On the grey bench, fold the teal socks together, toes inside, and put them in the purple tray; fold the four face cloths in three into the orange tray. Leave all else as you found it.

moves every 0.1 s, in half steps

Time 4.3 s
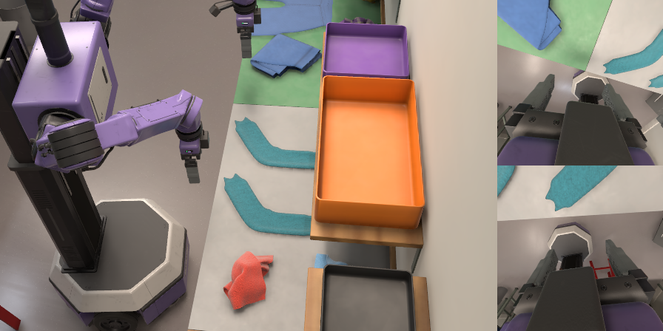C549 R457797507500600500500500400094e411706447 L492776608500600500500500400094e414693619

R500500500500500500496 L500500500500500500496
R502500500 L493504493500504500500
R508502501500500498495 L484510484500512500491
R514502502499500496500 L472516472500520500500
R520502501499500496496 L465520465500526500496
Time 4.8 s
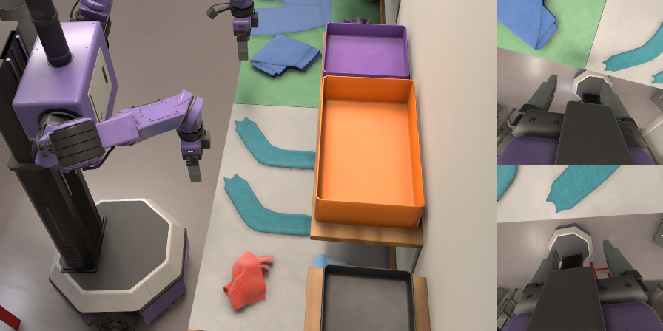C549 R458798507501600500500500400081e411706447 L490778605500600500493500400081e413692619

R522502501501500494500 L458524458500530500500
R526502500501500494495 L453528452500534500495
R529504502501500494500 L448532447500536500500
R531504502501500494496 L445532443500540500496
R533504501499500492500 L441534442500542500500
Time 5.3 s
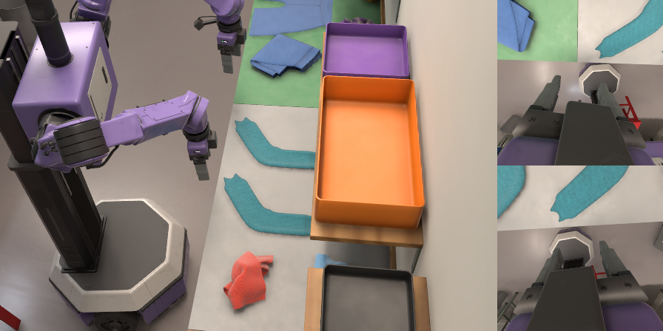C549 R463798507505600500500500400072e413706448 L480784596500600500469500405072e409690618

R535504501499500492495 L441536440500544500496
R533504501499500492500e513506506 L439536438500544500500
R533504503501500492496 L438538436498544502495
R535504501501500492500 L439536438500544502500
R533504501501500492496 L441536438500542500496
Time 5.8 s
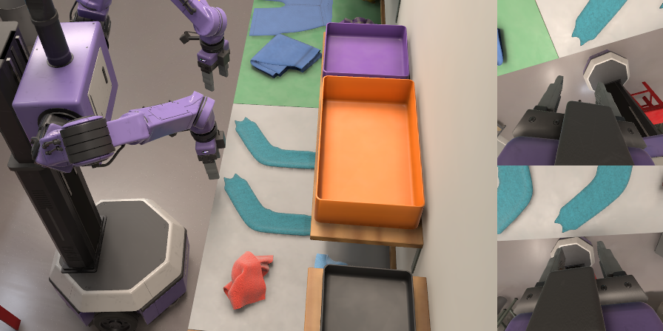C549 R470799508510599500500500400059e416707450 L468791583500600501442500418059e407689617

R533504501501500492500 L441534442500542500500
R531504502501500492495 L443534443498540500495
R529504502 L446530447498538500500
R529504502499500494496 L451530450498534500496
R525502503499500494500 L457526456500530500500
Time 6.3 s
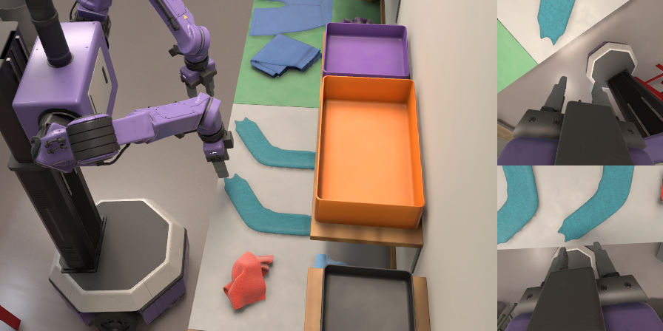C549 R476800508515599500500500400050e418708452 L457798572500600500423500437050e407689614

R520502501499500494500 L462524461500528502500
R514502500 L472516472500520500500
L481510482
R504500501
hold
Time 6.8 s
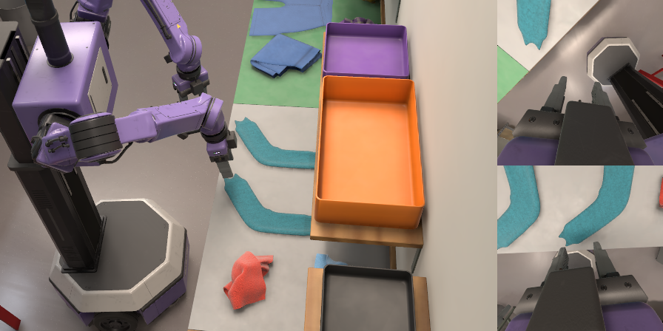C549 R479800508517599500500500400050e419708453 L452800568500600500416501445050e408689611

L500500500
R500500500
B500500499
B500500493
B501500483
B502500470
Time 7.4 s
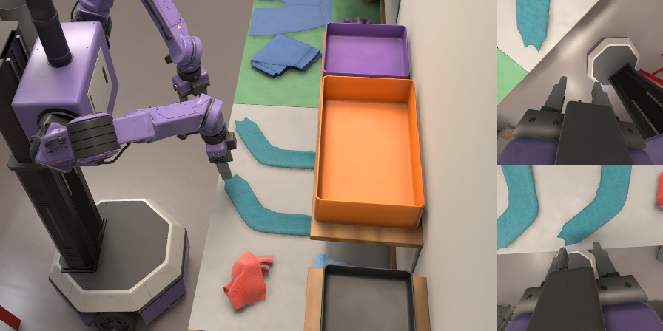C549 R478800506517599499498499400050e417708452 L453800566500600500415500447050e409689610

R499500496 B503500459
B503500448
L500500498500502500500 B504500439
R498500498 B505500432
B505500426
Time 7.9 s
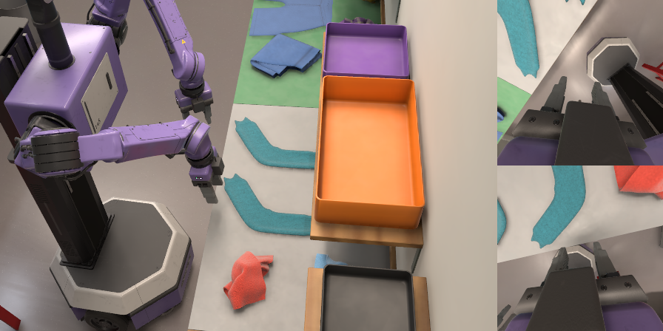C549 R469800484517599496479500402050e399708442 L456800548500600500406500465050e421689600

L500500498 B505500421
B505500418
B505500417
B505500418
R498498500500502500500 B505500421
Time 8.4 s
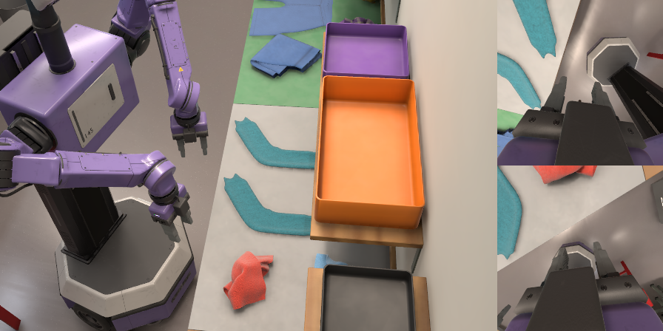C549 R448800455515599492452500412050e369708435 L454800520500600500400500493050e436689580

B505500426
R500500500 B505500432
B504500439
B504500448
B503500459
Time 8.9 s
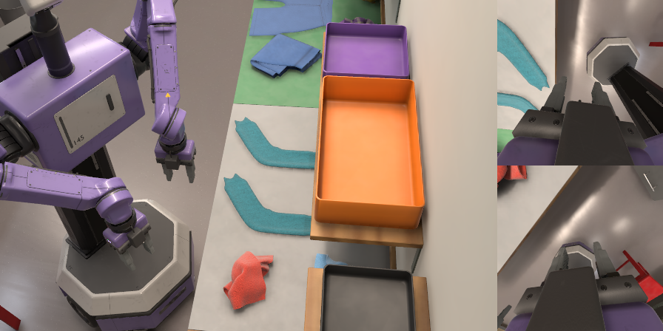C549 R425800436512599488432500427050e344708436 L446800498500600500401500517050e442689561

R502498502 B502500471
R502498502500498500500 L502500502 B501500482
R503498504 B503500493
Re499506494 B512500500
B527500502
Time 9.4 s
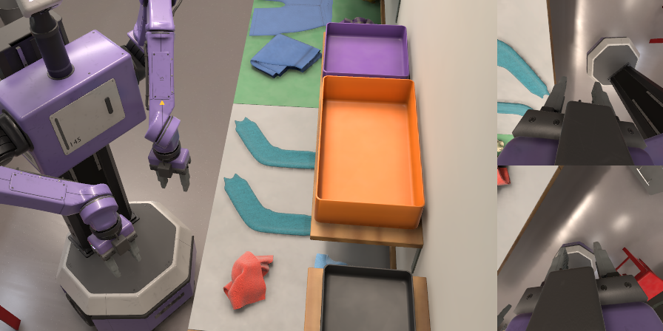C549 R419800432512598487428500430050e339708436 L444800493501600500403501523050e445689555

R506504497 L506502497 B542500500
L507504495502498502500 B553500499
B556500499
B553500499
L498498502 B542500500
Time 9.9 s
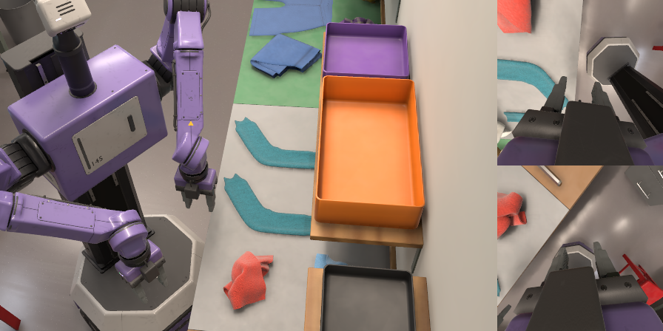C549 R438801413512599488429500430050e357708417 L463801474500600500402500522050e462689537

B527500500
B511500501
B502500508
B500500521
R500498502 B502500537
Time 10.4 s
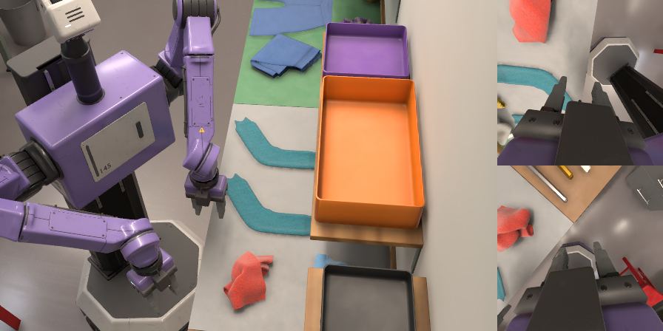C549 R445800410512599488430500429050e364708412 L468800471500600500402500520050e467689533

R506502499 B503500549
L506502501 B504500559
R502500502 B505500567
B506500573
L500500502 B506500578
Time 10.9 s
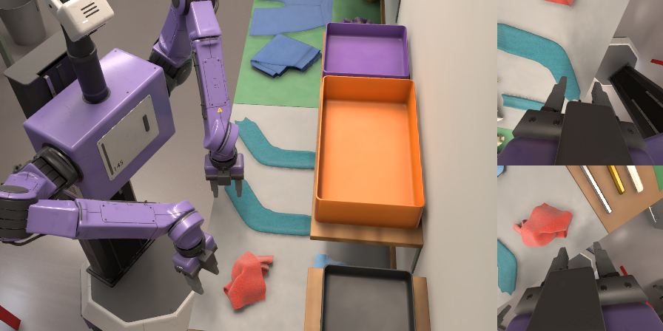C549 R467800421514599491445500417050e390708407 L479800486500600500400500501050e465689548

R502500502 B506500580
B506500580
B506500577
B506500573
B505500566
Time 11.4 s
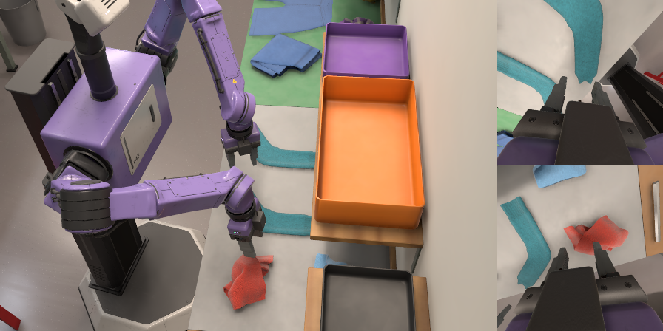C549 R498800448516599495473500404050e425708410 L489800512500600500404500471050e458689566

B504500556
B503500545
R498500498 B503500533
R497500496 B502500520
L499500496
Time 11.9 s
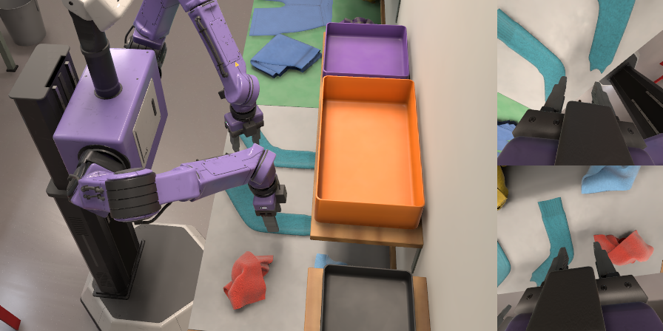C549 R509800464517599498487500401050e443708416 L491800526500600500410500456050e452689575

hold
hold
hold
R500500500
hold
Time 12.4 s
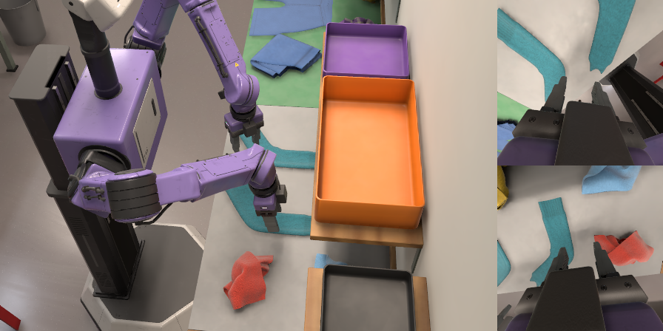C549 R509800463517599498487500401050e443708415 L491800526500600500410500456050e452689575

hold
R509510509 L496508488
R523520519 L491520477
R543540534500500502500 L484540458500502500500
R561554546501500504500 L480556442
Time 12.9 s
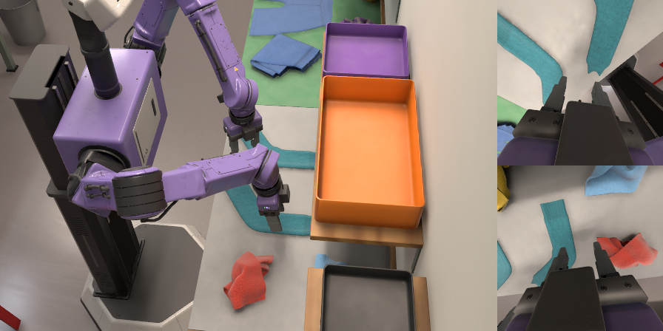C549 R511802465517599498487500401050e447709418 L490802524500600500410500456050e453690571

R570568555 L476568431
R573574558501500504496e586554565 L475572427500502500496
R562572552 L475570437
R548566542 L481564450498502500500e526536442
R530556526502500500500 L488556469498502500500e531532465
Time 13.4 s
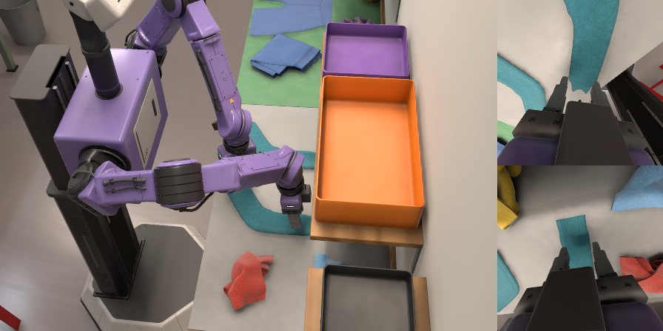C549 R525816475513599498487499401046e463718430 L485816510500600501409500458046e458696555

R516546514 L494548485e529528480
R507538505 L497540496e522522485
R502532500 L498534500e514518484
R498526500 L500526500e513514490
R498520500 L500520500e513512494
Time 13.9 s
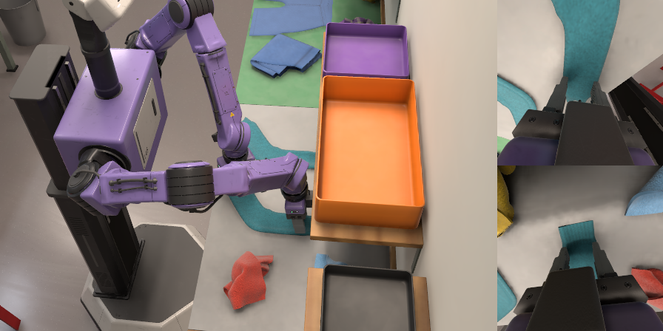C549 R527824477514599498487500401046e467723432 L484825508500600500409500458046e462701552

R500512500 L500514500e510508499
Le506504499
hold
hold
hold
R500502500 L500502500
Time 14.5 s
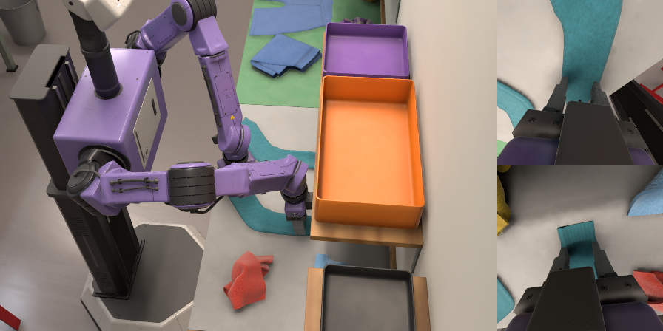C549 R527826477514599498487500401046e467724433 L484826508500600500409500458046e464702551

R500506500 L500504500
L500504500
hold
hold
L500502500
R500504500500500500493 L500502500500500500493
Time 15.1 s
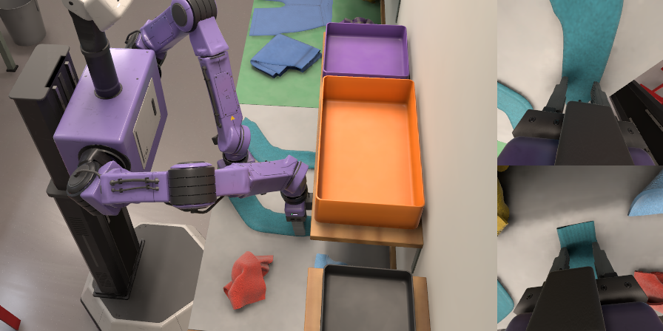C549 R527827477514599498487500401046e467724433 L484827508500600500409500458046e464703551

hold
hold
hold
R500502500500500500494 L500502500500500500495
hold
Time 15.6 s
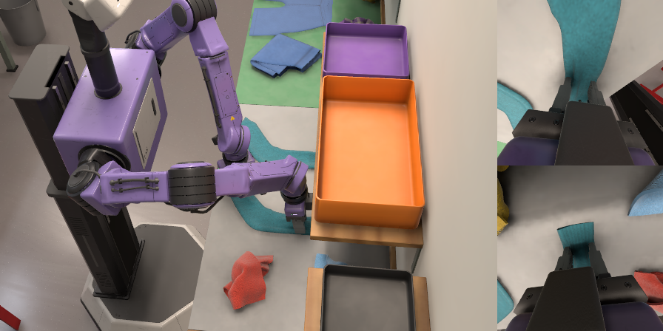C549 R527827477514599498487500401033e467724433 L484827508500600500409500458034e464703551

R500502500500500500494 L500502500500500500493
hold
R500504500500500500494 L500500500500500500494
hold
R500502500500500500494 L500500500500500500494
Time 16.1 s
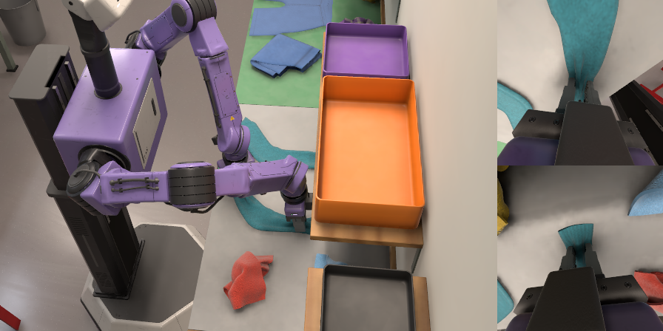C549 R527827477514599498487500401016e467724433 L484827508500600500409500458015e464703551

hold
hold
hold
R500504500500500500494 L500502500500500500494
hold
R500504500500500500495 L500502500500500500495
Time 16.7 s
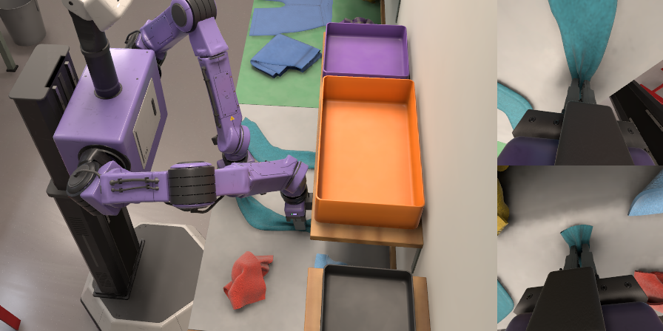C549 R527827477514599498487500401010e467724433 L484827508500600500409500458009e464703551

R500504500500500500495 L502502500500500500495
hold
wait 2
R500504500500500500490
hold
hold
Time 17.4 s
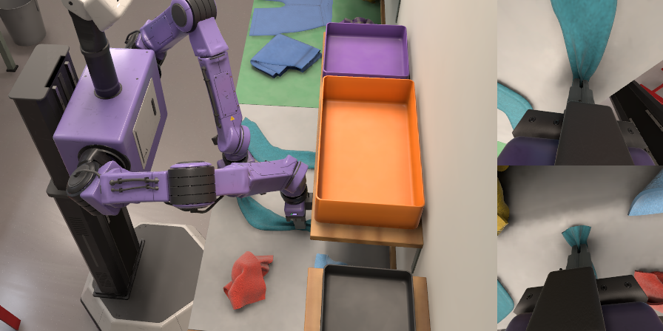C549 R527827477514599498487500401004e467724433 L484827508500600500409500458005e464703551

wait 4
R500494500 L500492502
R500482502 L501480504
R501466506 L501464506
R501452510 L499452508
R502446512e488480498 L500446512
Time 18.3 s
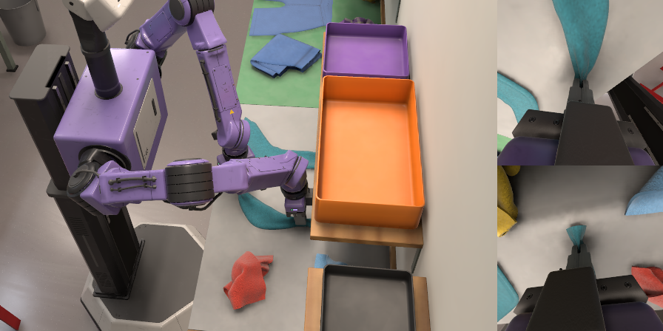C549 R527823478514599498487500401004e466722433 L484823509500600500409500458005e462700554

R502446516e490482499 L500448516
R503454524 L503456524
R505462534 L505464534
R505470552 L507470551
R508474568 L508474568
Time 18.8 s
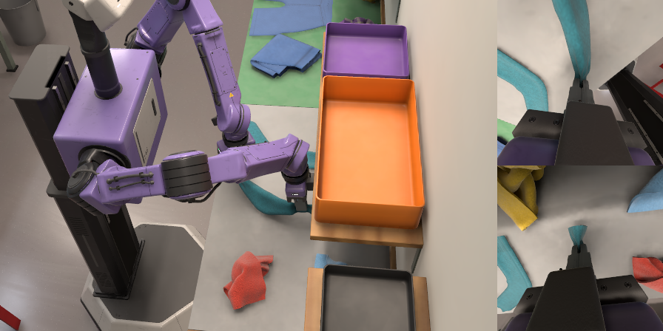C549 R528813484514599498487500401004e465718435 L485813516500600500409500458005e459695562

R510476581e516500556 L510476583
R511480591e519506562 L509480590
R511484593e519510566 L511484591
R511490591e518512568 L511490591
R511496589e518516568 L511496589
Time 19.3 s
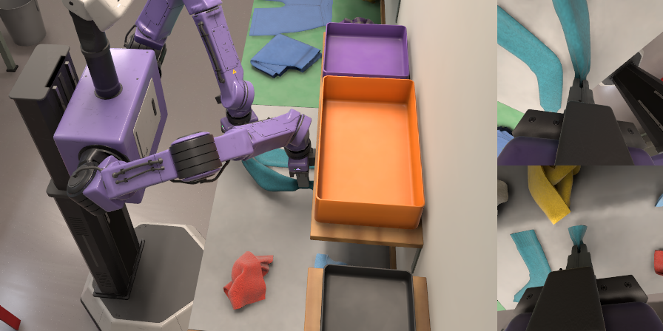C549 R530810502514599498487500401004e469719447 L487810533500600499409500458005e457691576

R511500591e516522570 L509500592
R509504594e517526574 L509504594
R510506598e513532579 L510506598
R510506600e512536581 L510508598
R512508597e509542579 L510508598
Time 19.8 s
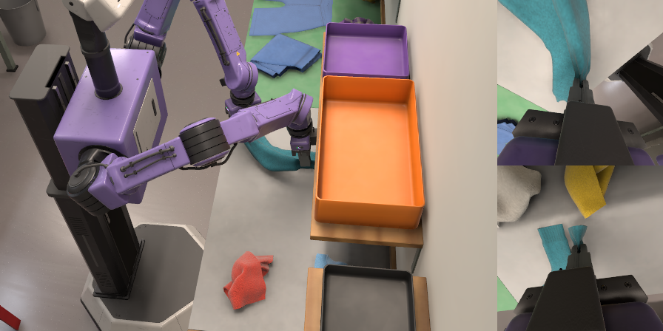C549 R533811521514599498487500401004e472725462 L490811552500600499409500458005e454691590

R511508589 L509508590
R509508579 L509508579
R507506562 L506506560
R504504544 L504504544
R501502524 L501502524
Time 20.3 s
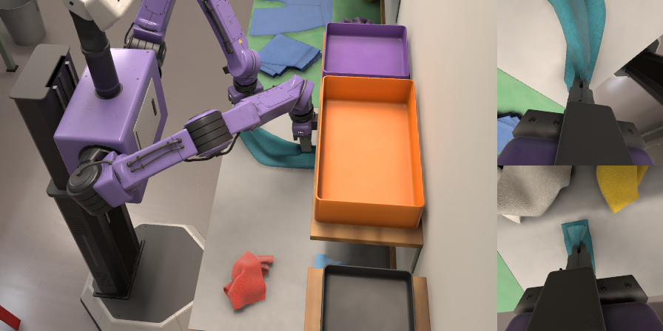C549 R534812534514599498487500401004e473732475 L491812566500600500409500458005e451691599

hold
hold
hold
R495502493 L495502495
R490502485 L490502487
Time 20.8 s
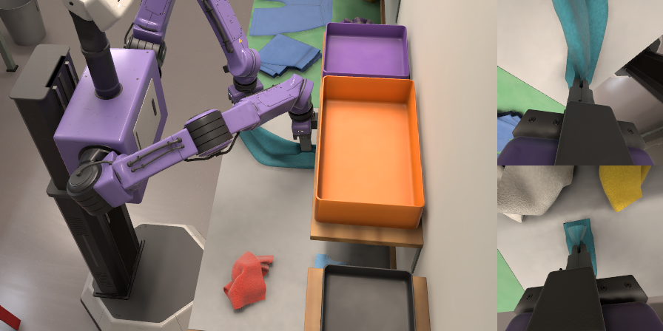C549 R534812535514599498487500401004e473732476 L491813566500600500409500458005e451691599

R482504476 L482504476
R479506469 L477506469
R477508469 L477508469
R480512473 L480512473
R490518485 L490518485
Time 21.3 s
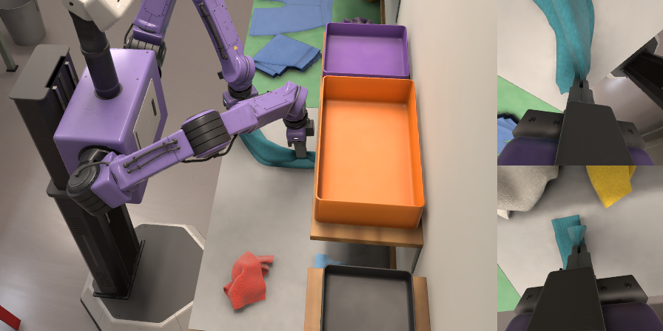C549 R530814529514599499487500401004e472728471 L487814561500600500409500458005e452690594

R500526498 L498526498
R507534509 L507534509
R512540516e511538519 L512540516e537518493
R515538520e509542521 L515538520e536520495
R513536522e509544523 L515534520e532518497
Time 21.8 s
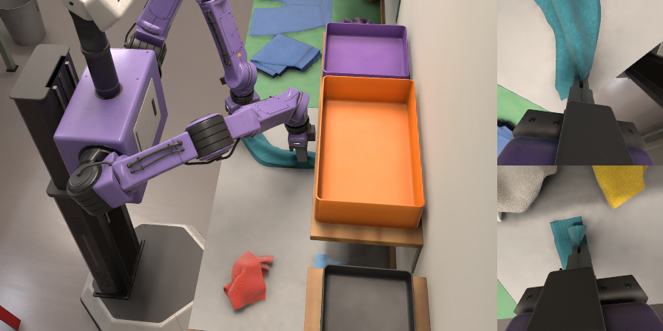C549 R532821531513599498487500401004e473732473 L489821563500600500409500458005e458693592

R513528520e507540521 L513530520e526516498
R513524518e506538517 L513526518
R510520515e508536511 L510522517
R510518511e505530507 L508516511
R505514507e505524505 L505512507
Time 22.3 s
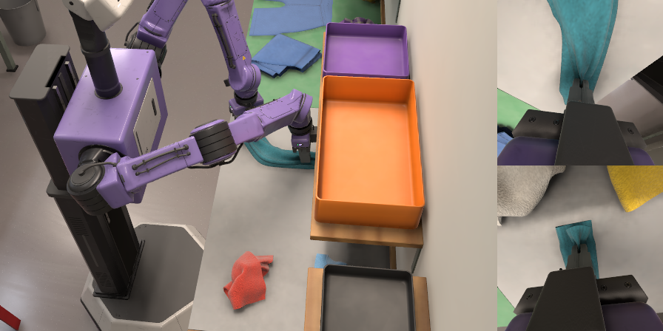C549 R534825534514599498487500401004e475740476 L491825566500600500409500458005e462696592

R503510506 L503508506
L503506504
hold
hold
hold
L500500500
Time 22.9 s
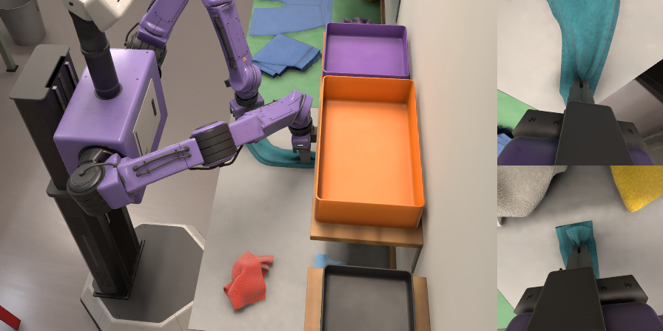C549 R534826535514599498487500401004e475742477 L491827567500600500409500458005e463697592

R500502500500500500510 L500500500500500500510
hold
R502500500500500500509 L500498500500500500508
hold
R500500500500500500509 L500498500500500500509
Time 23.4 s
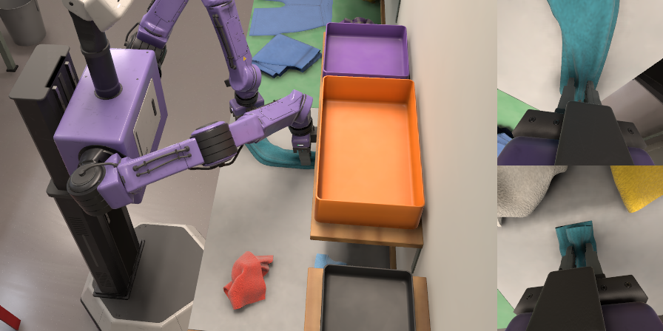C549 R534826535514599498487500401032e475742477 L491826567500600500409500458032e463696592

R500500500 L500500500
R500500500500500500509 L500500500500500500510
hold
hold
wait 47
R500500500500500500510 L500500500500500500509
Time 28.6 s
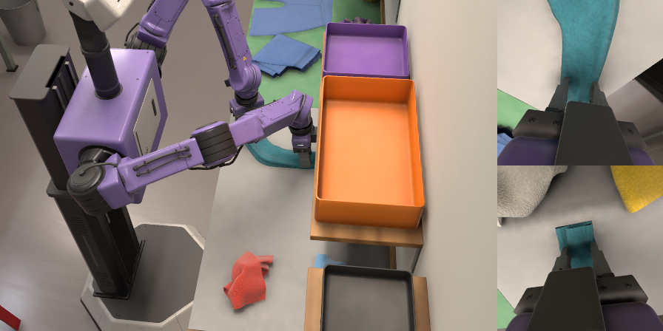C549 R534826535514599498487500401040e475742477 L491826567500600500409500458041e463696592

hold
R500500500500500500497 L500500500500500500497
R500494500500500500490 L500494500500500500490
R500486500 L500486500500500500490
R500472500500500500510 L500472498500500500510
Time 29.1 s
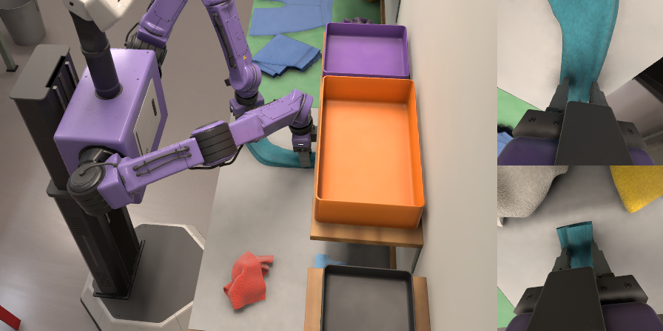C549 R534825535514599498487500401040e475741477 L492825567500600500409500458050e462696592

R500460498 L500462498
R500458498 L498458498
R498462500 L498462500
R498474500 L498474500
R500486500 L500486500
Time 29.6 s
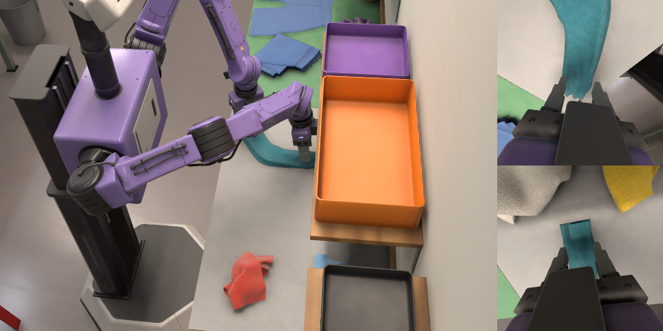C549 R534818535514599498487500401050e474737476 L491818567500600500409500458051e456693596

hold
hold
hold
hold
R498498498 L500500500500498500500
R497498494 L500500502500496500500
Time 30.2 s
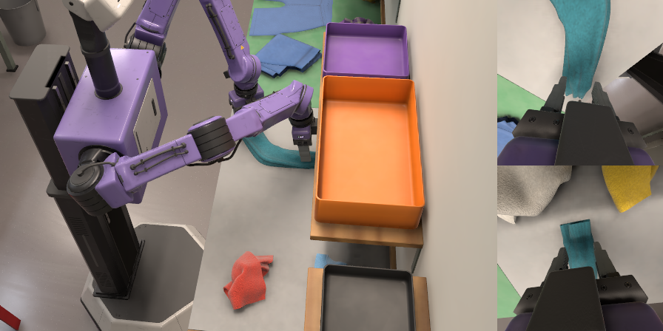C549 R534817535514599498487500401050e474737476 L491818567500600500409500458051e456693597

R494496489 L500500502500492500500
R489496481 L498500502500488500500
R486494476500500498500 L498500502500482500500
R484492470 L498500502500476500500
R481490462 L499500504500472500500
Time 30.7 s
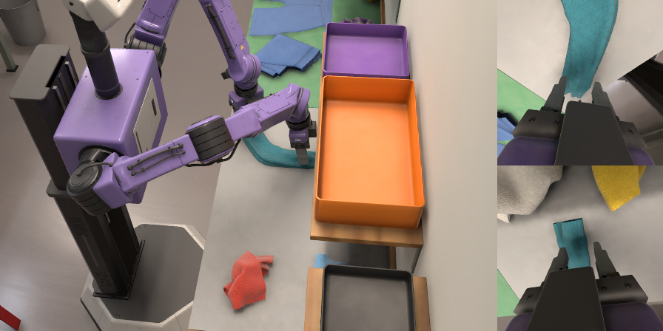C549 R532816531515599498487500401050e474733472 L491818567500600500414500448051e455693596

R476490459500500498503e496464456 L497500505498468500500
R475490453e495464450 L497500507498466500500
R473488449500500498500e493462449 L497500507498464500500
R470486446500500498500e488460447 L497500507500460500500
R468486442e484458446 L497500507500458500503
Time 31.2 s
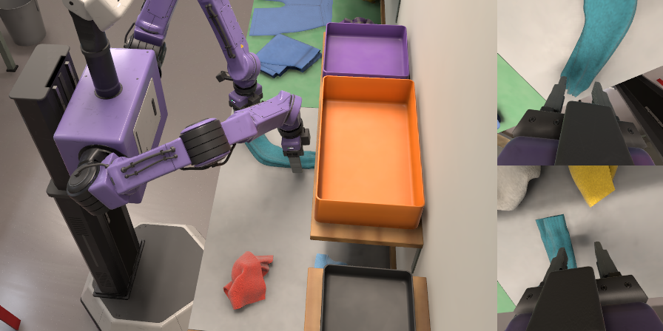C549 R527814521516599498487501401053e472725462 L491818568500600499430499429051e454691593

R465486438497500496500e480458446 L497500507498454500500
R465486436 L497500507498454500500
R464484434 L497500508498452500500
R464484434500500498500 L495500509498452500500
R464484432499500496500 L497500508498450500500
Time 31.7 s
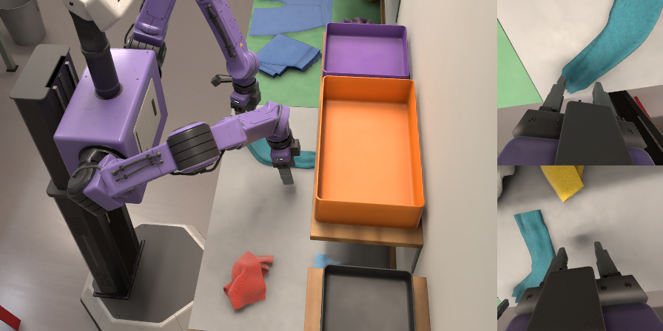C549 R520811509519598498487500401053e468717451 L490818570500600498456498410054e453690590

R464486430499500496504 L495500509498452500500
R464486432e467468440 L495502509500452500500
R464486432500500498500e467474438 L495502509500452500500
R464486434500500498500e465476440 L497502508498454500500
R464486434e462478445 L497502508498456500500
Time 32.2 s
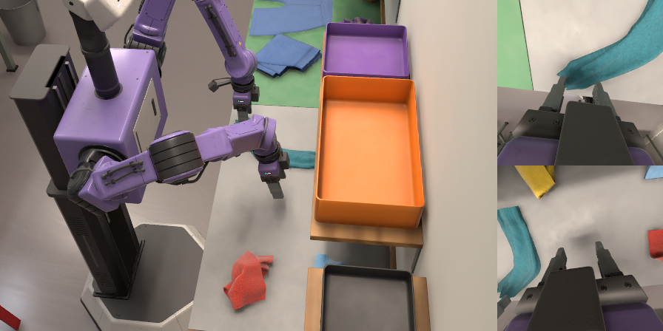C549 R513808495521598498487500401057e461710440 L489818572501600497488497401054e452689587

R465486438500500498500e460480447 L497500508498458500500
R468488442498500498500e460482449 L497500508498460500500
R470488446499500496500e463486453 L497500507500462500500
R472490447 L497502507500464500505
R475490451 L497502507500468500500
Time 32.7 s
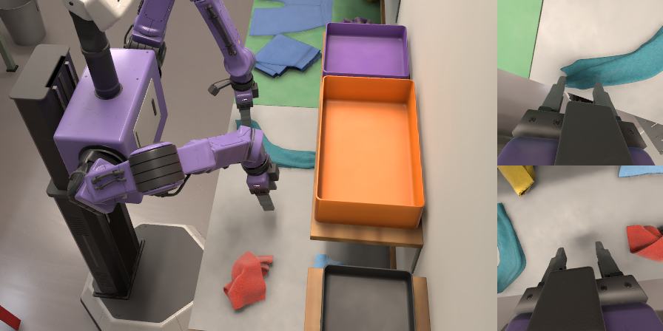C549 R506806484524597498488501401057e453706429 L489819573502600497515496401059e451689585

R477492455498500498500 L497504508498472500500
R478492459 L497508508498476500500
R478494461 L495512509498478500500
R480494460500500498500e471500464 L495520507500478502500
R481496462e471502464 L497528507500480502500
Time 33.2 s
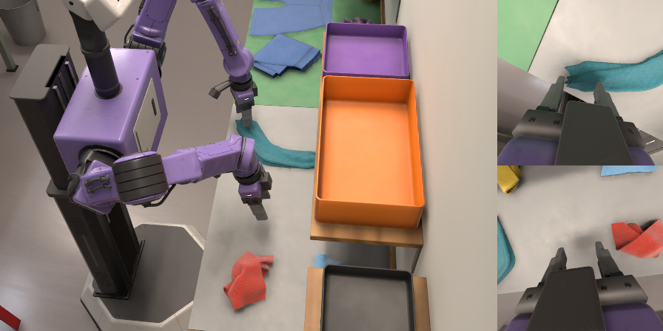C549 R502804475525597497488500401057e446705423 L488821575502600496532496405059e453689584

R483496464e471504466 L497532507500482502500
R483496468500500498500e474502471 L497534507500484500500
R488496475e479502479 L497528507500486500500
R489498481 L499522504
L498514502500494500500
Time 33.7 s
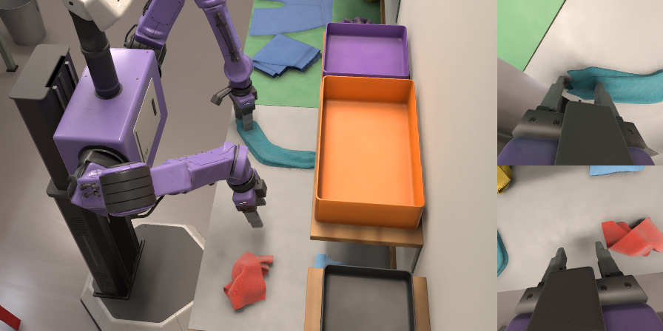C549 R499804470526597497488500401057e441705417 L488827576502600496541496409059e459692583

hold
hold
L500502500
hold
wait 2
L500502500500500500493
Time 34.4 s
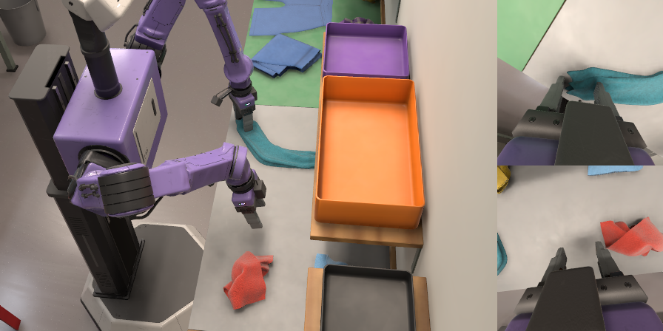C549 R499804469526597497487500401057e440705416 L488827576502600496542496409059e460693583

hold
hold
hold
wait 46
L500502500502500500492
L500502498
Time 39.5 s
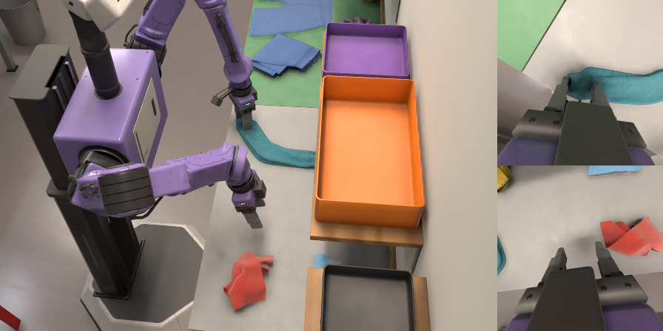C549 R499804469526597497487500401057e440705416 L488827576502600496542495409044e460693583

L501504496500500502493
L501504494
L503504493500502502493
L503502492
L503504492500500500493
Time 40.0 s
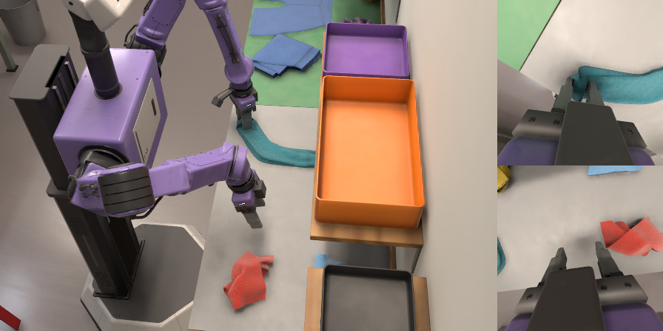C549 R499804470526597497487500401057e440705416 L488827574502600496541496409023e460693582

L505504489500500500500
L505504491500500500493
L505504491
L505504491500500500494
L505504491
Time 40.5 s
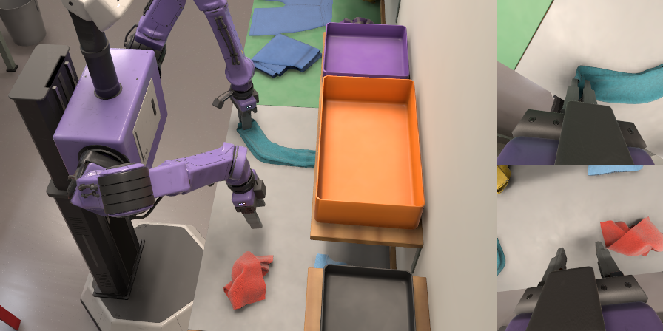C549 R499804469526597497487500401057e440705416 L489827573502600496542495409011e460693581

L505504491500500500494
L505504491500500502495
hold
hold
L502504498
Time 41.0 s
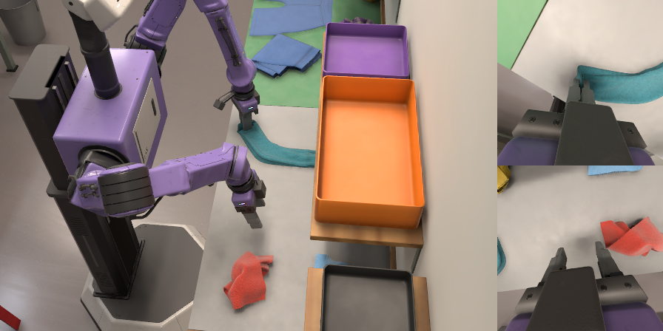C549 R499804469526597497487500401057e440705416 L490827571501600496542496409007e460693580

hold
hold
L500504498
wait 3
L502498498502500500500
L501492496504498501500
L503480493507496503500
L505470489509496505500
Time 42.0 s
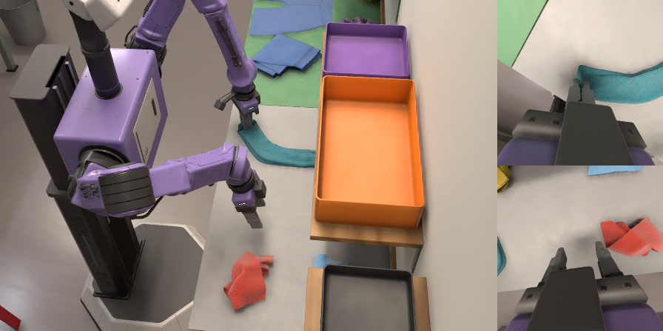C549 R499804470526597497487500401057e440705416 L490826571501600498543498410007e459693577

L504464487511494507500
L506462485513492506500
L508464483515490508500
L509466479518488512500
L512468472520484515500e485506437
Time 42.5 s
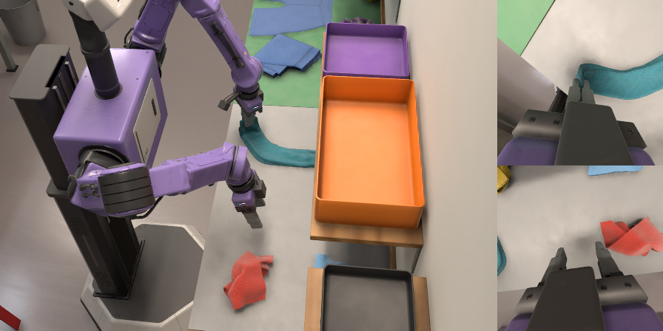C549 R499804470526597497487500401057e440705416 L491819568496600507548508412006e453690568

L514470468525482517500e496512440
L515476466527480516500e507518449
L517482465527480516500e520522459
L520490469525480519500e536530469
L524496470525480519500e548534479
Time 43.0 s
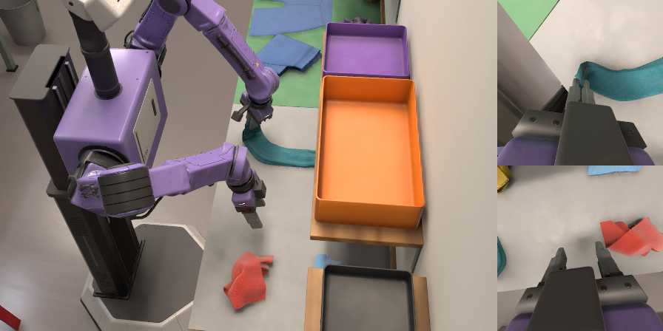C549 R499804469526597497487500401057e440705416 L495814561481595524557530424006e454694557

L524502472523482521500e557540486
L527504474523482521500e561546491
L527508476523484519500e562548495
L525510478521484517500e563550499
L523514480519488518500e561552503
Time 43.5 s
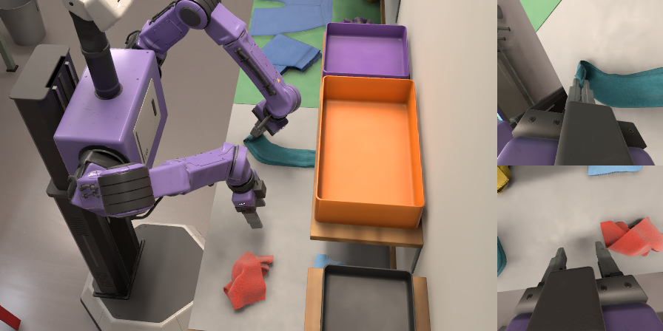C549 R499804469526597497487500401057e440705416 L500815556466587536560549437006e466703555

L520516483519490518500e559554506
R500500500 L518520483517492518500e558558508
L516522486516492516500e554560509
L514522488512494512500e544552510
L511518492509496509500e533542507
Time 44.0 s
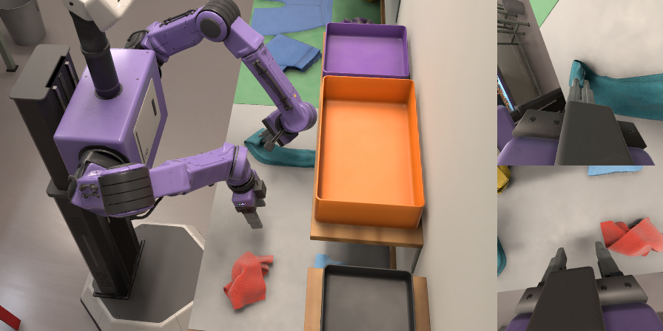C549 R499804469526597497487500401057e440705416 L503819552454578542557562447006e477714557

L505512495e519524505
hold
hold
L500500500
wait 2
L497502494502504502500
L495504491503508504500
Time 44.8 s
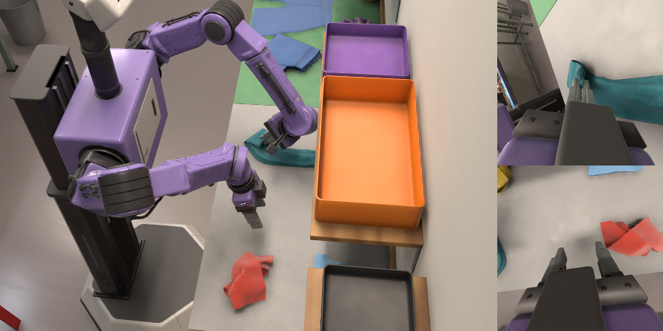C549 R499804469526597497487500401057e440705416 L504820552453577544556564448006e480717557

L492508483505512505500
L492508483505514505507e504514487
L494504485e503510493
L499500490502506502512
L503498493
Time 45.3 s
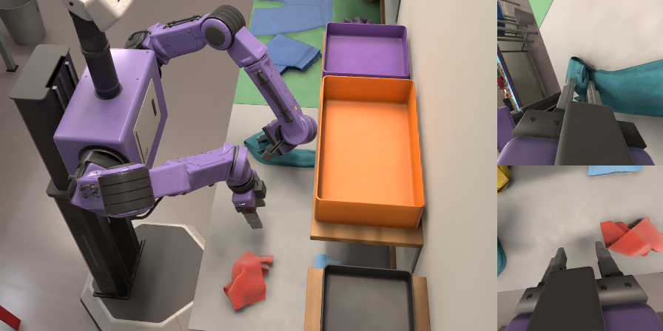C549 R499804469526597497487500401057e440705416 L502821549454574549550567446026e480719555

L505494495
L508490489e503502504
L512486482500500500506e505504505
L519482475
L524478470
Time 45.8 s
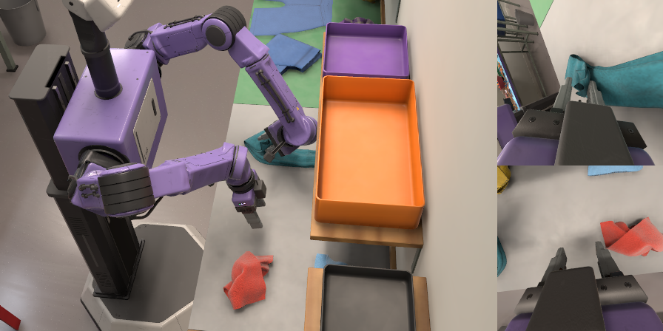C549 R499804469526597497487500401057e440705416 L504819547454574549550567446032e481720555

L528476470
L529478474500500500506e506512499
L532482481497498496500e509510507
L533486489495494493504
L537488493492488487500
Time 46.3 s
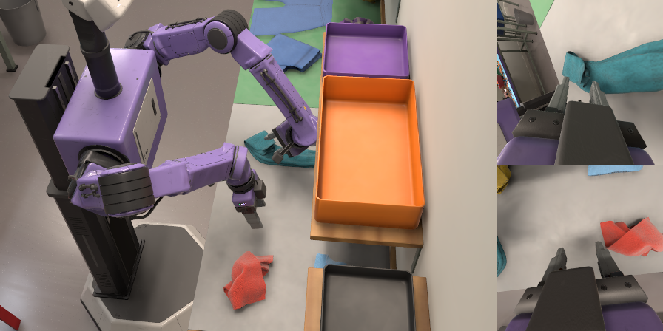C549 R499804469526597497487500401057e440705416 L510815542455575548552566445042e482722555

L537490493489484481503
L539492490486478476500
L541492490484476470504
L541494492481472468500
L539494492481472468504
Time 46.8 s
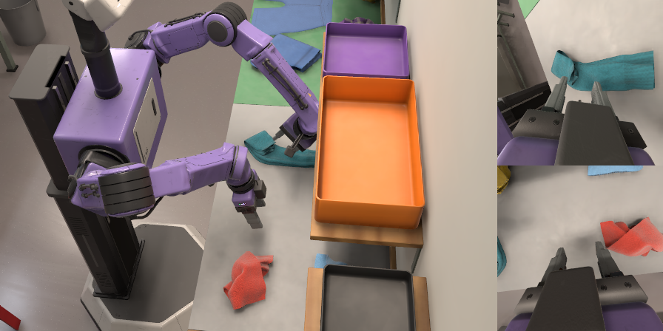C549 R499804469526597497487500401057e440705416 L517813540461584537567553448049e481718559

L537496493482474470500
L531496492484478472503
L525498494489482477500
L518498495492486483500
hold
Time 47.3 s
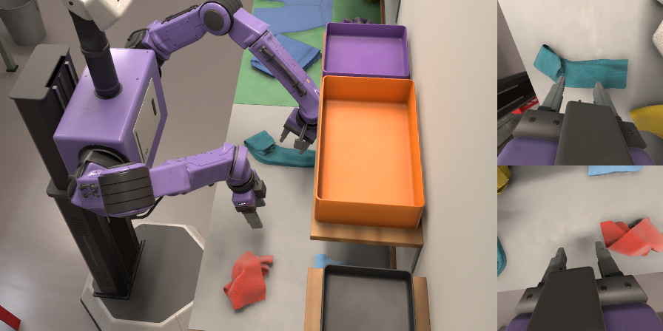C549 R499804469526597497487500401057e440705416 L524813538474594520584533456056e479713562

hold
hold
hold
L506502499497496496500
L516506498495490493495
L528514496492482487500e506504515
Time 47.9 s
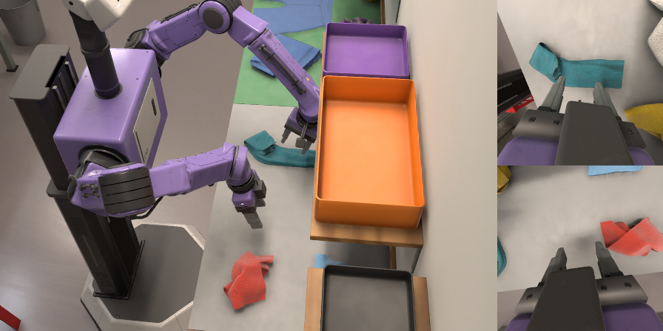C549 R499804469526597497487500401057e440705416 L525813538476596518586529458055e479712563

L538520495487474482500e508506517
L546526494485470478500e508508517
L551530493484468476495e508508511
L548530493487472478500e507510507
L541530492489476479500
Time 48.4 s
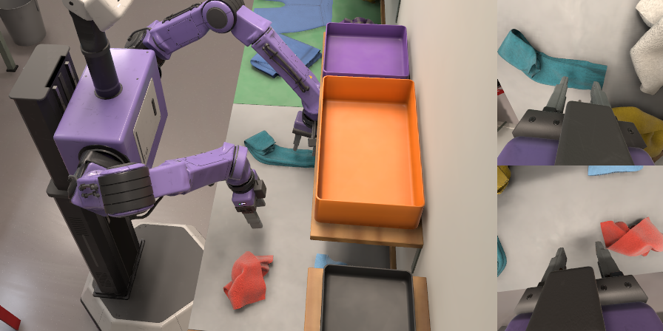C549 R499804469526597497487500401057e440705416 L534818537487599505596513474046e481714565

L534530495492482485500
L526532496495488491500
L520532497497492494500
L514532498499494496500
L512528498
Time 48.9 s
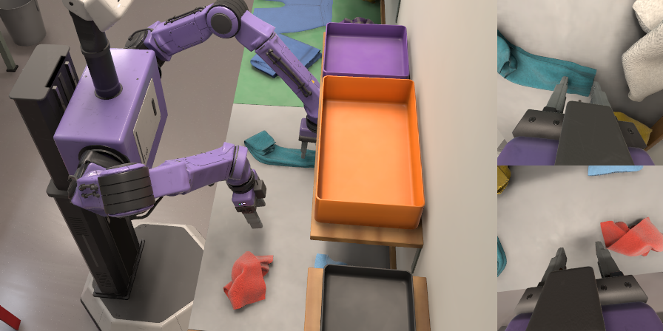C549 R499804469526597497487500401057e440705416 L539824536494600501598506482046e483718565

L508522499
L504514499500498498500
hold
L502504500
hold
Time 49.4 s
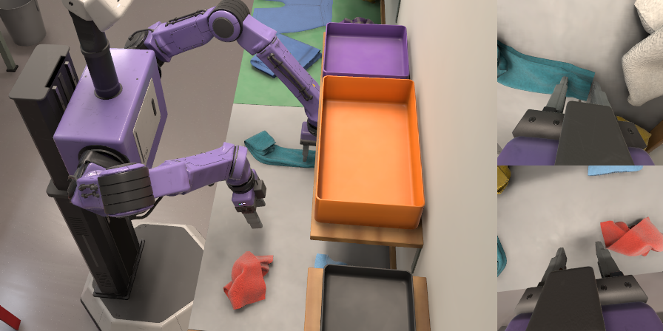C549 R499804469526597497487500401057e440705416 L540827536495600501599505484046e484720564

L500504500500500500494
hold
hold
hold
L498502500500500500494
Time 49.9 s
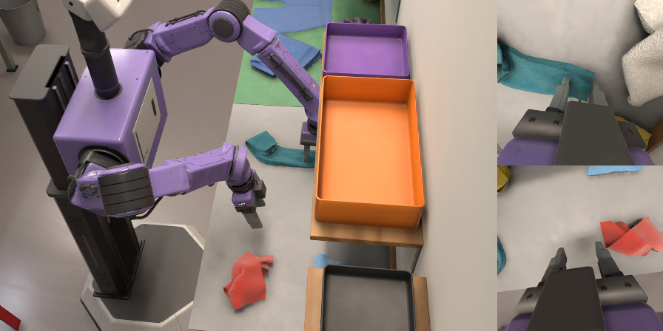C549 R499804469526597497487500401057e440705416 L540827536495600501599505484040e484720564

hold
L496504501500500498493
L494504501
L492504501500502500494
L490504501
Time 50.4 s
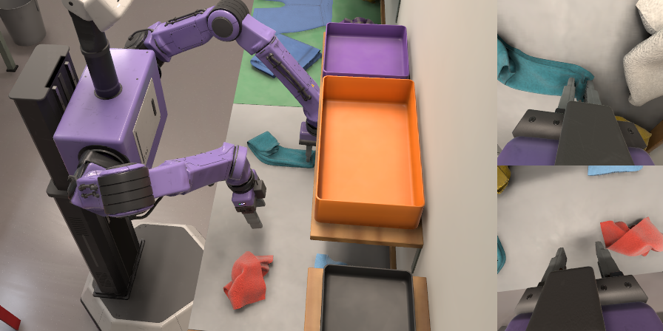C549 R499804469526597497487500401057e440705416 L540827536496600501599504484022e483719564

L490504501500500500494
L490504501
L488504502500500500493
L488504502
L488506502500500502495
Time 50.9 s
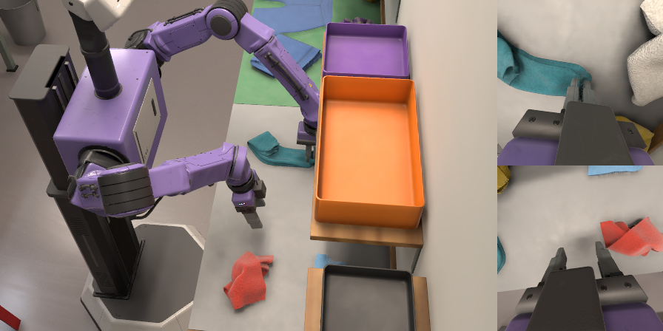C549 R499804469526597497487500401057e440705416 L538827536496600501599504484011e483718564

L490504501500500502495
hold
L492506501
hold
hold
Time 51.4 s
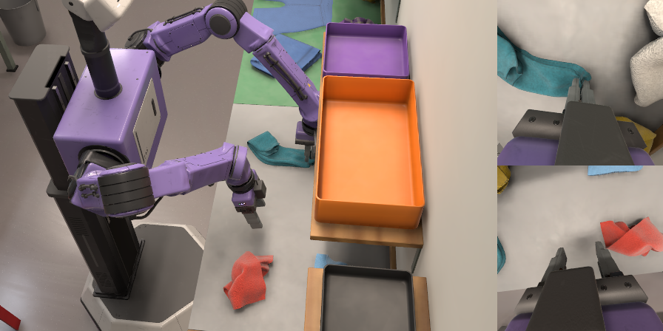C549 R499804469526597497487500401057e440705416 L537827536496600501599504484007e482717564

hold
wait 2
Re505494503 L498506500e505500503
R500502500e511488505 Le508496503
Re515482506 Le510492501
Re521476507 Le512490496
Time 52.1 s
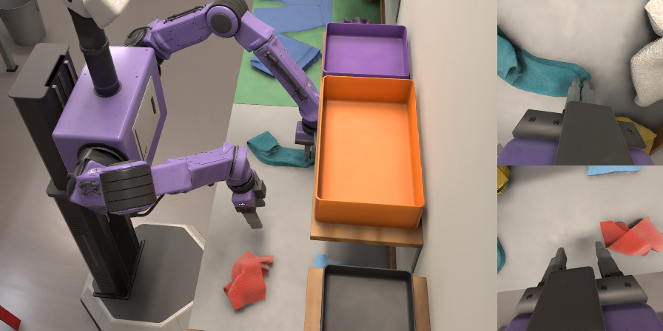C549 R499804469526597497487500401057e441704417 L537827536496600501599505484007e483716564

Re524472511 L498508500e513488494
Re528468512 Le515486494
Re530464514 Le517484494
Re534464513 Le517484494
Re534464515 Le517484492
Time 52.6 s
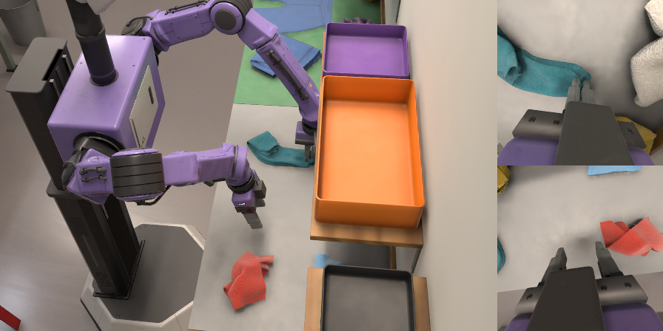C549 R499804469526597497487500401057e447697419 L537827536495600501599505484007e486713563

Re534466515 Le515486492
Re532468514 L498506500e513486492
Re530472514 Le513488494
Re526476510 Le511490494
R500498500e521480509 Le510492497
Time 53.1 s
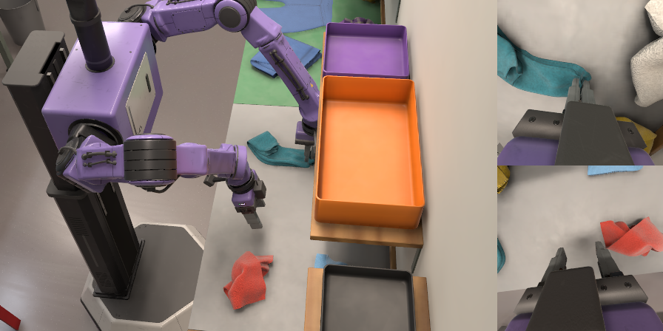C549 R499804469526597497487500401057e453691421 L537827536495600501599505484007e488710561

Re515486506 L498504500
hold
hold
hold
L494498501498502498500
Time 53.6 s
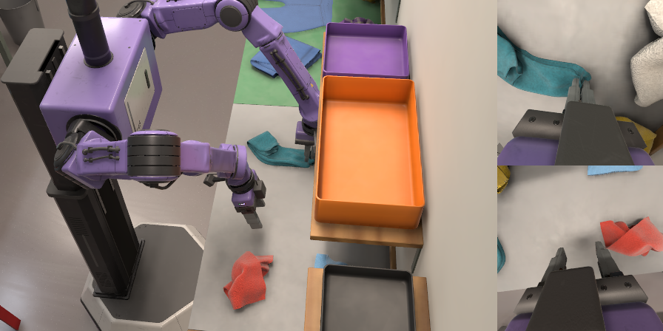C549 R499804469526597497487500401057e455689422 L537827536496600501599505484007e489710561

L492490501497502496500
L486476504497504492500
L482462503498506488500
L478452503498506484500
L474450504497508482500
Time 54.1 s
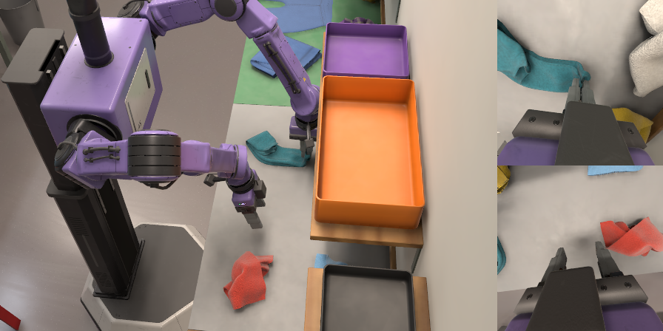C549 R499804469526597497488500401057e455689422 L534821537503600499598497480007e486702561

L470452504495510482500
L469456506495514482500
L463458507495516482500
L461460508495518482500
L457466508495520480500
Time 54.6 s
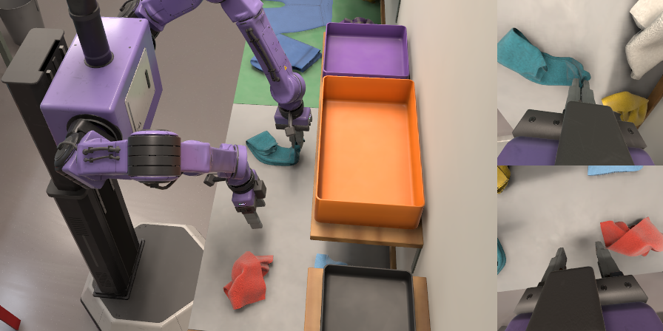C549 R499804469526597497488500401057e455689422 L527812538515599495594484471007e479689562

L455474508493520479500
L453484513493522479500
L454492517491524479500
L454496521489526479500
L453498523489528477500
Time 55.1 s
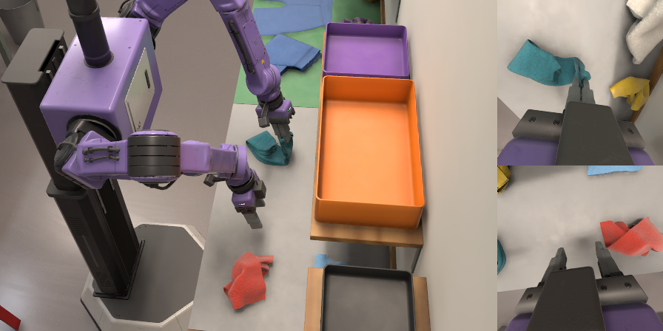C549 R499804469526597497488500401057e455689422 L519810541527595487586470459006e473681563

L455498525489528477500
L455498527489528477500
L460504528485526478500e509500523
L460512530482526476500e522514527
L462524532480526477500
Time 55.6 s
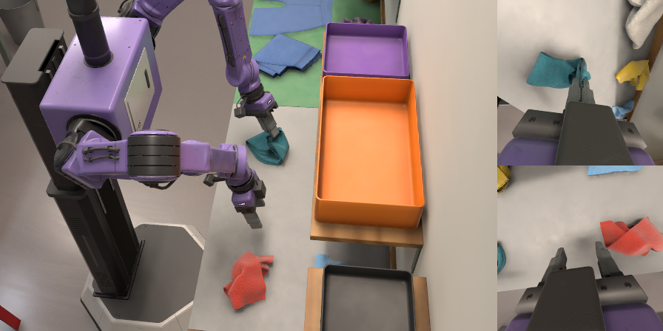C549 R499804469526597497488500401057e455689422 L510810547538587470570451447006e473679567

L464530533480524477500
L470530531485520480500
L477526523488516486500
L486516514493510491500
hold
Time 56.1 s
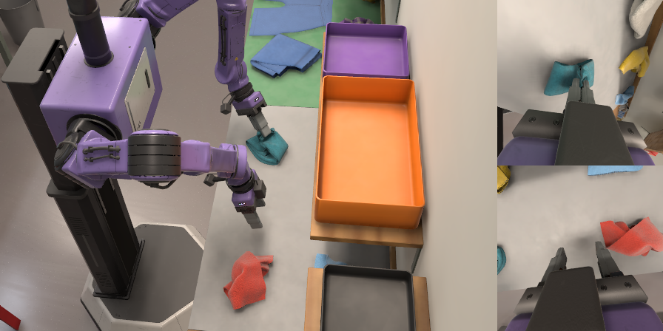C549 R499804469526597497488500401057e455689422 L505815551543580458557439445006e481687575

hold
hold
hold
L494506501500498500500
L486510500498496500500
L478514501498496502500
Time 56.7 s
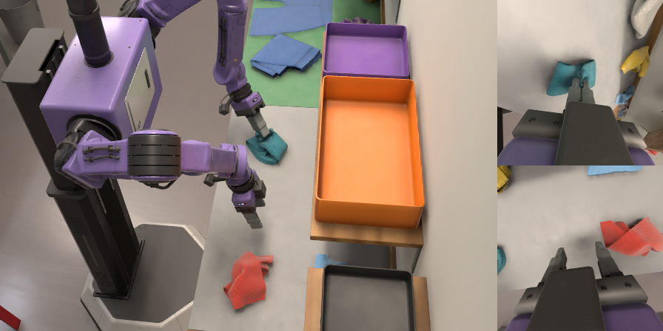C549 R499804469526597497487500401057e455689422 L503817552544579457557439446006e482689575

L474514502496496503507
L478510503
L486504502498498500520
L492498503
L495496505
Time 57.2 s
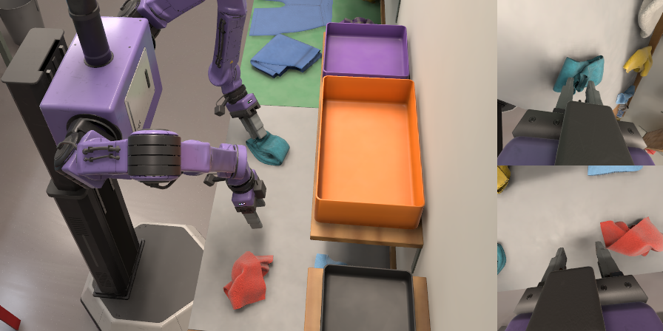C549 R499804469526597497488500401057e455689422 L500818552544579457559438447026e483691575

L491494507502500502500
L488492512505500505505
L482490517509500509500
L480488519512500512500
L480488519514500516500
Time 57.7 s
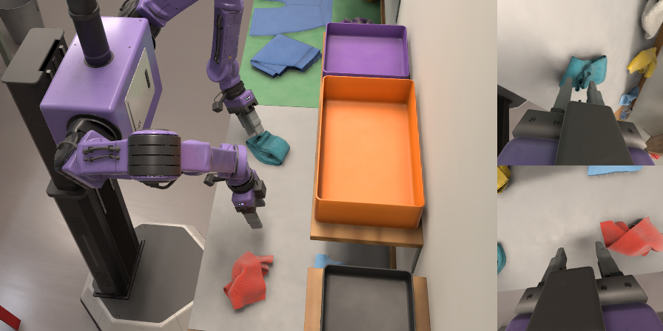C549 R499804469526597497487500401057e455689422 L498816555541582460561443445031e481687575

L484486516516502516508
L490484512518508512500
L495482505519518507505
L500478500521526503500e467466478
L504476497523532503505e465466483
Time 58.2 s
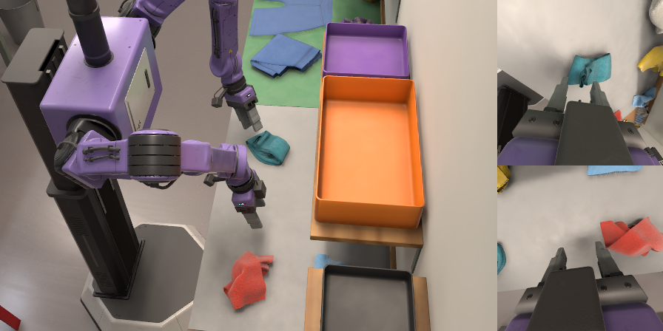C549 R499804469526597497488500401057e455689422 L496813557531590468559456432049e474680572

L508474497523536503500e464466489
L510474497523536503506e465468499
L510474497522536501500e469472506
L510476499520532501505
L508482499516526500500
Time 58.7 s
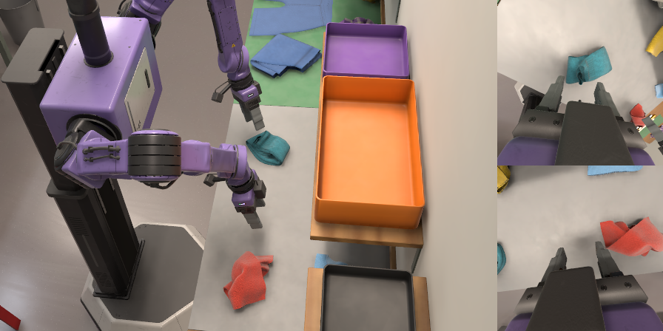C549 R499804469526597497488500401057e455689422 L497808556524594476541468414060e468674572

L506486499512518500500
L504492499
hold
hold
hold
hold
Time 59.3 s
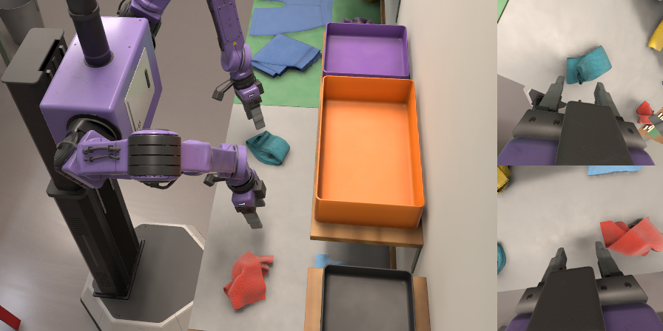C549 R499804469526597497488500401057e455689422 L498806556522595478535471411060e466673574

L500502498502504500504
L501502496502506500507
L503502493504512497500
L507502491504516497504
L510504488505522495500
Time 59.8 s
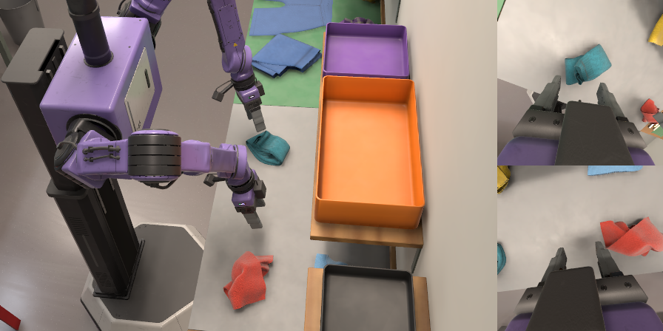C549 R499804469526597497487500401057e455689422 L499807555522595479529473408071e467673573

L512504486507528495504
L516504484509532495500
L516506482511536492504
L518506481511540492500
L516508482513542492504
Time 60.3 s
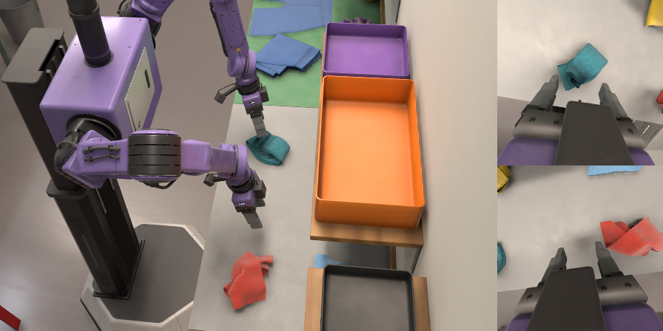C549 R499804469526597497487500401057e455689422 L502808551521596480505478403083e468674570

L516508482513544492500
L518510481513544490503
L516510482513546490500
L516512482513546490504
L512512484511544492500e503514463
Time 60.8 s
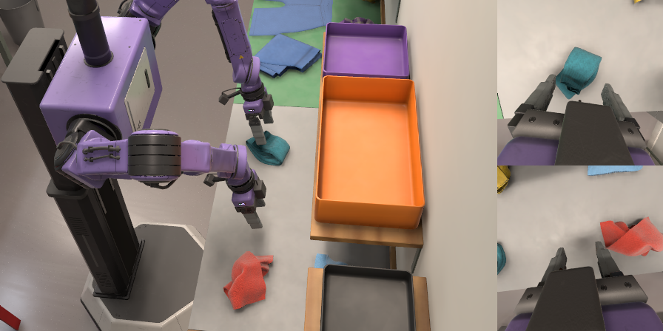C549 R499804469526597497487500401057e455689422 L505810548521596482474488404090e469677564

L510512488511540492500e503514467
L507510493507528495500e507510495
Le511504523
Le513502536
Le511500537
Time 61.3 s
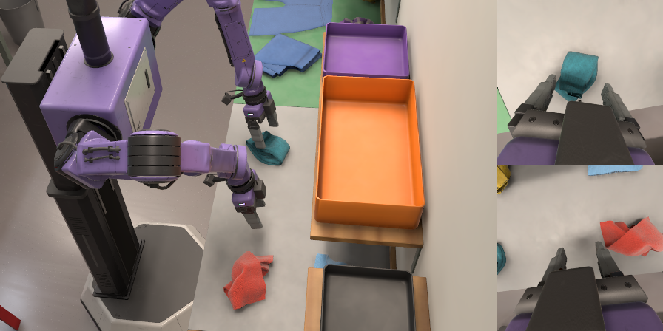C549 R499804469526597497488500401057e455689422 L506811546521596483459493409090e471678564

Le508500531
R500500500
Le505500520
hold
L500502500502506500504e506502513
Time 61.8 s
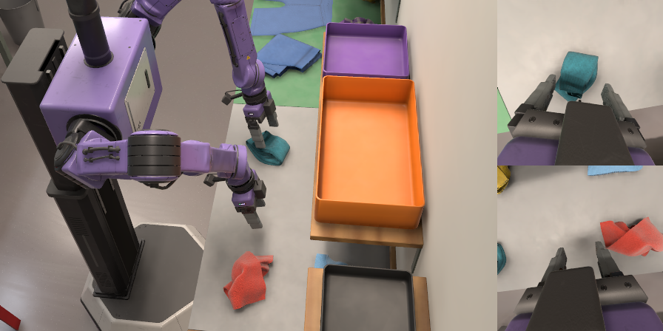C549 R499804469526597497487500401057e455689422 L506811546521596482459492409090e472679569

L502506498504516497500e506506501
L502514498507526495500
L502524498507532493500
L500534498507532495500e519526477
L500540500507528495500e525532476
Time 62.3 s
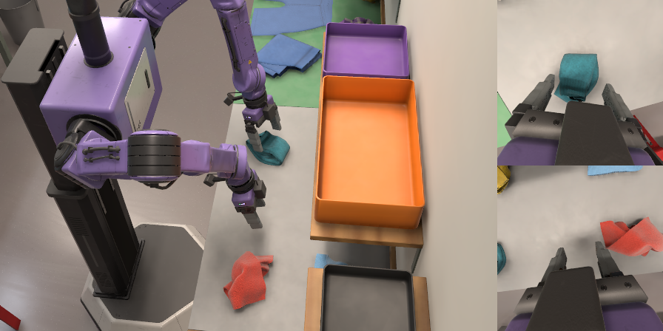C549 R499804469526597497487500401057e455689422 L506816546521596483444498417094e474681566

L500544500506520497500e525534476
L500542502504512497500
L500538500
L500534500
L500530500
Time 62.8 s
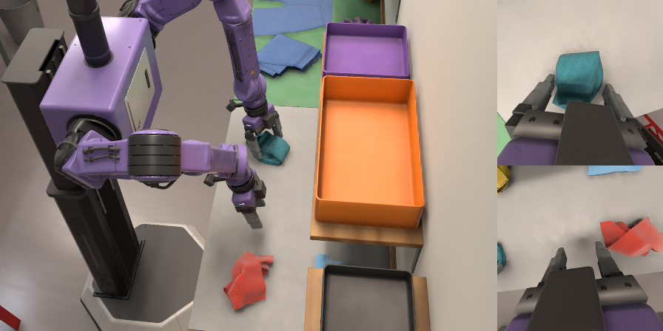C549 R499804469526597497488500401057e455689422 L506823546521596483438500422094e479688562

L498524500
L500516500
L500510500
hold
hold
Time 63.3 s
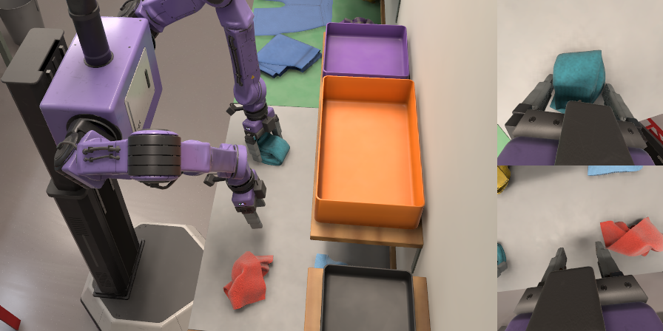C549 R499804469526597497488500401057e455689422 L506826546521596483438500422094e480691560

hold
L500500500500500500492
hold
hold
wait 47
L500500500500500500490
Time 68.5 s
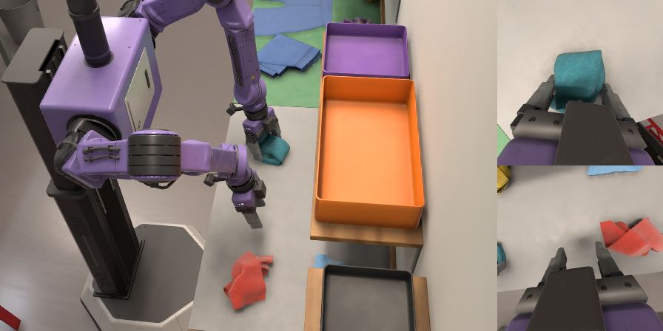C549 R499804469526597497488500401057e455689422 L506826546521596483438500422086e480691560

hold
hold
hold
L500500500500500500493
hold
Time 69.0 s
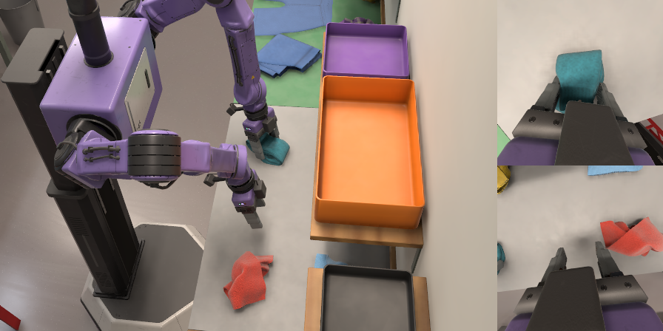C549 R499804469526597497488500401057e455689422 L506826546521596483438500422069e480691560

L500500500500500500490
L500500500500500500490
L500500500500500500493
hold
L498500500500500500490
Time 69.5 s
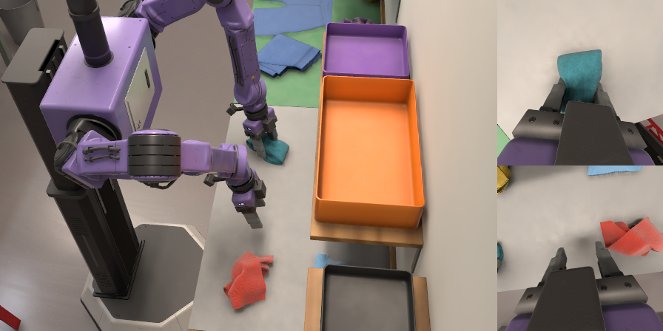C549 R499804469526597497488500401057e455689422 L506826546521596483438500422052e480691560

L498500500500500500490
L498500500500500500493
hold
hold
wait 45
L500500502500500500490
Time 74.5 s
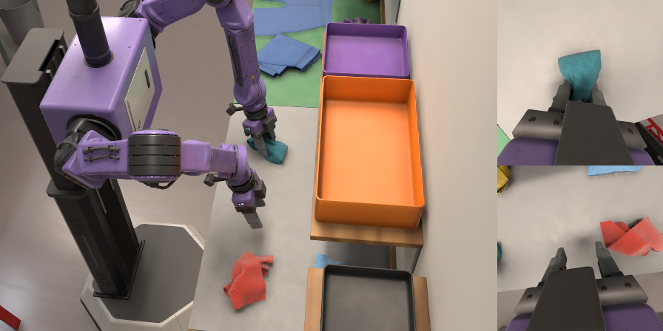C549 R499804469526597497487500401057e455689422 L506826546521596483438500422036e480691560

hold
hold
hold
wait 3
L500494500500498500500
L500484500
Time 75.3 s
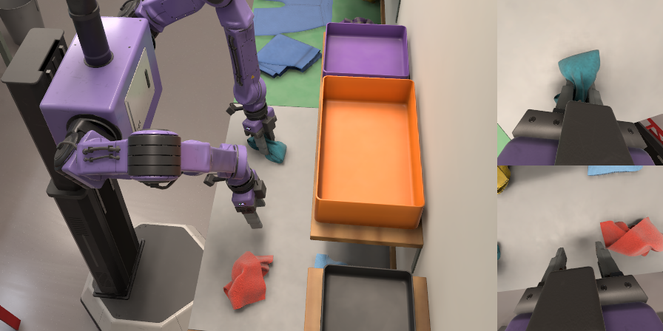C549 R499804469526597497487500401057e455689422 L506826546521596483438500421026e480691560

L500468500500494500500
L500454500500492500500
L500440500500490500500
L500432500500488500500
L500432500500488500500
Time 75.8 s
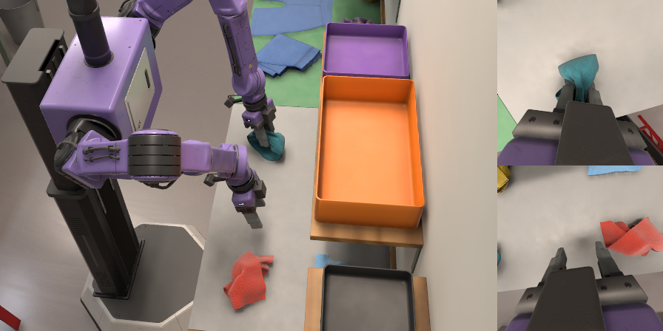C549 R499804469526597497488500401057e455689422 L506816546523596485443500418026e475683563

L500436500500488500500
L500446500500490500500
L500460500
L500476500500496500500
hold
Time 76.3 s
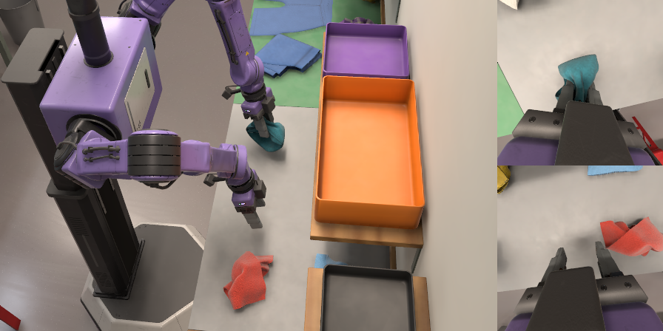C549 R499804469526597497488500401057e455689422 L506807546524596486448500415026e468675567

hold
hold
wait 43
L500498500500500500493
hold
hold
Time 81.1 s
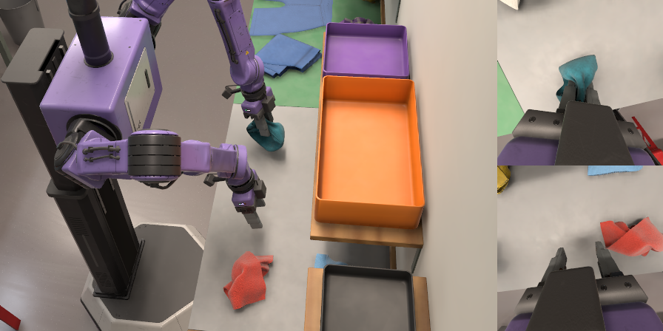C549 R499804469526597497488500401057e455689422 L506806546524596486448500415020e468675567

hold
L500500500500500500491
hold
L500498500
L500490502500498500500
L500476502
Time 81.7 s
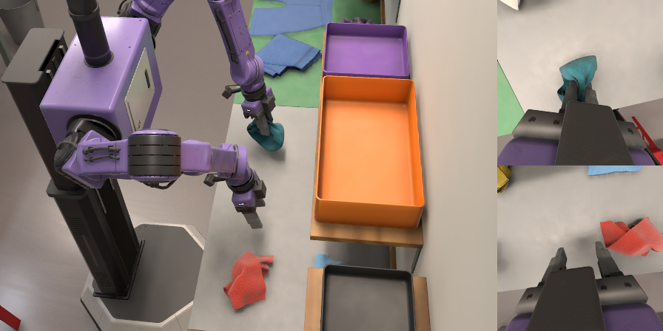C549 R499804469526597497488500401057e455689422 L507806546524596486448500415015e467675567

L502456502500494498507
L504434501498492498500
L504414501497490496500
L505396503497488496500
L507384503499486496500
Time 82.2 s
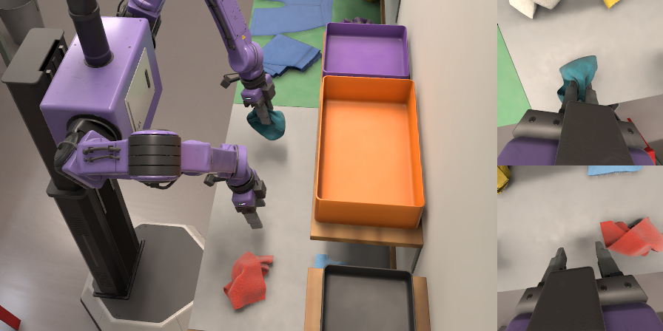C549 R499804469526597497488500401057e455689422 L507793547526596486453500412015e458667574

L507376505499484496500
L504382501498486498500e418470578
L504388501498488500500e453498636
L508390503498488498500e484530682
L515384506499486496500e499554690
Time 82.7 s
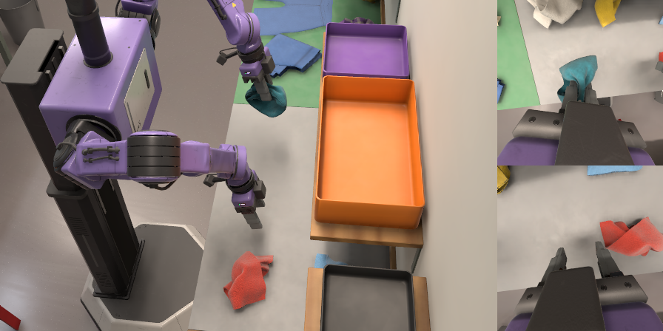C549 R499804469526597497487500401057e455689422 L508770547528595488461499408015e444662594

L520378509499484492500e502562659
L520378509499484494500e501556617
L515384506499484494500e499544577
L514392502499486496500e501534550
L518396499499488494500e507526533
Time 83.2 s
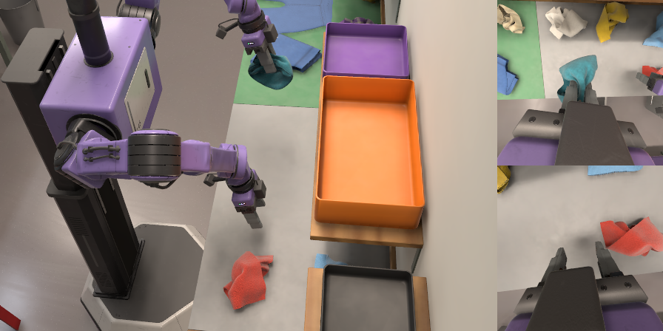C549 R499804469526597497487500401057e455689422 L511746548533594490470500404015e444672618

L522398499499490496500e514522524
L526398500499490494500e520518515
L530398500499492494500e523516509
L534404499499492494500e529514502
L538412499499492496500e536514495
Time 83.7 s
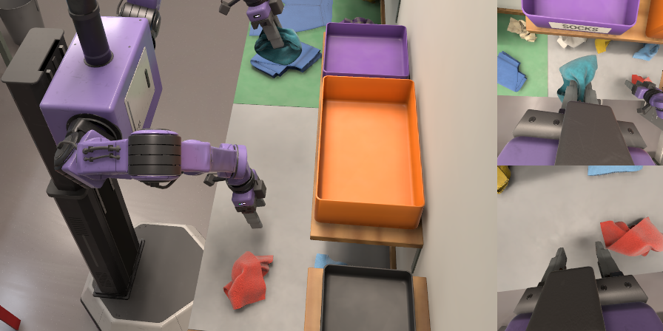C549 R499804469526597497487500401057e455689422 L516726548537592491477500403015e447676621

L542424498499490496500e539514490
L546440497499492496500e540512486
L554456496499492496500e540508480
L568468494499492496500e540502470
L586478492e544500457
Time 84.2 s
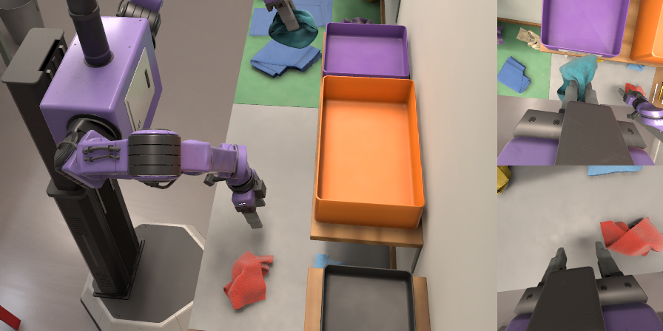C549 R499804469526597497487500401057e455689422 L526714548539592493482500402015e455678618

L604484491500494498500e553500446
L614490490500494498500
L618494489500494498500
L613502488500494500500
L607512489500496502500
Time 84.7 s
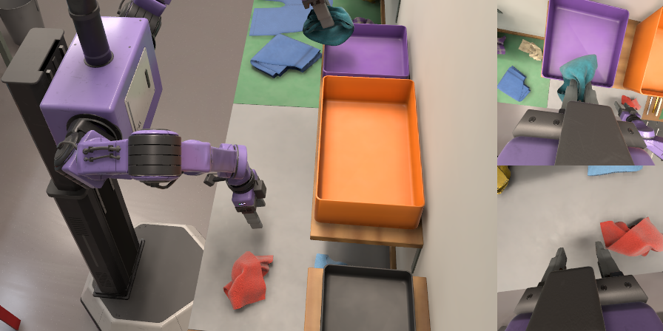C549 R499804469526597497487500401057e455689422 L545712546539592495486500401014e466679605

L601528488501498506500
L595542488501500506500
L583548490501500508500
L568546492
L546534494501500504500
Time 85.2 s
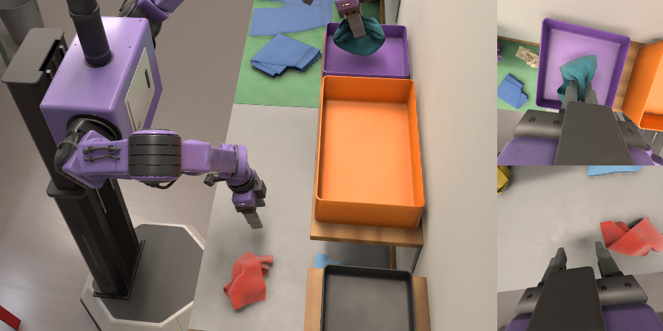C549 R499804469526597497487500401057e455689422 L566719543534594496487500401014e478685591

L524520497
hold
hold
hold
hold
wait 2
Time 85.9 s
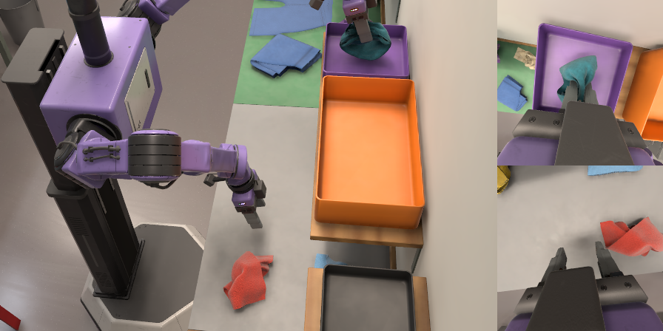C549 R499804469526597497488500401057e455689422 L569722543534594496487500401014e480687588

hold
L500506500
L500516500500500502500
L500526500
L500534500501500504500
L500538500501500504500
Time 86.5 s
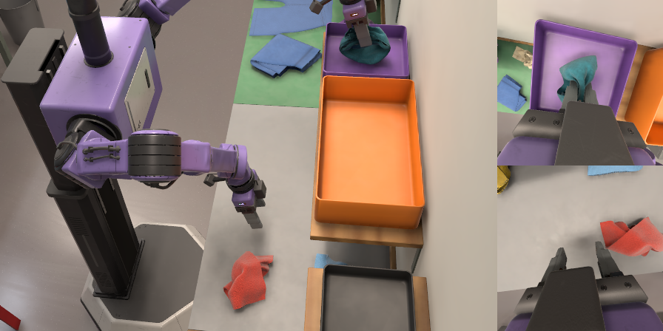C549 R499804469526597497487500401057e455689422 L569725543533594496487500401014e480688588

L500540500501500504500
L498540500501500504500
L498538500501500504500e509516509
L500532500501500504500
L500528500
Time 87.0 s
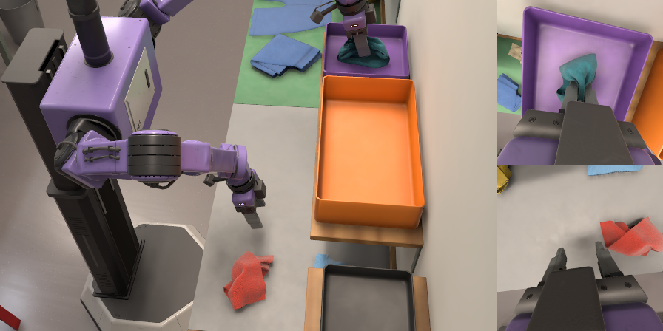C549 R499804469526597497487500401057e455689422 L569733543530595496487500401014e482690590

L500518500
hold
hold
hold
hold
L500500500500500502510
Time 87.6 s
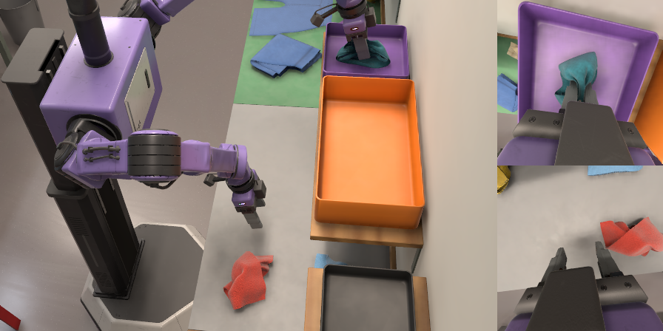C549 R499804469526597497487500401057e455689422 L569735543529596496487500401014e482691590

hold
hold
hold
L500500500500500500513
hold
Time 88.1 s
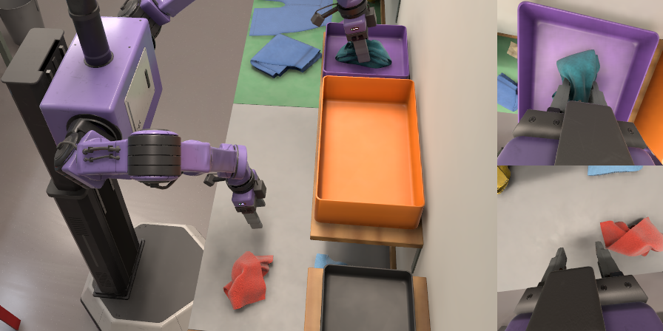C549 R499804469526597497487500401057e455689422 L569735543529596497487500401038e483691589

L500500500500498500512
hold
L498500500500500500513
hold
L500500500500500500513
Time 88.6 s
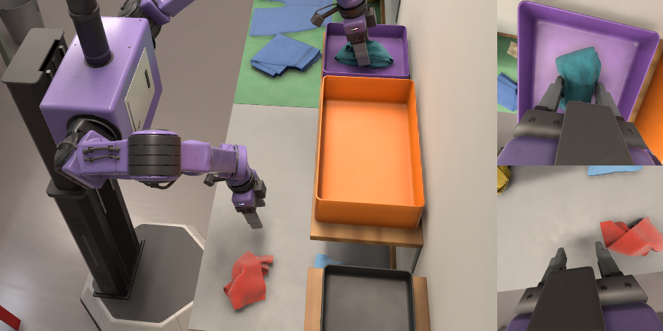C549 R499804469526597497488500401057e455689422 L569735543529596497487500401074e483691589

L500500500
L500500500500500500513
hold
hold
L498490500500500498500
L496478501
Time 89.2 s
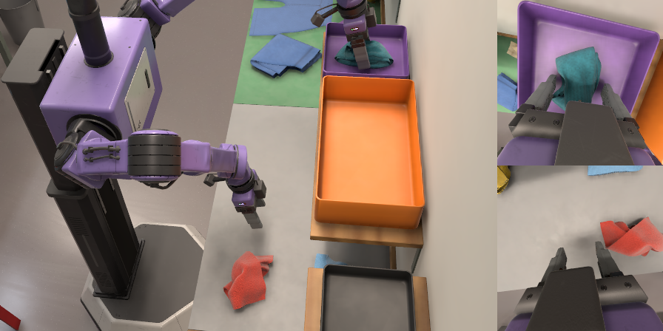C549 R499804469526597497487500401057e455689422 L569735543529596497487500401089e482691589

L494458501499500494500
L490440501499500494500
L488426502499500492500
L486422502499500492500
L488430502499500492500
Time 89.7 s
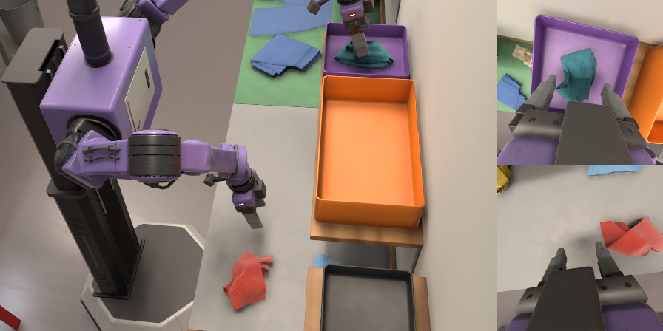C549 R499804469526597497487500401057e455689422 L567724543533594496487500401089e479687590

L490444501499500494500
L494464501
hold
hold
hold
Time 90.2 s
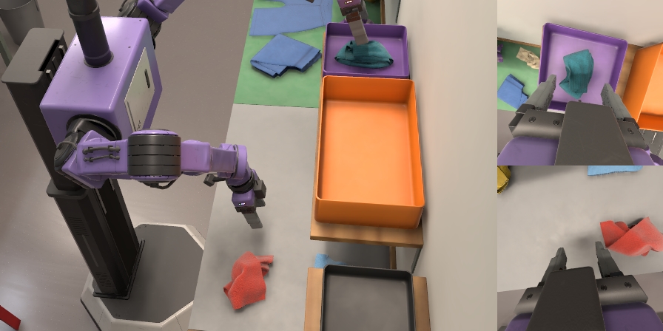C549 R499804469526597497487500401057e455689422 L566716543535593496487500401089e477684589

hold
R497498496500498500500 L498498498500500500496
R497496492500494498503 L493496495500502498492e501502508
R494494485502488498500 L487494492500504498500
R488490475503480495500 L480490487500506498496
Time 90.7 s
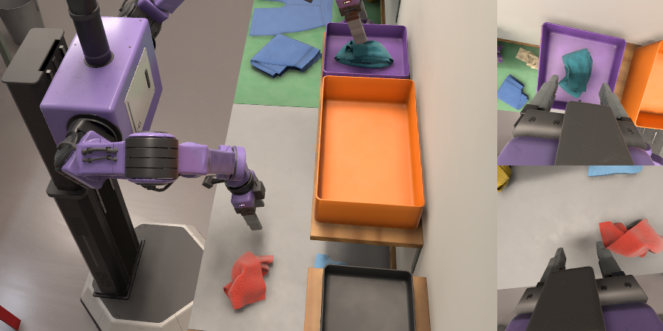C549 R498803468526596498490500400060e454689421 L565716542536593495486500401081e477684590

R485486466505472493500 L475486483500508498500
R482484458505466493504 L468484476502510498496
R479482452507462493500 L464482473502510498500
R477482451507458491500 L459482469502512498495
R475480449507456491500e401530413 L459482467501512496500
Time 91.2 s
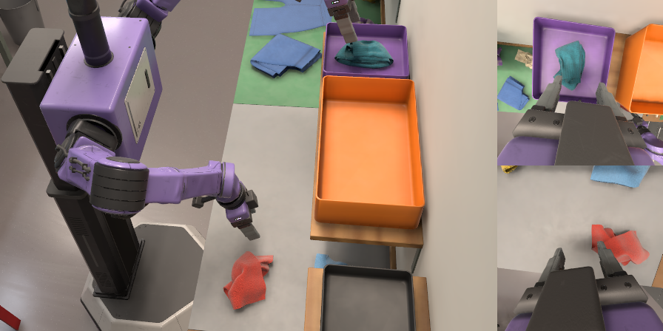C549 R495800459531595510516505401064e441690407 L558713537537593493479501402068e474681592

R472480447507454489504e389536417 L457482466501514496496
R472478445507454491500e382544422 L455482466499514496500
R472480447507454489500e379548432 L455484466500514498496
R473480451507454491500e390546449 L457488466500514498500
R470484460509456493500e417504484 L459492467502512498500
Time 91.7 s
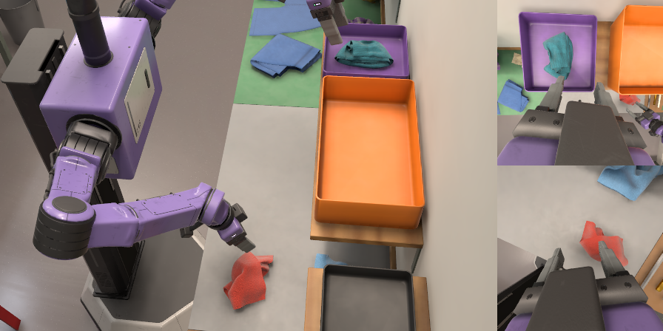C549 R489796449532592524546507412068e418699392 L549709531539592490470502405060e471678594

R471486470511460494500e461442526 L465496469502512498500
R478488473511470492500e499398561 L470498474502510498500
R488486471509478491500e517390574 L475500477500508500500
R491488467507482491500e520410570 L477502479500508500500
R491488467507482491500e519432560 L476502475500508500500
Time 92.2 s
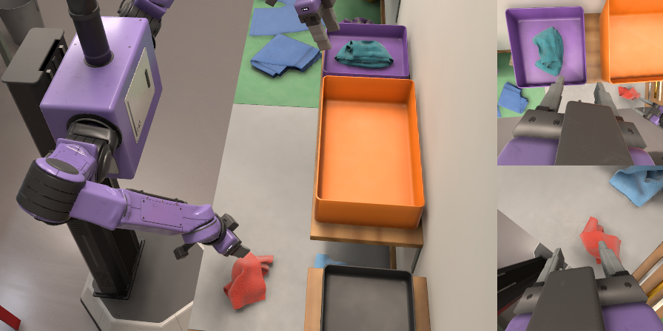C549 R484793443530588537563511423068e415685401 L544709526539591488464503407060e469677594

R489488467509482491500e515450548 L474502473500510500500
R490486471510480488500e514462540 L474502471502510500496
R486484470514476486500e508474529 L467502466502512500500
R481480466518468485500e502486516 L460502459502514500500
R476478459522464483500e496498501 L455504452502516500500
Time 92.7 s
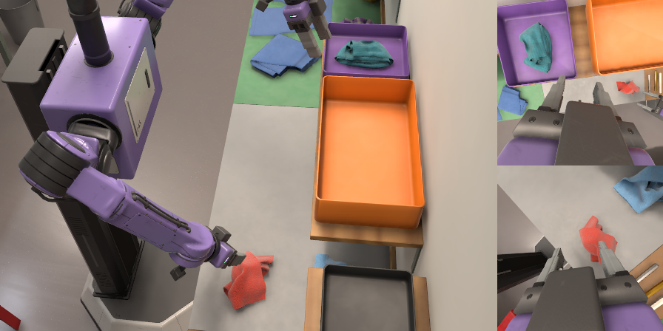C549 R481791437529583547574512433068e417677408 L538710520538591487458504409056e468676594

R471478456524462482500e493508491 L450504447502518500500
R469480456522464483500e494512485 L452504446502518500500
R472480460520466485500e500514486 L454504450500516500496
R475482465516468488500e508512489 L459504455500514500500
R477486469515472490500e517510494 L464504463500514500500
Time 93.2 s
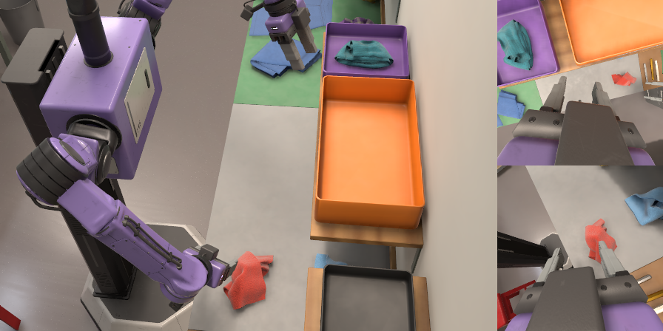C549 R476787429524572565589510455068e416679406 L529710510537591483448505415052e467674591

R480490477511478492500e520506499 L474504471
R485492482509486495500e518504501 L481502478500508500500
R492494489506492497500e512502502 L488502486
hold
L498500498
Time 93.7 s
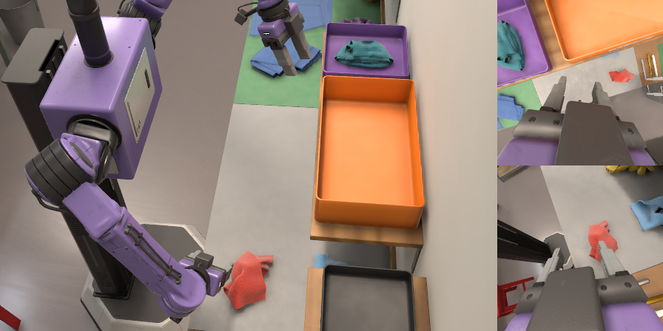C549 R473785425520567572593509466068e419679406 L525711505536591481443506418052e467674589

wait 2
L495506497500504500500
L491514493500506500500
L482528484500512502500
L473542478500518502496
L465558469500526502500e521518507
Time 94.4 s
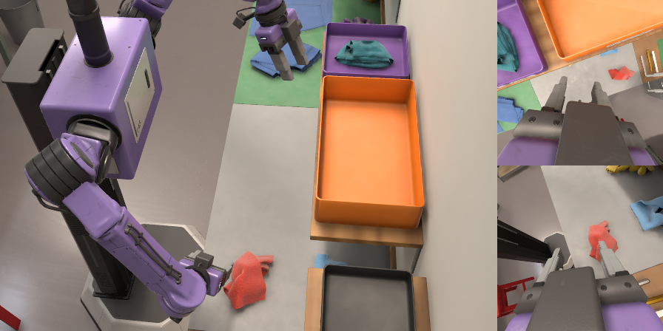C549 R473785425520567572593509466068e419679406 L522714503535592480439505421048e468674590

L458570462500530502500e525524508
L453582456501536504500e531530504
L449590451499538504500e534532497
L448596447499540504500e537536491
L448600445499540504496e540538484
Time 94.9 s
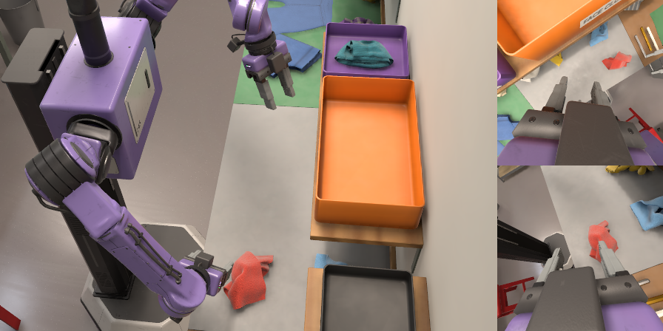C549 R473785425520567572593509466068e419679406 L514729496528592473424504435048e473680590

L452602444499540504500e541542478
L456600444499538504500e542544472
L462598447499536504500e540546468
L471594450501532504500e539548464
L481590452500530502500e537550458
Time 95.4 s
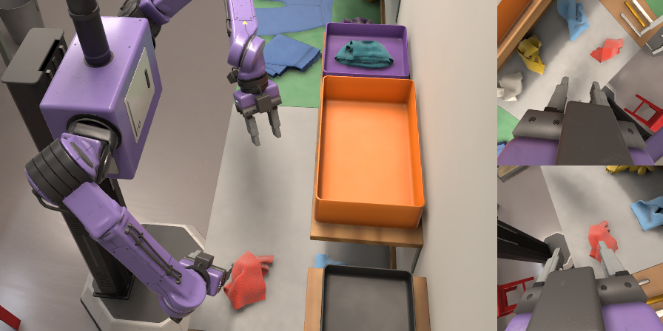C549 R473785425520567572593509465068e419679406 L505750484517593467409502460044e482688584

L487588453502526502500e534550455
L493588452502524502500
L497588450502524502500
L499590448502524502500
L501592447502524502500e524568442
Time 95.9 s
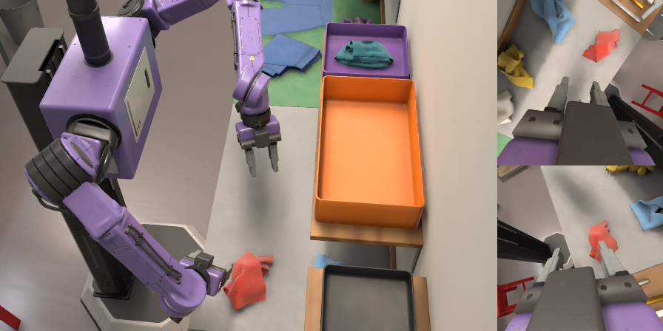C549 R473785425520567572593509465068e419679406 L503768474509594466403501477044e488699574

L503592449502522502500
L503594449502522502500
L505592451502520502500
L503590451502520502500
R498500500 L503588453502518500500e502572443
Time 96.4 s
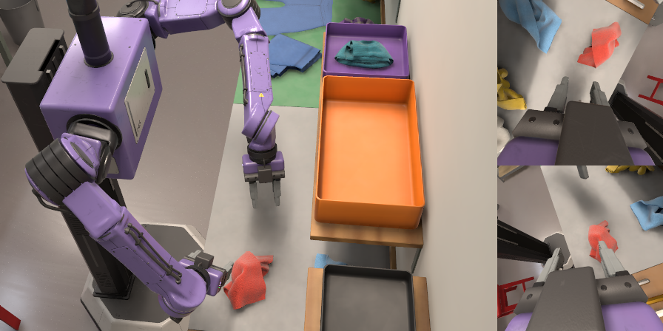C549 R473785425520567572593509465068e419679406 L504787464502594467400500492044e490713562

L504586455502518500500e498576446
L505582461502516500500
L505578465502514500500
L504572469502512500500
L500566474502510500500
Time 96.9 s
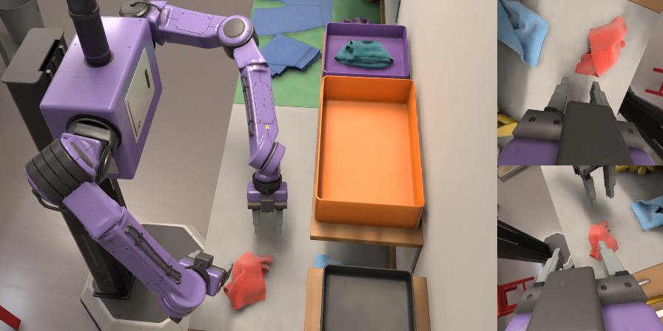C549 R473785425520567572593509465068e419679406 L504803456498595469400499503044e489726551

L499562478500510500500
L497558480500508500500
L498558484500508498500
L498558484500506498500
L496556486500506498500e485548478
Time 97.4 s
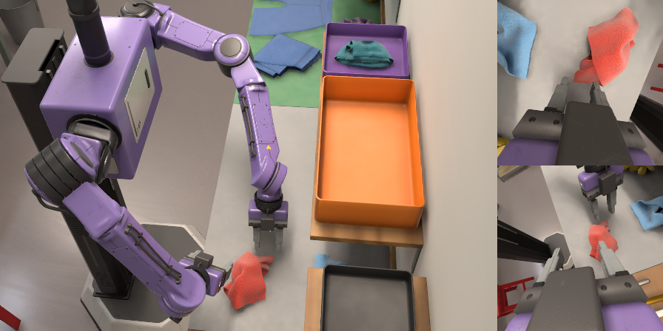C549 R473785425520567572593509465068e419679406 L504815452497595470400499509044e486735545

L496552486e483544482
L496546488498504498500
L499540490498504498500
L499530494
L497522496500504500500
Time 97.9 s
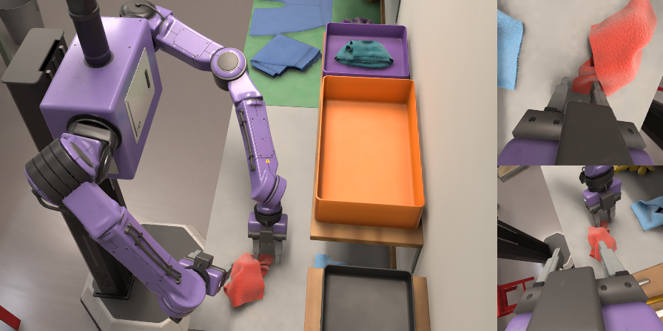C549 R473785425520567572593509465068e419679407 L503825449496595469401500512044e483743541

hold
hold
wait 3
L500502500
hold
L500502500500500500493
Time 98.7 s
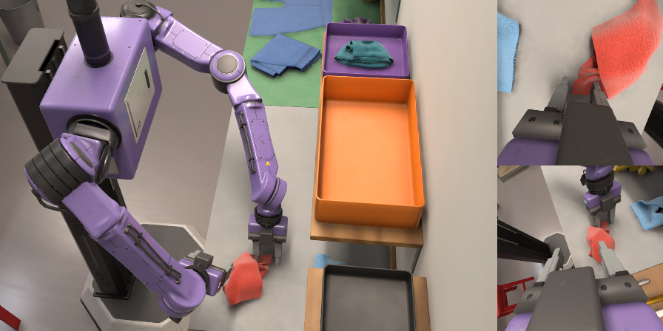C549 R473785425520567572593509466068e419679406 L503826449496595469401500513044e482744541

hold
hold
hold
L502502500502498498493
hold
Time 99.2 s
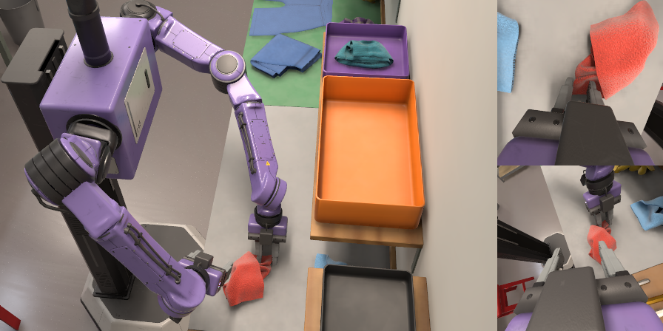C549 R473785425520567572593509466068e419679406 L503826449496595469401500513030e482744541

hold
L500502500500500500500
hold
L500502500500500500493
hold
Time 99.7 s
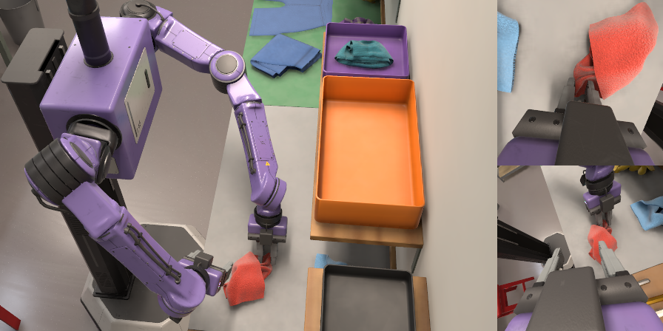C549 R473785425520567572593509466068e419679407 L503826449496595469401500513023e482744541

hold
hold
L500502500500500500493
hold
hold
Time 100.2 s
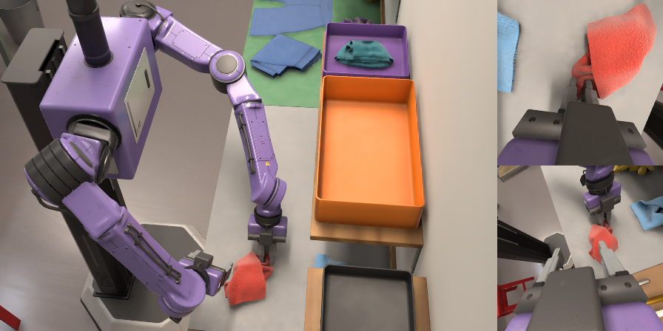C549 R473785425520567572593509466068e419679407 L503826449496595469401500513016e482744541

hold
L502504500500500500493
hold
hold
L500502502
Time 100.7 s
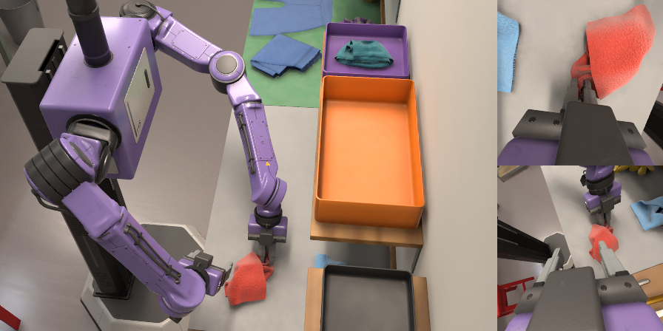C549 R473785425520567572593509466068e419679407 L503826449496595469401500513012e482744541

L500502502500500498494
L500502502500500498494
hold
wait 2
L502504500
hold
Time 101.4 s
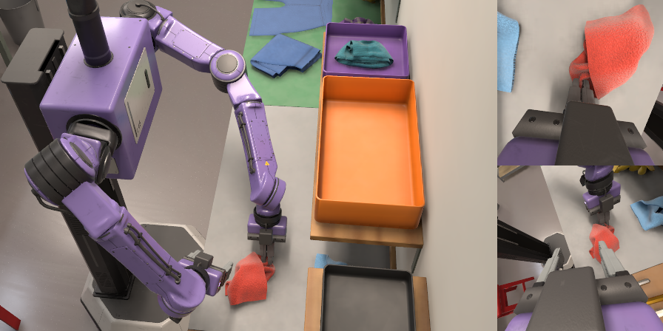C549 R473785425520567572593509466068e419679406 L503826449496595469401500513006e482744541

hold
hold
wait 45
L501492504502500500500
L501480506
L500460512
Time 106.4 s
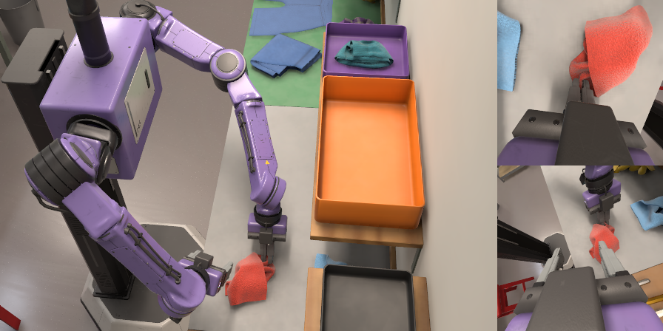C549 R473785425520567572593509466068e419679407 L503825449496595470401500513006e483743541

L499440518502500500500
L499422524504500499500
L498412527504500499490e523438535
L498408529504500501500e523444537
L496408531504502501500
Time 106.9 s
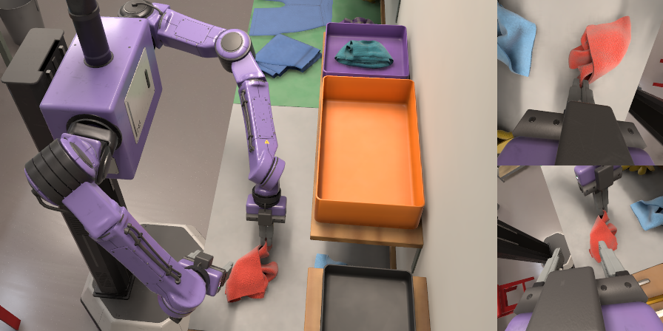C549 R473785425520567572593509466068e419679406 L503811453497596471401501512005e487732547

L497412533504502501500
L497416535506500499500
L495418539506500499500
L496416543506500499500
L495416547506500501500e506448546
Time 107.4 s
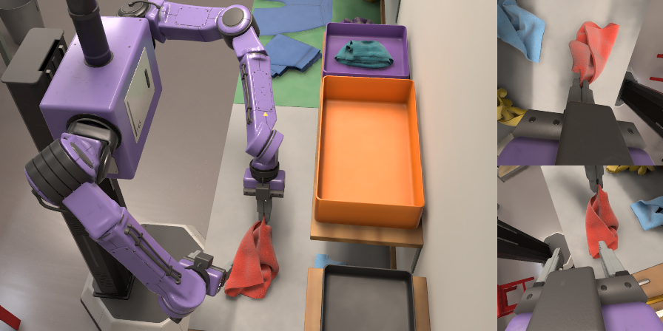C549 R473785425520567572593509466068e419679406 L502794461497597474401501513005e490720555

L495416549506500501500
L493416553508500501500
L494416555
L494420559508500499500
L495422561508500499500
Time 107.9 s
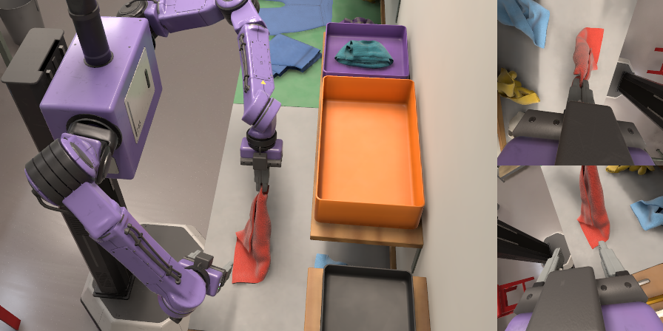C549 R473785425520567572593509466068e419679406 L501776472498598479401501512005e490708565

L495428563508502499500e491454552
L497432567508502501500e491462554
L499436575508500501500e490466560
L500436583510500501500e487464566
L501436595510500501500
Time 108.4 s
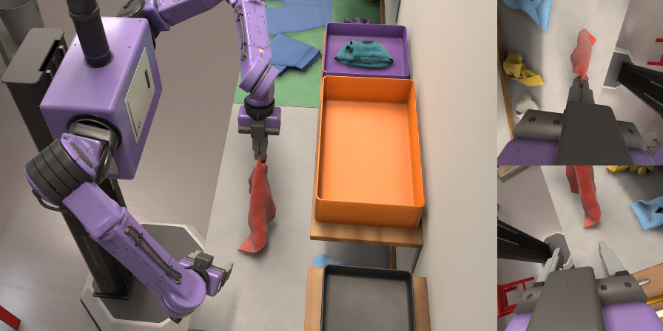C549 R473785425520567572593509466068e419679406 L501763485498599483401500513005e488700576

L503438605510500499500
L503444607510500499500
L502450603510500499500e475474578
L502460585508500501500
L503470564506500501500
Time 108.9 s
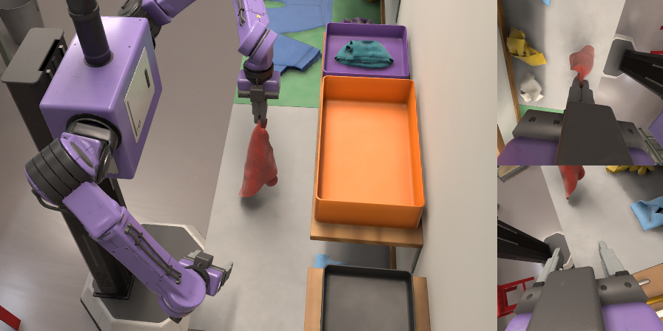C549 R473785425520567572593509466068e419679406 L502752506499599489401501513005e484693592

L501484538
hold
L501498506502500500500
hold
hold
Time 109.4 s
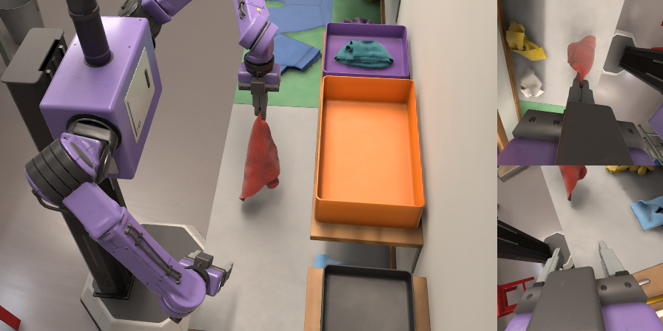C549 R473785425520567572593509466068e419679406 L502750509499600491401500513005e482692596

hold
hold
hold
hold
hold
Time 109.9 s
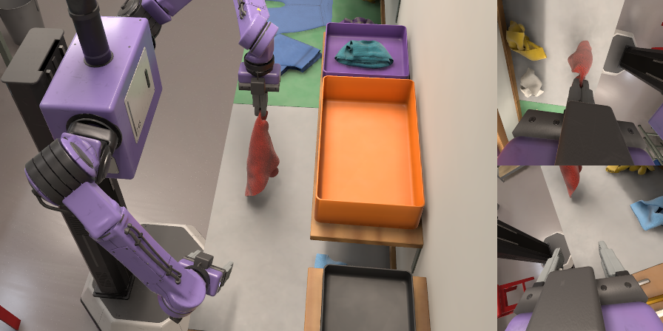C549 R473785425520567572593509466068e419679406 L502750509499600491401500513005e482692595

hold
hold
hold
hold
hold
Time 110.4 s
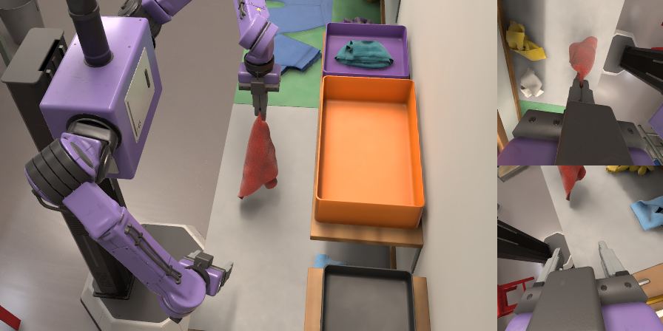C549 R473785425520567572593509466068e419679406 L502750509499600491401500513005e482692595

hold
hold
hold
hold
hold
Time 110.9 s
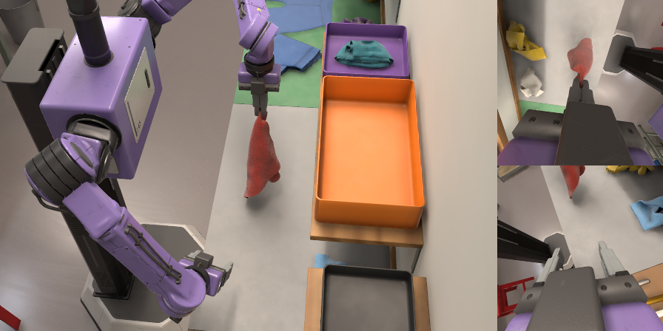C549 R473785425520567572593509466068e419679406 L502750509499600491401500513005e482692595

hold
hold
hold
hold
hold
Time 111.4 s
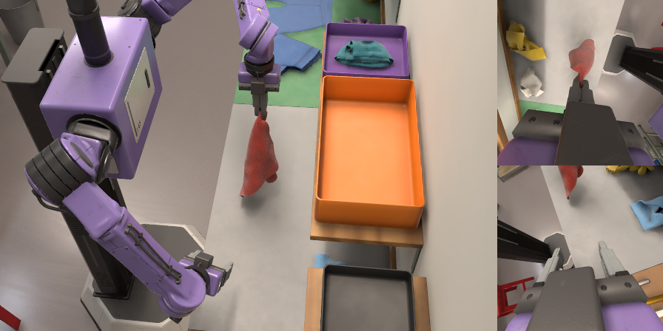C549 R473785425520567572593509466068e419679406 L502750509499600491401500513005e482692595

hold
hold
hold
hold
hold
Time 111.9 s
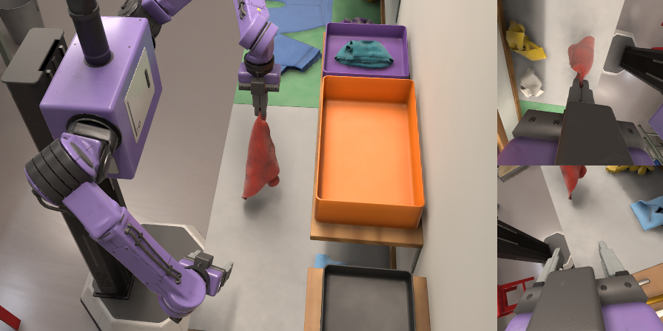C549 R473785425520567572593509466068e419679406 L502750509499600491401500513005e482692595

hold
hold
hold
hold
hold
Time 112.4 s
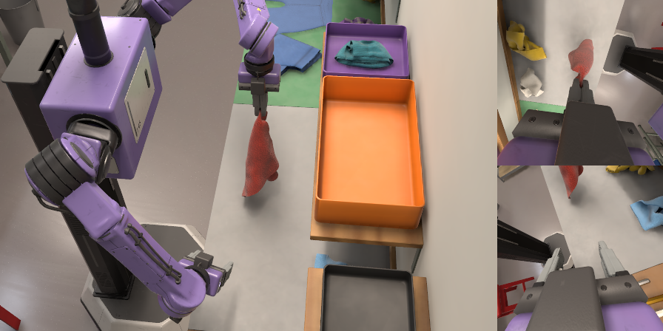C549 R473785425520567572593509466068e419679406 L502750509499600491401500513005e482692595

hold
hold
hold
hold
hold
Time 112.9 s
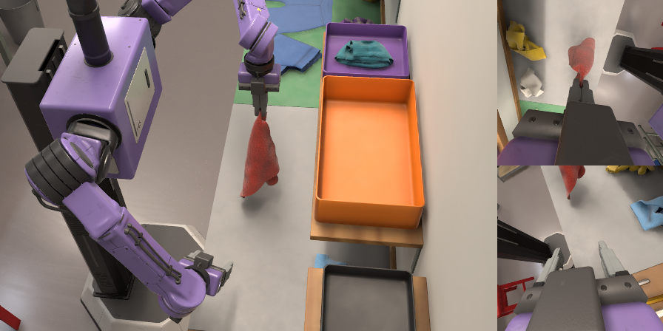C549 R473785425520567572593509466068e419679406 L502750509499600491401500513005e482692595

hold
hold
hold
hold
hold
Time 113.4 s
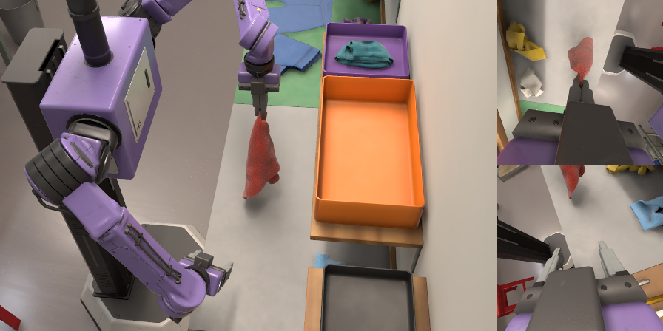C549 R473785425520567572593509466068e419679406 L502750509499600491401500513005e482692595

hold
hold
hold
hold
hold
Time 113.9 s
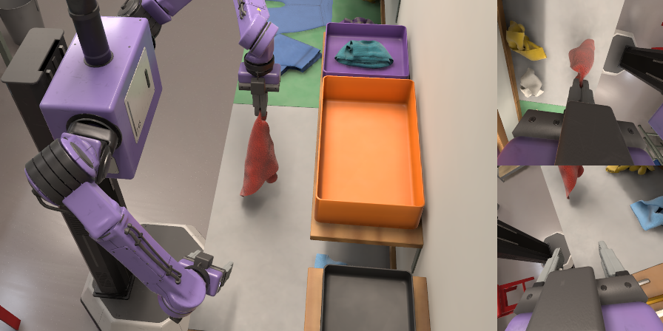C549 R473785425520567572593509466068e419679406 L502750509499600491401500513005e482692595

hold
hold
hold
hold
hold
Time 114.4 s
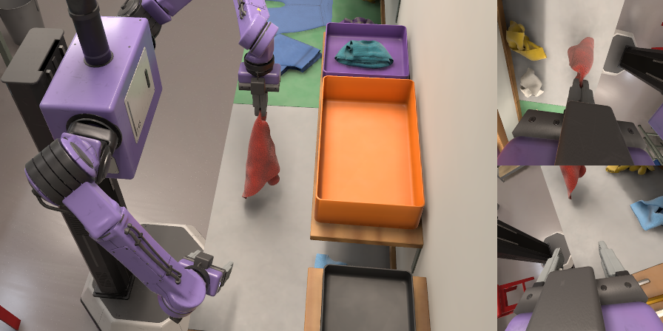C549 R473785425520567572593509466068e419679406 L502750509499600491401500513005e482692595

hold
hold
hold
hold
hold
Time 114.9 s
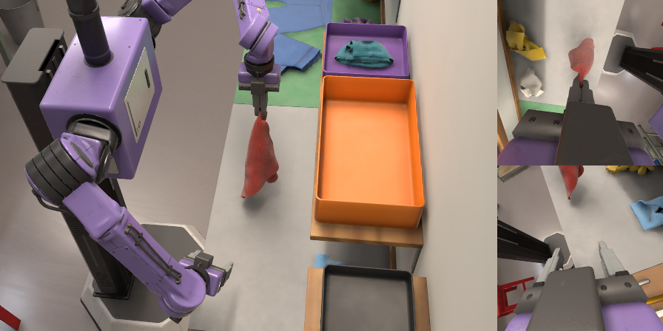C549 R473785425520567572593509466068e419679406 L502750509499600491401500513005e482692595

hold
hold
hold
hold
hold
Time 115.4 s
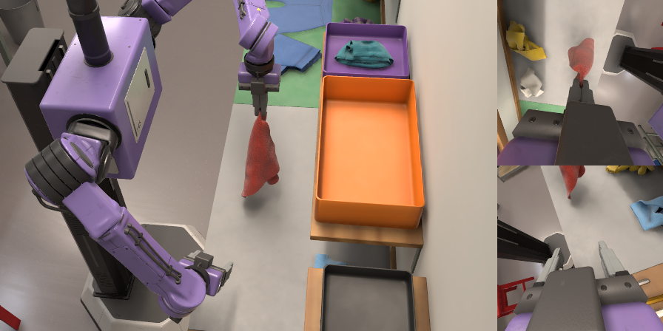C549 R473785425520567572593509466068e419679406 L502750509499600491401500513005e482692595

hold
hold
hold
hold
hold
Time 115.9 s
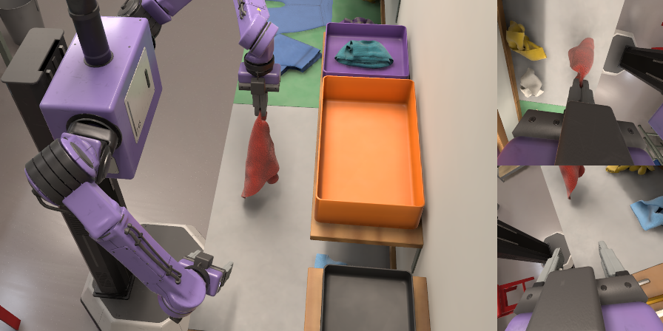C549 R473785425520567572593509466068e419679406 L502750509499600491401500513005e482692595

hold
hold
hold
hold
hold
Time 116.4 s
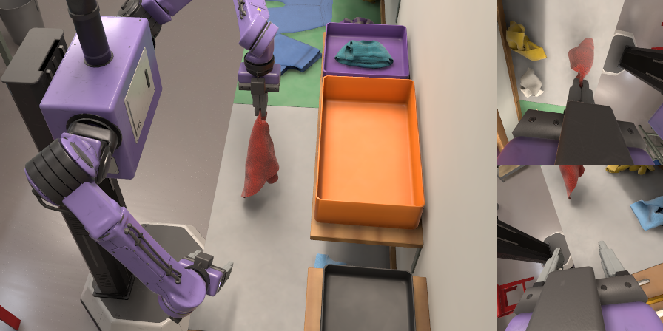C549 R473785425520567572593509466068e419679406 L502750509499600491401500513005e482692595

hold
hold
hold
hold
hold
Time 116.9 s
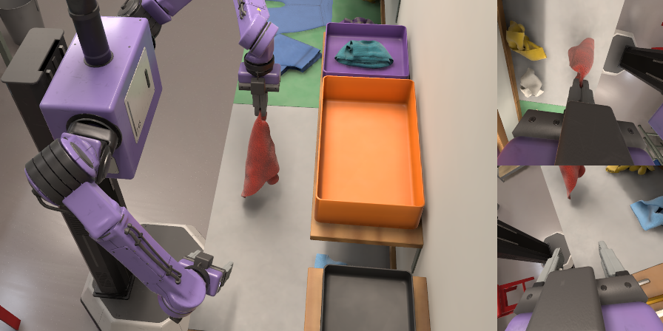C549 R473785425520567572593509466068e419679406 L502750509499600491401500513005e482692595

hold
hold
R500500502
R503500504502498500500e511500505 L500498500500496500500
R505500507504498497500e517500508 L500498500500492500500
R506502511506498497495e521500507 L500498500500488502500
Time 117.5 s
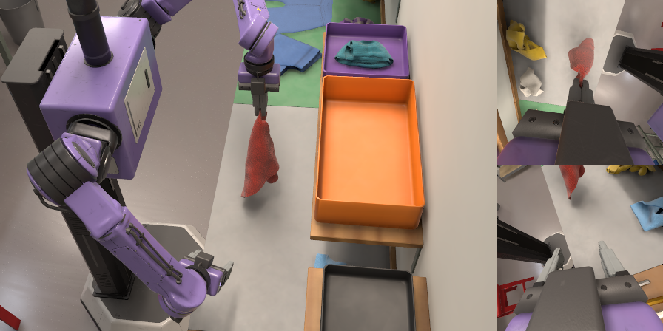C549 R473785426519566572594509466068e420679407 L502750509499600491401500511005e482692595

R508502515506498497500e521502503 L500500500500484502500
R508502517508498497500e520506501 L500500500500478502500
R511502521510496497500e522508499 L500500500502474502500
R514502524512496496500e522512497 L500498500502470502500
R514504526512496496500 L500498500500466502500
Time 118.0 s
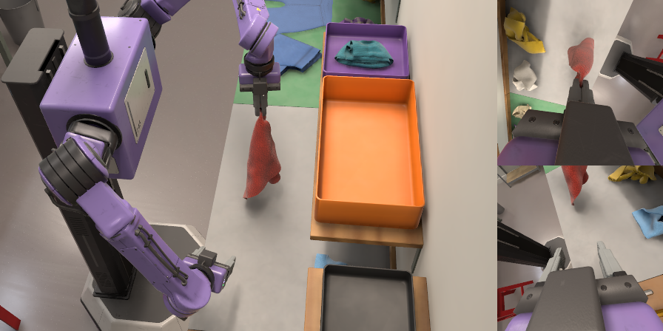C549 R475786429519562576595509469063e425681407 L502750509499600492400499496005e481690595

R516504530513496494496 L500498500500464502500
R517504532513496494500 L500498502500460502500
R517504534515496494500 L498498500503458504500
R517504534515496494500 L500498500503456504500e491484493
R517504536515494494500 L500498500503456504500
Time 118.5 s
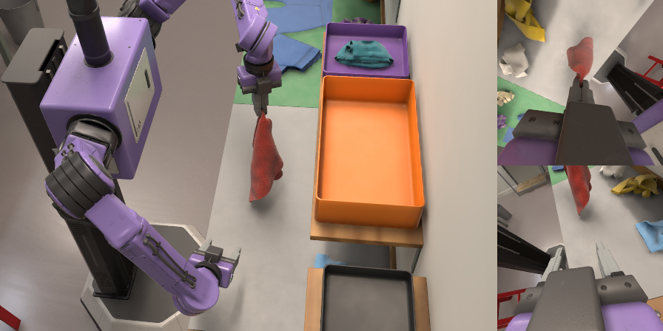C549 R478787435519555582596508472059e426686403 L502750509500600493404498473005e479687593

R519504538515494494500 L500498500501454504500
R519504538516494496495 L500498500501454504500
R520504540516496496500 L500496500500454502500
R518504538515496494500 L500496502502452502500
R518504538515496494500e516534486 L500496500502452502500
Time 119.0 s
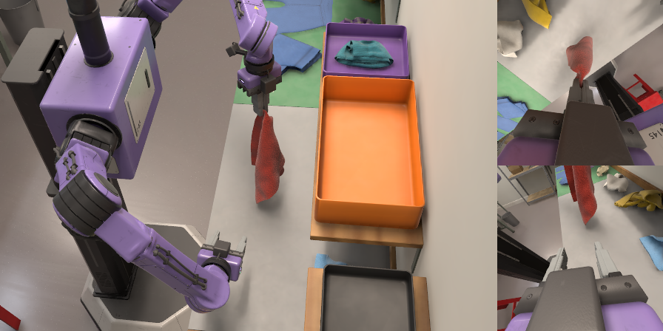C549 R482788443518545588597508477054e429693399 L502750509500600493417496444005e476683592

R517504536515496494500 L500498500503454504500
R518504538513496494500 L500498500501456504500e489486492
R517504536513496494496 L500498502501456504500
R515504534511496494500 L500498502500458502500
R513504533512496496500 L498498502500460502500
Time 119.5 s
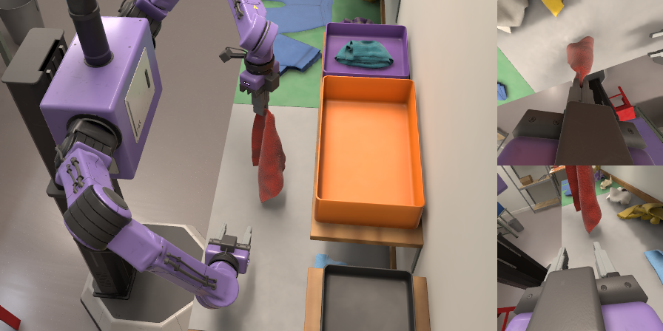C549 R486789451516534593598505481050e432699396 L502749509499600495441495419005e473679590

R512504531512498496500 L498498500500462502500
R513504533512498496500 L498500500500462502500e489488492
R513504533510498497500 L500498500500460502500
R513504535510498497500 L500498500500458502500
R513506536510498497500 L502498500500456502500
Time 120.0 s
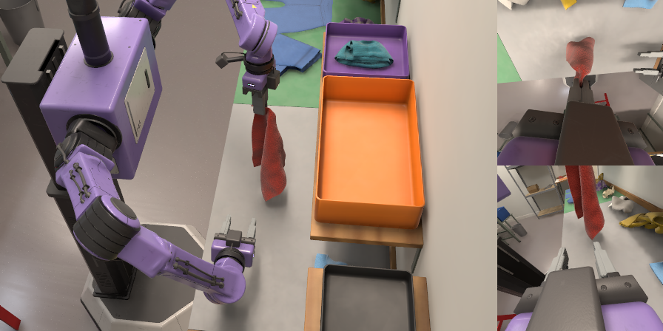C549 R489789457515527595598504483050e435705395 L502749509500600495465495407005e470676588

R513506536512498496500 L500498500500456502500
R514506538512500496500 L500498500501456504500
R514506538512500496495 L500498500501454504500e486488490
R514506540510500497500 L500498500500454502500
R514504540510498497500 L500498500500454502500
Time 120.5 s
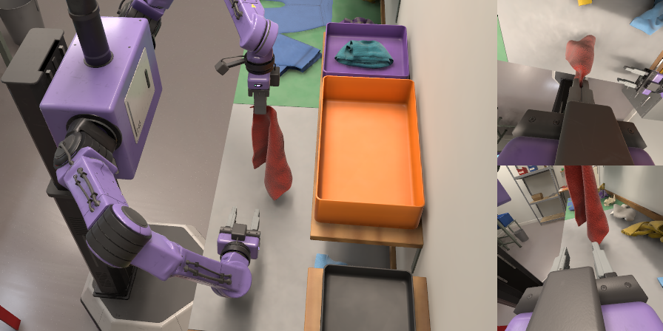C549 R492791465515519597599503484045e439711395 L502749509499600495495495400005e467673585

R512504541510498497500 L500496500500454502500
R512504539510498497500e528522510 L500498502500454502500
R512506539510500497500e528520512 L500498500500454502500
R511506537510500497500 L500498500500456502500
R511506535510500497500 L500498500500458502500
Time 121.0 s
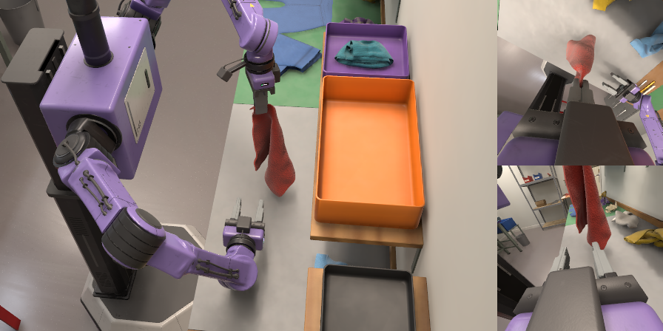C549 R494792473514512598599502486045e445716397 L502748509499600495526495404005e463670582

R511504533508498497500 L500498500500460502500
R510504531508498497500 L498498500500464502500e489492492
R508504529508498497496 L500498500500466502500
R508504527 L500498502500470502500
R508504525506500499500 L500498502500472502500
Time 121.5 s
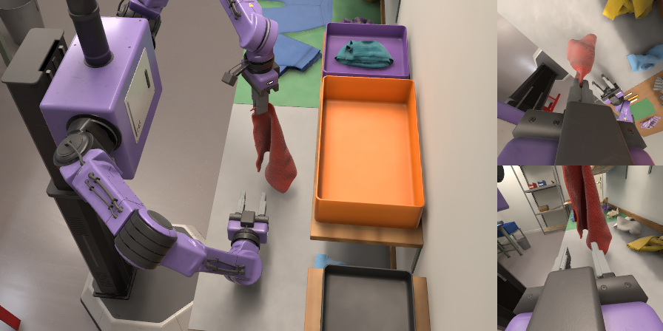C549 R496793478513507599599501487042e449720399 L502748509499600495548496412005e460668580

R507502519 L500498500500478500500
R504502516504500499500 L498498500500480500500
R504500512 L500500500500486500500
L500500500500490500500
R501502506
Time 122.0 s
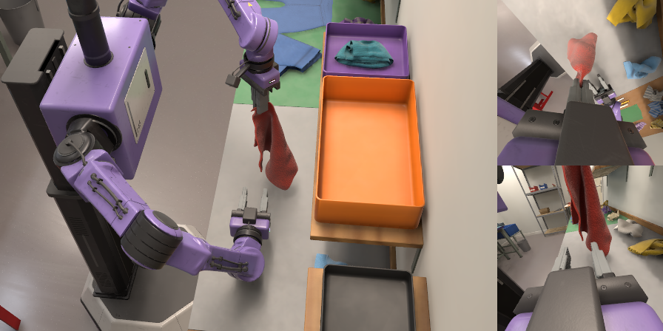C549 R497793482513504599599500487041e451722400 L502748509499600495560496420005e459667579

hold
hold
hold
hold
hold
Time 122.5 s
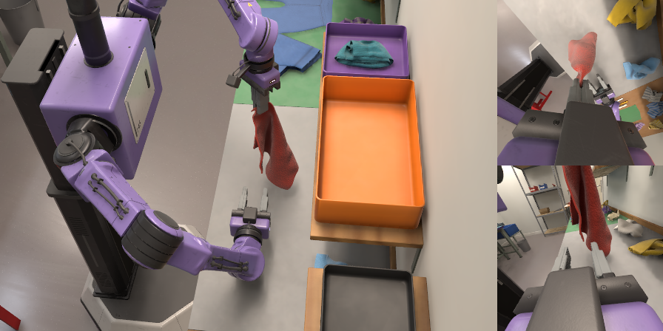C549 R497793482513504599599500487041e451722400 L502748509499600495561496421005e458667579

hold
hold
hold
hold
hold
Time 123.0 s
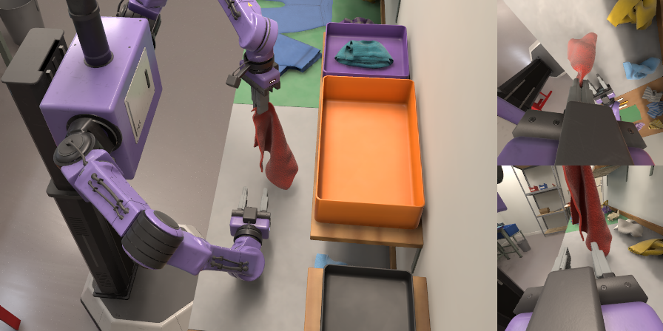C549 R497793482513504599599500487041e451722400 L502748509499600495561496421005e458667579

hold
hold
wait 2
R502502512502500500494
R504504526502500500488
R506508546
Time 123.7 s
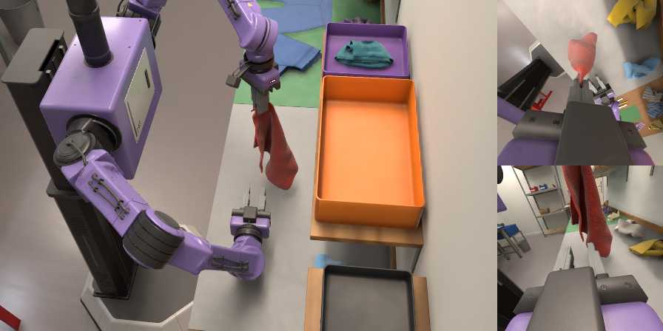C549 R497794484513503599599500487030e452723401 L502748509500600495561496421005e458667579

R511510561500500500494
R510512569
R510510571
R509508563e531508530
R506504556
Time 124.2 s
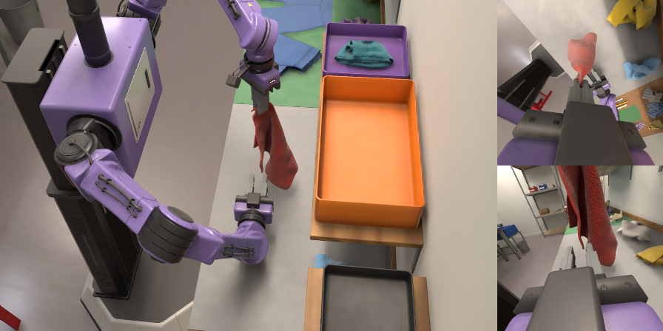C549 R500796496512503599599500488024e458727406 L502748509499600495561496421005e458667579

R505502550
R505500548
R504500544
R504500540
R502500530
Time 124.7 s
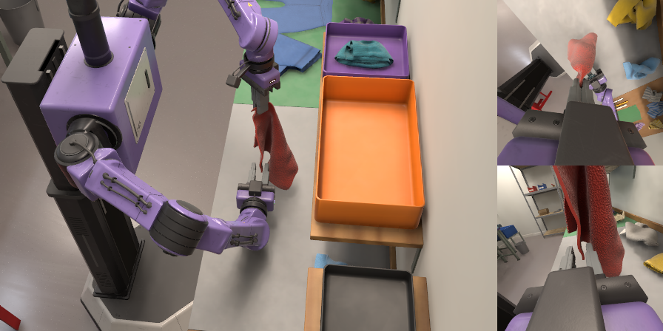C549 R501796506513503599599500487024e462728410 L502748509499600495561496421005e458667579

R501502522
R502502512
R501500506
hold
R500498500500500500488
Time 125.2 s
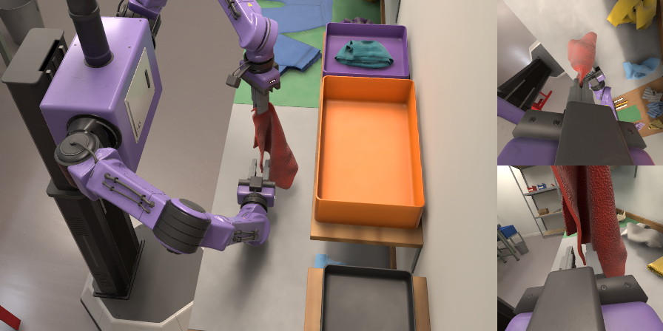C549 R501796509513503599599500487024e463729412 L502748509499600495561496421005e458667579

hold
R500500500
hold
R500500500500500500494
R500500500500500498494
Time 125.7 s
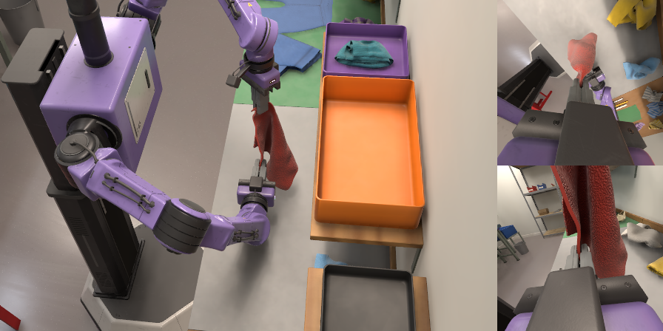C549 R501796509513503599599500487007e463729412 L502748509499600495561496421005e458667579

hold
hold
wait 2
R499498496496502501500 L500500502498498500500
R501498492492502501500 L501500504496496501500
R502496484484502500500 L501500506492494501500
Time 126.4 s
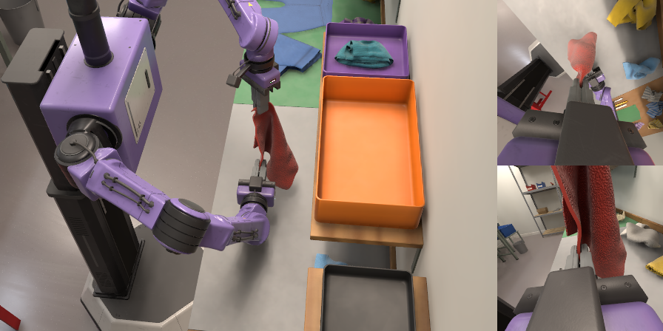C549 R501796508513504599599500487007e463728411 L502748509499600495561496421005e458667579

R503494475476504499500 L503502510488492500500
R504492469469504498500 L504504512486492500500
R505490465465506497500 L506504513484490498500
R507490463463506497500e480420499 L506504515482490499500
R507488461463506497500e478418503 L508504515482490499500
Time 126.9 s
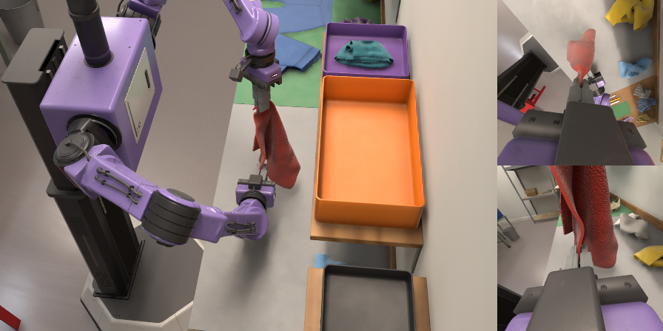C549 R502795502517524596599496484007e459716409 L503749512500599485566488425005e458667586

R507488463465506497500e479424507 L508506517483490496500
R507486465467506497500e475426506 L508508517483492496500
R505484463467508497500e473428510 L509510519485492494500
R507482461465508495500 L511512519485492492500
R507480461465508495500 L511514521483490492500
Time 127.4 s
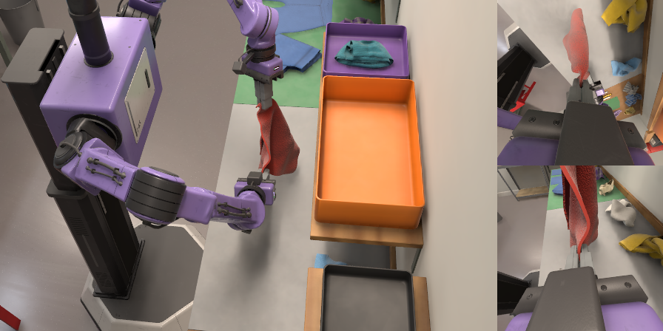C549 R503792495522545587598490481007e454701411 L505750515504596474569479431005e457668594

R507478463465508495500 L511516523483490492500e496512545
R507478467465508495500 L511518523483492492500
R508476469463508495500 L513518522485492492500
R510474472465508495500 L513518522485492494500
R511470476465508495500 L513516522485492494500
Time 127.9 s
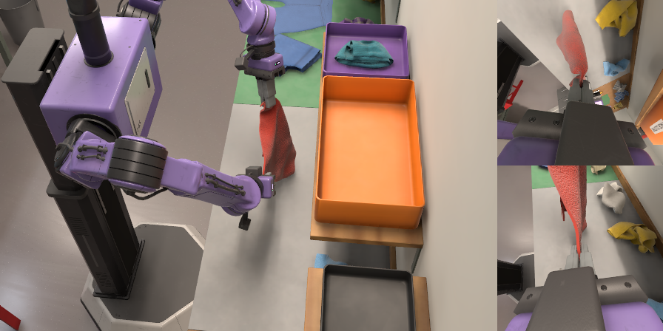C549 R505787488528564572596481479007e448686417 L508754519510593464572468438005e457670602

R512468484465508497500 L513516522487492492500
R514462488463506495500 L515516522486492490500
R515456492463506495500 L517518522486492490500
R517450494461508495500 L517520522486492488500
R517446494461508495500 L517520522486492488500
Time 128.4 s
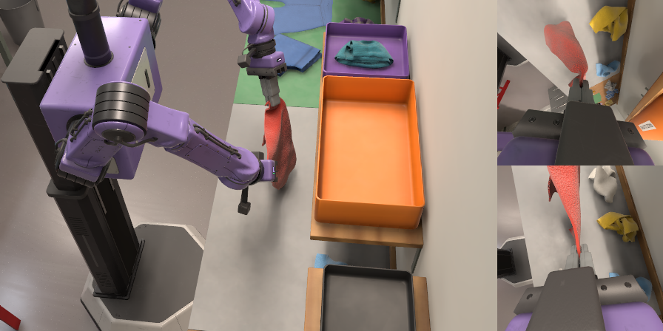C549 R507780485533579552594474480007e442670436 L511757523517588456573458446005e455672608

R517446492463510495500e440442658 L517518522488492490500
R517448492465508495500 L515516520488492490500
R515454492469508494500 L515514518491494491500
R511464494477506495500 L512512512491494493500
R507474495483504496500 L509508509
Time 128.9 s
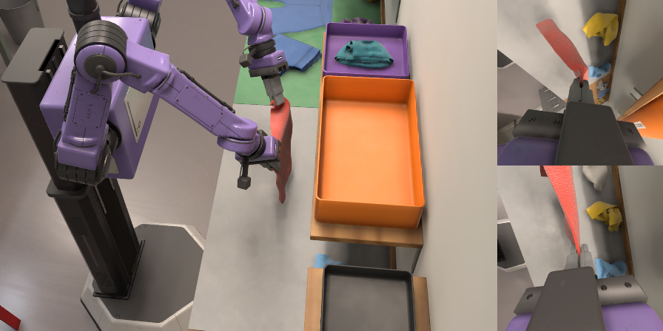C549 R510770484538587531592466482007e431662464 L514761527525583450572450452005e455674612

R504484497
hold
L500500500500500498500
L500500500
R500500500
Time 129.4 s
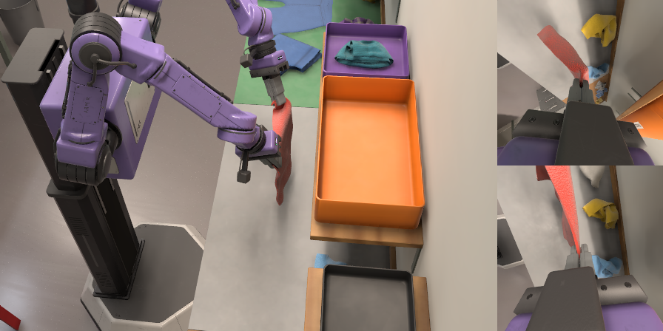C549 R511768483539588527592465482007e428662468 L514761528526582449572448454005e454674612

hold
hold
hold
hold
hold
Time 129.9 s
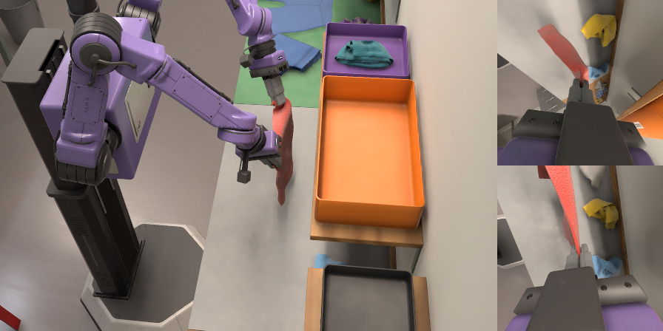C549 R511768483539588527592465482007e429662468 L515762528527582449572448454005e454674612

hold
hold
hold
hold
hold
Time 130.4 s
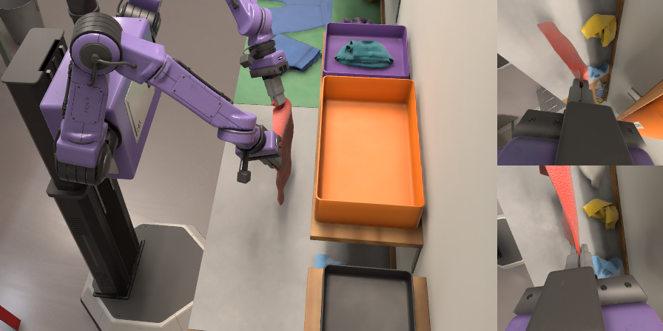C549 R511768483539588527592465482007e429662468 L515762528526582449572448454005e454674612

hold
hold
hold
hold
hold
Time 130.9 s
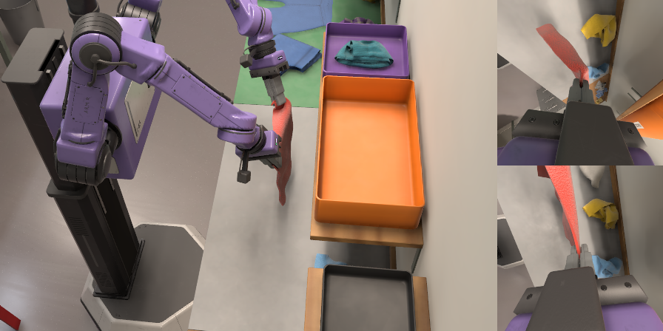C549 R511768483539588527592465482007e429662468 L515762528526582449572448454005e454674612

hold
hold
hold
hold
hold
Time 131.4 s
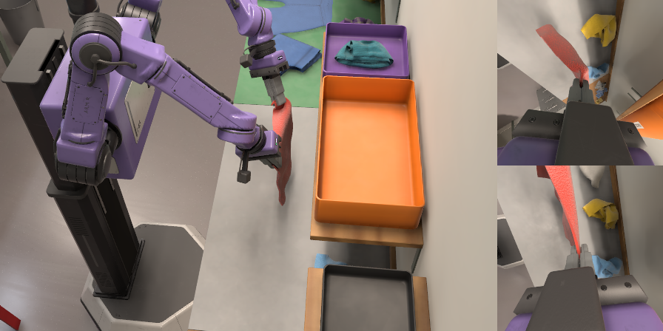C549 R511768483539588527592465482007e429662468 L515761528527582449572448454005e454674612

hold
hold
hold
hold
hold
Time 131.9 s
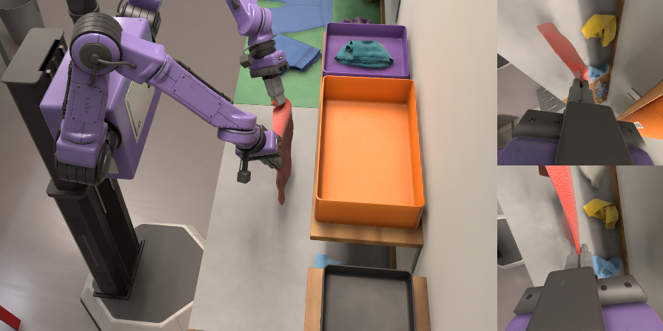C549 R511768483539588527592465482007e429662468 L515761528527582449572448454005e454674612

Le506512513
Le514528528
Le520544544
Re501500496 Le525554551
Le528564555
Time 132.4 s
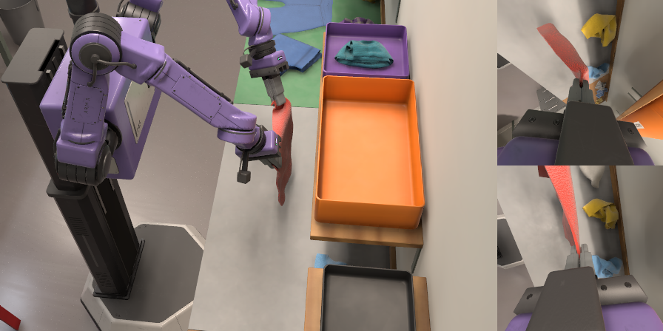C549 R511768483539588527592465482007e429662468 L514762528526582449572448453005e457679618

Le527566551
R502500500 L504500499502500498500e521554537
R506500499498500498500 L506500499503502495500e515534518
R512500498497502494500 L512500500507506491500
R516498496495502491500 L516500500510508486500
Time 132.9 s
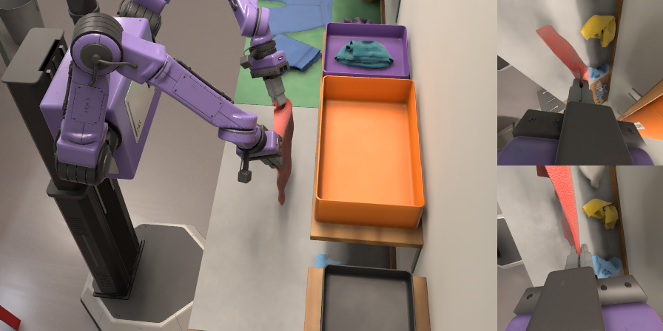C549 R512768483540588526592464482007e429662468 L515762528527582450570448452005e461689624

R520498495494502489500 L522502499516512482500
R523498495494502487500 L526502496519514477500
R529500494494504485500 L530502496523518475500
R534500495494504483500 L534502495524520472500
R536500495491504481500 L538504497526522470500
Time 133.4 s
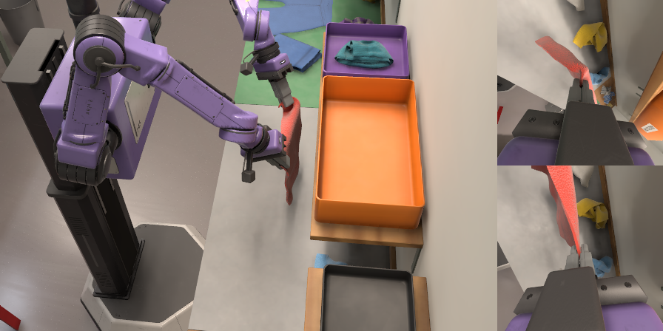C549 R516768482547585522588456482007e430662467 L520762527534584457559445440005e463685618

R535500493491504479500 L538504497528522470500e515480462
R535500493491506477500 L538504497528522468500
R535500493491506479500 L540502496528522468500
R535500493489506479500 L540504496528522468500
R535498493489504479500 L538504497528522468500
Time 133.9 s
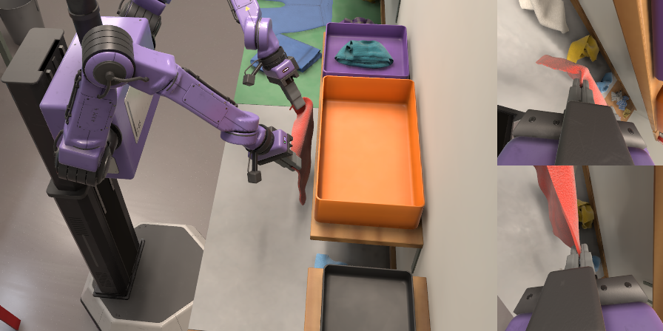C549 R524768481560579514580442482007e435663459 L528763527547582467534448421005e466681610

R531500494491504479500 L534504497526520470500
R529498494491504481500 L532504495524518472500
R525500494494504483500e527518460 L528506496523516475500
R521500495494504485500e524516470 L524506497519516479500
R516502498494504487500e521514475 L516508500516512482500
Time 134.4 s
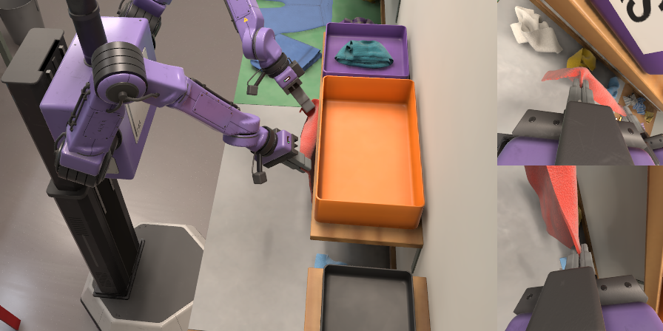C549 R529768480569572509572433484007e441666451 L534764526558577473516457411005e467678603

R510504499 L512508500512510486500
R502510500497502494500 L502516500
R494520501497502496500 L494522501505506495500
R486532502 L486534500
R480542503496500499500 L480542503
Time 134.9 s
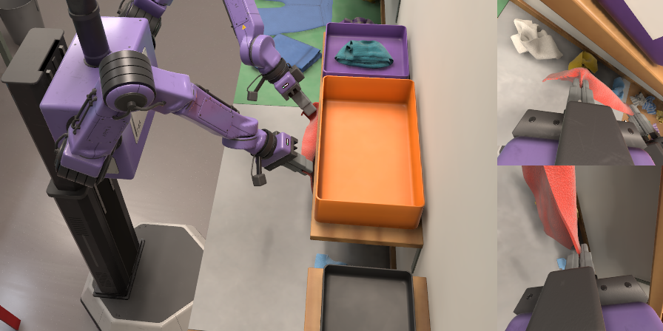C549 R530771479573568505568428485007e444669449 L535768526562574475507462408005e469679601

R474550504 L474550504502504500500
R470552504496500501500 L468552505504504499500
R462552505498502502500 L462552505504506501500
R454552505499502506500 L454552505507506505500
R444552506499500508500e520516497 L444552506507508509500
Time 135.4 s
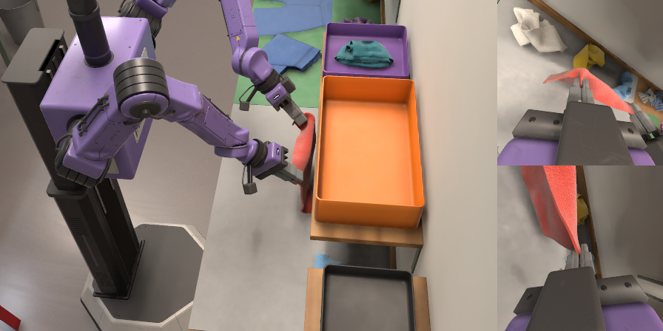C549 R524781480572569503569429486007e450672448 L529778527561575474505464407005e473683601

R436552507499500510500e518516497 L438552507510510513500
R432552508499500510500e518516499 L432552508510514515500
R432552508500500512500e521516505 L432552508512514514500
R434552507500500512500e523518509 L432552508510512517500
R436552507499500510500e525520508 L437552509510510517500
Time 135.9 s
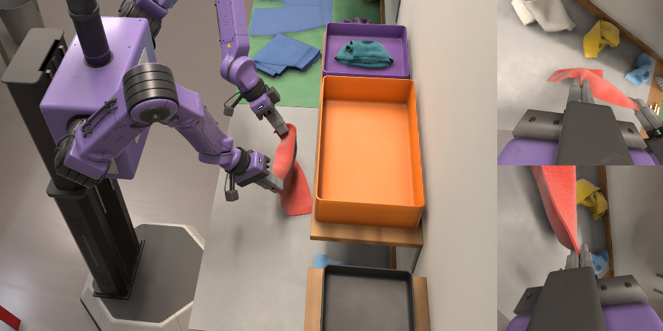C549 R511791482567574503574434486007e454676448 L516788528552582476500471404005e474684600

R438552507499500508500e528524510 L439552509511508519500
R438552507499500508500e528528512 L438552507511510519500
R441550508499500508500e528528514 L438552507511508519500
R438550507499500510500 L440552506509508519500
R440550506499500510500 L443552508509508519500
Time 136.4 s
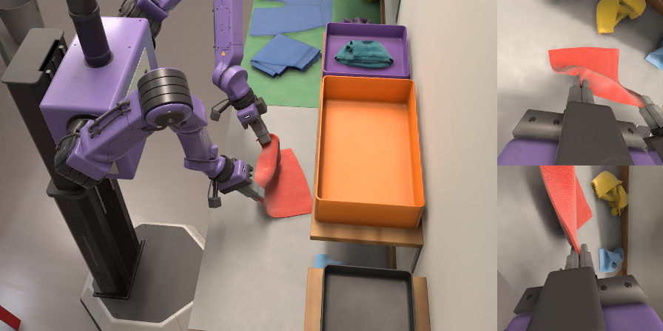C549 R499801484563578503577438486007e459681451 L504799530540589479498478403005e477686596

R442548506499500510500 L443552508509510521500
R444548506499500510500 L444552506509510521500
R447548508499500510500 L444552506509510521500
R449546507499500510500 L448552505509510519500
R450544507499500510500 L450550507509510519500
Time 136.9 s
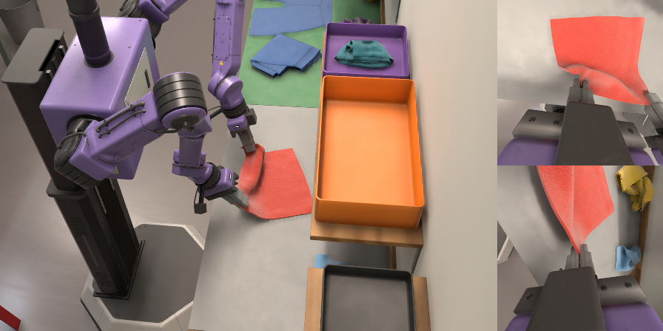C549 R488811485557582502581444486007e465688455 L493809531526595482494483402005e481690591

R454540506499498510500e524536513 L454546506509510519500
R456538504499498510500e522536513 L456544504509510519500
R460536504499500510500e521536509 L460540504509510519500
R462534503499500508500 L464538503508510517500
R470528502 L470530504506510513500
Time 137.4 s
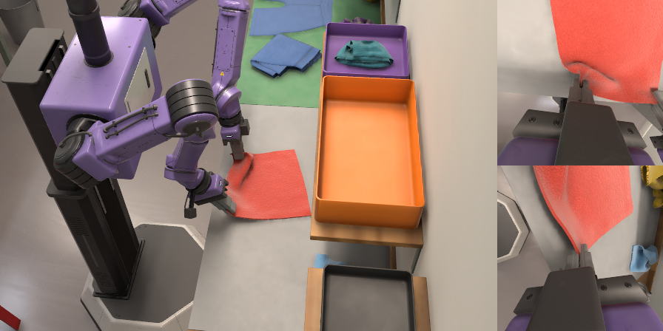C549 R480818486552585502585449487006e470694458 L485817532514598486490488401005e485694585

R478520503501500504500 L478524503504508512500
R486512502 L486514502
hold
hold
hold
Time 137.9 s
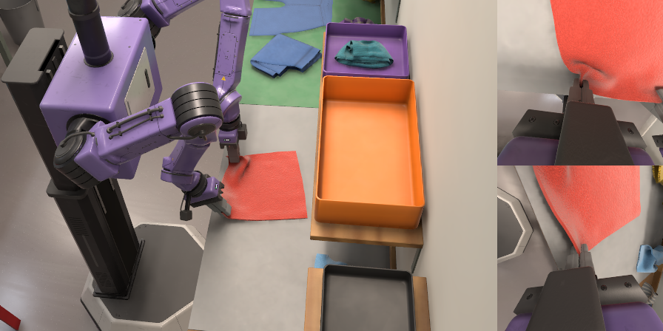C549 R477822486550586502586451486006e471697459 L482821533507599488487489402005e486695583

L500500500502500500500
R500502500498498502500 L496504503504496501500
R498506498496496503500 L491510505507492503500e505510493
R495508497494492503500 L483520510509486507500e508516489
R493512497494490503500 L480526513509482509500
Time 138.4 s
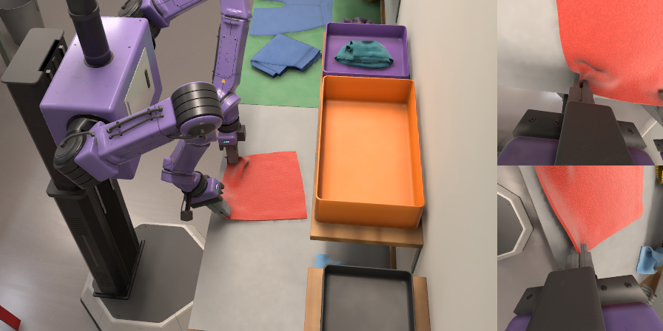C549 R476823486549587502587451490006e471698460 L480823534505600492491492401005e486697582

R493510497495488505500 L480526515510482511500
R493510497495488505503 L484522514509482509510
R492506497497490505500 L490514512507488505509
R490502499501494506508 L493508511505494503519
R490498501505496507500 L499502510
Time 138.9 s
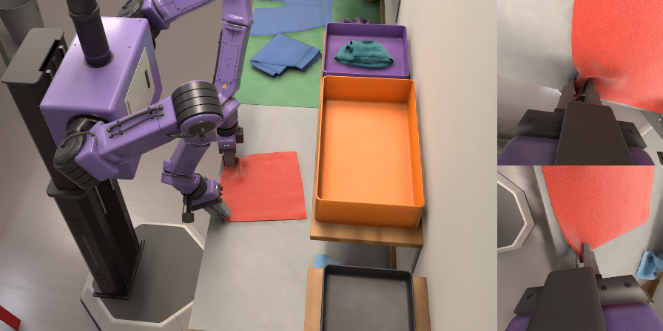C549 R475824486546589503589454497016e471698461 L478826536501600497501497400024e488699579

R490494501507498507508 L501500510500500500516
R492492501509498507500 L501498508
R492488501509498509506 L501496508
R494482501510496515500 L499490506500502500500
R494474501509496521505 L501480504502506502500
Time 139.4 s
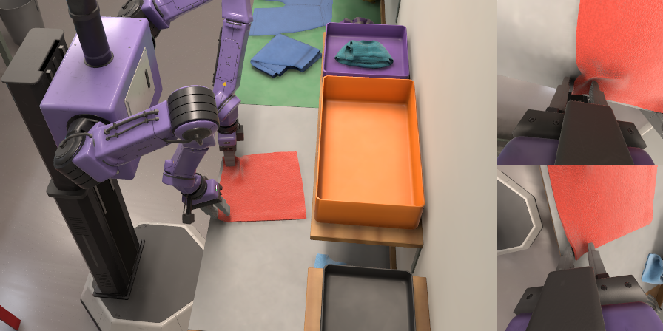C549 R473822486541591509591459496030e470695455 L478826538501600497501497400040e487699581

R494464499510496525500 L500466502502510502500
R492456501512496529505 L504456499504516501500
R492456501512496529500 L504454501504518501500
R494460503512496525500 L504458501504522501500
R500472502508496517500 L508468503504524499500
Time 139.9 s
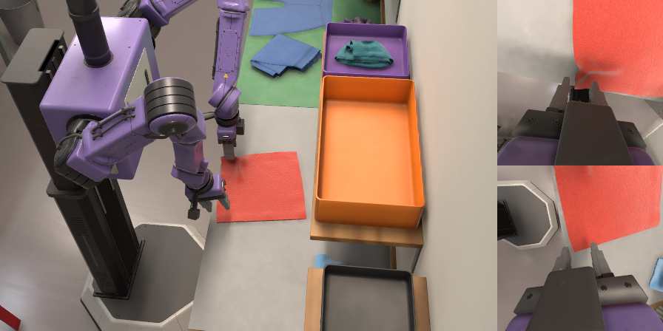C549 R472814486522596518597478496040e461683448 L478817538500600499489499401040e484692583

R508482503505496509500 L512476502504526499500
R518490501503496504500 L521482503502530498500
R528492500500496502500 L527486502502532498500e500504526
R538492501500496502500 L535488505502536498500e501508532
R549494501500496502500 L539488505501540496500e503510532
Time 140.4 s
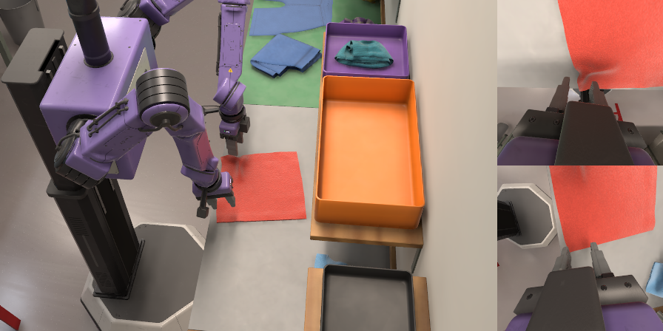C549 R476812486519596520598481498040e458680449 L483814539502600501468501405040e483691588

R557494500 L545490506501542496500
R563496499502496500500 L549490505501544496500
R566496499502496500500 L553490507501546496500
R568496498 L555490506501546496500
R570496498500496500500 L555492506501546496500
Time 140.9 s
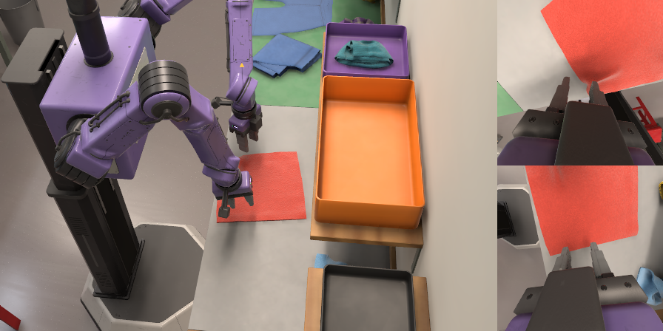C549 R489811486518596521598482501040e458679454 L493812540505600500441503420040e483694594

R571496500 L557492506501546496500e502520530
R569496500 L555494506501544496500e504522528
R567496501500498500500 L553492507501542496500e503524524
R563498499 L549494505501538496500e503518522
R558498498e510516527 L543494504501534496500e503518518
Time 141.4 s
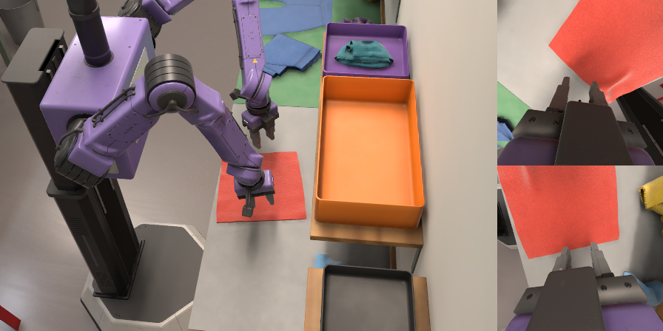C549 R503810486517596521598482502040e460681461 L504811541507600500420505440040e484698599

R550498499e509514523 L539496505501530496500
R542498498500500500500e507512521 L533496503502524498500
R532498499 L525498503502518498500
R522500499 L516498502500512498500
R512500500 L510498501
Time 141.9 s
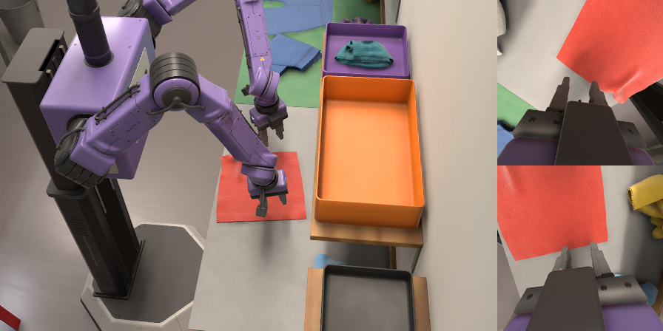C549 R510810486517596522598482502040e462683465 L510810541509600499412507453040e484700601

L504498499500504500500
hold
R500500500 L500500500
hold
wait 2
Re505502475
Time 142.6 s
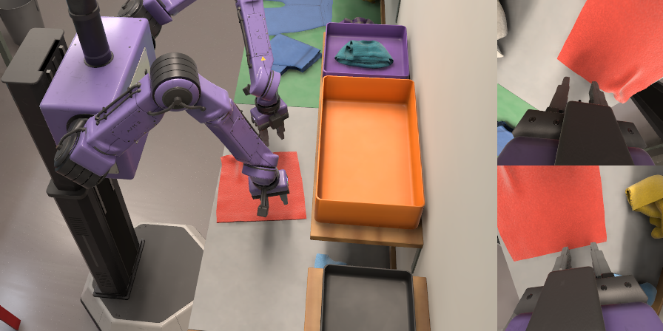C549 R510810486517596522598482502040e462684465 L510810541509600499412507454040e484700602

Re507502463
Re508504454
Re506506457
hold
Re505506461
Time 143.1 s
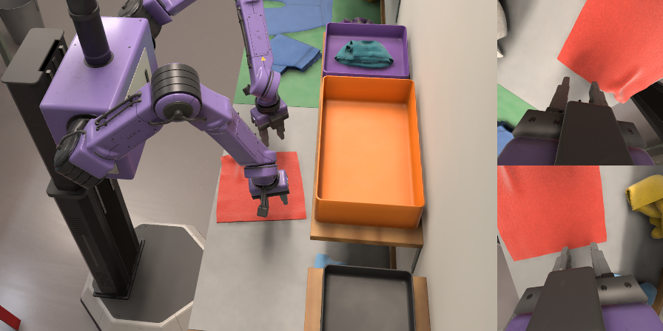C549 R510810486517596522598482502040e463684457 L510810541509600499412507454040e484700602

hold
Re506510457
hold
R502500500e506512459 L502502500
R508502501499498504500e509514477 L506504499500506502500
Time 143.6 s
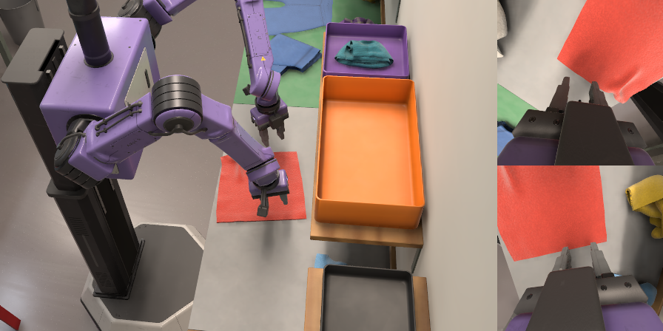C549 R510810486517596522598482502040e464686451 L510810541509600499412507454040e484700602

R518506501495500507500e513518492 L514506498501512504500
R533514501488498512500 L526512496501522506500
R543520502482500517500 L536518497501532510500
R553524501478498519500 L546524495500538512500
R557528502479498521500 L550528495500542514500
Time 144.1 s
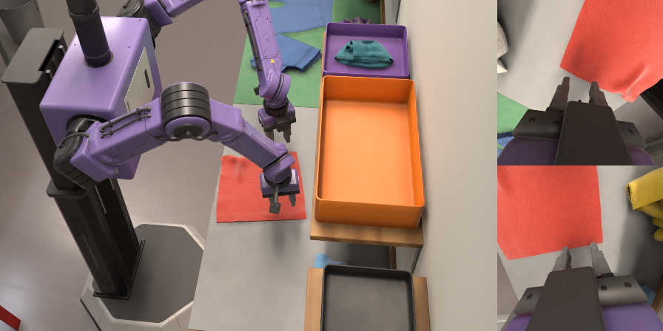C549 R515812486510598515599489504040e468692453 L514812541505600499406504465040e487706601

R557530502479498521500e538570537 L548530495500542512500
R551532503480500519500e535574535 L544532496502540512500
R541530502484500514500e529566530 L534532497501532508500
R529530502487500510500e520554525 L526532496501522506500
R516532502 L514532498
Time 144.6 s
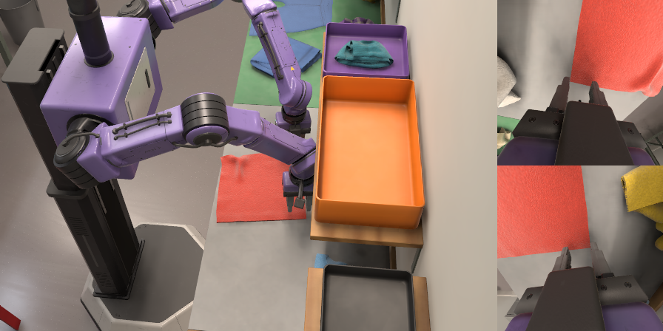C549 R526819486496600501600504505040e475705459 L523819540495600500400495492040e491715599

R506534501 L506532499
R502536500 L502534500500502500500
R500534498 L500534500
R500528500 L500530500
R500522500 L500522500e502516500
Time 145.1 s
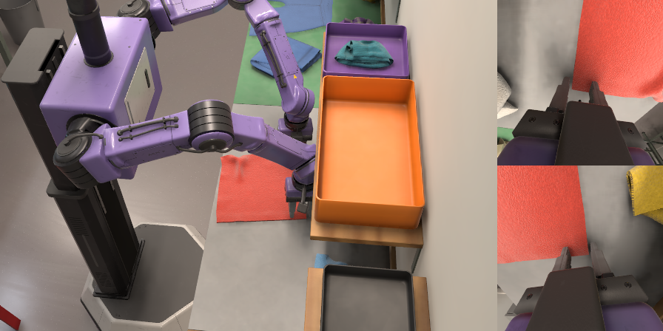C549 R527826486495600500600505505040e476711461 L524826540495600500400495495040e492720596

L500514500
hold
hold
hold
R500504500500500500494 L500502500500500500494
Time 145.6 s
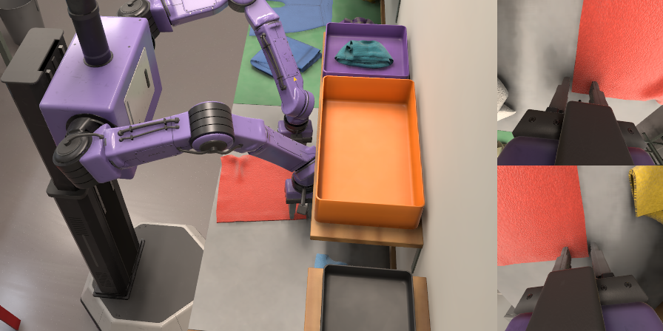C549 R527827486495600500600505505040e477712461 L524827540495600500400495495040e492721596

hold
hold
hold
R500504500500500500494 L500502500500500500494
hold
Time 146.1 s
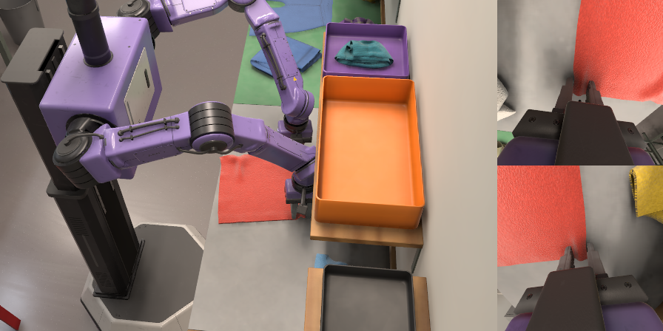C549 R527827486495600500600505505028e477712461 L524827540495600500400495495028e492721596

R500504500500500500494 L502502500500500500494
hold
R500504500500500500493 L502502500500500500493
hold
R502504500500500500494 L500504500500500500495
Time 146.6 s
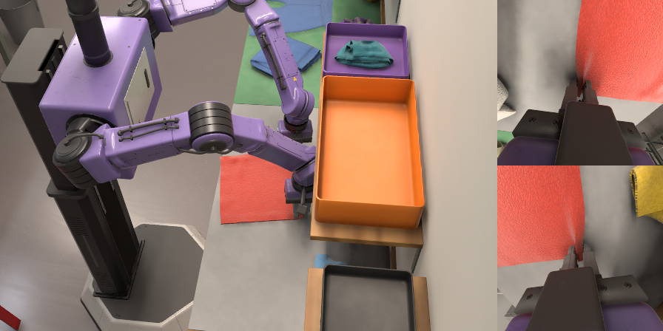C549 R527827486495600500600505505016e477712461 L524827540495600500400495495015e492721596

hold
L502504500500500500497
hold
R502506500500500500495
R502506500500500500495
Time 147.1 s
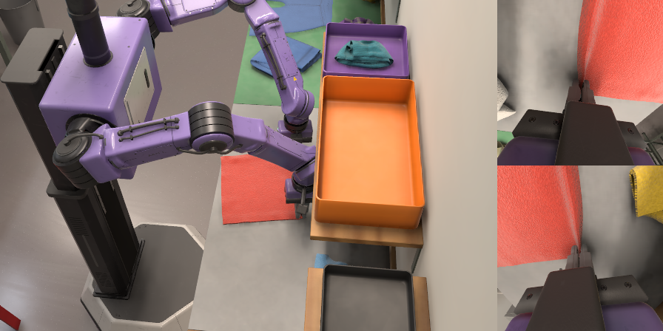C549 R527827486494600500600506505006e477713461 L524827540495600500400495495007e492721596

hold
hold
hold
R500504500500500500490
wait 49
R502504498500500498500 L502502498
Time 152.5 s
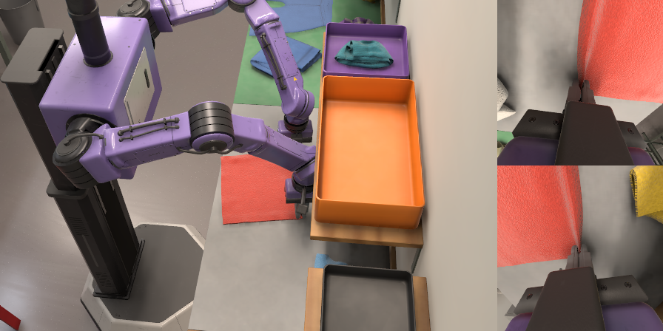C549 R527827486494600500600506505005e477713461 L524827540495600500400495495007e492721596

R501500496502502498500 L505498495500502498500
R503496492501504496500 L511494492501504496500
R502490488501506494500 L516490488501506494500
R504488483499508492500 L520486485501508492500
R503486481499508492500 L520486483499508492500
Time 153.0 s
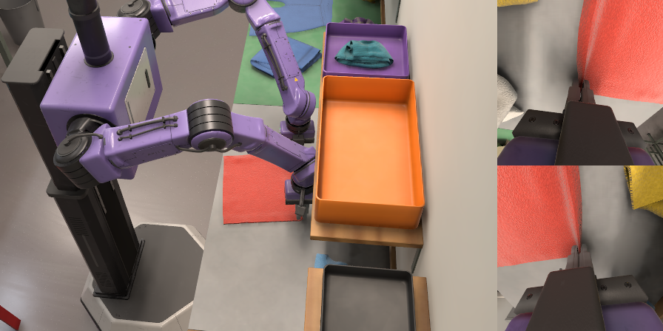C549 R527826484498600500600502502005e476710460 L527826538498600500400498498007e492721595

R503490481499508492500 L520490483499510492500
R504494483501510494500 L520494483499510492500
R504498483501510494500 L522498483501510494500
R503500481501512494500 L523500480501510494500
R503500481499512494500 L523500480499510494500
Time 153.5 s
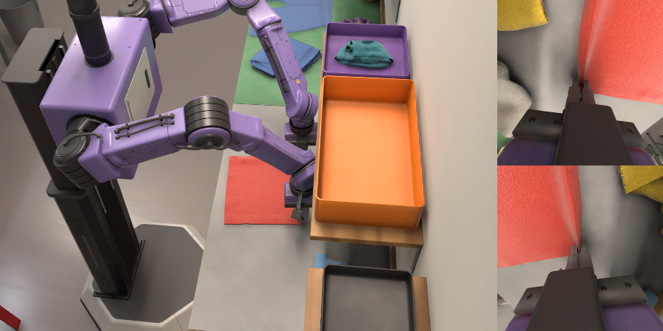C549 R528825481502600500600498495005e475707459 L531825534502600500400502505007e493721592

R503500481499512494500 L523500480499512492500
R504500483499510494500 L522500483499512492500
R504500485499508494500 L520500483499510494500e503510490
R502500488499508494500 L518500485499508496500e503512492
R503500490 L512500488499506496500e501510496
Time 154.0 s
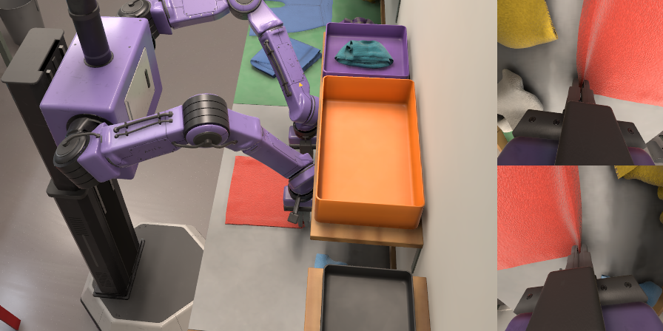C549 R529825477506600499599494489005e475706459 L535825530506600499401506512007e494722589

hold
L504500497
hold
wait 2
Re502504473
Re505512451
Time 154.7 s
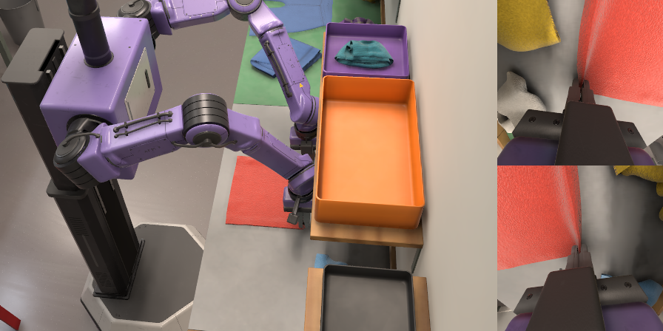C549 R529825477507600499599493488005e475705459 L536825530507600499401507513007e494723589

Re507522432
Re506530426
Re501532425
R500500500e499540423
Re497548424
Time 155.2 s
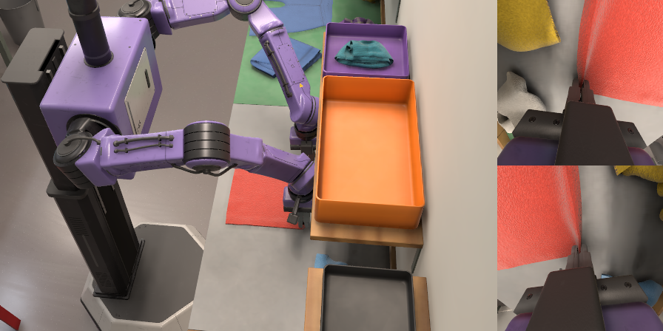C549 R529825477506600499599494488005e475711445 L536825530507600499401507513007e494723589

R500496498500502498500e494542432 L498496500
R496488499499502496500e491516453 L492488501500500498500
R488478500499502492500 L486478502499500494500
R480468503498500488500 L480468503498500488500
R472464504498500484500 L474464504498500484500
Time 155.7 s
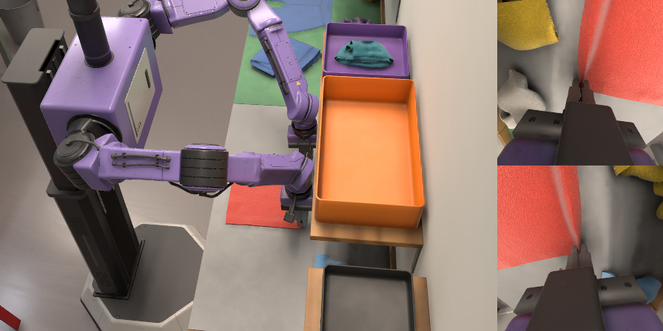C549 R527822477510599499599490487005e474713436 L534822530510599499401510513007e493720590

R470464504497500482500 L470464504497500482500
R466468503497500480500 L466468503499500480500
R466470505497500478500 L464472503499500480500
R462474505497500476500e478434527 L462474503499500476500e486456512
R460478506496500474500 L460478506498500474500
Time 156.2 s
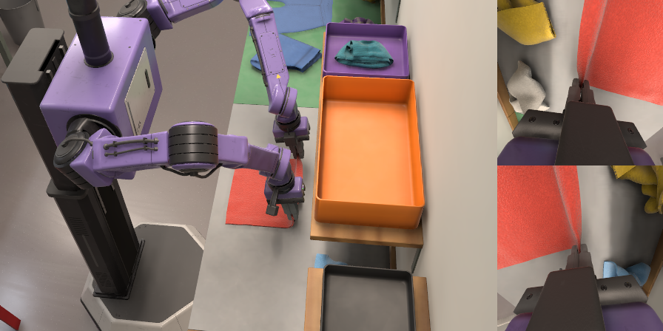C549 R522816478522597497597478488005e470700439 L529816531522598497403522513007e490710593

R454486505496500472500 L457486508498500470500
R450496503495500468500 L450496507497500468500
R446506504495500466500 L447506508495500464500
R448512505497500464500 L448512505495500464500
R454516506499500464500 L454516505495500464500
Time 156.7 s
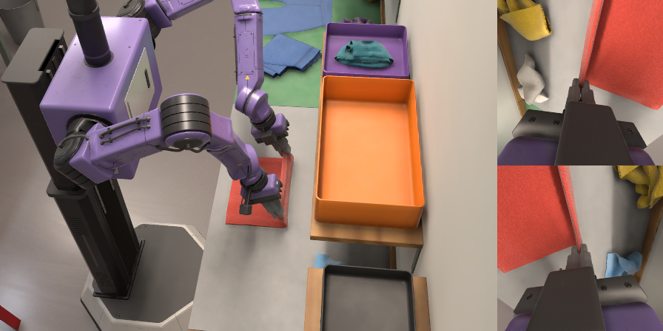C549 R511815479544590493589456489005e467692446 L518815533545589495411545512007e489705594

R465520507499500466500 L464520501495500468500
R473524506500500472500 L470524500496500472500e517544490
R479526505499500476500 L476526499495500479500
R480526505499500480500 L480526501495500482500
R486522504498500484500 L486522502498500486500
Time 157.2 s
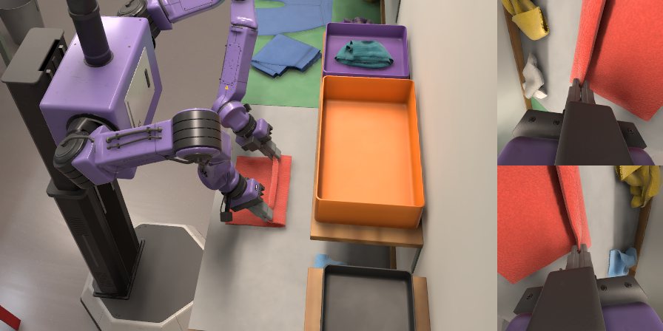C549 R505819480560580492579440490005e472701445 L512819533560580492421561510007e492713592

R490516503 L490516501499500490500
R494510501499500494500
R498504500 L498504500499500496500
L500502500
hold
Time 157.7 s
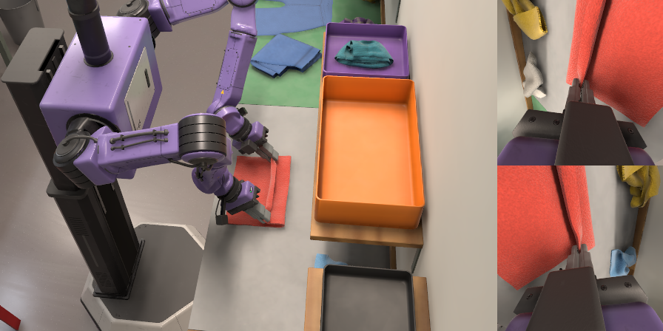C549 R504822480563577492576436490005e474705446 L511821533564577492424564510007e493716590

hold
R498498500500500500510 L498500500500500500506
R498498498500500500521 L498498500500500500519
R494496499 L494496501
R492494499 L492494501
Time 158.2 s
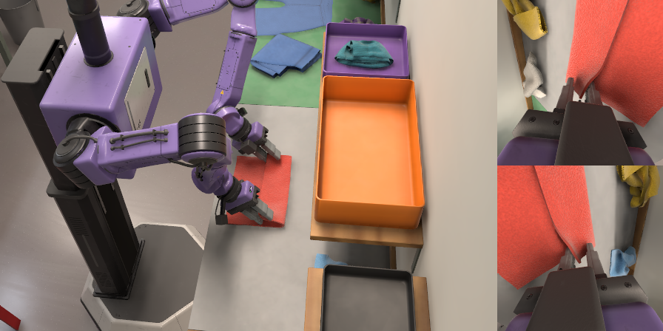C549 R504821480563577492576436490026e474705446 L511821533564576492424565510026e493716590

R486492502 L486492502500500502500
R480490503501500504506 L480490503501500504506
R472488504501500508500 L472488504501500508500
R466486505502500512500 L466486505502500512500
R462484505502500514500 L462484503502500514500
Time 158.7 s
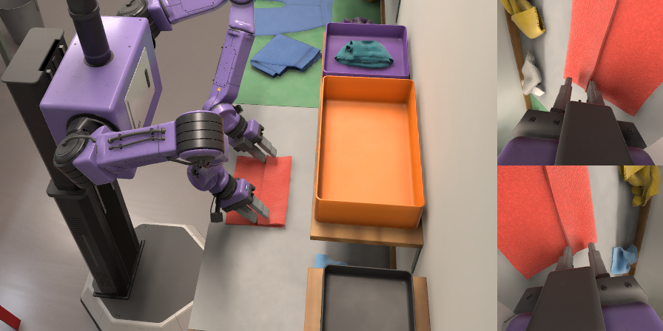C549 R500819481561579492578439490032e472702446 L507819534561579492422562510032e492714591

R460484506502500516504 L462484503502500516504
R464484505503500518500 L462484503503500518500
R466486503501500522500 L466484505503500522500
R470486502501500524500 L468486505504500526500
R470486502502500528500 L470486504504500530500
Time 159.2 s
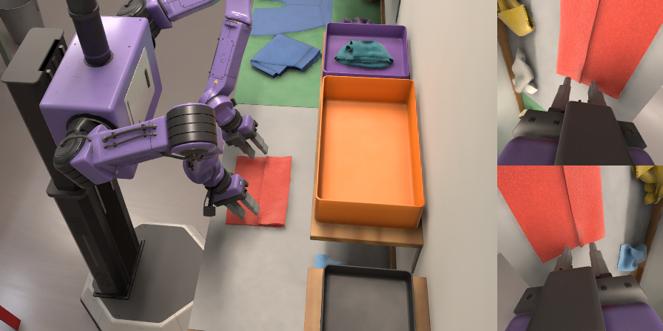C549 R493816481550586493585449489036e469696445 L499816535551586494415551511036e490708593

R468486505505500532500 L470486504503500532500e483472523
R468486505505500534504 L470488502503500534504e485476522
R468490505505500536500 L468490503503500534500e487480520
R469494506505500536500 L466494503505500536500e490484514
R464506505505500538500 L462506503505500538500
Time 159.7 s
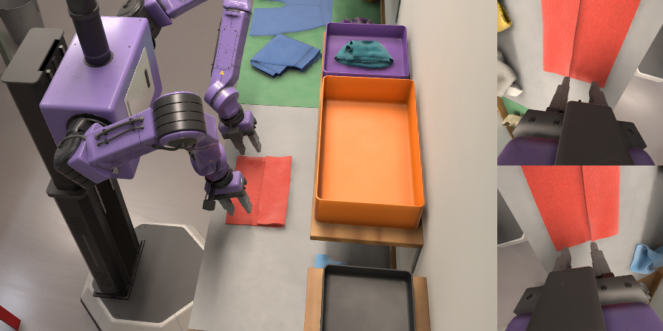C549 R487814482532595495594468488040e464688444 L494814536532595496406533512040e487703597

R459518508506500540500 L458518504504500540500
R461530508505500536500 L460530504503500536500
R465538507505500532500 L464538503503500532500
R476542503 L474542504
R486540500502500512500 L486542502502500512500
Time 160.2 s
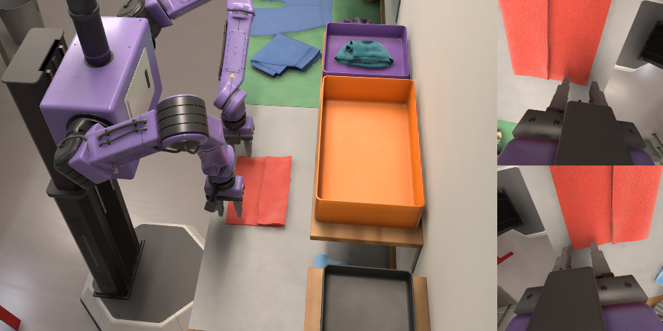C549 R479820483507600499599493487040e466691444 L486820536507600499401507513040e488707597

R494538499 L494540501
R498536500 L498536500
R500530500 L500530500
R500524500 L500522500
hold
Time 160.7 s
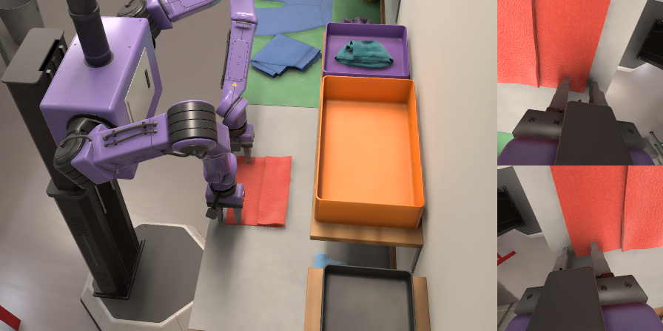C549 R478827483505600499599495487040e470697446 L485827537505600500401505513040e491711594

L500506500
hold
hold
hold
R500502500500500500494 L500502500500500500494
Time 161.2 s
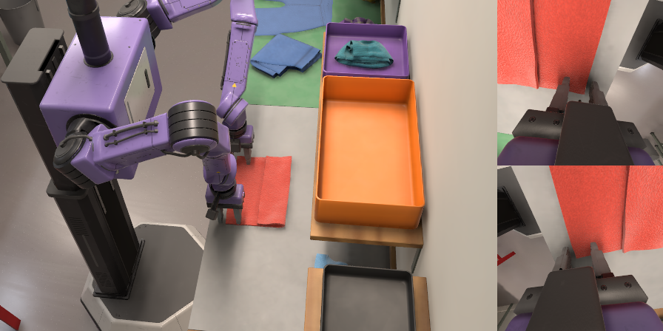C549 R478827483505600499599495487039e470697447 L485827537505600499401505513037e491712594

R502502500 Le501506506
L500502500
hold
R502504500500500500494 L502502500500500500494
hold
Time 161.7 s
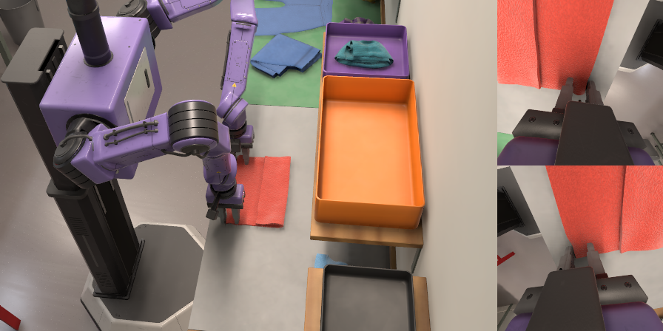C549 R479827483506600499599494487028e470697447 L485827536506600499401506513028e491712595

R504504499500500500494 L504502499500500500493
L506502499
R506504499500500502494 L506502499500500502494
R506504499e503508490 L508502499
R506504499500500502494 L508504499500500502494
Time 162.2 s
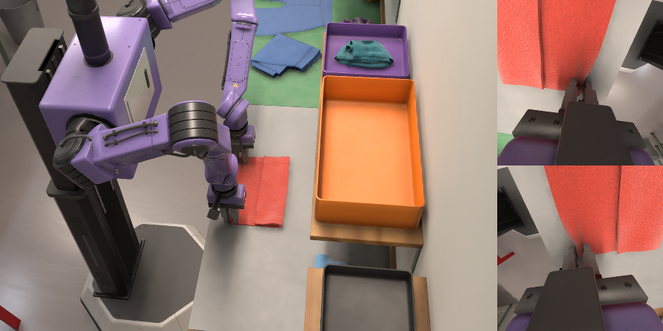C549 R480827483505600499599494487016e470697447 L486827536505600499401505513015e491712595

R506504499 L508504499500500500500
R506504499500500500495 L506504501500500500494
R506504499500500500495 L506504501500500500494
R506504497
hold
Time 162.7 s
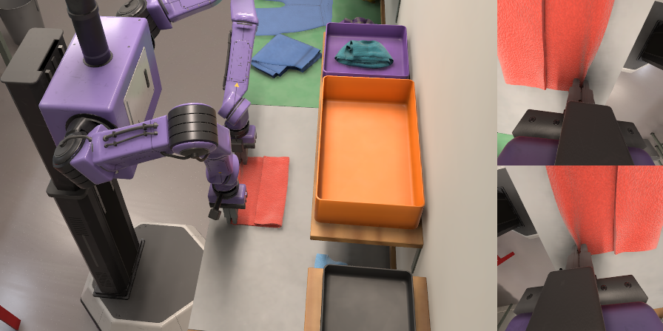C549 R480827483505600499599495487005e470698446 L487827536505600499401505513005e491712595

hold
R504504499500500500490 L504504499500500500490
R506498499501500504500 L506498501503500504500
R510488499500500512500 L510486501502500512500
R518474497501500522500 L518472499503500522500
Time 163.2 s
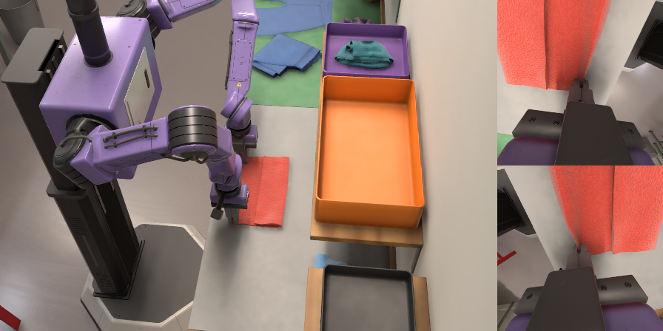C549 R482826483502600499599498487005e470698444 L488826536502600500401502513005e491712595

R522460497502500530500 L524458497504500530500
R524454497505500534500 L526454496505500534500
R524456497507498533500 L527456494503500532500
R526462496506498529500 L529462494502500530500
R530468498504500528500 L530468496502500526500
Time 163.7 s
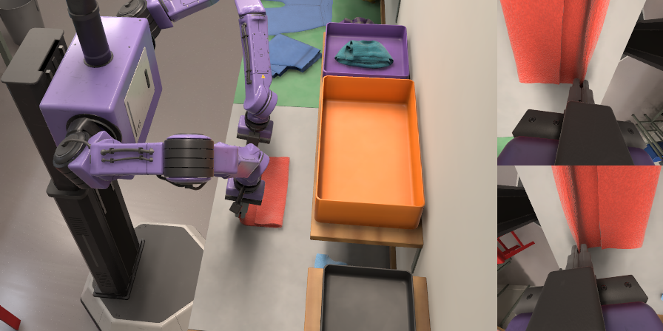C549 R486818482482598502597519488005e468702432 L494818535482598503403481513005e490711598

R532474497504500526500 L532474495501500524500
R534480497503500524500 L534480495503500524500
R538488497504500526500 L538488495504500526500e512530482
R544496494502500530500 L544494496505500532500e515542476
R546502494503500534500 L546502494505500534500
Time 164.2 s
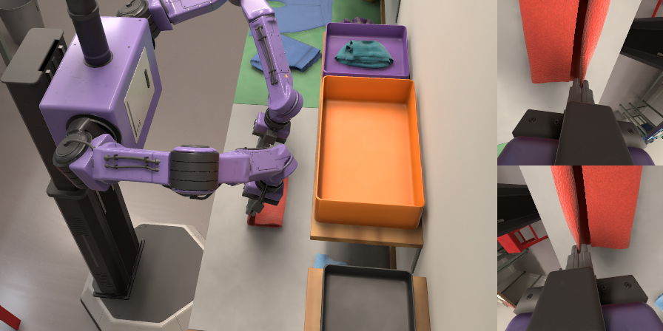C549 R494815481464593505592536488004e470709430 L501815535464593505408464512005e491716596

R546506495503500536500 L546506495503500536500
R540510496505500534500 L540510494503500534500
R534512497504500528500 L534514495502500530500
R528516496503500524500 L526516496503500524500
R522518497503500520500 L522518497503500520500
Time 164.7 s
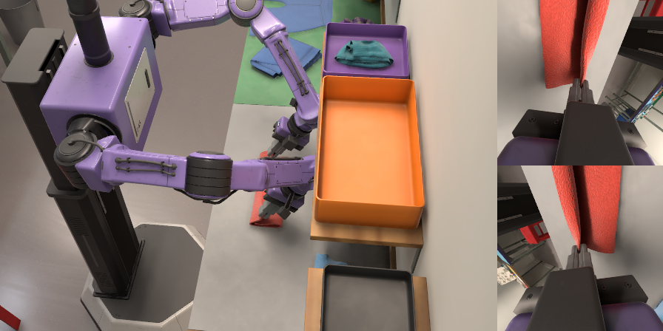C549 R501816481446584507583554489004e475721437 L508817534446584507417446511005e494726586

R518518497503500518500 L518518497502500516500
R512516498502500514500 L512516498502500514500
R508512499 L508510499
hold
hold
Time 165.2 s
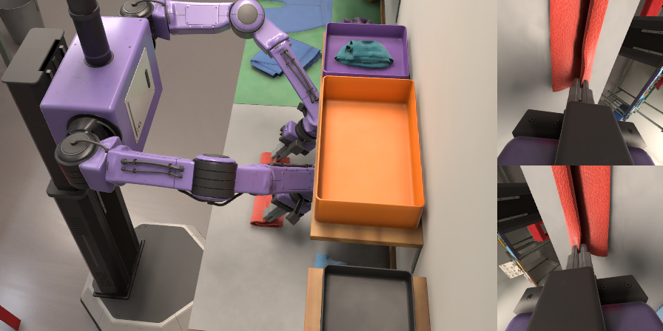C549 R504819480439579508578561490004e477728441 L511819533439579508422439510005e495732581

hold
hold
R502498500500500500510 L500500500500500500510
R502498500500500500522 L502498500500500500522
R506496499 L504496499
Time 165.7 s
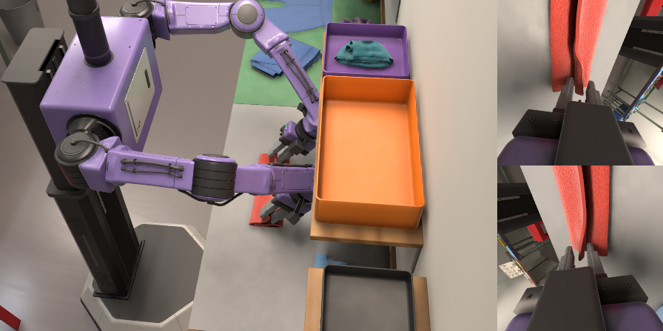C549 R504819480439579508578561490026e477728441 L511819533439579508422439510027e495732581

R508494499 L508494499
R514494498500500498500 L514494498500500498500
R520494499499500496505 L522494497499500496505
R528494498499500490500 L528494496499500490500
R534492497498500486500 L534494495498500486500
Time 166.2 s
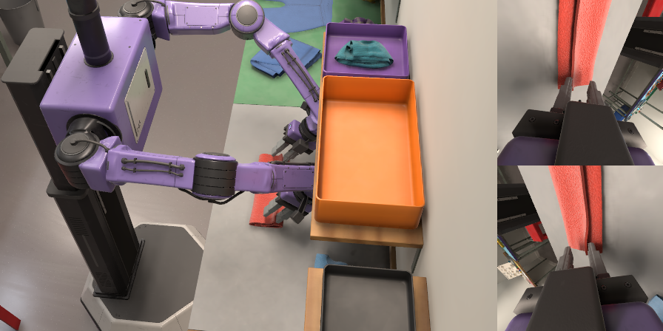C549 R508818480441581508580559490031e477728442 L514818533442581508420441511032e495732579

R534492495497500480500 L534492497497500480500
R530494496497500478505 L530492498497498478505
R520494497497504476500 L520494499499496476500
R512494498495508477500e490466473 L510494499501492476500
R504494499494514475500 L504494499500488474500
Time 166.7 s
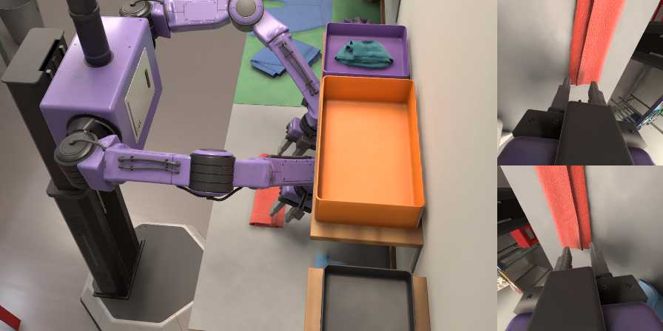C549 R512817479454589506588546486036e477723440 L519817532454589506412454509037e495727582

R500494498492516473504 L502494502500484472504e494462541
R500492498492518469500 L500494502501482467500
R498492498489518467500 L500494502501480465500
R498494498491520465500 L498494502503480465500
R498494498491520465505 L498494502501480464505
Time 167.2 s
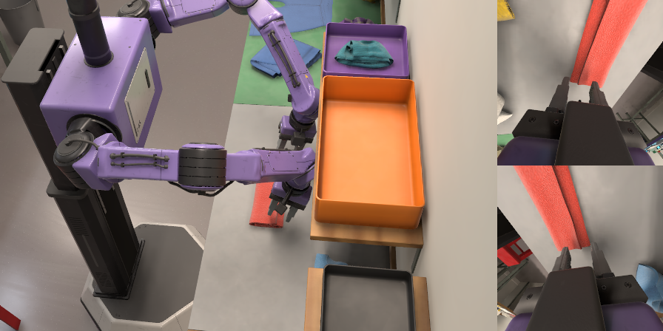C549 R512816479476597505593525472046e473713435 L519816533475597502403475497046e493718589

R498494498491520465500 L498494502501480464500
R498494498491520467500 L498494502501480465500
R496496501495526477500 L496496501501474476500e489464508
R494496501498534484500 L494496501498468484500
R492496501503540492500 L492498501495460493500
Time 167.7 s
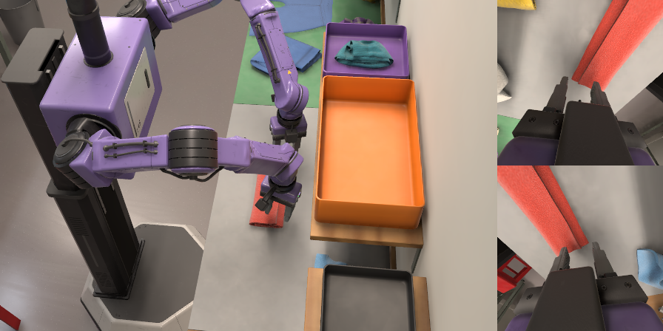C549 R511815479494600503589506455045e470702436 L519815533494600500402494479046e491709591

R492498501505544493500 L490496499493456495500
R490496503505546495500 L488496500493454497500
R488498504505548495500e490478503 L488496500491452495500
R489496506505548495500 L488496500491452495500
R486498504507550495503 L488498500491450495503e490478503
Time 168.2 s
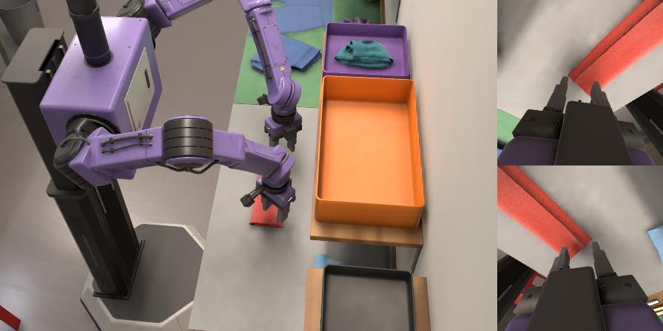C549 R509814479500600507570505429047e468697438 L516814533498600493414495450046e489704592

R488496504507550493500 L490496499493450497500
R488496502507550493500 L488498500493450497500
R488496502505548493500 L488496500493452497500
R488496502505548495500 L488498500491452495500
R490498501505546495500 L488496500491454495500
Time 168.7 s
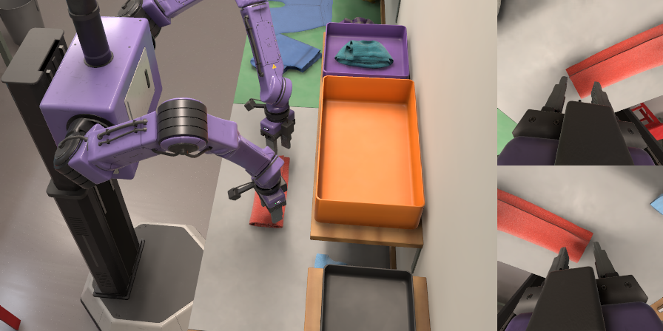C549 R507814480507599511543506410048e466691442 L514814533504599488436494424049e486698591

R490498501505544495500 L488498502493456495500
R490498501505542495500 L490498499493458497500e488470475
R490498501505538495500 L492498501493462497500
R492498501505536495500 L492498501493464497500
R494498501505532495504 L492498501495468497504
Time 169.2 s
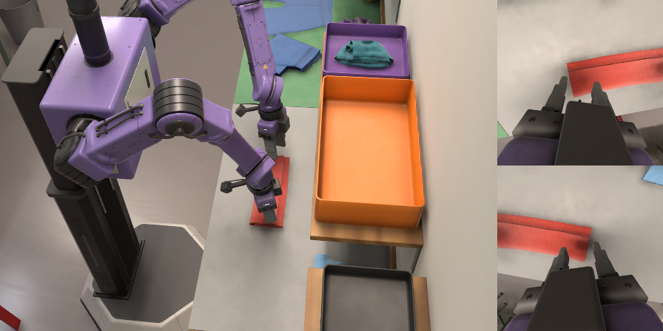C549 R505814480514598511517509402051e464687450 L512813533511598485459491409049e484692586

R494498501503526495500 L492498501496474499500
R494498501504522497500 L494498501498478498500
R494500501502516498500 L496500501498484498500
L498500500498488498500
R500500500500506500500
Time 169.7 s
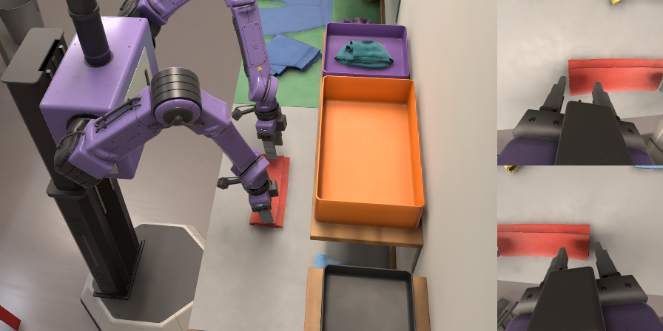C549 R504813480517598511504511401052e463684455 L511813533514598485471490405053e482688579

hold
hold
hold
R498506500500502500500 L498506500500498500500
R498514500502504500500 L498514500500496500500
R496524501502508500500 L496524501500494500500
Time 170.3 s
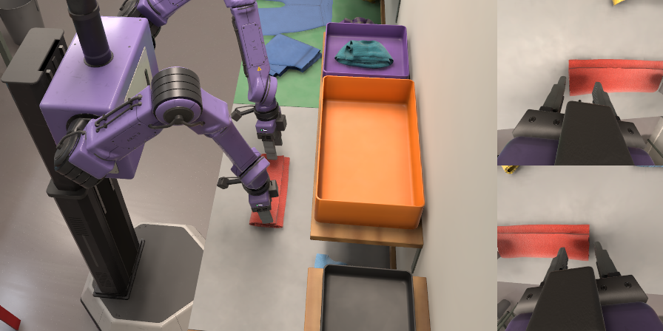C549 R504814480517598511502511401052e463685456 L511814533514598485473489404053e481688578

R496530501502510500500 L496530501498492500500
R496536501502512500500 L496536501498490500500
R496538501502512500500 L496538503498488500500
R496538501502512500500 L496538503498488500500
R496536499502510500500 L496536501498488500500
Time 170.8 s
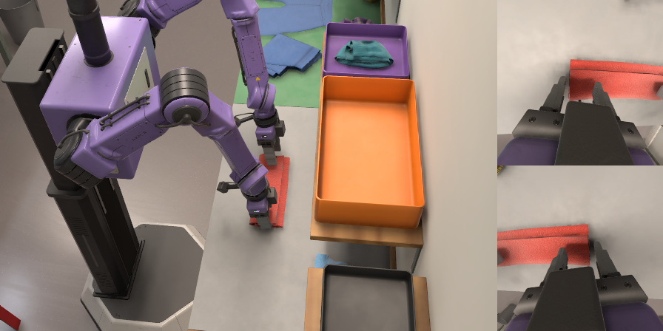C549 R504820481518598511496512401052e466689460 L510820533515598485478488403053e482690568

R496532499502510500500 L496532501498490500500
R496526501500508500500 L498526500498492500500
R498518500 L498516500
L500508500
L500504500500498500500
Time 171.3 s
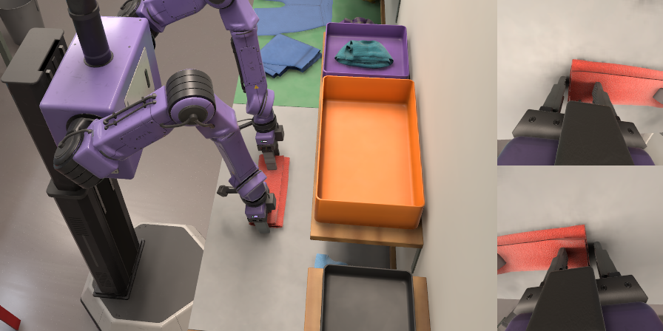C549 R503826480518598511490513401052e468693463 L510826533515598485484487402053e482693561

R500502500
hold
R500502500500500500500
R500502502500500500494 L500502500500500500494
L500502498
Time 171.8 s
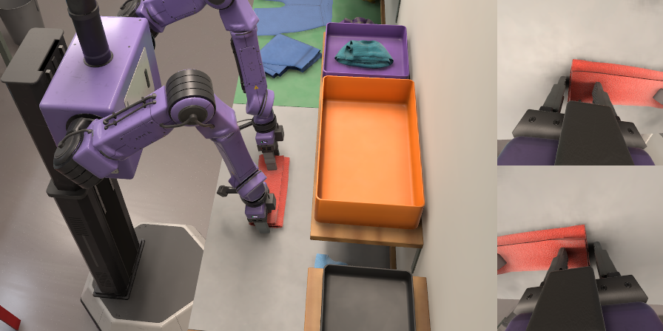C549 R503826481519598511490513401047e468693463 L510826533515598485485487402050e482693561

R501502504500500500493 L499502496500500500491
R501502508502500500500 L499502494
R501502508502500500493 L499502492498500500492
R502502512504500499500 L498502488
R501504510504498499493 L498502488494502501493
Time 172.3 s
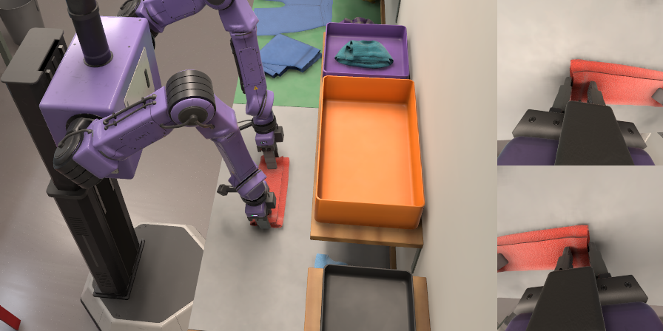C549 R503826482519597513490515402034e469693462 L510826532515597484485486402033e482693560

R502504512506498499500 L498504488492502501500
R499504510508498499493 L499504490490502501494
R500504512512498498500 L498504488490502501500
R499504510512498498493 L499504490490502501492
R501504510510498499500 L500504488490502501500
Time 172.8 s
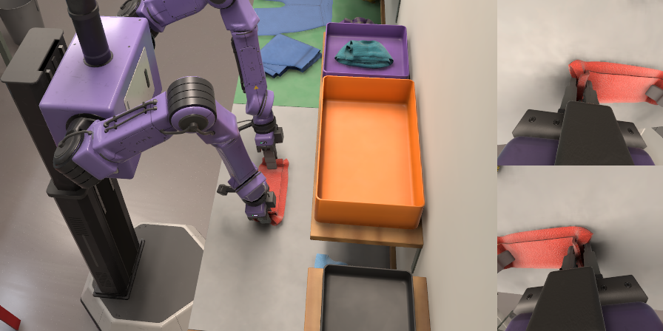C549 R504826484520596518491520402017e469694458 L509826530515596478484480403017e483693562

R501504508506498501491 L501504492492502501492
R501504508504498501491 L501502492494502501492
R501504506502498500494 L499502494498502500493
R501504504500500500494 L499502494500500500493
R498504502500500500500 L499504496500500500493
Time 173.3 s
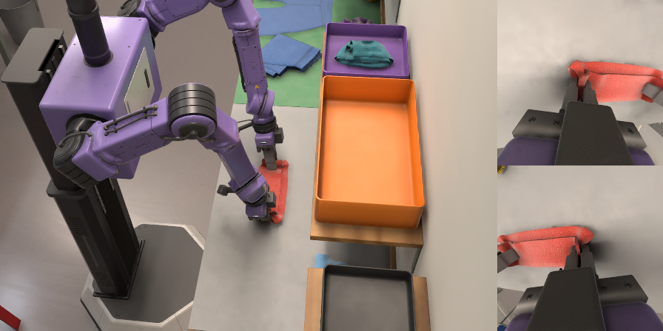C549 R504825485520595522492524403009e470694455 L509826529514596474483476404014e483694564

hold
R500506502
R500506502
hold
hold
R500502502 L502500500
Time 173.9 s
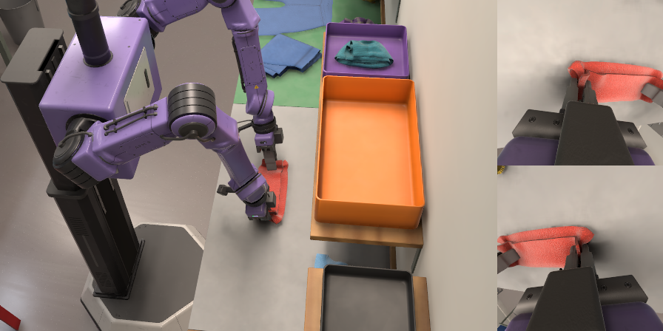C549 R504826485520595522491524403009e470695455 L509826528514596474483476404013e483694563

R500490502e500488502 L502488500e503488506
R500472502e500470502 L502470500e503472504
R500452502e500452500 L502450500e501452508
R498434500e495436497 L500434498e500440516
R498434500e495436497 L498434498e500440514
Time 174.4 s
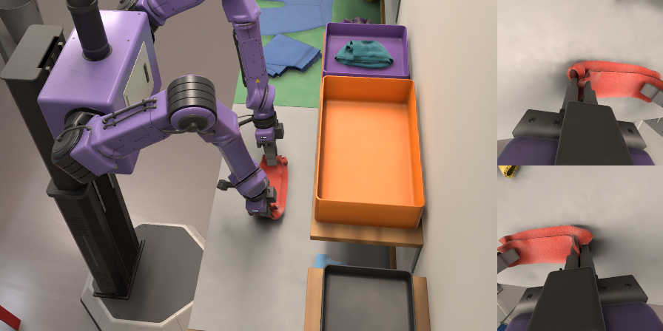C549 R504821486520596522492524403008e469688455 L509821528514596474483476404013e483688565

R498438500e497440496 L498440500e501444510
R500446500e500448498 L500446500e503448504
R502448500e502448498 L502448500e502448502
R502450500e502448500 L500448500e502448500
R500448500e502448500 L500448500e502448500
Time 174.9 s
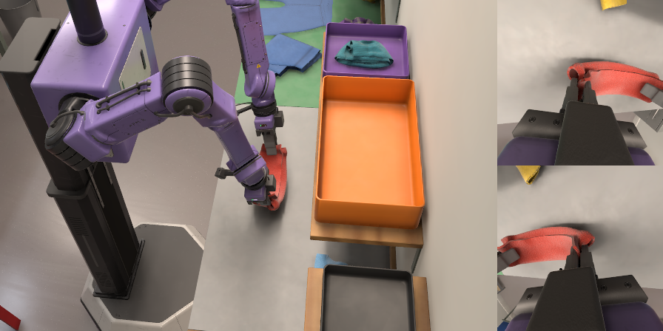C549 R504808486520596522492524403008e469677455 L509808528514596474483476404013e483677566

R498452500e504450501 L498452500e501450496
R498464500e507460505 L500464500e505460489
R500480500 Le502476484
hold
hold
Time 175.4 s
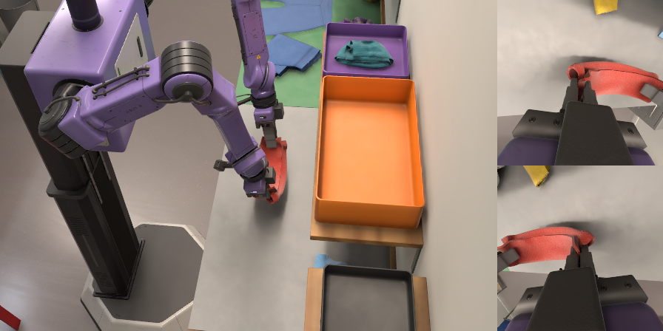C549 R504801486520596522492524403008e470670456 L509801528514596474483476404013e484670564

hold
L498498500
hold
B500500499
B504500491
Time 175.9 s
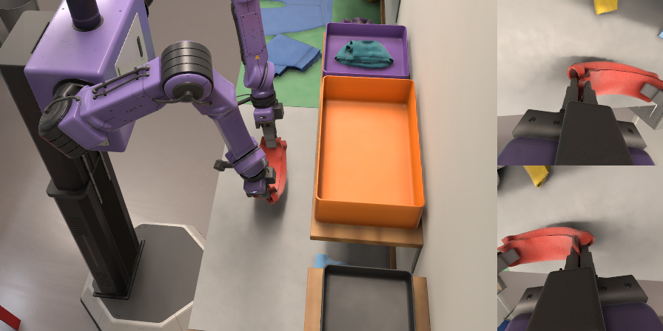C549 R504801486520596522492524403008e470670455 L509801528514596474483476404013e484669564

B510500477
B515500467
R503502495 L503502495 B513500471
B507500485
hold
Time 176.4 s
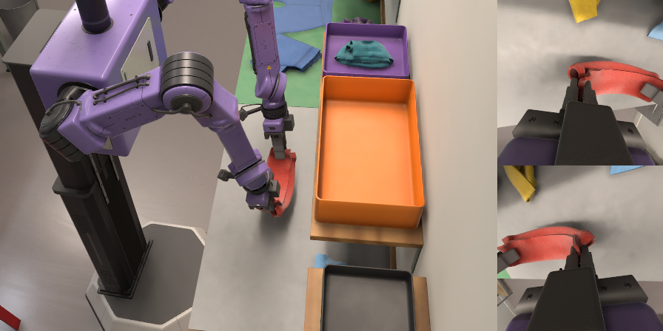C549 R507802475521596520484524404008e469670449 L515802517511596473476477406013e492669556

L493496507
hold
hold
hold
hold
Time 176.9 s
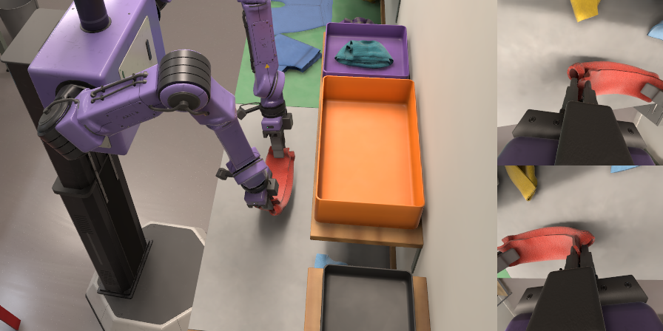C549 R505801476522596520484524404008e469670449 L514801519512595473476476406013e492669556

hold
hold
R498488498 L498488498
R501478494 L499478494
R502458486500498500500 L500456486500498500500
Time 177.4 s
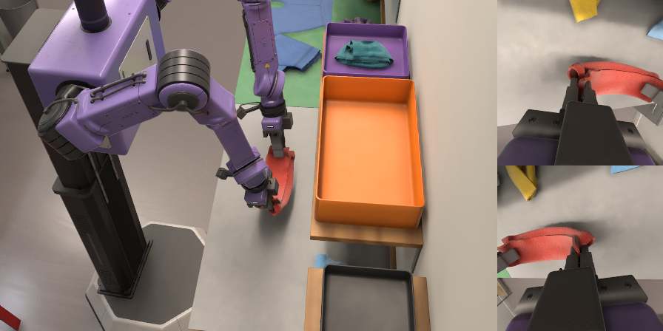C549 R506800476522596520484524404008e469669448 L514800518512596473476476406013e492668557

R501436482 L497436482500496498500
R501414476500496498500 L495414477500496498500
R500396472500496498500 L494398473500496498500
R501384465500494498500 L493384467500496498500
R503376463500494498500 L495374464500494498500
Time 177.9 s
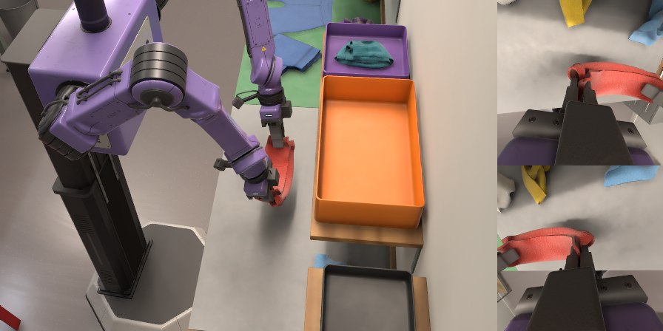C549 R506783471522595520487524404008e459657440 L514783514514595473478476405013e486658564

R505372463500494498500 L495370462500494498500e455446565
R505370463500494498500 L495370462500494498500e456452563
R505374465500494498500 L495374464500494498500e460460556
R505380467500494498500 L495380466
R506386469499496496500 L497386468500496498500
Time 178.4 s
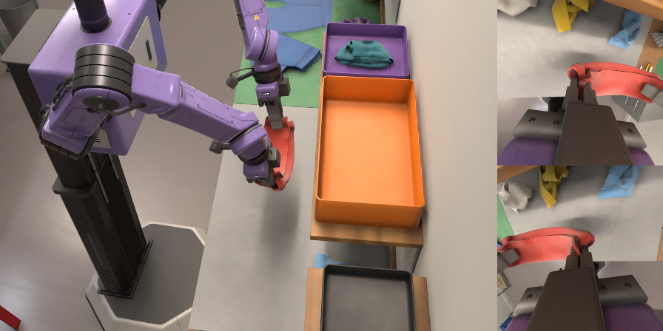C549 R507758464523595521491524403008e440647427 L513758507517595474482477404013e477648576

R508390469 L500390470497498496500
R508390471499498496500e426486466 L502390469
R508388471499500496500e431490469 L504388471499500496500
R510386470499500496500 L508384471499500496500
R512384468499500496500 L512384470499500494500
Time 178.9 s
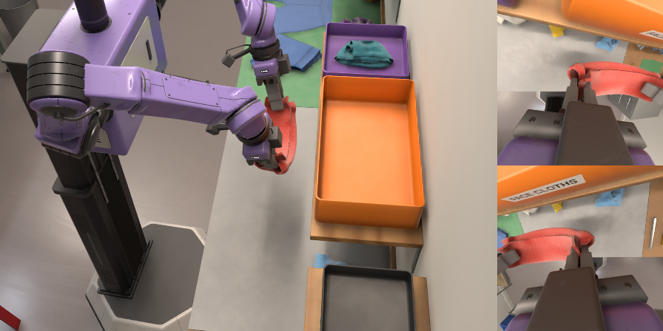C549 R508736457526594521493523403008e425644421 L513736501519594473482476404013e470643581

R514388470499500496500 L514388470e479490509
R514394472499500494500 L516394469499500494500e484492502
R516404471e471506482 L518404471
R518414473499498494500e482512474 L520414473499500494500
R523430475499498494500e495520468 L525430474499500494500
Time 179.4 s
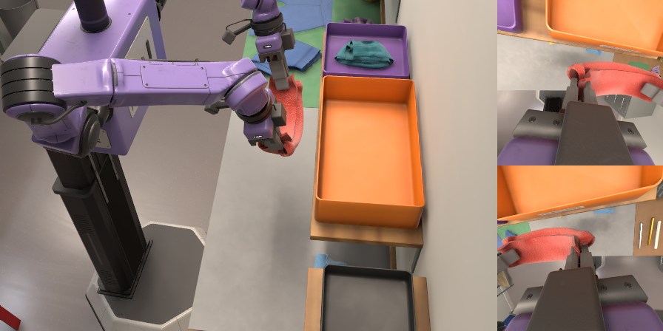C549 R511715452529593521494523403008e417644418 L516715495522594473481477405013e467642582

R527446476499500494500e504522469 L529444474499500494500
R537462477497500494500e518524473 L539460474501500494500
R549472477497500494500e533524477 L549472477501500492500
R569480476497502492500e547518491 L569480474501500492500
R587484473497502490500e559514504 L587484473501500490500
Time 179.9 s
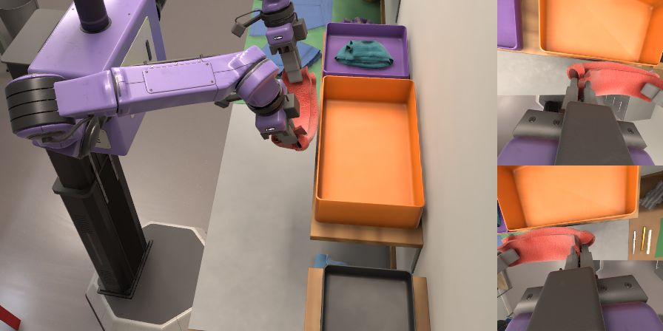C549 R517707447532593519495522403008e421648413 L523707490526593473480478405013e469642577

R603488471495502491500e571512518 L601486473501498490500
R611490472495500491500e580514525 L609490474503498490500
R612492476495500493500e585518528 L612492478
R608496481497500492500 L608498481501500492500
R605512485497502492500 L605512485501498492500
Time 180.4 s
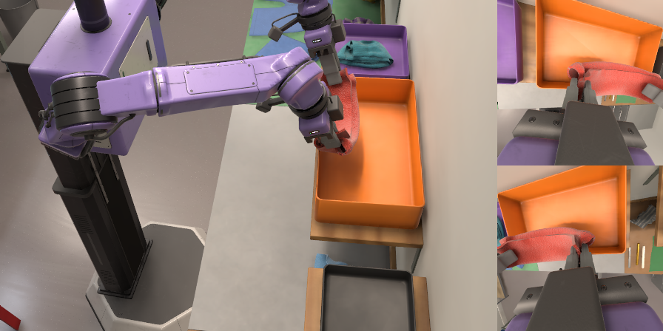C549 R539704441537591516495520402008e436651417 L545704484532591475480480404013e478650566

R603530487 L603530487
R602554490497502494500 L601552488501498494500
R597570488 L597570488501500496500
R583572490497500496500 L583572490
R564562493497500496500 L564564493502500498500
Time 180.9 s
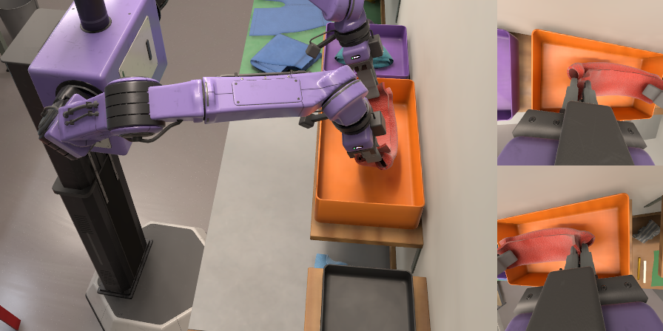C549 R559714438539591515494519402008e454660423 L565714481534591476480482404013e487663555

R538540497 L538540497
hold
hold
hold
hold
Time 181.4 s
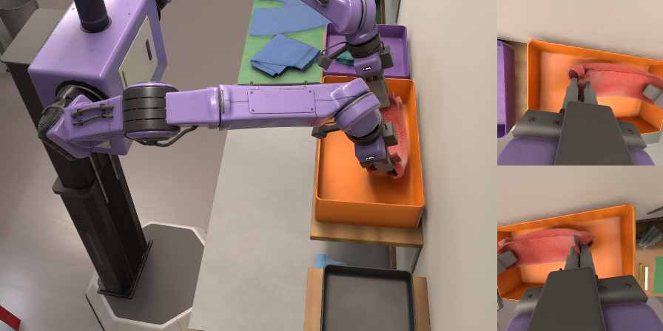C549 R564719438541590514495518402008e458664425 L569719481535590476480483404013e490668553

hold
hold
hold
R500508500498500500500 L500510500
R504520499498500502500 L504522501
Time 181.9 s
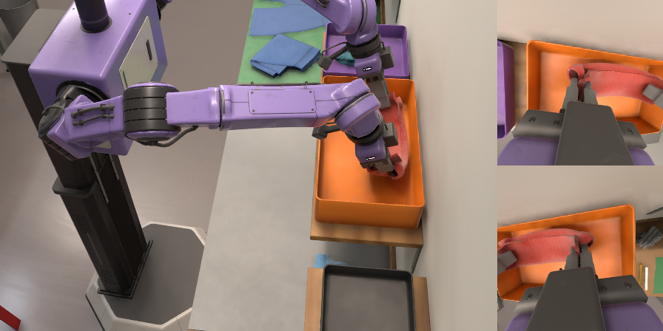C549 R564719438541590514494518402008e458664425 L569719481535590476480482404013e490668552

R508540497 L508540501502498502500
R514554496499500504500 L514554502503498504500
R513558494499500504500 L516558502503498506500
R511554494497500505500 L514554502
R508542497499500504500 L508544503503500504500
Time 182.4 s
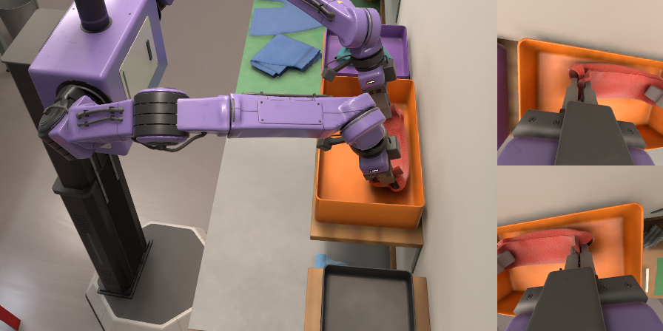C549 R566727437538591513494517402008e462669426 L572728481533592478481483403013e492673550

R504534497 L505534503
R502526498 L503524504500500502500
R502522498498500502500 L502520502500500502500
R502516498 L502516502
R502510498 L500512502500500502500
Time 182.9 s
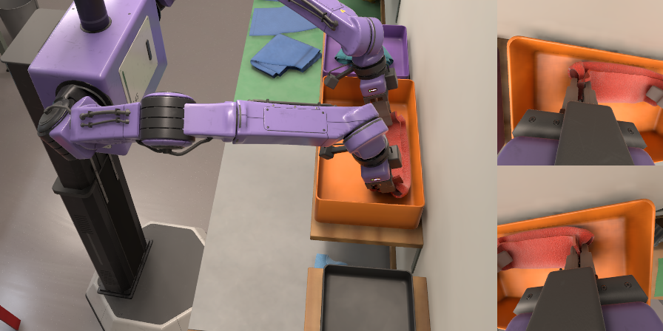C549 R567734436536592513494516401008e464671426 L573734481532592478481484403013e493677549

R500508500500500502500
R500504500
hold
hold
hold
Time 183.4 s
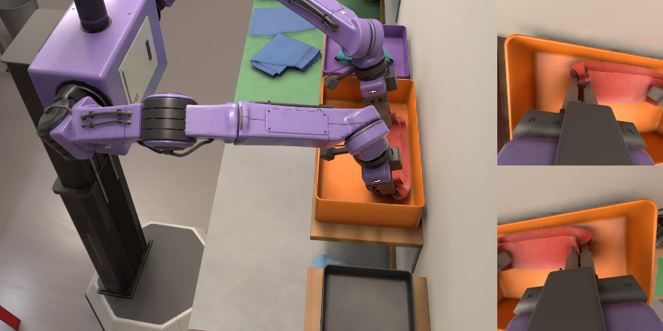C549 R567735436536593513493516402008e464672426 L573735482531592478481484403013e493677550

R500500498498502500506 L502500502502500500510
R499500496496502501520 L501500506504498499515
R499500492492502501500 L501500510508498499500
R498500488490504501514 L502498512510496499514
R498498484488504502500 L502498514510496499500
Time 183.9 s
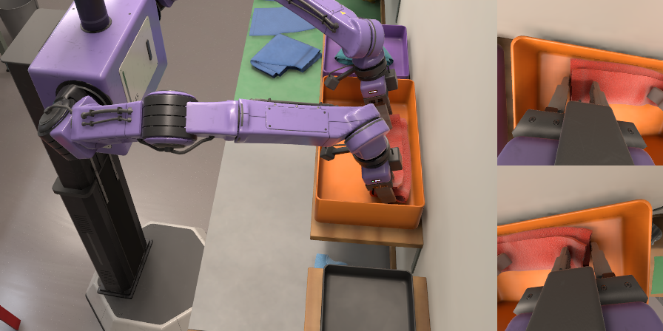C549 R567735435535593509492512401042e464672427 L573735483532593483483488402042e493677549

R498496484488504500500 L502496516510496499500
R497492482490504499500 L501492518510496499500e500500502
R497488482492504501500 L501488518
R496480484494502501500 L499482518506498499500
R494474487494502501500 L498474514506498499500
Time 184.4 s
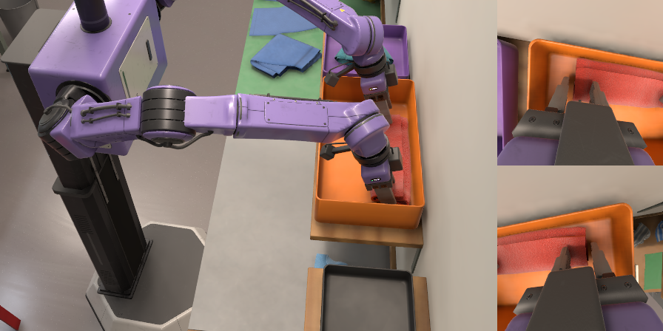C549 R566733432535594502489506401042e464670429 L573733487533594488485493401042e493676549

R491464493498500498500 L493464509502500498500
R486454500502498498500 L486452502498500498500
R480440505505498495500 L478440499493502497500
R475430510507496493500 L473430498491502495500
R471424512509496493500 L469426498491504495500
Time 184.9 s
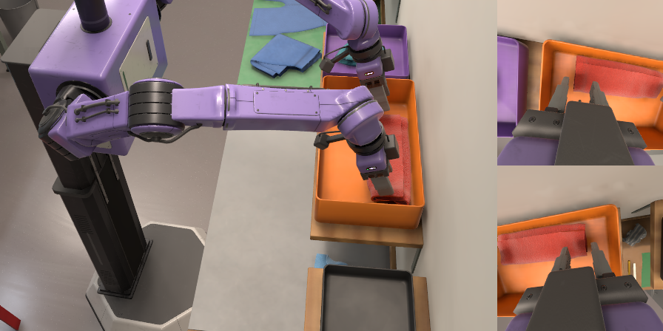C549 R563722432537593504491508401042e460665427 L570722487535593486484491402042e490670552

R470428514509496493500 L469428496491504495500
R475440512507498495500 L473440496493504497500
R481456509 L479456497494502499500
R490474503 L488474498
R496488501502500500500 L496488501498500500500
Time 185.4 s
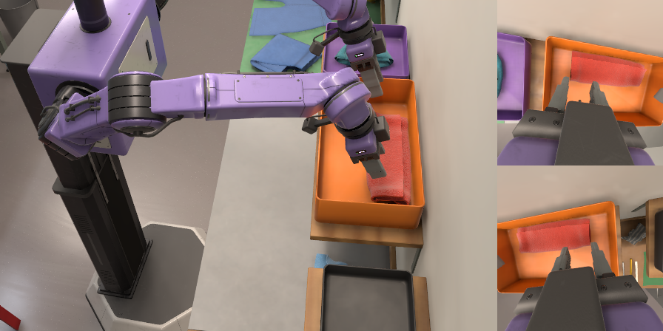C549 R559712434540591508492512401042e453659425 L565712486536591481482487402042e487662556

L500496500
hold
hold
hold
R488498502498498500500 L486498504500502500500
R474494502498494500500 L473494510502504500500
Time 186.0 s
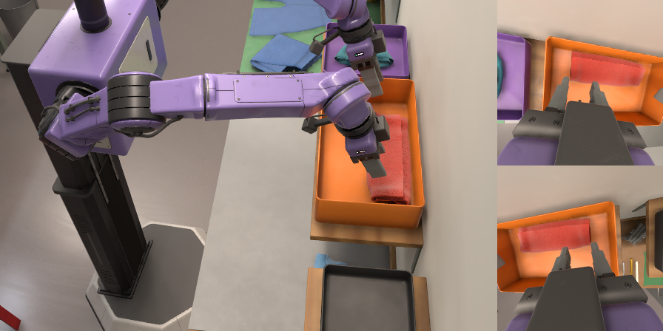C549 R559712434540591508492513401042e453658424 L565712486536591481482487403042e486661557

R448490501496490499500e451476471 L450490519504508499500
R425484501494486499500 L427486527508510499500
R405482501494482499500 L408482533510514499500e458442559
R393482501492480499500 L396482537512516500500
R393484501492478499500 L396486539514518500500
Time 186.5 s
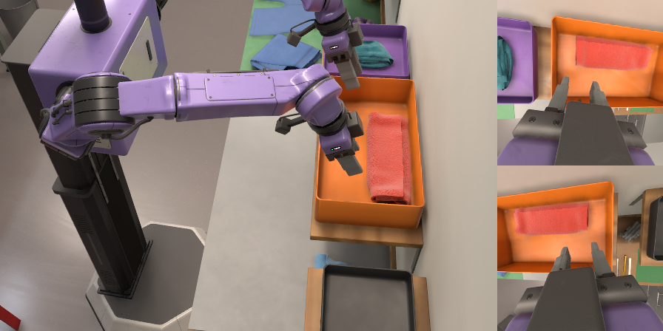C549 R545710434540591509502509400042e440652418 L552710491536592483475492404042e479651566

R397490501490476499500 L402490538514520500500
R405498499494474499500 L412500535514522502500
R413508498499470496500 L418510532514524502500
R417518498503466495500e423534430 L420522532515528504500e478484548
R419528499507464495500e428560417 L422534531515532504500e484490547
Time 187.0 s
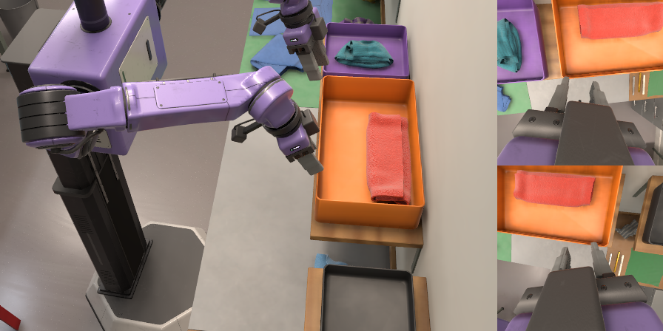C549 R526709434541590513520505402042e422652408 L534710499534593486460501408042e471644576

R419536499507460495500e434588406 L424544531517534504500e490496546
R421544501507458493500e440614404 L428552531517536504500
R426548503507456493500e447632409 L433556528517536504500
R430550502509456493500e455638422 L439560527517536504500
R438550503509458493500e463630441 L451560525517534504500
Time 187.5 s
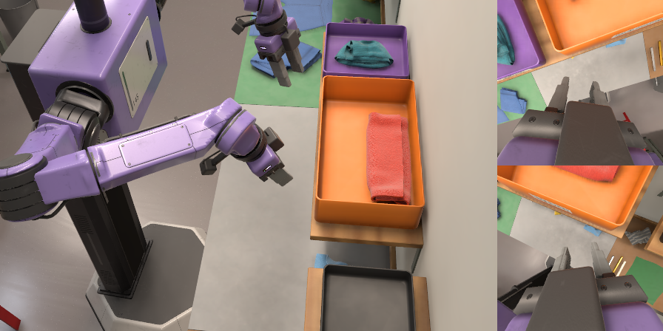C549 R510718434539587529548508412042e409673390 L520720505529595489439509421042e470644584

R446550504509460493500e467620456 L463560521517532504500
R456550506509462491500e471606470 L475560520515530504500
R463552509510462488500e467594478 L484562516514530502500
R467556511514462486500e466582487 L490566516514528502500
R467558511516462484504 L492570515516528502500
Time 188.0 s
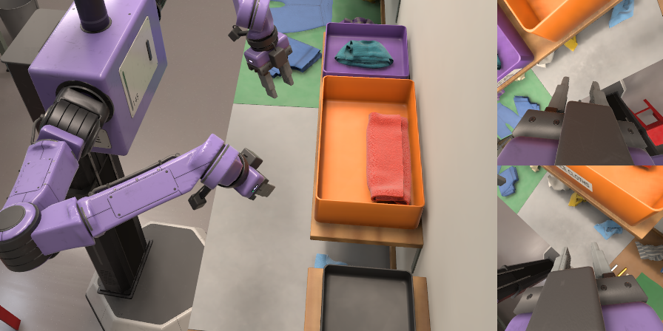C549 R501728435535582545570509429042e403695384 L514732509526596493424516438042e473646585

R469562510516462484500 L492572513516528502500
R471562510516462484500 L494574513514528500500
R473562508514464486500 L494572513514526500500
R475560508514466486500 L495568511512524500500
R479554507512470488500 L495562511512522500500
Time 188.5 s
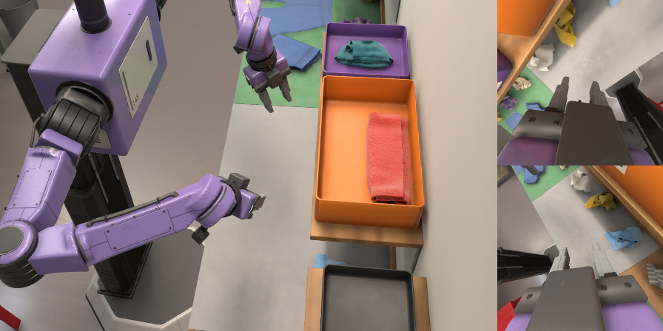C549 R495740437530573562587507450046e397706383 L513746511525597499413521455042e479650581

R483548506510474488504 L497554508508518501500e524520486
R486536504509480491500 L497542507506514501500e521518491
R490524503505486493500 L499528504504510501500
R494514503 L498516502
hold
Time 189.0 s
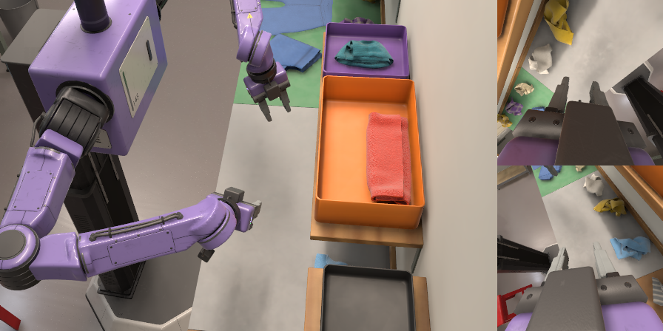C549 R493747438525567570593504463050e396708384 L513755512524597501409523465042e482653578

hold
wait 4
R500502500 L500502502
R500510500e500510500 L500510502e500510500
R500524500e500524500 L500524502e500524500
R500538500e500540500 L500538500e500540500
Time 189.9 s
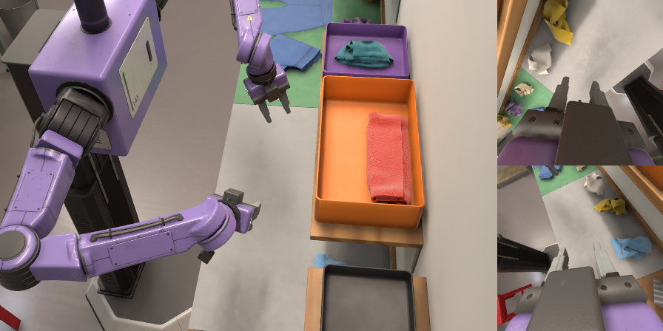C549 R492749438525567570593503463050e396709384 L513756512524597501409523465042e483654578

R500552500e500550500 L500552500e502552498
R500564500e500554500 L500564500e503558493
R500564500e500556500 L500564500e503558495
R500560500e500554500 L500562500e501556496
R500556500e500554500 L500556500e500556498
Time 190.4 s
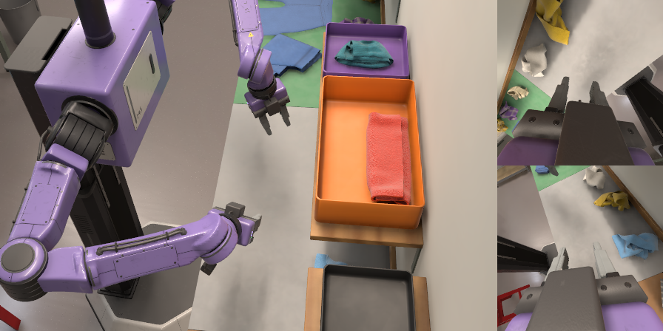C549 R493761438525567570593503463050e396720384 L513768512524597501409522465042e483665577

R500556500e500556500 L500556500e500556500
R500558500e500556500 L500556500e500556500
R500554500e500556500 L500554500e500556500
R500554500e500556500 L500554500e500556500
R500554500e500556500 L500554500e500556500
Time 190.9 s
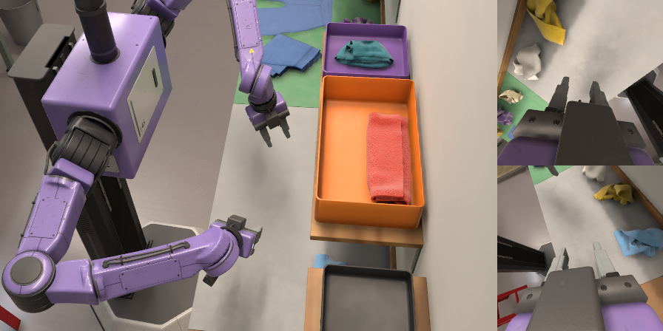C549 R493772438525567570593503463050e396731384 L513779512524597501409523465042e483676577

R498556500e500556500 L500554502e500556500
R500554500e500556500 L500554502e500556500
R500556500e500556500 L500556502e500556500
R500554502e500556500 L500554500e500556500
R500554500e500556500 L500554500e500556500
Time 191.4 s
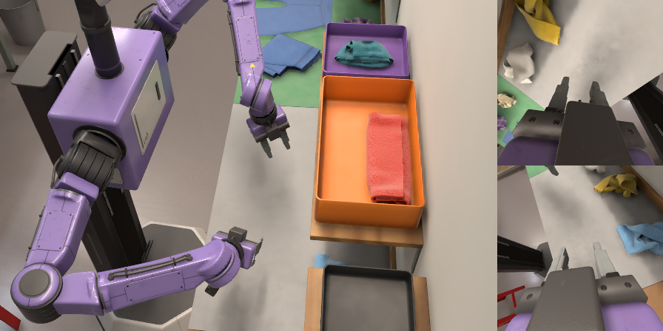C549 R493782438525567570593503463050e396742384 L513789512524597501409523465042e483687577

R500554500e500556500 L500554500e500556500
R500550500e500556500 L500550500e498554502
R500540500e500552500 L500540500e495550505
R500524502e500538500 L500524500e497534505
R498512502e500520500 Le499518504
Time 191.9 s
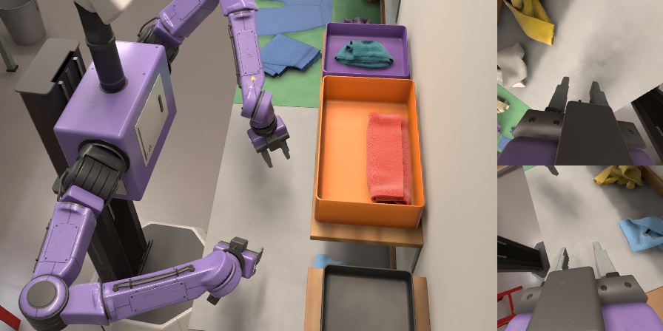C549 R493792438525567570593503463050e396753384 L513799512524597501409523465042e482697578

hold
hold
hold
hold
L512510496502502498500
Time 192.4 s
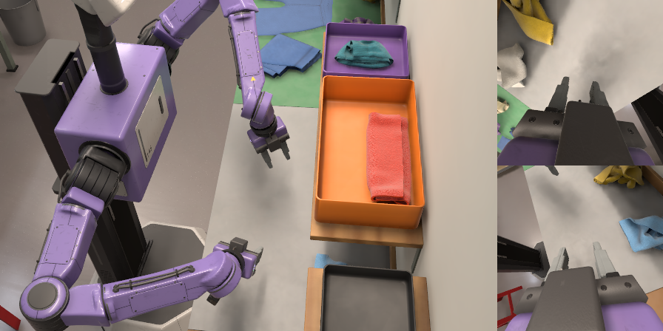C549 R492793438525567570593503463050e396753384 L513800512524597501409523465042e483698578

R500500500 L525518492503504495500
L548534483505506491500
L567546476507508489500
L583556472508508487500e536548440
L593560471510510486500e540558440
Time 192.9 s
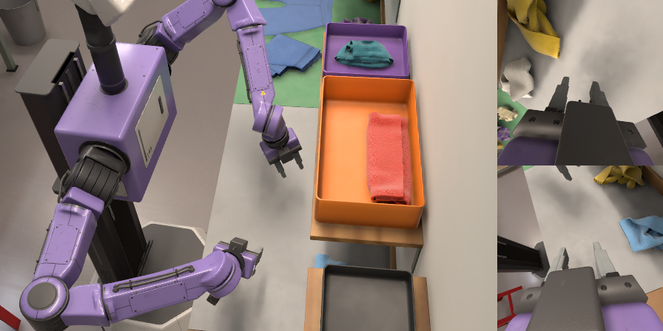C549 R492793438525567570593503463050e396753384 L524807508530595504409529470042e486702571

L593556475510510484500e537558444
L588548477510510486500e531556451
L576536483507508493500
L567528488504506501500
L558522494501504508500
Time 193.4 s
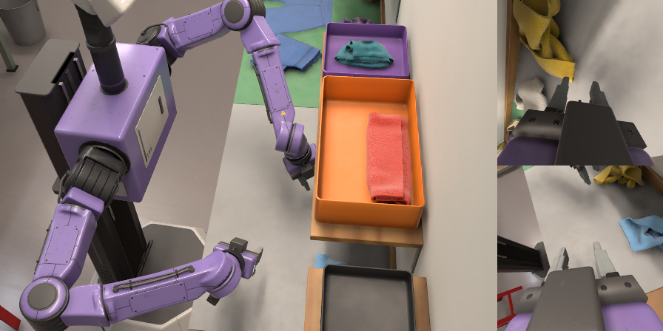C549 R492793438525567570593503463050e396754384 L540816504534594507409535477042e493714562

L552518497499502510500
L544516498497502510500
L536516499498502512500
L526516500498502512500
L518518501498500512500
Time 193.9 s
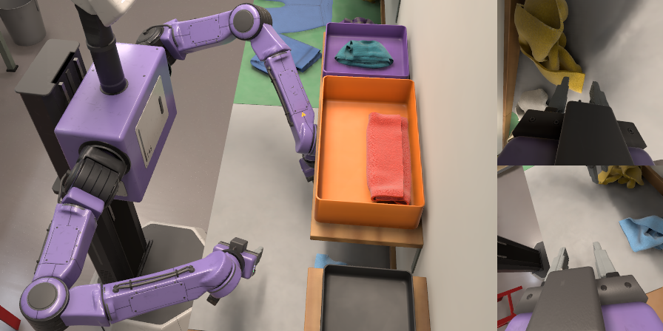C549 R492793438525567570593503463050e396754384 L548819504526596506406527478042e498722563

L512522502496500515500
L508524503496500515500
R500500500 L508524503496500515500
L507522503496500513500
L504518501497500510500
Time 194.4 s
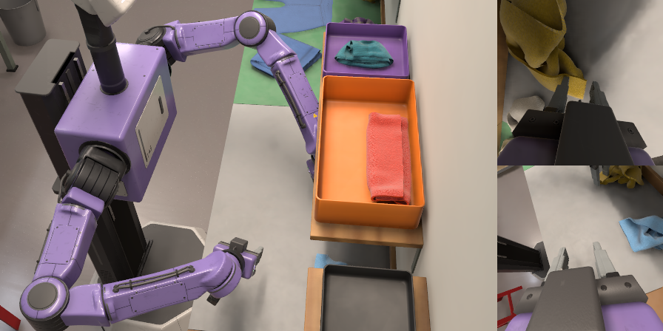C549 R492793438525567570593503463050e396753384 L550824504517599504404517477042e500729564

L502512502497500508500
L500508500
hold
hold
hold
L500500500500500500494
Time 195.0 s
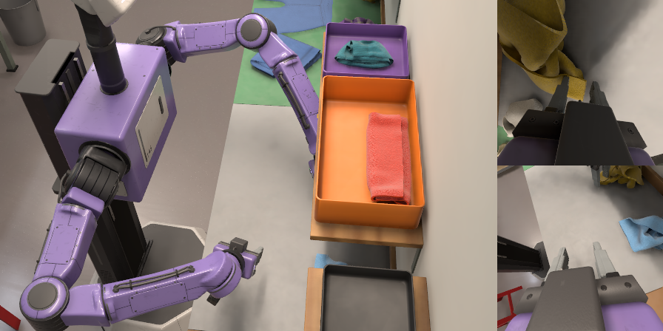C549 R492793438525567570593503463050e396753384 L550825504514599503404514477042e501731564

hold
L502500502
hold
L502500502500500500493
L502500502
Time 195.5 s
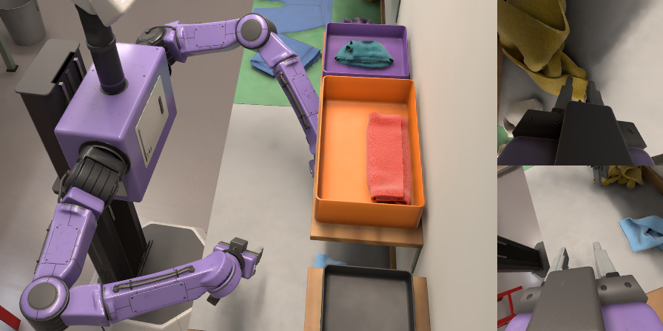C549 R492793438525567570593503463050e396753384 L550825504514599503404514477029e501731564

L504500501500500500493
L506500501
L508500501500500500494
L508500503
L508500503500500500494
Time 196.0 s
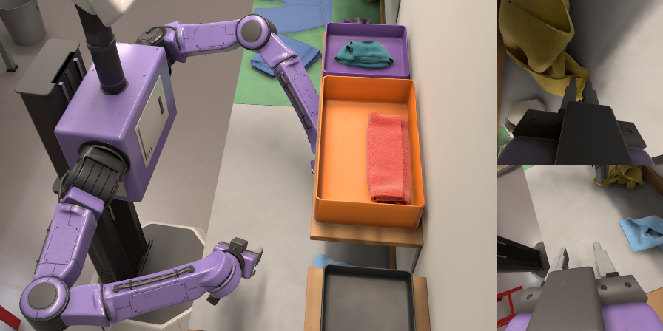C549 R492793438525567570593503463050e396753384 L551825505514599503404514477016e501732564

L508500503
L508500503500500500495
L506500501500500500495
L506500501
hold
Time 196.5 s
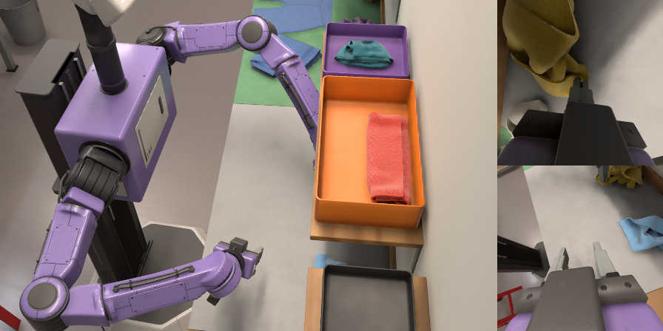C549 R492793438525567570593503463050e396753384 L553825505514599503404514477004e501733564

hold
hold
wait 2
L496496501
L492492501500502498500
L486486500499504496500
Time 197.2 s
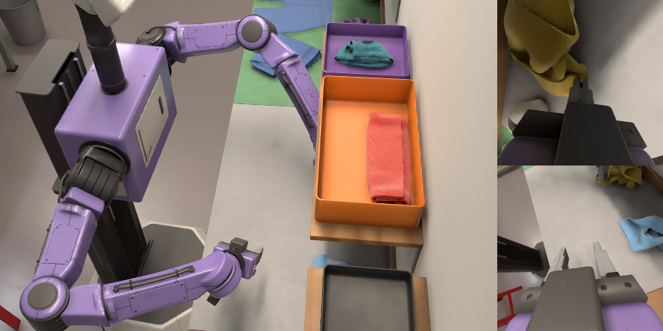C549 R493793438525567570593503463050e396753384 L553824505514599503404514477004e501732564

L478482501501506496500e496478515
L470478500501508496500
L466476501501508496500
L458478500499510496500
L452480501499512496500
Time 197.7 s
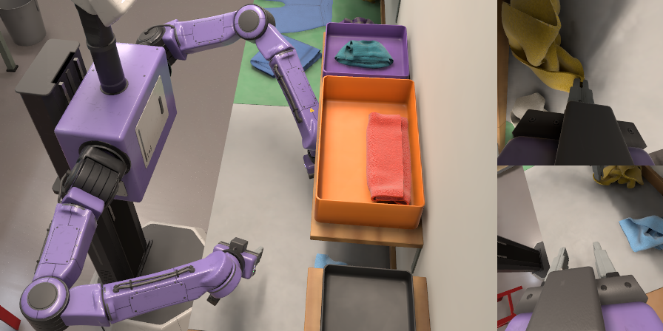C549 R492793438525567570593503463050e396753384 L546820505517598502403518483004e500726567

L440482503499516496500
L432484504499520496500
L428482504501522496500e484460527
L426478506501524496500
L426472506502528498500
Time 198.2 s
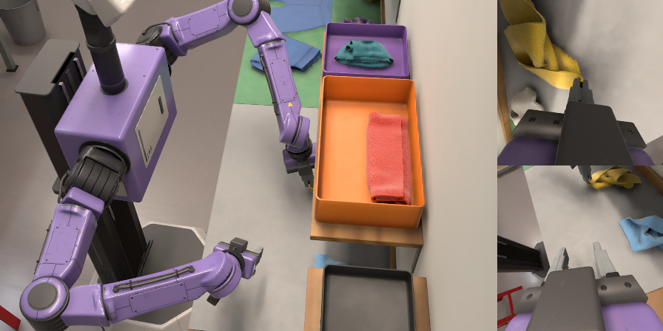C549 R492793438525567570593504463050e396754384 L533816506521598500402521496004e497718572

L426464506500532502500
L426456508501534504500
L428448508503538506500
L432444508503538506500
L438440507503540506500e482478545
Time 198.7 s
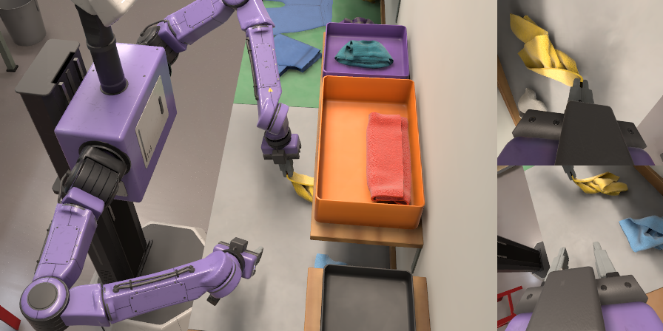C549 R492793438525567570593503463050e396754384 L519807508519598496404519521003e492710579

L446440506503538506500e484484547
L452440505501538506500
L458438504501536508500
L462438505501536508500
L466436505501536508500
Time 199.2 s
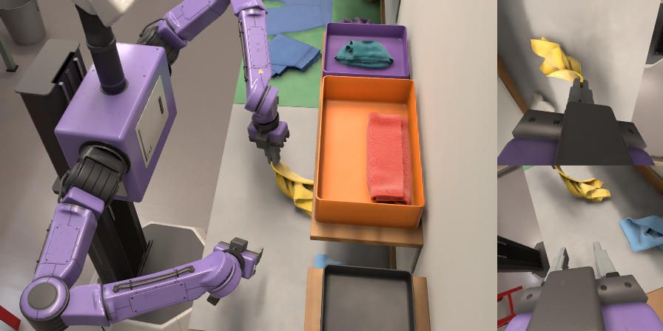C549 R492793438525567570593503463050e396754384 L510796509513599493411515542003e489707588

L468438505501536508500
L474438504501534508500
L478436503501534508500
L480432501503534508500e495500519
L482428501503534508500
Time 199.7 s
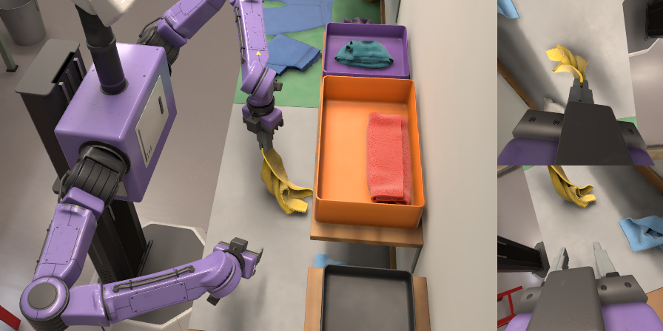C549 R492793438525567570593503463050e396754384 L504782509506599491424510565003e487706594

L484426502505534507500
L488428502505532507500
L490438501505526507500
L492452501505520505500
L496470501
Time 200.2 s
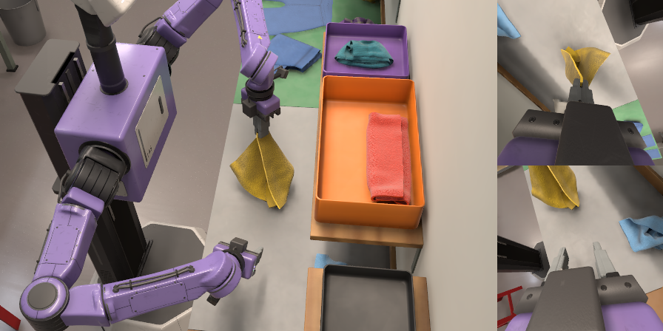C549 R492793438525567570593503463050e396754384 L502769510500600494438505578003e485704595

L498484500502508502500
hold
hold
L500500500500500500500
hold
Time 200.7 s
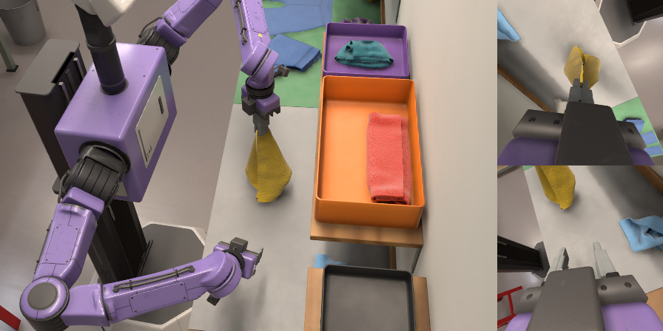C549 R492793438525567570593503463050e396754384 L502768510499600495439504580003e485704594

R500498500
R500490500e500490500 L500492500e502494502
R500474500e500474500 L500476500e502478502
R500456500e500458500 L500456500e500460502
R500440500e500448500 L500440502e498446500
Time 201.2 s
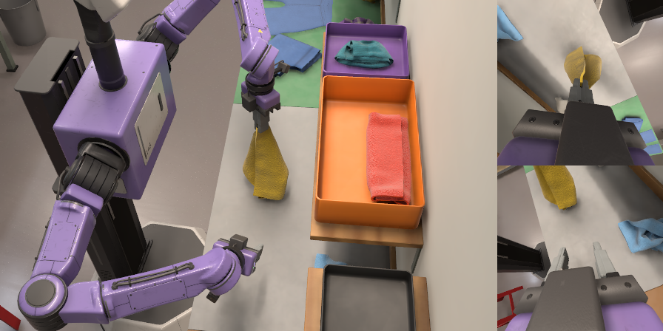C549 R493788438525567570593503463050e396751384 L502764510499600494439504579003e485701594

R498434500e500444500 L498434502e496440501
R498436500e500444500 L498436500e498440500
R498442500e500442500 L500440500e500442500
R500444500e500442500 L500442500e500442500
R500452500e502442500 L500450500e502446500
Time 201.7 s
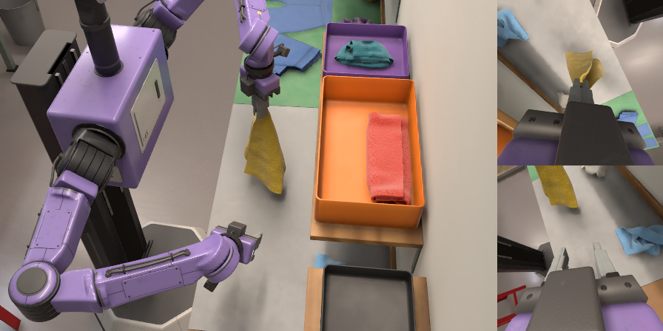C549 R492777438525567570593503463050e396739384 L502752510499600494439504579003e485690594

R500466500e502452500 L500466500e504458499
Re502472502
hold
R502498500502500500500
hold
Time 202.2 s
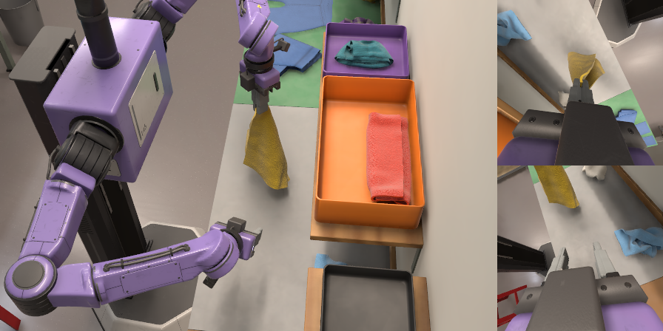C549 R493773438525567570593504463050e396733384 L502748510499600494439504579003e485684594

R500498502
hold
hold
hold
hold
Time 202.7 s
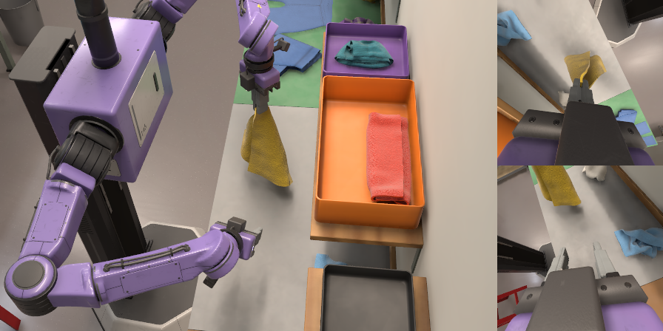C549 R492773438525567570593504463050e396733384 L502748510499600494439504579003e485684594

hold
hold
hold
hold
hold
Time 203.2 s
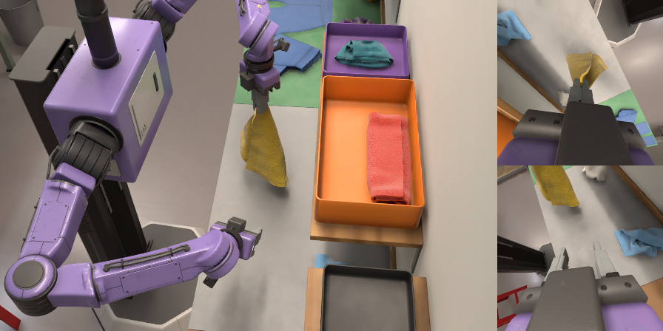C549 R492773438525567570593504463050e396733384 L502748510499600494439504579003e485684594

hold
hold
hold
hold
hold
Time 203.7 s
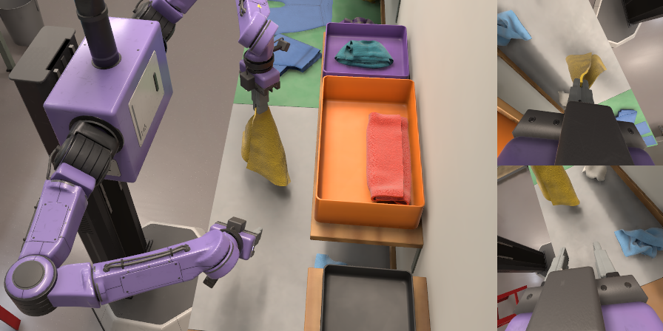C549 R492773438525567570593504463050e396733384 L502748510499600494439504579003e485684594

hold
hold
hold
hold
hold
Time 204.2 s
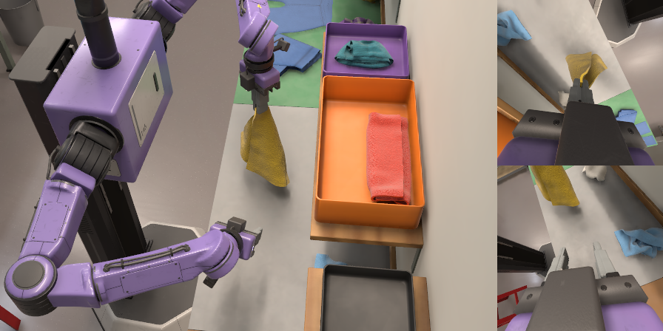C549 R492773438525567570593504463050e396733384 L502748510499600494439504579003e485684594

R499504508504500497500 L500498500500494500500
R501508518508502497500 L500498500500490500500
R500514528511502494500 L500498500500484500500
R499516535513504494496 L500496500500482500500
R499518538515504492500 L500496500500478502500
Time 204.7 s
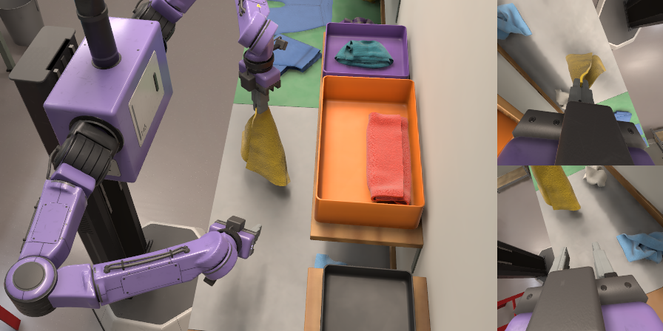C549 R493775443528562574593503462046e396734384 L502748510500600495433504574003e485683594

R500520542517504490500 L500496500500476502500
R500522544519504489500 L500496502500474502500
R499524549519504489500 L500496502500472502500
R499524551521504489500 L500494502500470502500
R499524553521506489497 L498494500500468502500
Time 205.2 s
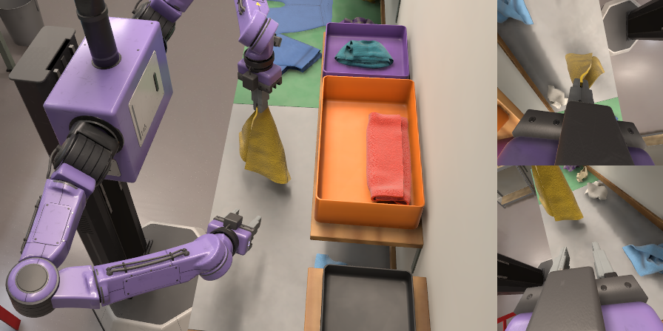C549 R493779452534549580592501460045e395736384 L502747510499600495420503560003e482681593

R500524555523506489500 L500496500500468502500
R500526555523506489500 L500494500500468500500
R499528553523506489500 L500496500500468502500
R499530553523506489500 L500496502500468502500e492490497
R499530553523506489500 L500496500500468502500
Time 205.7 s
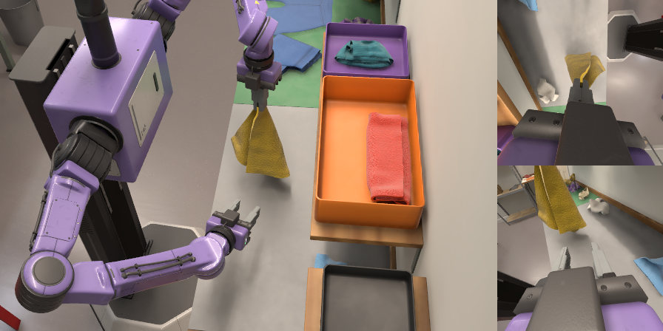C549 R493784463540533585590501457043e402729383 L502746510499600495409502541003e480678592

R499530553520506487496 L500494500500468502500
R501526550520506487500 L500494500500468502500
R499524549520506487500 L500494500500470502500
R499522547521506489500 L500496500500472500500
R498520545521506489500 L500496500500474500500
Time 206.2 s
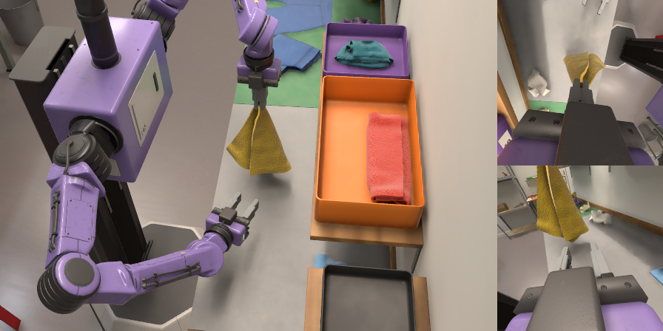C549 R493790473545517587589500454039e413731383 L502745510500600495402501521003e478675591

R500520540519506489500 L500496502500474500500
R501518536517506490496 L500496500500476502500
R499516533513504492500 L500496500500478502500
R498514529511502494500 L500498500500482502500
R499510520508502497500
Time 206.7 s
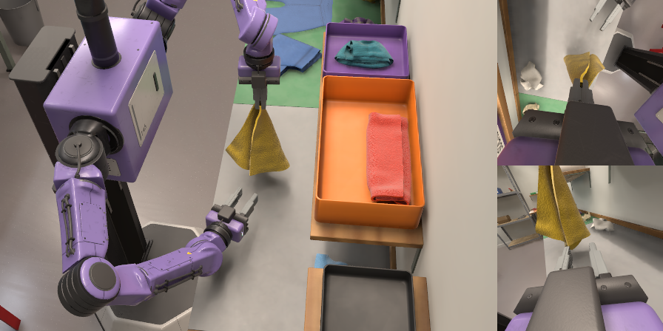C549 R493793480548505587587500452035e420737385 L502745510500600495400500506003e475673590

hold
hold
hold
hold
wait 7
R497502508500506500500
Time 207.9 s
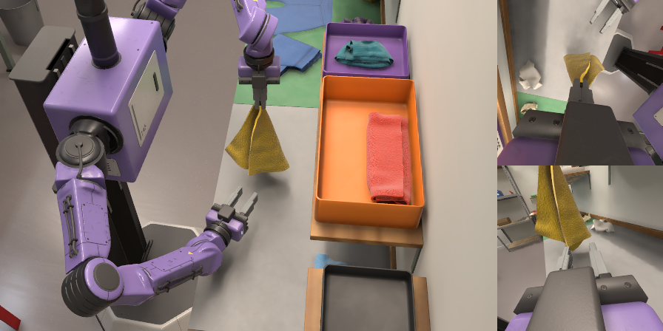C549 R493794481549504587587500451035e421738385 L502745510499600495400500505003e475673590

R495504519500510500500
R492504525500512500500e488524500
R491504523500512500500e478532499
R491504521500510500500e468542501
R491502523500508500500e454556505
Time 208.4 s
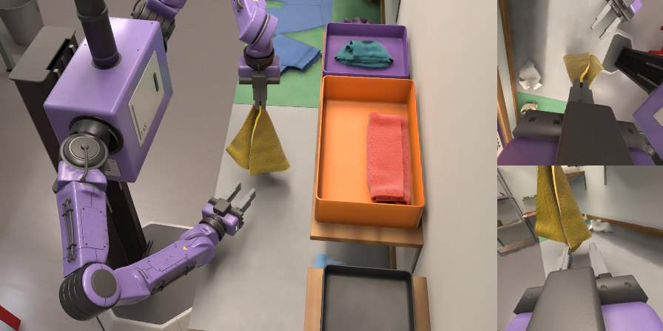C549 R491794485555504583583500445035e419743385 L502745510499600495400500504003e475673590

R492502517498508500500e440560506
R493502519498508500500e433568512
R492504517498510500500e428572518
R492506515498512500500e427574527
R494506515498514500500e430570530
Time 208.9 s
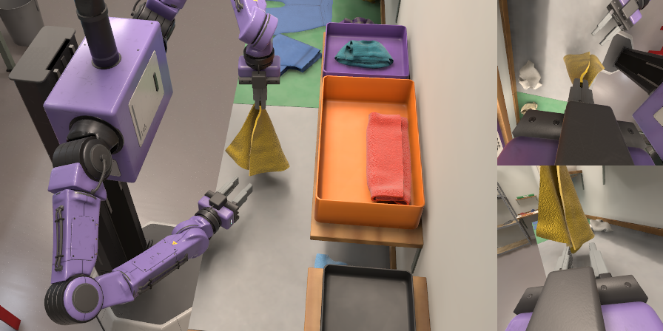C549 R490795490560505580580500440035e407757388 L502745510499600495400500505003e475673590

R496508513498514502504e432564534
R493506521498518502500e424574547
R490508530498520502500e412586565
R487508534498522500500
R488508530498522500500
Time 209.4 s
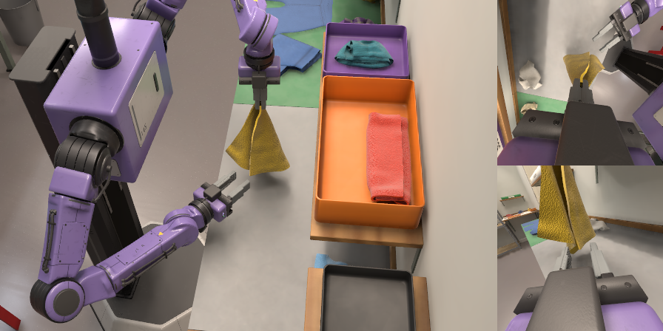C549 R488796495569506572572500431039e392772398 L502745510499600495400500505003e475673590

R493506519498518502500
hold
R499502504
hold
hold
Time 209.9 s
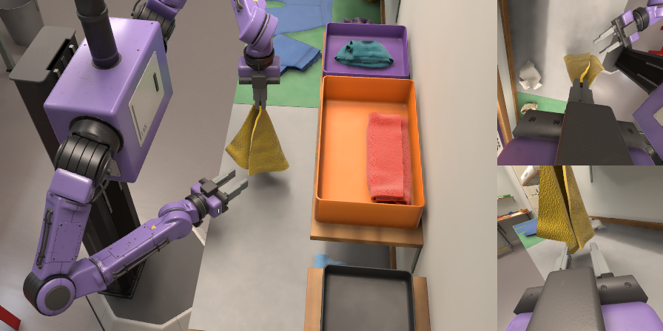C549 R487797497573508567568500426039e384778406 L502745510499600495400500505003e475673590

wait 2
R509500509500500500497
R519500518
R533502532500500500496
R542502540500500500492
R542502540
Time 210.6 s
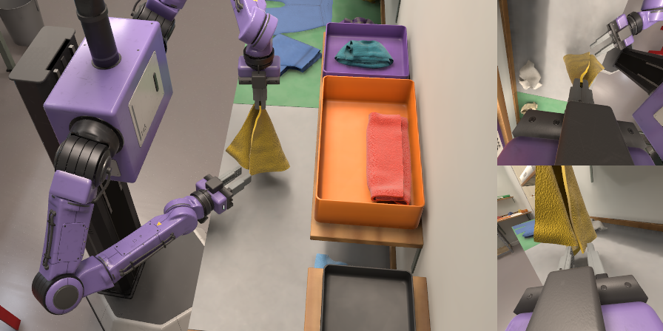C549 R491797501574507567568500426028e388783409 L502745510499600495400500505003e475673590

R535502535e545528520
R523502521e532514510
R512500510
hold
R500500502500500500490
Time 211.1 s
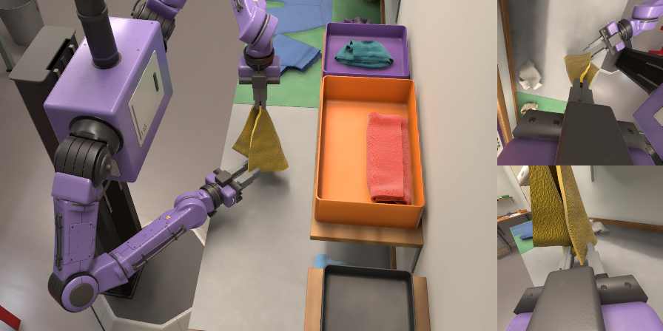C549 R496798505573507567568500426028e394787412 L502745510499600495400500505003e475673590

hold
hold
hold
R500500500500500500491
hold
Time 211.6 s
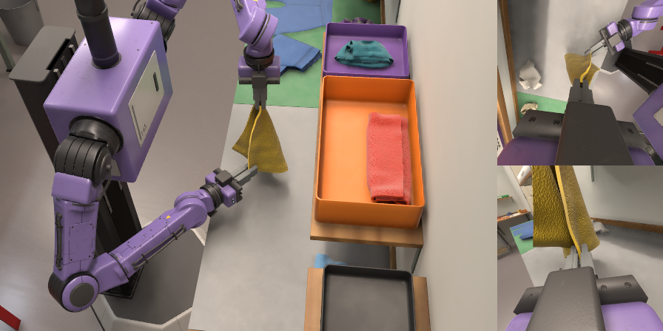C549 R496798505573507567568500426008e394787412 L502745510499600495400500505003e475673590

hold
hold
R500498500500500500495
hold
hold
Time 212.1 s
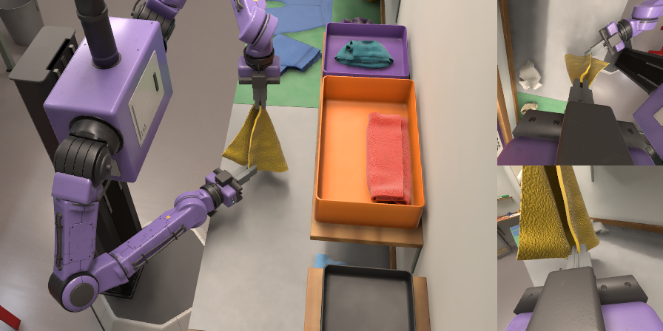C549 R496798505573507567568500426003e394787412 L502745510499600495400500505003e475673590

hold
hold
hold
hold
hold
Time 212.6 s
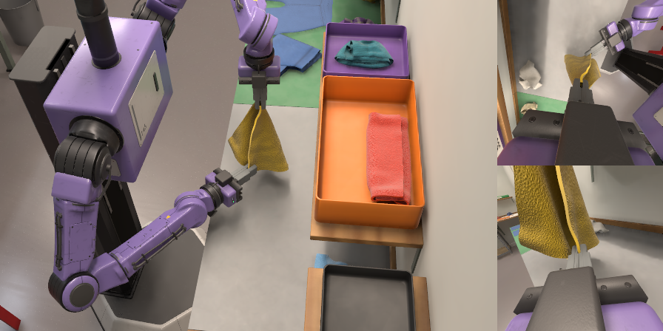C549 R496798505573507567568500426003e394787412 L502745510499600495400500505003e475673590

hold
hold
hold
hold
hold
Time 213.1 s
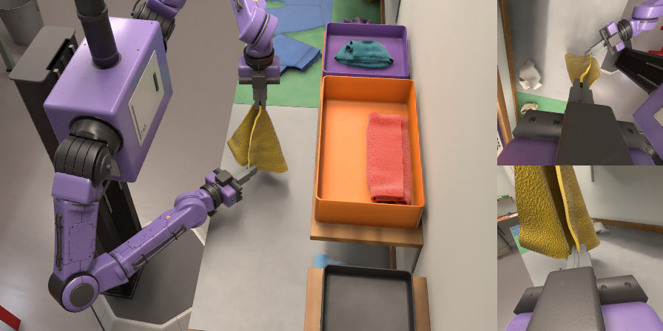C549 R496798505573507567568500426003e394787412 L502745510499600495400500505003e475673590

hold
hold
hold
hold
hold
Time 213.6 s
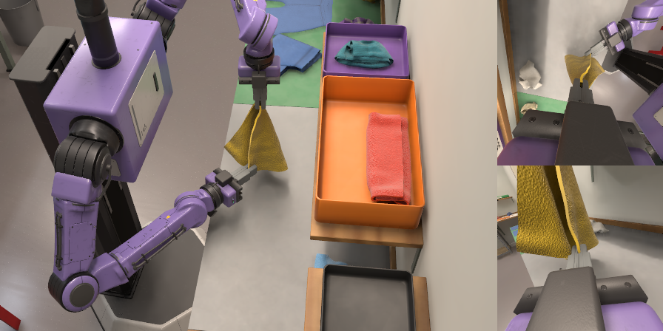C549 R496798505573507567568500426003e394787412 L502745510499600495400500505003e475673590

hold
hold
hold
hold
hold
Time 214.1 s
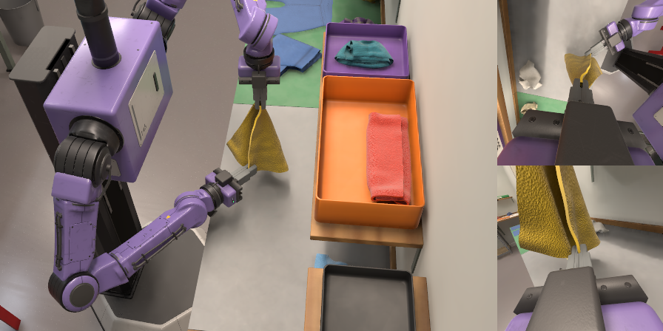C549 R496798505573507567568500426003e394787412 L502745510499600495400500505003e475673590

hold
hold
hold
hold
hold
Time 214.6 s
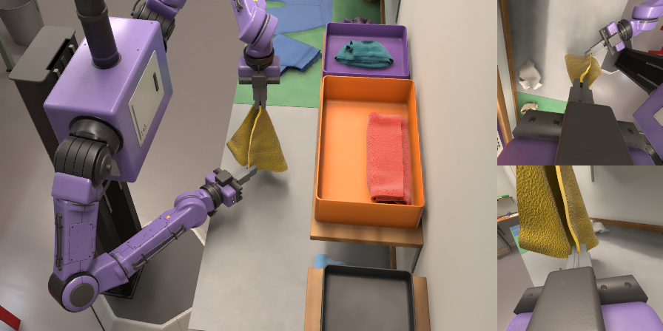C549 R496798505573507567568500426003e394787412 L502745510499600495400500505003e475673590

hold
hold
hold
hold
R501498496496496501500 L501500504498502498500
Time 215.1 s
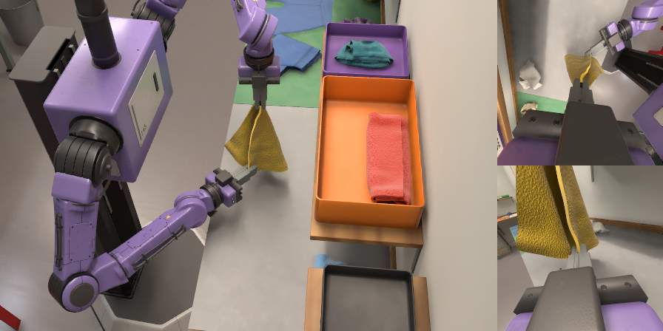C549 R496798505573507567568500426003e394787412 L502745510499600495400500505003e475673590

R503496490492492503500 L503500506496506499500
R507490481487486508500 L506502511493512497500
R512486474482482513500 L508506515491516495500
R516484469478478515500e609390402 L511508519489520493500e511526547
R516482467476478516500e612370409 L509508521487522494500
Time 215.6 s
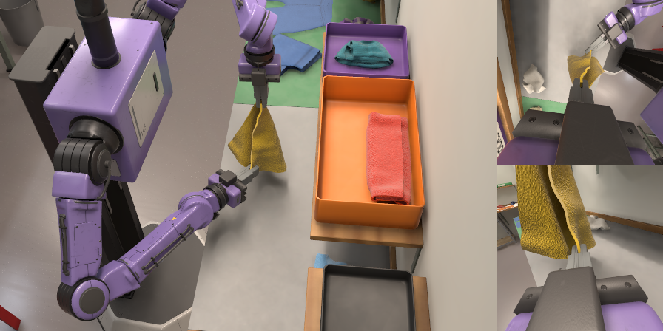C549 R498795502566517573574498433003e406777400 L503745512501600490401502512003e476675595

R513484466476478516500 L509506519487522494500
R513484466478482515500 L509506519487520494500
R510484470482482513500 L506506517489520495500
R510484472482484513500 L508506515489518495500
R514478470477486507500 L510508517491520491500
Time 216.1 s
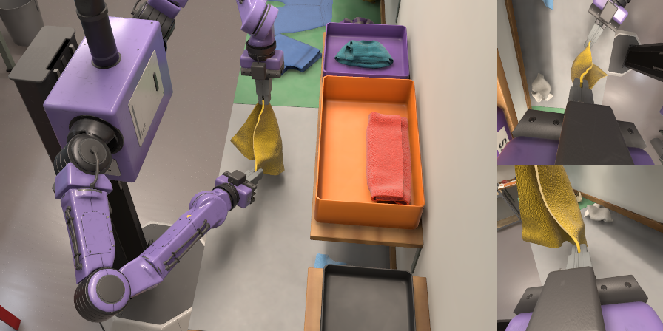C549 R500792497554533577583497444003e423751388 L505747515503598481404508526003e477681605

R518474467468490501500 L513510522490522485500
R519468465459492496500e546368497 L516514526489526479500
R519462465454492492500e542358510 L516516530488528475500
R521458465452492493500e539346521 L516518530488528475500
R521456465450492491500e531340532 L518520530488530473500
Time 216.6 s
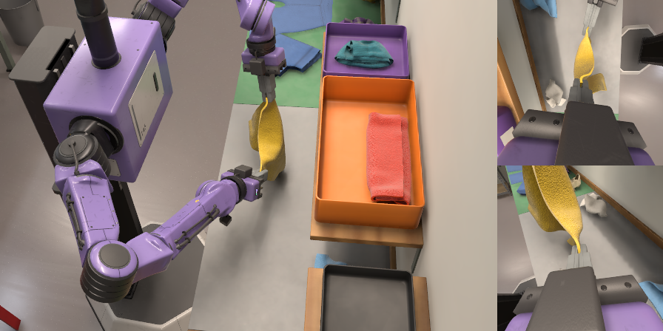C549 R503786490550551570586483452003e432725388 L508750520511596473411522541003e476688615

R524458468452492493500e529338548 L520520527488530473500
R522458471452494491500e523338565 L520520523488528473500
R525460474454496492500e520340582 L520520523492526473500
R525460478456498492500e512344599 L521520521498526472500
R526460482457500494500e505346622 L525520521503524467500
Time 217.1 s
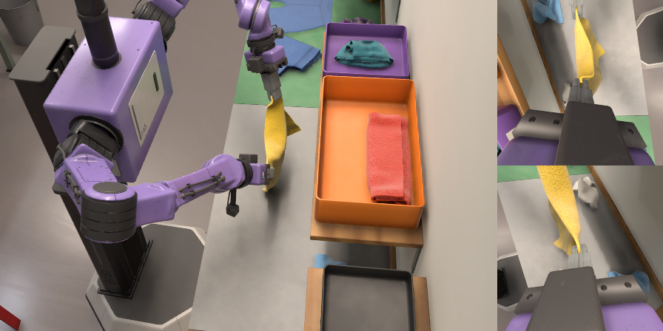C549 R508778484550568553586465464003e437694400 L512754525522590463427540555003e474697625

R528460482457500494500e495346648 L527522518507524465500
R528458482457500494500e483350680 L531522518507524465500
R528458484458502492500e468364715 L529522516507524465500
R524460486463502493500e458392728 L528518514505522467500
R522466487467502493500e454428719 L524518513506518471500
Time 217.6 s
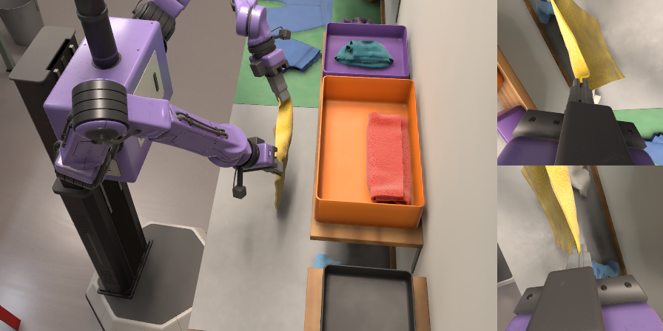C549 R513770481553578532585453475003e434666436 L518758528537585462448553567003e473702629

R516474488473500496500e460462673 L520512509503514477500
R512482488479500497500e469484626 L515510506504510483500
R509488491 L508506503503506490500
R503494495494500499500 L504502499501504494500
hold
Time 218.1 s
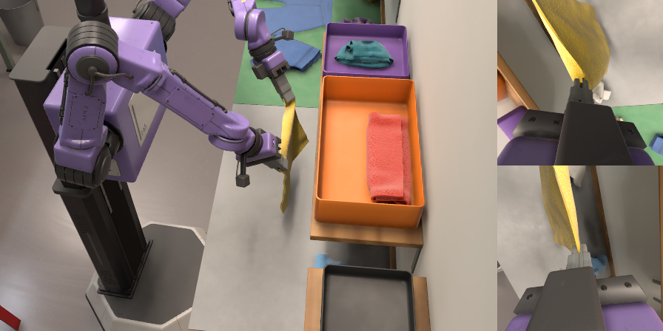C549 R515766479555581521584448481003e428661461 L521760530543581461459557572003e473705631

hold
L500500500
hold
hold
hold
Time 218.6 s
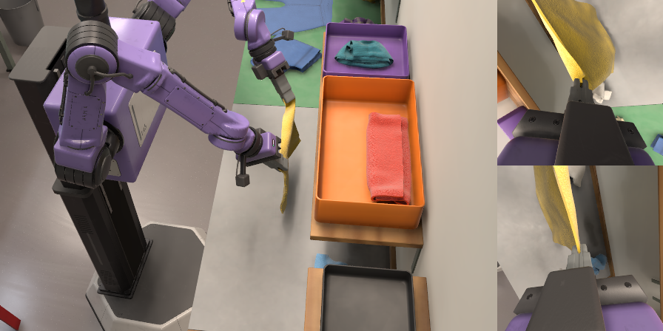C549 R515766479555581521583448481003e428661461 L521760530544581460460557572003e472706631

hold
hold
hold
hold
hold
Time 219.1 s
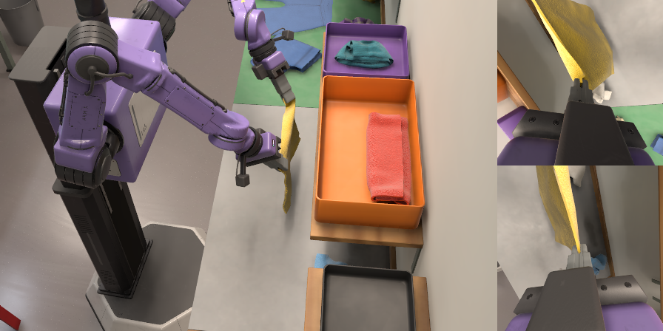C549 R515766479555581521583448481003e428661461 L521760530544581460460557572003e472706631

hold
hold
hold
hold
hold
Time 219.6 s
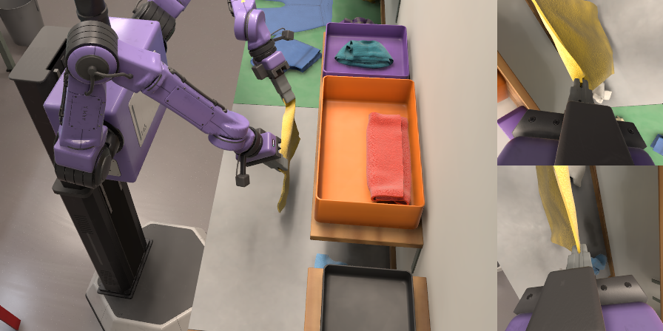C549 R515766479555581521583448481003e428661461 L521760530544581460460557572003e472706631

hold
hold
hold
hold
hold
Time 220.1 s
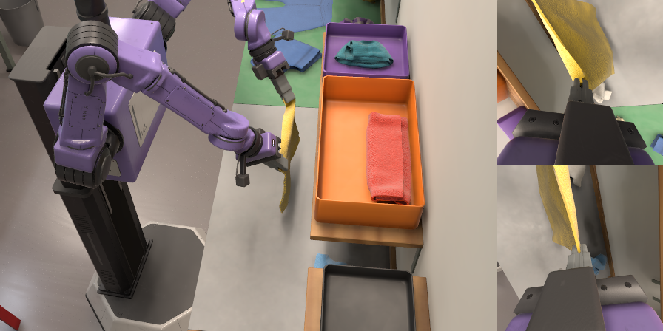C549 R515766479555581521583448481003e428661461 L521760530544581460460557572003e472706631

hold
hold
hold
hold
hold
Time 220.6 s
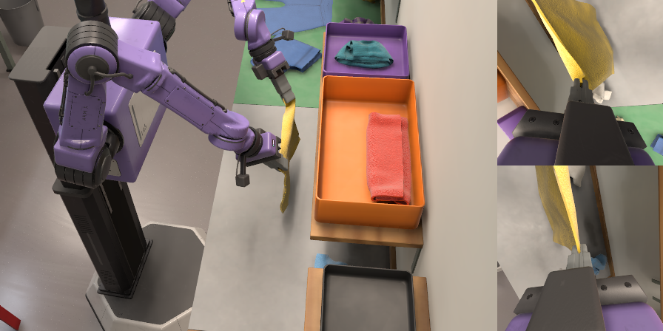C549 R515766479555581521583448481003e428661461 L521760530544581460460557572003e472706631

hold
hold
hold
hold
hold
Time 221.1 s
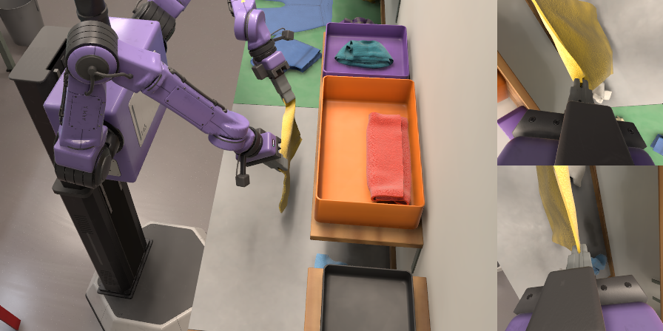C549 R515766479555581521583448481003e428661461 L521760530544581460460557572003e472706631

hold
hold
hold
hold
hold
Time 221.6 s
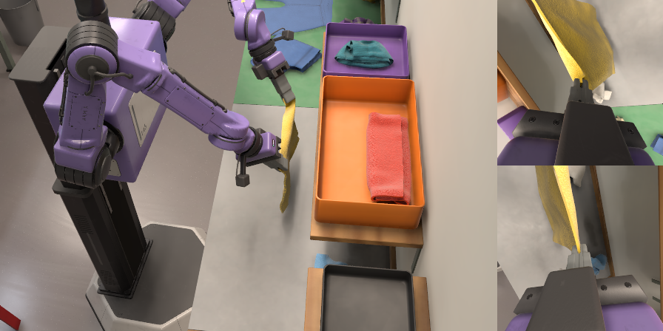C549 R515766479555581521583448481003e428661461 L521760530544581460460557572003e472706631

hold
hold
hold
hold
R504500499498500498500 L504500499
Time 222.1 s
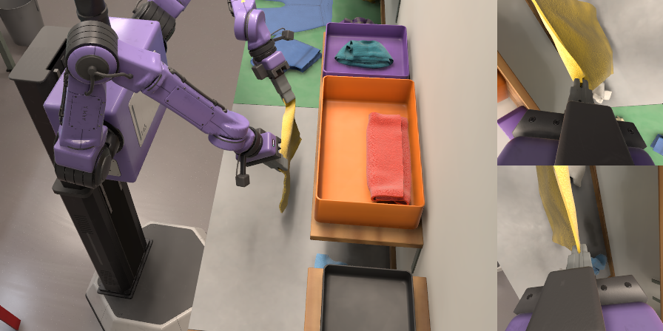C549 R515766479555581521583448481003e428661461 L521760530544581460460557572003e472706631

R510500499495502497500 L510502499502500498500
R520500497493502493500 L518504499503502493500
R528500496491504491500 L528504498505502489500
R538500495488504488500 L536506497506502487500
R544502494486506484500 L542508496508502485500
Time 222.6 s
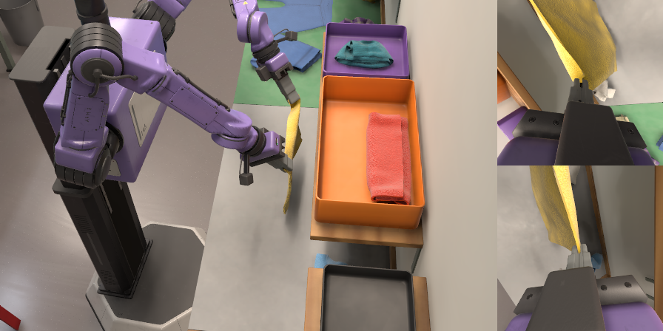C549 R519767479559580516581444483003e431662459 L525761530547580462463557573003e474705630

R546502495485506482500e541516460 L544510498510504482500
R546502495485508482500e541516474 L544510498511504480500
R544502496486506484500e535516493 L542512498511504478500
R538502497486506486500e534516495 L538512499511504478500
R532504497488506488500 L530514500509502480500
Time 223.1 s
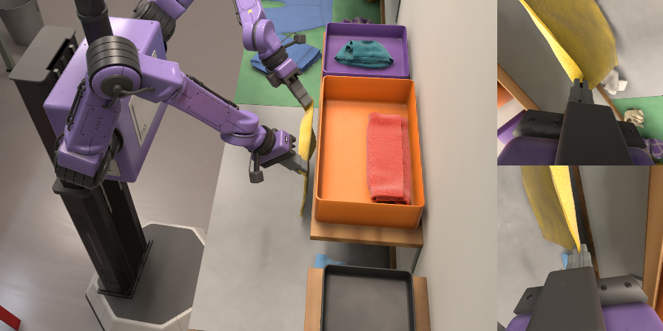C549 R528767478567574505574434485003e438665454 L533763529556575466472556578003e478704626

R522506497490504489500 L524516499510504482500
R510512497 L510520501512504486500
R498520498 L498526502515506490500
R488532502498500500500 L486534502515506494500
R480542503 L480542503516508496500e514508488
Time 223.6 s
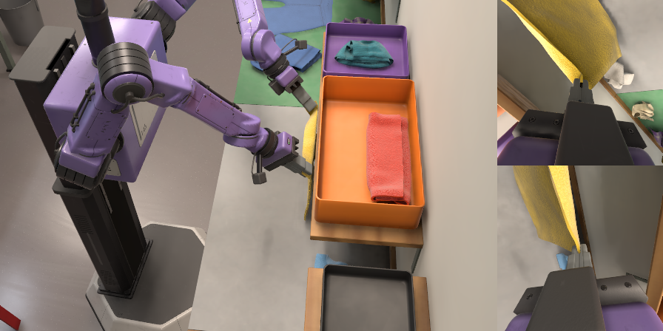C549 R530770477570571501570430487003e443667452 L536767529562573470480552583003e481703623

R474550504 L474548502518508497500e518510485
R470552502500500502500 L470550504518508497500e516508486
R462552503501500504500 L462550503518510501500e514504486
R454550505501500506500 L454550505517512508500
R446550506499500508500 L444550506518512512500
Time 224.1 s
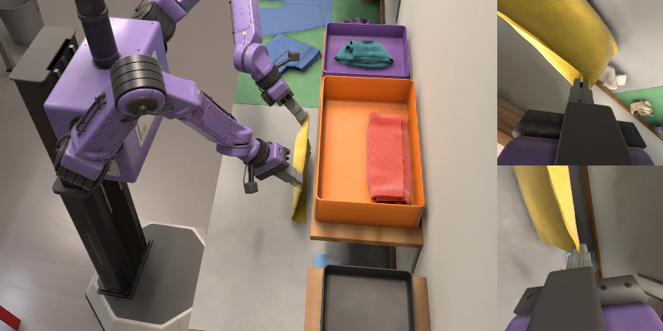C549 R524780478569572501572432487003e448671449 L529777530560576475486541590003e483705621

R439552509499500508500 L439552509518514516500
R435552509499500508500e522516497 L435554509519514518500
R432554508499500510500e524518497 L434552507517514518500
R434552507499500510500 L434552507515512518500
R434552507499500510500 L434552507513512518500
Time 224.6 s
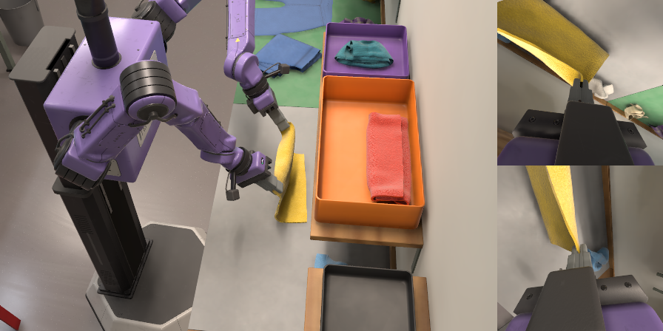C549 R511791480564577500576436487003e453674448 L517788531549584479491529595003e485704618

R436550507499500508500 L436552507511512519500
R438552507499500508500 L439552509509512519500e511514494
R438552507499500508500 L438552507509512519500e515518490
R440550506501500510500 L440552506509512519500
R440550506501500510500 L442552506509512521500
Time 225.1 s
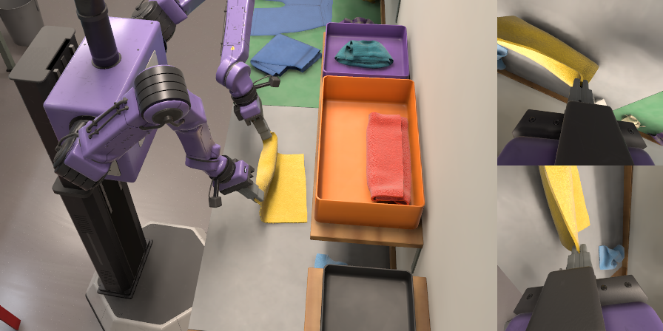C549 R500800481560580500579440487003e458679451 L506797533538591481495522597003e488707616

R442548506501500510500 L442552506507510521500
R442548506501498510500e531538506 L445552508505510521500
R445548508501498510500 L445552508505508521500
R449546507501498510500 L449550507505508520500
R452544505501500508500 L452548505505506520500
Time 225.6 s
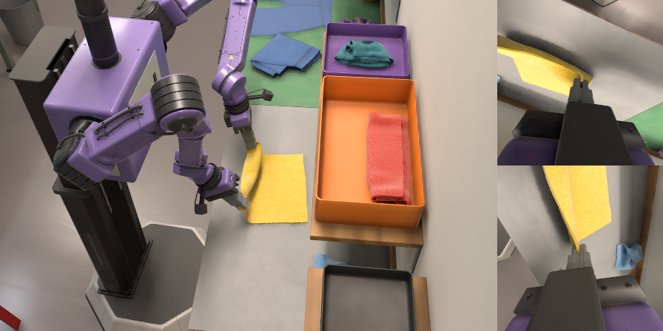C549 R489810483555583501583445487003e464686452 L495808534524596484499517599003e491710613

R456540504501500508500e530544500 L454546505505504518500e514528488
R458540504e528546498 L458544504504502516500e518528485
R460538504501500506500 L462542503504502514500
R464536503501500506500 L466540503504502514500
R470528502 L472532504504502512500
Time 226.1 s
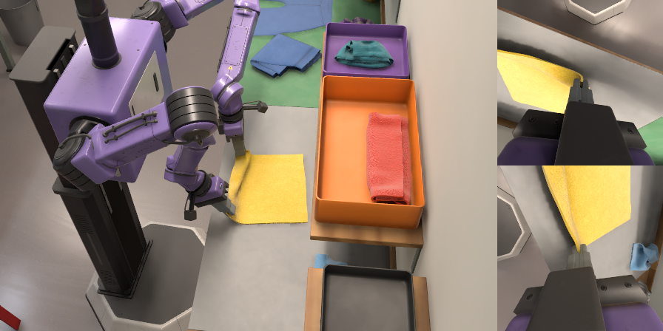C549 R480819484551586502585450487003e470695453 L485818535511598487500513599003e494715610

R478520503 L478524503
R488512502500500502500 L486514502503500506500
hold
hold
L500500500500500500500
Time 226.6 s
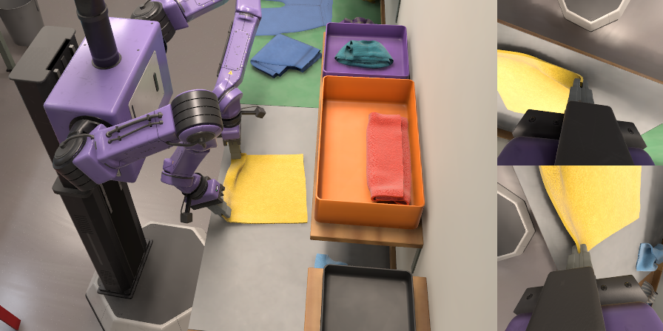C549 R477822484550587502586451487003e471698455 L483821536507599488499512599003e496717608

hold
hold
hold
hold
R498500500 L492500501501500508500
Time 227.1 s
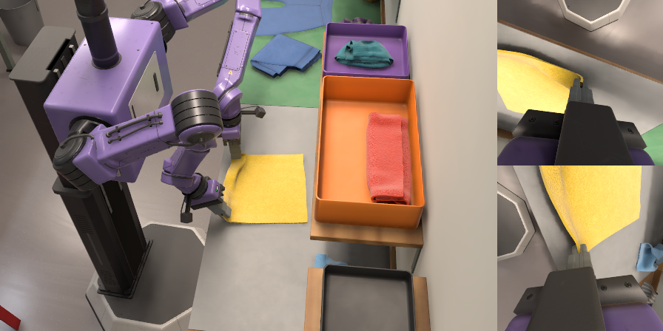C549 R477822484550587502586451487003e471698455 L483821536507599488500512599003e496717608

R498500500498500502500 L486502502502500514500
R496500501499500506500 L479502505501500522500
R496500501499500508512 L477502505501502524513
R494498501499500508500 L481500507501502520500
R492498501499500510522 L487498508502502512529
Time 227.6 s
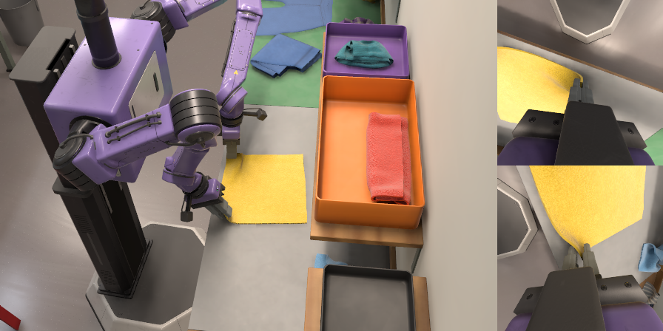C549 R476821485546589502588454487028e471697454 L479821537494599489499511599003e495716608

R492494501500500512500 L493496509503500506500
R492492501500500514500 L495492511503498504500
R492482499500498516500 L501482510503492504500
R494472499501494518506 L505470509503484504527e485484520
R494466501501494520500 L509462507502478502500e483480521
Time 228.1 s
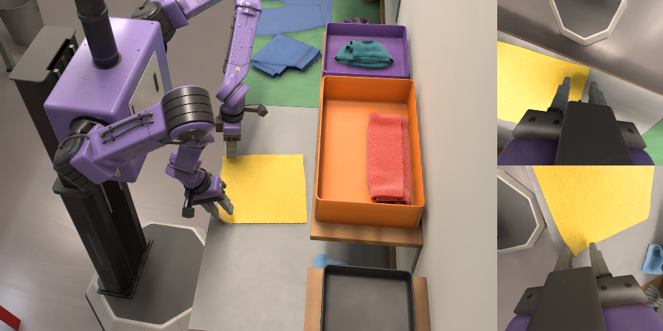C549 R475818484537593502592464488036e468692451 L479818539492599490494509599038e494714611

R496466501503494518500 L509462505502478502500e483480521
R498476502502496512500 L506474501502484502500
hold
hold
R500498500 L502498500
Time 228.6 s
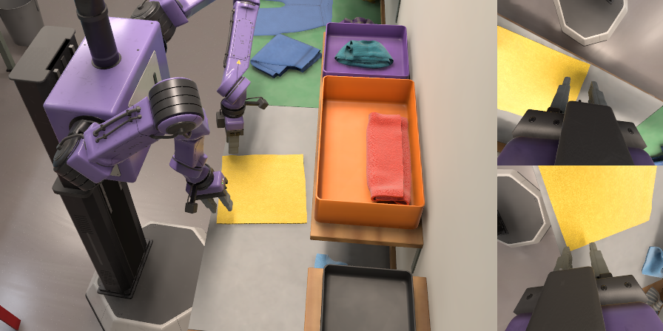C549 R474815485531595504595470490036e463685450 L480814539492599491485508599038e492712613

hold
hold
hold
Re497494510
Re489484538
Re481474565
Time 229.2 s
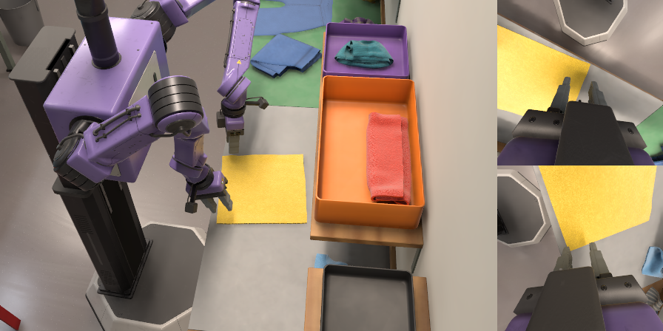C549 R474815485531595504595470490036e463684451 L480814539492599491485508599038e492712613

Re473472583
Re471474583
R504498499e475480564 L502500500500498500500
R508498499500500502500e483488537 L506500499500494500500
R516496498503498504500e490492514 L514498498502488500500
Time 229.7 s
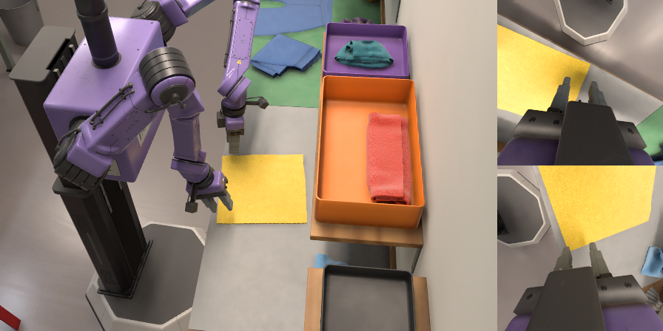C549 R475814485531595504595470490036e458680465 L480814539492599491484508598038e492711613

R522496499503498506500e492492501 L522496499502480500500
R532492497503496508500 L532494499504474499500
R540492498503496508500 L538492499504468499500
R546490499505496509500 L544492498506462499500
R550490499505496509500 L548492497506460499500
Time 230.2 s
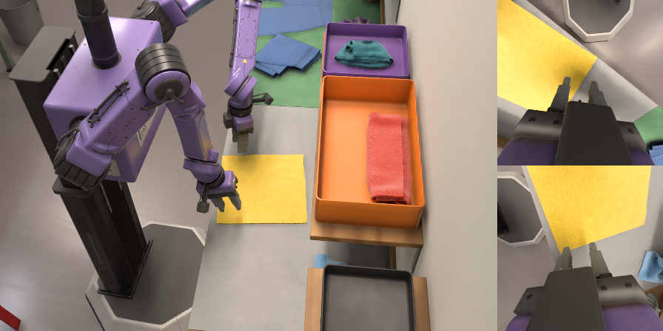C549 R480813484526596506596474492036e456678465 L485813539493599492469506595038e492710612

R554490498506496511500 L552492497506456499500
R556490498505494509500 L552494499506456499500e504492487
R544492500505496507500 L542494498506464499500e505494489
R526496500
hold
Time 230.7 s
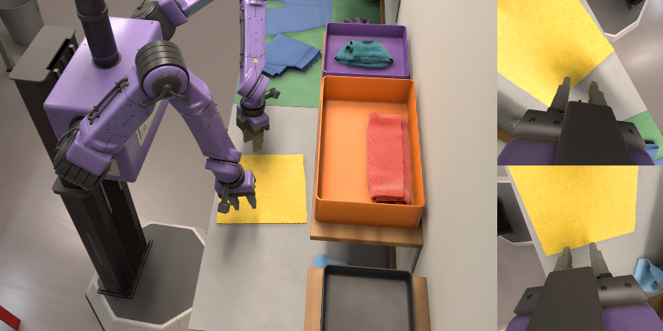C549 R490812484520597511598481494036e456678467 L495812538496600495443502582038e492708609

hold
hold
hold
hold
Re501500496
Re501500496 L500500500
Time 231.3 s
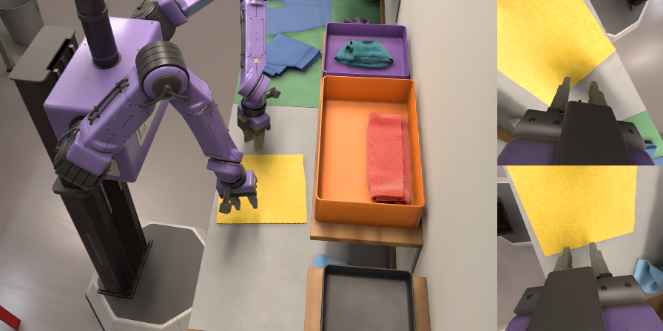C549 R491812484520597511598481494036e456678467 L496811538496600495442502582038e493708609

Re501500496
Re501500496
R504500501500500502504e502502488 L504500499500498500500
R516498502501498504500e513508462 L516500500502486500500
R532498499501496508500e524516438 L530498500504474499500
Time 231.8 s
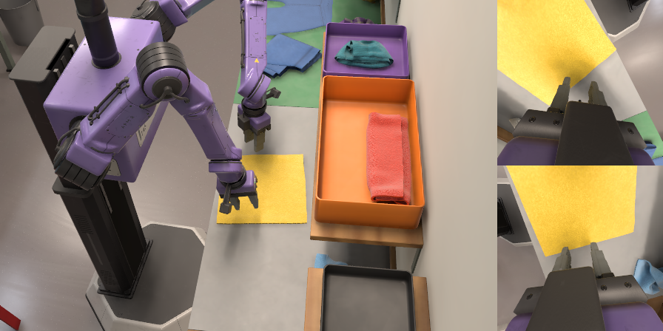C549 R491812485519597512598482494040e457678466 L496811538496600495441502581038e493708609

R548500495499496510500e532524427 L542500498504464499500
R565502491495498509500e538532426 L548502497504460501500
R573508488491500509500e538540438 L552506497504458501500
R568510492491500509500 L556510496504456501500
R564514497492500511500 L556514498504454501500
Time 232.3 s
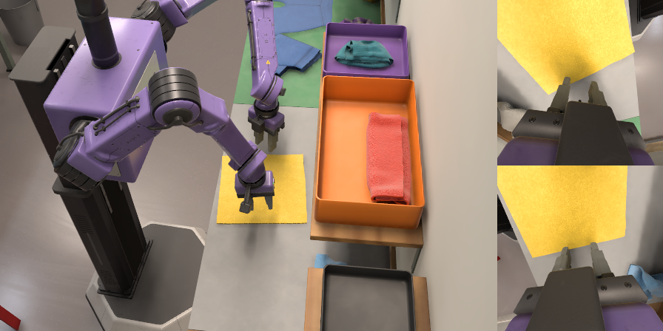C549 R502812484512599510599489496040e463684454 L506812538497600497422499562038e494707606

R564514499492500511500 L558516498504452501500
R566518499492500513500 L558518498504452501500
R568518498492500513500 L560518496504452501500
R566520499493500511500 L558518496504454501500
R563520499493500511500 L556518496504454501500e514516474
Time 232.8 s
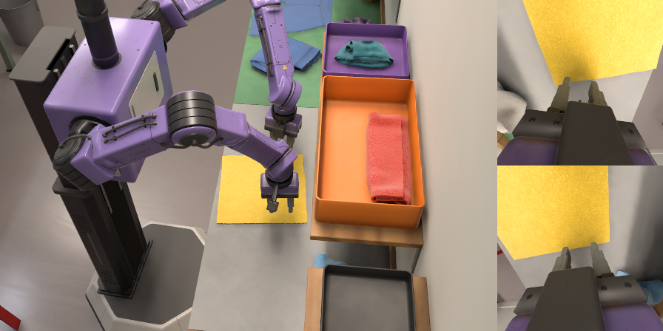C549 R515816483503600505600498496040e470696450 L517816537496600499406496533038e497708599

R557518500493500509500 L552518499504458501500
R553518501493498509500 L548518497502462500500
R547514501495498507500 L540516498502468500500
R540514500497500507500 L534514497502472500500
R530510500497500505500 L524510499502480500500
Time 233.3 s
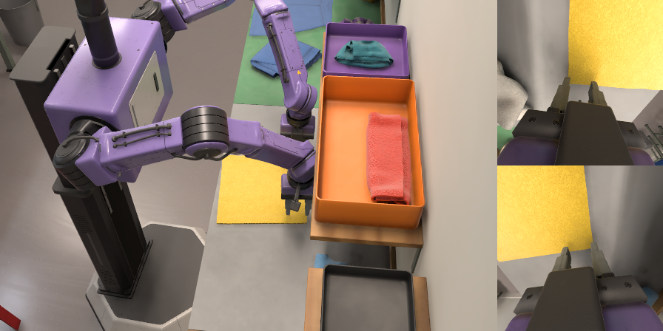C549 R525819483496600501600504497040e475706452 L526819536495600500400495508038e499711595

R520506499 L518506499502486500500
R510504501 L510502501500492500500
R504500501500500500500
hold
R500500500
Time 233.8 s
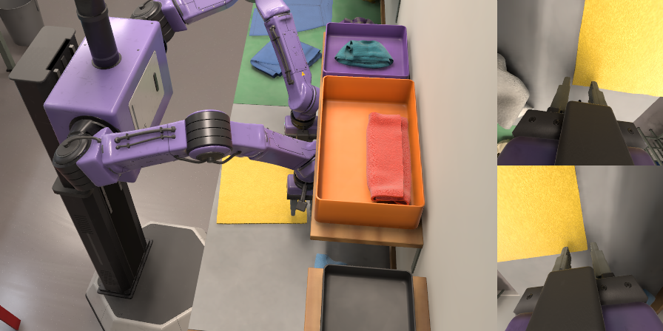C549 R528820483495600500600505497040e476709453 L529820536495600500400495502038e500712593

hold
hold
R500504500 L500504500
R498512500 L500512500
R498522500 L500522500
R498532500 L500532500
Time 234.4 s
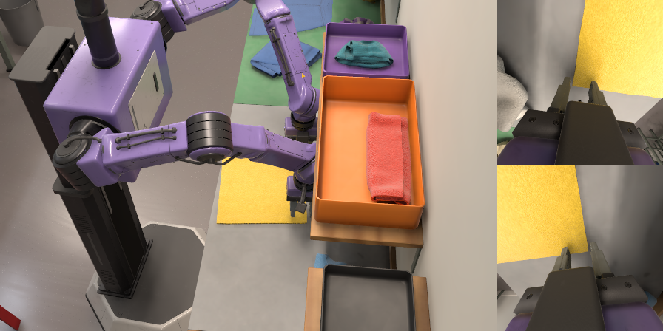C549 R528822483495600500600505497040e476711453 L529822536495600500400495501038e500713593

R500534502 L500536502
R498532502500500500494 L500532502
R498522502 L500524502
R496512501500500500494 L500512500500500500491
R496506501 L498506498
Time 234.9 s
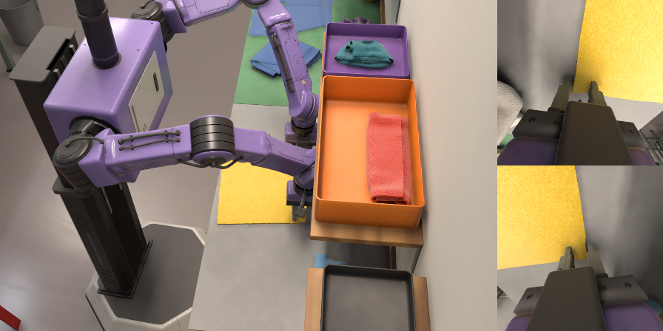C549 R528827484494600500600506497028e477714454 L529827537495600500400495502028e501716591

R496504501500500500494 L496502499500500500486
R496504501
R496504501500500500494 L494502501500500500492
R494504501 L494502501
R494504499500500500494 L494502501500500500494
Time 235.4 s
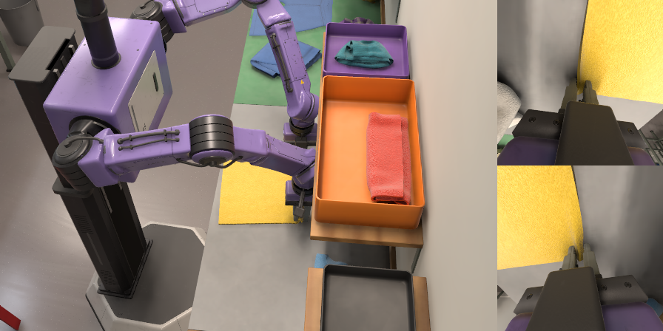C549 R527827484495600500600505497016e477714454 L528827536495600500400495502016e501716591

R494504499 L494502501
R494504499500500500495 L494504501500500500495
R494504499500500500495 L494502501500500500495
R494506499 L494504501
Le501506504
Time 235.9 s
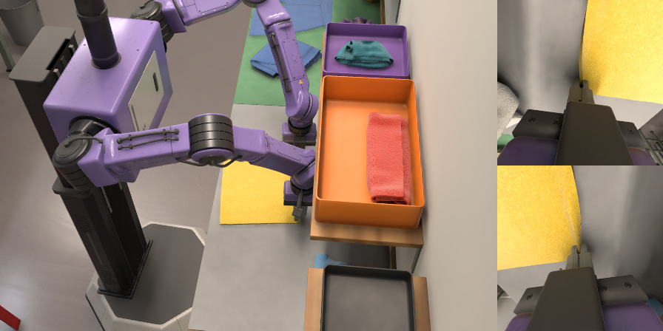C549 R526827484495600500600505497005e477713454 L527827537495600500400495502005e501715591

hold
R496504501500500500490 L498504500502500500490
hold
hold
hold
R500500498 L502498500
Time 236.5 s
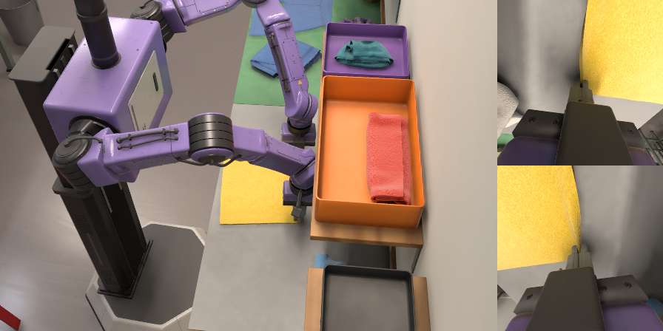C549 R526827484495600500600505497005e477713454 L527827537496600500400496501003e501716592

R499496496500502498500 L504494497500502498500
R501492496499502496500 L507490495499502496500
R505488493499504494500 L509488493499504494500
R507490491499506492500 L513490490501506492500
R506492487499506492500 L516492488501508492500
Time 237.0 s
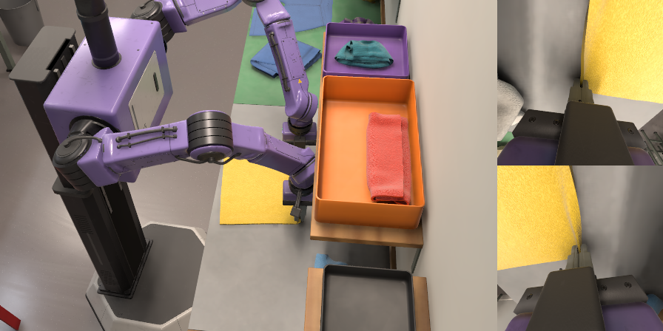C549 R526825483498600500600502495005e476710454 L528825536498600500400498503003e501714591

R510494482499508490500 L524496482499510490500
R511496478499508490500 L529496480499510490500
R511498478499508490500 L531498477499510490500
R511498478499508490500 L529498478499510490500
R510498482499508492500 L523498480499508492500
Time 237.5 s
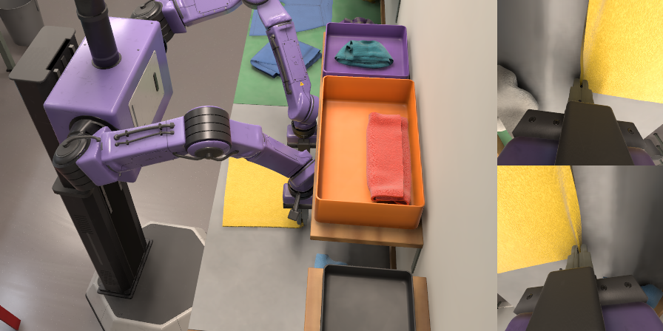C549 R528825479504600499599496490005e475708454 L533825532504600500401504510003e502714588

R506498485499506494500 L518498485499506494500
hold
R501500496
L502500500
hold
hold
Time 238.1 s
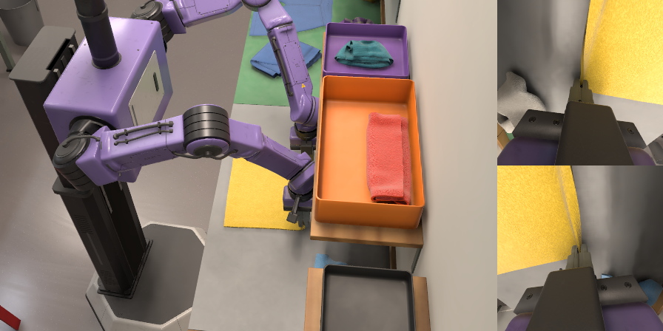C549 R529825477507600499599493487005e475707453 L536824530507600499401507513003e502715586

Re502506484
Re503514463
Re504526443
Re502534431
Re500538429
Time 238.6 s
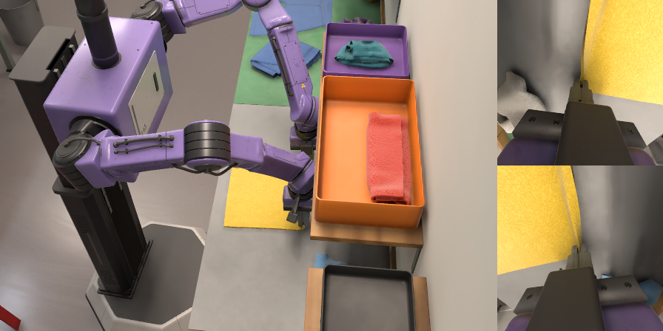C549 R529825477506600499599493487005e475710446 L536825530507600499401507512003e502715586

Re498542432 Le499504506
R498492500501500496500 L494492501500500498500
R492482501501498494500e491498465 L488480502499498494500
R482470501499496490500e487470480 L480466503499496490500
R472462502498494488500e484454486 L470456504500494486500
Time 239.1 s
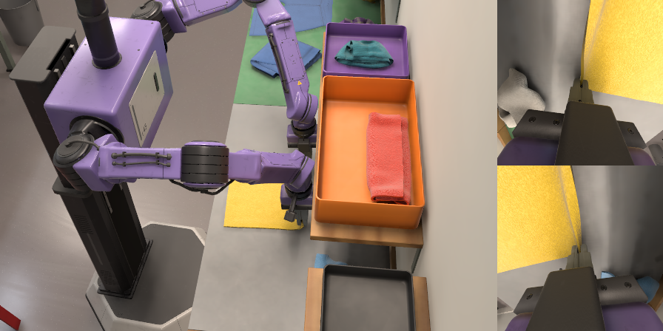C549 R527822477510599499599490489005e474713437 L534821530510599499401510511003e501713588

R468460503498496484500 L464456505500496484500
R466462503497498482500 L462458503499498482500
R464466503497500480500 L458464504499500480500
R460470504497500478500 L456466504499500478500
R456474504498500474500 L452472505499500476500e479452495
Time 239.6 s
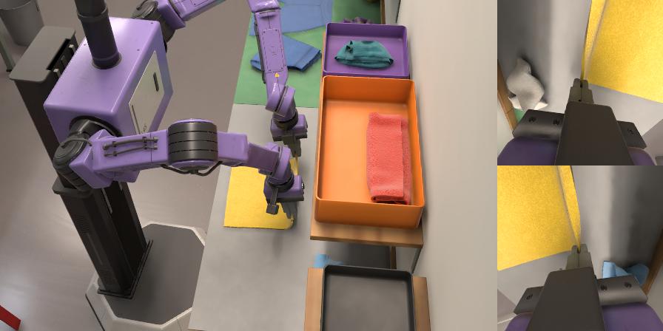C549 R520815478523597497597477490005e470700438 L526813531524597498403524510003e497701589

R454480505498500472500 L450478505498500472500e483462492
R448490503496500470500e476438570 L446490506497500468500
R444500502495500468500 L442500506497500466500
R442510502495500466500 L440510504497500464500
R446516504497500464500 L442516504497500464500
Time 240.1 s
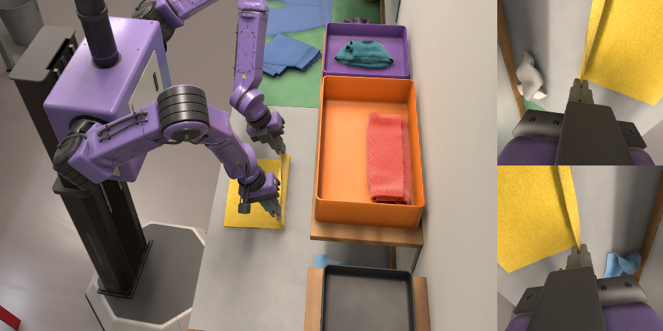C549 R510814479543590494590457492005e466689449 L515812532544590496411544509003e495696586

R456520506499500464500 L452522503495500466500
R466524505499500468500 L462528501496498470500
R475528506500500472500 L470534502496498474500
R480530505499500476500 L474538502497498478500
R482528503499500482500 L480534501497500482500
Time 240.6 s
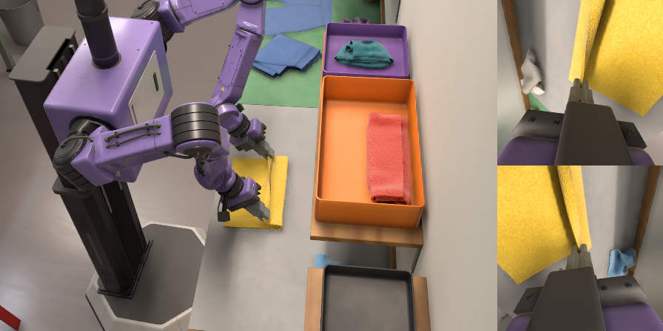C549 R503819480560580493579440493005e471698447 L508818533560580494421560507003e500705578

R488522502500500486500 L484528500498500486500
R492514501 L490518499
R496508501
hold
hold
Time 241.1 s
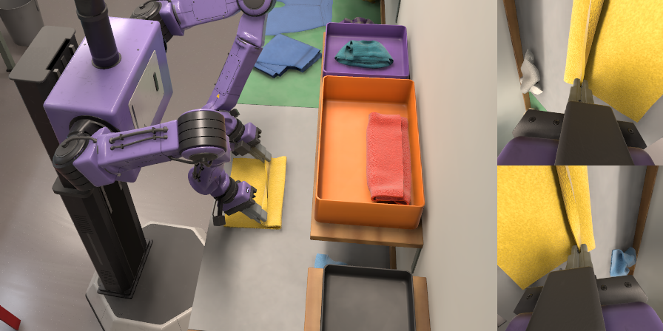C549 R502821480563577493577436492005e473704448 L506821533564577494424564507003e502711574

hold
R498498500500500498510 L500500500500500500510
R498498500500500500522 L498498502502500500523
R494496501 L496496503
R492494499 L492494501
R486492500 L486492502
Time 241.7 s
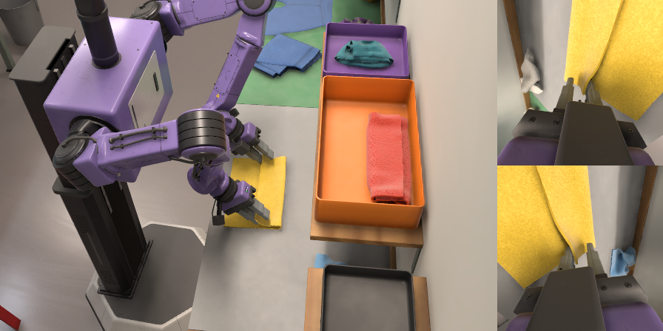C549 R501821480564577493577436492027e473703448 L506821533564577494424564508026e502711574

R482490501500500502505 L480490501500500502505
R472488502501500506500 L472488502499500506500
R466486503501500510500 L466486503499500510500
R460484504500500514500 L462484503500500514500
R460484504501500518504 L460484504503500518505
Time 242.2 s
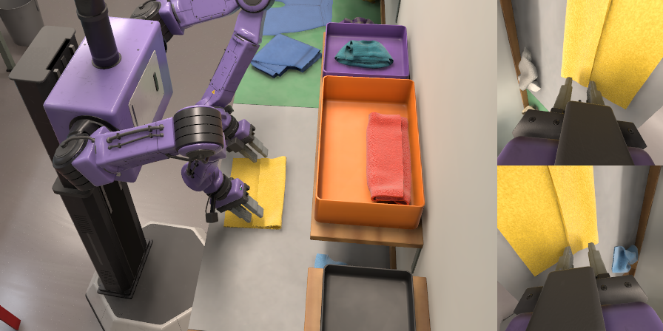C549 R496819480560580494579440492032e472700447 L500819533560579494421561507031e501708575

R460486504501500524500 L462484503503500524500
R462486501502500530500 L466486503504500530500
R462488501503500538500 L468488501503500538500
R462488501504500542505 L467490499502500542504
R462490503504500544500 L467490499502500544500e482470547
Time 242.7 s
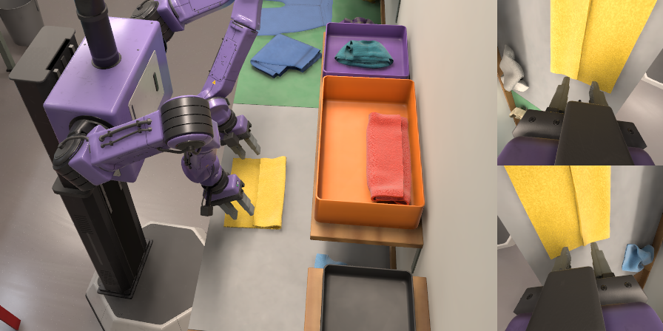C549 R488816481542591495590458492041e467691446 L493816534543590497410543509040e498701581

R462494503504500544500 L467494499502500544500e484478541
R464500505506500540500 L467500499502500540500e490488532
R464508505505500536500 L465508499501500536500e495500521
R466516505505500532500 L466516501503500532500e502510512
R468524503504500528500 L468522501502500528500
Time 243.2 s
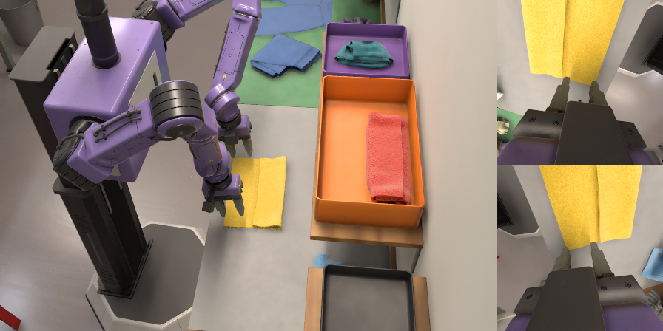C549 R481816482517599498598483490041e464686448 L486816534517599498402517509040e497699587

R472524502503500522500 L472524502501500522500
R478520501503500518500 L478520501502500516500
R486512502 L486512502501500510500
L492506501
hold
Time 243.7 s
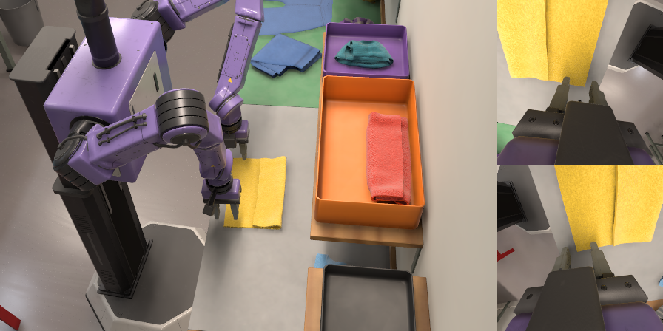C549 R477820482505600500599495490041e466689447 L482820534506600500401506510040e498702587

hold
hold
R500508500 L500506500
R502516500 L500514502
R502526500 L498526502
R504532501 L499534504
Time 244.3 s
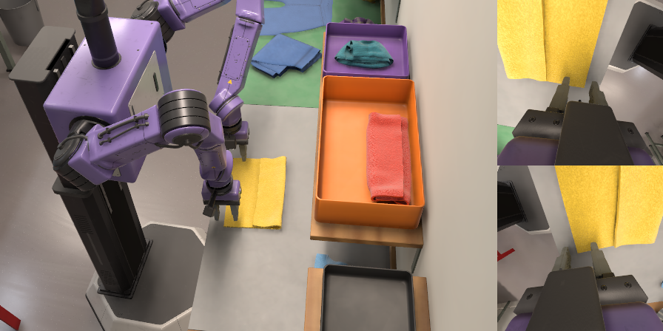C549 R477822482505600500599495490041e467691448 L482822535506600500401506510040e499703586

R502534502 L499534504
R502528502500498500494 L498530502500500500494
R502518500 L500518502
R504508499500500500489 L500510500500500500488
R504504499 L502502500
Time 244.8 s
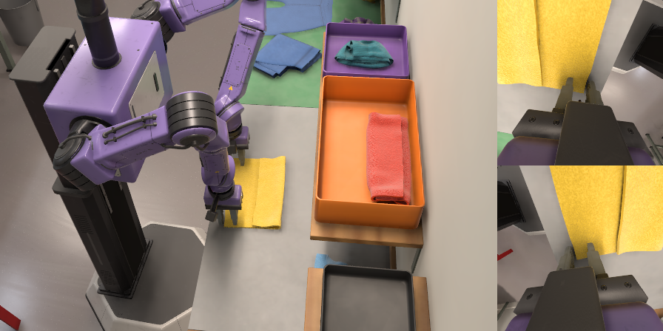C549 R477827482505600500599495491028e469695450 L482827535506600500401506510028e500707585

R504502499500500500493 L502502500500500500494
R506502499 L504502499
R506502499500500500493 L506502499500500500493
R506502499 L508502499
R506502499500500500494 L508502501500500500493
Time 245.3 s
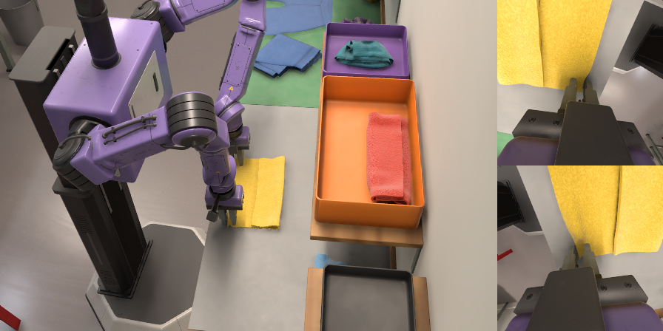C549 R478827482505600500599495491016e470695450 L483827535506600500401506510017e500707585

R506502499 L508502501
R506502499500500500495 L508502501500500500494
R506502499500500500495 L508502499500500500494
R506504499
R506504499
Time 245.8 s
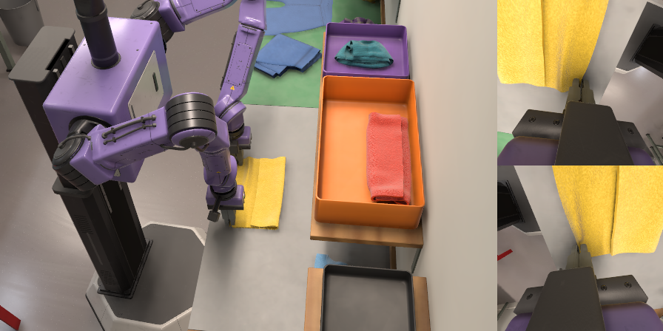C549 R479827482505600500599495491005e470695450 L484827535506600500401506510007e500707585

hold
R504502499498500500490
hold
hold
R502504500500500500500
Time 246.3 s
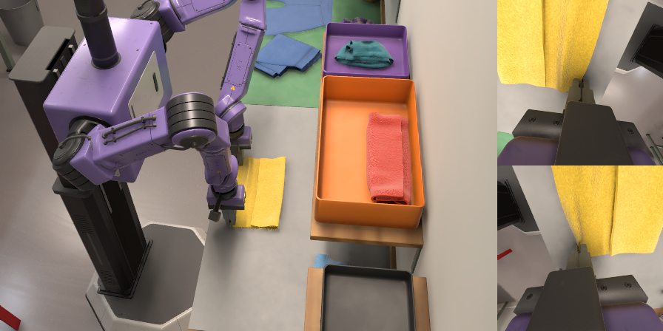C549 R479827482505600499599495491004e470695450 L484827535506600500401506510007e500707585

hold
hold
hold
R506494497501502506500 L506494501501500506500
R508484499502502512500e497500468 L508482501502502514500
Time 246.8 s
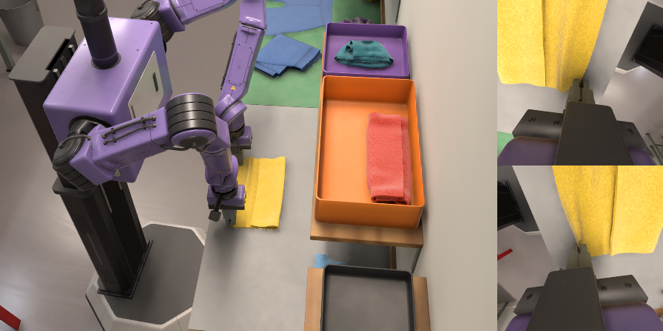C549 R480826482504600499599496491004e470695449 L484826535504600500401504510005e500707585

R510474499501504520500e496506442 L512468498503502520490
R508466501501504524500e494512430 L514460496501504524500
R508464499501504524500e494516428 L512458498501502524500
R506466501503502522500e494516440 L510462499501502522500
R502476502502502516500 L506472499
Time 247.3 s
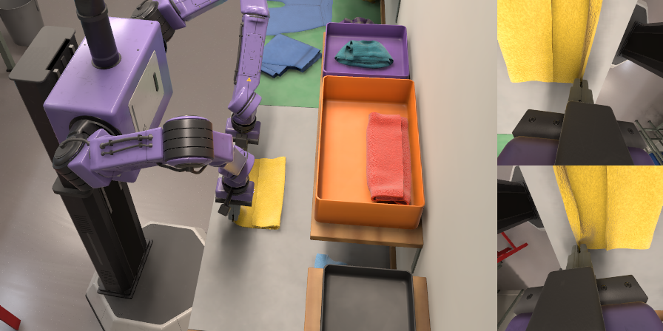C549 R481820482489599501599511488004e468697437 L486819535490599501401489511003e498703591

R502488500
R500496500
L498500500500500502500
hold
hold
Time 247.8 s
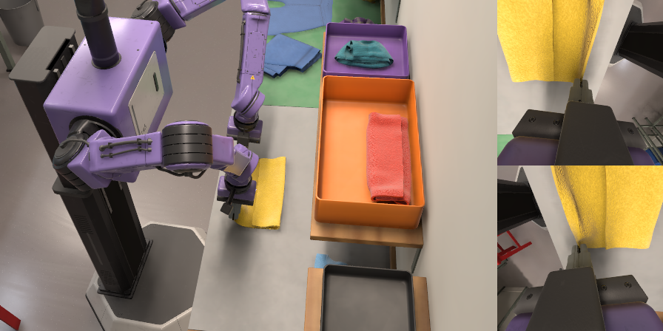C549 R482819482487599501598513488004e468698435 L487818535487599502402487512003e497703592

L500500500
hold
R504496499500500502500 L504496499500500502500
R510490499501500506500 L510488499501500506500
R520482497502500512500 L522476497502500512500
R530474496503500518500 L536464495503500518500
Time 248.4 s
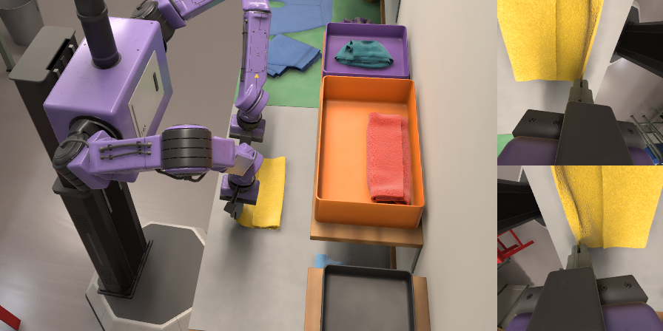C549 R483817482483599501598517488003e468699433 L489816534484599502402483511003e497703593

R538470497503500524500 L546460495503500524500
R544470496504500530500 L552462495502500528500
R548478495505500532500 L556474494503500532500
R552488495505500534500 L562488493503500534500
R554498494503500536500 L564500493503500536500
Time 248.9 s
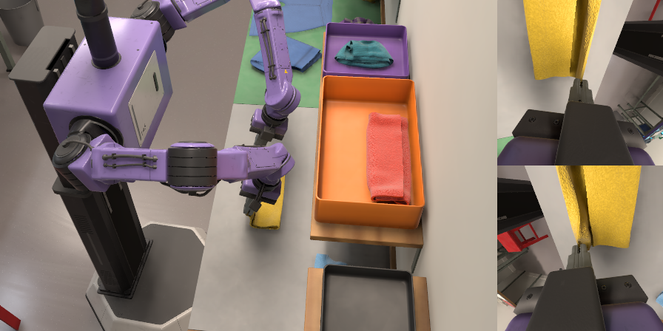C549 R492813481464593504592536489003e470706430 L499810533464593505407464511003e498707595

R552506495503500536500 L561510491503500536500
R546512495505500534500 L555518492503500534500
R538518497504500528500 L546526494502500530500
R530522496503500524500 L536532495501500524500
R524526497503500520500 L530538496501500520500
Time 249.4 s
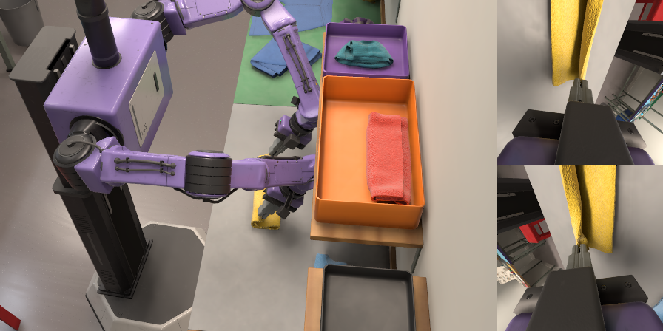C549 R501816480445583507583556490003e475719436 L509814532445583507417444510003e503718586

R520524497503500518500 L524538499502500516500
R514522498502498514500 L518534497502500512500
R510516499 L512524498501500508500
hold
hold
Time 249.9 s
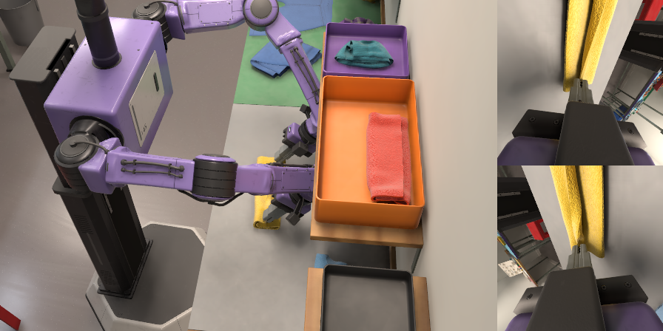C549 R503819479439579507578562491003e477728441 L513820531439579507422439510003e504726581

hold
hold
R502500500500500500510 L502500500500500500510
R504498499500500500523 L502498500500500500523
R504496499 L504496499
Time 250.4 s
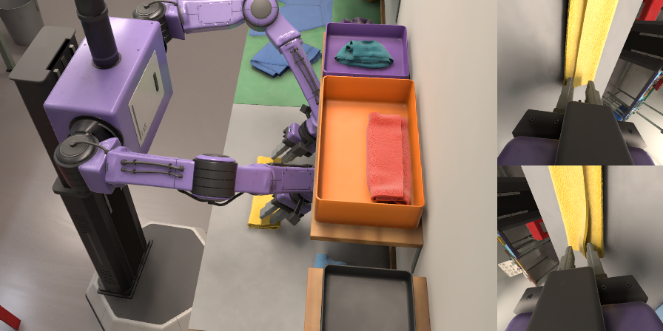C549 R504819479439579507578561491026e477728441 L513820531439579507422439510026e504726580

R506494499 L508494499e500502500
R514494498500500498500 L514494498500500498500e500506502
R522494497499500494505 L518494499499500494506
R530494498499500490500 L524494499499500490500
R534492497498500486500 L530492498500500484500
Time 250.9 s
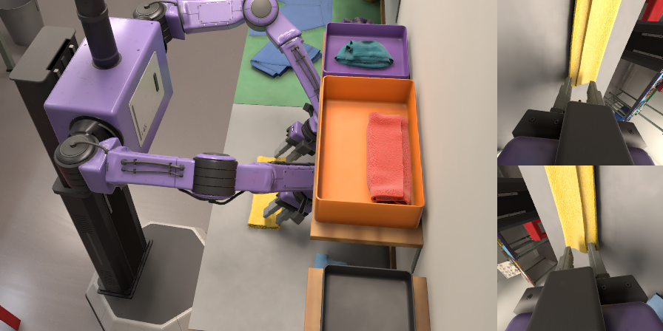C549 R507818479441580507580560491031e477728442 L516819531441580507420441510032e504727581

R534492497497500482500 L528492496499500482500
R528494496497502478504 L526494496499500480503
R520494497497504478500 L516494498499498478500
R512494498495508479500 L510492499499494478500
R506492501495510479500 L502492500501490478500
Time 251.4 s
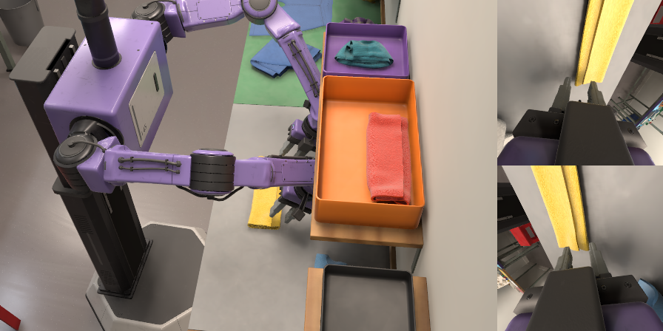C549 R512817478453588506587547487035e477723440 L520817531454589505412453509035e504722583

R500492500493514477500e488458473 L498492500501486476500
R500492500492514475500 L496492501500486474500
R498492500492516473500 L494492501500486474500
R498492500494516473500 L494490499502486471500
R498494502494516473504 L492490499502484471504
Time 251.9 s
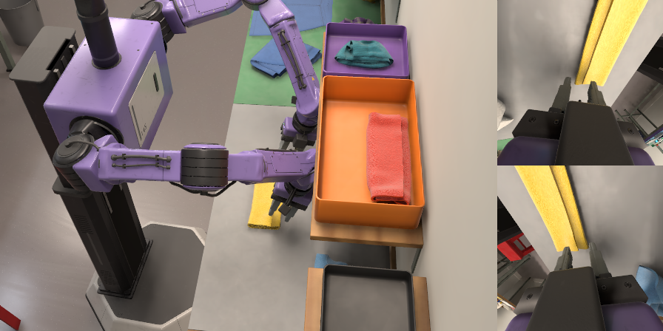C549 R512815478470595505592530476035e474714436 L519816531470595502404470500035e502714587

R498494500492516471500 L492492501502484471500
R498496500492518471500 L492494501502484469500
R498496500492518471500 L494496503502484469500e486458504
R498496500492518473500 L494496503500484472500
R496498501495522480500 L494496501499478480500
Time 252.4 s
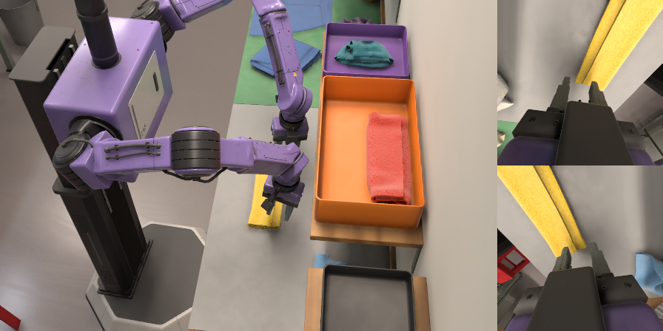C549 R512815478490599502593510463039e471703437 L518815531490600501401490488039e499705588

R494498501498528486500 L492498501498472488500
R492500501503534492500 L490500499497466492500
R492500501505538493504 L488500500495462495505
R490500501505542495500 L488500500493460495500
R490500503505544495500 L488500500493458497500
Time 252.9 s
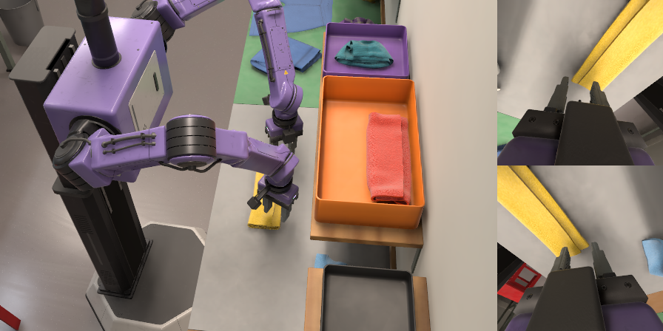C549 R510815479497600505581506442043e469698439 L516814531496600496407495465044e497700587

R488500504505544495500e491482505 L486500500492456497500
R488500502505544495500 L488500502493454497500
R488498502507544495500 L486500502493454497500
R488498502507546495500 L488498502493454495500e488474488
R490498501507546495500 L488500502493454495500e488474484
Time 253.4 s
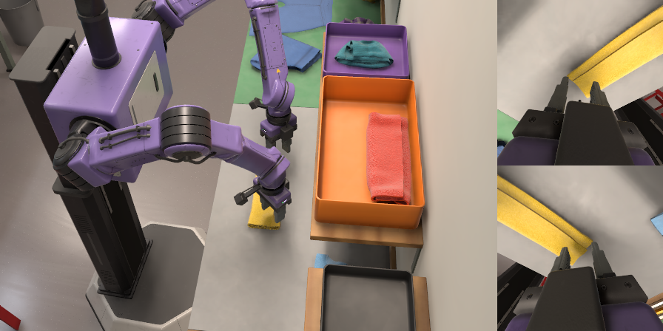C549 R508814479503600509560506420043e467694441 L514814531501600491422495438044e495695586

R488500502505546495505 L488498502491454495504e487472478
R490500501505544495500 L488500502492456497500
R490500501505544495500 L488498502493458497500
R490500499505542495500 L490500501493460497500
R490500499505540495500 L490500501495460497500
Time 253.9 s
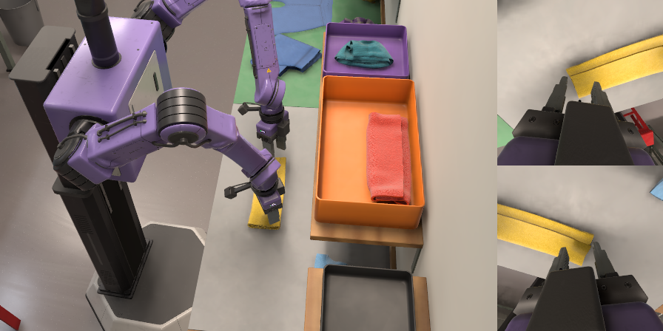C549 R506815479509599511533508406048e466689446 L511814531507599487444493418048e491689579

R490500499503536495500 L492500501493462497500
R492498499503534495500 L490500503495466497500
R492498499503530495500 L492498503495470497500
R494500499503528495504 L492500503495472497504
R494500499504524497500 L496498501496476499500
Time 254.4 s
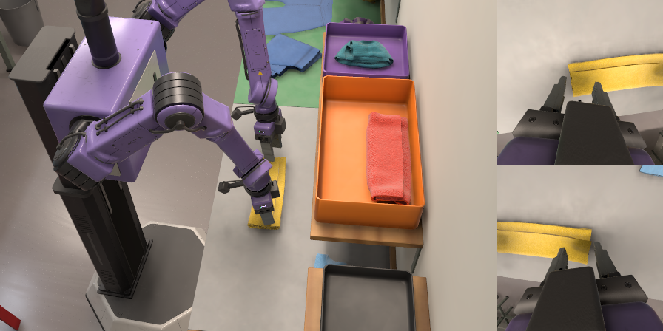C549 R504814479515598511512510401052e464686453 L510814532512598486464491407052e486683567

R496500499502520498500 L496500501496480499500
R496500501502514498500 L498500500498486498500
L498500500
R498500500502504500500 L498500500500494500500
hold
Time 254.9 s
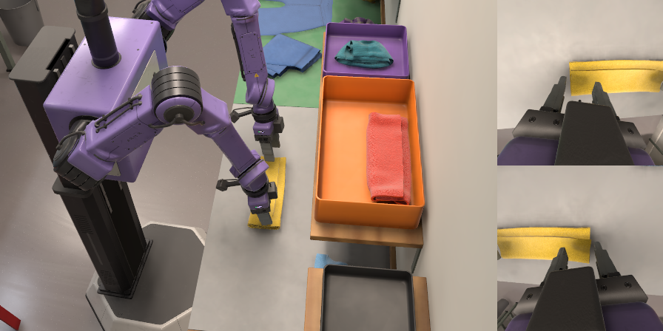C549 R504814479517598511504511401052e463685456 L509814532514598485472490405052e483681560

hold
L500500500500500500500
hold
hold
R498506500500502500500 L498506500500498500500
R498514500500506500500 L498514500500496500500
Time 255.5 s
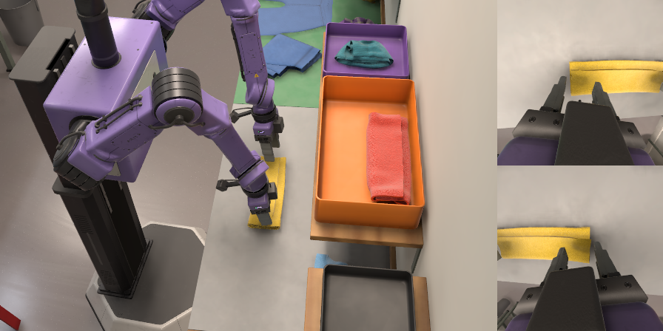C549 R503815479517598511503511401052e463685455 L509815532514598485472490404052e483681560

R496528503500510500500 L496528501498492500500
R496538503502512500500 L496538501498488500500
R494544503502514500500 L496546501496486501500
R494546501502514500500 L496546501498484500500
R494540501502514500500 L496540501498486500500
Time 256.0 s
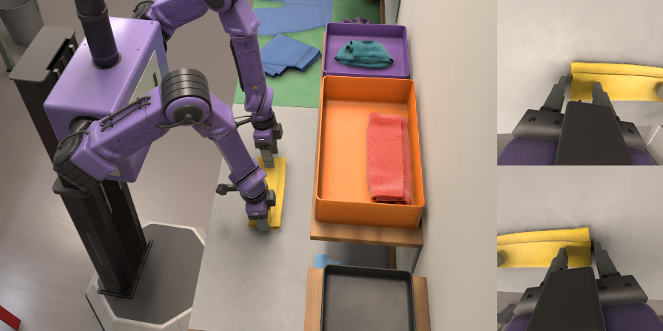C549 R503823480517598511494512401052e467689460 L508823532514598485481488403052e483686548

R496532503502512500495 L496530501498488498495
R497520505502508498500 L498518498
R499510506504504497493 L497510496498496500494
R499504508 L497504494498498500500e507504507
R499502508502500500493 L499502492496500501493e508502513
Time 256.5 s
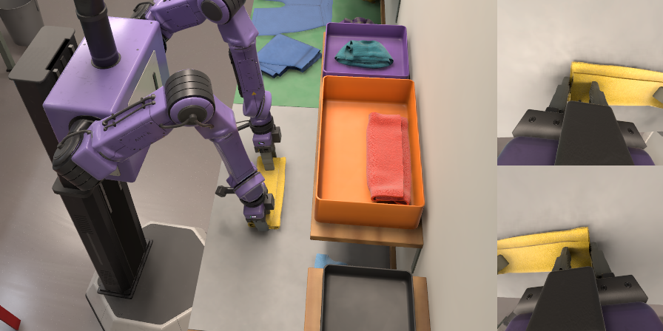C549 R502826481519597512490514402035e468692462 L508826531515598484485486402034e482690542

R501502510502500502500 L499502490
R501502510502500502493 L499502490496502501493
R502502512506498499500 L498502488496502501500
R501504510508498499493 L498502488494502501494
R502504512510498499500 L498502488490502501500
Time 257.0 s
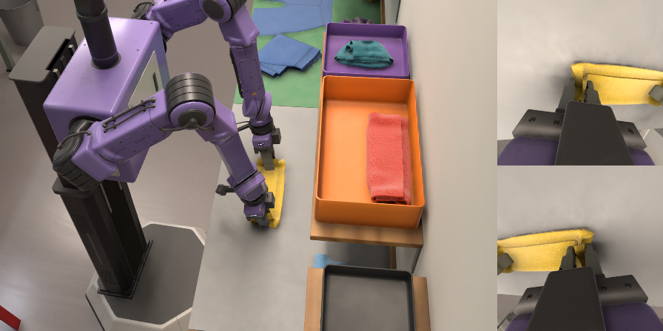C549 R503826483519597516490518402022e469693460 L507826529515597481484483403021e483690544

R501504510510498499492 L498504488488502502493
R502504512510498499500 L501504490488502502500
R499504510508498499491 L501504490490502501492
R499504510506498501491 L501504492494502501492
R499506508504498501493 L499502494498502500494
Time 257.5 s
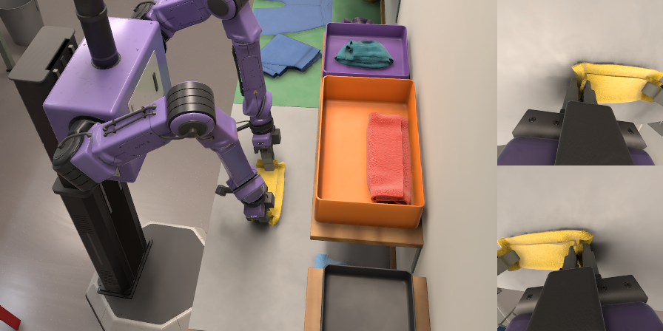C549 R503825485520596521491523403014e469694455 L507826528514596474483476404012e485691547

R501506506502498502493 L499502496500500500494
R500506502500498500493 L499504496500500502494
L500504498
hold
R500506502
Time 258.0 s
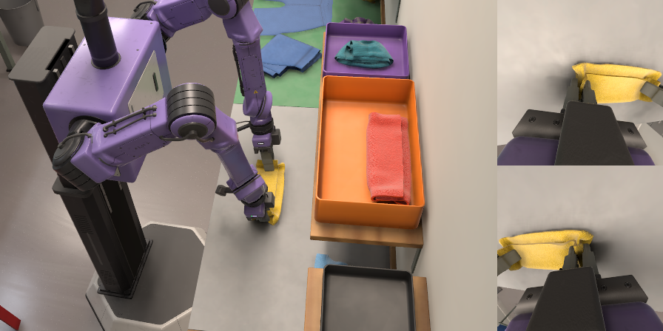C549 R503825485520596522492524403014e469694455 L507826527513596474484476404011e486690548

hold
hold
R500502502 L502500500
R500490502e502488502 L502488500e499488492
R500472502e502472502 L500470500e499470492
R500454500e502452500 L500450500e497450494
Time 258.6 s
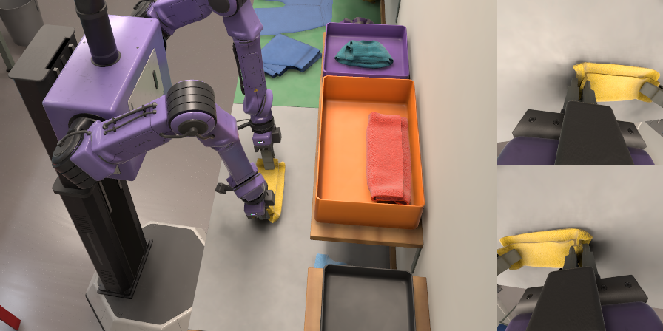C549 R503823485520596522492524403012e469692455 L507823527513596474484476404011e485689547

R500436500500500500494e498438498 L500434500e497436507
R500432500500500500494e495434497 L500432500e497434508
R500436500500500500494e497438496 L500436500e499438506
R500442500e500442498 L500442500e500442502
R500446500e502444500 L500444500e500444500
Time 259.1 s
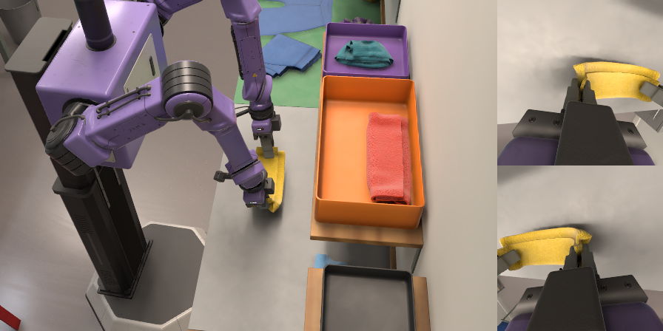C549 R503810485520596522492524403011e469680454 L507810527513596474484476404011e485676548

R500444500e500444500 L500444500e500444500
R500446500e500446500 L500446500e500446498
R498454500e504452501 L500454500e503454492
R500470500e507468503 L500470500e504470487
Re507484503 Le503486490
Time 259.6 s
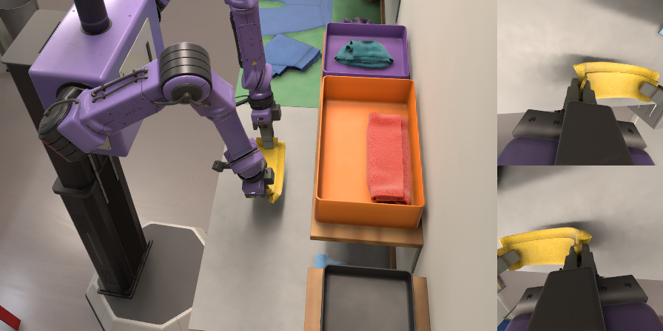C549 R503801485520596522492524403011e469670455 L507801527513596474484476404011e485666548

hold
hold
hold
R498498500
hold
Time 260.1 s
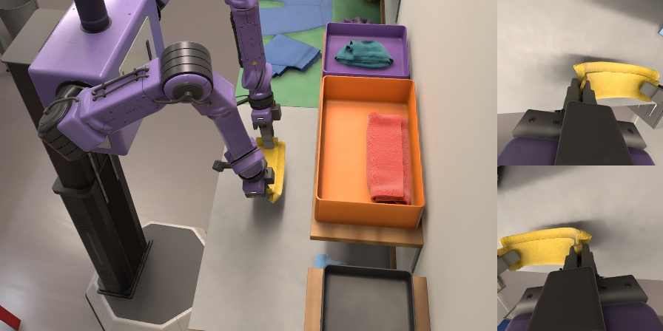C549 R503801485520596522492524403011e470670455 L507801527513596474484476404011e485666547

R500496498 L500496498
R501486494 L501488494
R502472486 L502472486500500498500
R505450475 L505452475
R505430465 L507430463
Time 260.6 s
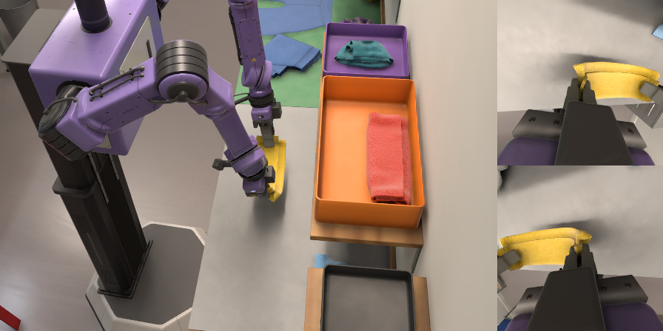C549 R503796483520596522492524403011e468667452 L508796525514596474484476404011e484663548

R508410454500500498500 L510410454
R509394446e432432417 L510394446500502498500
R510382442500500498500 L514380441
R510374440500500498500 L514372439499502496500
R512370440 L515368437
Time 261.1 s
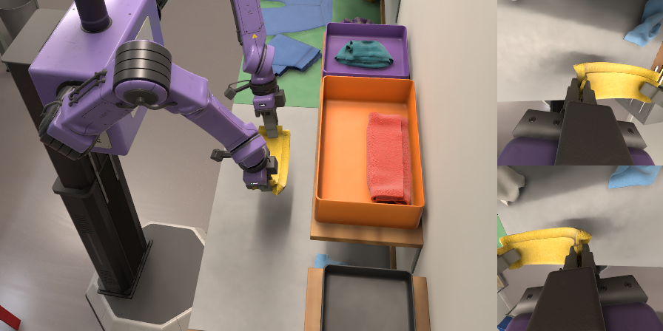C549 R505774472521595522492524403011e454654437 L510774514515595474483476404011e481652567

R512372442499500496500 L514370439499500496500
R512376446 L514376445
R513382452 L513382452500500498500
R512386458500500498500 L514388458500500498500
R513388462500500498500e425486458 L513388462499500496500e476482528
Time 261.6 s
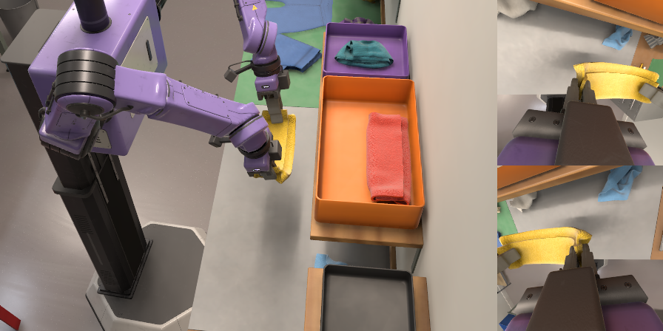C549 R507752462523595522493524403011e436646424 L513752504517595474482477404011e475647578

R511386466499500496500 L511386466e475484526
R512384468499500496500 L510382468499500496500e475484522
R510382470499500496500 L510382470499500496500e474484516
R510382470499500496500 L510382470499500494500e475484510
R512386472499500494500 L512388472499500494500
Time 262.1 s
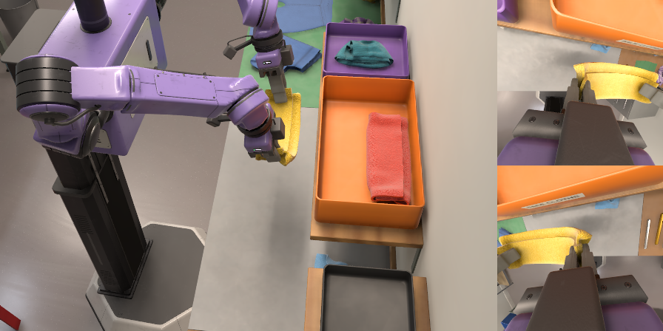C549 R509729456526594521493524403011e422644419 L515729498520594473482477404011e470644582

R514392472499500494500 L512394472499500494500
R516404473499500494500e472502488 L514404474499502494500
R519416475499500494500e483510480 L517416475499502494500
R521432477499500494500e496516472 L521432477499500494500
R529448478499500494500e508520471 L529448476501500494500
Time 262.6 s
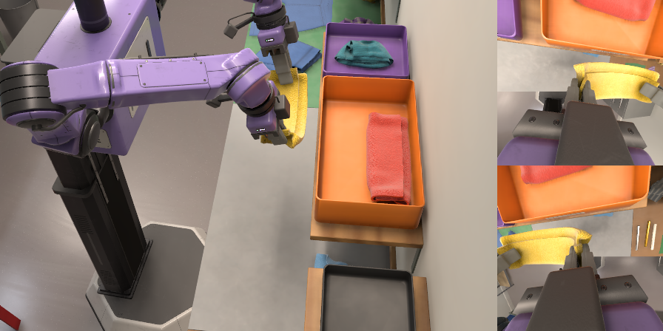C549 R512710450530593521494523403011e416645416 L518710493524593472481477405011e467642581

R539466476499500494500e522522473 L539462476501500492500
R555476476497500492500e536522481 L555474474501500492500
R575482475497502492500e552518495 L575482475501498492500
R591484473495502491500 L593486475503498492500
R605488473497502490500 L606488475503498490500
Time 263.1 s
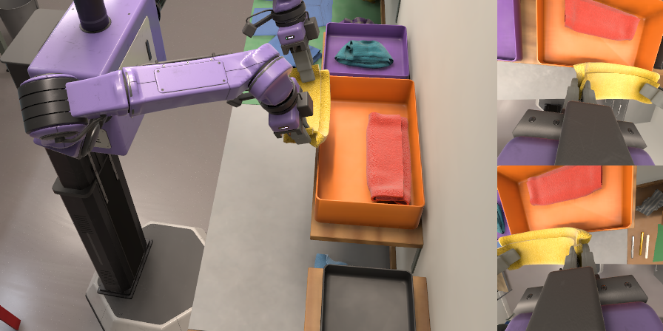C549 R525704445534592519495522403011e424648413 L531704487529592474480479404011e471644574

R611490474495500491500 L612490476503500490500
R612492478497500490500 L610492478501500490500e549546449
R609500483497502492500 L606500481501500492500e552552450
R605514485497502492500 L605514485501498492500e552558450
R603532487 L603532487503498493500
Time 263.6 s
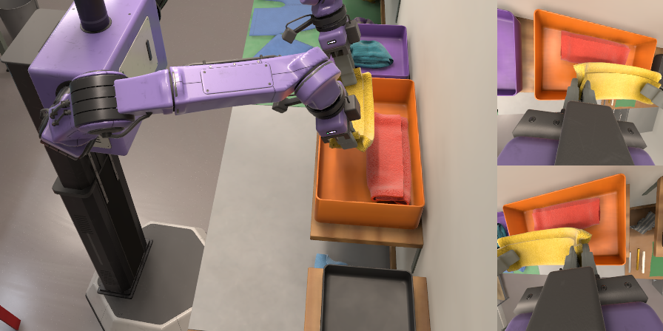C549 R545703441538591517495520402011e441653419 L550703483533591474479481404011e481653563

R601554488495502495500 L602554490
R594564491 L593564489
R578564491 L578562491501500496500
R556550494 L556550494
R530530498
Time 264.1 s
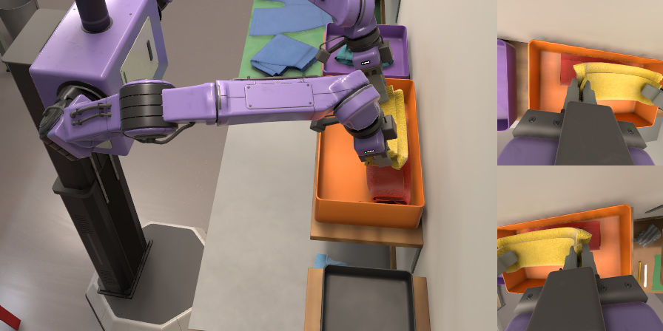C549 R563715438540591515494518402011e456662425 L569715480535590476479482404011e489667553

L512512500
hold
hold
hold
hold
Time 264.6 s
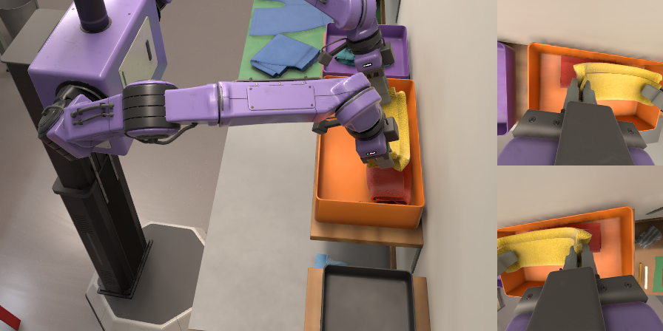C549 R564716438540590515495518402011e458664425 L570716480536590476479482404011e490668552

hold
L498500500
R500502500 L498502500
R502510498498500500500 L502510502502498500500
R508524497498500502500 L506524501502498502500
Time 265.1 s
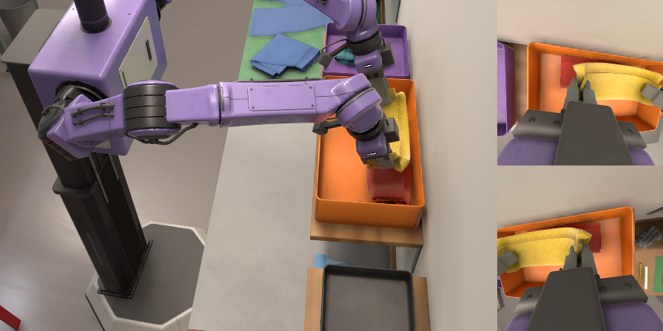C549 R564717438540590514495518402011e458664426 L570717480536590476480483404011e490669552

R512538496499500504500 L512540502503498504500
R514550496499500504500 L514550502503500504500
R513552494497502505500 L516552502505500503500
R511548494497502505500 L512546502505500503500
R507538495 L508538503
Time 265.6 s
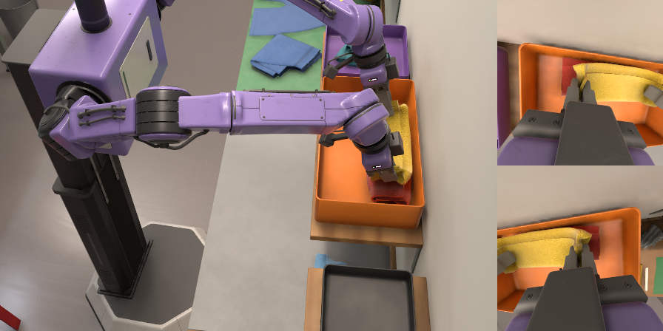C549 R567726437537592513493517402012e462668427 L573726480533592478481484403011e492674549

R504530497 L505528503503500504500
R502522498500500502500 L503524504
R502518498 L503518504
R502514498 L501516504
R502510498498500502500
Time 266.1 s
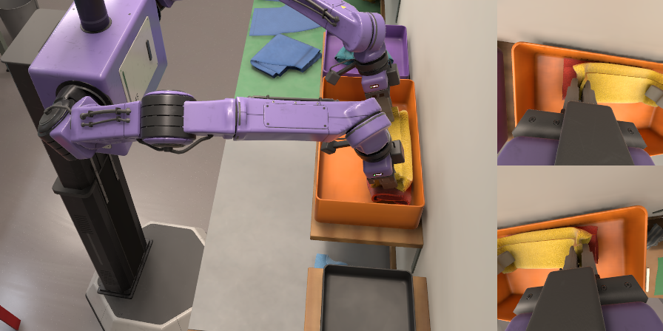C549 R567730437536592513493517402012e464671427 L573731481532592479481484403011e493677548

L500506502
hold
hold
hold
R500502498498500500510 L501500504502498502510
R499502494496502501516 L501500506504498501517
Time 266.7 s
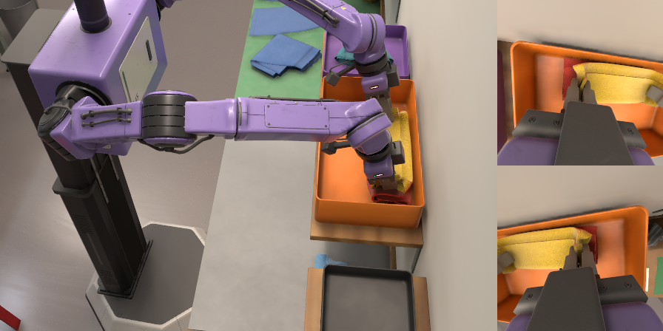C549 R567731436536593513493516402022e464672427 L573731481532592479481484403021e493677549

R499500492492502501500 L501500510506496501500
R498498488490504501514 L502498512510496499514
R498496486488504502500 L502496516512496498500
R498496484490504501500 L500494516512496498500
R497492482490504501500 L500492516510496499500
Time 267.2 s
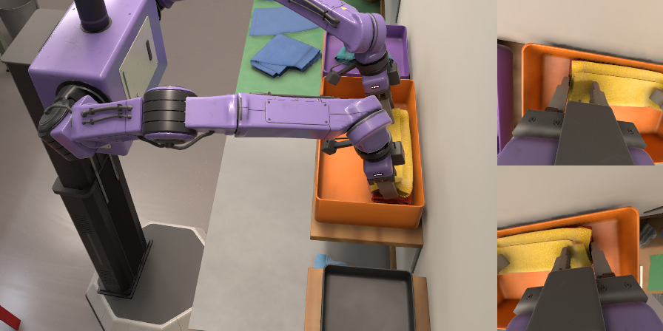C549 R567731434535593506491510401042e464671429 L574731483533593485483490402042e492678547

R495488482 L501488518
R495480482492502501500 L501482518506498499500
R494474487 L496474517506498499500
R489464493498500498500 L489466510502500498500
R482456501501500496500 L482456503497502496500
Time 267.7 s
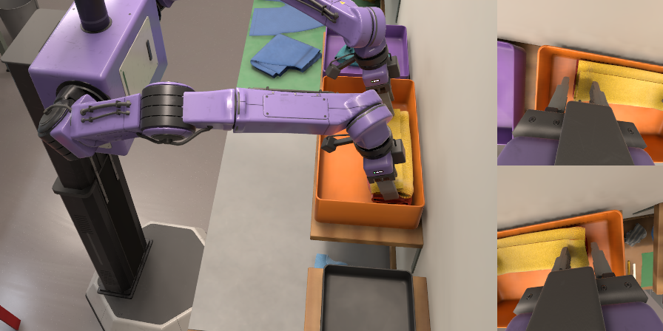C549 R566727431534594502489506401042e463669429 L573727487534594490485495401042e491675547

R473444506505498493500 L472444500493502497500e487448536
R465436511507496493500 L463436497491504495500e484442541
R460432514509496493500 L457432498491504495500
R460436516509496495500 L457434498491504495500
R465446513507498495500 L463446497492502497500
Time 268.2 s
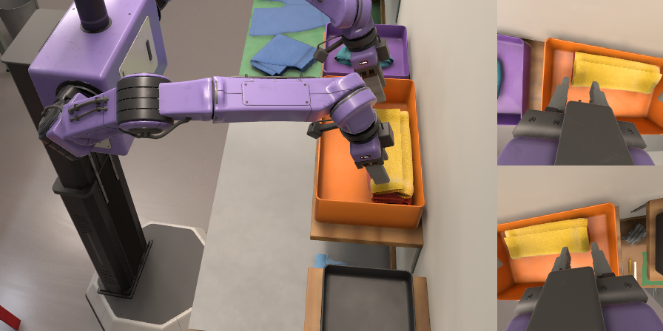C549 R560715433539592507492511401042e455660425 L567715486536592484483490402042e488664555

R475460508506498497500 L473460498494502499500
R484476504 L484476498
L494488501
hold
hold
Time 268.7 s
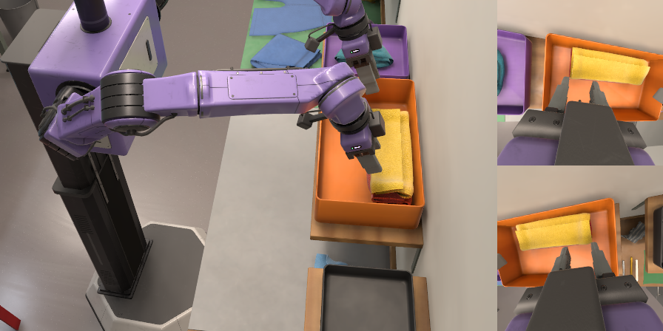C549 R556710434540591509493513401042e451657424 L563710486537591481482488402042e486660558

L500500500
hold
R492498501498498500500 L490498503
R478496503496496501500 L477496507502504498500
R455492508492492501500 L454492519502508498500
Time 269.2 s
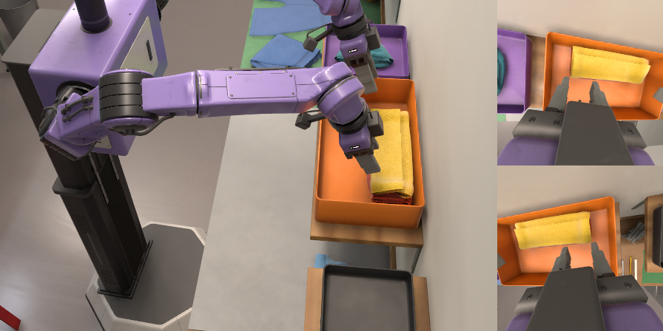C549 R556710434540591509493513401042e450656424 L562710486537591481481488403042e485659558

R425484513488488500500e437462481 L427486529506512497500
R399480516484484500500e416454478 L405480542508516497500
R384478521482482501500e404454477 L388478550508520497500e445438583
R382480521480480503500 L387480555510524497500e444446589
R392486519478478503500 L395486555510526497500e448458586
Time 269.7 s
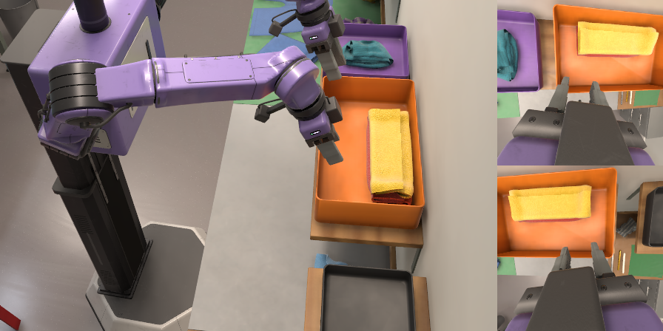C549 R535706438539592503505501400042e434648420 L543706495537591481468493405042e476647572

R408492519479476505500 L413492555508526497500e455472583
R426500517483476506500 L431500556504526497500
R438506517485474508500 L446506558498528498500
R446512518489472508500e471502482 L454512561495530497500
R450518519489472508500e480512471 L459516566493530497500
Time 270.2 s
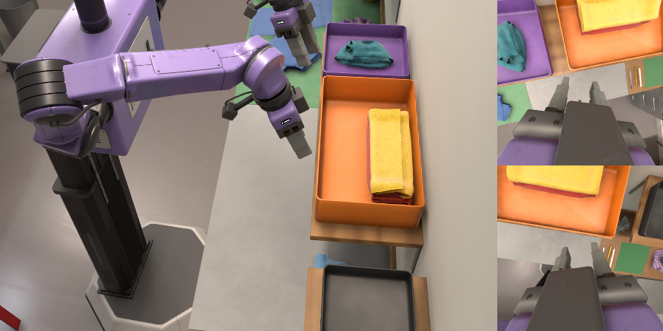C549 R521706441536593499523490403042e422645418 L530706507536590474451495413042e469644590

R452524521489470508500e486522462 L462522572493532495500
R456528520489470508500e494530456 L464524576491532495500e494556626
R458532518489470508500e500534458 L467530579491534495500e500578631
R464534519487470508500e506536459 L471532579491534495500e500592629
R468536519487470508500e513536462 L475536578491534495500e499608621
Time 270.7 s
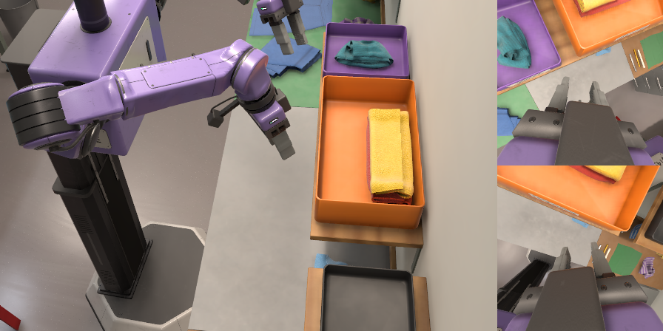C549 R513712445531595498543484411042e421650410 L523712522532586461432492427042e467655615

R474538518487470508500e517536465 L479536578491534495500e493616610
R480540515489470508500e520532473 L482536575491532495500e486616597
R484542512489468508500e522526481 L486538573491532495500e476614584
R488546512491468507500 L488542570491530493500e468614573
R492554511491466505500 L490548572489530493500
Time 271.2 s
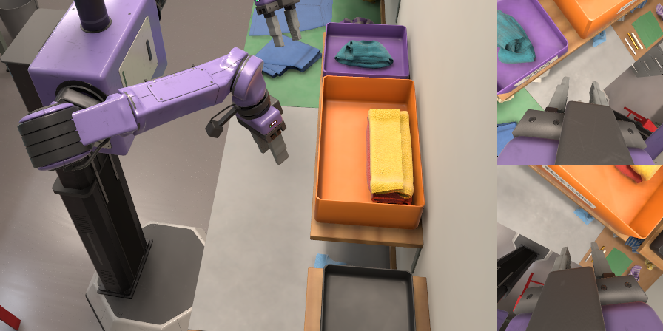C549 R509721448527596497561480424042e424656405 L520719537525582449417491445042e464678636

R494562513491462505500 L492554574487530492500
R494572513489460506500 L493560576487532492500
R494580515489458508500 L493568578486532490500
R496584513489458508500 L493570578486534490500
R496586513491460505500 L495572576486532490500
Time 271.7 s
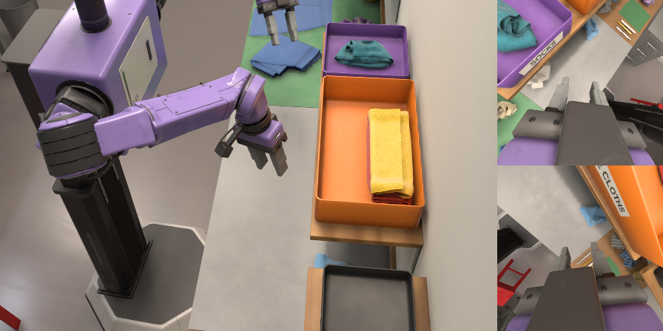C549 R508736451523597497581479445042e430660403 L519732553517575436407492465042e453704646

R495584511491460505496 L496570573486532490500
R495582509491462505500 L495568567487528492500
R497574508491466505500 L497562561489526492500
R497566507492472503500 L495554553491522493500
R497552507494478503500 L498544543493518495500
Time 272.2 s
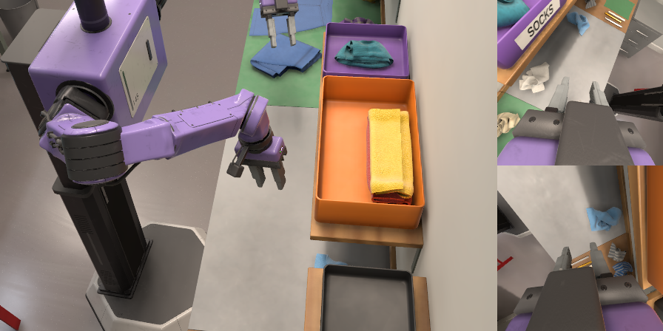C549 R508751453520598496592479467038e438665404 L519744565509568427401495484042e443721646

R499538504496484501500 L498534531495512497500
R498524502498488500500 L499520518496508499500
L499510510
R498506500
hold
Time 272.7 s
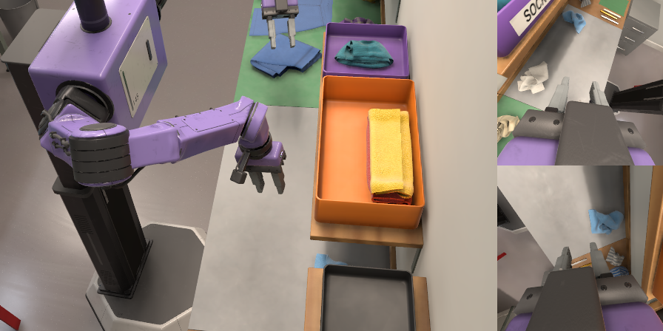C549 R507755453520598496594479474038e440667404 L518748569506566425401496488042e440723646

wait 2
L500500500
R500506500e502508500 L500506500e500508500
R500516500e502520500 L500516500e500520500
R500532500e502534500 L500532500e500534500
R502546500e502546500 L500546500e498546500
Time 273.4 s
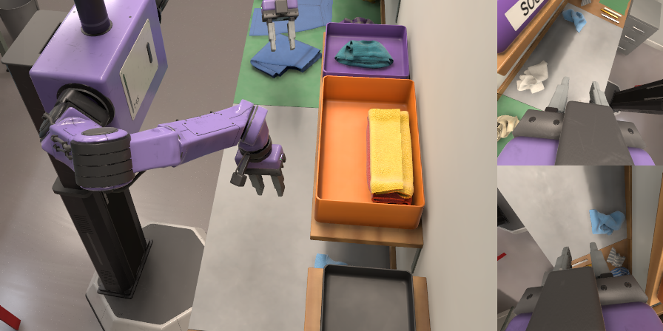C549 R507758453520598496594479474038e440669404 L518751569506566426401496488042e440726646

R502558500e504554501 L500560500e498554500
R500564500e504558501 L500566500e498556500
R500562498e502558502 L500562500e498558500
R498562500e502558502 L500562500e498558500
R500556500e500556500 L500556500e500558500
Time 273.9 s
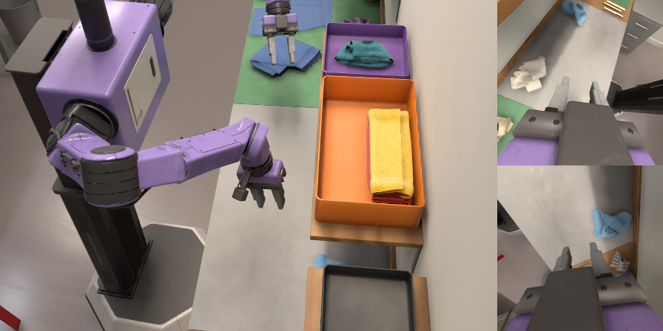C549 R507771453520598496594479474038e441680404 L518763569506566425401496488042e440737646

R500556500e502556500 L498556498e500556500
R500552500e500554500 L500552500e500554500
R500554500e500554500 L500554500e500554500
R500556500e500556500 L500554500e500554500
R500556500e500556500 L500556500e500556500
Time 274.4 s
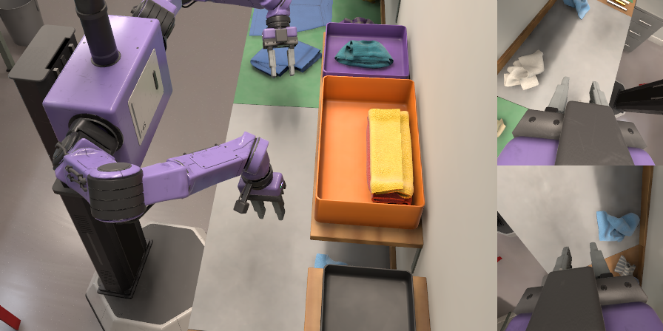C549 R507781453520598496594479474038e441691404 L518773569506566425401496488042e440748646

R500556500e500556500 L500554500e500556500
R500554500e500556500 L500554500e500556500
R500554500e500556500 L500554500e500554500
R498554500e500556500 L500554500e500554500
R500552498e500554500 L500554500e500554500
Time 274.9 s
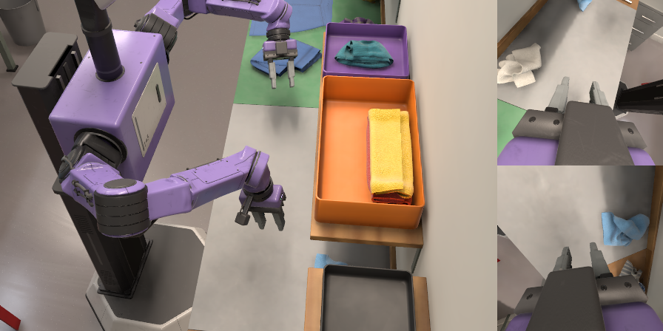C549 R507793453520598496594479474038e441702404 L518785569506566425401496488042e440759646

R500550498e500552500 L500552500e500552500
R500544500e498550500 L500544500e500550500
R500534500e496544501 L500534500e502546502
Re496530501
hold
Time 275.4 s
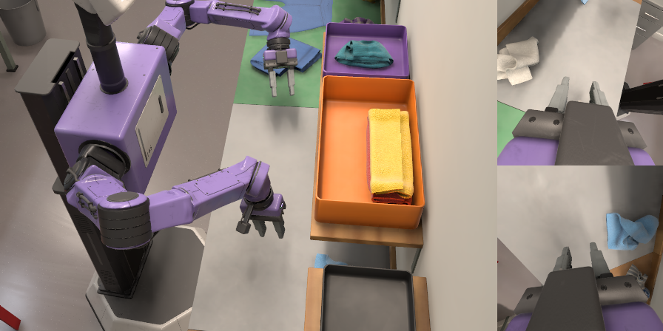C549 R507800453520598496594479474038e440711404 L519793569506566426401496488042e440768646

hold
hold
R506508499500500502500
R514516500
R528530498501498504500
R542540498499498506500
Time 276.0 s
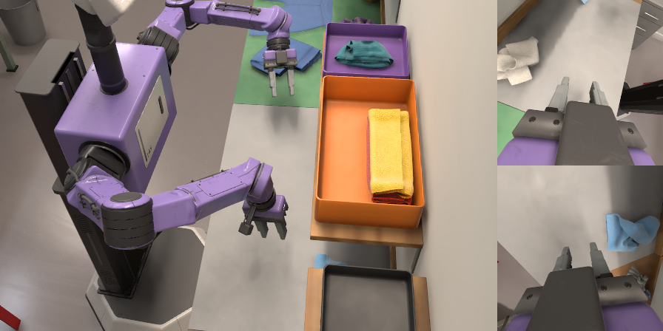C549 R509802453519598496594480474038e442713404 L518793569506566426401496488042e441769646

R552550497499496506500
R560554496501496508500
R560554496501496508500
R558550494501496506500e549544519
R553542492501496506500
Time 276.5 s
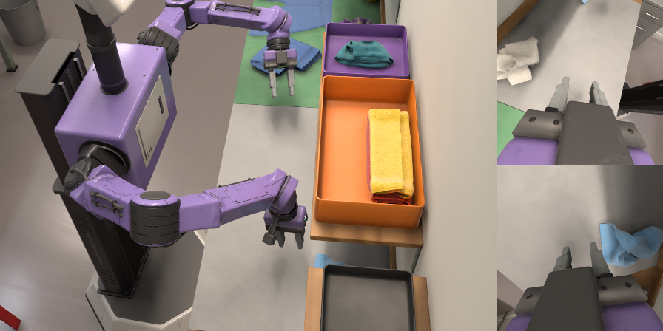C549 R520812452514599497596486476038e453719409 L519793569506567426401496488042e441769646

R550536493501496506500
R545532492
R543528492501498506500
R541528492501498504500
R537528493501496506500
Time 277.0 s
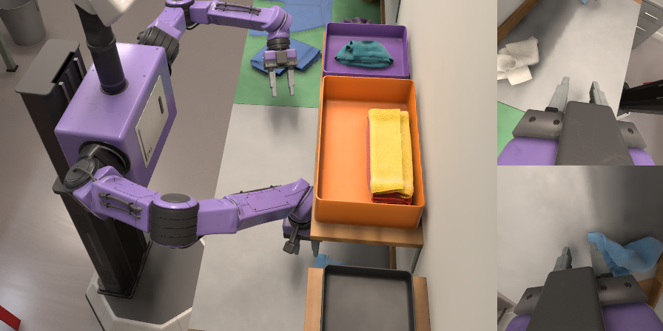C549 R530818451509600497597490478038e460726413 L518793569506566426401496488042e441769646

R533528491501498506500
R529528494501498506500
R525528494503500506500
R522528497
R518524495
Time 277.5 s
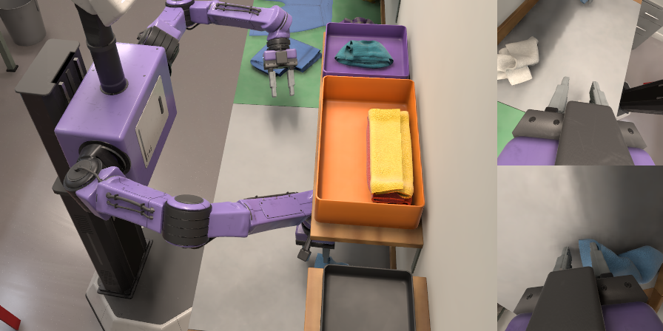C549 R536824449505600499598495479038e465732417 L519793569506566426401496488042e441769646

R514522496
R510518497
R506514497
R504508497
hold
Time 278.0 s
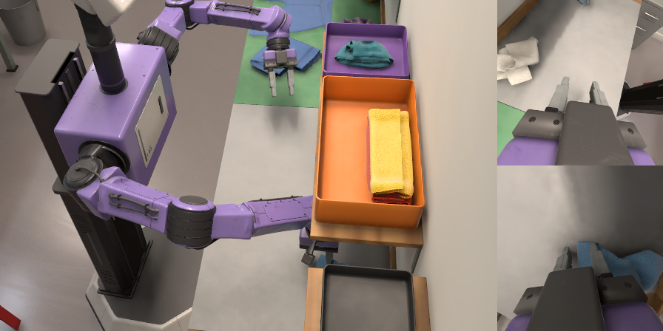C549 R538827449505600499598494479037e466735418 L518793569506566425401496488042e441769646

hold
R502506500500500502495
L500500498
hold
hold
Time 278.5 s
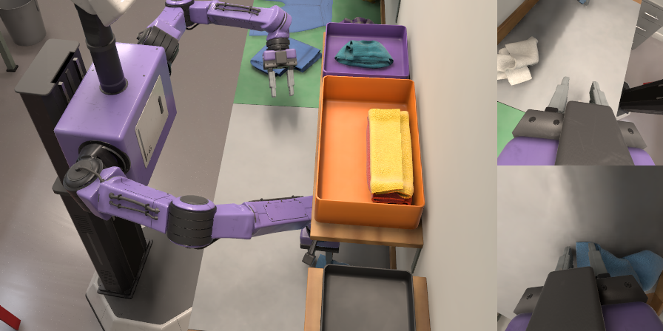C549 R538827449505600499598495479032e467735418 L518793569506566426401496488042e440769646

R500508498500500502494
R502508498
R502508498500500502494
R504508497
R506508497500500500494
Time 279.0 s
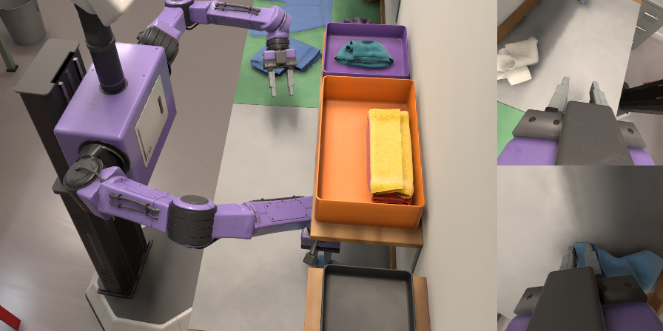C549 R539827449505600499598495479016e467735419 L518793569506566425401496488042e440769646

R508508497
R508508497500500500493
R508508499
R506508499500500502495
R506508499
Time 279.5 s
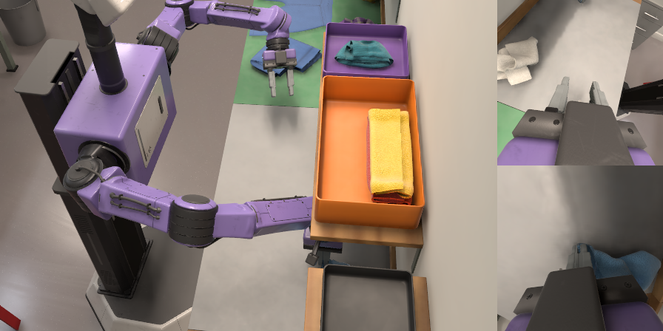C549 R540827449505600499598495479004e467736419 L518793569506566425401496488042e440769646

R506508497
hold
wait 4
R498504500
R494498503500498498500e495498491
R487490508499498494500
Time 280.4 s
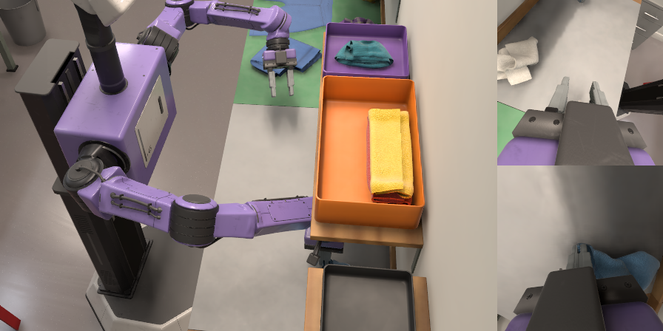C549 R540827448505600499598495479003e468736419 L518793569506566425401496488042e440769646

R482480513499498492500
R474472516499500490500
R470468518499500490500
R463470523501500492500
R458474528503498492500
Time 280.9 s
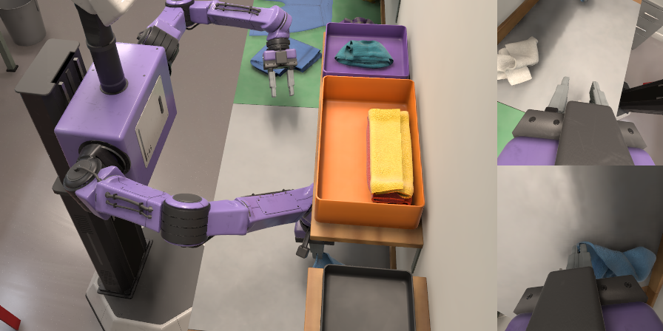C549 R536822452512599498597488480003e464730416 L518793569506566425401496488042e440769646

R450476533
R443478538503500493500e473468484 L500500500
R439476543503500495500
R440474545503500495500
R446470544504500497500
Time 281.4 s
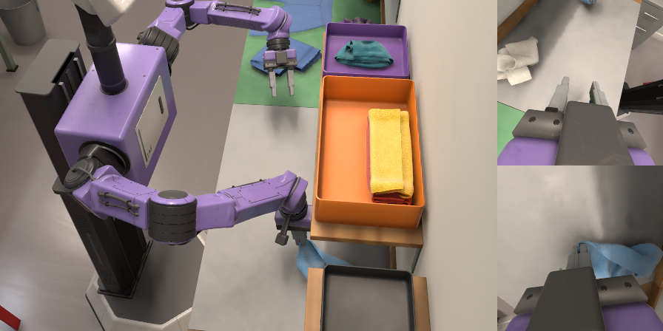C549 R525817459516599500597484480003e458723413 L518793569506566425401496488042e440769646

R450466544504500499500
R454462543504500501500
R456456543
R460452542503500504500e484472502
R462450544503500504500
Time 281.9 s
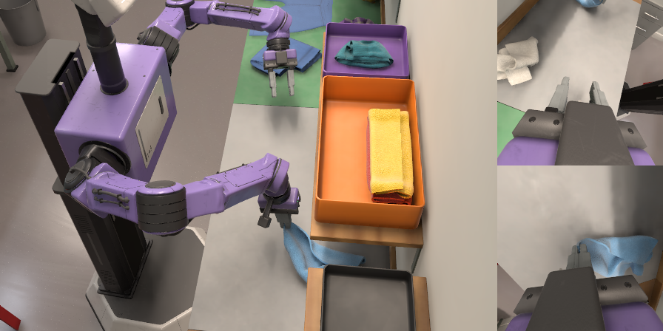C549 R516809468516599502597485480003e455716414 L518793569506566426401496488042e440769646

R466448545505500503500
R468446545
R472444546505498503500
R475442548503498506500
R479440549503498508500
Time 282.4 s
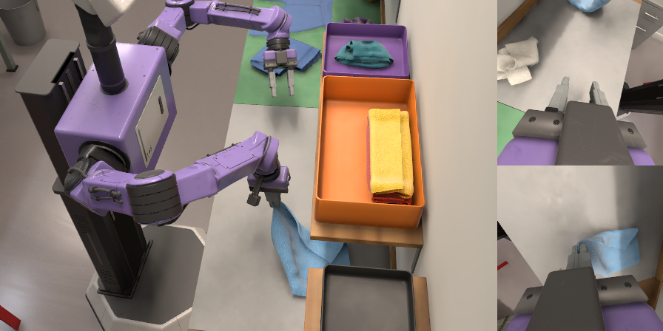C549 R510800476515599505597487480003e452710416 L518793569506566426401496488042e440769646

R481436549503500508500
R481436549503500510500e497480521
R483436549503500510500
R486436542503500510500
R489438538503500508500
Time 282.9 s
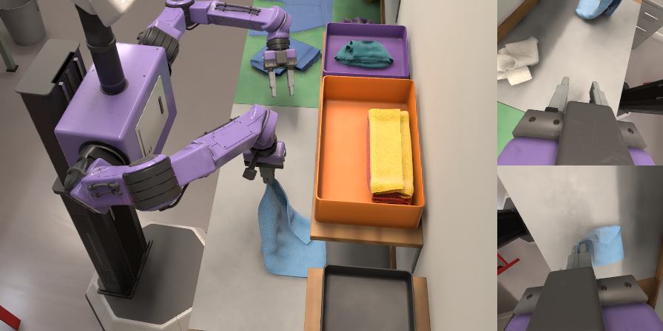C549 R506786487508599507598493480003e451705421 L518793569506566426401496488042e440769646

R491436534501500508500
R492436529
R493434525499500506500
R495434521497500507500
R497436519497500507500e497484523
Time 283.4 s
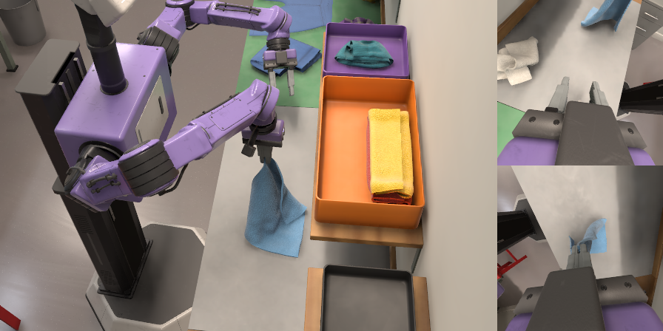C549 R504773493504600507598498480003e450700426 L518793569506566426401496488042e440769646

R496442517497498507500
R498454512
R497466508499500504500
R499480504498500502500
hold
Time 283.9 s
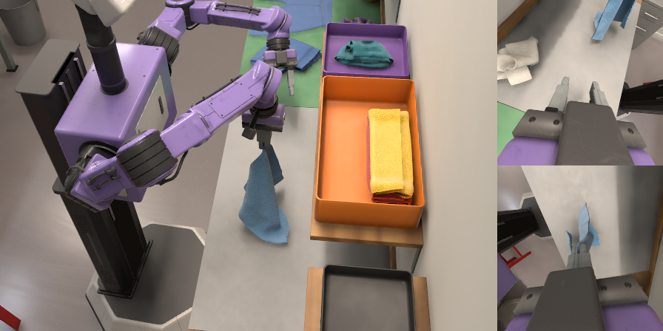C549 R504764495500600505598501480003e450698429 L518793569506566426401496488042e440769646

hold
hold
hold
hold
R500492500e502492498 L500492500e500490500
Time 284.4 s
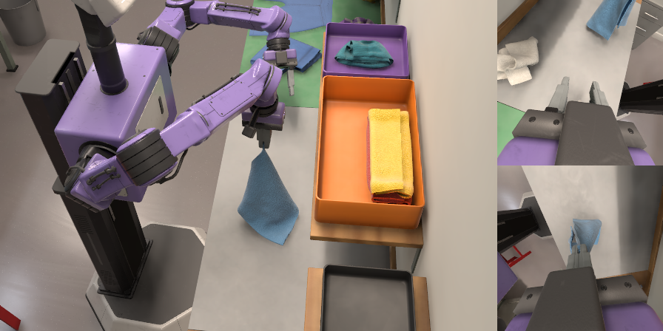C549 R504764495500600505598501480003e449698429 L518793569506566426401496488042e440769646

R500476500e502478498 L500476500e500476500
R500456500e500460500 L500458500e500458500
R500440500e496446501 L500440500e500446500
R498432500e496440503 L498432500e502440502
R498434500e496440501 L498434500e500440500
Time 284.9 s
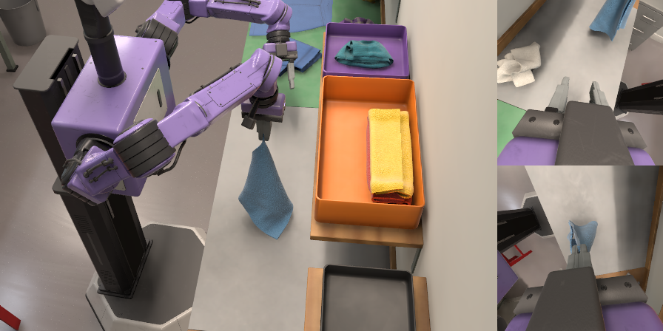C549 R504755495501600505598500480003e449690429 L518784569506566425401496488042e441761646

R498440500e498442500 L500440500e500442500
R500444500e500444500 L500444500e500444500
R500452500e502446500 L500452500e500446500
R500466500e504456497 L500464500e498454498
hold
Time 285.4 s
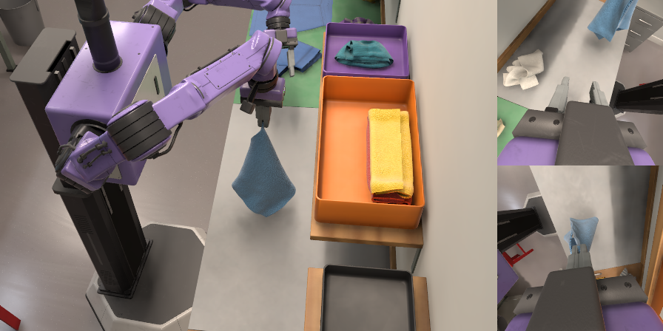C549 R504744495500600505598501480003e449679429 L518774569506566426401496489042e441750646

hold
hold
hold
hold
hold
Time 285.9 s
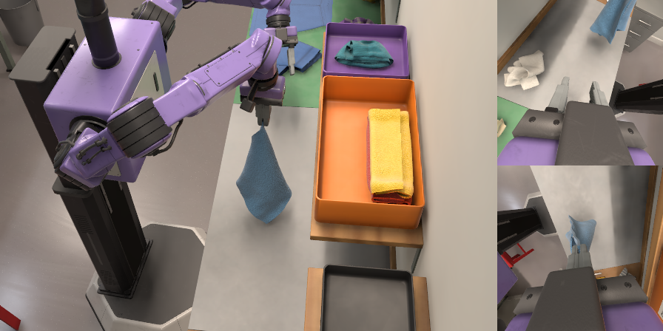C549 R504744495500600505598501480003e450678429 L518773569506566426401496488042e440749646

hold
hold
hold
hold
hold
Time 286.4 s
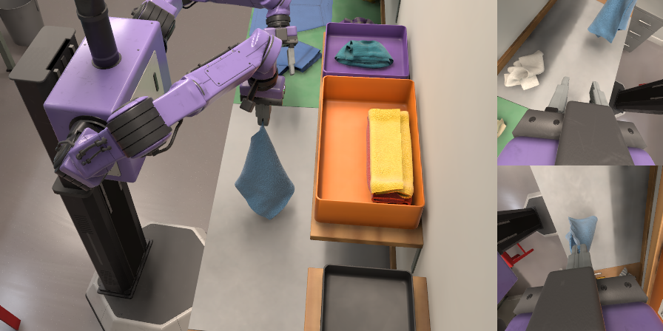C549 R504744495500600505598501480003e450678429 L518773569506566426401496488042e440749646

hold
hold
hold
hold
hold
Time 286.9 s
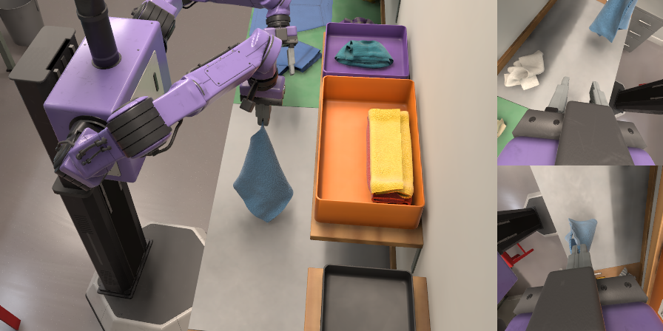C549 R504744495500600505598501480003e450678429 L518773569506566426401496488042e440749646

hold
hold
hold
hold
hold
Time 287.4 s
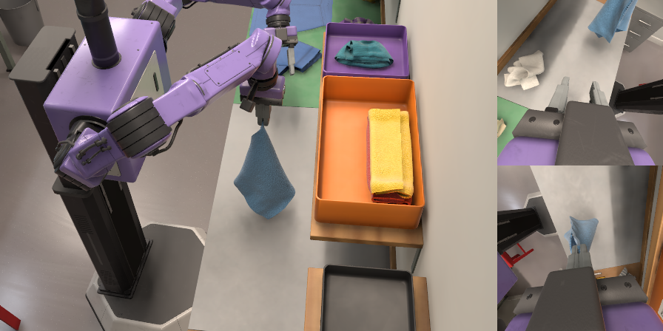C549 R504744495500600505598501480003e450678429 L518773569506566426401496488042e440749646

hold
hold
hold
hold
hold
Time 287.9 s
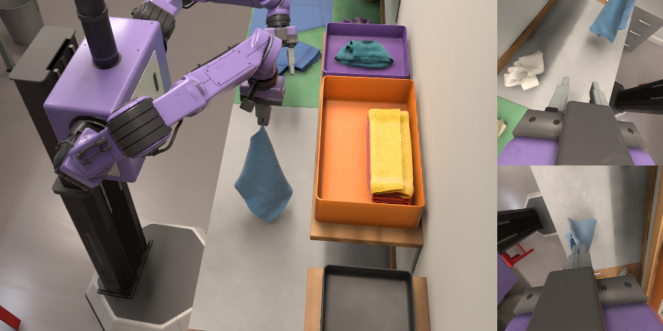C549 R504744495500600505598501480003e450678429 L518773569506566426401496488042e440749646

hold
hold
hold
hold
hold
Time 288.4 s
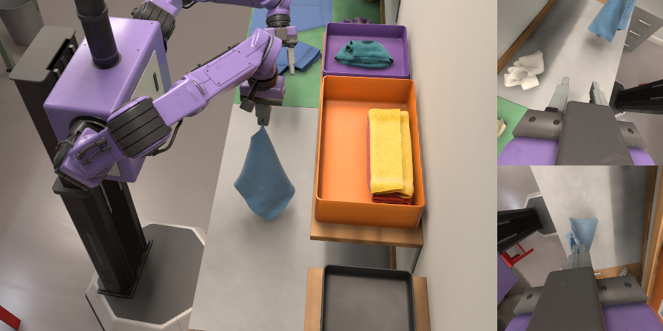C549 R504744495500600505598501480003e450678429 L518773569506566426401496488042e440749646

hold
hold
hold
hold
hold
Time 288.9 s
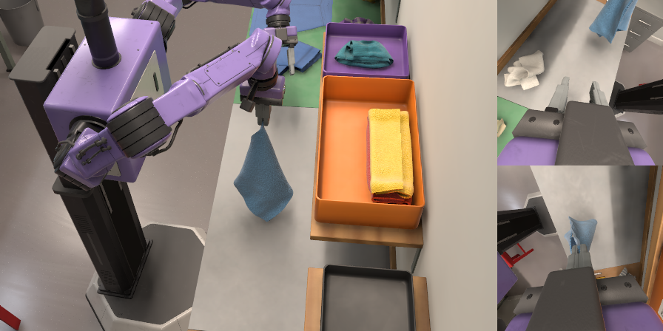C549 R504744495500600505598501480003e450678429 L518773569506566426401496488042e440749646

hold
hold
hold
hold
hold
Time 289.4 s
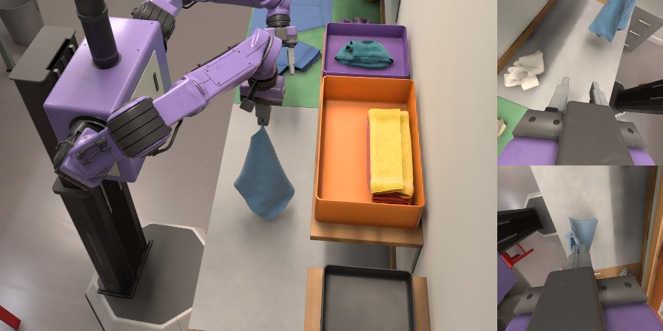C549 R504744495500600505598501480003e450678429 L518773569506566426401496488042e440749646

hold
hold
hold
hold
hold
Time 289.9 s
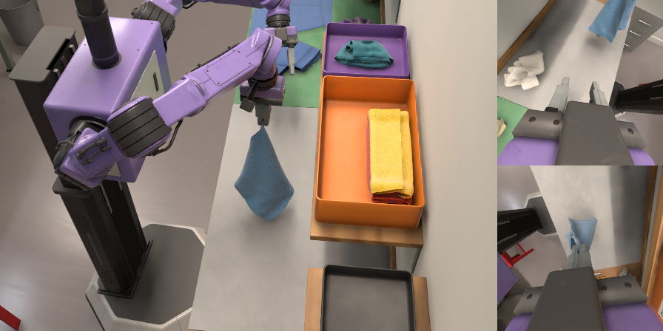C549 R504744495500600505598501480003e450678429 L518773569506566426401496488042e440749646

hold
hold
hold
hold
hold
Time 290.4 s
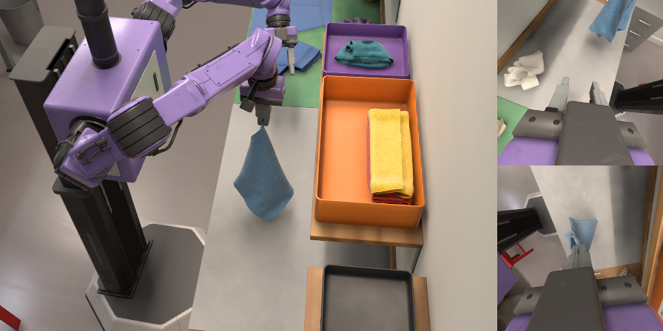C549 R504744495500600505598501480003e450678429 L518773569506566426401496488042e440749646

hold
hold
hold
R500500500500504500500 L496504488498500498500
R500500500500506500500 L493510479493500497500
R500500500500508500500 L487516467488500498500
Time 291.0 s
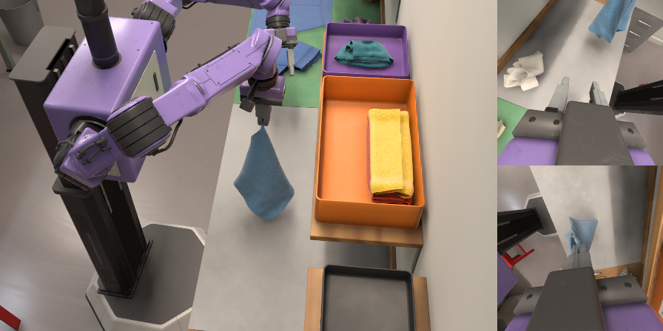C549 R504744495501600505598500479003e449678429 L518773567506566425401496489042e440749646

R500498498500510502500 L486518462485500496500
R500500498500512502500 L484520458483500496500
R500500500500514502500 L483522452481500497496
R500500500500516500500 L481524448479500497500
R498500500500516500500 L480524446477498497500e482540486
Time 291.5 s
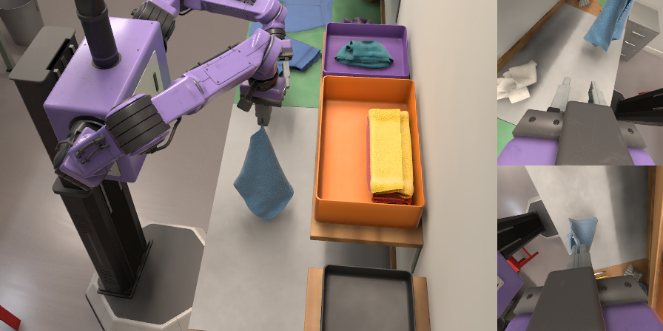C549 R504744495500600505596501471003e449677430 L515777559507556418401497489038e438754645

R498498500500516500500 L478526443477498495500e479544483
R498498500500516500500 L478526443477498495500e481548480
R500498500500518500500 L477528439477500495500e481548478
R500500500500518502500 L477530439475500495500
R500500500500520502500 L477528439475500495500
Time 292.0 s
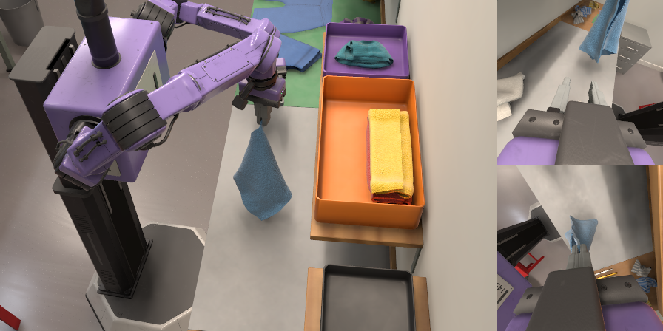C549 R504743495501600505592501460003e448675431 L510783547509542410401498489038e434763641

R500500500500518502500 L477528439475500495496
R500500500500518500500 L477528439475498495500
R500500498500518500500 L477528439475498495500
R500500498500518500500 L477528441477498495500
R500500498500518500500 L478526445477500495500
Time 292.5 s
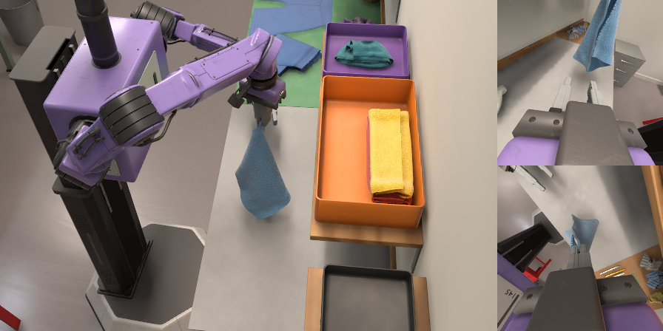C549 R504744495501600505586502449003e447674432 L506789535511526404401499488034e430774634

R500500500500516500500 L480524446479500495500e485540468
R500500500500516500500 L481524450479500497500e492530475
R500500500500514502500 L481522452481500497500e500520484
R500500500500512502500 L482520456481500497496e500516486
R500498500500512502500 L484518462485498496500e500516486
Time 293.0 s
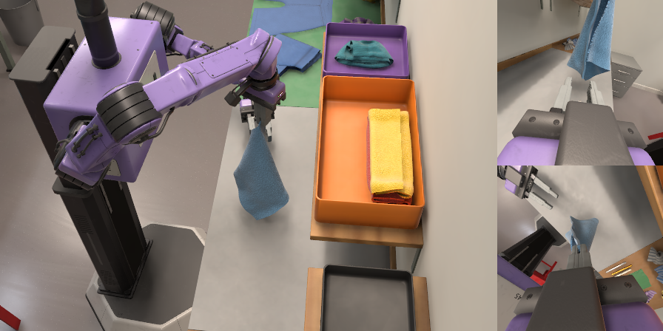C549 R504744495501600505581502441003e446673434 L502793526511513401401500489032e428780629

R500498500500510500500 L488516469488498498500e498516484
L491510479492500499500e498512488
Le499506492
hold
hold
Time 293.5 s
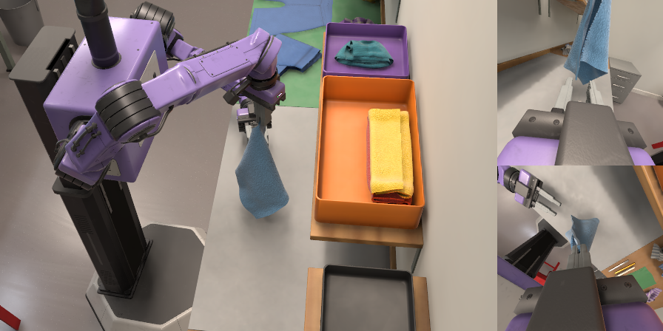C549 R504743495501600505577503437003e445672434 L500795521512505401401500488030e428782627

hold
hold
hold
hold
R500500500
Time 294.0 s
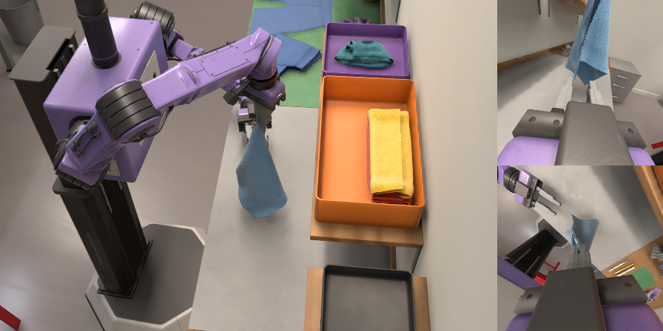C549 R504744495501600505577503437003e445672434 L500795521512505401401500488030e428782627

hold
hold
hold
hold
hold
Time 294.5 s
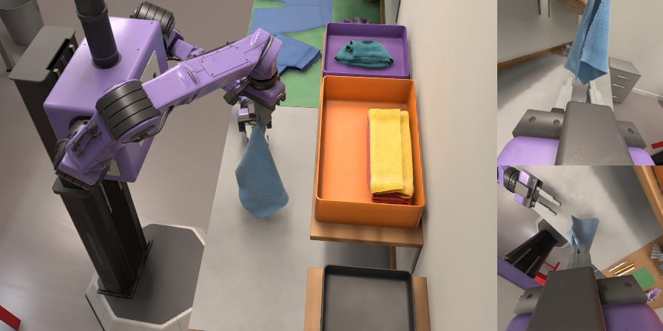C549 R504744495501600505577503437003e445672434 L500795521512505401401500488030e428782627

hold
hold
hold
hold
hold
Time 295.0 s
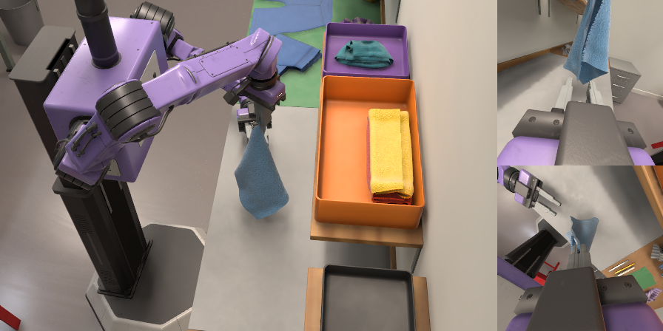C549 R504744495501600505577503437003e445672434 L500795521512505401401500488030e428782627

hold
hold
hold
hold
hold
hold
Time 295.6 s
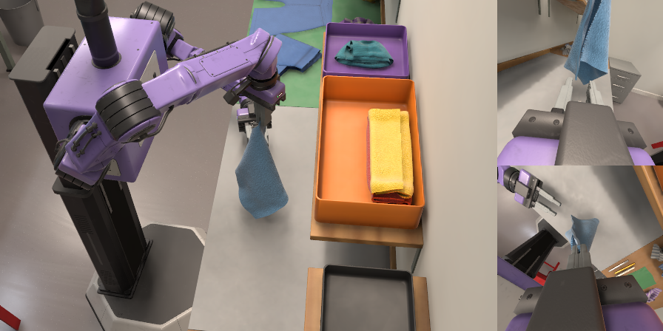C549 R504744495501600505577503437003e445672434 L500795521512505401401500488030e428782627

hold
hold
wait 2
L508502487e518500501
L514504472500500500494e536502501
L522506454e549512489
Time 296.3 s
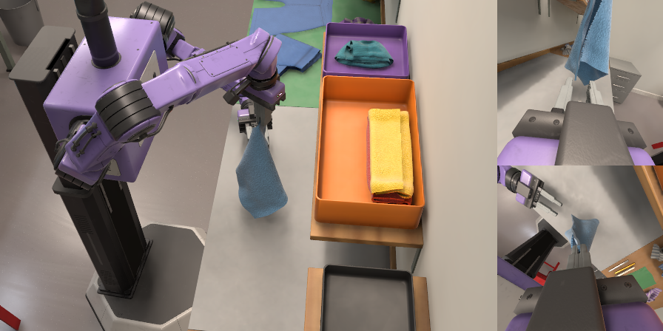C549 R504744495501600505577502437003e445672434 L501796519511505401401500489030e430782627

L526506442e551522477
L523504436e541530464
L517502435e518544443
L510500442e497548436
L504500455500498500500e488542443
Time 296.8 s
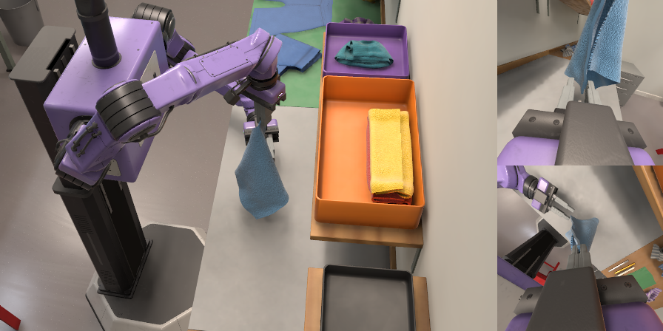C549 R504744495501600505577502437003e445672434 L505796507511505401401500489024e437789618

L500500472e489524465
Le494510485
hold
L500500500500500500492
hold
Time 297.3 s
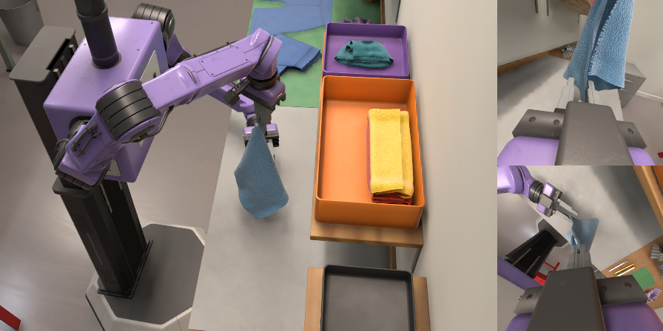C549 R504744495501600505577502437003e445672434 L505797504512505401401500488020e435792614

hold
hold
L498500500500500500493
hold
L498500500500500500495
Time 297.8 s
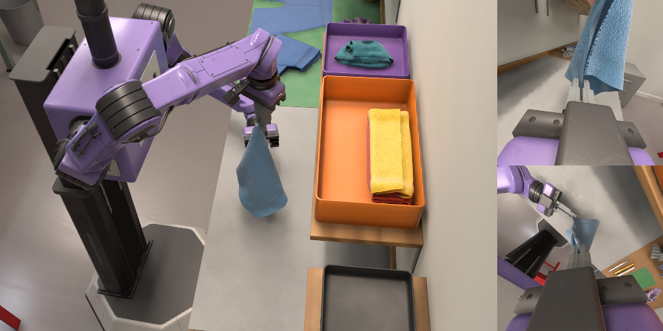C549 R504744495501600505577503437003e445672434 L505797504512505401401500488007e435792614

hold
hold
hold
hold
hold
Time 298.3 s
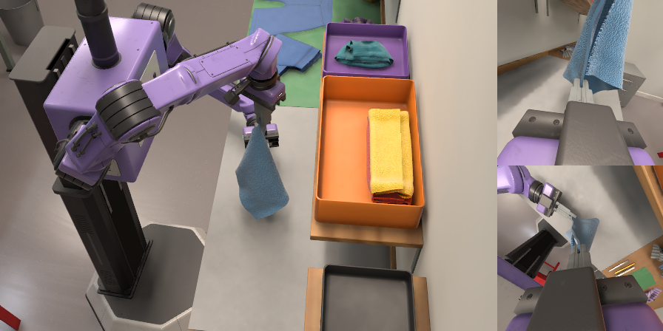C549 R504744495501600505577503437003e445672434 L505797504512505401401500488003e435792614

hold
hold
hold
hold
hold
hold
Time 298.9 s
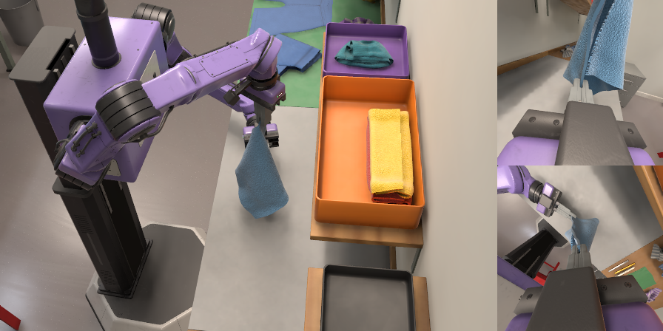C549 R504744495501600505577503437003e445672434 L505797504512505401401500488003e435792614

hold
hold
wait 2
R500500500502498500500 L503496506502500500500
R500500502502494500500 L506492515506500497500
R503500504504490497500 L509486533512500496500
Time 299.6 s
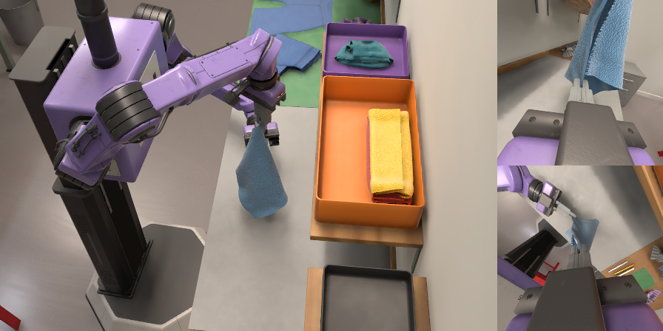C549 R504744495501600506579503438003e445673434 L505796505512507401401501488003e435791615

R505502505505484495500 L509482549516498496500
R505502507507478495500 L507476564520498495500
R505504509509474495500 L506474572521498495500
R505504509509474493500e513520476 L508470574521498493500
R505504509509472493500 L508470570521498493500
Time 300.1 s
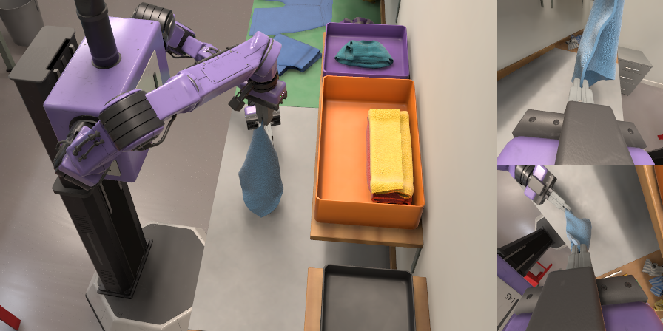C549 R505744497504599511587502451003e447675431 L507791518514520403401506487003e438781627

R507506509507474491500 L509468565521498493500
R507506509507474489500 L507468562519498493500
R507508509507474489500 L509464561519498493500
R506510511506474487500 L509464561519500491500
R506514511506472487500 L508460559519500491500
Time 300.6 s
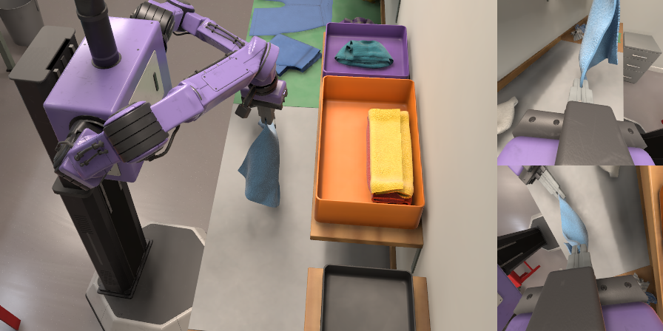C549 R507746499508598517595498468003e448678427 L509784531517532407402513487003e438767639

R506516511506472485500 L508462557519500493500
R508516511508472485500 L507460551519498493500
R507518509508472485500 L507462548521498493500
R507518509508470483500 L505464536523498491500
R507518505508470483500 L506466527523498491500
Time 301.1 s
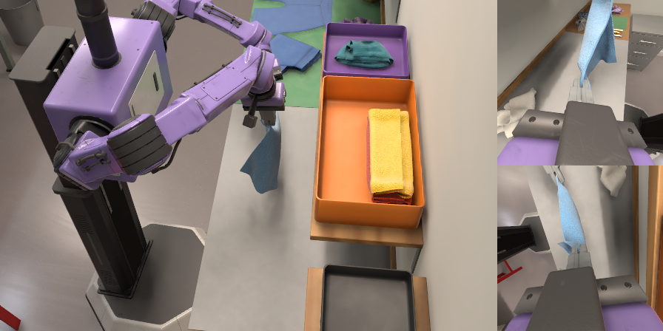C549 R508749501515596523598488487003e450682423 L510777541520544412403520488003e436756644

R508518499503470481500 L508468513525498488500
R508518489501470478500e499526468 L511470505527496488500
R509520477498470474500 L513472492530494484500
R509522466498468472500 L516474488532492483500
R508522456498468472500 L518474481534492481500
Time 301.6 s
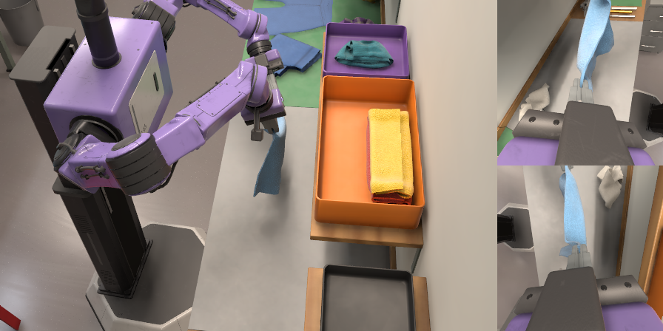C549 R510753499523593527596474505003e449687416 L512772541526557422405530490003e442746646

R507524451496468472500 L521476477534492481500
R509522450496468472500 L523480475534492481500
R509522450496468472500 L523484475534492481500
R511522452492470471500 L522488473536490483500
R513520452486472470500 L522490471538490484500
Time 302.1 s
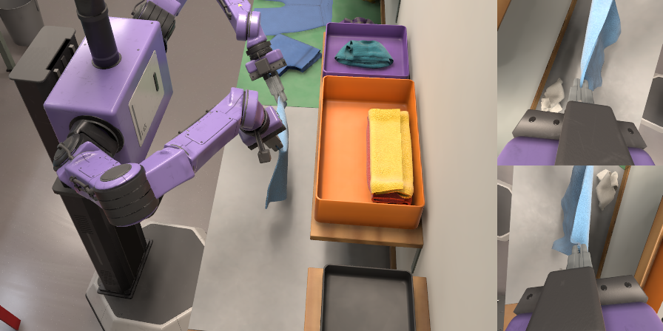C549 R512758488536588531585456529003e444694405 L517768536539570441411545494003e457726644

R515520451481472468500e477532463 L523492466540490484500
R517520449479472467500 L525494462540490484500
R517520451481474468500 L525496460538490486500
R518516455482476470500 L523494460535492487500
R513512464486480476500 L518494467527494490500
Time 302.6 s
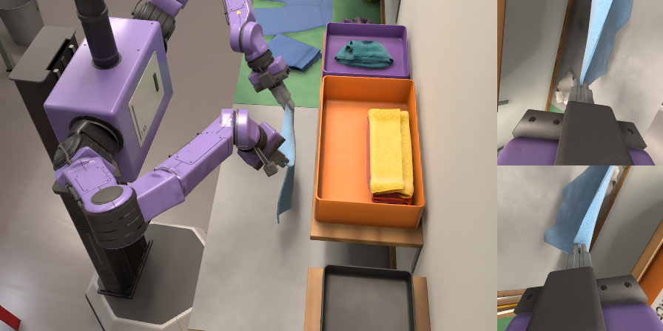C549 R515762478549583528567444549003e439700398 L522767528550579464416554502003e473698627

R510508474490486483500 L511496478521494491500
R506504487494492489500 L507498489
hold
hold
L500500500
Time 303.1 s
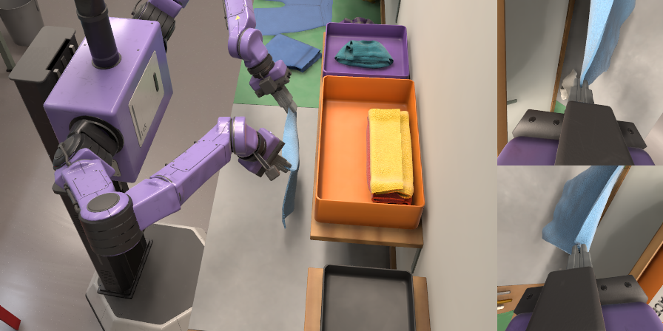C549 R516763476552581527561442555003e437702396 L523766526553579470418556503003e476691618

hold
hold
hold
hold
hold
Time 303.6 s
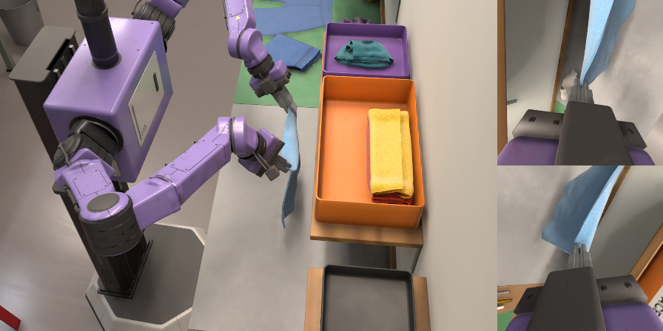C549 R516763476552581527561442555003e437702396 L523766526553579470418556503003e476691618

hold
hold
hold
hold
hold
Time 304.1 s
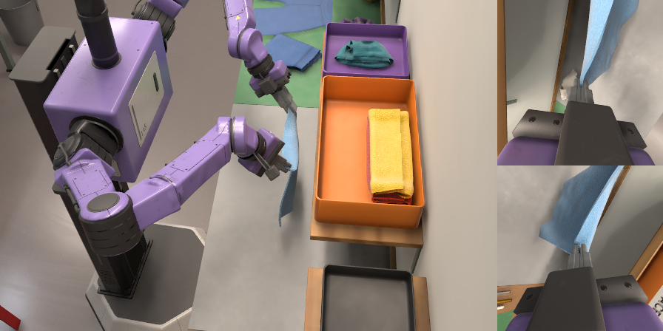C549 R516763476552581527561442555003e437702396 L523766526553579470418556504003e476691618

hold
hold
hold
hold
hold
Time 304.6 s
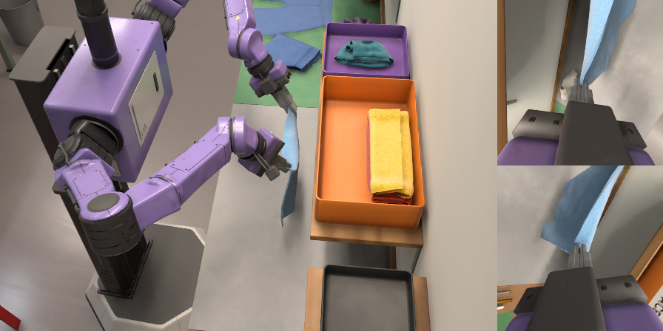C549 R516763476552581527561442555003e437702396 L523766526553579470418556503003e476691618

hold
hold
hold
hold
hold
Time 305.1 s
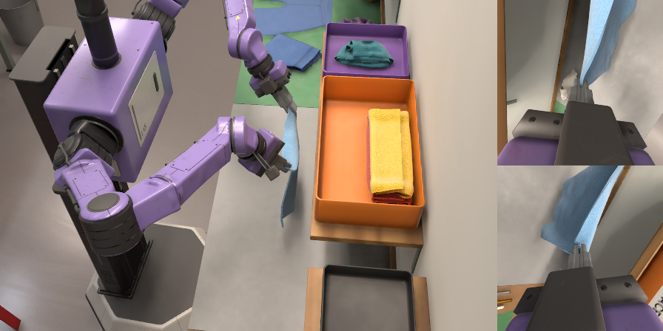C549 R516763476552581527561442555003e437702396 L523766526553579470418556503003e476691618

hold
hold
hold
hold
hold
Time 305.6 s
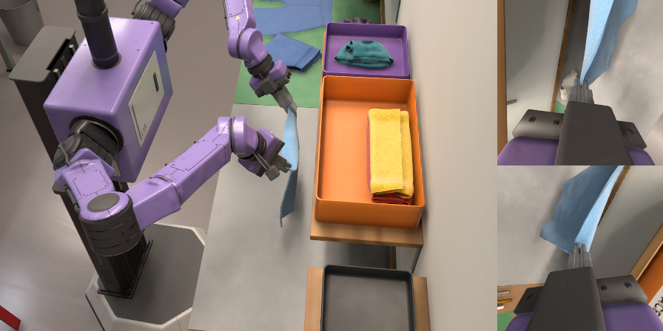C549 R516763476552581527561442555003e437702396 L523766526553579470418556503003e476691618

hold
hold
hold
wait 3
R504500497498498500500 L504500499502500500500
R508502497496498499500 L508500499504500497500
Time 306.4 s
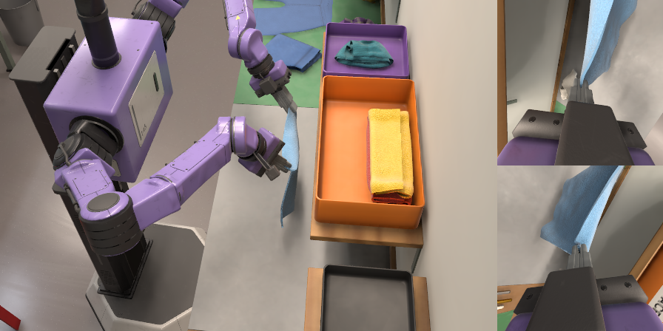C549 R516763476552581527560442555003e437702396 L523766526553580471418556504003e476690618

R516504496493498495500 L516500498505498493500
R521508495493496491500 L521500495505498491500
R529510492490496487500 L529500494507496489500
R535512491488494486500 L533502493508496487500
R537514491484494484500 L537502493510496484500
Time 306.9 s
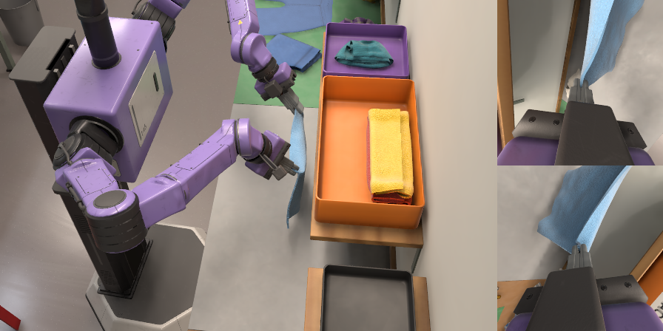C549 R521764475556579524556442560003e439702397 L528767525558578475421561504003e478688613

R539516490483494482500 L537502493510494484500
R537516491481494480500 L536502495510494484500
R533518491483494480500e519512505 L532502495508494485500
R525520492483494482500 L525502494508496487500
R517522494484494484500 L518504495506496487500
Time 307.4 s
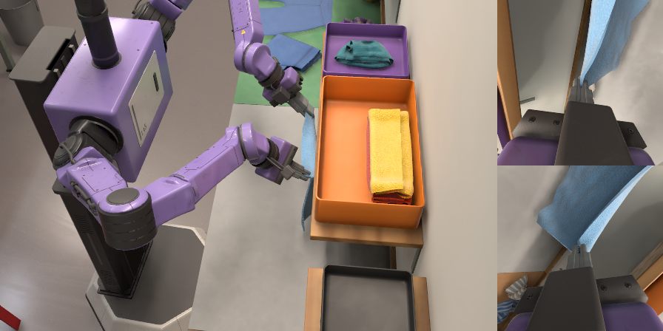C549 R528768473565574517545444569003e443703399 L535767524567572482428569506003e482686605

R508526497484492488500 L508512497507498493500
R498530498483492494500 L498520500506498497500
R488538502484492498500 L488534502505498503500
R482544503482492501500 L480544503e518514487
R476550503482492501500 L474552504503498506500e520516487
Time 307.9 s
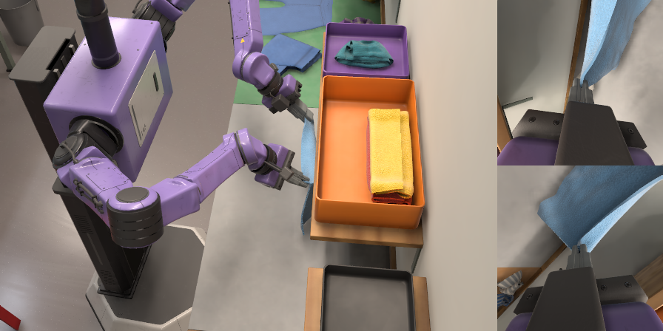C549 R527775473567573512539451578003e446705401 L534773524568572485428569507003e484686601

R474550502482492503500 L468554505505500505500e520516485
R466552503485490506500 L462554505505500509500
R458550504486490512500 L456552504506500511500
R450552505486488516500 L449552507508498515500
R443552508486486518500e511506508 L441552508508498517500
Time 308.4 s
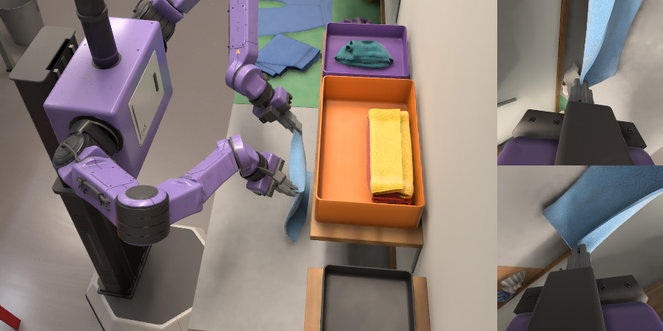C549 R520785473562578509536462585003e449706402 L526783525562577489423563509003e488689597

R439550509487486520500e509504507 L437552509509498519500
R438550507487486520500e511506508 L434552507509498521500
R438550507489486522500 L436552507509498521500
R440550506491486521500 L436552507507498521500
R442550506493488521500 L438552507507498523500e518518481
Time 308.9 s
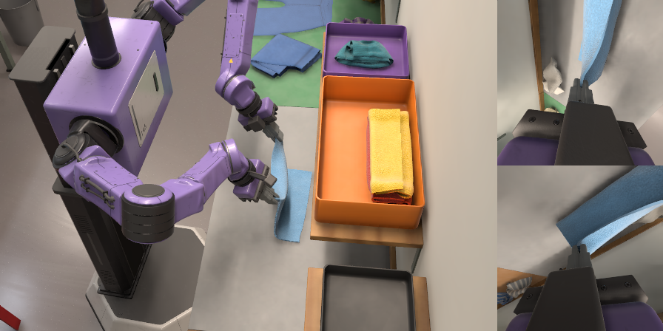C549 R508795475549587508532474591003e451707404 L513794526552585494415552511003e490690592

R444550506495488521500 L441552508505500523500
R444548506495488521500 L443550508505500521500
R447546508495488521500 L443550508505500520500
R446546506497490521500 L442550506505500518500
R448546505499490522500e510518501 L442550506505500518500
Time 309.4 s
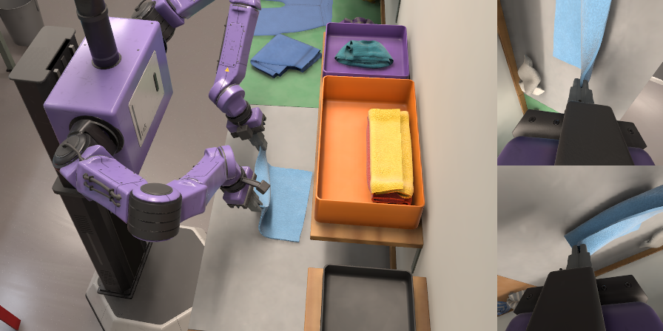C549 R498804476537593508528480594003e454708405 L503803528540591497409540513003e494694588

R448546505499492522500 L444550506502500516500
R450544505501492522500 L446548506502500516500
R452542507501492520500 L449546507502500514500e518534483
R454540506501492518500 L452542507502500512500e518534483
R456538504499496518500 L456540506501500510500e516534484
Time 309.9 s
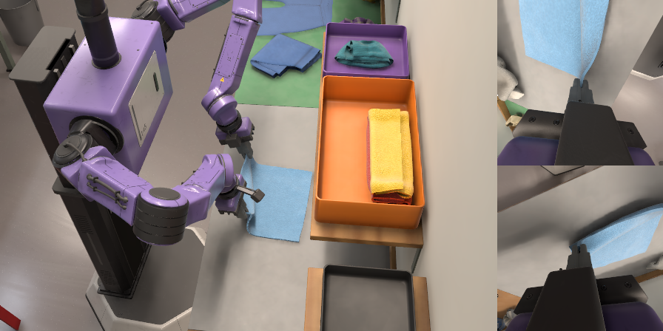C549 R487814478522597510525484595003e456712406 L491813529531595499406530513003e498700584

R460536504498498516500 L458538504e518532483
R462534505498498516500 L460538504501500506500e515532480
R464532505498498514500 L462534503499500506500
R470526504500498512500 L470528504
R478520503499500508500 L478522503
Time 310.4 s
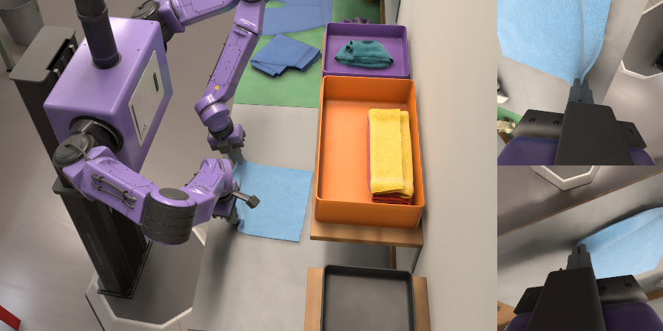C549 R480820479512599510526487596003e459715408 L484820530527596499405527513003e500706580

L486512502500500502500
L492506501
hold
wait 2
R490500499501498504500
R482500501501498508500
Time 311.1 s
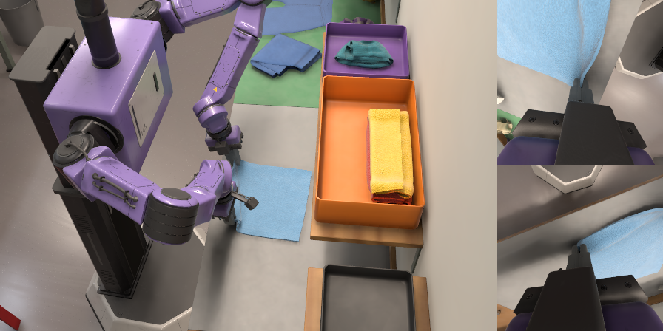C549 R479821479510599510526488596003e460716408 L483822530526596499404526513003e501708579

R468502503502496514500 L498500500500500502500
R460502504503494518500e497506496
R456502504503494518500 L496500501
R460502502503494518513 L496500501501500504512
R471500498 L494498501501500506500
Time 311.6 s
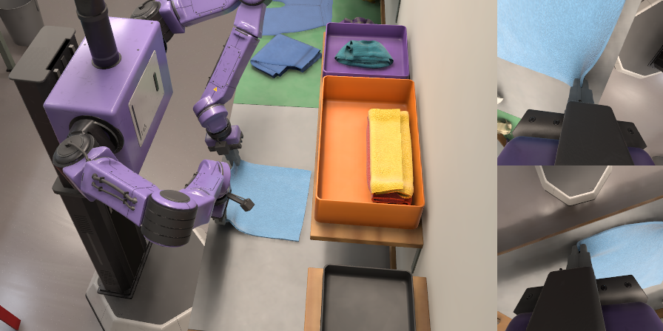C549 R472822479499599512524489596010e459716407 L482822531525597499404525513013e501708579

R481498495499498508522 L492498501501500508517
R489496493499500506500 L490496501501498510500
R495492493 L490492501502498514500
R501482492499508504500 L492482501502500516500
R505470491499516504504 L494472501501500520506
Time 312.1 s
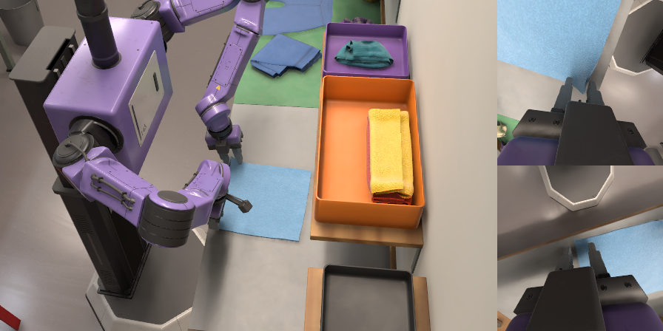C549 R470821478495599511524490596032e458715407 L481820531518598501402518513030e500706581

R507462491498522502500 L494466501501500520500
R509462493498522502500 L496466501501500518500
R505474495498516502500 L498474498500500512500
R504486497
hold
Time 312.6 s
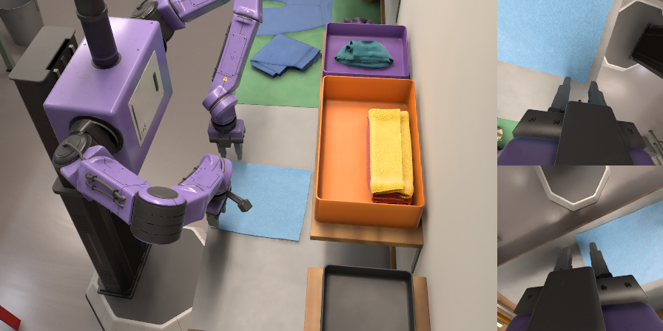C549 R471815477494599511536492593036e455711405 L480815531507600501401507513036e498702587

hold
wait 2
R502498500500502500500 L502500500
R506498499498506500500 L506498499
R514496498498512500500e500502500 L514498498498500500500
R522496497498518500500 L520496497
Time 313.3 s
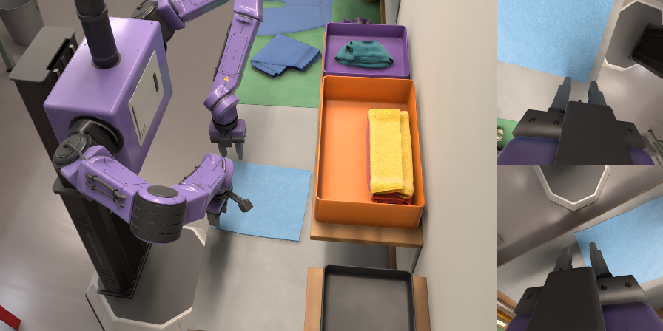C549 R472814477494599510539493592036e455710406 L481814530507600501401507513036e498702587

R528494496496526501500 L528494496498502500500
R534494495496532501500 L534492495498502500500
R539492492494536501500 L539492492496502501500e497506525
R543492492494540501500 L543492492496502503500
R547492491494542501500 L547492491496502503500
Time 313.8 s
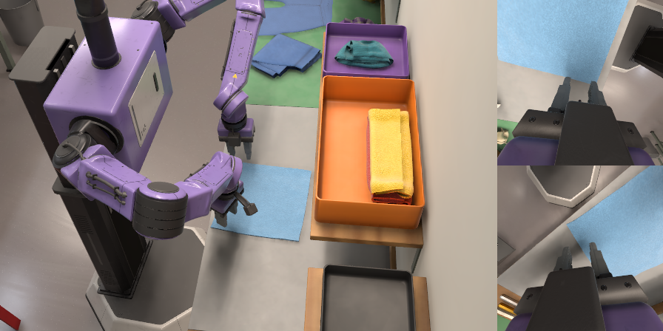C549 R478813475496600509558495581036e456709407 L487813529506600499401507514036e497702591

R549492491494544501500 L551492491496502503500
R549492491494544501500 L551492491494502501500
R549492491494544501504e510494515 L551492491494502501504
R549494491494542501500 L551494491
R548496493496540501500 L549496491496504501500
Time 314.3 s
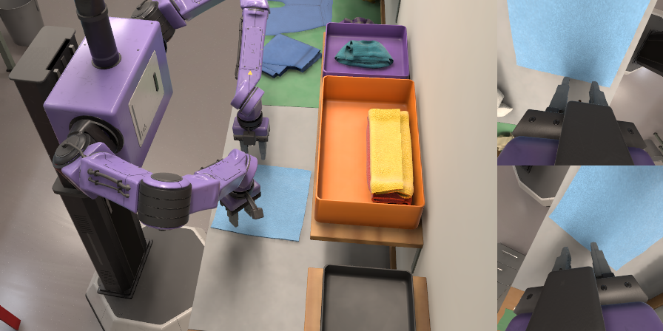C549 R488811474497600506580499561040e458707411 L497812527505600496401506516040e497703595

R547500491496538501500 L549500491498502502500e505516507
R547502491496538503500 L549502491501502504500e507518503
R551506491496540503500 L553506490e509522495
R555510490496542503500 L557510488503502504500
R557514490496542503500 L561512487503502504500
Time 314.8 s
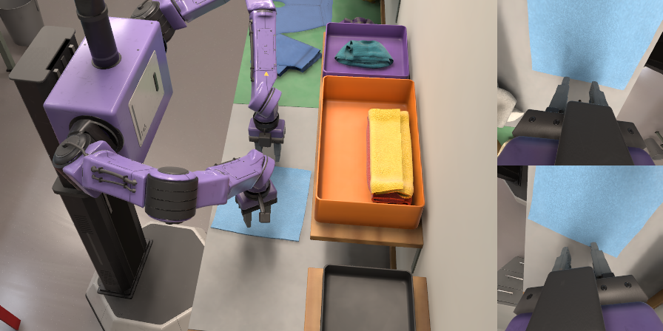C549 R498812472497600504593502537040e461707414 L508812525503600496402504517040e498707594

R559516490496544503500 L563516487503502506500
R561518491496544503500 L565516487503502506500
R561518491496544501500 L564518485503502506500
R559518492496542501500 L563518487505502505500e514534474
R557518490496540501500 L561520487
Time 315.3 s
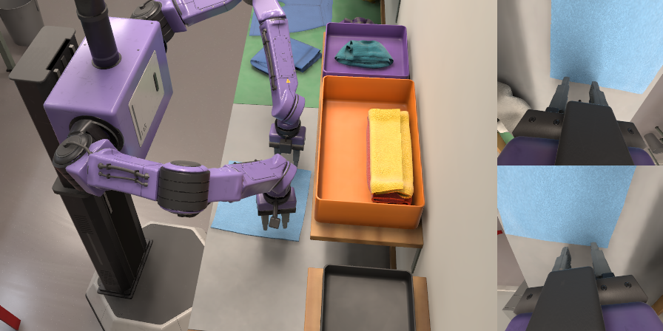C549 R509815470496600502599504510040e466709420 L519815523499600498402500518040e501712589

R553518490496538503500 L557520488503500504500
R549518491498536502500e517526518 L553518488503500504500
R543516492498530500500 L545516490
R535514493498526500500 L539512490502502502500
R526510496498518500500 L527510492502502502500
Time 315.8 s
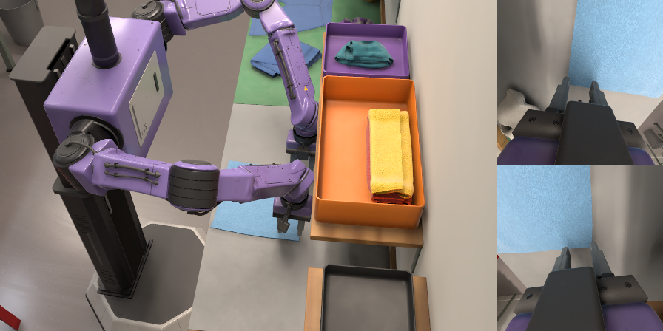C549 R520819468495600502598505483040e470714425 L531819520496600500402496519040e503719584

R518508497498514500500 L520506495
R512504498 L510504499
R506502499
hold
hold
R500506502 L500508502
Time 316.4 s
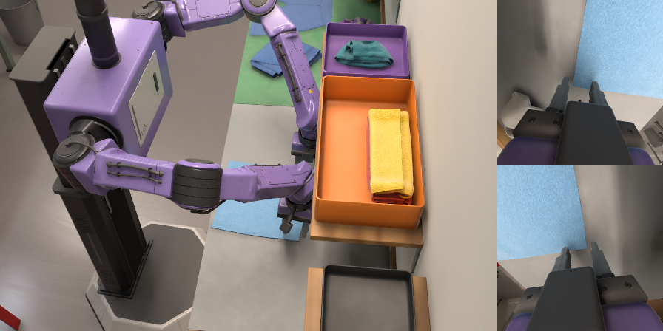C549 R522820467495600501597505477040e471715426 L533820520495600501402495519040e503720582

R501516504 L500516502
R501528506500498500500 L501528504
R501534508 L501534506
R501534508 L499534506
R501528506 L499528506
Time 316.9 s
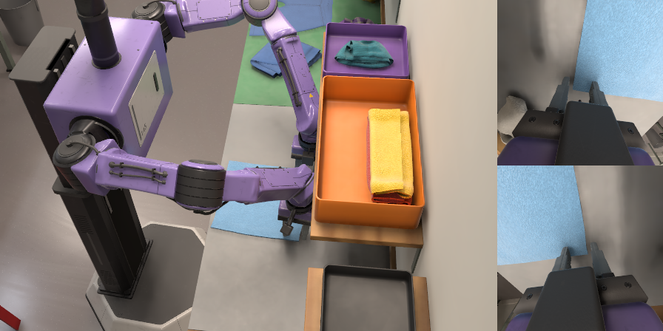C549 R522825469495600501597505478040e472718428 L533825520495600501402495519040e504723581

R501518504 L499518504
hold
hold
R500502502500500500494 L500502500500500500494
Le501508504
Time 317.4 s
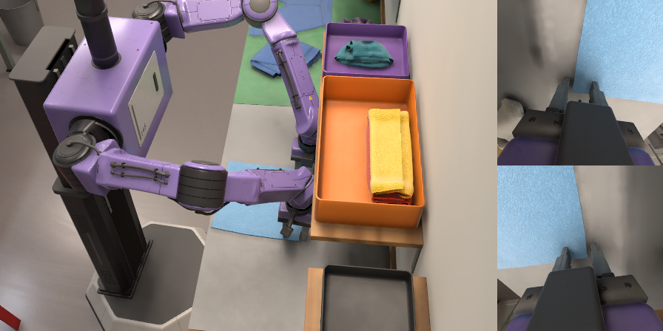C549 R522827469495600501597505478039e473720429 L533827521495600501402495519035e504724581

L498502500
R500502500
hold
hold
L500502500
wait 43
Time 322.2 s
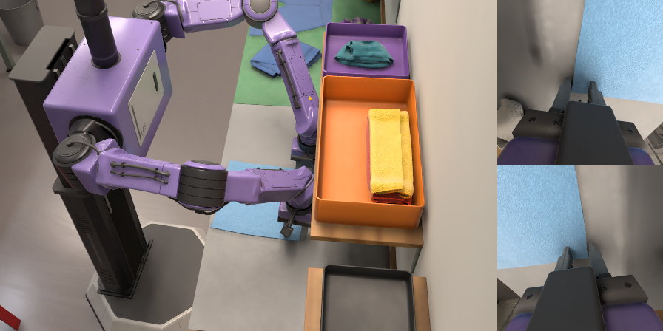C549 R522827469495600501597505478034e473720429 L533827521495600501402495519034e504725582

R500502500500500500493 L500502500500500500493
R498502500 L498502500
R498502500500500500494 L498502500500500500494
R496502501 L496502501
R496504501500500500494 L496502501500500500494
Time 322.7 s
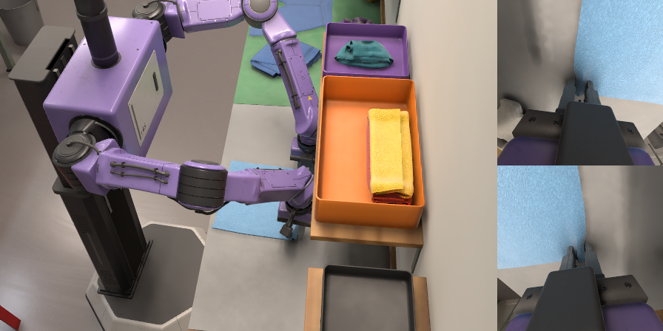C549 R522827469495600501597505478021e473719429 L533827521495600501402495520021e504724582

R494504501 L494502501
R494504501500500500495 L494504501500500500495
R492504501
R494504501500500500494 L496504501500500500495
R494504499500500500494 L496502501500500500495
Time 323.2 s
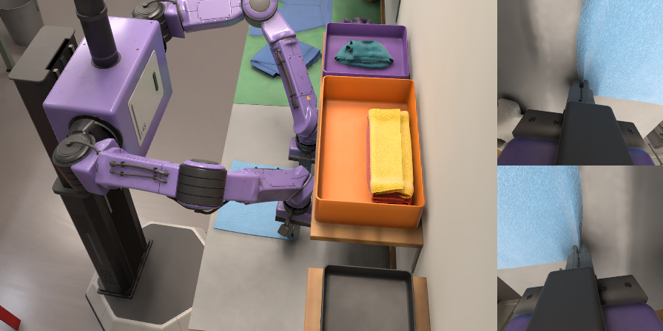C549 R521827470495600501597505478005e473719429 L532827521495600501402495520006e504724582

R496504499 L496504503
hold
hold
R498504500500500500490 L498504500500500500490
hold
hold
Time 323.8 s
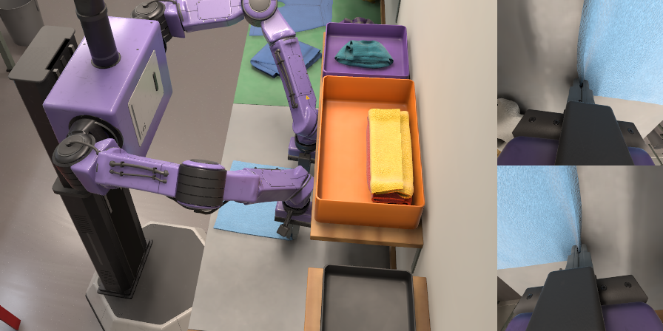C549 R520827470495600501597505478005e473718429 L531827521496600501402496520005e504724582

hold
R500500502500498500500 L500498502500498500500
R502496502500498498500 L503494504500498498500
R507490505499496496500e498494498 L503490506499496496500
R511488505499496494500e498494498 L505488507499496494500
R515488506499496492500e500496502 L507490507499496492500
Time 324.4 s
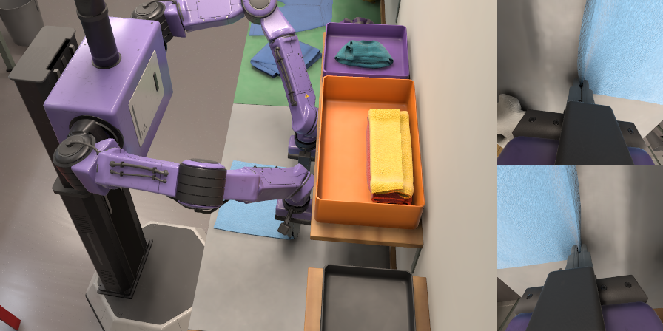C549 R521826470497600501598503480005e472718428 L532826522498600500402498518005e504722583

R517492506499494490500e503496508 L509492507499496492500
R521494507499494490500e503498508 L511494507499496490500
R523496507499492490500 L511496508499496490500
R525498507499492490500 L511498508499496490500
R523498507499492490500 L511498508499494490500
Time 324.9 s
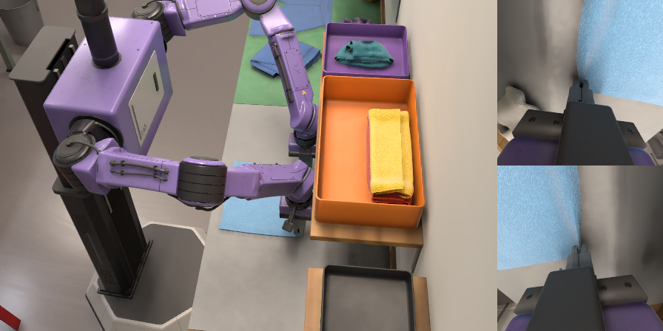C549 R525825471503600500599497484005e473717430 L533825523503600500401503516005e503720585

R521498505499494492500 L509498507
R515498504499496494500 L507498505499496494500
hold
L502500502
R502500500500498498500
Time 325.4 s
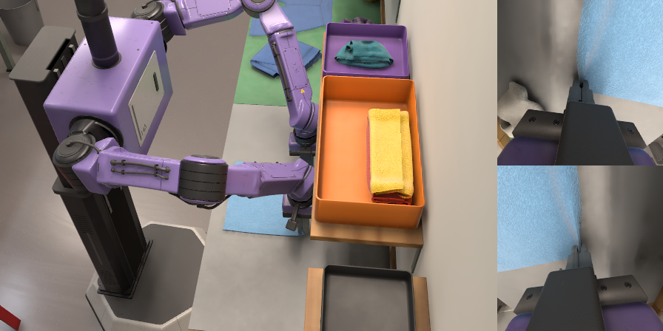C549 R528824472507600499599493487005e473717431 L535825524507600499401507513005e503719586

hold
hold
hold
R494490501499500496500 L494492501499500496500
R488480502499502494500 L488482502499500494500
R478468503499502490500 L480470503499502490500
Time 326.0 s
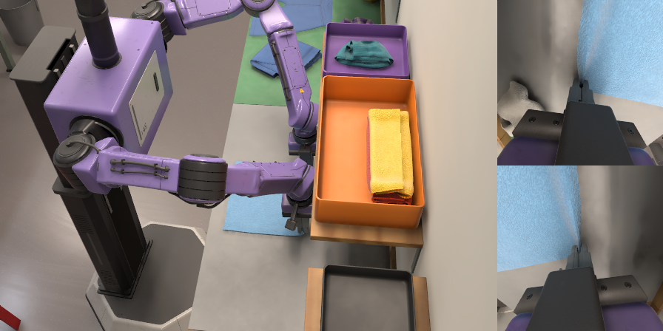C549 R528823472508600499599492487005e473716431 L534824524508600499401508513005e503718586

R472462502498502488500 L474464502498502486500
R466462503498502484500 L470464504498502484500e488460516
R464464503497500482500e480440499 L468466505497500482500e486460516
R462468505497500478500e479438507 L466470505497500480500e486460514
R460470506497500476500 L462474505499500476500e487462506
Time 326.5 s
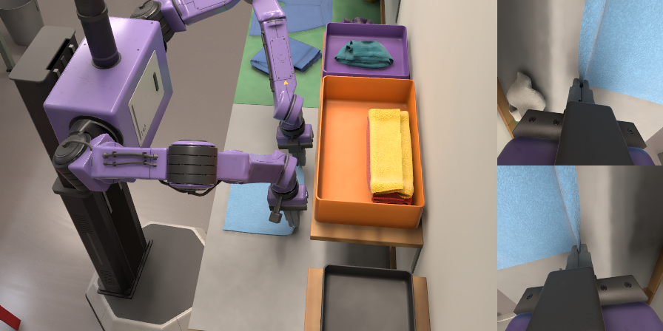C549 R522816473519598497597481486005e469704430 L529817525519598497403519514005e500710589

R458476506496500474500 L460478506498500474500e486460504
R454482505496500472500 L458482506498500470500e490468497
R450492505496500470500 L452492507497500468500
R444502506495500466500 L448500505495500464500
R445510508495500464500 L448510505495500464500
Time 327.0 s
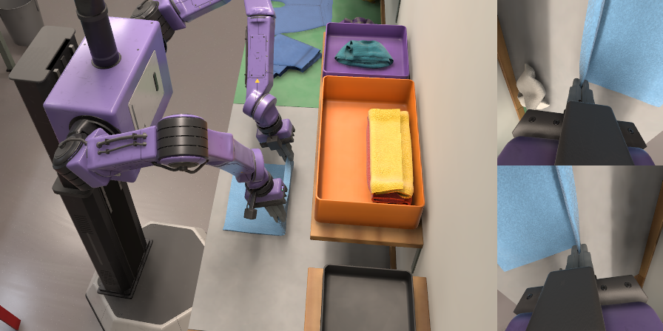C549 R514813474536593495592464487005e466694436 L521814527536593496408536514005e499704589

R449516507495500462500 L452514505495500464500
R459520508497500466500 L460520504495500466500
R469524506498500470500 L468522503496500470500
R475528506498500474500 L474526502494500475500
R479530505499500478500 L478528501495500479500
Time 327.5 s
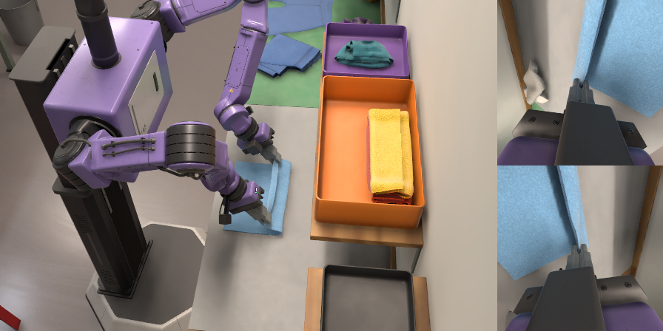C549 R504817475557582491581443489005e470701436 L512818528557581492419558512005e501710583

R482526505499500482500 L484524500496500484500
R488522504500500488500 L488518500498500488500
L494510501499500492500
R498506500499500496500 L496506501
R498502500
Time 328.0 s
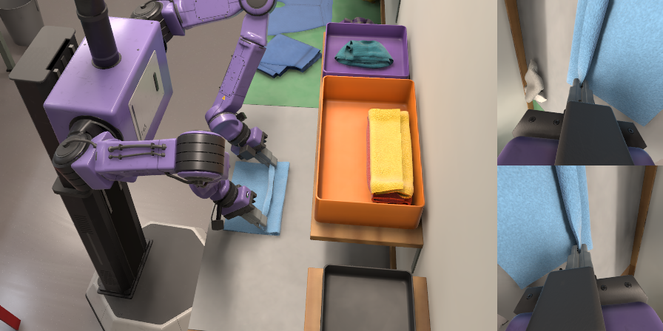C549 R502821476563577491576436489005e473707437 L510821528564576491424565511005e503715579

hold
hold
hold
hold
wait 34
R500498500500500500510 L500498500500500500510
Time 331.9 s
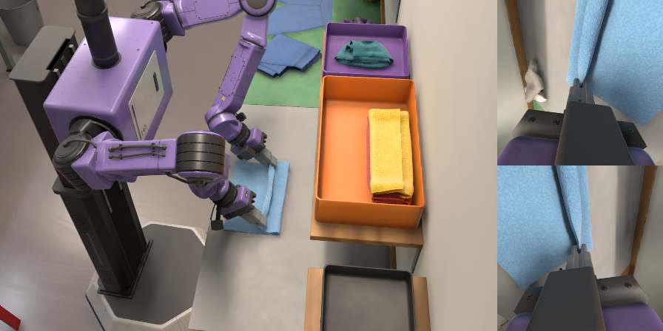C549 R501821476564577491576436489005e473708437 L510822528564576491425565511006e503716579

R498498500500500500521 L498498500500500500521
R496496501 L496496501
R492494501 L492496501
R488492502500500502500 L488492502500500502500
R482490503501500504506 L480490503501500504506
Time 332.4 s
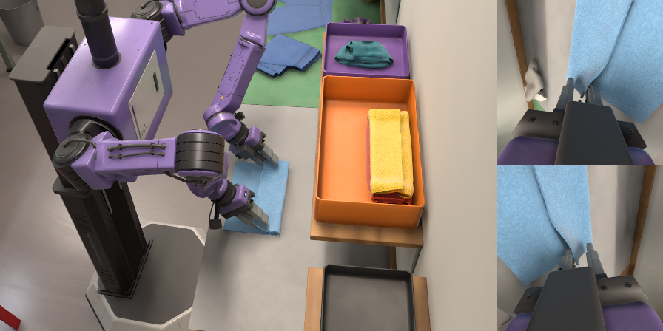C549 R500820476563577491576436489032e473707437 L509821528564577491424564511032e503715579

R472488504501500506500 L472486504501500508500e498488512
R464486505501500510500 L466484505501500510500e496488513
R460484504502500514500 L462484505502500514500
R460484504503500518504 L460484506502500516504
R460486504503500522500 L458486506503500522500
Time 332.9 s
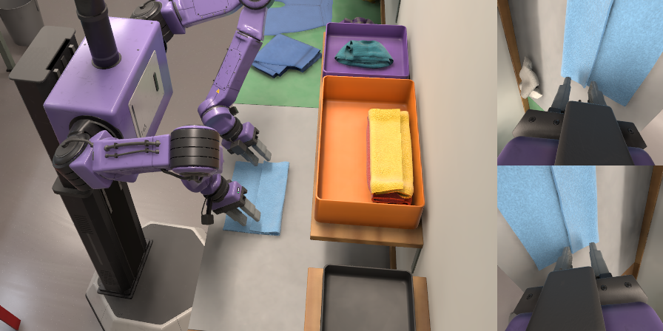C549 R493818477557582492581443489036e471703436 L502818529557582492419558512036e502712582

R462486503504500528500 L460486504504500528500
R460488504503500536500 L458488504505500538500
R460488502504500544504 L458488502506500544504
R460490504506500546500 L458490502506500546500
R462492503506500544500 L460494502504500544500e488482532
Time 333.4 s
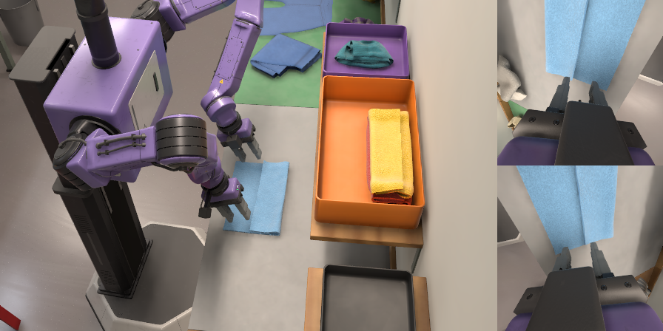C549 R485815477534594495593466487040e466694435 L493815530534594496407534514040e499706587

R462500505508500539500 L462500501504500540500e492494527
R464508505505500536500 L464508503503500536500e497506521
R467518507505500532500 L464518503503500532500e502514512
R468522505504500528500 L466524503504500528500e507520505
R472524504503500524500 L472524504503500522500e506520501
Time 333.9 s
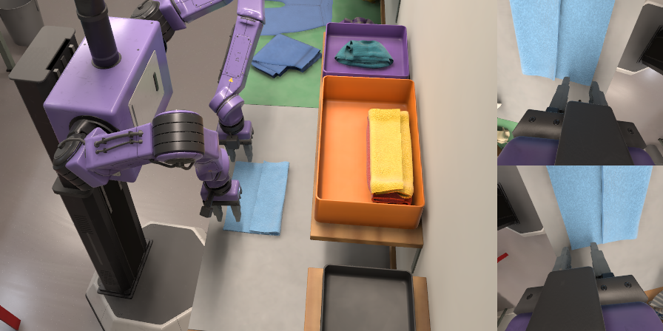C549 R478818478511599498598489486040e465692435 L486818531512599498402512514040e499706590

R478520503503500518500 L478520503502500516500
L488512502501500510500
R492506501
hold
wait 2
R500508500 L498508500
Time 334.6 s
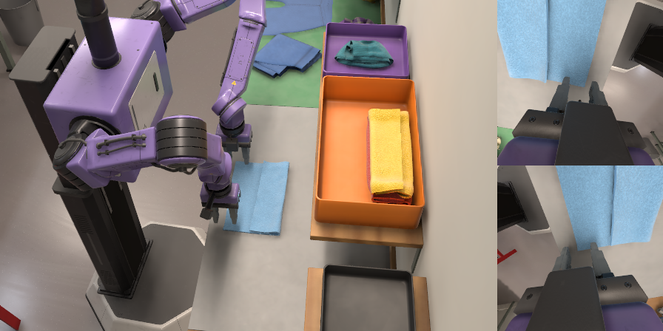C549 R476820479505600499599495486040e466694435 L484820531506600499401506514040e500708590

R502516500 L498516500
R502526502 L498526502
R504534501 L500534502
R502534502 L498534502
R504530501500500500494e514528502 L498530502500500500494
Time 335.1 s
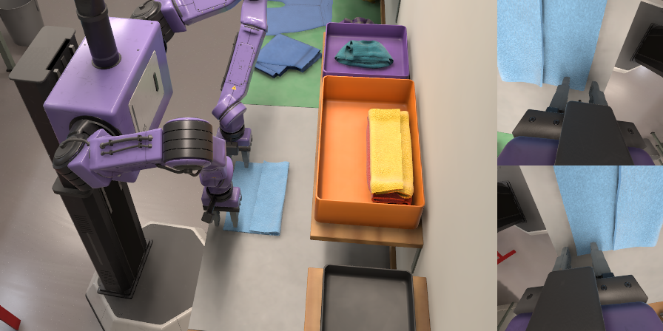C549 R477825479505600499599495486040e469698437 L484825531506600499401506514040e501712588

R504518499 L498518500
R504510499500500500494 L500510500500500500495
hold
R504502499500500500494 L504502499500500500493
hold
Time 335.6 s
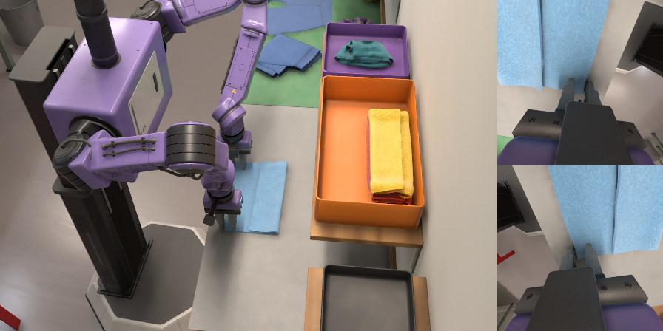C549 R477827479505600499599495486022e470700436 L484827531506600499401506514023e501713588

R506502499500500500493 L506502499500500500493
L508502499
R506502499500500500494 L506502499500500500493
L508502499
R504504499500500500495 L506504499500498500495
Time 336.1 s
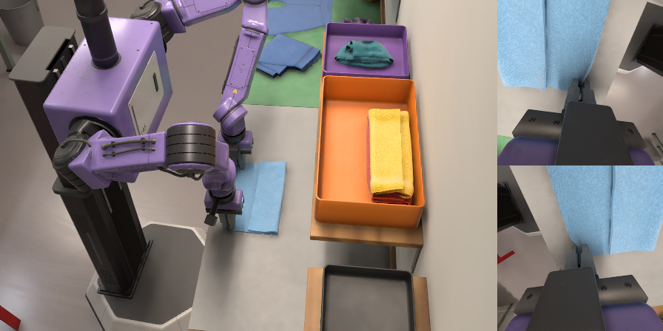C549 R478827479505600499599494486009e469700436 L485827531506600499401506515009e501713588

R504502497500500500495 L508504499
R504504497
hold
R504504499
L504504501500500502490
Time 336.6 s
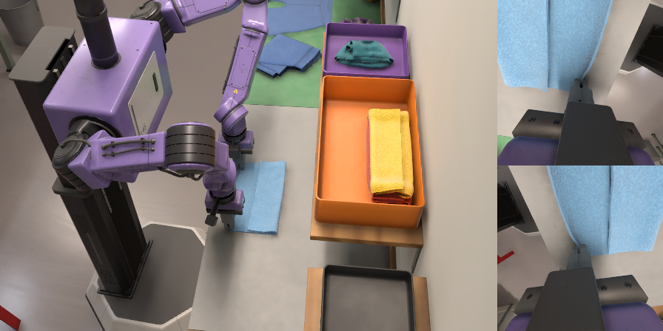C549 R479827479506600499599494486003e469700436 L485827531506600499401506514004e501713588

hold
hold
hold
hold
R506490497501500508500 L506490501501500508500
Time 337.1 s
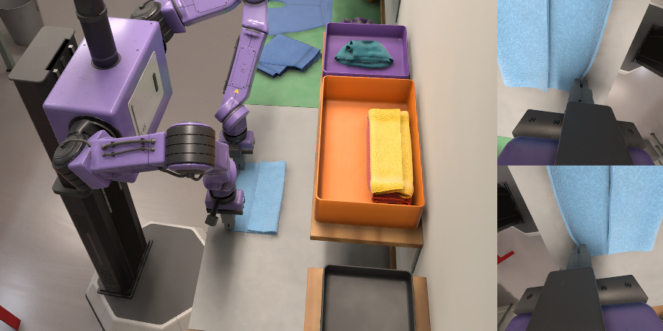C549 R479827479506600499599494486003e469700436 L485827531505600499401505514003e501713588

R508478499503500518500 L510476501502500516500e493488519
R514462498502502528500 L516460500504500526500e490484528
R516452500505500534500 L518450497505500532500e488486532
R518452499505500534500 L522450497505500534500
R520458499505500532500 L525456494503500532500
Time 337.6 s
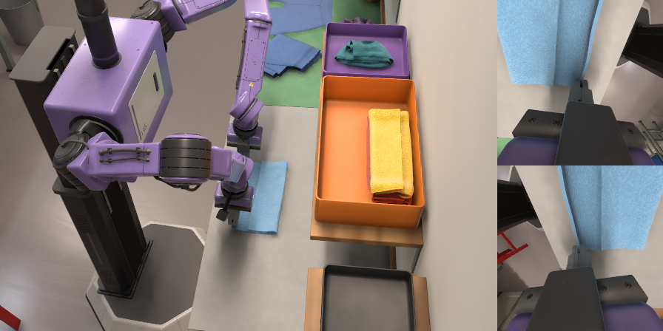C549 R481820478489599501598511486003e467701428 L488820531490599502401490514003e500710593

R526466498504500528500 L529462494502500528500
R532470497504500526500 L535468493502500526500
R536476497505500523500 L538474495503500524500
R540484494503500524500 L542482494503500524500
R544492494504500528500 L546490494504500528500
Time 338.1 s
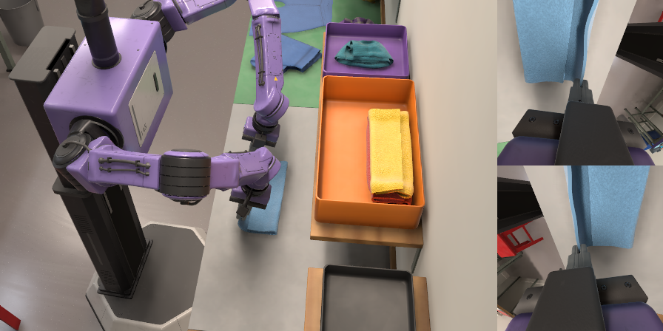C549 R488814478472596504595529487003e467706424 L495814530472596504405472513003e500712595

R548500493503500532500 L550498493505500532500
R548504495505500534500 L550506495505500536500
R546508495505500534500 L548510493503500534500
R538512495505500532500 L542514494502500530500
R532516495504500526500 L533518493502500526500
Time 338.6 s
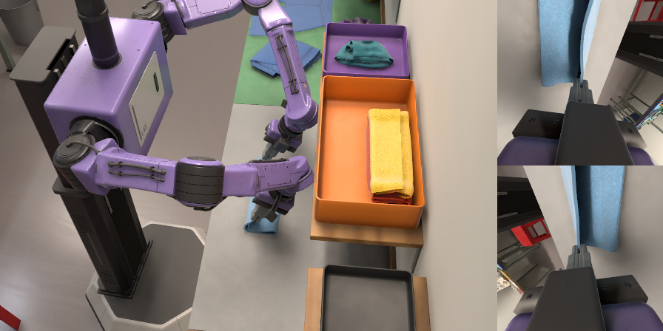C549 R497815476451587507586550488003e472717429 L505815528451587507414451512003e503720588

R524520497503500522500 L526520496503500522500
R520520497503500518500 L522524497503500520500
R516518498502500516500 L516522498502500516500
R512514498 L512518498502500512500
R506510499501500506500
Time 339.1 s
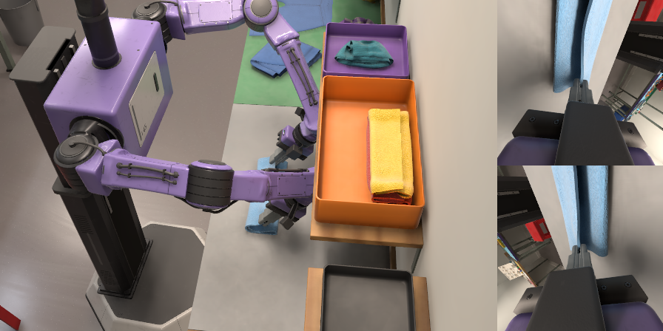C549 R501818476441580508579560489003e476726435 L509818528441580508421440511003e504728581

hold
R500502500
hold
hold
R502498500500500500510 L502500500500500500510
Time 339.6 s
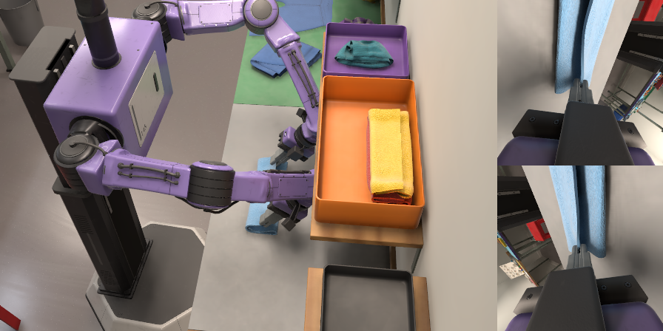C549 R501819476439579509578561489003e476727435 L510819528439579508422439511003e504729581

R502498500500500500523 L504498499500500500523
R504496499 L506496499
R508496499 L508494499
R514494498500500498500 L512494498500500498500
R522494497499500494505 L518494497499500494505
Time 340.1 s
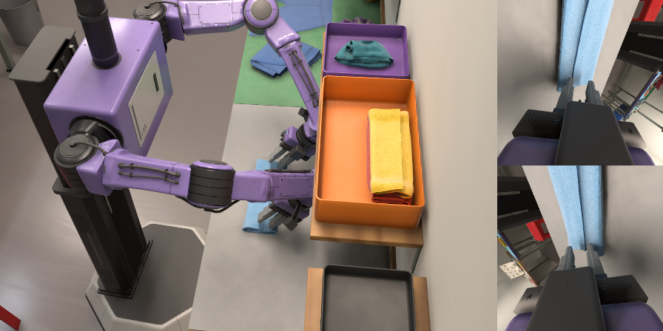C549 R503818475439579509578561489031e476727436 L511818527440579508421439511031e504728580

R530492496499500490500 L524494497499500490500e499496506
R534492495498500484500e500490498 L530494496498500484500
R534492497497500482500e497488494 L530494498497500482500
R528494498497500478504 L526494496497500478504
R520494497497504478500 L518492497499496478500
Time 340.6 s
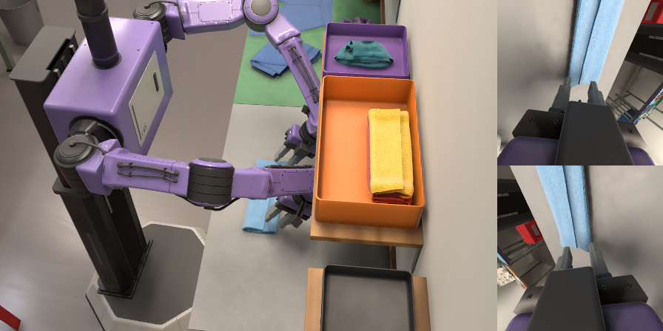C549 R509817475448585507585552488035e476725436 L517817527449586507415448512035e504727581

R510494499495506479500 L510492499499492478500
R504494499495510479500 L504492499501488478500
R500494502493512477500 L502494500501488476500
R498492500492514475500 L502492500501486476500
R498492500492514475500 L502492500500486474500
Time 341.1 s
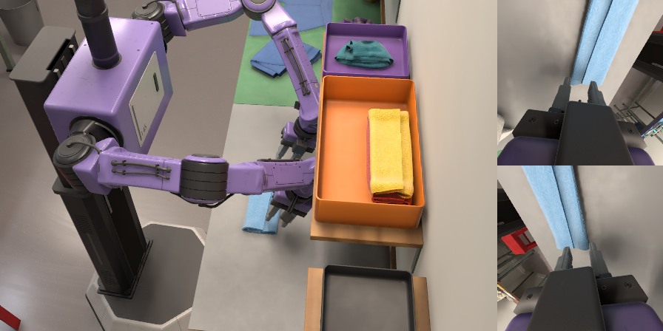C549 R510816475463593506591537479035e474718432 L518816527463593504407463505035e503721586

R498492500492516473500 L500492500502484471500
R498492500492516473504 L500494500502482471504
R496494501492516471500 L500494500502482469500
R496494501492516471500 L500494500500482470500
R496496501492516471500 L500496500502484469500
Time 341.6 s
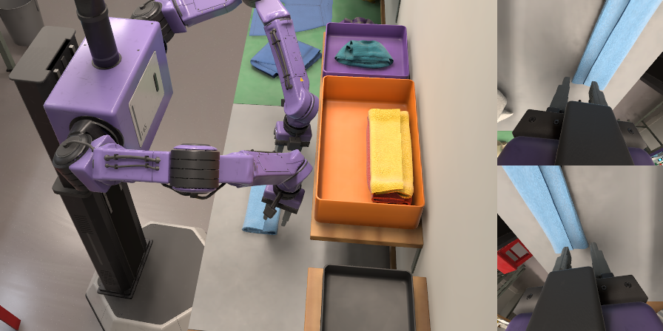C549 R509815475483598503593518468039e470708430 L518815527483598501402483493039e501713589

R496496501492516473500 L500496500500482472500
R494498501495522480500e489466508 L498498500501478480500e492472499
R494500501500528488500 L496500501498472486500
R492500503503534493500 L494500501495466493500
R492500503505538493504 L492500501493462495504
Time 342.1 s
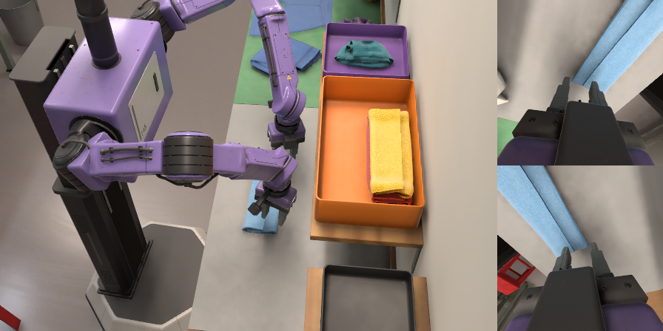C549 R508814475495600503587506451040e468701431 L517815527495600498403495476039e499707589

R490500501505540495500 L490500501493458497500
R488500502505542495500 L488500500493458497500
R488498502505544495500 L488500500493456497500e494484501
R488500502505546495500 L488500500493456497500e492482503
R490500501505546495500 L488500502493454497500e492480501
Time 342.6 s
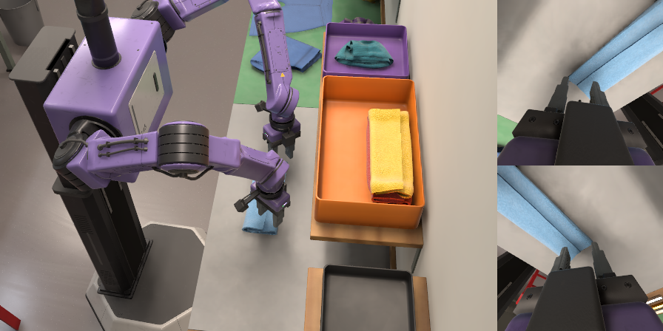C549 R506814475500600508569506428043e467696433 L515815527499600493414495448043e498703589

R488500502505546495500 L488500502493454497500
R490498501505546493500 L486498502493454495500
R488500502505544493505 L486498502493454495505
R490500499505544493500e492474525 L486498502493456495500
R488500502505542495500e492478525 L488500502493458497500
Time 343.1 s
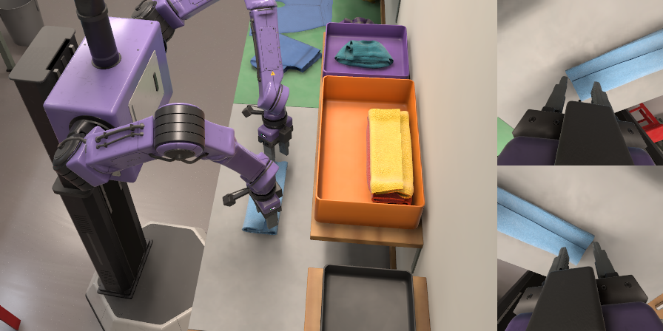C549 R504814476507599510544506410048e465691439 L512815527505599488435494424048e496697587

R490500499505542495500e492478529 L490500501493460497500
R490498501505540495500e491476538 L488500502493460497500
R492498499505538495500e491478540 L490498501493462497500e488474475
R492498501505534495500e493480539 L488500504493466497500
R492500499504530497500e493484537 L490500503495470497500
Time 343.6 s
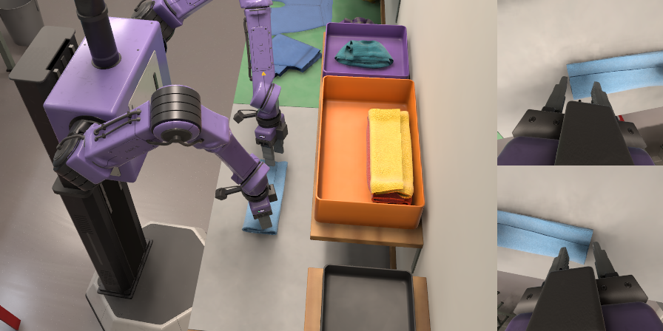C549 R502814476514598511519509402048e463686445 L510814527510598486456492410048e493692582

R494500499504528497504e495486535 L492500503496472499504
R494500499504524497500 L494500501496476499500
R496500499504520497500 L494500501498480498500
R496500501502514498500 L494500501498486498500
hold
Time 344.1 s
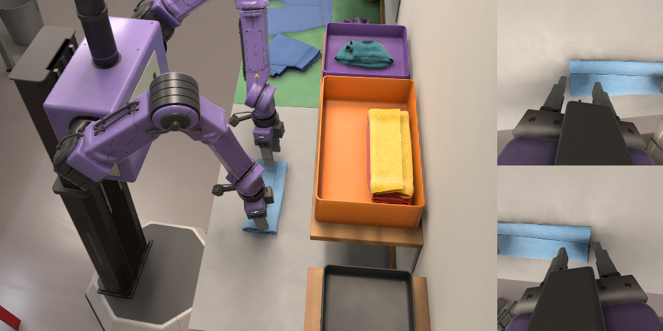C549 R501814476517598511505511401052e463684451 L509815528513598486469490405052e491688577

R498500500500504500500
R500500500500502500500 L500500500500498500500
hold
L500500500
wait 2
R496506501500502500500 L496506501500498502500
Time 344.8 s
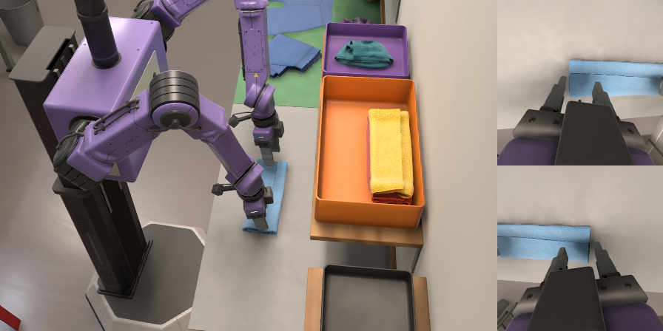C549 R501814476517598511503511401052e462684452 L509815528514598486471490405052e491688576

R492514501500506502500 L494514501498494502500
R486526502503510504500 L490528501499490504500
R482536503503514508500 L486538502499486506500
R479544505503516508500 L482544503499484508500
R479546505503516508500 L482546503499484508500
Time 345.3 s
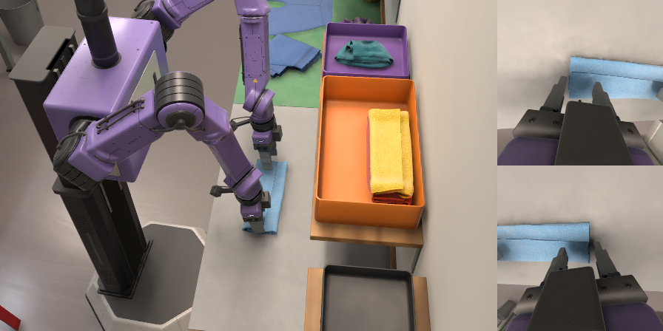C549 R499818476515598511497512401052e465687454 L507819528512598486477489403052e493691573

R480540505503514508500 L484538502499486508500
R484530504 L488530502499490506500e514526498
R492518501501506504500 L494518501
R500508500 L500508500
R506502499 L504502499
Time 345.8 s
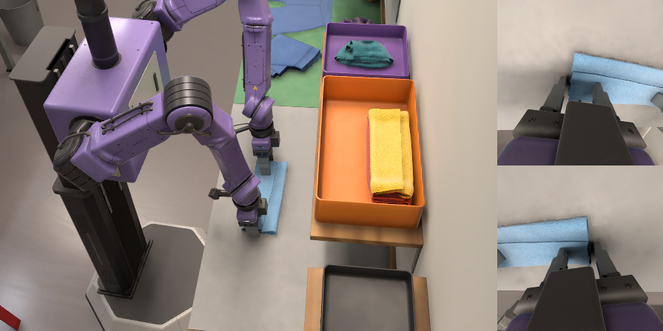C549 R496825477512599512489513401052e468691456 L505825528509599486485487402052e495695572

R510500499 L508500499
R514502498 L512502498
R516502498 L516502498
R518502497 L516500498
R516500498 L516500498
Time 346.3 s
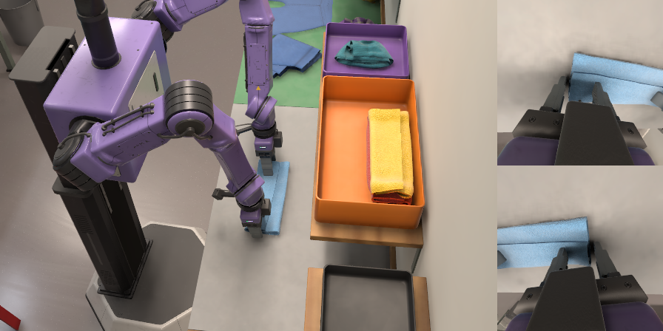C549 R498825476512599512489513402052e468692454 L507826528509599486485487402052e496696572

R514500498 L512500498
R510500499 L508500499500498500500
hold
hold
hold
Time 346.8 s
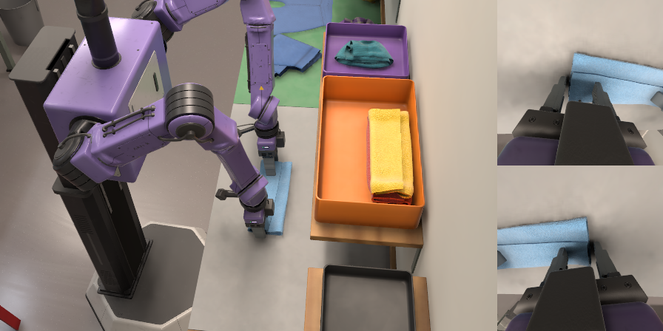C549 R500825476512599512489513401052e469693453 L509825528509599486486487402052e496696572

R498496502 L498496500502500502500
R494490503496502503500 L496490499504500501500
R491482507495502505500 L489482495507502503500
R485478510491502507500 L483478492511502505500
R482476513491504507500 L479478491511502507500
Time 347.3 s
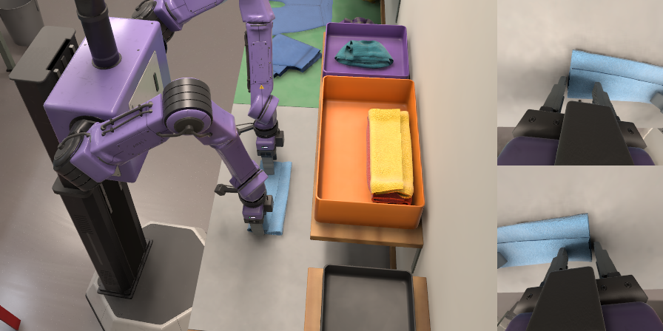C549 R499823477509599508487510401052e467691455 L507823527507599490485491401052e495695573

R480480513489504510500 L474482490513502506500
R476488518490504512500 L470488488513502508500
R473496522490504512500 L467494484513502508500
R473500522492504511500 L467500484511502508500
R477502520493502509500 L472504486509504507500
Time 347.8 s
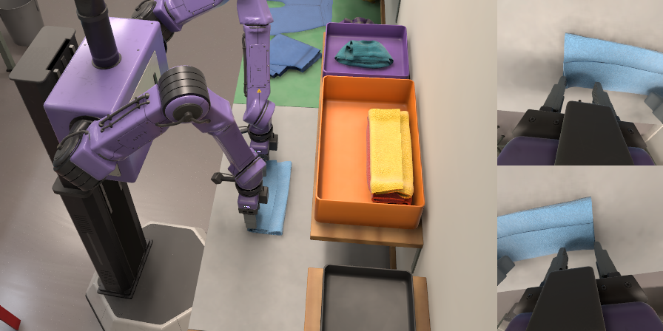C549 R494821481502600501484502401052e466689461 L501821525502600498484499401052e495694570

R484508514 L480508491
R493512507 L491512495
R498516502 L498516498
R502516500 L502516500
R504512499 L504512499
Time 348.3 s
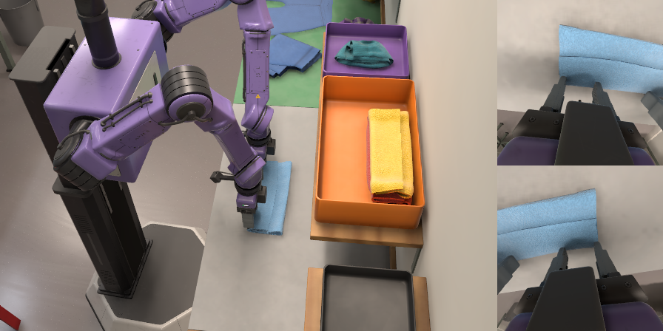C549 R493823482500600500484500401052e467690463 L500824524500600500483500401052e495696567

R504506499 L504506499
R508502499 L506502499
R510500499 L510500499
R514500498 L512500498
R516500498 L514500498
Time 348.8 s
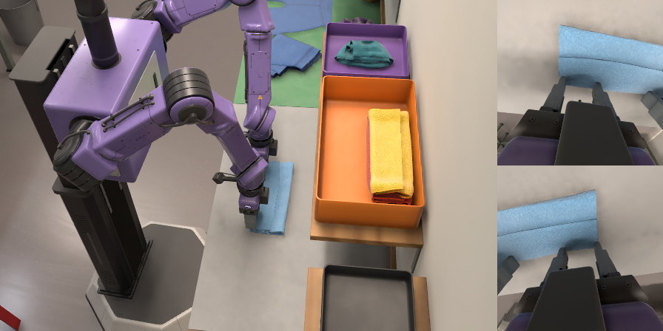C549 R494824482500600500484500401052e467692463 L501824524500600500483500401052e496697567

R516500498 L514500498
R516500498 L514500498
R514500498 L512500498
R512500498 L510500499
R510500499 L508500499
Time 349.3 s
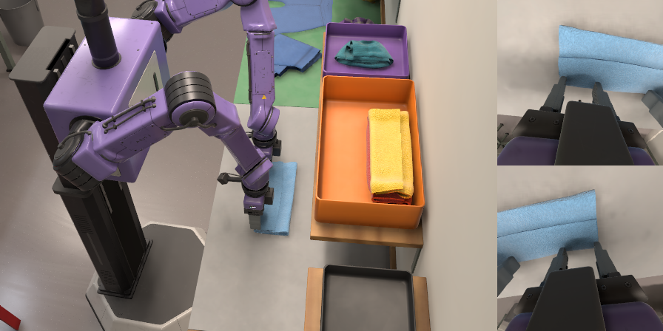C549 R497824482500600500484500401052e468693461 L504824523500600500483500401052e497698568

L506500499
hold
hold
hold
R502492500500496500500 L500492502500502500500e502500514
R502484500500492500500e498492484 L502484502500504500500
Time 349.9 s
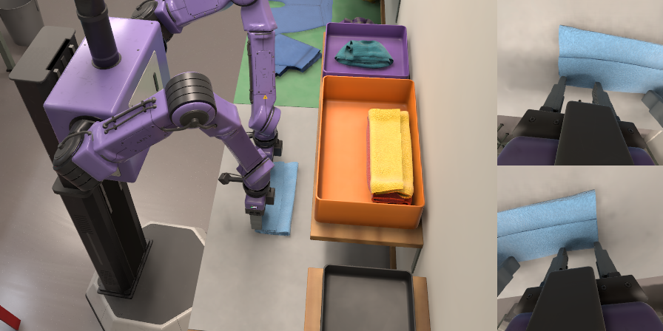C549 R498824482500600500484500401052e468693461 L504824523500600500483500401052e497699568

R504478497500486500500 L502478502500510500500
R503476495500482500500 L505476503500514500500
R503482495500476500500 L505482503500516502500
R503488495500474502496 L505488503500518502496
R503494495500470502500 L507494503500522502500
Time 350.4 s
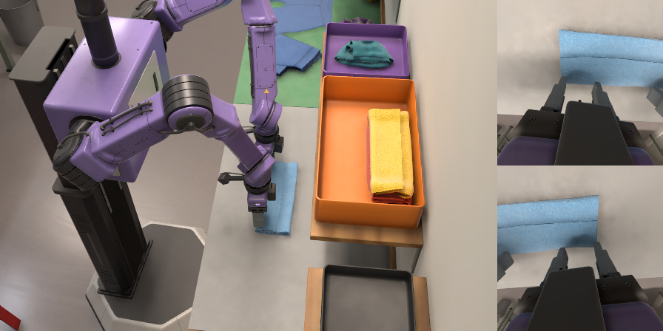C549 R499820481500600500497500400052e468691457 L505820524500600500474500403048e497698573

R505498495500468502500 L507496503500526500500
R507498495500466500500 L508498503500530500500
R507498495500464500500 L507498503500534500500
R507498495502460500500 L508498503500538500500
R507498495502458502500 L508498503498540502500e506518529
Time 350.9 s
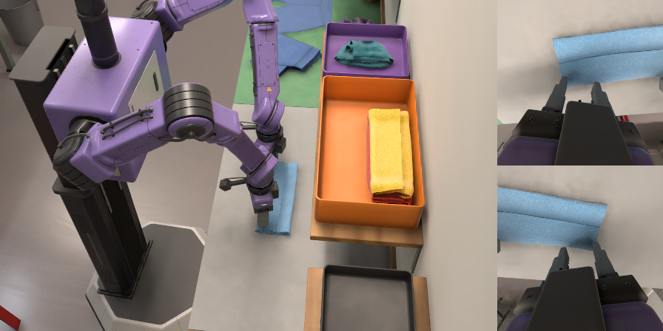C549 R500819480499600501521501402048e468692452 L507820524500600500455500411048e498699576

R509498495502456502500 L510498503498542502500e506520531
R509498493500454502495 L509498505498544502495e506520531
R509498493500454502500 L509498505498544502500e506518527
R509498493500452500500 L511498505500546500500e506518525
R509498495502452500500 L510498503500548500500
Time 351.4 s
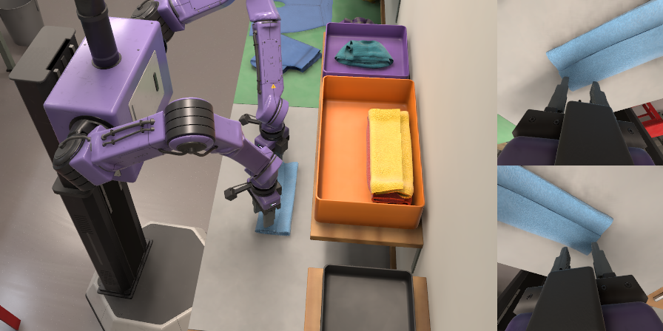C549 R502819479498600501550502414043e469695445 L509819525498600499430498428043e499703582

R511500492502452500500 L511498505500548500500
R511500492502452502500 L510498503498548502500
R511500494502452502500 L511498505498548502500
R509498495502452502500 L511500505498548502500
R511498494502454502496e501520467 L510500503498548502496
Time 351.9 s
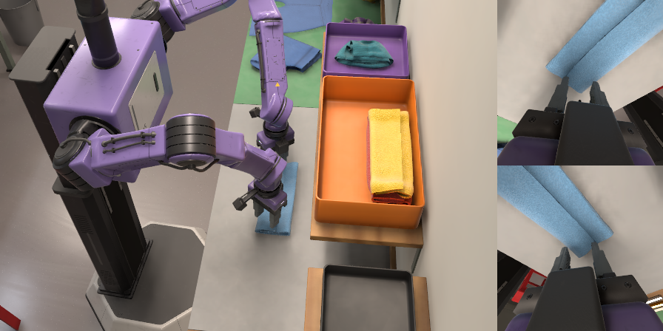C549 R504819477497600502576503435043e469698439 L511819526497600500410497456043e500706586

R509498495500456502500e502520469 L510500503500546500500
R509500493500456500500 L508500503500544500500
R509500493500458500500 L508500503500542500500e503518518
R507500495502460500500 L508498503498540502500
R507498495502464502500 L508498503498536502500
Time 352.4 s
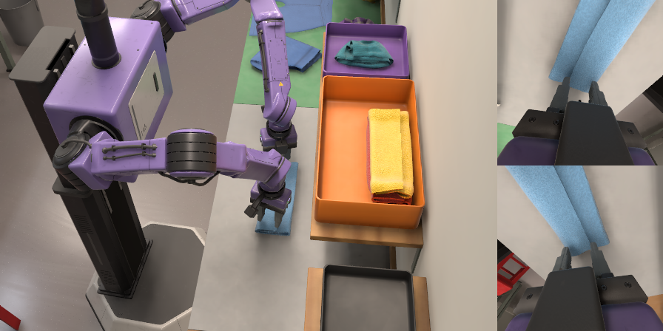C549 R506819476496600501592504461039e470702433 L513819526496600500401496485039e500710589

R508498497502468502500 L508498503498534502500
R505500495500470500500 L507500503500532500500
R505500495500474500495 L506500501500528500495
R506500497500478500500 L504500501500524500500
R504500499500482500500 L504500501500518500500
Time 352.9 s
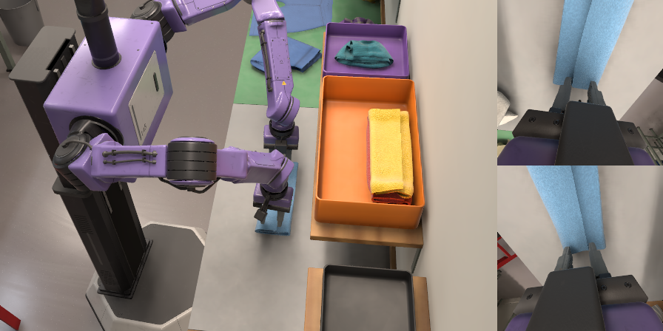C549 R507818475495600501598505480034e470704431 L514819527495600501400495506034e501712590

R502500500500486500500 L502500502500514500500
R502500498500490500500
L500500500500506500500
hold
hold
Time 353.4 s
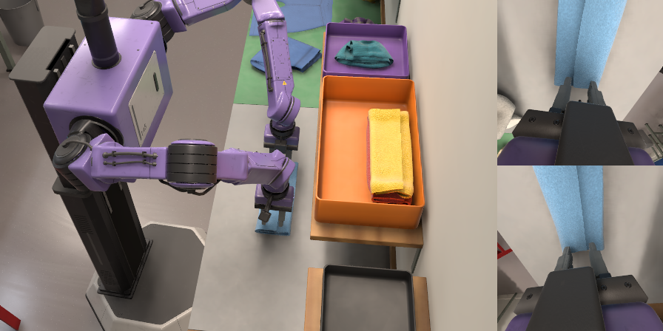C549 R508818475495600501599505487034e470705430 L514819527495600501401495513034e501712590

hold
R498506500 L500506500
R498514500500500502500 L500514500500500502500
R498524500 L500524502
R500530500 L500530502
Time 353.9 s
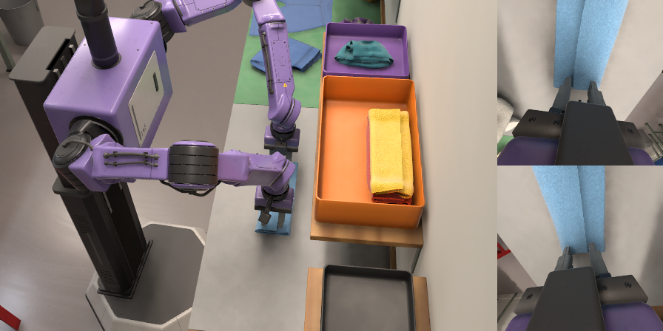C549 R507821475494600501599506487034e470706431 L515821527495600501401495513034e501713590

R500532500500500502500 L498530502500500502500
R498526500 L496526501
R494516501 L492516501e503516504
R486508502 L486508502e501508506
R476504503 L474504504
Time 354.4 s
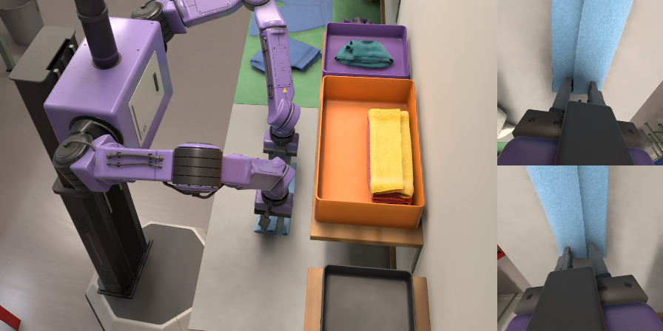C549 R507825475493600501599507487034e472709432 L514825527494600501401494513034e502716589

R466502505e495492495 L466502505
R458502506e495492495 L460500506
R458500504e493486495 L458500506
R464500503e496486501 L464500503
R472500502e496488503 L472502502
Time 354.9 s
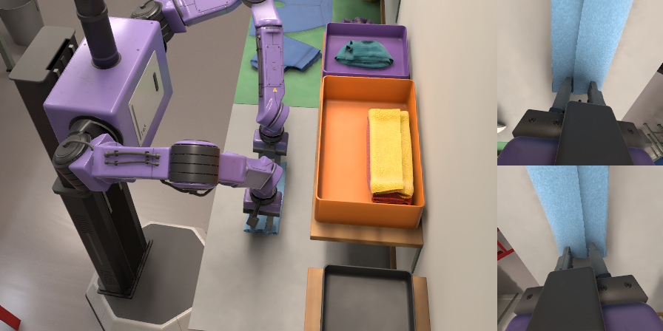C549 R499825476494600501599506487034e471707431 L506825528494600501401494513034e501715590

Re498494502 L484500502
hold
hold
hold
R500500500500500500496 L500502500500500502496
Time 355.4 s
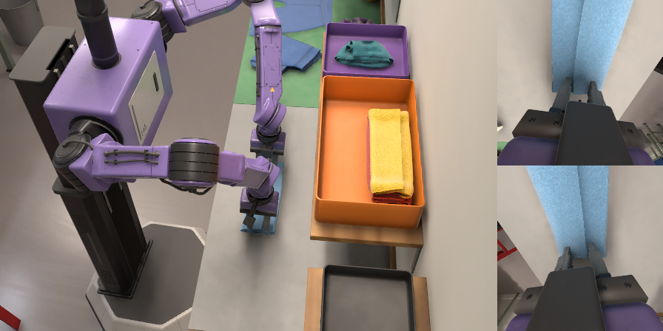C549 R498825476493600501599507487034e470706431 L504825528494600501401494513033e501714590

R498500500 L498502500
hold
hold
R500502500500500500496 L500500500500500500496
R498502500 L498500500
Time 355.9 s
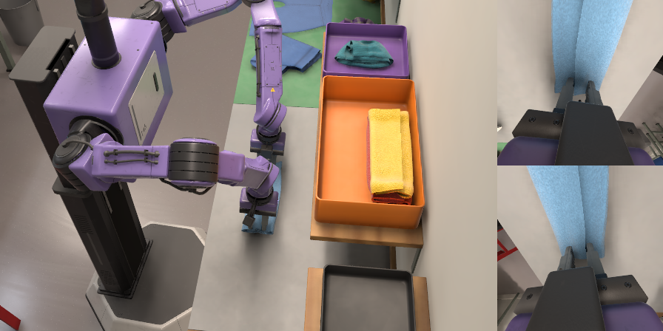C549 R497825476493600501599507487026e470706431 L504825528493600501401493513026e501714590

R498502500500500500496 L498500500500500500496
R496500501 L496500501
R494500501500500500495 L494502501500500500495
R492500501 L492502501
R492502501500500500495 L492502501500500500496
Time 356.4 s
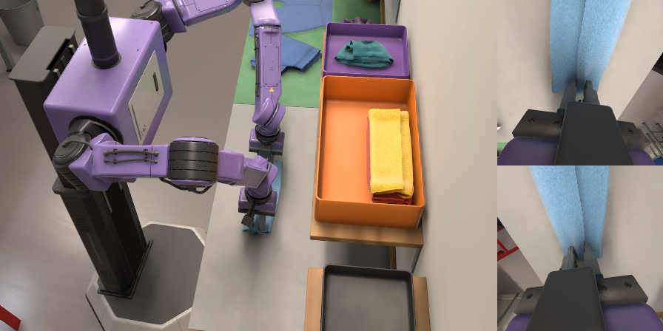C549 R496825476494600501599507487015e470705432 L503825529493600501401493513016e501714590

R492502501 L492500499
R492502501500500502495 L492500501500500500494
R492502501 L492500501
R492502501500500502493 L494502501500500500493
R492504501500500500493 L494502501500500500493
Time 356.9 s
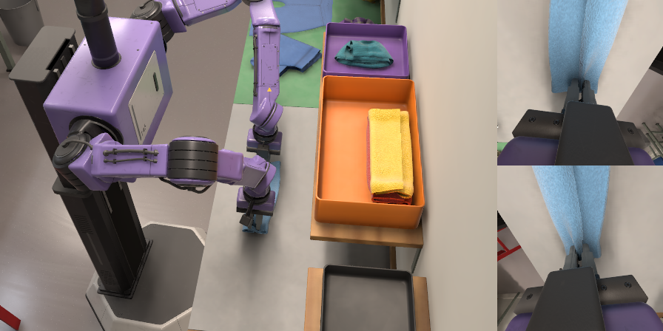C549 R495824477493600501599507487011e470705432 L502825529493600501401493513010e501714590

R492504501500500500494 L494502501500500500495
R494504501500500500494 L496500501500500500495
R496502501500500500495
hold
hold
hold
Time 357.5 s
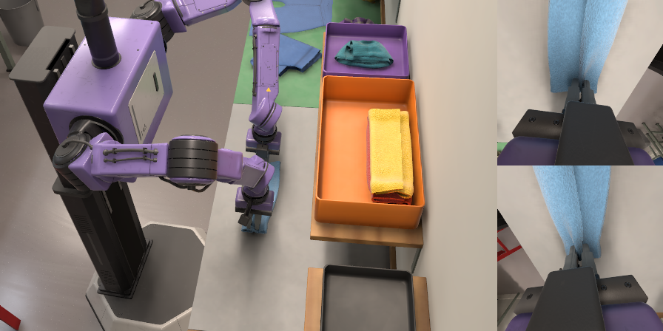C549 R495824477493600501599507487011e470704432 L501825529493600501401493514009e501713590

R500502500500500498508 L500496500
R504502499500500498510 L500492500
R508502499499500496506 L500486500500500502500
R510500499499500494507 L502482500
R512498498499500492500 L502478500501500504500
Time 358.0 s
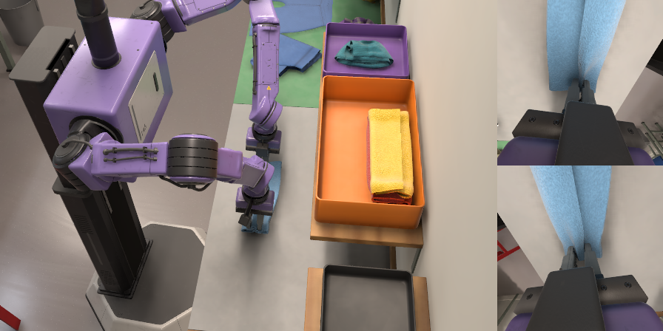C549 R495825477495600501599505487019e470704432 L501824529493600501401493513008e501712591

R512498498499500492519 L502478500501500504500
R512498498499500494500 L502480500501500504500
R510498499499500494500 L502482498
R506498499
hold
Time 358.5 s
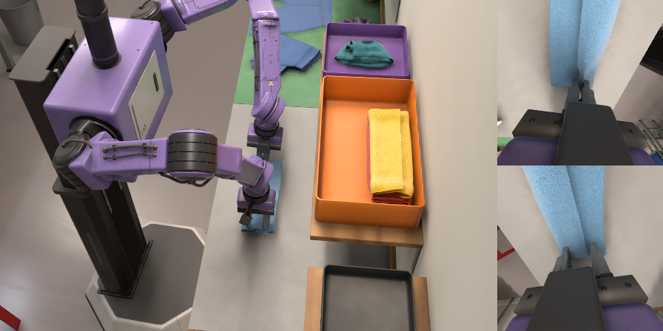C549 R497824476499600500599501487038e470702434 L502820529491600501401490513008e500710592

hold
hold
R502500500499500492500
R502500500498500486500
R500500500497500480500
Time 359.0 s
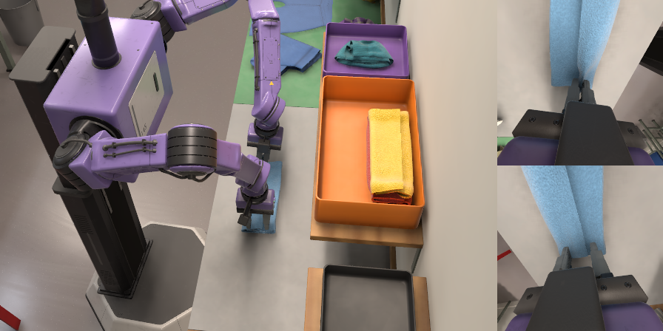C549 R498824476504600499599496487038e470701436 L502819529490600502401490513008e500710592

R496500501497500480492
R494500501
R492500501499500492496
R492500499 L500500500
R492502499500500498495
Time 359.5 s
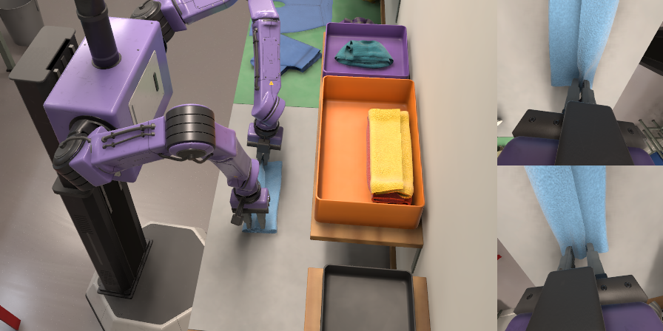C549 R497824477512599498598488487026e469696443 L502819529490600502401490513008e500710592

R492502501
R494500501500500500497
R494500501
R494500501500500500496
R494500501
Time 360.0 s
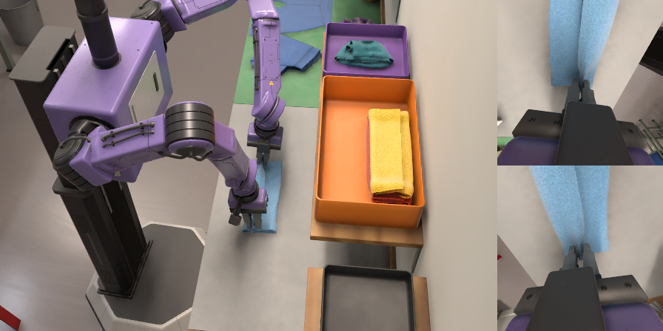C549 R495824477512599498598488487015e469695444 L502819529490600502401490513008e500710592

R494500501500500500496
R494500501
R494502501500500500494
R492502501500500500494
R492500501
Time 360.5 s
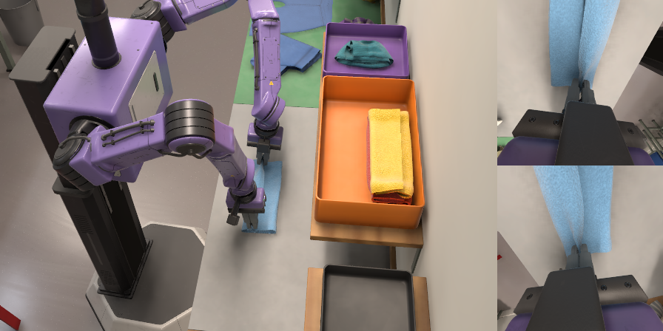C549 R494824477512599498598487487005e469695445 L502819529490600502401490513008e500710592

hold
hold
R498500500500500500490
hold
hold
hold
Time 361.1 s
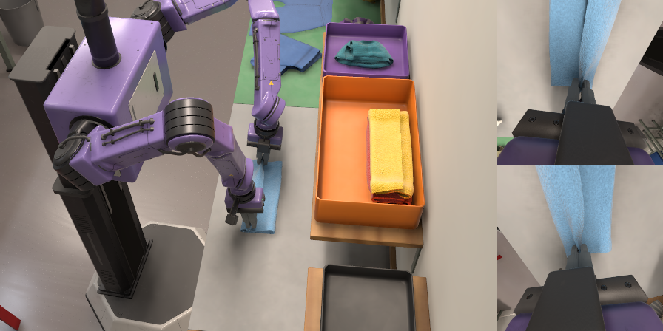C549 R494824477513599498598487487005e469694445 L502819529490600502401490513008e500710592

R502498500501500506500 L500498500500500502500
R502494500502500512500 L502498500501500504500
R504486499503500522500 L504496499501500508500
R506480499505500532500 L506496499500500512500
R508476497506500540500 L508496499502500516500
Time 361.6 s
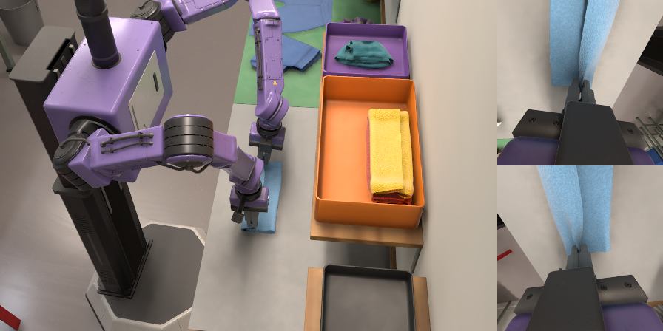C549 R494822477504600499599496487005e469697438 L502819529487599502402487513008e500711592

R508474497506500546500 L508496499503500518500
R510476499506500546500 L510496499503498520500
R510480501506500544500 L510496499503498522500
R512488500506500540500 L512498498501500522500
R514496500505500536500 L514500498501500524500
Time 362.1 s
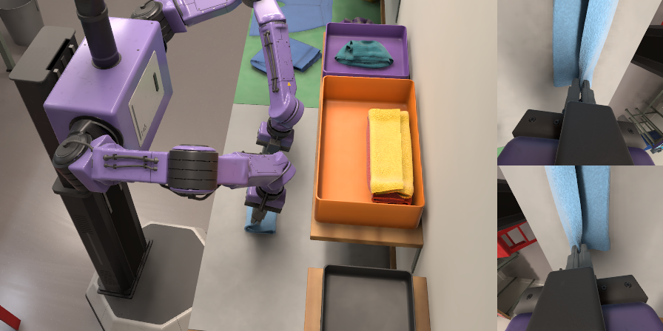C549 R497818476472596504595528487005e470707429 L504818528472596504405472513008e501715591

R516502500505500532500 L516502498502500526500
R518506497504500528500 L520504497504500528500
R520508497504500526500 L520506497504500528500e511540476
R518508497502500526500 L518508497504500526500e510542474
R516510498501500524500 L516510498504500526500
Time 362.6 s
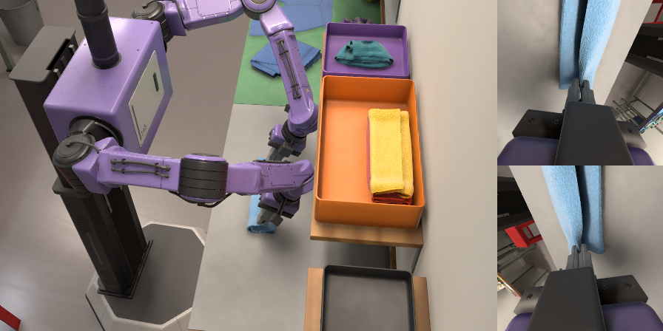C549 R500819476456589506589545488005e474717432 L508819528456590506411456512008e503722587

R514510498501500524500 L514512498501500524500
R512512498503500524500 L512514498501500524500
R510514499503500522500 L510514499501500522500
R506512501503500520500 L508512499503500518500
R504510499502500514500 L506510499502500514490
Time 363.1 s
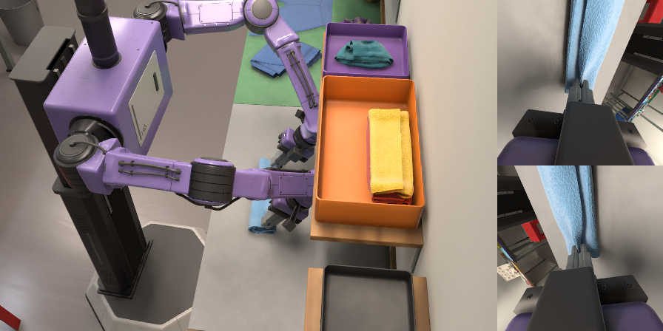C549 R502821476442581508580559489004e476726437 L510821528442581507419442511005e504729582

hold
R500502500501500504500
hold
hold
R500500500
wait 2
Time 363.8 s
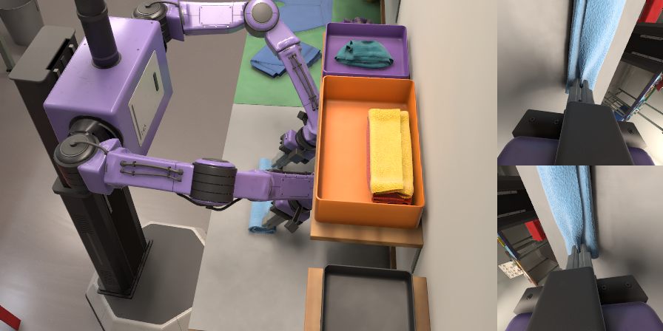C549 R503822476439579508578561490004e477729438 L511822528440579508421439511005e504731580

hold
R496500501500500502500 L496500501500500502500
R492500501 L492500501501500504500
R488500502501500504500 L488500502501500506500
R486500502501500506500 L486500502
R486500502 L486502502501500506500
R486502500 L488502502
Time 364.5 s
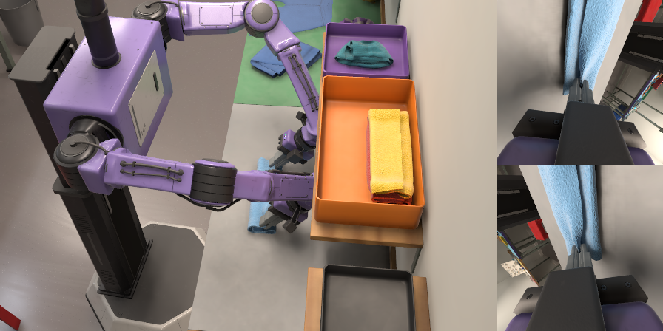C549 R501822476437577508577563490004e477729438 L509822528438578508423437510005e504731580

R490502501501500504500
R494500501500500502500 L494500501
R498500500
hold
hold
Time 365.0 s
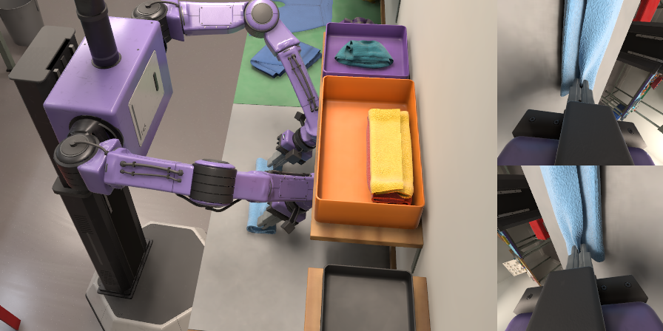C549 R500822476436577508576564490004e477729438 L507822528437577508424436510005e504731580

R496494501 L498496500
R492488501 L496492501
R490482501 L494490501
R490482499 L494490501
R494490499500500502500 L496494501500500502500
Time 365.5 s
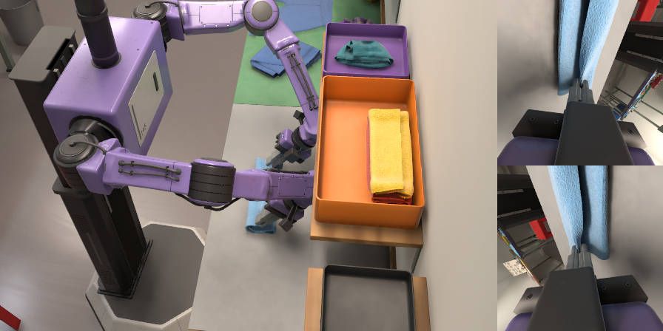C549 R498820476436577508576564490004e476727437 L507821528437577508424436510005e504730581

R498500500501500504500 L500500500
R504510499 L502506500501500504500
R506516499501500506500 L504510499501500506500
R508516499 L506510499501500506500
R506514499501500504500 L504510499
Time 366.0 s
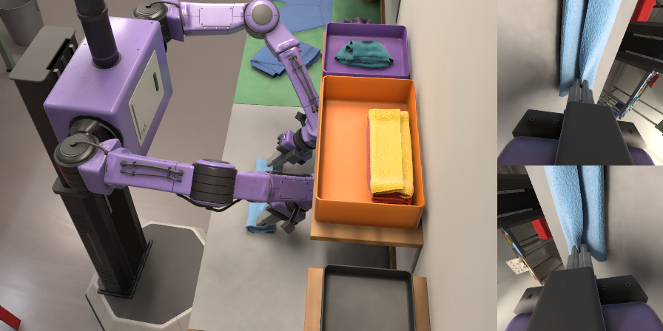C549 R499822476434575509574566490004e477729438 L507822528435575509426434510005e504732580

hold
hold
R500502500
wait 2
R500500500
R500500500500500500510 L500498500500500500510
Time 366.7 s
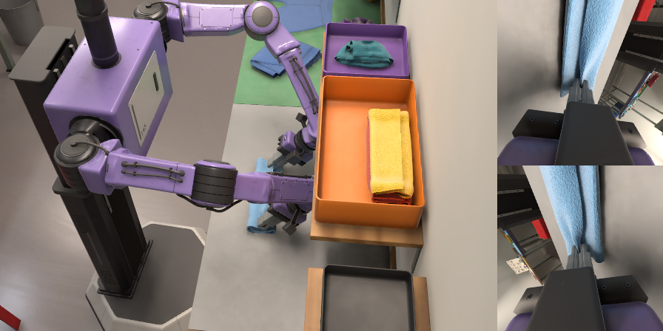C549 R500823476434575509574567490004e477731439 L507823528434575509426434510005e504733579

R500498500500500500504 L500498500500500500504
R502496500500500500505 L502496500
R504494499 L504496499500500500507
R504494499500500500507 L504494499500500500514
R504492499 L506492499
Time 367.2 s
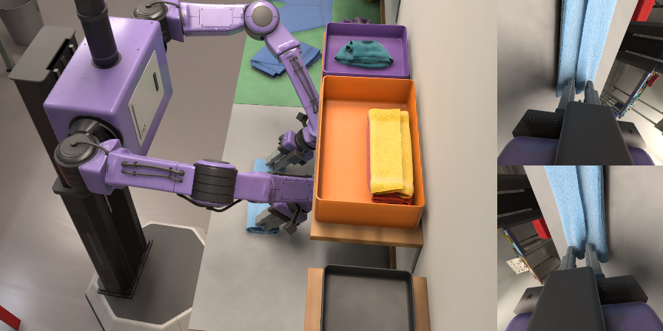C549 R500822476434575509574567490021e477731439 L508822528434575509426434510021e504732579

R508490499 L508490499
R516488498499500496500e500498498 L516488498499500496500
R524488499498500488507e499490492 L522488497499500490507
R532486497497500482500 L530486496497500482500
R534484497497500476500 L532484495497500476500e499476518
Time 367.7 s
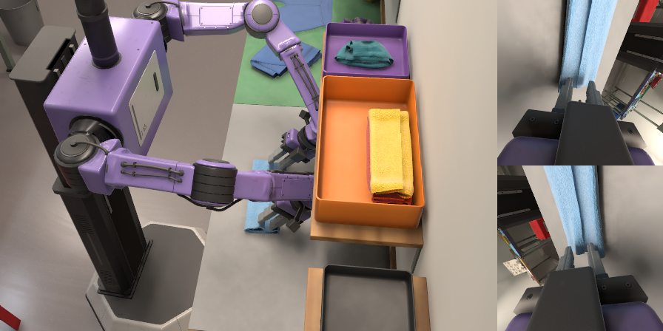C549 R503820476437578508577563490029e477729438 L511820527437578508423437510029e504730579

R532484495496500472500 L532484495496500472500
R526486496496502472505 L524486499498498472505
R516486498494506473500 L516486498500494472500
R508488501494512475500 L508488499500488474500
R504488501492516475500 L502488498502484473500
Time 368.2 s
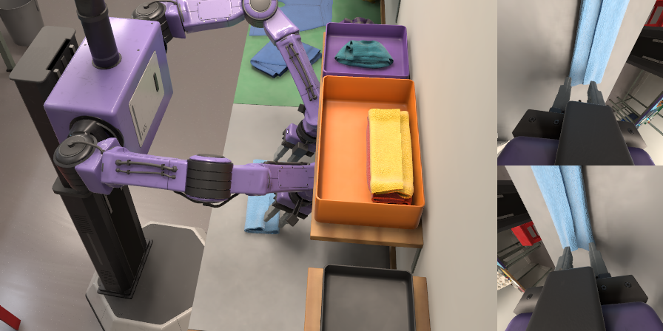C549 R508817475453588507587548486034e475721435 L516817527453588506412453509034e504724584

R500488502492516475500 L500488500502482473500
R500488500492518473500 L498488500502482471500
R498488500492518473504 L496488501502482471504
R498490500492518473500 L494490501502482471500
R496490501490520473500 L494490501502482471500
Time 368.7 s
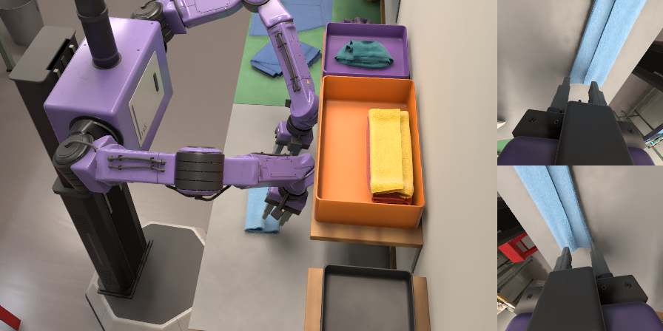C549 R508815475470595506591530472038e472711432 L515815527470596502404471497038e502715588

R496492501490520471500 L494492501502482471500
R498494500490520471500 L496494501502482469500e489460506
R498494500492518471500 L496496501502480469500
R496496501492522475504 L494496501502478473504
R494498501497528482500 L494498501499472482500
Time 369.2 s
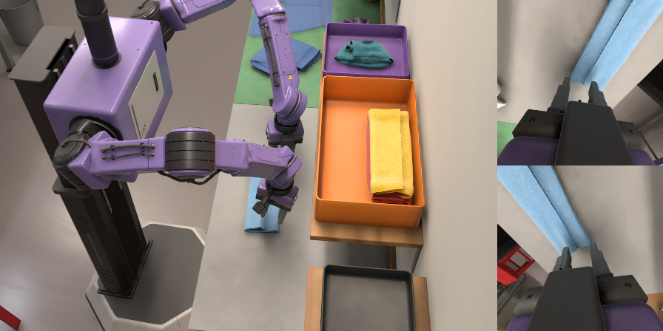C549 R508814475490599502590510459042e469700434 L515814527490600501402491483041e499707589

R492500501501534490500 L492498499497466490500
R492500501503538493500 L490500501495460495500
R492500503505542495500 L490500499493458495500
R490500503505544495500e490482503 L488502502493456497500e491484505
R488500504507546493503 L488500500491454495503e490482503
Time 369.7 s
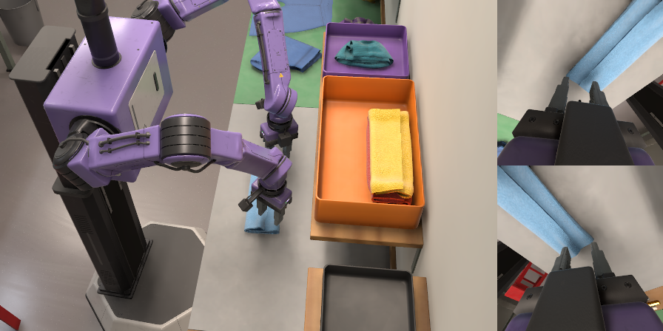C549 R506814476497600505577506436042e467695437 L513814527497600496409495459042e498702588

R488500502507546493500 L488500502492454497500e490482501
R488500502507548493500 L488500502491452495500e489476495
R490500501507548493500 L488500502493452495500e490474489
R490502499505548495500 L488500502493452495500e490472483
R490500501505546495500 L488500502493454495500
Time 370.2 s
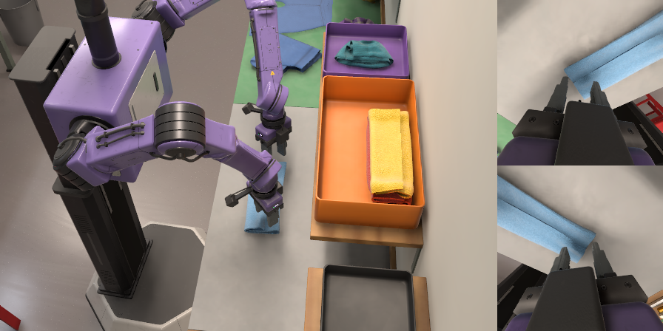C549 R504814476505599510553506415045e465690440 L510814527502599490427495432045e496697588

R490502499505546495504 L488502502492456497504
R490500501507544493500 L490502501492456497500
R490500499505542493500 L490502501493458497500
R492500499505538495500 L490500501493460497500
R492500499505536495500 L492500501495464497500e485472464
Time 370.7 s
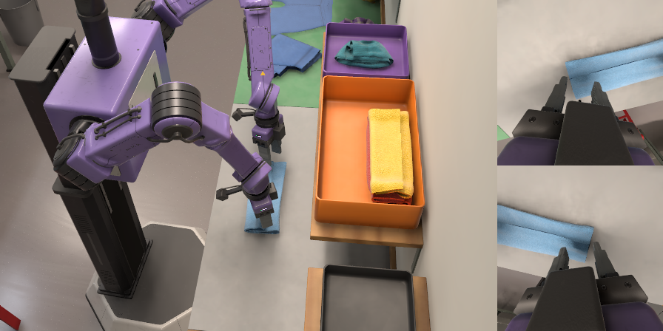C549 R502814476511599511528508404049e463686448 L509814528507599487448493415049e493691581

R494500499505532495500 L492500503495468497500e485476468
R494502499503528495503 L494500503495472497503e488480469
R494500501504524497500 L494500503495476497500
R496500501502518498500 L496500503496482499500
R496500501502514500500 L496500501498488498500
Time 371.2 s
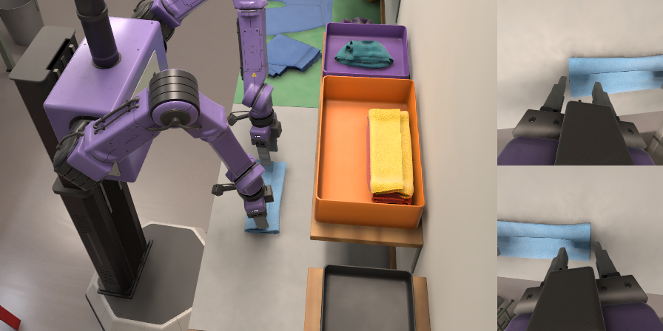C549 R501814476516598511506510401052e462684453 L507814528513598485468490406052e490687575

L498500500500492500500
hold
L500500500500498500500
hold
hold
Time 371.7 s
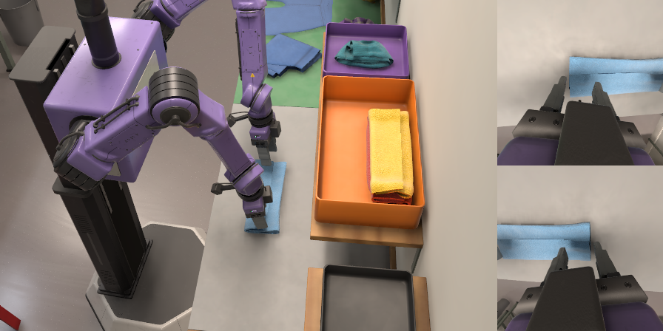C549 R501814476517598511503511401052e462683454 L507814528514598486471490405052e490686574

hold
R500500500498494498500 L500500500502506500500
R500500500498486498500 L500500500502514500500
R498500500496478499500 L500502500504520499500
R498500500496474501500 L498502500504526499500
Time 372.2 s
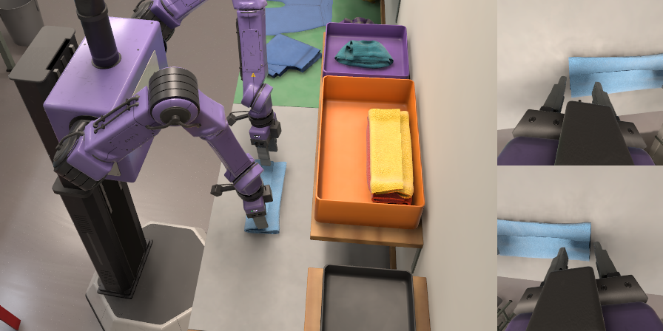C549 R501814476517598511509510401052e462683454 L507814528513598486466491406052e490687575

R498502500494472501500 L498502498506530499500
R500502500494468501496 L498502498506532497496
R498502500494466501500 L500502498506534497500
R498502500494464501500 L500502500506536499500e508514517
R498500500492462499500 L500502500508538499500
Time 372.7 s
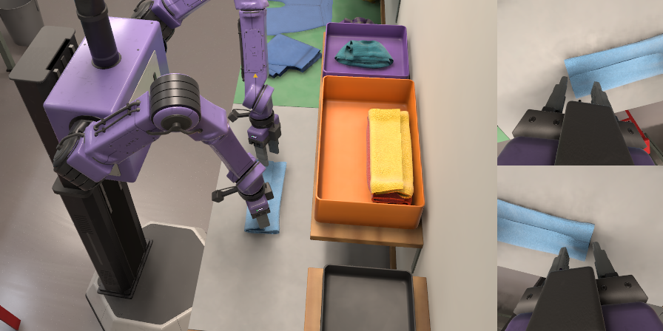C549 R500815476513599510532505406048e463684451 L507815528511599487444495417048e491688576

R500502500492460499500 L498502500508540499500
R500500500492458499500 L498502500508542499500e508516517
R498502500492458501500 L498502500508544499500
R498502500492456501500 L498502498508544499500
R498502500492456501496 L500502500508544497496
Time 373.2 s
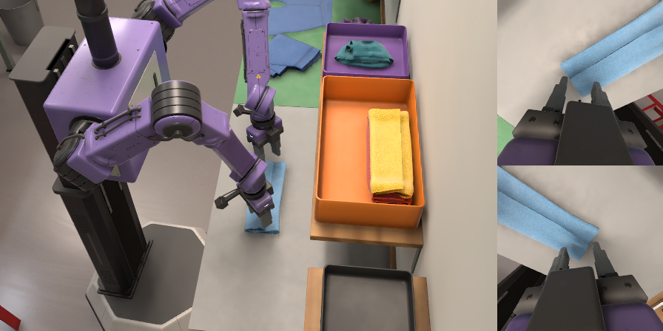C549 R500815476511599508556501417048e463686448 L506815528509599490424500435048e493691580

R498502500492454499500 L498502500508544499500
R498500500490454499500 L498502500510544499500e510514511
R498502500490456499500 L498502500510544499500
R500502500492456501500e505512481 L500502500508544497500
R500502500492458501500 L500502500508544497500
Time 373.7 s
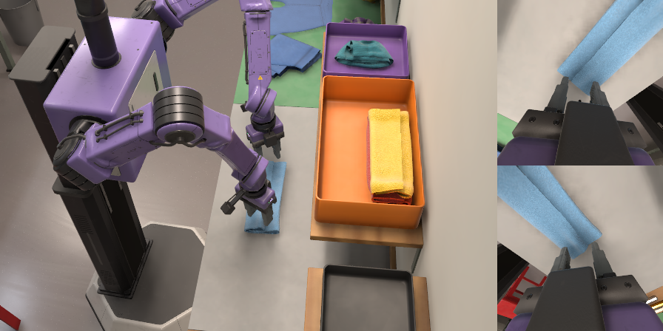C549 R500815477508600505581496441044e464687446 L506816528507600493407504464044e495694581

R500500500492458501500 L500502498508542499500
R498500500492460499500e504510483 L500502500508540499500
R498502500492460499496 L500502500508538499496
R498502500494462501500 L500502500506538499500
R500502500494464501500 L500502500506536499500
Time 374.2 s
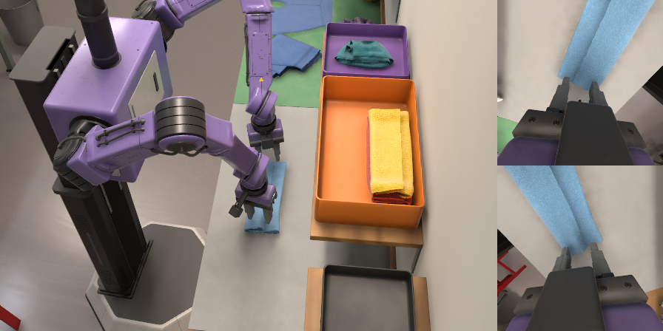C549 R500816477507600502594494466040e465690442 L506816528507600496401506491040e496696582

R500500498494468501500 L500502500506534499500
R500500498494470499500 L498502500506530497500
R500500500494474499500 L498500500506526497500e504506501
R500500500496476501500 L498500500506522499500
L500500500504516499500
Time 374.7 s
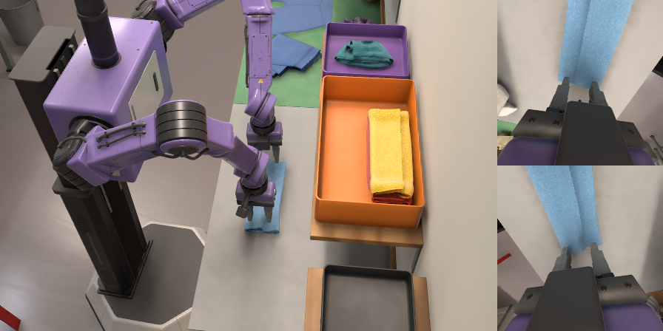C549 R499816476507600500599493485040e466691441 L506817528507600499401507510040e496697582

R500500500
hold
hold
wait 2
R500508500 L500508500
R500518500500500498500 L500516500
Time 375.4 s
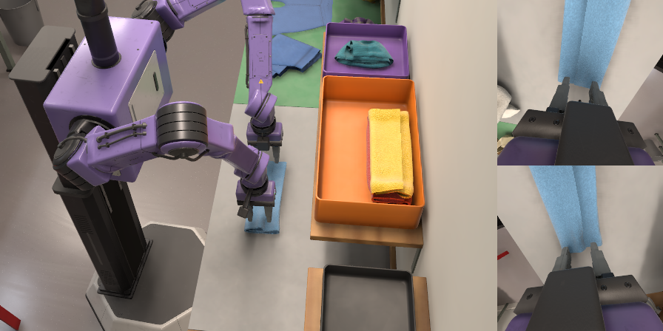C549 R500816476507600500599493487040e466691440 L506817528507600499401508513040e497698582

R498532500 L500528500500500498500
R498540500500500498496 L500536500500500498496
R498540500500500498500 L500536500
R498534500500500498493 L498532500500500498496
R496522501 L498520500
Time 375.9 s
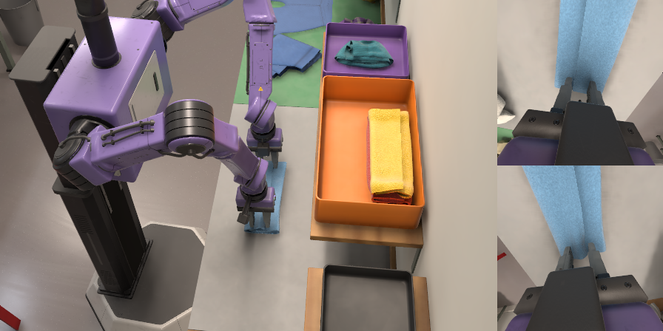C549 R499823476508600499599492487032e469695445 L506823528508600499401508513031e498701578

R494510501499500496495 L496510501499500496495
R494504501 L496502501
R492500501499500496495 L494500501499500496495
R492500501 L492500501
R492500499500500498497 L492500501500500498497
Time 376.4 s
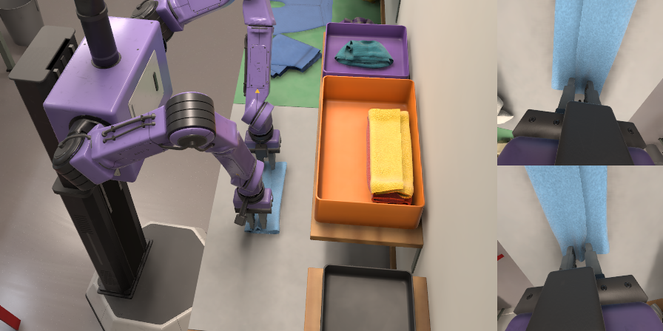C549 R498824477510599499599490487021e469694449 L505824528511599499401511513022e498701577

R492500499 L490500501
R494500499500500500496 L492500501500500500496
R494500501
R494500501500500500497 L494500501500500500496
R494500501
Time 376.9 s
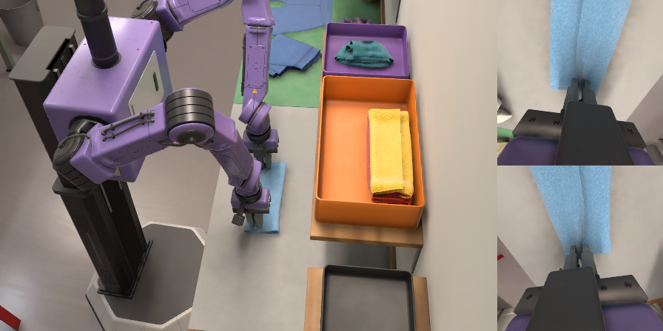C549 R497824477510599499599490487011e469693450 L504824528511599499401511513011e498700576

R494500501500500500494 L494500501500500500494
R492500501500500500494 L492500501500500500495
R492500501 L492502501
hold
R496500501 L496500501
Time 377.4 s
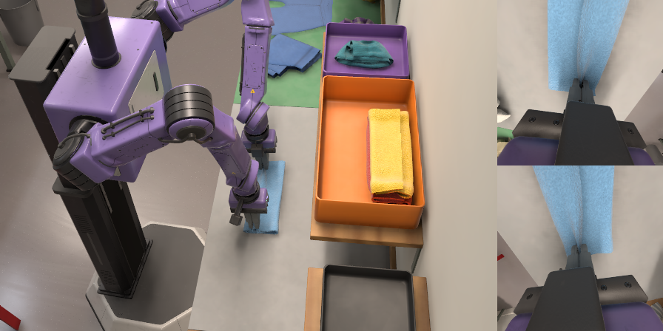C549 R495824477510599499599490487005e468692452 L503824528511599499401511513005e498700576

R498500500500500500490 L498500500500500500490
hold
hold
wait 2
R502494500499500504500 L502494500501500504500
R504488499499500506500 L504486499501500506500
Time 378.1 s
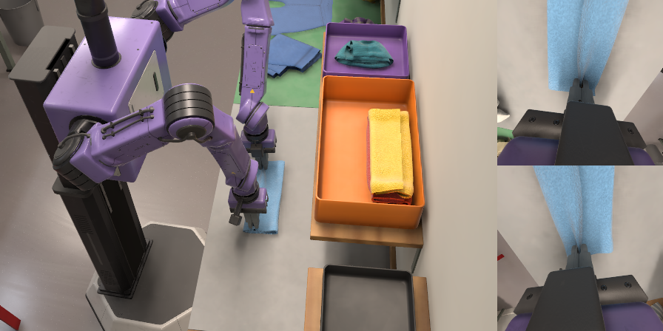C549 R495824477510599499599490487005e468692452 L502824528511599499401511513004e498700576

R508482499501500510500 L508480499501500510500
R510480499502500512500 L510480499502500512500
R514484498502500512500 L514486498502500512500
R516492498501500510500 L516492498499500510500
R520498497 L520498497
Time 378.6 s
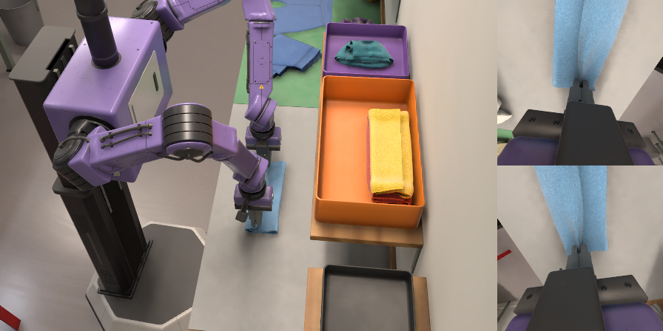C549 R497821477503600499599497487005e468695442 L504821528504600500401503513004e498700580

R520500497501500506500 L520500497499500504500
R520500497 L520500497501500504500
R516502498501500504500 L516502498
R512506498 L512504498
R510508499500500498500 L508508499500500498500
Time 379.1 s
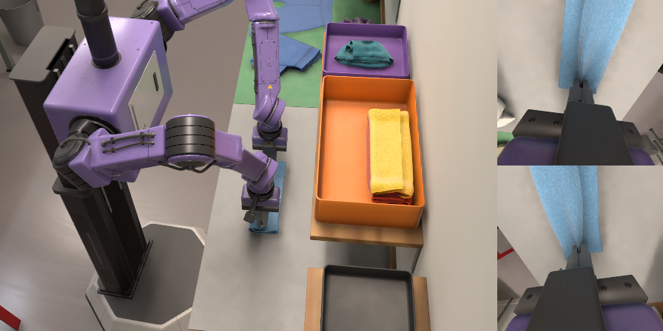C549 R501821476500600500599500487005e469698438 L508821528501600500401501513004e499702581

R506512501499500496500 L506512499499500496500
R504514499 L504514499
R502514500499500496500 L504514499499500496500
R502512500 L504512499
L502508500
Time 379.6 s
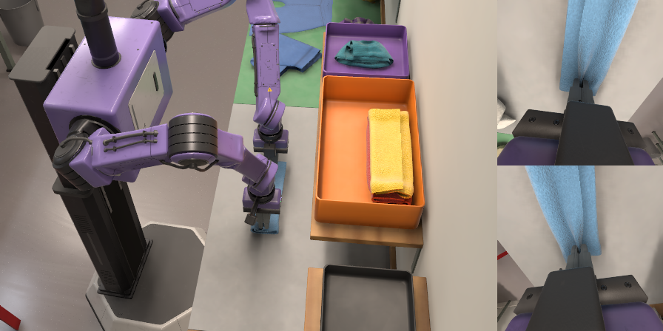C549 R502823476503600500599497487005e470699440 L509824527503600499401503513004e499703579

hold
hold
hold
R500498500 L498498500
R498494500500500502500 L498496500500500502500
R496492501501500504500 L494492501501500504500
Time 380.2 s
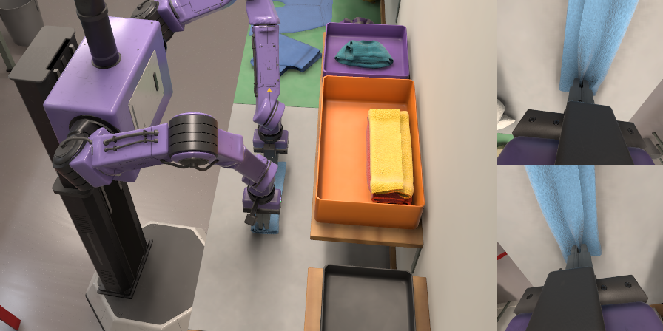C549 R502823476503600500599497487005e470699441 L509824527503600499401503513004e499703579

R494490501501500508500 L492492501501500508500
R492492501501500510500 L490492501501500510500
R492494501502500512500 L490494501502500512500
R492498501502500514500 L490496501502500514500
R492498501502500512500 L490498501502500512500
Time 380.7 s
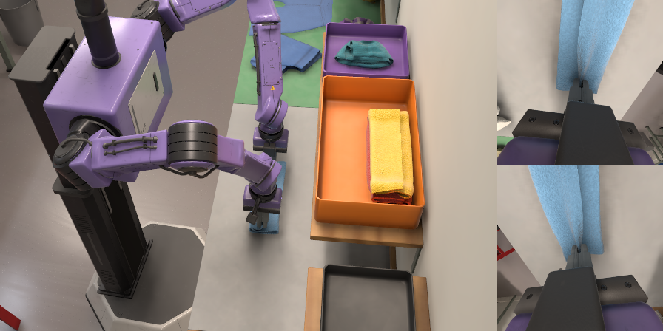C549 R501822476497600501599503487005e470700437 L507822528497600500401497513004e499704581

R494500501
hold
R498500498500500502500 L498500500500500502500
hold
R500500500
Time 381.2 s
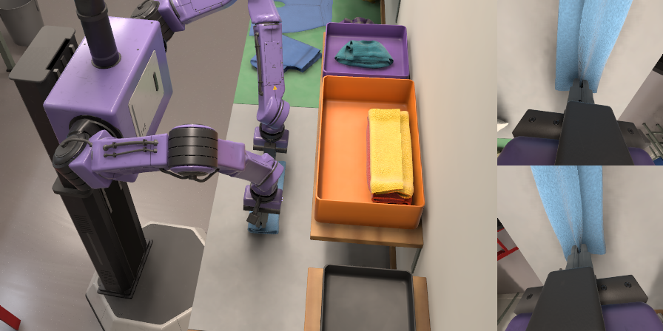C549 R500822476493600501599507487005e470701436 L507822528494600501401494513004e500705582

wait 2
R500502500500500498500 L500502500500500498500e501504504
R500506500499500496500 L500506500499500496500
R500508500499500490500 L500508500499500492500
R502510500498500486510e499486518 L500510500498500488510
R502506500498500484504 L504508499498500484505
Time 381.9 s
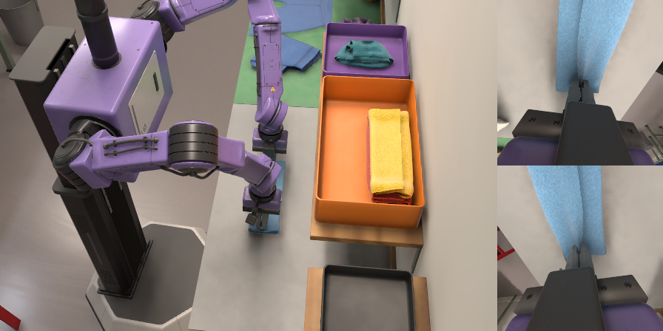C549 R500823476497600501599503487015e470700438 L507823528497600500401497513015e500705582

R504504499498500484500 L504504499497500482500
R506502499497500482508 L508500499497500482500
R510500499497500480516 L508500499497500480509
R510500499497500478500 L510500501499500478500
R512496500497500476507 L512498498499500476519
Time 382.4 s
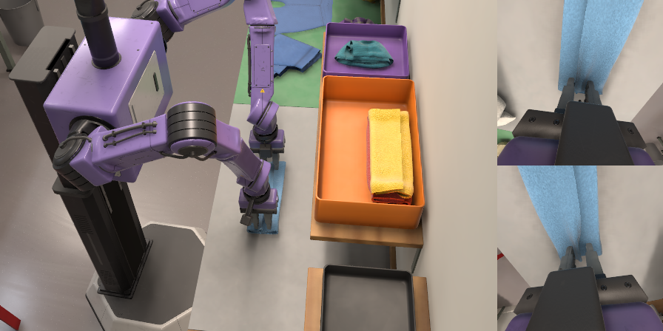C549 R502824476510599499599490487024e470695446 L508824528510599499401510513023e498700576

R512496498497500476500e484466597 L512496498497500476500
R512494498497500476507e480472602 L512494498497500476507
R510496497497500480500e484482575 L510494499497500478500
R508496499498500484500e490490544 L510496499497500482500
R506498499501500490500e496496517
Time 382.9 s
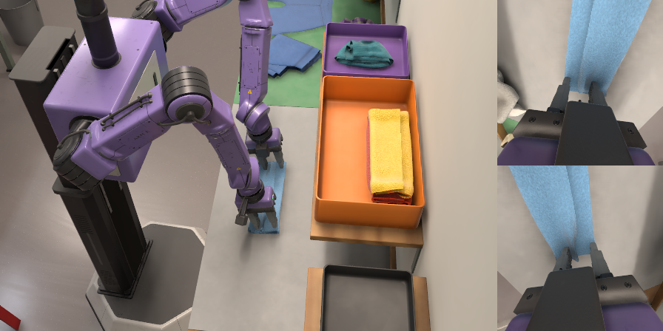C549 R504823476525597496596475488038e467690463 L510823527525597497404526512038e497698572

hold
hold
hold
R500500500
hold
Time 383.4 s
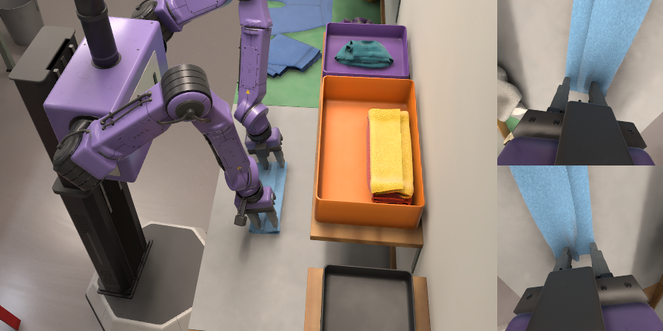C549 R504823476527596497595473487038e467690464 L511823527527596496405528512038e497698572

hold
R504498499498500502500e497498510 L504498499
R510496499499500504500 L510496499501500504500
R518494497501500504500 L516496498501500506500
R524496499501500506500e506506483 L522498499501500508500
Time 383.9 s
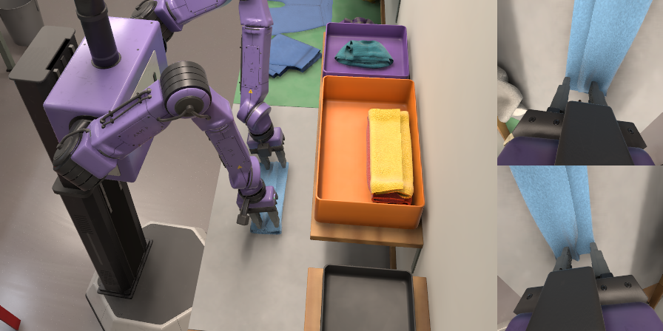C549 R506822476525597496596474488038e466690466 L512822527526597497404526512038e497697572

R524500499501500508500e514514445 L524500499501500508500
R524502499501500510500 L526502496501500510500
R520506497502500512500 L522504497502500512500
R518506497502500514500 L518506497502500512500
R512508498502500514500 L512508498502500512500
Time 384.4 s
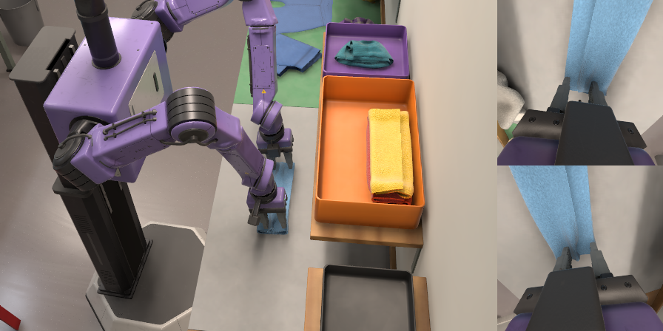C549 R510823475518598497597482487038e469694452 L516823527518598498403519513038e497699573

R508508497502500512500 L508508499502502512500
hold
R502504500
L500502500
hold
hold
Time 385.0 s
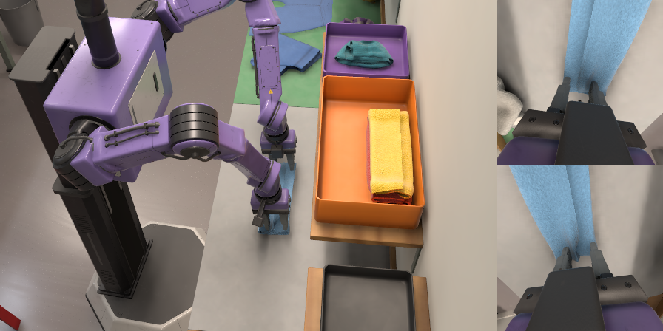C549 R511824475514599498598486487038e471698446 L517824527514599498402514513038e498701575

R500496500
R500492500500500498500
R500486500
R500484500499500496500
R502488498
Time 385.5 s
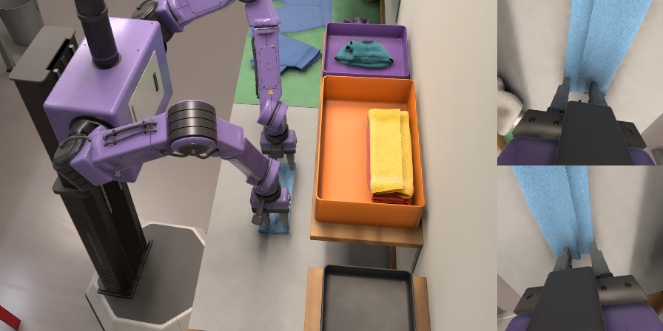C549 R511822475515599498598485487038e470696446 L517824527514599498402514513038e498701575

R507492495
R515496492
R523498491
R527504492500500502500
R529510492501500504500
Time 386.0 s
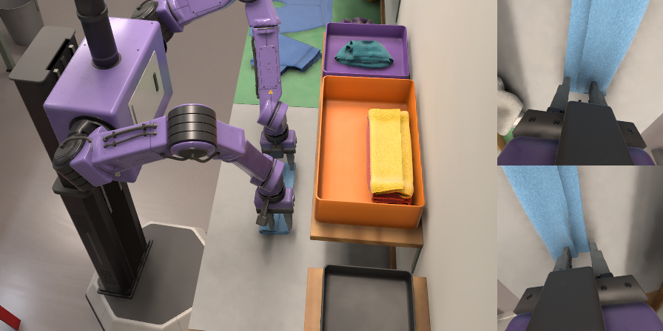C549 R514821474515599498598485487038e470697444 L517824527514599498402514514038e498701575

R523514495
R516514496
R508512499
R504508499
R502506500
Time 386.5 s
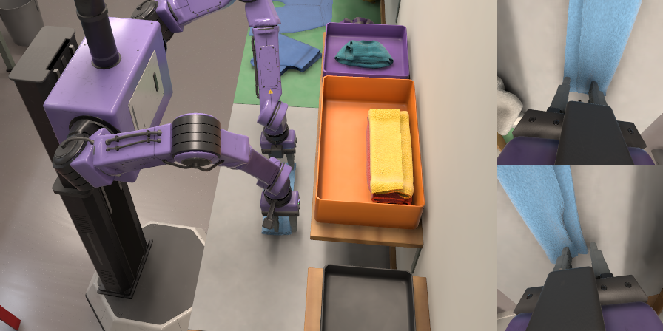C549 R517823473514599498598486487038e471701442 L517824527514599498402514513038e498701575

hold
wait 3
R500500500 L500498500
R500496500 L500496500
R500490500 L500490500
R500486500 L500486500500498500500
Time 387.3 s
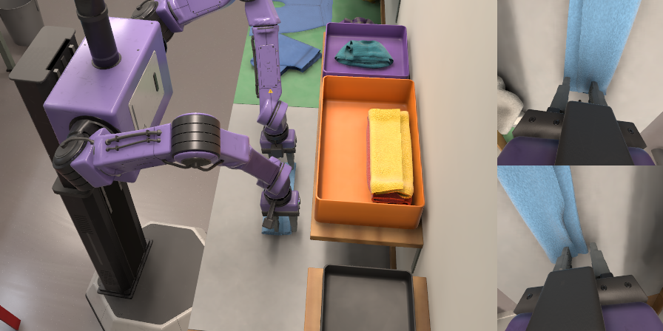C549 R517823473514599498598486487038e471701442 L517823527514599498402514513038e498701575

R498482500502506500500 L500480500498492500500
R496476501502514500505 L500476500498486500505
R494472501504526499500 L498472500496474501500
R492468503504536499500 L498470500496466501500
R490472503506542499500 L496472501494458501500
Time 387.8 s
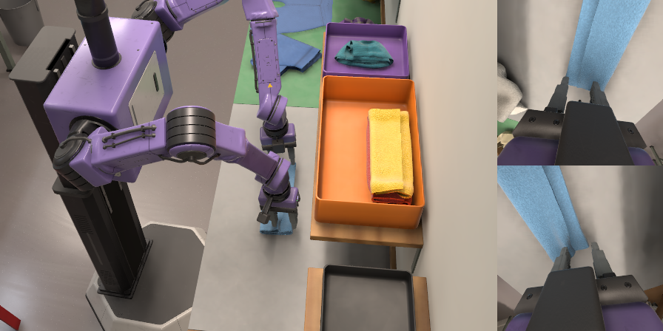C549 R516818473514599498595486473043e469696443 L517818527514599498401514499043e496697576

R488476504506544499500 L496476501494456501500
R490484501508542501500 L496484501492456501500
R492492501508542501504 L498492498492458501503
R494496501510542503500 L498496500490458503500
R494498503510542501500 L498498500490458503500e496492501
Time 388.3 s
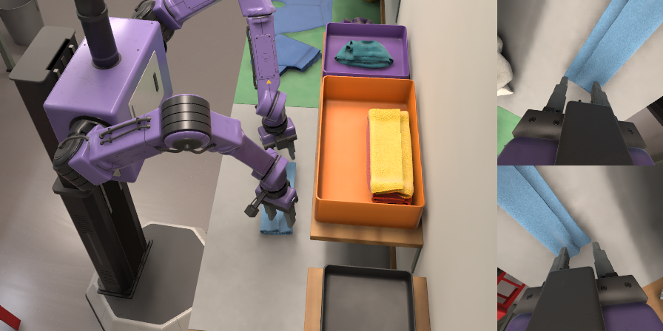C549 R514815474513599500583489445047e467692445 L516815527514599497406512469046e494692574

R494498501512544500500 L498498500488456504500
R492498501512544500500 L498498500488456504500
R492498501512546502500 L498498500488454504500
R492498503512546502500 L498498500488454504500
R494498503512546502500 L498498498488454504500
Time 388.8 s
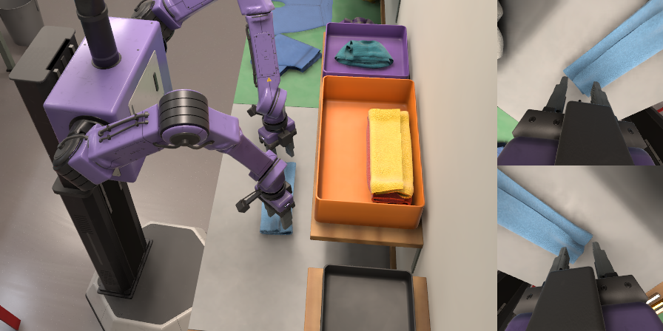C549 R513815474513599504565494424047e467690447 L516815527513599494418507443046e493691574

R494498503512546500500 L498498498488454504500e495492497
R496498501512546500500 L500498500488454504500
R496498501510544501503 L500498502488456504504
R496498501510542501500 L500498502488456504500
R496500503510542501500 L498498500490458503500
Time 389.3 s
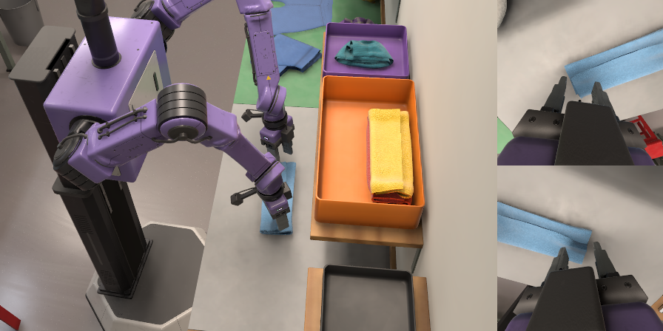C549 R512814474515599507535502406050e466689449 L516815527513599489442498418050e491689572

R496500501510540501500 L498500500490462503500
R496498501510536501500 L498500500490464503500
R496498501508532501500 L500500500492468503500
R496498503508528501500 L500498500492470503500
R498500500506524501500 L500498500494476503500
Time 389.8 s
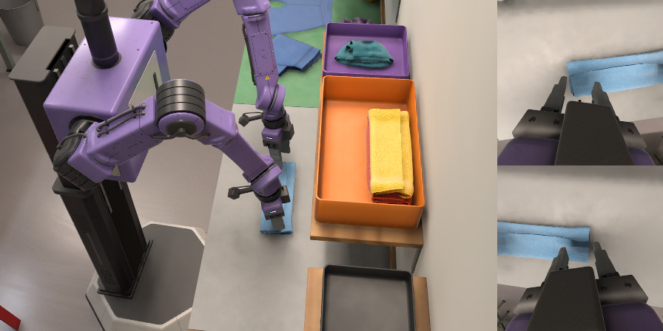C549 R511814475517598510512508401050e465687450 L516815527513598487463492407050e490687569

R498500500506520501500 L500498500494480501500
R498500500504516501500 L500500500496486501500
L500500500498490500500
R500500500502506500500
hold
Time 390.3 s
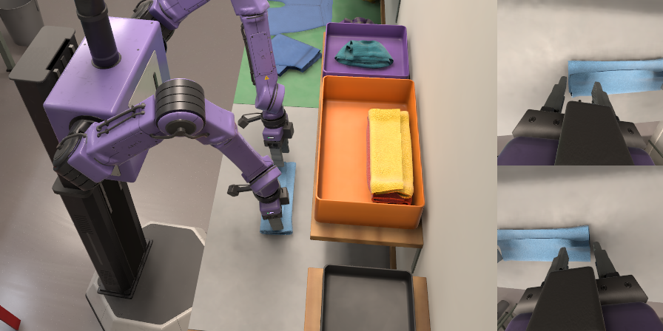C549 R511814475517598511503511401050e465687450 L516814527514598486471490405050e489685567

hold
hold
R498506500500502500500 L498506500498498500500
R498514500500504500500 L498514502498496500500
R498528500500508500500 L496528503498492500500
R498538498502512500500 L494538503498488500500
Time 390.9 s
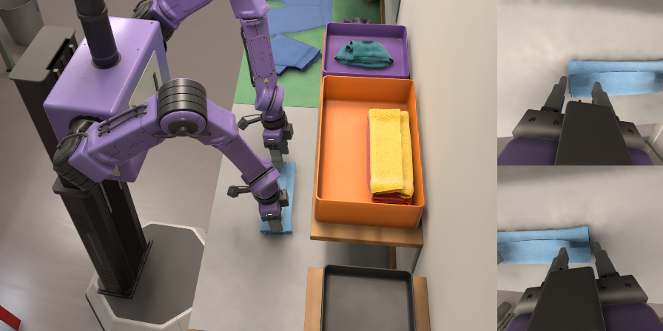C549 R511817475517598511500511401050e466688451 L515817527514598485474489404050e489686564

R496544499502514500500 L494546503498484500500
R494546499504516499500 L492546503498484500500
R496540499502514500500 L494540503498486500500
R496532501502512500500 L494530503498488500500
R498518502502508500500 L496518499
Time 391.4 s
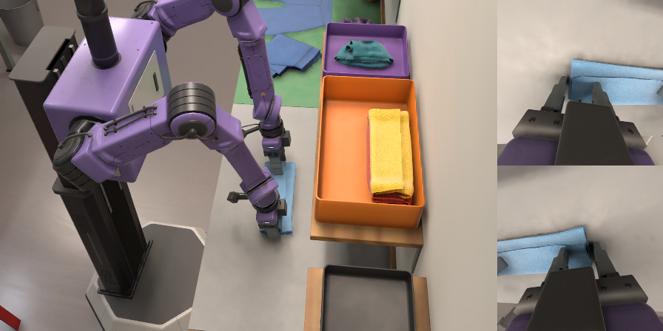C549 R510825475518598511491513401050e469694455 L514825527515598485484488402050e487690550

R499510504504504499491 L497510496498496500490
R501504506 L499504492
R501502510502500500484 L499502492496500501491
R501502510502500500500 L499502490
R502502512502500500493 L499502490496500501492
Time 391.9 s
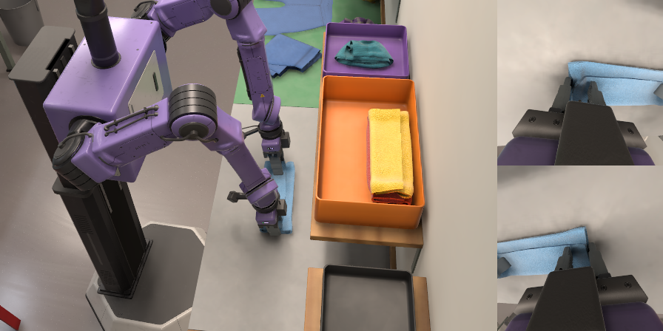C549 R510825476519597512489515402034e470695455 L514826526515597484485486402034e487691548

R502502512506498499500 L498504488496502501500
R500504512508498499493 L498504488492502501494
R501504510510498499500 L498504488490502501500
R501504510512498498493 L500504488488502502493
R501504510510498499500 L500504488490502501500e502506500
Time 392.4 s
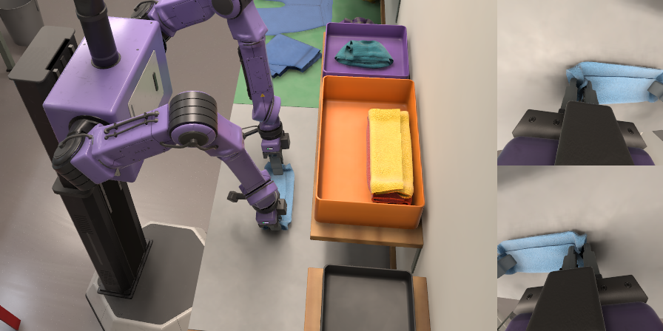C549 R510825478520596518491521403016e470696451 L514826524514596478484480403016e487692549

R501504510508498499492 L499504490492502501492e502506498
R501504510506498501492 L499504492494502501492
R499504508504498501494 L499504494496502501495
R501504506502500502494 L501504496498502500495
R501504504500500500494 L502504498500500500500
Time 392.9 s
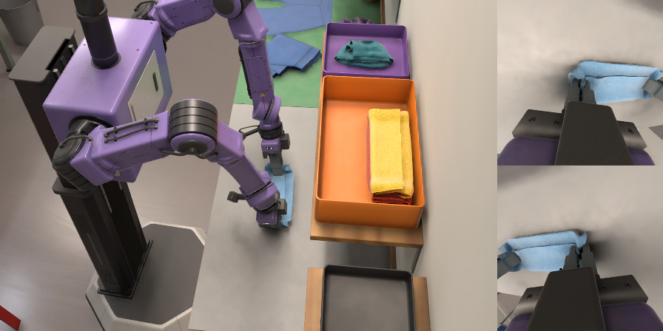C549 R510825479520596522491524403011e470697447 L513825523514596474483476404009e488692550

hold
hold
hold
R500502500
R500494500e502494498 L502496498e499494492
R500480500e502480498 L502482498e499480492
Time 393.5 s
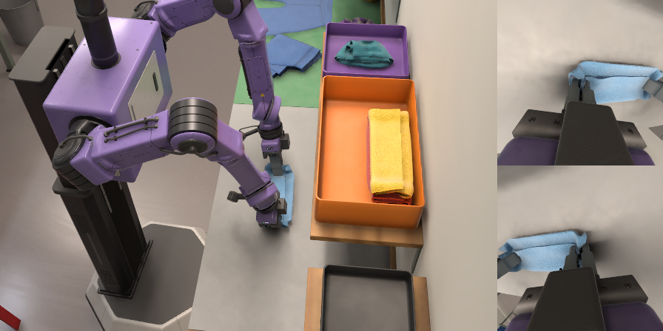C549 R510825479520596522491524403011e470697447 L513825523514596474484477404009e488692550

R500462502e502462498 L502462498e499460494
R500442500e498444498 L500444500e499444504
R498434500e496436499 L500432500e499436510
R498432500e496436499 L498432502e499436510
R498438500e498440498 L498436500e501438508
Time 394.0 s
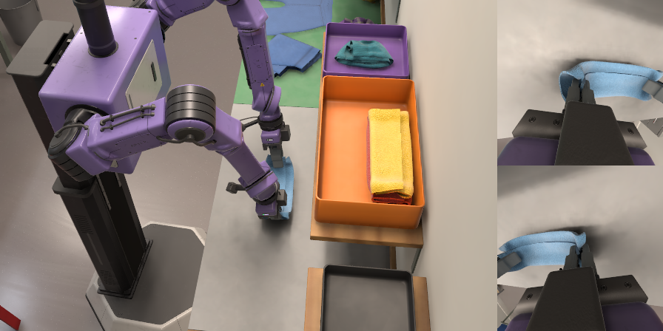C549 R510816479520596522492524403011e470687447 L514816522514596474483477404008e488682550

R502440500e500442498 L500442500e501442504
R502446500e500446500 L500446500e500444500
R502446500e500446500 L500446500e500446500
R500450500e502450502 L500450500e501450494
R498462500e507458503 L500460500e502458486
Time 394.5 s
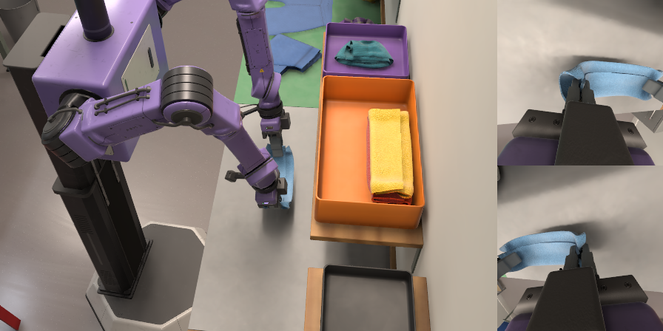C549 R511804480520596522492524403011e470675447 L513804522514596474483477404008e488670551

R498478500e507476503 L500478500
R500492500e505490503
Re500498502
hold
hold
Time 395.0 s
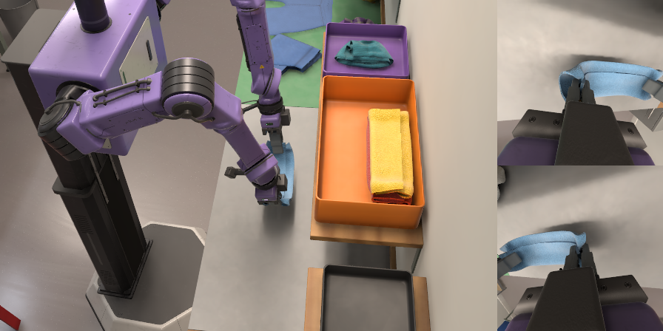C549 R511801479520596522491524403011e471672447 L513801522514596474483477404008e488667549

hold
hold
R499492496 L499492496
R499484494 L499484494
R496468488 L500468488
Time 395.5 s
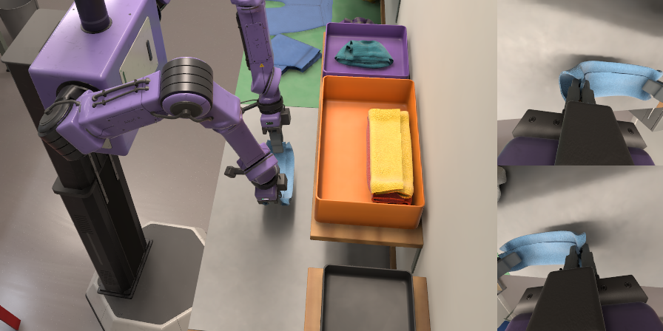C549 R510800479520596522492524403011e470672447 L514800522514596474483477404008e488667550

R495454482 L497454482
R497436476 L499436476
R494424471 L498422470
R495412466 L499410464
R493402463 L499402462
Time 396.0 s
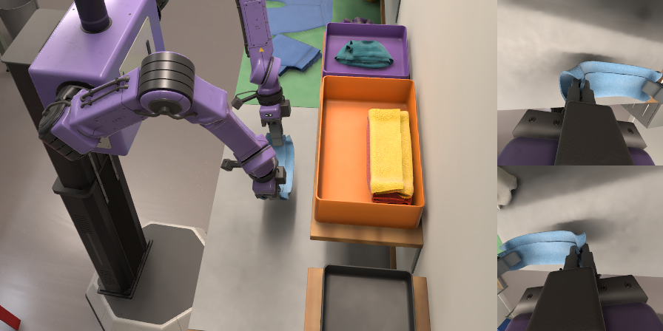C549 R510786474520596522491524403011e463663440 L513786517514596474483477404008e487660563

R494394460500500500500 L498394460498502498500e484468585
R492390459 L500388458e480470576
R494388460500500498500 L500386458e477472564
R494388460 L500388458e475476552
R495392462 L501390462500500500500e474478542
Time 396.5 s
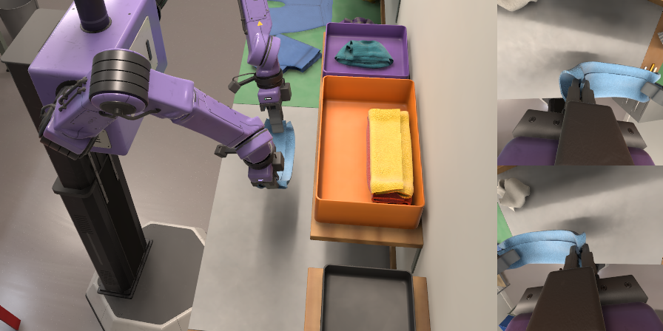C549 R508764466521595521492524403011e447651429 L513764508515595474483476404008e483654578

R495394464 L501392464e475480534
R495396468 L501394465e476480530
R498394470500500500500 L501394467500500498500e475480524
R502386469 L504386469e475480522
R504380469 L504380471e472480518
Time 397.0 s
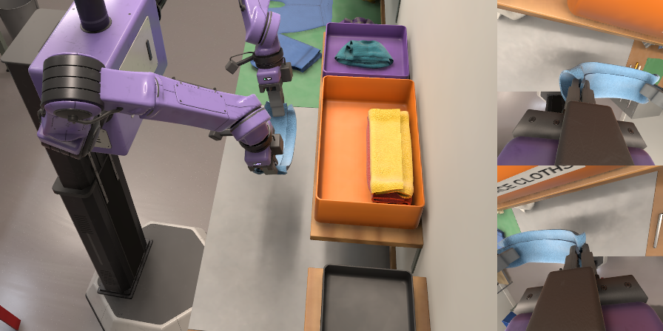C549 R508742459522595522492524403011e431646421 L514742502516595474483476404008e478649584

R506374471 L506372469e474482514
R508372471500500498500 L506372469e475482506
R510374472 L508374471e478484499
R510380472 L510380472500500498500e479484493
R512390472 L510392472e484488488
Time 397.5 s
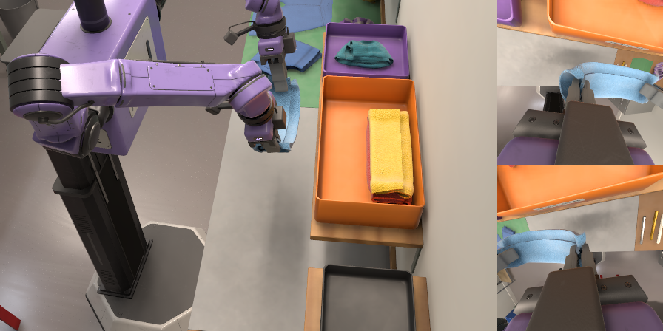C549 R509717453523595521492524403011e419644419 L515717496516595474483476404008e473646585

R514404474 L512404474
R519424475 L514424474
R523444477 L521444477
R537464477 L535464477
R555480476 L555480476
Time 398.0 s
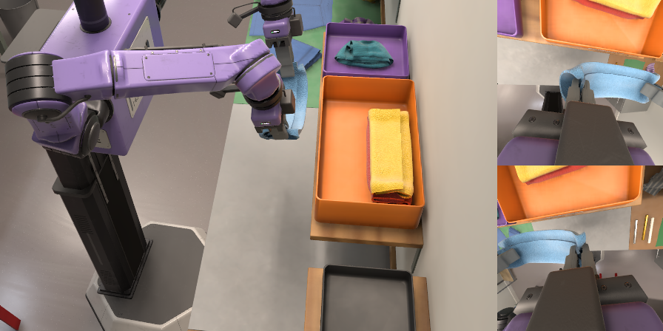C549 R514704448522595522492524403011e419643419 L519704491517595474483477404008e472645581

R581488474 L581488472
R603494471500500498500 L603494471
R617494471 L617494471e556548438
R619496471 L619496473e555556436
R600498478 L600496478
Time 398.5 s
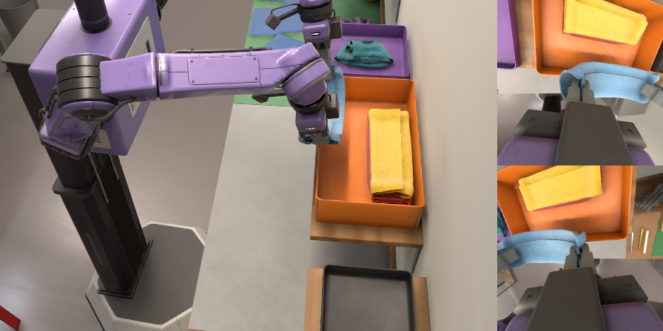C549 R534702442522595522492524403011e436647423 L540702485516595474483477404008e481652569

R577498485 L577498485
R545498492500500498500 L545498492
hold
hold
hold
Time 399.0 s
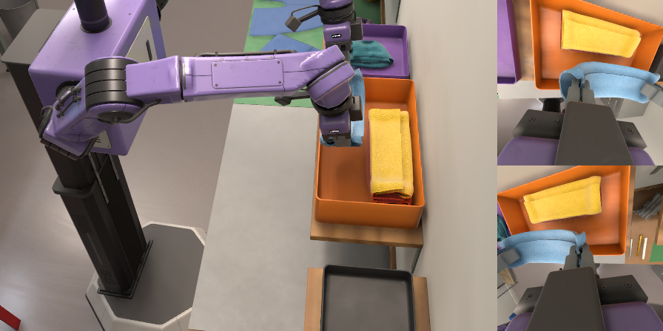C549 R542702441523595522493524403011e445651425 L547702483516595474482477404008e485658562

hold
hold
R504514499 L504512499
R504530499498500500500 L506528499
R508554499 L508554501502500500500
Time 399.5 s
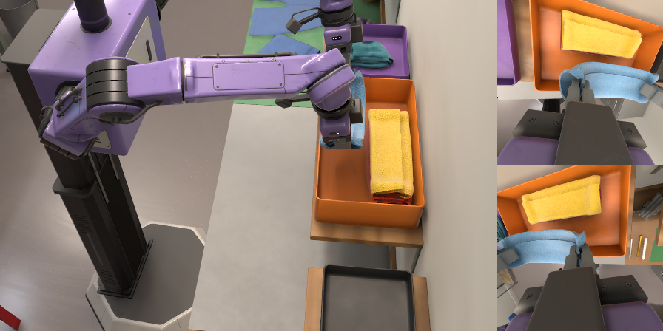C549 R542705441523595521493523403011e446652425 L548705483517595474483477404008e485658563

R512572498496502501500 L512572500504500499500
R512582496496502501500 L512584500506500499500
R510584497494502501500 L510584501
R506574497 L504576501504500497500e514516500
R500566500496500499500 L498564502504498497500e510514503
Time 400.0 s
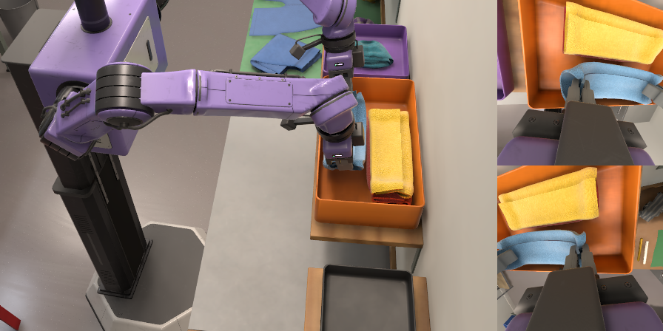C549 R544720440522596518492520402011e449654425 L550720483517596477483480404008e488661562

R494556499496500499500 L494556503504498497500
R492550499493502497500 L492550503504498497500
R492544497 L494546503504500497500
R494540499e501504494 L494540503504500497500
R496532499498500500500 L499534504
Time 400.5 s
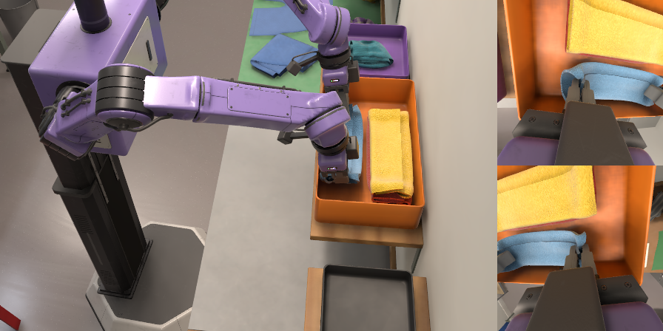C549 R543730440524596515491518402011e449655425 L549730484519596479483482403008e489663562

R498528498 L499528504502500500500
R502524498498500502500 L500524502502500502500
R502522498 L502520502
R502516498 L502516502500500502500
R502512498 L502512502
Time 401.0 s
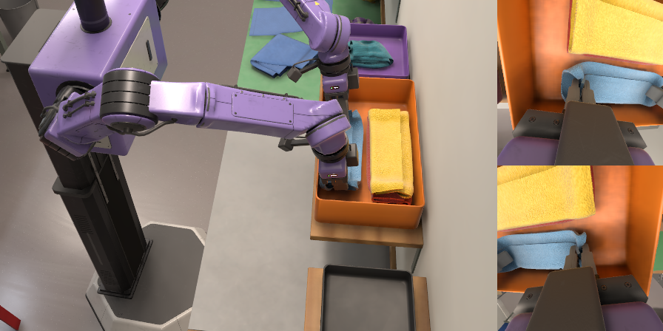C549 R543734439523596514491517402011e451657424 L549734484518596480483483403008e490664561

hold
hold
hold
hold
R500500498498500502510 L500500502502500500506
R499500494496502503518 L501500506504500499520
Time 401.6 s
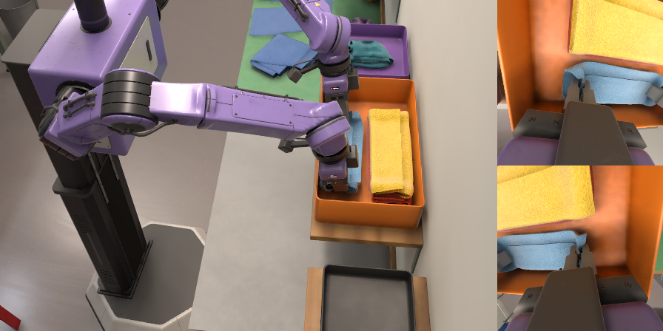C549 R543735439523596514491517402019e451657424 L549735484518596480483483403014e490664561

R499500490494502501500 L501500510508498499500
R498498488490502501514 L502498514510498499514
R498496486488502502500 L502498516512496498500
R498496484488502502500 L502496516512498498500
R498492484490502501500 L500492516512498498500
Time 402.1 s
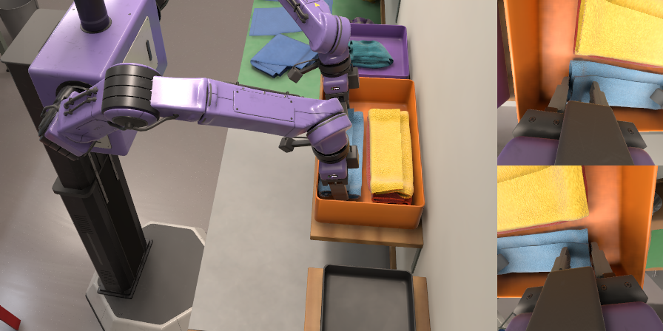C549 R543735437521597508490511401042e451656427 L550735487519597486485489402042e489664560

R495488482490502501500 L500488516510498501500
R495482482 L498480516508498501500
R494472485494502501500 L498472514506498499500
R497454490 L498454512
R497436494 L499436508e491484509
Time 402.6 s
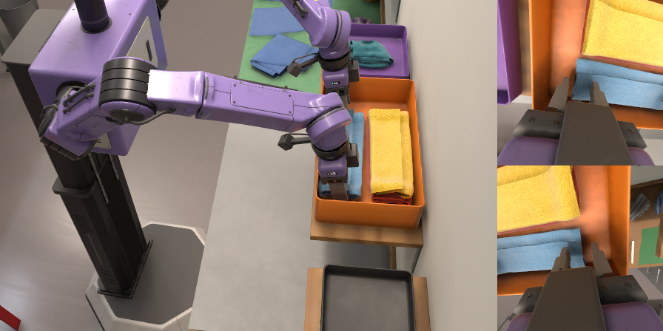C549 R542731434521598503488506401042e450654428 L550731490520598492486495401042e487661559

R499416496 L499418506
R498406498 L499406504
R494402499 L494404503
R488408502 L490406501
R484420502 L484420502
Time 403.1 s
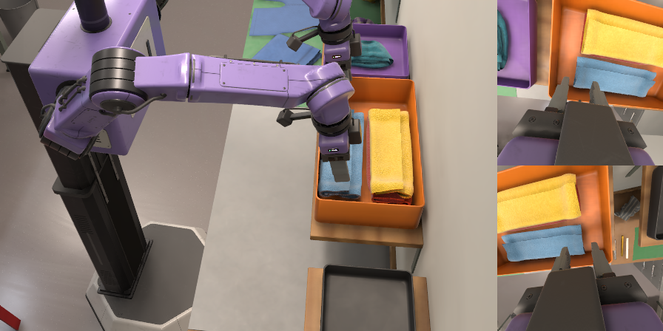C549 R541713433521598503488505401042e446650430 L549713491520598492486495401042e484657560

R484436502e480488499 L484436502
R488458502 L488460502
R494480501500500500500
hold
hold
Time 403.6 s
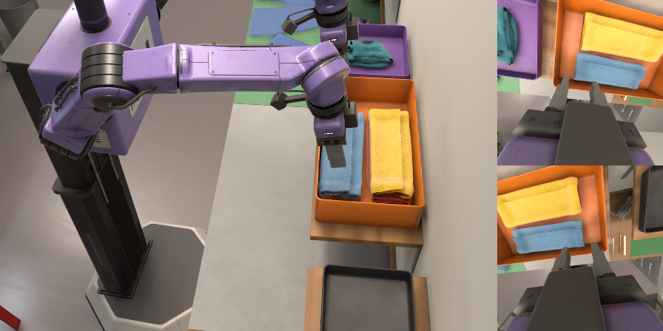C549 R539705434521598503488505401042e444648429 L547705491520598492486495401042e482655560

L500500500
hold
R490500499500498498500 L491500505500502500500
R478500499499494496500 L478500513502504500500
R455500496499486494500 L457500526502508498500e482472547
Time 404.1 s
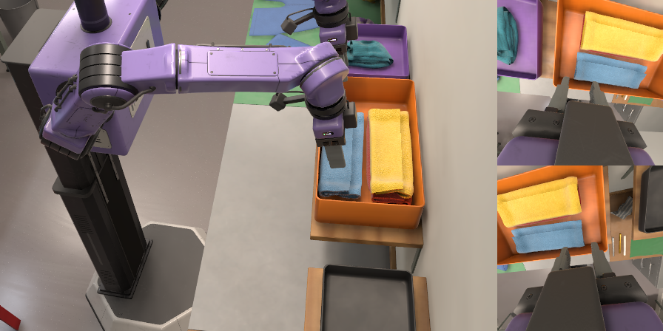C549 R538705434522598503489505401042e442648429 L546705491520598492485495401042e482654561

R433500495499478490500 L435500542503512495500e469460569
R415500496498470488500 L421500554503516495500e461456584
R409500497498466486500 L418500560505518493500e458458587
R415504498500464486500 L424502563505518495500
R429510500502464486500 L438508563503518495500
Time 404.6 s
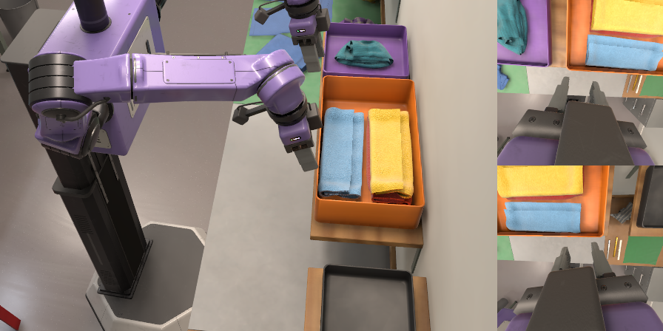C549 R523705433529595506509504400042e425645419 L532705501523597492475498403042e475646576

R441522500506464487500 L453516565504518497500
R448532503510462486500e438552418 L461524568504518497500
R450540503510460488500e447578400 L466530572504518497500
R452548505512460486500e455598395 L466536574504518497500
R454552505512460486500e460606403 L470540575502518498500
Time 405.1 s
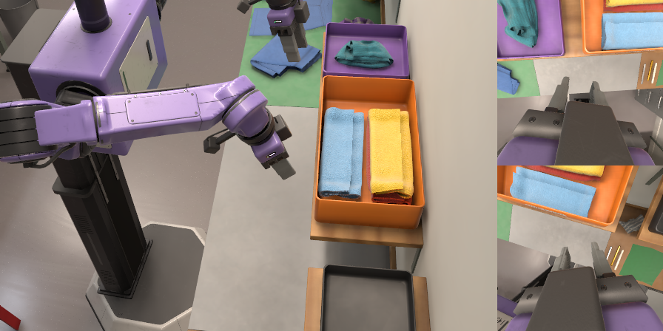C549 R512711433535592520535507407042e412655403 L524710515525596491463501407042e470645593

R458558504512460484500e464612414 L475544576502518498500
R461558508512460486500e469618426 L481548577502518498500
R465558509510460486500e473620437 L487550577504516497500
R467556511510462486500e476624447 L492552574504516497500e499546577
R469554508512462484500e478624459 L498554571504516497500e508562582
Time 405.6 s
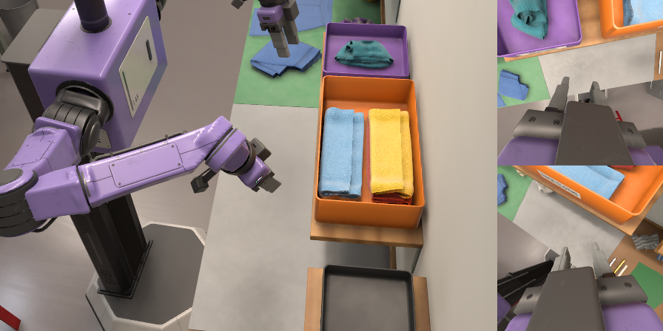C549 R504722434536586537560509420042e405679388 L520719530526596489452503412042e467651609

R469556510514464484500e475622469 L503560574501516496500e506572584
R469560510516462484500e475612479 L505568578501516494500e498574583
R469562510516462484504e474598488 L506574582501516494500e489576582
R469564510516462484500e475582493 L504580582501516494500e485580579
R471562508514464486500 L503580578501516494500e482586571
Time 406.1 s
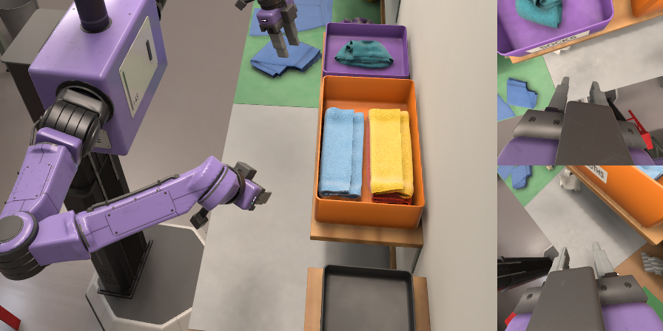C549 R498734436533577555580508440046e400701383 L521732546528595487443505418042e467666626

R473560508514466486500 L504580574501516494500e477590568
R477556507512468488500 L506574568501514496500e476596562
R479550507512472488500 L504568560501512496500e477600554
R483540506509476491504 L503556550501510496500e478590542
R486530504507482493500e496502501 L501542538e482568527
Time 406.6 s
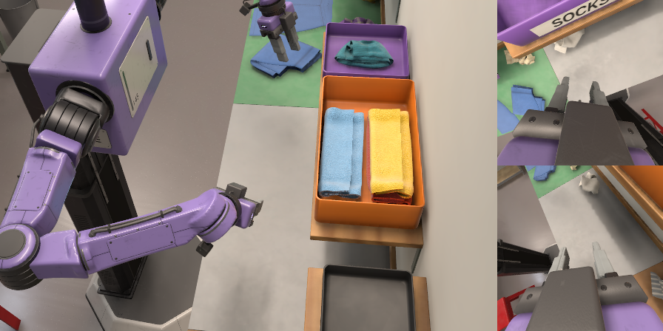C549 R494745438527569567591505459051e397708384 L523747559530594484435508424042e462685639

R492518501 L501526524502504498500e488542516
hold
R498504500502498498500
hold
hold
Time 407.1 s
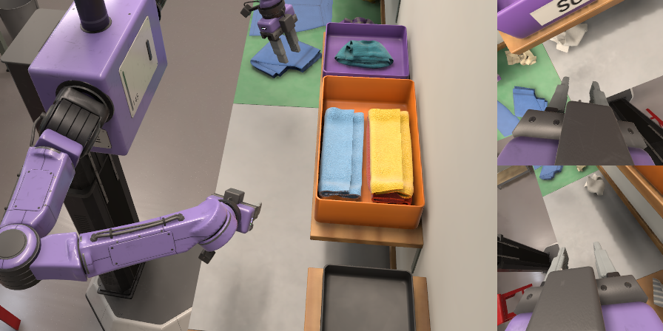C549 R493748438525567570593504464050e397708384 L523750562530594484434509425042e461690641

R500500500
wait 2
L500502500
R500506500e502504500 L500506500e500506500
R500516500e502514500 L498518500e500516500
R500530500e500530500 L500532500e500532500
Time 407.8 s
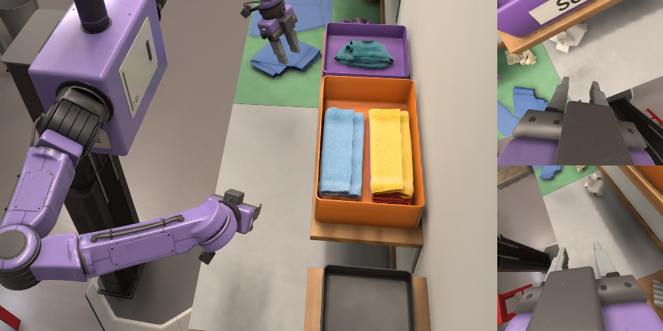C549 R493748438525567570593504464050e397709384 L523751562530594484434509425042e461691641

R500544500e500544500 L500546500e500544500
R500558500e500552500 L500558500e502552500
R500562500e502550500 L500562500e502552500
R500558500e502548500 L500556500e502550500
R500552500e502546500 L500550500e500548500
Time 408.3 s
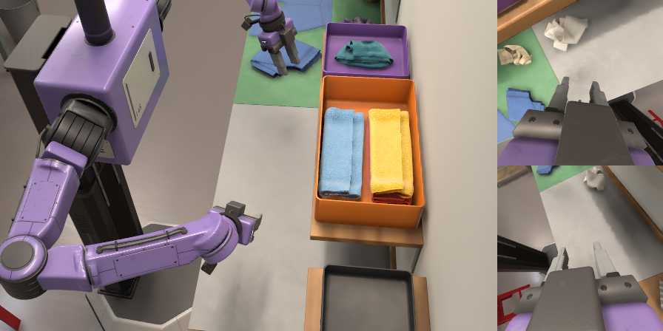C549 R493759438525567570593504464050e397718384 L523762562530594484434509425042e461700641

R500550500e502548500 L500550500e500548500
R500550500e500550500 L500550500e500550500
R500548500e500552500 L500550500e500550500
R500548500e500552500 L500548500e500550500
R498548500e500550500 L500548500e500550500
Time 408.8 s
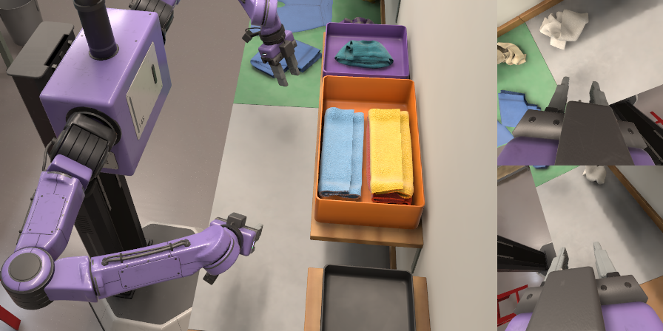C549 R493769438525567570593504464050e397728384 L523772562530594484434509425042e461710641

R498548500e500548500 L500548500e500550500
R498548500e500550500 L500548500e500550500
R500550500e502552500 L500550500e500552500
R500554500e502554500 L500554500e500552500
R500554500e502554500 L500554500e500554500
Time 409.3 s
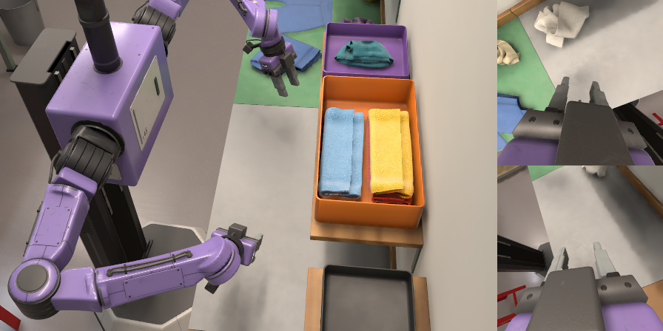C549 R493779438525567570593504464050e397738384 L523782562530594484434509425042e461720641

R500552500e502554500 L500552500e500554500
R500554500e502554500 L498554500e500554500
R500552500e502552500 L498552500e500552500
R500548500e502550500 L500548500e500550500
R500536500e500550500 L500536500e498548500
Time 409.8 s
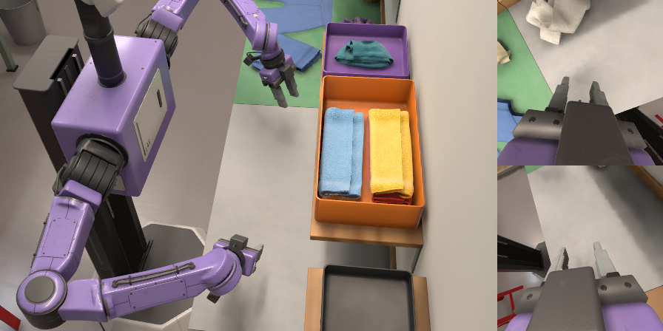C549 R493789438525567570593504464050e397748384 L523791562530594484434509425042e461731641

R500524500e500538500 L500524500e498536500
hold
hold
hold
hold
L507506505
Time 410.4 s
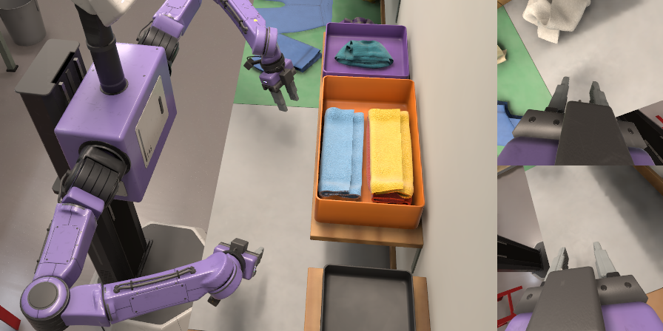C549 R493793438525567570593504464050e397753384 L523795562530594484434509425042e461735641

L516512512500502500500
L531524520498502498500
L546534528497504496500
L562544536495504497500
L572550538495506495500
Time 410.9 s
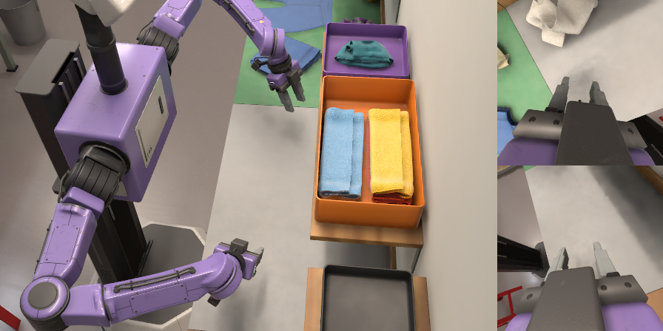C549 R493793438525567570593504464050e397753384 L529800566531593482433509426042e461737641

L578554539495506495500
L582554539495508493496
L582550535493508493500
L581546527
L577540519494506499500
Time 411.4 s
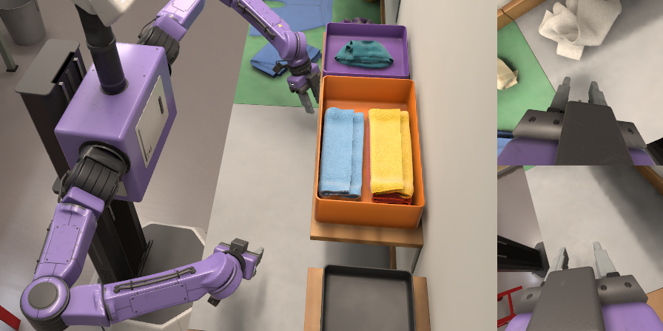C549 R493793438525567570593504464050e397753384 L545810573533592477429508430038e466736639

L576536511497506505500
R500500500 L577530505497506508500
L575528501497504510500
L566526499497504510500
L554526498498504512500
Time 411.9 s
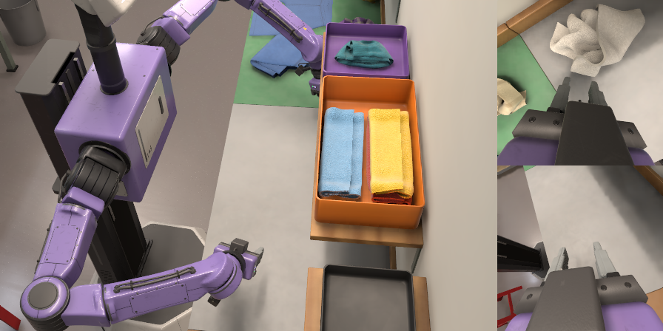C549 R493793438525567570593504464050e397753384 L560817574527593474427502432038e479733629

L538526497500504512500
L526526496504502512500
L515528494505502509500
L509530493505500509500
L507530491505500509500
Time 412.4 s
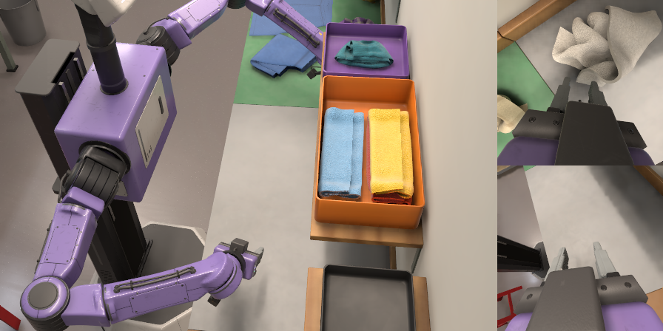C549 R493793438525567570593504464050e397753384 L566822573519595475425498433038e487735621

L505528491505500509500e525516474
L503520492505500507500
L501516496
hold
hold
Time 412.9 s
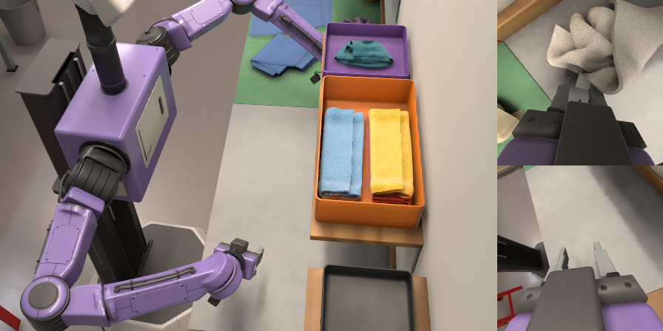C549 R493793438525567570593504464050e397753384 L566826572515596478426496433038e490737617

hold
L500500500500500502495
hold
L500500498500500500494
L497502496
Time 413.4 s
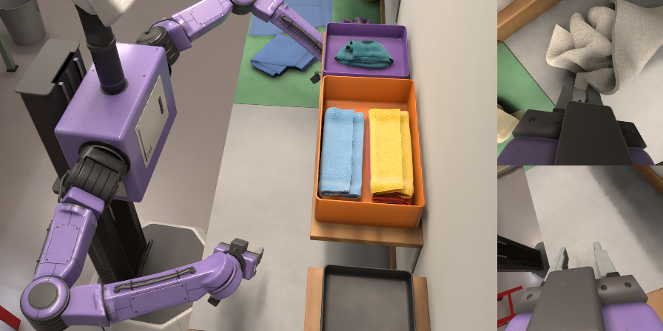C549 R493793438525567570593504464050e397753384 L566827572514597478426496433027e490737617

L497500496500500500494
L495500497
L495500495500500500494
L493502495
L493500495500500500495
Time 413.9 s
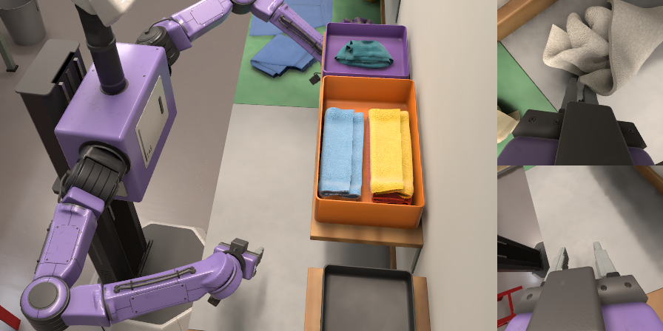C549 R493793438525567570593504464050e397753384 L565827571514597478426496433015e490737617

L493500495
L493500495500500500495
L493502495500500500495
L495502495
hold
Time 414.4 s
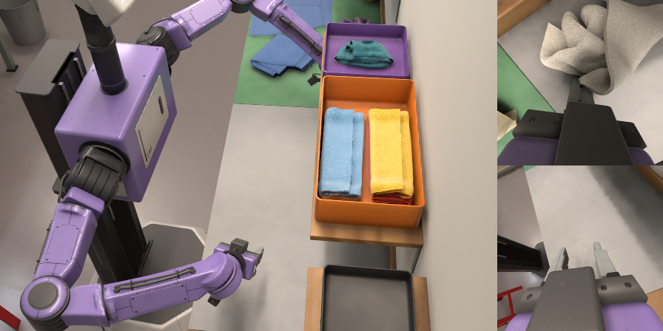C549 R493793438525567570593504464050e397753384 L564827570514597478426496433005e490736617

hold
L500500498500500500490
hold
hold
L498498502
L497494505500500498500
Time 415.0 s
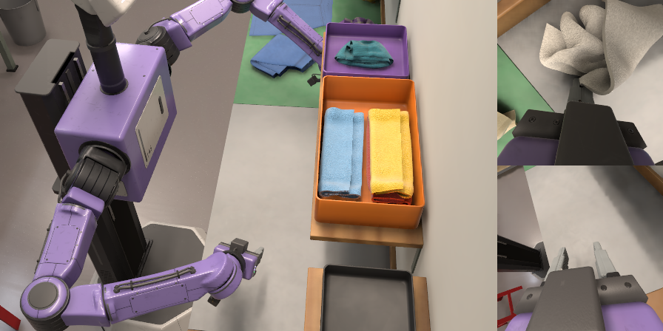C549 R493793438525567570593504464050e397753384 L564826570514597478426496433004e490736617

L493486507497500494500
L489478508497500492500
L485474508495498491500
L479472507495498491500
L468474503497496490500
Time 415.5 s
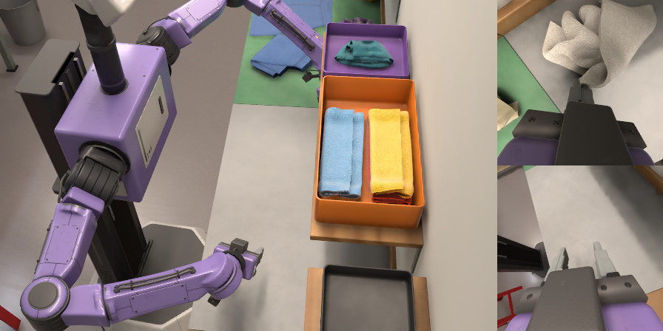C549 R493793438525567570593504464050e397753384 L561822571520595476426498433004e486734622

L457476496499494492500
L438478491501494496500
L425478484501492496500e453488539
L416476480502492498500
L415476474502490498500
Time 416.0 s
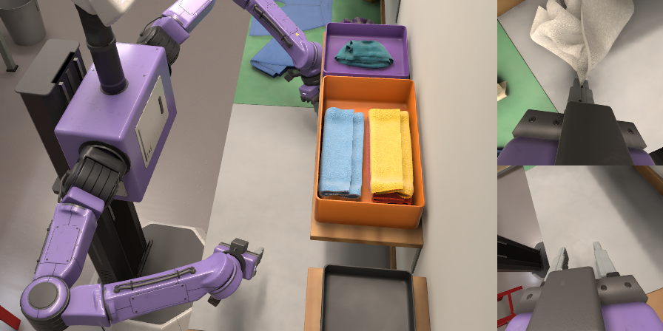C549 R493793438525567570593504464050e397753384 L548817569525594477430502429004e477731630

L419472471500488500500
L426470466501488504500
L430464461501486508500
L433460455499484510500e488472498
L436456448499482510500e496468488
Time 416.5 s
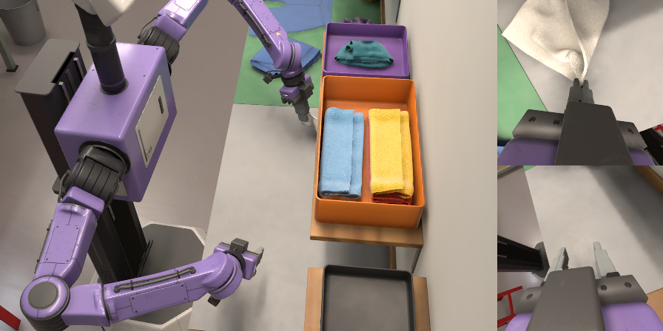C549 R493793438525567570593504464050e397753384 L535812563524595480436500423004e471727633

L438454444500482512500e501462482
L441452442500482512500
L445450439500480514500
L448448435500478514500
L450446430500476514500
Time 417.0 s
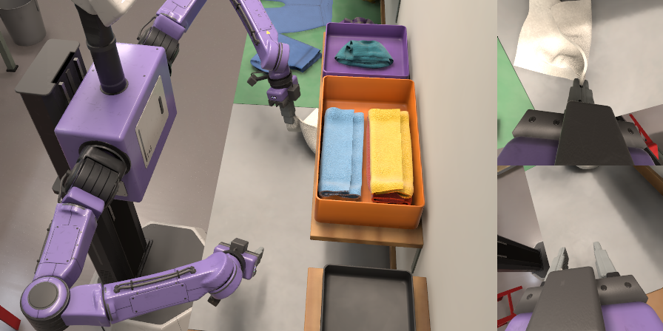C549 R493793438525567570593504464050e397753384 L522801550519597483448495415004e472718627

L449446426500476516500e514438441
L451442422500474516500e513440437
L454440418499472518500
L456440417499472518500
L460440419499472518500
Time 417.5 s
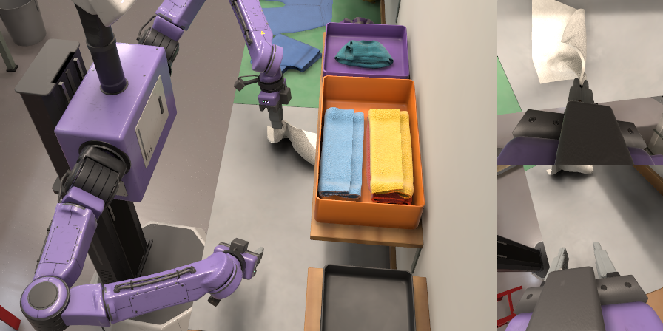C549 R493793438525567570593504464050e397753384 L513789535510599486466491406004e474705614

L465440422500472516500
L469438428502470516500
L474438429504468514500e496458430
L476434431506466511500
L478434432505466509500
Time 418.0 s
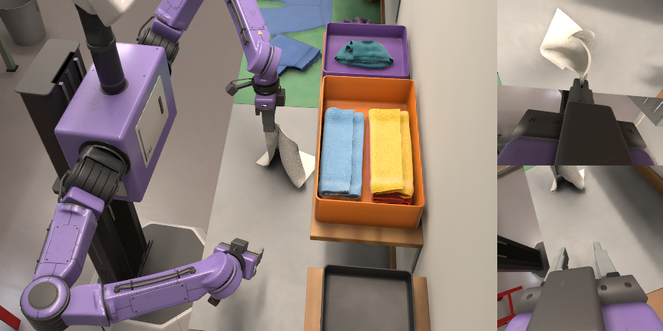C549 R493793438525567570593504464050e397753384 L507777520503600491488491401004e473695599

L479436436505466509500
L482442442505470509500
L486454456505476507500
L489466467505482505500
L495480480503488504500
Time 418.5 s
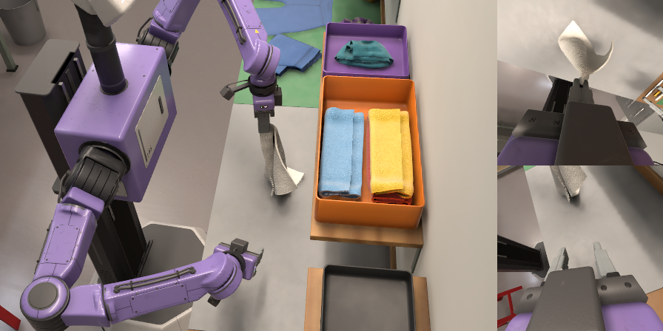C549 R493793438525567570593504464050e397753384 L503767510500600495506495400004e470689587

hold
L500496498
hold
hold
hold
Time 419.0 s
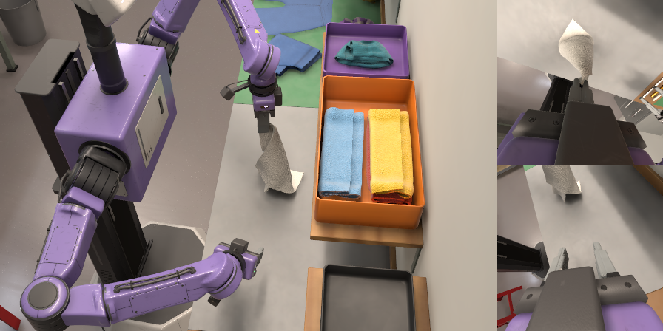C549 R493793438525567570593504464050e397753384 L503766510499600495508495400004e470688586

hold
R500496500 L500496500
R500486500e500486500 L500486500e503490504
R500470500e500470500 L500470500e503472504
R500450500e500454500 L500450500e503456504
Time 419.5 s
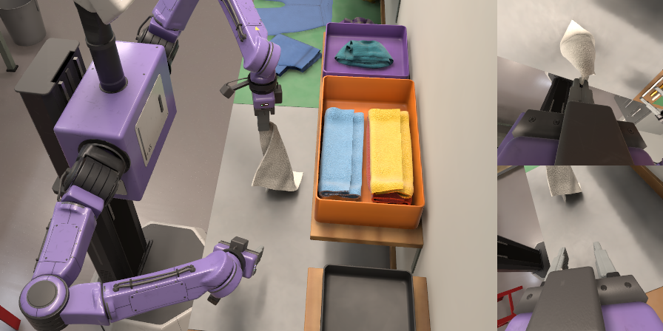C549 R493790438525567570593504464050e397751384 L503763510499600495508495400004e470687586

R498436500e500446500 L498436500e498444502
R498434500e500444500 L498434500e498442502
R498436500e500442500 L500436500e496442501
R500444500e502444500 L500444500e498444500
R500446500e502444500 L502446500e500444500
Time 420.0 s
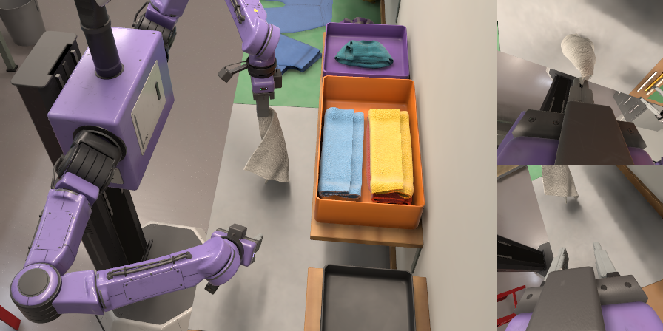C549 R493778438525567570593504464050e396740384 L503751510499600495508495400004e469676586

R500456500e502444500 L500456500e504446499
R500470502 L500470500e504460499
hold
hold
hold
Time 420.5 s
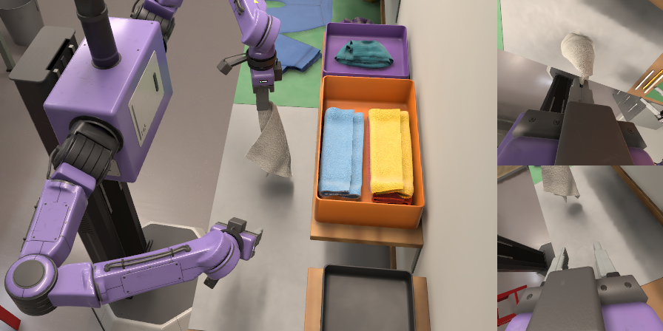C549 R493773438525567570593504464050e397733384 L503746509499600495508495400004e470669586

hold
hold
hold
hold
hold
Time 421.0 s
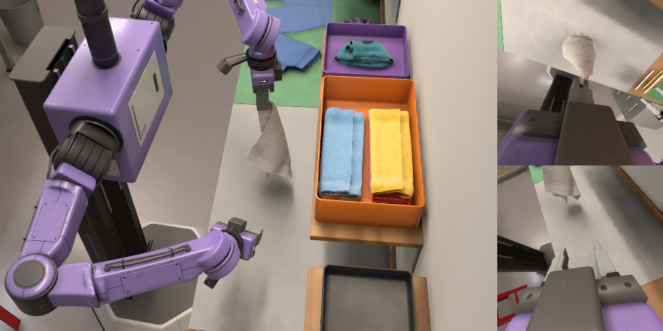C549 R493773438525567570593504464050e397733384 L503746509499600495508495400004e470669586

hold
hold
hold
hold
hold
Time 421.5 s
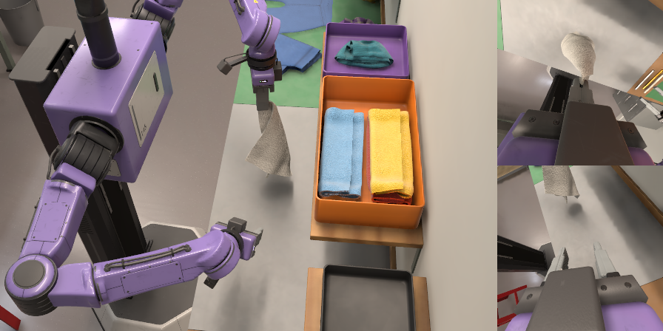C549 R493773438525567570593504464050e397733384 L503746509499600495508495400004e470669586

hold
hold
hold
hold
hold
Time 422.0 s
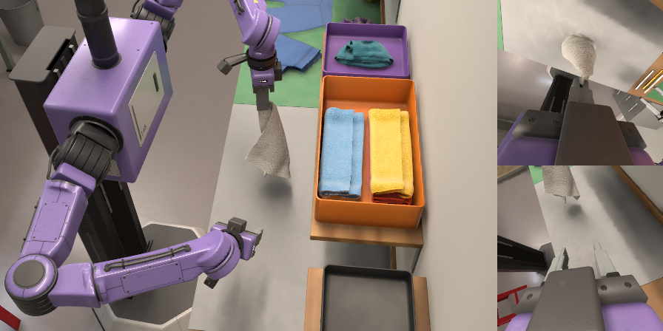C549 R493773438525567570593504464050e397733384 L503746509499600495508495400004e470669586

hold
hold
hold
hold
hold
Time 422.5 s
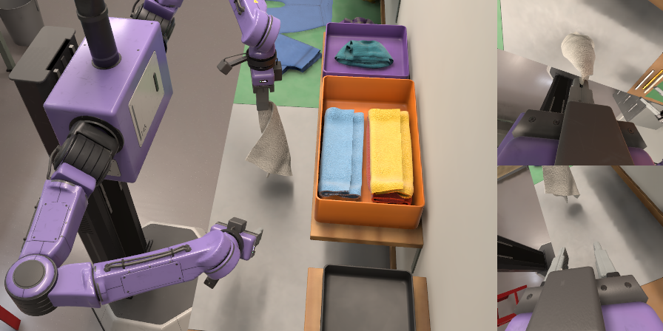C549 R493773438525567570593504464050e397733384 L503746509499600495508495400004e470669586

hold
hold
hold
hold
hold
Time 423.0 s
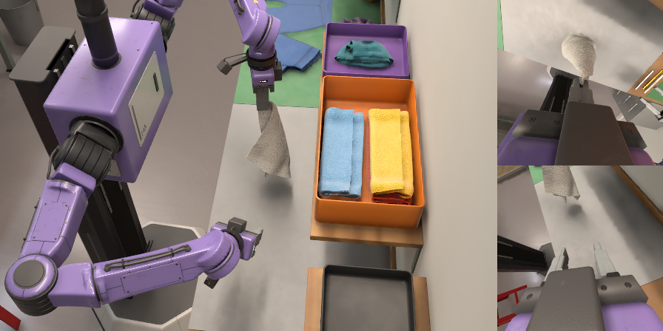C549 R493773438525567570593504464050e397733384 L503746509499600495508495400004e470669586

hold
hold
hold
hold
hold
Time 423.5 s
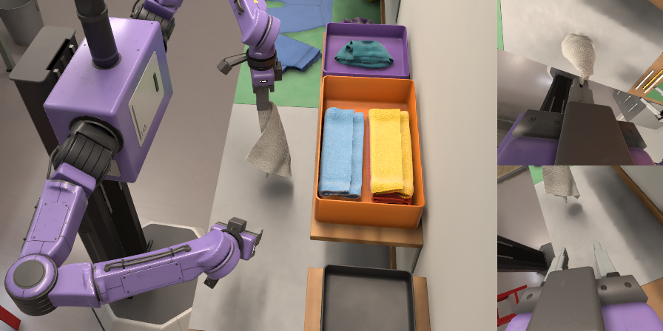C549 R493773438525567570593504464050e397733384 L503746509499600495508495400004e470669586

hold
hold
hold
hold
hold
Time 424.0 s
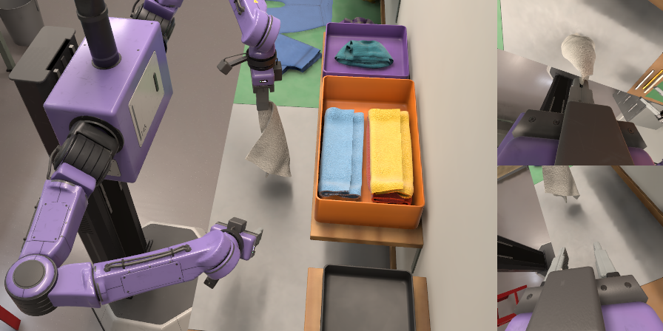C549 R493773438525567570593504464050e397733384 L503746509499600495508495400004e470669586

hold
hold
hold
hold
hold
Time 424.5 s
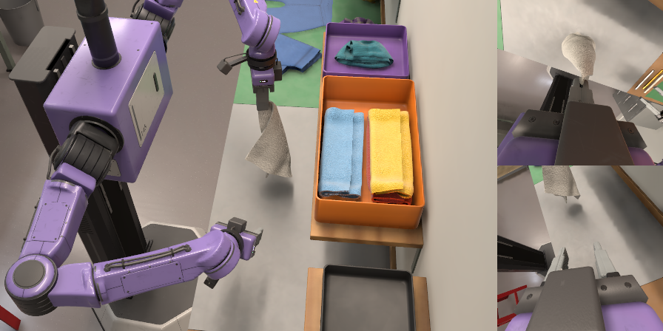C549 R493773438525567570593504464050e397733384 L503746509499600495508495400004e470669586

R501500510500502498500 L500500502500494500500
R505500521501504496500 L502500502500486500500
R507502535501504494500 L503500504500480500500
R510502543503506493496 L505500503500474500500
R511502549503506492500 L505498503500472502500
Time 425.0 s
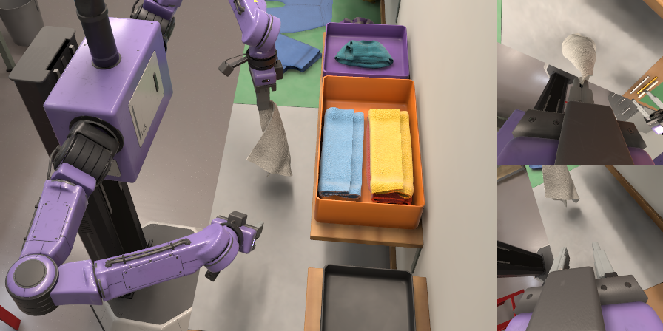C549 R494773443529565570592501461047e397732384 L504746510499600495519495402004e469668585

R514502553505508491500 L507500503500468502500
R514502557505508489500 L507498503500466502500
R515500561505508489500 L507500503500464502500
R515500563504508487500 L507498503500462502500
R514502567504510487497e526464500 L507500503500460502500e489492492
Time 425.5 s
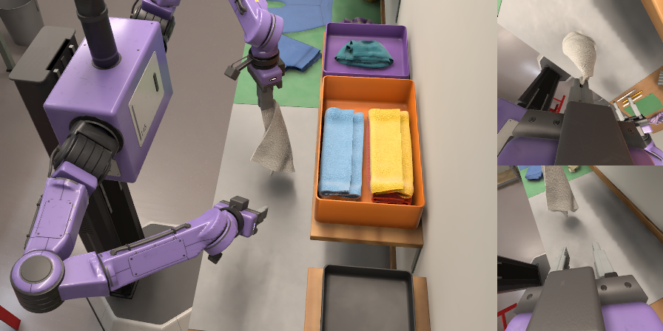C549 R497773454536562570590496457046e400729383 L505746510499600495539496408004e466666583

R516502568504510487500e532458499 L507500505500460500500
R516502568504510487500e541450502 L507500505500460500500
R518502568504510487500 L507500505500458502500
R516502568504510487500 L507498505500458502500
R516502568504510487500 L507498503500458502500
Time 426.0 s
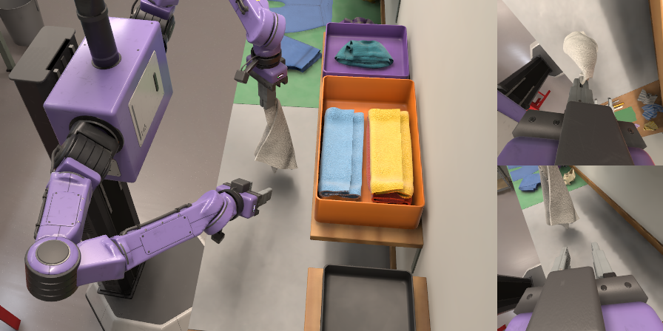C549 R501774469547556569586489450043e409719384 L506746511499600495566497425003e463665581

R516502568504510487500 L507500505500460502500
R516500568506510487500 L507500503500460502500
R516500566506508487495 L507500505500462502500
R513500563504508487500 L507500503500464502500
R512500557504508487500 L507500503500466502500
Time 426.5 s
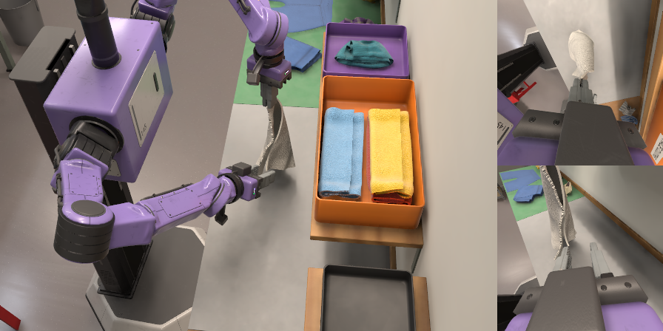C549 R504774482555549567582484445038e426702392 L508746512499600495583498444003e460663577

R511502551503508490500 L505500503500468502500e493496491
R511502547503508490500 L505498503500470500500
R510502543503508492500 L505498503500472500500
R509502537503506493500 L502500502500476500500
R506500525 L502500502
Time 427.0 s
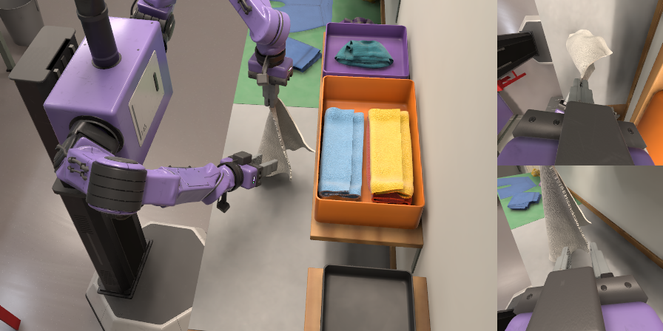C549 R506775491561544565578480441038e440689406 L509746512500600495592498461003e458662575

L500500500500492500500
hold
R500500500500500498500
hold
R500500500
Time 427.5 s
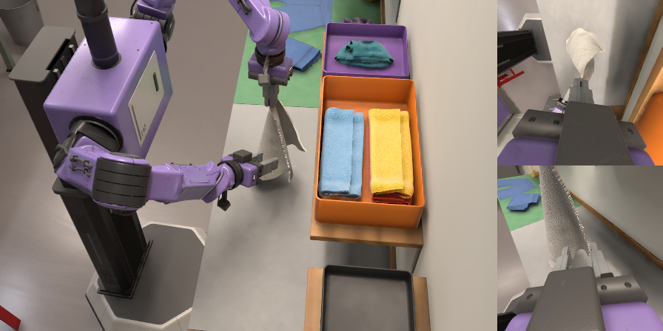C549 R506775492562544565577479440038e442689408 L509746512500600495593498464003e458662575

hold
hold
hold
hold
hold
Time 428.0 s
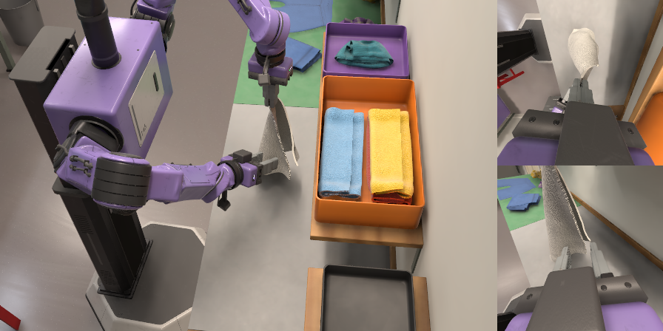C549 R506775492562543565577479440038e442689408 L509746512500600495593498463003e458662575

hold
hold
hold
hold
hold
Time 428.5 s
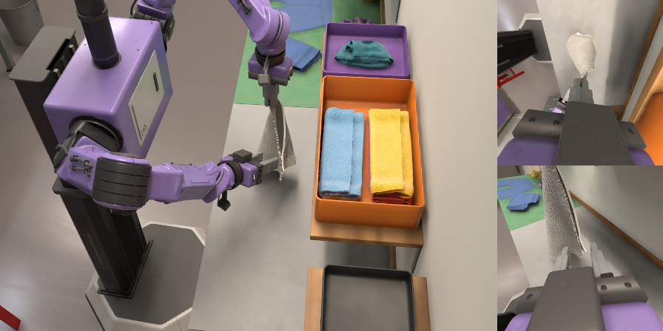C549 R506775492562543565577479440038e442689408 L509746512500600495593498463003e458662575

hold
hold
hold
hold
hold
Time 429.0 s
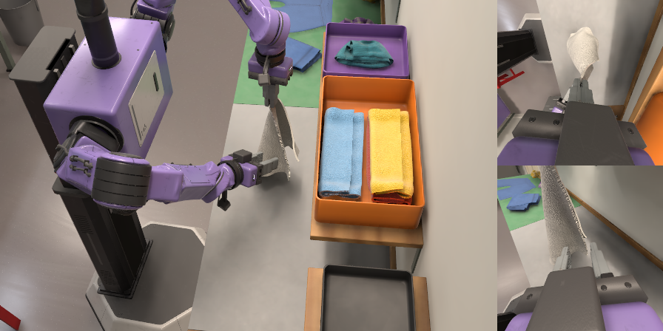C549 R506775492562543565577479440038e442689408 L509746512500600495593498463003e458662575

hold
hold
hold
hold
hold
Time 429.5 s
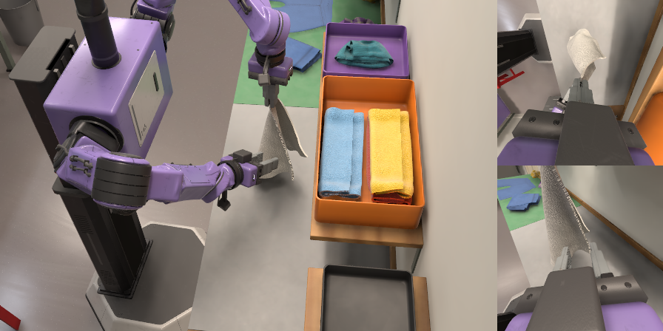C549 R506775492562543565577479440038e442689408 L509746512500600495593498463003e458662575

hold
hold
hold
hold
hold
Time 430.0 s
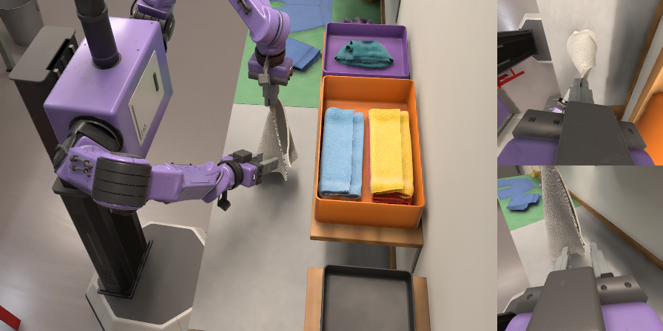C549 R506775492562543565577479440038e442689408 L509746512500600495593498463003e458662575

hold
hold
hold
hold
hold
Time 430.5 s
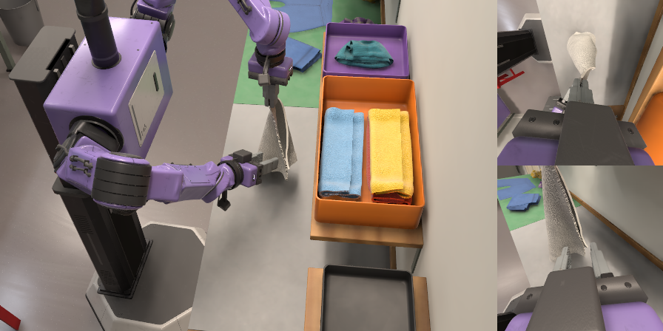C549 R506775492562543565577479440038e442689408 L509746512500600495593498463003e458662575

hold
hold
hold
hold
hold
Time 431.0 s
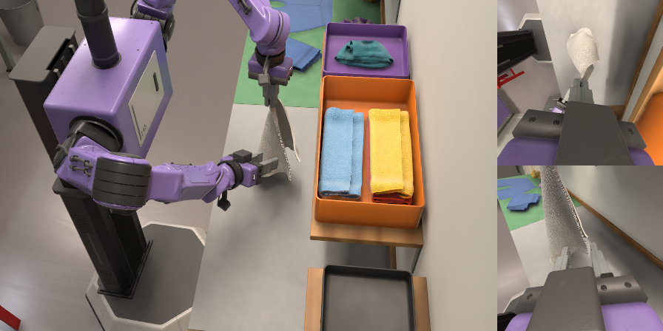C549 R506775492562543565577479440038e442689408 L509746512500600495593498463003e458662575

hold
hold
hold
hold
hold
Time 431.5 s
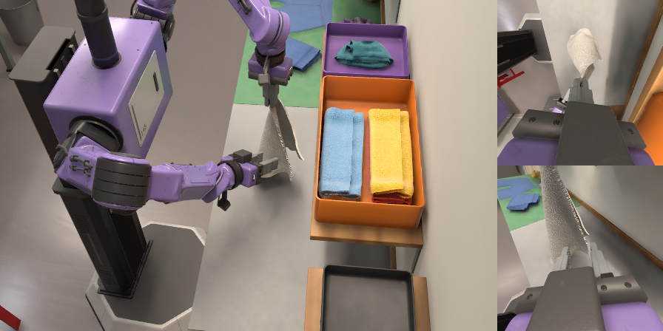C549 R506775492562543565577479440038e442689408 L509746512500600495593498463003e458662575

hold
hold
hold
hold
hold
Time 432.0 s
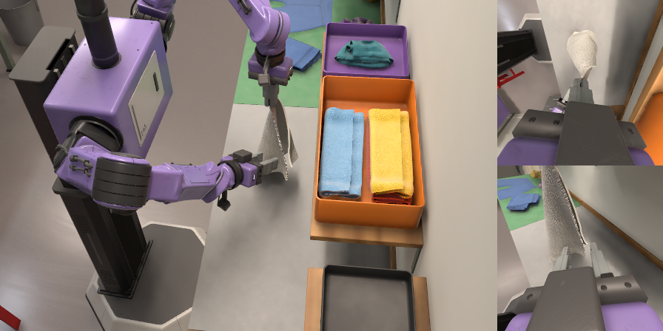C549 R506775492562543565577479440038e442689408 L509746512500600495593498463003e458662575

hold
hold
hold
hold
hold
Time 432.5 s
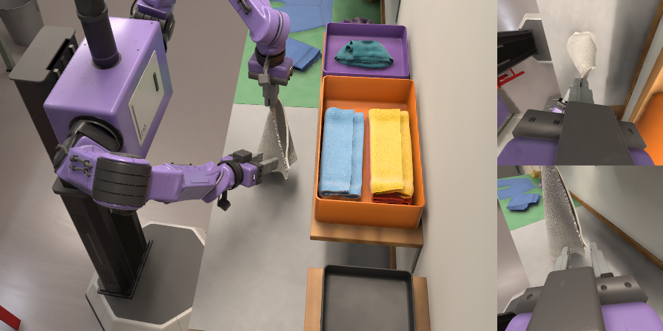C549 R506775492562543565577479440038e442689408 L509746512500600495593498463003e458662575

hold
hold
hold
hold
hold
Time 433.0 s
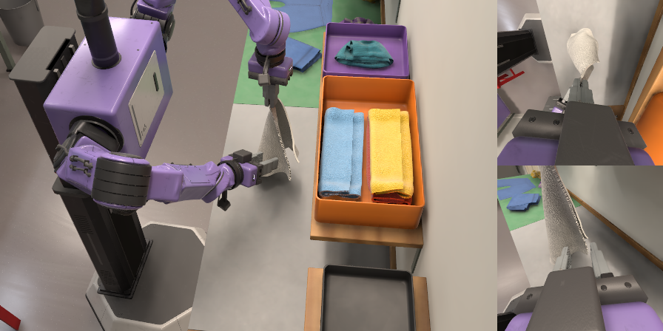C549 R506775492562543565577479440038e442689408 L509746512500600495593498463003e458662575

hold
hold
hold
hold
hold
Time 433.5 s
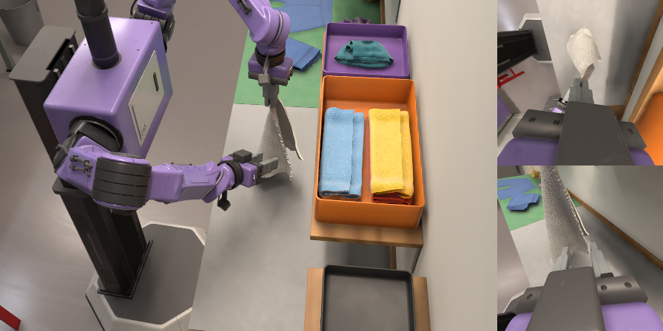C549 R506775492562543565577479440038e442689408 L509746512500600495593498463003e458662575

hold
hold
hold
hold
hold
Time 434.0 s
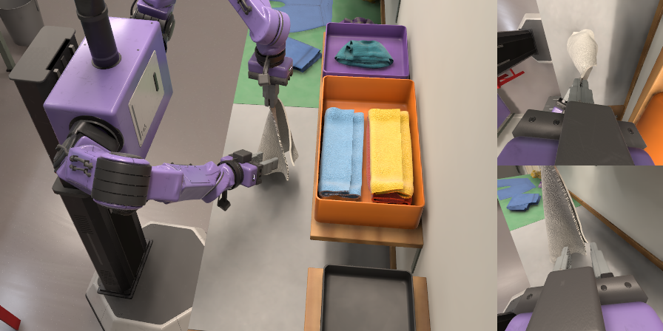C549 R506775492562543565577479440038e442689408 L509746512500600495593498463003e458662575

hold
hold
hold
hold
hold
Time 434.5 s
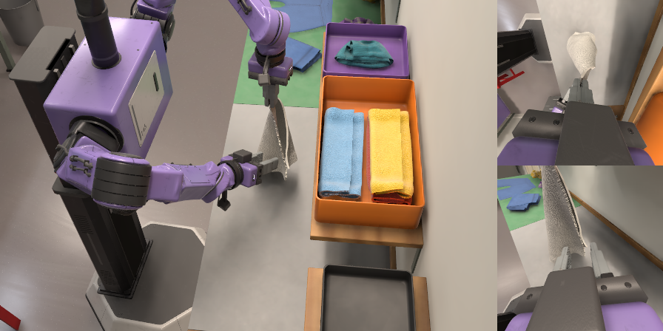C549 R506775492562543565577479440038e442689408 L509746512500600495593498463003e458662575

hold
hold
hold
hold
hold
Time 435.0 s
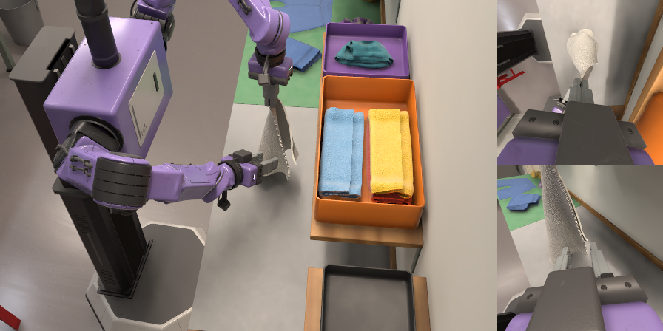C549 R506775492562543565577479440038e442689408 L509746512500600495593498463003e458662575

hold
hold
hold
hold
hold
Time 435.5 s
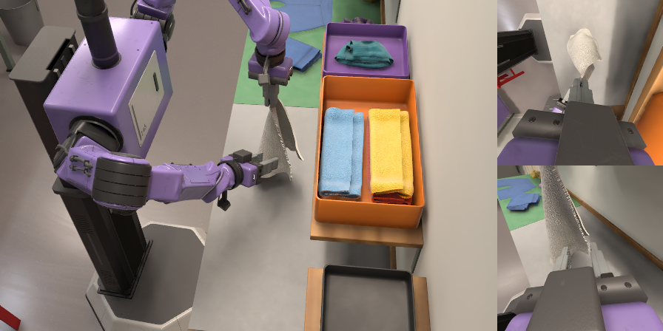C549 R506775492562543565577479440038e442689408 L509746512500600495593498463003e458662575

hold
hold
hold
hold
hold
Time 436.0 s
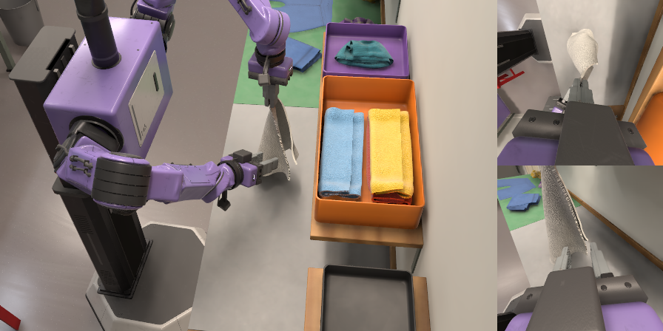C549 R506775492562543565577479440038e442689408 L509746512500600495593498463003e458662575

hold
hold
hold
hold
hold
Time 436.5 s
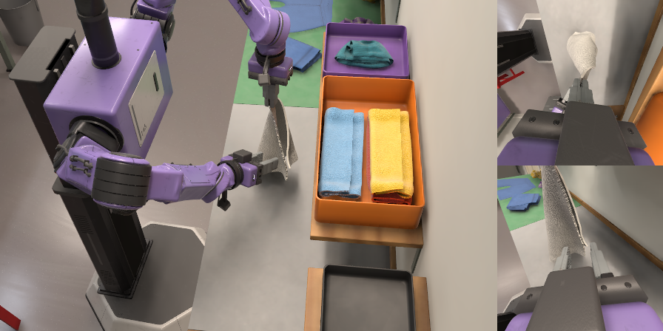C549 R506775492562543565577479440038e442689408 L509746512500600495593498463003e458662575

hold
hold
hold
hold
hold
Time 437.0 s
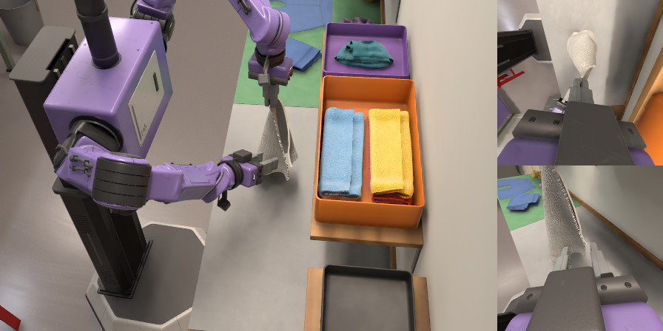C549 R506775492562543565577479440038e442689408 L509746512500600495593498463003e458662575

hold
hold
hold
hold
hold
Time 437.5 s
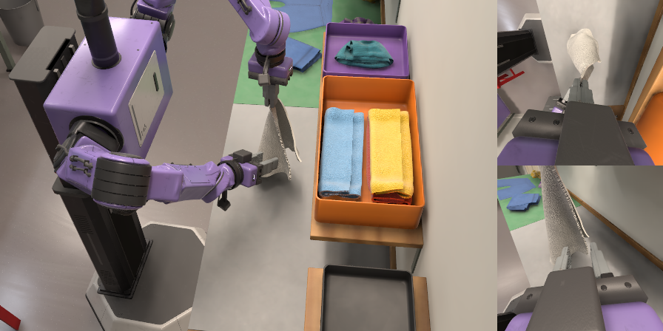C549 R506775492562543565577479440038e442689408 L509746512500600495593498463003e458662575

hold
hold
hold
Re501490510
Re506476527
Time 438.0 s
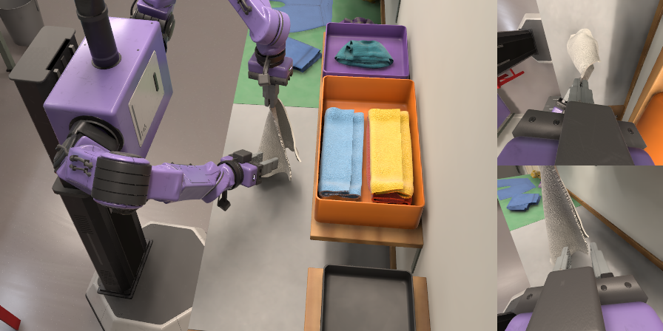C549 R506775492562543565577479440038e443688408 L509746512500600495593498463003e458662575

Re511462547
Re513454561
Re513458561
R504504497502496502500e511478537
R509510493504490501500e510506503
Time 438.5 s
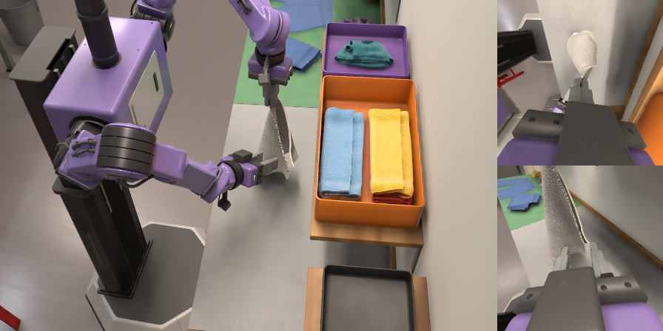C549 R507775492561543566578480441038e445681418 L509746513500600495593498463003e458662575

R516522486508480503500e510544458
R523532479513472504500e511572436
R528542472515466504500
R532548467515462504496
R529548474515458506500
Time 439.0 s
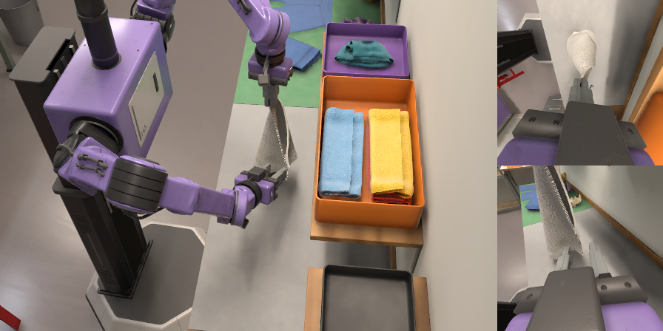C549 R512781487546537581589486456034e448693409 L509746512500600495593498463003e457662575

R524548482513456506500
R521544495513456508500
R521542505511456508500
R520540513512454510500
R521538519512454510500
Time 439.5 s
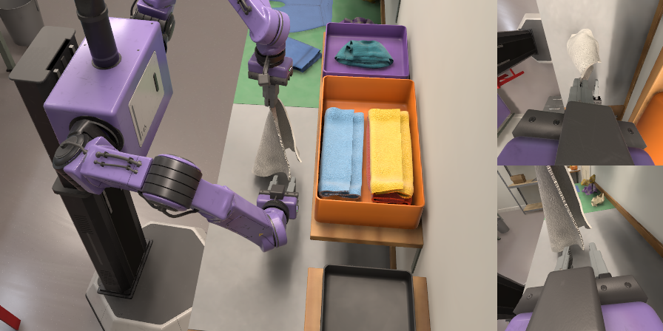C549 R517790487517531594599494484034e461702417 L509746512500600495593498463003e457662575

R519536522512456510500
R518532524511460508496e555572561
R515526520509468507500e545560560
R510518517507476505500e534546552
hold
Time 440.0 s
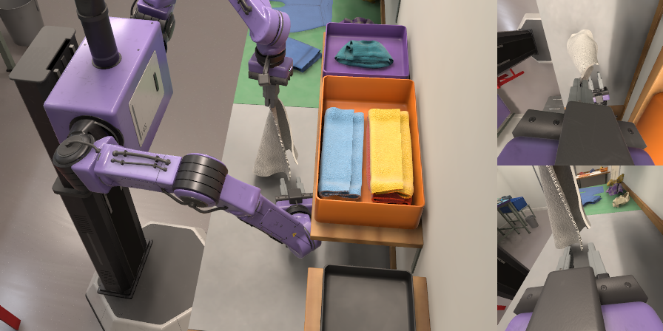C549 R520795491493525596600500507030e472716429 L509746512500600495593498463003e458662575

hold
hold
hold
R500500500
hold
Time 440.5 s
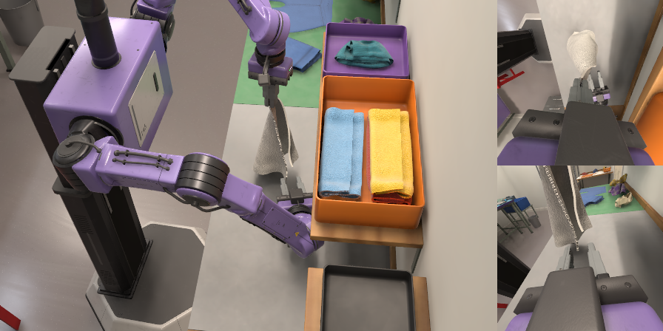C549 R520796491490525596600500510030e473717431 L509746512500600495593498463003e458662575

hold
hold
hold
hold
hold
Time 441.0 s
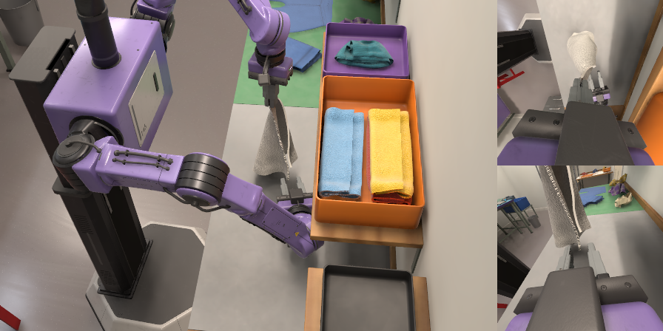C549 R520796491490525596600500510030e473717431 L509746512500600495593498463003e458662575

hold
hold
hold
hold
hold
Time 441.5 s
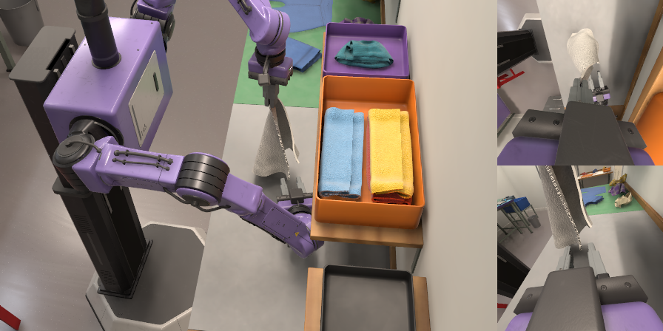C549 R520796491490525596600500510030e473717431 L509746512500600495593498463003e458662575

hold
hold
hold
hold
hold
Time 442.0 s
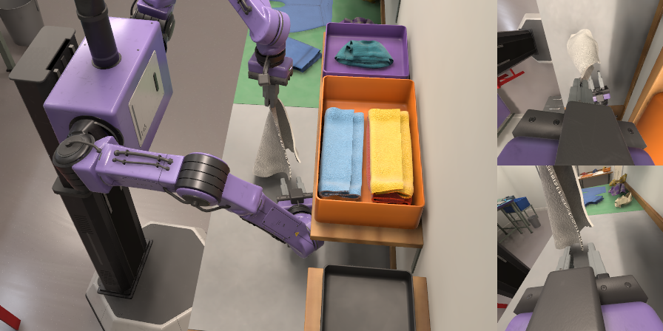C549 R520796491490525596600500510030e473717431 L509746512500600495593498463003e458662575

hold
hold
hold
hold
hold
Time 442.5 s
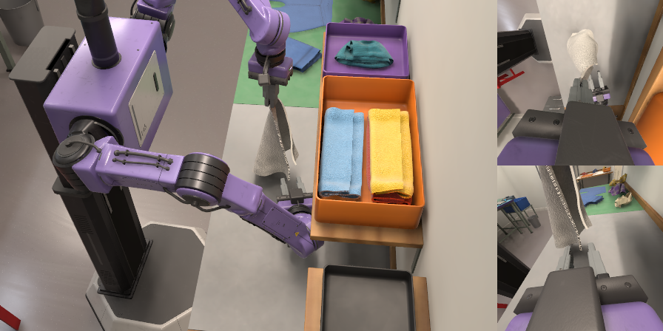C549 R520796491490525596600500510030e473717431 L509746512500600495593498463003e458662575

hold
hold
hold
hold
hold
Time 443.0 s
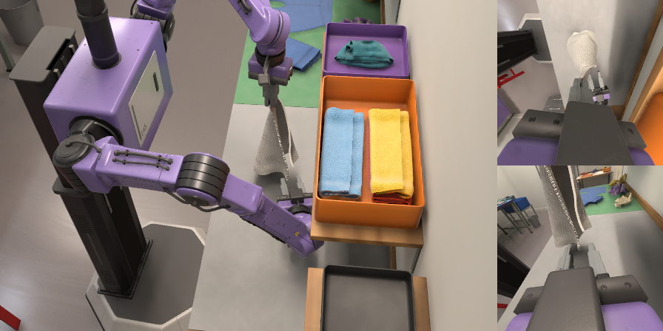C549 R520796491490525596600500510030e473717431 L509746512500600495593498463003e458662575

hold
hold
hold
hold
hold
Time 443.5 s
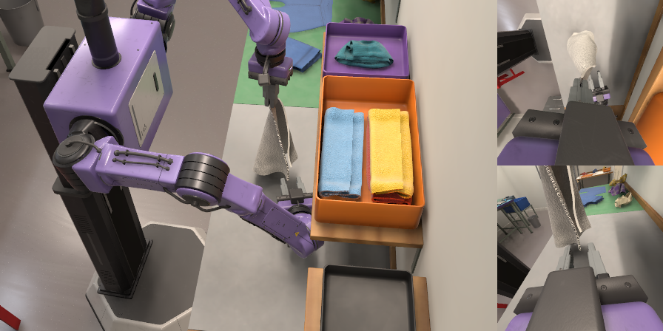C549 R520796491490525596600500510030e473717431 L509746512500600495593498463003e458662575

hold
hold
hold
hold
hold
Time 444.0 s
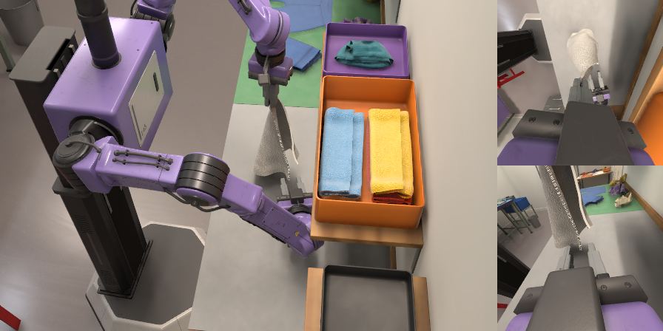C549 R520796491490525596600500510030e473717431 L509746512500600495593498463003e458662575

hold
hold
hold
hold
hold
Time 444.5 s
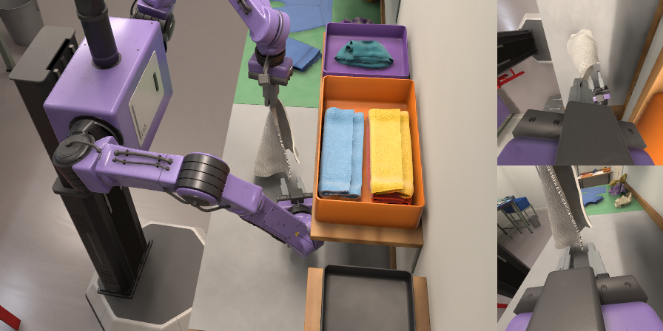C549 R520796491490525596600500510030e473717431 L509746512500600495593498463003e458662575

hold
hold
hold
hold
hold
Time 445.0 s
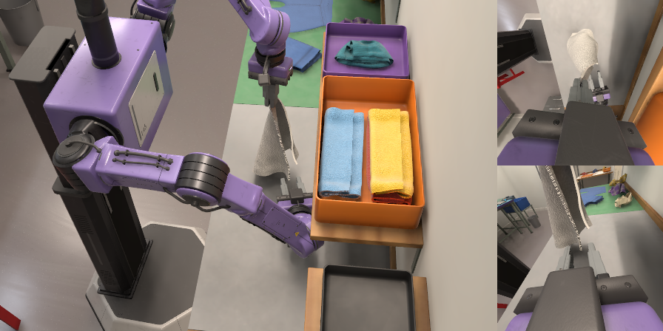C549 R520796491490525596600500510030e473717431 L509746512500600495593498463003e458662575

hold
hold
hold
hold
R499502510
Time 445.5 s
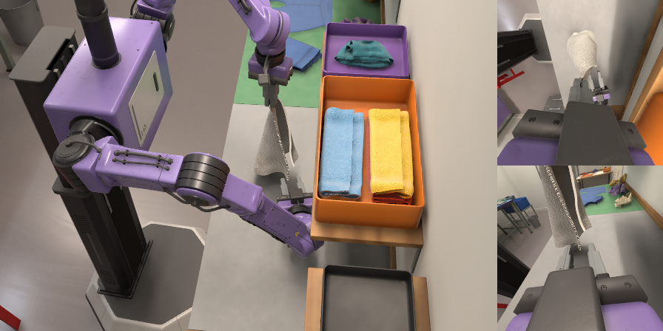C549 R520796491490525596600500510030e473717431 L509746512500600495593498463003e458662575

R497504521e507498521
R495508537e512496539
R495510547500500500496e512498541
R495510547
R496510541
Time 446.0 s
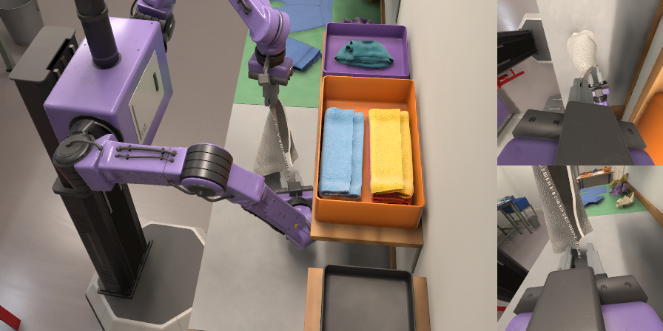C549 R519798499490525596600500510026e475717436 L509746513500600495593498463003e458662575

R497506525
R498504512
hold
R500500502500500500491
hold
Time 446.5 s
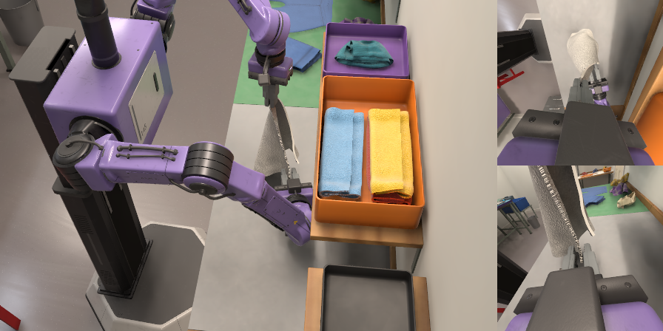C549 R519798501490525596600500510018e476717438 L509746512500600495593498463003e458662575

hold
hold
R498500500500500500492
hold
R500500500500500500495
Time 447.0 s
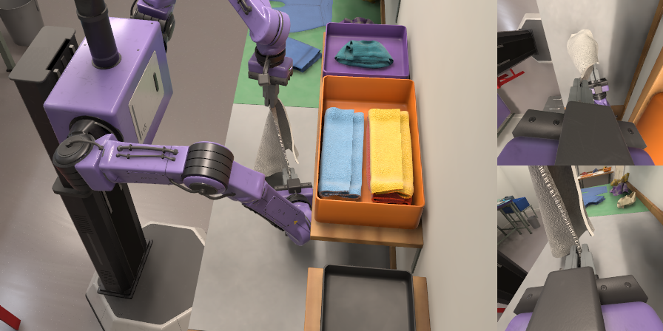C549 R519798501490525596600500510004e476717438 L509746512500600495593498463003e458662575

R500498500500500500491
hold
hold
hold
hold
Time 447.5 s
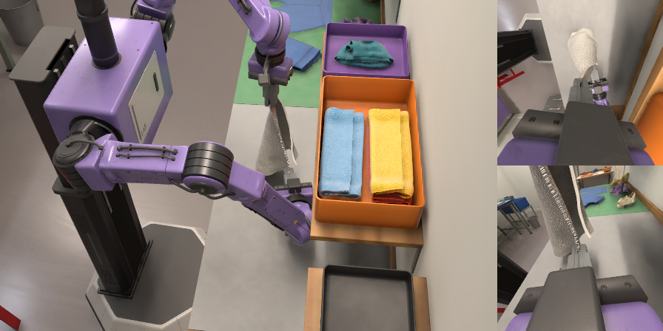C549 R519798501490525596600500510003e475717438 L509746512500600495593498463003e458662575

hold
hold
hold
hold
hold
hold
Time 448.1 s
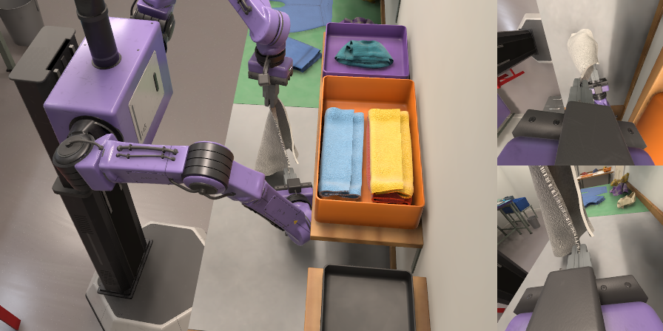C549 R519798501490525596600500510003e475717438 L509746512500600495593498463003e458662575

hold
hold
R499498496498500500500 L500500502
R499496494496502499500 L503500504
R496492488492504497500 L503502508500502498500
R494490485489506495500 L503502510497504496500
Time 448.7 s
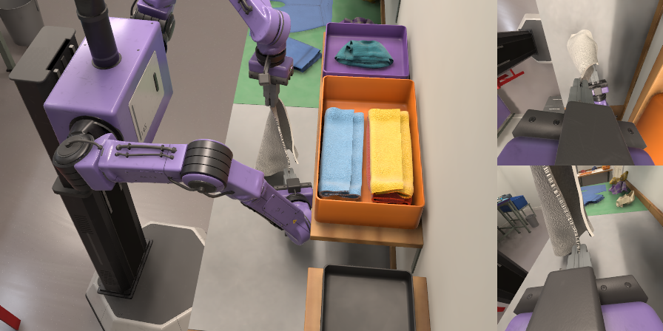C549 R519798500491526596600500509003e475715438 L509746513500600495593498463003e458662575

R491486481485506496500 L506504513497506496500
R491482477483508494500 L506504515497506494500
R490480473479508495500 L508506517497508494500
R492478471479510493500 L508506517497508492500
R490478473477510493500 L506508517497508492500e504502528
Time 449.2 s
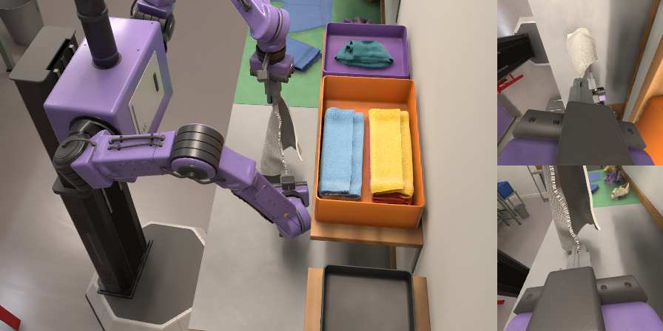C549 R517794495499539592600497503003e472704437 L511747516503600493591494458003e457662579

R492476475477510493500 L506508517497508492500e509504533
R493476477477510491500 L508508517497508492500e511506537
R495476477477512491500 L510510517495506491500e509508537
R494474475476512489500 L511510519494506489500e507508537
R494472475476514489500 L511514519494506489500e506510540
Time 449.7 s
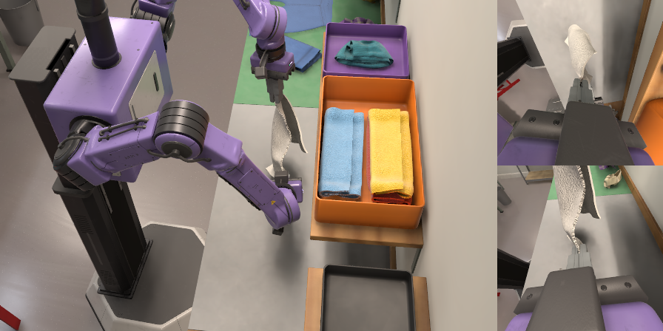C549 R516790491507552585600492497003e466691440 L512749519508599490588488455003e459663586

R494468475476514487500 L511514521494506487500e506510540
R494468475474514488500 L513516520494506487500e504510540
R497466476474516488500 L513516520492506487500
R499466478472516488500e447440528 L515518518492506485500
R499466480472516486500e446444532 L513518518492508485500
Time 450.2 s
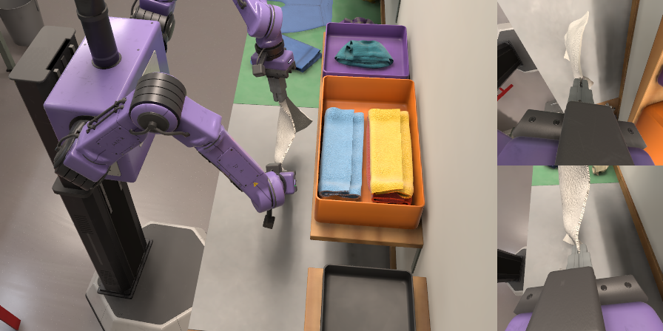C549 R515783485522566572597481488003e456678444 L515753523517597484584477452003e460665593

R500466484472516486500 L515518518492508485500
R500464486470516486500 L515518518494506483500
R502462488466516487500 L517520520495506482500
R504460487462518487500 L517522520495506480500
R504458485458518486500e426460587 L519522520495506479500
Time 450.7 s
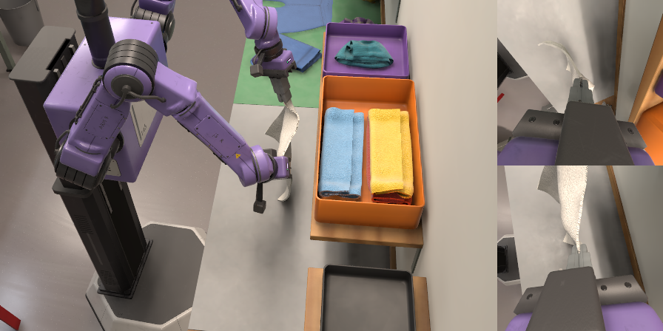C549 R515775482535578552593469483003e445668456 L519757527527594479579466449003e458665597

R504458485456520486500e423468582 L519522520495506477500
R504456485458520486500e424476577 L519522520497506476500
R502462486460518488500e432482562 L517520518497506478500e490496497
R500466486464516489500e447480510 L514518514497506480500e494498501
R501474490470512490500e466482471 L512514510498506486500e499500504
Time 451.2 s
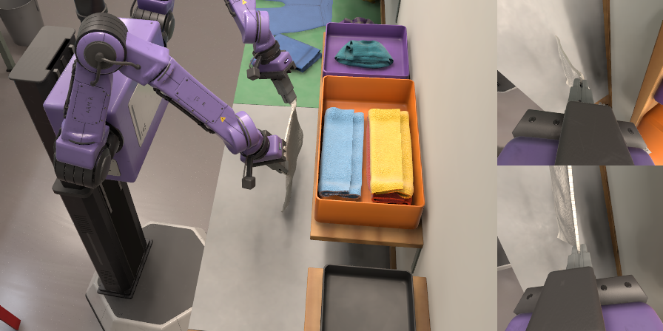C549 R515768480546586523588457482003e431663470 L522761531540588475570453447003e456664596

R505476493480508491500e479486452 L509510507497504490500e498500500
R508484497489506493500e491492467
Re497496482
R502496500
hold
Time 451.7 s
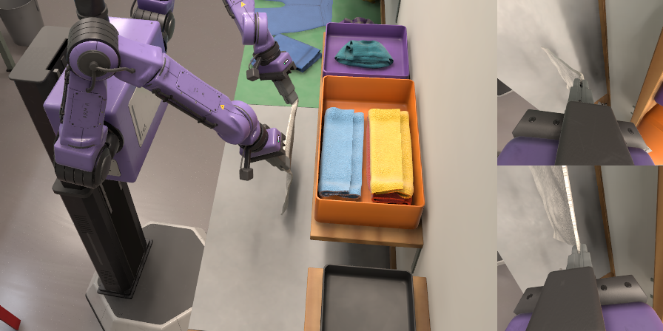C549 R516765479550585516586452483003e428661463 L523762531542587473568450447003e455664597

hold
hold
hold
hold
hold
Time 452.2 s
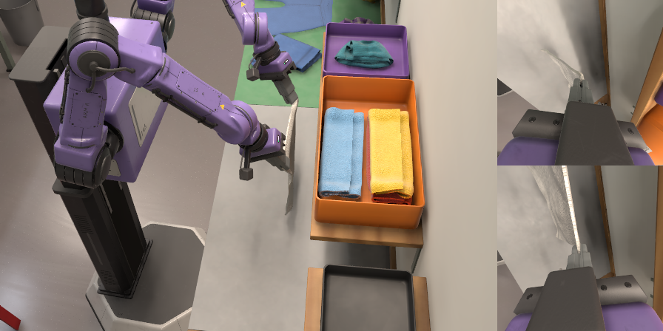C549 R516765479550585516586453483003e428661463 L523762531542587473568450447003e455664597

hold
hold
hold
hold
hold
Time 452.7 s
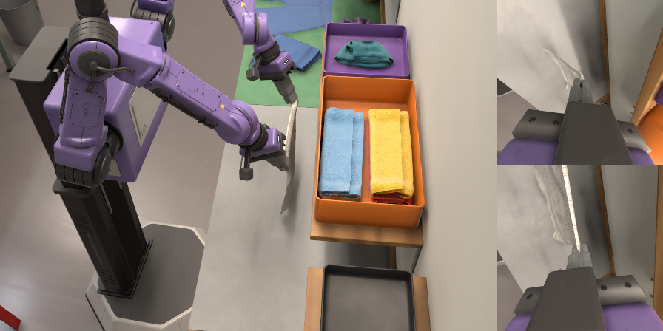C549 R516765479550585516586453483003e428661463 L523762531542587473568450447003e455664597

hold
hold
hold
hold
hold
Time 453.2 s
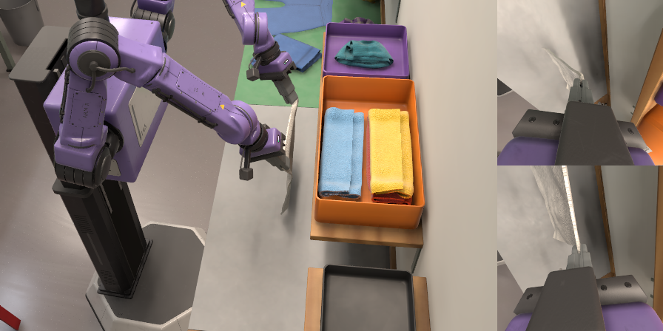C549 R516765479550585516586453483003e428661463 L523762531542587473568450447003e455664597

hold
hold
hold
hold
hold
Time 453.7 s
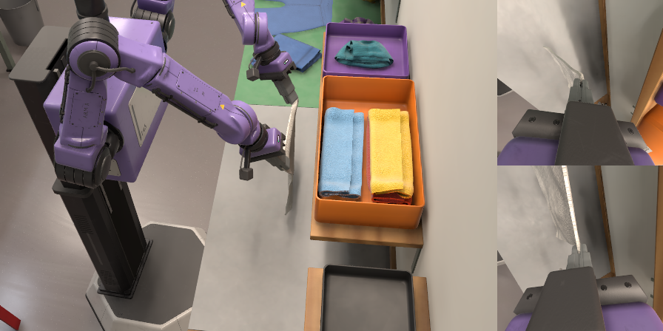C549 R516765479550585516586453483003e428661463 L523762531542587473568450447003e455664597

hold
hold
Le513514522
L500502500e529530550
Le543550575
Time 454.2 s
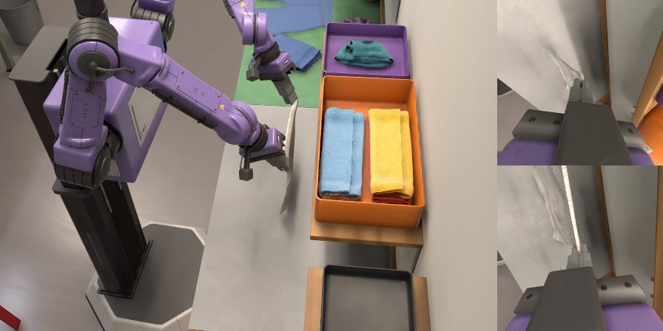C549 R516765479550585516586453483003e428661463 L523762531542587473568450446003e457666599

Le550564584
Le553576585
Le554586583
Le553594575
Le547592564
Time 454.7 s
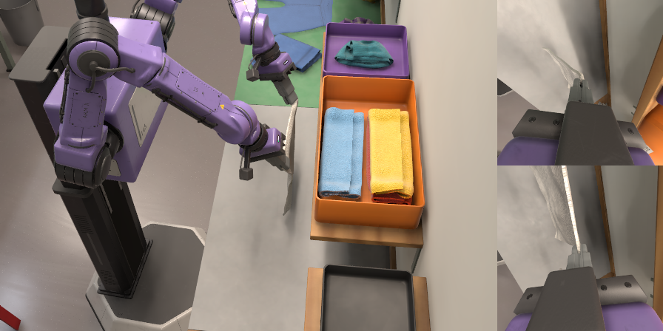C549 R516765479550585516586453483003e428661463 L523762531542587473568450446003e468681616

R504500499500500498500 L507498503501500496500e533568544
R510500499497500494500 L510498503501500494500e519540522
R518500497495502491500e508504513 L518500499501502492500
R525502494492502487500e511506521 L526500496500502488500
R534502495492504485500 L534502495500502486500
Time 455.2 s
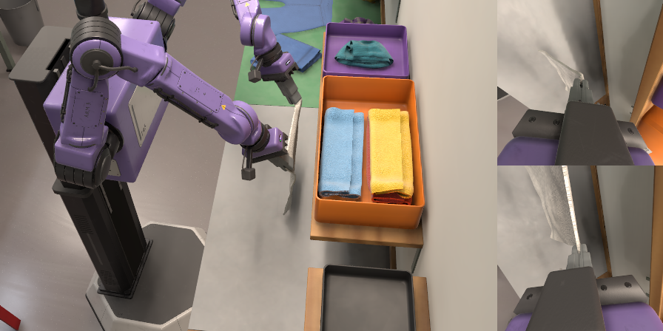C549 R519765479554583513584448483003e429661465 L526762531546585473565447446003e473690621

R540502494489504481500 L540502496499502482500
R542504494489506479500 L542504498501504480500e516514498
R542504494489506477500 L542506496501504480500e518518499
R540506494489506479500 L540506496501504480500
R538506495489504479500 L536506497499504480500
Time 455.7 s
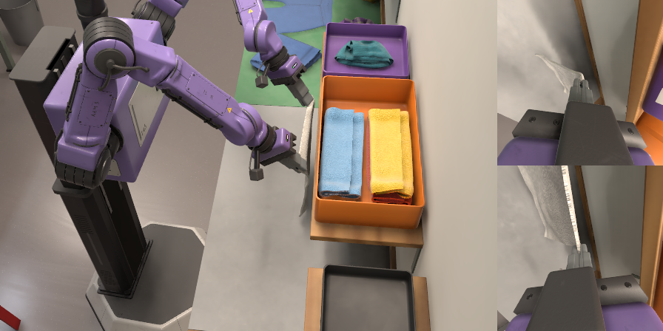C549 R527766478564577506576437485003e434663467 L533763530555579472558440444003e476692620

R530506496490504483500e526512498 L530506498499502482500
R520508497492504487500 L520508499500502484500
R506512497 L506512499
R492518499498502498500 L492516501502502498500
R478524501e511502478 L478522503502500502500
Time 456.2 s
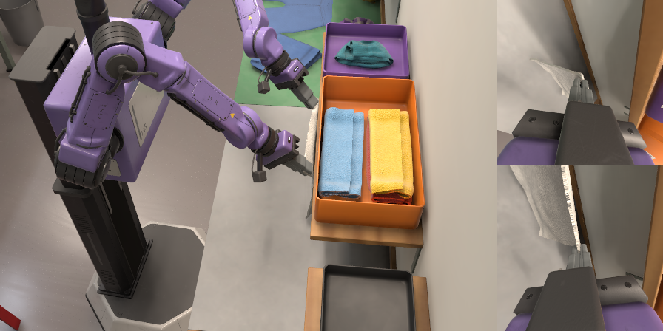C549 R530769477570572501571431486003e438665466 L537766530561574471551435443003e478694619

R468528503498500502500e512502468 L468528505503500504500
R460532504499500504500 L458532506503500506500
R454536505 L454536505503500506500
R452542505499500506500 L450542505505500509500
R450548505499500508500 L449548507506500511500
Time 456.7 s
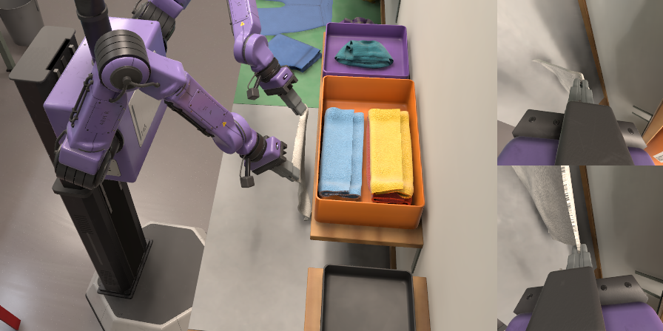C549 R522776478568574500573433487003e440666460 L528773531558577472554439442003e478694620

R448554505500500512500 L447556508506500517500
R444560506500500514500 L443562508507500519500e515512494
R440564506500500516500 L441564508507500521500e520524497
R440564506498500516500 L438566507509500523500e525538503
R440562506501500518500 L438562507509500523500e525546505
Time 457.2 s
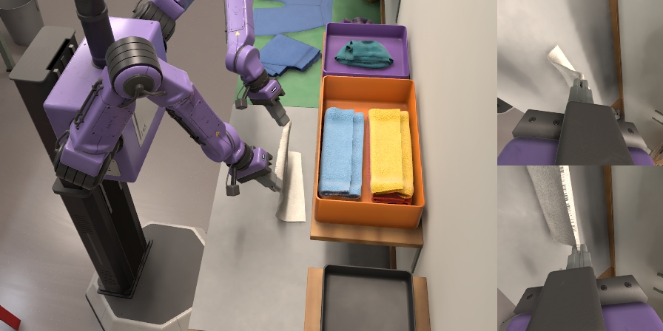C549 R511788480560580500579440487003e445669459 L517785532547585476561449439003e481698619

R442560506501500518500 L440562506509502523500e525548505
R442558506501500520500 L441560508507502523500e521548505
R442558506501500520500 L441560508507502523500e521550503
R444556506501500520500 L441558508507500523500e519556505
R444554506501500520500 L443556508507500523500e518568510
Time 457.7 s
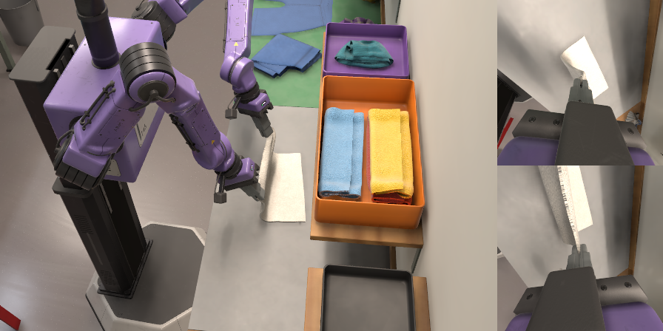C549 R500799481550587501586451486003e451673459 L505797534533593481567463436003e486708620

R444552506501498520500 L442554506507500521500e514592514
R444552506501498520500 L442554506507500519500e506616525
R444550506503498518500e523518503 L442552506506500517500e496630527
R446548506503500518500e528526500 L445550508506500517500e484632527
R448544505503500518500 L449546507506500517500e479622521
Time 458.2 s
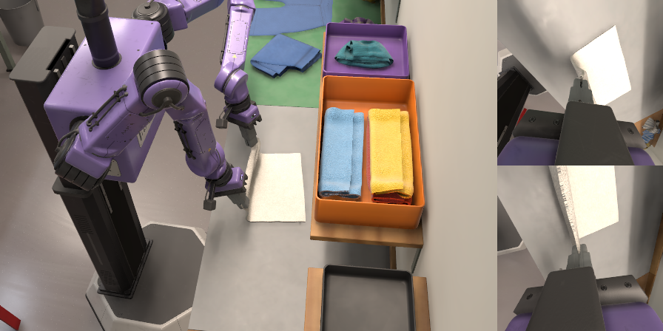C549 R489809483538592503592463486003e456678460 L494807535520597485571475435003e487729624

R452540505501500518500 L453542509506500515500e474604518
R456536504500500516500 L456540506506500515500e473596508
R460532504500500516500 L458536506506500513500e469592506
R462530503502500516500 L460532506506500513500e466588503
R466526503502500516500 L464528505506500513500e464582501
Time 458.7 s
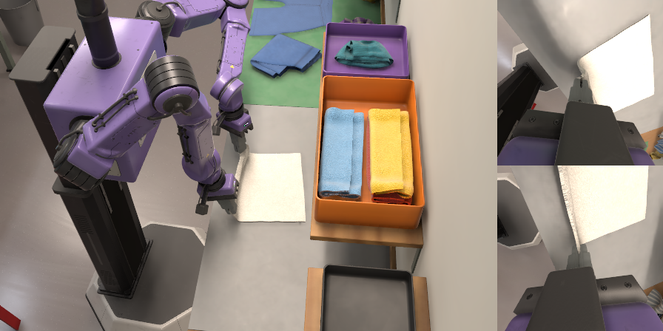C549 R480817484528596504595473486003e461682461 L485815536511599489573485434003e481749626

R474520502502498514500 L472524504506500511500e468566501
R480516501502500512500 L480518503e474548500
L488510504503500504500e484528500
hold
L496502501
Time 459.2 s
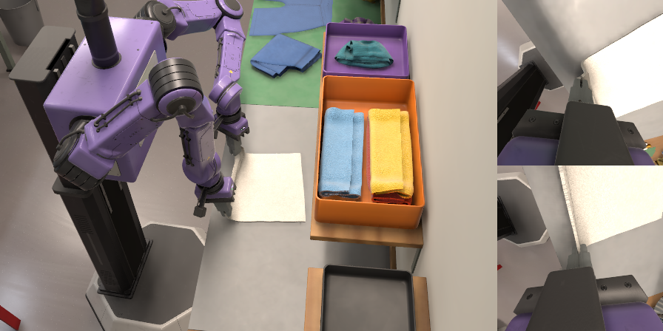C549 R477819484522597505597479486003e462684461 L482817537506599491574489433003e476759626

hold
hold
hold
R500500500e503502493
Re510508470
Re516516445
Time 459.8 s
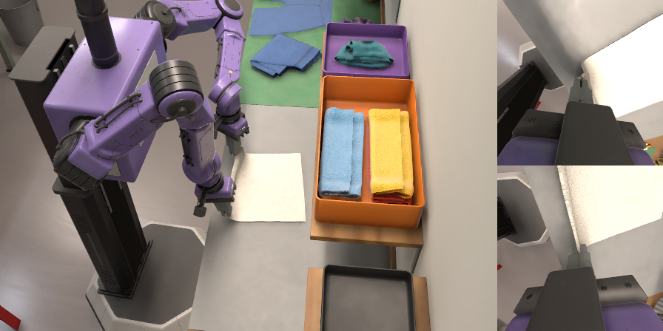C549 R477819484522597505597479486003e463684460 L482818537506599491574489433003e476759626

Re520526424
Re520534412
R500500498498498502500e514528427 L498498500500502502500
R500496500499498506500e503508465 L496494503503504504500
R504492499498496514500e488482518 L493490507503508506500
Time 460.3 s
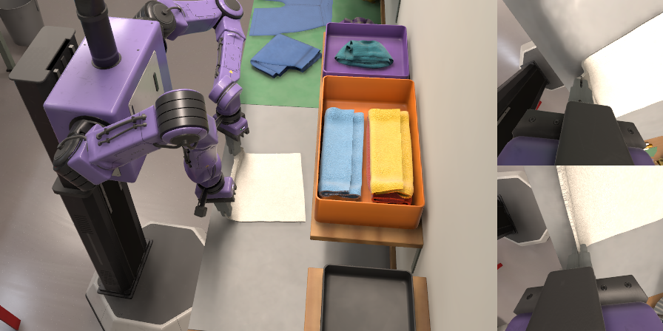C549 R477819484520598505597481487003e466689446 L482817537505599492573490432003e476759626

R508486501497494521500e478464548 L490486512505514507500
R514482502495494525500e482472529 L488484514505518507500
R519478505496492529500e496500474 L488482514507520509500
R521480505497492533500 L492482513506520513500
R520482501499492536500 L499480510506522515500
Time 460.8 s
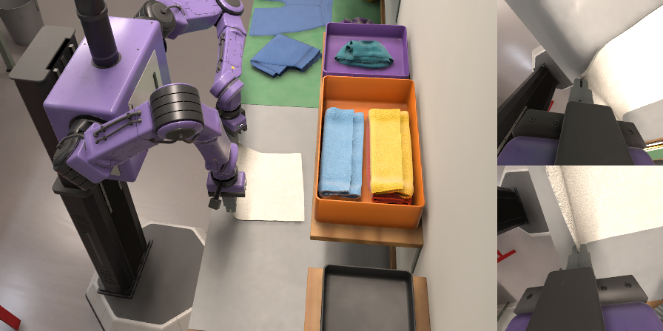C549 R481815485502600502600498492003e464686446 L480814539498600494564497424003e477757626

R522484499498492541500 L511482507505522520500
R526482498498492543500 L521482505503524522500
R530484500496492545500 L529482506503524522500
R532486497498492543500 L533486507501524522500
R534490497498492541500 L535490505501524522500e516500484
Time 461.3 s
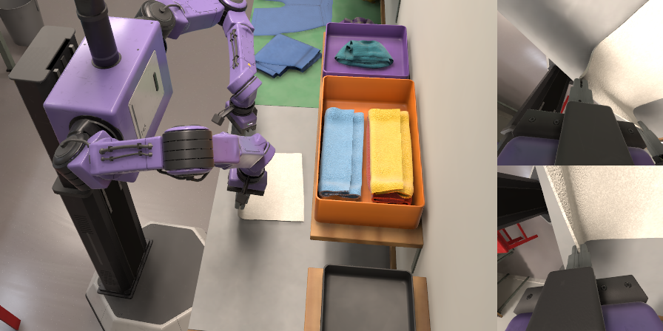C549 R486812485477597501597523496003e468699434 L483811540485599497552506415003e480754625

R536496497499494535500 L539496503501522520500e514508484
R540502498498496531500 L541502502499522518500e515508480
R542506498500498526500 L543508504498522516500e515508480
R542512498499500524500 L545512504496520517500
R538514497499500522500 L543514504496520517500
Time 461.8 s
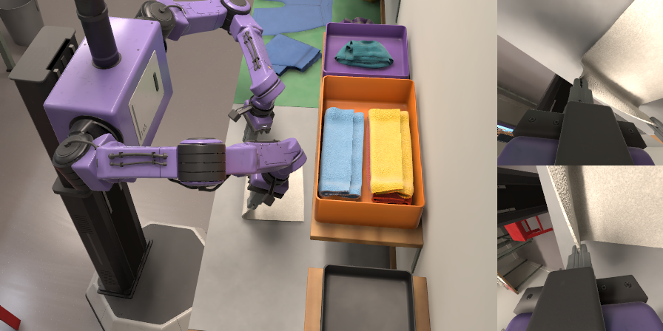C549 R494812485455589501589545498003e473710436 L492811541471596499536511407003e483755621

R534520495499500520500 L539518503496520517500
R532524495499500520500 L535524503496522515500
R528532496497500521500 L529534504494524515500
R526538496497500519500 L527540504492524515500
R522538497496498517500 L523542505492522513500e501528478
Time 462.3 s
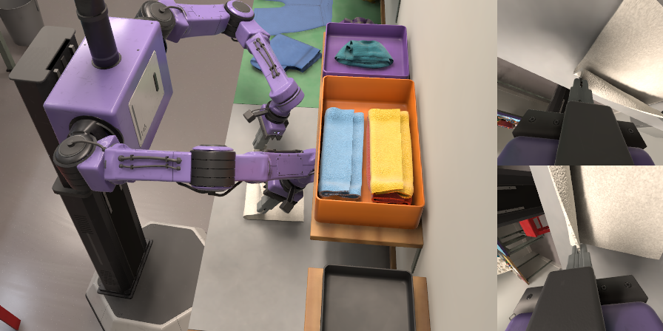C549 R500817485443582502582557498003e477722442 L498816541461592500522510403003e485758617

R516532496498498512500 L517536504493518511500
R510524497497498508500 L511526505497512507500
R505514495499500504500 L505516503498508502500
hold
hold
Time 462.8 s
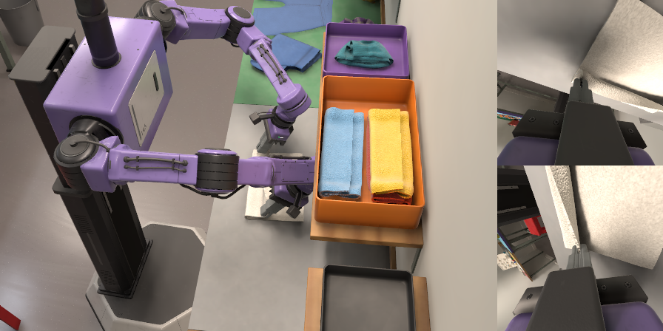C549 R502821485438579502579562499003e478730446 L501821541457590500514507401003e485761614

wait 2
R499498496 L500498502504498499500
R497494496497500496500 L498494500506492497500
R495488497497500494500 L496486501507486493500
R492484497497500490500 L494478499508480489500
R490478497496498488500 L490470499510474484500
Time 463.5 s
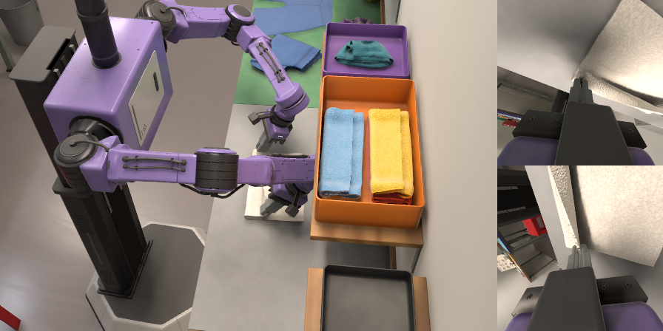C549 R501820485440580502580560499003e478727445 L500819541459591500520509402003e485759615

R487476496496498486500 L488466498512468482500
R485474496498500484500 L486468498514464482500e496482517
R483474496498500484500 L485470496514464482500
R483476496498500484500 L485476496514464482500
R481480497498500484500 L481482497514464482500
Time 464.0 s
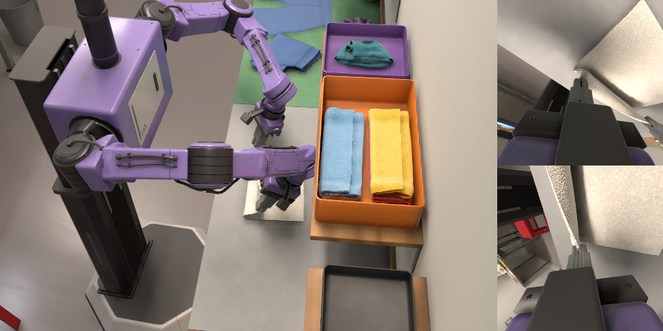C549 R499815485448586501586552498003e476717440 L498812540470596499542512410003e485756619

R479486497497500482500 L477490497512464482500
R473490498499500480500 L471496498510464482500
R467492499499500478500e480456473 L461502497508464485500e488500514
R464494499499500476500 L455504496508464485500
R462494499499500476500 L451506497506466485500
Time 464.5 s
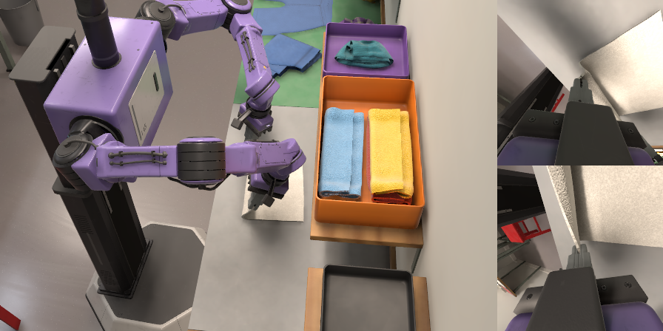C549 R493813485460592501592540498003e473709436 L492812539482598500564512424003e483754621

R463494497499500476500 L451504497506468485500
R469496498499500480500 L457502494505476489500e518456499
R478498499498500486500 L467502497503482492500e536414495
L484502502503488495500e535412493
R494500499499500496500 L495502505e520442497
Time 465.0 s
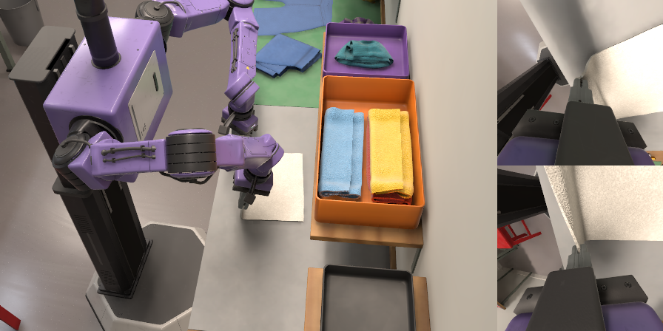C549 R488812485471596501596529498003e469702434 L484812538490599500576508435003e487745621

Le508472499
hold
hold
hold
hold
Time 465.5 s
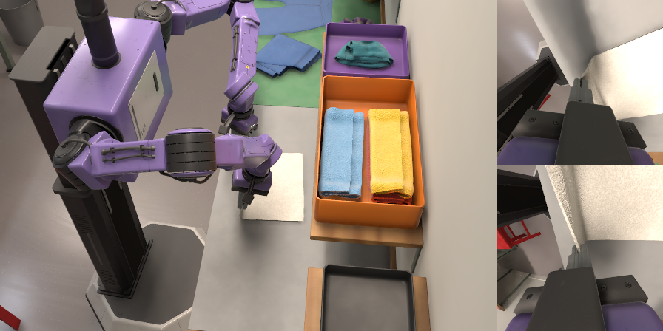C549 R487812485472596501596528498003e469701434 L484812539490599500577508437003e488742621

R504500499498500502500 L508498501501498504500
R508500501499502506500 L517496504502496512500
R514500502500504512500 L529494506503492520500
R520502501498504516500 L539492507506490529500
R525502503499506518500 L545490506507488533500
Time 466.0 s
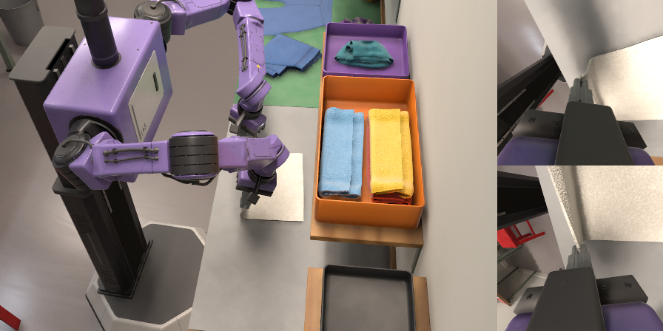C549 R489812485466594501594534496003e471704434 L488812540479598501578518440003e488741621

R527502504499506518500 L547490505507488533500
R525504503499504518500 L545494506505490532500e515502480
R523506503501502518500 L541500506504492528500e515506478
R522510501501502518500 L537508505504494526500e515512476
R524514501501500518500 L535514503505494521500
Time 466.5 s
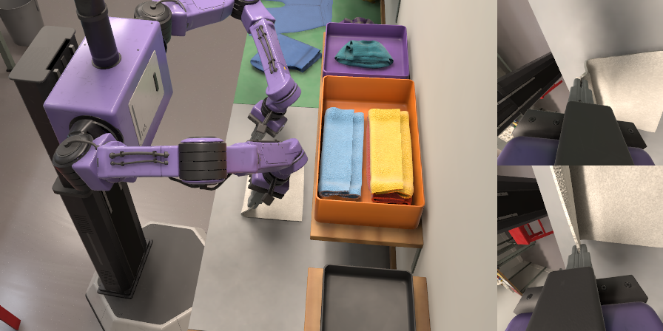C549 R494813486455589503589546493003e474711437 L496811540459591502576535446003e491741616

R522518499501500518500 L533520503505494520500
R522518499500500516500 L531524504505496520500
R520522499500500516500 L529526502505496518500
R518524497498498516500 L527530502505498518500
R518528497498498516500 L525534503502498516500
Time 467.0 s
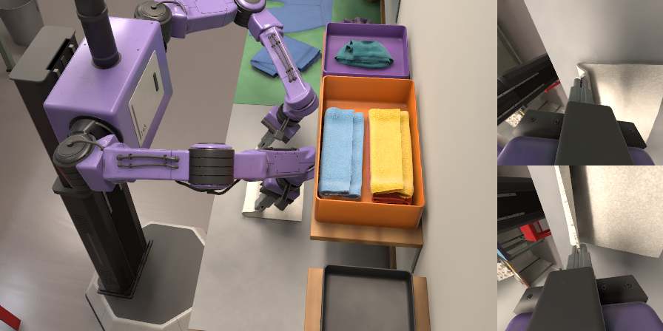C549 R498817486446584504584555494003e477720441 L502815540449586503573545449003e494743610

R516528496500498516500 L525536503502498516500
R514526496500500512500 L520530501502498512500
R508522497499500510500 L514524502503500510500
L508516503
R502506498
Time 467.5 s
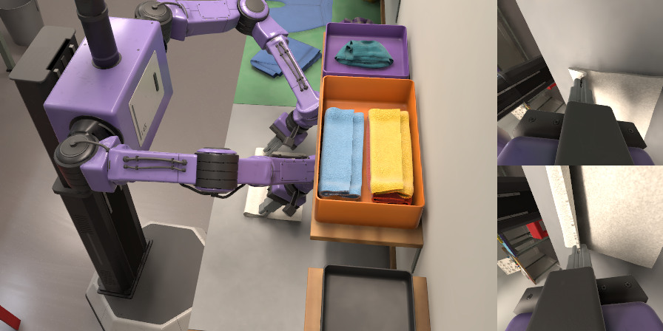C549 R501821486439579504579561494003e478728446 L505821540442581503570552450003e496746605

hold
hold
hold
R500496498500500498500 L496492503501500496500e497502507
R498492498499504496500 L492484501503502493500
R496486501501506492500 L486476504505502489500
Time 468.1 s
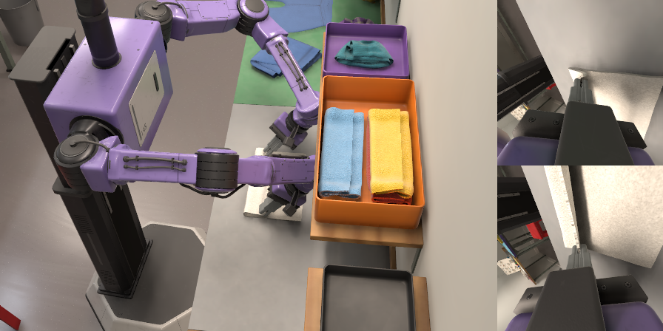C549 R501821486439579504579561494003e478728446 L505821540443582503570551451003e496746606

R492482501501508490500 L482474505504502487500
R490482501 L475478506504502487500
R486484502499504492500 L469484506503502490500
R482486503 L462490505501504492500
R480488503497500494500 L461494508499502492500e486498526
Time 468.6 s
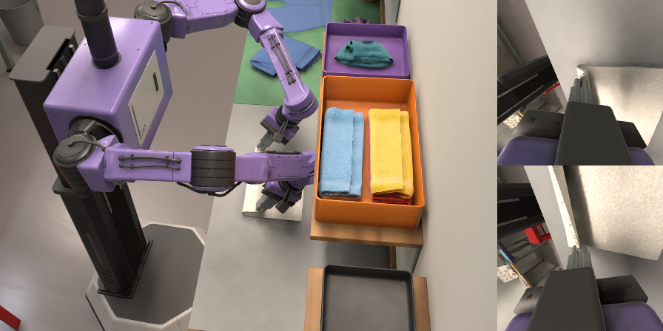C549 R499818487444582506582557491003e477722442 L501817541449586505573547451003e494743610

R480490503499500494500 L464498505499502492500e485502524
R484494502499500494500 L470500504499502492500
R492500501500500500500 L484504502500502498500
R502508498499498506500 L498510500501500506500
R510518497500500512500 L512520500504500512500
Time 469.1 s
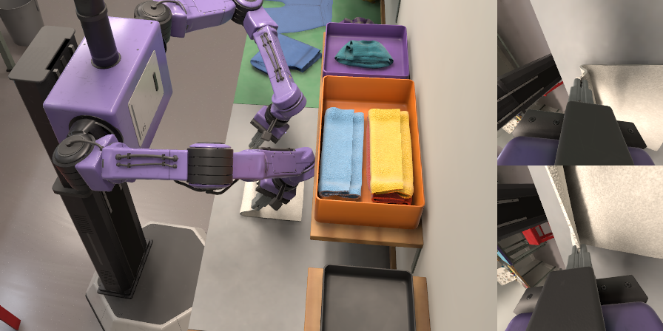C549 R496817488446584506583555490003e477719441 L495817542452588505574544450003e493743613

R514524496500500514500 L520526499504498514500
R514524498500500512500 L520528499504498514500
R510520497501500510500 L516524500
R506512497 L508516501501500506500
hold
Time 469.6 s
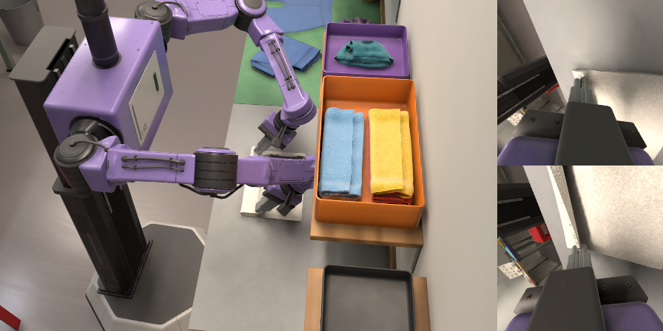C549 R498821487439579507579561491003e478727444 L499821541445584506571550451003e495746609

hold
hold
hold
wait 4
L502498500501502494510
L504498499498502488517
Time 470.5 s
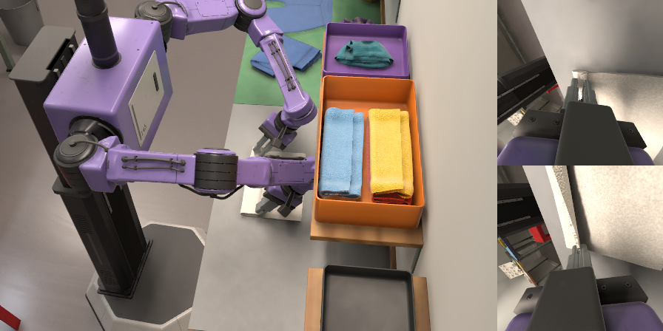C549 R499822487439579507578561491003e478727444 L499822541446584506572550451020e495746609

L506496499497502478500e490500518
L508496499496504472500
L510498501496506470500
L514500500494508473506
L520502499492510475500
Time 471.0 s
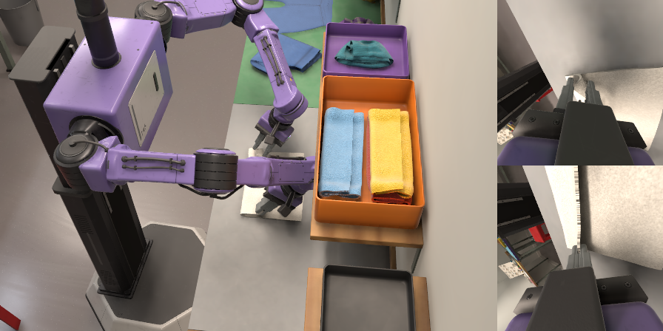C549 R499821487439579507578561491003e478727444 L501821541462592505577535447026e493745613

L524502499493512477500
L528504498493512479500
L530504498495512479500
L532504497493516479500
L532502497493520479504
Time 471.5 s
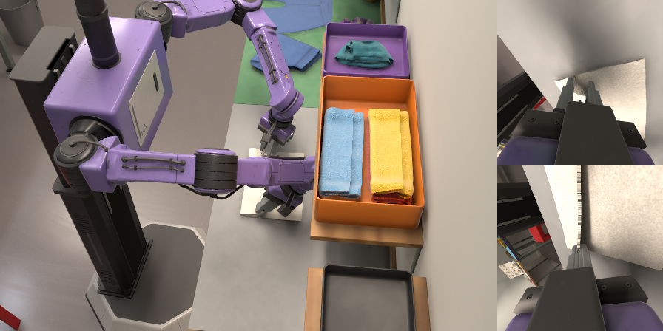C549 R499821487439579507578561491003e478727444 L507822541477597503576520438026e492744614

L534502497493524479500e495508505
L534504497493524481500
L528504498495520482500
L522504499496516486500
R500500500
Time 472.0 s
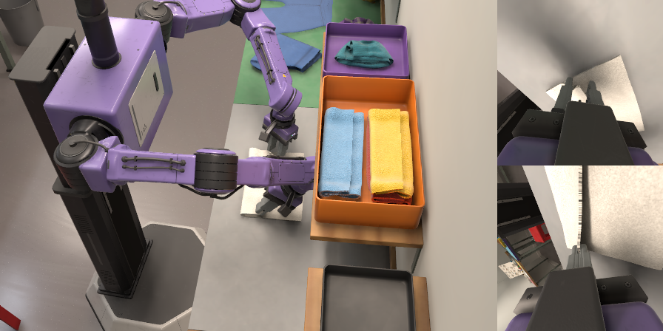C549 R499821487439579507578561491003e478727444 L512823540489599501568509428030e491746615

hold
L502498500500502498500
hold
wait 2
L498494498500500498500
L495490495499502494500
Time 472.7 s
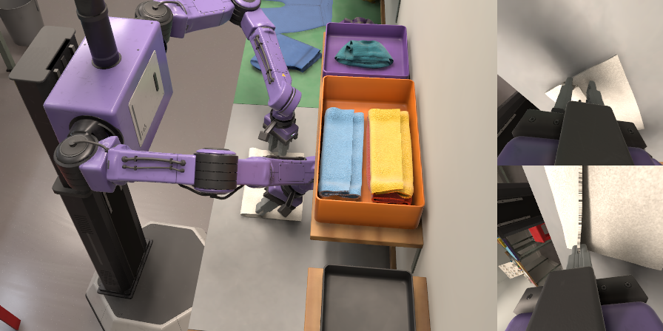C549 R499822487439579507578561491003e478727444 L513823540490600501567508426030e491745616

L491484491499502490500
L486484488498504488500
L479488481501504490500
L470496474503504493500
L467502470503504495500e513506478
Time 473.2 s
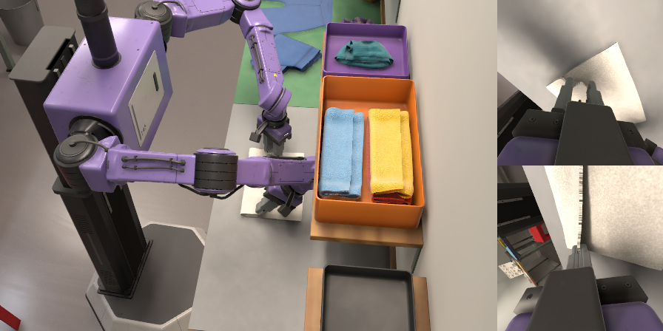C549 R499822487439579507578561491003e478727444 L509820537497600502566503425030e491744616

R500500500 L469506470e512512474
L479510479502502498500e508512483
L488512490e503514490
L498516498e501508494
L505516503e498510498
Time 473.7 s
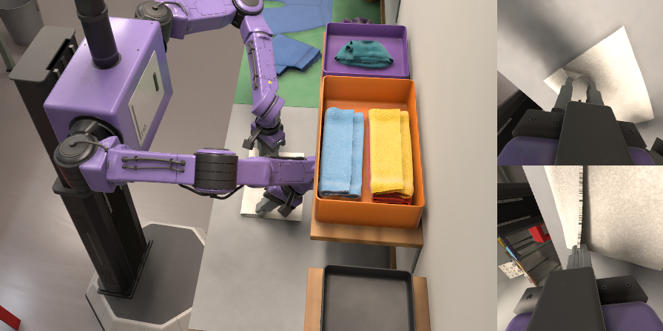C549 R499822487439579507578561491003e478727444 L506822534498600503565503424030e492746612

L509514507
L514510512
L521506517
L525504523
L526502525
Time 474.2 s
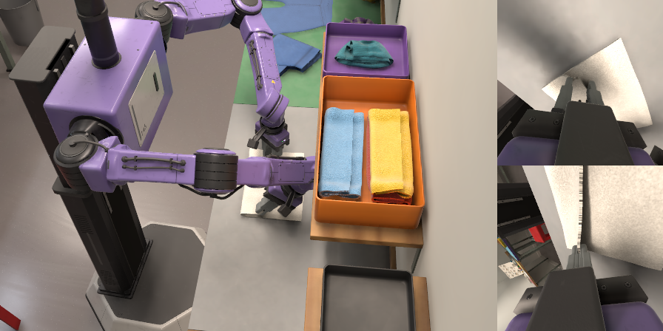C549 R499822487439579507578561491003e478727444 L509824537498600503565503424030e492747614

L523502523
L519504518
L514508512
L509508509
L505508505
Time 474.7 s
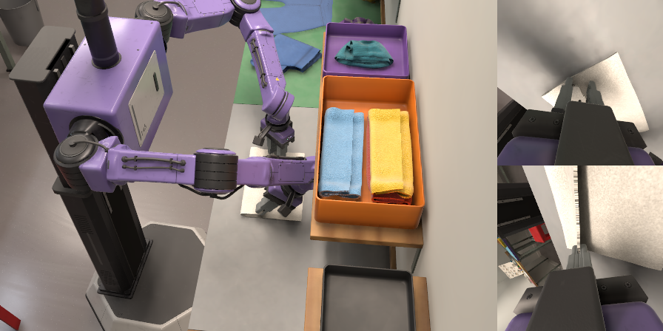C549 R499822487439579507578561491003e478727444 L513825540498600503565503424030e491746615

L503506504
hold
hold
hold
R502500500500500502510 L502496500500504500500
R502498500500500502523 L502492500500508500500
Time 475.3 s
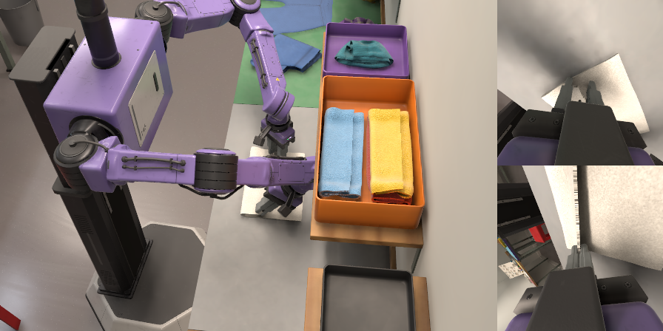C549 R499822487439579507578562491020e478727444 L513826540498600503564503423030e490747615

R504496499 L502484500500514500500
R508494499500500500500 L502480500500520500500
R512492498499500496500 L502476500500526500500
R518490499499500492505 L504474499498532502500e499496504
R526488498498498486500 L506474499498536502500e498498502
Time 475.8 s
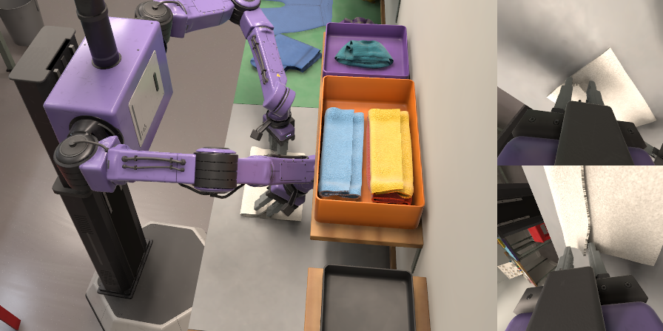C549 R501820487440580507579560491031e478727445 L514821540498600502551503414030e491745616

R532488497497498482500 L506474499498540502505
R534488497497498478500 L508476499498544502500
R532490497499500478500 L508480499498546502500
R528490496499500478500e496476486 L508486499498546502500
R522492497499500480505 L508490499498546500500
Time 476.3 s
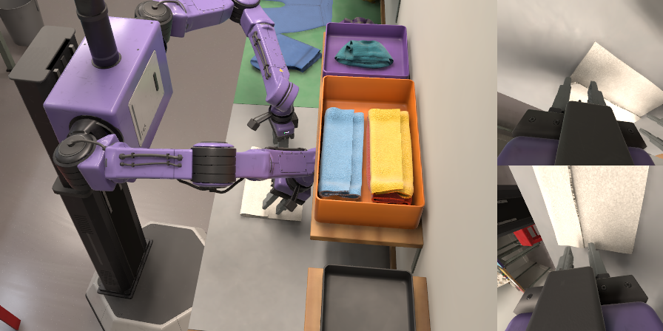C549 R507818486452588505587548491034e478722444 L515817540497600502523503403035e491744616

R518492499497500482500 L508492499498546500500
R514494500497500482500 L510492499498546500500e498508500
R514494500497500482500 L510494499498548500500e498508500
R514496498499500480500 L510496499498548500500
R512496498499500482500 L510496499498548500500
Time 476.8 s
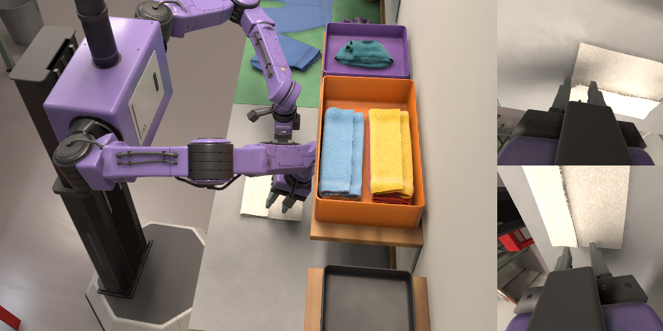C549 R510817486464593504593536490036e477717442 L517816540497600501491501400035e490745616

R512496498499500482500 L512494498498548500503
R510496501497500482500 L512494498498550500500
R510494503497500482500 L510496499498550500500
R510496501498500484500 L510498501498548500500e500508498
R510496501498500484503 L510498501498548502500e500508498
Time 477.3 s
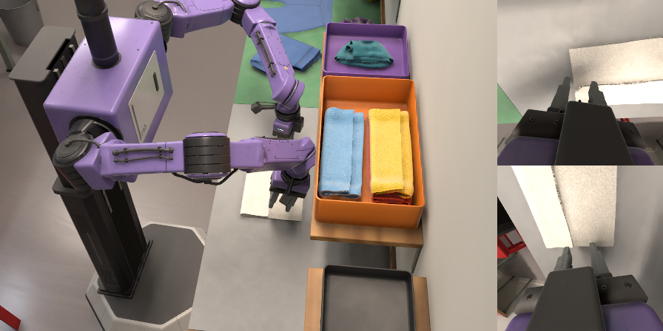C549 R512816486475597502596525490037e475712442 L519815539497600501458500409038e491745616

R510498499498500486500 L510498499498546502500e500510498
R510498499498500486500 L512498498498546500500e500506498
R510498501498500488500 L512498498498544500500e500506498
R510498501501500490500 L512500498498544500500
R512500500501500492500 L512500498498542500500
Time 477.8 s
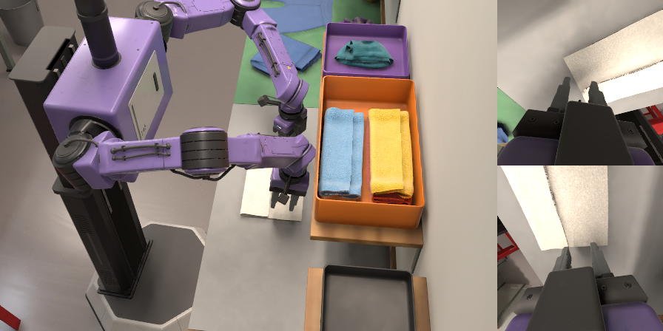C549 R515816486483599501598517489039e475709442 L521815539497600500432498427038e491746615

R514500498499500494500 L512502498498542500500
R516502498499500494500 L512502498498544500500
R516504498499500494500 L514504498498546500500
R516506500499500494500 L514506498498546500500e501512494
R516506498499500494500 L516506498498546500500
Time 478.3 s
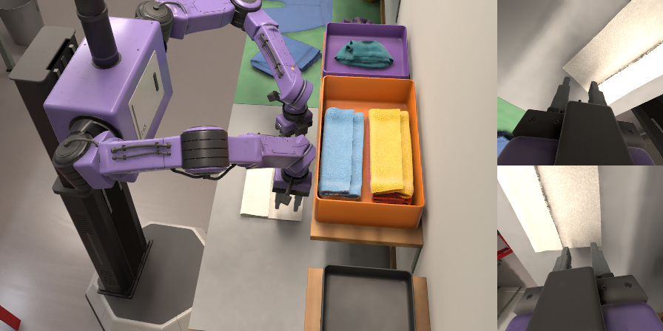C549 R518817486487599501599513489039e475709443 L524816539496600500413497451038e491747614

R518506497499500494500 L516508498498546502500
R518508497499500494500 L516508500498546502500
R518508497499500494500 L514510498498546502500
R518508497499500494500 L514510498498544500500
R518508497 L514510498498542500500e501512492
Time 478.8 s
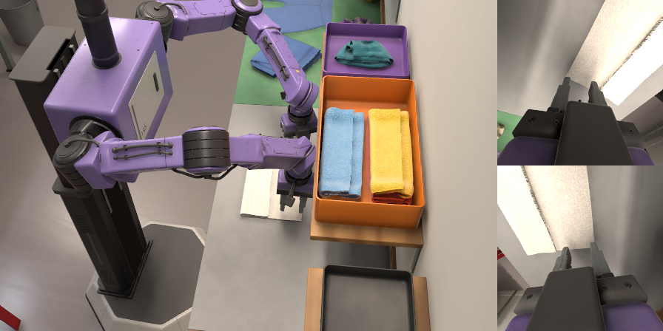C549 R521818485491600500599509489039e475710444 L527817538495600500403495478038e492749612

R516508498499500496500 L514510498498538500500e499516492
R516508500499500496500 L512510498498534500500
R514508500 L512508498498532500500
R512506500501500496500 L510508499498528500500
R510506499 L508506499498524500500
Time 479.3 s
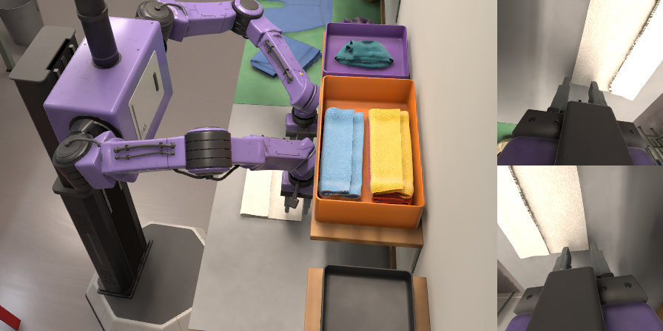C549 R524820485494600500599506489039e476712445 L530819538495600500400495504038e492751610

L506504499500516500500
R506502499 L504502499500510500500
L502502500500506500500
R502500500
hold
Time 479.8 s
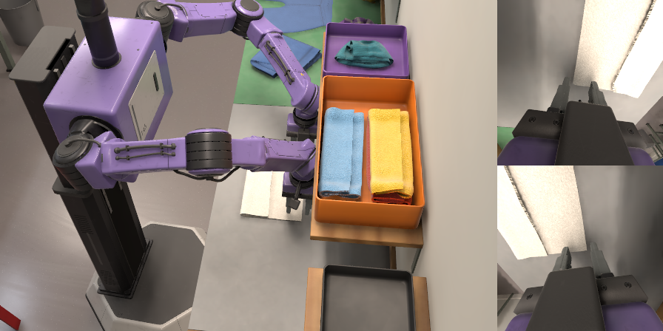C549 R525820485494600501599506489039e476713444 L530820538494600500401494511038e493751610

hold
R500508500 L500506500
R500516500 L500514500
R498528500 L500526500
R500534500 L502534502
R498534500 L502534502
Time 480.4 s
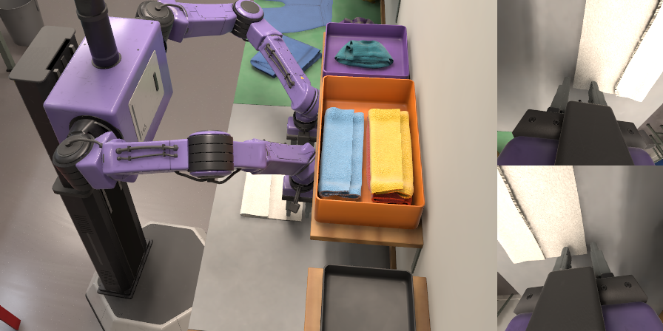C549 R525824485494600501599506489039e477715445 L530824538494600500401494511038e492752609

R498530500 L502530502
R500518500 Le495516497
L500510500
hold
R498502500498500500494 L500502500500500500496
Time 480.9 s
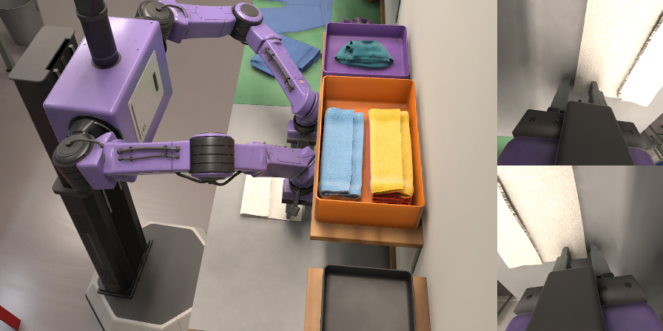C549 R525827485494600501599506489039e477718446 L531827538494600500401494511037e492755609

hold
hold
R500504500 L500502500
R498504500500500500494 L500502500500500500494
L498502500
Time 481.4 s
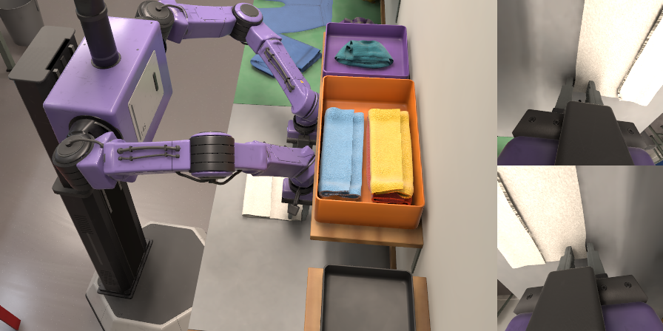C549 R525827485494600500599506489027e477718446 L530827538494600500401494511028e492755608

R496504501500502500494 L496502501500500500493
hold
R494504501500500498494 L494502501500500500495
R492504501 L494502501
R494506499500500500494 L494504501500500500494
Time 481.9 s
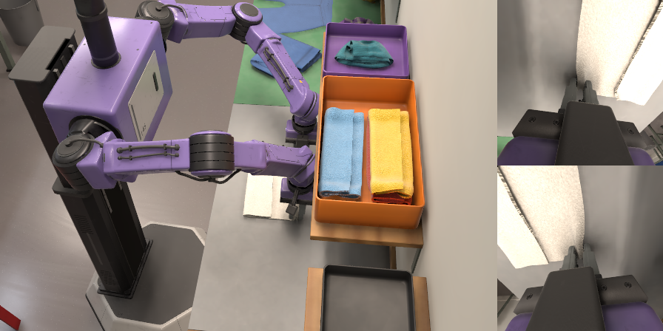C549 R524827485495600500599505489016e477717446 L530827538494600500401494511016e492755609

R494504499 L494504501
R494506499500500500495 L494504501500500500495
R492504499500500500495 L494504501500500500495
L494504501
hold
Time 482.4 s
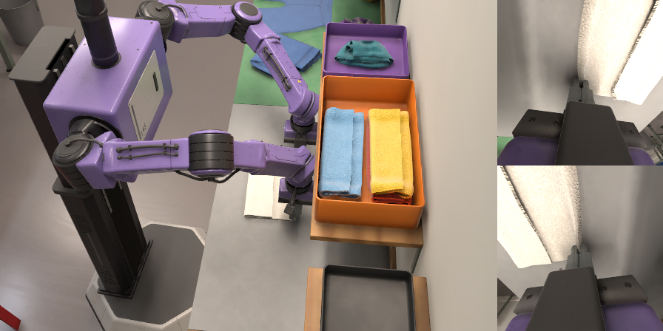C549 R523827485495600500599505489005e477716446 L528827538495600500401495511005e491754610

hold
R498504500500500500490 L498504500502500500490
hold
hold
hold
Re501510492
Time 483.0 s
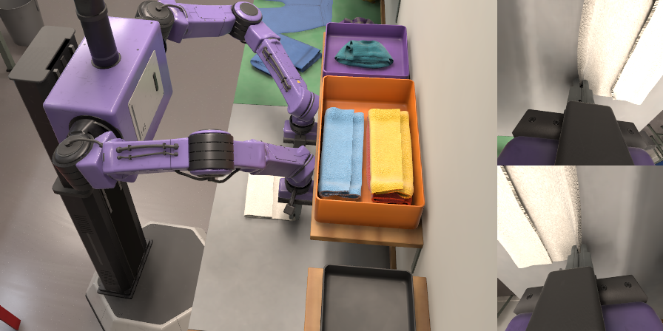C549 R523827485495600500599505489005e477716446 L528827538495600501401495511004e491754610

Re499514482
R498506500e500524474
R496502499500500498500e500520472 L498500500500500498500
R492490499499500492500 L494488501499500490500
R486476500497500482500 L488472502497500482500
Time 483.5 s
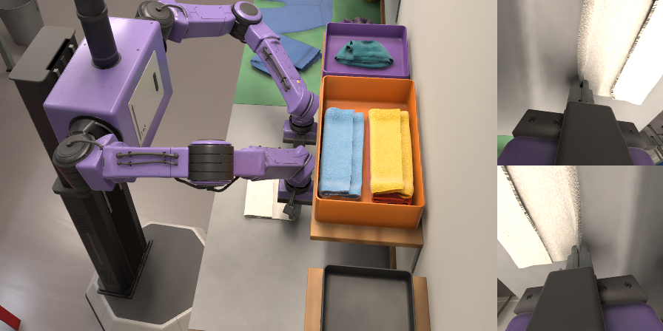C549 R522827485496600500599504489005e477718442 L528827538496600500401496511004e491754610

R480460503498500472500 L478456503498498472500
R472452504497498466500 L472446504497498466500
R468454505497498468500 L466450505497498466500
R466460503498498472500 L466458503496500470500
R466468501497500476500 L464466503497500476500e478494529
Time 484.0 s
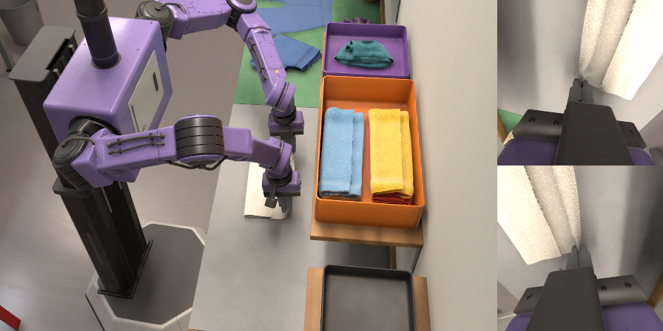C549 R517819486516599498598484490005e472702445 L523818539517599498402517510004e487750618

R466474503497500478500 L464472503497500478500
R464480503497500476500e467436569 L460478504499500478500
R460486502496500474500e467444579 L456484504498500474500
R454494501496500472500e472460571 L452494505498500470500
R450502501497500468500e488482540 L450502505497500466500
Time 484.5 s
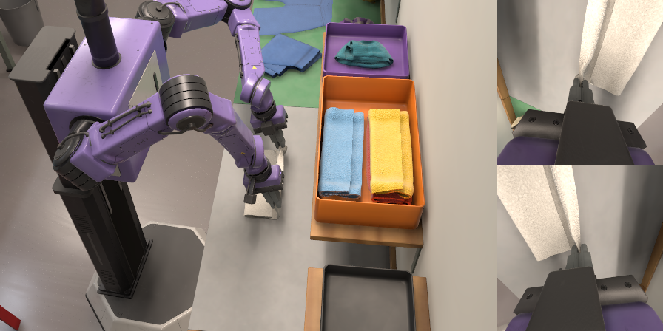C549 R510815487533594496594467491005e466689458 L515813540533594496406533509004e483750624

R452508503497500466500 L450508505497500466500
R458512506499500466500 L452512503497500466500
R467514507499500468500 L460518502498500470500
R475518506500500472500 L468522501498500474500
R480520505499500476500e526544496 L476524501499500478500
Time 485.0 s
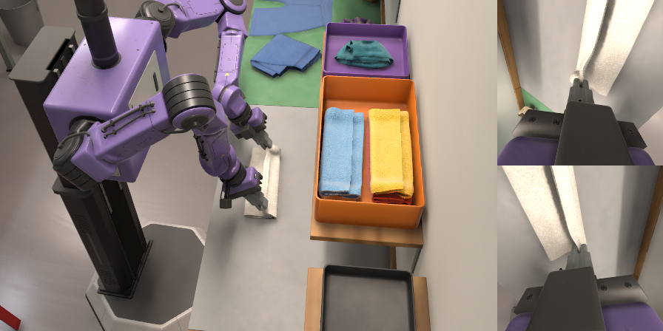C549 R502817487551586494586449492005e468692459 L507816541551586495415552509004e479754626

R482520505499500480500e525546494 L480526501497500480500
R486518504500500484500e523544489 L484524502498500484500
R490514501e516534488 L490518499498500488500
R494508501501500494500 L494510501
hold
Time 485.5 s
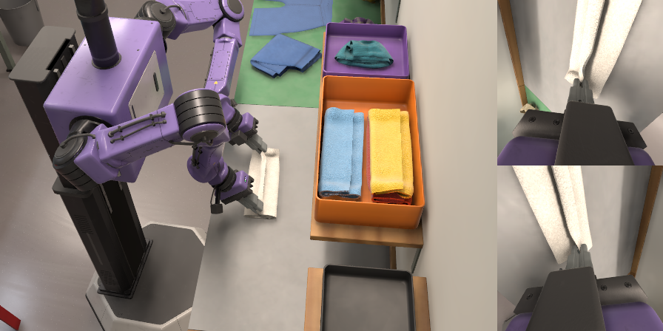C549 R499820488560579494579439492005e472700457 L503820541561579493421561508004e477758626

hold
hold
R498500500500500498510 L498500500500500500510
R498498500500500500522 L498498500500500500522
R494496499 L496496501
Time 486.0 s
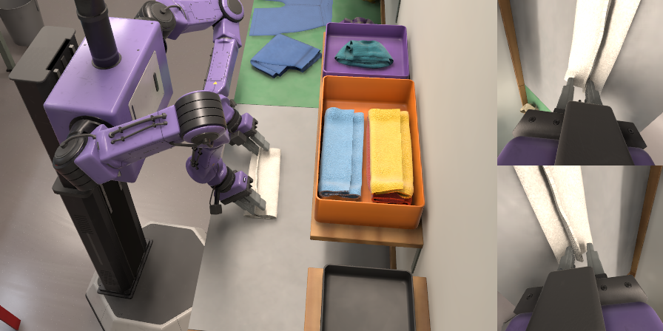C549 R499820488561579494578439492027e473701457 L503820541561579493422562508026e477758626

R492494499 L492494501
R484494500501500504500 L486494502501500504500
R478494503499500508505 L478494501501500508505
R468492503500500514500 L472492502502500514500
R462492503501500520500 L466492503501500520500
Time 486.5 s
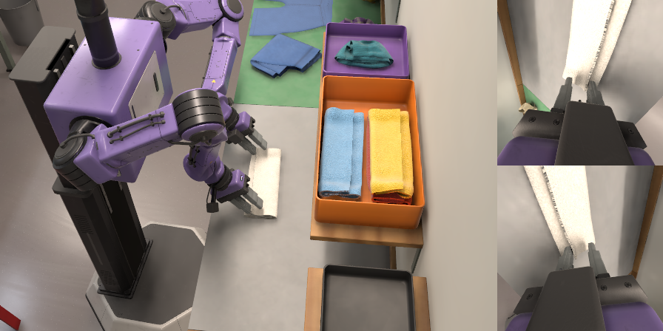C549 R496819488558581494581442492032e472699457 L500819541558581494420559508031e477757626

R462492503502500526500 L468492503502500526500
R466490503504502528504 L472492500502498530505
R476490501506506527500 L482488501500494528500e502490502
R488488502508514525500 L490486501498488527500
R498486502510520525500 L496484503496482527500
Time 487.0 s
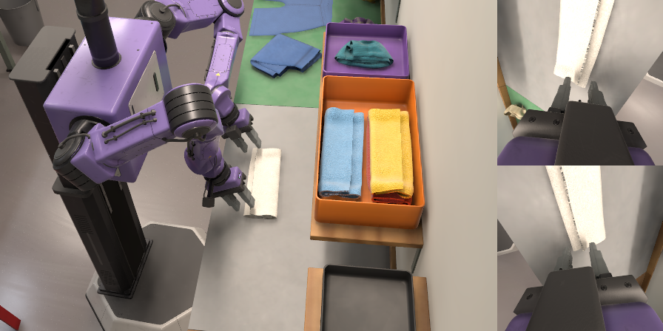C549 R490817488543590495589457488036e469693454 L495817542543590496410543506036e477755627

R503482504510524525500 L500484502494478527500
R505482503510524527500 L504482499494474527500
R507484503512526527505 L506484499494474529504
R507488503512526527500 L506486499494474529500
R507490503512526527500 L506490499494474527500
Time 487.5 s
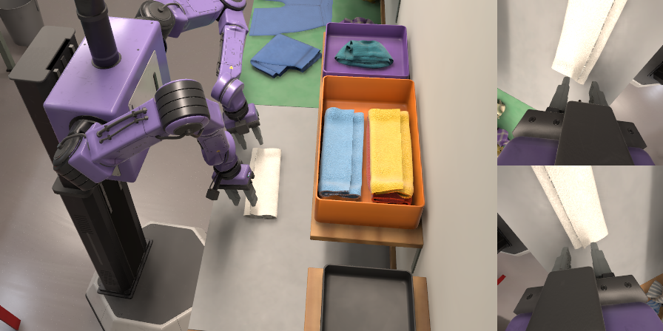C549 R490815489527596495592473472041e466688451 L495814542527596498404527491040e479751627

R508494501511528521500 L506494499493472521500
R508498501512532512500 L508498499492468513500
R510500499511538505500 L510500499489464508500
R510500499510540503500e501504490 L510500499489462506500e495502505
R512500500510542503500 L510500499488460504500e493504505
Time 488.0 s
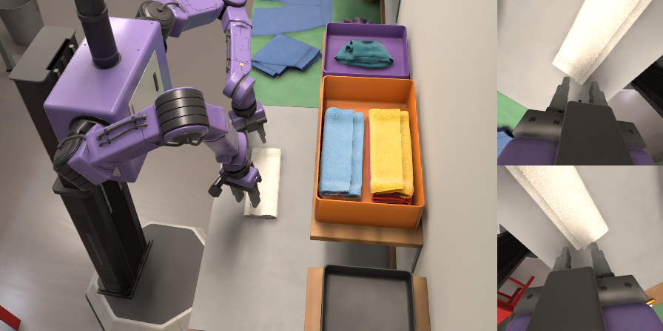C549 R492814489516599499584486448041e466689447 L497814542516599496407514467040e480750627

R512500500512542502504 L510500499489460506505
R512500498512544502500 L512502498489458506500
R512502498512544502500 L512502498489458506500
R512502498512546502500 L512502498488456504500
R512502498512546502500 L514500498488456504500
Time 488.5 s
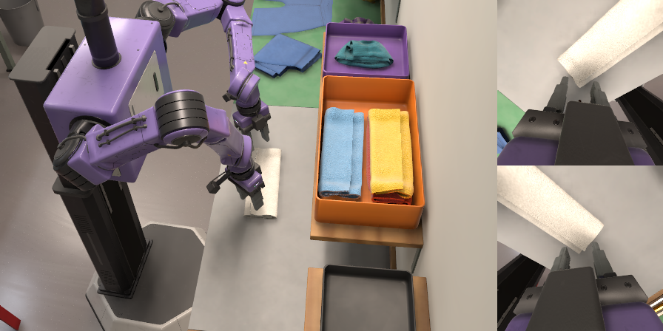C549 R495814489515599503565493424045e466689446 L499814541514599493420507441045e479750628

R512500498512544502500e499500496 L514500498488458504500
R512500498512544502500e499500496 L514500498489458506500
R512500498512542500500e500500498 L512502498491460505500
R512502498512542500504e498498502 L512502498491460505504
R512502498510540501500e499498504 L510502499490464503500
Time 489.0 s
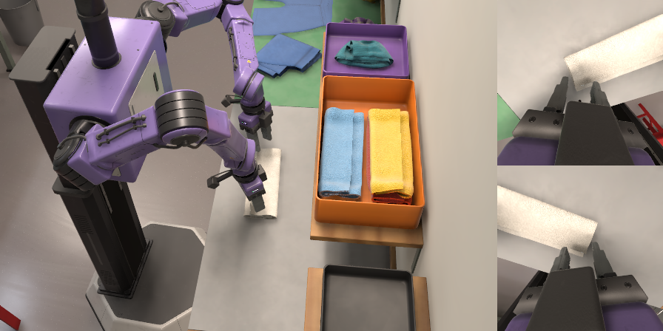C549 R497814489515599507542500409045e466689446 L502814541513599490438500422045e478749628

R512502498510538503500e499498506 L510500499490464503500
R510500499508534503500e499496506 L510500501490468503500
R510500499508532503500e499496506 L510500499492470503500
R508500499508528501500e499496506 L508502499492472503500
R508500499508526501500 L508502499494476503500
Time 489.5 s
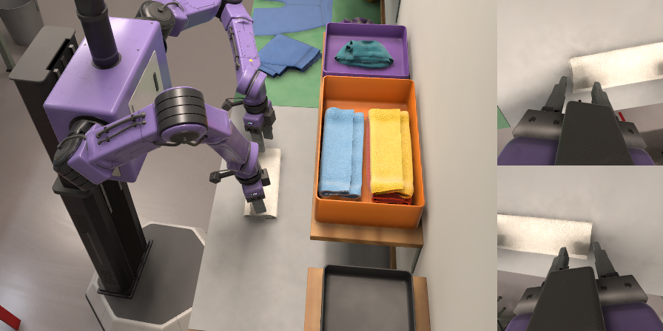C549 R499814488516598510516507402049e465689447 L504814541514598487460493409049e477749629

R506500499506522501500 L506500499494480503500
R504500499504518501504 L506500499494484503504
R504502499504512499500 L504500499496488501500
R502502500502508500500 L502500500498490500500
hold
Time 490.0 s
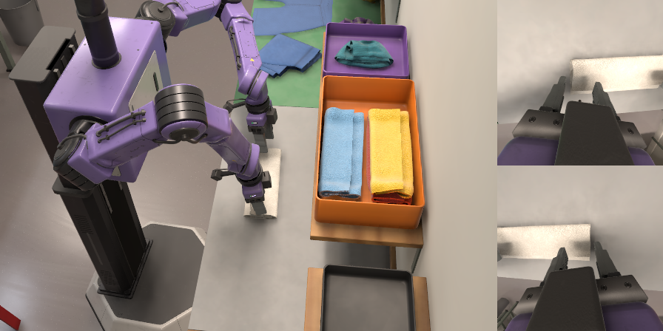C549 R500815488517598511504511401053e465688448 L505814541514598485471490405053e477749630

hold
hold
hold
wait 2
Re502504486
Re505514465
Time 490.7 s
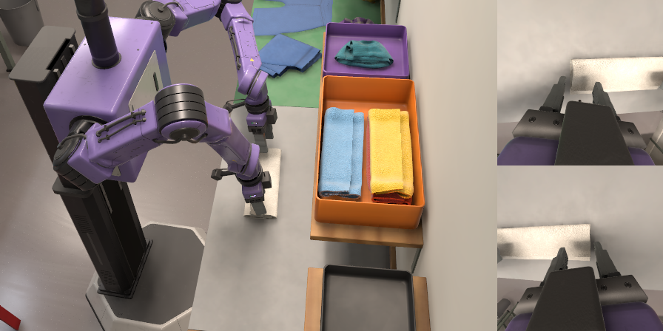C549 R500815488517598511503511401053e465688448 L505814541514598485472490405053e477749629

Re508526442
Re508536430
R500504498502502500500e508534442 L500504500
R500510498502504500500e507526467 L500510500498496500500e494510501
R500522498502508500500e511520494 L500522502498492500500
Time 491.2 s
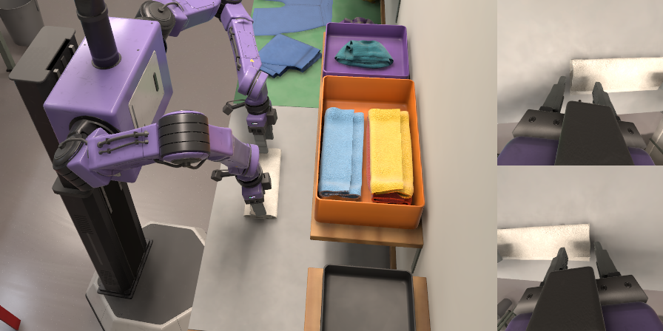C549 R500815488517598512502511401053e467694438 L505815541514598485473489404053e477749630

R500534500502512500500 L500534502496488501500
R498542500504514499500 L500544502496486501500
R498548500504516499500 L498548502496486501500
R498544500504514499500 L500544500496486501500
R498536500504512499494 L498536500496488501494
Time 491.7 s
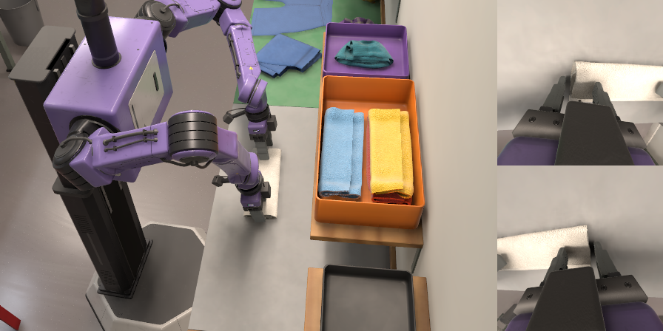C549 R500824488518598512493514401053e470698442 L505824541515598484482487403053e476752629

R498524500504508499500 L500524500
R500512502502506500494 L498514498498494500489
R501504504 L499504494498498500500
R501502506500500500493 L499502492498500500492
R501502510 L499502490
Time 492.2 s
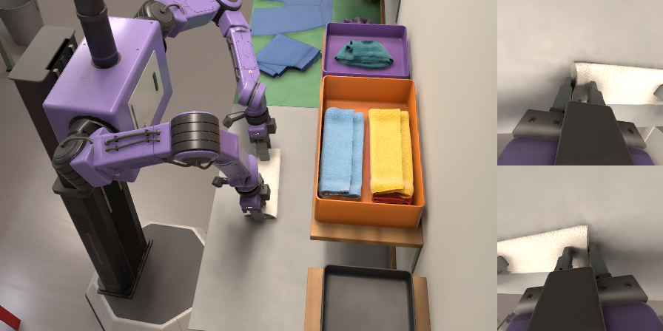C549 R500826489519597513489515402035e471700443 L505826540515597483485485402033e476753629

R501502510502500500492 L501502490500500500494
R502502512502500500500 L498502488498500500500
R501504510504498499494 L501502490496500501493
R502504512508498499500 L498502488492502501500
R502504512510498499492 L501502490490502501494
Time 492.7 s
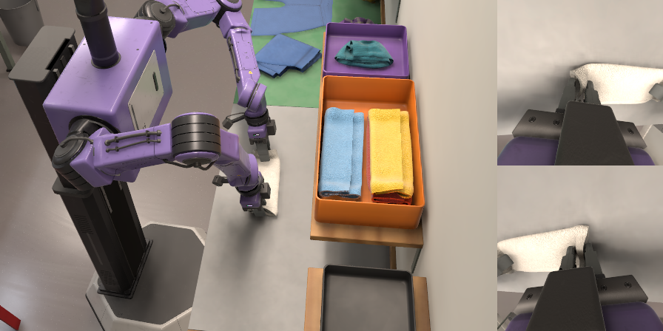C549 R500826491519597516490518402016e472701443 L504826538515597480484482403017e476754628

R502504512512498498500 L501502490488502502500
R501504510510498501492 L501504490490502501491
R501504510508498501492 L499502492492502501492
R501504508504498499494 L499502494496502501494
R501504506502500500494 L499502496498500500493
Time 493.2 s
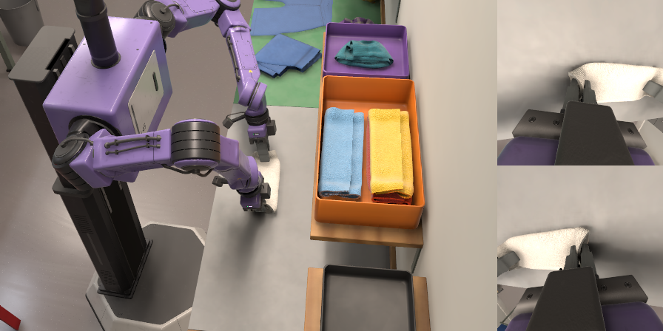C549 R500825493520596522491524403010e471702440 L504826537514596474483476404012e475754629

R501504504500500500495 L499504496500500500494
R500506502500500500495
hold
hold
hold
hold
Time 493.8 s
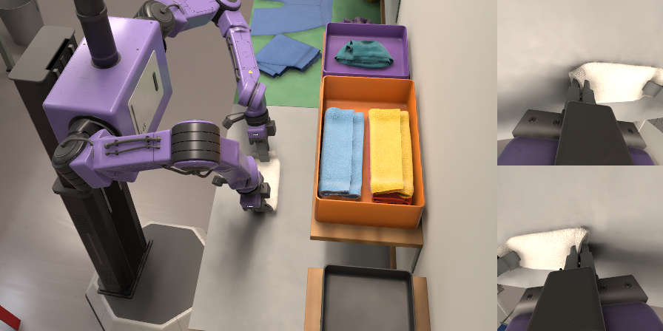C549 R500825493520595522491524403009e471702439 L504826536514596474483476404008e475754629

R500504502 L502502500
R500496502e502498498 L502494500e496500501
R500482502e502484498 L502480500e496484501
R502464500e502464498 L500462500e496466501
R500444500e498444500 L500442500e498446502
R500432500e496432503 L500430498e500438502
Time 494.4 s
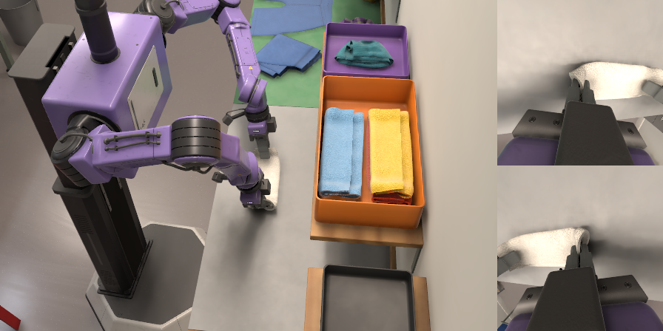C549 R500821493520596522491524403007e471698439 L504821536514596474483476404008e475750629

R500430500e496430503 L500430498e500436502
R500434500e498434500 L500434500e500436502
R500440500e500440500 L500440500e500438502
R500444500e500444500 L500444500e500440500
R500444500e500444500 L500444500e500444500
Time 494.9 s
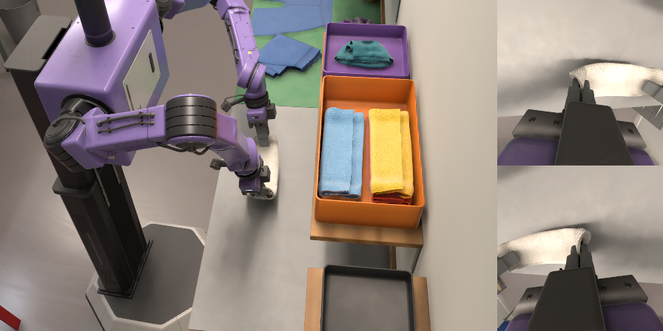C549 R500808493520596522491524403007e471684439 L504808536514596474483476404008e475737629

R500452500e502452498 L500452500e498448500
R500466500e506466497 L500466500e498458498
hold
hold
L500498500
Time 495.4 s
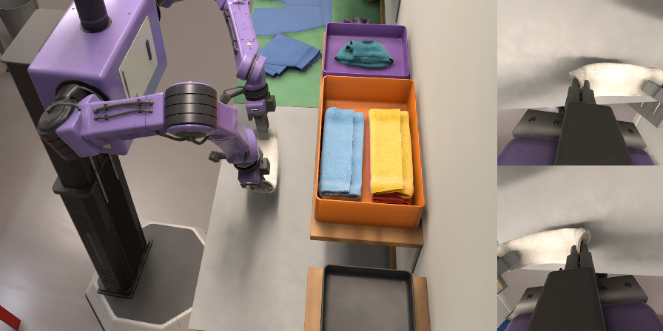C549 R500801493520596522491524403007e472678439 L504801536514596474483476404008e475730629

hold
hold
R499490496 L499490496
R501482490 L501482492
R501466482 L503466481
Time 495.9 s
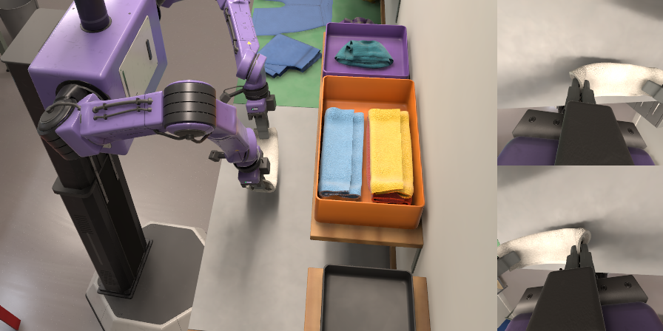C549 R500800492520596522491524403007e471677439 L504800536514596474483477404008e475730629

R502452473 L505452475
R503434465 L505434465
R504422457e451444450 L506422459
R505408451e439450424 L509408452500500498500
R505400447e428462403 L511400448
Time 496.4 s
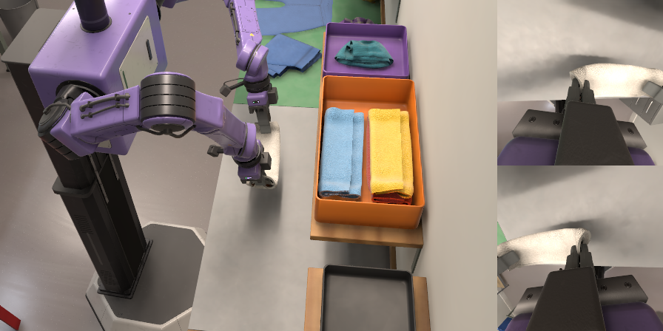C549 R501785485520595522491524403007e464667432 L506786528514595474483476404008e480727625

R506392445500498498500e419470396 L510392444
R506390443 L510388442
R506388443 L512386444e552468450
R508388444 L512388446498500498500e549462445
R509394448500500500500 L511392448e545458447
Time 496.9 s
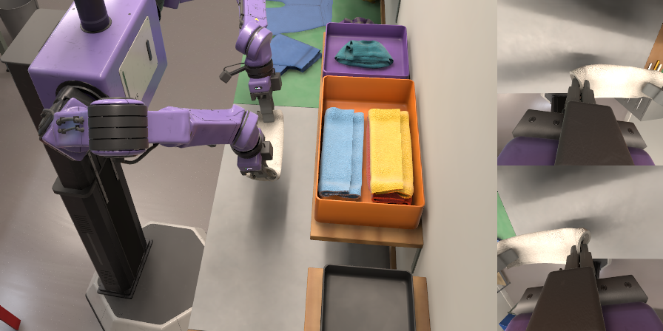C549 R502763473521595522492524403007e446661413 L508763517515595474483476404008e490721616

R509398452 L511398452e541454448
R510402456 L512400456e537452448
R510402460 L512402460e532452453
R511400462500500498500 L511400462e528444456
R509396464 L509396462e526438454
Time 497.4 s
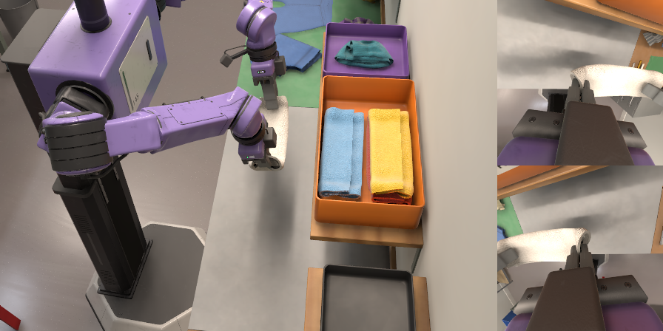C549 R504745465521595522492524403007e432660404 L510746509515595473483476404008e498712606

R509392462e462496487 L509390464500500498500e522434452
R509390462e456496488 L509388464e518432453
R511390464e463492493 L511390464e513432452
R511392466e467492499 L511392464e509432452
R514398468 L513398466500500498500e506434455
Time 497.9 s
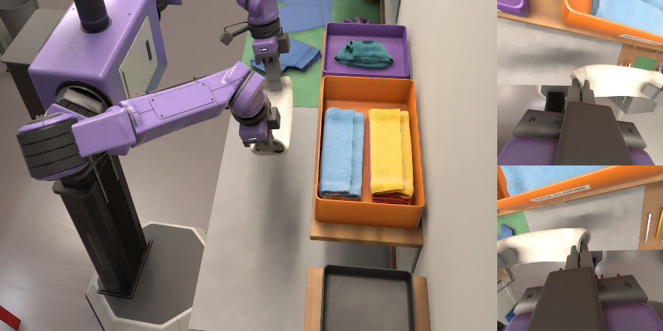C549 R506722457522595522492524403007e423659402 L512722501516595473483476404008e501698596

R516404467500500498500 L514404468e502438457
R518416469 L516414469e500448460
R520426471 L518426469e500456458
R522442473 L522442471
R528456472 L528458472
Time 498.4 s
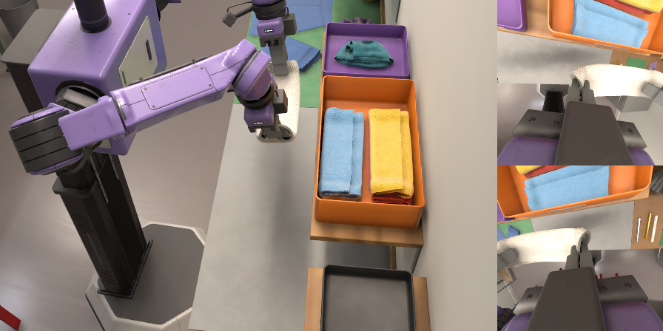C549 R510706451523595522493524403007e421657403 L516706495517595473483476404008e501688587

R542472472 L542472472
R562484469 L561482471e504500457
R586490468 L586488468e506508445
R608494464 L608492466e505512437
R621494467 L622496466e502508429
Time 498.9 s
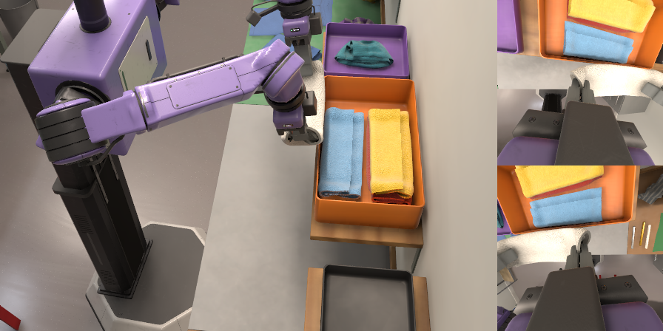C549 R525703445522595522493524403007e430656407 L530702488516595473483476404008e502687578

R621496469 L621498469e497504426
R604498475 L602498475e496502430
R578498483 L576498483
R545498490 L545498492
L522498497
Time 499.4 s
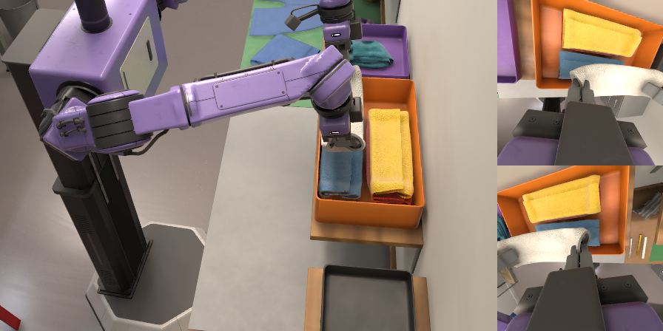C549 R542702440522595522493524403007e446660415 L547702484516595473483476404008e501687565

hold
hold
hold
hold
R502500500
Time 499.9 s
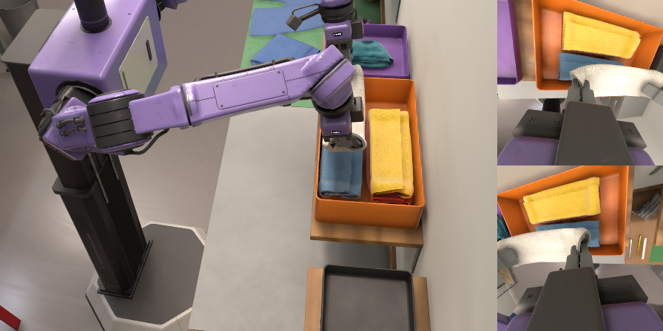C549 R542702440523595522493524403007e447660416 L548702484517595473483476404008e501687564

hold
R500506500 L500506500
R502516500 L502516500
R504534499498500500500 L506534499502500500500
R510554499496502501500 L510554501
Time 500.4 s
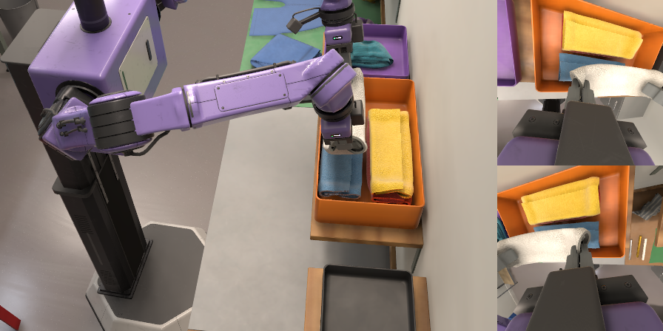C549 R543705440523595521493524403007e447660416 L548705484517595474483477404008e501688564

R510568499 L510568503504500499500e510538511
R510572499494502501500 L510572503504498499500e509542509
R506568501 L507568503506498499500e507540507
R500560500496500499500 L502560502506498497500
R496552501496500499500 L496552501
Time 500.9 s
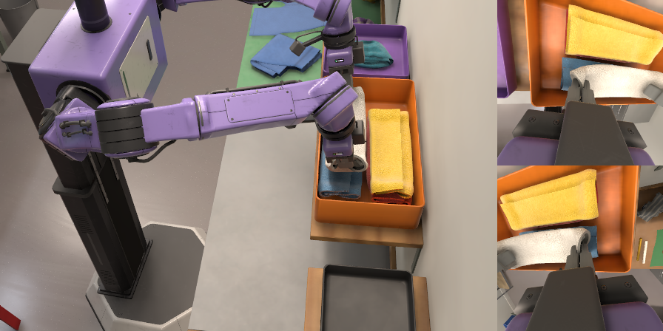C549 R544718440523596518492521403007e449663415 L550718484518596477483479404008e503695566

R494544499495500497500e498510488 L494546501504500497500
R494540501496500499500e499510490 L494540503504500497500
R496536499496502499500 L496536503504500497500
R498532498 L496532503
R498528498 L498528502502498500500
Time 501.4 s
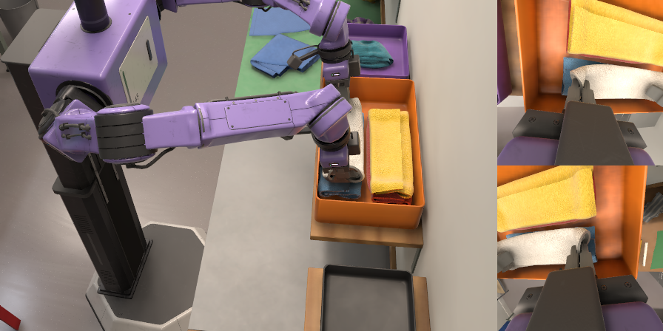C549 R543726440524596515491518402007e449664413 L549726484519596479483482403008e504699568

R498524498498500502500 L500524502502500502500
R500522498 L502522502
R502518498 L502518502
R504514497 L503514504500500502500
R502510498 L503510504
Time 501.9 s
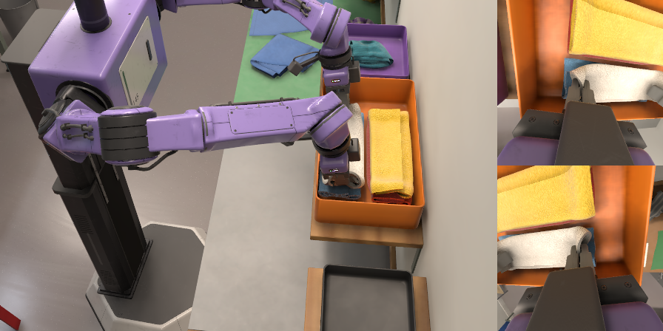C549 R544730439523596515491517402007e450665413 L549730485518596480483483403008e504700568

hold
hold
hold
R500500498498500502507 L500500502502500500506
R499500494496500503521 L501500506506498499520
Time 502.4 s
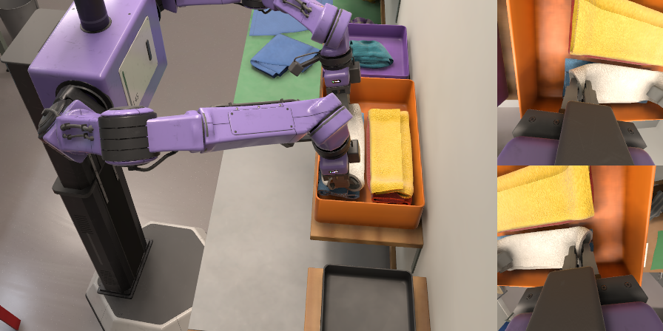C549 R544731439522596515491517402026e450666413 L550731485518596480484483403027e504701569

R499500492492502501500 L501498510508498499500e499500494
R498498488490502501514 L500498512510498499514
R498498486488502500500 L500498514512498498500
R498496484488502502500 L500496516512498498500
R497492482488502502500 L501492518512498498500
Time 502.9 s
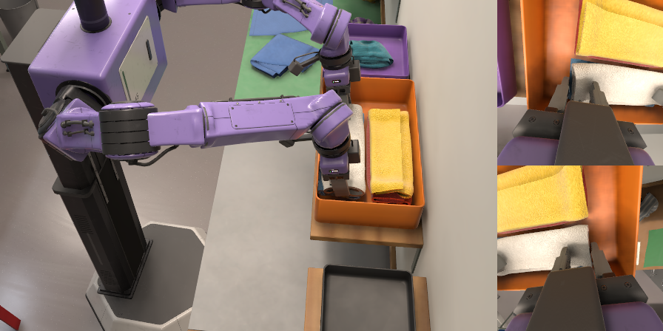C549 R543731436522597508490510401042e450664414 L550730488519597487485490402042e504700567

R495488482490502501500 L501488518510498499500
R496480484492502501500 L498482516
R494474487494502501500 L498472514506498499500
R497460490 L498460512
R497446492e492490503 L499446508e495472493
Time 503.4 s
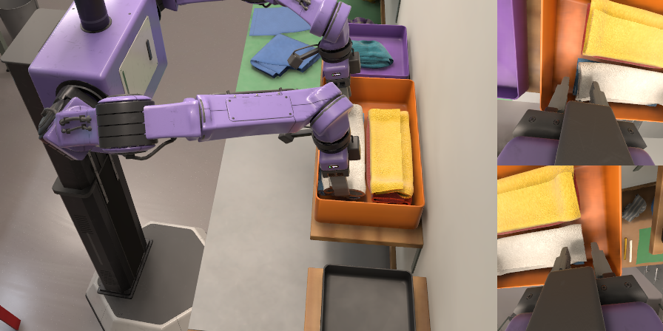C549 R543726433521598503488505401042e449662416 L550725491520598492486495401042e503696568

R497432496e493488505 L499432506e492466489
R499422496 L498422502e491460481
R498412498 L498414502e487452482
R494410501 L494410501e485448480
R490416501 L490416501e485452480
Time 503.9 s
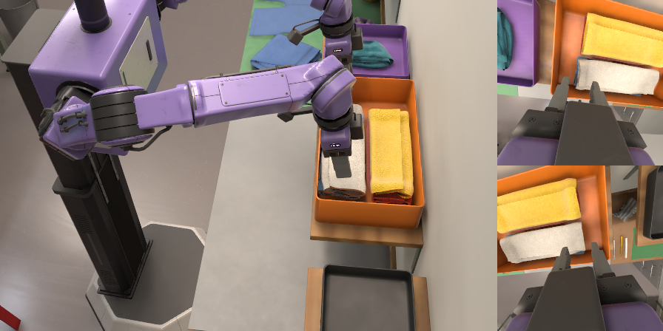C549 R542710433521598503488505401042e448659417 L549710491520598492486495401042e501688565

R490428503 L490428501
R492454501 L492454501
hold
L500492500
hold
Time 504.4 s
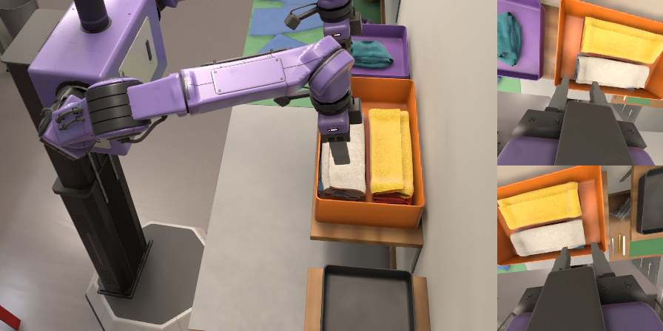C549 R541702433521598503488505401042e447657419 L548702491520598492486495401042e499682563

hold
hold
R484498502500500498506 L485498506500500498506
R468496503499500496512 L470496514499500496512
R442494504499500492500 L445494528499500492500
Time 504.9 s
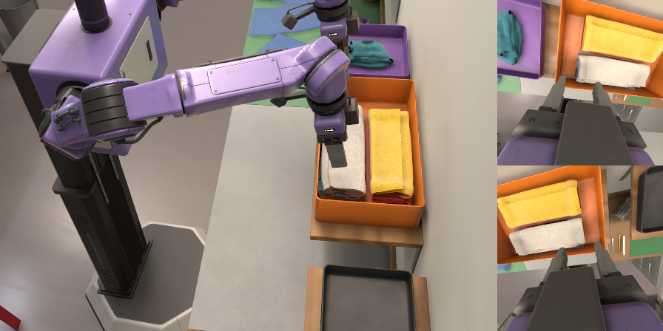C549 R538702433522597502488505401054e445656418 L546702492521597492486495401054e500682565

R421490509499500490506 L424492537499500490506e505496580
R404490510498500488500 L409492545498500488500e501494589
R400492510498500488504 L404494548498500488504e496492587
R404498508499500490500e405506445 L408498551499500490500e490488584
R408504507501500490504e416526437 L413502553499500492504e487488579
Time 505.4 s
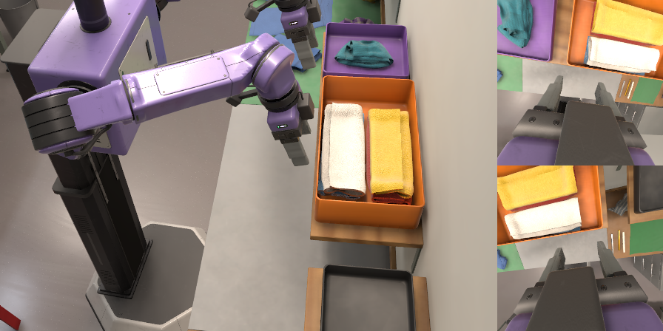C549 R520701435530595501489505401068e426652409 L529701501530595490486494401068e500680582

R412508504501500492500e425550430 L417508556499500492500e483490577
R411510503499500492503e433566427 L417512558501500492503e480492576
R413512500499500492500e440572432 L419514558501500492500e478494572
R421512499499500492504e447572441 L425514555501500494504e479494564
R437512499499500494500e459560455 L440512545499500496500
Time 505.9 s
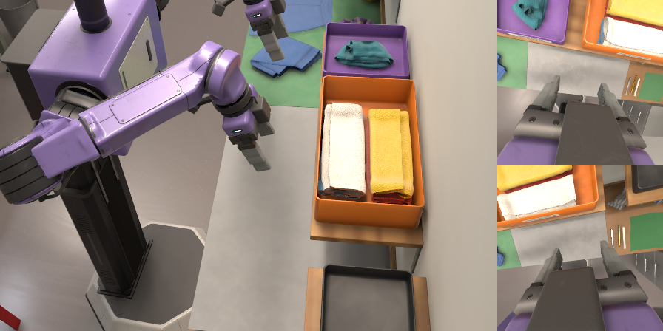C549 R503703436537593501489506401075e412664396 L513703513536593490485495401075e496679597

R455508498499500496500e473546469 L456510534500500498500
R476506499e485528482 L477506520500500498500
hold
R496502499
hold
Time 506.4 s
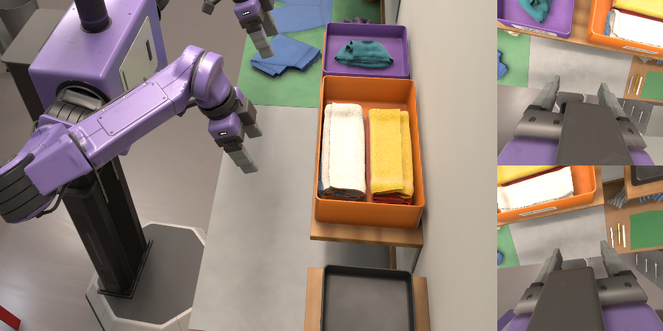C549 R499704435538593501489505401075e408670392 L509704516537592489485494401075e495679602

hold
hold
hold
hold
hold
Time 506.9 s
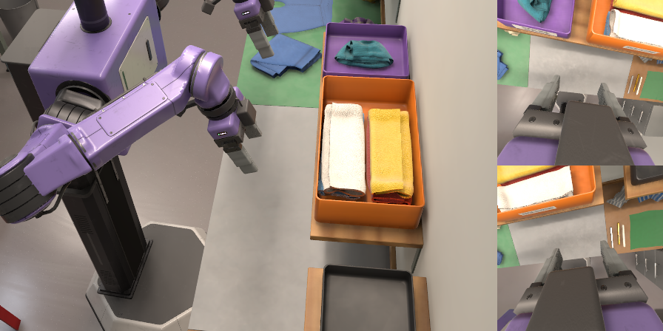C549 R499704435538593501489505401075e408671392 L509704516537592489485495401075e495679602

hold
hold
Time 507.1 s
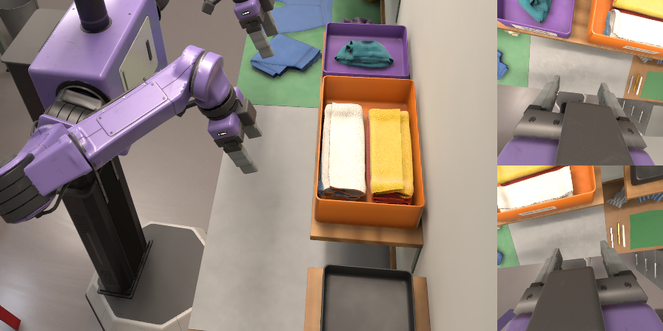C549 R499704435538593501489505401075e408671392 L509704516537592489485495401075e495679602

hold
R500500502
hold
hold
R500500500
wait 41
done
